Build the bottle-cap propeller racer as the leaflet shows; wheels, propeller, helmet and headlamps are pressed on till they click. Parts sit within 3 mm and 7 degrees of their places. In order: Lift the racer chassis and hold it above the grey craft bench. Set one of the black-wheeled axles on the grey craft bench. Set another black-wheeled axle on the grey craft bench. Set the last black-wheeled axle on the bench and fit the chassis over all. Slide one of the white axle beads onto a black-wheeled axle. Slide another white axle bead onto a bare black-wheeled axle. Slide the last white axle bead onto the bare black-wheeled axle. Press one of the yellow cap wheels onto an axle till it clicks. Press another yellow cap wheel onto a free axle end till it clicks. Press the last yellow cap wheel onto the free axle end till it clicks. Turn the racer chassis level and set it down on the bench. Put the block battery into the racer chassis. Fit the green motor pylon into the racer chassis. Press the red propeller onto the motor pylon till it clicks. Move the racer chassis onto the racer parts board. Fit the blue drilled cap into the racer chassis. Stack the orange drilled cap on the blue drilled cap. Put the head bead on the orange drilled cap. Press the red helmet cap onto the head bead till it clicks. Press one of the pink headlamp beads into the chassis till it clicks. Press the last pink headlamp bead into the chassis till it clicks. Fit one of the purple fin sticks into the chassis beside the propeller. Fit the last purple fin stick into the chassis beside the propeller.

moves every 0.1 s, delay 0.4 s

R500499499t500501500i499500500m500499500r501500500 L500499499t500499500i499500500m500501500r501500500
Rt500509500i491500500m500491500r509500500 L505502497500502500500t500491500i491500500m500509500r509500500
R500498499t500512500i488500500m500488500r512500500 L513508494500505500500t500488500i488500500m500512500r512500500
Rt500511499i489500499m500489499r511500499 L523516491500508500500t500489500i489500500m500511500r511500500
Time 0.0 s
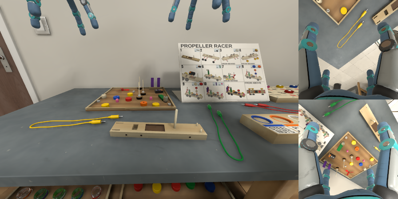C521 R534473331500600500400500497126t500427623i572500623m500572623r428500623e590432287 L449477326500600501600500502126t500573623i573500623m500427623r427500623e395436279 E499521

Rt500508499i490500499m500490499r510500499 L533524488500511500500t500492500i489500500m500511500r511500500
Rt500506500i489500500m500489500r511500500 L540529486500514500500t500494500i490500500m500510500r510500500
Rt500505500i488500500m500488500r512500500 L544532484500516500500t500495500i496500500m500504500r504500500
Rt500505500i488500500m500488500r512500500 L545533483500517500500t500495500i496500500m500504500r504500500
Rt500506500i488500500m500488500r512500500 L545534484500518500500t500500501i491500500m500509500r509500500e529513516
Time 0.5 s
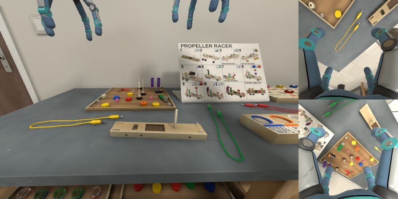C521 R534472331500600500400500497106t500440623i559500623m500559623r441500623e590432287 L456483324500600500600500493107t500560623i560500623m500440623r440500623e397438280 E499521

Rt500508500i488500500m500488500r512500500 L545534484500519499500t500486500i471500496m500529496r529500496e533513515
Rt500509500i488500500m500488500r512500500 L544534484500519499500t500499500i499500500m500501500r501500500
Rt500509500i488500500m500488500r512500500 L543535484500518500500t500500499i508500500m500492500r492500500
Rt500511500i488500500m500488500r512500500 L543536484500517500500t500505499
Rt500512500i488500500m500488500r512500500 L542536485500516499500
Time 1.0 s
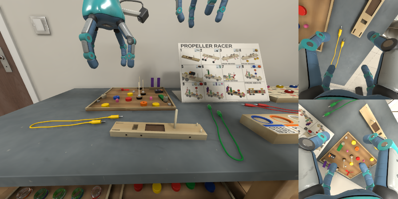C521 R534472331500600500400500497080t500449623i543500623m500543623r457500623e590432287 L480502316500600500592500462088t500554624i548500624m500452624r452500624e411444290 E499521

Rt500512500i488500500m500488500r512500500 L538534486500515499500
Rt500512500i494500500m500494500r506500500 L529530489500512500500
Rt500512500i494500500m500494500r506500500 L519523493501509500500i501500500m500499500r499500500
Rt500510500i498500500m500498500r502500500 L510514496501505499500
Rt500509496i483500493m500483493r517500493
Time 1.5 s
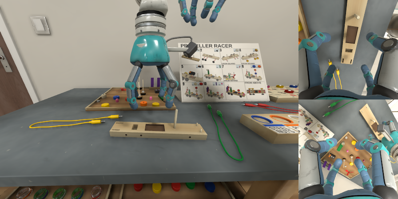C521 R534472331500600500400500497043t500467623i524500623m500524623r476500623e590432287 L506524307500600499573500432089t500552623i551500623m500449623r449500623e436458297 E499521

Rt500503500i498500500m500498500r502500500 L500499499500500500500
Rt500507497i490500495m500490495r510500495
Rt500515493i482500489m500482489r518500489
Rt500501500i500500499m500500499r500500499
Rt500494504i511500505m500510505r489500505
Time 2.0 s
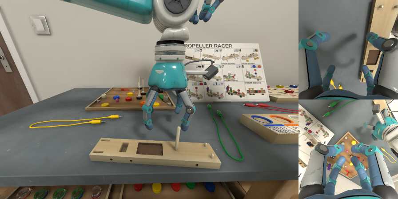C521 R534472331500600500400500497018t500482621i513500621m500513621r487500621e590432287 L512531305500600500567500426089t500552623i551500623m500449623r449500623e441462297 E499521

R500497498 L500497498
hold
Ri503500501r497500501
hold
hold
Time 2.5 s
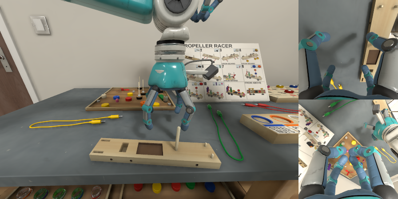C521 R534472331500600500400500497015t500484622i513500621m500513621r487500621e590432287 L511531305500600500567500426089t500552623i551500623m500449623r449500623e441462297 E499521

L509497491
L515496480500501500500
L507495467
L494496460
L483500469
L479504483500501500500
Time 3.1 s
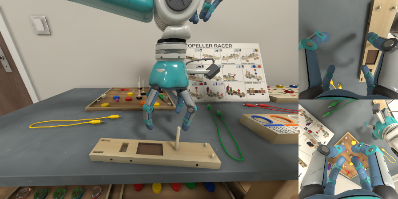C521 R534472331500600500400500497022t500482623i518500623m500517623r482500623e590431287 L513530304500600500567500426089t500552623i551500623m500449623r449500623e443462297 E499521

L485504493499501500500
hold
hold
hold
hold
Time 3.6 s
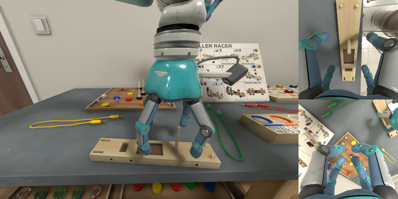C521 R534472331500600500400500497022t500482623i518500623m500517623r482500623e590431287 L508531288500600500565500424089t500552623i551500623m500449623r449500623e438460297 E499521

L501506501
L503514502501499500500
L502517501
L501516500
L500512499
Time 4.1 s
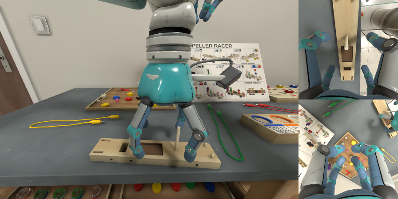C521 R534472331500600500400500497022t500482623i518500623m500517623r482500623e590431287 L508531288500600499565500424089t500552623i551500623m500449623r449500623e438460297 E499521

L500507499
hold
hold
hold
L500499499t500491500i492500500m500508500r508500500
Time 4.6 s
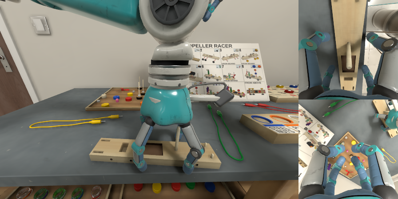C521 R534472331500600500400500497022t500482623i518500623m500517623r482500623e590431287 L509540289500600500566500425089t500552623i551500623m500449623r449500623e440465297 E499521

Lt500488500i488500500m500512500r512500500
Li488500500m500512500r512500500
Lt500491500i488500500m500512500r512500500
Lt500497499i494500499m500506499r506500499
Lt500482495i475500492m500525492r525500492
Lt500470487i459500479m500541479r542500479
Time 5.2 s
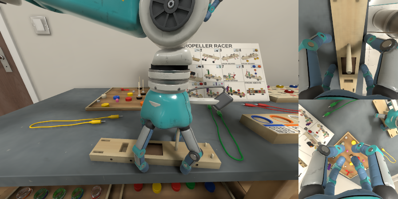C521 R534472331500600500400500497022t500482623i518500623m500517623r482500623e590431287 L509541289500600500566500425077t500545623i546500623m500454623r454500623e440466297 E499521

Lt500464483i453500472m500547471r548500471
hold
Lm500546473r546500472
hold
Lt500467484
hold
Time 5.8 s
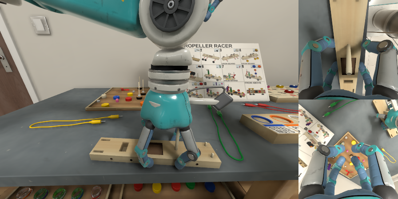C521 R534472331500600500400500497022t500482623i518500623m500517623r482500623e590431287 L509541289500600500566500425058t500536622i535500622m500464622r464500622e440466297 E499521

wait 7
L500497499
L500494499
L499490500500506500500
L498485502500516500500
L496482505500524500500
L495482508500529500500e492488499
L493481511500530500500e490489499
L491480514500530500500
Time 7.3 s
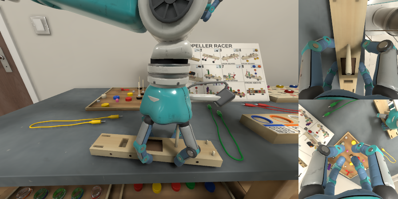C521 R534472331500600500400500497022t500482623i518500623m500517623r482500623e590431287 L508538289500600500561500421058t500536622i535500622m500464622r464500622e440465297 E499521

L490480516500530500500
L489480517500530500500
L489481516500530500500
L490484514500531500500
L491486513500530500500
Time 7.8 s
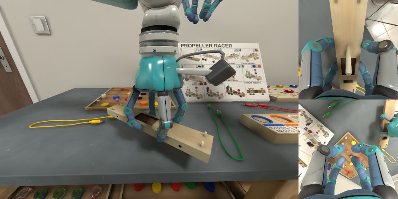C521 R534472331500600500400500497022t500482623i518500623m500517623r482500623e590431287 L504527296500600500505500400058t500536622i535500622m500464622r464500622e433459297 E499521

L492487512500527500500
L494491509500520500500
L498495503500509500500
L500498500
hold
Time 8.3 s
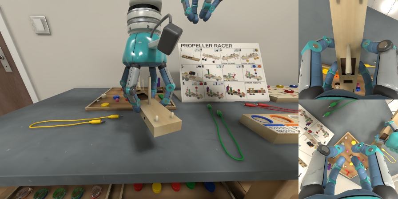C521 R534472331500600500400500497022t500482623i518500623m500517623r482500623e590431287 L499519304500600500455500411058t500536622i535500622m500464622r464500622e428458296 E499521

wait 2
L500498499
R500494498e501496500 L500493498e500498500
R500486498e501490500 L500486499e499495500
R500478498e500484500 L500479499e499491500
R500474498e499481500 L500474499e499486499
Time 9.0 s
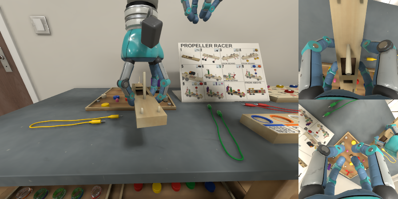C521 R534472331500600500400500497022t500482623i518500623m500517623r482500623e590431287 L498518306500600500444500417058t500536622i535500622m500464622r464500622e426458296 E499521

R500471499e498479499 L500471499e500483499
R500474499e498480499 L500473499e500483499
R499479499e499482500 L500479499e500485499
R500479500e500482500 L500480499e500484499
R500478500e500481500 L500478499e500483499
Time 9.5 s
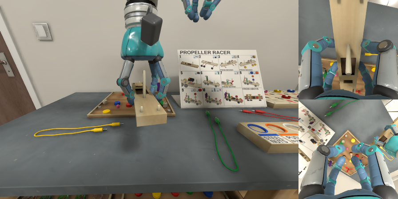C521 R534471331500600500400500497022t500482623i518500623m500517623r482500623e590434287 L498517306500600500444500417058t500536622i535500622m500464622r464500622e426462296 E499521

R500480499e501482501 L500479499e500485499
R500486498e502485501 L500485499e500488500
R500493499e501493501 Le500496500
Re500500501
hold
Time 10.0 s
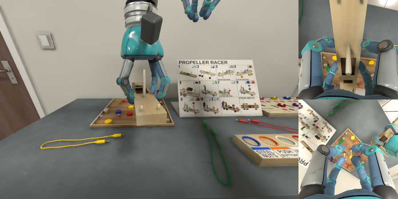C521 R533471331499600500400499497022t500482623i518500623m500517623r482500623e589435287 L498517306500600500444500417058t500536622i535500622m500464622r464500622e426465296 E499521

hold
hold
hold
B497500506
B490500517
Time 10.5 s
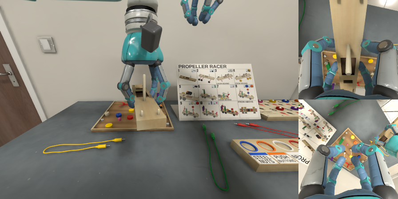C521 R534473331500600500400500497022t500482623i518500623m500517623r482500623e589435287 L498519306500600499444500417058t500536622i535500622m500464622r464500622e426467296 E499521

B482500531
B475500544
R499497497 B469501556
L499498499 B465502567
R499499500 B461502579
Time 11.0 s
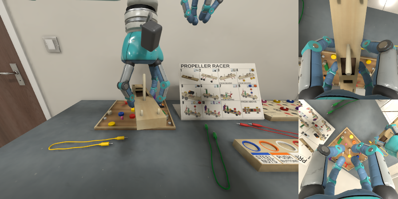C522 R534473331500600499400500497022t500482623i518500623m500517623r482500623e590435287 L498519306500600499444499417058t500536622i535500622m500464622r464500622e427466297 E499521

B458503590
L499498499 B458504596
B459506598
R500500501 B461507596
B464509591
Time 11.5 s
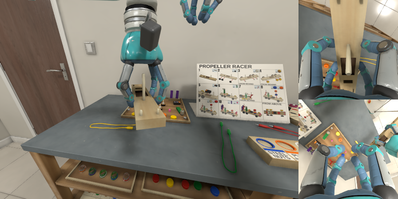C521 R533473332500600500400500497022t500482623i518500623m500517623r482500623e589435288 L498519306500600500444500417058t500536622i535500622m500464622r464500622e426466296 E499521

B470511582
B477513572
B484514562
B491515549
R501499500 L501499501 B499516537
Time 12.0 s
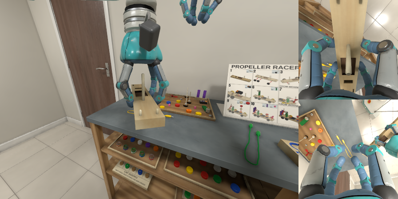C521 R533473331500600500400500497022t500482623i518500623m500517623r482500623e589436288 L497519306500600500444500417058t500536622i535500622m500464622r464500622e426466296 E499521

B506517527
B512518523
B518519521
B523520523
L501499500 B527521533
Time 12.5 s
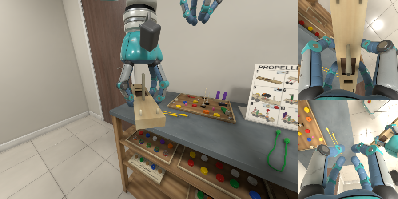C521 R533473331500600500400500497022t500482623i518500623m500517623r482500623e590435286 L497519306500600500444500417058t500536622i535500622m500464622r464500622e427466297 E499521

B531522542
B534524548
B535526552
L499499500 B535528552
B535530550
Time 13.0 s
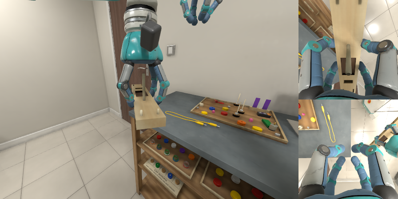C521 R533473331499600500400499497022t500482623i518500623m500517623r482500623e590435284 L498519306500600500444500417058t500536622i535500622m500464622r464500622e428466296 E499521

B533532545
B530534540
B526536531
B521538521
B515539509
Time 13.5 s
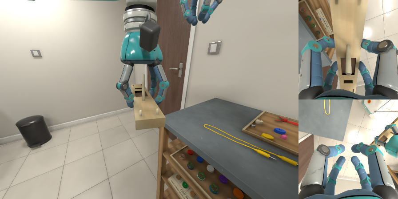C521 R533473331500600500400500497022t500482623i518500623m500517623r482500623e590435283 L497519306500600500444500417058t500536622i535500622m500464622r464500622e428466296 E499521

B509541497
R501497496 L501497497
hold
hold
hold
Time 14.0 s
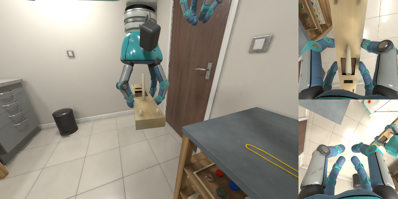C522 R533473331500600499400500497022t500482623i518500623m500517623r482500623e589435286 L497519306500600499444500417058t500536622i535500622m500464622r464500622e426466295 E499521

hold
hold
hold
hold
hold
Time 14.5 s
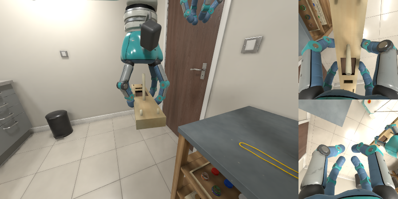C521 R533473331500600500400500497022t500482623i518500623m500517623r482500623e589435287 L498519306500600500444500417058t500536622i535500622m500464622r464500622e426466296 E499521

hold
B500500500 E497500
E481502
E453506
R498499499 L498498498 E419510
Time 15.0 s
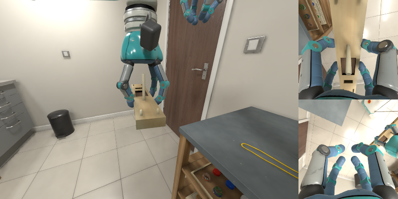C521 R533473331500600500400500497022t500482623i518500623m500517623r482500623e589435287 L498519306500600500444500417058t500536622i535500622m500464622r464500622e426466296 E499521

E389513
R501497498 L501498498 E369515
R502499500 L502499501 E362516
E369515
E390513
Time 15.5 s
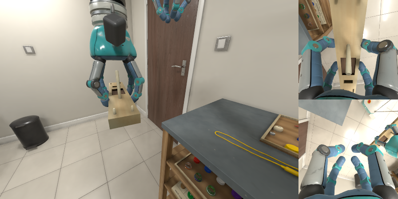C523 R509472336500600500403500475022t500482623i518500623m500517623r482500623e573435306 L480518303500600500464500407058t500536622i535500622m500464622r464500622e412466277 E486523

E421509
hold
hold
hold
hold
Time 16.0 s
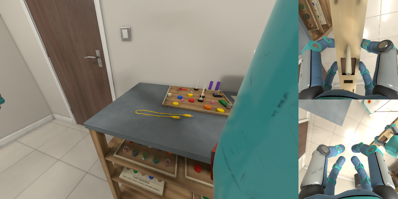C528 R435470314500600499444500417022t500482623i518500623m500517623r482500623e503433334 L435516270500600500535500406058t500536622i535500622m500464622r464500622e402464206 E444528

hold
hold
hold
R510503505500501500500
R520508511
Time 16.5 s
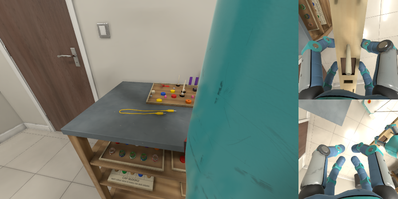C528 R430470309500600499450500413022t500482623i518500623m500517623r482500623e496433334 L433516266500600500542500409058t500536622i535500622m500464622r464500622e404464199 E440528

R532514519500503500500
R541519524500504500500
R547522528500505500500
R549523529500505500500
R549523529500506500500
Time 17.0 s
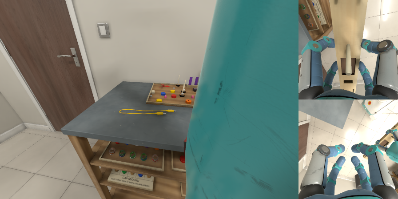C528 R435473313500600500449500414022t500482623i518500623m500517623r482500623e500433338 L433516266500600500542500409058t500536622i535500622m500464622r464500622e404464199 E440528

R549523529500506500500
R549524529500507499500
R549524528500507499500
R549524529500507500500
R549524529500507500500
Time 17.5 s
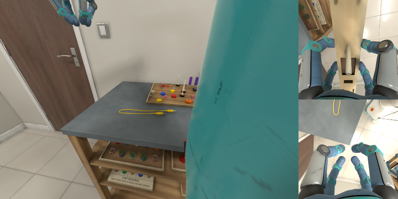C528 R461486329499600500440500420022t500482623i518500623m500517623r482500623e526439353 L433516266500600500542500409058t500536622i535500622m500464622r464500622e404464199 E440528

R549524529500507500500
R548524529500508499500
R548525529500508499500
R548525528500507500500
R548525529500507500500
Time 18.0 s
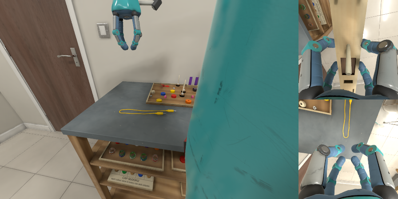C528 R487500345500600500430499429022t500482623i518500623m500517623r482500623e556445356 L433516266500600500542500409058t500536622i535500622m500464622r464500622e404464199 E440528

R548525529501507500500
R548526529501507500500e528501481
R548526529500507500500e522502484
R547526528500506500500
R547527528500505499500
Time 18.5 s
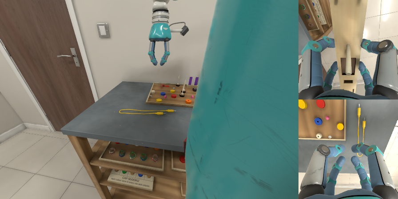C528 R516517363500600500420500441022t500482623i518500623m500517623r482500623e585447346 L433516266500600500542500409058t500536622i535500622m500464622r464500622e404464199 E440528

R545527527500505499500
R541526524501505500500
R531522518 Lt500467485i455499474m499546473r546499471
R520516511500502500500
R509508505
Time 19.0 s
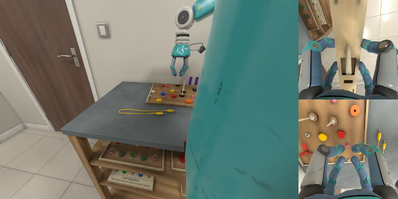C528 R539531378500600499414500449022t500482623i518500623m500517623r482500623e593447340 L433516266500600500542500409058t500536622i535500622m500464622r464500622e404464199 E440528

hold
R500499500501500500500
hold
hold
R496501502
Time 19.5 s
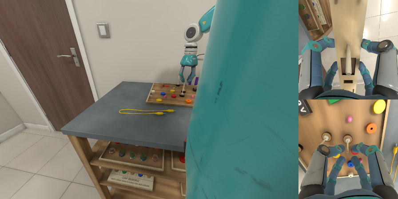C528 R551540385500600499412500453022t500482623i518500623m500517623r482500623e593448340 L433516266500600500542500409058t500536622i535500622m500464622r464500622e404464199 E440528

R493504504
R495509503
R499513500
R500514499
R501513500500500500500
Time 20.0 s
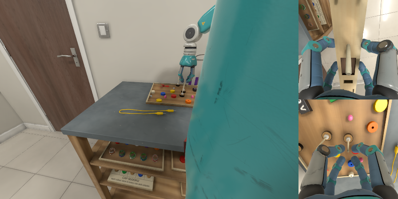C528 R550541386500600500412500453022t500482623i518500623m500517623r482500623e592448340 L433516266500600500542500409058t500536622i535500622m500464622r464500622e404464199 E440528

R501508500
R501504499
R500501499
hold
hold
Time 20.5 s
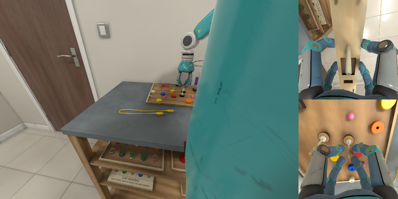C528 R549548386500600500412500453022t500482623i518500623m500517623r482500623e588449344 L433516266500600500542500409058t500536622i535500622m500464622r464500622e404464199 E440528

Rt500505500i496500500m500496500r504500500 Li455499474m499546473r546499471
Rm500495500 Li455499474m499546473r546499471
Rt500506500i495500500m500495500r505500500 Li455499474m499546473r546499471
Rt500506500i495500500m500494500r505500500 Li455499474m499546473r546499471
Rt500505500i495500500m500494500r505500500 Li455499474m499546473r546499471
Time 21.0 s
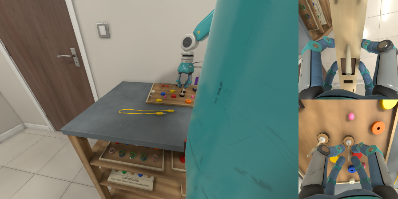C528 R549549386500600500412500453022t500482623i518500623m500517623r482500623e588450345 L433516266500600500542500409058t500536622i535500622m500464622r464500622e404464199 E440528

Rt500506500i495500500m500494500r505500500 Li455499474m499546473r546499471
Rt500506500i495500500m500494500r505500500 Li455499474m499546473r546499471
Rt500505500i494500500m500494500r505500500 Li455499474m499546473r546499471
Rt500501499i499500499m500498499r506500499 Li455499474m499546473r546499471
Rt500504498i496500498m500494497r504500498 Li455499474m499546473r546499471
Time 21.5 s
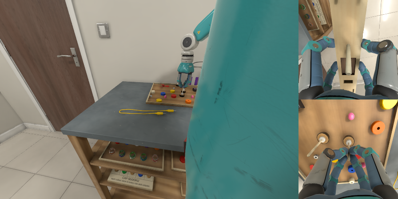C528 R549549386500600500412500453004t500492624i511500623m500509624r490500623e588450345 L433516266500600500542500409058t500536622i535500622m500464622r464500622e404464199 E440528

Rt500508496i492500495m500490494r508500495 Li455499474m499546473r546499471
Rr508500495 Li455499474m499546473r546499471
Li455499474m499546473r546499471
Rr504500498 Li455499474m499546473r546499471
Li455499474m499546473r546499471
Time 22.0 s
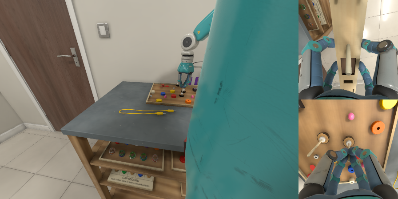C528 R549549386500600500412500453001t500493624i509500624m500507625r492500624e588450345 L433516266500600500542500409058t500536622i535500622m500464622r464500622e404464199 E440528

Li455499474m499546473r546499471
Li455499474m499546473r546499471
Li455499474m499546473r546499471
Li455499474m499546473r546499471
Li455499474m499546473r546499471
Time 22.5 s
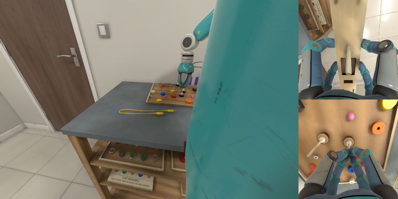C528 R549549386500600500412500453000t500495624i508500623m500507624r494500623e588450345 L433516266500600500542500409058t500536622i535500622m500464622r464500622e404464199 E440528

Li455499474m499546473r546499471
R501496500 Li455499474m499546473r546499471
R500493499 Li455499474m499546473r546499471
R496487497500499500500 Li455499474m499546473r546499471
R489481493500498500500t500507496i493501496m501490494r503501498 Li455499474m499546473r546499471
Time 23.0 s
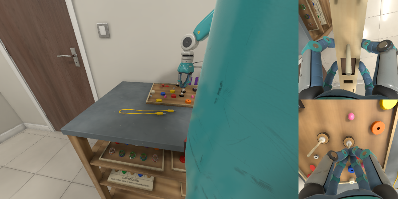C528 R549549386500600500412500453000t500495624i508500623m500507624r494500623e587450345 L433516266500600500542500409058t500536622i535500622m500464622r464500622e404464199 E440528

R475479485500496500500 Li455499474m499546473r546499471
R461481476500495500500i493501496m501490494r503501498 Li455499474m499546473r546499471
R452486472500494500500i493501496m501490494r503501498 Li455499474m499546473r546499471
R448491470500493500500i493501497m501490495r503501499 Li455499474m499546473r546499471
R447494469499493500500i493501497m501490495r503501499 Li455499474m499546473r546499471
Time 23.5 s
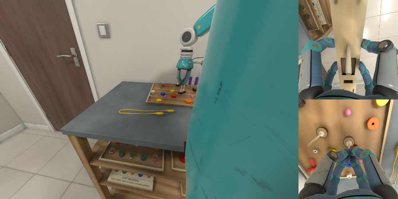C528 R545543384500600500413500451000t500495624i508500623m500507624r494500623e589449343 L433516266500600500542500409058t500536622i535500622m500464622r464500622e404464199 E440528

R448496468499492500500i493501497m501490495r503501499 Li455499474m499546473r546499471
R448499468500492500500i492501496m501489494r503501498e463506520 Li455499474m499546473r546499471
R448500469500492501500i492501496m501489494r503501498 Li455499474m499546473r546499471
R447500469500491501500i493501496m501489494r503501498 Li455499474m499546473r546499471
R448503468500491500500i493501496m501489494r503501498 Li455499474m499546473r546499471
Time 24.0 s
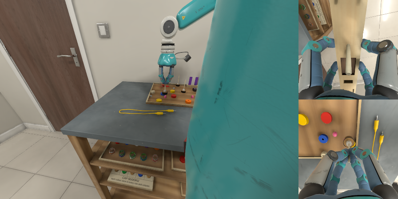C528 R515537366501600499421500439000t500495624i508500623m500507624r494500623e578451351 L433516266500600500542500409058t500536622i535500622m500464622r464500622e404464199 E440528

R448504469500492500500i493501496m502489494r503501498 Li455499474m499546473r546499471
R448505469500492501500i493501497m502489495r503501499 Li455498474m499546473r546499471
R448506469500492501500i493501496m502489494r503501499e442509502 Li455498474m499546473r546499471
R449507469500493500500i493501496m502489494r503501499e441508497 Li455498474m499546473r546499471
R451508470500494500500i492502496m502489494r503502499e442511492 Li455498474m499546473r546499471
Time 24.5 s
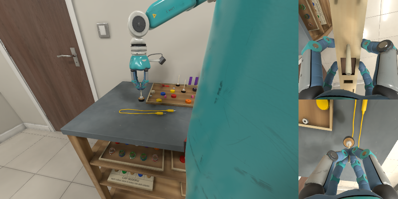C528 R489538351501600500430500428000t500495624i508500623m500507624r494500622e557454359 L433516266500600500542500409058t500536622i535500622m500464622r464500622e404464199 E440528

R455510472500494501500i493502496m502489494r503502498e449512489 Li455498474m499546473r546499471
R467511479500496501500i493502496m502489494r503502498 Li455498474m499546473r546499471
R479510487500497501500i493502496m502489494r502502498 Li455498474m499546473r546499471
R491506494i493502497m502489494r502502499 Li455498474m499546473r546499471
R498501498i493502497m502489494r502502499 Li455498474m499546473r546499471
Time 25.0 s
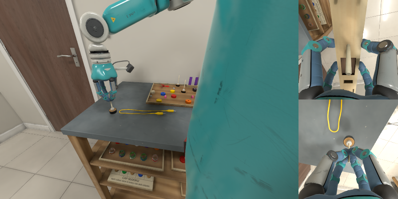C528 R461543334501600500441500419000t500495624i508500623m500507624r494500623e525459359 L433516266500600500542500409058t500536622i535500622m500464622r464500622e404464199 E440528

Ri493502496m502489494r503501499 Li455498474m499546473r546498471
Ri492502496m502489494r503501499 Li455498474m499546473r546498471
R501499500i493502496m502489494r503501499 Li455498474m499546473r546498471
R502503500i493502497m502489494r503501499 Li455498474m499546473r546498471
R502507500500500501500i493502497m502489494r503502499 Li455498474m499546473r546498471
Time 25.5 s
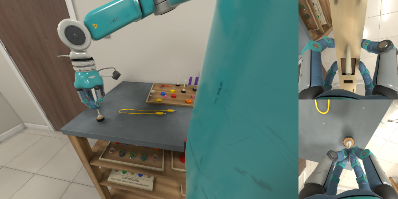C528 R452547329500600500444500417000t500495624i508500623m500507624r493500623e513463355 L433516266500600500542500409058t500536622i535500622m500464622r464500622e404464199 E440528

R501508500i493502496m502489494r502502498 Li455498474m499546473r546498471
R501505500i493502496m502489494r502502498 Li455498474m499546473r546498471
R501502500t501506496i493502496m502489494r502502498 Li455498474m499546473r546498471
Rt501506496i493502496m502489494r502501499 Li455498474m499546473r546498471
Ri494502496m502489494r502501499 Li455498474m499546473r546498471
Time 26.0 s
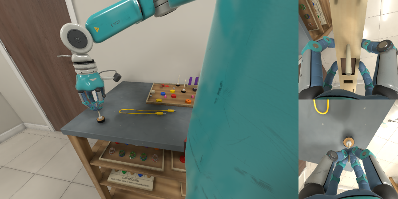C528 R453549329499600500444499417000t500495624i508500624m500507624r494500623e513464355 L433516266500600500542500409058t500536622i535500622m500464622r464500622e404464199 E440528

Ri494502497m502489494r502501499 Li455498474m499546473r546498471
Rt500505498i495502498m502492496r502501500 Li455498474m499546473r546498471
Rt500502500i498501500m501497499r501500500 Li455498474m499546473r546498471
Rt500499500i501500500m500501500r499500500 Li455498474m499546473r546498471
Rt500498500i502500500m500502500r497500500 Li455498474m499546473r546498471
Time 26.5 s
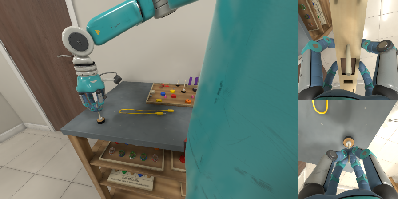C528 R452550329499600500444499417000t500494623i508500623m500507624r493500622e513465356 L433516266500600500542500409058t500536622i535500622m500464622r464500622e404464199 E440528

Rt500497499i503500499m500503499r496500499 Li455498474m499546473r546498471
Rt500496500i504500500m500504500r495500500 Li455498474m499546473r546498471
Rt500491499i508500500m500509499r491500500 Li455498474m499546473r546498471
Ri506500500m500507500r494500501 Li455498474m499546473r546498471
Rr495500501 Li455498474m499546473r546498471
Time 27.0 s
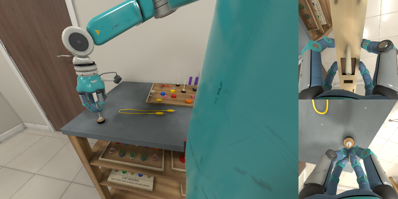C528 R453551329499600500444499417003t500492624i509500623m500509624r492500623e513465356 L433516266500600500542500409058t500536622i535500622m500464622r464500622e404464199 E440528

Rm500502500 Li455498474m499546473r546498471
Li455498474m499546473r546498471
Li455498474m499546473r546498471
Li455498474m499546473r546498471
Li455498474m499546473r546498471
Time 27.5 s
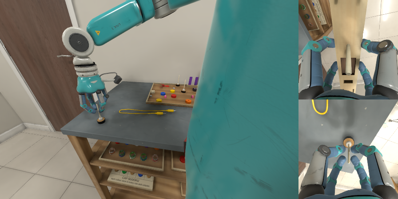C528 R453551329499600500444499417020t500483623i516500623m500516624r484500623e513465356 L433516266500600500542500409058t500536622i535500622m500464622r464500622e404464199 E440528

Li455498474m499546473r546498471
Li455498474m499546473r546498471
R501498499 Li455498474m499546473r546498471
R500495499 Li455498474m499546473r546498471
R500490500 Li455498474m499546473r546498471
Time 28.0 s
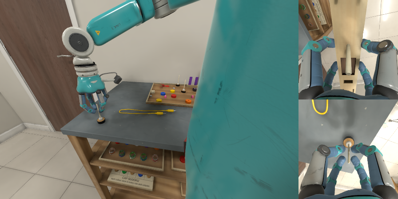C528 R453551329499600500444499417020t500483623i517500623m500517623r483500623e513465356 L433516266500600500542500409058t500536622i535500622m500464622r464500622e404464199 E440528

R501482500 Li455498474m499546473r546498471
R502477500 Li455498474m499546473r546498471
R508480504500501500500 Li455498474m499546473r546498471
R517486510500502500500 Li455498474m499546473r546498471
R529488519500503500500 Li455498474m499546473r546498471
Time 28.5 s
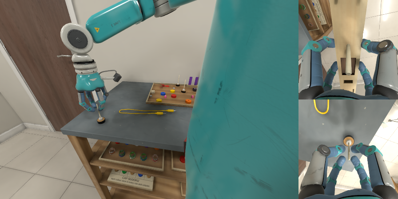C528 R453548329499600500444499417020t500483623i517500623m500517623r483500623e513464356 L433516266500600500542500409058t500536622i535500622m500464622r464500622e404464199 E440528

R540489527500505500500 Li455498474m499546473r546498471
R547491531500506500500 Li455498474m499546473r546498471
R550493533500506500500e555490504 Li455498474m499546473r546498471
R550494533500506499500e554490500 Li455498474m499546473r546498471
R550495533500507499500e553493496 Li455498474m499546473r546498471
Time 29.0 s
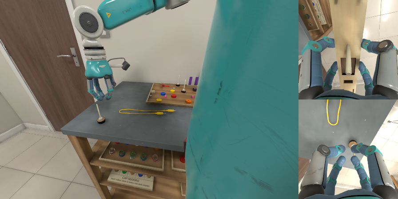C528 R464539337499600500440499420020t500483623i517500623m500517623r483500623e529458359 L433516266500600500542500409058t500536622i535500622m500464622r464500622e404464199 E440528

R550496533500507499500e550493492 Li455498474m499546473r546498471
R550496534500507499500 Li455498473m499546472r546498470
R550496534500508500500 Li455498473m499546472r546498470
R551497534500508500500 Li455498474m499546473r546498471
R550498534500508499500 Li455498474m499546473r546498471
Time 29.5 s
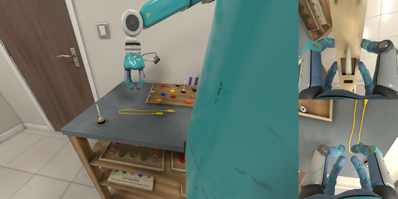C528 R489537354499600500431499427020t500483623i517500623m500517623r483500623e553454360 L433517266500600500542500409058t500536622i535500622m500464622r464500622e404464199 E440528

R549498534500508499500 Li455498474m499546473r546498471
R549499533500507500500 Li455498474m499546473r546498471
R550500533500507500500 Li455498474m499546473r546498471
R550500534500507499500 Li455498474m499546473r546498471
R550501534500506499500 Li455498474m499546473r546498471
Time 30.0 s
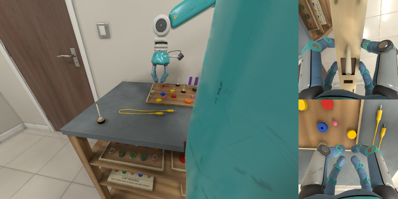C528 R519536375500600500420500440020t500483623i517500623m500517623r483500623e579451350 L433516266500600500542500409058t500536622i535500622m500464622r464500622e404464199 E440528

R548503532501505500500 Li455498474m499546473r546498471
R544504529501505500500 Li455498474m499546473r546498471
R533506522500504499500 Li455498474m499546473r546498471
R521507514 Li455498474m499546473r546498471
R510505506 Li455498474m499546473r546498471
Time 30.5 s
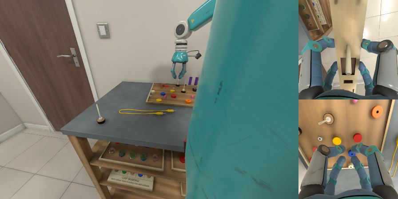C528 R546537394500600500414500450020t500483623i517500623m500517623r483500623e587449345 L433516266500600500542500409058t500536622i535500622m500464622r464500622e404464199 E440528

R503501501501501500500 Li455498474m499546473r546498471
Li455498474m499546473r546498471
R500498500500500500500 Li455498474m499546473r546498471
Li455498474m499546473r546498471
R500499500 Li455498474m499546473r546498471
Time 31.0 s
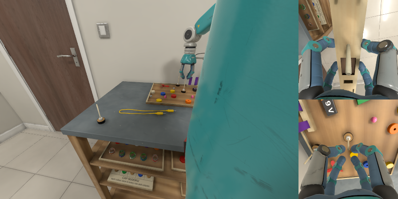C528 R556540401500600500412500453020t500483623i517500623m500517623r483500623e586450346 L433516266500600500542500409058t500536622i535500622m500464622r464500622e404464199 E440528

Li455498474m499546473r546498471
Li455498474m499546473r546498471
R501504499t500499500i501500500m500501500r499500500 Li455498474m499546473r546498471
R501513498 Li455498474m499546473r546498471
R501518499 Li455498474m499546473r546498471
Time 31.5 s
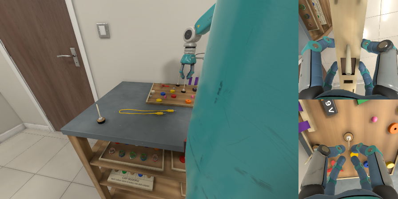C528 R556540401500600500412500453020t500483623i517500623m500517623r483500623e586450346 L433516266500600500542500409058t500536622i535500622m500464622r464500622e404464199 E440528

R501516500 Li455498474m499546473r546498471
R501511499 Li455498474m499546473r546498471
R501506499 Li455498474m499546473r546498471
Li455498474m499546473r546498471
Li455498474m499546473r546498471
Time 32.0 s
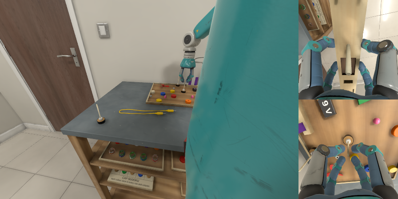C528 R556546401500600500412500453022t500482623i517500623m500517623r483500623e584451348 L433516266500600500542500409058t500536622i535500622m500464622r464500622e404464199 E440528

Li455498474m499546473r546498471
Li455498473m499546472r546498470
Li455498473m499546472r546498470
Li455498474m499546473r546498471
Rt500504500i496500500m500495500r504500500 Li455498474m499546473r546498471
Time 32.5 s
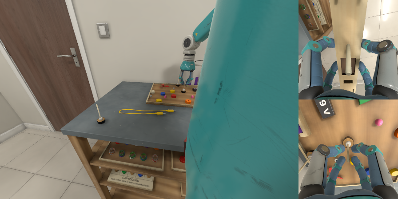C528 R556549401501600500412500453022t500482623i517500623m500518623r482500623e583452349 L433516266500600500542500409058t500536622i535500622m500464622r464500622e404464199 E440528

Rr505500500 Li455498474m499546473r546498471
Rt500505500i495500500m500494500r505500500 Li455498473m499546472r546498470
Rt500505500i495500500m500494500r505500500 Li455498473m499546472r546498470
Rt500504500i495500500m500494500r505500500 Li455498474m499546473r546498471
Rt500505500i495500500m500494499r505500500 Li455498474m499546473r546498471
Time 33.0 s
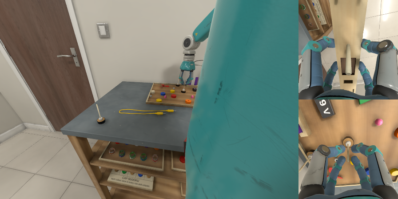C528 R556549401500600500412500453018t500484623i516500623m500516624r484500623e583452349 L433516266500600500542500409058t500536622i535500622m500464622r464500622e404464199 E440528

Rt500505500i495500500m500493499r506500500 Li455498474m499546473r546498471
Rt500505500i495500500r506500500 Li455498473m499546472r546498470
Ri494500499m500497499r506500499 Li455498473m499546472r546498470
Rt500502498i496500497m500495497r504500497 Li455498474m499546473r546498471
Rt500505497i493500496m500491495r508500495 Li455498474m499546473r546498471
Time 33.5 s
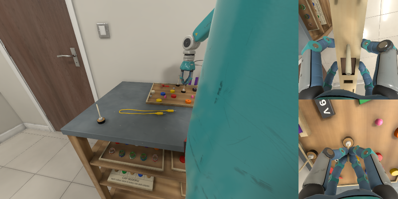C528 R556549401500600500412500453004t500491623i510500623m500508624r491500624e583452349 L433516266500600500542500409058t500536622i535500622m500464622r464500622e404464199 E440528

Li455498473m499546472r546498470
Rt500505497m500492496r507500496 Li455498473m499546472r546498470
Li455498473m499546472r546498470
Li455498474m499546473r546498471
Li455498474m499546473r546498471
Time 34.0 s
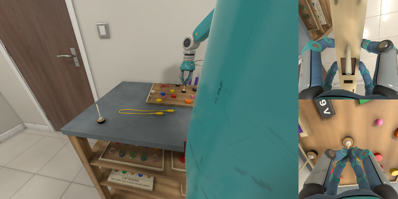C528 R556549401500600500412500453000t500493623i507500623m500506624r493500624e583452349 L433516266500600500542500409058t500536622i535500622m500464622r464500622e404464199 E440528

Li455498473m499546472r546498470
R500497500 Li455498473m499546472r546498470
R500494499500498501500 Li455498473m499546472r546498470
R496491495500491501500 Li455498474m499546473r546498471
R492490490500483500500 Li455498474m499546473r546498471
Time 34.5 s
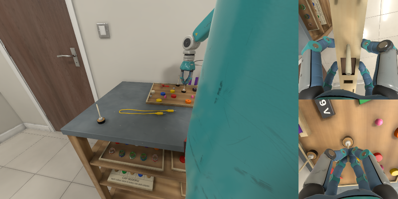C528 R556549401500600500412500453000t500493623i507500623m500506624r494500623e583452349 L433516266500600500542500409058t500536622i535500622m500464622r464500622e404464199 E440528

R489492486500475500500 Li455498474m499546472r546498470
R487494485500470500500 Li455498474m499546472r546498470
R485495483500468500500 Li455498474m499546472r546498470
R483495481500468500500 Li455498474m499546473r546498471
R484496481500468500500 Li455498474m499546473r546498471
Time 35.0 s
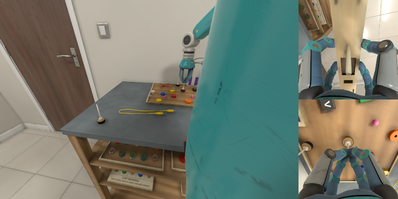C528 R554546398500600500422500438000t500493623i507500623m500506624r494500623e584451347 L433516266500600500542500409058t500536622i535500622m500464622r464500622e404464199 E440528

R484496482500468500500 Li455498474m499546472r546498470
R485497483499468500500 Li455498474m499546472r546498470
R485497483499469500500 Li455498474m499546472r546498470
R485497483500468501500 Li455498474m499546473r546498471
R486497484500468501500 Li455498474m499546473r546498471
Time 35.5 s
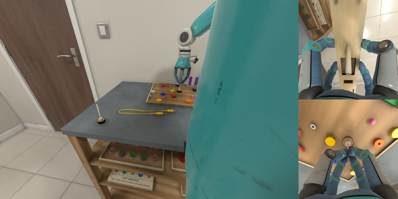C528 R545544388500600500472500404000t500493623i507500623m500506624r494500623e586449345 L433516266500600500542500409058t500536622i535500622m500464622r464500622e404464199 E440528

R487498485500468500500 Li455498474m499546472r546498470
R487498485500468500500 Li455498474m499546472r546498470
R487498485499468500500 Li455498474m499546472r546498470
R487498486499468500500 Li455498474m499546473r546498470
R487498486500468500500 Li455498474m499546473r546498470
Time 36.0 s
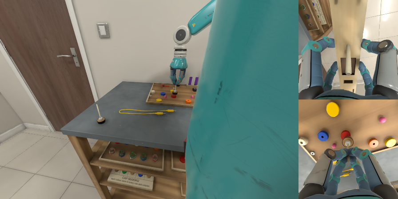C528 R537543380500600500532500405000t500493623i507500623m500506624r494500623e586448345 L433516266500600500542500409058t500536622i535500622m500464622r464500622e404464199 E440528

R488498486500468500500r506500497 Li455498474m499546472r546498470
R488498486500469501500 Li455498474m499546472r546498470
R488499486500468501500 Li455498474m499546473r546498470
R488499486500468500500 Li455498474m499546473r546498470
R488498486500468500500 Li455498474m499546472r546498470
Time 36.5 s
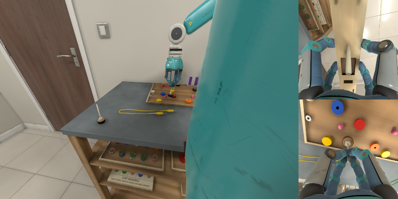C528 R529542372500600500581500442000t500493623i507500623m500506624r494500623e585449346 L433516266500600500542500409058t500536622i535500622m500464622r464500622e404464199 E440528

R488498486500468500500 Li455498474m499546472r546498470
R488499486500468500500 Li455498474m499546473r546498470
R489499487500468500500 Li455498474m499546473r546498470
R489499487499468500500 Li455498474m499546473r546498470
R488498487500468500500 Li455498474m499546472r546498470
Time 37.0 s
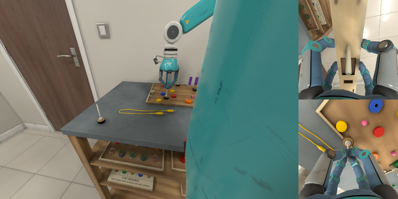C528 R522542363500600500600500505000t500493623i507500623m500506624r493500623e582450349 L433516266500600500542500409058t500536622i535500622m500464622r464500622e404464199 E440528

R488498486500468500500 Li455498474m499546472r546498470
R488499486500468500500 Li455497474m499546473r546498470
R488499486500468500500e489502506 Li455497474m499546473r546498470
R488499486500468500500e488501506 Li455497474m499546473r546498470
R488498487500469500500e488502506 Li455497474m499546472r546498470
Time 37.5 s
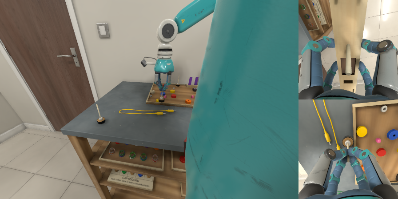C528 R515542356500600500578500562000t500493623i507500623m500506624r493500623e578452351 L433516266500600500542500409058t500536622i535500622m500464622r464500622e404464199 E440528

R488500486499469500500e487503506 Li455497474m499546472r546498470
R488500486499468500500 Li455497474m499546473r546498470
R488499486500468500500 Li455497474m499546473r546498470
R487499485500468501500 Li455497474m499546473r546498470
R487499485500468501500 Li455497474m499546472r546498470
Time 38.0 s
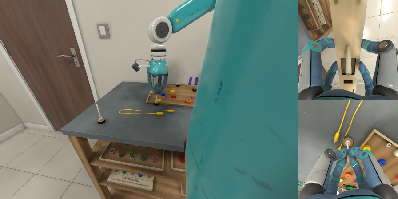C528 R509542349500600500535500594000t500493623i507500623m500506624r493500623e573453354 L433517266500600500542500409058t500536622i535500622m500464622r464500622e404464199 E440528

R487499485500468500500 Li455497474m499546472r546498470
R487500484500468500500 Lt500468486i455497474m499546473r546498470
R486500484500468500500 Li455497474m499546473r546498470
R486500484500468500500e479502505 Li455497474m499546473r546498470
R486500484500468500500e477502504 Li455497474m499546472r546498470
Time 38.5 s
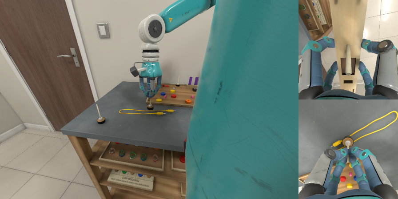C528 R501542341500600500474500597000t500493623i507500623m500506624r493500623e565455357 L433516266500600500542500409058t500536622i535500622m500464622r464500622e404464199 E440528

R485500483500468500500e477504504 Li455497474m499546472r546498470
R484501482500468500500e476505504 Li455497474m499546472r546498470
R484502482500468500500e472504502 Li455497474m499546472r546498470
R484502481500468500500e472506501 Li455497474m499546473r546498470
R484502482500468500500e474505501 Li455497474m499546473r546498470
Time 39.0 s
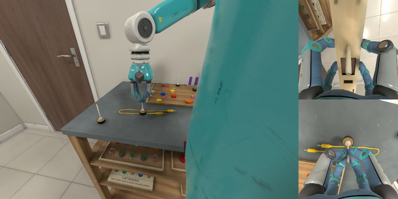C528 R493543333500600500423500564000t500493623i507500623m500506624r493500623e554457360 L433516266500600500542500409058t500536622i535500622m500464622r464500622e404464199 E440528

R486503484500469500500 Li455497474m499546472r546498470
R488505486500473500500 Li455497474m499546472r546498470
R491507489499479500500 Li455497474m499546472r546498470
R495504494499488500500 Li455497474m499546473r546498470
R499501497500496501500 Li455497474m499546473r546498470
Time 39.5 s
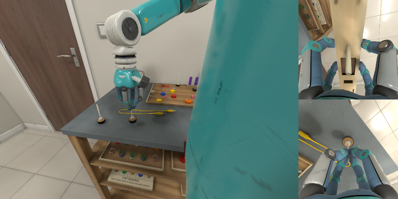C528 R484545322500600500400500501000t500493623i507500623m500506624r493500623e536461361 L433517266500600500542500409058t500536622i535500622m500464622r464500622e404464199 E440528

R501499499i494499496m500492495r505499497 Li455497474m499546472r546498470
Li455497474m499546472r546498470
R501499500 Li455497474m499546472r546498470
R501503500t500504498i496499498m500494497r504499498 Li455497474m499546473r546498470
R502507501500500501500i496499498r504499498 Li455497474m499546473r546498470
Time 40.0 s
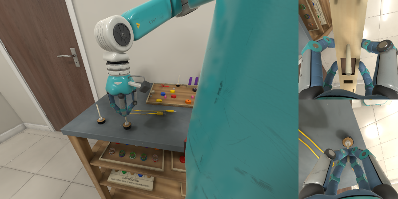C528 R481548319500600500402500481000t500493623i507500623m500506623r493500623e532463361 L433517266500600500542500409058t500536622i535500622m500464622r464500622e404464199 E440528

R501507501i496499498r504499498 Li455497474m499546472r546498470
R501504500i496499498r504499498 Li455497474m499546472r546498470
Li455497474m499546472r546498470
Li455497474m499546473r546498470
Li455497474m499546473r546498470
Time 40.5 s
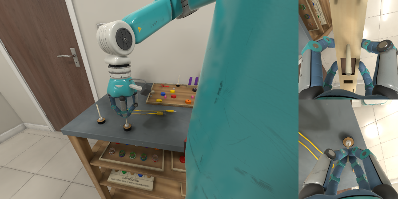C528 R481550319499600500402499481000t500493623i507500623m500506623r493500623e532464361 L433517266500600500542500409058t500536622i535500622m500464622r464500622e404464199 E440528

Li455497474m499546472r546498470
Ri497499499m500495498r503499499 Li455497474m499546472r546498470
Rt500501499i499500499m500498499r501500499 Li455497474m499546473r546498470
Rt500499500i501500500m500501500r499500500 Li455497474m499546473r546498470
Rt500498500i502500500m500502500r498500500 Li455497474m499546472r546498470
Rt500497500i503500500m500503500r497500500 Li455497474m499546472r546498470
Rt500496500i504500500m500504500r495500500 Li455497474m499546472r546498470
Rt500493500i507500500m500509500r492500500 Li455497474m499546473r546498470
Li455497474m499546473r546498470
Ri505500500 Li455497474m499546472r546498470
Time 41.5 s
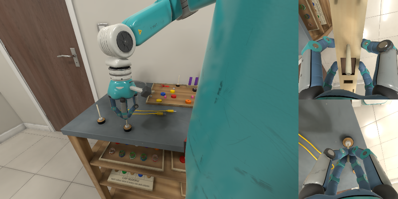C528 R481551319499600500402499481003t500491623i509500623m500508624r492500624e532465361 L433517266500600500542500409058t500536622i535500622m500464622r464500622e404464199 E440528

Li455497474m499546472r546498470
Rt500499500m500501500 Li455497474m499546472r546497470
Li455497474m499546473r546497470
Li455497474m499546473r546497470
Li455497474m499546472r546497470
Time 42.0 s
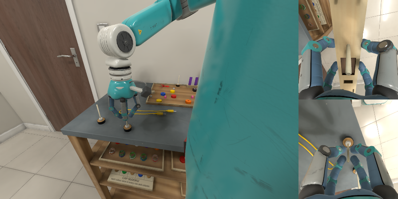C528 R481551319499600500402499481019t500484623i515500623m500516623r484500623e532465361 L433517266500600500542500409058t500536622i535500622m500464622r464500622e404464199 E440528

Li455497474m499546472r546497470
Li455497474m499546472r546497470
Li455497474m499546473r546497470
R500495500 Li455497474m499546473r546497470
R500490500 Li455497474m499546472r546497470
R501483499 Li455497474m499546472r546497470
R502478500500502500500 Li455497474m499546472r546497470
R505480506500508500500 Li455497474m499546473r546497470
R509486513499516500500 Li455497474m499546473r546497470
R513491518499524500500 Li455497474m499546472r546497470
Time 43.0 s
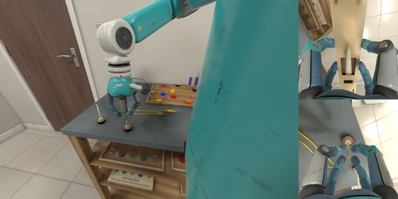C528 R481548319499600500402499481020t500483623i517500623m500517624r483500624e532464361 L433517266500600500542500409058t500536622i535500622m500464622r464500622e404464199 E440528

R516493521500529500500 Li455497474m499546472r546497470
R517494524500532500500 Li455497474m499546472r546497470
R518494525500532500500 Li455497474m499546473r546497470
R518495525500532500500 Li455497474m499546473r546497470
R517496524500532500500 Li455497474m499546472r546497470
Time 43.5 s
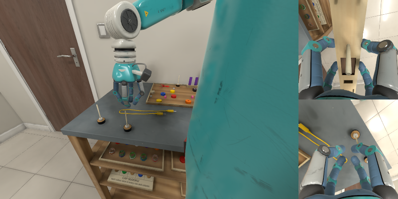C528 R485541326499600499400499510020t500483623i517500623m500517624r483500624e541459361 L433517266500600500542500409058t500536622i535500622m500464622r464500622e404464199 E440528

R516497522499532499500 Li455497474m499546472r546497470
R515497521499532499500 Li455497474m499546472r546497470
R515497521500532500500 Li455497474m499546473r546497470
R515497520500532500500 Li455497474m499546473r546497470
R514497519500532500500 Li455497474m499546472r546497470
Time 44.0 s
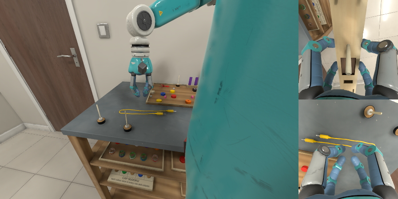C528 R495538341499600499429500570020t500483623i517500623m500517624r483500624e560455359 L433517266500600500542500409058t500536622i535500622m500464622r464500622e404464199 E440528

R513497519500532500500 Li455497474m499546472r546497470
R513497519500532500500 Li455497474m499546472r546497470
R513497519500533499500 Li455497474m499546473r546497470
R513498518500532499500 Li455497474m499546473r546497470
R513498518500532500500 Li455497474m499546472r546497470
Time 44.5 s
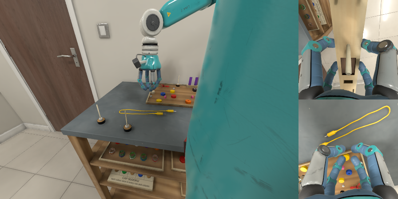C528 R502538351499600499477500597020t500483623i517500623m500517624r483500624e568454356 L433517266500600500542500409058t500536622i535500622m500464622r464500622e404464199 E440528

R513498517500532500500 Li455497474m499546472r546497470
R513498517500532500500 Li455497474m499546472r546497470
R513498518500532500500 Li455497474m499546473r546497470
R513498518500532500500 Li455497474m499546473r546497470
R512498517500532499500 Li455497474m499546472r546497470
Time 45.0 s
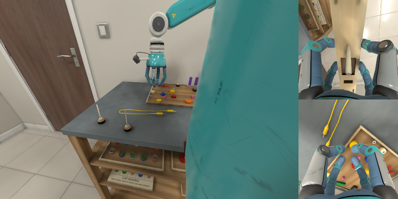C528 R510537362499600499543501590020t500483623i517500623m500517624r483500624e575452353 L433517266500600500542500409058t500536622i535500622m500464622r464500622e404464199 E440528

R512498517500533499500 Li455497474m499546472r546497470
R513498517500532500500 Li455497474m499546472r546497470
R513498517501532500500 Li455497474m499546472r546497470
R512498517501532500500 Li455497474m499546472r546497470
R512498517500532500500 Li455497474m499546473r546497470
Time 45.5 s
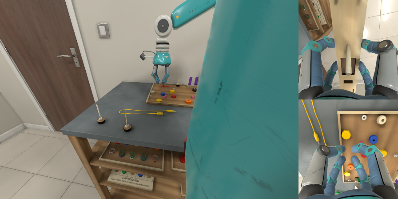C528 R515537371500600499585501553020t500483623i517500623m500517624r483500624e578451351 L433517266500600500542500409058t500536622i535500622m500464622r464500622e404464199 E440528

R512499517500532500500 Li455497474m499546472r546497470
R513499517500532500500 Li455497474m499546472r546497470
R513498517500532500500 Li455497474m499546472r546497470
R513498518500532499500 Li455497474m499546472r546497470
R512499518500532499500 Li455497474m499546472r546497470
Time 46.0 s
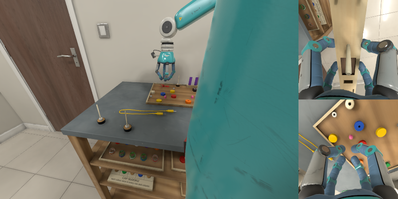C528 R522536381499600500600501494020t500483623i517500623m500517624r483500624e580451350 L433517266500600500542500409058t500536622i535500622m500464622r464500622e404464199 E440528

R513499518500532500500 Li455497474m499546472r546497470
R513499518501533500500 Li455497474m499546472r546497470
R514499518501533500500 Li455497474m499546472r546497470
R513499518500532500500 Li455497474m499546473r546497470
R514499519500532500500 Li455497474m499546473r546497470
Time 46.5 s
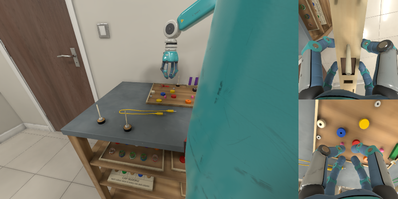C528 R529536392500600499574500433020t500483623i517500623m500517624r483500624e580451350 L433517266500600500542500409058t500536622i535500622m500464622r464500622e404464199 E440528

R514499519500532499500 Li455497474m499546472r546497470
R514500520500532499500 Li455497474m499546472r546497470
R514500521501532500500 Li455497474m499546472r546497470
R515500521501532500500e491502504 Li455497474m499546472r546497470
R516500522500532500500 Li455497474m499546472r546497470
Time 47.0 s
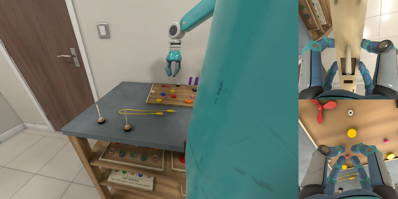C528 R536536401500600500527500404020t500483623i517500623m500517624r483500624e579452351 L433517266500600500542500409058t500536622i535500622m500464622r464500622e404464199 E440528

R516498525501533500500 Li455497474m499546473r546497470
R518501525501533499500 Li455497474m499546473r546497470
R519502525500532499500 Li455497474m499546472r546497470
R518502524500532500500 Li455497474m499546472r546497470
R516503523501531500500 Li455497474m499546472r546497470
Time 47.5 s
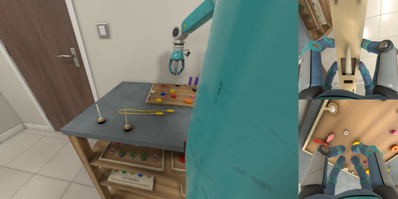C528 R544537414500600500466499406020t500483623i517500623m500517624r483500624e575454354 L433516266500600500542500409058t500536622i535500622m500464622r464500622e404464199 E440528

R514505520501526500500 Li455497474m499546472r546497470
R512506515501519500500 Li455497475m499546473r546497470
R507503508500511499500 Li455497475m499546473r546497470
Li455497474m499546472r546497470
Li455497474m499546472r546497470
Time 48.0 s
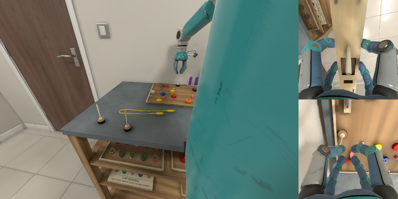C528 R553539427500600500419500442020t500483623i517500623m500517624r483500624e565462358 L433516266500600500542500409058t500536622i535500622m500464622r464500622e404464199 E440528

Li455497474m499546472r546497470
R500501500t500499500i501500500m500501500r499500500 Li455497474m499546472r546497470
R499509500501499501500 Li455497474m499546472r546497470
R498516500 Li455497474m499546472r546497470
R500517500 Li455497474m499546472r546497470
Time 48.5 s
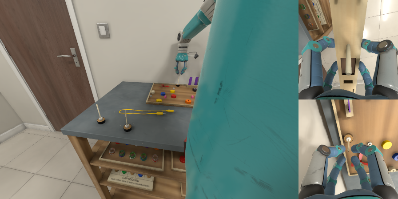C528 R555540430501600499411500454020t500483623i517500623m500517624r483500624e560468360 L433516266500600500542500409058t500536622i535500622m500464622r464500622e404464199 E440528

R501514500 Li455497474m499546472r546497470
R500508499 Li455497474m499546472r546497470
R500503499 Li455497474m499546472r546497470
Li455497474m499546472r546497470
R501499500 Li455497474m499546472r546497470
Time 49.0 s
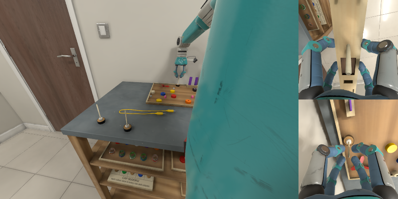C528 R554547430500600500412500453022t500482623i518500623m500518624r482500624e559472361 L433516266500600500542500409058t500536622i535500622m500464622r464500622e404464199 E440528

Li455497474m499546472r546497470
Li455497474m499546472r546497470
Rt500504500i496500500m500495499r505500499 Li455497474m498546472r546497470
Rt500505500i495500500m500494499r506500499 Li455497474m498546472r546497470
Rt500505500m500494500r506500500 Li455497474m498546472r546497470
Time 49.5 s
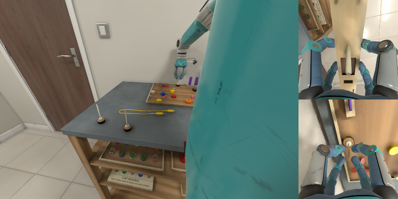C528 R555549430500600500412500453022t500482623i518500623m500518624r482500624e559473361 L433516266500600500542500409058t500536622i535500622m500464622r464500622e404464199 E440528

Rt500505500i495500500m500495500r505500500 Li455497474m498546472r546497470
Rt500505500i495500500m500495500r505500500 Li455497474m498546472r546497470
Rt500505500i495500500m500495500r505500500 Li455497474m498546472r546497470
Rt500505500i495500500m500495500r505500500 Li455497474m498546472r546497470
Rt500505500i495500500m500495500r506500500 Li455497474m498546472r546497470
Rt500505499i494500499m500494499 Li455497474m498546472r546497470
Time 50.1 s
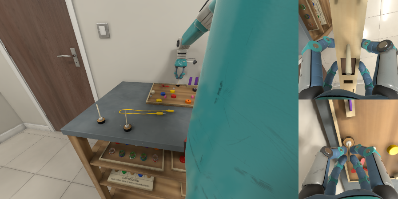C528 R554549430500600500412500453011t500488623i513500623m500512623r488500623e559474361 L433516266500600500542500409058t500536622i535500622m500464622r464500622e404464199 E440528

Rt500503498i496500497m500495497r504500497 Li455497474m498546472r546497470
Rt500504497i493500495m500492495r507500495 Li455497474m498546472r546497469
Ri494500496m500493495r506500496 Li455497474m498546472r546497469
Rm500494497r505500497 Li455497474m498546473r546497470
Li455497474m498546473r546497470
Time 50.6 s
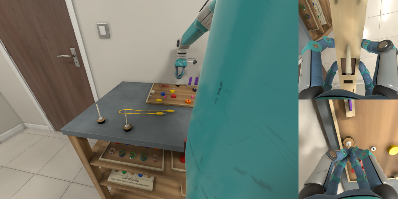C528 R554549430500600500412500453001t500493624i508500624m500508625r493500625e559473361 L433516266500600500542500409058t500536622i535500622m500464622r464500622e404464199 E440528

Li455497474m498546473r546497470
Li455497474m498546473r546497470
Li455497474m498546473r546497470
R500497500 Li455497474m498546472r546497469
R499494499 Li455497474m498546472r546497469
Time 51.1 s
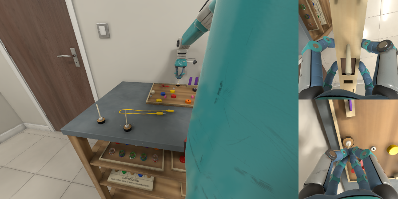C528 R554549430500600500412500453000t500494623i508500623m500507624r494500623e559474361 L433516266500600500542500409058t500536622i535500622m500464622r464500622e404464199 E440528

R493490493500499500500 Li455497474m498546473r546497470
R485488485500498500500 Li455497474m498546473r546497470
R475487476 Li455497474m498546473r546497470
R467488469500498501500 Li455497474m498546473r546497470
R460490463500498501500t500503498m501493496r504500498 Li455497474m498546472r546497469
R455491459500498500500 Li455497474m498546472r546497469
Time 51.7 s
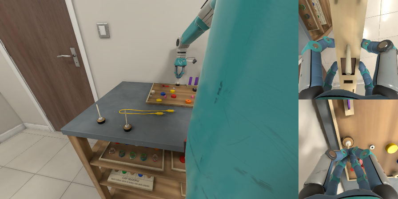C528 R552546428500600500412500452000t500494623i508500623m500507624r494500623e562467360 L433516266500600500542500409058t500536622i535500622m500464622r464500622e404464199 E440528

R452491457500497500500 Li455497474m498546473r546497470
R452492456 Li455497474m498546473r546497470
R453494456499498500500e492493501 Li455497474m498546473r546497470
R453494457499497500500 Li455497474m498546472r546497469
R452494457500497501500 Li455497474m498546472r546497469
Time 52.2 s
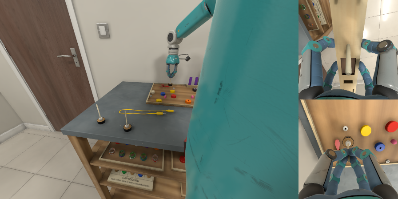C528 R534542412500600501414500449000t500493623i508500623m500507623r494500623e569456356 L433516266500600500542500409058t500536622i535500622m500464622r464500622e404464199 E440528

R452496457500497501500 Li455497474m498546473r546497470
R452496457499497500500 Li455497474m498546473r546497470
R453497457499497500500 Li455497474m498546473r546497470
R453498457500497500500e463498505 Li455497474m498546472r546497469
R453498457500497501500 Li455497474m498546472r546497469
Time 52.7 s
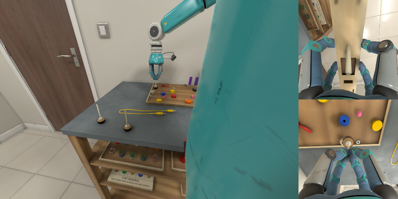C528 R505538386500600501417500444000t500493623i508500623m500507623r494500623e563453357 L433516266500600500542500409058t500536622i535500622m500464622r464500622e404464199 E440528

R452499457499497501500 Li455497474m498546473r546497470
R453501457499497500500 Li455497474m498546473r546497470
R453502457500498500500m501494497 Li455497474m498546472r546497469
R453504457500498500500e447503491 Li455497474m498546472r546497469
R454508459500498501500 Li455497474m498546472r546497469
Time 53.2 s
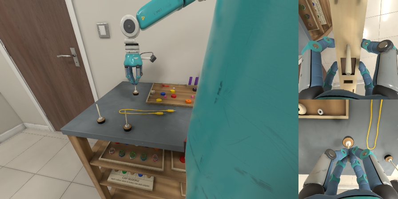C528 R478537362499600501420500439000t500493623i508500623m500507623r494500623e542453360 L433516266500600500542500409058t500536622i535500622m500464622r464500622e404464199 E440528

R457512462500498501500 Li455497474m498546473r546497470
R468516470500498500500 Li455497474m498546473r546497470
R481517481500498500500 Li455497474m498546472r546497469
R492512491 Li455497474m498546472r546497469
R498504497 Li455497474m498546472r546497469
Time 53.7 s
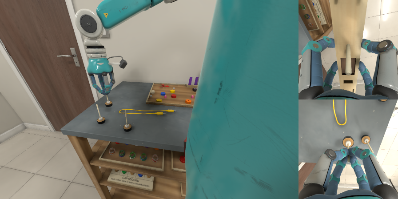C528 R454540341500600500423500436000t500493623i508500623m500507623r494500623e519455356 L433516266500600500542500409058t500536622i535500622m500464622r464500622e404464199 E440528

Ri493500497m501494497r503500499 Li455497474m498546472r546497469
Rm501494497 Li455497474m498546472r546497469
Rm501494496 Li455497474m498546472r546497469
R500501501m501494497 Li455497474m498546472r546497469
R499505503499500501500 Li455497474m498546472r546497469
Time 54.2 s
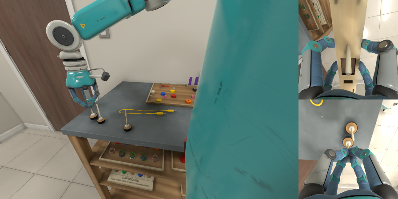C528 R444547331500600500424500434000t500493623i508500623m500507623r494500623e506461352 L433516266500600500542500409058t500536622i535500622m500464622r464500622e404464199 E440528

R499504502 Li455497474m498546472r546497469
R500501501499500500500 Li455497474m498546472r546497469
Rm501494496r505499497 Li455497474m498546472r546497469
Rm501493496 Li455497474m498546472r546497469
Li455497474m498546472r546497469
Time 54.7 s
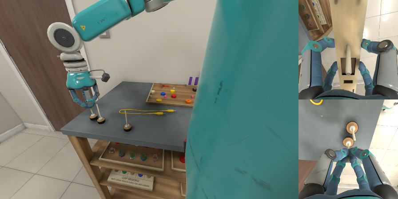C528 R444549332499600500425499434000t500493623i507500623m500507623r493500624e506462352 L433516266500600500542500409058t500536622i535500622m500464622r464500622e404464199 E440528

R501500499501500501500t500504498i493499496m501494497 Li455497474m498546472r546497469
R502501498i493499496m501494497 Li455497475m498546473r546497470
R502501498501500501500i493499496m501494497 Li455497475m498546473r546497470
Ri494499496m501493497r505499498 Li455497474m498546472r546497469
Li455497474m498546472r546497469
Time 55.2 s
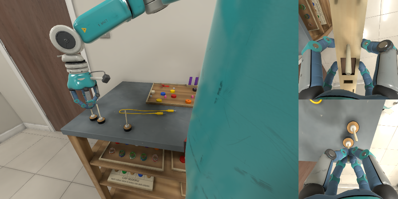C528 R444549333499600499425499434000t500493623i507500623m500507623r493500623e506463352 L433516266500600500542500409058t500536622i535500622m500464622r464500622e404464199 E440528

Li455497474m498546472r546497469
Ri494499497m501494497r505499498 Li455497474m498546472r546497469
Rt500502499i497500499m500497499r502500499 Li455497474m498546472r546497469
Rt500499500i501500500m500501500r499500500 Li455497474m498546472r546497469
Rt500498500i501500500m500502500r498500500 Li455497474m498546472r546497469
Rt500497500i503500500m500503500r497500500 Li455497474m498546472r546497469
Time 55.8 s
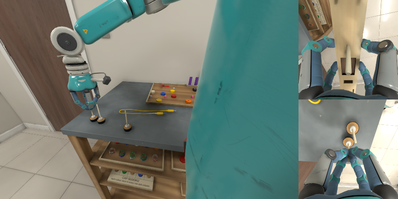C528 R444550332498600500425499434000t500493623i507500623m500507624r493500624e506463352 L433516266500600500542500409058t500536622i535500622m500464622r464500622e404464199 E440528

Rt500496500i504500500m500504500r496500500 Li455497474m498546472r546497469
Rt500492500i508500500m500508500r491500500 Li455497474m498546472r546497469
Li455497474m498546472r546497469
Li455497475m498546473r546497470
Li455497475m498546473r546497470
Li455497474m498546473r546497470
Rr500500499 Li455497474m498546473r546497470
Li455497474m498546473r546497470
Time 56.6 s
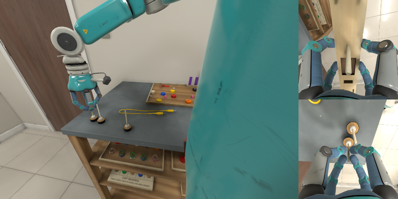C528 R444550332498600500425499434016t500485623i514500623m500514624r486500624e506463352 L433516266500600500542500409058t500536622i535500622m500464622r464500622e404464199 E440528

Li455497474m498546473r546497470
Li455497474m498546473r546497470
Li455497474m498546473r546497470
Li455497474m498546473r546497470
R501496500 Li455497474m498546473r546497470
R501492500 Li455497474m498546473r546497470
R500485499 L505500506505500498500i455497474m498546473r546497470
R501478499 L511502515513500496500i455497474m498546473r546497470
R503476500499492501500 L517506527521499493500i455497474m498546473r546497470
R505478500498482501500 L523509537528499490500i455497474m498546473r546497470
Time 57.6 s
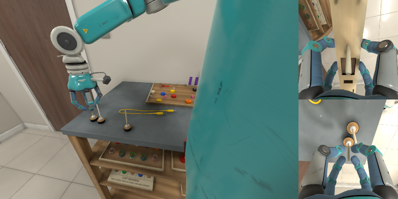C528 R444550332498600500425499434020t500483623i517500623m500517624r483500623e506463352 L433516266500600500542500409058t500536622i535500622m500464622r464500622e404464199 E440528

R509478501497475501500 L527509542531499489500i455497474m498546473r546497470
R513478501496472502500 L527510541532499489500i455497474m498546473r546497470
R517476502496470503500 L526510540533500489500i455497474m498546473r546497470
R521475502497470503500 L525510539533500489500i455497474m498546473r546497470
R522475502497470504500 L526511539533499488500i455497474m498546473r546497470
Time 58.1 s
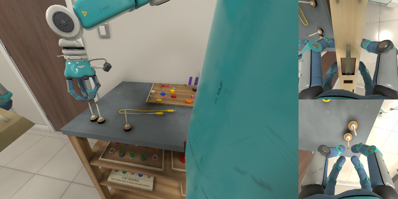C528 R445539332497600498438496422020t500483623i517500623m500517624r483500623e510458353 L441520280512593534544526414058t500536622i535500622m500464622r464500622e403472197 E440528

R522475502497469504500 L526513540533499488500i455497474m498546473r546497470
R522477502497469504500 L527515541532500489500i455497474m498546473r546497470
R521479502497470505500e526494503 L527518542532500489500i455497474m498546473r546497470
R519482502497472506500e525494502 L523519535528499490500i455497474m498546473r546497470
R516484502497474505500 L517519524522499492500i455497474m498546473r546497470
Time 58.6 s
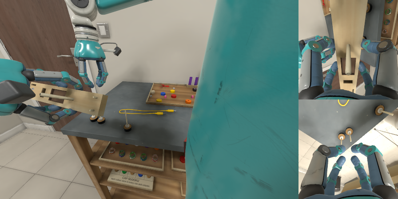C528 R455526333495599489490488401020t500483623i517500623m500517624r483500623e524453357 L455526304528552580555560442058t500536622i535500622m500464622r464500622e407499196 E440528

R511489501498483503500 L509513512514499496500i455497474m498546473r546497470
R504496500500493501500 L503505504i455497474m498546473r546497470
L501500500501500500500i455497474m498546473r546497470
R500499499500500500500 Li455497474m498546472r546497469
Li455497474m498546472r546497469
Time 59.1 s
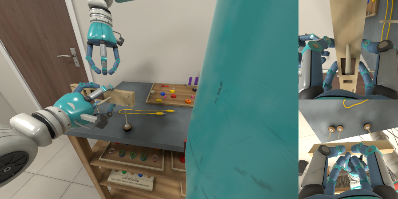C528 R465517334493598481541485410020t500483623i517500623m500517624r483500623e538451359 L466535322533503594567570475058t500536622i535500622m500464622r464500622e429525201 E440528

L500503501i455497474m498546473r546497470
L500508501i455497474m498546473r546497470
L501509501i455497474m498546473r546497470
L501507500i455497474m498546473r546497470
L501504499500501500500i455497474m498546473r546497470
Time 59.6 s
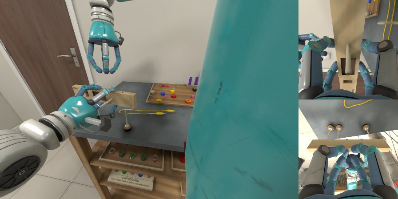C528 R465516334493598480544485412020t500483623i517500623m500517624r483500623e539451359 L466536323532500595567571477058t500536622i535500622m500464622r464500622e432527202 E440528

Li455497474m498546473r546497470
Lt500469487i455497474m498546473r546497470
Li455497474m498546473r546497470
Li455497474m498546472r546497470
L500499500i455497474m498546472r546497470
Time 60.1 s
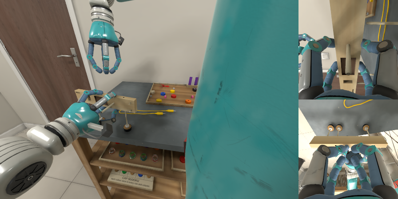C528 R465516335493598480544485411020t500483623i517500623m500517624r483500623e539451359 L466540323533500594567570476058t500536622i535500622m500464622r464500622e432526203 E440528

L500501500501499500500i455497474m498546473r546497470e501501500
L501503499i455497474m498546473r546497470e501501500
L501504499i455497474m498546473r546497470e501500501
L500506500i455497474m498546472r546497470e501499502
L501509500i455497474m498546472r546497470e502500502
L501512499i455497474m498546473r546497470e503501503
L501515499i455497474m498546473r546497470
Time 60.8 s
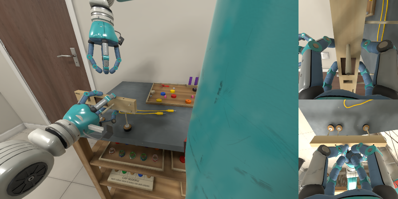C528 R465516334493598480544485411020t500483623i517500623m500517624r483500623e539451359 L466541323532500595567571477058t500536622i535500622m500464622r464500622e433526204 E440528

L502514502496500502500i455497474m498546473r546497470
L503511506489500504500i455497474m498546472r546497470
L503508507485500505500i455497474m498546472r546497470
L503507507484500505500i455497474m498546472r546497470
L503506505485500505500i455497474m498546473r546497470
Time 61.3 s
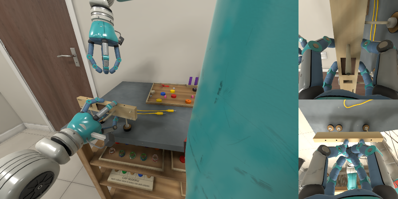C528 R465516334493598480544485411020t500483623i517500623m500517624r483500623e539450359 L466548323532500595567571477058t500536622i535500622m500464622r464500622e434526205 E440528

L502504504487500505500i455497474m498546473r546497470
L501503502491500503500i455497474m498546472r546497470
L500503500i455497474m498546472r546497470
L500501499i455497474m498546473r546497470
Li455497474m498546473r546497470
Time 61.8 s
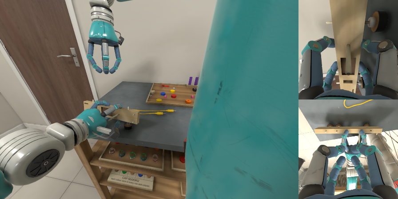C528 R465516335493598480544485411020t500483623i517500623m500517624r483500623e539450359 L467554327531528591561568458058t500536622i535500622m500464622r464500622e433522210 E440528

Li455497474m498546473r546497470
Li455497474m498546473r546497470
Li455497474m498546473r546497470
Li455497474m498546473r546497470
R502500502t500499500i501500500m500501499r499500500 Li455497474m498546473r546497470
R507505508501499500500 Li455497474m498546473r546497470
R514511517502497500500 Li455497474m498546473r546497470
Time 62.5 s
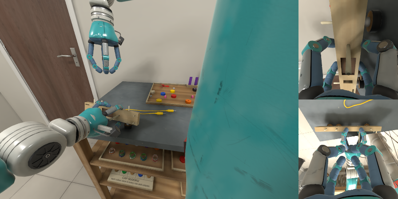C528 R465516334493598480544485411020t500483623i517500623m500517624r483500623e539451359 L467555327531534589559566454058t500536622i535500622m500464622r464500622e433519212 E440528

R522518526503495500500 Li455497474m498546473r546497470
R528524534504495500500 Li455497474m498546473r546497470
R531527539505494500500 Li455496474m498546473r546497470
R532529541505493499500 Li455496474m498546473r546497470
R533530540505493499500 Li455496474m498546473r546497470
R532530540505493499500e516505499 Li455496474m498546473r546497470
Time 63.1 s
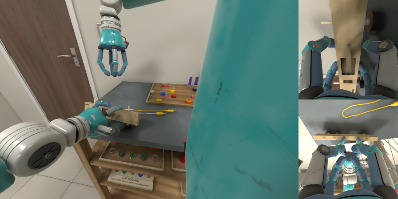C528 R471522342494598483548488413022t500482623i518500623m500518623r482500623e544452360 L467555327531534589559566454058t500536622i535500622m500464622r464500622e433519212 E440528

R532530539505493499500e511504499 L501499499i455496474m498546473r546497470
R531531538505493499500 Li455496474m498546473r546497470
R529532536505493499500 Li455496474m498546473r546497469
R525530532505494499500 Li455496474m498546473r546497470
R517525521503496499500 Li455496474m498546473r546497470
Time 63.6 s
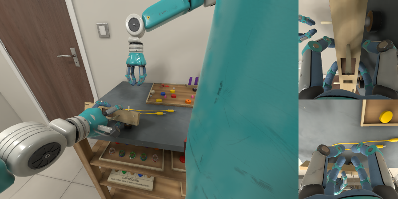C528 R490540367497600492559495420022t500482623i518500623m500518623r482500623e557457360 L467555327531534589559566454058t500536622i535500622m500464622r464500622e433520211 E440528

R510517512502497499500 Li455496474m498546473r546497470
R504508505 Li455496474m498546473r546497470
Li455496474m498546473r546497470
Li455496474m498546473r546497470
Li455496474m498546473r546497470
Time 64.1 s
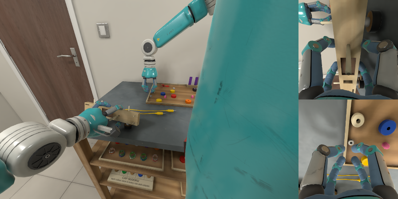C528 R502555382500600498567499426022t500482623i518500623m500518623r482500623e558461360 L467555327530534589559566455058t500536622i535500622m500464622r464500622e433520211 E440528

Li455496474m498546473r546497470
Li455496474m498546473r546497470
R505501495 Li455496474m498546473r546497470
R511504488 Li455496474m498546473r546497470
R510506489 Li455496474m498546473r546497470
R505506495501500501500 Li455496474m498546473r546497470
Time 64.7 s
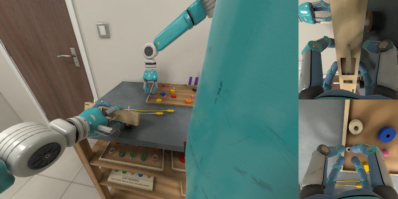C528 R503558384500600499568500427022t500482623i518500623m500518623r482500623e558463360 L467555327531534589559566455058t500536622i535500622m500464622r464500622e433520211 E440528

R501505499 Li455496474m498546473r546497470
R500504500500500500500 Li455496474m498546473r546497470
R503503499 Li455496474m498546473r546497470
R506503498t500498501 Li455496474m498546473r546497470
R509503497 Li456496474m498546473r546497470
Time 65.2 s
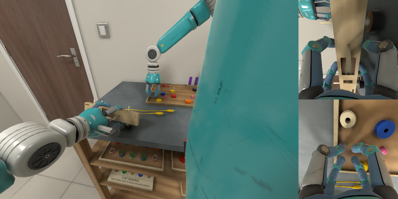C528 R506561380499600500568501427022t500483623i518500623m500518623r482500623e560462360 L467555327531534589559566455058t500536622i535500622m500464622r464500622e433520211 E440528

R511503497t500498502 Li455496474m498546473r546497470
R510502498t500497502 Li455496474m498546473r546497470
R509502498 Li456496474m498546473r546497470
R509503498t500496502 Li456496474m498546473r546497470
R509503498 Li456496474m498546473r546497470
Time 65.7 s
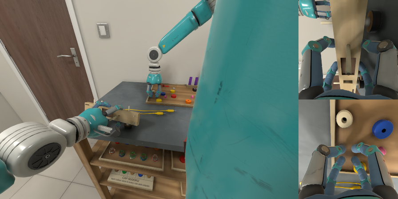C528 R508561380499600501568501427020t500484622i518500623m500518623r482500623e561462360 L467555327531534589559566455058t500536622i535500622m500464622r464500622e433520212 E440528

R507501498 Li455496474m498546473r546497470
R504498499t500495502 Li456496474m498546473r546497470
R498493504 Li456496474m498546473r546497470
R491488510 Li456496474m498546473r546497470
R491489509t500501500 Li456496474m498546473r546497470
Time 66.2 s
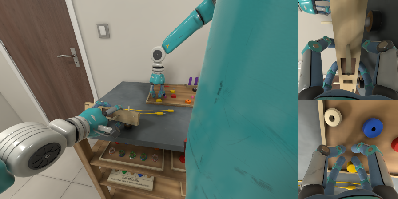C528 R512561380499600501568501427021t500484623i518500623m500518623r482500623e564461359 L467555327531534589559566455058t500536622i535500622m500464622r464500622e433520212 E440528

Rt500503499 Li456496474m498546473r546497470
Li456496474m498546473r546497470
Li456496474m498546473r546497470
Li456496474m498546473r546497470
R497500499500505500500 Li456496474m498546473r546497470
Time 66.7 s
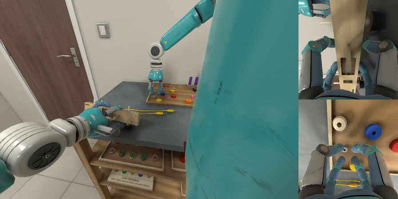C528 R510557382500600500568500427024t500480624i518500623m500518623r482500623e564461359 L467555327531534589559566455058t500536622i535500622m500464622r464500622e433520211 E440528

R494502498500512500500 Li456496474m498546473r546497470
R494505499500511500500 Li456496474m498546473r546497470
R498508500 Li456496474m498546473r546497470
R501509500 Li456496474m498546473r546497470
R501508499 Li456496474m498546473r546497470
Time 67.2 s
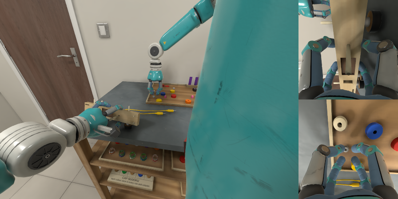C528 R508558382500600500564500423022t500482623i518500623m500518623r482500623e563461359 L467555327530534589559566455058t500536622i535500622m500464622r464500622e433520211 E440528

R500507499 Li456496474m498546473r546497470
R500506500 Li456496474m498546473r546497470
R501505499 Li456496474m498546473r546497470
Li456496474m498546473r546497470
Rm500500501 Li456496474m498546473r546497470
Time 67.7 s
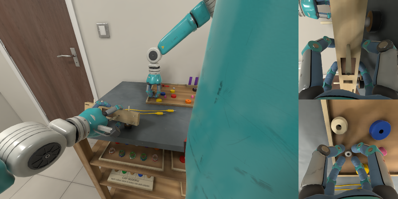C528 R507563382500600500558500419022t500482623i518500623m500518623r482500623e560463360 L467555327530534589559566454058t500536622i535500622m500464622r464500622e433520211 E440528

Rr499500501 Li456496474m498546473r546497470
Li456496474m498546473r546497470
Rt500499501i501500501 Li456496474m498546473r546497470
Li456496474m498546473r546497470
Rt500498501r499500501 Li456496474m498546473r546497470
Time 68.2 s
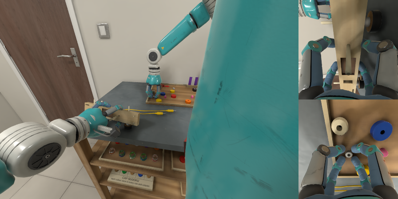C528 R507563382499600501558501418021t500483623i517500623m500518623r483500623e560464360 L467555327530534589559566455058t500536622i535500622m500464622r464500622e433520212 E440528

Li456496474m498546473r546497470
Li456496474m498546473r546497470
Rt500500501i500500501m500500501r500500501 Li456496474m498546473r546497470
Rt500505500i496500500m500496500r504500500 Li456496474m498546473r546497470
Ri495500500m500495500r505500500 Li456496474m498546473r546497470
Rt500506500i494500500m500495500r505500500 Li456496474m498546473r546497470
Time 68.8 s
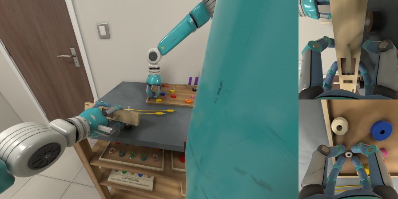C528 R507563382499600500558501418021t500483623i517500623m500518623r483500623e560464360 L467555327531534589559566455058t500536622i535500622m500464622r464500622e433520212 E440528

Rt500505500i495500500m500495500r505500500 Li456496474m498546473r546497470
Rt500505500i495500500m500495500r505500500 Li456496474m498546473r546497470
Rt500502499i498500499m500498499r502500499 Li456496474m498546473r546497470
Ri497500498m500498498r502500498 Li456496474m498546473r546497470
Li456496474m498546473r546497470
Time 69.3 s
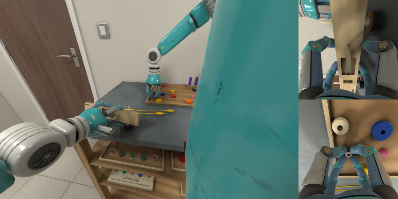C528 R507563382499600501558501419013t500488623i513500623m500514623r487500623e560464360 L467555327531534589559566455058t500536622i535500622m500464622r464500622e433520212 E440528

Rm500498499r502500499 Li456496474m498546473r546497470
Ri498500499 Li456496474m498546473r546497470
Li456496474m498546473r546497470
Li456496474m498546473r546497470
Li456496474m498546473r546497470
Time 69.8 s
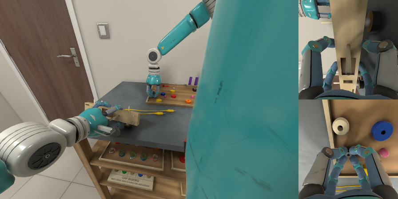C528 R507563382499600501558501419011t500489623i512500623m500513623r488500623e560464360 L467555327531534589559566455058t500536622i535500622m500464622r464500622e433520212 E440528

Li456496474m498546473r546497470
R502502499 Li456496474m498546473r546497470
R502497499 Li456496474m498546473r546497470
R502492499 Li456496474m498546473r546497470
R501486499 Li456496474m498546473r546497470
R500487499 Li456496474m498546473r546497470
Li456496474m498546473r546497470
Li456496474m498546473r546497470
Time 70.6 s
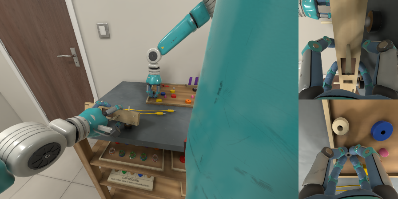C528 R507563382500600500558500419011t500488623i512500623m500513623r487500623e560464360 L467555327531534589559566454058t500536622i535500622m500464622r464500622e433520211 E440528

Li456496474m498546473r546497470
Li456496474m498546473r546497470
R498494497499502500500 Li456496474m498546473r546497470
R493487493498504500500 Li456496474m498546473r546497470
R482482485496508501500e495493500 Li456496474m498546473r546497470
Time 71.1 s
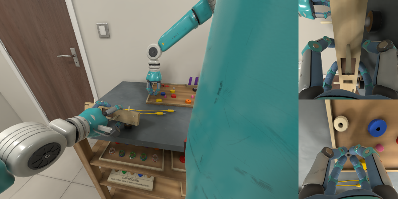C528 R507559382500600500558500419011t500488623i512500623m500513623r487500623e562462359 L467555327531534589559566454058t500536622i535500622m500464622r464500622e433520211 E440528

R471479476495511501500e487495502 Li456496474m498546473r546497470
R463478470494513501500e482497503 Li456496474m498546473r546497470
R459479467492516501500e479497503 Li456496474m498546473r546497470
R458481465491517501500 Li456496474m498546473r546497470
R457482465491517501500 Li456496474m498546473r546497470
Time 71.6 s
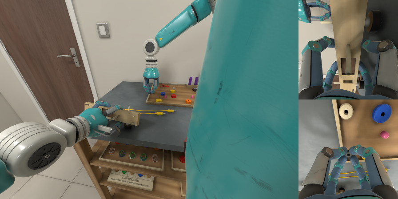C528 R502553377499600496550497414011t500488623i512500623m500513623r487500623e561460359 L467555327530534589559566454058t500536622i535500622m500464622r464500622e433520211 E440528

R456484464491516500500 Li456496474m498546473r546496470
R457486464491516499500 Li456496474m498546473r546496470
R458489464492515499500 Li456496474m498546473r546496470
R460492465492514499500 Li456496474m498546473r546496470
R468496471493512499500 Li456496474m498546473r546496470
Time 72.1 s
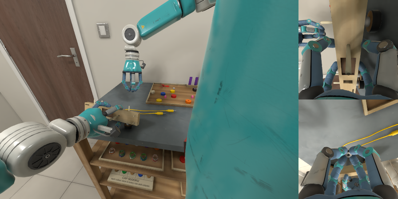C528 R476542356494598480520481404011t500488623i512500623m500513623r487500623e545460361 L467555327530534589559566454058t500536622i535500622m500464622r464500622e433520211 E440528

R478502479495508499500 Li456496474m498546473r546496470
R489504488497505500500 Li456496474m498546473r546496470
Li456496474m498546473r546496470
R500499499 Li456496474m498546473r546496470
Li456496474m498546473r546496470
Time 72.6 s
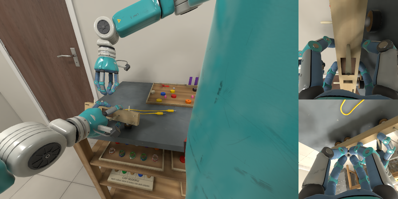C528 R458539340491595469498469405011t500488623i512500623m500513623r487500623e532462361 L467555327531534589559566455058t500536622i535500622m500464622r464500622e433520211 E440528

Li456496474m498546473r546496470
R501501500 Li456496474m498546473r546496470
R501504499500500501500 Li456496474m498546473r546496470
R501505498500500502500 Li456496474m498546473r546496470
R500504498 Li456496474m498546473r546496470
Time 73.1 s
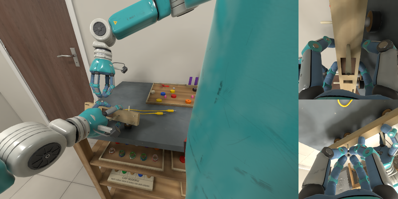C528 R456540338489594468495467406011t500488623i512500623m500513623r487500623e529463360 L467555327530534589559566454058t500536622i535500622m500464622r464500622e433520211 E440528

R500504498 Li456496474m498546473r546496470
R500505497 Li456496474m498546473r546496470
R500506497 Li456496474m498546473r546496470
R500507497 Li456496474m498546473r546496470
R499506497 Li456496474m498546473r546496470
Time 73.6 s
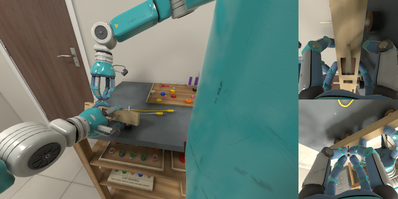C528 R455543337488594468496467406011t500488623i512500623m500513623r487500623e529465360 L467555327530534589559566454058t500536622i535500622m500464622r464500622e433520211 E440528

R499505497 Li456496474m498546473r546496470
R500503498 Li456496474m498546473r546496470
Li456496474m498546473r546496470
Li456496474m498546473r546496470
Li456496474m498546473r546496470
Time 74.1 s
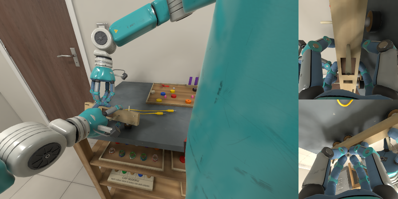C528 R455547336488594468496467406011t500488623i512500623m500513623r488500623e527466360 L467555327530534589559566454058t500536622i535500622m500464622r464500622e433520211 E440528

Ri499500500r503501499 Li456496474m498546473r546496470
Rt500501500m500499500r501500500 Li456496474m498546473r546496470
Rt500499500i500500499m500501500r499500500 Li456496474m498546473r546496470
Rt500498500i501500500m500502500r498500500 Li456496474m498546473r546496470
Rt500497500i503500500m500503500r497500500 Li456496474m498546473r546496470
Rt500496500i504500500m500504500r496500500 Li456496474m498546473r546496470
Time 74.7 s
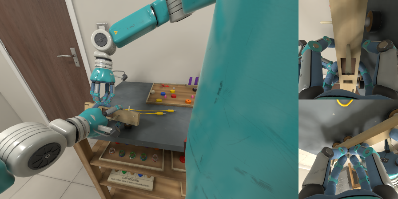C528 R455548336488594468496467406011t500488623i512500623m500513623r488500623e527467360 L467555327530534589559566454058t500536622i535500622m500464622r464500622e433520211 E440528

Rt500496500m500502500 Li456496474m498546473r546496470
Li456496474m498546473r546496470
Li456496474m498546473r546496470
Li456496474m498546473r546496470
Li456496474m498546473r546496470
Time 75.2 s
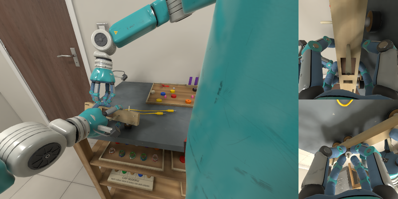C528 R455547336488594468496467406019t500485624i515500623m500516623r484500623e527467360 L467555327530534589559566454058t500536622i535500622m500464622r464500622e433520211 E440528

Li456496474m498546473r546496470
Li456496474m498546473r546496470
R501497501 Li456496474m498546473r546496470
R502493502 Li456496474m498546473r546496470
R502488503e503492500 Li456496474m498546473r546496470
R502485504e504491500 Li456496474m498546473r546496470
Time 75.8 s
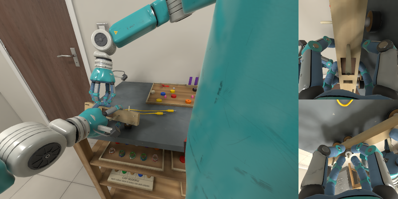C528 R455547336488594468496467406021t500483624i517500623m500517623r483500623e527467360 L467555327530534589559566454058t500536622i535500622m500464622r464500622e433520211 E440528

R506486508501500499500e506491500 Li456496474m498546473r546496470
R513488512 Li456496474m498546473r546496470
R524492521502500499500 Li456496474m498546473r546496470
R535496531503500499500 Li456496474m498546473r546496470
R543499537504500499500 Li456496474m498546473r546496470
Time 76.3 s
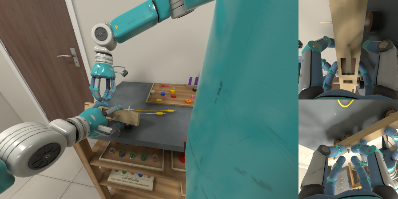C528 R456543338488594468495467406021t500483624i517500623m500517623r483500623e528464360 L467555327531534589559566455058t500536622i535500622m500464622r464500622e433519211 E440528

R547501540505499499500 Li456496474m498546473r546496470
R548502540505499498500 Li456496474m498546473r546496470
R548504540505500498500 Li456496474m498546473r546496470
R547505540506500498500 Li456496474m498546473r546496470
R547505540506499498500 Li456496474m498546473r546496470
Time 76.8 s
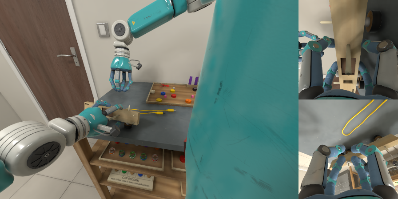C528 R475540356490596474495474404021t500483624i517500623m500517623r483500623e547459361 L467555327530534589559566454058t500536622i535500622m500464622r464500622e433520211 E440528

R547505540506499497500e521495495 Li456496474m498546473r546496470
R547506540506499497500e517495495 Li456496474m498546473r546496470
R547507539506499498500 Li456496474m498546473r546496470
R547508539506499498500 Li456496474m498546473r546496470
R547509540505500498500 Li456496474m498546473r546496470
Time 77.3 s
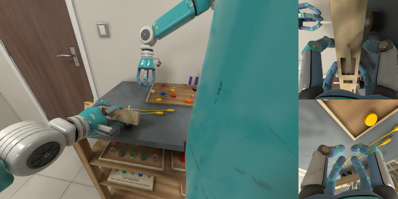C528 R499543376493598483495483402021t500483624i517500623m500517623r483500623e560458359 L467555327530534589559566454058t500536622i535500622m500464622r464500622e433520211 E440528

R547510539505500498500 Li456496474m498546473r546496470
R545511538505499498500 Li456496474m498546473r546496470
R543512536505499498500 Li456496474m498546473r546496470
R535512529 Li456496474m498546473r546496470
R525512520503500499500 Li456496474m498546473r546496470
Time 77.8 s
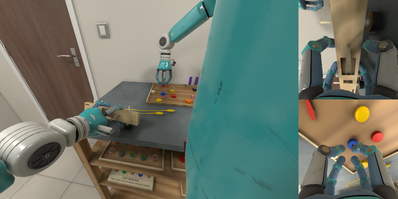C528 R524549399497600493496493400021t500483624i517500623m500517623r483500623e568458357 L467555327530534589559566454058t500536622i535500622m500464622r464500622e433520211 E440528

R514508511 Li456496474m498546473r546496470
R505503504 Li456496474m498546473r546496470
Li456496474m498546473r546496470
Li456496474m498546473r546496470
Li456496474m498546473r546496470
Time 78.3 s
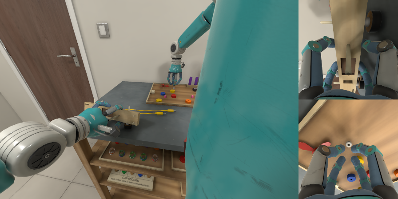C528 R543556414500600500497500400021t500483624i517500623m500517623r483500623e568463358 L467555327530534589559566454058t500536622i535500622m500464622r464500622e433520211 E440528

Li456496474m498546473r546496470
R500500499 Li456496474m498546473r546496470
R500507499 Li456496474m498546473r546496470
R500513498 Li456496474m498546473r546496470
R500512498 Li456496474m498546473r546496470
R500509499 Li456496474m498546473r546496470
R501506500 Li456496474m498546473r546496470
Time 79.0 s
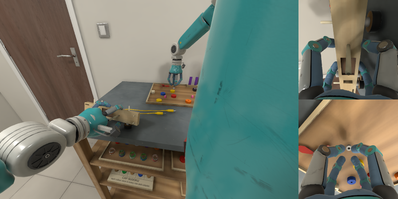C528 R544557415500600500496500400021t500483624i517500623m500517623r483500623e568464358 L467555327530534589559566454058t500536622i535500622m500464622r464500622e433520211 E440528

R501504500 Li456496474m498546473r546496470
R500502500 Li456496474m498546473r546496470
Li456496474m498546473r546496470
Rm500501500 Li456496474m498546473r546496470
Li456496474m498546473r546496470
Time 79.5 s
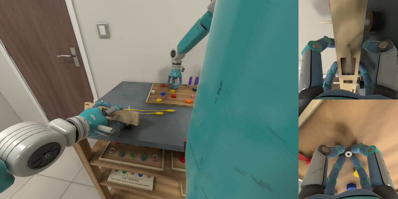C528 R544563415500600500496500400021t500483623i517500623m500517623r483500623e566468359 L467555327530534589559566454058t500536622i535500622m500464622r464500622e433520211 E440528

Rt500505500i496500500m500496500r504500500 Li456496474m498546473r546496470
R500502499 Li456496474m498546473r546496470
Rt500505500i495500500r505500500 Li456496474m498546473r546496470
Rt500505500i495500500m500495500r505500500 Li456496474m498546473r546496470
Rt500505500i495500500m500495500r505500500 Li456496474m498546473r546496470
Rt500502499i498500499m500498499r502500499 Li456496474m498546473r546496470
Ri498500498 Li456496474m498546473r546496470
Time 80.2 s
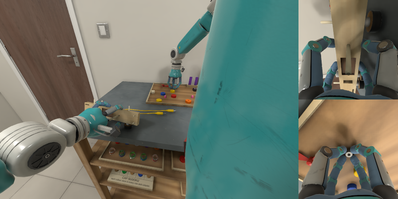C528 R543563415500600501496501400014t500487623i514500623m500514623r486500623e566468359 L467555327531534589559566454058t500536622i535500622m500464622r464500622e433520212 E440528

Li456496474m498546473r546496470
Li456496474m498546473r546496470
Li456496474m498546473r546496470
Li456496474m498546473r546496470
Li456496474m498546473r546496470
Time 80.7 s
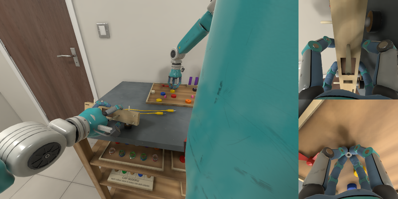C528 R543563415500600501496501400011t500489623i512500623m500513623r488500623e566468359 L467555327531534589559566454058t500536622i535500622m500464622r464500622e433520211 E440528

Li456496474m498546473r546496470
R501499499 Li456496474m498546473r546496470
R501495499 Li456496474m498546473r546496470
R500489499 Li456496474m498546473r546496470
R500486499 Li456496474m498546473r546496470
R501490500 Li456496474m498546473r546496470
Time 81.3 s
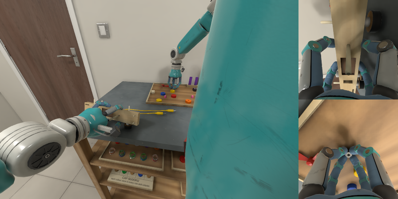C528 R543563415500600501496501400012t500489623i512500623m500513623r488500623e566468359 L467555327531534589559566455058t500536622i535500622m500464622r464500622e433520212 E440528

Li456496474m498546473r546496470
Li456496474m498546473r546496470
R500499499 Li456496474m498546473r546496470
Li456496474m498546473r546496470
R499497498 Li456496474m498546473r546496470
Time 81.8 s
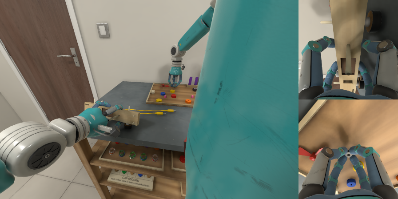C528 R544559415500600500496500400012t500489623i512500623m500513623r488500623e567465358 L467555327530534589559566455058t500536622i535500622m500464622r464500622e433520211 E440528

R492492494499499500500 Li456496474m498546473r546496470
R483486487498499501500 Li456496474m498546473r546496470
R469483477497499501500 Li456496474m498546473r546496470
R458482469496498501500 Li456496474m498546473r546496470
R452483464496497502500e495489500 Li456496474m498546473r546496470
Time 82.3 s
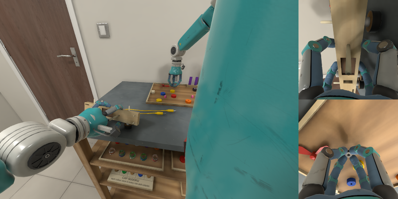C528 R543558414500600500497500400012t500489623i512500623m500513623r488500623e567465358 L467555327530534589559566454058t500536622i535500622m500464622r464500622e433520211 E440528

R451485463495497502500e491491501 Li456496474m498546473r546496470
R450486463495496502500 Li456496474m498546473r546496470
R449487463495496503500 Li456496474m498546473r546496470
R449487462494496503500 Li456496474m498546473r546496470
R449487462494496503500 Li456496474m498546473r546496470
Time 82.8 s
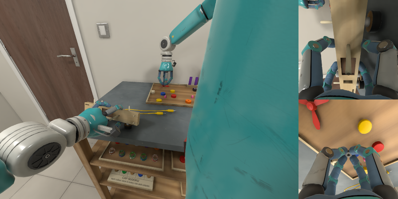C528 R519549397498600493501493400012t500489623i512500623m500513623r488500623e566458358 L467555327530534589559566455058t500536622i535500622m500464622r464500622e433520211 E440528

R449489462494496503500 Li456496474m498546473r546496470
R449490462494496503500 Li456496474m498546473r546496470
R449490462494496503500e465503504 Lt500470488i456496474m498546473r546496470
R450490462495497503500e464501502 Li456496474m498546473r546496470
R450491461495497503500 Li456496474m498546473r546496470
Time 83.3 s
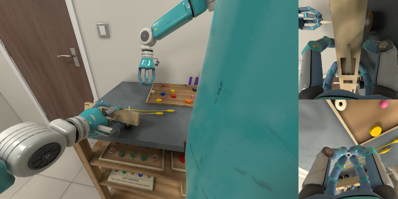C528 R494543378494598483509484402012t500489623i512500623m500513623r488500623e558459360 L467555327530534589559566454058t500536622i535500622m500464622r464500622e433520211 E440528

R450493461495497503500 Li456496474m498546473r546496470
R451494463496497503500 Li456496474m498546473r546496470
R455497465497497502500 Li456496474m498546473r546496470
R467501473497498502500 Li456496474m498546473r546496470
R479503482 Li456496474m498546473r546496470
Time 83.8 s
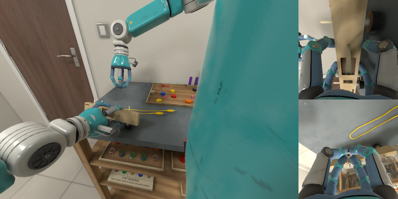C528 R466538356491596473517474405012t500489623i512500623m500513623r488500623e540460361 L467555327530534589559566455058t500536622i535500622m500464622r464500622e433520211 E440528

R491502491 Li456496474m498546473r546496470
Li456496474m498546473r546496470
Li456496474m498546473r546496470
Li456496474m498546473r546496470
R501500499 Li456496474m498546473r546496470
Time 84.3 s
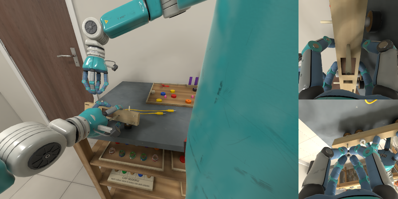C528 R447539341489594467521470407012t500489623i512500623m500513623r488500623e522465359 L467555327530534589559566454058t500536622i535500622m500464622r464500622e433520211 E440528

R501505498500500501500 Li456496474m498546473r546496470
R501509498500500502500 Li456496474m498546473r546496470
R500508498 Li456496474m498546473r546496470
R500505498 Li456496474m498546473r546496470
R500504498 Li456496474m498546473r546496470
R500505497 Li456496474m498546473r546496470
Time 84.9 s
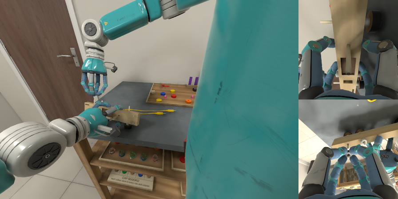C528 R447541341488594468521471407012t500489623i512500623m500513623r488500623e522466359 L467555327531534589559566454058t500536622i535500622m500464622r464500622e433520211 E440528

R499506497 Li456496474m498546473r546496470
R499506497 Li456496474m498546473r546496470
R500506497 Li456496474m498546473r546496470
R501505498 Li456496474m498546473r546496470
Li456496474m498546473r546496470
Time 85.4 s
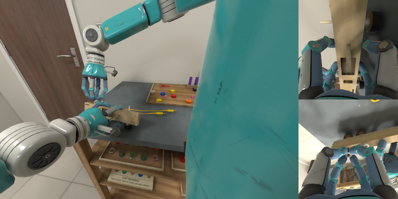C528 R446544340487594468521471407012t500489623i512500623m500513623r488500623e521467359 L467555327530534589559566454058t500536622i535500622m500464622r464500622e433520211 E440528

R500499499 Li456496474m498546473r546496470
Li456496474m498546473r546496470
Li456496474m498546473r546496470
Rt500501499i499500499r502501499 Li456496474m498546473r546496470
Rt500501500i499500500m500499500r501500500 Li456496474m498546473r546496470
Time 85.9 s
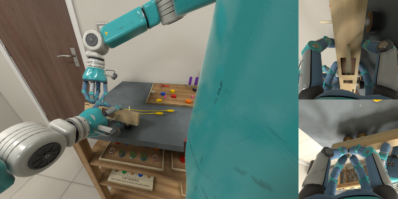C528 R446547339487594468521471407012t500489623i512500623m500513623r488500623e520469358 L467555327531534589559566454058t500536622i535500622m500464622r464500622e433520211 E440528

Rt500499500i501500500m500501500r499500500 Li456496474m498546473r546496470
Rt500497500i502500500m500503500r497500500 Li456496474m498546473r546496470
Rt500496500i504500500m500504500r496500500 Li456496474m498546473r546496470
Rt500496500 Li456496474m498546473r546496470
Rt500497500m500501500 Li456496474m498546473r546496470
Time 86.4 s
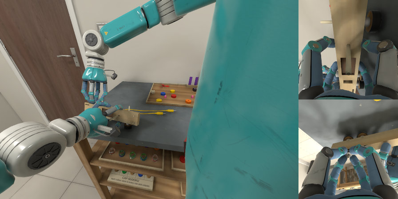C528 R446547339487594468521471407012t500488623i513500623m500514623r487500623e520469358 L467555327530534589559566454058t500536622i535500622m500464622r464500622e433520211 E440528

Li456496474m498546473r546496470
Rr499500500 Li456496474m498546473r546496470
Li456496474m498546473r546496470
Li456496474m498546473r546496470
Li456496474m498546473r546496470
R501498500 Li456496474m498546473r546496470
R501495501 Li456496474m498546473r546496470
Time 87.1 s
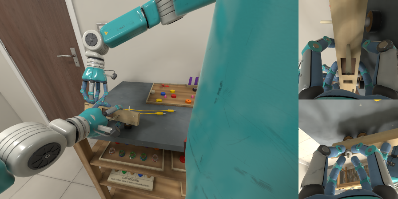C528 R446547339487594468521471407021t500483623i517500623m500517623r483500623e520469358 L467555327530534589559566454058t500536622i535500622m500464622r464500622e433520211 E440528

R502490503 Li456496474m498546473r546496470
R502486504 Li456496474m498546473r546496470
R503486504 Li456496474m498546473r546496470
R502491502 Li456496474m498546473r546496470
Li456496474m498546473r546496470
Li456496474m498546473r546496470
Li456496474m498546473r546496470
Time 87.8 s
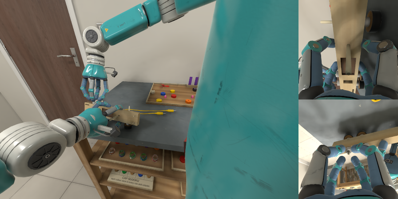C528 R446544340487594468521471407021t500483623i517500623m500517623r483500623e521467359 L467555327530534589559566454058t500536622i535500622m500464622r464500622e433520211 E440528

R501498500 Li456496474m498546473r546496470
R506496501500501500500t500492500i508500500m500508500r492500500 Li456496474m498546473r546496470
R515493503500501499500t500483500i517500500m500517500r483500500 Li456496474m498546473r546496470
R529493505501501498500t500477500i524500500m500524500r477500500 Li456496474m498546473r546496470
R544494507502502496500 Li456496474m498546473r546496470
R555495507502503495500m500511500e542484504 Li456496474m498546473r546496470
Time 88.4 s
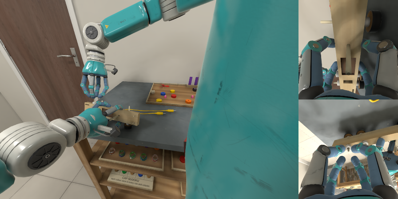C528 R447542341487594468521471407021t500483623i517500623m500517623r483500623e522467359 L467555327530534589559566454058t500536622i535500622m500464622r464500622e433520211 E440528

R560497507502503495500e544483501 Li456496474m498546473r546496470
R561499507502503494500e545486498 Li456496474m498546473r546496470
R561500507503503493500e546492496 Li456496474m498546473r546496470
R561501507503504493500e546492493 Li456496474m498546473r546496470
R561501507504504493500 Li456496474m498546473r546496470
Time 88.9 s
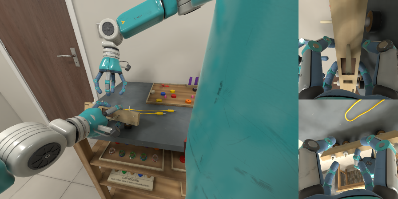C528 R465540344491595470516472405067t500459623i540500623m500540623r460500623e537461361 L467555327530534589559566454058t500536622i535500622m500464622r464500622e433520211 E440528

R560502506504504493500 Li456496474m498546473r546496470
R560502506504504493500 Li456496474m498546473r546496470
R561503506504504493500 Li456496474m498546473r546496470
R561503506504504493500 Li456496474m498546473r546496470
R561503506505504493500 Li456496474m498546473r546496470
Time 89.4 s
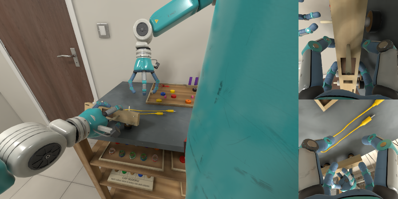C528 R499541348501597476507476403069t500458623i542500623m500541623r459500623e563455358 L467555327530534589559566454058t500536622i535500622m500464622r464500622e433520211 E440528

R561504506505504493500 Li456496474m498546473r546496470
R560505506504504493500e529492475 Li456496474m498546473r546496470
R560505507504504494500e527493474 Li456496474m498546473r546496470
R560505507505504494500e523491474 Li456496474m498546473r546496470
R561506506505504494500e518490476 Li456496474m498546473r546496470
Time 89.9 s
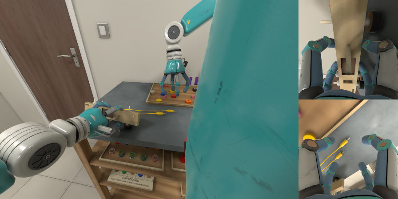C528 R536543352513598485495485401070t500458623i542500623m500541623r459500623e588448344 L467555327531534589559566454058t500536622i535500622m500464622r464500622e433520211 E440528

R559507506504503495500e514491479 Li456496474m498546473r546496470
R556509506504503496500e509492484 Li456496474m498546473r546496470
R547510504503502497500e505496490 Li456496474m498546473r546496470
R533510503502501497500 Li456496474m498546473r546496470
R519507502501501498500 Li456496474m498546473r546496470
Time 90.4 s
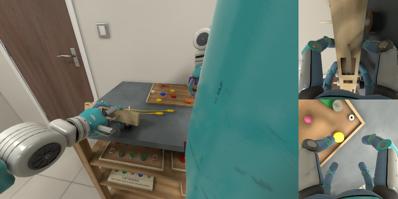C528 R566547356522597491487494401070t500458623i542500623m500541623r459500623e599444332 L467555327531534589559566454058t500536622i535500622m500464622r464500622e433520211 E440528

Li456496474m498546473r546496470
R501500500 Li456496474m498546473r546496470
Li456496474m498546473r546496470
Li456496474m498546473r546496470
Li456496474m498546473r546496470
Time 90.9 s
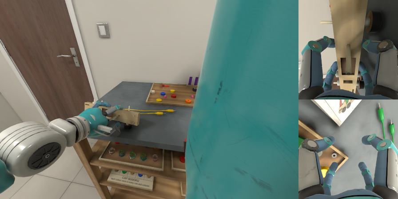C528 R588552359527596495483499401070t500458623i542500623m500541623r459500623e601442328 L467555327531534589559566454058t500536622i535500622m500464622r464500622e433520211 E440528

Li456496474m498546473r546496470
R499499500 Li456496474m498546473r546496470
Li456496474m498546473r546496470
Li456496474m498546473r546496470
Li456496474m498546473r546496470
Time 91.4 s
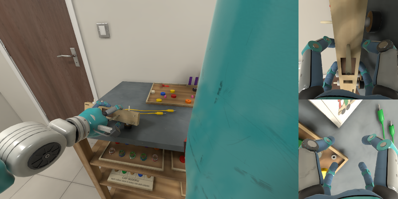C528 R588552359527596495483499401070t500458623i542500623m500541623r459500623e601442328 L467555327530534589559566454058t500536622i535500622m500464622r464500622e433520211 E440528

Li456496474m498546473r546496470
Li456496474m498546473r546496470
R501502501501500500500 Li456496474m498546473r546496470
R502506503 Li456496474m498546473r546496470
R501509502 Li456496474m498546473r546496470
R501510501 Li456496474m497546473r546496470
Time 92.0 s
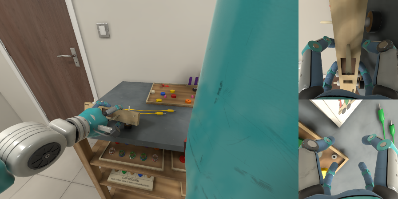C528 R588552359527596495483499401070t500458623i542500623m500541623r459500623e601442328 L467555327530534589559566454058t500536622i535500622m500464622r464500622e433520211 E440528

R500508500e492501510 Li456496474m497546473r546496470
R501506499e492500509 Li456496474m497546473r546496470
R500504500 Li456496474m497546473r546496470
R499503501 Li456496474m497546473r546496470
R497501502 Li456496474m497546473r546496470
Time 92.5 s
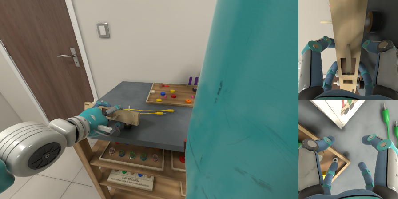C528 R588556360527596495483500401070t500458623i542500623m500541623r459500623e599444332 L467555327530534589559566454058t500536622i535500622m500464622r464500622e433520211 E440528

R494500504r497500501 Li456496474m497546473r546496470
R492500506 Li456496474m497546473r546496470
R491500506r495500501 Li456496474m497546473r546496470
R491500506 Li456496474m497546473r546496470
R491500506r494500501 Li456496474m497546473r546496470
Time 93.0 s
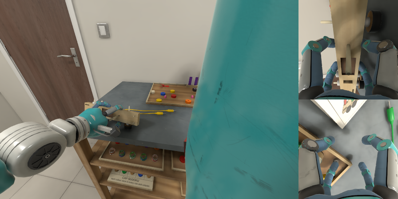C528 R587559360527596495483500401070t500458623i542500623m500541623r461500622e596444335 L467555327531534589559566455058t500536622i535500622m500464622r464500622e433520212 E440528

R491500506r493500501 Li456496474m497546473r546496470
R491500506 Li456496474m497546473r546496470
R491500506r493500501 Li456496474m497546473r546496470
R492500506r492500501 Li456496474m497546473r546496470
R492501505 Li456496474m497546473r546496470
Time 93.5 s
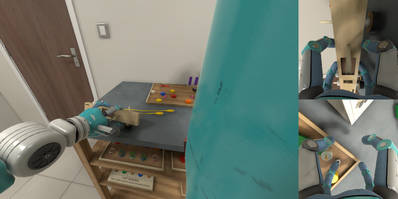C528 R583559363527596495483500401070t500458623i542500623m500541623r461500623e595445337 L467555327531534589559566454058t500536622i535500622m500464622r464500622e433520211 E440528

R491501505 Li456496474m497546473r546496470
R491499506r501500500 Li456496474m497546473r546496470
R492498506r504500500 Li456496474m497546473r546496470
R492499505 Li456496474m497546473r546496470
R492499505 Li456496474m497546473r546496470
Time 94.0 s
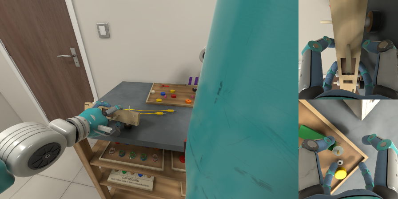C528 R578559366527596495483500401070t500458623i542500623m500541623r456500623e592447340 L467555327531534589559566454058t500536622i535500622m500464622r464500622e433520211 E440528

R495496503 Li456496474m497546473r546496470
R499493501 Li456496474m497546473r546496470
R501490500 Li456496474m497546473r546496470
R501489500 Li456496474m497546473r546496470
R500492500 Li456496474m497546473r546496470
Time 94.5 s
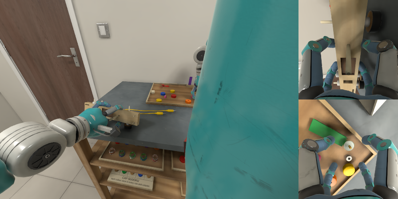C528 R574559369527596495483500401070t500458623i542500623m500541623r457500624e590448342 L467555327530534589559566454058t500536622i535500622m500464622r464500622e433520211 E440528

Li456496474m497546473r546496470
Li456496474m497546473r546496470
R500499499 Li456496474m497546473r546496470
Li456496474m497546473r546496470
Li456496474m497546473r546496470
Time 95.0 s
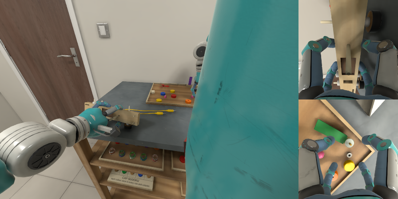C528 R573555370527596495483500401070t500458623i542500623m500541623r457500624e592447340 L467555327531534589559566454058t500536622i535500622m500464622r464500622e433520211 E440528

R500498500500496501500t500508500i492500500m500492500r508500500 Li456496474m497546473r546496470
R498495501498490503500t500512500i488500500m500488500r512500500 Li456496474m497546473r546496470
R495493501497484505500t500512500i488500500m500488500r512500500 Li456496474m497546473r546496470
R494493501496481506500t500513500i488500500m500487500r513500500 Li456496474m497546473r546496470
R494494501496481506500t500513500i488500500m500487500r513500500e507500494 Li456496474m497546473r546496470
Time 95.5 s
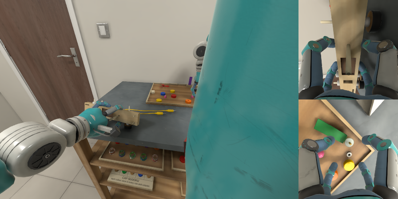C528 R573555370527596495483500401070t500458623i542500623m500541623r457500624e592447340 L467555327531534589559566454058t500536622i535500622m500464622r464500622e433520211 E440528

R493495501497481506500t500506500i488500500m500489500r512500500 Li456496474m497546473r546496470
R492496501498480506500t500506499i494500499m500494499r507500499 Li456496474m497546473r546496470
R491498501498480506500t500501499m500498499r503500499 Li456496474m497546473r546496470
R491501501498480506500t500506498i494500497m500492497r508500497 Li456496474m497546473r546496470
R492504502498479506500t500501500i498500500m500499500r502500500 Li456496474m497546473r546496470
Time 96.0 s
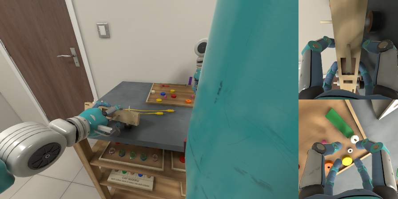C528 R570552370520598497512494401035t500477624i526500623m500525624r474500624e595446337 L467555327531534589559566454058t500536622i535500622m500464622r464500622e433520211 E440528

R495506501499480505500t500504498i494500498m500493497r507500497 Li456496474m497546473r546496470
R498507500500480505500t500499501i501500502m500502501r498500501 Li456496474m497546473r546496470
R499507500500480505500t500503499i496500499m500496498r505500498 Li456496474m497546473r546496470
R500508500500481505500t500507497i490500495m500489495r511500495 Li456496474m497546473r546496470
R500506500500486504500t500498501i501500501m500503501r497500501 Li456496474m497546473r546496470
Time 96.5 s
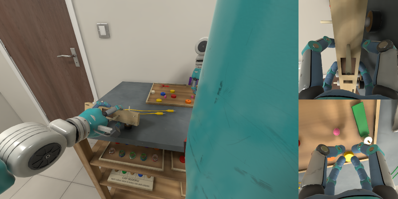C528 R565553371509600499549494413019t500483622i517500622m500516622r484500622e595446337 L467555327530534589559566454058t500536622i535500622m500464622r464500622e433520211 E440528

R500502500500493502500t500496502m500506503 Li456496474m497546473r546496470
Li456496474m497546473r546496470
Li456496474m497546473r546496470
Li456496474m497546473r546496470
R503498498500507500500t500502499i497500499m500497499r502500499e504502497 Li456496474m497546473r546496470
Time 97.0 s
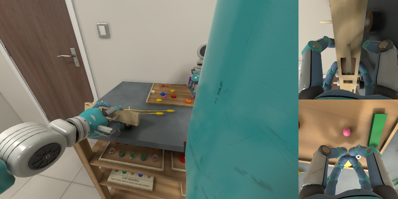C528 R564557371501600500576500435009t500487621i511500620m500509619r491500620e594447338 L467555327530534589559566454058t500536622i535500622m500464622r464500622e433520211 E440528

R508497497500521501500t500506498i491500497m500492497r508500497 Li456496474m497546473r546496470
R509497496500524501500t500501499i498500499m500498499r502500499 Li456496474m497546473r546496470
R506498497500514500500t500504498i493500497m500493497r506500497 Li456496474m497546473r546496470
Rt500498502i504500502m500504502r497500502 Li456496474m497546473r546496470
Rt500498502m500504502 Li456496474m497546473r546496470
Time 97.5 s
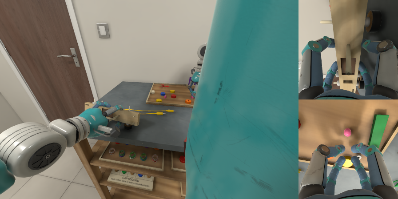C528 R565557371500600500575500433021t500483623i517500623m500517623r483500623e595447337 L467555327531534589559566454058t500536622i535500622m500464622r464500622e433520211 E440528

Li456496474m497546473r546496470
R501494500500499500500t500491500i510500501m500510501r490500501 Li456496474m497546473r546496470
R500484501501498499500t500483500i518500500m500517500r483500500 Li456496474m497546473r546496470
R499472503502496499500t500477500i524500500m500524500r476500500 Li456496474m497546473r546496470
R499459508502494499500t500482500i520500500m500520500r480500500 Li456496474m497546473r546496470
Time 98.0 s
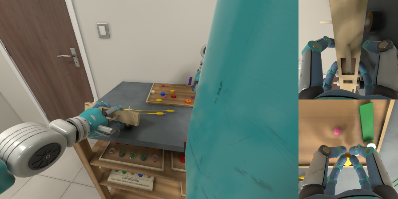C528 R567557370500600500558500418017t500485623i514500623m500515623r485500623e596446336 L467555327530534589559566454058t500536622i535500622m500464622r464500622e433520211 E440528

R497451514503493498500e513495479 Li456496474m497546473r546496470
R495449521504492498500e510498485 Li456496474m497546473r546496470
R494449527504491498500m500502500r498500500e504499494 Li456496474m497546473r546496470
R494451532504491497500e498499502 Li456496474m497546473r546496470
R500457529504490496500e498501503 Li456496474m497546473r546496470
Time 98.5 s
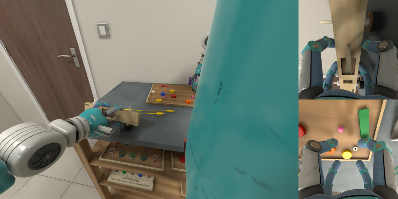C528 R567545372501600503562502422060t500462623i536500624m500536623r464500623e601443329 L467555327530534589559566455058t500536622i535500622m500464622r464500622e433520211 E440528

R512467518504490496500 Li456496474m497546473r546496470
R522487501504490497500 Li456496474m497546473r546496470
R526515482504490497500 Li456496474m497546473r546496470
R524537473504490496500 Li456496474m497546473r546496470
R518547475504491496500e505500490 Li456496474m497546473r546496470
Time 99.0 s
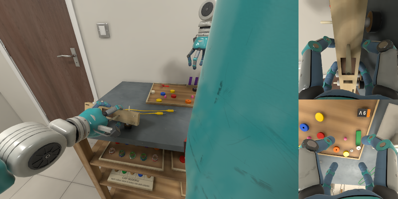C528 R564519387505599511575503434070t500459623i541500623m500541623r459500623e603442326 L467555327531534589559566454058t500536622i535500622m500464622r464500622e433520211 E440528

R512551481504492496500e497499505 Li456496474m497546473r546496470
R508551488503492497500e487498520 Li456496474m497546473r546496470
R505545492502493498500 Li456496474m497546473r546496470
R502535496501495498500 Li456496474m497546473r546496470
R501521498 Li456496474m497546473r546496470
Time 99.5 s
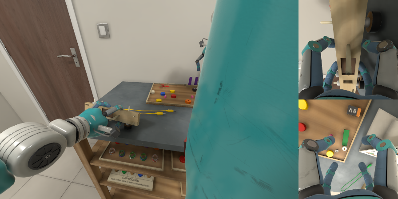C528 R576529380509598520586502449070t500459623i541500623m500541623r459500623e607441317 L467555327531534589559566454058t500536622i535500622m500464622r464500622e433520212 E440528

R501508499501499499500 Li456496474m497546473r546496470
Li456496474m497546473r546496470
R500499500 Li456496474m497546473r546496470
Li456496474m497546473r546496470
Li456496474m497546473r546496470
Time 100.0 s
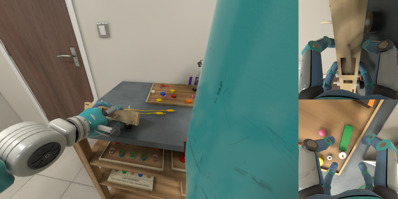C528 R579551376511596524591500459070t500459623i541500623m500541623r459500623e601442328 L467555327530534589559566454058t500536622i535500622m500464622r464500622e433520211 E440528

Li456496474m497546473r546496470
Li456496474m497546473r546496470
Li456496474m497546473r546496470
R495495496496494502500 Li456496474m497546473r546496470
R487490490492486505500 Li456496474m497546473r546496470
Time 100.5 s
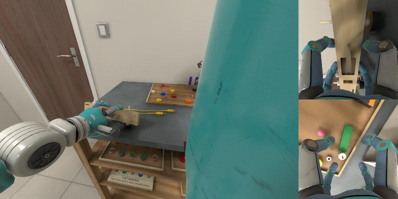C528 R579551376512596525591500459070t500459623i541500623m500541623r459500623e601442328 L467555327530534589559566454058t500536622i535500622m500464622r464500622e433520211 E440528

R476492483489479507500 Li456496474m497546473r546496470
R466499477487474509500e501504502 Li456496474m497546473r546496470
R467507479487474510500e500510508 Li456496474m497546473r546496470
R476512486490477510500e497512512 Li456496474m497546473r546496470
R487510493494485507500 Li456496474m497546473r546496470
R496504497 Li456496474m497546473r546496470
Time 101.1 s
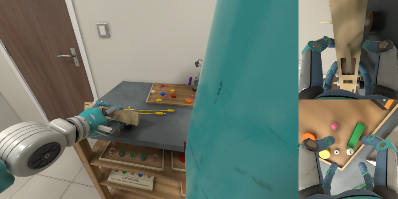C528 R573549372502599516597502477070t500459623i541500623m500541623r459500623e601440327 L467555327530534589559566454058t500536622i535500622m500464622r464500622e433520211 E440528

Li456496474m497546473r546496470
Li456496474m497546473r546496470
Li456496474m497546473r546496470
Li456496474m497546473r546496470
Li456496474m497546473r546496470
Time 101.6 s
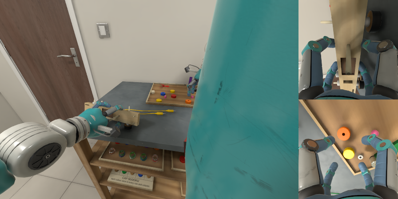C528 R561554364486599499599514509070t500459623i541500623m500541623r459500623e601445330 L467555327530534589559566454058t500536622i535500622m500464622r464500622e433520211 E440528

R501499500 Li456496474m497546473r546496470
Li456496474m497546473r546496470
Li456496474m497546473r546496470
Li456496474m497546473r546496470
Li456496474m497546473r546496470
R501500499500499500500 Li456496474m497546473r546496470
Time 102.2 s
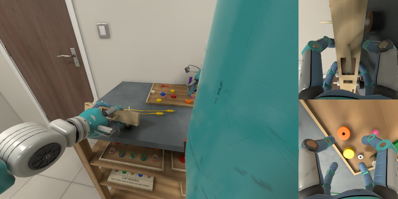C528 R561554364486599499599514509070t500459623i541500623m500541623r459500623e601445330 L467555327530534589559566454058t500536622i535500622m500464622r464500622e433520211 E440528

R501502499 Li456496474m497546473r546496470
R500505500 Li456496474m497546473r546496470
R500509500 Li456496474m497546473r546496470
R501510500 Li456496474m497546473r546496470
R501508500 Li456496474m497546473r546496470
R501506499 Li456496474m497546473r546496470
R500504499 Li456496474m497546473r546496470
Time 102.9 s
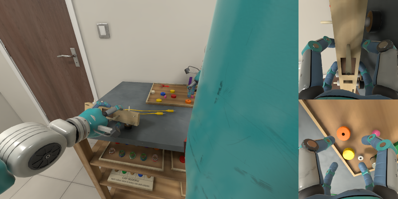C528 R561556364486599499599514509070t500459623i541500623m500541623r459500623e600445332 L467555327530534589559566454058t500536622i535500622m500464622r464500622e433520211 E440528

R499503501e493499507 Li456496474m497546473r546496470
R497502504 Li456496474m497546473r546496470
R493501507500499500500 Li456496474m497546473r546496470
R492501509m500502501 Li456496474m497546473r546496470
R492501509 Li456496474m497546473r546496470
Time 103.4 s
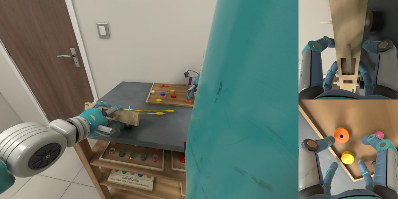C528 R561560364486599499599514509069t500459623i541500623m500541623r459500623e597447335 L467555327530534589559566454058t500536622i535500622m500464622r464500622e433520212 E440528

R492501508 Li456496474m497546473r546496470
R492501508 Li456496474m497546473r546496470
R491501508m500503502 Li456496474m497546473r546496470
R492500507 Li456496474m497546473r546496470
R496498504 Li456496474m497546473r546496470
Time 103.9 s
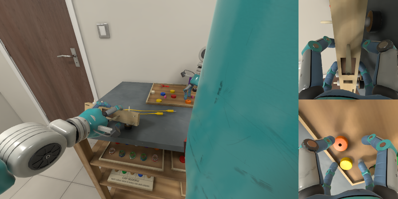C528 R558560368487599498599513510069t500459623i541500623m500540622r459500623e594447339 L467556327531534589559566455058t500536622i535500622m500464622r464500622e433520212 E440528

R499495501m500503501 Li456496474m497546473r546496470
R500491500 Li456496474m497546473r546496470
R500489500m500500499 Li456496474m497546473r546496470
R500492500m500499499 Li456496474m497546473r546496470
Rm500498499 Li456496474m497546473r546496470
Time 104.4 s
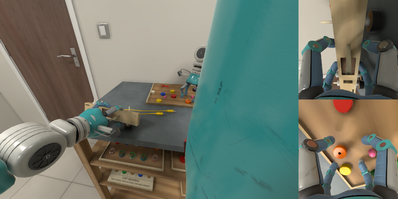C528 R555559371487599498599513510071t500459623i541500623m500543624r459500623e592448340 L467555327530534589559566454058t500536622i535500622m500464622r464500622e433520211 E440528

Li456496474m497546473r546496470
Li456496474m497546473r546496470
R501498500500499500500t500506500i494500500m500494500r506500500 Li456496474m497546473r546496470
R503497500501494499500t500512500i488500500m500488500r512500500 Li456496474m497546473r546496470
R505495500502489498500t500512500i488500500m500488500r512500500 Li456496474m497546473r546496470
R506496500502486498500t500512500i487500500m500488500r512500500 Li456496474m497546473r546496470
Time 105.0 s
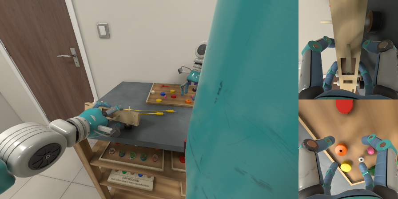C528 R555556371486599498599514510070t500459623i541500623m500542623r459500623e594447339 L467556327530534589559566454058t500536622i535500622m500464622r464500622e433520211 E440528

R506497500502485498500t500512500i487500500m500488500r512500500 Li456496474m497546473r546496470
R507498500502485497500t500511500i488500500m500488500r512500500 Li456496474m497546473r546496470
R508499500501485497500t500506500i494500500m500495500r506500500 Li456496474m497546473r546496470
R508499500501485497500t500503500i496500500m500495500r505500500 Li456496474m497546473r546496470
R508500501501485498500t500504498i493500497m500494498r506500498 Li456496474m497546473r546496470
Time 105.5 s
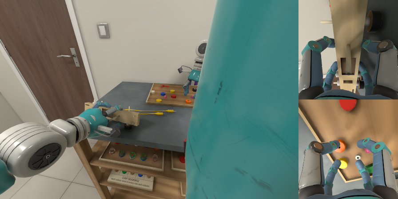C528 R557555372489599499596511524045t500472623i529500624m500530623r470500623e595447338 L467556327530534589559566454058t500536622i535500622m500464622r464500622e433520211 E440528

R507500501501485498500t500501500i498500500m500497500r502500500e503502498 Li456496474m497546473r546496470
R507500500501485497500 Li456496474m497546473r546496470
R507501500501485497500i502500501 Li456496474m497546473r546496470
R507502500501485498500i501500500 Li456496474m497546473r546496470
R505503501501486498500 Li456496474m497546473r546496470
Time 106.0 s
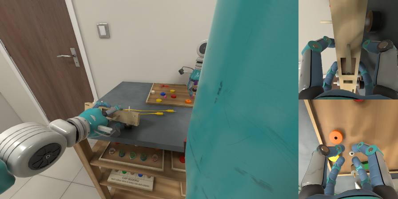C528 R561555372494600499586506551023t500482623i518500623m500519623r482500623e595446337 L467556327530534589559566454058t500536622i535500622m500464622r464500622e433520211 E440528

R504503500500489498500 Li456496474m497546473r546496470
R502502500500494499500 Li456496474m497546473r546496470
Li456496474m497546473r546496470
Li456496474m497546473r546496470
Li456496474m497546473r546496470
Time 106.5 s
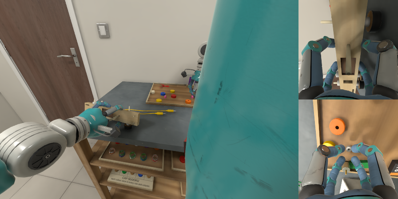C528 R564557372499600500566501575022t500482623i518500623m500518623r482500623e595447338 L467555327530534589559566454058t500536622i535500622m500464622r464500622e433520211 E440528

R501500499 Li456496474m497546473r546496470
R502506500 Li456496474m497546473r546496470
R502511500 Li456496474m497546473r546496470
R501510500500500499500 Li456496474m497546473r546496470
R501508500 Li456496474m497546473r546496470
R501506500 Li456496474m497546473r546496470
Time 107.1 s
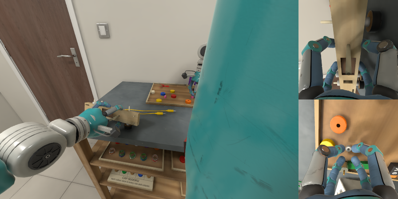C528 R565558372500600500564500577022t500482623i518500623m500518623r482500623e594447338 L467555327530534589559566454058t500536622i535500622m500464622r464500622e433520211 E440528

R500505500 Li456496474m497546473r546496470
Li456495474m497546473r546496470
Li456495474m497546473r546496470
Li456495474m497546473r546496470
Rt500499500 Li456495474m497546473r546496470
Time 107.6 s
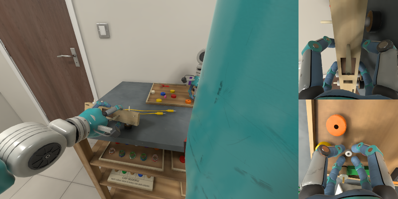C528 R565563373500600500564500577022t500483623i518500623m500518623r482500623e591449342 L467555327530534589559566454058t500536622i535500622m500464622r464500622e433520211 E440528

Rt500501500i499500500m500499500r501500500 Li456495474m497546473r546496470
Rt500505500i495500500m500495500r505500500 Li456495474m497546473r546496470
Li456495474m497546473r546496470
Rt500505500i495500500m500495500r505500500 Li456495474m497546473r546496470
Rt500505500i495500500m500495500r505500500 Li456495474m497546473r546496470
Rt500505500i495500500m500495500r505500500 Li456495474m497546473r546496470
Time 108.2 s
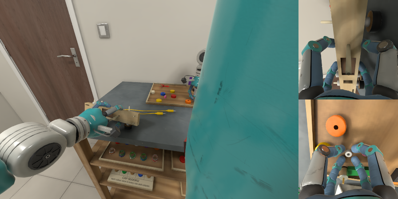C528 R565563373500600500564500577021t500483623i517500623m500517623r482500623e591449342 L467555327531534589560566455058t500536622i535500622m500464622r464500622e433520212 E440528

Rt500501500i499500500m500499500r502500500 Li456495474m497546473r546496470
Rt500501498i498500498m500497498r503500498 Li456495474m497546473r546496470
Rt500501498 Li456495474m497546473r546496470
Li456495474m497546473r546496470
Rr502500499 Li456495474m497546473r546496470
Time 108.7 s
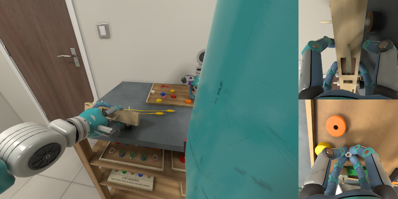C528 R565563373500600500564500577011t500489624i512500624m500513624r488500624e591449342 L467555327531534589560566455058t500536622i535500622m500464622r464500622e433520212 E440528

Li456495474m497546473r546496470
Li456495474m497546473r546496470
Li456495474m497546473r546496470
Li456495474m497546473r546496470
R501500499 Li456495474m497546473r546496470
R501497499 Li456495474m497546473r546496470
R500492499 Li456495474m497546473r546496470
R500486499 Li456495474m497546473r546496470
R500488500 Li456495474m497546473r546496470
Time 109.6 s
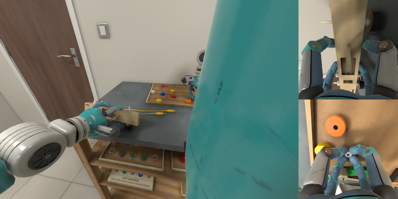C528 R565563373500600500564500577011t500488623i512500623m500513623r488500623e591449342 L467555327531534589560566454058t500536622i535500622m500464622r464500622e433520212 E440528

R501494500 Li456495474m497546473r546496470
Li456495474m497546473r546496470
Li456495474m497546473r546496470
Li456495474m497546473r546496470
R495494497 Li456495474m497546473r546496470
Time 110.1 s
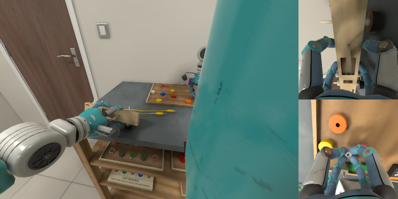C528 R565559372501600500564500577011t500488623i512500623m500513623r488500623e593447339 L467555327531534589559566454058t500536622i535500622m500464622r464500622e433520212 E440528

R487488493498499501500 Li456495474m497546473r546496470
R474483487497499502500 Li456495474m497546473r546496470
R460480480496499502500 Li456495474m497546473r546496470
R451479475494499502500 Li456495474m497546473r546496470
R446481473494498502500 Li456495474m497546473r546496470
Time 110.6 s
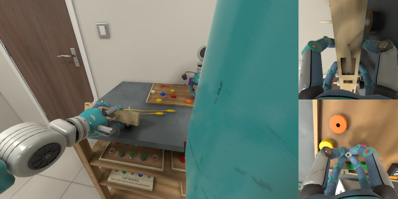C528 R564557371500600499564500577011t500488623i512500623m500513623r488500623e594447338 L467555327530534589559566454058t500536622i535500622m500464622r464500622e433520211 E440528

R445483472493498503500 Li456495474m497546473r546496470
R445484471493498503500 Li456495474m497546473r546496470
R444485471493498503500 Li456495474m497546473r546496470
R444486471493498504500 Li456495474m497546473r546496470
R444487471493498504500 Li456495474m497546473r546496470
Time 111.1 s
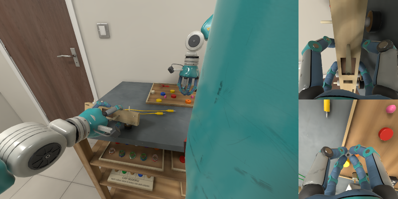C528 R539547359497599490561510579011t500488623i512500623m500513623r488500623e590447342 L467555327531534589559566454058t500536622i535500622m500464622r464500622e433520211 E440528

R444488470493498503500 Li456495474m497546473r546496470
R445490470493498503500e456508520 Li456495474m497546473r546496470
R447493471494498503500 Li456495474m497546473r546496470
R457497476496499503500 Li457495474m497546473r546496470
R470502481497500502500 Li457495474m497546473r546496470
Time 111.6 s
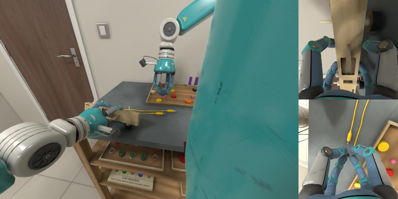C528 R511541344492597478557523579011t500488623i512500623m500513623r488500623e578451351 L467555327530534589559566454058t500536622i535500622m500464622r464500622e433520211 E440528

R484503489498500501500 Li457495474m497546473r546496470
Li457495474m497546473r546496470
R500500499 Li457495474m497546473r546496470
R501499500500500501500 Li457495474m497546473r546496470
Li457495474m497546473r546496470
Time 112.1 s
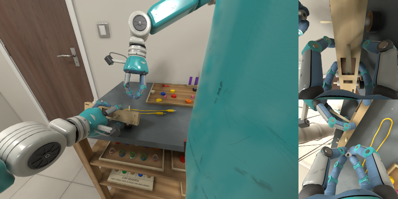C528 R485538329489594468554533577011t500488623i512500623m500513623r488500623e554456360 L467555327530534589559566454058t500536622i535500622m500464622r464500622e433520211 E440528

Li457495474m497546473r546496470
R501500499 Li457495474m497546473r546496470
R500504497501499498500 Li457495474m497546473r546496470
R498508494502499497500 Li457495474m497546473r546496470
R498508495 Li457495474m497546473r546496470
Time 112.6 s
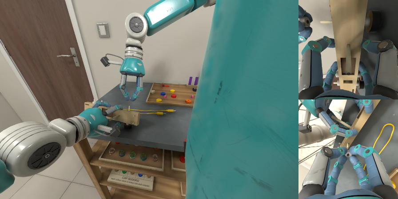C528 R484539329488594468554534577011t500488623i512500623m500513623r488500623e554456360 L467555327530534589559566455058t500536622i535500622m500464622r464500622e433520211 E440528

R500506497500500499500 Li457495474m497546473r546496470
R501505498 Li457495474m497546473r546496470
R500505498 Li457495474m497546473r546496470
R499506497 Li457495474m497546473r546496470
R500507497 Li457495474m497546473r546496470
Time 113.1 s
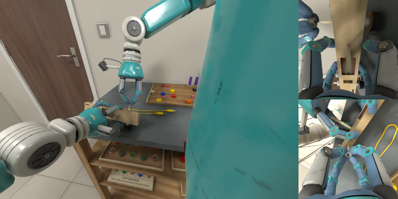C528 R484542327491595469554531578011t500488623i512500623m500513623r488500623e551458360 L467555327530534589559566455058t500536622i535500622m500464622r464500622e433520211 E440528

R500506498 Li457495474m497546473r546496470
R500504498 Li457495474m497546473r546496470
Li457495474m497546473r546496470
R501500499 Li457495474m497546473r546496470
Li457495474m497546473r546496470
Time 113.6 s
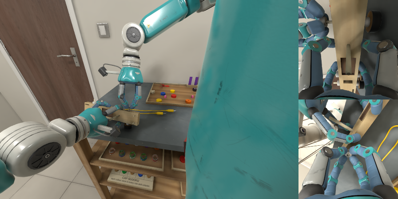C528 R483546326491595469554531578011t500488623i512500623m500513623r488500623e548460361 L467555327531534589559566454058t500536622i535500622m500464622r464500622e433520211 E440528

Li457495474m497546473r546496470
Li457495474m497546473r546496470
Rt500501500i499500500m500498500r501500500 Li457495474m497546473r546496470
Rt500501500i499500500m500499500r501500500 Li457495474m497546473r546496470
Rt500499500i501500500m500501500r499500500 Li457495474m497546473r546496470
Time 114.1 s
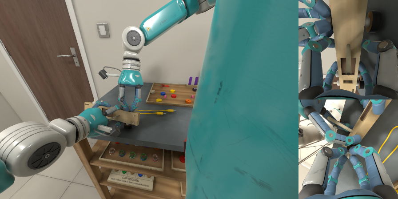C528 R483547326491595469554531578011t500488623i512500623m500513623r488500623e548460361 L467555327530534589559566454058t500536622i535500622m500464622r464500622e433520211 E440528

Rt500497500i503500500m500503500r497500500 Li457495474m497546473r546496470
Rt500496500i504500500m500504500r496500500 Li457495474m497546473r546496470
Li457495474m497546473r546496470
Rt500498500 Li457495474m497546473r546496470
Li457495474m497546473r546496470
Rt500499500 Li457495474m497546473r546496470
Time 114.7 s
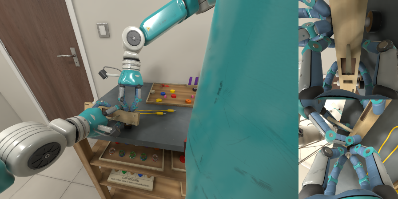C528 R483547326491595469554531578014t500487623i514500623m500514623r487500623e548460361 L467555327530534589559566454058t500536622i535500622m500464622r464500622e433520211 E440528

Li457495474m497546473r546496470
Li457495474m497546473r546496470
Li457495474m497546473r546496470
R500497500 Li457495474m497546473r546496470
R501493501 Li457495474m497546473r546496470
R501489503 Li457495474m497546473r546496470
R502486504 Li457495474m497546473r546496470
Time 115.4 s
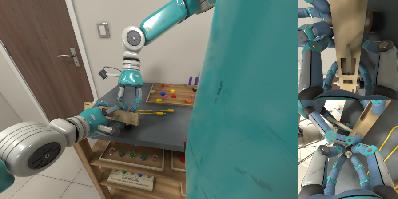C528 R483547326491595469554531578021t500483623i517500623m500517624r483500624e548460361 L467555327530534589559566454058t500536622i535500622m500464622r464500622e433520211 E440528

R502487504 Li457495474m497546473r546496470
R501492501 Li457495474m497546473r546496470
R500497500 Li457495474m497546473r546496470
Li457495474m497546473r546496470
Li457495474m497546473r546496470
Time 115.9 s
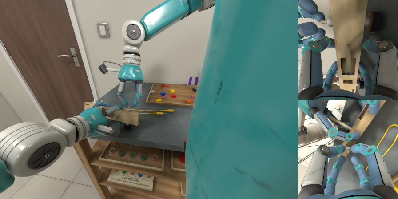C528 R484542327491595469554531578021t500483623i517500623m500517624r483500624e551458361 L467555327530534589559566454058t500536622i535500622m500464622r464500622e433520211 E440528

R501499500t500498500i502500500m500502500r498500500 Li457495474m497546473r546496470
R504496505501501499500t500494500i506500500m500506500r493500500 Li457495474m497546473r546496470
R509493513503503498500t500494500i506500500 Li457495474m497546473r546496470
R517495523505506498500 Li457495474m497546473r546496470
R525499533506508497500r498500500 Li457495474m497546473r546496470
R531505539507509495500 Li457495474m497546473r546496470
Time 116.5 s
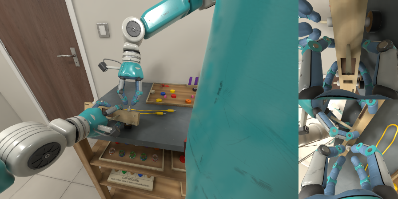C528 R484542327491595469554531578022t500483623i517500623m500518624r483500624e551458361 L467555327530534589559566454058t500536622i535500622m500464622r464500622e433520211 E440528

R533510542508509495500 Li457495474m497546473r546496470
R532513542509510496500 Li457495474m497546473r546496470
R533516542509510496500 Li457495474m497546473r546496470
R531518539509510496500e511497496 Li457495474m497546473r546496470
R528519535508509497500 Li457495474m497546473r546496470
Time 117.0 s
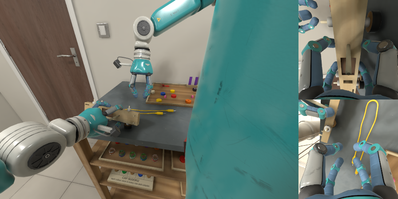C528 R494542342494597479565520573033t500477623i523500623m500523624r477500623e561455358 L467555327531534589559566454058t500536622i535500622m500464622r464500622e433520211 E440528

R519518526507507498500 Li457495474m497546473r546496470
R513517515505505498500 Li457495474m497546473r546496470
R506510507503503499500 Li457495474m497546473r546496470
Li457495474m497546473r546496470
R501499500 Li457495474m497546473r546496470
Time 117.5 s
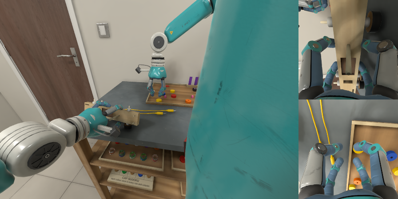C528 R512552366499600496579503561033t500477623i523500623m500523624r477500623e570455356 L467555327530534589559566454058t500536622i535500622m500464622r464500622e433520211 E440528

Li457495474m497546473r546496470
R500499499 Li457495474m497546473r546496470
R499502498 Li457495474m497546473r546496470
R498507497 Li457495474m497546473r546496470
R499508497 Li457495474m497546473r546496470
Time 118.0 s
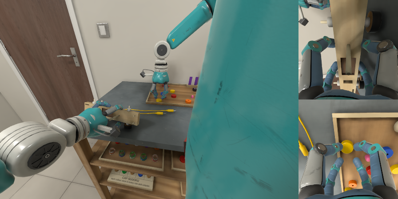C528 R514556369500600500581500558033t500477623i523500623m500523624r477500623e569456356 L467555327530534589559566454058t500536622i535500622m500464622r464500622e433520211 E440528

R500507499 Li457495474m497546473r546496470
Li457495474m497546473r546496470
Li457495474m497546473r546496470
R500499503 Li457495474m497546473r546496470
R499499506 Li457495474m497546473r546496470
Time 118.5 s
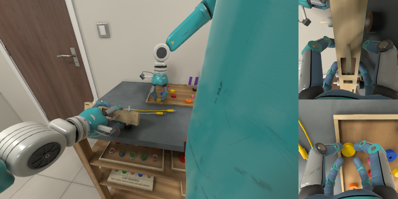C528 R514559368500600500581500558033t500477623i523500623m500523624r477500623e567457357 L467555327530534589559566454058t500536622i535500622m500464622r464500622e433520211 E440528

R498499508 Li457495474m497546473r546496470
R497498509 Li457495474m497546473r546496470
R499499505 Li457495474m497546473r546496470
R500500501 Li457495474m497546473r546496470
R501502499 Li457495474m497546473r546496470
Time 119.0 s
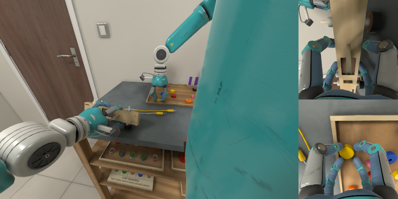C528 R513560370500600500581500558033t500477623i523500623m500523624r477500623e566458358 L467555327530534589559566454058t500536622i535500622m500464622r464500622e433520211 E440528

R501503499 Li457495474m497546473r546496470
R501503499 Li457495474m497546473r546496470
R500502499 Li457495474m497546473r546496470
Li457495474m497546473r546496470
R501500500 Li457495474m497546473r546496470
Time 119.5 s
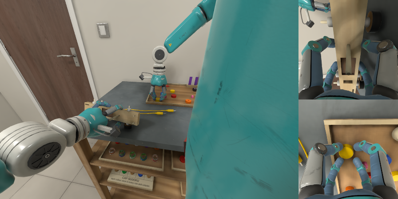C528 R513561372500600500581500558033t500477623i523500623m500523624r477500623e565459358 L467555327530534589559566454058t500536622i535500622m500464622r464500622e433520211 E440528

R501499500 Li457495474m497546473r546496470
Li457495474m497546473r546496470
Rt500503500i497500500m500496500r503500500 Li457495474m497546473r546496470
Rt500505500i495500500m500494500r506500500 Li457495474m497546473r546496470
Rt500505500i495500500 Li457495474m497546473r546496470
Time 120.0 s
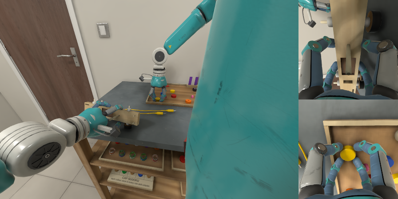C528 R513562372500600500581500558033t500477623i523500623m500523624r477500623e565459358 L467555327530534589559566454058t500536622i535500622m500464622r464500622e433520211 E440528

Rt500503499i495500498m500494498r506500498 Li457495474m497546473r546496470
Rt500514492i479500488m500478487r521500488 Li457495474m497546473r546496470
Rt500523485i468500478m500467476r532500477 Li457495474m497546473r546496470
Rt500521487i470500480m500469479r530500479 Li457495474m497546473r546496470
R501497500t500523485i468500477m500467476r533500476 Li457495474m497546473r546496470
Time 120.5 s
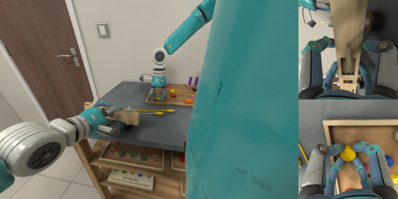C528 R513562372500600500581500558027t500480624i521500624m500520624r480500624e565459358 L467555327530534589559566454058t500536622i535500622m500464622r464500622e433520211 E440528

R500495499t500525484i465500474m500464473r535500474 Li457495474m497546473r546496470
R496489497499502500500t500526483i464500472m500463471r536500472 Li457495474m497546473r546496470
R490483494498505501500m500463470r536500471 Li457495474m497546473r546496470
R478478489496509502500 Li457495475m497546474r546496471
R467474483494512502500 Li457495475m497546474r546496471
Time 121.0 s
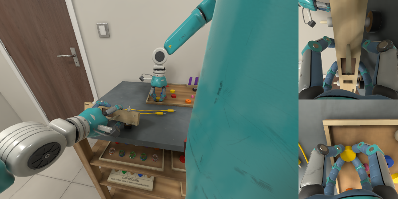C528 R513562372500600500581500558023t500482622i519500622m500518623r482500622e565459358 L467555327530534589559566454058t500536622i535500622m500464622r464500622e433520211 E440528

R460473478493514501500 Li457495474m496546473r546496470
R456474475492516501500 Li457495474m496546473r546496470
R453475474491517501500 Li457495474m496546473r546496470
R453476474491517500500e468497504 Li457495474m496546473r546496470
R453478474491516500500 Li457495474m496546473r546496470
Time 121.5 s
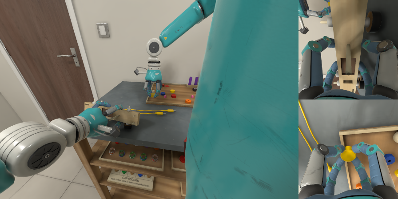C528 R503553367497600494588505547023t500482622i518500622m500518622r482500622e563457358 L467555327530534589559566454058t500536622i535500622m500464622r464500622e433520211 E440528

R452480473491516500500 Li457495475m496546474r546496471
R454483473491515499500 Li457495474m496546473r546496470
R457486475492513499500 Li457495474m496546473r546496470
R466493479494510500500 Li457495474m496546473r546496470
R478501484496507500500 Li457495475m496546474r546496471
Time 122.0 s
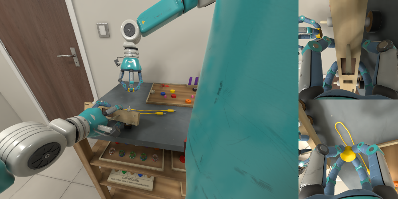C528 R478540353493598479598511517023t500482622i518500622m500518622r482500622e548457361 L467555327530534589559566455058t500536622i535500622m500464622r464500622e433520211 E440528

R489502491498504500500 Li457495475m496546474r546496471
R497500497499502500500 Li457495474m496546473r546496470
Li457495474m496546473r546496470
Li457495474m496546473r546496470
Li457495475m496546474r546496471
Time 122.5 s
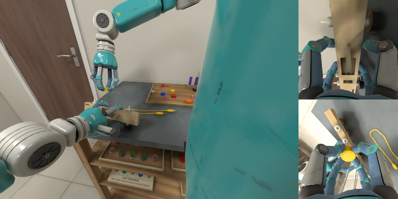C528 R457535340489594468599510493023t500482622i518500622m500518622r482500622e531459360 L467555327530534589559566455058t500536622i535500622m500464622r464500622e433520211 E440528

Li457495475m496546474r546496471
R501502499501500500500 Li457495474m496546473r546496470
R500509497502501501500 Li457495474m496546473r546496470
R499513495503501502500 Li457495474m496546473r546496470
R499511495 Li457495475m496546474r546496471
R499508496 Li457495475m496546474r546496471
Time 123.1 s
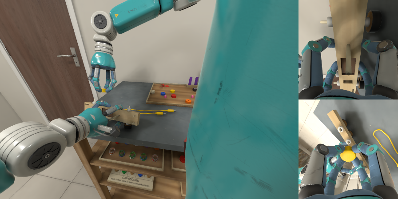C528 R456535339488594468599510492023t500482622i518500622m500518622r482500622e531459360 L467555327530534589559566454058t500536622i535500622m500464622r464500622e433520211 E440528

R499506498e495499499 Li457495474m496546473r546496470
R500504498e495499499 Li457495474m496546473r546496470
R500503498 Li457495475m496546474r546496471
R500505498 Li457495475m496546474r546496471
R500504498 Li457495474m496546473r546496470
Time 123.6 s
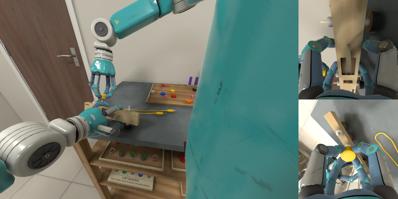C528 R456541337486595471599511491023t500482622i518500622m500518622r482500622e529461360 L467555327530534589559566454058t500536622i535500622m500464622r464500622e433520211 E440528

R500503498 Li457495474m496546473r546496470
Li457495475m496546474r546496471
Li457495475m496546474r546496471
Li457495475m496546474r546496471
Li457495474m496546473r546496470
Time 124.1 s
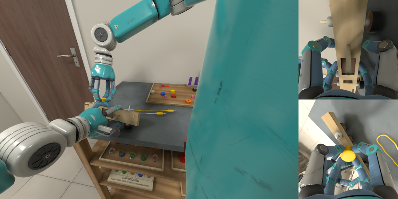C528 R455545336486595471599511491023t500482622i518500622m500518622r482500622e527462360 L467555327530534589559566454058t500536622i535500622m500464622r464500622e433520211 E440528

R500501499 Li457495475m496546473r546496470
R500506497 Li457495475m496546473r546496470
R499510496 Li457495475m496546473r546496470
R499514495t500527482i463500472r536500472 Li457495475m496546474r546496471
R500516496t500527481i463500470m500462469r538500470 Li457495475m496546473r546496471
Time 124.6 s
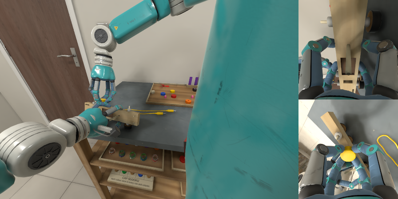C528 R455545336486595471599511491023t500482622i518500622m500518622r482500622e527462360 L467555327531534589559566454058t500536622i535500622m500464622r464500622e433520211 E440528

R501515497t500528480i462500469m500461468r539500468 Li457495475m496546472r546496471
R501512498t500529478i461500467m500460466r540500466 Li457495475m496546473r546496471
R502505501t500530478i461500466m500459465r541500465 Li457495475m496545474r546496471
R503499503r541500464 Li457495475m496545474r546496471
R503496503i460500465m500459464 Li457495475m496546474r546496471
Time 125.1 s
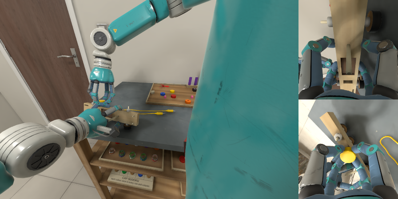C528 R454547336485595471599513491023t500482622i518500621m500518621r482500622e526464360 L467555327530534589560566455058t500536622i535500622m500464622r464500622e432520212 E440528

R502494502 Li457495475m496546474r546496471
R501494501 Li457495475m496546473r546496470
Li457495475m496546473r546496469
Li457495475m496546473r546496470
Li457495475m496546473r546496470
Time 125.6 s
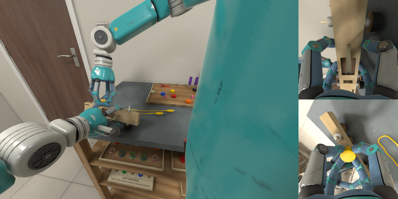C528 R455546336487595471599511491023t500482622i518500621m500518622r482500622e527463360 L468555327531534589559566455058t500536622i535500622m500464622r464500622e433520211 E440528

Rt500520488i472500481m500471481r529500481 Li457495475m496546473r546496470
R500498500t500504499i494500498m500494498r506500498 Li457495475m496546473r546496470
R500499500t500499500i501500500m500501500r499500500 Li457495475m496546473r546496470
Rt500498500i502500500m500502500r498500500 Li457495475m496546473r546496471
Rt500497499i502500499m500502499r498500499 Li457495475m496546473r546496471
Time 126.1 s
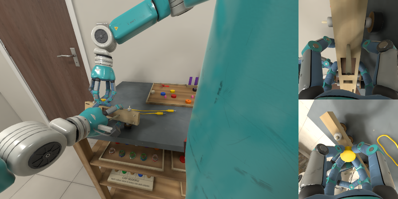C528 R455545336487595471599511491023t500482622i518500621m500518622r482500622e527463360 L468555327531533589559567455058t500536622i535500622m500464622r464500622e433519212 E440528

R501498499 Li457495475m496546473r546496471
R501497499 Li457495475m496546473r546496471
R502494501t500501500i501500500 Li457495475m496546473r546496471
R502491502t500501500 Li457495475m496546473r546496471
R503487503 Li457495475m496546473r546496471
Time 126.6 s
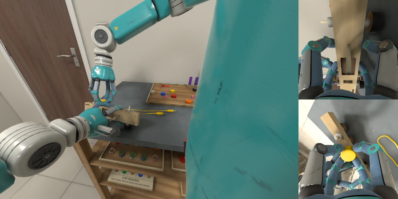C528 R455545336486595471599512491030t500478622i521500622m500522622r478500622e527463360 L467555327531534589559566454058t500536622i535500622m500464622r464500622e433520211 E440528

R506486506t500498501i502500501m500502501r498500501 Li457495475m496546473r546496471
R512487511501499500500t500497501i503500501m500503501r497500501 Li457495475m496546473r546496471
R521491517502498500500t500497501i503500501m500503501r497500501 Li457495475m496546473r546496471
R534496526504497499500t500498501 Li457495475m496546473r546496471
R544500533505496499500 Li457495475m496546473r546496471
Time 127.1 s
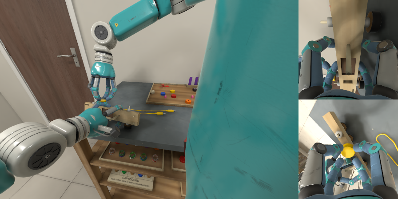C528 R456542337486595471599511491030t500478622i522500622m500522622r478500622e529461360 L467555327531534589559566454058t500536622i535500622m500464622r464500622e433520211 E440528

R549502536505495499500m500501500 Li457495475m496546473r546496471
R551504536505495498500t500499500r499500500 Li457495475m496546473r546496471
R551505537506495498500e535494495 Li457495475m496546473r546496471
R551506537506494498500e531495494 Li457495475m496546473r546496471
R550507537506494498500e529496493 Li457495475m496546473r546496471
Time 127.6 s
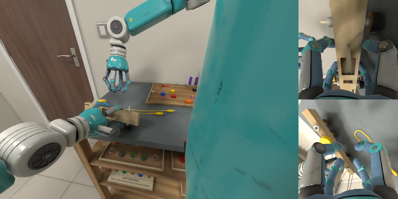C528 R470539349488596476599511496036t500475623i525500623m500525623r475500623e543458361 L467555327531534589559566454058t500536622i535500622m500464622r464500622e433520211 E440528

R550509537506495498500 Li457495475m496546473r546496471
R550509536506494498500 Li457495475m496546473r546496471
R550510536506494498500 Li457495475m496546473r546496471
R550511536506495498500 Li457495475m496546473r546496471
R549512535506495498500 Li457495475m496546473r546496471
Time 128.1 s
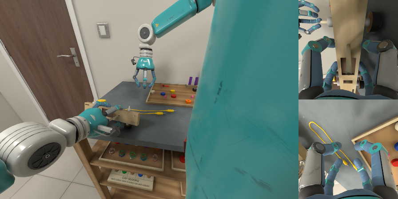C528 R498542370493599485599508507038t500474623i525500623m500525623r475500623e562455358 L467555327531534589559566454058t500536622i535500622m500464622r464500622e433520211 E440528

R547513534505495498500 Li457495475m496546473r546496471
R541514530504496498500 Li457495475m496546473r546496471
R529514521503497498500 Li457495475m496546473r546496471
R517511512502498499500 Li457495475m496546473r546496471
R508505505 Li457495475m496546473r546496471
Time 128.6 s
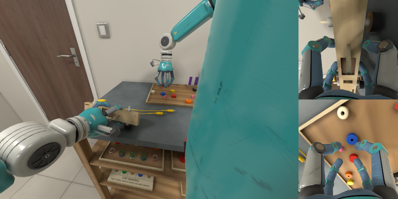C528 R528550393498600496598503519038t500474623i525500623m500525623r474500623e574455354 L467555327531534589559566454058t500536622i535500622m500464622r464500622e433520211 E440528

Li457495475m496546473r546496471
Li457495475m496546473r546496471
Li457495475m496546473r546496471
Li457495475m496546473r546496471
Rt500499500i502500500m500501500r499500500 Li457495475m496546473r546496471
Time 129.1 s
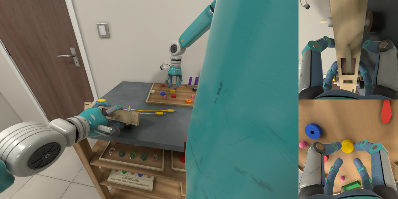C528 R539556401500600500597500523038t500474623i525500623m500525623r474500623e573457355 L467555327531534589559566454058t500536622i535500622m500464622r464500622e433520211 E440528

R499505499 Li457495475m496546473r546496471
R498512498 Li457495475m496546473r546496471
R498514498 Li457495475m496546473r546496471
R500511500 Li457495475m496546473r546496471
R500506500 Li457495475m496546473r546496471
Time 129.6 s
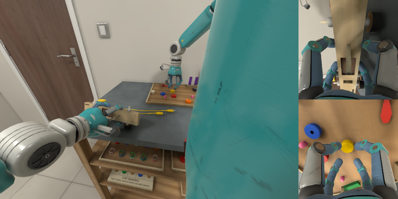C528 R539556401500600500597500523039t500474623i526500623m500526623r474500623e573457355 L467555327531534589559566454058t500536622i535500622m500464622r464500622e433520211 E440528

R501503499 Li457495475m496546473r546496471
R501501500 Li457495475m496546473r546496471
R500500500 Li457495475m496546473r546496471
Li457495475m496546473r546496471
Li457495475m496546473r546496471
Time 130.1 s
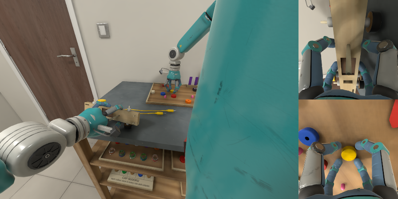C528 R538562401500600500597500522040t500473623i527500623m500526623r474500623e570460357 L467555327531534589559566454058t500536622i535500622m500464622r464500622e433520211 E440528

Rt500502500i499500500m500498500r502500500 Li457495475m496546473r546496471
Rt500510500i490500500m500491500r510500500 Li457495475m496546473r546496471
Rt500507498i491500497m500491497r509500497 Li457495475m496546473r546496471
Rt500518491i474500487m500474487r526500487 Li457495475m496546473r546496471
Rt500528481i462500472m500462471r538500471 Li457495475m496546473r546496471
Rt500531478i460500466m500459465r540500465 Li457495475m496546473r546496471
Ri461500467m500460466r540500466 Li457495475m496546473r546496471
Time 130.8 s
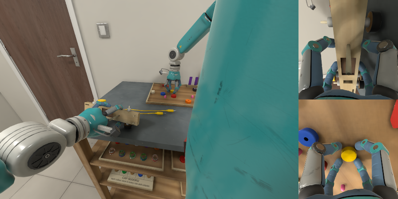C528 R538563401500600500597500522035t500476623i525500623m500524623r476500623e570461357 L467555327531534589559566454058t500536622i535500622m500464622r464500622e433520211 E440528

Li457495475m496546473r546496471
Li457495475m496546473r546496471
Li457495475m496546473r546496471
Li457495475m496546473r546496471
R501497500 Li457495475m496546473r546496471
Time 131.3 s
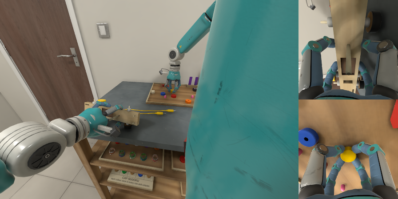C528 R538563401500600500597500523023t500482621i518500621m500518621r482500621e570461357 L467555327531534589559566454058t500536622i535500622m500464622r464500622e433520211 E440528

R500494499 Li457495475m496546473r546496471
R495490496 Li457495475m496546473r546496471
R488486492499499501500 Li457495475m496546473r546496471
R477483485497498501500 Li457495475m496546473r546496471
R465481478496498501500e493492501 Li457495475m496546473r546496471
R457480473496498501500 Li457495475m496546473r546496471
R453480471496497502500 Li457495475m496546473r546496471
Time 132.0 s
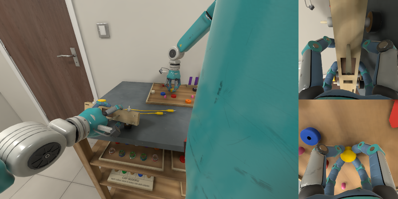C528 R537561400500600500597500523023t500482621i518500621m500518621r482500621e571460356 L467555327531534589559566454058t500536622i535500622m500464622r464500622e433520211 E440528

R452482470495496502500 Li457495475m496546473r546496471
R452483470495496502500 Li457495475m496546473r546496471
R452484470494496503500 Li457495475m496546473r546496471
R452485470494497503500 Li457495475m496546473r546496471
R451485470494496503500 Li457495475m496546473r546496471
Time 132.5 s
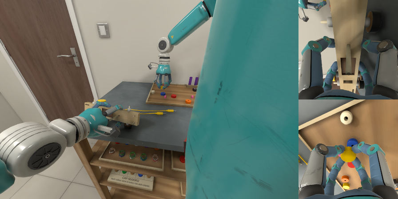C528 R518551388498600494596504527023t500482621i518500621m500518621r482500621e568456357 L467555327531534589559566455058t500536622i535500622m500464622r464500622e433520211 E440528

R451485469494496503500 Li457495475m496546473r546496471
R452486469495496503500e468499503 Li457495475m496546473r546496471
R452487469495497503500 Li457495475m496546473r546496471
R451488469495497503500 Li457495475m496546473r546496471
R451489469496497503500 Li457495475m496546473r546496471
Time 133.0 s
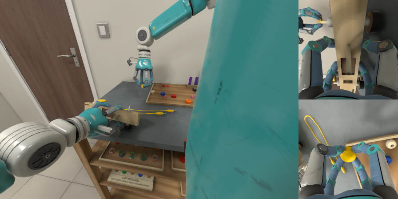C528 R491543371494598483594512533023t500482621i518500621m500518621r482500621e556457360 L467555327531534589559566454058t500536622i535500622m500464622r464500622e433520211 E440528

R453491470496497503500 Li457495475m496546473r546496471
R456493471496497503500 Li457495475m496546473r546496471
R466498476497498502500 Li457495475m496546473r546496471
R478502483498499502500 Li457495475m496546473r546496471
R489502491 Li457495475m496546473r546496471
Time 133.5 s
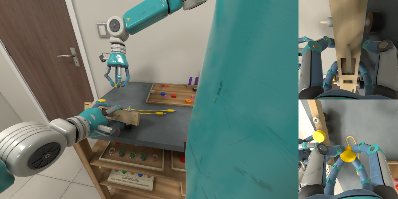C528 R461535352490596472590520538023t500482621i518500621m500518621r482500621e532459360 L467555327531534589559566454058t500536622i535500622m500464622r464500622e433520211 E440528

Li457495475m496546473r546496471
Li457495475m496546473r546496471
Li457495475m496546473r546496471
Li457495475m496546473r546496471
Li457495475m496546473r546496471
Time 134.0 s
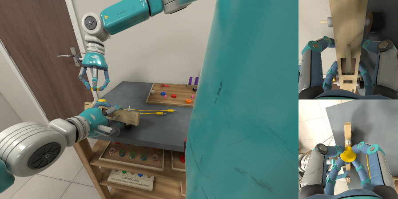C528 R447536342488594468588524540023t500482621i518500621m500518621r482500621e522462358 L467555327531534589559566454058t500536622i535500622m500464622r464500622e433520211 E440528

Li457495475m496546473r546496471
R501501498 Li457495475m496546473r546496471
R500508496501500502500 Li457495475m496546473r546496471
R500514494501501503500e498502500 Li457495475m496546473r546496471
R500512495e499503500 Li457495475m496546473r546496471
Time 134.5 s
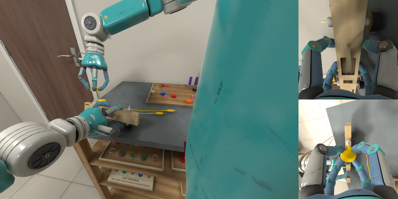C528 R447536342488594468588525540023t500482621i518500621m500518621r482500621e522462359 L467555327531534589559566454058t500536622i535500622m500464622r464500622e433520211 E440528

R500508496e498505500 Li457495475m496546473r546496471
R500506497e498505500 Li457495475m496546473r546496471
R500505498e496502499 Li457495475m496546473r546496471
R500504498i461499468e496501499 Li457495475m496546473r546496471
R500503498e499503500 Li457495475m496546473r546496471
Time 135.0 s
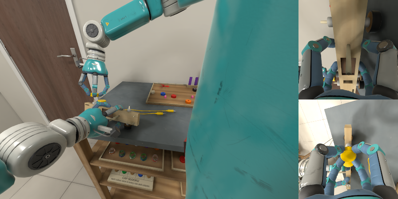C528 R447541340485594469588527539023t500482621i518500621m500518621r482500621e522463359 L467555327531534589559566455058t500536622i535500622m500464622r464500622e433520211 E440528

R500503498 Li457495475m496546473r546496471
R500504498 Li457495475m496546473r546496471
R500502498 Li457495475m496546473r546496471
Li457495475m496546473r546496471
Li457495475m496546473r546496471
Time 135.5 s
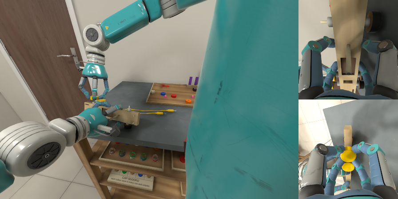C528 R446544339485594469588527539023t500482621i518500621m500518621r482500621e521465358 L467555327530534589559566454058t500536622i535500622m500464622r464500622e433520211 E440528

Li457495475m496546473r546496471
Li457495475m496546473r546496471
Li457495475m496546473r546496471
R500502499 Li457495475m496546473r546496471
R499507497 Li457495475m496546473r546496471
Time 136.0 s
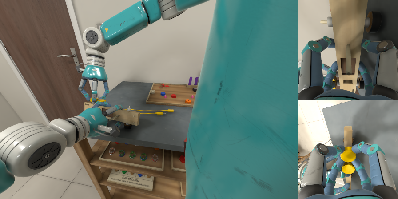C528 R446546339485594469588527539023t500482621i518500621m500518621r482500621e520466358 L467555327530534589559566455058t500536622i535500622m500464622r464500622e433520211 E440528

R499511496 Li457495475m496546473r546496471
R499516495 Li457495475m496546473r546496471
R500517495 Li457495475m496546473r546496471
Li457495476m496546472r546496471
R502512498 Li457495476m496546472r546496471
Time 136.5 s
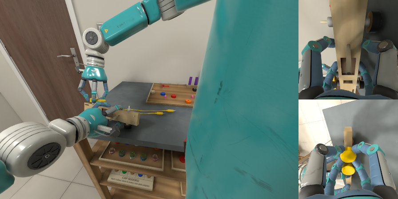C528 R445546338485594469588527539023t500482621i518500621m500518621r482500621e519466358 L467555327530534589560566455058t500536622i535500622m500464622r464500622e433520211 E440528

R503504500 Li457495475m496546473r546496471
R503499502 Li457495475m496546473r546496471
R502496502 Li457495475m496546473r546496471
R502495501i461500466 Li457495476m496546473r546496471
Li457495476m496546473r546496471
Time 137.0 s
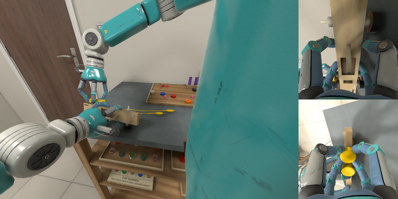C528 R445546338485594469588527539023t500482621i518500620m500518620r482500621e519466358 L467555327530533589560566455058t500536622i535500622m500464622r464500622e433520211 E440528

Li457495476m496546473r546496471
R500497500 Li457495476m496546473r546496471
Li457495475m496546473r546496470
Li457495476m496546473r546496470
Rt500525484i466500475m500465474r534500475 Li457495475m496546473r546496470
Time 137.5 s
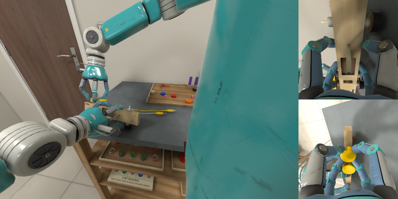C528 R446545339486594469588526539023t500482621i518500621m500518621r482500621e520466358 L468555327531534589559567455058t500536622i535500622m500464622r464500622e433520211 E440528

R500498500t500510495i485500493m500485493r515500493 Li457495475m496546473r546496470
R500499499t500499500i500500501m500500501r500500501 Li457495476m496546473r546496471
R501500499t500498500i501500500m500501500r499500500 Li457495476m496546473r546496471
Rt500497499i502500499m500502499r498500499 Li457495476m496546473r546496471
Rt500497500i503500499m500503499r497500499 Li457495476m496546473r546496471
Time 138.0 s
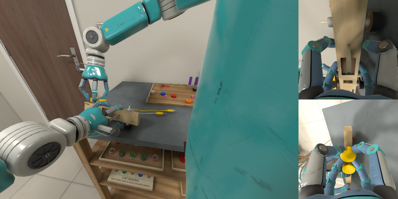C528 R446545339485594469588527539023t500482621i518500621m500518621r482500621e520466358 L467555327531534589559567455058t500536622i535500622m500464622r464500622e433520211 E440528

Rt500498500 Li457495476m496546473r546496471
Li457495476m496546473r546496471
Rt500498501i503500501m500503501r497500501 Li457495476m496546473r546496471
Rt500497501i503500501m500504501r496500501 Li457495476m496546473r546496471
Rt500497501i503500501m500504501r496500501 Li457495476m496546473r546496471
Rt500497501i503500501m500503501r497500501 Li457495476m496546473r546496471
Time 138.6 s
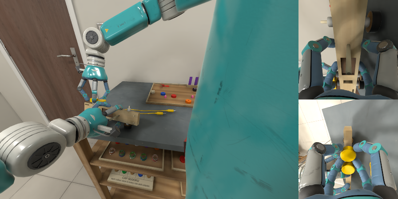C528 R446546339485594469588527539033t500477622i523500621m500523621r477500621e520466358 L467555327530534589559566454058t500536622i535500622m500464622r464500622e433520211 E440528

Li457495476m496546473r546496471
Li457495476m496546473r546496471
Li457495476m496546473r546496471
R501497500t500502500i498500500m500498500r502500500 Li457495476m496546473r546496471
R501494501t500508498i489500497m500490497r510500497 Li457495476m496546473r546496471
R502490502t500502500i499500500m500499500r501500500 Li457495476m496546473r546496471
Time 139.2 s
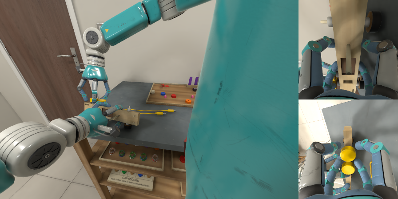C528 R446546339485594469588527539041t500473623i527500623m500527623r473500623e520466358 L467555327530534589559566454058t500536622i535500622m500464622r464500622e433520211 E440528

R502486503t500506498i492500498m500492498r508500498 Li457495476m496546473r546496471
R506485505t500516493i479500490m500479490r521500490 Li457495476m496546473r546496471
R515488506501499500500t500501500i498500500m500499500r501500500 Li457495476m496546473r546496471
R527491507502499499500t500494502i507500503m500507503r493500503 Li457495476m496546473r546496471
R543495509503499499500 Li457495476m496546473r546496471
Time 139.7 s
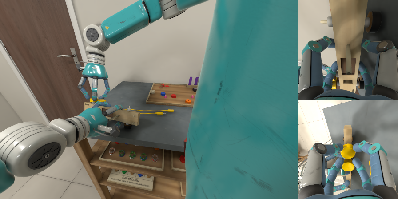C528 R447543340485594469588527539032t500477622i522500622m500523622r478500622e521465358 L467555327530534589559566454058t500536622i535500622m500464622r464500622e433520211 E440528

R555498509503498499500t500495502m500507503r493500503 Li457495476m496546473r546496471
R561501510504497498500e550487501 Li457495476m496546473r546496471
R563503510505497498500e550487497 Li457495476m496546473r546496471
R562503509505498498500 Li457495476m496546473r546496471
R563504509505498498500 Li457495476m496546473r546496471
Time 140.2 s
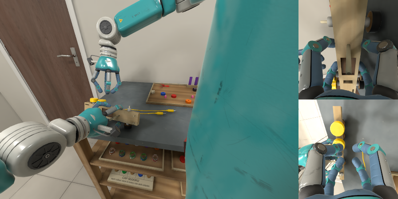C528 R461539344487595472588524541031t500478622i521500622m500521622r479500622e533460360 L467555327531534589559566454058t500536622i535500622m500464622r464500622e433520211 E440528

R563505509506497498500 Li457495476m496546473r546496471
R562506509506496497500 Li457495476m496546473r546496471
R562507509506497497500 Li457495476m496546473r546496471
R562507509505497498500 Li457495476m496546473r546496471
R562508509505497498500 Li457495476m496546473r546496471
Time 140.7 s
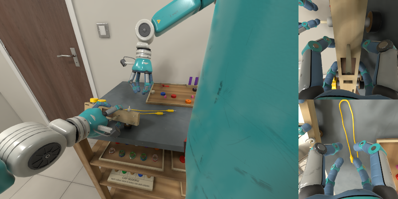C528 R499542350491598482586516548033t500476623i523500623m500523623r477500623e567454356 L467555327530534589559566454058t500536622i535500622m500464622r464500622e433520211 E440528

R561509509505497497500 Li457495476m496546473r546496471
R561509508505497497500e532492472 Li457495476m496546473r546496471
R561510508505498498500 Li457495476m496546473r546496471
R558512508504498498500 Li457495476m496546473r546496471
R551513508504498498500 Li457495476m496546473r546496471
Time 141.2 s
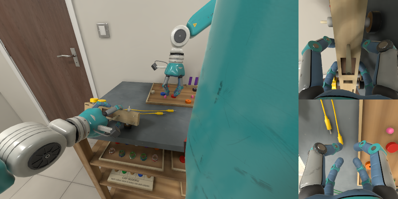C528 R530546355496600491584508554033t500476623i523500623m500523623r477500623e586450346 L467555327530534589559566454058t500536622i535500622m500464622r464500622e433520211 E440528

R536513506503498498500 Li457495476m496546473r546496471
R523510503 Li457495476m496546473r546496471
R510505501 Li457495476m496546473r546496471
Li457495476m496546473r546496471
Li457495476m496546473r546496471
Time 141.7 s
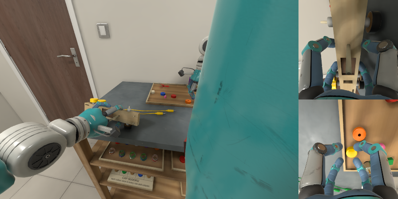C528 R560553360500600499582501558033t500476623i523500623m500523623r477500623e598445333 L467555327531534589559566454058t500536622i535500622m500464622r464500622e433520211 E440528

Li457495476m496546473r546496471
Li457495476m496546473r546496471
Li457495476m496546473r546496471
R499498500 Li457495476m496546473r546496471
Li457495476m496546473r546496471
Li457495476m496546473r546496471
Li457495476m496546473r546496471
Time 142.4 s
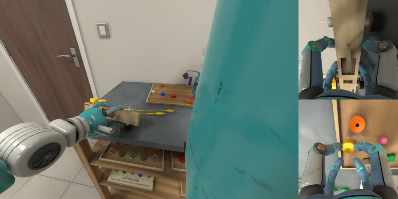C528 R564556361501600500581500558033t500476623i523500623m500523623r477500623e599445333 L467555327531534589559566454058t500536622i535500622m500464622r464500622e433520211 E440528

Li457495476m496546473r546496471
Li457495476m496546473r546496471
Li457495476m496546473r546496471
R500501500 Li457495476m496546473r546496471
R501507500 Li457495476m496546473r546496471
R503512500501501501500 Li457495476m496546473r546496471
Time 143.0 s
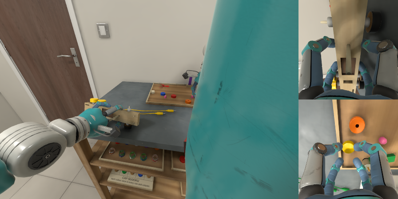C528 R564556361501600500581500558033t500476623i523500623m500523623r477500623e598445333 L467555327531534589559566454058t500536622i535500622m500464622r464500622e433520211 E440528

R502511500 Li457495476m496546473r546496471
R501506499500500500500 Li457495476m496546473r546496471
R500502499 Li457495476m496546473r546496471
R500500501 Li457495476m496546473r546496471
R501499503 Li457495476m496546473r546496471
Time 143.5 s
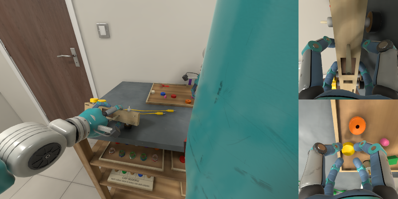C528 R564559361500600500582500558033t500476623i523500623m500523623r477500623e597446335 L467555327531534589559566454058t500536622i535500622m500464622r464500622e433520211 E440528

R502499505 Li457495476m496546473r546496471
R502499507 Li457495476m496546473r546496471
R501499506 Li457495476m496546473r546496471
Li457495476m496546473r546496471
R500500500 Li457495476m496546473r546496471
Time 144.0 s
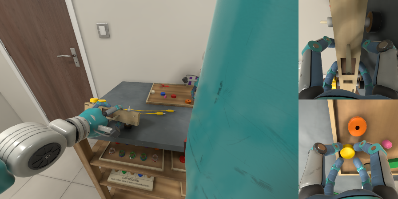C528 R564561361500600500582500558033t500476623i523500623m500523623r477500623e596446337 L467555327531534589559566454058t500536622i535500622m500464622r464500622e433520211 E440528

R500502499 Li457495476m496546473r546496471
R501504499 Li457495476m496546473r546496471
R501503500 Li458495476m496546473r546496471
R500501500 Li458495476m496546473r546496471
R500500500 Li458495476m496546473r546496471
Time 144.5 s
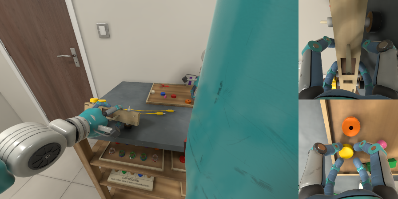C528 R565561364500600500582500558033t500476623i523500623m500523623r477500623e595447337 L467555327531534589559566454058t500536622i535500622m500464622r464500622e433520211 E440528

Li458495476m496546473r546496471
Li458495476m496546473r546496471
Li458495476m496546473r546496471
Li458495476m496546473r546496471
Rt500505500i496500500m500495500r505500500 Li458495476m496546473r546496471
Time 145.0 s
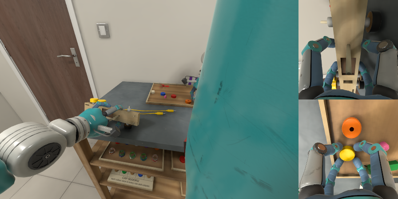C528 R565563364500600500582500558033t500476623i523500623m500523623r477500623e594447339 L467555327530534589559566454058t500536622i535500622m500464622r464500622e433520211 E440528

Li458495476m496546473r546496471
Rt500505500i496500500m500495500r505500500 Li458495476m496546473r546496471
Rt500506498i492500497m500491497r509500497 Li458495476m496546473r546496471
Rt500518490i475500485m500474484r526500484 Li458495476m496546473r546496471
Rt500527481i463500472m500463471r537500471 Li458495476m496546473r546496471
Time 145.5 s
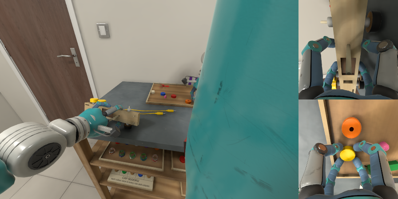C528 R565563364500600500582500558029t500479623i521500623m500521623r479500623e594447339 L467555327531534589559566454058t500536622i535500622m500464622r464500622e433520211 E440528

Rt500525484i466500476m500466475r534500475 Li458495476m496546473r546496471
Rt500523485i468500478m500467477r532500477 Li458495476m496546473r546496471
R501498499t500524484i466500476m500466475r534500475 Li458495476m496546473r546496471
R501496499m500465474 Li458495476m496546473r546496471
R497490498500499500500t500525484i466500475r534500474 Li458495476m496546473r546496471
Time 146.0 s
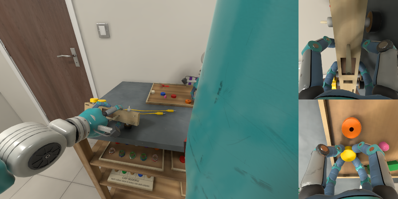C528 R565563364500600500582500558023t500482622i519500622m500519622r482500622e594447339 L467555327530534589559566454058t500536622i535500622m500464622r464500622e433520211 E440528

R490484496499498501500t500525483i465500474m500465473r535500473 Li458495476m496546473r546496471
R478479491497496501500 Li458495475m496546472r546496471
R464476486495494502500 Li458495476m496546473r546496471
R453475482494492503500m500464472 Li458495476m496546473r546496471
R447476480494491503500 Li458495476m496546473r546496471
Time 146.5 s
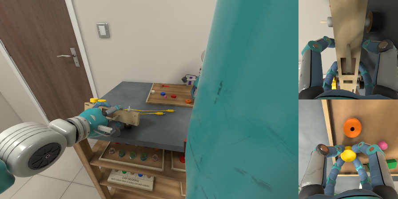C528 R564560363500600500581500559023t500482622i519500622m500519622r482500622e595447337 L467555327530534589559566454058t500536622i535500622m500464622r464500622e433520211 E440528

R445478479494490503500 Li458495476m496546473r546496471
R445480478494489503500t500526483i464500473r536500472 Li458495476m496546473r546496471
R444481478494489504500 Li458495476m496546473r546496471
R444482477493490505500 Li458495476m496546473r546496471
R444483477493490505500 Li458495476m496546473r546496471
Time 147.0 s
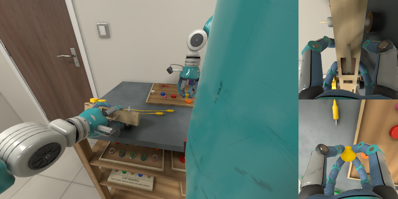C528 R540548354496599490572510569023t500482622i519500622m500518622r482500622e594446338 L467555327530534589559566454058t500536622i535500622m500464622r464500622e433520211 E440528

R443485477494490505500 Li458495476m496546473r546496471
R444487477495491505500 Li458495476m496546473r546496471
R447490477495492505500 Li458495475m496546472r546496471
R455494480496494504500e458504513 Li458495475m496546472r546496471
R468500485497496503500e468505509 Li458495476m496546473r546496471
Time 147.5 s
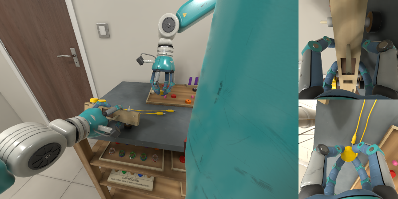C528 R509538341492597477555523580023t500482622i519500622m500519622r482500622e580451350 L467555327530534589559566454058t500536622i535500622m500464622r464500622e433520211 E440528

R482502490498497502500e481504505 Li458495476m496546473r546496472
R494502496 Li458495476m496546473r546496471
Li458495476m496546473r546496472
Li458495476m496546473r546496471
Li458495476m496546473r546496471
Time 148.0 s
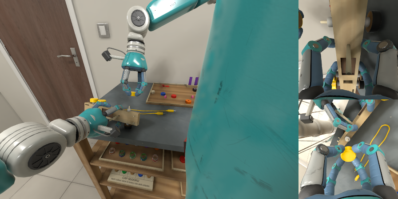C528 R485536330489594469543533584023t500482622i519500622m500519622r482500622e558455359 L467556327530534589560566455058t500536622i535500622m500464622r464500622e433520211 E440528

Li458495476m496546473r546496471
Li458495476m496546473r546496472
R502499499 Li458495476m496546473r546496472
Li458495476m496546473r546496471
Li458495476m496546473r546496471
R501498500 Li458495476m496546473r546496471
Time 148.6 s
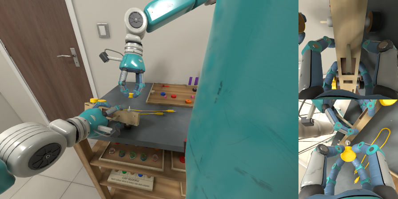C528 R484536330489594468543533584023t500482622i519500622m500519622r482500622e555455359 L467556327530534589559566454058t500536622i535500622m500464622r464500622e433520211 E440528

Li458495476m496546473r546496472
R500500499 Li458495476m496546473r546496472
R500506497500500502500 Li458495476m496546473r546496471
R499512495499501503500 Li458495476m496546473r546496471
R499512494 Li458495476m496546473r546496471
R499509496 Li458495476m496546473r546496472
R500506497 Li458495476m496546473r546496472
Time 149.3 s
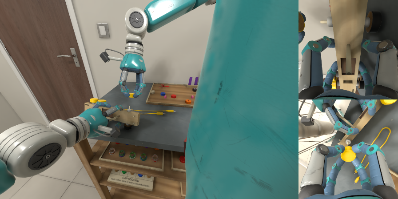C528 R485536330489594468543533584023t500482622i519500622m500519622r482500622e556455359 L467556327530534589559566454058t500536622i535500622m500464622r464500622e433520211 E440528

R500505498 Li458495476m496546473r546496471
R500505498 Li458495476m496546473r546496471
R500504498 Li458495476m496546472r546496471
R500504498 Li458495476m496546473r546496472
R500504497 Li458495476m495546473r546496472
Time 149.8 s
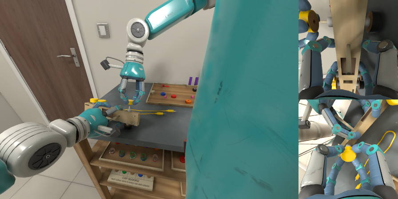C528 R484542328486594468542535583023t500482622i519500622m500519622r482500622e554458360 L467556327530534589559566454058t500536622i535500622m500464622r464500622e433520211 E440528

Li458495476m495546472r546496471
Li458495476m495546472r546496471
Rt500525483i465501474r535501473 Li458495476m495546472r546496471
Li458495476m495546473r546496472
Li458495476m495546472r546496471
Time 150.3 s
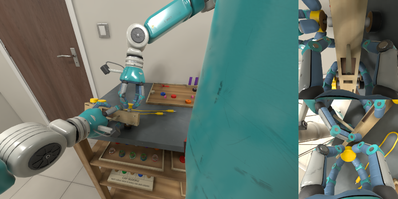C528 R484545327486594468543535583023t500482622i519500622m500519622r482500622e552459361 L467556327530534589559566454058t500536622i535500622m500464622r464500622e433520211 E440528

R500501499 Li458495476m495546472r546496471
R499506497t500526483i464501473m501463471r536501472 Li458495476m495546472r546496471
R499510496 Li458495476m495546472r546496471
R499513495 Li458495476m495546472r546496471
R500516495t500527482i464500472r536500472 Li458495476m495546472r546496471
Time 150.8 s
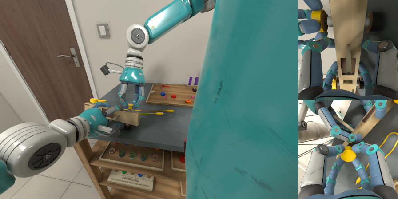C528 R484545326486594468542535583023t500482622i519500622m500518622r482500622e552460361 L467556327530534589559566454058t500536622i535500622m500464622r464500622e433520211 E440528

Rt500527481i463500472m500463471r537500471 Li458495476m495546472r546496471
R501510498t500529480i462500470m500462470r538500469 Li458495476m495546472r546496471
R502503500t500530478i461500468m500461468r539500467 Li458495476m495546472r546496471
R503498502t500531477i460500466m500460466r540500465 Li458495476m495546472r546496471
R502495502i460500465m500460465 Li458495476m495546472r546496471
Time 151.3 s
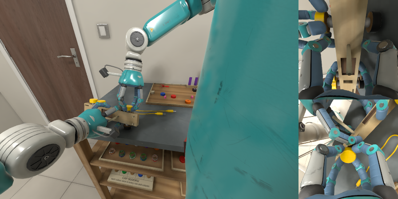C528 R482547326485594468542535584023t500482622i518500621m500518621r482500621e550461361 L467556327530533589560566455058t500536622i535500622m500464622r464500622e432520212 E440528

R502493502 Li458495476m495546472r546496471
Rt500530478m500460465r540500466 Li458495476m495546472r546496471
Li458495476m495546472r546496471
Li458495476m495546472r546496471
R500497500i461500466 Li458495476m495546472r546496471
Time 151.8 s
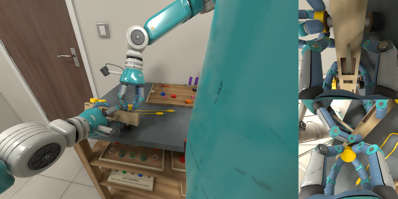C528 R484546326486594468542535583023t500482622i518500622m500518621r482500621e552460361 L468555327531533589560566455058t500536622i535500622m500464622r464500622e433520211 E440528

Li458495476m495546472r546496471
Li458495476m495546472r546496471
Li458495476m495546472r546496471
Li458495476m495546472r546496471
Li458495476m495546472r546496471
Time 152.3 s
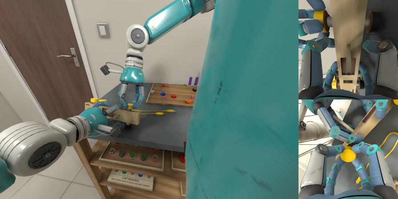C528 R484545326486594467542535583023t500482622i518500622m500518621r482500621e552460361 L468555327531533589560566455058t500536622i535500622m500464622r464500622e433520212 E440528

Li458495476m495546472r546496471
R501498500t500516491i476500486m500476486r524500486 Li458495476m495546472r546496471
R500499500t500499500i499500500m500499500r501500500 Li458495476m495546472r546496471
R500499499t500499500i501500500m500501500r499500500 Li458495476m495546472r546496471
R501499499t500498500i502500500m500502500r498500500 Li458495476m495546472r546496471
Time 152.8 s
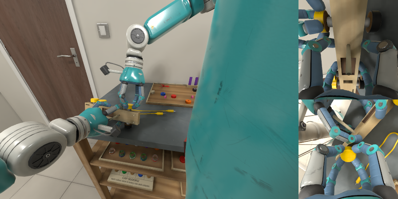C528 R484545326486594468542535583023t500482622i518500622m500518621r482500621e552460361 L468555327531533589560565455058t500536622i535500622m500464622r464500622e433520212 E440528

Rt500497499i502500499m500502499r498500499 Li458495476m495546472r546496471
Li458495476m495546472r546496471
R501497500t500499500 Li458495476m495546472r546496471
R501494501t500499500i502500500m500502500r498500500 Li458495476m495546472r546496471
R502490503t500498501i502500501m500503501r497500501 L500498500i458495476m495546472r546496471
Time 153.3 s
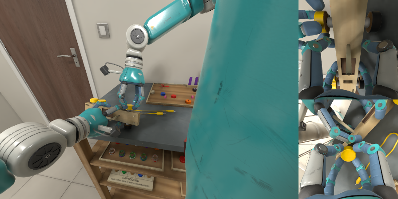C528 R483546326486594468542535583028t500479622i521500623m500521623r479500622e552460361 L467555327531534589560566454058t500536622i535500622m500464622r464500622e433520211 E440528

R503486504i503500501r497500501 L500495500i458495476m495546472r546496471
R502483505502500499500m500502501 L501489500i458495476m495546472r546496471
R501480505505500498500t500499501m500502501r498500501 L501483500i458495476m495546472r546496471
R502474508509500497500 L500481499497498496500i458495476m495546472r546496471
R503466515512500495500 L500480499491494488500i458495476m495546472r546496471
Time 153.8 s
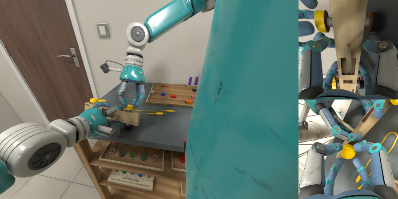C528 R484543327486594468542535583034t500476622i524500622m500523622r477500622e554458360 L467555327530534589559566454058t500536622i535500622m500464622r464500622e433519211 E440528

R504461520513500494500e503483495 L500481498486491481500i458495476m495546472r546496471
R504461523514500494500e502483495 L498481498484488478500i458495476m495546472r546496471
R503466522513500495500 L495482496483487477500i458495476m495546472r546496471
R503475517510500496500 L493482494483486477500i458495476m495546472r546496471
R502485510506500497500 L490483492483485478500i458495476m495546472r546496471
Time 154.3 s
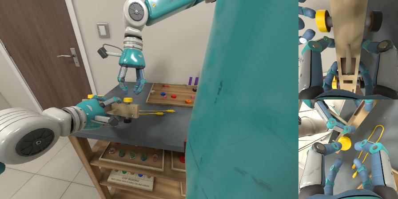C528 R485529333492598482544520588038t500475623i525500623m500525623r475500623e557451358 L467547327530538587570554453058t500536622i535500622m500464622r464500622e432520210 E440528

L488486490483484479500i458495476m495546472r546496471
R500498500 L487489489483483479500i458495476m495546472r546496471
L486491489484482480500i458495476m495546472r546496471
L486492489484481481500i458495476m495546472r546496471
L486494489484480481500i458495476m495546472r546496471e504502502
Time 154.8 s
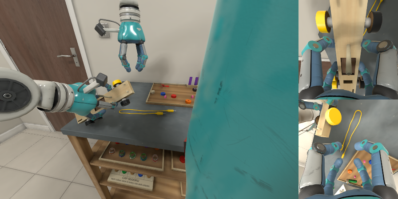C528 R487515343499600499545501589038t500475623i525500623m500526623r475500623e557447357 L464539324528552581593508463058t500536622i535500622m500464622r464500622e433521211 E440528

L487495490484479481500i458495476m495546472r546496471
L487497490485478482500i458495476m495546472r546496471
L486498490485478483500i458495476m495546472r546496471
L487499489485478484500i458495476m495546472r546496471
L487498490485477485500i458495476m495546472r546496471
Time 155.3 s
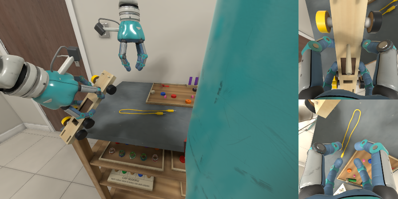C528 R487515343499600500545500589038t500475623i525500623m500526623r475500623e557447357 L456535318524566571594465501058t500536622i535500622m500464622r464500622e434521211 E440528

L487499490486475485500i458495476m495546472r546496471e506499505
L487500490486475486500i458495476m495546472r546496471e501496504
L487501490486475487500i458495476m495546472r546496471e494492503
L486500490486474488500i458495476m495546472r546496471
L487501490486473489500i458495476m495546472r546496471e496493502
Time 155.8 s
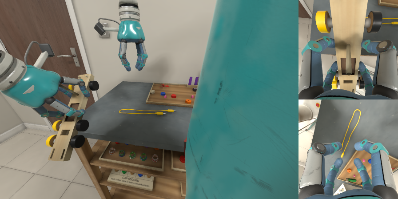C528 R487515343499600500545501589038t500475623i525500623m500526623r475500623e557447357 L448535312519578559567445550058t500536622i535500622m500464622r464500622e435520213 E440528

L488501490487472489500i458495476m495546472r546496471e494491502
L487502489488472490500i458495476m495546472r546496471e495493502
L486502489488472491500i458495476m495546472r546496471e493492501
L486502490488472492500i458495476m495546472r546496471e492490502
L486502490488471493500i458495476m495546472r546496471e491489502
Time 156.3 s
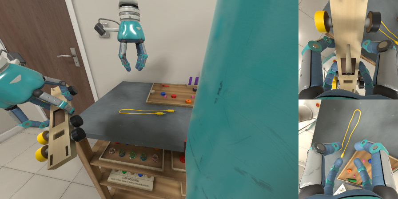C528 R487515343499600500545501589038t500475623i525500623m500526623r475500623e557447357 L440536306514588545519453586058t500536622i535500622m500464622r464500622e434517214 E440528

L487503489488471494500i458495476m495546472r546496471e494491501
L486503488489470495500i458495476m495546472r546496471e492490500
L486504488490470496500i458495476m495546472r546496471e492490501
L485504488490470497500i458495476m495546472r546496471e492490500
L485504489490470498500i458495476m495546472r546496471e494490501
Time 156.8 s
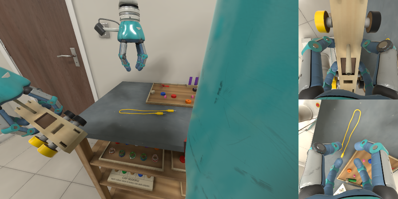C528 R487515343499600500545501589038t500475623i525500623m500526623r475500623e557447357 L432538300509595531463475589058t500536622i535500622m500464622r464500622e430512215 E440528

L486504489490469499500i458495476m495546472r546496471e495489502
L488504490491469500500i458495476m495546472r546496471e498492503
L488503491492471501500i458495476m495546472r546496471e498492503
L489504491493474501500i458495476m495546472r546496471e497492503
L492502493495481501500i458495476m495546472r546496471e498494502
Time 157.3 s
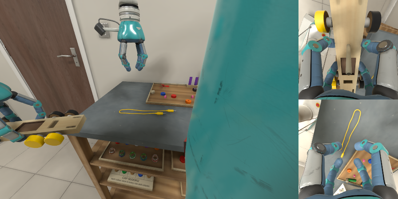C528 R487515343499600500545501589038t500475623i525500623m500526623r475500623e557447357 L423542293502599513415495552058t500536622i535500622m500464622r464500622e425505216 E440528

L497500496i458495476m495546472r546496471
L500499499i458495476m495546472r546496471
L501499500500500500500i458495476m495546472r546496471
L501498500i458495476m495546472r546496471
Li458495476m495546472r546496471
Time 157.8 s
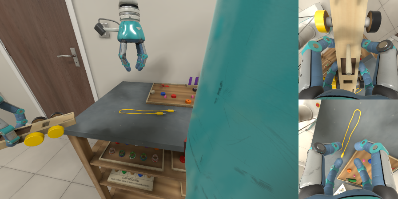C528 R487515343499600500545501589038t500475623i525500623m500526623r475500623e557447357 L417545288498600500400498510058t500536622i535500622m500464622r464500622e424502217 E440528

Li458495476m495546472r546496471
Li458495476m495546472r546496471
Lt500470487i458495476m495546472r546496471
Li458495476m495546472r546496471 B500500499
Li458495476m495546472r546496471 B499500498
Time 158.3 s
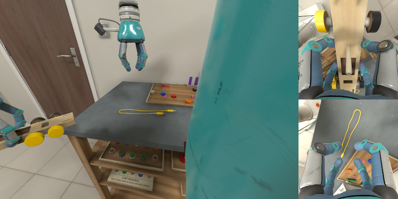C528 R487515343499600500545501589038t500475623i525500623m500526623r475500623e557447357 L417545288498600500400498509058t500536622i535500622m500464622r464500622e424502217 E440528

Li458495476m495546472r546496471 B499500497
Li458495476m495546472r546496471 B499500496
Li458495476m495546472r546496471 B498500494
Li458495476m495546472r546496471 B498500494
R502498499501500500500 Li458495476m495546472r546496471 B498500494
Li458495476m495546472r546496471 B498500494
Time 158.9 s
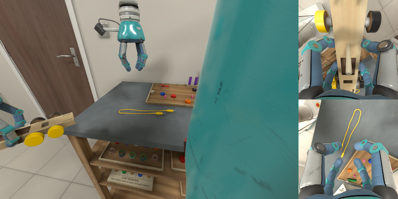C528 R487515343499600500545501589038t500475623i525500623m500526623r475500623e557447357 L417545288498600500400498510058t500536622i535500622m500464622r464500622e424502217 E440528

Li458495476m495546472r546496471 B498499493
Li458495476m495546472r546496471 B497499493
Li458495476m495546472r546496471 B497499492
Li458495476m495546472r546496471 B497498492
Li458495476m495546472r546496471 B497498492
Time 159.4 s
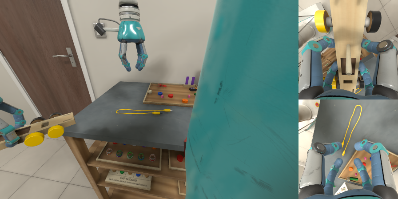C528 R487515343500600500545500589038t500475623i525500623m500526623r475500623e557447357 L417545288498600500400498510058t500536622i535500622m500464622r464500622e424502217 E440528

Li458495476m495546472r546496471 B496498491
Li458495476m495546472r546496471 B496497490
Li458495476m495546472r546496471 B496497490
Li458495476m495546472r546496471 B496497490
Li458495476m495546472r546496471 B497496489
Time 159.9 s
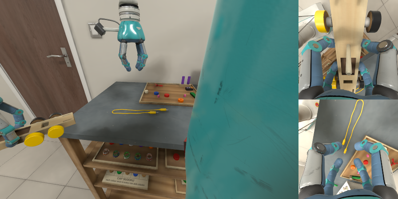C528 R487515343500600500545500589038t500475623i525500623m500526623r475500623e557447357 L417545288498600500400498510058t500536622i535500622m500464622r464500622e424502217 E440528

Li458495476m495546472r546496471 B497496489
Li458495476m495546472r546496471 B496496489
Li458495476m495546472r546496471 B496495488
R502498499 L501498499i458495476m495546472r546496471 B496495488
Li458495476m495546472r546496471 B497495488
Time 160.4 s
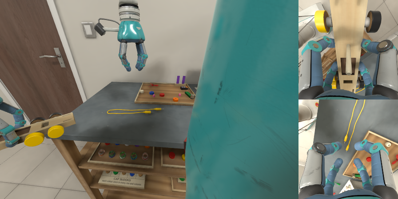C528 R487515343500600500545500589038t500475623i525500623m500526623r475500623e556447357 L417545288498600500400498510058t500536622i535500622m500464622r464500622e424502217 E440528

Li458495476m495546472r546496471 B497494486
Li458495476m495546472r546496471 B498494487
Li458495476m495546472r546496471 B499494487
Li458495476m495546472r546496471 B499493489
Li458495476m495546472r546496471 B499493490
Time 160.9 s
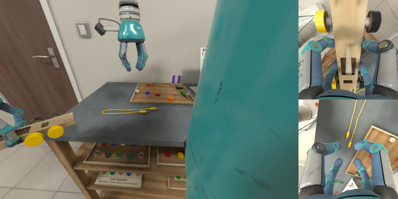C528 R487515343500600500545500589038t500475623i525500623m500526623r475500623e557447357 L417545288498600500400498510058t500536622i535500622m500464622r464500622e425502217 E440528

Li458495476m495546472r546496471 B500493490
Li458495476m495546472r546496471 B500492490
Li458495477m495546472r546496471 B500492492
Li458495477m495546472r546496471 B500492493
Li458495476m495546472r546496471 B501491494
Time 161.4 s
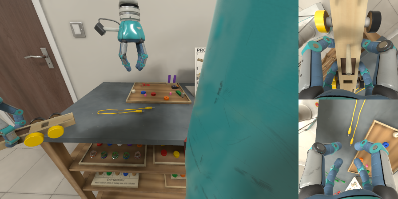C528 R487515343500600500545500589038t500475623i525500623m500526623r475500623e557447357 L417545288498600500400498510058t500536622i535500622m500464622r464500622e424502217 E440528

Li458495476m495546472r546496471 B501491494
Li458495477m495546472r546496471 B501491496
Li458495477m495546472r546496471
Li458495477m495546472r546496471
Li458495477m495546472r546496471 B502491499
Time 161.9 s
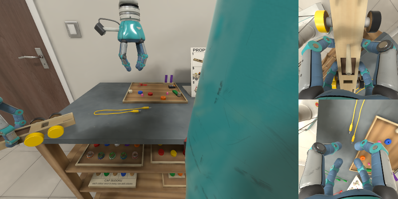C528 R487515343500600500545500589038t500475623i525500623m500526623r475500623e557447357 L417545288498600500400498510058t500536622i535500622m500464622r464500622e424502217 E440528

Li458495477m495546472r546496471 B501490498
Li458495477m495546472r546496471 B500490495
Li458495477m495546472r546496471 B499490491
Li458495477m495546472r546496471 B498490487
Li458495477m495546472r546496471 B497490484
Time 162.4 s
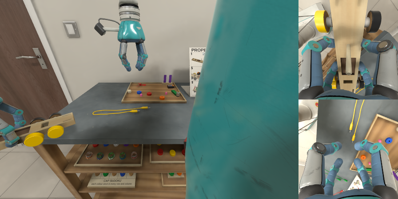C528 R487515343500600500545500589038t500475623i525500623m500526623r475500623e557447357 L417545288498600500400498510058t500536622i535500622m500464622r464500622e424502217 E440528

Li458495477m495546472r546496471 B496490480
L501498500i458495477m495546472r546496471 B496490476
R502499500 Li458495477m495546472r546496471 B495489474
Li458495477m495546472r546496471 B495489475
Li458495477m495546472r546496471 B495488472
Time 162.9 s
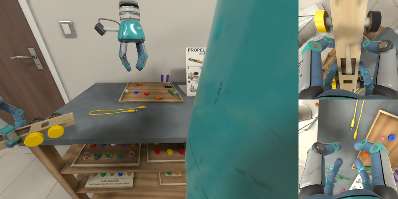C528 R487515343500600500545500589038t500475623i525500623m500526623r475500623e556447357 L417545288498600500400498510058t500536622i535500622m500464622r464500622e424502217 E440528

Li458495477m495546472r546496471 B495488473
Li458495477m495546472r546496471 B495487474
Li458495477m495546472r546496471 B496486476
Li458495477m495546472r546496471 B497486479
Li458495477m495546472r546496471 B498485482
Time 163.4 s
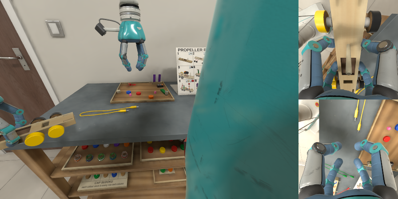C528 R487515343500600500545500589038t500475623i525500623m500526623r475500623e556447357 L417545288498600500400498510058t500536622i535500622m500464622r464500622e424502217 E440528

R499498499 Li458495477m495546472r546496471 B499484486
R500498499 Li458495477m495546472r546496471
Li458495477m495546472r546496471 B501483491
Li458495477m495546472r546496471 B500483484
R502499500 Li458495477m495546472r546496471 B500483472
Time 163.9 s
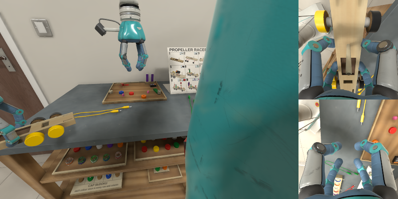C528 R487515343500600500545500589038t500475623i525500623m500526623r475500623e557447357 L417545288498600500400498510058t500536622i535500622m500464622r464500622e424502217 E440528

L502498500i458495477m495546472r546496471 B500482455
R502499501 Li458495477m495546472r546496471 B499481447
Li458495477m495546472r546496471 B499479439
Li458495477m495546472r546496471 B499478430
Li458495477m495546472r546496471 B499475432
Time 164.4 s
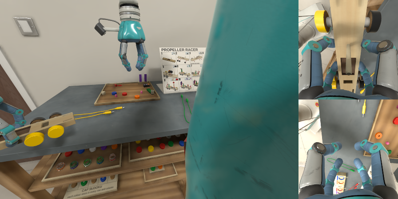C528 R487515343500600501545500589038t500475623i525500623m500526623r475500623e554447358 L417544289498600500400498510058t500536622i535500622m500464622r464500622e424502216 E440528

R500499500 Li458495477m495546472r546496471 B498472436
L500499500i458495477m495546472r546496471 B498471433
Li458495477m495546472r546496471 B499468440
Li458495477m495546472r546496471 B499466452
L499499500i458495477m495546472r546496471 B498464467
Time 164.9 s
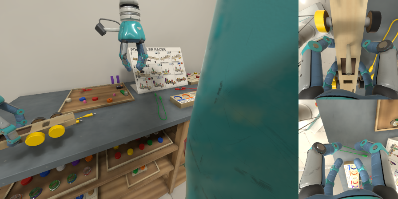C528 R487515343500600500545500589038t500475623i525500623m500526623r475500623e554447358 L417545289498600500400498510058t500536622i535500622m500464622r464500622e425502215 E440528

R498499499 Li458495477m495546472r546496471 B498462478
L500498498i458495477m495546472r546496471 B498461482
Li458495477m495546472r546496471
Li458495477m495546472r546496471
Li458495477m495546472r546496471
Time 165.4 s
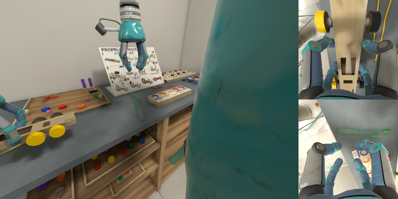C528 R487515343500600500545500589038t500475623i525500623m500526623r475500623e558447357 L417545289498600500400498509058t500536622i535500622m500464622r464500622e425502217 E440528

Li458495477m495546472r546496471
L502497499i458495477m495546472r546496471
Li458495477m495546472r546496471
Li458495477m495546472r546496471
Li458495477m495546472r546496471
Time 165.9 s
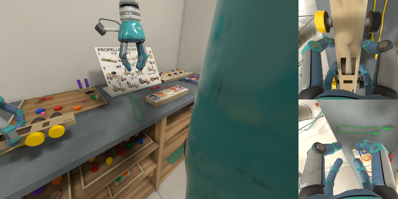C528 R487515343500600500545500589038t500475623i525500623m500526623r475500623e558447357 L417545289498600500400498510058t500536622i535500622m500464622r464500622e425502217 E440528

Li458495477m495546472r546496471
Li458495477m495546472r546496471
Li458495477m495546472r546496471 B500500500
Li458495477m495546472r546496471
Li458495477m495546472r546496471 E504500
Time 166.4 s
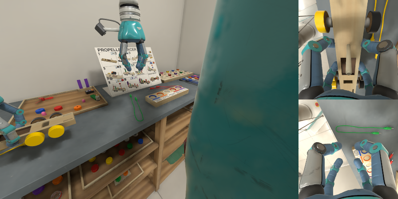C528 R487515343500600500545500589038t500475623i525500623m500526623r475500623e557447357 L417545289498600500400498510058t500536622i535500622m500464622r464500622e425502217 E440528

R504499500 L502498501i458495477m495546472r546496471 E522500
R505498499 L504497500i458495477m495546472r546496471 E553499
R500498499 L501498499i458495477m495546472r546496471 E587499
R497499500 L498499498i458495477m495546472r546496471 E614498
L499499499i458495477m495546472r546496471 E627498
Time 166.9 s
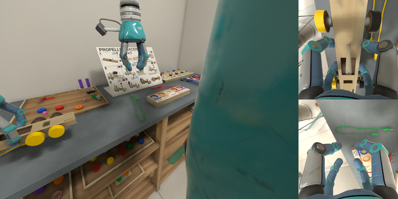C528 R488515343500600500546500589038t500475623i525500623m500526623r475500623e559447356 L418545289498600500401498511058t500536622i535500622m500464622r464500622e425502218 E441528

Li458495477m495546472r546496471 E624498
Li458495477m495546472r546496471 E606499
Li458495477m495546472r546496471 E574499
Li458495477m495546472r546496471
Li458495477m495546472r546496471
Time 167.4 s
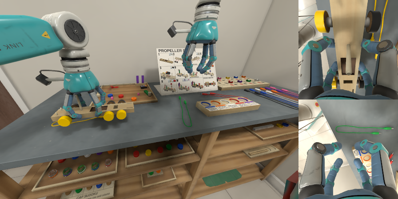C528 R547516335500600501584500554038t500475623i525500623m500526623r475500623e615447311 L460545323498600501419498559058t500536622i535500622m500464622r464500622e430502258 E471528

Li458495477m495546472r546496471
Li458495477m495546472r546496471
Li458495477m495546472r546496471
Li458495477m495546472r546496471
Li458495477m495546472r546496471
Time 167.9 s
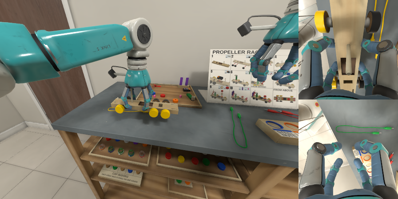C527 R579516314500600501597500525038t500475623i525500623m500526623r475500623e635448271 L492545331499600501442498581058t500536622i535500622m500464622r464500622e443502279 E489527

Li458495477m495546472r546496471
Li458495477m495546472r546496471
Li458495477m495546472r546496471
Li458495477m495546472r546496471
Li458495477m495546472r546496471
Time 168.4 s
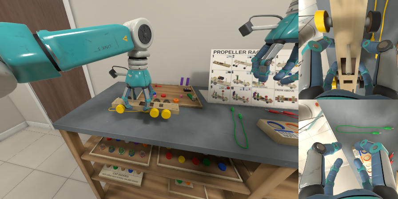C527 R579516314500600501597500525038t500475623i525500623m500526623r475500623e635448270 L492545331499600501442498582058t500536622i535500622m500464622r464500622e443502279 E490527

Li458495477m495546472r546496471
Li458495477m495546472r546496471
Li458495477m495546472r546496471
Li458495477m495546472r546496471
Li458495477m495546472r546496471
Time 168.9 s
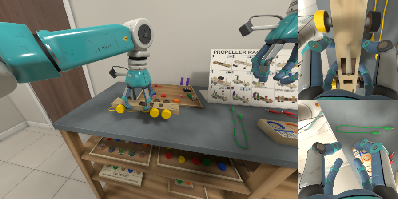C527 R579516314500600501597500525038t500475623i525500623m500526623r475500623e635448270 L492545331499600501442498582058t500536622i535500622m500464622r464500622e443502279 E490527

Li458495477m495546472r546496471
L501500499i458495477m495546472r546496471
L504510499i458495477m495546472r546496471
L507520499500501499500i458495477m495546472r546496471
L508523499499501499500i458495477m495546472r546496471
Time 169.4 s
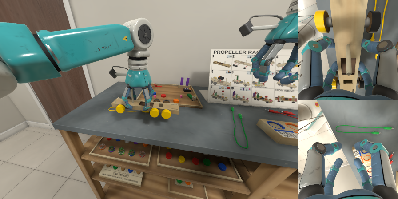C527 R579516314500600501597500525038t500475623i525500623m500526623r475500623e635448270 L492545331499600501442498582058t500536622i535500622m500464622r464500622e443502279 E490527

L507521498499501499500i458495477m495546472r546496471
L503512499i458495477m495546472r546496471
Li458495477m495546472r546496471
L500498499i458495477m495546472r546496471
Li459495477m495546472r546496471
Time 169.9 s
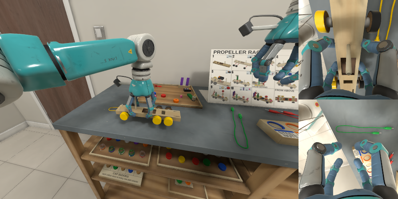C527 R579516314500600501597500525038t500475623i525500623m500526623r475500623e635448270 L495554331500600500443500582058t500536622i535500622m500464622r464500622e446504278 E490527

Li459495477m495546472r546496471
Li459495477m495546472r546496471
L500500499i459495477m495546472r546496471
L500504499i459495477m495546472r546496471
L500508500i459495477m495546472r546496471
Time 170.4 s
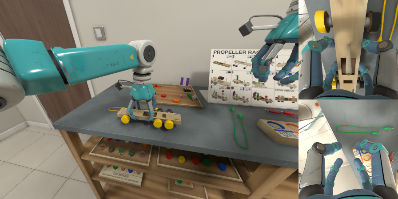C527 R579516314500600501597500525038t500475623i525500623m500526623r475500623e635448270 L495556331500600500443500582058t500536622i535500622m500464622r464500622e447505277 E490527

L500509500i459495477m495546472r546496471
L501507499i459495477m495546472r546496471
L500504499i459495477m495546472r546496471
L500502499i459495477m495546472r546496471
L500501499i459495477m495546472r546496471
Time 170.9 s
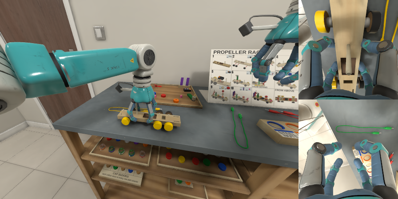C527 R579516314500600501597500525038t500475623i525500623m500526623r475500623e635448270 L495560331500600500443500582058t500536622i535500622m500464622r464500622e447506277 E490527

L500501499i459495477m495546472r546496471
Li459495477m495546472r546496471
Li459495477m495546472r546496471
Li459495477m495546472r546496471
Li459495477m495546472r546496471
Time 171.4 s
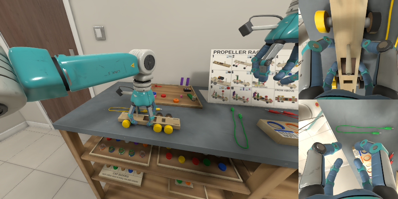C527 R579516314500600501597500525038t500475623i525500623m500526623r475500623e635448270 L495562331500600500443500582058t500536622i535500622m500464622r464500622e448507276 E490527

R499500504 Lt500484495i476498492m498527490r527498490
R498503513 Lt500499500i499500500m500501500r501500500
R497507525 L500499500t500501500i501500500m500499500r499500500
R496511537 Lt500502500i502500500m500498500r498500500
R494514545 Lt500503500i503500500m500497500r498500500
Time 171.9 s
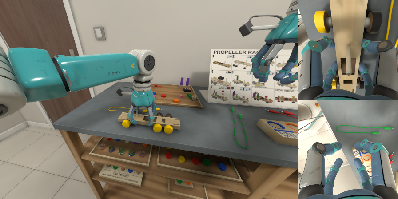C527 R579516314500600501597500525038t500475623i525500623m500526623r475500623e635448270 L495562331500600500443500582058t500536622i535500622m500464622r464500622e448507276 E490527

R493516550 Lt500508500i508500500m500492500r492500500
R493516552e472512533 L500496499t500511500i511500500m500489500r489500500
R494516552e469514532 L500491499t500508501
R494515550e467516530 L500484499t500503501i505500501m500496501r495500501
R494515547 L500477499i501500501r499500501
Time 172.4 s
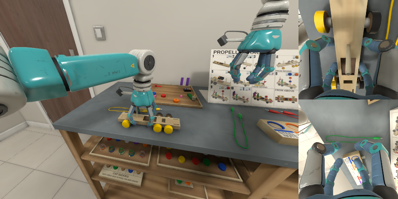C527 R577522333500600500597500525038t500475623i525500623m500526623r475500623e629451281 L495562331500600500443500582067t500540622i540500622m500460622r461500622e448507276 E490527

R495512540 L500476498500505497500
R496508529 L500480495500514492500i499500500
R498504517 L499485491500521487500
L498487488501525485500
L499489485503526484500e475516492
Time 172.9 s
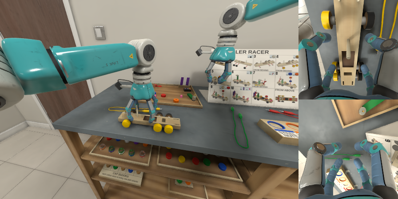C528 R573531361500600500597500525038t500475623i525500623m500526623r475500623e611459299 L495554331501600500444500583084t500549623i549500623m500451623r451500623e446505277 E490527

L499489482504526484500e476518490
L499489481506526484500e476517489
L499489480507526484500e477517488
R500498500 L499489480509525483500
L499491480510524483500
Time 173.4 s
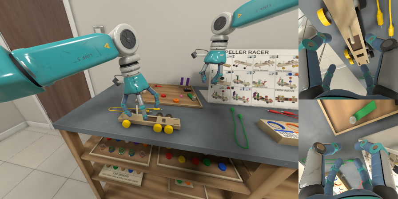C527 R572533367500600500597500525038t500475623i525500623m500526623r475500623e604464303 L495547324528596497490506599084t500549623i548500623m500451624r451500623e431512275 E490527

R500498499 L499491480511523483500
L499491479513522483500
L499491479514521483500
L499492479515521483500
L499493479517520482500
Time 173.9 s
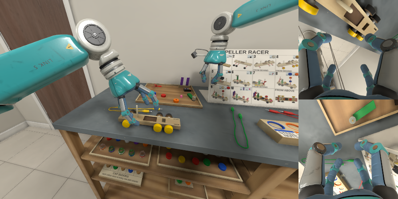C527 R572533367500600500597500525038t500475623i525500623m500526623r475500623e604464303 L496542315552585494532487594084t500549623i548500623m500451624r451500623e421519269 E490527

L499492479518518482500e492520475
L499493481519517482500
L500494482520516482500
L500495483520514483500
L500495485519512484500
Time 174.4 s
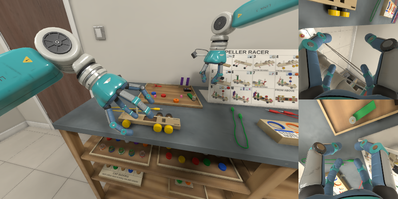C528 R572533367500600500597500525038t500475623i525500623m500526623r475500623e604464303 L495538303575566491553448567084t500549623i548500623m500451624r451500623e412528258 E490527

L500496488514508488500
L500497494506504494500
hold
L500499500500500500500
hold
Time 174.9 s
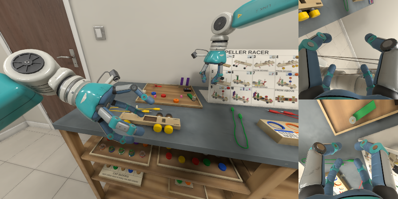C527 R572533367500600501597500525038t500475623i525500623m500526623r475500623e604464303 L495535294590542489543414526084t500549623i548500623m500451624r451500623e409539244 E490527

R501498499
B500499502
R502498499 L499499499 B500499503
R502499498 B500499505
R503498497500501500500 L499498498500499500500 B500500506
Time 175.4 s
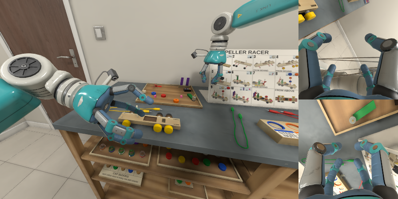C527 R572533367500600501597500525038t500475623i525500623m500526623r475500623e604464303 L495535294591541489542413525084t500549623i548500623m500451624r451500623e410539243 E490527

R505498497 L498498498 B499500507
R506498497500501500500 L498499499 B499500508
R507499496 L498499498 B500500509
R508499495500502500500 L498499499500499500500 B500501511
R508499495 L497499499 B499501513
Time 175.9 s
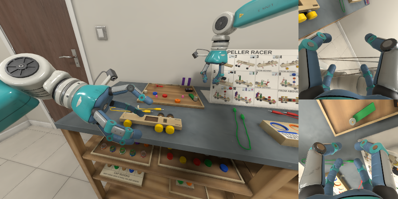C528 R573533367500600500597500524038t500475623i525500623m500526623r475500623e605464302 L495535294591541489542413525084t500549623i548500623m500451624r451500623e409539243 E490527

R509498494500502500500 L497498498 B499502514
R512498493500502500500 L497498498 B500502514
R514499493500503500500 L498499499500499500500 B500503516
R513499492500503500500 L498499499 B499504517
R514498491500503500500 L497498498 B499504518
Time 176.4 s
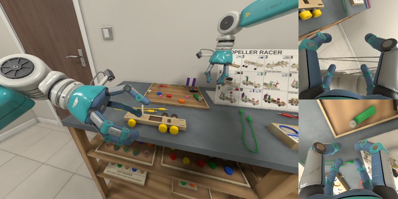C528 R577533365500600500598500521038t500475623i525500623m500526623r475500623e608463300 L493535293591541490542413526084t500549623i548500623m500451624r451500623e408539242 E490527

R516498490500503500500 L497498498 B500505519
R516499490500503500500 L497499499 B500506520
R517499490500504500500 L497500500500499500500 B499507520
R518498488500504500500 L498499498 B499507521
R518498486500504500500 L498498497 B499508523
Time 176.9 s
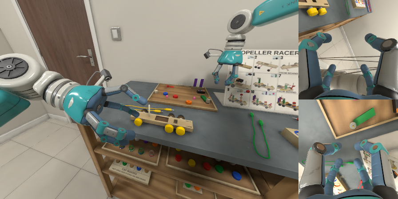C527 R585533361500600500599500516038t500475623i525500623m500526623r475500623e614462297 L492534293591541491542413526084t500549623i548500623m500451624r451500623e407539242 E490527

R517499487500504500500 L496498499 B499509525
R518499488500504500500 L496499499500499500500 B500510527
R518498487500504500500 L496499498 B501511528
R519499486500504500500 L497499499 B501512526
R522499483500504500500 B501513525
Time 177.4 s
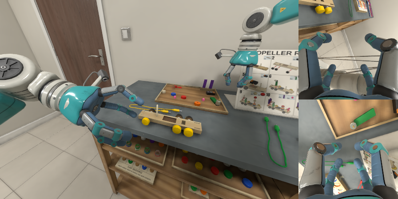C528 R595533355500600500600500508038t500475623i525500623m500526623r475500623e623460290 L490535293591541492541413527084t500549623i548500623m500451624r451500623e406539240 E490527

R523498481500505500500 L500499498 B500514525
R521498481500505500500 L499498498 B500515525
R520498481500505500500 L498498498 B501515528
R518499483500505500500 L496499499 B501516527
R520500483500505500500 B500517524
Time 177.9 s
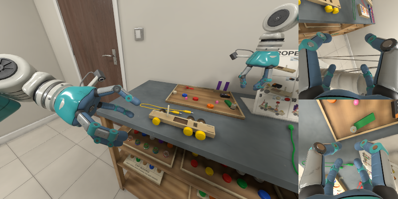C528 R605533347500600500600500501038t500475623i525500623m500526623r475500623e630458282 L489535293591541493541413527084t500549623i548500623m500451624r451500623e405539240 E490527

R523499479500505500500 B500518524
R522497477500505500500 L500498498 B500519526
R518498480500505500500 L498499499 B499520524
R517499481500505500500 L498500500 B499520524
R517499480500504500500 L498499498 B500521528
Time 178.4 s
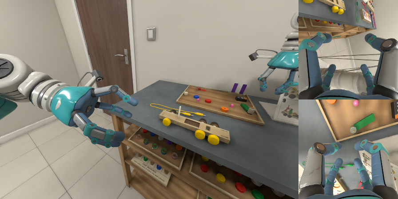C528 R617533337500600500600500491038t500475623i525500623m500526623r475500623e637456271 L488535292591541493541413527084t500549623i548500623m500451624r451500623e404539239 E490527

R515498481500504500500 L497498498e501502498 B500522525
R516499480500505500500 L498499501 B499523520
R519499477500505500500 L502499500500501500500 B499524521
R517498477500504500500 L501498497 B499524523
R513499481500504500500 L498499499 B499525520
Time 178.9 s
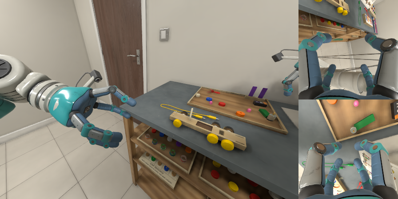C527 R627533326500600501598500481038t500475623i525500623m500526623r475500623e643453259 L486535292591541493541413527084t500549623i548500623m500451624r451500623e404539238 E490527

R513499482500504500500 B499526520
R513499481500504500500 B498526519
R513499480500504500500 B498527516
R512498480500504500500 L500498497501501500500 B498528519
R509498485500503500500 L499499499 B499528517
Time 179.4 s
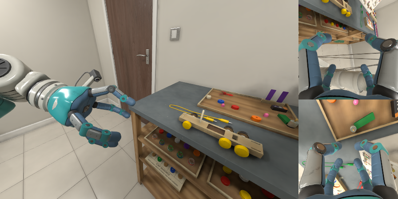C527 R635533316500600501596500474038t500475623i525500623m500526623r475500623e645451249 L486535292591541492541413527084t500549623i548500623m500451624r451500623e404539239 E490527

R509499486500503500500 B499529516
R509499485499503500500 B498529510
R510499482500503500500 L503498499500501500500 B498530509
R508498483500503500500e501500486 B498530513
R505499491500502500500 L500499500 B498530510
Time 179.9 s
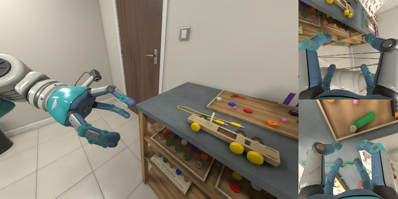C527 R641533307500600501594500467038t500475623i525500623m500526623r475500623e646449240 L486535292591541491542413526084t500549623i548500623m500451624r451500623e404539239 E490527

R505499492500501500500 L500499501 B498530509
R506499489500502500500 B498531507
R505498489 L501498498500501500500 B498531505
R503499492500501500500 L502499499 B498532504
R502499494500501500500 L502499500
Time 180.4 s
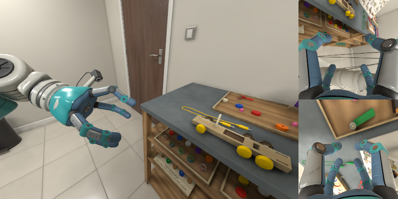C528 R646533299501600500593500463038t500475623i525500623m500526623r475500623e646448233 L486535292591541490542413526084t500549623i548500623m500451624r451500623e404539238 E490527

R502499494500501500500 L502498500500501500500
R502499495500501500500
R501499498 L501499500
R501499499
hold
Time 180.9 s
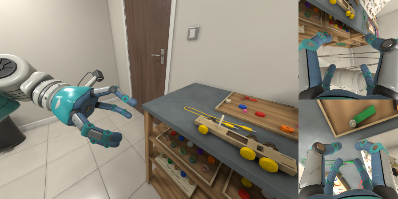C527 R648533295501600501592500460038t500475623i525500623m500526623r475500623e645447230 L487535292591541489542413525084t500549623i548500623m500451624r451500623e404539239 E490527

hold
hold
B500500500 E498500
E482498
E454495
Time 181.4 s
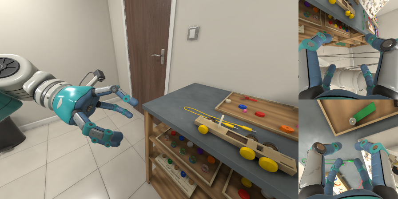C527 R648533294501600500592500460038t500475623i525500623m500526623r475500623e645447229 L487535292591541489542413525084t500549623i548500623m500451624r451500623e405539240 E490527

R500499500 E419491
L500498498 E391487
R499499500 E374485
E374485
E389487
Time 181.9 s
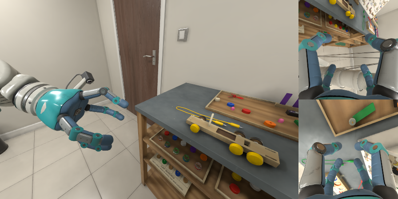C527 R640533310501600500595500470038t500475623i525500623m500526623r475500623e644447245 L480535290591541499539413530084t500549623i548500623m500451624r451500623e404539229 E483527

R502498499 E419491
R502499499 L501499500
R501499500
hold
hold
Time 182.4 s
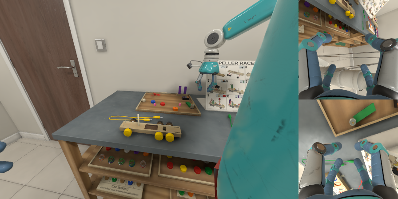C522 R563535376500600501595500533038t500475623i525500623m500526623r475500623e606449327 L447536265574541553514413547084t500549623i548500623m500451624r451500623e422541171 E447522

hold
hold
hold
R497500510500496500500t500493500i507500501m500506500r493500500
R493502523500492500500m500507500
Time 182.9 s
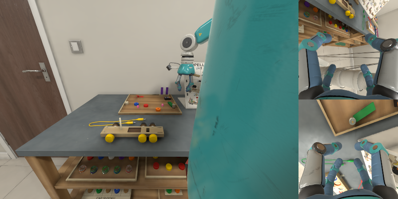C522 R547535382500600501590500543038t500475623i525500623m500526623r475500623e594449337 L443537259568541561509413548084t500549623i548500623m500451624r451500623e429541162 E440522

R487506538500489500500i506500500
R484510550500486500500
R482515556500483500500
R482519556500482500500i501500500
R485526550500483500500
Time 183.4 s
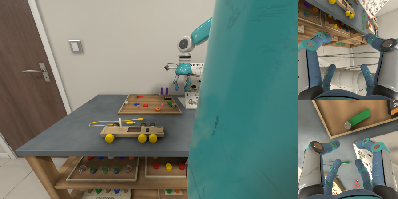C522 R545536389500600501587500550048t500469623i530500623m500530623r469500623e591450340 L443537259568541561509413548084t500549623i548500623m500451624r451500623e429541162 E440522

R488531542500485500500
R492531528501487500500
R497526513501490500500
R500514505501495500500
hold
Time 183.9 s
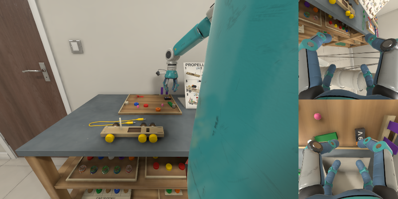C522 R536548417500600499567501574051t500468623i532500623m500532623r468500623e567461357 L443537259568541561509413548084t500549623i548500623m500451624r451500623e429541162 E440522

hold
hold
hold
R502505500
R503512501
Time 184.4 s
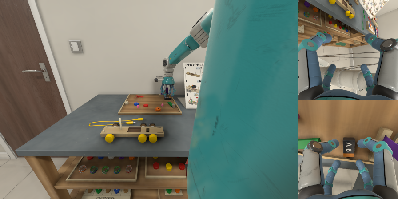C522 R534558423500600500558500581051t500468623i532500623m500532623r468500623e555474361 L443537259568541561509413548084t500549623i548500623m500451624r451500623e429541162 E440522

R503513501
R501509500
R500505499
R500503499
hold
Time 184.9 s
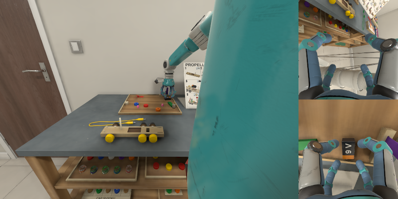C522 R534561423500600500558500581051t500468623i532500623m500532623r468500623e555475361 L443537259568541561509413548084t500549623i548500623m500451624r451500623e429541162 E440522

hold
hold
Rt500509500i492500500m500491500r509500500 Lt500492500i492500500m500508500r508500500
Rt500506499i495500499m500494499r505500499 Lt500489500i488500500m500511500r511500500
Rt500516494i478500492m500478492r522500492 Lt500489500i488500500m500511500r511500500
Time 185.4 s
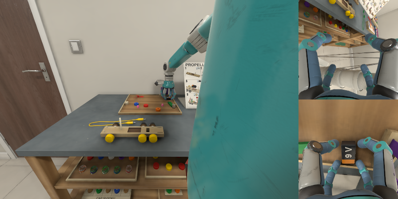C522 R534564423500600500558500581051t500468623i532500623m500532623r468500623e554478361 L443537259568541561509413548084t500549623i548500623m500451624r451500623e429541162 E440522

Rt500505500i495500500m500495500r505500500 Lt500488500i488500500m500512500r512500500
Rt500507498i491500497m500490497r510500497 Lt500488500i488500500m500513500r512500500
Rt500520490i473500486m500472485r528500485 Lt500487500i488500500m500513500r513500500
Rt500531479i459500469m500458468r541500468 Lt500487500i487500500m500513500r513500500
Rt500532478i458500467m500458466r542500466 Lt500487500i487500500m500514500r513500500
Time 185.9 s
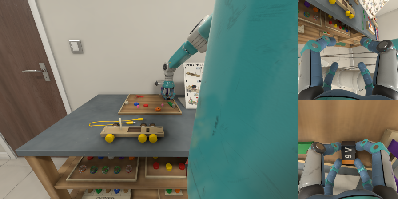C522 R534564423500600500558500581036t500475622i525500622m500525622r475500622e554478361 L443537259568541561509413548063t500538623i538500623m500461624r461500624e429541162 E440522

Lt500495499i492500499m500508499r508500499
Rt500530480m500458466 Lt500490495i485500493m500516493r516500493
Rr541500467 Lt500497500i496500500m500505500r504500500
Lt500493497i490500495m500511495r511500495
Lt500484490i477500485m500523484r523500484
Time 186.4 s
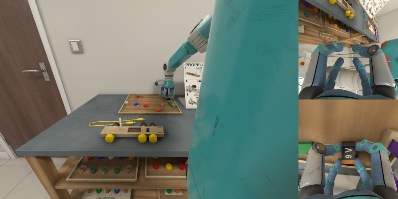C522 R534564423500600500558500581033t500478622i524500622m500524622r476500622e554478361 L443537259568541561509413548024t500518624i520500624m500480624r479500624e429541162 E440522

Lt500499500i497500499m500504499r503500499
Lt500493497i489500494m500512493r511500494
Lt500507503i507500504m500494503r493500504
Lt500503502i503500502m500498501r498500502
Lt500505503i507500504m500494503r494500504
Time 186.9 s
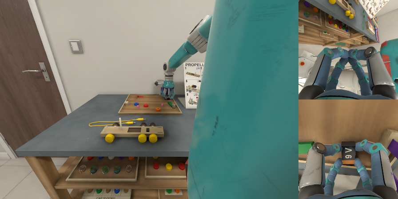C522 R534564423500600500558500581033t500478622i524500622m500524622r477500622e554478361 L443537259568541561509413548000t500507618i506500618m500494618r494500618e429541162 E440522

R500498500
R500495500 Li503500502m500496502
R498491495
R495488487500501500500 Lr499500500
R489486475
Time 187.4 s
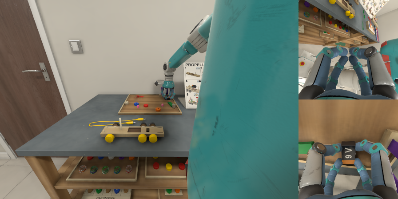C522 R534564423500600500558500581033t500478622i524500622m500524622r477500622e554478361 L443537259568541561509413548010t500513622i512500622m500489622r489500622e429541162 E440522

R482487462500502500500e517468495
R476488453
R473489447500502500500
R472490444500503500500
R471492443
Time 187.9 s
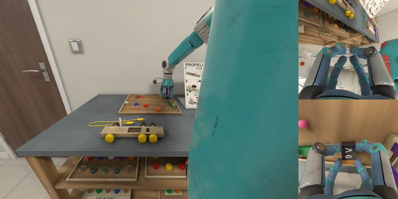C522 R529558413500600500560500580033t500478622i524500622m500524622r477500622e560467360 L443537259568541561509413548014t500514623i514500623m500487623r487500623e429541162 E440522

R471493443499503501500
R471494443499503501500
R471494444499503500500
R472495444499503500500
R471496444500503500500e478499505
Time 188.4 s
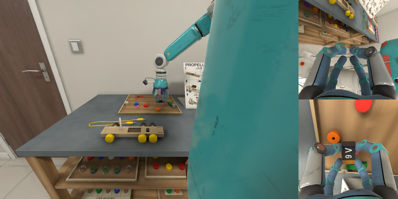C522 R515554386500600501562499578033t500478622i524500622m500524622r477500622e566459357 L443537259568541561509413548014t500514623i514500623m500487623r487500623e429541162 E440522

R471497443500503500500
R472499445500503500500
R474501447499503500500
R478503455
R484506467500502500500
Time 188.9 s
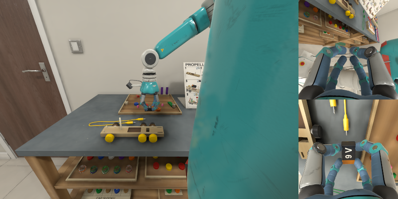C522 R499552355500600501566499575033t500478622i524500622m500524622r477500622e561457358 L444537259568541561509413548014t500514623i514500623m500487623r487500623e429541162 E440522

R490506480
R497503492
hold
R501499500
hold
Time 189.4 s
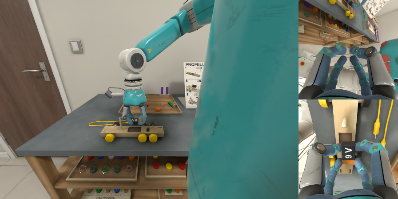C522 R487554332500600501569499572033t500478622i524500622m500524622r477500622e543461361 L444536259568541561509413548014t500514623i514500623m500487623r487500623e429541162 E440522

R500501500
R498505501500501499500e492501500
R498507501501502499500t500529481i459501467m500458465r541501467
R499506500i459501467r541501467
R500504500i459501467r541501467
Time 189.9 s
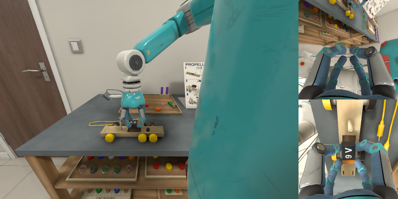C522 R487555331500600500569500572033t500478622i524500622m500524622r477500622e540462361 L443536259568541561509413548014t500514623i514500623m500487623r487500623e429541162 E440522

R500502500i459501467r541501467
R501501499i459501467r541501467
Ri459501467r541501467
Ri459502467r541502467
Ri459502467r541502467
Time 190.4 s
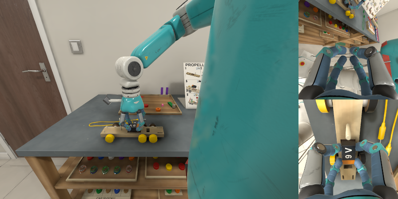C522 R486559331501600501571498571033t500478622i524500622m500524622r477500622e537464361 L443537259568541561509413548014t500514623i514500623m500487623r487500623e429541162 E440522

Ri459502467r541502467
R500499500i459502467r541502467
R500501500i459502467r541502467
R501502500i459502467r541502467
R501502500i459502467r541502467
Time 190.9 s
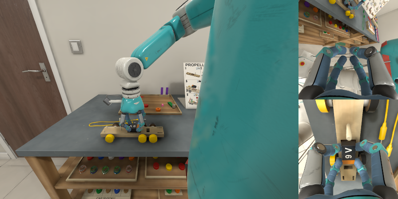C522 R486559331501600501571498571033t500478622i524500622m500524622r477500622e537465361 L443537259568541561509413548014t500514623i514500623m500487623r487500623e429541162 E440522

R501502499i459502467r541502467
Ri459502467r541502467
Ri459502467r541502467
Ri459502467r541502467
R500499500i459502467r541502467
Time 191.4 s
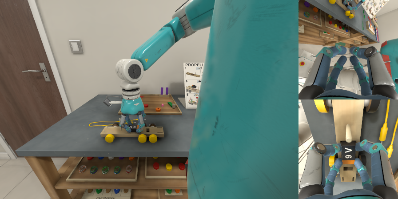C522 R486561331501600501571498571033t500478622i524500622m500524622r477500622e537465361 L443537259568541561509413548014t500514623i514500623m500487623r487500623e429541162 E440522

Rt500517491i473501485m500472484r527501485
Rt500502499i497500499m500497499r503500499
Rt500499500i501500500m500501500r499500500
Rt500498500i502500500m500503500r497500500
Rt500497500i503500500m500503500r497500500
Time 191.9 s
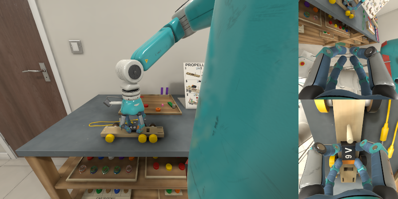C522 R486561331501600501571498571033t500477622i524500622m500524622r477500622e537466361 L443537259568541561509413548014t500514623i514500623m500487623r487500623e429541162 E440522

Rt500498500i502500500
hold
hold
hold
hold
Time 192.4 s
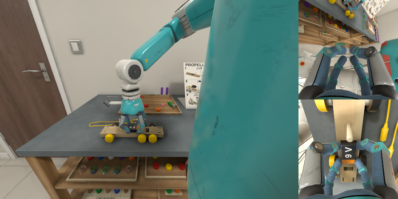C522 R486561331501600501571498571041t500473622i528500622m500528623r473500622e537466361 L443537259568541561509413548014t500514623i514500623m500487623r487500623e429541162 E440522

hold
hold
R501497500t500500499
R501494500i499500500
R500489500
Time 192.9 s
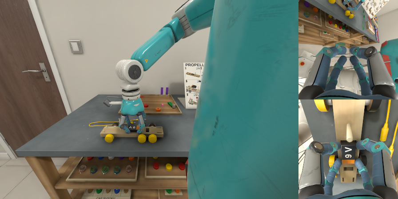C522 R486561331501600501571498571042t500473622i528500622m500528623r472500622e537466361 L443537259568541561509413548014t500514623i514500623m500487623r487500623e429541162 E440522

R500484499
R501485499t500499501i501500500m500501500r499500500
R501491500t500498501i502500500r498500500
Rt500497502i502500501m500502501r498500501
Ri502500501r498500501
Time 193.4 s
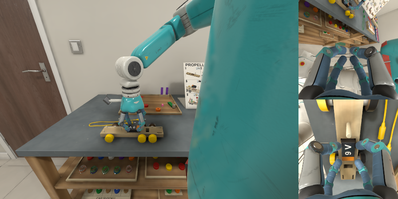C522 R486558331501600501571498571042t500473621i528500622m500528623r472500622e537464361 L443537259568541561509413548014t500514623i514500623m500487623r487500623e429541162 E440522

hold
Rt500501500i499500500m500498500r501500500
R504496503500507500500t500505500i495500500m500494500r505500500
R510490509500517500500t500505500
R516488516500526500500t500505500i495500500m500494500r505500500
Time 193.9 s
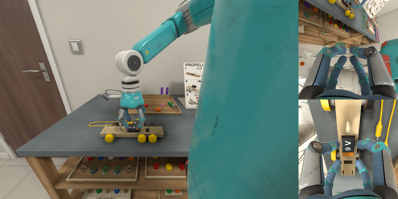C522 R486555331501600501571498571047t500470623i530500623m500530623r470500623e539462361 L443537259568541561509413548014t500514623i514500623m500487623r487500623e429541162 E440522

R520490521501531500500t500502499i498500499m500497499r502500499
R523493524501533500500t500509496i486500495m500486494r514500495
R523495525500533501500t500501500i498500500m500497499r502500500
R523496524500533501500t500507498i489500496m500488496r511500496
R522496523501533500500t500496502i504500502m500505502r496500502
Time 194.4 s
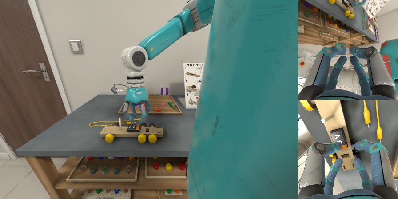C522 R491552337502600501588498547036t500475623i525500623m500524624r475500623e546461360 L443537259568541561509413548014t500514623i514500623m500487623r487500623e429541162 E440522

R521496523501533500500t500498501i504500502m500506502
R521497522500533500500
R520498521500533500500
R520498521501533500500
R520499521501533501500
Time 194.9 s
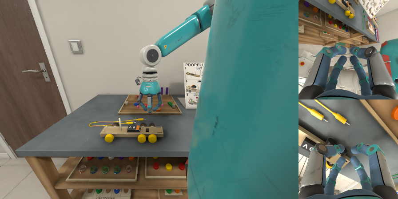C522 R504549351501600501598499479027t500478622i520500622m500519622r480500622e565457357 L443537259568541561509413548014t500514623i514500623m500487623r487500623e429541162 E440522

R520499521501533501500
R520499521500533500500
R520499521500533500500
R521500522501532500500
R521500523501532500500
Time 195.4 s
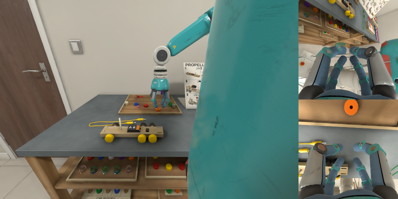C522 R515549363501600501566500425032t500478623i522500623m500523623r478500623e575455353 L443537259568541561509413548014t500514623i514500623m500487623r487500623e429541162 E440522

R522501523500533500500
R523502524500533500500
R523503525500533500500
R523504524501533500500
R520506521501530500500
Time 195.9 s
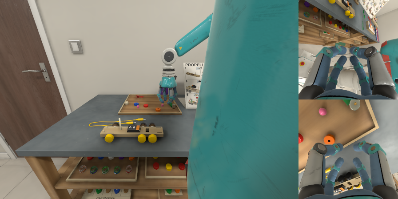C522 R527550376501600500509500400032t500478623i522500623m500523623r478500623e580454350 L443537259568541561509413548014t500514623i514500623m500487623r487500623e429541162 E440522

R516509516500526500500
R510507510500517500500
hold
hold
hold
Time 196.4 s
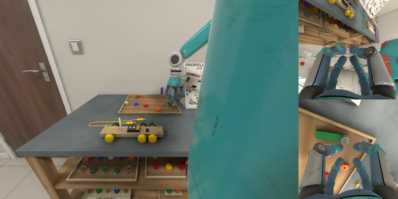C522 R537553387500600500456500410032t500478623i522500623m500523623r478500623e581455350 L443537259568541561509413548014t500514623i514500623m500487623r487500623e429541162 E440522

hold
hold
R499499499
hold
hold
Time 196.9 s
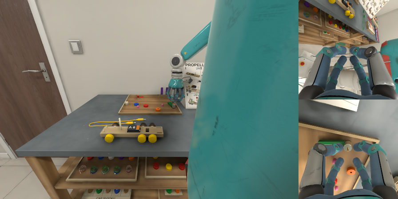C522 R539554389501600500447500415032t500478623i522500623m500523623r478500623e580455350 L443537259568541561509413548014t500514623i514500623m500487623r487500623e429541162 E440522

hold
R500507501
R500516501500500501500
R500517501
R500512500
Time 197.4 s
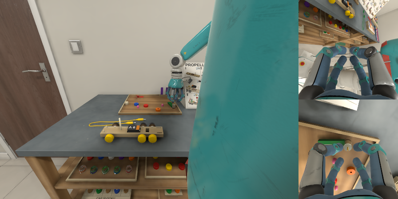C522 R538554389501600500447500415032t500478623i522500623m500523623r478500623e580455350 L443537259568541561509413548014t500514623i514500623m500487623r487500623e429541162 E440522

R501507499
R501504500
hold
hold
hold
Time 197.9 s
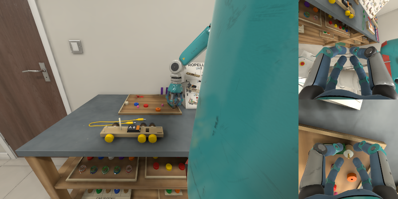C522 R538562389500600500447500415032t500478623i522500623m500523623r478500623e577458352 L443537259568541561509413548014t500514623i514500623m500487623r487500623e429541162 E440522

Rt500507500i492500500m500493500r507500500
Rt500504500i495500499m500496499r504500499
Rt500514494i479500489m500480490r520500490
Rt500504500i495500500m500496500r504500500
Rt500500501i504500502m500505502r496500502
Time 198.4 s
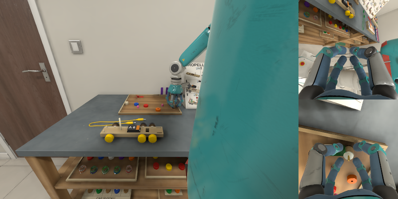C522 R538563389500600500447500415031t500478623i522500623m500523623r478500623e576459353 L443537259568541561509413548014t500514623i514500623m500487623r487500623e429541162 E440522

Rt500509495i485500492m500486493r515500492
Rt500522485i468500475m500469476r532500476
Rt500528477i461500462m500462464r538500464
Ri463500464m500463466r537500465
Ri464500465m500464467r536500466
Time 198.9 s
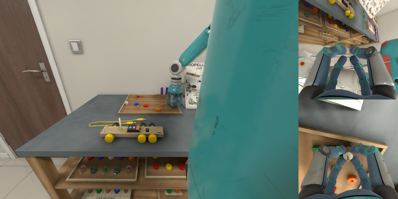C522 R538563389500600500447500415019t500485622i516500623m500517622r483500622e576459353 L443537259568541561509413548014t500514623i514500623m500487623r487500623e429541162 E440522

Rt500526479i464500466m500464468r536500467
hold
R500498500
R500495499
R499490496500504503500
R496485491499511510500
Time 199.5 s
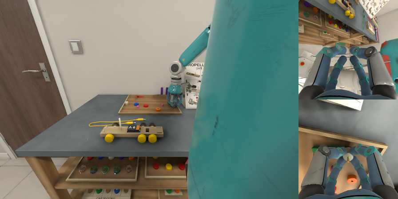C522 R538563389500600500447500415013t500488620i513500620m500514620r486500620e576459353 L443537259568541561509413548014t500514623i514500623m500487623r487500623e429541162 E440522

R492483483498518516500
R488482476497522519500
R485483472495524521500
R485485470492524522500
R486487470490523522500
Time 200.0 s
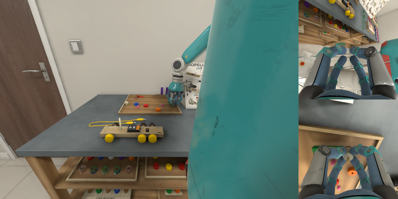C522 R536557385486599499435491425013t500488620i513500620m500514620r486500620e582455349 L443537259568541561509413548014t500514623i514500623m500487623r487500623e429541162 E440522

R485488472489522522500
R485488473487521522500e521507484
R486489473485520522500e527517481
R488491476486516519500e526522481
R491494482488510514500e517519487
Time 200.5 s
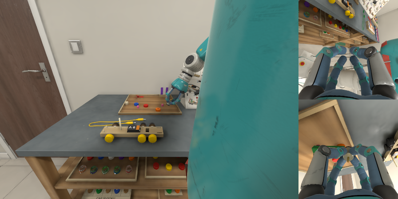C522 R527550371452587500421456458013t500488620i513500620m500514620r486500620e590450341 L443537259568541561509413548014t500514623i514500623m500487623r487500623e429541162 E440522

R493496487491507510500e511514491
R494497489492506509500e505508496
R494496488492506509500e497499503
R494495487491506509500e492492508
R493496487490506509500e487489513
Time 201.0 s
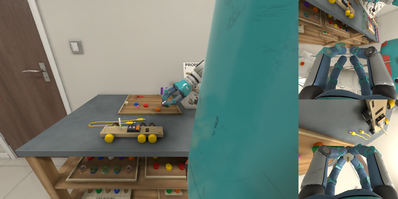C522 R520545359424565499435424497013t500488620i513500620m500514620r486500620e603458331 L444537259568541561509413548014t500514623i514500623m500487623r487500623e429541162 E440522

R493496487490506510500e482491517
R493496488491506511500e482493517
R491495485488507512500e476498521
R487494477482508517500e466503530
R483495471478508520500 L500498500
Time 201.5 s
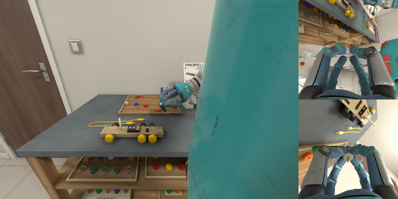C522 R516544352415553498448416516013t500488620i513500620m500514620r486500620e600456334 L443537259568541561509413548014t500514623i514500623m500487623r487500623e429541162 E440522

R482497470477507521500t500526478i464500467e451529537
R484501472477506520500e456541530
R488506477479504519500e468549520
R492507484484501515500e480542511
R497504492492500507500
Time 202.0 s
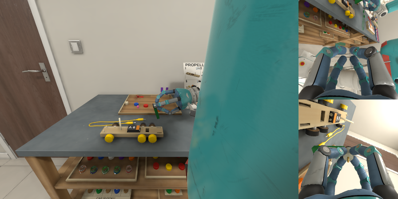C522 R509541340403525498478415548013t500488620i513500620m500514620r486500620e584457349 L443537259568541561509413548014t500514623i514500623m500487623r487500623e429541162 E440522

R499500498498500502500
R500498499
hold
R500500500
R498503500501501499500
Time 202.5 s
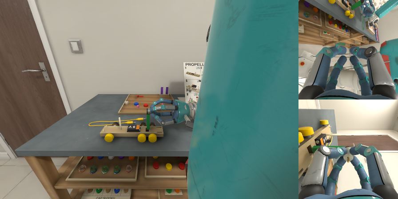C522 R504543331400500500500429571013t500488620i513500620m500514620r486500620e569476358 L443536259568541561509413548014t500514623i514500623m500487623r487500623e429541162 E440522

R497505499502502499500
Re502505499
hold
hold
R500499500
hold
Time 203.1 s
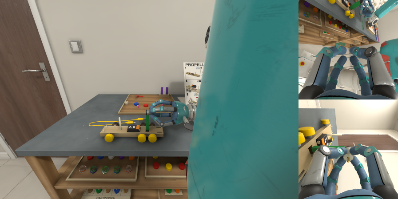C522 R503545331400500501500429570013t500488620i513500620m500514620r486500620e568478358 L443536259568541561509413548014t500514623i514500623m500487623r487500623e429541162 E440522

R501499500
R502499500500500499500
R502499500
hold
hold
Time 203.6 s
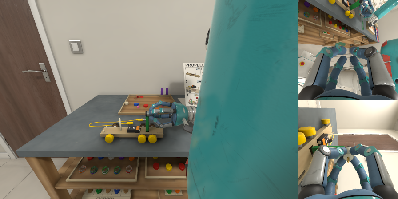C522 R503546331400500501501428570013t500488620i513500620m500514620r486500620e569479358 L443537259568541561509413548014t500514623i514500623m500487623r487500623e429541162 E440522

R500500500e504501499
R500502500e504503499
R500504499e501507499
R500505499t500527477i464500468m500464469e502507499
R500505500e501505500
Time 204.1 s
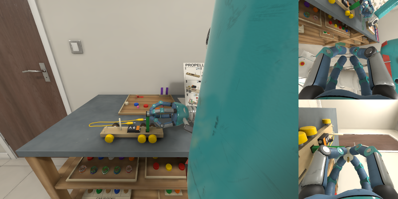C522 R503546331400501501500428570013t500488620i513500620m500514620r486500620e569479358 L443537259568541561509413548014t500514623i514500623m500487623r487500623e429541162 E440522

R501504500
hold
R500501499
R500500499
hold
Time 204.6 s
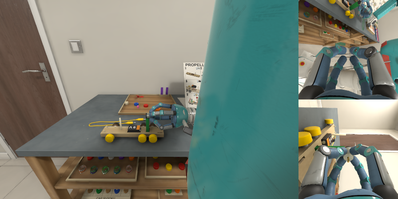C522 R503548331400501501500428570013t500488620i513500620m500514620r486500620e570481357 L443537259568541561509413548014t500514623i514500623m500487623r487500623e429541162 E440522

hold
Rt500515490i479500487m500479487r522500487
Rt500501500i499500500m500499500r501500500
Rt500499500i501500500m500501500r499500500
Rt500498500i502500500m500502500r498500500
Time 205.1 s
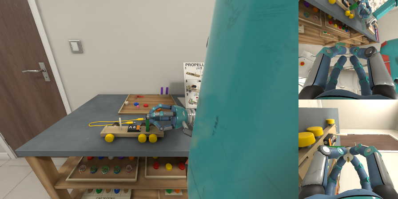C522 R503549331400501501500428570013t500488620i513500620m500514620r486500620e570482357 L443537259568541561509413548014t500514623i514500623m500487623r487500623e429541162 E440522

Rt500497499i503500499m500503499r497500499
Rt500491500i510500500m500508500r492500500
Rt500489501i511500501m500510501r490500501
Rt500491502m500508502r491500502
Rt500495502i505500502m500505502
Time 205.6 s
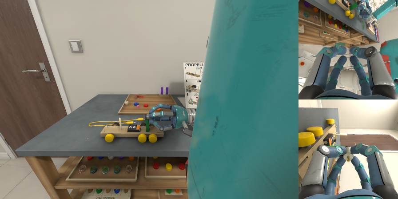C522 R503549331400501501500428570018t500485621i515500622m500517621r484500621e570482357 L443537259568541561509413548014t500514623i514500623m500487623r487500623e429541162 E440522

Ri503500501
Rt500499501
Rm500501500
hold
hold
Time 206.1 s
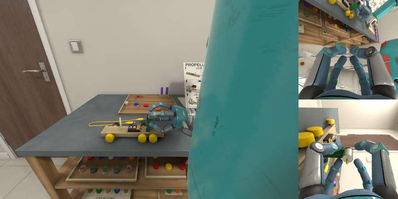C522 R503549331400501501500428570040t500473623i527500623m500527623r473500623e570482357 L443537259568541561509413548014t500514623i514500623m500487623r487500623e429541162 E440522

hold
hold
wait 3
R501499500
R502499500
R504499500
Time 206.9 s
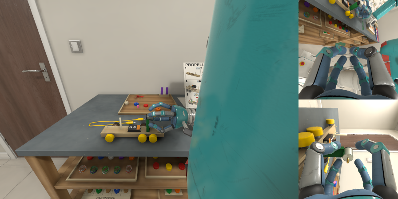C522 R503549331400501501500428570042t500472623i528500623m500528623r473500623e570482357 L443537259568541561509413548014t500514623i514500623m500487623r487500623e429541162 E440522

R505499500
R507498500
R509498500
R510499499
R513499499
R514496500e511496496
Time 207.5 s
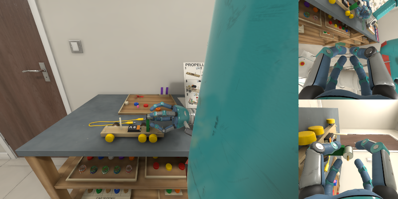C522 R505549331400501501500428570042t500472623i528500623m500528623r473500623e571481357 L443537259568541561509413548014t500514623i514500623m500487623r487500623e429541162 E440522

R509486500
R503474499
R500459500
R500450500
R500455499
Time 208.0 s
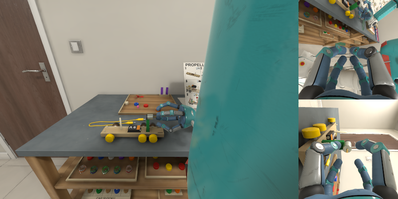C522 R511547331400501501500428570042t500472623i528500623m500528623r473500623e575479356 L443537259568541561509413548014t500514623i514500623m500487623r487500623e429541162 E440522

R500467499
R500482500
hold
hold
hold
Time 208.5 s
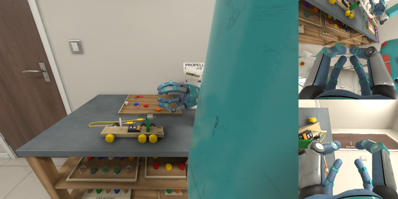C522 R511527331400502501500428570042t500472623i528500623m500528623r473500623e584460349 L443537259568541561509413548014t500514623i514500623m500487623r487500623e429541162 E440522

hold
hold
R501499500
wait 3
B499500504
B496500515
B491500532
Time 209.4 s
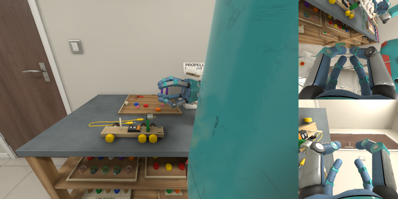C522 R511524331400501501500428570042t500472623i528500623m500528623r473500623e586456347 L443537259568541561509413548014t500514623i514500623m500487623r487500623e429541162 E440522

R501498499 B487500548
L501499498 B484501560
R498499500 B482502570
B481502578
B482504579
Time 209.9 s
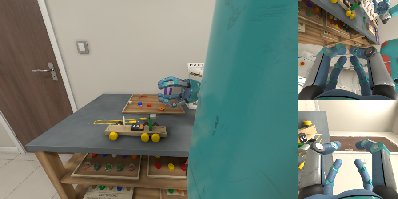C522 R511524331400501501500428570042t500472623i528500623m500528623r473500623e586456347 L443537259568541561509413548014t500514623i514500623m500487623r487500623e429541162 E440522

B484505575
L499499500 B486506568
B489507554
B494508535
L500499501 B502509519
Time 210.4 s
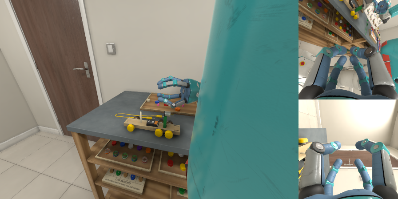C522 R511524331400501501500428570042t500472623i528500623m500528623r473500623e588456346 L443537259568541561509413548014t500514623i514500623m500487623r487500623e427541164 E440522

R500500500 B514509509
R500500501 L499500502 B528509499
B541507489
B549505489
B553505491
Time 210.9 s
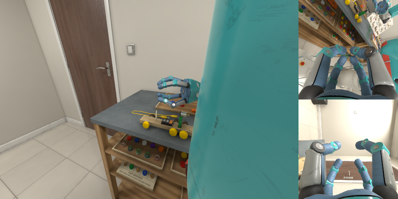C522 R511524331400501501500428570042t500472623i528500623m500528623r473500623e588456346 L443537259568541561509413548014t500514623i514500623m500487623r487500623e429541163 E440522

B554504495
B549504493
R502498499 B539504491
B526504489
hold
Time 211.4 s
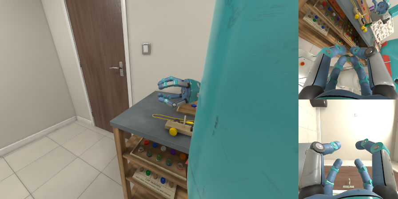C522 R511524331400502501500428570042t500472623i528500623m500528623r473500623e586456347 L444537259568541561508413548014t500514623i514500623m500487623r487500623e430541162 E440522

hold
L503497498
hold
hold
hold
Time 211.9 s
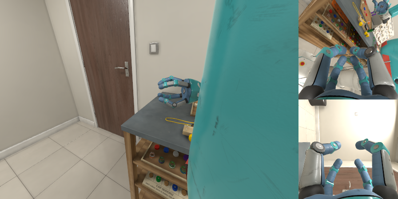C522 R512524331400502501500428570042t500472623i528500623m500528623r473500623e586456347 L444537259568541561509413548014t500514623i514500623m500487623r487500623e430541162 E440522

hold
hold
hold
R507501507500500497500t500504500i496500500m500496500r503500500 B500500500
R517503516500500494500t500505500i495500500r504500500
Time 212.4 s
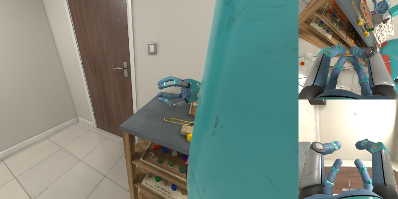C522 R511524331400501501500428570042t500472623i528500623m500528623r473500623e586456347 L443537259568541561509413548014t500514623i514500623m500487623r487500623e429541162 E440522

R527506526500500490500t500505500m500496500
R534509534500500486500t500505500i495500500m500496500r504500500
R538510539499500483500t500504500i495500500m500496500r504500500
R540510541499500481500t500503500m500496500r504500500
R541511542500500479500t500503499i496500499m500497499r503500499
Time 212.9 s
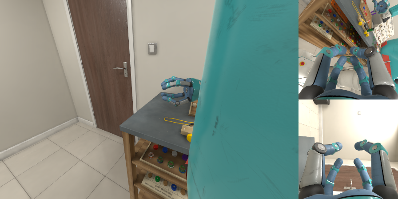C522 R516526336400508501495429570035t500476623i524500623m500525623r475500623e588453345 L443537259568541561509413548014t500514623i514500623m500487623r487500623e429541162 E440522

R541511542500501477500t500509496i488500495m500488495r512500495
R541511541499501476500t500502499i497500499m500497499r502500499
R541511541499501476500t500505498i492500497m500492497r507500497
R540511542499501475500t500495502i506500503m500504503r496500503
R540512542499500475500
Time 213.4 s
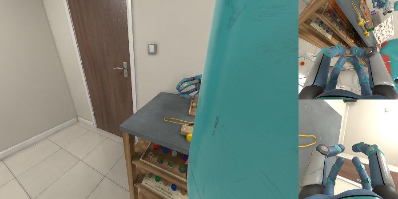C522 R538533358409542501470435570024t500482623i518500623m500520622r480500622e590442337 L443537259568541561509413548014t500514623i514500623m500487623r487500623e429541162 E440522

R540512541500500475500
R539513541500501476500i503500501
R539513542500501477500
R540514541500500477500
R540515541500500478500
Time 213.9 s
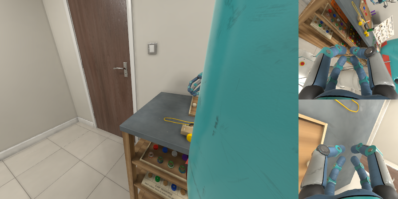C522 R561541382438579500445456571022t500482623i517500623m500517623r483500623e587440338 L443537259568541561509413548014t500514623i514500623m500487623r487500623e429541162 E440522

R539515541500501479500
R536516538500501482500
R533516534500500485500
R526515526500500488500
R518513518501500491500
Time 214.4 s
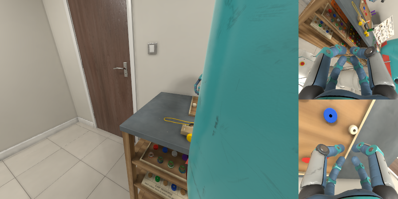C522 R583549405476597500432483571024t500481623i519500623m500518623r482500623e584452346 L443537259568541561509413548014t500514623i514500623m500487623r487500623e429541162 E440522

R509507510501500495500
R504501504
R501499501500500499500
hold
hold
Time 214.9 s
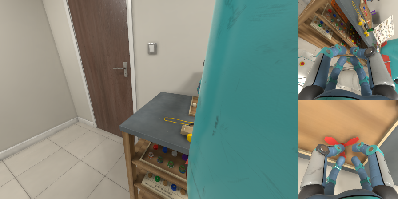C522 R597558419499600500431499572024t500481623i519500623m500518623r482500623e581478353 L443537259568541561509413548014t500514623i514500623m500487623r487500623e429541162 E440522

R506501499501501500500
R510504498501502500500
R508507499
R503508500
R500507500
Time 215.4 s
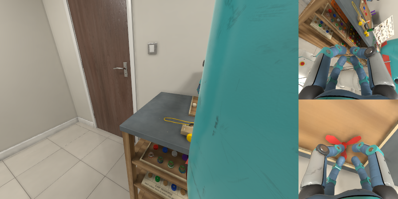C522 R598559419500600500431500572024t500481623i519500623m500518623r482500623e580481354 L443537259568541561509413548014t500514623i514500623m500487623r487500623e429541162 E440522

R500506499
R500505499
R500503500
R500501500
hold
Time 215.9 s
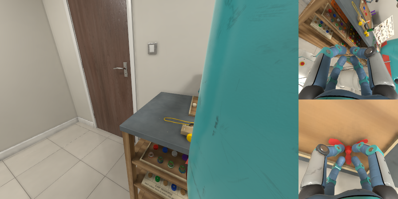C522 R601563419500600500432500573024t500481623i519500623m500518623r482500623e579487353 L443537259568541561509413548014t500514623i514500623m500487623r487500623e429541162 E440522

hold
Rt500505500i495500500m500495500r505500500
hold
Rt500505500i495500500m500494500r505500500
Rt500505500i495500500m500494500r505500500
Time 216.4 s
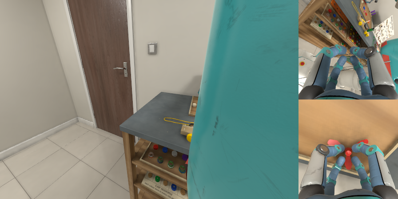C522 R600564419500600500432500573024t500481623i519500623m500518623r482500623e579488354 L443537259568541561509413548014t500514623i514500623m500487623r487500623e429541162 E440522

Rt500505500i495500500m500494500r505500500
Rt500499500i495500500m500494500r506500500
Ri500500499m500495499r506500499
Rt500504498i496500498m500495497r503500498
Rt500508497i491500495m500491494r508500495
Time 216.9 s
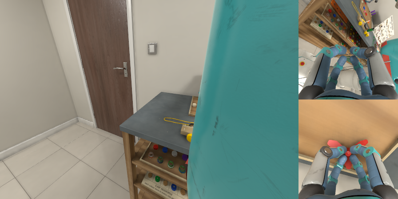C522 R601564419500600500432500573011t500488624i513500624m500511624r488500624e579488354 L443537259568541561509413548014t500514623i514500623m500487623r487500623e429541162 E440522

Rt500508497i490500495m500490494r509500494
Rt500506498i492500496m500491495r508500496
Rt500504498i493500497m500493496r506500497
Rt500505498m500492496
Ri492500496m500491495r507500496
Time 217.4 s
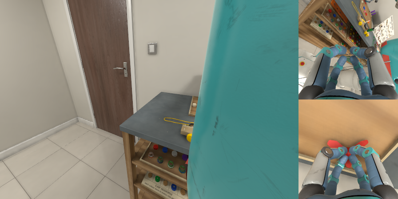C522 R601564419500600500432500573008t500489623i512500623m500510623r490500623e579488354 L443537259568541561509413548014t500514623i514500623m500487623r487500623e429541162 E440522

R500499500t500506497i491500496m500490495r508500496
R500496500
R500489498i491501496r508501496
R499478495i491501496r508501496
R498470492i491501496r508501496
R497466490
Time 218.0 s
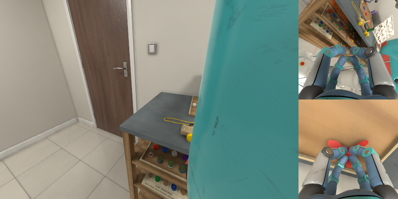C522 R601564419500600500432500573008t500489623i511500623m500510623r490500623e579488354 L443537259568541561509413548014t500514623i514500623m500487623r487500623e429541162 E440522

R496469488
R494475485t500507497i491501495r508501496
R491482476
R487488464i491501495m499490495r508501496
R483491455499500501500i491501495m499490495r508501496e501455479
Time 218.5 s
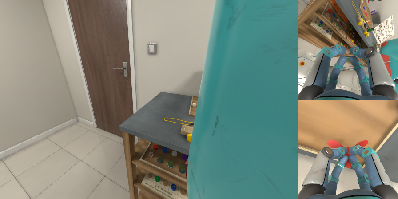C522 R599552416500600501432500573007t500489623i511500623m500510623r490500623e583469352 L443537259568541561509413548014t500514623i514500623m500487623r487500623e429541162 E440522

R480493449i491502496m499490495r508502496e501458477
R479496446i491502495m499490495r508502496e498462477
R483497454i491502495m499490495r508502496e496472482
R487497468i491502495m499490495r508502496
R493498484i491502495m499490495r508502496
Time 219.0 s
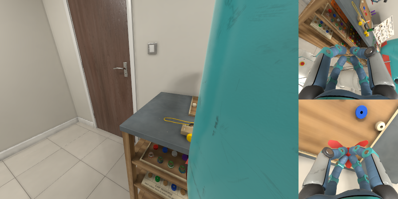C522 R593543400500600501432500573007t500489623i511500623m500510624r490500623e584445344 L443537259568541561509413548014t500514623i514500623m500487623r487500623e429541162 E440522

Ri491502495m499491495r508502496
Ri491502496m499491495r508502496
Ri491502496m499490495r508502496
Ri491502496m499491495r508502496
Ri491502495m499491495r508502496 B500500496
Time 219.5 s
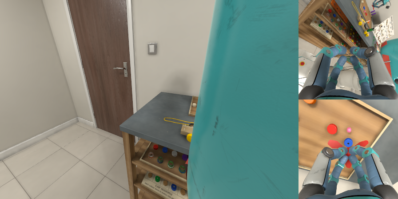C522 R585542380500600500432500573007t500489623i511500623m500510624r490500623e583432335 L443537259568541561509413548014t500514623i514500623m500487623r487500623e429541162 E440522

Ri491502495m499490495r508502496 B500500488
Ri491502495m499490495r508502496 B499500477
R502499499i491502495m499491495r508502496 B499499468
Ri491502495m499491495r508502496 B499499461
R500499500i491502495m499491495r508502496 L500499501 B498498453
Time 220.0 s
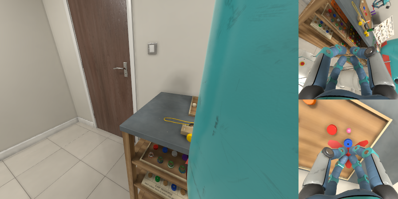C522 R585542380500600500432500573007t500489623i511500623m500510624r490500623e583432335 L443537259568541561509413548014t500514623i514500623m500487623r487500623e429541162 E440522

R500499500i491502496m499491495r508503496 B498497446
R502499499501501500500i491503496m499491495r508503496 B498496440
Ri491503496m499491495r508503496 B498495434
R500499500500500500500i491503495m499490495r508502496 L500499501 B497494428
Ri491503495m498490495r508502496 B497493423
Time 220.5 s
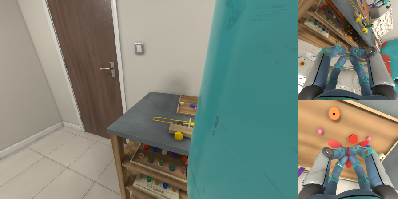C522 R586542380500600500432500573007t500489623i511500623m500510623r490500623e583432335 L443537259568541561509413548014t500514623i514500623m500487623r487500623e429541162 E440522

Ri491503495m498491495r508502496 B497491420
R501499500i491503495m498491495r508502496 B498489416
Ri491503496m498491496r508502496 B498488414
Ri491503496m498491496r508502496 L501499500 B499487413
Ri491503496m498491496r508502496 B499484414
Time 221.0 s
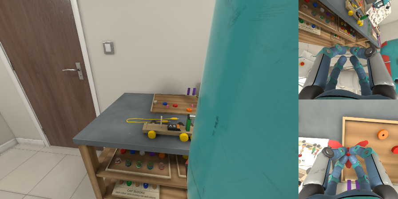C522 R586542380500600500432500574007t500489623i511500623m500510623r490500623e583432335 L444537260568541561509413548014t500514623i514500623m500487623r487500623e429541163 E440522

Ri491503495m498490495r508502496 B500483416
Ri491503495m498490495r508502496 B500482420
Ri491503495m498490495r508502496 B500480427
Ri491503495m498491495r508502496 B500478436
R499500501i491503496m498491496r508502496 B499477439
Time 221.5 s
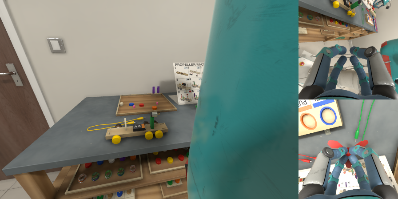C522 R586542380500600500432500574007t500489623i511500623m500510624r490500623e586432332 L444537260568541561509413548014t500514623i514500623m500487623r487500623e427541165 E440522

R500499500i491503496m498491496r508502496 B499475447
Ri491503496m498491496r508502496 B498474453
Ri491503496m498490495r508502496 B498473458
R499499500i491503495m498490494r508502496 B498472464
R500499500i491503495m498491495r508502496 B498471472
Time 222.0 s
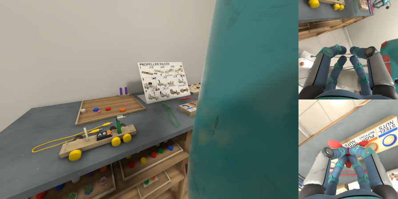C522 R586542380500600500432500574007t500489623i511500623m500510624r490500623e583432335 L444537260568541561509413548014t500514623i514500623m500487623r487500623e429541163 E440522

R499499501i491503495m498492495r508502496 L499499500 B498470483
Ri491503496m498492496r508502496 B497469490
R500499500i491503495m498491495r508502496 L500499499
Ri491503495m498490495r508502496
Ri491503495m498490495r508502496
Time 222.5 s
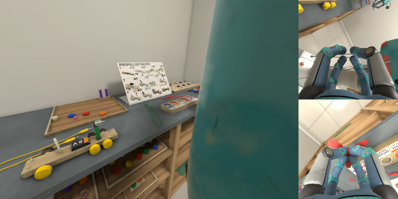C522 R586542380500600500432500574007t500489623i511500623m500510624r490500623e583432335 L444537260568541561509413548014t500514623i514500623m500487623r487500623e429541163 E440522

Ri491503496m497491496r508502496
Ri491503496m497491496r508502496
Ri491503495m497491495r508502495
Ri491503495m497490495r508502496
Ri491503495m497491495r508502496
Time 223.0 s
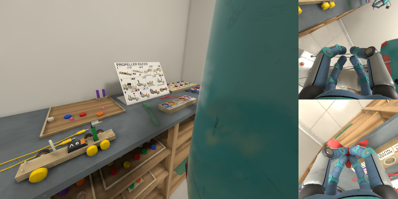C522 R585542380500600500432500574007t500489623i511500623m500510624r490500623e583432335 L444537259568541561509413548014t500514623i514500623m500487623r487500623e429541162 E440522

Ri491503495m497492495r508502496
Ri491503496m497492496r508502496
Ri492503496m497491496r508502496 B500500500 E506501
Ri491503495m497490495r508502496 E528505
Ri491503495m497490495r508502496 E561511
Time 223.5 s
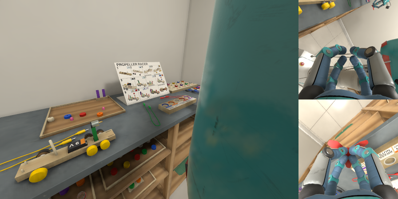C522 R586542380500600500432500574007t500489623i511500623m500510624r490500623e583432335 L444537259568541561509413548014t500514623i514500623m500487623r487500623e429541162 E440522

R503499498i491503495m497491495r508502496 E592517
Ri492503496m497491495r508502496 L503498499 E610520
Ri492503496m497491495r508502496 L501499500 E611520
R499499502i492503496m497491496r508502496 E592517
R499499501i491503496m497491496r508502496 L499499499 E559511
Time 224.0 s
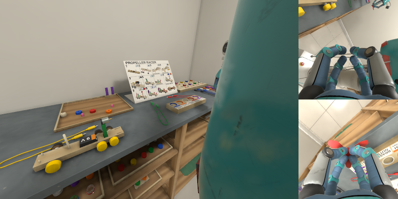C523 R601542371500600500440500580007t500489623i511500623m500510624r490500623e594431326 L447537265574541554513413547014t500514623i514500623m500487623r487500623e424541170 E446523

Ri491503496m497491495r508502496
Ri491503496m497490495r508502496
Ri491503495m497491495r508502496
Ri491503495m497491495r508502496
Ri491503495m497491495r508502496
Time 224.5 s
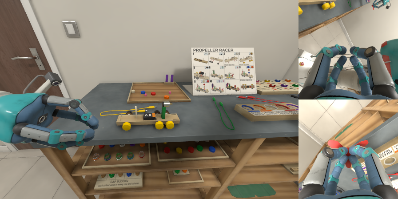C529 R661540299500600500490500600007t500489623i511500623m500510624r490500623e631429265 L474534288591541508536413533014t500514623i514500623m500487623r487500623e404538219 E477528

Ri491503495m497491495r508502496
R499498500i492503496m497491496r508502496 L501499501501500500500t500497500i497500500m500503500r503500500
R492496502500500503500i492503496m497491496r508502496 L505499508508503501500t500495500i495500500m500504500r505500500
R483493505500499506500i492503496m497491495r508502496 L510500517516506501500i495500500m500505500
R470494510500499510500i492503496m497490495r508502496 L516501527523508502500t500495500i494500500m500505500r505500500
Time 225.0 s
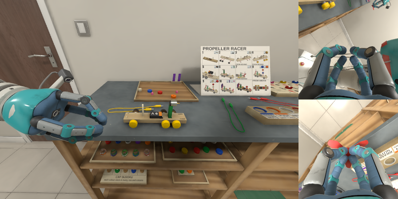C529 R662539296500600500492500600007t500489623i511500623m500510624r490500623e632429262 L476534289591541506537413533014t500514623i514500623m500487623r487500623e404538222 E479529

R457497513501499514500i492503496m497491495r508502496 L521502533527510503500t500495500i494500500m500505500r505500500
R449500516501498517500i491503496m497491496r508502496 L523502535529511503500t500495500i494500500m500505500r505500500
R446503516501498519500i491503496m497491496r508502496 L524503534530511503500i496500498
R445504516501498521500i491503495m497491495r508502496 L524503532530510503500t500494497i491500495m500508496r508500496
R445504517501497523500i491503495m497490494r508502496 L524504531530510504500i490500495m500509495r509500495
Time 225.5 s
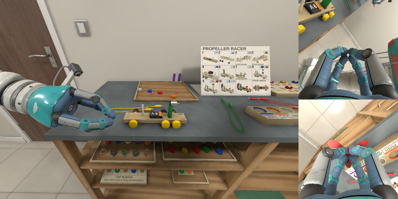C529 R652537299489599501492498600007t500489623i511500623m500510624r490500623e631428261 L481535298591541508541409504003t500508623i509500624m500491623r491500624e410536231 E479529

R445505517502497524500i491503495m497491495r508502496 L525505530530510504500t500494497m500508496
R445506517503498525500i492503496m497492496r508502496 L528506529530511504500t500494497r508500496
R445506516502498525500i492503496m497491496r508502496 L530508527530511505500e530489520
R445506516502498525500i492503496m497491496r508502496 L532509524530510505500e531489517
R445507516503498525500i492503496m497490495r508502496 L529509517527509505500e526490512
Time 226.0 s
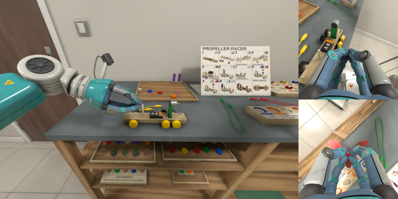C529 R624539307456590501489494599007t500489623i511500623m500510624r490500623e635434263 L493537315590541512541422453000t500507624i507500624m500493624r493500624e419531243 E479529

R445507515503499525500i492503496m497490495r508502496 L523508510522508504500t500495497i492500496
R445507515503499524500i492503496m497491495r508502496 L513504504513505502500
R444507516503499523500i492503496m497491495r508502496 L505500501504501501500
R444508516503499522500i492503496m497491495r508502496 Lm500507496r507500496
R444507515503500520500i492503496m497491495r508502496e487548524
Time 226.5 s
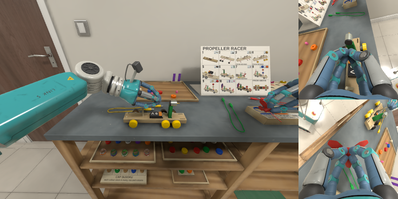C529 R589543317417555501490483598007t500489623i511500623m500510624r490500623e640457275 L510543329590541516531467411000t500507624i507500625m500493624r493500624e436524254 E479529

R446507514503500518500i492503496m497491495r508502496 L499499499
R449506512502500516500i492503496m497491495r508502496
R460504508501500512500i492503496m497491495r508502496
R472502505501500508500i492503496m497491495r508502496
R486500502501501504500i492503496m497491495r508502496
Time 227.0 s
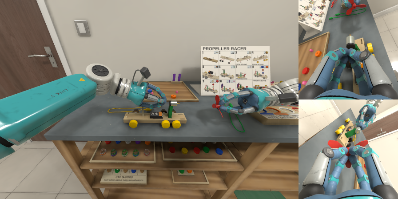C529 R561546325402520502497476597007t500489623i511500623m500510624r490500623e637478286 L513543330590541517529474408000t500507624i507500625m500493624r493500624e437524254 E479529

R496499500i492503496m497491495r508502496 Li493500496
R500499499500500500500i492503496m497491495r508502496 Lt500496497
Ri492503496m497491495r508502496
R499499499500499500500i492503496m497491495r508502496 Lm500506496
R492497499500495503500i492503496m497491495r508502496 L502502499497499500500
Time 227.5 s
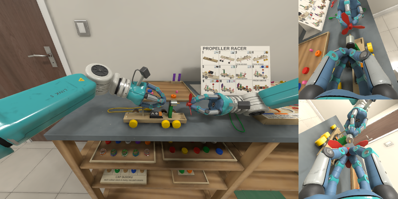C529 R541547330400500502502473596007t500489623i511500623m500510624r490500623e629495292 L512543330589541517530474408000t500507624i507500625m500493624r493500624e437524254 E479529

R485496499500491506500i492503496m497491495r508502496 L504505498494498499500
R486497500500493505500i492503496m497491496r508502496 L506505499495498499500r506500497
R491498500500497502500i492503496m497491496r508502496 L507504500
Ri492503495m497490495r508502496 L505501500
Ri492503496m497490495r508502496
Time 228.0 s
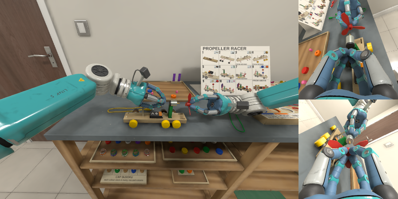C529 R539547330400496497498473596007t500489623i511500623m500510624r490500623e626497295 L513544330589542517531471409001t500507623i507500624m500493623r493500624e437524254 E479529

R500499499i492503496m497491495r508502496 Lm500506497
Ri492503496m497491495r508502496 L500499499
Ri491503496m497491495r508502496
R499499499i491503496m497491496r508502496 L501500499493496499500
R498499500500501499500i491503496m497491496r508502496 L503500499485493497500i494500497
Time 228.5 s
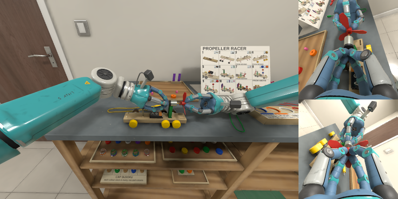C529 R535546330401493492494473596007t500489623i511500623m500510624r490500623e624499296 L515546330589541516531468411001t500507623i507500624m500493623r493500624e439524254 E479529

R497498500i491503495m497491495r508502496 L503500499488495498500
R497498500i491503496m497490495r508502496 L502499499495498499500
R497499499i491503496m497491495r508502496
R497499499i492503495m497491495r508502496 L501498499t500496498
R497498499i491503495m497491495r508502496 Lr505500497
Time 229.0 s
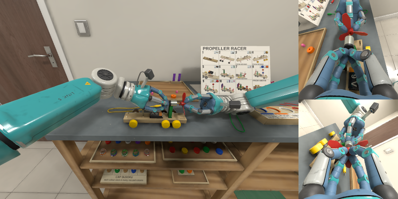C529 R535547330400494493495473596007t500489623i511500623m500510624r491500623e624499296 L516547330590541517536455418001t500507623i507500624m500493623r493500624e440524254 E479529

R496498499i491503495m497491495r508502496
Ri492503496m497491495r508502496 L501499500
R498499500i492503496m497491495r508502496 Lt500497497
Ri492503496m497491495r508502496
Ri492503496m497491495r508502496
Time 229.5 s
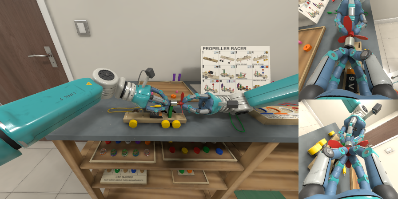C529 R533547330400494493495473596007t500489623i511500623m500510624r491500623e623499296 L516547330590541516536453419001t500507623i507500624m500493623r493500624e440524254 E479529

R500498499i492503496m497491496r508502496 Lt500485490i479500484m500521485r521500485
Ri492503496m497491496r508502496 Lt500474480i464500465m500535467r535500467
Ri492503496m497491495r508502496 Lt500468471i459500450m500541452r541500452
Ri492503496m497490495r508502496 Lt500469472i459500452m500540454r540500454
Rt500504498i495502498m498494497r505501498 Lt500500502i499500501m500502501r502500501
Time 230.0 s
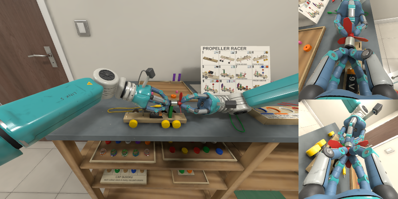C529 R532547330400494493495473596007t500489623i511500623m500510624r491500623e623499297 L516547330590541516536453419001t500508622i507500624m500493623r493500624e440523254 E479529

Rt500501500i499500500m500499500r501500500
Rt500499500i501500500m500501500r499500500 Lt500499501
R500499499t500498500i502500500m500503500r498500500 Lt500494496i488500494m500511494r511500494
Rt500496499i503500499m500504499r496500499 Lt500481486i470500477m500529478r530500477
Rt500496499i505500499m500507499r495500499 Lt500473478i461500462m500537464r538500463
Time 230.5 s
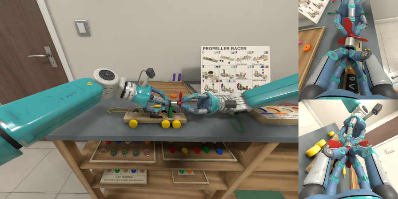C529 R532546330400494493495473596008t500489623i511500623m500510624r490500623e623499297 L516547330590541516536453419000t500506623i507500624m500493624r493500624e440523254 E479529

Ri503500500m500505500r496500500 Lt500472475i460500457m500539459r540500458
Rt500499500m500503500 Lt500470473i458500452m500540454r541500453
Lt500470472i457500449m500541452r542500451
Rr499500500
hold
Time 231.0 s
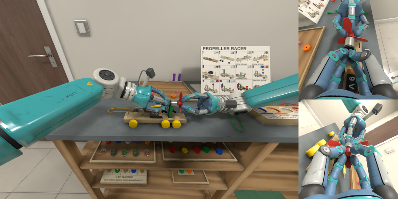C529 R532547330400494493495473596018t500484623i515500623m500515623r486500623e623499297 L516547330590541516536453419000t500505622i505500624m500495623r494500624e440523254 E479529

Lt500474477i460500457m500538460r539500459
Lt500479483i466500468m500532470r533500469
R501499499 Lt500485488i473500478m500525479r526500479
R503499499 Lt500491493i481500487m500517488r518500488
R506499499 Lt500497498i491500495m500507495r508500495
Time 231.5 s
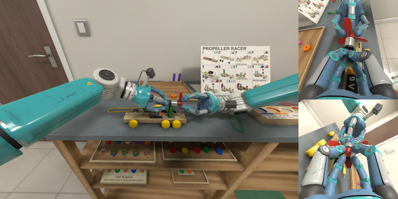C529 R532547330400494493495473596020t500484623i517500623m500517623r484500623e623499297 L516547330590541516536453419000t500504621i505500624m500495623r495500623e440523254 E479529

R508498499 Lt500499499i495500497m500504497r505500497
R507498499 Lr505500497
Lm500505497
R501499500
hold
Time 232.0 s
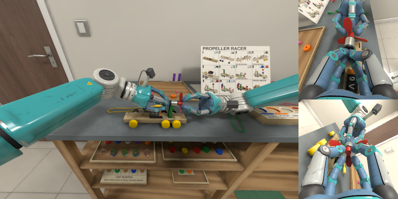C529 R534547330400494493495473596020t500484623i517500623m500517623r484500623e624499296 L516547330590541516536453419000t500506622i507500624m500493623r493500624e440523254 E479529

hold
R501499498500504497500t500505500i495500500m500495500r505500500
R502499497500509495500 L500498499t500498498
R502498498500507496500t500505500i494500500m500495500r505500500 L500498499m500505497
R500498499t500505500i494500500m500494500r505500500
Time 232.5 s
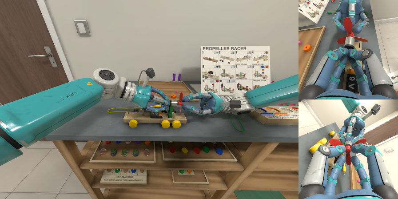C529 R535547330400494493495473596020t500484623i517500623m500517623r484500623e624498296 L516547330590541516536453419001t500507622i507500624m500493623r493500624e440523254 E479529

Rt500505500i494500500m500494500r505500500
Rt500505500i494500500m500494500r505500500 Lr505500497
Rt500505500i494500500m500494500r506500500 L501498499
R499499499i495500499m500495499r505500499
R497499500t500506497i491500495m500491495r508500496
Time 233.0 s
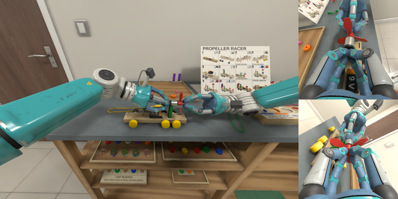C529 R536547330400500502502474596007t500491623i510500624m500511624r490500623e628496293 L516547330590541516536453419001t500507621i507500624m500493623r493500624e440523254 E479529

R496498500t500507497i490500495m500490495r509500496 L501499499
R497498499i490500495 L502499499
R498499499t500506497r508500496 L503499499
R497499499t500517489i475500483m500476484r524500484 L504498499
R496499499t500528477i462500464m500463465r537500465 L506498499i495500497
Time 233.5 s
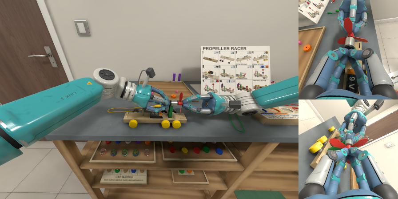C529 R535547330400499502502474596000t500493624i507500625m500507624r493500624e627496294 L516547330590541516536453419001t500507621i507500624m500493623r493500624e440523254 E479529

R493499500t500534467i456500447m500457448r543500449 L509499498m500505497
R491499500t500533469i456500448m500457449 L512499497m500505497
R489499499 L515499497t500486491i479500485m500522484r523500484e505496503
R487499499 L517499496t500475481i465500467m500536466r537500465e505495504
L516499496t500470475i460500455m500541454r541500452
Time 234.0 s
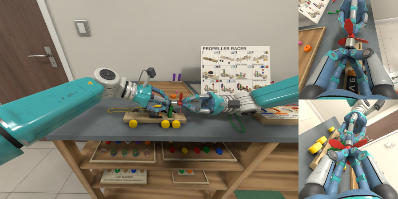C529 R534547330400499502502473596000t500495624i506500624m500506624r494500624e627496294 L517546330589541517537453420001t500507621i506500623m500492623r493500624e440523255 E479529

Rr542500450 Lr540500454
R491499499 L512498496i460500456m500540455
R494499499 L508498497
R496499499 L504499497t500471475m500540455r541500454
R499499499 L501499498i459500455r541500453
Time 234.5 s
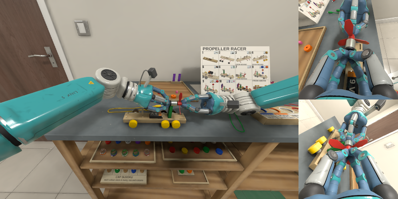C529 R534547330400499502502473596000t500495623i506500624m500506624r494500624e627497294 L517547331589542518538454420000t500504620i504500621m500495621r495500622e439522255 E479529

R500499499 L500499498
L499499499i458500453m500541454
R500499499 Li458500452
Rt500529475i459500458m500461459r539500459 Lt500471474i458500451r542500452
Rt500525480i463500466m500464467r535500467
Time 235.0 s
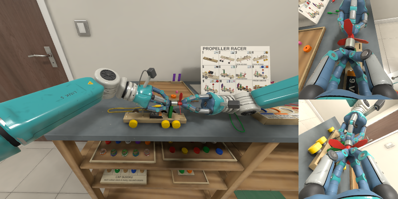C529 R534547330400499501502473596000t500495623i506500624m500506624r494500624e627497294 L517547330590541517536453419000t500504620i505500623m500495622r495500623e439522255 E479529

Lm500541453
Lt500475480i462500461m500537463r538500461
R500499500t500522483i466500471m500468472r532500473 Lt500480485i468500471m500531472r532500471
Rt500519487i471500478m500473479r527500479 Lt500486490i475500481m500524482r524500481
Rt500515491i477500484m500478485r522500485 Lt500492495i484500490m500515490r516500490
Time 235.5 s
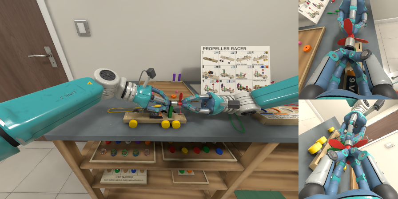C529 R534547330400499501502473596000t500496623i506500624m500505624r494500624e627497294 L517547330590541516536453419000t500504621i505500623m500495622r495500623e439523255 E479529

Rt500510494i482500489m500484490r516500490 Lt500499499i494500497m500505497r506500497
Rt500507496i488500493m500489494r511500494 Lt500499499i495500498m500504497r505500497
Rr511500494 Lr505500497
Ri487500493m500488493
Rt500509495i485500492m500486492r513500492 Lt500498498i495500497
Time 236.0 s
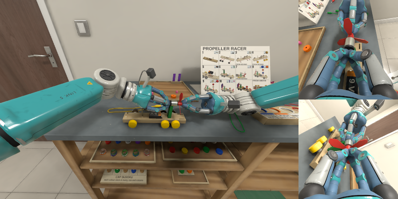C529 R534547330400499501502474596000t500495624i506500624m500505624r494500624e627497294 L517547330590541516536453419000t500506621i505500624m500493623r494500624e439523255 E479529

Rt500510494i484500491m500485491r515500491
Ri483500490
R501499499t500501498i493500495m500494495r506500496
R502499499t500477502i519500501m500520501r480500501 L499498499
R506499499t500459500i540500500m500540500r459500500 L494495498t500498499
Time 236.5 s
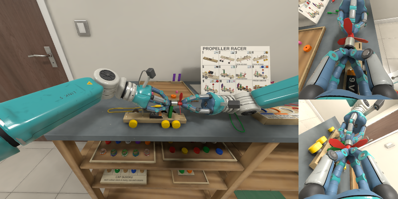C529 R534547330400499501502474596000t500494624i507500625m500506624r493500624e627497294 L517547330590541516536453419002t500507621i506500624m500492623r493500624e439523255 E479529

R511499499i543500499m500543499r458500499 L488494497i495500498
R516499499t500474498m500531498r470500498 L483492496
R519498499501500500500t500488498 L479489495
R518496500507500497500 L478486493m500505497
R516493502515499493500 L478484491
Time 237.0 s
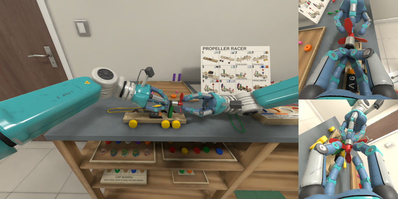C529 R537547330400499501502474596063t500460625i536500626m500536625r463500625e628496293 L514545329590541516536454419002t500507621i506500624m500492623r493500624e436523254 E479529

R510487505522498490500 L468485485
R503482508527498488500 L455487478e464511478
R496479509529496488500 L445490473e460512472
R492477510528494488500 L443493471e459510469
R489478509527493487500 L443496472e462507468
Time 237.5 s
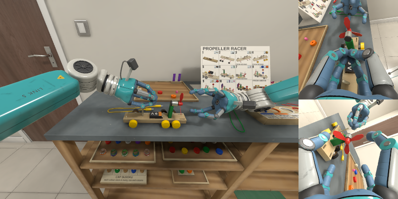C529 R545545330400506501498459591090t500448623i552500623m500551623r449500623e631491291 L503539326589541517536454419002t500508621i507500624m500492623r493500624e427525252 E479529

R487479508528492487500 L445497474e467503469
R486480507527491488500 L456497478
R485481505526490488500 L470498484
R485483504526488487500 L484499492
R484484504525487487500 L494499497r506500497
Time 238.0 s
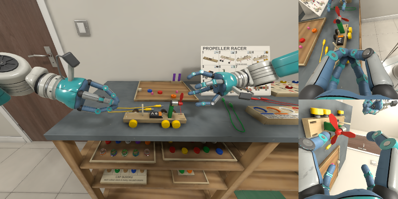C529 R541535335404529501476421557090t500448623i552500623m500551623r449500623e633478291 L473536312589541517537454419002t500508621i507500624m500492623r493500624e406530237 E479529

R483485502524486488500
R482486500524485488500
R482488499523484487500
R482489499523483487500
R481491498522481487500
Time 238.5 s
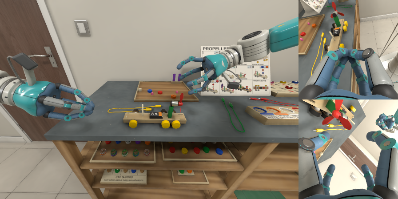C529 R533526338414551501449414505090t500448623i552500623m500551623r449500623e630468295 L461536306590541517536454419002t500508621i507500624m500492623r493500624e397530228 E479529

R481493496521480487500
R480495495520479487500
R480497494519479487500
R481501493517478488500e475490516
R482504492516477488500
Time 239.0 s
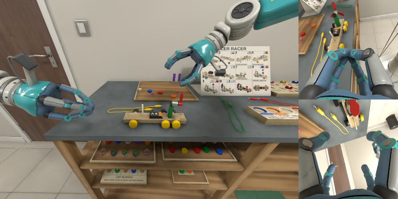C529 R523521338428569501439437452090t500448623i552500623m500551623r449500623e622460302 L461536306590541517536454419002t500508621i507500624m500492623r493500624e397530228 E479529

R483507493516476487500
R484511493515475487500
R486514493513475488500
R488516494512474488500
R490518495510474487500
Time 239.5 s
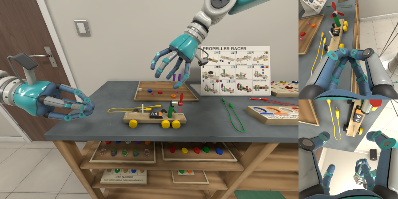C529 R513523334446584501457474414090t500448623i552500623m500551623r449500623e609455311 L461536306590541517536454419002t500508621i507500624m500492623r493500624e397530228 E479529

R492520495509473487500
R493521496508473488500
R495523497507473488500
R496523497506472488500e471506506
R497522498504472488500
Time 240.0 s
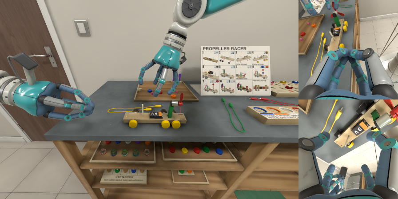C529 R506532331468595500502501400090t500448623i552500623m500551623r449500623e592456319 L461536306590541517536454419002t500508621i507500624m500492623r493500624e397530228 E479529

R497520499503473488500
R498520499502474489500
R499513499501483493500
hold
R501499499500499500500
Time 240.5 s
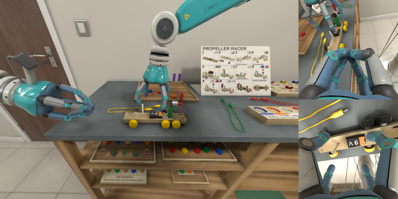C529 R504547330494600500558503418090t500448623i552500623m500551623r449500623e573462323 L461536306590541517536454419002t500508621i507500624m500492623r493500624e397530228 E479529

R501499499
hold
R500499499
R496504498
R490512496
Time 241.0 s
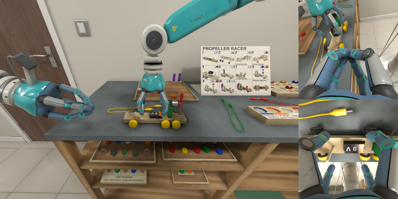C529 R504551330500600500570500429090t500448623i552500623m500551623r449500623e568464324 L461536306590541517536454419002t500508621i507500624m500492623r493500624e397530228 E479529

R491518496
R497521498 Lr507500497
R500518499
R501511500
R500505499
Li495500497
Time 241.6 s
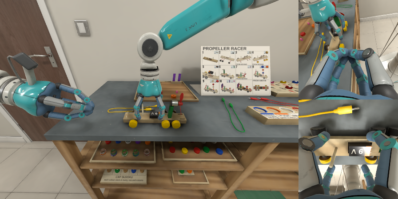C529 R501556329500600500570500428090t500448623i552500623m500551623r449500623e565468324 L461536306590541517536454419002t500508621i507500624m500492623r493500624e397530228 E479529

hold
hold
hold
hold
R501498500 Lt500499499
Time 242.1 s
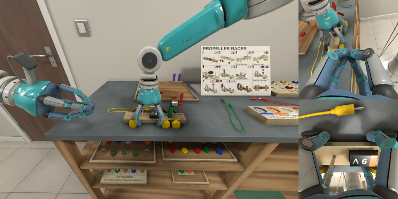C529 R501562329500600500570500428090t500448623i552500623m500551623r449500623e564472324 L461536306590541516536454419002t500508621i506500624m500492623r493500624e397530228 E479529

R501497500
Li496500498
hold
R500499499 Lt500498499
Rt500504500i498500500m500497500r503500500
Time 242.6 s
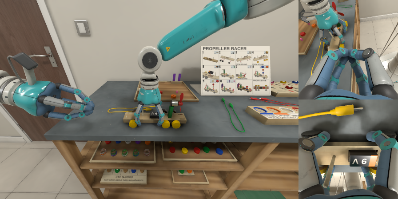C529 R501562329500600500570500428090t500448623i552500623m500551623r449500623e564472324 L461536306590541517536454419002t500508621i507500624m500492623r493500624e397530228 E479529

Rt500512500i489500500m500489500r511500500
Rt500512500i488500500m500488500r512500500
Rt500509500i488500500m500488500r512500500
Rt500511500i488500500m500488500r512500500
Rt500507499i490500498m500490498r510500498
Rt500520494i472500491m500472491r528500491
Rt500532486i457500477m500457477r543500477
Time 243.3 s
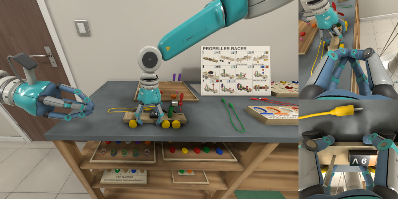C529 R501562329500600500570500428068t500460623i541500623m500540623r460500623e564472324 L461536306590541517536454419002t500508621i507500624m500492623r493500624e397530228 E479529

Rt500535482i453500471m500453471r547500471
Ri454500472
Rm500454472r546500472
Ri455500473
Rt500533484
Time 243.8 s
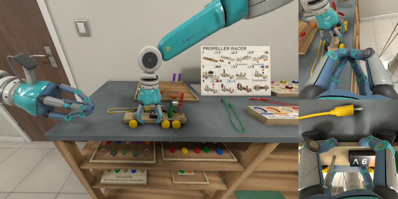C529 R501562329500600500570500428058t500464623i536500622m500536623r464500623e564472324 L461536306590541516536454419002t500508621i507500624m500492623r493500624e397530228 E479529

hold
hold
hold
Lt500497499
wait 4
R500496499
R500493499
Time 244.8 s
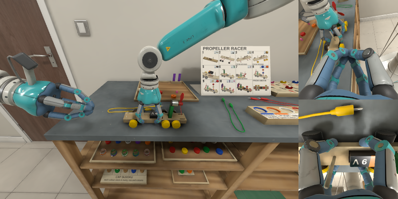C529 R501562329500600500570500428058t500465622i536500622m500536622r464500622e564472324 L461536306590541516536454419002t500508621i507500624m500492623r493500624e397530228 E479529

R500485499
R500476499
R500468499
R501465499
R500470499
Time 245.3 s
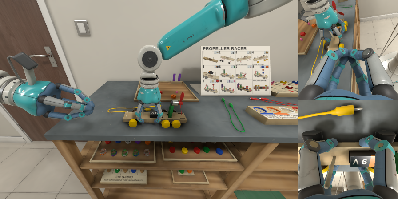C529 R501560329500600500570500428058t500465622i536500622m500536622r464500622e564470324 L461536306590541516536454419002t500508621i507500624m500492623r493500624e397530228 E479529

R500477499e502484498
R500480499
R501481500 Lt500498499
R500487499
R500495499
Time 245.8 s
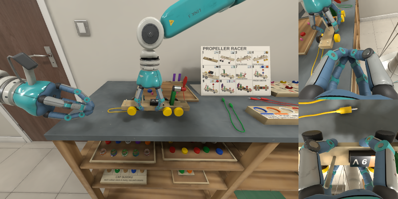C529 R501546329500600500570500428058t500465622i536500622m500536622r464500622e567462323 L461536306590541516536454419002t500508621i507500624m500492623r493500624e397530228 E479529

R500498499
hold
hold
hold
B500500501
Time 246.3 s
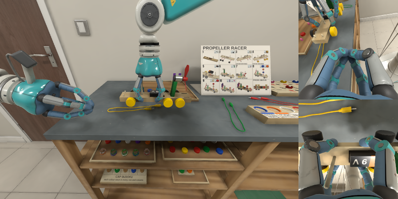C529 R501538329500600500570500428058t500465622i536500622m500536622r464500622e568457323 L461535306590541516536454419002t500508621i507500624m500492623r493500624e397530228 E479529

hold
B500500503
B500500504
B500500506
B500500506
B500500506
B500500507
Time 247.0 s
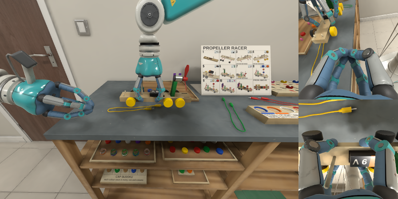C529 R501538329500600500570500428058t500465622i536500622m500536622r464500622e568457323 L461535306590541516536454419002t500508621i507500624m500492623r493500624e397530228 E479529

B500500507
B500501507
B500501507
B500501508
B500502508
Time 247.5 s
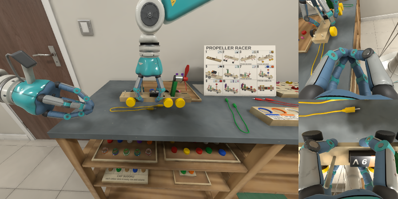C529 R501538329500600500570500428058t500465622i536500622m500536622r464500622e568457322 L461535306590541516536454419002t500508621i507500624m500492623r493500624e397530228 E479529

B500502509
B500502509
B500503509
B500503509
B500504509
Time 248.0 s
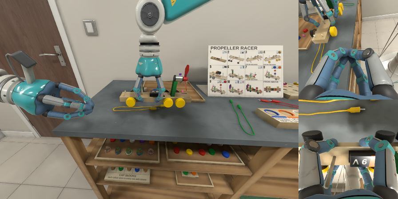C529 R501538329500600500570500428058t500465622i536500622m500536622r464500622e568457322 L461535306590541517536454419002t500508621i507500624m500492623r493500624e397530228 E479529

B500504509
B500504509
B500505509
B500505509
B500506509
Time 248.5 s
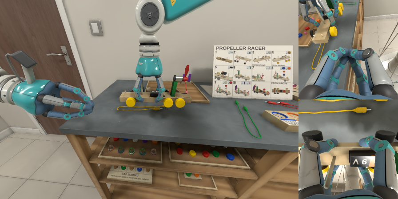C529 R501538329500600500570500428058t500465622i536500622m500536622r464500622e568457322 L461535306590541516536454419002t500508621i507500624m500492623r493500624e397530228 E479529

B500506508
B501506509
B501507509
B501507508
B502507508
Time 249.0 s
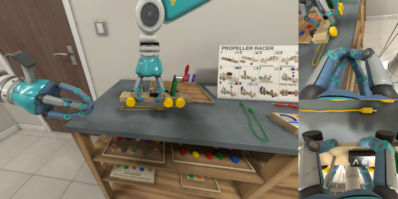C529 R501538329500600500570500428058t500465622i536500622m500536622r464500622e568457322 L461535306590541516536454419002t500508621i507500624m500492623r493500624e397530228 E479529

B502508508
B502508506
B502508506
B502509505
Ri455501473m499454471r546501472 B502509504
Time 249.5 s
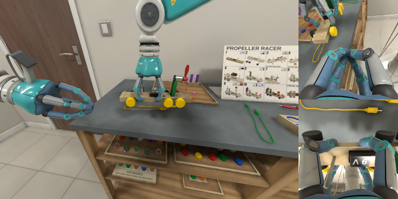C529 R501538329500600500570500428058t500465622i536500622m500536622r464500622e568457322 L461535306590541517536454419002t500508621i507500624m500492623r493500624e397530228 E479529

B502509503
Ri455501473m499454471r546501472 B502509503
Ri455501473m499454471r546501472
Ri455501473m499454471r546501472 B503510501
Ri455501473m499454471r546501472
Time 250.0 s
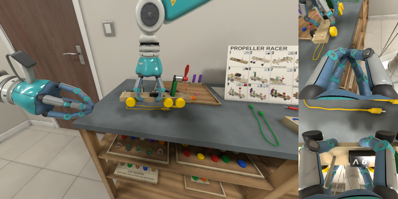C529 R501538329500600500570500428058t500465622i536500622m500536622r464500622e568457322 L461535306590541516536454419002t500508621i507500624m500492623r493500624e397530228 E479529

Ri455501473m499454471r546501472 B502510499
Ri455501473m499454471r546501472 B501510500
Ri455501473m499454471r546501472 B502510503
Ri455501473m499454471r546501472 B502510507
Ri455501473m499454471r546501472 L500499500 B502510510
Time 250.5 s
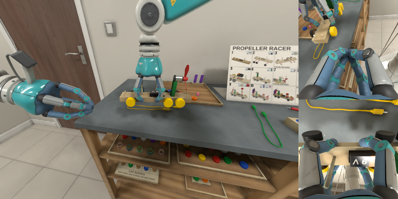C529 R501538329500600500570500428058t500465622i536500622m500536622r464500622e568457322 L461535306590541516536454419002t500508621i507500624m500492623r493500624e397530228 E479529

Ri455501473m499454471r546501472 B502510514
Ri455501473m499454471r546501472 B502511515
Ri455501473m499454471r546501472 B502511516
Ri455501473m499454471r546501472 B502512517
Ri455501473m499454471r546501472 B501513516
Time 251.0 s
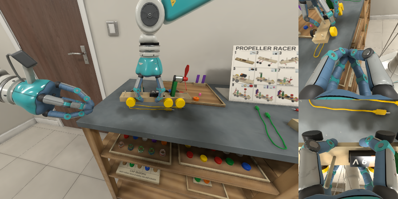C529 R501539329500600500570500428058t500465622i536500622m500536622r464500622e569457322 L461535306590541516536454419002t500508621i507500624m500492623r493500624e397530229 E479529

Ri455501473m499454471r546501472 B501514516
Ri455501473m499454471r546501472 B502514518
Ri455501473m498454471r546501472 B502515516
Ri455501473m498454471r546501472 B501516512
Ri455501473m498454471r546501472 B501516512
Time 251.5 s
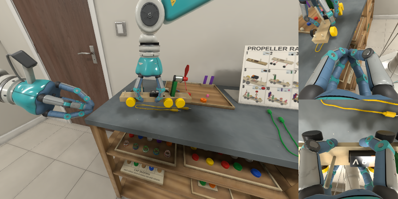C529 R501539329500600500570500428058t500465622i536500622m500536622r464500622e569457322 L461535306590541516536454419002t500508621i507500624m500492623r493500624e397530228 E479529

Ri455501473m498454471r546501472 B501517512
R499498499i455501473m498454471r546501472 L499499499 B501517508
Ri455501473m498454471r546501472 B501518506
Ri455501473m498454471r546501472
Ri455501473m498454471r546501472 B501519503
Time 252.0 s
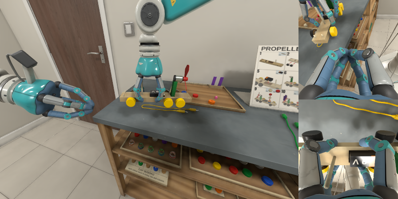C529 R501538329500600500570500428058t500465622i536500622m500536622r464500622e568457322 L461535306590541517536454419002t500508621i507500624m500492623r493500624e397530229 E479529

Ri455501473m498454471r546501471 B501519509
Ri455501473m498454471r546501471 B501519518
Ri455502473m498454471r546501471 B501519529
Ri455502473m498454471r546501472 B500520538
Ri455502473m498454471r546502472 L499499499 B500522545
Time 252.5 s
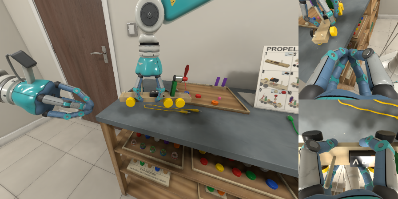C529 R501538329500600500570500428058t500465622i536500622m500536622r464500622e568457322 L461535306590541517536454419002t500508621i507500624m500492623r493500624e397530228 E479529

R500499500i455502473m498454471r546502471 B501523555
R498499499i455502473m498454471r546502471 B501525559
Ri455502473m498454471r546502471 B501527560
Ri455502473m498454471r546502471 B501529565
Ri455502473m498454471r546502471 B501532565
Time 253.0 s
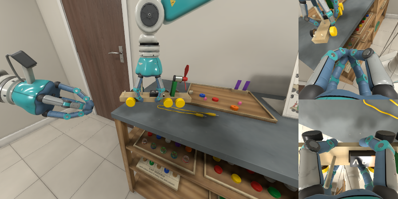C529 R501538329499600500570500428058t500465622i536500622m500536622r464500622e567457323 L461535306589541517536454419002t500508621i507500624m500492623r493500624e396530228 E479529

R499498500i455502473m498454471r546502471 L499499500 B500535565
Ri455502473m498454471r546502471 B500537565
Ri455502473m498454471r546502471 B500540564
Ri455502473m498454471r546502471 B500543557
Ri455502473m498454471r546502471 B500546551
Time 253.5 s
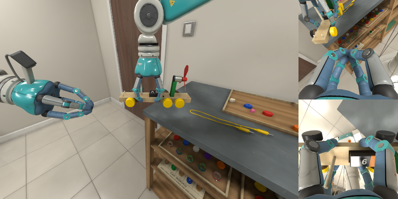C529 R500539329500600500570500428058t500465622i536500622m500535622r464500622e567457323 L461535306590541517536454419002t500508621i507500624m500492623r493500624e397530228 E479529

Ri455502473m498454471r546502471 B499549544
Ri455502473m498454471r546502471 B499552537
Ri455502473m498454471r546502471 B498554531
Ri455502473m498454471r546502471 B498556524
Ri455502473m498454471r546502471 B497558517
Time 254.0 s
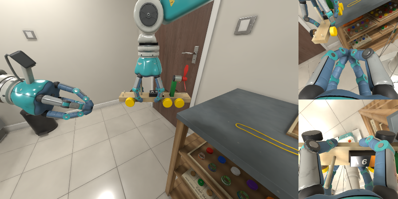C529 R500538329500600500570500428058t500465622i536500622m500535622r464500622e567457323 L460535306590541517536454419002t500508621i507500624m500492623r493500624e397530228 E479529

Ri455502473m498454471r546502471 B497560507
Ri455502473m498454471r546502471 B496561503
Ri455502473m498454471r546502471 L502498498
Ri455502473m498454471r546502471
Ri455502474m498454471r546502472
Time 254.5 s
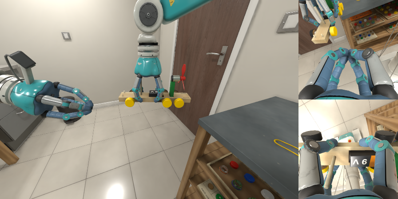C529 R500539329500600500570500428058t500465622i536500622m500535622r464500622e567457323 L461535306590541517536453419002t500508621i507500624m500492623r493500624e397530227 E479529

Ri455502474m498454471r546502472 B498559516
Ri455502474m498454471r546502472
R503498499i455502474m498454471r546502472 B498560499
Ri455502474m498454471r546502472
Ri455502474m498454471r546502472 B497559511
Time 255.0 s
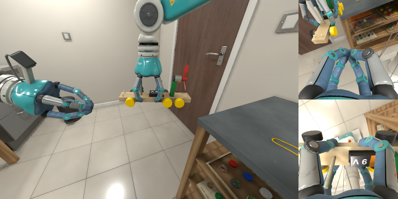C529 R500538329500600500570500429058t500465622i536500622m500535622r464500622e568457322 L460535306590541517536454419002t500508621i507500624m500492623r493500624e397530229 E479529

Ri455502474m498454471r546502472 B497558513
Ri455502474m498454471r546502472 B497558512
Ri455502474m498454471r546502472 B497558512
Ri455502474m498454471r546502472 B496558511
Ri455502474m498454471r546502472 B496558511
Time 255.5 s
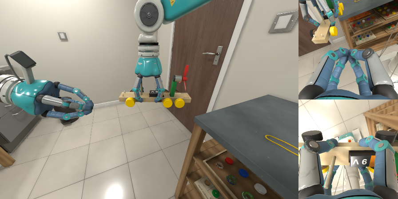C529 R501539329500600500570500428058t500465622i536500622m500535622r464500622e568457323 L461535306590541516536454419002t500508621i507500624m500492623r493500624e397530228 E479529

Ri455502474m498454471r546502472 B495558516
Ri455502474m498454471r546502472 B495557516
Ri455502474m498454471r546502472 B495557518
Ri455502474m498454471r546502472 B494557518
Ri455502474m498454471r546502472 B494557517
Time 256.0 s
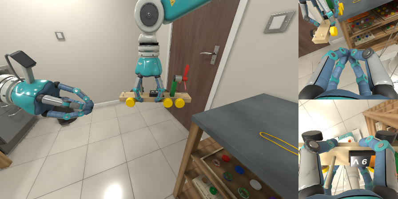C529 R501539329500600500570500428058t500465622i536500622m500535622r464500622e568457322 L461535306590541516536454419002t500508621i507500624m500492623r493500624e397530228 E479529

Ri455502474m498454471r546502472 B494556519
Ri455502474m498454471r546502472 B493556518
Ri455502474m498454471r546502472 B493556517
Ri455502474m498454471r546502472 B493556519
Ri455502474m498454471r546502472 B493556519
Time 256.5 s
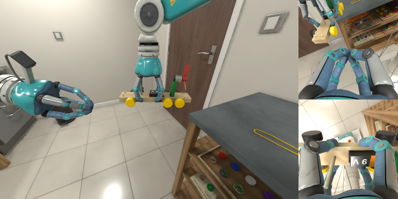C529 R501539329500600500570500428058t500465622i536500622m500535622r464500622e568457323 L461535306590541516536454419002t500508621i507500624m500492623r493500624e397530228 E479529

Ri455502474m498454471r546502472 B493555519
Ri455502474m498454471r546502472 B493555519
Ri455502474m498454471r546502472 B493555518
Ri455502474m498454471r546502472 B493555518
Ri455502474m498454471r546502472 B492555518
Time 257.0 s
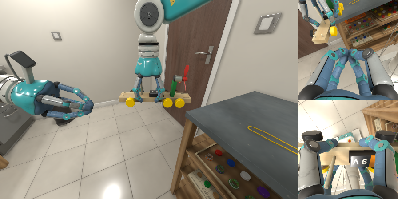C529 R501538329500600500570500428058t500465622i536500622m500535622r464500622e568457323 L461535306590541516536454419002t500508621i507500624m500492623r493500624e397530228 E479529

Ri455502474m498454471r546502472 B492555517
Ri455502474m498454471r546502472 B493554519
Ri455502474m498454471r546502472 B493554519
Ri455502474m498454470r546502471 B493554517
Ri455502474m498454470r546502471 B493554518
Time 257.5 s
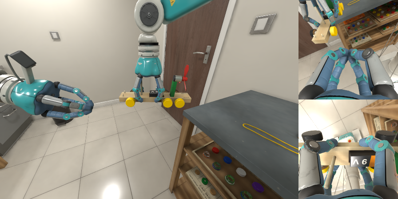C529 R501539329500600500570500428058t500465622i536500622m500535622r464500622e568457323 L461535306590541516536454419002t500508621i507500624m500492623r493500624e397530228 E479529

Ri455502474m498454470r546502471 B493554519
Ri455502474m498454470r546502471 B494554518
Ri455502474m498454470r546502471 B494554518
Ri455502474m498454470r546502471 B494554511
Ri455502474m498454470r546502471 B494554510
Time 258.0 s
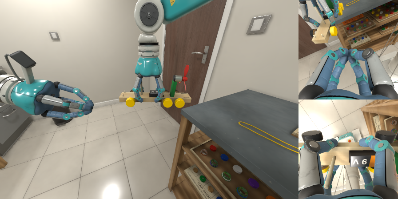C529 R501538329500600500570500428057t500465622i536500622m500535622r464500622e568457323 L461535306590541517536454419002t500508621i507500624m500492623r493500624e397530228 E479529

Ri455502474m498454470r546502471
Ri455502474m498454470r546502471 B495554513
Ri455502474m498454470r546502471
Ri455502474m498454470r546502471 B496554507
Ri455502474m498454470r546502471
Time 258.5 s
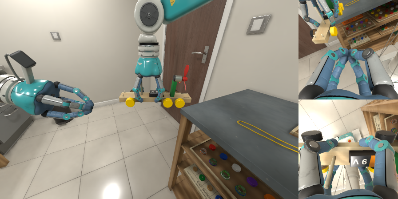C529 R501538329500600500570500428057t500465622i536500622m500535622r464500622e568457323 L461535306590541517536454419002t500508621i507500624m500492623r493500624e396530229 E479529

Ri455502474m498454470r546502471 B497554503
Ri455502474m498454470r546502471
Ri455502474m498454470r546502471 B497555500
Ri455502474m498454470r546502471 B496555500
Ri455502474m498454470r546502471 B495554502
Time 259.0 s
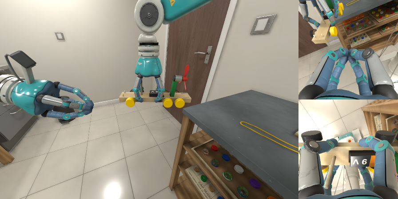C529 R501538329500600500570500428057t500465622i536500622m500535622r464500622e568457323 L461535306590541517536454419002t500508621i507500624m500492623r493500624e397530228 E479529

Ri455502474m498454470r546502471 B494553509
Ri455502474m498454470r546502471 B492553514
Ri455502474m498454470r546502471 B491552514
Ri455502474m498454470r546502471 B490552517
Ri455502474m498454470r546502471 B489551518
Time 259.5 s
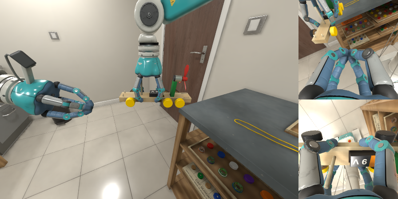C529 R501539329500600500570500428057t500465622i536500622m500535622r464500622e567457323 L461535306590541516536454419002t500508621i507500624m500492623r493500624e397530228 E479529

Ri455502474m498454470r546502471 B488551519
Ri455502474m498454470r546502471 B488550519
Ri455502474m498454470r546502471 B487550518
Rt500532485i455502474m498454470r546502471 B486550518
Ri455502474m498454470r546502471 B486549518
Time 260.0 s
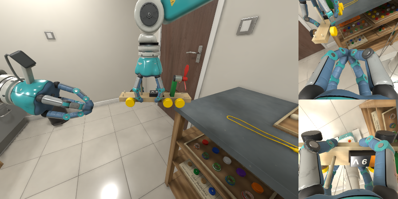C529 R501539329500600500570500428057t500465622i536500622m500535622r464500622e567457323 L461535306590541516536454419002t500508621i507500624m500492623r493500624e397530228 E479529

Ri455502474m498454470r546502471 B486549518
Ri455502474m498454470r546502471 B486549518
Ri455502474m498454470r546502471 B487548519
Ri455502474m497454470r546502471 B488548519
Ri455502474m497454470r546502471 B489548519
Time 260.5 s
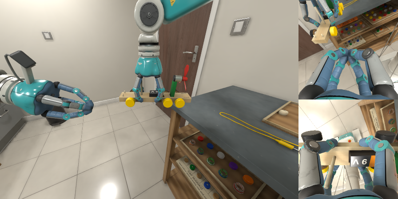C529 R501538329500600500570500428058t500465622i536500622m500535622r464500622e567457323 L461535306590541517536454419002t500508621i507500624m500492623r493500624e397530228 E479529

Ri455502474m497454470r546502471 B490547520
Ri455502474m497454470r546502471 B490547520
Ri455502474m497454470r546502471
Ri455502474m497454470r546502471 B493547520
Ri455502475m497454470r546502472
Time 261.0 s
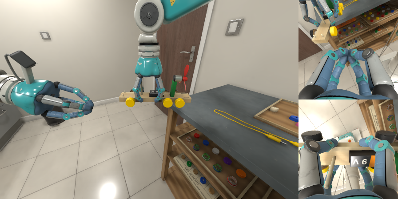C529 R501538329500600500570500428058t500465622i536500622m500535622r464500622e568457323 L461535306590541517536454419002t500508621i507500624m500492623r493500624e397530228 E479529

R502499501i455502475m497454470r546502471
Ri455502475m497454470r546502471
Ri455502475m497454470r546502471
Ri455502475m497454470r546502472
Ri455502474m497454470r546502471 L501499500 B495549497
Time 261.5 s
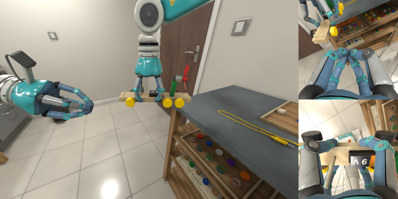C529 R501539329500600500570500428058t500465622i536500622m500535622r464500622e568457322 L461535306590541516536453419002t500508621i507500624m500492623r493500624e397530228 E479529

Ri455502475m497454470r546502471 B494549497
Ri455502475m497454470r546502471 B493548506
Ri455502475m497454470r546502472 B493547515
Ri455502475m497454470r546502472 B494547514
Ri455502475m497454470r546502471 B494547511
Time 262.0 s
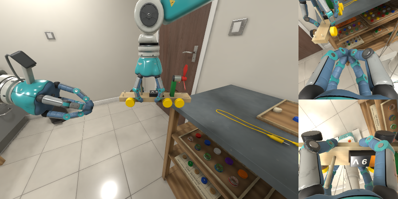C529 R501539329500600500570500428058t500465622i536500622m500535622r464500622e567457323 L461535306590541516536453419002t500508621i507500624m500492623r493500624e397530227 E479529

Ri455502475m497454470r546502471 B493548505
Ri455502475m497454470r546502471 B492548503
Ri455502475m497454470r546502471 B491547509
Ri456502475m497454470r546502471 B491546513
Ri456502475m497454470r546502471 B490546515
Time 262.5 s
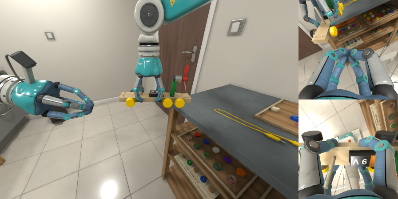C529 R501539329500600500570500428058t500465622i536500622m500535622r464500622e567457323 L461535306590541516536453419002t500508621i507500624m500492623r493500624e397530227 E479529

Ri456502475m497454470r546502471 B490546514
Ri456502475m497454470r546502471 B490545517
Ri456502475m497454470r546502471 B490545517
Ri456502475m497454470r546502471 B490545516
Ri456502475m497454470r546502471 B490545515
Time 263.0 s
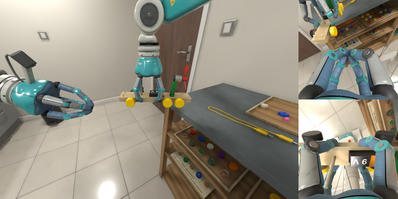C529 R501539329500600500570500428058t500465622i536500622m500535622r464500622e567457323 L461535306590541516536454419002t500508621i507500624m500492623r493500624e397530228 E479529

Ri456502475m497454470r546502471 B490545514
Ri456503475m497454470r546502471 B490545514
Ri456503475m497454470r546502471 B490544514
Ri456503475m497454470r546502471 B489544513
Ri456503475m497454470r546502471 B489544513
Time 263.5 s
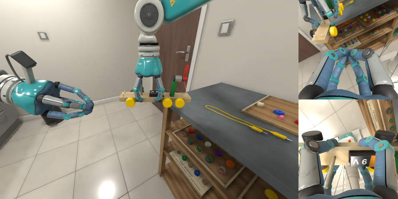C529 R501539329500600500570500428058t500465622i536500622m500535622r464500622e567457323 L461535306590541516536454419002t500508621i507500624m500492623r493500624e397530228 E479529

Ri456503475m497454470r546502471 B490544518
Ri456503475m497454470r546502471 B491543519
Ri456503475m497454470r546502471 B491544514
Ri456503475m497454470r546502471 B491544512
Ri456503475m497454470r546502471 B491544512
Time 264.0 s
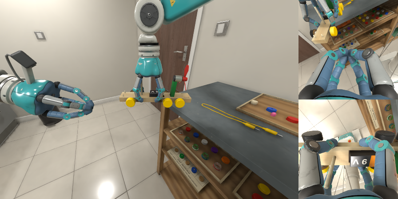C529 R501539329500600500570500428058t500465622i536500622m500535622r464500622e568457323 L461535306590541516536454419002t500508621i507500624m500492623r493500624e397530228 E479529

Ri456503475m497454470r546502471 B491544512
Ri456503475m497454470r546502471
Ri456503475m497454470r546502471 B493544511
Ri456503475m497454470r546502471 B493544502
Ri456503475m497454470r546502471
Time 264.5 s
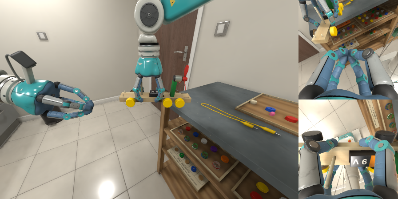C529 R501538329500600500570500428058t500465622i536500622m500535622r464500622e568457323 L461535306590541517536454419002t500508621i507500624m500492623r493500624e397530228 E479529

Ri456503475m497454469r546502471
Ri456503475m497454469r546502471
Ri456503475m497454470r546502471
Ri456503475m497454471r546502471 B496545498
Ri456503475m497454470r546502471 Li496500498 B498545496
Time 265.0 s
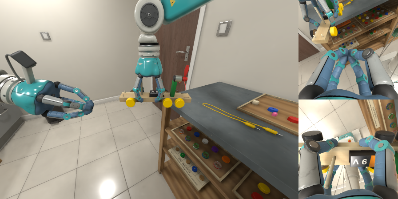C529 R501539329500600500570500428058t500465622i536500622m500535622r464500622e568457323 L461535306590541516536454419002t500508621i507500624m500492623r493500624e397530228 E479529

Ri456503475m497454470r546502471 B500545489
Ri456503475m497454470r546502471 L500499500 B502546478
R502498499i456503475m497454470r546502471 B503546472
Ri456503475m497454470r546502471 B504546468
Ri456503475m497454470r546502471 B505545465
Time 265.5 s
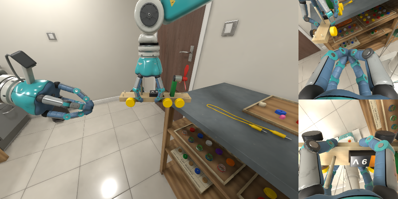C529 R501539329500600500570500428057t500465622i536500622m500535622r464500622e568457322 L461535306590541517536454419002t500508621i507500624m500492623r493500624e397530228 E479529

R501498499i456503475m497454470r546502471 B506545463
Ri456503475m497454470r546502471 B506544463
Ri456503475m497454470r546502471 L501498499 B505544463
Ri456503475m497454470r546502471 B505543463
Ri456503475m497454470r546502471 B505542463
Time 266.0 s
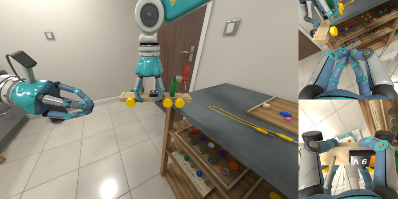C529 R501539329500600500570500428057t500465622i536500622m500535622r464500622e568457322 L461535306590541516536454419002t500508621i507500624m500492623r493500624e397530227 E479529

Ri456503475m497454470r546502471 B504542464
Ri456503475m497454470r546502471 B503541465
Ri456503475m497454470r546502471 B501541466
Ri456503475m497454470r546502471 B499540468
Ri456503475m497454470r546502471 B497539481
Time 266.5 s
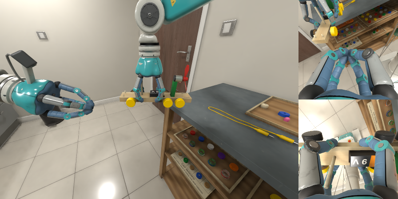C529 R501539329500600500570500428057t500465622i536500622m500535622r464500622e568457322 L461535306590541516536454419002t500508621i507500624m500492623r493500624e397530227 E479529

Ri456503475m497454470r546502471 B497538492
Ri456503475m497454470r546502471 B505537488
Ri456503475m497454470r546503471 B519537474
Ri456503475m497454470r546503471 B533535451
Ri456503475m497454470r546503471 B540534436
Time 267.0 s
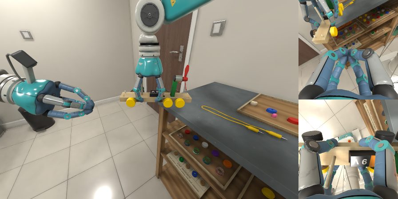C529 R501539329500600500570500428057t500465622i536500622m500535622r464500622e568457322 L461535306590541516536454419002t500508621i507500624m500492623r493500624e397530228 E479529

R502499501i456503475m497454470r546503471 L501499501 B538532432
Ri456503475m497454470r546503471 B530530440
Ri456503475m497454470r546503471 B516528455
R500497497i456503475m497454470r546503471
Ri456503475m497454470r546503471
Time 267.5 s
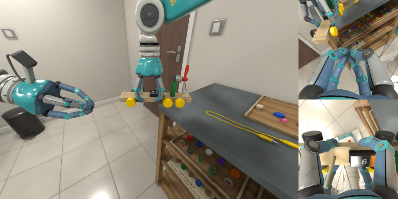C529 R501539329500600500570500428057t500465622i536500622m500535622r464500622e567457321 L461535306590541516536453419002t500508621i507500624m500492623r493500624e398530224 E479529

Ri456503475m497454470r546503471
Ri456503475m497454470r546503471 L497500500
R498499501i456503475m497454470r546503471
Ri456503475m497454470r546503471
Ri456503475m497454470r546503471
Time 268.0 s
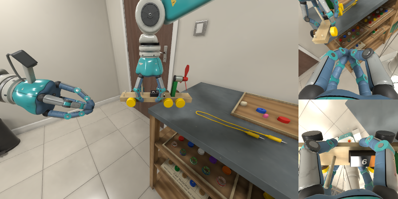C529 R501538329499600500570500428057t500465622i536500622m500535622r464500622e568457323 L461534306589541516536454419002t500508621i507500624m500492623r493500624e396530229 E479529

Ri456503475m497454470r546503471
Ri456503475m497454470r546503471
Ri456503475m497454470r546503471
Ri456503475m497454470r546503471 B500500500
Ri456503475m497454470r546503471
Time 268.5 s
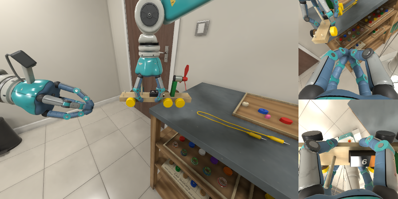C529 R501538329500600500570500428057t500465622i536500622m500535622r464500622e568457323 L461535306590541517536454419002t500508621i507500624m500492623r493500624e397530228 E479529

Ri456503475m497454470r546503471 E494500
Ri456503475m497454470r546503471 E471499
Ri456503475m497454470r546503471 E439498
Ri456503475m497454470r546503471 E408496
Ri456503475m497454470r546503471 E390496
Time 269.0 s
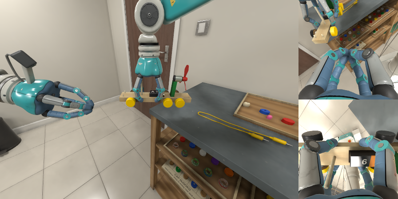C529 R501539329500600500570500429057t500465622i536500622m500535622r464500622e568457322 L461535306590541517536453419002t500508621i507500624m500492623r493500624e397530227 E479529

Ri456503476m497454470r546503471 E390496
Ri456503476m497454470r546503471 E408496
Ri456503476m497454470r546503471 E441497
Ri456503476m497454470r546503471
Ri456503476m497454470r546503471
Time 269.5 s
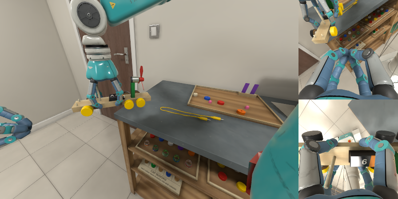C528 R456539318500600500594500467057t500465622i536500622m500535622r464500622e519457342 L430535279573541555569454444002t500508621i507500624m500492623r493500624e408530181 E452528

Ri456503476m497454470r546503471
Ri456503476m497454470r546503471
Ri456503476m497454470r546503471
Ri456503476m497454470r546503471
R501497500i456503476m497454470r546503471
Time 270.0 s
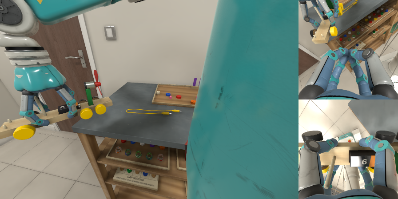C527 R438539307500600500599500487057t500465622i536500622m500535622r464500622e495458343 L421535264560541568578454459002t500508621i507500624m500492623r493500624e419530163 E441527

R507495507500501500500i456503476m497454470r546503471
R513492516i456503476m497454470r546503471
R521493526500503500500i456503476m497454470r546503471
R526496532500505500500i456503476m497454470r546503471
R528498535500506500500i456503476m497454470r546503471
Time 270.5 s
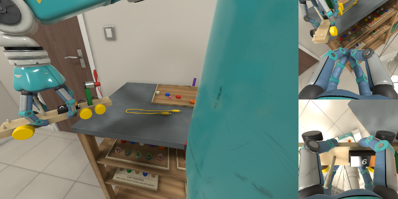C527 R439539307500600500599500487057t500465622i536500622m500535622r464500622e495457343 L421535264560541568579454459002t500508621i507500624m500492623r493500624e419530163 E440527

R528499535501506500500i456503476m497454470r546503471
R529500535501507499500i456503476m497454470r546503471
R529500535500508499500i456503476m497454470r546503471
R528501535500508500500t500532486i456503476m497454470r546503471e535497510
R528502536500508500500i456503476m497454470r546503471e532496507
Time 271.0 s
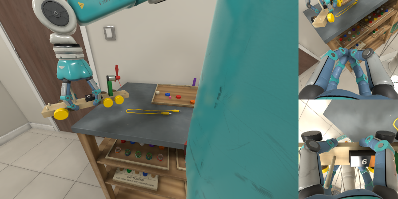C527 R452537325499600500598501478057t500465622i536500622m500535622r464500622e513455354 L421535264560541568579454459002t500508621i507500624m500492623r493500624e419530163 E440527

R528502535500509499500i456503476m497454470r546503471
R528502535500509499500i456503476m497454470r546503471
R529502535501509500500i456503476m497454470r546503471
R529502535501510500500i456503475m497454469r546503470
R528503535500510500500i456503476m497454470r546503470
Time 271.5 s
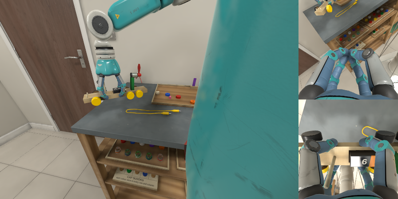C527 R466539343500600500594500465058t500465622i536500622m500535622r464500622e528454358 L421535264560541568579454459002t500508621i507500624m500492623r493500624e419530163 E440527

R528503535500509500500i456503476m497454470r546503471
R528503536501509500500i456503476m497454470r546503471
R528503535501510499500i456503476m497454470r546503471
R528503535500510499500i456503476m497454470r546503471
R528504535500509500500i456503476m497454470r546503471
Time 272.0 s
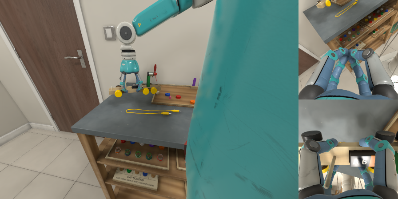C527 R481542363500600500585500448058t500465622i536500622m500535622r465500622e545455360 L421535264560541568579454459002t500508621i507500624m500492623r493500624e419530163 E440527

R528505535500509500500i456503476m497454470r546503471e510502499
R528505535501509500500i456503476m497454470r546503471e507501499
R527504535501508500500i456503476m497454470r546503471
R528505535500507499500i456503476m497454470r546503471
R528506535500507500500i456503476m497454470r546503471
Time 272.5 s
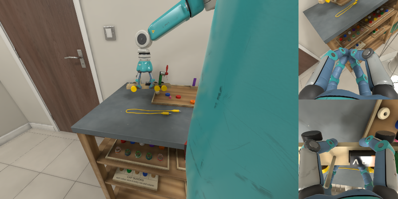C527 R497545383500600500575500434058t500465622i536500622m500535622r465500622e556456359 L421535264560541568579454459002t500508621i507500624m500492623r493500624e419530163 E440527

R527506534501507500500i456503476m497454470r546503471
R527507534501506500500i456503476m497454470r546503471
R526509533500505500500i456503476m497454470r546503471
R522510528500504499500i456503476m497454470r546503471
R517509520i456503476m497454470r546503471
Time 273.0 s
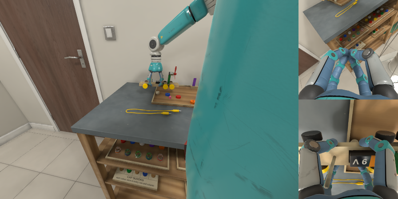C527 R512549403500600500564500423058t500465622i536500622m500535622r465500622e558459359 L421535264560541568579454459002t500508621i507500624m500492623r493500624e419530163 E440527

R509505510501501500500i456503476m497454470r546503471
R503501503i456503476m497454470r546503471
R501498500i456503476m497454470r546503471
Ri456503476m497454470r546503471
Ri456503476m497454470r546503471
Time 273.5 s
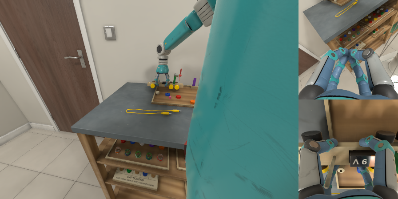C527 R523554418500600500558500419058t500465622i536500622m500535622r465500622e555467361 L421535264560541568579454459002t500508621i507500624m500492623r493500624e419530163 E440527

Ri456503476m497454470r546503471
Ri456503476m497454470r546503471
R501498499i456503476m497454470r546503471
Ri456503476m497454470r546503471
Ri456503476m497454470r546503471
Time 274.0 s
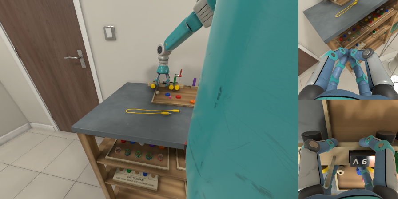C527 R523555418500600501558501418058t500465622i536500622m500535622r465500622e555468361 L421535264560541568579454459002t500508621i507500624m500492623r493500624e419530163 E440527

Ri456503476m497454470r546503471
R500498499499500500500i456503476m497454470r546503471
R498500500i456503476m497454470r546503471
R493505501499501499500i456503476m497454470r546503471
R491509501i456503476m497454470r546503471
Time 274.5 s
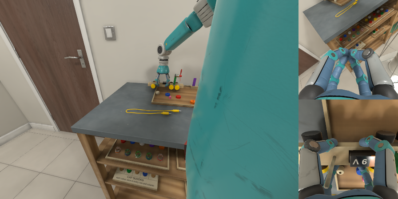C527 R523555418500600501558501418058t500465622i536500622m500535622r465500622e555467361 L421535264560541568579454459002t500508621i507500624m500492623r493500624e419530163 E440527

R495509501i456503476m497454470r546503471
R500506500i456503476m497454470r546503471
R501503499i456503476m497454470r546503471
R500501499i456503476m497454470r546503471
R500500500i456503476m497454470r546503471
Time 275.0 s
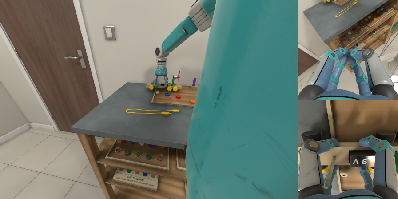C527 R521558418501600499557499418058t500465622i536500622m500535622r465500622e551471362 L421535264560541568579454459002t500508621i507500624m500492623r493500624e419530163 E440527

R501500500i456503476m497454470r546503471
Ri456503476m497454470r546503471
Ri456503476m497454470r546503471
Ri456503476m497454470r546503471
Ri456503476m497454470r546503471
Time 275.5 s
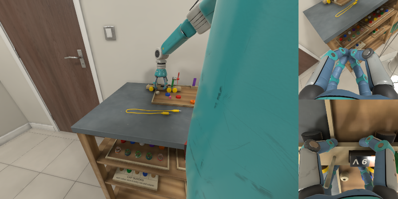C527 R520560419500600499557499418058t500465622i536500622m500535622r465500622e550473362 L421535264560541568579454459002t500508621i507500624m500492623r493500624e419530163 E440527

Rt500519494i473502491m498470488r529502488
Rt500502500i497500500m500497500r503500500
Rt500499500i501500500m500501500r499500500
Rt500498500i502500500m500502500r498500500
Rt500497500i502500500m500502500r498500500
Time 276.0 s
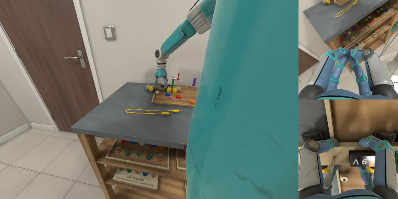C527 R520560419500600499557499418058t500464622i536500622m500535622r464500622e550473362 L421535264560541568579454459002t500508621i507500624m500492623r493500624e419530163 E440527

Rt500494500i506500500m500506500r494500500
Rt500491500i509500500m500509500r491500500
Rt500493500i508500500m500508500
Rt500497500i504500500m500504500r496500500
Ri501500500
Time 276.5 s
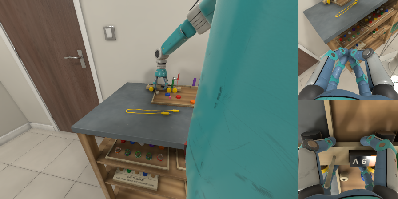C527 R521560419500600499557499418066t500460623i540500623m500539623r461500623e550473362 L421535264560541568579454459002t500508621i507500624m500492623r493500624e419530163 E440527

hold
hold
hold
hold
R500496499
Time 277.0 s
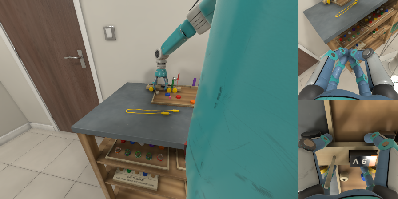C527 R521560418501600499557499418080t500453623i547500623m500547623r453500623e550473362 L421535264560541568579454459002t500508621i507500624m500492623r493500624e419530163 E440527

R500491499
R501483500
R501474500
R500475500
R500486500
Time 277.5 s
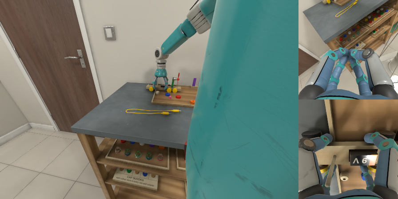C527 R520559418501600499557499418080t500453623i547500623m500547623r453500623e550472362 L421535264560541568579454459002t500508621i507500624m500492623r493500624e419530163 E440527

hold
hold
R501498499
hold
hold
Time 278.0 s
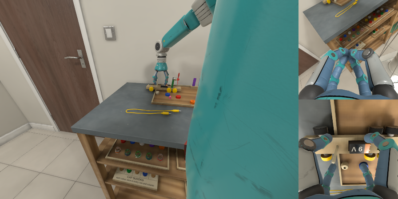C527 R520550419501600499557499418080t500453623i547500623m500547623r453500623e553467361 L421535264560541568579454459002t500508621i507500624m500492623r493500624e419530163 E440527

R500489500t500508500i492500500m500492500r508500500
R500477499500499500500t500512500i488500500m500488500r512500500e505486497
R499463498500498500500t500512500i488500500m500488500r512500500e508479495
R498454495500497500500t500512500i488500500m500488500r512500500
R496449491500497500500t500505500i494500500m500494500r506500500
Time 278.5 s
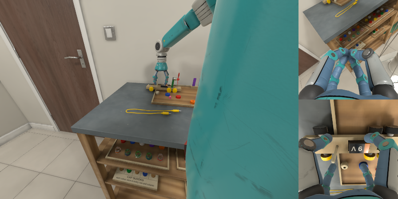C527 R521550418501600499557499418080t500453623i547500623m500547623r453500623e553467361 L421535264560541568579454459002t500508621i507500624m500492623r493500624e419530163 E440527

R494450484500497500500t500509498i485500496m500485496r514500496
R493465471500497501500t500502500i497500500m500497500r502500500
R496486461500497501500t500503499i495500499m500495499r504500499
R507513463500497500500t500515495i480500492m500480492r520500492
R517534471500497500500t500501501i500500501m500500501r500500501
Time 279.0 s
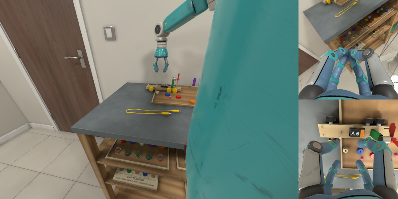C527 R519528415500600500561499421049t500469623i532500623m500531623r469500623e558456359 L421535264560541568579454459002t500508621i507500624m500492623r493500624e419530163 E440527

R523545479499497500500t500506499i491500497m500491497r509500498
R525546484499497500500t500493503i510500504m500511504r490500504
R521540490r493500503
R514533494500498501500
R507525497
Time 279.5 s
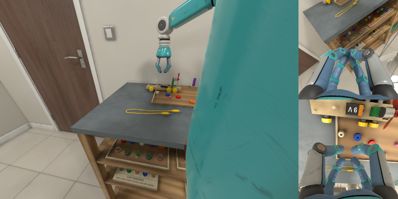C527 R522532398500600500565500424026t500479621i518500620m500518620r481500620e572452354 L421535264560541568579454459002t500508621i507500624m500492623r493500624e419530163 E440527

R503519499
R501516500
R500514500
R500508500
hold
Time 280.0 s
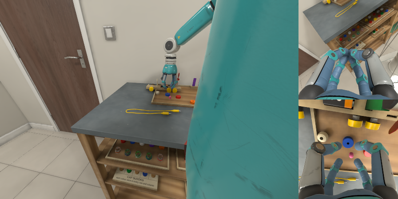C527 R530552394499600500568500427039t500474623i526500623m500526623r474500623e573455354 L421535264560541568579454459002t500508621i507500624m500492623r493500624e419530163 E440527

hold
hold
R500505499
R500512499501500499500e491504504
R500513500e490503504
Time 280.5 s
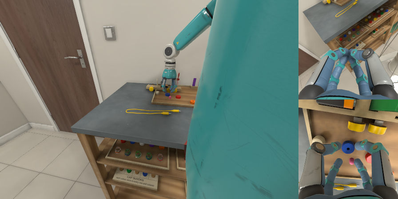C527 R530556394500600500568500427040t500474623i526500623m500527623r474500623e571457356 L421535264560541568579454459002t500508621i507500624m500492623r493500624e419530163 E440527

R499509500
R501506499
R501503499
R501500500
hold
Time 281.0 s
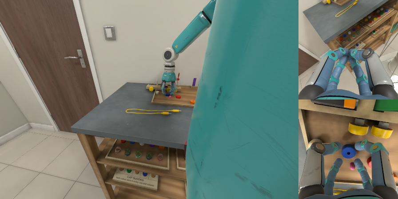C527 R529561395500600501568500427040t500474623i526500623m500527623r474500623e568458357 L421535264560541568579454459002t500508621i507500624m500492623r493500624e419531163 E440527

hold
hold
Rt500505500i494500500m500494500r505500500
Ri491500500m500490500
Rt500505500i496500500m500496500r506500500
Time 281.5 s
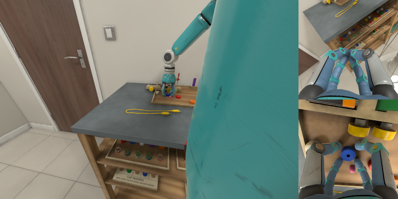C527 R530563394500600500568500427040t500474623i526500623m500527623r474500623e567459357 L421535264560541568579454459002t500508621i507500624m500492623r493500624e419530163 E440527

Rt500505500i495500500m500495500r506500500
Rt500505500m500496500r505500500
Rt500510496i485500493m500484493r515500493
Rt500521487i469500479m500469479r531500479
Rt500526482i464500472m500463471r537500471
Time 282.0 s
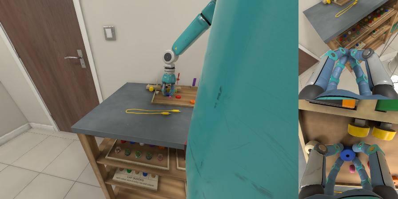C527 R530563394500600500568500427029t500479623i520500623m500521623r478500624e567459357 L421535264560541568579454459002t500508621i507500624m500492623r493500624e419530163 E440527

Rt500520488i471500481m500470480r530500480
Rt500515491i477500486m500476486r524500486
Rt500516491i476500486m500475485r525500485
Rt500517490i475500485m500474484r526500484
Rt500518489i473500483m500473482r528500482
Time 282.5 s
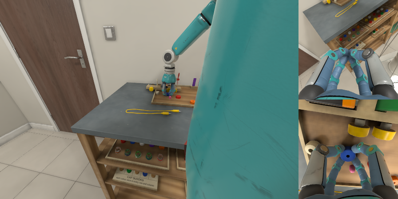C527 R530563394500600500568500427023t500482622i518500622m500518622r481500623e567459357 L421535264560541568579454459002t500508621i507500624m500492623r493500624e419530163 E440527

R500496499t500519489m500472482
R500491500500501500500i472500482
R500483501500502500500m500471481r529500481
R497475505500503500500
R492465512500503500500
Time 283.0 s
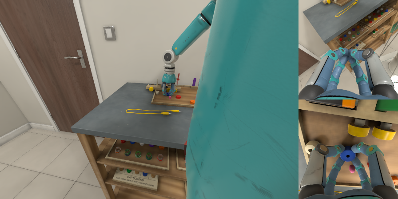C527 R530563394501600500568500427023t500481622i518500622m500518622r481500623e567459357 L421535264560541568579454459002t500508621i507500624m500492623r493500624e419530163 E440527

R487459521500504500500
R482459530500504500500
R478465535500504500500
R476473537500504500500
R478483535500504500500
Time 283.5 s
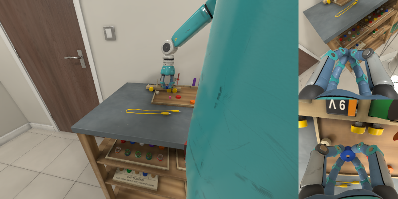C527 R527549398500600501565500424023t500481622i518500622m500518622r481500623e570456356 L421535264560541568579454459002t500508621i507500624m500492623r493500624e419531163 E440527

R485496525500503500500
R492504515500503500500
R497503507
R500500501501500500500
hold
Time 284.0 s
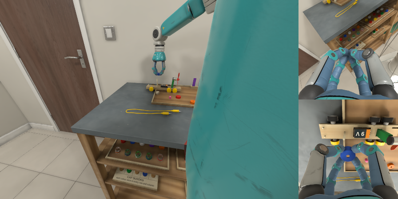C527 R515535417500600500558500419023t500481622i518500622m500518622r481500623e556458360 L421535264560541568579454459002t500508621i507500624m500492623r493500624e419530163 E440527

R501498500
hold
hold
R502507501499500501500
R504514503497500501500
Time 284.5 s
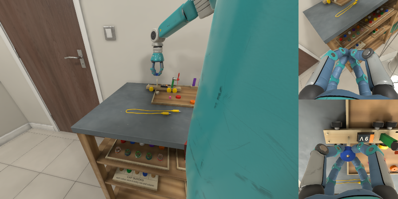C527 R514537419500600500557500418023t500481622i518500622m500518622r481500623e551461361 L421535264560541568579454459002t500508621i507500624m500492623r493500624e419531163 E440527

R503513503498500501500
R501507500
R501504499
R502505499
R501511500
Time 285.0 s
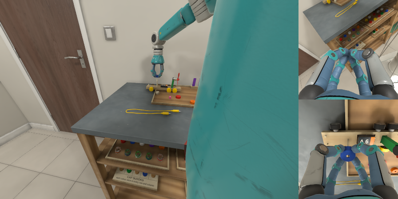C527 R514541420499600498557498418023t500481622i518500622m500518622r481500623e549464361 L421535264560541568579454459002t500508621i507500624m500492623r493500624e419530163 E440527

R500516499e492507502
R500518499
R500522498t500521488i469501479m500469478r531501479
R500530499t500525484i465500473m500465474r535500474
R500529500t500526481i465500469m500465470r535500470
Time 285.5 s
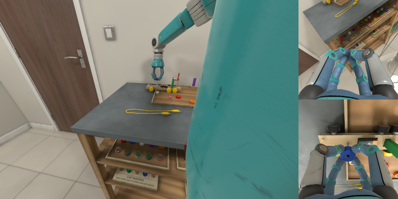C527 R515546420499600498557499418023t500481622i518500622m500518622r481500622e548467362 L421535264560541568579454459002t500508621i507500624m500492623r493500624e419530163 E440527

R500515500500500500500t500515489i477500482m500478483r524500482
Rt500510494i483500489m500485490r518500489
R500513500m500484490
hold
Ri483500489m500485490
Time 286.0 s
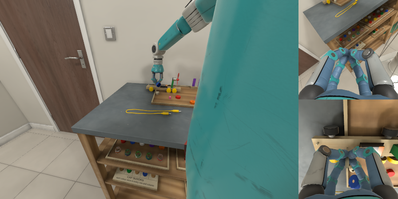C527 R514554421498600499557500418000t500492617i506500615m500505615r493500616e545471363 L421536264560541569579454459002t500508621i507500624m500492623r493500624e419531164 E440527

Rt500510494i484500489r517500489
Rt500509495i485500491m500487492r515500491
R500504500t500508496i487500492m500488493r514500492
R500498500t500507496i488500493m500489494r513500493
R500488500t500507496i489500493m500491494r512500493
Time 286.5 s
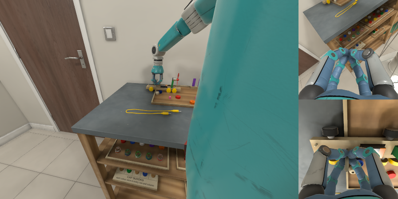C527 R514555420498600498557500418000t500491617i506500616m500505616r493500616e545472363 L421536264560541569579454459002t500508621i507500624m500492623r493500624e419531164 E440527

R500474501t500506496i491500494m500493495r510500494
R500462500t500502499i496500498m500498499r504500498
R500459499t500500501i499500500m500502501r501500500
R501466500t500501500i497500499m500499500r502500499
R501481500t500502499i495500497m500497498r503500498
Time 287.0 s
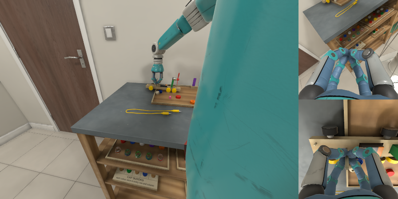C527 R514552420499600497557499418001t500490619i506500617m500504616r493500617e546470362 L421536264560541568579454459002t500508621i507500624m500492623r493500624e419530163 E440527

Rt500505498i492500496m500494497r505500498
Rt500503499i494500497m500496498r504500499
Rt500502500i496500498m500498499r503500500
R500495500t500500501i499500500m500501501r499500501
R501485500t500498501i501500500m500504502r497500502
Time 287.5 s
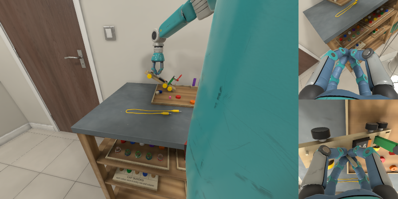C527 R514537420499600498557499418005t500489619i508500619m500507618r492500618e550462361 L421536264560541568579454459002t500508621i507500624m500492623r493500624e419530163 E440527

R501474501t500497501i502500501m500504502r496500502
R501476501t500497501i504500501m500505502r496500501
R501488500t500496502i508500503m500507503r494500502
R501497500r495500502
hold
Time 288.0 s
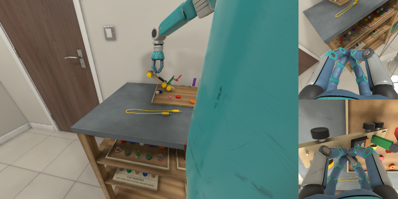C527 R515533420499600498557499418008t500487621i509500620m500509620r490500621e550461361 L421536264560541568579454459002t500508621i507500624m500492623r493500624e419530163 E440527

Ri502500501
hold
R501504499
R501512499
R500517499
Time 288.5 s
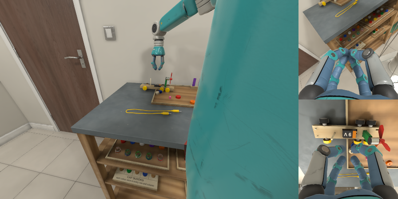C527 R515528421499600498557499418019t500483623i516500623m500516623r484500623e551459361 L421536264560541568579454459002t500508621i507500624m500492623r493500624e419531163 E440527

R500519499
R500513499500499500500
R501505499
hold
hold
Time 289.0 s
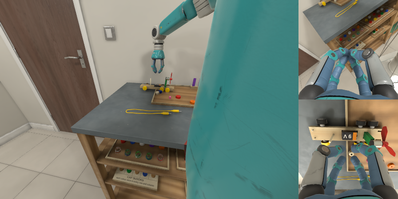C527 R514534420499600497557499418020t500483623i517500623m500516623r484500623e550461361 L421536264560541568579454459002t500508621i507500624m500492623r493500624e419531163 E440527

R501497499
R503490492
R504482483
R506481478
R506484477
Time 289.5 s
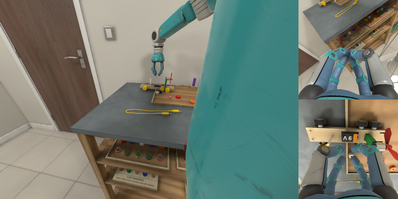C527 R514537420499600497558498418020t500483623i517500623m500516623r484500623e549463361 L421536264560541568579454459002t500508621i507500624m500492623r493500624e419531163 E440527

R503491485
R501496495
Li495500498
hold
B501500500
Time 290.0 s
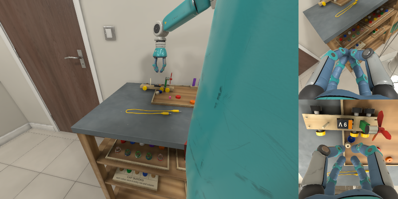C527 R517530411499600498558499418020t500483623i517500623m500516623r484500623e560455358 L421536264560541568579454459002t500508621i507500624m500492623r493500624e419531163 E440527

B510500500
B523500500
B532500500
B530500500
B519500500
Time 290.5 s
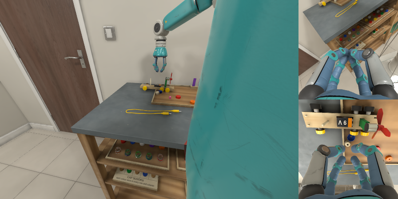C527 R517529411499600498558499418020t500483623i517500623m500516623r484500623e561455358 L421535264560541568579454459002t500508621i507500624m500492623r493500624e419531163 E440527

hold
hold
hold
hold
hold
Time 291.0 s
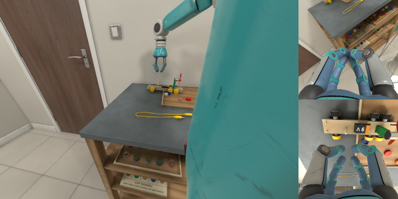C527 R517530411499600497558498418020t500483623i517500623m500516623r484500623e562455357 L422536264560541568578453459002t500508621i507500624m500492623r493500624e420530163 E440527

hold
hold
hold
Rt500499500i501500500m500502500r499500500 B500500500
R502496500t500491500i509500500m500510500r490500500
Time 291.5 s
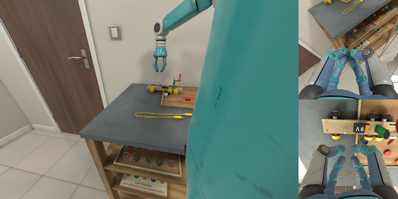C527 R517529411499600497558498418020t500483623i517500623m500516623r484500623e561455358 L421536264560541568579454459002t500508621i507500624m500492623r493500624e419531163 E440527

R503493501t500483500i518500500m500518500r482500500
R504492503t500476500i524500500m500524500r475500500
R505494504500501500500t500478500i524500500m500524500r476500500
R506500505501501500500
R507507506
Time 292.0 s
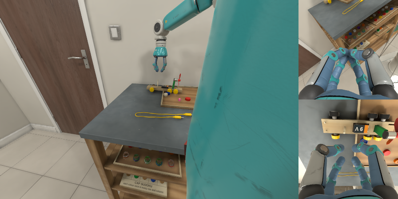C527 R517529411499600497558498418030t500478623i521500623m500521623r479500623e561455358 L421536264560541568579454459002t500508621i507500624m500492623r493500624e419531163 E440527

R506513505
R504516503500501500500t500499500
R503519502
R503521501501501499500
R502520501
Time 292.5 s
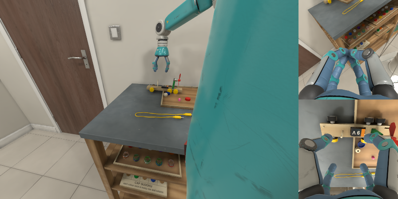C527 R520530414499600498557499418080t500453623i547500623m500547623r453500623e561455358 L421536264560541568579454459002t500508621i507500624m500492623r493500624e419531163 E440527

R501518501
R501515500
R501513499501501500500
R501511500
R501509500
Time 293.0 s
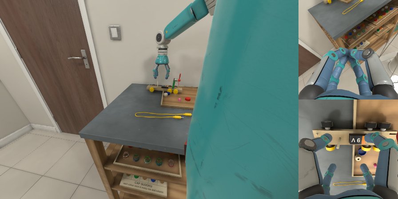C527 R521541415500600499556499417082t500453623i548500623m500548623r452500623e559459359 L421536264560541568579454459002t500508621i507500624m500492623r493500624e419531163 E440527

R501507500
R500505499
R500502499
R501500499500501500500
R501499500
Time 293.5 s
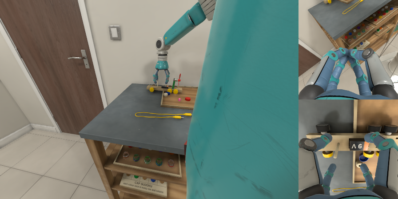C527 R521548415500600500555500416082t500453623i548500623m500548623r452500623e557462360 L421536264560541568579454459002t500508621i507500624m500492623r493500624e419531163 E440527

hold
R501500500
R501505500
R501512500
R501518500
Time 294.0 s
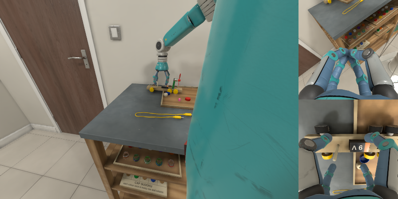C527 R521549415500600500554500416082t500453623i548500623m500548623r452500623e557463360 L421536264560541568579454459002t500508621i507500624m500492623r493500624e419531163 E440527

R501521500
R501517500
R501510499
hold
R500500500
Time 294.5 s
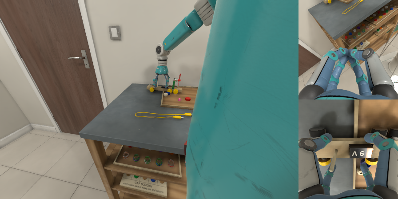C527 R521556415500600500554500416082t500453623i548500623m500548623r452500623e555466361 L421536264560541568579454459002t500508621i507500624m500492623r493500624e419531163 E440527

R500499500
hold
hold
hold
hold
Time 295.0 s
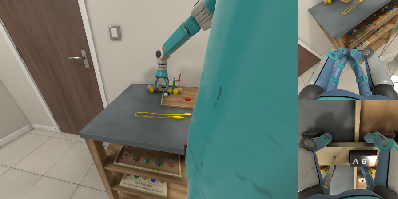C527 R521560415500600500554500416082t500453623i548500623m500548623r452500623e553470361 L421536264560541568579454459002t500508621i507500624m500492623r493500624e419531163 E440527

R500498500
hold
hold
hold
Rt500508500i492500500m500491500r509500500
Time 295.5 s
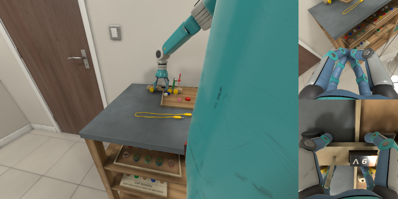C527 R521560415500600500554500416082t500453623i548500623m500548623r452500623e553470361 L421536264560541568579454459002t500508621i507500624m500492623r493500624e419531163 E440527

Rt500512500i488500500m500488500r512500500
Rt500512500i488500500m500488500r512500500
Rt500504500i495500500m500496500r504500500
Rt500513496i481500495m500480495r520500495
Rt500527489i463500483m500462483r538500483
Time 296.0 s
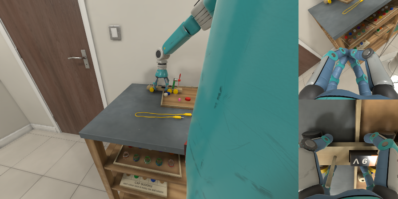C527 R521560415500600500554500416069t500459623i542500623m500542623r459500623e553470361 L421536264560541568579454459002t500508621i507500624m500492623r493500624e419531163 E440527

Rt500536482i453500471m500452471r548500471
R500499500
Rt500533483i455500473m500454472
hold
hold
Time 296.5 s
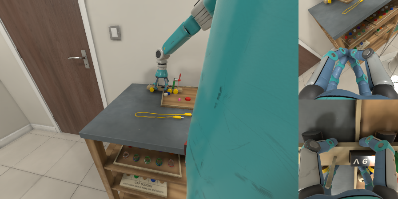C527 R521560415500600500554500416059t500464623i536500622m500536622r464500623e553470361 L421536264560541568579454459002t500508621i507500624m500492623r493500624e419531163 E440527

hold
hold
hold
hold
hold
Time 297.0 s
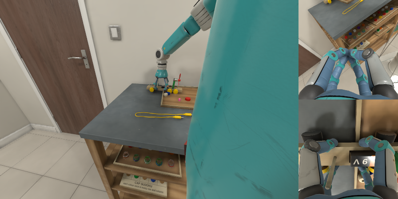C527 R521561415500600500554500416058t500465622i535500622m500536622r464500622e553470362 L421536264560541568579454459002t500508621i507500624m500492623r493500624e419531163 E440527

R501497499
R501495499
R506490498
R515484495501498501500
R523484492501497501500
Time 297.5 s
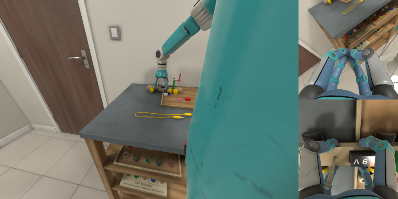C527 R521560415500600500554500416058t500465622i535500622m500536622r464500622e553470361 L421536264560541568579454459002t500508621i507500624m500492623r493500624e419531163 E440527

R527490490500497500500
R521496492
R510498496
hold
hold
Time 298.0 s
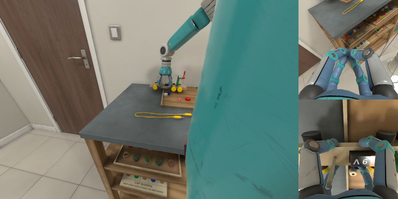C527 R528555413499600501557501418058t500465622i535500622m500536622r464500622e560465360 L421536264560541568579454459002t500508621i507500624m500492623r493500624e419531163 E440527

R500499500
hold
hold
R501502500499500499500
R501507500498500498500
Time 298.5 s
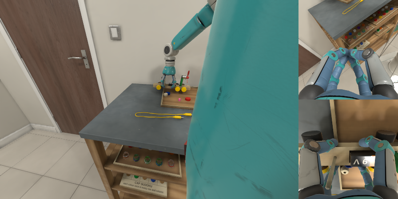C527 R532555411499600501557501418058t500465622i535500622m500536622r464500622e565462359 L421536264560541568579454459002t500508621i507500624m500492623r493500624e419531163 E440527

R501509500499500498500
R500508500
R501504500
R501502499
R500501499
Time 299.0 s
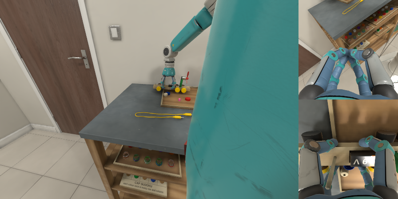C527 R532558411501600499558498418058t500465622i535500622m500536622r464500622e562465359 L421536264560541568579454459002t500508621i507500624m500492623r493500624e419530163 E440527

R500500499
hold
hold
hold
R501499500t500527488i462500481m499461480r539500480
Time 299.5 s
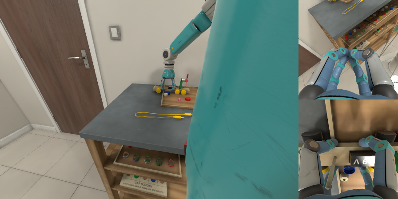C527 R532561412502600499557498418058t500465622i535500622m500536622r464500622e561466360 L421536264560541568579454459002t500508621i507500624m500492623r493500624e419531163 E440527

Rt500511497i484500496m500483496r517500496
Rt500499500i501500500m500501500r500500501
Rt500498500i502500500m500502500r498500500
Rt500498500i502500500m500502500r498500500
Rt500497500i503500500m500503500r497500500
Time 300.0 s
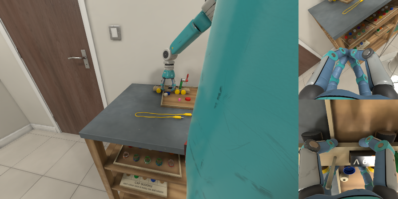C527 R532561412502600499557498418058t500465622i535500622m500536622r464500622e561466360 L421536264560541568579454459002t500508621i507500624m500492623r493500624e419531163 E440527

Rt500491500i508500500m500508500r492500500
Rt500490501i510500500m500509500r491500500
Rt500494501i507500500m500506500r494500500
Ri502500500m500502500r498500500
Rt500501500
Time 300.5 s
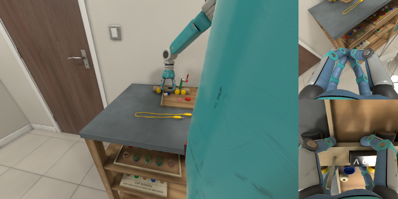C527 R532561412502600499557498418067t500460622i540500623m500540623r459500623e561466360 L421536264560541568579454459002t500508621i507500624m500492623r493500624e419531163 E440527

hold
hold
hold
R500498499
R500493499e499495500
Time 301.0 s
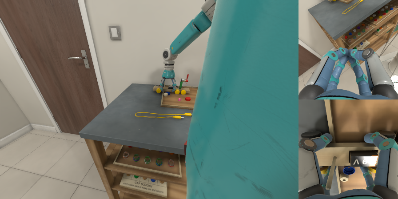C527 R532561412502600499557498418081t500453623i547500623m500547623r453500623e561466360 L421536264560541568579454459002t500508621i507500624m500492623r493500624e419531163 E440527

R501487500
R501479500
R501473500
R500479499
hold
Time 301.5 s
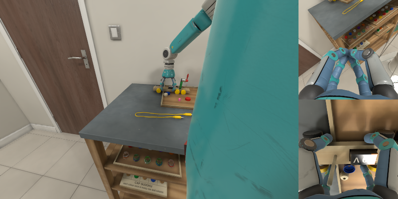C527 R532559412502600499557498418081t500453623i547500623m500547623r453500623e561465360 L421535264560541568579454459002t500508621i507500624m500492623r493500624e419530163 E440527

hold
hold
R501499500
hold
R501494500499496500500t500492500i507500500m500507500r493500500
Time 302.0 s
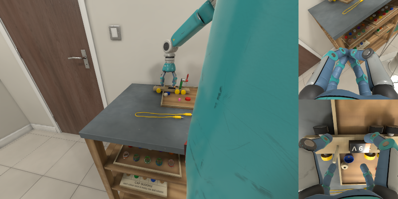C527 R532550411502600499557498418081t500453623i547500623m500547623r453500623e564461358 L421535264560541568579454459002t500508621i507500624m500492623r493500624e419530163 E440527

R500485499497487500500t500490500i510500500m500510500r490500500
R500475496495478500500
R501469492494472500500i505500500
R503472484493470500500
R503483473492469501500
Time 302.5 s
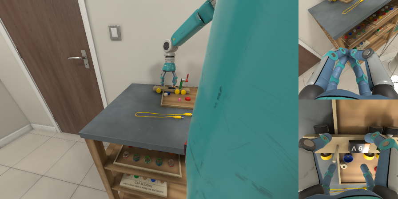C527 R532549411502600498562497421088t500449623i550500623m500550623r450500623e564460358 L421535264560541568579454459002t500508621i507500624m500492623r493500624e419530163 E440527

R504497467492469502500 Li495500497
R504510467492470503500
R504518470492470503500
R503523473492470504500
R503524478492471504500
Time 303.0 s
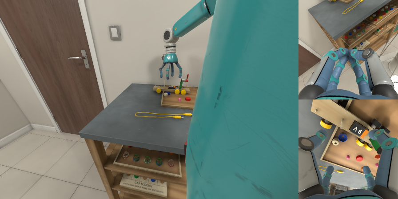C527 R533537402505599487594491466100t500443623i556500623m500557623r443500623e569456356 L421535264560541568579454459002t500508621i507500624m500492623r493500624e419530163 E440527

R502523485492474504500
R501517491494481504500
R501508496
R501501499499498501500
hold
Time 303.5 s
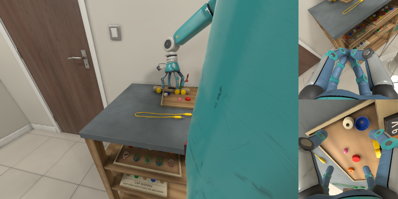C527 R535549388509597477597496522100t500443623i557500623m500557623r443500623e572457355 L421535264560541568579454459002t500508621i507500624m500492623r493500624e419530163 E440527

hold
R500503499
R501507497e495500502
R502509498
R500508499
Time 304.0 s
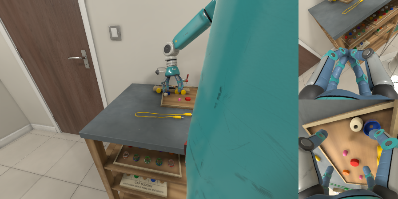C527 R535552386509596474594501534100t500443623i557500623m500557623r443500623e570459356 L421535264560541568579454459002t500508621i507500624m500492623r493500624e419530163 E440527

R501507499
R501504499
R505501497
R509500495
R511499494
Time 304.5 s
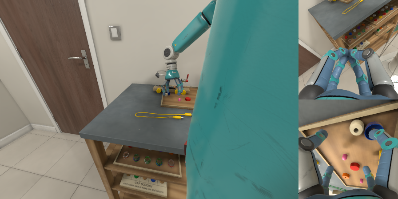C527 R535557385509596474594501534100t500443623i557500623m500557623r443500623e568460357 L421536264560541568579454459002t500508621i507500624m500492623r493500624e419531163 E440527

R511499493
R511498493
R510498493
R510499493
R510499493
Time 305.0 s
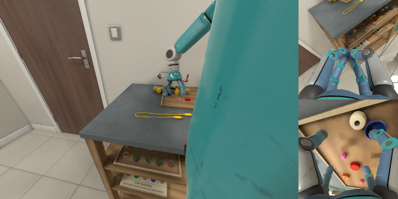C527 R539558383509596474594501534100t500443623i557500623m500557623r443500623e570459356 L421536264560541568579454459002t500508621i507500624m500492623r493500624e419531163 E440527

R511499494
R511499494
R510499493
R510498494
Li495500498
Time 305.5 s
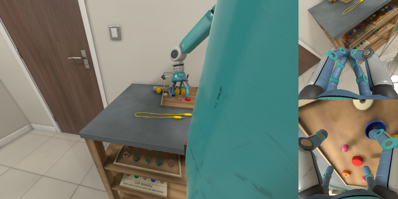C527 R544558380509596474594500534100t500443623i557500623m500557623r443500623e575457354 L421536264560541568579454459002t500508621i507500624m500492623r493500624e419531163 E440527

R500497500
R498494501
R498491501 Lt500499498
R499486500
R500483499
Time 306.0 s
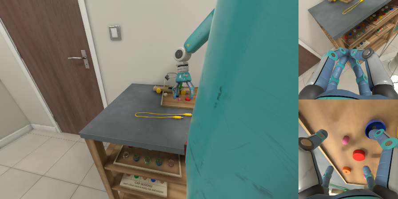C527 R548558377509596474594500534100t500443623i557500623m500557623r443500623e578456352 L421536264560541568579454459002t500508621i507500624m500492623r493500624e419531163 E440527

R501488499 Lt500498499
R501495500
hold
hold
hold
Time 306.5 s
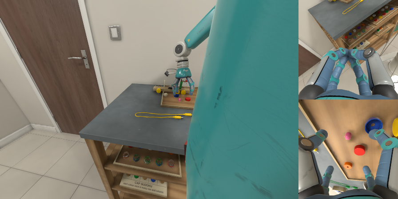C527 R548552377509596474594500534100t500443623i557500623m500557623r443500623e580454351 L421536264560541568579454459003t500508620i506500624m500492623r494500624e419531163 E440527

hold
hold
Lt500497499
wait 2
Rt500504502i498500501m500498501r502500501
Rt500522506i489500505m500490505r511500505
Rt500543504i479500507m500475507r521500507
Rt500559495i470500507m500466507r530500507
Rt500558483i469500503m500471504r531500503
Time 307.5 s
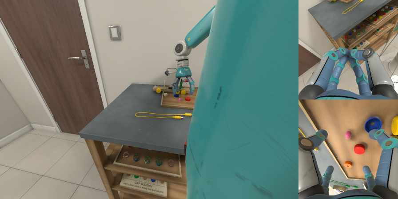C527 R548552377509596474594500534100t500443623i557500623m500557623r443500623e580453350 L421536264560541568579454459002t500508621i507500624m500492623r494500624e419531163 E440527

Rt500539482i480500501r520500501
Rt500521486i491500500r509500500
Rt500505496i497500499m500496499r503500499
Rt500499500i492500493m500490493r507500493
Rt500491505i492500480m500490479r507500480
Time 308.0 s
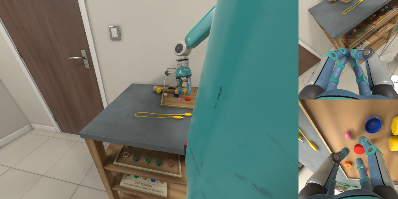C527 R548552377509596474594500534002t500511620i527500631m500527632r473500631e580453350 L421536264560541568579454459002t500508621i507500624m500492623r494500624e419531163 E440527

Rt500488506i497500466m500496464r502500466
Rt500487507i505500467m500498467r496500470
Rt500489506i507500482m500497473r493500482
Rt500494502i505500494m500502490
Rt500494502i504500498m500503497r496500498
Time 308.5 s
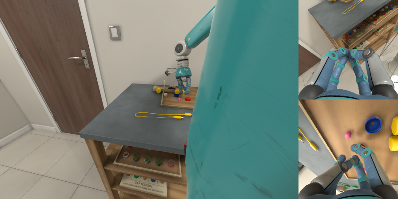C527 R548552377509596474594500534000t500517615i513500624m500520627r486500624e580453350 L421536264560541568579454459002t500508621i507500624m500492623r494500624e419531163 E440527

Rt500496502i503500497m500501498r498500497
Rt500500498m500492502
Rt500489502
Rt500484504m500492502
Rt500484503m500495503
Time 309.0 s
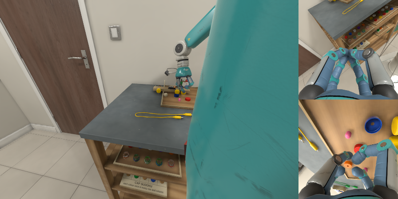C527 R548552377509596474594500534005t500501622i518500593m500520593r481500594e580453350 L421536264560541568579454459002t500508621i507500624m500492623r494500624e419531163 E440527

Rt500484502m500498504
Rt500484501m500500505
Rt500487500m500501506
Rt500494498m500501506
Rt500499498m500502506
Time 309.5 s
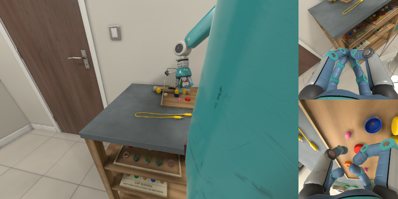C527 R548552377509596474594500534011t500487625i520500591m500511596r481500591e580453350 L421536264560541568579454459002t500508621i507500624m500492623r494500624e419531163 E440527

Rt500503497m500502506
Rt500505497m500503506
Rt500505496m500503506
Rm500504505
Rt500488499m500499504
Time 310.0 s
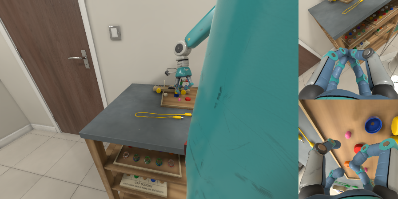C527 R548552377509596474594500534027t500472624i520500591m500513606r481500591e580453350 L421536264560541568579454459002t500508621i507500624m500492623r494500624e419531163 E440527

Rt500501500m500505505
Rm500505505
Rt500507500m500507505
Rt500502500m500506505 Lr506500496
Rt500499501m500506504
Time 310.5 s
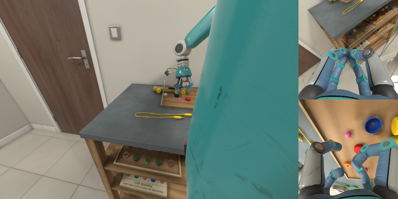C527 R548552377509596474594500534032t500471621i520500591m500517615r481500591e580453350 L421536264560541568579454459002t500508621i507500624m500492623r494500624e419531163 E440527

Rm500505503 Lr506500497
hold
Rm500502501 Lr506500497
hold
hold
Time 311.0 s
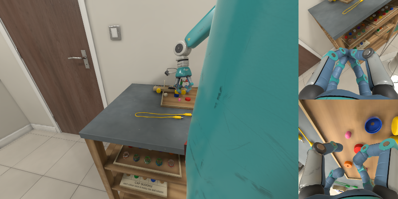C527 R548552377509596474594500534036t500477621i520500591m500526622r481500591e580453350 L421536264560541568579454459002t500508621i507500624m500492623r493500624e419531163 E440527

R499497503507508496500
R497494506513516492500
R496495507516520492500
R495498508517522493500
R495501509518522494500
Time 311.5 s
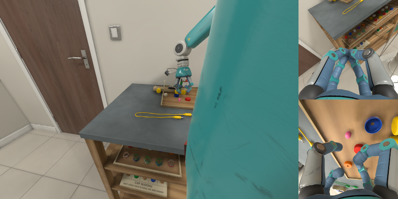C527 R548552378510596475595499533038t500476621i520500591m500528623r481500591e580453350 L421536264560541568579454459002t500508621i507500624m500492623r493500624e419531163 E440527

R494502510518522495500 Lm500504497
R494503510519522496500
R495504510520522497500
R495504509520521499500 Lm500505498
R496505508520521500500
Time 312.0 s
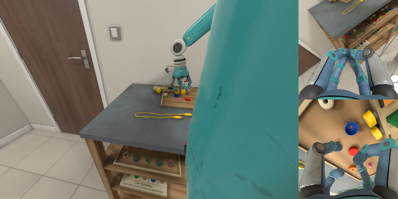C527 R545551383518598500598482491038t500476621i520500591m500528623r481500591e581452349 L421536264560541568579454459002t500508621i507500624m500492623r493500624e419531163 E440527

R497507506519520502500
R497507505518517503500
R499504502511511502500
hold
hold
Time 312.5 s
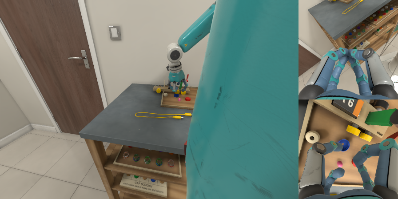C527 R542555389527592529583493444038t500476621i520500591m500528623r481500591e577456353 L421536264560541568579454459002t500508621i507500624m500492623r494500624e419531163 E440527

hold
R501503501
R502508501
R502511500500500499500
R501512499
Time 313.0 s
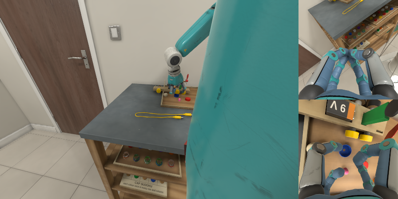C527 R542556390529589535577500436038t500476621i520500591m500528623r481500591e575457354 L421536264560541568579454459002t500508621i507500624m500492623r494500624e419531163 E440527

R501510500
R501506500e493502503
R501503499
R499501500
R501501500
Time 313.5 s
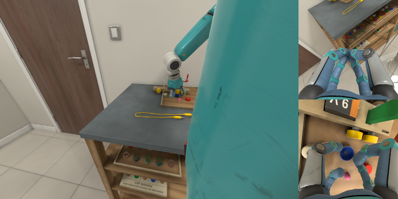C527 R542562390529589535577500436038t500476621i520500591m500528623r481500591e573460356 L421536264560541568579454459002t500508621i507500624m500492623r494500624e419531163 E440527

hold
hold
Rm500491501
Rm500491502
hold
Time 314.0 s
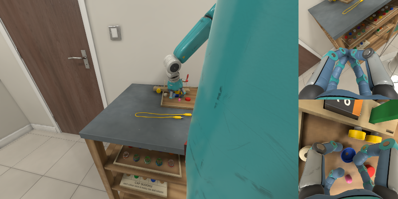C527 R543563390530589535577499436038t500476621i520500591m500528623r481500591e571460356 L421536264560541568579454459002t500508621i507500624m500492623r494500624e419531163 E440527

hold
hold
hold
hold
hold
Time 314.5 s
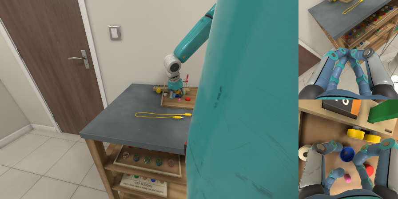C527 R543563390530589535577499436032t500476621i520500591m500522625r481500591e571460356 L421536264560541568579454459002t500508621i507500624m500492623r494500624e419531163 E440527

hold
hold
Re505504499
hold
R500501500e506507499
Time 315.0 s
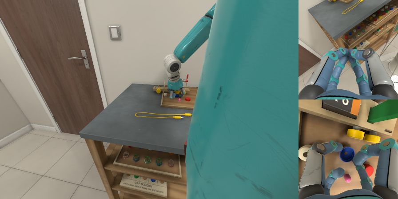C527 R543563390530589535577499436032t500476621i520500591m500521625r481500591e571460356 L421536264560541568579454459002t500508621i507500624m500492623r494500624e419531163 E440527

Re506507499
hold
Re505507499
hold
Re507507498
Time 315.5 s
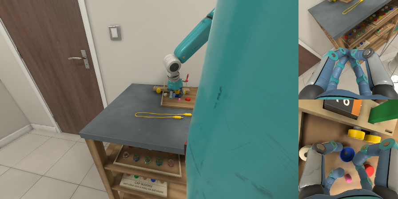C527 R543563390530589535577499436030t500476621i520500591m500520624r481500591e573462356 L421536264560541568579454459002t500508621i507500624m500492623r494500624e419531163 E440527

Rt500501499e507508498
Re507508498
Rt500502498e507508498
Rt500504495e507510498
Re507510498
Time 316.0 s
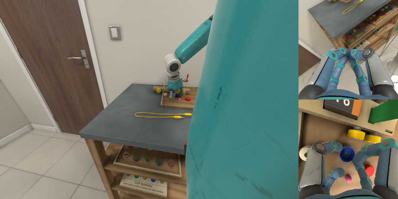C527 R543563390530589535577499436029t500476622i520500591m500519624r481500591e576464355 L421535264560541568579454459002t500508621i507500624m500492623r494500624e419530163 E440527

Rt500504495e509513497
R500501500t500505495e508514497
Rt500504495e510514496
Rt500503496e511517496
Rt500502496e512519494
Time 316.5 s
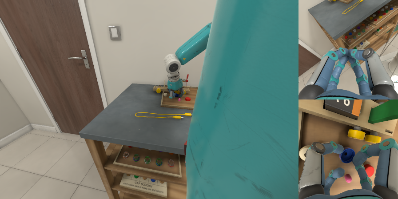C527 R543563390530589535577499436027t500480616i520500591m500520625r481500591e581470353 L421536264560541568579454459002t500508621i507500624m500492623r494500624e419531163 E440527

R500501499t500503495e512523493
Rt500505495e513528491
Rt500506495e512530490
Rt500506498e512531488
Rt500505500e510532487
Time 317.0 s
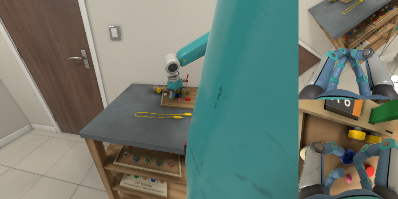C527 R542563390530589535577499436026t500482611i520500591m500521625r481500591e586479351 L421536264560541568579454459002t500508621i507500624m500492623r494500624e419531163 E440527

R502500499t500504504
R502499499t500501506e502507497
R501496500t500499507e501502499
R501494500t500495507
R500491500t500492506
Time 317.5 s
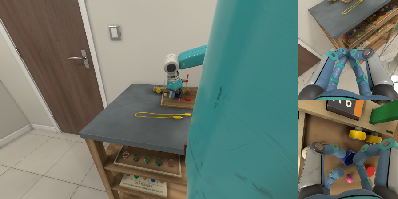C527 R542563390529589535577500436025t500485610i520500591m500523625r481500591e591492346 L421536264560541568579454459002t500508621i507500624m500492623r494500624e419531163 E440527

R500488499t500492503m500496499
R501483499502503504500t500494499m500495500
R503478499503507508500t500498499
R506476497504511511500t500501500
R508477495505513513500t500503501
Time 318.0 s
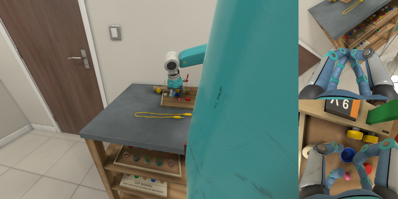C527 R542560390529589535577500436029t500478621i520500591m500520625r481500591e591492346 L421535264560541568579454459002t500508621i507500624m500492623r494500624e419531163 E440527

R511481492504513514500t500502501
R513483492504513515500
R515487492503513515500
R516490492502514514500
R517493493502514514500
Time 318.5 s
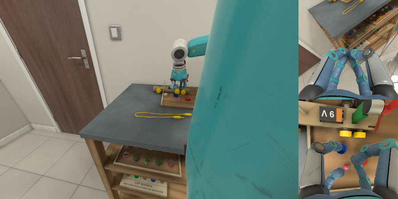C527 R545549389519591537563517425027t500476621i520500591m500516625r481500591e599487341 L421536264560541568579454459002t500508621i507500624m500492623r494500624e419531163 E440527

R517495494502513514500e516522469
R517497494501513514500e512527468
R517499495500514514500e510525469
R517501497500514514500
R518502499499513514500
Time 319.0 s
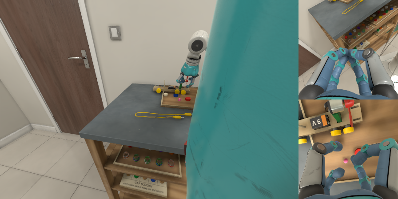C527 R554543384501592539531536412027t500476622i520500591m500516625r481500591e613496323 L421536264560541568579454459002t500508621i507500624m500492623r494500624e419531163 E440527

R518503500499513515500
R517504501498513515500
R517504503497513514500
R517505505497513514500
R516506506497513514500
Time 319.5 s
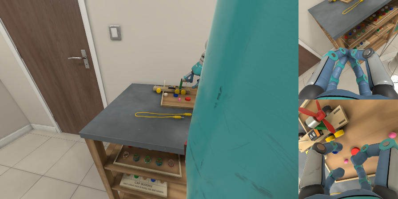C527 R562544383488591539501540408027t500476622i520500591m500516625r481500591e617505310 L421535264560541568579454459002t500508621i507500624m500492623r494500624e419531163 E440527

R516507507496513515500
R517508508495513515500
R516509509495512514500
R516511511494512514500
R517513512494512514500e495505503
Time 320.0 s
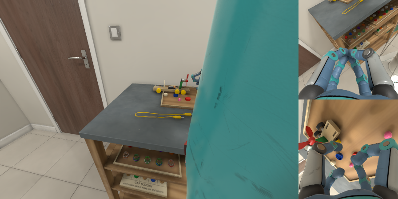C527 R571547385472588539467530410027t500476622i520500591m500516625r481500591e616513300 L421535264560541568579454459002t500508621i507500624m500492623r494500624e419531163 E440527

R515515511494511512500e496504504
R511515508495509510500e495506504
R506510505497505506500
hold
hold
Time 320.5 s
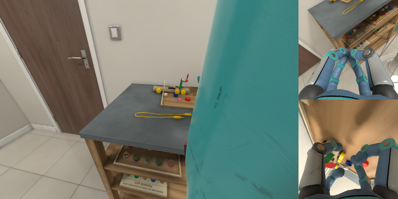C527 R580554391458582538442508419027t500476622i520500591m500516625r481500591e613518299 L421536264560541568579454459002t500508621i507500624m500492623r494500624e419531163 E440527

hold
Rm500506499
Rm500509499
Rm500509499
Rm500508499
hold
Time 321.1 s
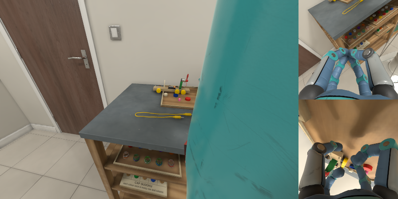C527 R582557393454580538437500423027t500476622i520500591m500516625r481500591e612520301 L421535264560541568579454459002t500508621i507500624m500492623r494500624e419530163 E440527

hold
hold
hold
hold
R495492496504494493500
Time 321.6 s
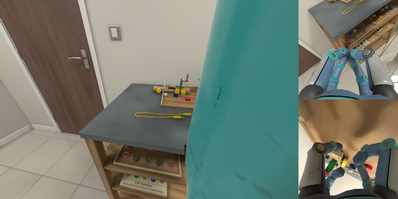C527 R582557393454580538437500423038t500476622i520500591m500527624r481500591e612519301 L421535264560541568579454459002t500508621i507500624m500492623r494500624e419530163 E440527

R489485491508487484500
R483482487509482479500
R478484485509480477500
R473487485508479477500
R471488486506479477500
R469490489504479476500
R469492493503478476500
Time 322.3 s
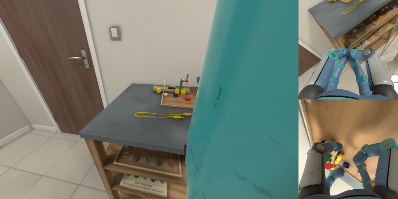C527 R576552389467586539457523413038t500476622i520500591m500528624r481500591e617513300 L421535264560541568579454459002t500508621i507500624m500492623r494500624e419531163 E440527

R468494499502478477500
R468497503500478477500
R468500508499478477500
R469504512497478477500
R472510513496478477500
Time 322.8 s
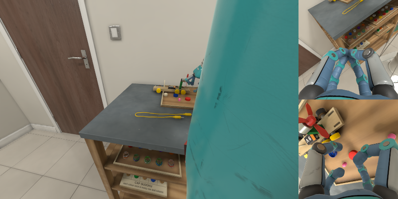C527 R562547383490591539504540408038t500476622i520500591m500528624r481500591e617504310 L421535264560541568579454459002t500508621i507500624m500492623r494500624e419531163 E440527

R477515513495478477500
R485517509494480479500
R493517505493484483500
R498511501496490490500
hold
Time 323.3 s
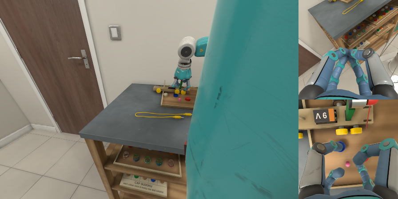C527 R544550388517591537561520423038t500476622i520500591m500528624r481500591e598489341 L421535264560541568579454459002t500508621i507500624m500492623r494500624e419531163 E440527

R500500499
hold
hold
hold
hold
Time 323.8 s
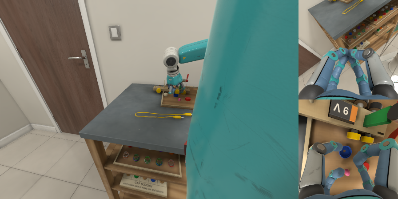C527 R541556390530589536577500437038t500476622i520500591m500528624r481500591e591489347 L421535264560541568579454459002t500508621i507500624m500492623r494500624e419530163 E440527

R502503498499501501500
R502508497
R502510498
R501510500
R500508500
R500505500
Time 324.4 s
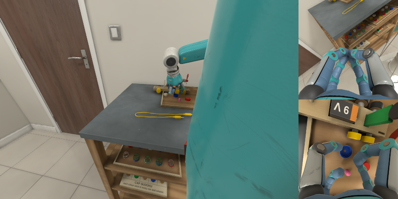C527 R541557390529589535577500436038t500476622i520500591m500528624r481500591e591490346 L421535264560541568579454459002t500508621i507500624m500492623r494500624e419530163 E440527

R500503500
hold
R501500499
hold
hold
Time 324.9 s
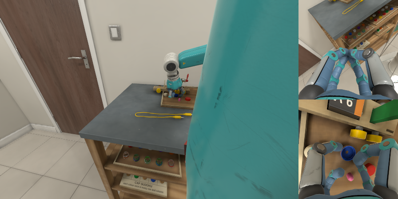C527 R542562390529589535577500436038t500476622i520500591m500528624r481500591e591493346 L421535264560541568579454459002t500508621i507500624m500492623r494500624e419531163 E440527

Rm500502500
Rm500502499
R501499501m500503499
Rm500501500
R501498501
Rm500499501
hold
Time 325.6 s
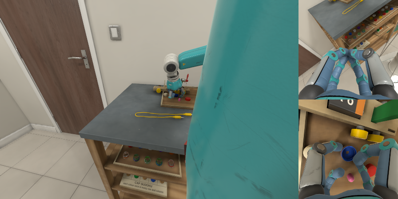C527 R542563390529589535577500436039t500476622i520500591m500529623r481500591e591493346 L421535264560541568579454459002t500508621i507500624m500492623r494500624e419531163 E440527

hold
Rm500491501
Rm500490501
Rm500490501
Rm500490500
Rm500490500
Rm500488498
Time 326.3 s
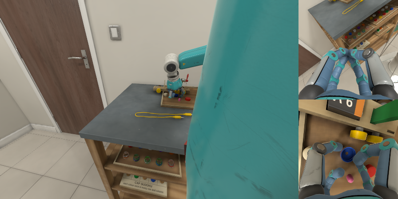C527 R542563390529589535577500436038t500476622i520500591m500527624r481500591e591493346 L421535264560541568579454459002t500508621i507500624m500492623r494500624e419531163 E440527

Rt500503496
Rt500503496
Rt500503496
Rt500506495
Rt500509494
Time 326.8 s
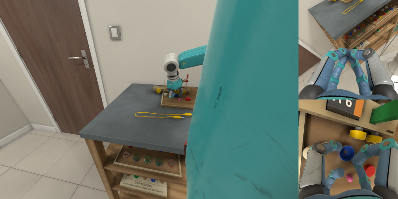C527 R542562390529589535577500436027t500475622i520500591m500515626r481500591e591493346 L421535264560541568579454459002t500508621i507500624m500492623r494500624e419531163 E440527

Rt500511493
Rt500512493
R501500499t500512493
R501499499t500512493
R502498499t500511493
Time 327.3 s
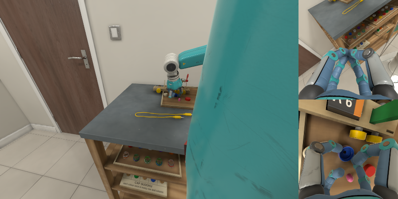C527 R542562390529589535577500436024t500478617i520500591m500515626r481500591e591493346 L421535264560541568579454459002t500508621i507500624m500492623r494500624e419531163 E440527

R501497500t500509493
R501495500
R500493500
R500491500
R500491500e502498499
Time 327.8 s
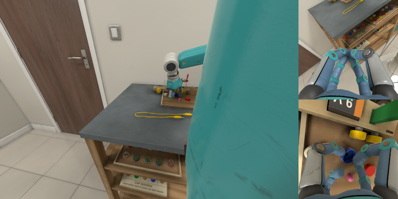C527 R542562390529589535577500436024t500483613i520500591m500520628r481500591e591493346 L421535264560541568579454459002t500508621i507500624m500492623r494500624e419531163 E440527

R500494499
hold
R501499500
hold
hold
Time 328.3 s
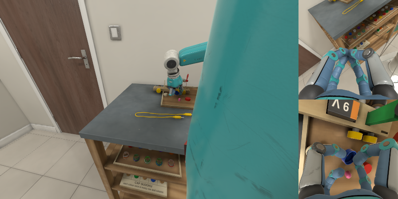C527 R542559390529589535577500436023t500486611i520500591m500522628r481500591e591491346 L421536264560541568579454459002t500508621i507500624m500492623r494500624e419531163 E440527

hold
R501488499500502504500
R502477499499506508500
R504471498498509511500
R506470497498511513500e518492488
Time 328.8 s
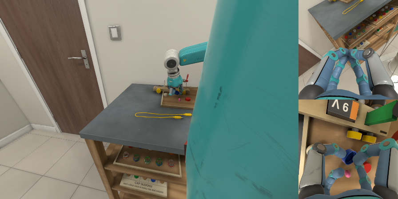C527 R542559390529589535577500436023t500485610i520500591m500522628r481500591e591491346 L421536264560541568579454459002t500508621i507500624m500492623r494500624e419531163 E440527

R509472496498513514500e520501484
R512475495497513514500e519508482
R515479494496513513500
R518483493496513513500
R519489493496513513500
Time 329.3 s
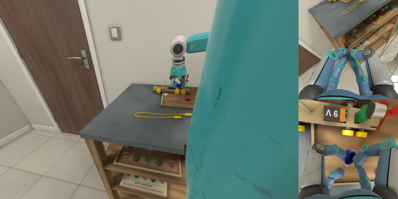C527 R544546389516594529565512425023t500486610i520500591m500522628r481500591e598485342 L421536264560541568579454459002t500508621i507500624m500492623r494500624e419530163 E440527

R521494494495513512500
R522499496494513512500
R522502498493513512500
R521505500492513512500
R520508502492513511500
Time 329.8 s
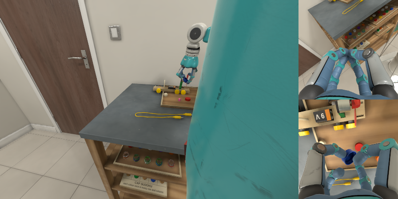C527 R552537386497598520540519411023t500485610i520500591m500522628r481500591e609492331 L421536264560541568579454459002t500508621i507500624m500492623r494500624e419531163 E440527

R519510504492513510500
R518511506492513510500
R518513508491513510500
R517514509490513510500
R516515511489513510500
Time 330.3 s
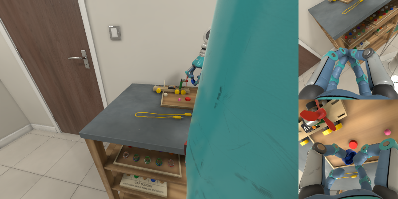C527 R563540385479597509513511402023t500486610i520500591m500522628r481500591e613499321 L421536264560541568579454459002t500508621i507500624m500492623r494500624e419531163 E440527

R516517513489513509500
R516519514489512508500
R516521515489511508500
R513521513490509507500
R510519509493507505500
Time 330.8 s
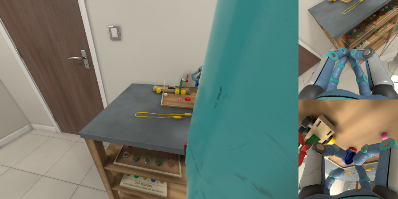C527 R572548390461592498487492401023t500486610i520500591m500522628r481500591e611505321 L421536264560541568579454459002t500508621i507500624m500492623r494500624e419531163 E440527

R506511504496504502500
hold
R500499500
hold
hold
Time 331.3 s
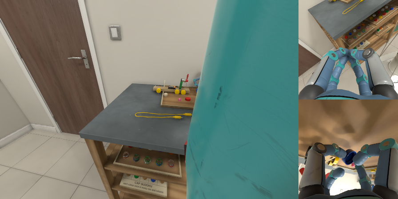C527 R578559396448585490473473408023t500486610i520500591m500522628r481500591e603507329 L421536264560541568579454459002t500508621i507500624m500492623r494500624e419531163 E440527

R501501500
R501504500
R500504500
R500503499
R500502499
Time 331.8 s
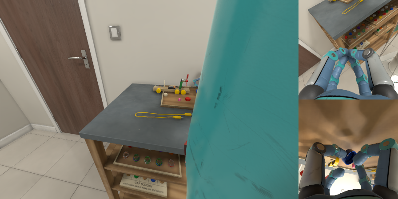C527 R579560397449585489473472408023t500486610i520500591m500522628r481500591e602507330 L421536264560541568579454459002t500508621i507500624m500492623r494500624e419531163 E440527

R501502500
hold
hold
hold
R500500499
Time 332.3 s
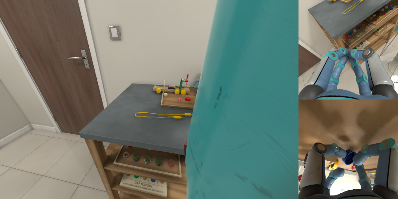C527 R578562397449585489473472408023t500486610i520500591m500522628r481500591e601508330 L421536264560541568579454459002t500508621i507500624m500492623r494500624e419531163 E440527

R500501499
R502501499
R503501498
R505500498
R505500497
R505500497
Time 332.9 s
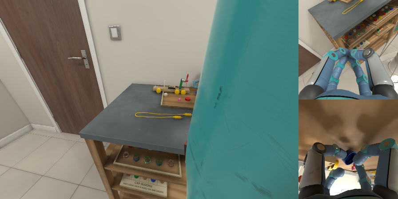C527 R579562397449585489473472408023t500487609i520500591m500523628r481500591e601508330 L421536264560541568579454459002t500508621i507500624m500492623r494500624e419531163 E440527

R504500498
R504500498
R504500498
R505500498
R505499498
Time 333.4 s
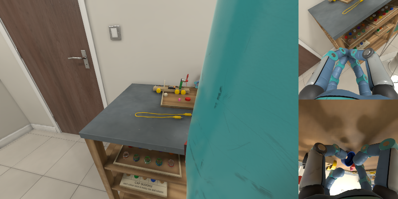C527 R581563396449585489473472408022t500487609i520500591m500523628r481500591e602508330 L421536264560541568579454459002t500508621i507500624m500492623r494500624e419531163 E440527

R504499498
R503499498
hold
hold
hold
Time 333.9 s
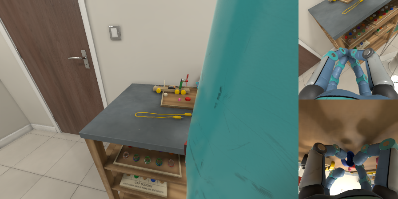C527 R583563395449585489473472408022t500487609i520500591m500523628r481500591e603508329 L421536264560541568579454459002t500508621i507500624m500492623r494500624e419531163 E440527

R500498500
R498497500
R493495499e499505497
R487495498e500506495
R480497497e500506495
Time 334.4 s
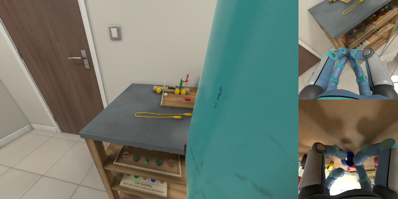C527 R584563394449585489473472408022t500487609i520500591m500522628r481500591e604508328 L421536264560541568579454459002t500508621i507500624m500492623r494500624e419531163 E440527

R477499497
R480500497
R485502498
R492502499
R498502500
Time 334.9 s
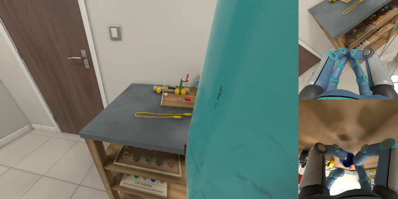C527 R578561393449585489473472408021t500487609i520500591m500521628r481500591e604510327 L421536264560541568579454459002t500508621i507500624m500492623r494500624e419531163 E440527

R501502500
R501501499
R502500499
R503500498
R504499498t500493507
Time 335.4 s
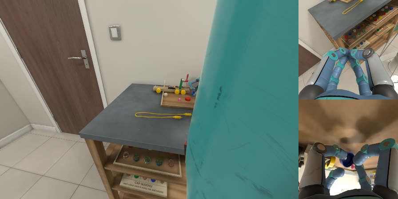C527 R571563393449585489473472408020t500487609i520500591m500521628r481500591e603512326 L421536264560541568579454459002t500508621i507500624m500492623r494500624e419531163 E440527

R504499498t500489508
R504499498t500492506
R504499497t500498503
R505499497t500502499
R505500498t500505496
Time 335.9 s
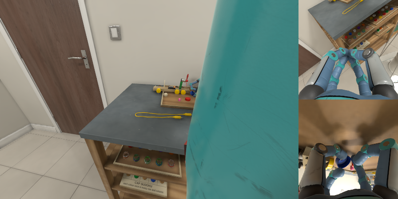C527 R572563392449585489473472408012t500487610i520500591m500513625r481500591e603512326 L421536264560541568579454459002t500508621i507500624m500492623r494500624e419531163 E440527

R504500498t500505495
R503499498t500500501
Rt500497504
Rt500496505
Rt500497504
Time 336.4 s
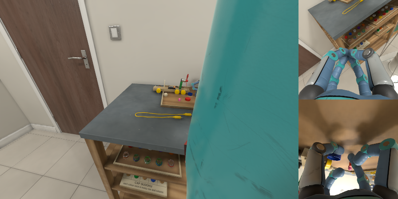C527 R574564391449585489473472408012t500482615i520500591m500508623r481500591e604512324 L421536264560541568579454459002t500508621i507500624m500492623r494500624e419531163 E440527

Rt500497503
R500499500500502499500t500496502
R499495502502509495500t500495501
R498490504503518491500t500494501
R497487507504523490500t500497501e510500485
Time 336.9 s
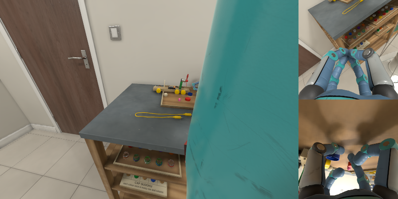C527 R575563391449585489473472408013t500482617i520500591m500508623r481500591e605512324 L421536264560541568579454459002t500508621i507500624m500492623r494500624e419531163 E440527

R496487509506524490500t500499502
R496488511507525491500t500500503
R496490512507526492500
R496494511507525494500
R496498509507522495500
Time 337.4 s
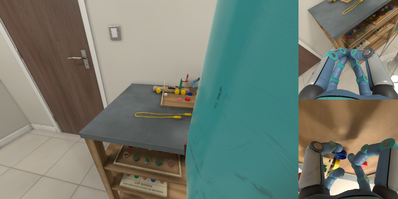C527 R574560393460591507445482418018t500476619i520500591m500508623r481500591e609511319 L421536264560541568579454459002t500508621i507500624m500492623r494500624e419531163 E440527

R498499505505513497500
hold
hold
Rm500509500
hold
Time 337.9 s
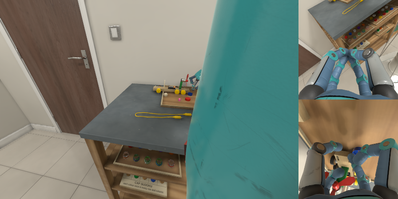C527 R573557399481593532414500448018t500476622i520500591m500508623r481500591e610512316 L421536264560541568579454459002t500508621i507500624m500492623r494500624e419531163 E440527

Rm500509500
Rm500510500
Rm500511500
Rm500511500
hold
hold
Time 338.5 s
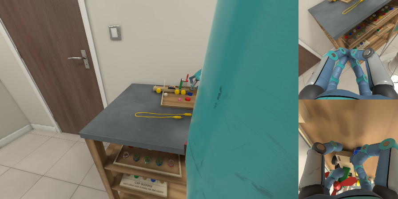C527 R573557400481593533414500449025t500476622i520500591m500515623r481500591e610512315 L421536264560541568579454459002t500508621i507500624m500492623r494500624e419531163 E440527

hold
hold
hold
hold
hold
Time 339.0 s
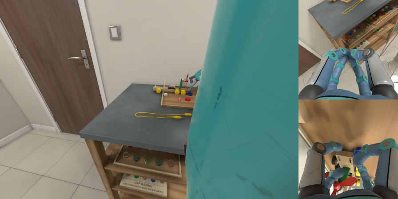C527 R573557400481593533414500449039t500476622i520500591m500528623r481500591e610512315 L421536264560541568579454459002t500508621i507500624m500492623r494500624e419531163 E440527

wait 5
R503503499
R504506497
R503508497
R501508499
R500506500
R501504499
R504502495
R507500491
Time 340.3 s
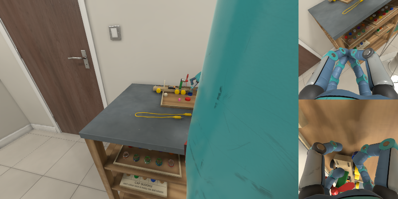C527 R574560399481593533414501449039t500476622i520500591m500528623r481500591e610514314 L421536264560541568579454459002t500508621i507500624m500492623r494500624e419531163 E440527

R507498490
R507498490
R508499489
R507499490
R504499495
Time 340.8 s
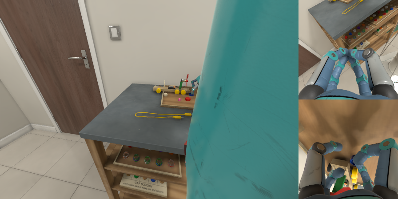C527 R576562396481593533414501449039t500476622i520500591m500528623r481500591e611514312 L421536264560541568579454459002t500508621i507500624m500492623r494500624e419531163 E440527

R500497500
R499494502
R498491501499498500500
R497490499499491501500
R495490498500482501500e501496504
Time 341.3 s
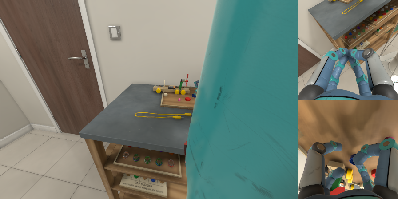C527 R579561392481593533414500449039t500476622i520500591m500528623r481500591e614514307 L421536264560541568579454459002t500508621i507500624m500492623r494500624e419531163 E440527

R492492497500478501500
R490495496500476501500
R491498495501477502500
R492500495502479502500
R495500497501487501500
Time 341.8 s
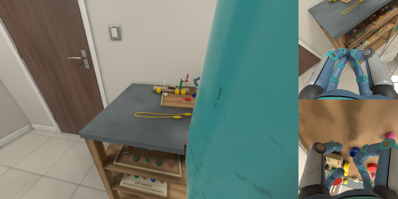C527 R576557392475593528425499434039t500476622i520500591m500528623r481500591e614511309 L421535264560541568579454459002t500508621i507500624m500492623r494500624e419530163 E440527

hold
hold
hold
R500504500
R500508501501500500500
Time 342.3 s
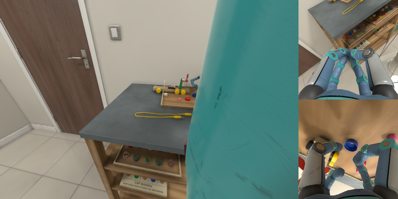C527 R572556390464591519451499413039t500476622i520500591m500528623r481500591e614510311 L421535264560541568579454459002t500508621i507500624m500492623r494500624e419530163 E440527

R500510501
R500509500
R500507500
R500504500
R500502500
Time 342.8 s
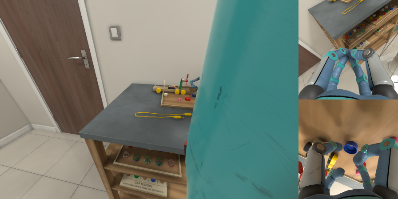C527 R572560390464591520451500413039t500476622i520500591m500528623r481500591e613511311 L421535264560541568579454459002t500508621i507500624m500492623r494500624e419530163 E440527

R500501500
hold
hold
hold
Rm500498500
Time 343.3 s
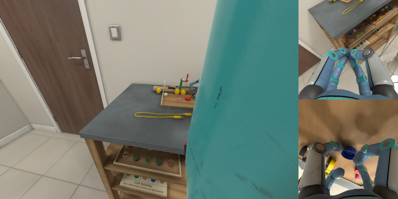C527 R572562390464591520451500413039t500476622i520500591m500528623r481500591e613512311 L421535264560541568579454459002t500508621i507500624m500492623r494500624e419530163 E440527

hold
hold
Rm500498500
hold
hold
Rm500498500
hold
hold
Rm500498500
hold
hold
Rm500498500
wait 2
Rm500498500
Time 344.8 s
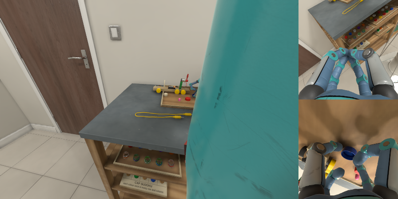C527 R572563390464591520451500413033t500476622i520500591m500523623r481500591e613512311 L421535264560541568579454459002t500508621i507500624m500492623r494500624e419530163 E440527

hold
hold
Rm500498500
hold
hold
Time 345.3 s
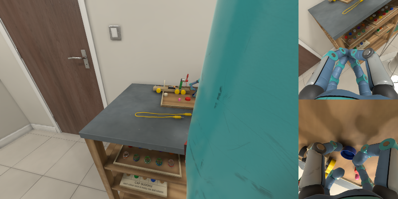C527 R572563390464591520451500413031t500476622i520500591m500521623r481500591e613512311 L421535264560541568579454459002t500508621i507500624m500492623r494500624e419530163 E440527

Rm500498500
hold
hold
Rt500499500m500498500
Rt500498500
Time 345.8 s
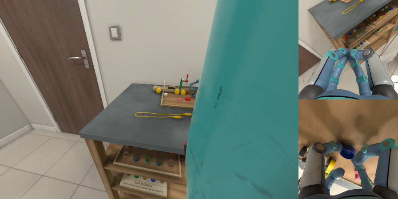C527 R572563390464591520451500413029t500476622i520500591m500519623r481500591e613512311 L421535264560541568579454459002t500508621i507500624m500492623r494500624e419530163 E440527

Rt500497500
Rt500500499m500498500
Rt500502499
Rt500503499m500498500
Rt500503499
R501500500t500504499m500497500
Rm500497499
R501501499t500504499m500496499
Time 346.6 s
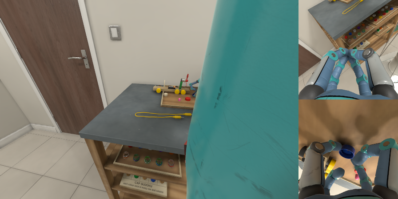C527 R572563390464591520451500413028t500475621i520500591m500516623r481500591e613512311 L421535264560541568579454459002t500508621i507500624m500492623r494500624e419530163 E440527

R500502499
Rt500502499
R501502500m500497499
R501501500t500501499
R501499500
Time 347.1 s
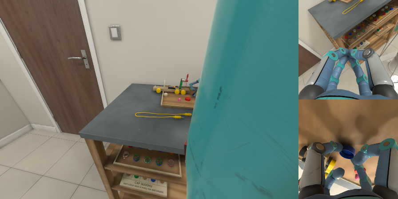C527 R572563390464591520451500413026t500477621i520500591m500516624r481500591e613512311 L421535264560541568579454459002t500508621i507500624m500492623r494500624e419531163 E440527

R501498500
R501496500t500503499
R500493500
R500492500t500504499
R500491500
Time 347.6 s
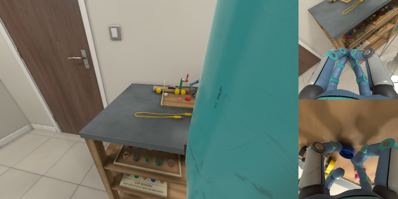C527 R572563390464591520451500413027t500476621i520500591m500516624r481500591e613512311 L421535264560541568579454459002t500508621i507500624m500492623r494500624e419531163 E440527

R500491500t500504499
R500493499
hold
R500498500
hold
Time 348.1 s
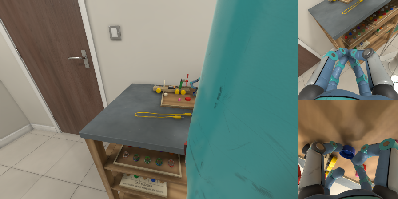C527 R572560390465591520451500413026t500477620i520500591m500517624r481500591e614511311 L421535264560541568579454459002t500508621i507500624m500492623r494500624e419530163 E440527

hold
R502499501500498498500
R504499502500495494500
R507499503500490489500
R509498504500485484500
R511497505500482480500
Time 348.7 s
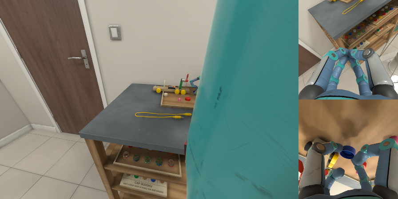C527 R572558390465591520451500413026t500478621i520500591m500517624r481500591e614510311 L421535264560541568579454459002t500508621i507500624m500492623r494500624e419530163 E440527

R513498506500479477500
R514499507500478476500
R514499507500477476500
R514499506500477476500
R514500506500478477500
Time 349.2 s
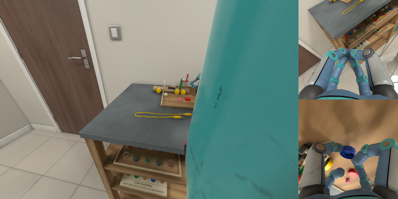C527 R577558392487598514477511403026t500478621i520500591m500517624r481500591e614502318 L421535264560541568579454459002t500508621i507500624m500492623r494500624e419530163 E440527

R513501505500479478500e494487512
R512501505500480478500
R511501504500482481500
R509500504500485485500
R506500502500491491500
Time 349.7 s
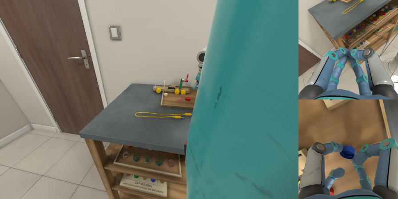C527 R586558396529594518529509405026t500478621i520500591m500517624r481500591e610489329 L421535264560541568579454459002t500508621i507500624m500492623r494500624e419531163 E440527

hold
hold
R500501500497500496500
R501503501493500493500
R500503502495500495500
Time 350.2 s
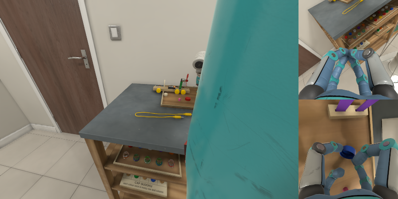C527 R590559398546585526551500414026t500478621i520500591m500517624r481500591e608485333 L421535264560541568579454459002t500508621i507500624m500492623r494500624e419530163 E440527

R500502501
R500501499
R500501499
R499501499
R498500498
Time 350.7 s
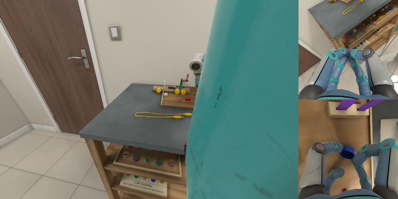C527 R591560399551583521550491414026t500478621i520500591m500517624r481500591e605485336 L421535264560541568579454459002t500508621i507500624m500492623r494500624e419530163 E440527

R497500497
R496501497
R495500497
R495499497
R496499496
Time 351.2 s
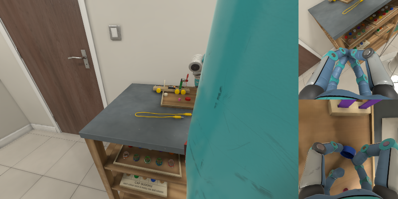C527 R590561398551583521550491414026t500478620i520500591m500517624r481500591e605486336 L421535264560541568579454459002t500508621i507500624m500492623r494500624e419530163 E440527

R496500496
R496500497
R495500497
R496500497
R497499497
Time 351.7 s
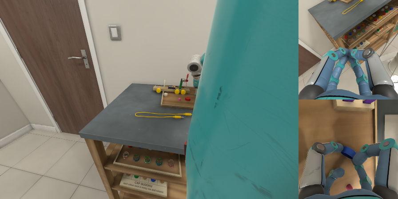C527 R587562396551583521550491414026t500478620i520500591m500517624r481500591e604486337 L421535264560541568579454459002t500508621i507500624m500492623r494500624e419530163 E440527

R498499498
R498499498
hold
hold
hold
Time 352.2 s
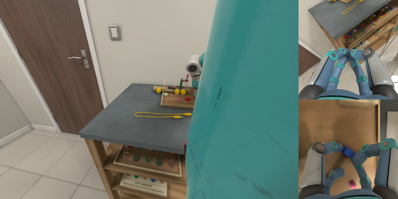C527 R585562395551583521550491414026t500478620i520500591m500517624r481500591e604487337 L421535264560541568579454459002t500508621i507500624m500492623r494500624e419530163 E440527

hold
Rt500497500m500502500
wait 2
Rt500497500m500502500
Rt500499500
Rm500502500
Rt500501499
Rm500502500
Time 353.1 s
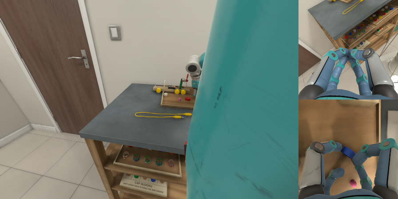C527 R584562395551583521550491414030t500475620i520500591m500519624r481500591e604487337 L421535264560541568579454459002t500508621i507500624m500492623r494500624e419530163 E440527

hold
Rt500501499m500502500
Rt500501499
Rt500501499m500502500
hold
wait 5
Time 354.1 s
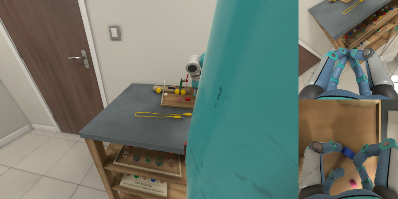C527 R584562395551583521550491414034t500476618i520500591m500524624r481500591e604487337 L421535264560541568579454459002t500508621i507500624m500492623r494500624e419530163 E440527

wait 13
R500499501499502500500
R500498503498503500500
R500497503498502504500
R502498500497501508500
R503499499495500515500
R503499500494499520500
R503498501494499522500
R503498501494498524500
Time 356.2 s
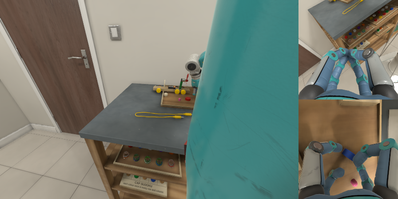C527 R584562395548586517548490413034t500476618i520500591m500524624r481500591e603487337 L421535264560541568579454459002t500508621i507500624m500492623r494500624e419530163 E440527

R503498500494497524500
R503498500493497523500
R502499501493497519500
R502500501494497515500
R501499500496498510500
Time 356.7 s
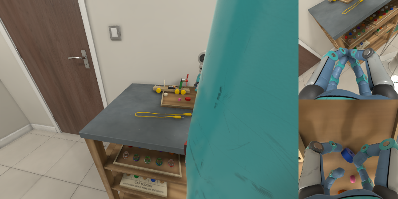C527 R585562395511599507552501415035t500476618i520500591m500524624r481500591e610489330 L421535264560541568579454459002t500508621i507500624m500492623r494500624e419530163 E440527

R501499499497499506500
R501499500498499502500
hold
hold
hold
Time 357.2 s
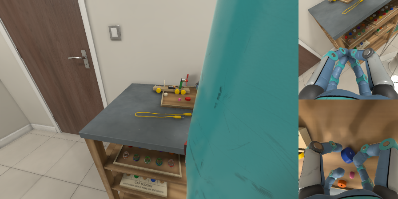C527 R585561395482598497555508417035t500476618i520500591m500524624r481500591e610495328 L421535264560541568579454459002t500508621i507500624m500492623r494500624e419530163 E440527

Rm500498500
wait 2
Rm500498500
hold
Rm500498500
hold
Rm500498500
Rm500498500
Rm500498500
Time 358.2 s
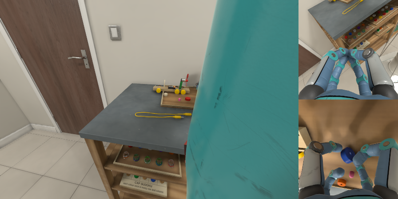C527 R585561396481598495556507417032t500476618i520500591m500521624r481500591e610495328 L421535264560541568579454459002t500508621i507500624m500492623r494500624e419530163 E440527

Rm500498500
Rm500497500
hold
Rm500497499
Rt500501500m500496498
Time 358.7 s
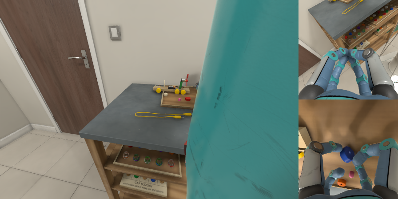C527 R585561396481598495555507417030t500476618i520500591m500519624r481500591e610495328 L421535264560541568579454459002t500508621i507500624m500492623r494500624e419530163 E440527

Rt500503499
Rm500496498
hold
Rt500503499
Rm500497499
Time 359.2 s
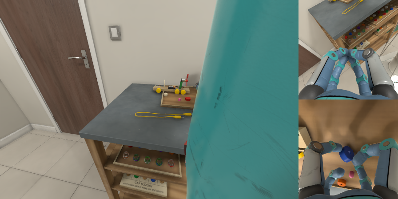C527 R585561396481598495555507417028t500476619i520500591m500517624r481500591e610495328 L421535264560541568579454459002t500508621i507500624m500492623r494500624e419530163 E440527

hold
hold
hold
R500498500
R500496499
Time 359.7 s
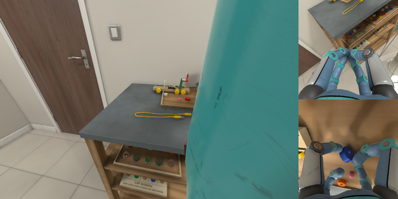C527 R585561396481598495555507417027t500477618i520500591m500517624r481500591e610495328 L421535264560541568579454459002t500508621i507500624m500492623r494500624e419530163 E440527

R500496499502501495500
R499496499504501489500e503493499
R497496499506501483500e502490501
R496498499507502478500
R496499499508503476500
R497499498508503475500
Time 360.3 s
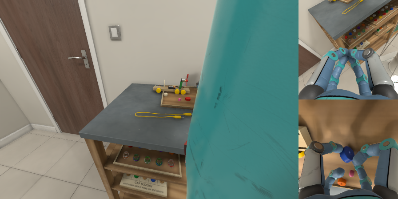C527 R585561395484599497555506417027t500477618i520500591m500517624r481500591e610494328 L421535264560541568579454459002t500508621i507500624m500492623r494500624e419530163 E440527

R497500498508502475500
R496501499508502477500
R497501499507502481500
R499501499505502485500
R500502499503501492500
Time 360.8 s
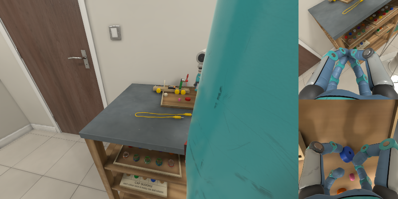C527 R584561395525596509552495415027t500477618i520500591m500517624r481500591e609487332 L421536264560541568579454459002t500508621i507500624m500492623r494500624e419531163 E440527

R500502500
hold
R501500499
R500500499
hold
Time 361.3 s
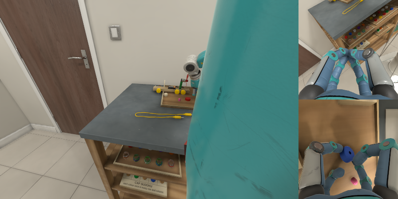C527 R584562395554582518547489412027t500477618i520500591m500517624r481500591e602485339 L421536264560541568579454459002t500508621i507500624m500492623r494500624e419531163 E440527

hold
R501499500
hold
hold
Rt500496501m500502500
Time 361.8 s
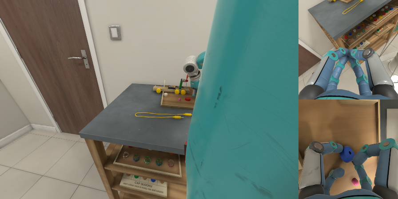C527 R584562395554582518547489412027t500477618i520500591m500517624r481500591e601486339 L421536264560541568579454459002t500508621i507500624m500492623r494500624e419531163 E440527

Rt500497500
Rt500497500
Rt500497500m500502500
hold
Rm500502500
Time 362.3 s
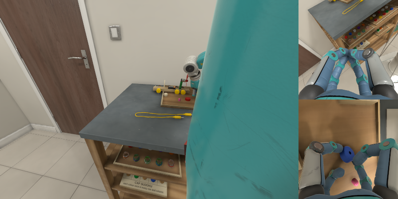C527 R584562395554582518547489412029t500476619i520500591m500518624r481500591e601486339 L421536264560541568579454459002t500508621i507500624m500492623r494500624e419531163 E440527

hold
Rm500502500
hold
Rm500502500
hold
Rm500502500
Rt500496503m500507499
R500497500m500507499
R500494500499500501500
R500491499496499509500
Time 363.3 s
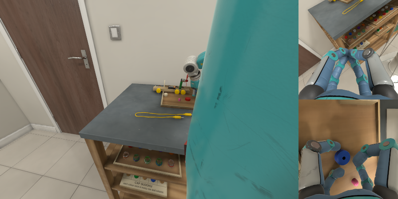C527 R584562395554582518547489412037t500472619i520500591m500523624r481500591e601486339 L421536264560541568579454459002t500508621i507500624m500492623r494500624e419531163 E440527

R500488499492498519500
R500486499490497524500e520499480
R499485500490496526500t500499501
R499486501491496525500t500498501
R499487501492497523500t500497501
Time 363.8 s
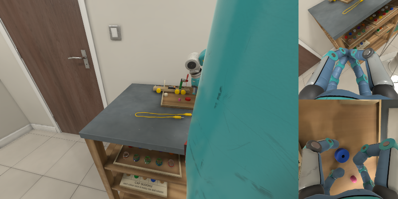C527 R583560395546588515549489413048t500468622i520500591m500529623r481500591e603484338 L421536264560541568579454459002t500508621i507500624m500492623r494500624e419531163 E440527

R499492500495498514500
hold
hold
R500499500500500500500
hold
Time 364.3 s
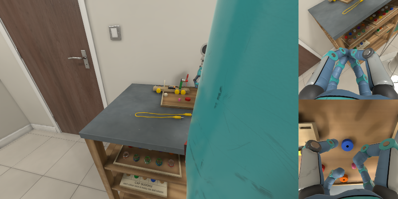C527 R582553395502600501557500418051t500466623i520500591m500530623r481500591e611486330 L421536264560541568579454459002t500508621i507500624m500492623r494500624e419531163 E440527

hold
Rt500495502i503500510m500506502r497500510
Rt500482503i517500526m500520503r483500526
Rt500474502i539500532m500534502r461500531
Rt500471499i547500521m500536498r453500521
Ri534500507r466500507
Rt500488497i519500499r480500499
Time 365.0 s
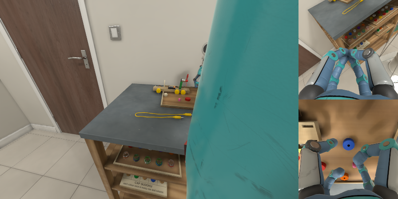C527 R581553395500600500557500418058t500462624i521500597m500533624r479500597e611487330 L421536264560541568579454459002t500508621i507500624m500492623r494500624e419531163 E440527

Rm500505498 Lr507500496
hold
Rr499500500
Rt500509500i492500500m500493500r508500500 Lr506500497
Rt500513500i488500500m500488500r512500500
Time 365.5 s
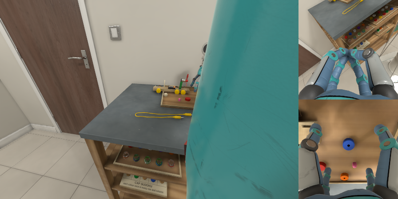C527 R581553395500600500557500418126t500430624i569500624m500571624r431500624e611487330 L421536264560541568579454459002t500508621i507500624m500492623r494500624e419531163 E440527

Rt500512500i489500500m500488500r511500500
Rt500508500i489500500m500489500r510500500
Rt500506500i489500500m500489500r511500500
Rt500505500i489500500m500489500r511500500
Rt500505500i489500500m500489500r511500500
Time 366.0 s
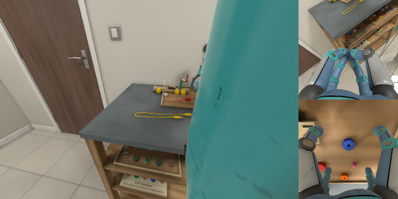C527 R581553395500600500557500418112t500438623i563500624m500563624r437500624e611487330 L421536264560541568579454459002t500508621i507500624m500492623r494500624e419531163 E440527

Rt500506500i489500500m500489500r511500500
Rt500507500i489500500m500489500r511500500
Rt500508500i488500500m500488500r511500500
R501499499t500508500i488500500m500488500r512500500
Rt500509500i488500500m500488500r513500500
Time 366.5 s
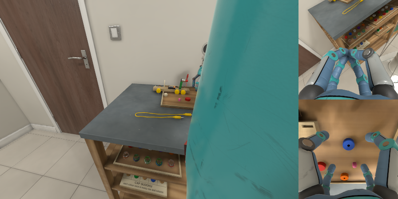C527 R581553395500600500557500418087t500447623i548500624m500547624r452500624e611487330 L421536264560541568579454459002t500508621i507500624m500492623r494500624e419531163 E440527

Rt500512500i494500500m500494500r506500500
Rt500512500i494500500m500494500r506500500
Rt500509499i498500499m500498499r502500499
Rt500508497i485500495m500485495r516500495
Rt500503500i499500500m500499500r502500500
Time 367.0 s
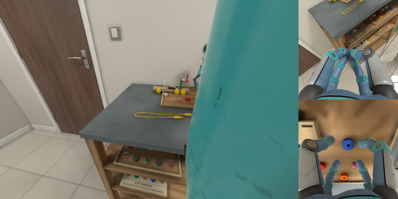C527 R582553394500600500557500418058t500460623i531500624m500531624r469500624e611487329 L421536264560541568579454459002t500508621i507500624m500492623r494500624e419531163 E440527

Rt500506498i491500497m500491497r509500497
Rt500515495i482500492m500482492r518500492
Rt500500501i504500501m500505501r496500501
R500499500
Rm500514505
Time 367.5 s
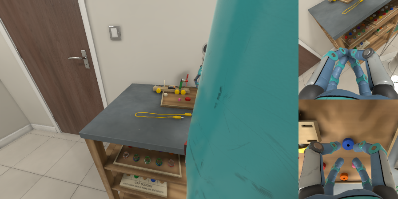C527 R582553394500600500557500418037t500472622i522500622m500522622r478500622e611487329 L421536264560541568579454459002t500508621i507500624m500492623r494500624e419531163 E440527

R500500500r493500502
Ri503500501
R500500499
R501500499
R501500500
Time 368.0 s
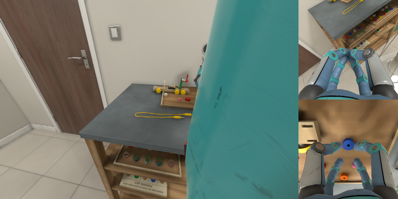C527 R581553394500600500557500418038t500474623i525500622m500525623r475500623e611487329 L421536264560541568579454459002t500508621i507500624m500492623r494500624e419531163 E440527

R501500500
R500500500
R500501499
hold
R500500500
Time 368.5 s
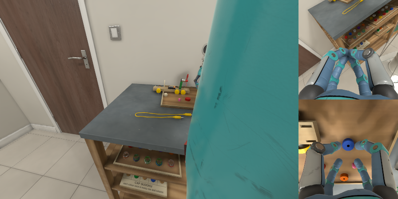C527 R581554394500600500557500418040t500473623i526500623m500527623r473500623e611487329 L421536264560541568579454459002t500508621i507500624m500492623r494500624e419531163 E440527

R500500500
R501500500
R501500500
R500501500
hold
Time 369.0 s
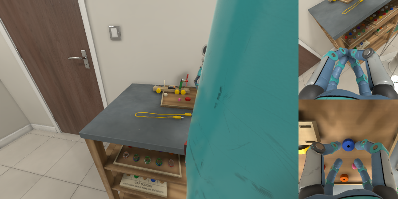C527 R581555394500600500557500418040t500473623i526500623m500527623r473500623e611487329 L421536264560541568579454459002t500508621i507500624m500492623r494500624e419531163 E440527

R501500499
R501500499
hold
R500500500
R500501500 Lt500498499
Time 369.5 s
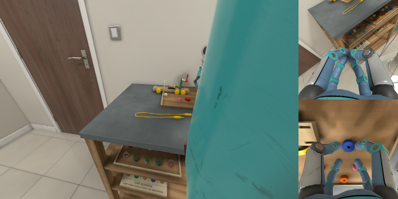C527 R581555394500600500557500418040t500473623i526500623m500527623r473500623e611488329 L421536264560541568579454459002t500508621i507500624m500492623r494500624e419531163 E440527

hold
hold
R501500500
hold
R500500500
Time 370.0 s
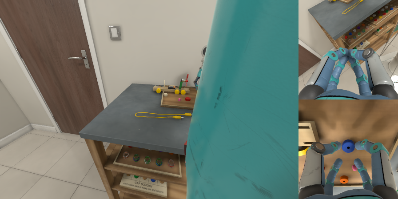C527 R581556394500600500557500418040t500473623i526500623m500527623r473500623e611488329 L421536264560541568579454459002t500508621i507500624m500492623r494500624e419531163 E440527

hold
hold
R500506500
R500512500500499501500
R500513500
R500510500
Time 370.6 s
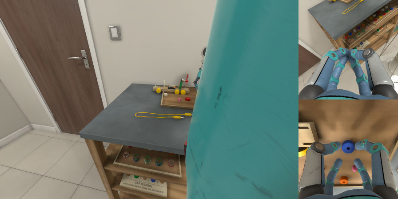C527 R582557394500600500557500418040t500473623i526500623m500527623r473500623e610488330 L421536264560541568579454459002t500508621i507500624m500492623r494500624e419531163 E440527

R500506499
R501503499
hold
hold
R500499500
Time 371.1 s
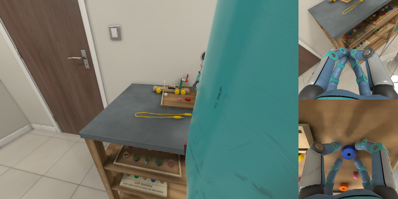C527 R581562394499600500558500419040t500473623i526500623m500527623r473500623e609491330 L421536264560541568579454459002t500508621i507500624m500492623r494500624e419531163 E440527

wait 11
Rt500502500i498500500m500498500r502500500
Rt500505500i495500500m500495500r505500500
Rt500505500
Rt500505500i495500500m500495500r505500500
Rt500505500i495500500m500495500r505500500
Rt500505500i495500500m500495500r505500500
Rt500509496i487500494m500487494r513500494
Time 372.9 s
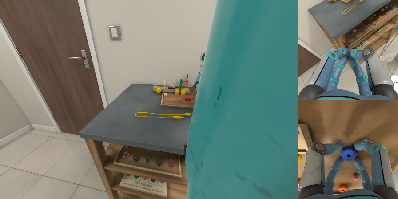C527 R581563394499600500558500419037t500475623i525500623m500525623r475500623e609492330 L421536264560541568579454459002t500508621i507500624m500492623r494500624e419531163 E440527

Rt500520488i471500481m500470481r529500481
Rt500526482i464500472m500463471r536500472
Rt500523485i468500477m500467477r532500477
Rt500523485i467500476m500467476r533500477
Rt500524484i466500475m500465475r534500475
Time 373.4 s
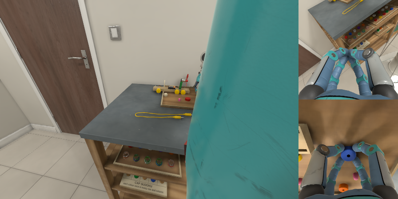C527 R581563394500600500558500419026t500481624i520500624m500521624r480500623e609492330 L421536264560541568579454459002t500508621i507500624m500492623r494500624e419531163 E440527

Ri465500474m500465474r534500474
R500497500
R500495500t500524483
R500487500m500465473
R499479499t500525483i465500473m500464472r535500473
R494467498t500526482i463500470m500462470r537500471
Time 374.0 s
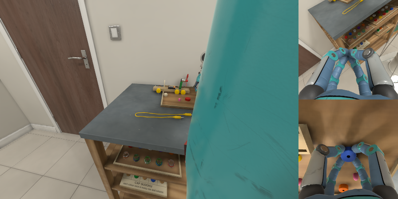C527 R581563394499600500558500419023t500482622i518500622m500519622r482500622e609492330 L421536264560541568579454459002t500508621i507500624m500492623r494500624e419531163 E440527

R488455498t500527481i462500469m500462469r537500470
R479450498
R469451496
R460457497
R453464501
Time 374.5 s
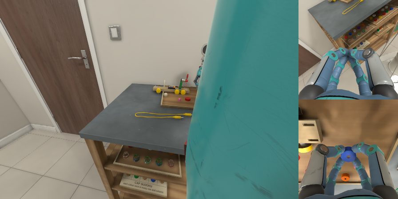C527 R579551394499600500558500419023t500483622i518500622m500519622r482500622e611487330 L421536264560541568579454459002t500508621i507500624m500492623r494500624e419531163 E440527

R448473507
R446482512
R459490513
R478495510
R490499506
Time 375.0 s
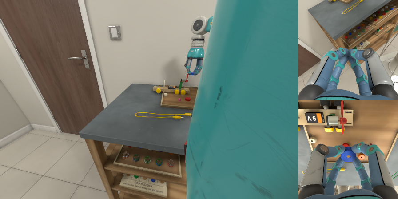C527 R559528394500600500558500419023t500483622i518500622m500519622r482500622e606476336 L421536264560541568579454459002t500508621i507500624m500492623r494500624e419531163 E440527

R492500505
R491501506e488486505
R490500506e486485506
R491500506
R491500506
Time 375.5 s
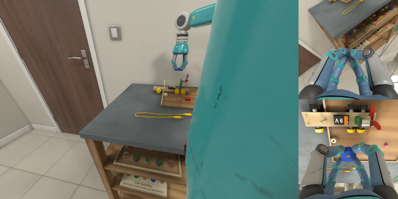C527 R543525399500600500558500419023t500483622i518500622m500519622r482500622e593467346 L421536264560541568579454459002t500508621i507500624m500492623r494500624e419531163 E440527

R494499507500501500500e489493504
R493499507e496517506
R489503509e496535509
R485510512e488539512
R482512515e482538512
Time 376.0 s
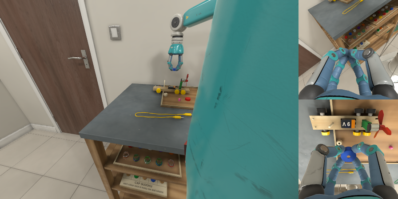C527 R537526403500600500558500419023t500483622i518500622m500519622r482500622e585458349 L421536264560541568579454459002t500508621i507500624m500492623r494500624e419531163 E440527

R481512516e477533511
R485515512e480522508
R490518508e487512504
R496513504e493509502
R499505501e498505500
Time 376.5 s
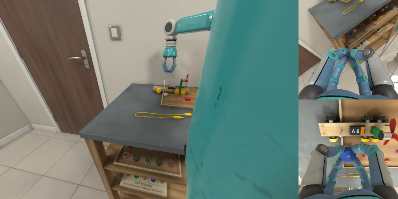C527 R529531410500600499557499418023t500483622i518500622m500519622r482500622e577477355 L421536264560541568579454459002t500508621i507500624m500492623r494500624e419531163 E440527

hold
hold
R501505501
R502511502501500501500
R502514501
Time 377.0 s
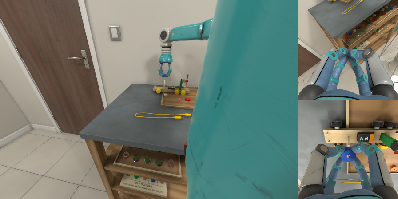C527 R526538412500600499558500418023t500483622i518500622m500519622r482500622e573482357 L421536264560541568579454459002t500508621i507500624m500492623r494500624e419531163 E440527

R501512499
R500509499
R500507500
hold
R501500500
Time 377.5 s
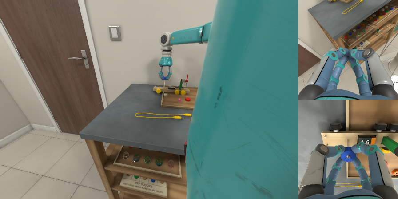C527 R526543413499600500557501418023t500483622i518500622m500519622r482500622e573484356 L421536264560541568579454459002t500508621i507500624m500492623r494500624e419531163 E440527

hold
hold
R500500499
R501501499
R501502499
R501502500
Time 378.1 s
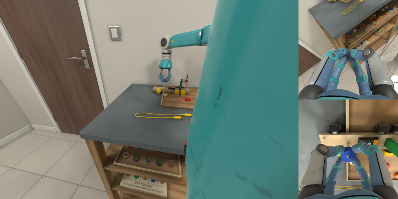C527 R526546413499600500557501418023t500483622i518500622m500519622r482500622e572486356 L421536264560541568579454459002t500508621i507500624m500492623r494500624e419531163 E440527

R500503500
R500502500t500526482i462501469m500462468r537501470
Ri462501469r537501470
R501499499i462501469r537501470
Ri462501469r537501470
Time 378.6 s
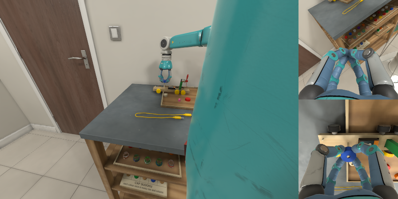C527 R527547413499600500557501418023t500483622i518500622m500519622r482500622e572486356 L421536264560541568579454459002t500508621i507500624m500492623r494500624e419531163 E440527

Ri462501468r537501469
R500500500i462501468r537501469
R500505500i462501468r537501469
R500511499i462501468m500461468r537501469
R501514499i462501468r538501469
R501514500t500527481i462501468r538501469
R500512500i462501468r538501469
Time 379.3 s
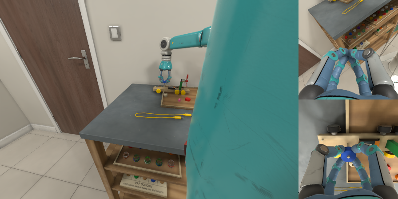C527 R526548413499600500557501418023t500483622i518500622m500519622r482500622e572488356 L421536264560541568579454459002t500508621i507500624m500492623r494500624e419531163 E440527

R500510499i462501468r537501469
R501507500i462501468r537501469
R501505500i462501468r537501469
Ri462501468r537501469
R500500499i462501468r538501469
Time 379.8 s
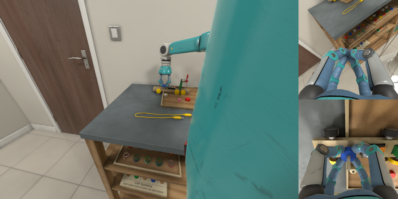C527 R526555413499600500557501418023t500483622i518500622m500519622r482500622e571491356 L421536264560541568579454459002t500508621i507500624m500492623r494500624e419531163 E440527

Ri462501468r538501469
Ri462501468r538502469
Rt500521487i469501478m500468478r531501479
Rt500508497i488501495m500487495r512501495
Rt500499500i501500500m500501500r499500500
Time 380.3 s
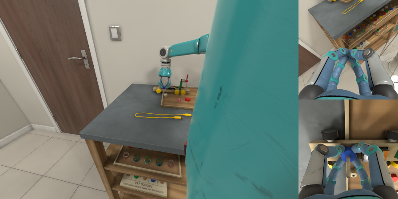C527 R526558413499600500557501418023t500483622i518500622m500519622r482500622e571492356 L421536264560541568579454459002t500508621i507500624m500492623r494500624e419531163 E440527

Rt500498500i502500500m500502500r498500500
Rt500497500i502500500m500503500r498500500
Ri502500500r498500500
Rt500498500i502500500m500502500r498500500
Rt500498499i502500500m500502500r498500500
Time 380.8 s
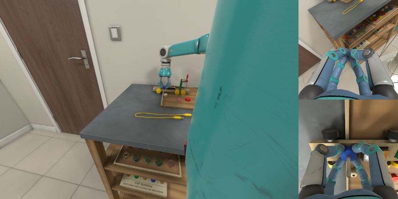C527 R526558413499600500557501418025t500481622i519500622m500520622r481500622e571492356 L421536264560541568579454459002t500508621i507500624m500492623r494500624e419531163 E440527

Ri502500500r498500500
Ri502500500m500503500r498500500
Rt500501500
Rm500503501r498500501
Ri502500501r498500501
hold
R501499500
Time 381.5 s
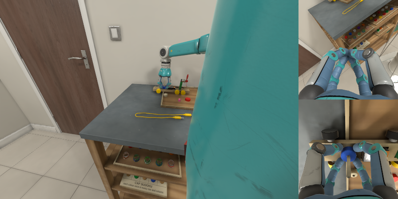C527 R526558413499600500557501418032t500477621i522500622m500522622r478500622e571492356 L421536264560541568579454459002t500508621i507500624m500492623r494500624e420531163 E440527

R501495500r498500501
R500489499m500501501r498500501
R500480499t500498501
R501473500t500497501i501500500
R502471498t500497501r499500500
R505471495t500498501i502500501m500501501
R514472487
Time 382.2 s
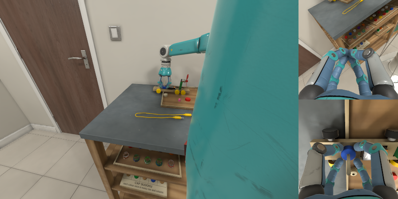C527 R526556412499600500557501418033t500478621i524500622m500525622r476500622e571491356 L421536264560541568579454459002t500508621i507500624m500492623r494500624e419531163 E440527

R523473478m500501500r499500500e529455489 Le500501500
R524479475e524441486
R519488478e508438487
R514497482499499500500e486434489
R513501483e468435491
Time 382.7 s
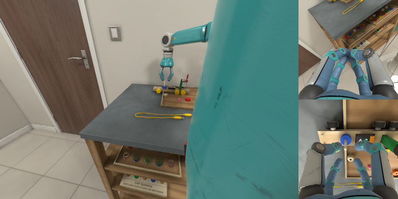C527 R531540408499600501557501418038t500475623i525500623m500526624r475500623e581474353 L421536264560541568579454459002t500508621i507500624m500492623r494500624e420531163 E440527

R514500484e470450490
R516498486 Lr507500497
R520500482
R530506469
R539512458
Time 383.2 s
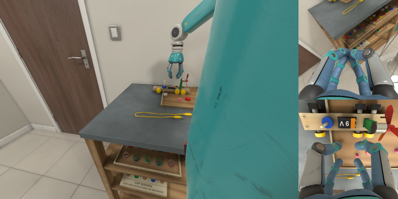C527 R540536398500600500558500419038t500475623i526500623m500526623r475500623e573441347 L421535264560541568579454459002t500508621i507500624m500492623r494500624e419530163 E440527

R542518454
R542523455
R539527459
R533528465500500499500
R523526475
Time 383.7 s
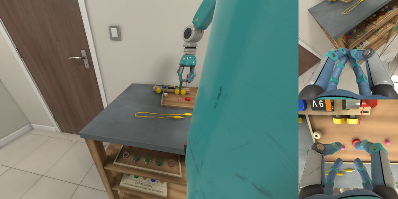C527 R555540382499600501558501419038t500475623i526500623m500526623r474500623e572429340 L421536264560541568579454459002t500508621i507500624m500492623r494500624e419531163 E440527

R513520486
R506509494
hold
hold
hold
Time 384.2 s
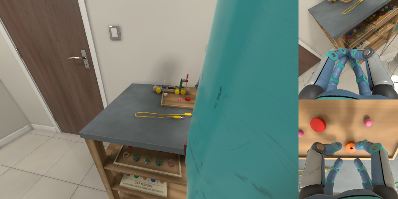C527 R571554364500600501558501419038t500475623i526500623m500526623r474500623e575432341 L421535264560541568579454459002t500508621i507500624m500492623r494500624e419531163 E440527

hold
R499506501500501500500t500499500i501500500m500501500r499500501
R498513501499501500500
R499513500r499500500
R500509500t500499500
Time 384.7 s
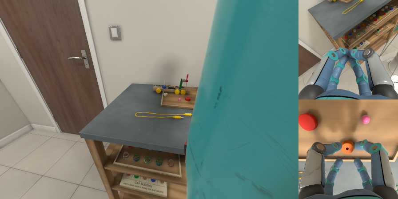C527 R573557363500600501558500419038t500475623i526500623m500526623r474500623e575433342 L421535264560541568579454459002t500508621i507500624m500492623r494500624e419531163 E440527

R500506499
R500503499
R501501500
hold
hold
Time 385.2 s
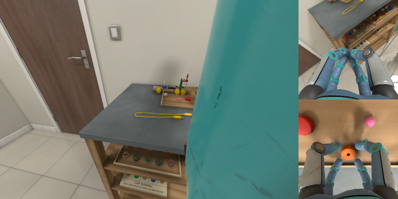C527 R572562363500600499557500418040t500474623i527500623m500527623r474500623e575438345 L421536264560541568579454459002t500508621i507500624m500492623r494500624e419531163 E440527

Rt500504500i496500500m500496500r504500500
Rt500510500i495500500m500490500r510500500
Rt500505500i495500500m500495500r504500500
Rt500505500i495500500m500495500r505500500
Rt500501500i495500500m500499500r504500500
Rt500507497i491500496m500490496r509500496
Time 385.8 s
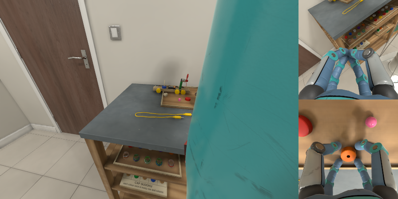C527 R572563363500600500557500418039t500474623i526500623m500526623r474500623e575439346 L421536264560541568579454459002t500508621i507500624m500492623r494500624e419531163 E440527

Rt500518490i476500486m500474485r525500485
Rt500527483i465500474m500463473r536500473
R500499500t500525484i467500476m500465475r534500476
Rr533500476
hold
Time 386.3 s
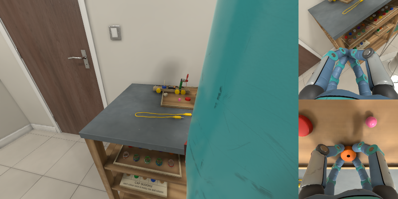C527 R572563363500600500557500418025t500481623i519500623m500520623r481500623e575439346 L421536264560541568579454459002t500508621i507500624m500492623r494500624e419531163 E440527

hold
hold
R501496500
R500493500
R498485502
R494477506
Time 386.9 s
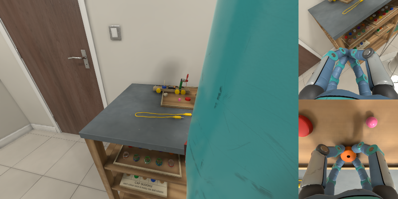C527 R572563363500600500557500418023t500482622i518500622m500519622r482500622e575439346 L421536264560541568579454459002t500508621i507500624m500492623r494500624e419531163 E440527

R485469516
R476465528
R468467536
R464471540
R463476543
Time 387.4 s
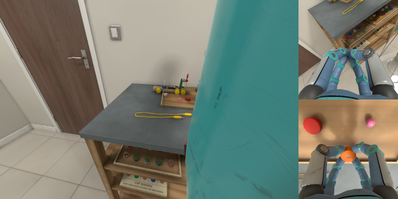C527 R570556365500600500557500418023t500482622i518500622m500519622r482500622e575434343 L421535264560541568579454459002t500508621i507500624m500492623r494500624e419531163 E440527

R462480543
R467485536
R473489529e510527513
R475491526501500501500e523543514
R479493525e532565514
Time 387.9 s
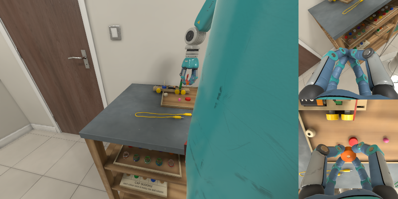C527 R551540386500600499558499418023t500482622i518500622m500519622r482500622e572431342 L421536264560541568579454459002t500508621i507500624m500492623r494500624e419531163 E440527

R482496523
R483497521e503564513
R481498520501500500500i467500476m500465474r534500475e487548513
R483501518e481537511 Le500500501
R485507516500500500500
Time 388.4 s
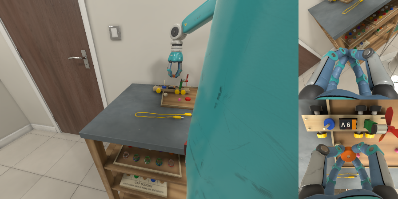C527 R537535402499600500557500418023t500482622i518500622m500519622r482500622e581453350 L421536264560541568579454459002t500508621i507500624m500492623r494500624e419531163 E440527

R489508512
R494504505
hold
hold
hold
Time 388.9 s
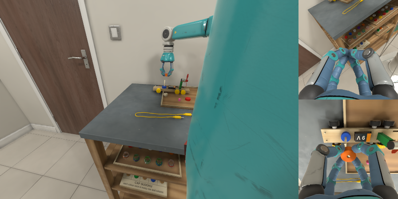C527 R527537412499600499557500418023t500482622i518500622m500519622r482500622e575479356 L421536264560541568579454459002t500508621i507500624m500492623r494500624e419531163 E440527

R501504499
R501509499501500500500
R501512499
R501512499
R500510500
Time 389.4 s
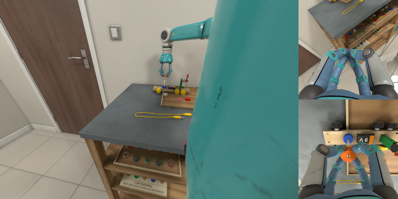C527 R527538413499600500557501418023t500482622i518500622m500519622r482500622e573481357 L421536264560541568579454459002t500508621i507500624m500492623r494500624e419531163 E440527

R500507500
hold
R501500499
hold
hold
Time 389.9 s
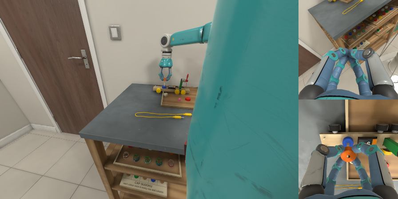C527 R527544413499600500557501418023t500482622i518500622m500519622r482500622e573483356 L421536264560541568579454459002t500508621i507500624m500492623r494500624e419531163 E440527

R500500500
R500501500
R500502499
R500502499
R500503500
R501503500
hold
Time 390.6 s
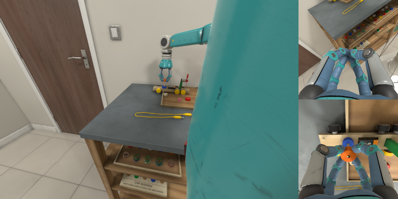C527 R527546413499600501557501418023t500482622i518500622m500519622r482500622e573484356 L421536264560541568579454459002t500508621i507500624m500492623r494500624e419531163 E440527

hold
hold
R500505500
R500512500 Lr506500496
R500514499
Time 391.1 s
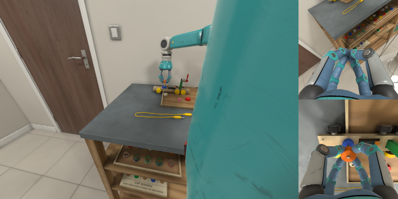C527 R527547413499600501557501418023t500482622i518500622m500519622r482500622e573485356 L421536264560541568579454459002t500508621i507500624m500492623r494500624e419531163 E440527

R500511499
R501508499 Lr506500497
R501505500
hold
hold
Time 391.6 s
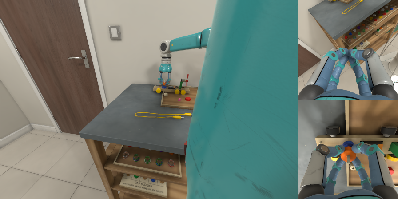C527 R526552412499600500557501418023t500482622i518500622m500519622r482500622e572488356 L421536264560541568579454459002t500508621i507500624m500492623r494500624e419531163 E440527

hold
Rt500513493i481500491m500480490r519500490
Rt500499500i499500500m500499500r501500500
Rt500499500i501500500m500501500r499500500
Rt500498500i502500500m500502500r498500500
Rt500497500i503500500m500503500r497500500
Rt500497500m500503500r497500500
Ri502500500
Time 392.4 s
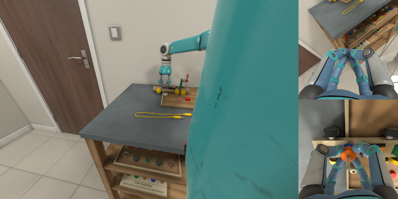C527 R526554413499600501557501418026t500481623i520500623m500520623r481500623e572489356 L421536264560541568579454459002t500508621i507500624m500492623r494500624e419531163 E440527

Rt500498500i502500500m500502500r498500500
Rt500498500i502500500m500502500r498500500
Rt500498500i502500500r498500500
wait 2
Ri501500500m500501500
hold
R500496500
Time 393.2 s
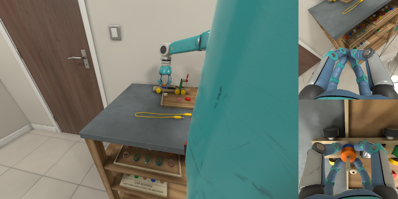C527 R526555412499600500557501418037t500475623i525500623m500525623r475500623e572489356 L421536264560541568579454459002t500508621i507500624m500492623r494500624e419531163 E440527

R500492500
R500485498
R501477497
R501472487
R501471469
R501487458500499499500
R500516457
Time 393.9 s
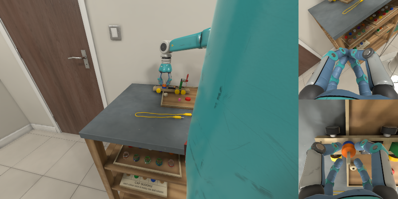C527 R526550412499600501557501418038t500475623i526500623m500526623r475500623e572487356 L421536264560541568579454459002t500508621i507500624m500492623r494500624e419531163 E440527

R500533468499500500500e510510495
R500533484
R500522494
R501509498
hold
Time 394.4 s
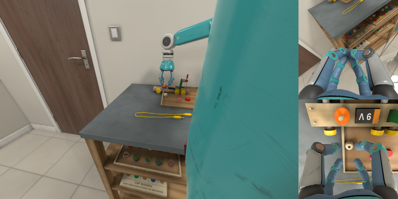C527 R526548395500600501558501418038t500475623i526500623m500526623r475500623e582475353 L421536264560541568579454459002t500508621i507500624m500492623r494500624e419531163 E440527

hold
hold
hold
R500506500t500503500i497500500m500496500r503500500
R500513501t500504500i496500500r504500500 Lr507500497
R500512501i496500500m500496500
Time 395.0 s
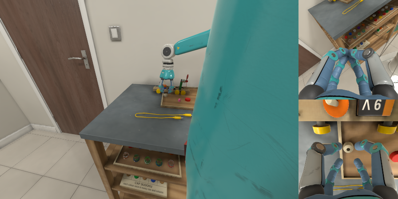C527 R527556392500600500557500418038t500475623i526500623m500526623r475500623e584482352 L421536264560541568579454459002t500508621i507500624m500492623r494500624e420531163 E440527

R500507500i496500499m500495499r504500499
Rt500512495i482500492m500482492r517500492
R501500499t500503499i495500498m500495498r504500498
R503499499t500509496i487500494m500487494r513500494
R507501498499500499500t500503499i496500499m500497499r504500499
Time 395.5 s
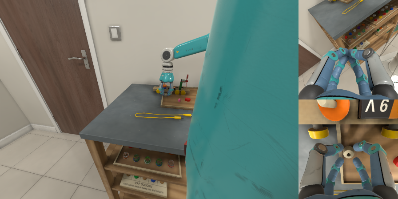C527 R526561392500600500557500418030t500479623i522500623m500522623r478500623e583485352 L421536264560541568579454459002t500508621i507500624m500492623r494500624e420531163 E440527

R508501498t500501500i500500501m500501501r500500501
R508501498t500499501
Rr501500500
R502502499
R501503500t500499500i501500500r500500501
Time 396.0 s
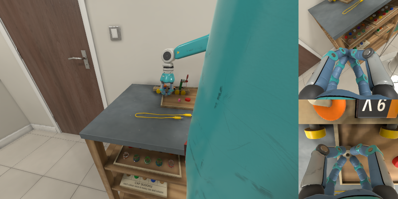C527 R528561392500600500557500418015t500485621i514500620m500513620r486500620e583485352 L421536264560541568579454459002t500508621i507500624m500492623r494500624e420531163 E440527

R501505500t500498500i502500501m500503501r498500501
Rt500498501i504500502m500504502r496500502
R501505499i501500501m500502501r499500501
Rt500503499i495500498m500495498r505500498
Rt500504498i494500497r506500497
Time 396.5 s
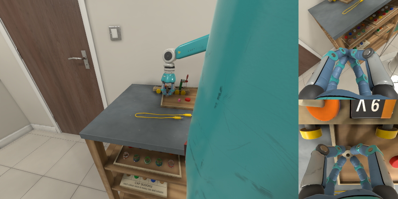C527 R529561392500600500557500418019t500483621i515500620m500515620r485500620e584484352 L421536264560541568579454459002t500508621i507500624m500492623r494500624e420531163 E440527

Ri494500498r505500498
Rt500502499i496500499m500497499r504500499
Rt500505498i492500497m500493497r508500497
Rt500508497i487500494m500488495r513500494
Rt500509496i486500493m500487494r513500493
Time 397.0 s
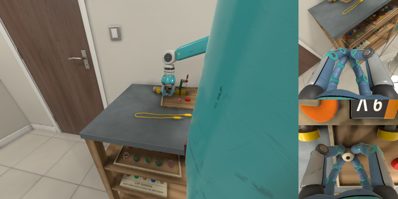C527 R529563392501600500557499418020t500482621i517500621m500516621r484500621e584485351 L421536264560541568579454459002t500508621i507500624m500492623r494500624e420531163 E440527

Rt500509496i485500492m500486493r514500493
Rt500510495i484500492m500485492r515500492
R501497500t500511495i483500491r516500492
R500493500t500512494i482500490m500483491r517500490
R500485503m500482490r519500490
R499476508t500513493i480500488m500481489r520500489
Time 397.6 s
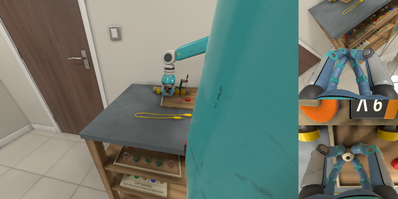C527 R529563392501600500557499418018t500483621i516500621m500515621r484500621e584485351 L421536264560541568579454459002t500508621i507500624m500492623r494500624e420531163 E440527

R498466517500500501500t500514492i479500487m500480488r521500488
R497458526
R496456533t500515491i477500485m500478486r523500485
R496461535
R497477529t500517490i475500484m500476484r525500484
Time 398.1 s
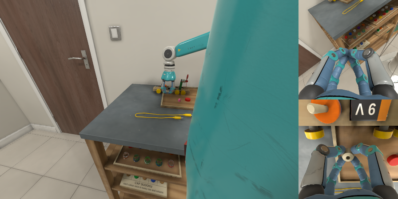C527 R529555394500600500557499418018t500484621i516500621m500515621r485500621e583480352 L421536264560541568579454459002t500508621i507500624m500492623r494500624e420531163 E440527

R498491520i474500483m500475483r525500483
R499498510t500518489i473500482m500474482r526500482
Rt500519489i473500481r527500481
Rt500520488i472500480m500473481r528500480
Rt500520487i471500479m500472479r529500479
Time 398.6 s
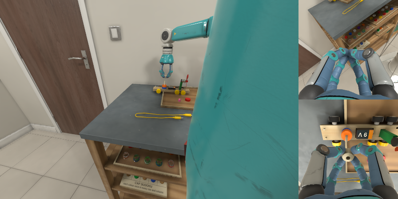C527 R527538410499600499558500418017t500484621i515500621m500515621r485500621e575479356 L421536264560541568579454459002t500508621i507500624m500492623r494500624e420531163 E440527

R501500500501500501500t500521487i470500478m500471478r530500478
R501504500t500521486i469500477m500470477r531500477
R502509499501500501500t500522486i468500476r531500476
R502510499t500523485i468500475m500469476r532500475
R501507499t500523484i467500474m500468475r533500474
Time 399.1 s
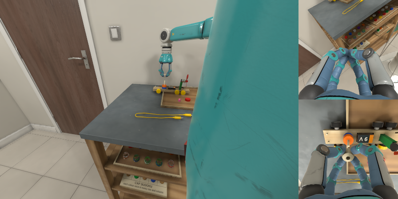C527 R526538412499600500558500418017t500484621i515500621m500514621r485500621e573480357 L421536264560541568579454459002t500508621i507500624m500492623r494500624e420531163 E440527

R500503500t500524483i466500472m500467473r534500472
R500500500
Rt500525482i465500470m500466471r535500470
R501499499t500526481i464500469m500465470r535500469
Ri464500468m500464469r536500468
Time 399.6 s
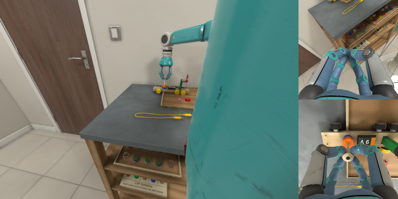C527 R527542412498600501558502418017t500484621i515500621m500514621r485500621e574482356 L421536264560541568579454459002t500508621i507500624m500492623r494500624e420531163 E440527

R501500499t500527480i463500467m500464468r537500467
R501501499t500527479i463500465m500463466r537500465
R500502499
R500502499
R500502500
R501503500
hold
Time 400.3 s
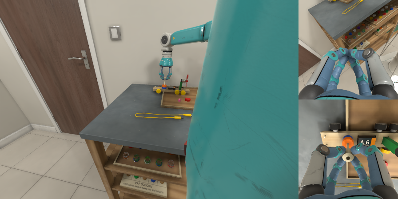C527 R527543412498600501558502418016t500485621i515500621m500514620r485500621e574482356 L421536264560541568579454459002t500508621i507500624m500492623r494500624e420531163 E440527

hold
hold
hold
R500504500 Lr506500496
R500510500
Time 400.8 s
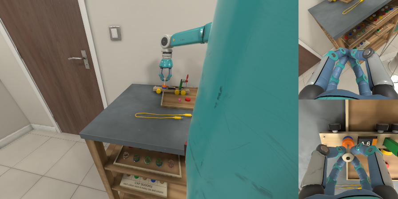C527 R527545412498600501558501418016t500485621i515500621m500514620r485500621e574483356 L421536264560541568579454459002t500508621i507500624m500492623r494500624e420531163 E440527

R500512499
R500510499 Lr506500497
R500508500
R500505500
R501502500
hold
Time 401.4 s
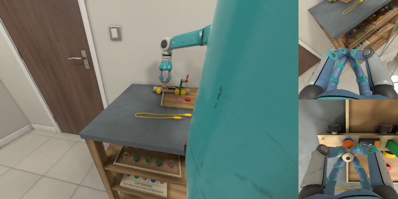C527 R527549412498600501558502418016t500485621i515500621m500514620r485500621e573485356 L421536264560541568579454459002t500508621i507500624m500492623r494500624e420531163 E440527

hold
Rt500521486i469500477m500470477r531500477
Rt500508496i488500494m500488494r512500494
Rt500499500i501500500m500501500r499500500
Rt500498500i502500500m500502500r498500500
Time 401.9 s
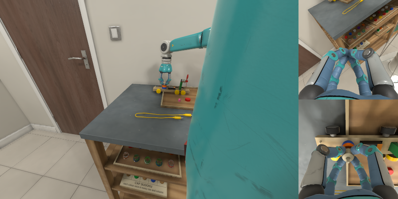C527 R527551412498600501558502418017t500484621i515500621m500514621r485500621e573487356 L421536264560541568579454459002t500508621i507500624m500492623r494500624e420531163 E440527

Rt500497500i502500500m500503500r498500500
Rt500497500i503500500m500503500r497500500
Rt500493501i508500501m500508501r492500501
hold
Rt500495501i506500501m500506501r494500501
Rm500504501
Ri502500501r498500501
Rt500499501
hold
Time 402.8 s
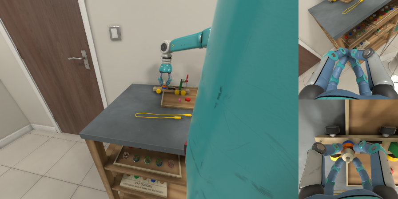C527 R527552412498600501558501418033t500476622i523500622m500523622r477500622e573487356 L421536264560541568579454459002t500508621i507500624m500492623r494500624e420531163 E440527

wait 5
R500494499
R500488499
R501482496500497500500
R503478490500493500500e512487497
R507476476500489500500
R510477463500486500500e528456488 Le500501499
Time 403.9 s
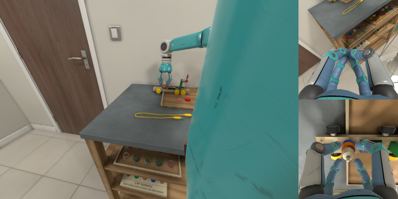C527 R526550412498600501558501418040t500473623i527500623m500526623r473500623e573486356 L421536264560541568579454459002t500508621i507500624m500492623r494500624e420531163 E440527

R510485466500488500500e519449488
R510495476500492500500e505453491
R510500482499494500500e491445491
R509501482499493500500e474438492
R510500482500494500500e471448491
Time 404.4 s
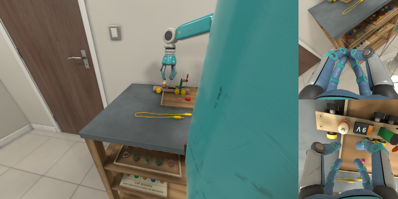C527 R529538401498600501571502430040t500473623i527500623m500526623r473500623e582473353 L421535264560541568579454459002t500508621i507500624m500492623r494500624e419531163 E440527

R513500483500494500500e480464490
R526506480500490500500e491474489
R540516474500484500500e499481489
R544525477500483500500
R540531484500484499500
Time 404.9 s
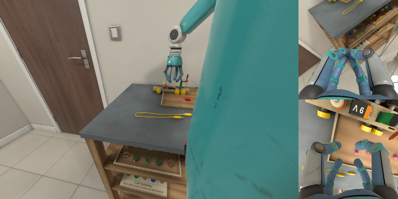C527 R535539390499600501580501439040t500473623i527500623m500526623r473500623e575443348 L421536264560541568579454459002t500508621i507500624m500492623r494500624e420530163 E440527

R527531492499487499500
R514525496499490500500
R505513498500495500500
hold
R500499500
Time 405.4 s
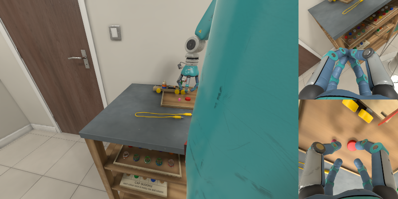C527 R555553380499600500594501465040t500473623i527500623m500526623r473500623e576439345 L421535264560541568579454459002t500508621i507500624m500492623r494500624e419531163 E440527

hold
R501500500
R501504499
R500510499500499500500
R500512499
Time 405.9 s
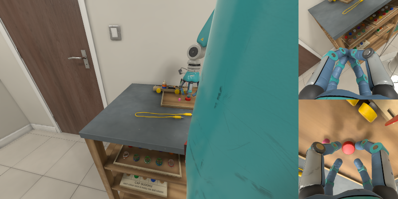C527 R556557379499600501595501470040t500473623i527500623m500526623r473500623e577442346 L421535264560541568579454459002t500508621i507500624m500492623r494500624e419531163 E440527

R501510500
R501506500
R500503500
hold
hold
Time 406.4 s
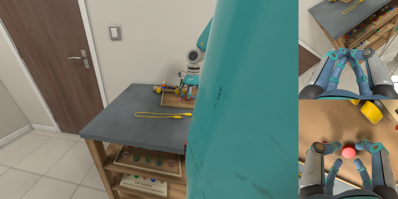C527 R556561379500600500596501470040t500473623i527500623m500526623r473500623e579445347 L421535264560541568579454459002t500508621i507500624m500492623r494500624e419531163 E440527

hold
Rt500503500i497500500m500499501r503500500
Rt500506500i495500500m500490501r505500500
R500499499i495500500r505500500
Rt500506500i495500500m500494500r505500500
Rt500505500i495500500m500496499r505500500 Lr507500497
Rt500504498i495500498m500493497r504500498
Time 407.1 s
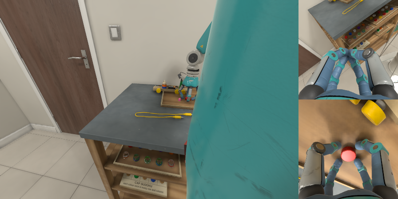C527 R556563379500600500595501470039t500474623i526500623m500526623r474500623e580448348 L421535264560541568579454459002t500508621i507500624m500492623r494500624e419531163 E440527

Rt500516491i478500488m500475486r522500488
Rt500517491i478500487m500473485r523500487
R501499500t500520489i474500484m500470481r527500484
Rt500524485i469500478m500464474r532500478
Rt500525484i468500478m500464473r533500477
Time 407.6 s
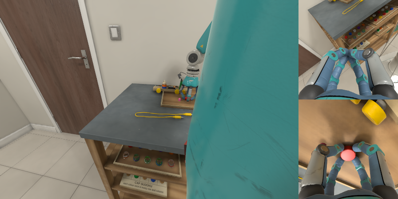C527 R556563379500600500596501470027t500480624i520500623m500520624r479500623e580448348 L421535264560541568579454459002t500508621i507500624m500492623r494500624e419531163 E440527

hold
Rt500525484i468500477m500464472r533500476
R500497500i467500477m500463472
R500494500m500463471r534500475
R500487500t500526483i467500476
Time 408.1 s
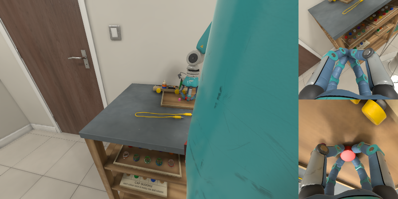C527 R556563379500600500595501470023t500481623i518500622m500518623r481500622e580448348 L421535264560541568579454459002t500508621i507500624m500492623r494500624e419531163 E440527

R499479500
R496466501
R491456502
R481452505
R472453509499500500500
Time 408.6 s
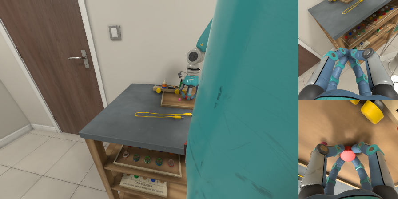C527 R556559379499600500596501470023t500481622i518500622m500518623r481500622e578443347 L421535264560541568579454459002t500508621i507500624m500492623r494500624e419531163 E440527

R465461517
R460471524
R468484524
R481494521
R488499518e512530514
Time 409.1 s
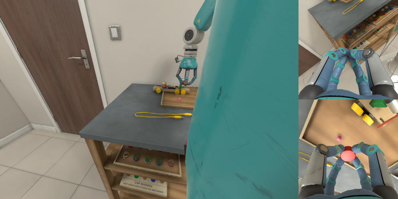C527 R548538382499600500596501471023t500481622i518500622m500518623r481500622e573430341 L421535264560541568579454459002t500508621i507500624m500492623r494500624e419531163 E440527

R489499518e522546515
R490499519e528567515
R491502523501501501500e518576515
R492506528e496567516
R492510530
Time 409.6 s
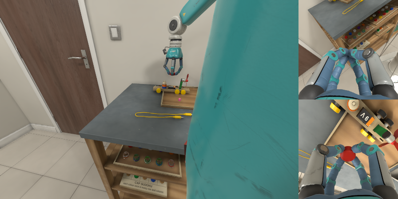C527 R533530393500600499596500471023t500481622i518500622m500518623r481500622e575440347 L421536264560541568579454459002t500508621i507500624m500492623r494500624e419531163 E440527

R493513525
R496513519i467501477m500462470r534501475
R499510510
R500503503500500500500
hold
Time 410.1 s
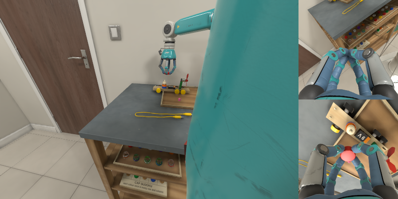C527 R528533407498600500595501470023t500481622i518500622m500518623r481500622e578474355 L421535264560541568579454459002t500508621i507500624m500492623r494500624e419531163 E440527

hold
R501504499502500501500i467501477r534501475
R501509499503500501500i467501477r534501475
R501510499i467501477r534501475
R501508499i467501477r534501475
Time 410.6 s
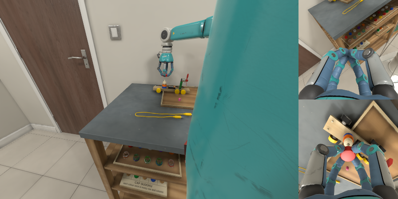C527 R527537412499600499595501470023t500481622i518500622m500518623r481500622e573480357 L421535264560541568579454459002t500508621i507500624m500492623r494500624e419530163 E440527

R500504500i467501477r534501475
Ri467501477r534501475
Ri467502477r534502475
Ri467502477r534502475
Ri468502477r534502475
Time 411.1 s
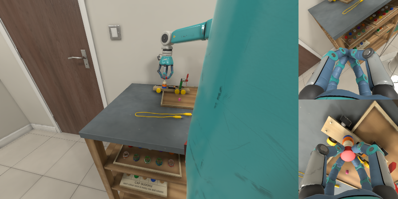C527 R527541412498600502595502470023t500481622i518500622m500518623r481500622e575481356 L421535264560541568579454459002t500508621i507500624m500492623r494500624e419530163 E440527

R501500500499500500500i468502477r534502475
R501501500498500499500i468502477r534502475
R500503499i468502477r534502475
R500503499i468502477r534502475
R501503500i468502478r534502475
R501502500i468502478r534502475
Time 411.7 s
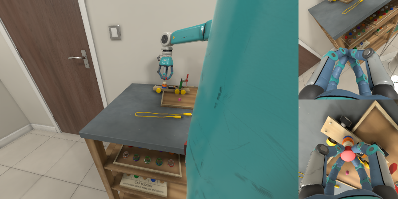C527 R527542412498600501595502470023t500481622i518500622m500518623r481500622e574481356 L421535264560541568579454459002t500508621i507500624m500492623r494500624e419531163 E440527

R501502500i468502478r534502475 Lr506500496
R501502499i468502478r534502475
R500501499i468502478r534502475
Ri468502478r534502475 Lr506500497
Ri468502478r534502475
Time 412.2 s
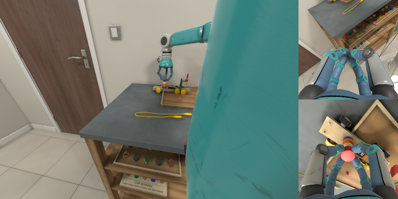C527 R527544412499600500595501470023t500481622i518500622m500518623r481500622e573483356 L421535264560541568579454459002t500508621i507500624m500492623r494500624e419530163 E440527

R501499500i468502478r534502475
Ri468502478r534502475
R501501500i468502478r534502475
R500506499i468502478r534502475
R500511499i468502478m499462470r534502475
R501516499i467502477m499462470r534502475
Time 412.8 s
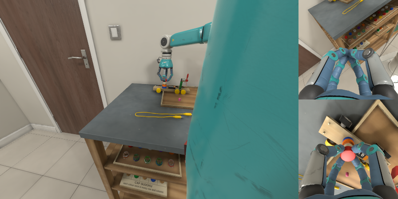C527 R527545412499600500595501470023t500481622i518500622m500518623r482500622e573483356 L421535264560541568579454459002t500508621i507500624m500492623r494500624e419530163 E440527

R501518499i466500474r534500474
R501517500t500526482i465500473r535500473
R501513500t500527482i464500473m500461469r536500473
R501505499t500528481i463500471m500460467r537500471
R501500499t500529479i462500468m500458464r538500468
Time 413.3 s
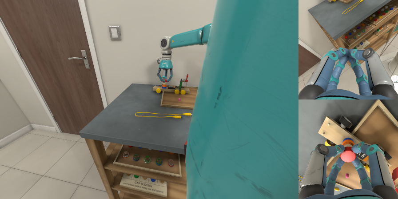C527 R526546413499600501595502470023t500482622i518500622m500518623r482500621e573484357 L421535264560541569579454459002t500508621i507500624m500492623r494500624e419531164 E440527

R501497500t500530479
R501494499
R501491499
R500491500
R500494500
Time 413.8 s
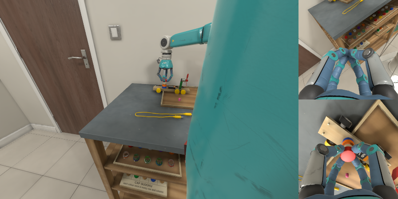C527 R527546412499600500595501470023t500482622i518500621m500518623r482500621e573484356 L421535264560541568579454459002t500508621i507500624m500492623r494500624e419531163 E440527

hold
hold
hold
Rt500529480i462500469m500459463r538500469
R500498500500500498500
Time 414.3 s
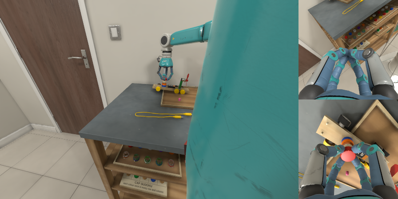C527 R527543412499600500595501470023t500482622i518500621m500518623r482500621e573482356 L421535264560541568579454459002t500508621i507500624m500492623r494500624e419530163 E440527

R497496500499500495500
R499496500499500493500
R508497498
R520497496
R530497495
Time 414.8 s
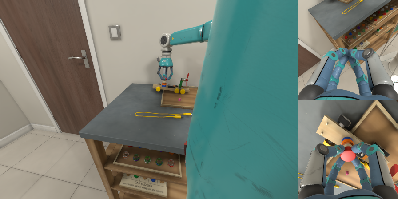C527 R526543412501600500595499470023t500482622i518500621m500518623r482500621e573482357 L421535264560541568579454459002t500508621i507500624m500492623r494500624e419530163 E440527

R531498495
R524499496499500499500
R515501497
R506504498
R502505499
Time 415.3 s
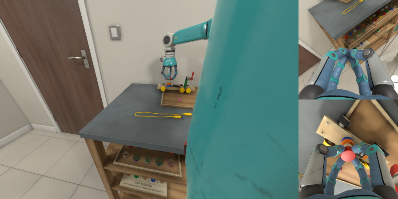C527 R535543411506600500595495470023t500482622i518500621m500518623r482500621e576479356 L421535264560541568579454459002t500508621i507500624m500492623r494500624e419530163 E440527

R501505500
R500502500
R500500499
hold
hold
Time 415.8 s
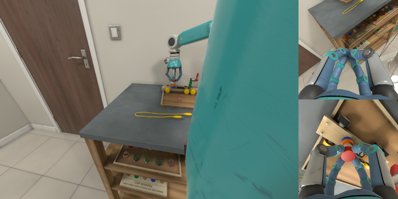C527 R541545410506600499595494470023t500482622i518500621m500518623r482500621e580476354 L421535264560541568579454459002t500508621i507500624m500492623r494500624e419530163 E440527

Rt500525484i466500475m500463471r534500476
Rt500511495i484500492m500482491r516500492
Rt500499500i500500501m500500501r500500501
Rt500498500i501500500m500501500r499500500
Rt500497499i502500499m500502499r498500499
Rt500497500i502500499m500503499r498500499
Rt500498500r498500499
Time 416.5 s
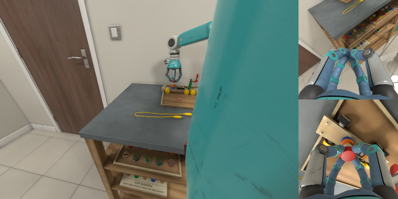C527 R541546410506600499595494470024t500481622i518500622m500518623r481500622e580477354 L421535264560541568579454459002t500508621i507500624m500492623r494500624e419531163 E440527

Rt500500501i502500500
Rt500500501m500504500r499500501
Rt500499501i502500501m500503500r498500501
Rt500498500i502500501r498500501
Rt500498500i502500501r498500501
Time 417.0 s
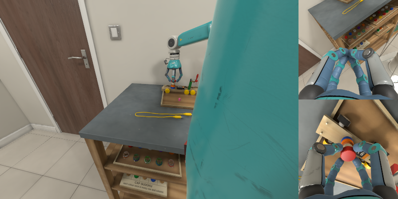C527 R541546410507600499595493470032t500477622i522500622m500522623r478500621e580477354 L421535264560541568579454459002t500508621i507500624m500492623r494500624e419530163 E440527

Rt500498500r498500501
R500495500
R500490500i501500500
R501485500e503494499
R501483499e503493498
R501487500
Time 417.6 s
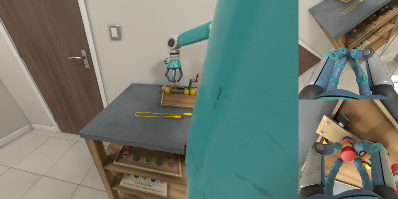C527 R541545410507600499595493470038t500475623i525500623m500525623r475500623e580477354 L421535264560541568579454459002t500508621i507500624m500492623r494500624e419530163 E440527

hold
R500498500
hold
Rt500502500i498500500m500497500r503500500
R501496494501503501500t500504500i496500500m500495500r505500500
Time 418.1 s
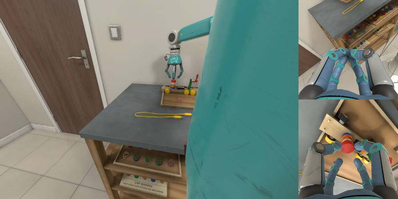C527 R541539410507600499595493470038t500474623i525500623m500525623r475500623e580474354 L421535264560541568579454459002t500508621i507500624m500492623r494500624e419531163 E440527

R502493487501505501500t500504500i496500500m500495500r505500500
R503497476501507501500t500504500i495500500m500495500r505500500e510465491
R503504467501509502500i497500499m500496499r504500499e498442490
R502512460500511503500t500511495i484500493m500483492r516500492e477428490
R503520454500513502500t500503499i495500498m500495498r505500498e469440491
R506523456501514502500t500508496i488500494m500487494r513500494
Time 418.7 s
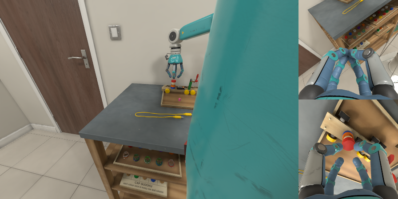C527 R541538406506600500593495465030t500478623i522500623m500521623r479500623e584465351 L421535264560541568579454459002t500508621i507500624m500492623r494500624e419530163 E440527

R506525460501513503500t500498501i503500502m500503502r497500502
R504524469500511503500t500496503i507500504m500508504r492500504
R502520481500508502500
R500514491500505501500
R500506497500502501500m500503501r497500501
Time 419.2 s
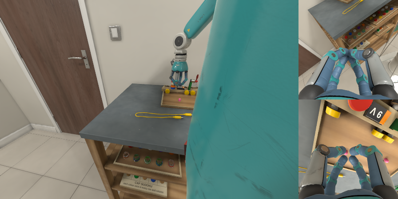C527 R543547386503600500585498447012t500485620i512500619m500510619r490500619e574441347 L421536264560541568579454459002t500508621i507500624m500492623r494500624e420531163 E440527

hold
hold
hold
R501505500
R501511500500500499500
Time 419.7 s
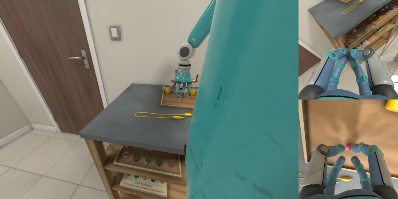C527 R544557376500600500577500436023t500482623i518500623m500518623r482500623e574443348 L421536264560541568579454459002t500508621i507500624m500492623r494500624e419531163 E440527

R501511499
R501508500
R500505500
R500503500
hold
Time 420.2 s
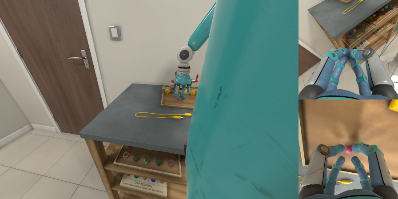C527 R544560377500600500577500436024t500481623i519500623m500518623r482500623e577447349 L421536264560541568579454459002t500508621i507500624m500492623r494500624e419531163 E440527

Lr507500497
hold
R501499500
Rt500505500i496500500m500496500r504500500
Rt500506500i495500500m500495500r505500500
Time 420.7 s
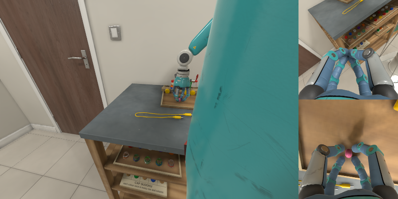C527 R544562377500600500577500436024t500481623i519500623m500518623r482500623e583454349 L421536264560541568579454459002t500508621i507500624m500492623r494500624e419531163 E440527

R500499499t500506500i495500500m500495500r505500500
Rt500506500i495500500m500494500r505500500
Rt500506500i495500500m500494500r505500500
Rt500501500i495500500m500499500r506500500
Rt500503498i498500499m500496498r502500499
Rt500506496i493500496m500490495r507500496
Rt500510495i488500493m500486493r511500493
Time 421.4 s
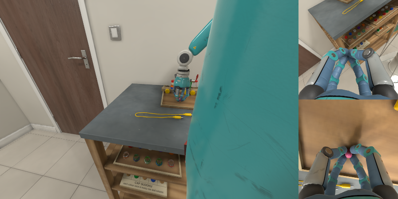C527 R544563377500600500577500436012t500488624i514500623m500514624r487500623e583455349 L421536264560541568579454459002t500508621i507500624m500492623r494500624e419531163 E440527

Rt500511494i485500492m500483491r514500492
Ri486500492m500484491
Rr512500493
Rt500510495
hold
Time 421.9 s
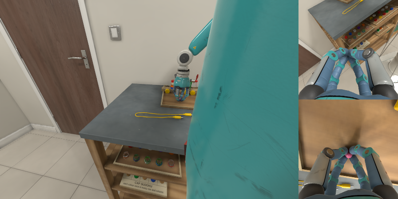C527 R544563377500600500577500436009t500490623i512500623m500512624r489500623e583455349 L421536264560541568579454459002t500508621i507500624m500492623r494500624e419531163 E440527

hold
hold
hold
R501496500
R500493501e486485501
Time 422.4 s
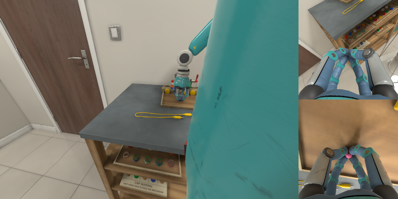C527 R544563377500600500577500436009t500490623i512500623m500512624r489500623e583455349 L421536264560541568579454459002t500508621i507500624m500492623r494500624e419531163 E440527

R494487503500501500500
R486483508500502500500
R481483514500502500500
R479485519500502500500
R479486521500503500500e518552503
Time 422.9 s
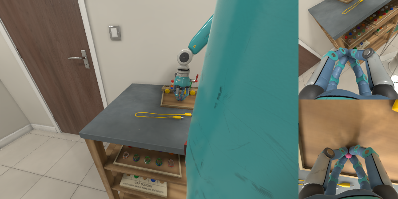C527 R543561377500600500576500436009t500490624i511500623m500512624r489500623e578449349 L421535264560541568579454459002t500508621i507500624m500492623r494500624e419531163 E440527

R475484529500503500500e501553507
R475483542501504500500e486558510 Le500500501
R481486551500504500500e473548512
R491490555500504500500
R498495548501503500500
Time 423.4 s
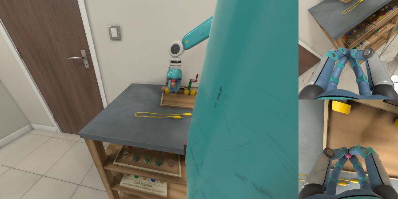C527 R533553385500600500574500433009t500490624i511500623m500512624r489500623e586466350 L421535264560541568579454459002t500508621i507500624m500492623r494500624e419531163 E440527

R503503534501503500500
R505506520
R503502508
hold
hold
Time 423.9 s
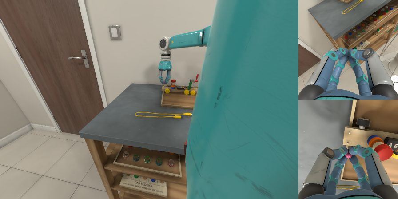C527 R525547411500600499569500428009t500490624i511500623m500512624r489500623e573487356 L421535264560541568579454459002t500508621i507500624m500492623r494500624e419531163 E440527

hold
R501503501
R500507501
R500508501
R500505500
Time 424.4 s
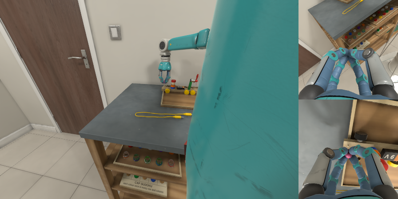C527 R526549416500600500568500427009t500490624i511500623m500512624r489500623e568489357 L421535264560541568579454459002t500508621i507500624m500492623r494500624e419531163 E440527

R501502499 Lr506500496
R501500499
hold
Lr506500497
hold
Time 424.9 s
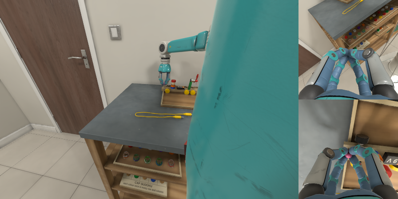C527 R526553416500600500568500427009t500490624i511500623m500512624r489500623e567491357 L421535264560541568579454459002t500508621i507500624m500492623r494500624e419531163 E440527

R500500500
R500501500
R500502500
R501502499
R501503499
R501503500
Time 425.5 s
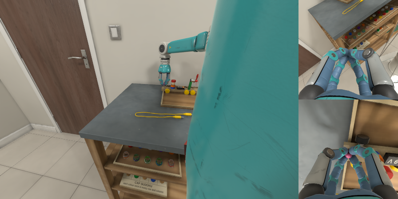C527 R526553416500600500568500427009t500490624i511500623m500512624r489500623e567491357 L421535264560541568579454459002t500508621i507500624m500492623r494500624e419531163 E440527

R500501500
hold
hold
hold
R501501500
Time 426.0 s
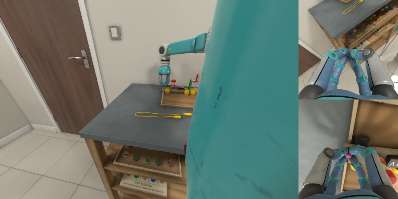C527 R526555416500600500568500427009t500490624i511500623m500512624r489500623e567492357 L421535264560541568579454459002t500508621i507500624m500492623r494500624e419531163 E440527

R501504500t500519488i476500484m500474482r524500484
R500507499t500528478i464500468m500462466r536500468
R500509499t500533471i460500458m500458455r540500458
R501512499r539500459
R501514499t500531473m500458456
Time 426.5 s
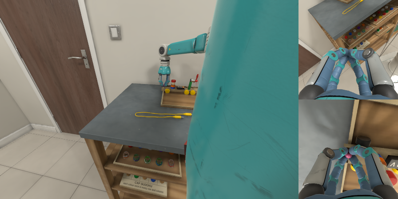C527 R526556416500600500568500427008t500490623i511500623m500512623r489500623e567492357 L421535264560541568579454459002t500508621i507500624m500492623r494500624e419531163 E440527

R501514499499500500500m500458457r539500459
R501513499
R501507499
R501500499
R501495499
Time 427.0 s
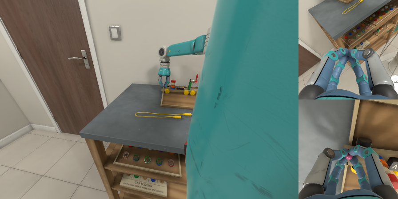C527 R526557417499600501568501426006t500492622i510500622m500511622r491500622e566493358 L421535264560541569579454459002t500508621i507500624m500492623r494500624e419531164 E440527

R501492499
hold
hold
R500498500
hold
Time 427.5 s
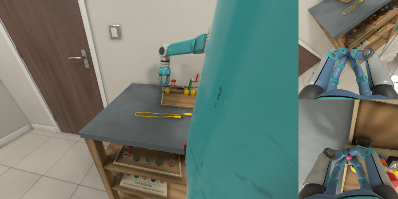C527 R526556416500600500568500426006t500492622i510500622m500511623r491500622e567492357 L421535264560541568579454459002t500508621i507500624m500492623r494500624e419531163 E440527

hold
hold
R501499500t500518488i475500483m500474482r524500483
Rt500500499i499500500m500499500r501500500
Rt500499500i501500500m500501500r499500500
Rt500498500i502500500m500502500r498500500
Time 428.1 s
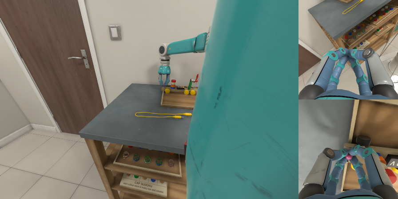C527 R526555416500600500568500426006t500492622i510500622m500511623r491500622e567492357 L421535264560541568579454459002t500508621i507500624m500492623r494500624e419531163 E440527

Rt500497499i502500499m500502499r498500499
Rt500494499i505500499m500504499r496500499
Rt500494500i506500500m500504499r494500500
Rt500496501i504500501m500503500r496500501
Ri501500501
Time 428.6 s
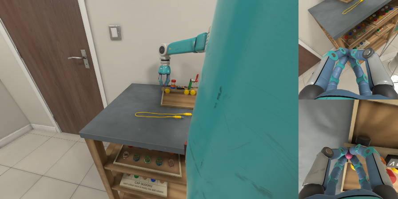C527 R526555416500600500568500426012t500489623i513500623m500514624r488500623e567492357 L421535264560541568579454459002t500508621i507500624m500492623r494500624e419531163 E440527

hold
R500497499
R500494499
R501490500
R501485500
R500476500
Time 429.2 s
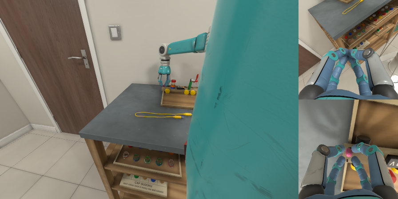C527 R526555416500600500568500426022t500482623i518500623m500518623r483500623e567492357 L421535264560541568579454459002t500508621i507500624m500492623r494500624e419531163 E440527

R500464499
R500467499
R501483500
hold
hold
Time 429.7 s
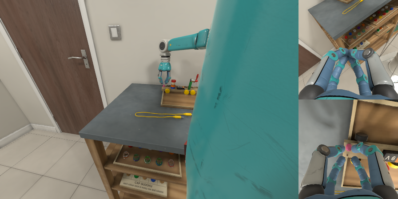C527 R526548416500600500568500426022t500482623i517500623m500518623r483500623e568488357 L421535264560541568579454459002t500508621i507500624m500492623r494500624e419531163 E440527

R500499499
R500507499t500505500i496500500m500496500r505500500
R501521500
R502525500t500505500i495500500m500496500r505500500
R501518499500500501500t500505500i495500500m500496500r505500500
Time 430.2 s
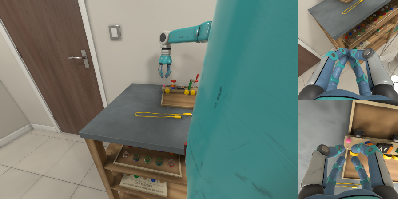C527 R526540416500600500568500427022t500482623i517500623m500518623r483500623e569484358 L421535264560541568579454459002t500508621i507500624m500492623r494500624e419531163 E440527

R501511499t500505500i495500500m500496500r505500500
R501508500t500505500i495500500m500496500r505500500
R500506500t500505500i495500500m500495500r506500500
R500503500t500505500i495500500m500495500r506500500
R501502499t500505499i494500499m500495500r506500499
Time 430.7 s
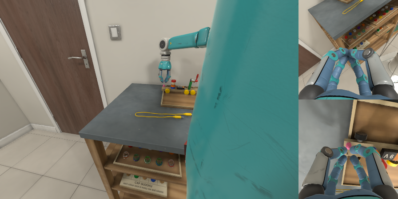C527 R526549416499600500568500426012t500488623i513500623m500514623r488500623e568488357 L421535264560541568579454459002t500508621i507500624m500492623r494500624e419531163 E440527

R501501499i494500499m500494500
R500500500i495500497m500496498r507500497
R500499500t500507497i491500496m500493496r510500495
Ri491500495
hold
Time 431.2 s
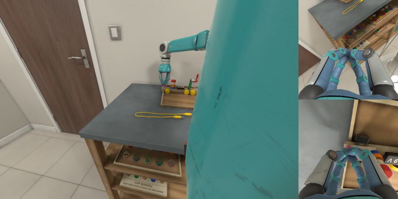C527 R526552416499600500568501426002t500493625i508500624m500509624r492500625e568490357 L421535264560541568579454459002t500508621i507500624m500492623r494500624e419531163 E440527

R501499500t500509495i488500494m500490495r513500493
R501500500
R501501500
R501502500
R501504500
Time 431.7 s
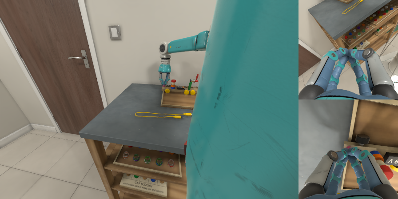C527 R526553416499600500568501426000t500494625i507500624m500507624r493500625e568490357 L421535264560541568579454459002t500508621i507500624m500492623r494500624e419531163 E440527

R501506500
R500508499
R500511499m500490494
R501513499
R501514499
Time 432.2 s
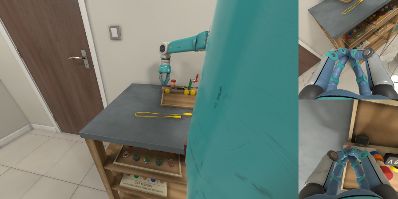C527 R526553417499600500568501426000t500494624i507500624m500507624r493500625e568490357 L421535264560541568579454459002t500508621i507500624m500492623r494500624e419531163 E440527

hold
R501512499
R501508499m500490495
R501505499e499506499
R501501499
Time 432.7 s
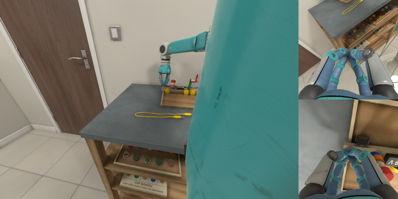C527 R526554417498600501568502426000t500494624i507500624m500508623r493500625e567491358 L421535264560541569579454459002t500508621i507500624m500492623r494500624e419531164 E440527

R501497499
R501493499
R500489500
R500485500t500510495i488500493m500490494r514500492
R500487500t500511494i486500492m500488493r515500491
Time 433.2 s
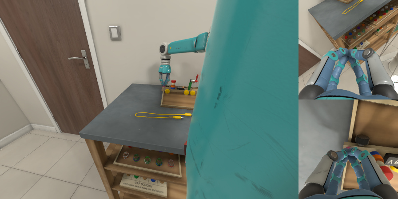C527 R526554417499600500568501426000t500494624i507500624m500507623r493500625e567492357 L421536264560541568579454459002t500508621i507500624m500492623r494500624e419531163 E440527

Ri485500491m500487493r516500491
Rt500512493i484500490m500486492r518500490
R501499499t500513492i483500489m500485490r519500488
Rt500514491i482500488m500484489r520500487
Rt500508496i491500495m500492496r511500494
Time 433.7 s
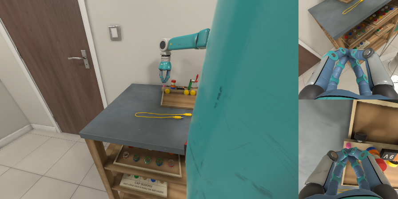C527 R526548417499600500568501426000t500494624i507500624m500507623r494500625e568489357 L421536264560541568579454459002t500508621i507500624m500492623r494500624e419531163 E440527

R500502499t500506497i493500497m500495498r508500496
R500507498i493500496m500495497
R500510498t500506497i493500496
R501509499
R501507500t500505496i493500496r508500495
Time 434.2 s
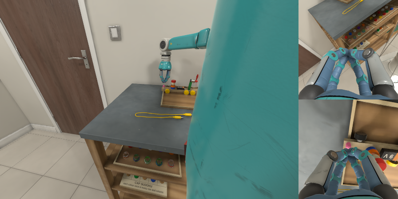C527 R526549416499600500568501426000t500494624i507500624m500507623r494500625e568489357 L421536264560541568579454459002t500508621i507500624m500492623r494500624e419531163 E440527

R500505500
R500504500
R501506499t500508496i490500494m500491495r511500494
R500508499i489500494r512500494
R500510499
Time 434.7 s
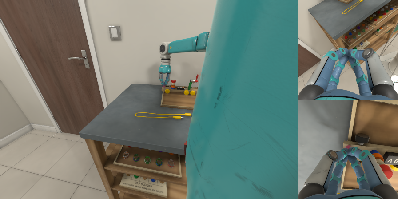C527 R526553416499600500568501426000t500494624i507500624m500507623r493500625e568491357 L421536264560541568579454459002t500508621i507500624m500492623r494500624e419531163 E440527

R501512499t500508496
R501514499
R501515499
Rt500509496i488500494r513500493
hold
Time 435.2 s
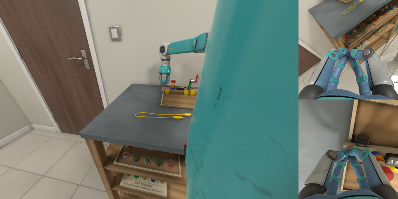C527 R526554417498600501568502426000t500494624i507500624m500507623r493500624e567492357 L421536264560541569579454459002t500508621i507500624m500492623r494500624e419531164 E440527

hold
R500510499
R501506498
R501503499
R501499499
R501495499
R501492499
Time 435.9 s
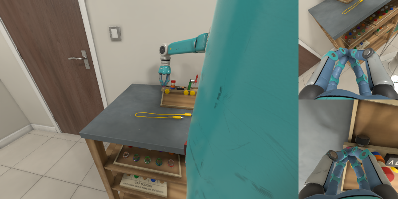C527 R526554417498600501568502426000t500494624i508500624m500507623r493500624e567492357 L421536264560541569579454459002t500508621i507500624m500492623r494500624e419531164 E440527

R501486499m500490495
R500484499t500510495i487500493m500489494r515500492
R500489500t500511494i486500492m500488493r516500491
R500495500t500512493i484500491m500487492r517500490
Rt500513493i483500490m500485492r518500489
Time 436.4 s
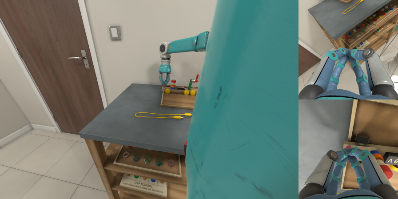C527 R526552416499600500568501426000t500494624i507500624m500507623r493500624e569490357 L421536264560541568579454459002t500508621i507500624m500492623r494500624e419531163 E440527

Rt500514492i482500489m500484491r520500488 Lr507500497
R501497499
R504490495t500507494i489500492m500491493r512500491
R508482489t500495497i503500497m500504498r498500496
R517480477t500487499i512500499m500512500r488500499e532466491
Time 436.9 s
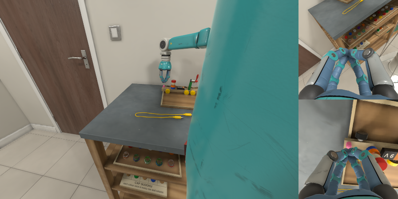C527 R526548416499600500568501426000t500495624i507500624m500506623r494500624e569488357 L421536264560541568579454459002t500508621i507500624m500492623r494500624e419531163 E440527

R525484465t500487500i513500500m500512501r487500500e536439486 Le499500500
R529491460e522420483
R529497463499500500500i505500501e496413483
R529504465t500499500r498500500e477423484
R537505467e477441483
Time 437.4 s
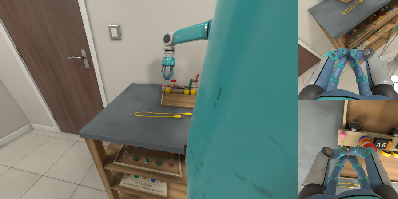C527 R531541409499600501568501427012t500487622i512500622m500512622r488500622e577479355 L421535264560541568578453459002t500508621i507500624m500492623r494500624e419530163 E440527

R548507466t500501500i499500500r501500500
R554510469500501500500
R556514473
R555518479
R552519484
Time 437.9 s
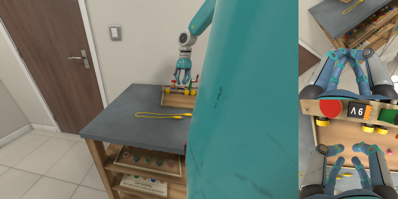C527 R550543389500600500568500427025t500480623i520500623m500519623r481500623e576439346 L421536264560541568579454459002t500508621i507500624m500492623r494500624e419530163 E440527

R541519488
R527517493
R513510497
R504502499500500499500
hold
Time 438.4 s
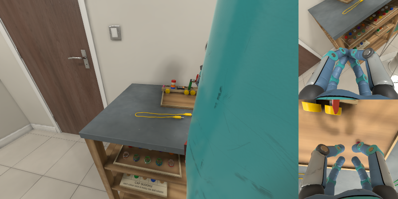C527 R578552377499600500567500426024t500481623i519500623m500519623r481500623e579435341 L421535264560541568579454459002t500508621i507500624m500492623r494500624e419530163 E440527

hold
R500507500
R500513500500499500500
R500513500
R500509500
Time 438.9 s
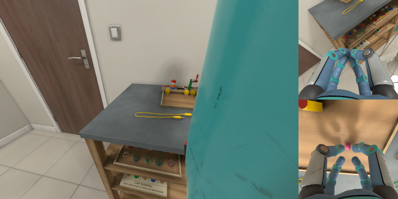C527 R583556376500600500567500426024t500481623i519500623m500519623r481500623e581438342 L421536264560541568579454459002t500508621i507500624m500492623r494500624e419530163 E440527

R500506500
R500503500
R500501500
hold
hold
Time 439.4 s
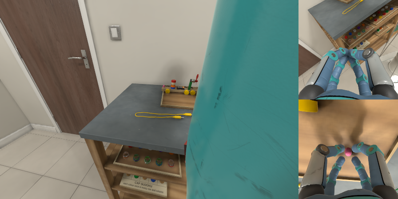C527 R583562376500600500568500427024t500481623i519500623m500519623r481500623e582442345 L421536264560541568579454459002t500508621i507500624m500492623r494500624e419530163 E440527

Rt500504500i496500500m500496500r504500500
Ri495500500m500495500r505500500
Rt500505500i495500500m500495500r505500500
Rt500505500i495500500m500495500r506500500
Rt500505500i495500500m500495500r506500500
Rt500505500i495500500m500495500r506500500
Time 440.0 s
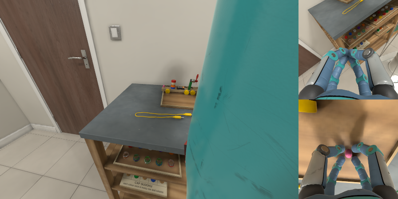C527 R582563376500600500568500427021t500483623i517500623m500518623r483500623e582443345 L421536264560541568579454459002t500508621i507500624m500492623r494500624e419530163 E440527

Rt500501499i497500498m500497498r503500498
Rt500504497i492500495m500492495r508500495 Lr506500496
Rt500508495i488500493m500488493r513500492
Rt500509495i487500493m500487493r514500492
Lr506500497
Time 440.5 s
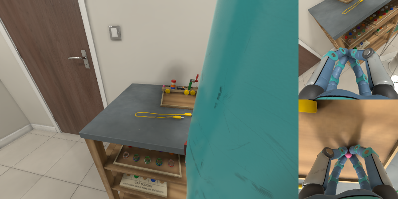C527 R583563376500600500568500427011t500489624i512500624m500513624r488500625e582443345 L421536264560541568579454459002t500508621i507500624m500492623r494500624e419530163 E440527

hold
hold
hold
hold
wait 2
R501497500
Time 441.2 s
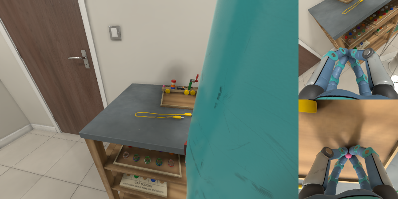C527 R583563376500600500568500427009t500489623i511500623m500512623r489500623e582443345 L421536264560541568579454459002t500508621i507500624m500492623r494500624e419530163 E440527

R500493500
R496485500500501500500
R489477500
R474470503500502500500
R459467507500503500500
R449470511500503500500
R444476516500503500500e480492503
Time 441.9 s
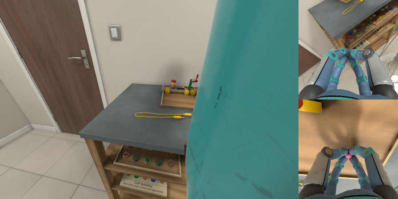C527 R580557376500600500567500426009t500489623i511500623m500512623r489500623e581439343 L421536264560541568579454459002t500508621i507500624m500492623r494500624e419530163 E440527

R444482523500503500500e484504509
R447487527500503501500e492515513
R459493524e503522513
R474497519500501501500e512527511
R480498516e520534510
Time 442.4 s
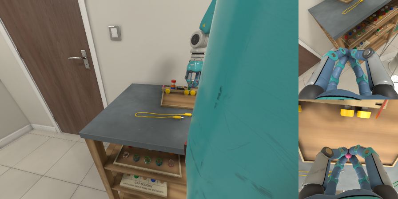C527 R556544382501600500564499423009t500489623i511500623m500512623r489500623e573431342 L421536264560541568579454459002t500508621i507500624m500492623r494500624e419531163 E440527

R481499516
R483498518501501500500e532569510
R485501521501503500500e516571510
R480506524e495566512
R479510525500501500500e481557511
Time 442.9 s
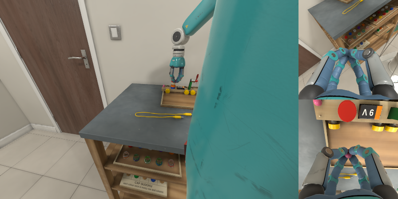C527 R538541394500600499562499421009t500489623i511500623m500512623r489500623e576444348 L421535264560541568579454459002t500508621i507500624m500492623r494500624e419531163 E440527

R481513522500501500500e474544510
R487518515e478531506
R492516509501501500500
R497509503
hold
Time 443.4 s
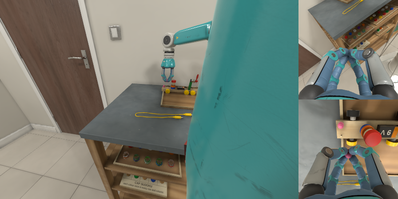C527 R528544406499600499559500419009t500489622i511500623m500512623r489500623e580479354 L421536264560541568579454459002t500508621i507500624m500492623r494500624e419530163 E440527

hold
hold
R501499500
hold
R502502501
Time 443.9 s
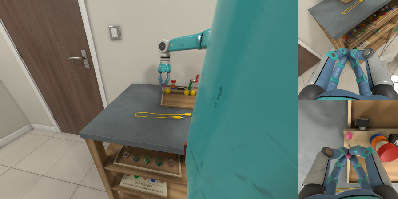C527 R525550409500600500558500418009t500489622i511500623m500512623r489500623e573489356 L421536264560541568579454459002t500508621i507500624m500492623r494500624e419531163 E440527

R502506501499500501500
R502507501
R501505500
R500503500
hold
hold
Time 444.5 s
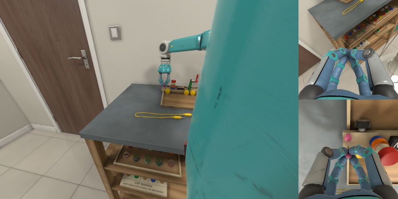C527 R525552410499600499558500418009t500489622i511500623m500512623r489500623e573489356 L421536264560541568579454459002t500508621i507500624m500492623r494500624e419531163 E440527

hold
hold
R500498499
R500499498
hold
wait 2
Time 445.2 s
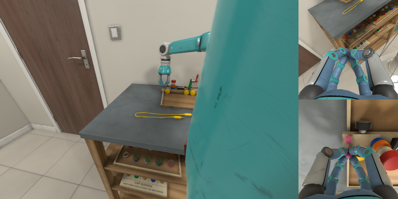C527 R525554410499600499558500418009t500489622i511500623m500512623r489500623e572491356 L421536264560541568579454459002t500508621i507500624m500492623r494500624e419531163 E440527

R501500500
R501501500
R500503499
R500503499
R501503500
R501503500
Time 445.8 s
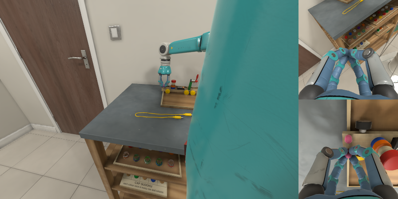C527 R525554410499600499558500418009t500489622i511500623m500512623r489500623e572491355 L421536264560541568579454459002t500508621i507500624m500492623r494500624e419531163 E440527

hold
hold
hold
Rt500507496i490499494m500491495r511499494
Rt500502499i496500498m500496498r504500498
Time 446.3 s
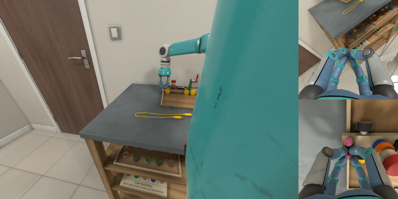C527 R525557410499600499558500418009t500489622i511500623m500512623r489500623e572492355 L421536264560541568579454459002t500508621i507500624m500492623r494500624e419531163 E440527

Rt500499500i501500500m500501500r499500500
Rt500498500i502500500m500502500r498500500
Rt500497500i503500500m500503500r497500500
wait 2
Rt500499500r498500500
Rt500499500i501500500m500501500
Rt500499500
Rt500499500
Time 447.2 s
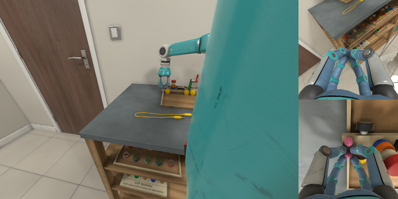C527 R525557410499600499558500418016t500486623i515500623m500515623r485500623e572492355 L421536264560541568579454459002t500508621i507500624m500492623r494500624e419531163 E440527

R500496499
R500492499
R501489500
R501488500
R500492500
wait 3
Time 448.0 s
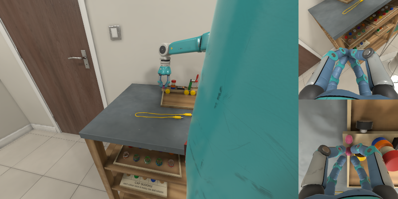C527 R525554410499600499558500418018t500484623i516500623m500516623r484500623e573490355 L421536264560541568579454459002t500508621i507500624m500492623r494500624e419531163 E440527

R501499499501500500500t500502500i497500500m500497500r504500500
Rt500504500i496500500m500496500r505500500
Ri496500500m500496500r505500500
R501499500t500504500i495500500m500495500r506500499
Rt500504500i495500500m500495500r506500499
Rt500504500i495500500m500495500r505500500
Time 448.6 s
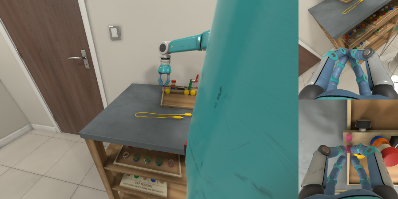C527 R525552410499600500558500418018t500485623i515500623m500516623r485500623e573489356 L421536264560541568579454459002t500508621i507500624m500492623r494500624e419531163 E440527

R501500500t500504500i495500500m500495500r505500500
Rt500504500i495500500m500494500r505500500
R501500500t500505500i494500499m500494499
R500501499t500504499i497500498m500496498r503500498
R500502499t500506497i491500495m500491495r509500495
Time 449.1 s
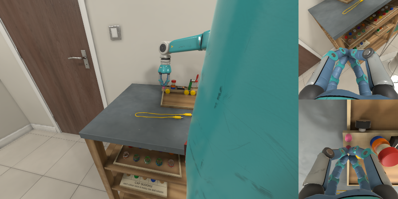C527 R525553410499600500558501418005t500491623i509500623m500509623r492500623e573489355 L421536264560541568579454459002t500508621i507500624m500492623r494500624e419531163 E440527

R501503499m500490495r510500495
R501504500t500508496i487500494m500487494r513500494
R501506500t500508496i488500494
R501509500500500499500
R501512499r513500493
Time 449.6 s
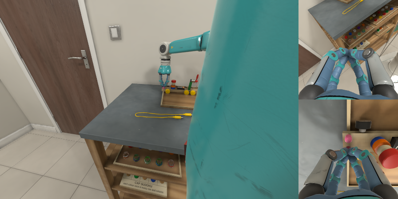C527 R525554410499600500558501418002t500493624i507500624m500508624r493500624e573490355 L421536264560541568579454459002t500508621i507500624m500492623r494500624e419531163 E440527

R501514499
R501515499
hold
hold
R502516499
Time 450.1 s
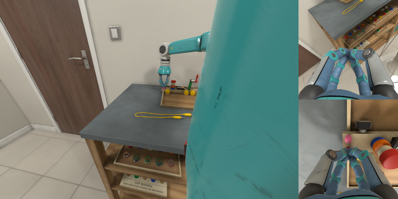C527 R525554410499600501558501418001t500493624i507500624m500507625r493500625e573491356 L421536264560541569579454459002t500508621i507500624m500492623r494500624e419531164 E440527

hold
R502516499
hold
R502517499
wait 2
R501512499
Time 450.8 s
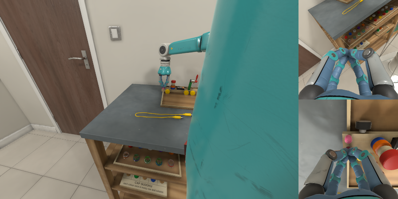C527 R525554410499600501558502418001t500493624i507500624m500507625r493500625e573491356 L421536264560541569579454459002t500508621i507500624m500492623r494500624e419531164 E440527

R501508500
R501503500
R501499499
R501496499m500488493
R501492499
R501486500
R501483500t500508495i487500493m500486492r514500492
R500489500t500509495i486500492m500485492r515500492
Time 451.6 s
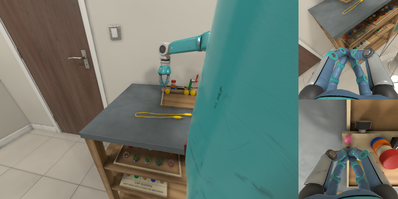C527 R525554410500600500558500418000t500493624i507500624m500507625r494500625e573490356 L421536264560541568579454459002t500508621i507500624m500492623r494500624e419531163 E440527

Rt500510494i484500491m500484490r516500490
Rt500511494i483500490m500483490r518500490
Rt500512493i482500489m500481488r519500488
Ri486500492r515500491
Rt500501499i497500498m500493495r503500498
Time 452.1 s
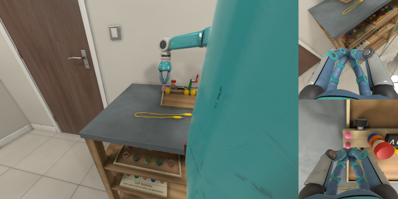C527 R525548410500600500558500418000t500493624i506500624m500507625r494500624e574487356 L421536264560541568579454459002t500508621i507500624m500492623r494500624e419530163 E440527

Rt500477506i533500507m500520505r468500506
Rt500452505i566500500m500549504r434500499
Rt500444500i579500488m500562500r421500488
Ri558500482m500548495r436500478
Rt500477494i535500481m500528493r468500485
Rt500488495r488500492
Rt500493497i509500493r492500494
R501497499t500503499m500498499
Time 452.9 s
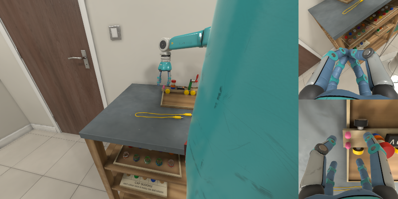C527 R525548410500600500558500418081t500451630i561500629m500545630r440500628e574487356 L421536264560541568579454459002t500508621i507500624m500492623r494500624e419531163 E440527

R503493499500498500500t500513500m500489499
R506488499500495500500t500514500
R512485499500491500500t500510500m500490499
R518483498500488501500t500506500m500489500
R526480498500486501500t500504500m500488500e519482493
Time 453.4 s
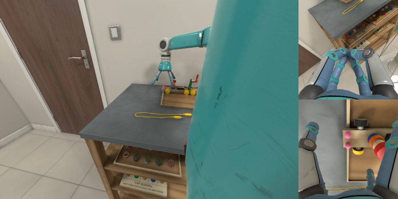C527 R525548409500600500558500418126t500428623i595500609m500571624r405500610e574487356 L421536264560541568579454459002t500508621i507500624m500492623r494500624e419531163 E440527

R531478497500485500500t500504500m500489500e521476491 Le500501500
R534479496500484500500t500505500m500495500e521470489
R534480495500483500500t500507500m500497500e521474487
R535479497500483500500t500501500m500493500
R537483496499483500500t500513499i498500501m500474495r501500501
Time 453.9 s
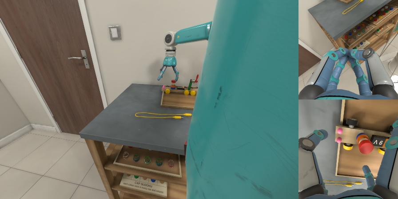C527 R533541409499600500572501430096t500444623i596500609m500553623r405500609e581480354 L421536264560541568579454459002t500508621i507500624m500492623r494500624e420531163 E440527

R538486496499483500500t500502500i501500499m500500499r499500499
R537486497500484499500i501500499m500502501
R532490496500486499500t500497500i503500497m500513502
R526494497500488500500i503500497
R519500498500490500500
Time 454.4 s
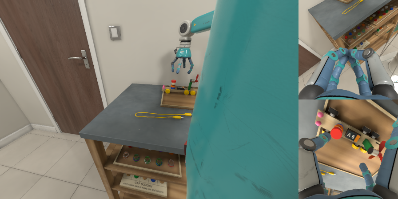C527 R552530407498600500590501456075t500452623i595500610m500540623r405500609e592468347 L421536264560541568579454459002t500508621i507500624m500492623r494500624e419531163 E440527

R512504499500493500500i502500498
R506503499
hold
hold
Ri502500498
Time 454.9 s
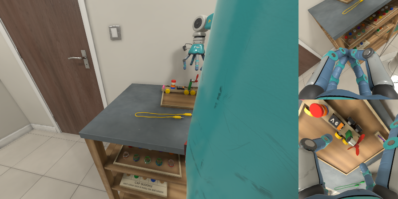C527 R568526406498600500598502481079t500453623i594500611m500546623r405500610e601472341 L421535264560541568579454459002t500508621i507500624m500492623r494500624e419531163 E440527

R500501500
R500509500
R500519500500499499500i502500498
R500526499
R500529499i502500498
R500525500i502500498
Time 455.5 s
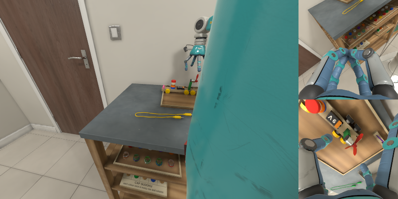C527 R569528405499600500599501483080t500454623i593500612m500546623r405500610e601473340 L421536264560541568579454459002t500508621i507500624m500492623r494500624e419531163 E440527

R499518500i502500498
R497510500
R496503500
R496499501i504500497
R496497501
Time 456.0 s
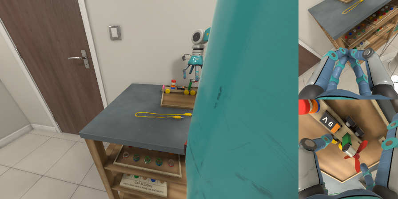C527 R569541405500600500599500484080t500454623i591500613m500547623r405500610e601477341 L421536264560541568579454459002t500508621i507500624m500492623r494500624e419531163 E440527

R496498500
R497498500i503500497
R498498500i503500497
R498498500i503500497
hold
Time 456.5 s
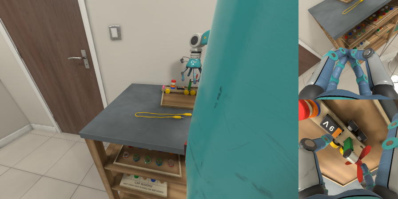C527 R567544406500600500599500484080t500454623i592500612m500547623r405500610e599478342 L421536264560541568579454459002t500508621i507500624m500492623r494500624e419530163 E440527

hold
R500499500
hold
hold
R501499500
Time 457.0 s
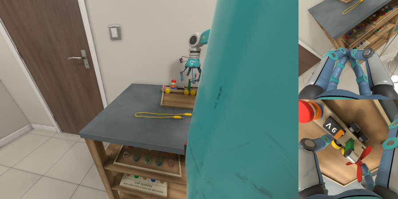C527 R566543406500600500599500484080t500454623i593500611m500547623r405500610e599478343 L421536264560541568579454459002t500508621i507500624m500492623r494500624e419531163 E440527

hold
R502499499
R502499499
R502499499
R502499499
R502499499
R502499500
R503499500
R504499499
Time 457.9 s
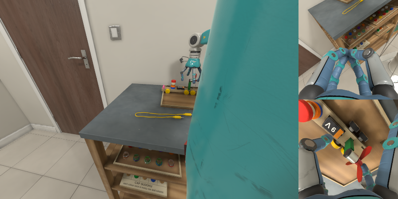C527 R566543406499600500599501484080t500454623i593500611m500547623r405500610e599478342 L421536264560541568579454459002t500508621i507500624m500492623r494500624e419531163 E440527

R506498498
R506494498
R504486499
R502477500
R501467500
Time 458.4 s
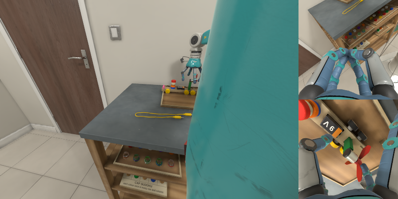C527 R567544406500600500599500484080t500454623i593500611m500547623r405500610e600478342 L421536264560541568579454459002t500508621i507500624m500492623r494500624e419531163 E440527

R501464499
R501476499
hold
hold
R500499500
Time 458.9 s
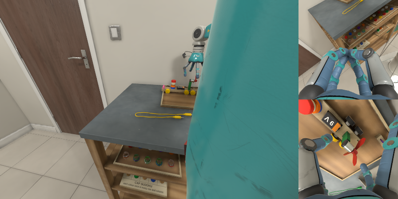C527 R569534405499600500599501484080t500454623i593500611m500547623r405500610e601474340 L421536264560541568579454459002t500508621i507500624m500492623r494500624e419531163 E440527

R500497500500502500500t500504500i503500497m500496500
R502492499500508500500t500512500m500488500
R503488499500514500500t500512500m500488500
R507487497500518500500t500512500m500488500
R511487496500521500500t500512500m500487500
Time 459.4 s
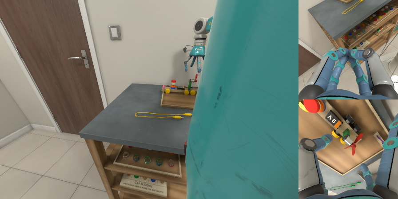C527 R569528405499600500599501484080t500454623i593500611m500547623r405500610e601472340 L421536264560541568579454459002t500508621i507500624m500492623r494500624e419531163 E440527

R517491495500523500500t500512500m500487500
R521496495500523500500t500513500m500487500
R522502497500523500500t500513500m500487500
R522506499500522500500t500505498i503500497m500493497r499500499
R521509502500522500500t500515492i501500499m500476488r501500501
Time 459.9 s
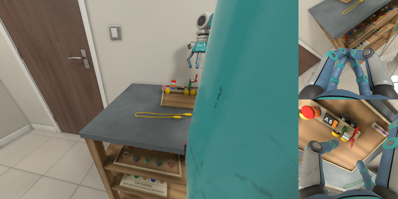C527 R572523404499600500591501458049t500470623i593500611m500532624r405500610e603471339 L421536264560541568579454459002t500508621i507500624m500492623r494500624e419531163 E440527

R519510504501523500500t500503499i503500497m500496498r499500499
R517511507501523500500t500512495i502500498m500484492r501500500 Lr507500497
R515512510500522499500t500518488i500500499m500477482r502500502
R512513513500522499500t500498501i504500496m500502502r498500498
R511513515500523500500t500499501i501500499m500501502r501500500
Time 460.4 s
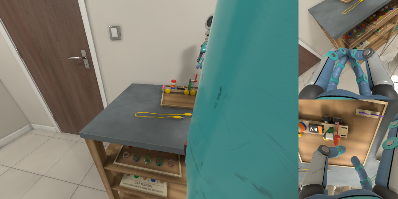C527 R584525403499600500564500423013t500487621i592500612m500513620r405500610e607474335 L421536264560541568579454459002t500508621i507500624m500492623r494500624e419531163 E440527

R509513516500523500500t500493504i506500495m500510506r496500496
R508512516500522500500t500493504i504500497m500509506r497500497
R506511515501522500500t500495503r496500497
R505510513501522500500i503500497m500504502
R505510510500520500500
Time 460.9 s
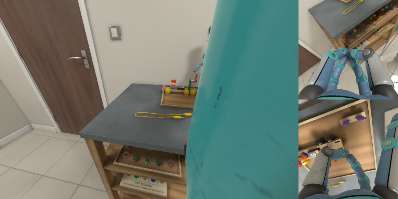C527 R592533410500600500521500402000t500492620i590500614m500505618r409500613e602476340 L421536264560541568579454459002t500508621i507500624m500492623r494500624e419531163 E440527

R503509509500516500500i502500498r497500497
R501505505500509499500r497500497
R501501501i502500498
R501499499501500500500
hold
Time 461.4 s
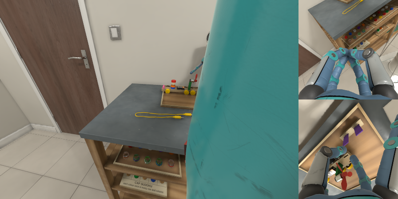C527 R595539417499600500484500401014t500486623i594500611m500514623r406500611e595480345 L421536264560541568579454459002t500508621i507500624m500492623r494500624e419531163 E440527

hold
R501505501499496500500i502500498
R502510501499492500500
R502512501499494500500
R502511500i504500496
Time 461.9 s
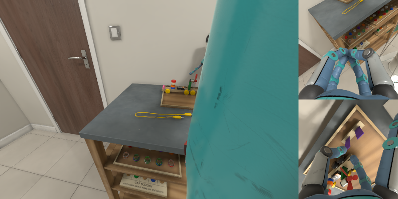C527 R595541419500600501476501403014t500487623i593500612m500514623r406500611e594481346 L421536264560541568579454459002t500508621i507500624m500492623r494500624e419531163 E440527

R500507500
R500503499
R501501499
hold
hold
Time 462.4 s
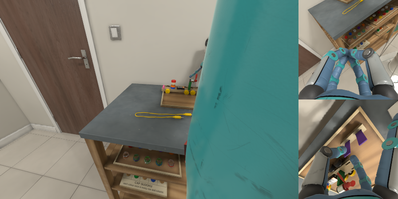C527 R595546419500600499483499401014t500487623i592500612m500514623r406500611e591484347 L421536264560541568579454459002t500508621i507500624m500492623r494500624e419531163 E440527

hold
Rt500505500m500495500
hold
Rt500505500m500495500
Rt500505500m500494500
Rt500505500m500495500
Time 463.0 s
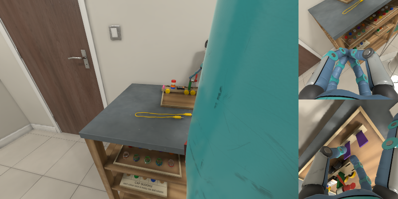C527 R595547419500600499483499401014t500487623i592500612m500514623r406500611e591485347 L421536264560541568579454459002t500508621i507500624m500492623r494500624e419531163 E440527

Rt500505500m500494500
Rt500503498i504500497m500495497r498500498
Rt500505496i501500499m500490494r501500500
Ri498500502r503500502 Lr506500496
Rt500507497i495500504m500490495r504500503
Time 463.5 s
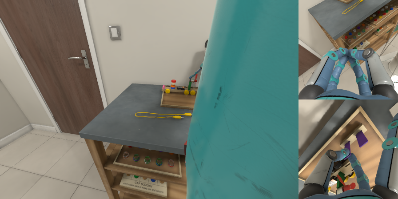C527 R595547419500600499483499401000t500494624i592500612m500507624r406500611e591485347 L421536264560541568579454459002t500508621i507500624m500492623r494500624e419531163 E440527

Ri495500504
Ri495500503r501500500 Lr506500497
R500498500
R500495500t500507496i497500502
R500492500i494500503
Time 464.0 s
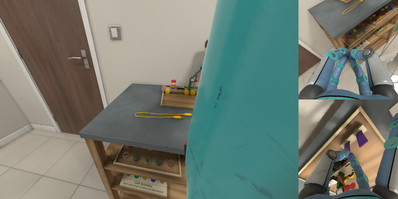C527 R595547419500600499483499401000t500495623i590500614m500506624r413500616e591485347 L421536264560541568579454459002t500508621i507500624m500492623r494500624e419531163 E440527

R500490499
R500488500
R501484500i497500502r497500498
R499483497
R496484492
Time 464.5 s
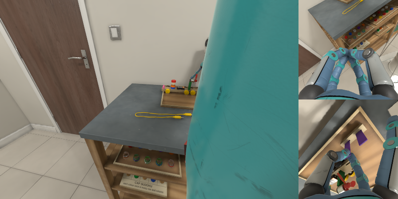C527 R595545419500600499483499401000t500495623i583500618m500506624r417500619e591484347 L421536264560541568579454459002t500508621i507500624m500492623r494500624e419531163 E440527

R490488484e522495483
R483492473500500501500e530502476
R478496466e530506474
R475500466e523505479
R475504473
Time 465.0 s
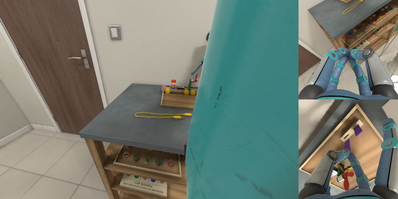C527 R593537415500600499483499401000t500495623i579500620m500506624r416500618e597478343 L421535264560541568579454459002t500508621i507500624m500492623r494500624e419530163 E440527

R478505484499500501500
R485504493
hold
hold
hold
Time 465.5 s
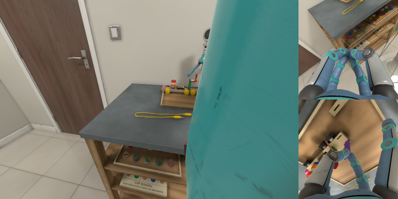C527 R582537401500600500483499401000t500495623i579500620m500506624r416500618e608480334 L421536264560541568579454459002t500508621i507500624m500492623r494500624e419531163 E440527

R499503500500499500500
R498507500
R499506500
hold
hold
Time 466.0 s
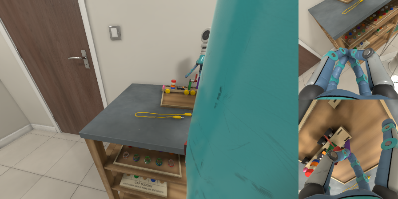C527 R579539400499600499484499401000t500495623i579500620m500506624r416500618e608481334 L421535264560541568579454459002t500508621i507500624m500492623r494500624e419531163 E440527

hold
R501499501
R502499501
R502499500
hold
hold
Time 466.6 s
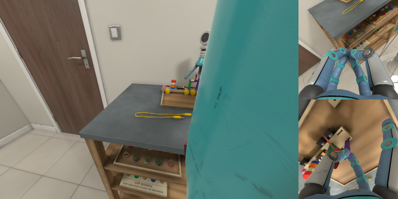C527 R578541400499600499484499401000t500495623i579500620m500506624r416500618e607482334 L421536264560541568579454459002t500508621i507500624m500492623r494500624e419531163 E440527

hold
hold
R501498499
hold
hold
R500499499
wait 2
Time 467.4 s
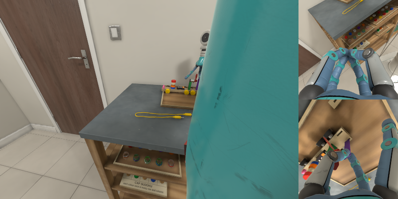C527 R579541400499600499484499401000t500495623i579500620m500506624r415500618e607482334 L421536264560541568579454459002t500508621i507500624m500492623r494500624e419531163 E440527

R501501500
R501502500
R500504500
R500505500
R500505500
R500503500
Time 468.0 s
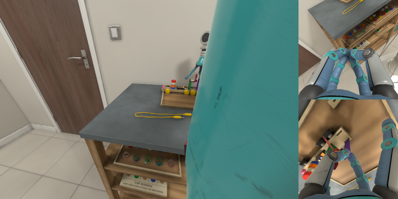C527 R579541400499600499484499401000t500495623i579500620m500506624r415500618e608482334 L421536264560541568579454459002t500508621i507500624m500492623r494500624e419531163 E440527

R501502500
R501501499
hold
hold
hold
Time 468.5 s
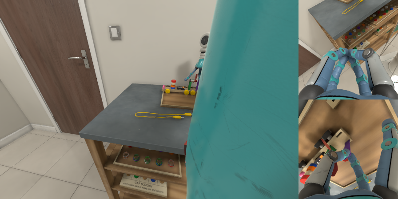C527 R579544400499600499484499401000t500495623i579500620m500506624r415500618e607483334 L421536264560541568579454459002t500508621i507500624m500492623r494500624e419531163 E440527

hold
hold
hold
hold
hold
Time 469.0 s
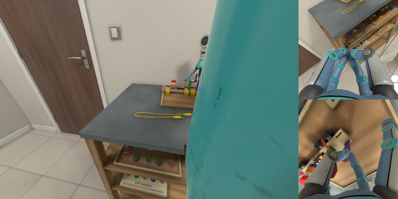C527 R579545400499600499484499401000t500495623i579500620m500506624r415500618e607483334 L421536264560541568579454459002t500508621i507500624m500492623r494500624e419531163 E440527

Rt500505497
R500500500t500502499m500495498r499500499
Rt500499500m500501500r499500500
Rt500499500m500502500
Rt500498500m500503500r499500499
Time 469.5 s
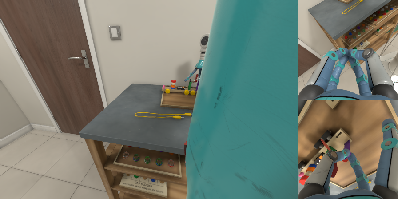C527 R579545400499600499484499401000t500495623i579500620m500506624r415500618e607483334 L421536264560541568579454459002t500508621i507500624m500492623r494500624e419531163 E440527

Rt500496500m500504500
Rt500494499i506500496m500505499r495500497
Ri511500493r492500494
Ri511500493m500502500r491500493
Rt500499500i510500493m500501500r493500494
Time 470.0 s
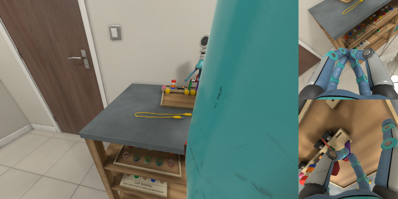C527 R579545400499600499484499401002t500493624i579500620m500508624r416500618e607483334 L421536264560541568579454459002t500508621i507500624m500492623r494500624e419531163 E440527

Ri508500494r495500496
hold
Rr498500498
Ri501500499
hold
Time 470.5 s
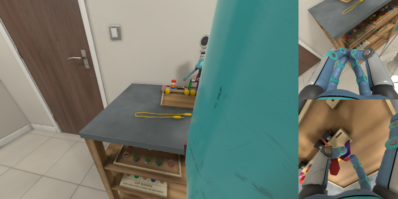C527 R579545400499600499484499401012t500487623i591500612m500513623r406500611e607483334 L421536264560541568579454459002t500508621i507500624m500492623r494500624e419531163 E440527

hold
Ri501500499r498500498
Rr498500498
Rr498500498
Rr498500498
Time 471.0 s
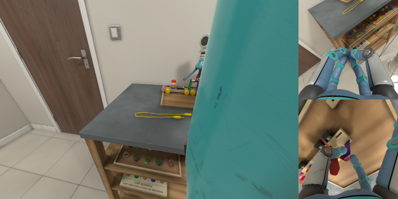C527 R579545400499600499484499401012t500487623i596500609m500513623r407500611e607483334 L421536264560541568579454459002t500508621i507500624m500492623r494500624e419531163 E440527

Rr498500498
Rt500499500m500501500r496500496
R501496500
R501492500
R500486500
R500479500
R500474499
R500474499
R505478503
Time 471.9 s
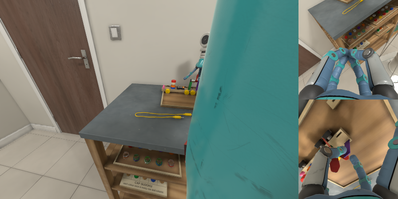C527 R579543400499600499484499401014t500486623i596500608m500513623r408500612e607483334 L421536264560541568579454459002t500508621i507500624m500492623r494500624e419531163 E440527

R513483508
R526493517
R539503525
R543511528
R541517527501500499500
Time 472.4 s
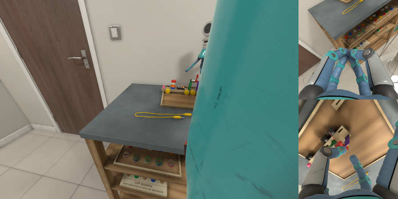C527 R581531401499600499484499401014t500486623i596500608m500513623r408500612e608478334 L421536264560541568579454459002t500508621i507500624m500492623r494500624e419531163 E440527

R534519522
R523520514
R512515507
R505506503
R502500501
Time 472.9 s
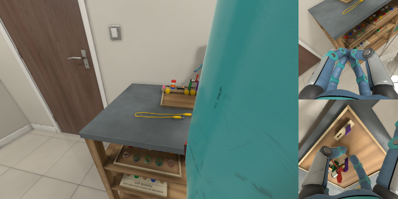C527 R601536414499600499484499401014t500486623i596500608m500513623r408500612e600478341 L421535264560541568579454459002t500508621i507500624m500492623r494500624e419531163 E440527

hold
R500499500501500500500
hold
hold
hold
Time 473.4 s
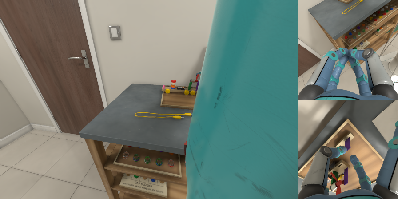C527 R605541417500600499484499401014t500486623i596500608m500513623r408500612e593482346 L421536264560541568579454459002t500508621i507500624m500492623r494500624e419531163 E440527

R501504498500501500500
R501509498
R500511499
R500511500
R501508499
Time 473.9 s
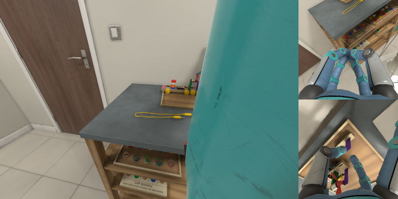C527 R605541417500600500484500401014t500486623i596500608m500513623r408500612e594482346 L421536264560541568579454459002t500508621i507500624m500492623r494500624e419531163 E440527

R501504499
hold
hold
R500499500
hold
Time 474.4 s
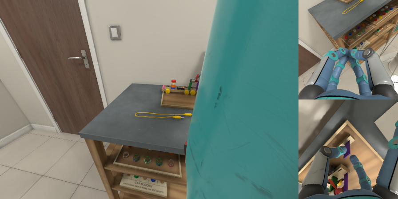C527 R605547417500600500483500401014t500486623i596500608m500513623r408500612e593485346 L421536264560541568579454459002t500508621i507500624m500492623r494500624e419530163 E440527

Rt500504500m500495500
Rt500505500
Rt500505500m500494500
Rt500505500m500494500
Rt500505500m500494500
Rt500505500m500495499
Rt500502498i499500501m500495497
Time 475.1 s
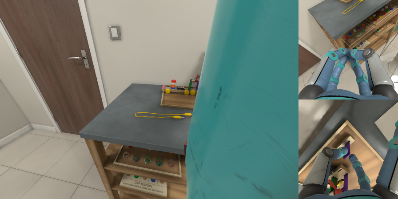C527 R605547417500600500483500401007t500490623i596500608m500510624r408500612e593485346 L421536264560541568579454459002t500508621i507500624m500492623r494500624e419531163 E440527

Rt500505496i495500504m500490493r498500499
Rr501500501
Rt500507497i495500504m500491495r503500502
Ri495500504r504500503
Ri495500504r504500503
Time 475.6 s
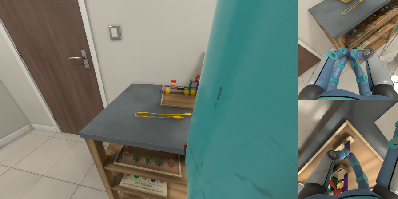C527 R605547417500600500483500401000t500494623i596500609m500506624r408500612e593485346 L421536264560541568579454459002t500508621i507500624m500492623r494500624e419531163 E440527

Ri494500504m500490495r505500503
Ri494500504
Ri494500503r504500502
R500497500i495500503r505500503
R500494500
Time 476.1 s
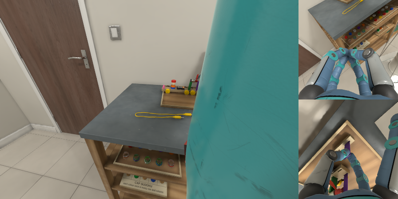C527 R605547417500600500483500401000t500495623i588500615m500506623r412500615e593485346 L421536264560541568579454459002t500508621i507500624m500492623r494500624e419531163 E440527

R500491500i497500502r504500502
R500488499
R500485499
R500483500
R495484499
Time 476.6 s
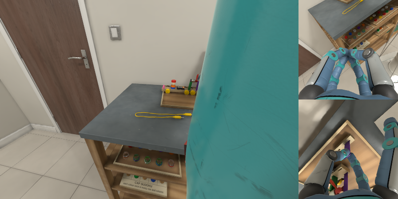C527 R605546417500600500483500401000t500494623i581500619m500506624r419500619e593485346 L421536264560541568579454459002t500508621i507500624m500492623r494500624e419531163 E440527

R488485497
R475489492e513496492
R463493488
R459499486500501501500
R460503484
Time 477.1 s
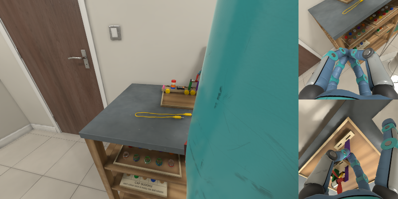C527 R603537416500600500483500401000t500494623i579500620m500506624r421500620e596479344 L421536264560541568579454459002t500508621i507500624m500492623r494500624e419531163 E440527

R470505485
R481505488
R491503493500500501500
hold
hold
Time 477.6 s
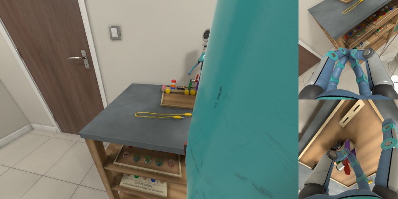C527 R584537410499600500482500402000t500494623i579500620m500506624r421500620e602479340 L421536264560541568579454459002t500508621i507500624m500492623r494500624e419531163 E440527

hold
R500504500500499500500
R500508501500498500500
R500506501
hold
R501499499
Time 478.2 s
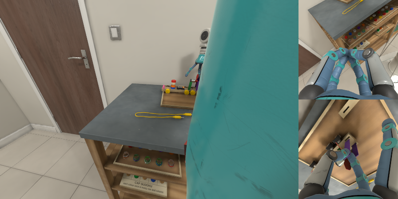C527 R580538407499600500482500402000t500494623i579500620m500506624r421500620e603479338 L421535264560541568579454459002t500508621i507500624m500492623r494500624e419530163 E440527

hold
hold
hold
R501500499
hold
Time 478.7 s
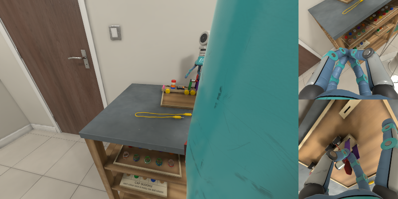C527 R580541407499600500484500401000t500494623i579500620m500506624r421500620e603481339 L421535264560541568579454459002t500508621i507500624m500492623r494500624e419531163 E440527

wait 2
R501501500
R501503500
R501504500
R500504500
R500503500
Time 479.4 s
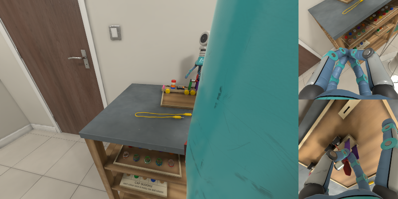C527 R581542407499600500484500401000t500494623i579500620m500506624r421500620e603481338 L421535264560541568579454459002t500508621i507500624m500492623r494500624e419530163 E440527

R501503500
R501502500
R501501499
R500500499
hold
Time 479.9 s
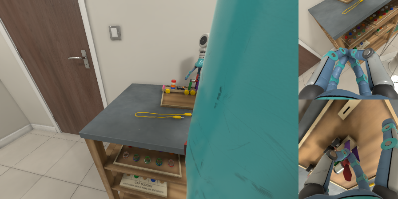C527 R581544407499600500484500401000t500494623i579500620m500506624r421500620e603482339 L421535264560541568579454459002t500508621i507500624m500492623r494500624e419531163 E440527

hold
hold
hold
R501499500
hold
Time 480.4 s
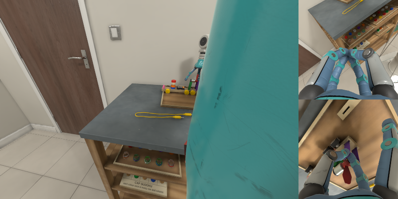C527 R581545407499600500484500401000t500494623i579500620m500506624r421500620e603482339 L421535264560541568579454459002t500508621i507500624m500492623r494500624e419531163 E440527

Rt500507496m500491495
hold
hold
hold
hold
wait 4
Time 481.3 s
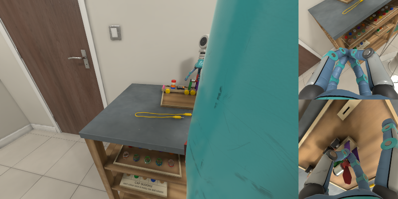C527 R581545407499600500484500401000t500495623i579500620m500506624r421500620e603482339 L421535264560541568579454459002t500508621i507500624m500492623r494500624e419531163 E440527

hold
hold
hold
hold
hold
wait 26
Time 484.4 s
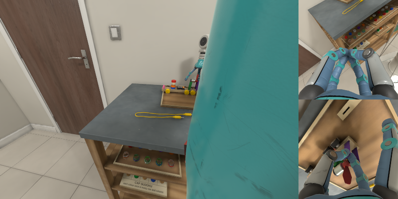C527 R581545407499600500484500401000t500495623i579500620m500506624r421500620e603482339 L421535264560541568579454459002t500508621i507500624m500492623r494500624e419531163 E440527

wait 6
Rt500503498m500496498
Rt500501500m500499500
Rt500498500m500501500
Rt500497500m500503500
Rt500496499m500504499
Rt500495499i505500497m500506499r495500497
Rt500496500i511500493m500504500r490500494
Ri511500493m500503500r487500492
Ri511500492m500501500r489500492
Ri508500494r493500494
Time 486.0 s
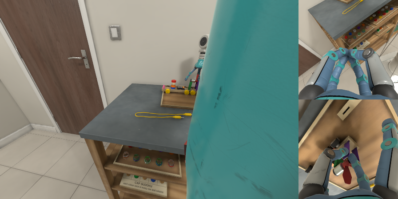C527 R581545407499600500484500401005t500491623i579500620m500509623r421500620e603482339 L421535264560541568579454459002t500508621i507500624m500492623r494500624e419531163 E440527

Rr496500496
Ri503500497
Rr498500499
Ri501500499
Ri503500497
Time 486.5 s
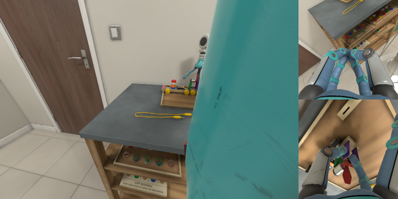C527 R581545407499600500484500401011t500487623i594500610m500512623r406500610e603482339 L421535264560541568579454459002t500508621i507500624m500492623r494500624e419531163 E440527

Ri503500497
Ri503500497
Ri502500498
Ri502500498
R500498500
R500496500
R499496500i502500498
R498498500
R497499500i502500498
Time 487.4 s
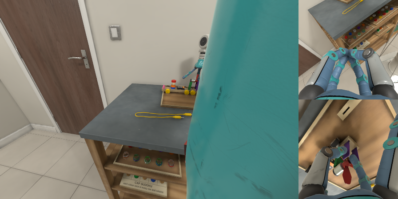C527 R581545407499600500484500401012t500487623i593500611m500512623r404500609e603482339 L421535264560541568579454459002t500508621i507500624m500492623r494500624e419531163 E440527

R497498500i502500498
R497498500i504500496
R497498500
R498498500
R498498501
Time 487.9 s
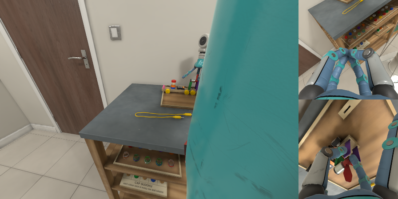C527 R580544407499600500484500401011t500487623i592500612m500512623r404500609e603482339 L421535264560541568579454459002t500508621i507500624m500492623r494500624e419531163 E440527

hold
R499499500
hold
hold
hold
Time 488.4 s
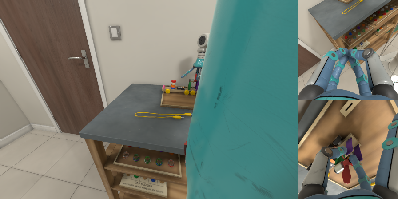C527 R578544408499600500484500401011t500487623i592500612m500512623r404500609e602482339 L421535264560541568579454459002t500508621i507500624m500492623r494500624e419531163 E440527

R501499499
R502499499
hold
R502499500
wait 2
R502499499
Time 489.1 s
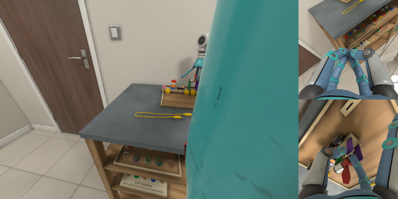C527 R578544408499600500484500401011t500487623i592500612m500512623r404500609e602482339 L421535264560541568579454459002t500508621i507500624m500492623r494500624e419531163 E440527

hold
hold
R501498500
R502498500
hold
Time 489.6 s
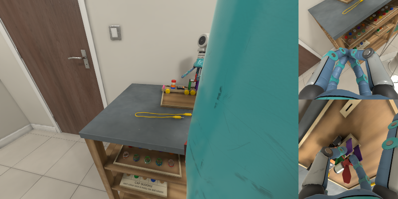C527 R579544408499600500484500401011t500487623i592500612m500512623r404500609e602482339 L421535264560541568579454459002t500508621i507500624m500492623r494500624e419531163 E440527

R502499499
R502499499
R503498499
R503497499
R502498499
R501499500
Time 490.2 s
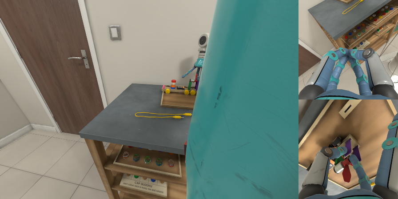C527 R580544408499600500484500401011t500487623i592500612m500512623r404500609e603482339 L421535264560541568579454459002t500508621i507500624m500492623r494500624e419531163 E440527

hold
hold
R500494500t500496500m500504500
R500488500t500488500m500513500 Lt500502500i501500499m500500499r501500498
R500479499t500487500m500514500 Lt500511501i511500500m500490500r491500500
R501472499 Lt500516501i518500500m500484500r484500500
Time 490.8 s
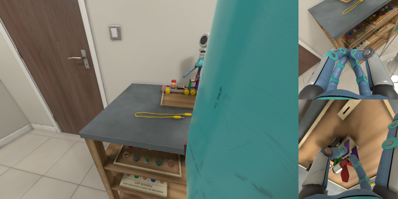C527 R581543407499600500484500401011t500487623i592500612m500512623r404500609e603481339 L421535264560541568579454459002t500508621i507500624m500492623r494500624e419531163 E440527

R501467500 Lm500485501
R499467497 Li510500500m500491500
R490479482504500499500e515499486 Lt500502501i504500500m500497501
R483493466508500498500e525514474 Lt500500501i501500500
R480498457512500498500e527526467 Lt500499501i499500500
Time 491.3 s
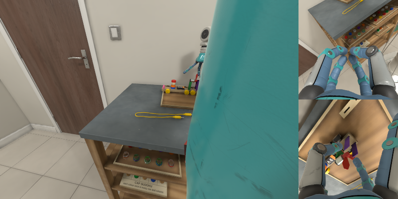C527 R581535407499600500484500401036t500475623i592500612m500524623r404500609e604478338 L421535264560541568579454459019t500517622i514500624m500485622r487500623e419530163 E440527

R477499455515500498500e524525466 Lm500501500
R477499457515500498500e519519469 Lt500499500
R481499464514499498500e512518476
R486499474511499498500e506521483 Lt500499500
R493500487e502514492 Li499500499m500501499r501500499
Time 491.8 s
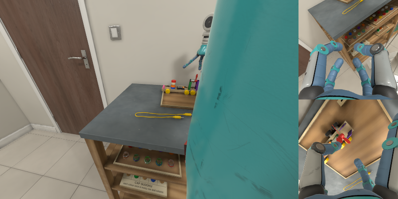C527 R575526395501599512484512402040t500474623i592500612m500527623r404500609e613481328 L421536264560541568579454459034t500524623i524500624m500476624r478500624e419531163 E440527

R498500497501500500500e501502498 Lt500499500
Lm500501500
hold
R500498499
hold
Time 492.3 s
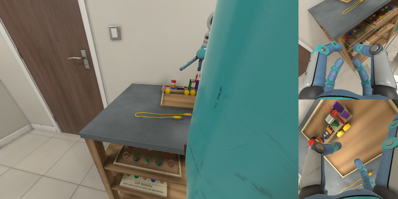C527 R566526379505594534485534407040t500474623i592500612m500527623r404500609e619490317 L421536264560541568579454459031t500522623i522500623m500478623r478500623e419531163 E440527

R500499500
hold
hold
hold
hold
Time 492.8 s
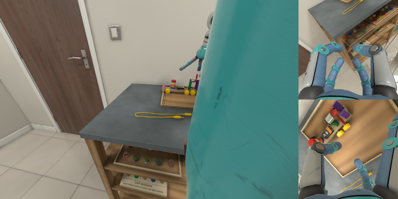C527 R566526379505594534485534407040t500474623i592500612m500527623r404500609e619490317 L421535264560541568579454459030t500522623i522500623m500478623r479500623e419531163 E440527

hold
hold
hold
hold
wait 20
R507502505
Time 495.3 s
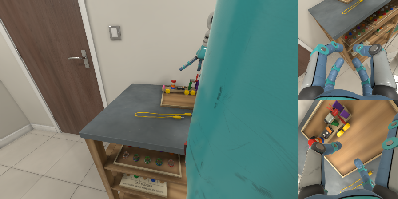C527 R566526379505594534485534407040t500474623i592500612m500527623r404500609e619490317 L421535264560541568579454459030t500522623i522500623m500478623r479500623e419531163 E440527

R514505512
R522510520
R526514526e496519498
R525519528e493522501
R521523526
R513522519
R505517512
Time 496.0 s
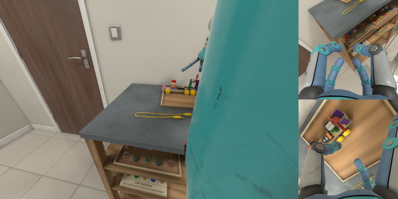C527 R572529385505594533485534407040t500474623i592500612m500527623r404500609e619491316 L421535264560541568579454459030t500522623i522500623m500478623r479500623e419531163 E440527

R501508506
hold
R500499499
hold
R501501499
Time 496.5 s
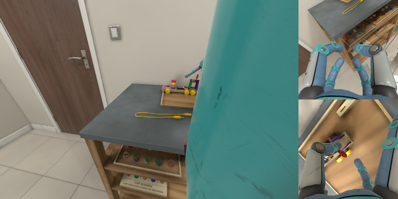C527 R580540397505594533485534407040t500474623i592500612m500527623r404500609e616498318 L421536264560541568579454459030t500522623i522500623m500478623r479500623e419531163 E440527

R500505500
R499510500
R499511500
R499509500
R497504500
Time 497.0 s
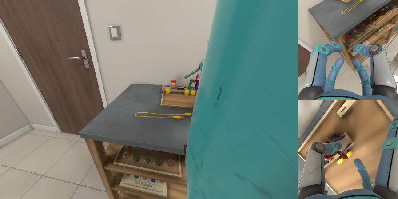C527 R580541397505594534485534407040t500474623i592500612m500527623r404500609e616499318 L421536264560541568579454459030t500522623i522500623m500478623r479500623e419531163 E440527

R496500501
R495499501
R496499501
R496498500
R497497500
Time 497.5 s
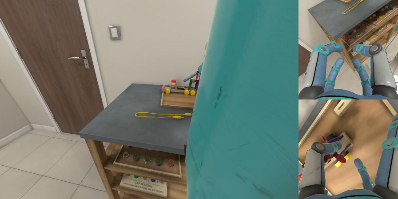C527 R579547397505594534485534407040t500474623i592500612m500527623r404500609e615501318 L421536264560541568579454459030t500522623i522500623m500478623r479500623e419531163 E440527

R498498500
R498498500
hold
R500499500
hold
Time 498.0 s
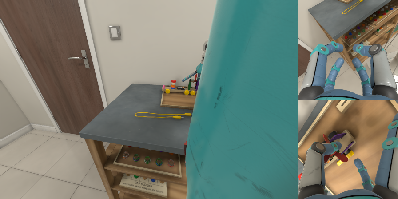C527 R577546398505594534485534407040t500474623i592500612m500527623r404500609e614501319 L421536264560541568579454459030t500522623i522500623m500478623r479500623e419531163 E440527

hold
R501499500
hold
R502499499
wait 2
R501499500
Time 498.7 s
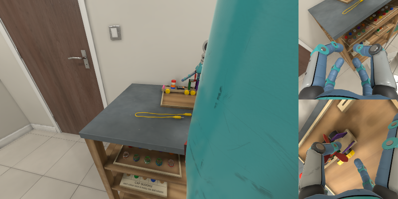C527 R577546398505594534485534407040t500474623i592500612m500527623r404500609e614501319 L421536264560541568579454459030t500522623i522500623m500478623r479500623e419531163 E440527

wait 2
R501499499
hold
R501499500
hold
R501499500
hold
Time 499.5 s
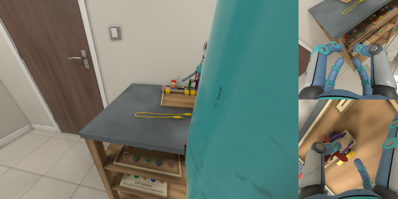C527 R577546397505594534485534407040t500474623i592500612m500527623r404500609e614501319 L421536264560541568579454459030t500522623i522500623m500478623r479500623e419531163 E440527

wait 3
R501499499
hold
R501499500
R501499500
R501499500
hold
R502499499
R503499499
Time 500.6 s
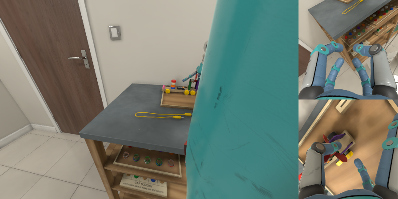C527 R578546397505594534485534407040t500474623i592500612m500527623r404500609e614501318 L421536264560541568579454459030t500522623i522500623m500478623r479500623e419531163 E440527

R503498499
hold
hold
hold
hold
hold
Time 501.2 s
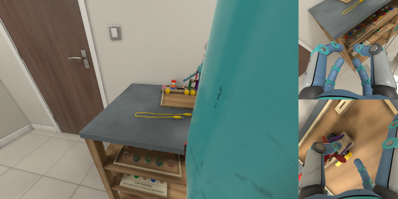C527 R579546397505594534485534407040t500474623i592500612m500527623r404500609e615501318 L421536264560541568579454459030t500522623i522500623m500478623r479500623e419531163 E440527

hold
hold
hold
hold
hold
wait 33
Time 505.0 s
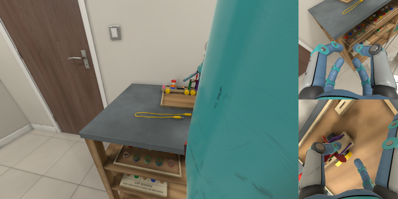C527 R579546397505594534485534407040t500474623i592500612m500527623r404500609e615501318 L421536264560541568579454459030t500522623i522500623m500478623r479500623e419531163 E440527

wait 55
R499500501
R498501501
R498500501
R498499500
R498498500
R498498500
R498498500
R498498500
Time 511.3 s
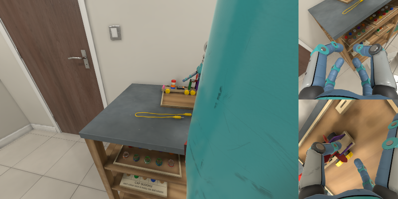C527 R578547398505594534485534407040t500474623i592500612m500527623r404500609e614501318 L421536264560541568579454459030t500522623i522500623m500478623r479500623e419531163 E440527

hold
R499499500
hold
hold
hold
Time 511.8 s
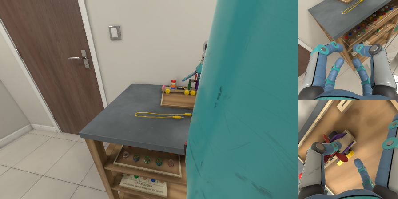C527 R577546398505594534485534407040t500474623i592500612m500527623r404500609e614501319 L421536264560541568579454459030t500522623i522500623m500478623r479500623e419531163 E440527

R501499500
R502499500
hold
R502499499
hold
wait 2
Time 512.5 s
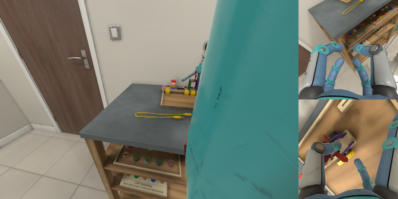C527 R577546398505594534485534407040t500474623i592500612m500527623r404500609e614501319 L421536264560541568579454459030t500522623i522500623m500478623r479500623e419531163 E440527

R501499500
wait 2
R501499499
hold
R501499500
R502499500
R502499500
R503499499
R503499499
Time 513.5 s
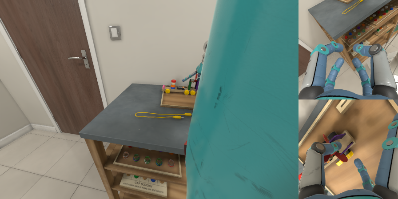C527 R578546398505594534485534407040t500474623i592500612m500527623r404500609e614501319 L421536264560541568579454459030t500522623i522500623m500478623r479500623e419531163 E440527

hold
hold
hold
hold
hold
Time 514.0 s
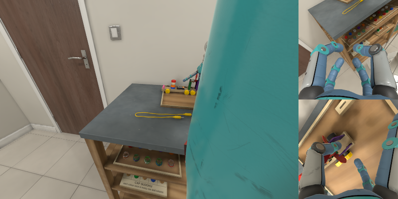C527 R579546397505594534485534407040t500474623i592500612m500527623r404500609e615501318 L421536264560541568579454459030t500522623i522500623m500478623r479500623e419531163 E440527

hold
hold
hold
hold
hold
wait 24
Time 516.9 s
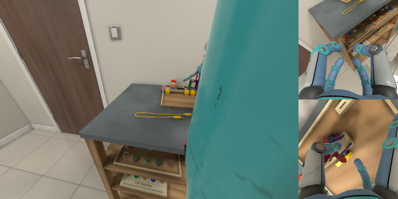C527 R579546397505594534485534407040t500474623i592500612m500527623r404500609e615501318 L421536264560541568579454459030t500522623i522500623m500478623r479500623e419531163 E440527

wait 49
R500499501
R500500502
R499500501
R498499500
R498498500
R498498500
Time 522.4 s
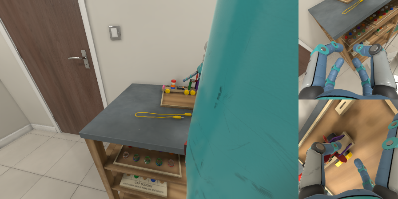C527 R579546398505594534485534407040t500474623i592500612m500527623r404500609e614501318 L421536264560541568579454459030t500522623i522500623m500478623r479500623e419531163 E440527

R498498500
R498498500
hold
R500499500
hold
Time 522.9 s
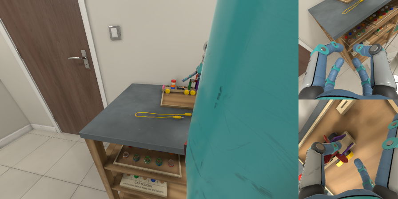C527 R578546398505594534485534407040t500474623i592500612m500527623r404500609e614501319 L421536264560541568579454459030t500522623i522500623m500478623r479500623e419531163 E440527

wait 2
R500499499
hold
R501499498
hold
R500499498
R500499499
hold
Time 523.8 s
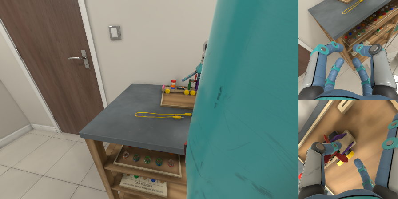C527 R577546398505594534485534407040t500474623i592500612m500527623r404500609e614501319 L421536264560541568579454459030t500522623i522500623m500478623r479500623e419531163 E440527

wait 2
R500498500
R499498501
hold
R499499501
R499499501
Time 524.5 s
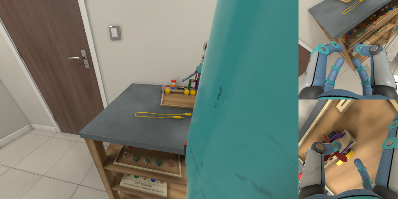C527 R577546397505594534485534407040t500474623i592500612m500527623r404500609e614501319 L421536264560541568579454459030t500522623i522500623m500478623r479500623e419531163 E440527

hold
hold
R501499499
R502499499
hold
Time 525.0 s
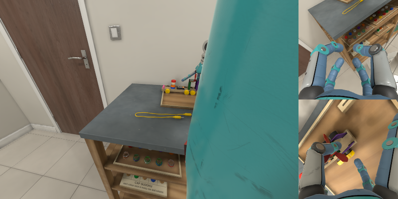C527 R577546398505594534485534407040t500474623i592500612m500527623r404500609e614501320 L421536264560541568579454459030t500522623i522500623m500478623r479500623e419531163 E440527

R502499500
R502500500
hold
R501499499
hold
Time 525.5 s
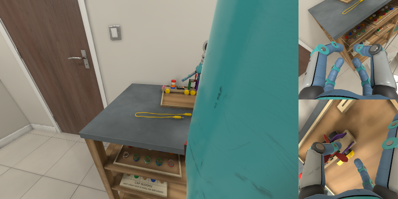C527 R577546398505594534485534407040t500474623i592500612m500527623r404500609e614501319 L421536264560541568579454459030t500522623i522500623m500478623r479500623e419531163 E440527

R501499500
R501499500
hold
hold
hold
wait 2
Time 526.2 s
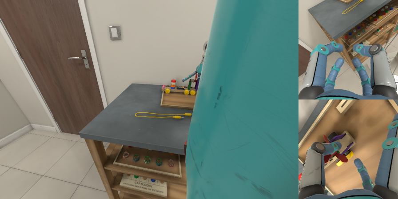C527 R578546398505594534485534407040t500474623i592500612m500527623r404500609e614501319 L421536264560541568579454459030t500522623i522500623m500478623r479500623e419531163 E440527

hold
hold
hold
hold
hold
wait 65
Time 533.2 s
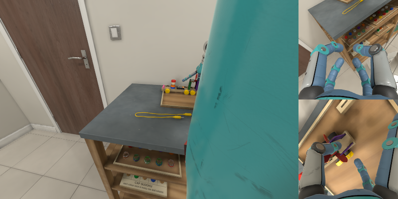C527 R578546398505594534485534407040t500474623i592500612m500527623r404500609e614501319 L421536264560541568579454459030t500522623i522500623m500478623r479500623e419531163 E440527

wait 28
R502497499t500494500m500506500
R504496498t500486500m500514500
R505493497t500486500m500514500
R505490498
R504486500
R502483500
R497475496499501501500
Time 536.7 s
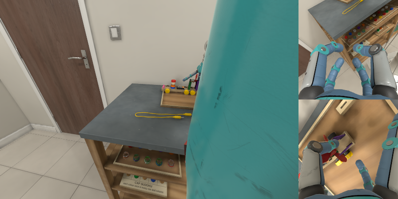C527 R579545397505594534485534407057t500465623i592500612m500535623r404500609e614500318 L421536264560541568579454459030t500522623i522500623m500478623r479500623e419531163 E440527

R489469493497501501500
R469473495495500501500
R451484499494500501500
R442497505493501501500
R441508508492501501500
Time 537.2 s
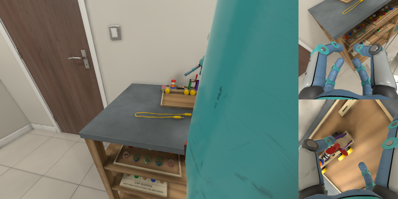C527 R578534396504595532484532407069t500459623i592500612m500541623r404500609e616495320 L421536264560541568579454459030t500522623i522500623m500478623r479500623e419531163 E440527

R444516509491500501500
R446521511491500502500
R447524512492501502500e456507530
R449527512493501502500e452518526
R453531512493500502500
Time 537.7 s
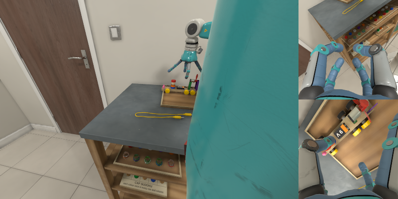C527 R548534398503598518483518403069t500459623i592500612m500541623r404500609e600490340 L421536264560541568579454459030t500522623i522500623m500478623r479500623e419531163 E440527

R459531511494500502500
R471527508495500501500
R485521505497500501500
R495511503499500501500
hold
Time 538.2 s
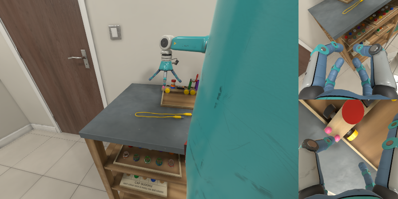C527 R523548403501600504482504402069t500459623i592500612m500541623r404500609e579496351 L421535264560541568579454459030t500522623i522500623m500478623r479500623e419530163 E440527

hold
hold
hold
R503505500
R504511500
R504509500
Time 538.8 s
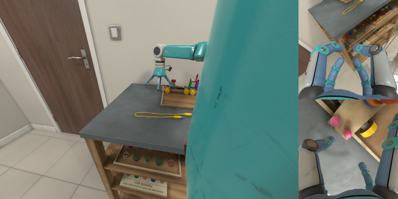C527 R517556406500600500481500402069t500459623i592500612m500541623r404500609e568501354 L421535264560541568579454459030t500522623i522500623m500478623r479500623e419530163 E440527

R504504499
R505501498
R505500499
R505499499
R505498499
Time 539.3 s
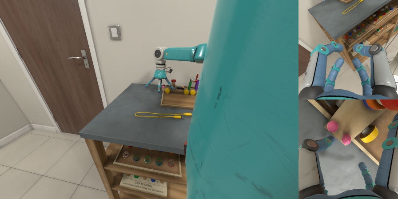C527 R519560406500600500481500402069t500459623i592500612m500541623r404500609e569503353 L421535264560541568579454459030t500522623i522500623m500478623r479500623e419530163 E440527

R505498499
R505498499
R504499499
R504499499
R504499499
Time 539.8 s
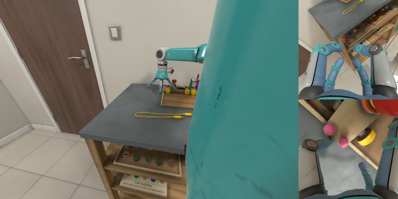C527 R521560405500600500481500402069t500459623i592500612m500541623r404500609e571503353 L421535264560541568579454459030t500522623i522500623m500478623r479500623e419530163 E440527

R504499499
R503498499
R503498499
hold
hold
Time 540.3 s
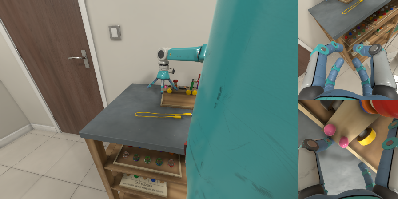C527 R523560405500600500481500402069t500459623i592500612m500541623r404500609e573502352 L421535264560541568579454459030t500522623i522500623m500478623r479500623e419530163 E440527

hold
hold
R499498500t500503500m500497500
R497496500t500512500m500488500
R496490500t500512500m500488500
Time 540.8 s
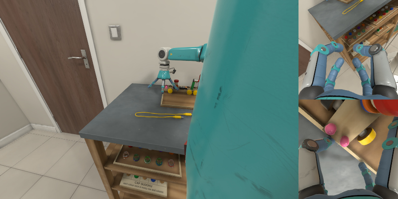C527 R524560405500600500481500402069t500459623i592500612m500541623r404500609e574502352 L421535264560541568579454459030t500522623i522500623m500478623r479500623e419530163 E440527

R497482500t500511500m500488500
R503471497501500499500t500510497i503500497m500486496r501500501
R512463492503500499500t500503500i504500496m500497500r500500499e519482498
R528460488505500499500t500509497i503500497m500487496r501500500e535478490
R542461486506500499500t500498501m500503501r499500499e545475483
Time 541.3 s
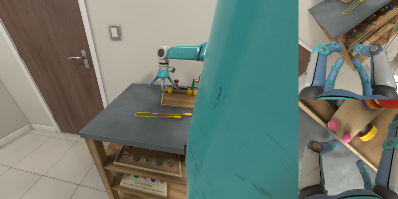C527 R522557405500600500481500402049t500469623i592500612m500532623r404500609e573501352 L421535264560541568579454459030t500522623i522500623m500478623r479500623e419530163 E440527

R549466486506499499500r497500497e547479477
R552472487507499499500m500506502r497500497e544490472
R555477489508500499500r497500497
R559481490508500498500
R561487491508500498500
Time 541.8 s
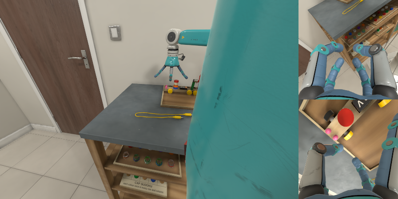C527 R536538400501600509482509402032t500477622i592500612m500522621r407500611e587491349 L421536264560541568579454459030t500522623i522500623m500478623r479500623e419531163 E440527

R561494493508501498500
R555509498507501498500
R546522503507500499500
R528527507506500499500
R510525507504500499500
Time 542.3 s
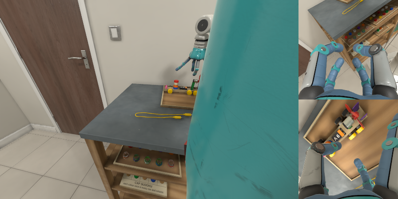C527 R568529395504597524482524404039t500474623i592500613m500526623r407500611e610490330 L421536264560541568579454459030t500522623i522500623m500478623r479500623e419531163 E440527

R501514505
R500504501
hold
hold
R500507499
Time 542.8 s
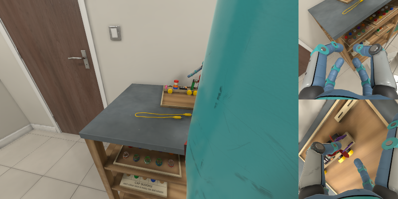C527 R584540397505594533483534408039t500474623i592500613m500526623r407500611e617497316 L421536264560541568579454459030t500522623i522500623m500478623r479500623e419531163 E440527

R501513498
R501513499
R499510500
R496505500
R495501500
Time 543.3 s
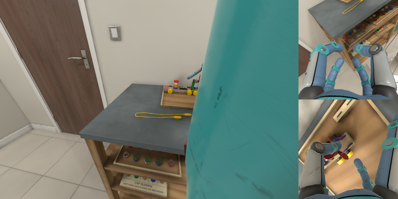C527 R584544397505594533483534408039t500474623i592500613m500526623r407500611e617499316 L421536264560541568579454459030t500522623i522500623m500478623r479500623e419531163 E440527

R496499500
R497498501
R497498501
R497498500
R497498500
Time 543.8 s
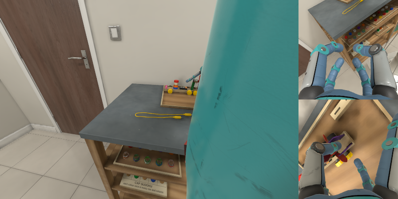C527 R583547397505594533483534408039t500474623i592500613m500526623r407500611e616500316 L421536264560541568579454459030t500522623i522500623m500478623r479500623e419531163 E440527

R498498501
hold
hold
R500499499
hold
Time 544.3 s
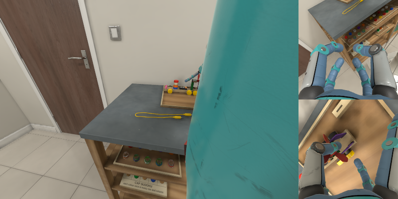C527 R581546397505594533483534408039t500474623i592500613m500526623r407500611e615500317 L421536264560541568579454459030t500522623i522500623m500478623r479500623e419531163 E440527

R500499500
hold
hold
hold
hold
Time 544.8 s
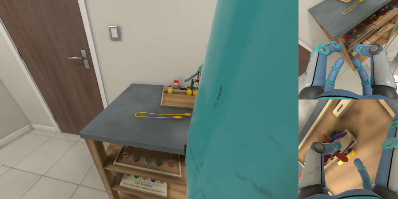C527 R581546397505594533483534408039t500474623i592500613m500526623r407500611e615500317 L421536264560541568579454459030t500522623i522500623m500478623r479500623e419531163 E440527

hold
hold
hold
R501499499
R502499499
hold
R502500500
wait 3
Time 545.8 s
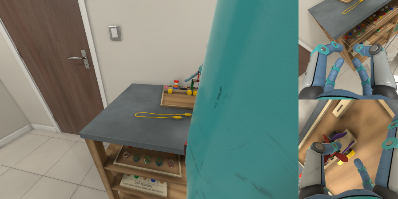C527 R581546397505594533483534408039t500474623i592500613m500526623r407500611e615500317 L421536264560541568579454459030t500522623i522500623m500478623r479500623e419531163 E440527

R501499499
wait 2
R501498500
hold
R502499500
R502499499
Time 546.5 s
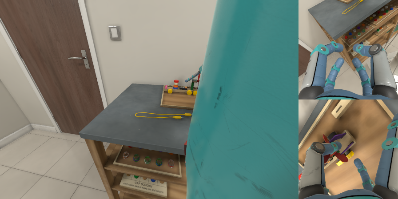C527 R582547397505594533483534408039t500474623i592500613m500526623r407500611e615500317 L421536264560541568579454459030t500522623i522500623m500478623r479500623e419531163 E440527

R503499499
R503498499
hold
hold
hold
hold
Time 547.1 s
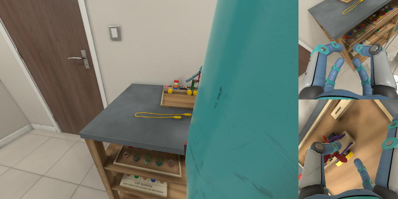C527 R583547397505594533483534408039t500474623i592500613m500526623r407500611e616500316 L421536264560541568579454459030t500522623i522500623m500478623r479500623e419531163 E440527

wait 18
R501496500
R502491499
R503484499
R503479497
R504477486500500499500
R504478474e510498482
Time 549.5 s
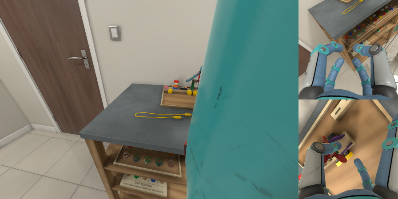C527 R583546397505594533483534408039t500474623i592500613m500526623r407500611e616500316 L421536264560541568579454459030t500522623i522500623m500478623r479500623e419531163 E440527

R499480464e507512477
R490481461e505513479
R477484471
R468488485
R470492495
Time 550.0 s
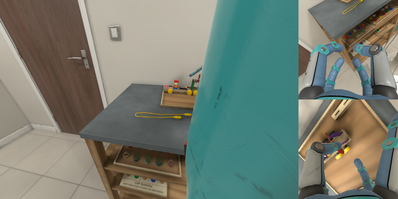C527 R585534389506594534483534408039t500474623i592500613m500526623r407500611e620498309 L421536264560541568579454459030t500522623i522500623m500478623r479500623e419531163 E440527

R478495500e496491516
R489498500e500490508
R497499500
R500499500
hold
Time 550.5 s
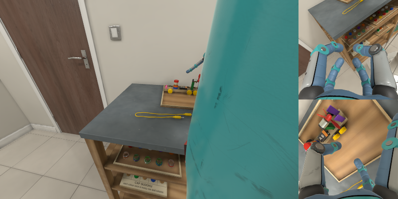C527 R573528378506594534483534408039t500474623i592500613m500526623r407500611e619499311 L421536264560541568579454459030t500522623i522500623m500478623r479500623e419530163 E440527

hold
hold
hold
hold
hold
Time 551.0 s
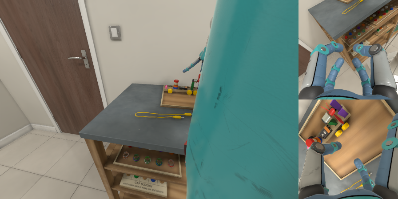C527 R570528378506594533483534408039t500474623i592500613m500526623r407500611e618496314 L421535264560541568579454459030t500522623i522500623m500478623r479500623e419531163 E440527

hold
hold
hold
hold
hold
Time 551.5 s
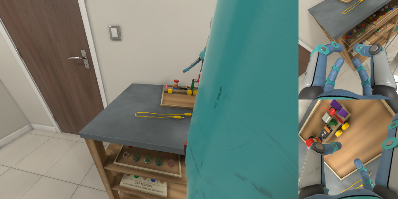C527 R570528378506594533483534408039t500474623i592500613m500526623r407500611e618496314 L421535264560541568579454459030t500522623i522500623m500478623r479500623e419531163 E440527

hold
hold
hold
hold
hold
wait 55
done
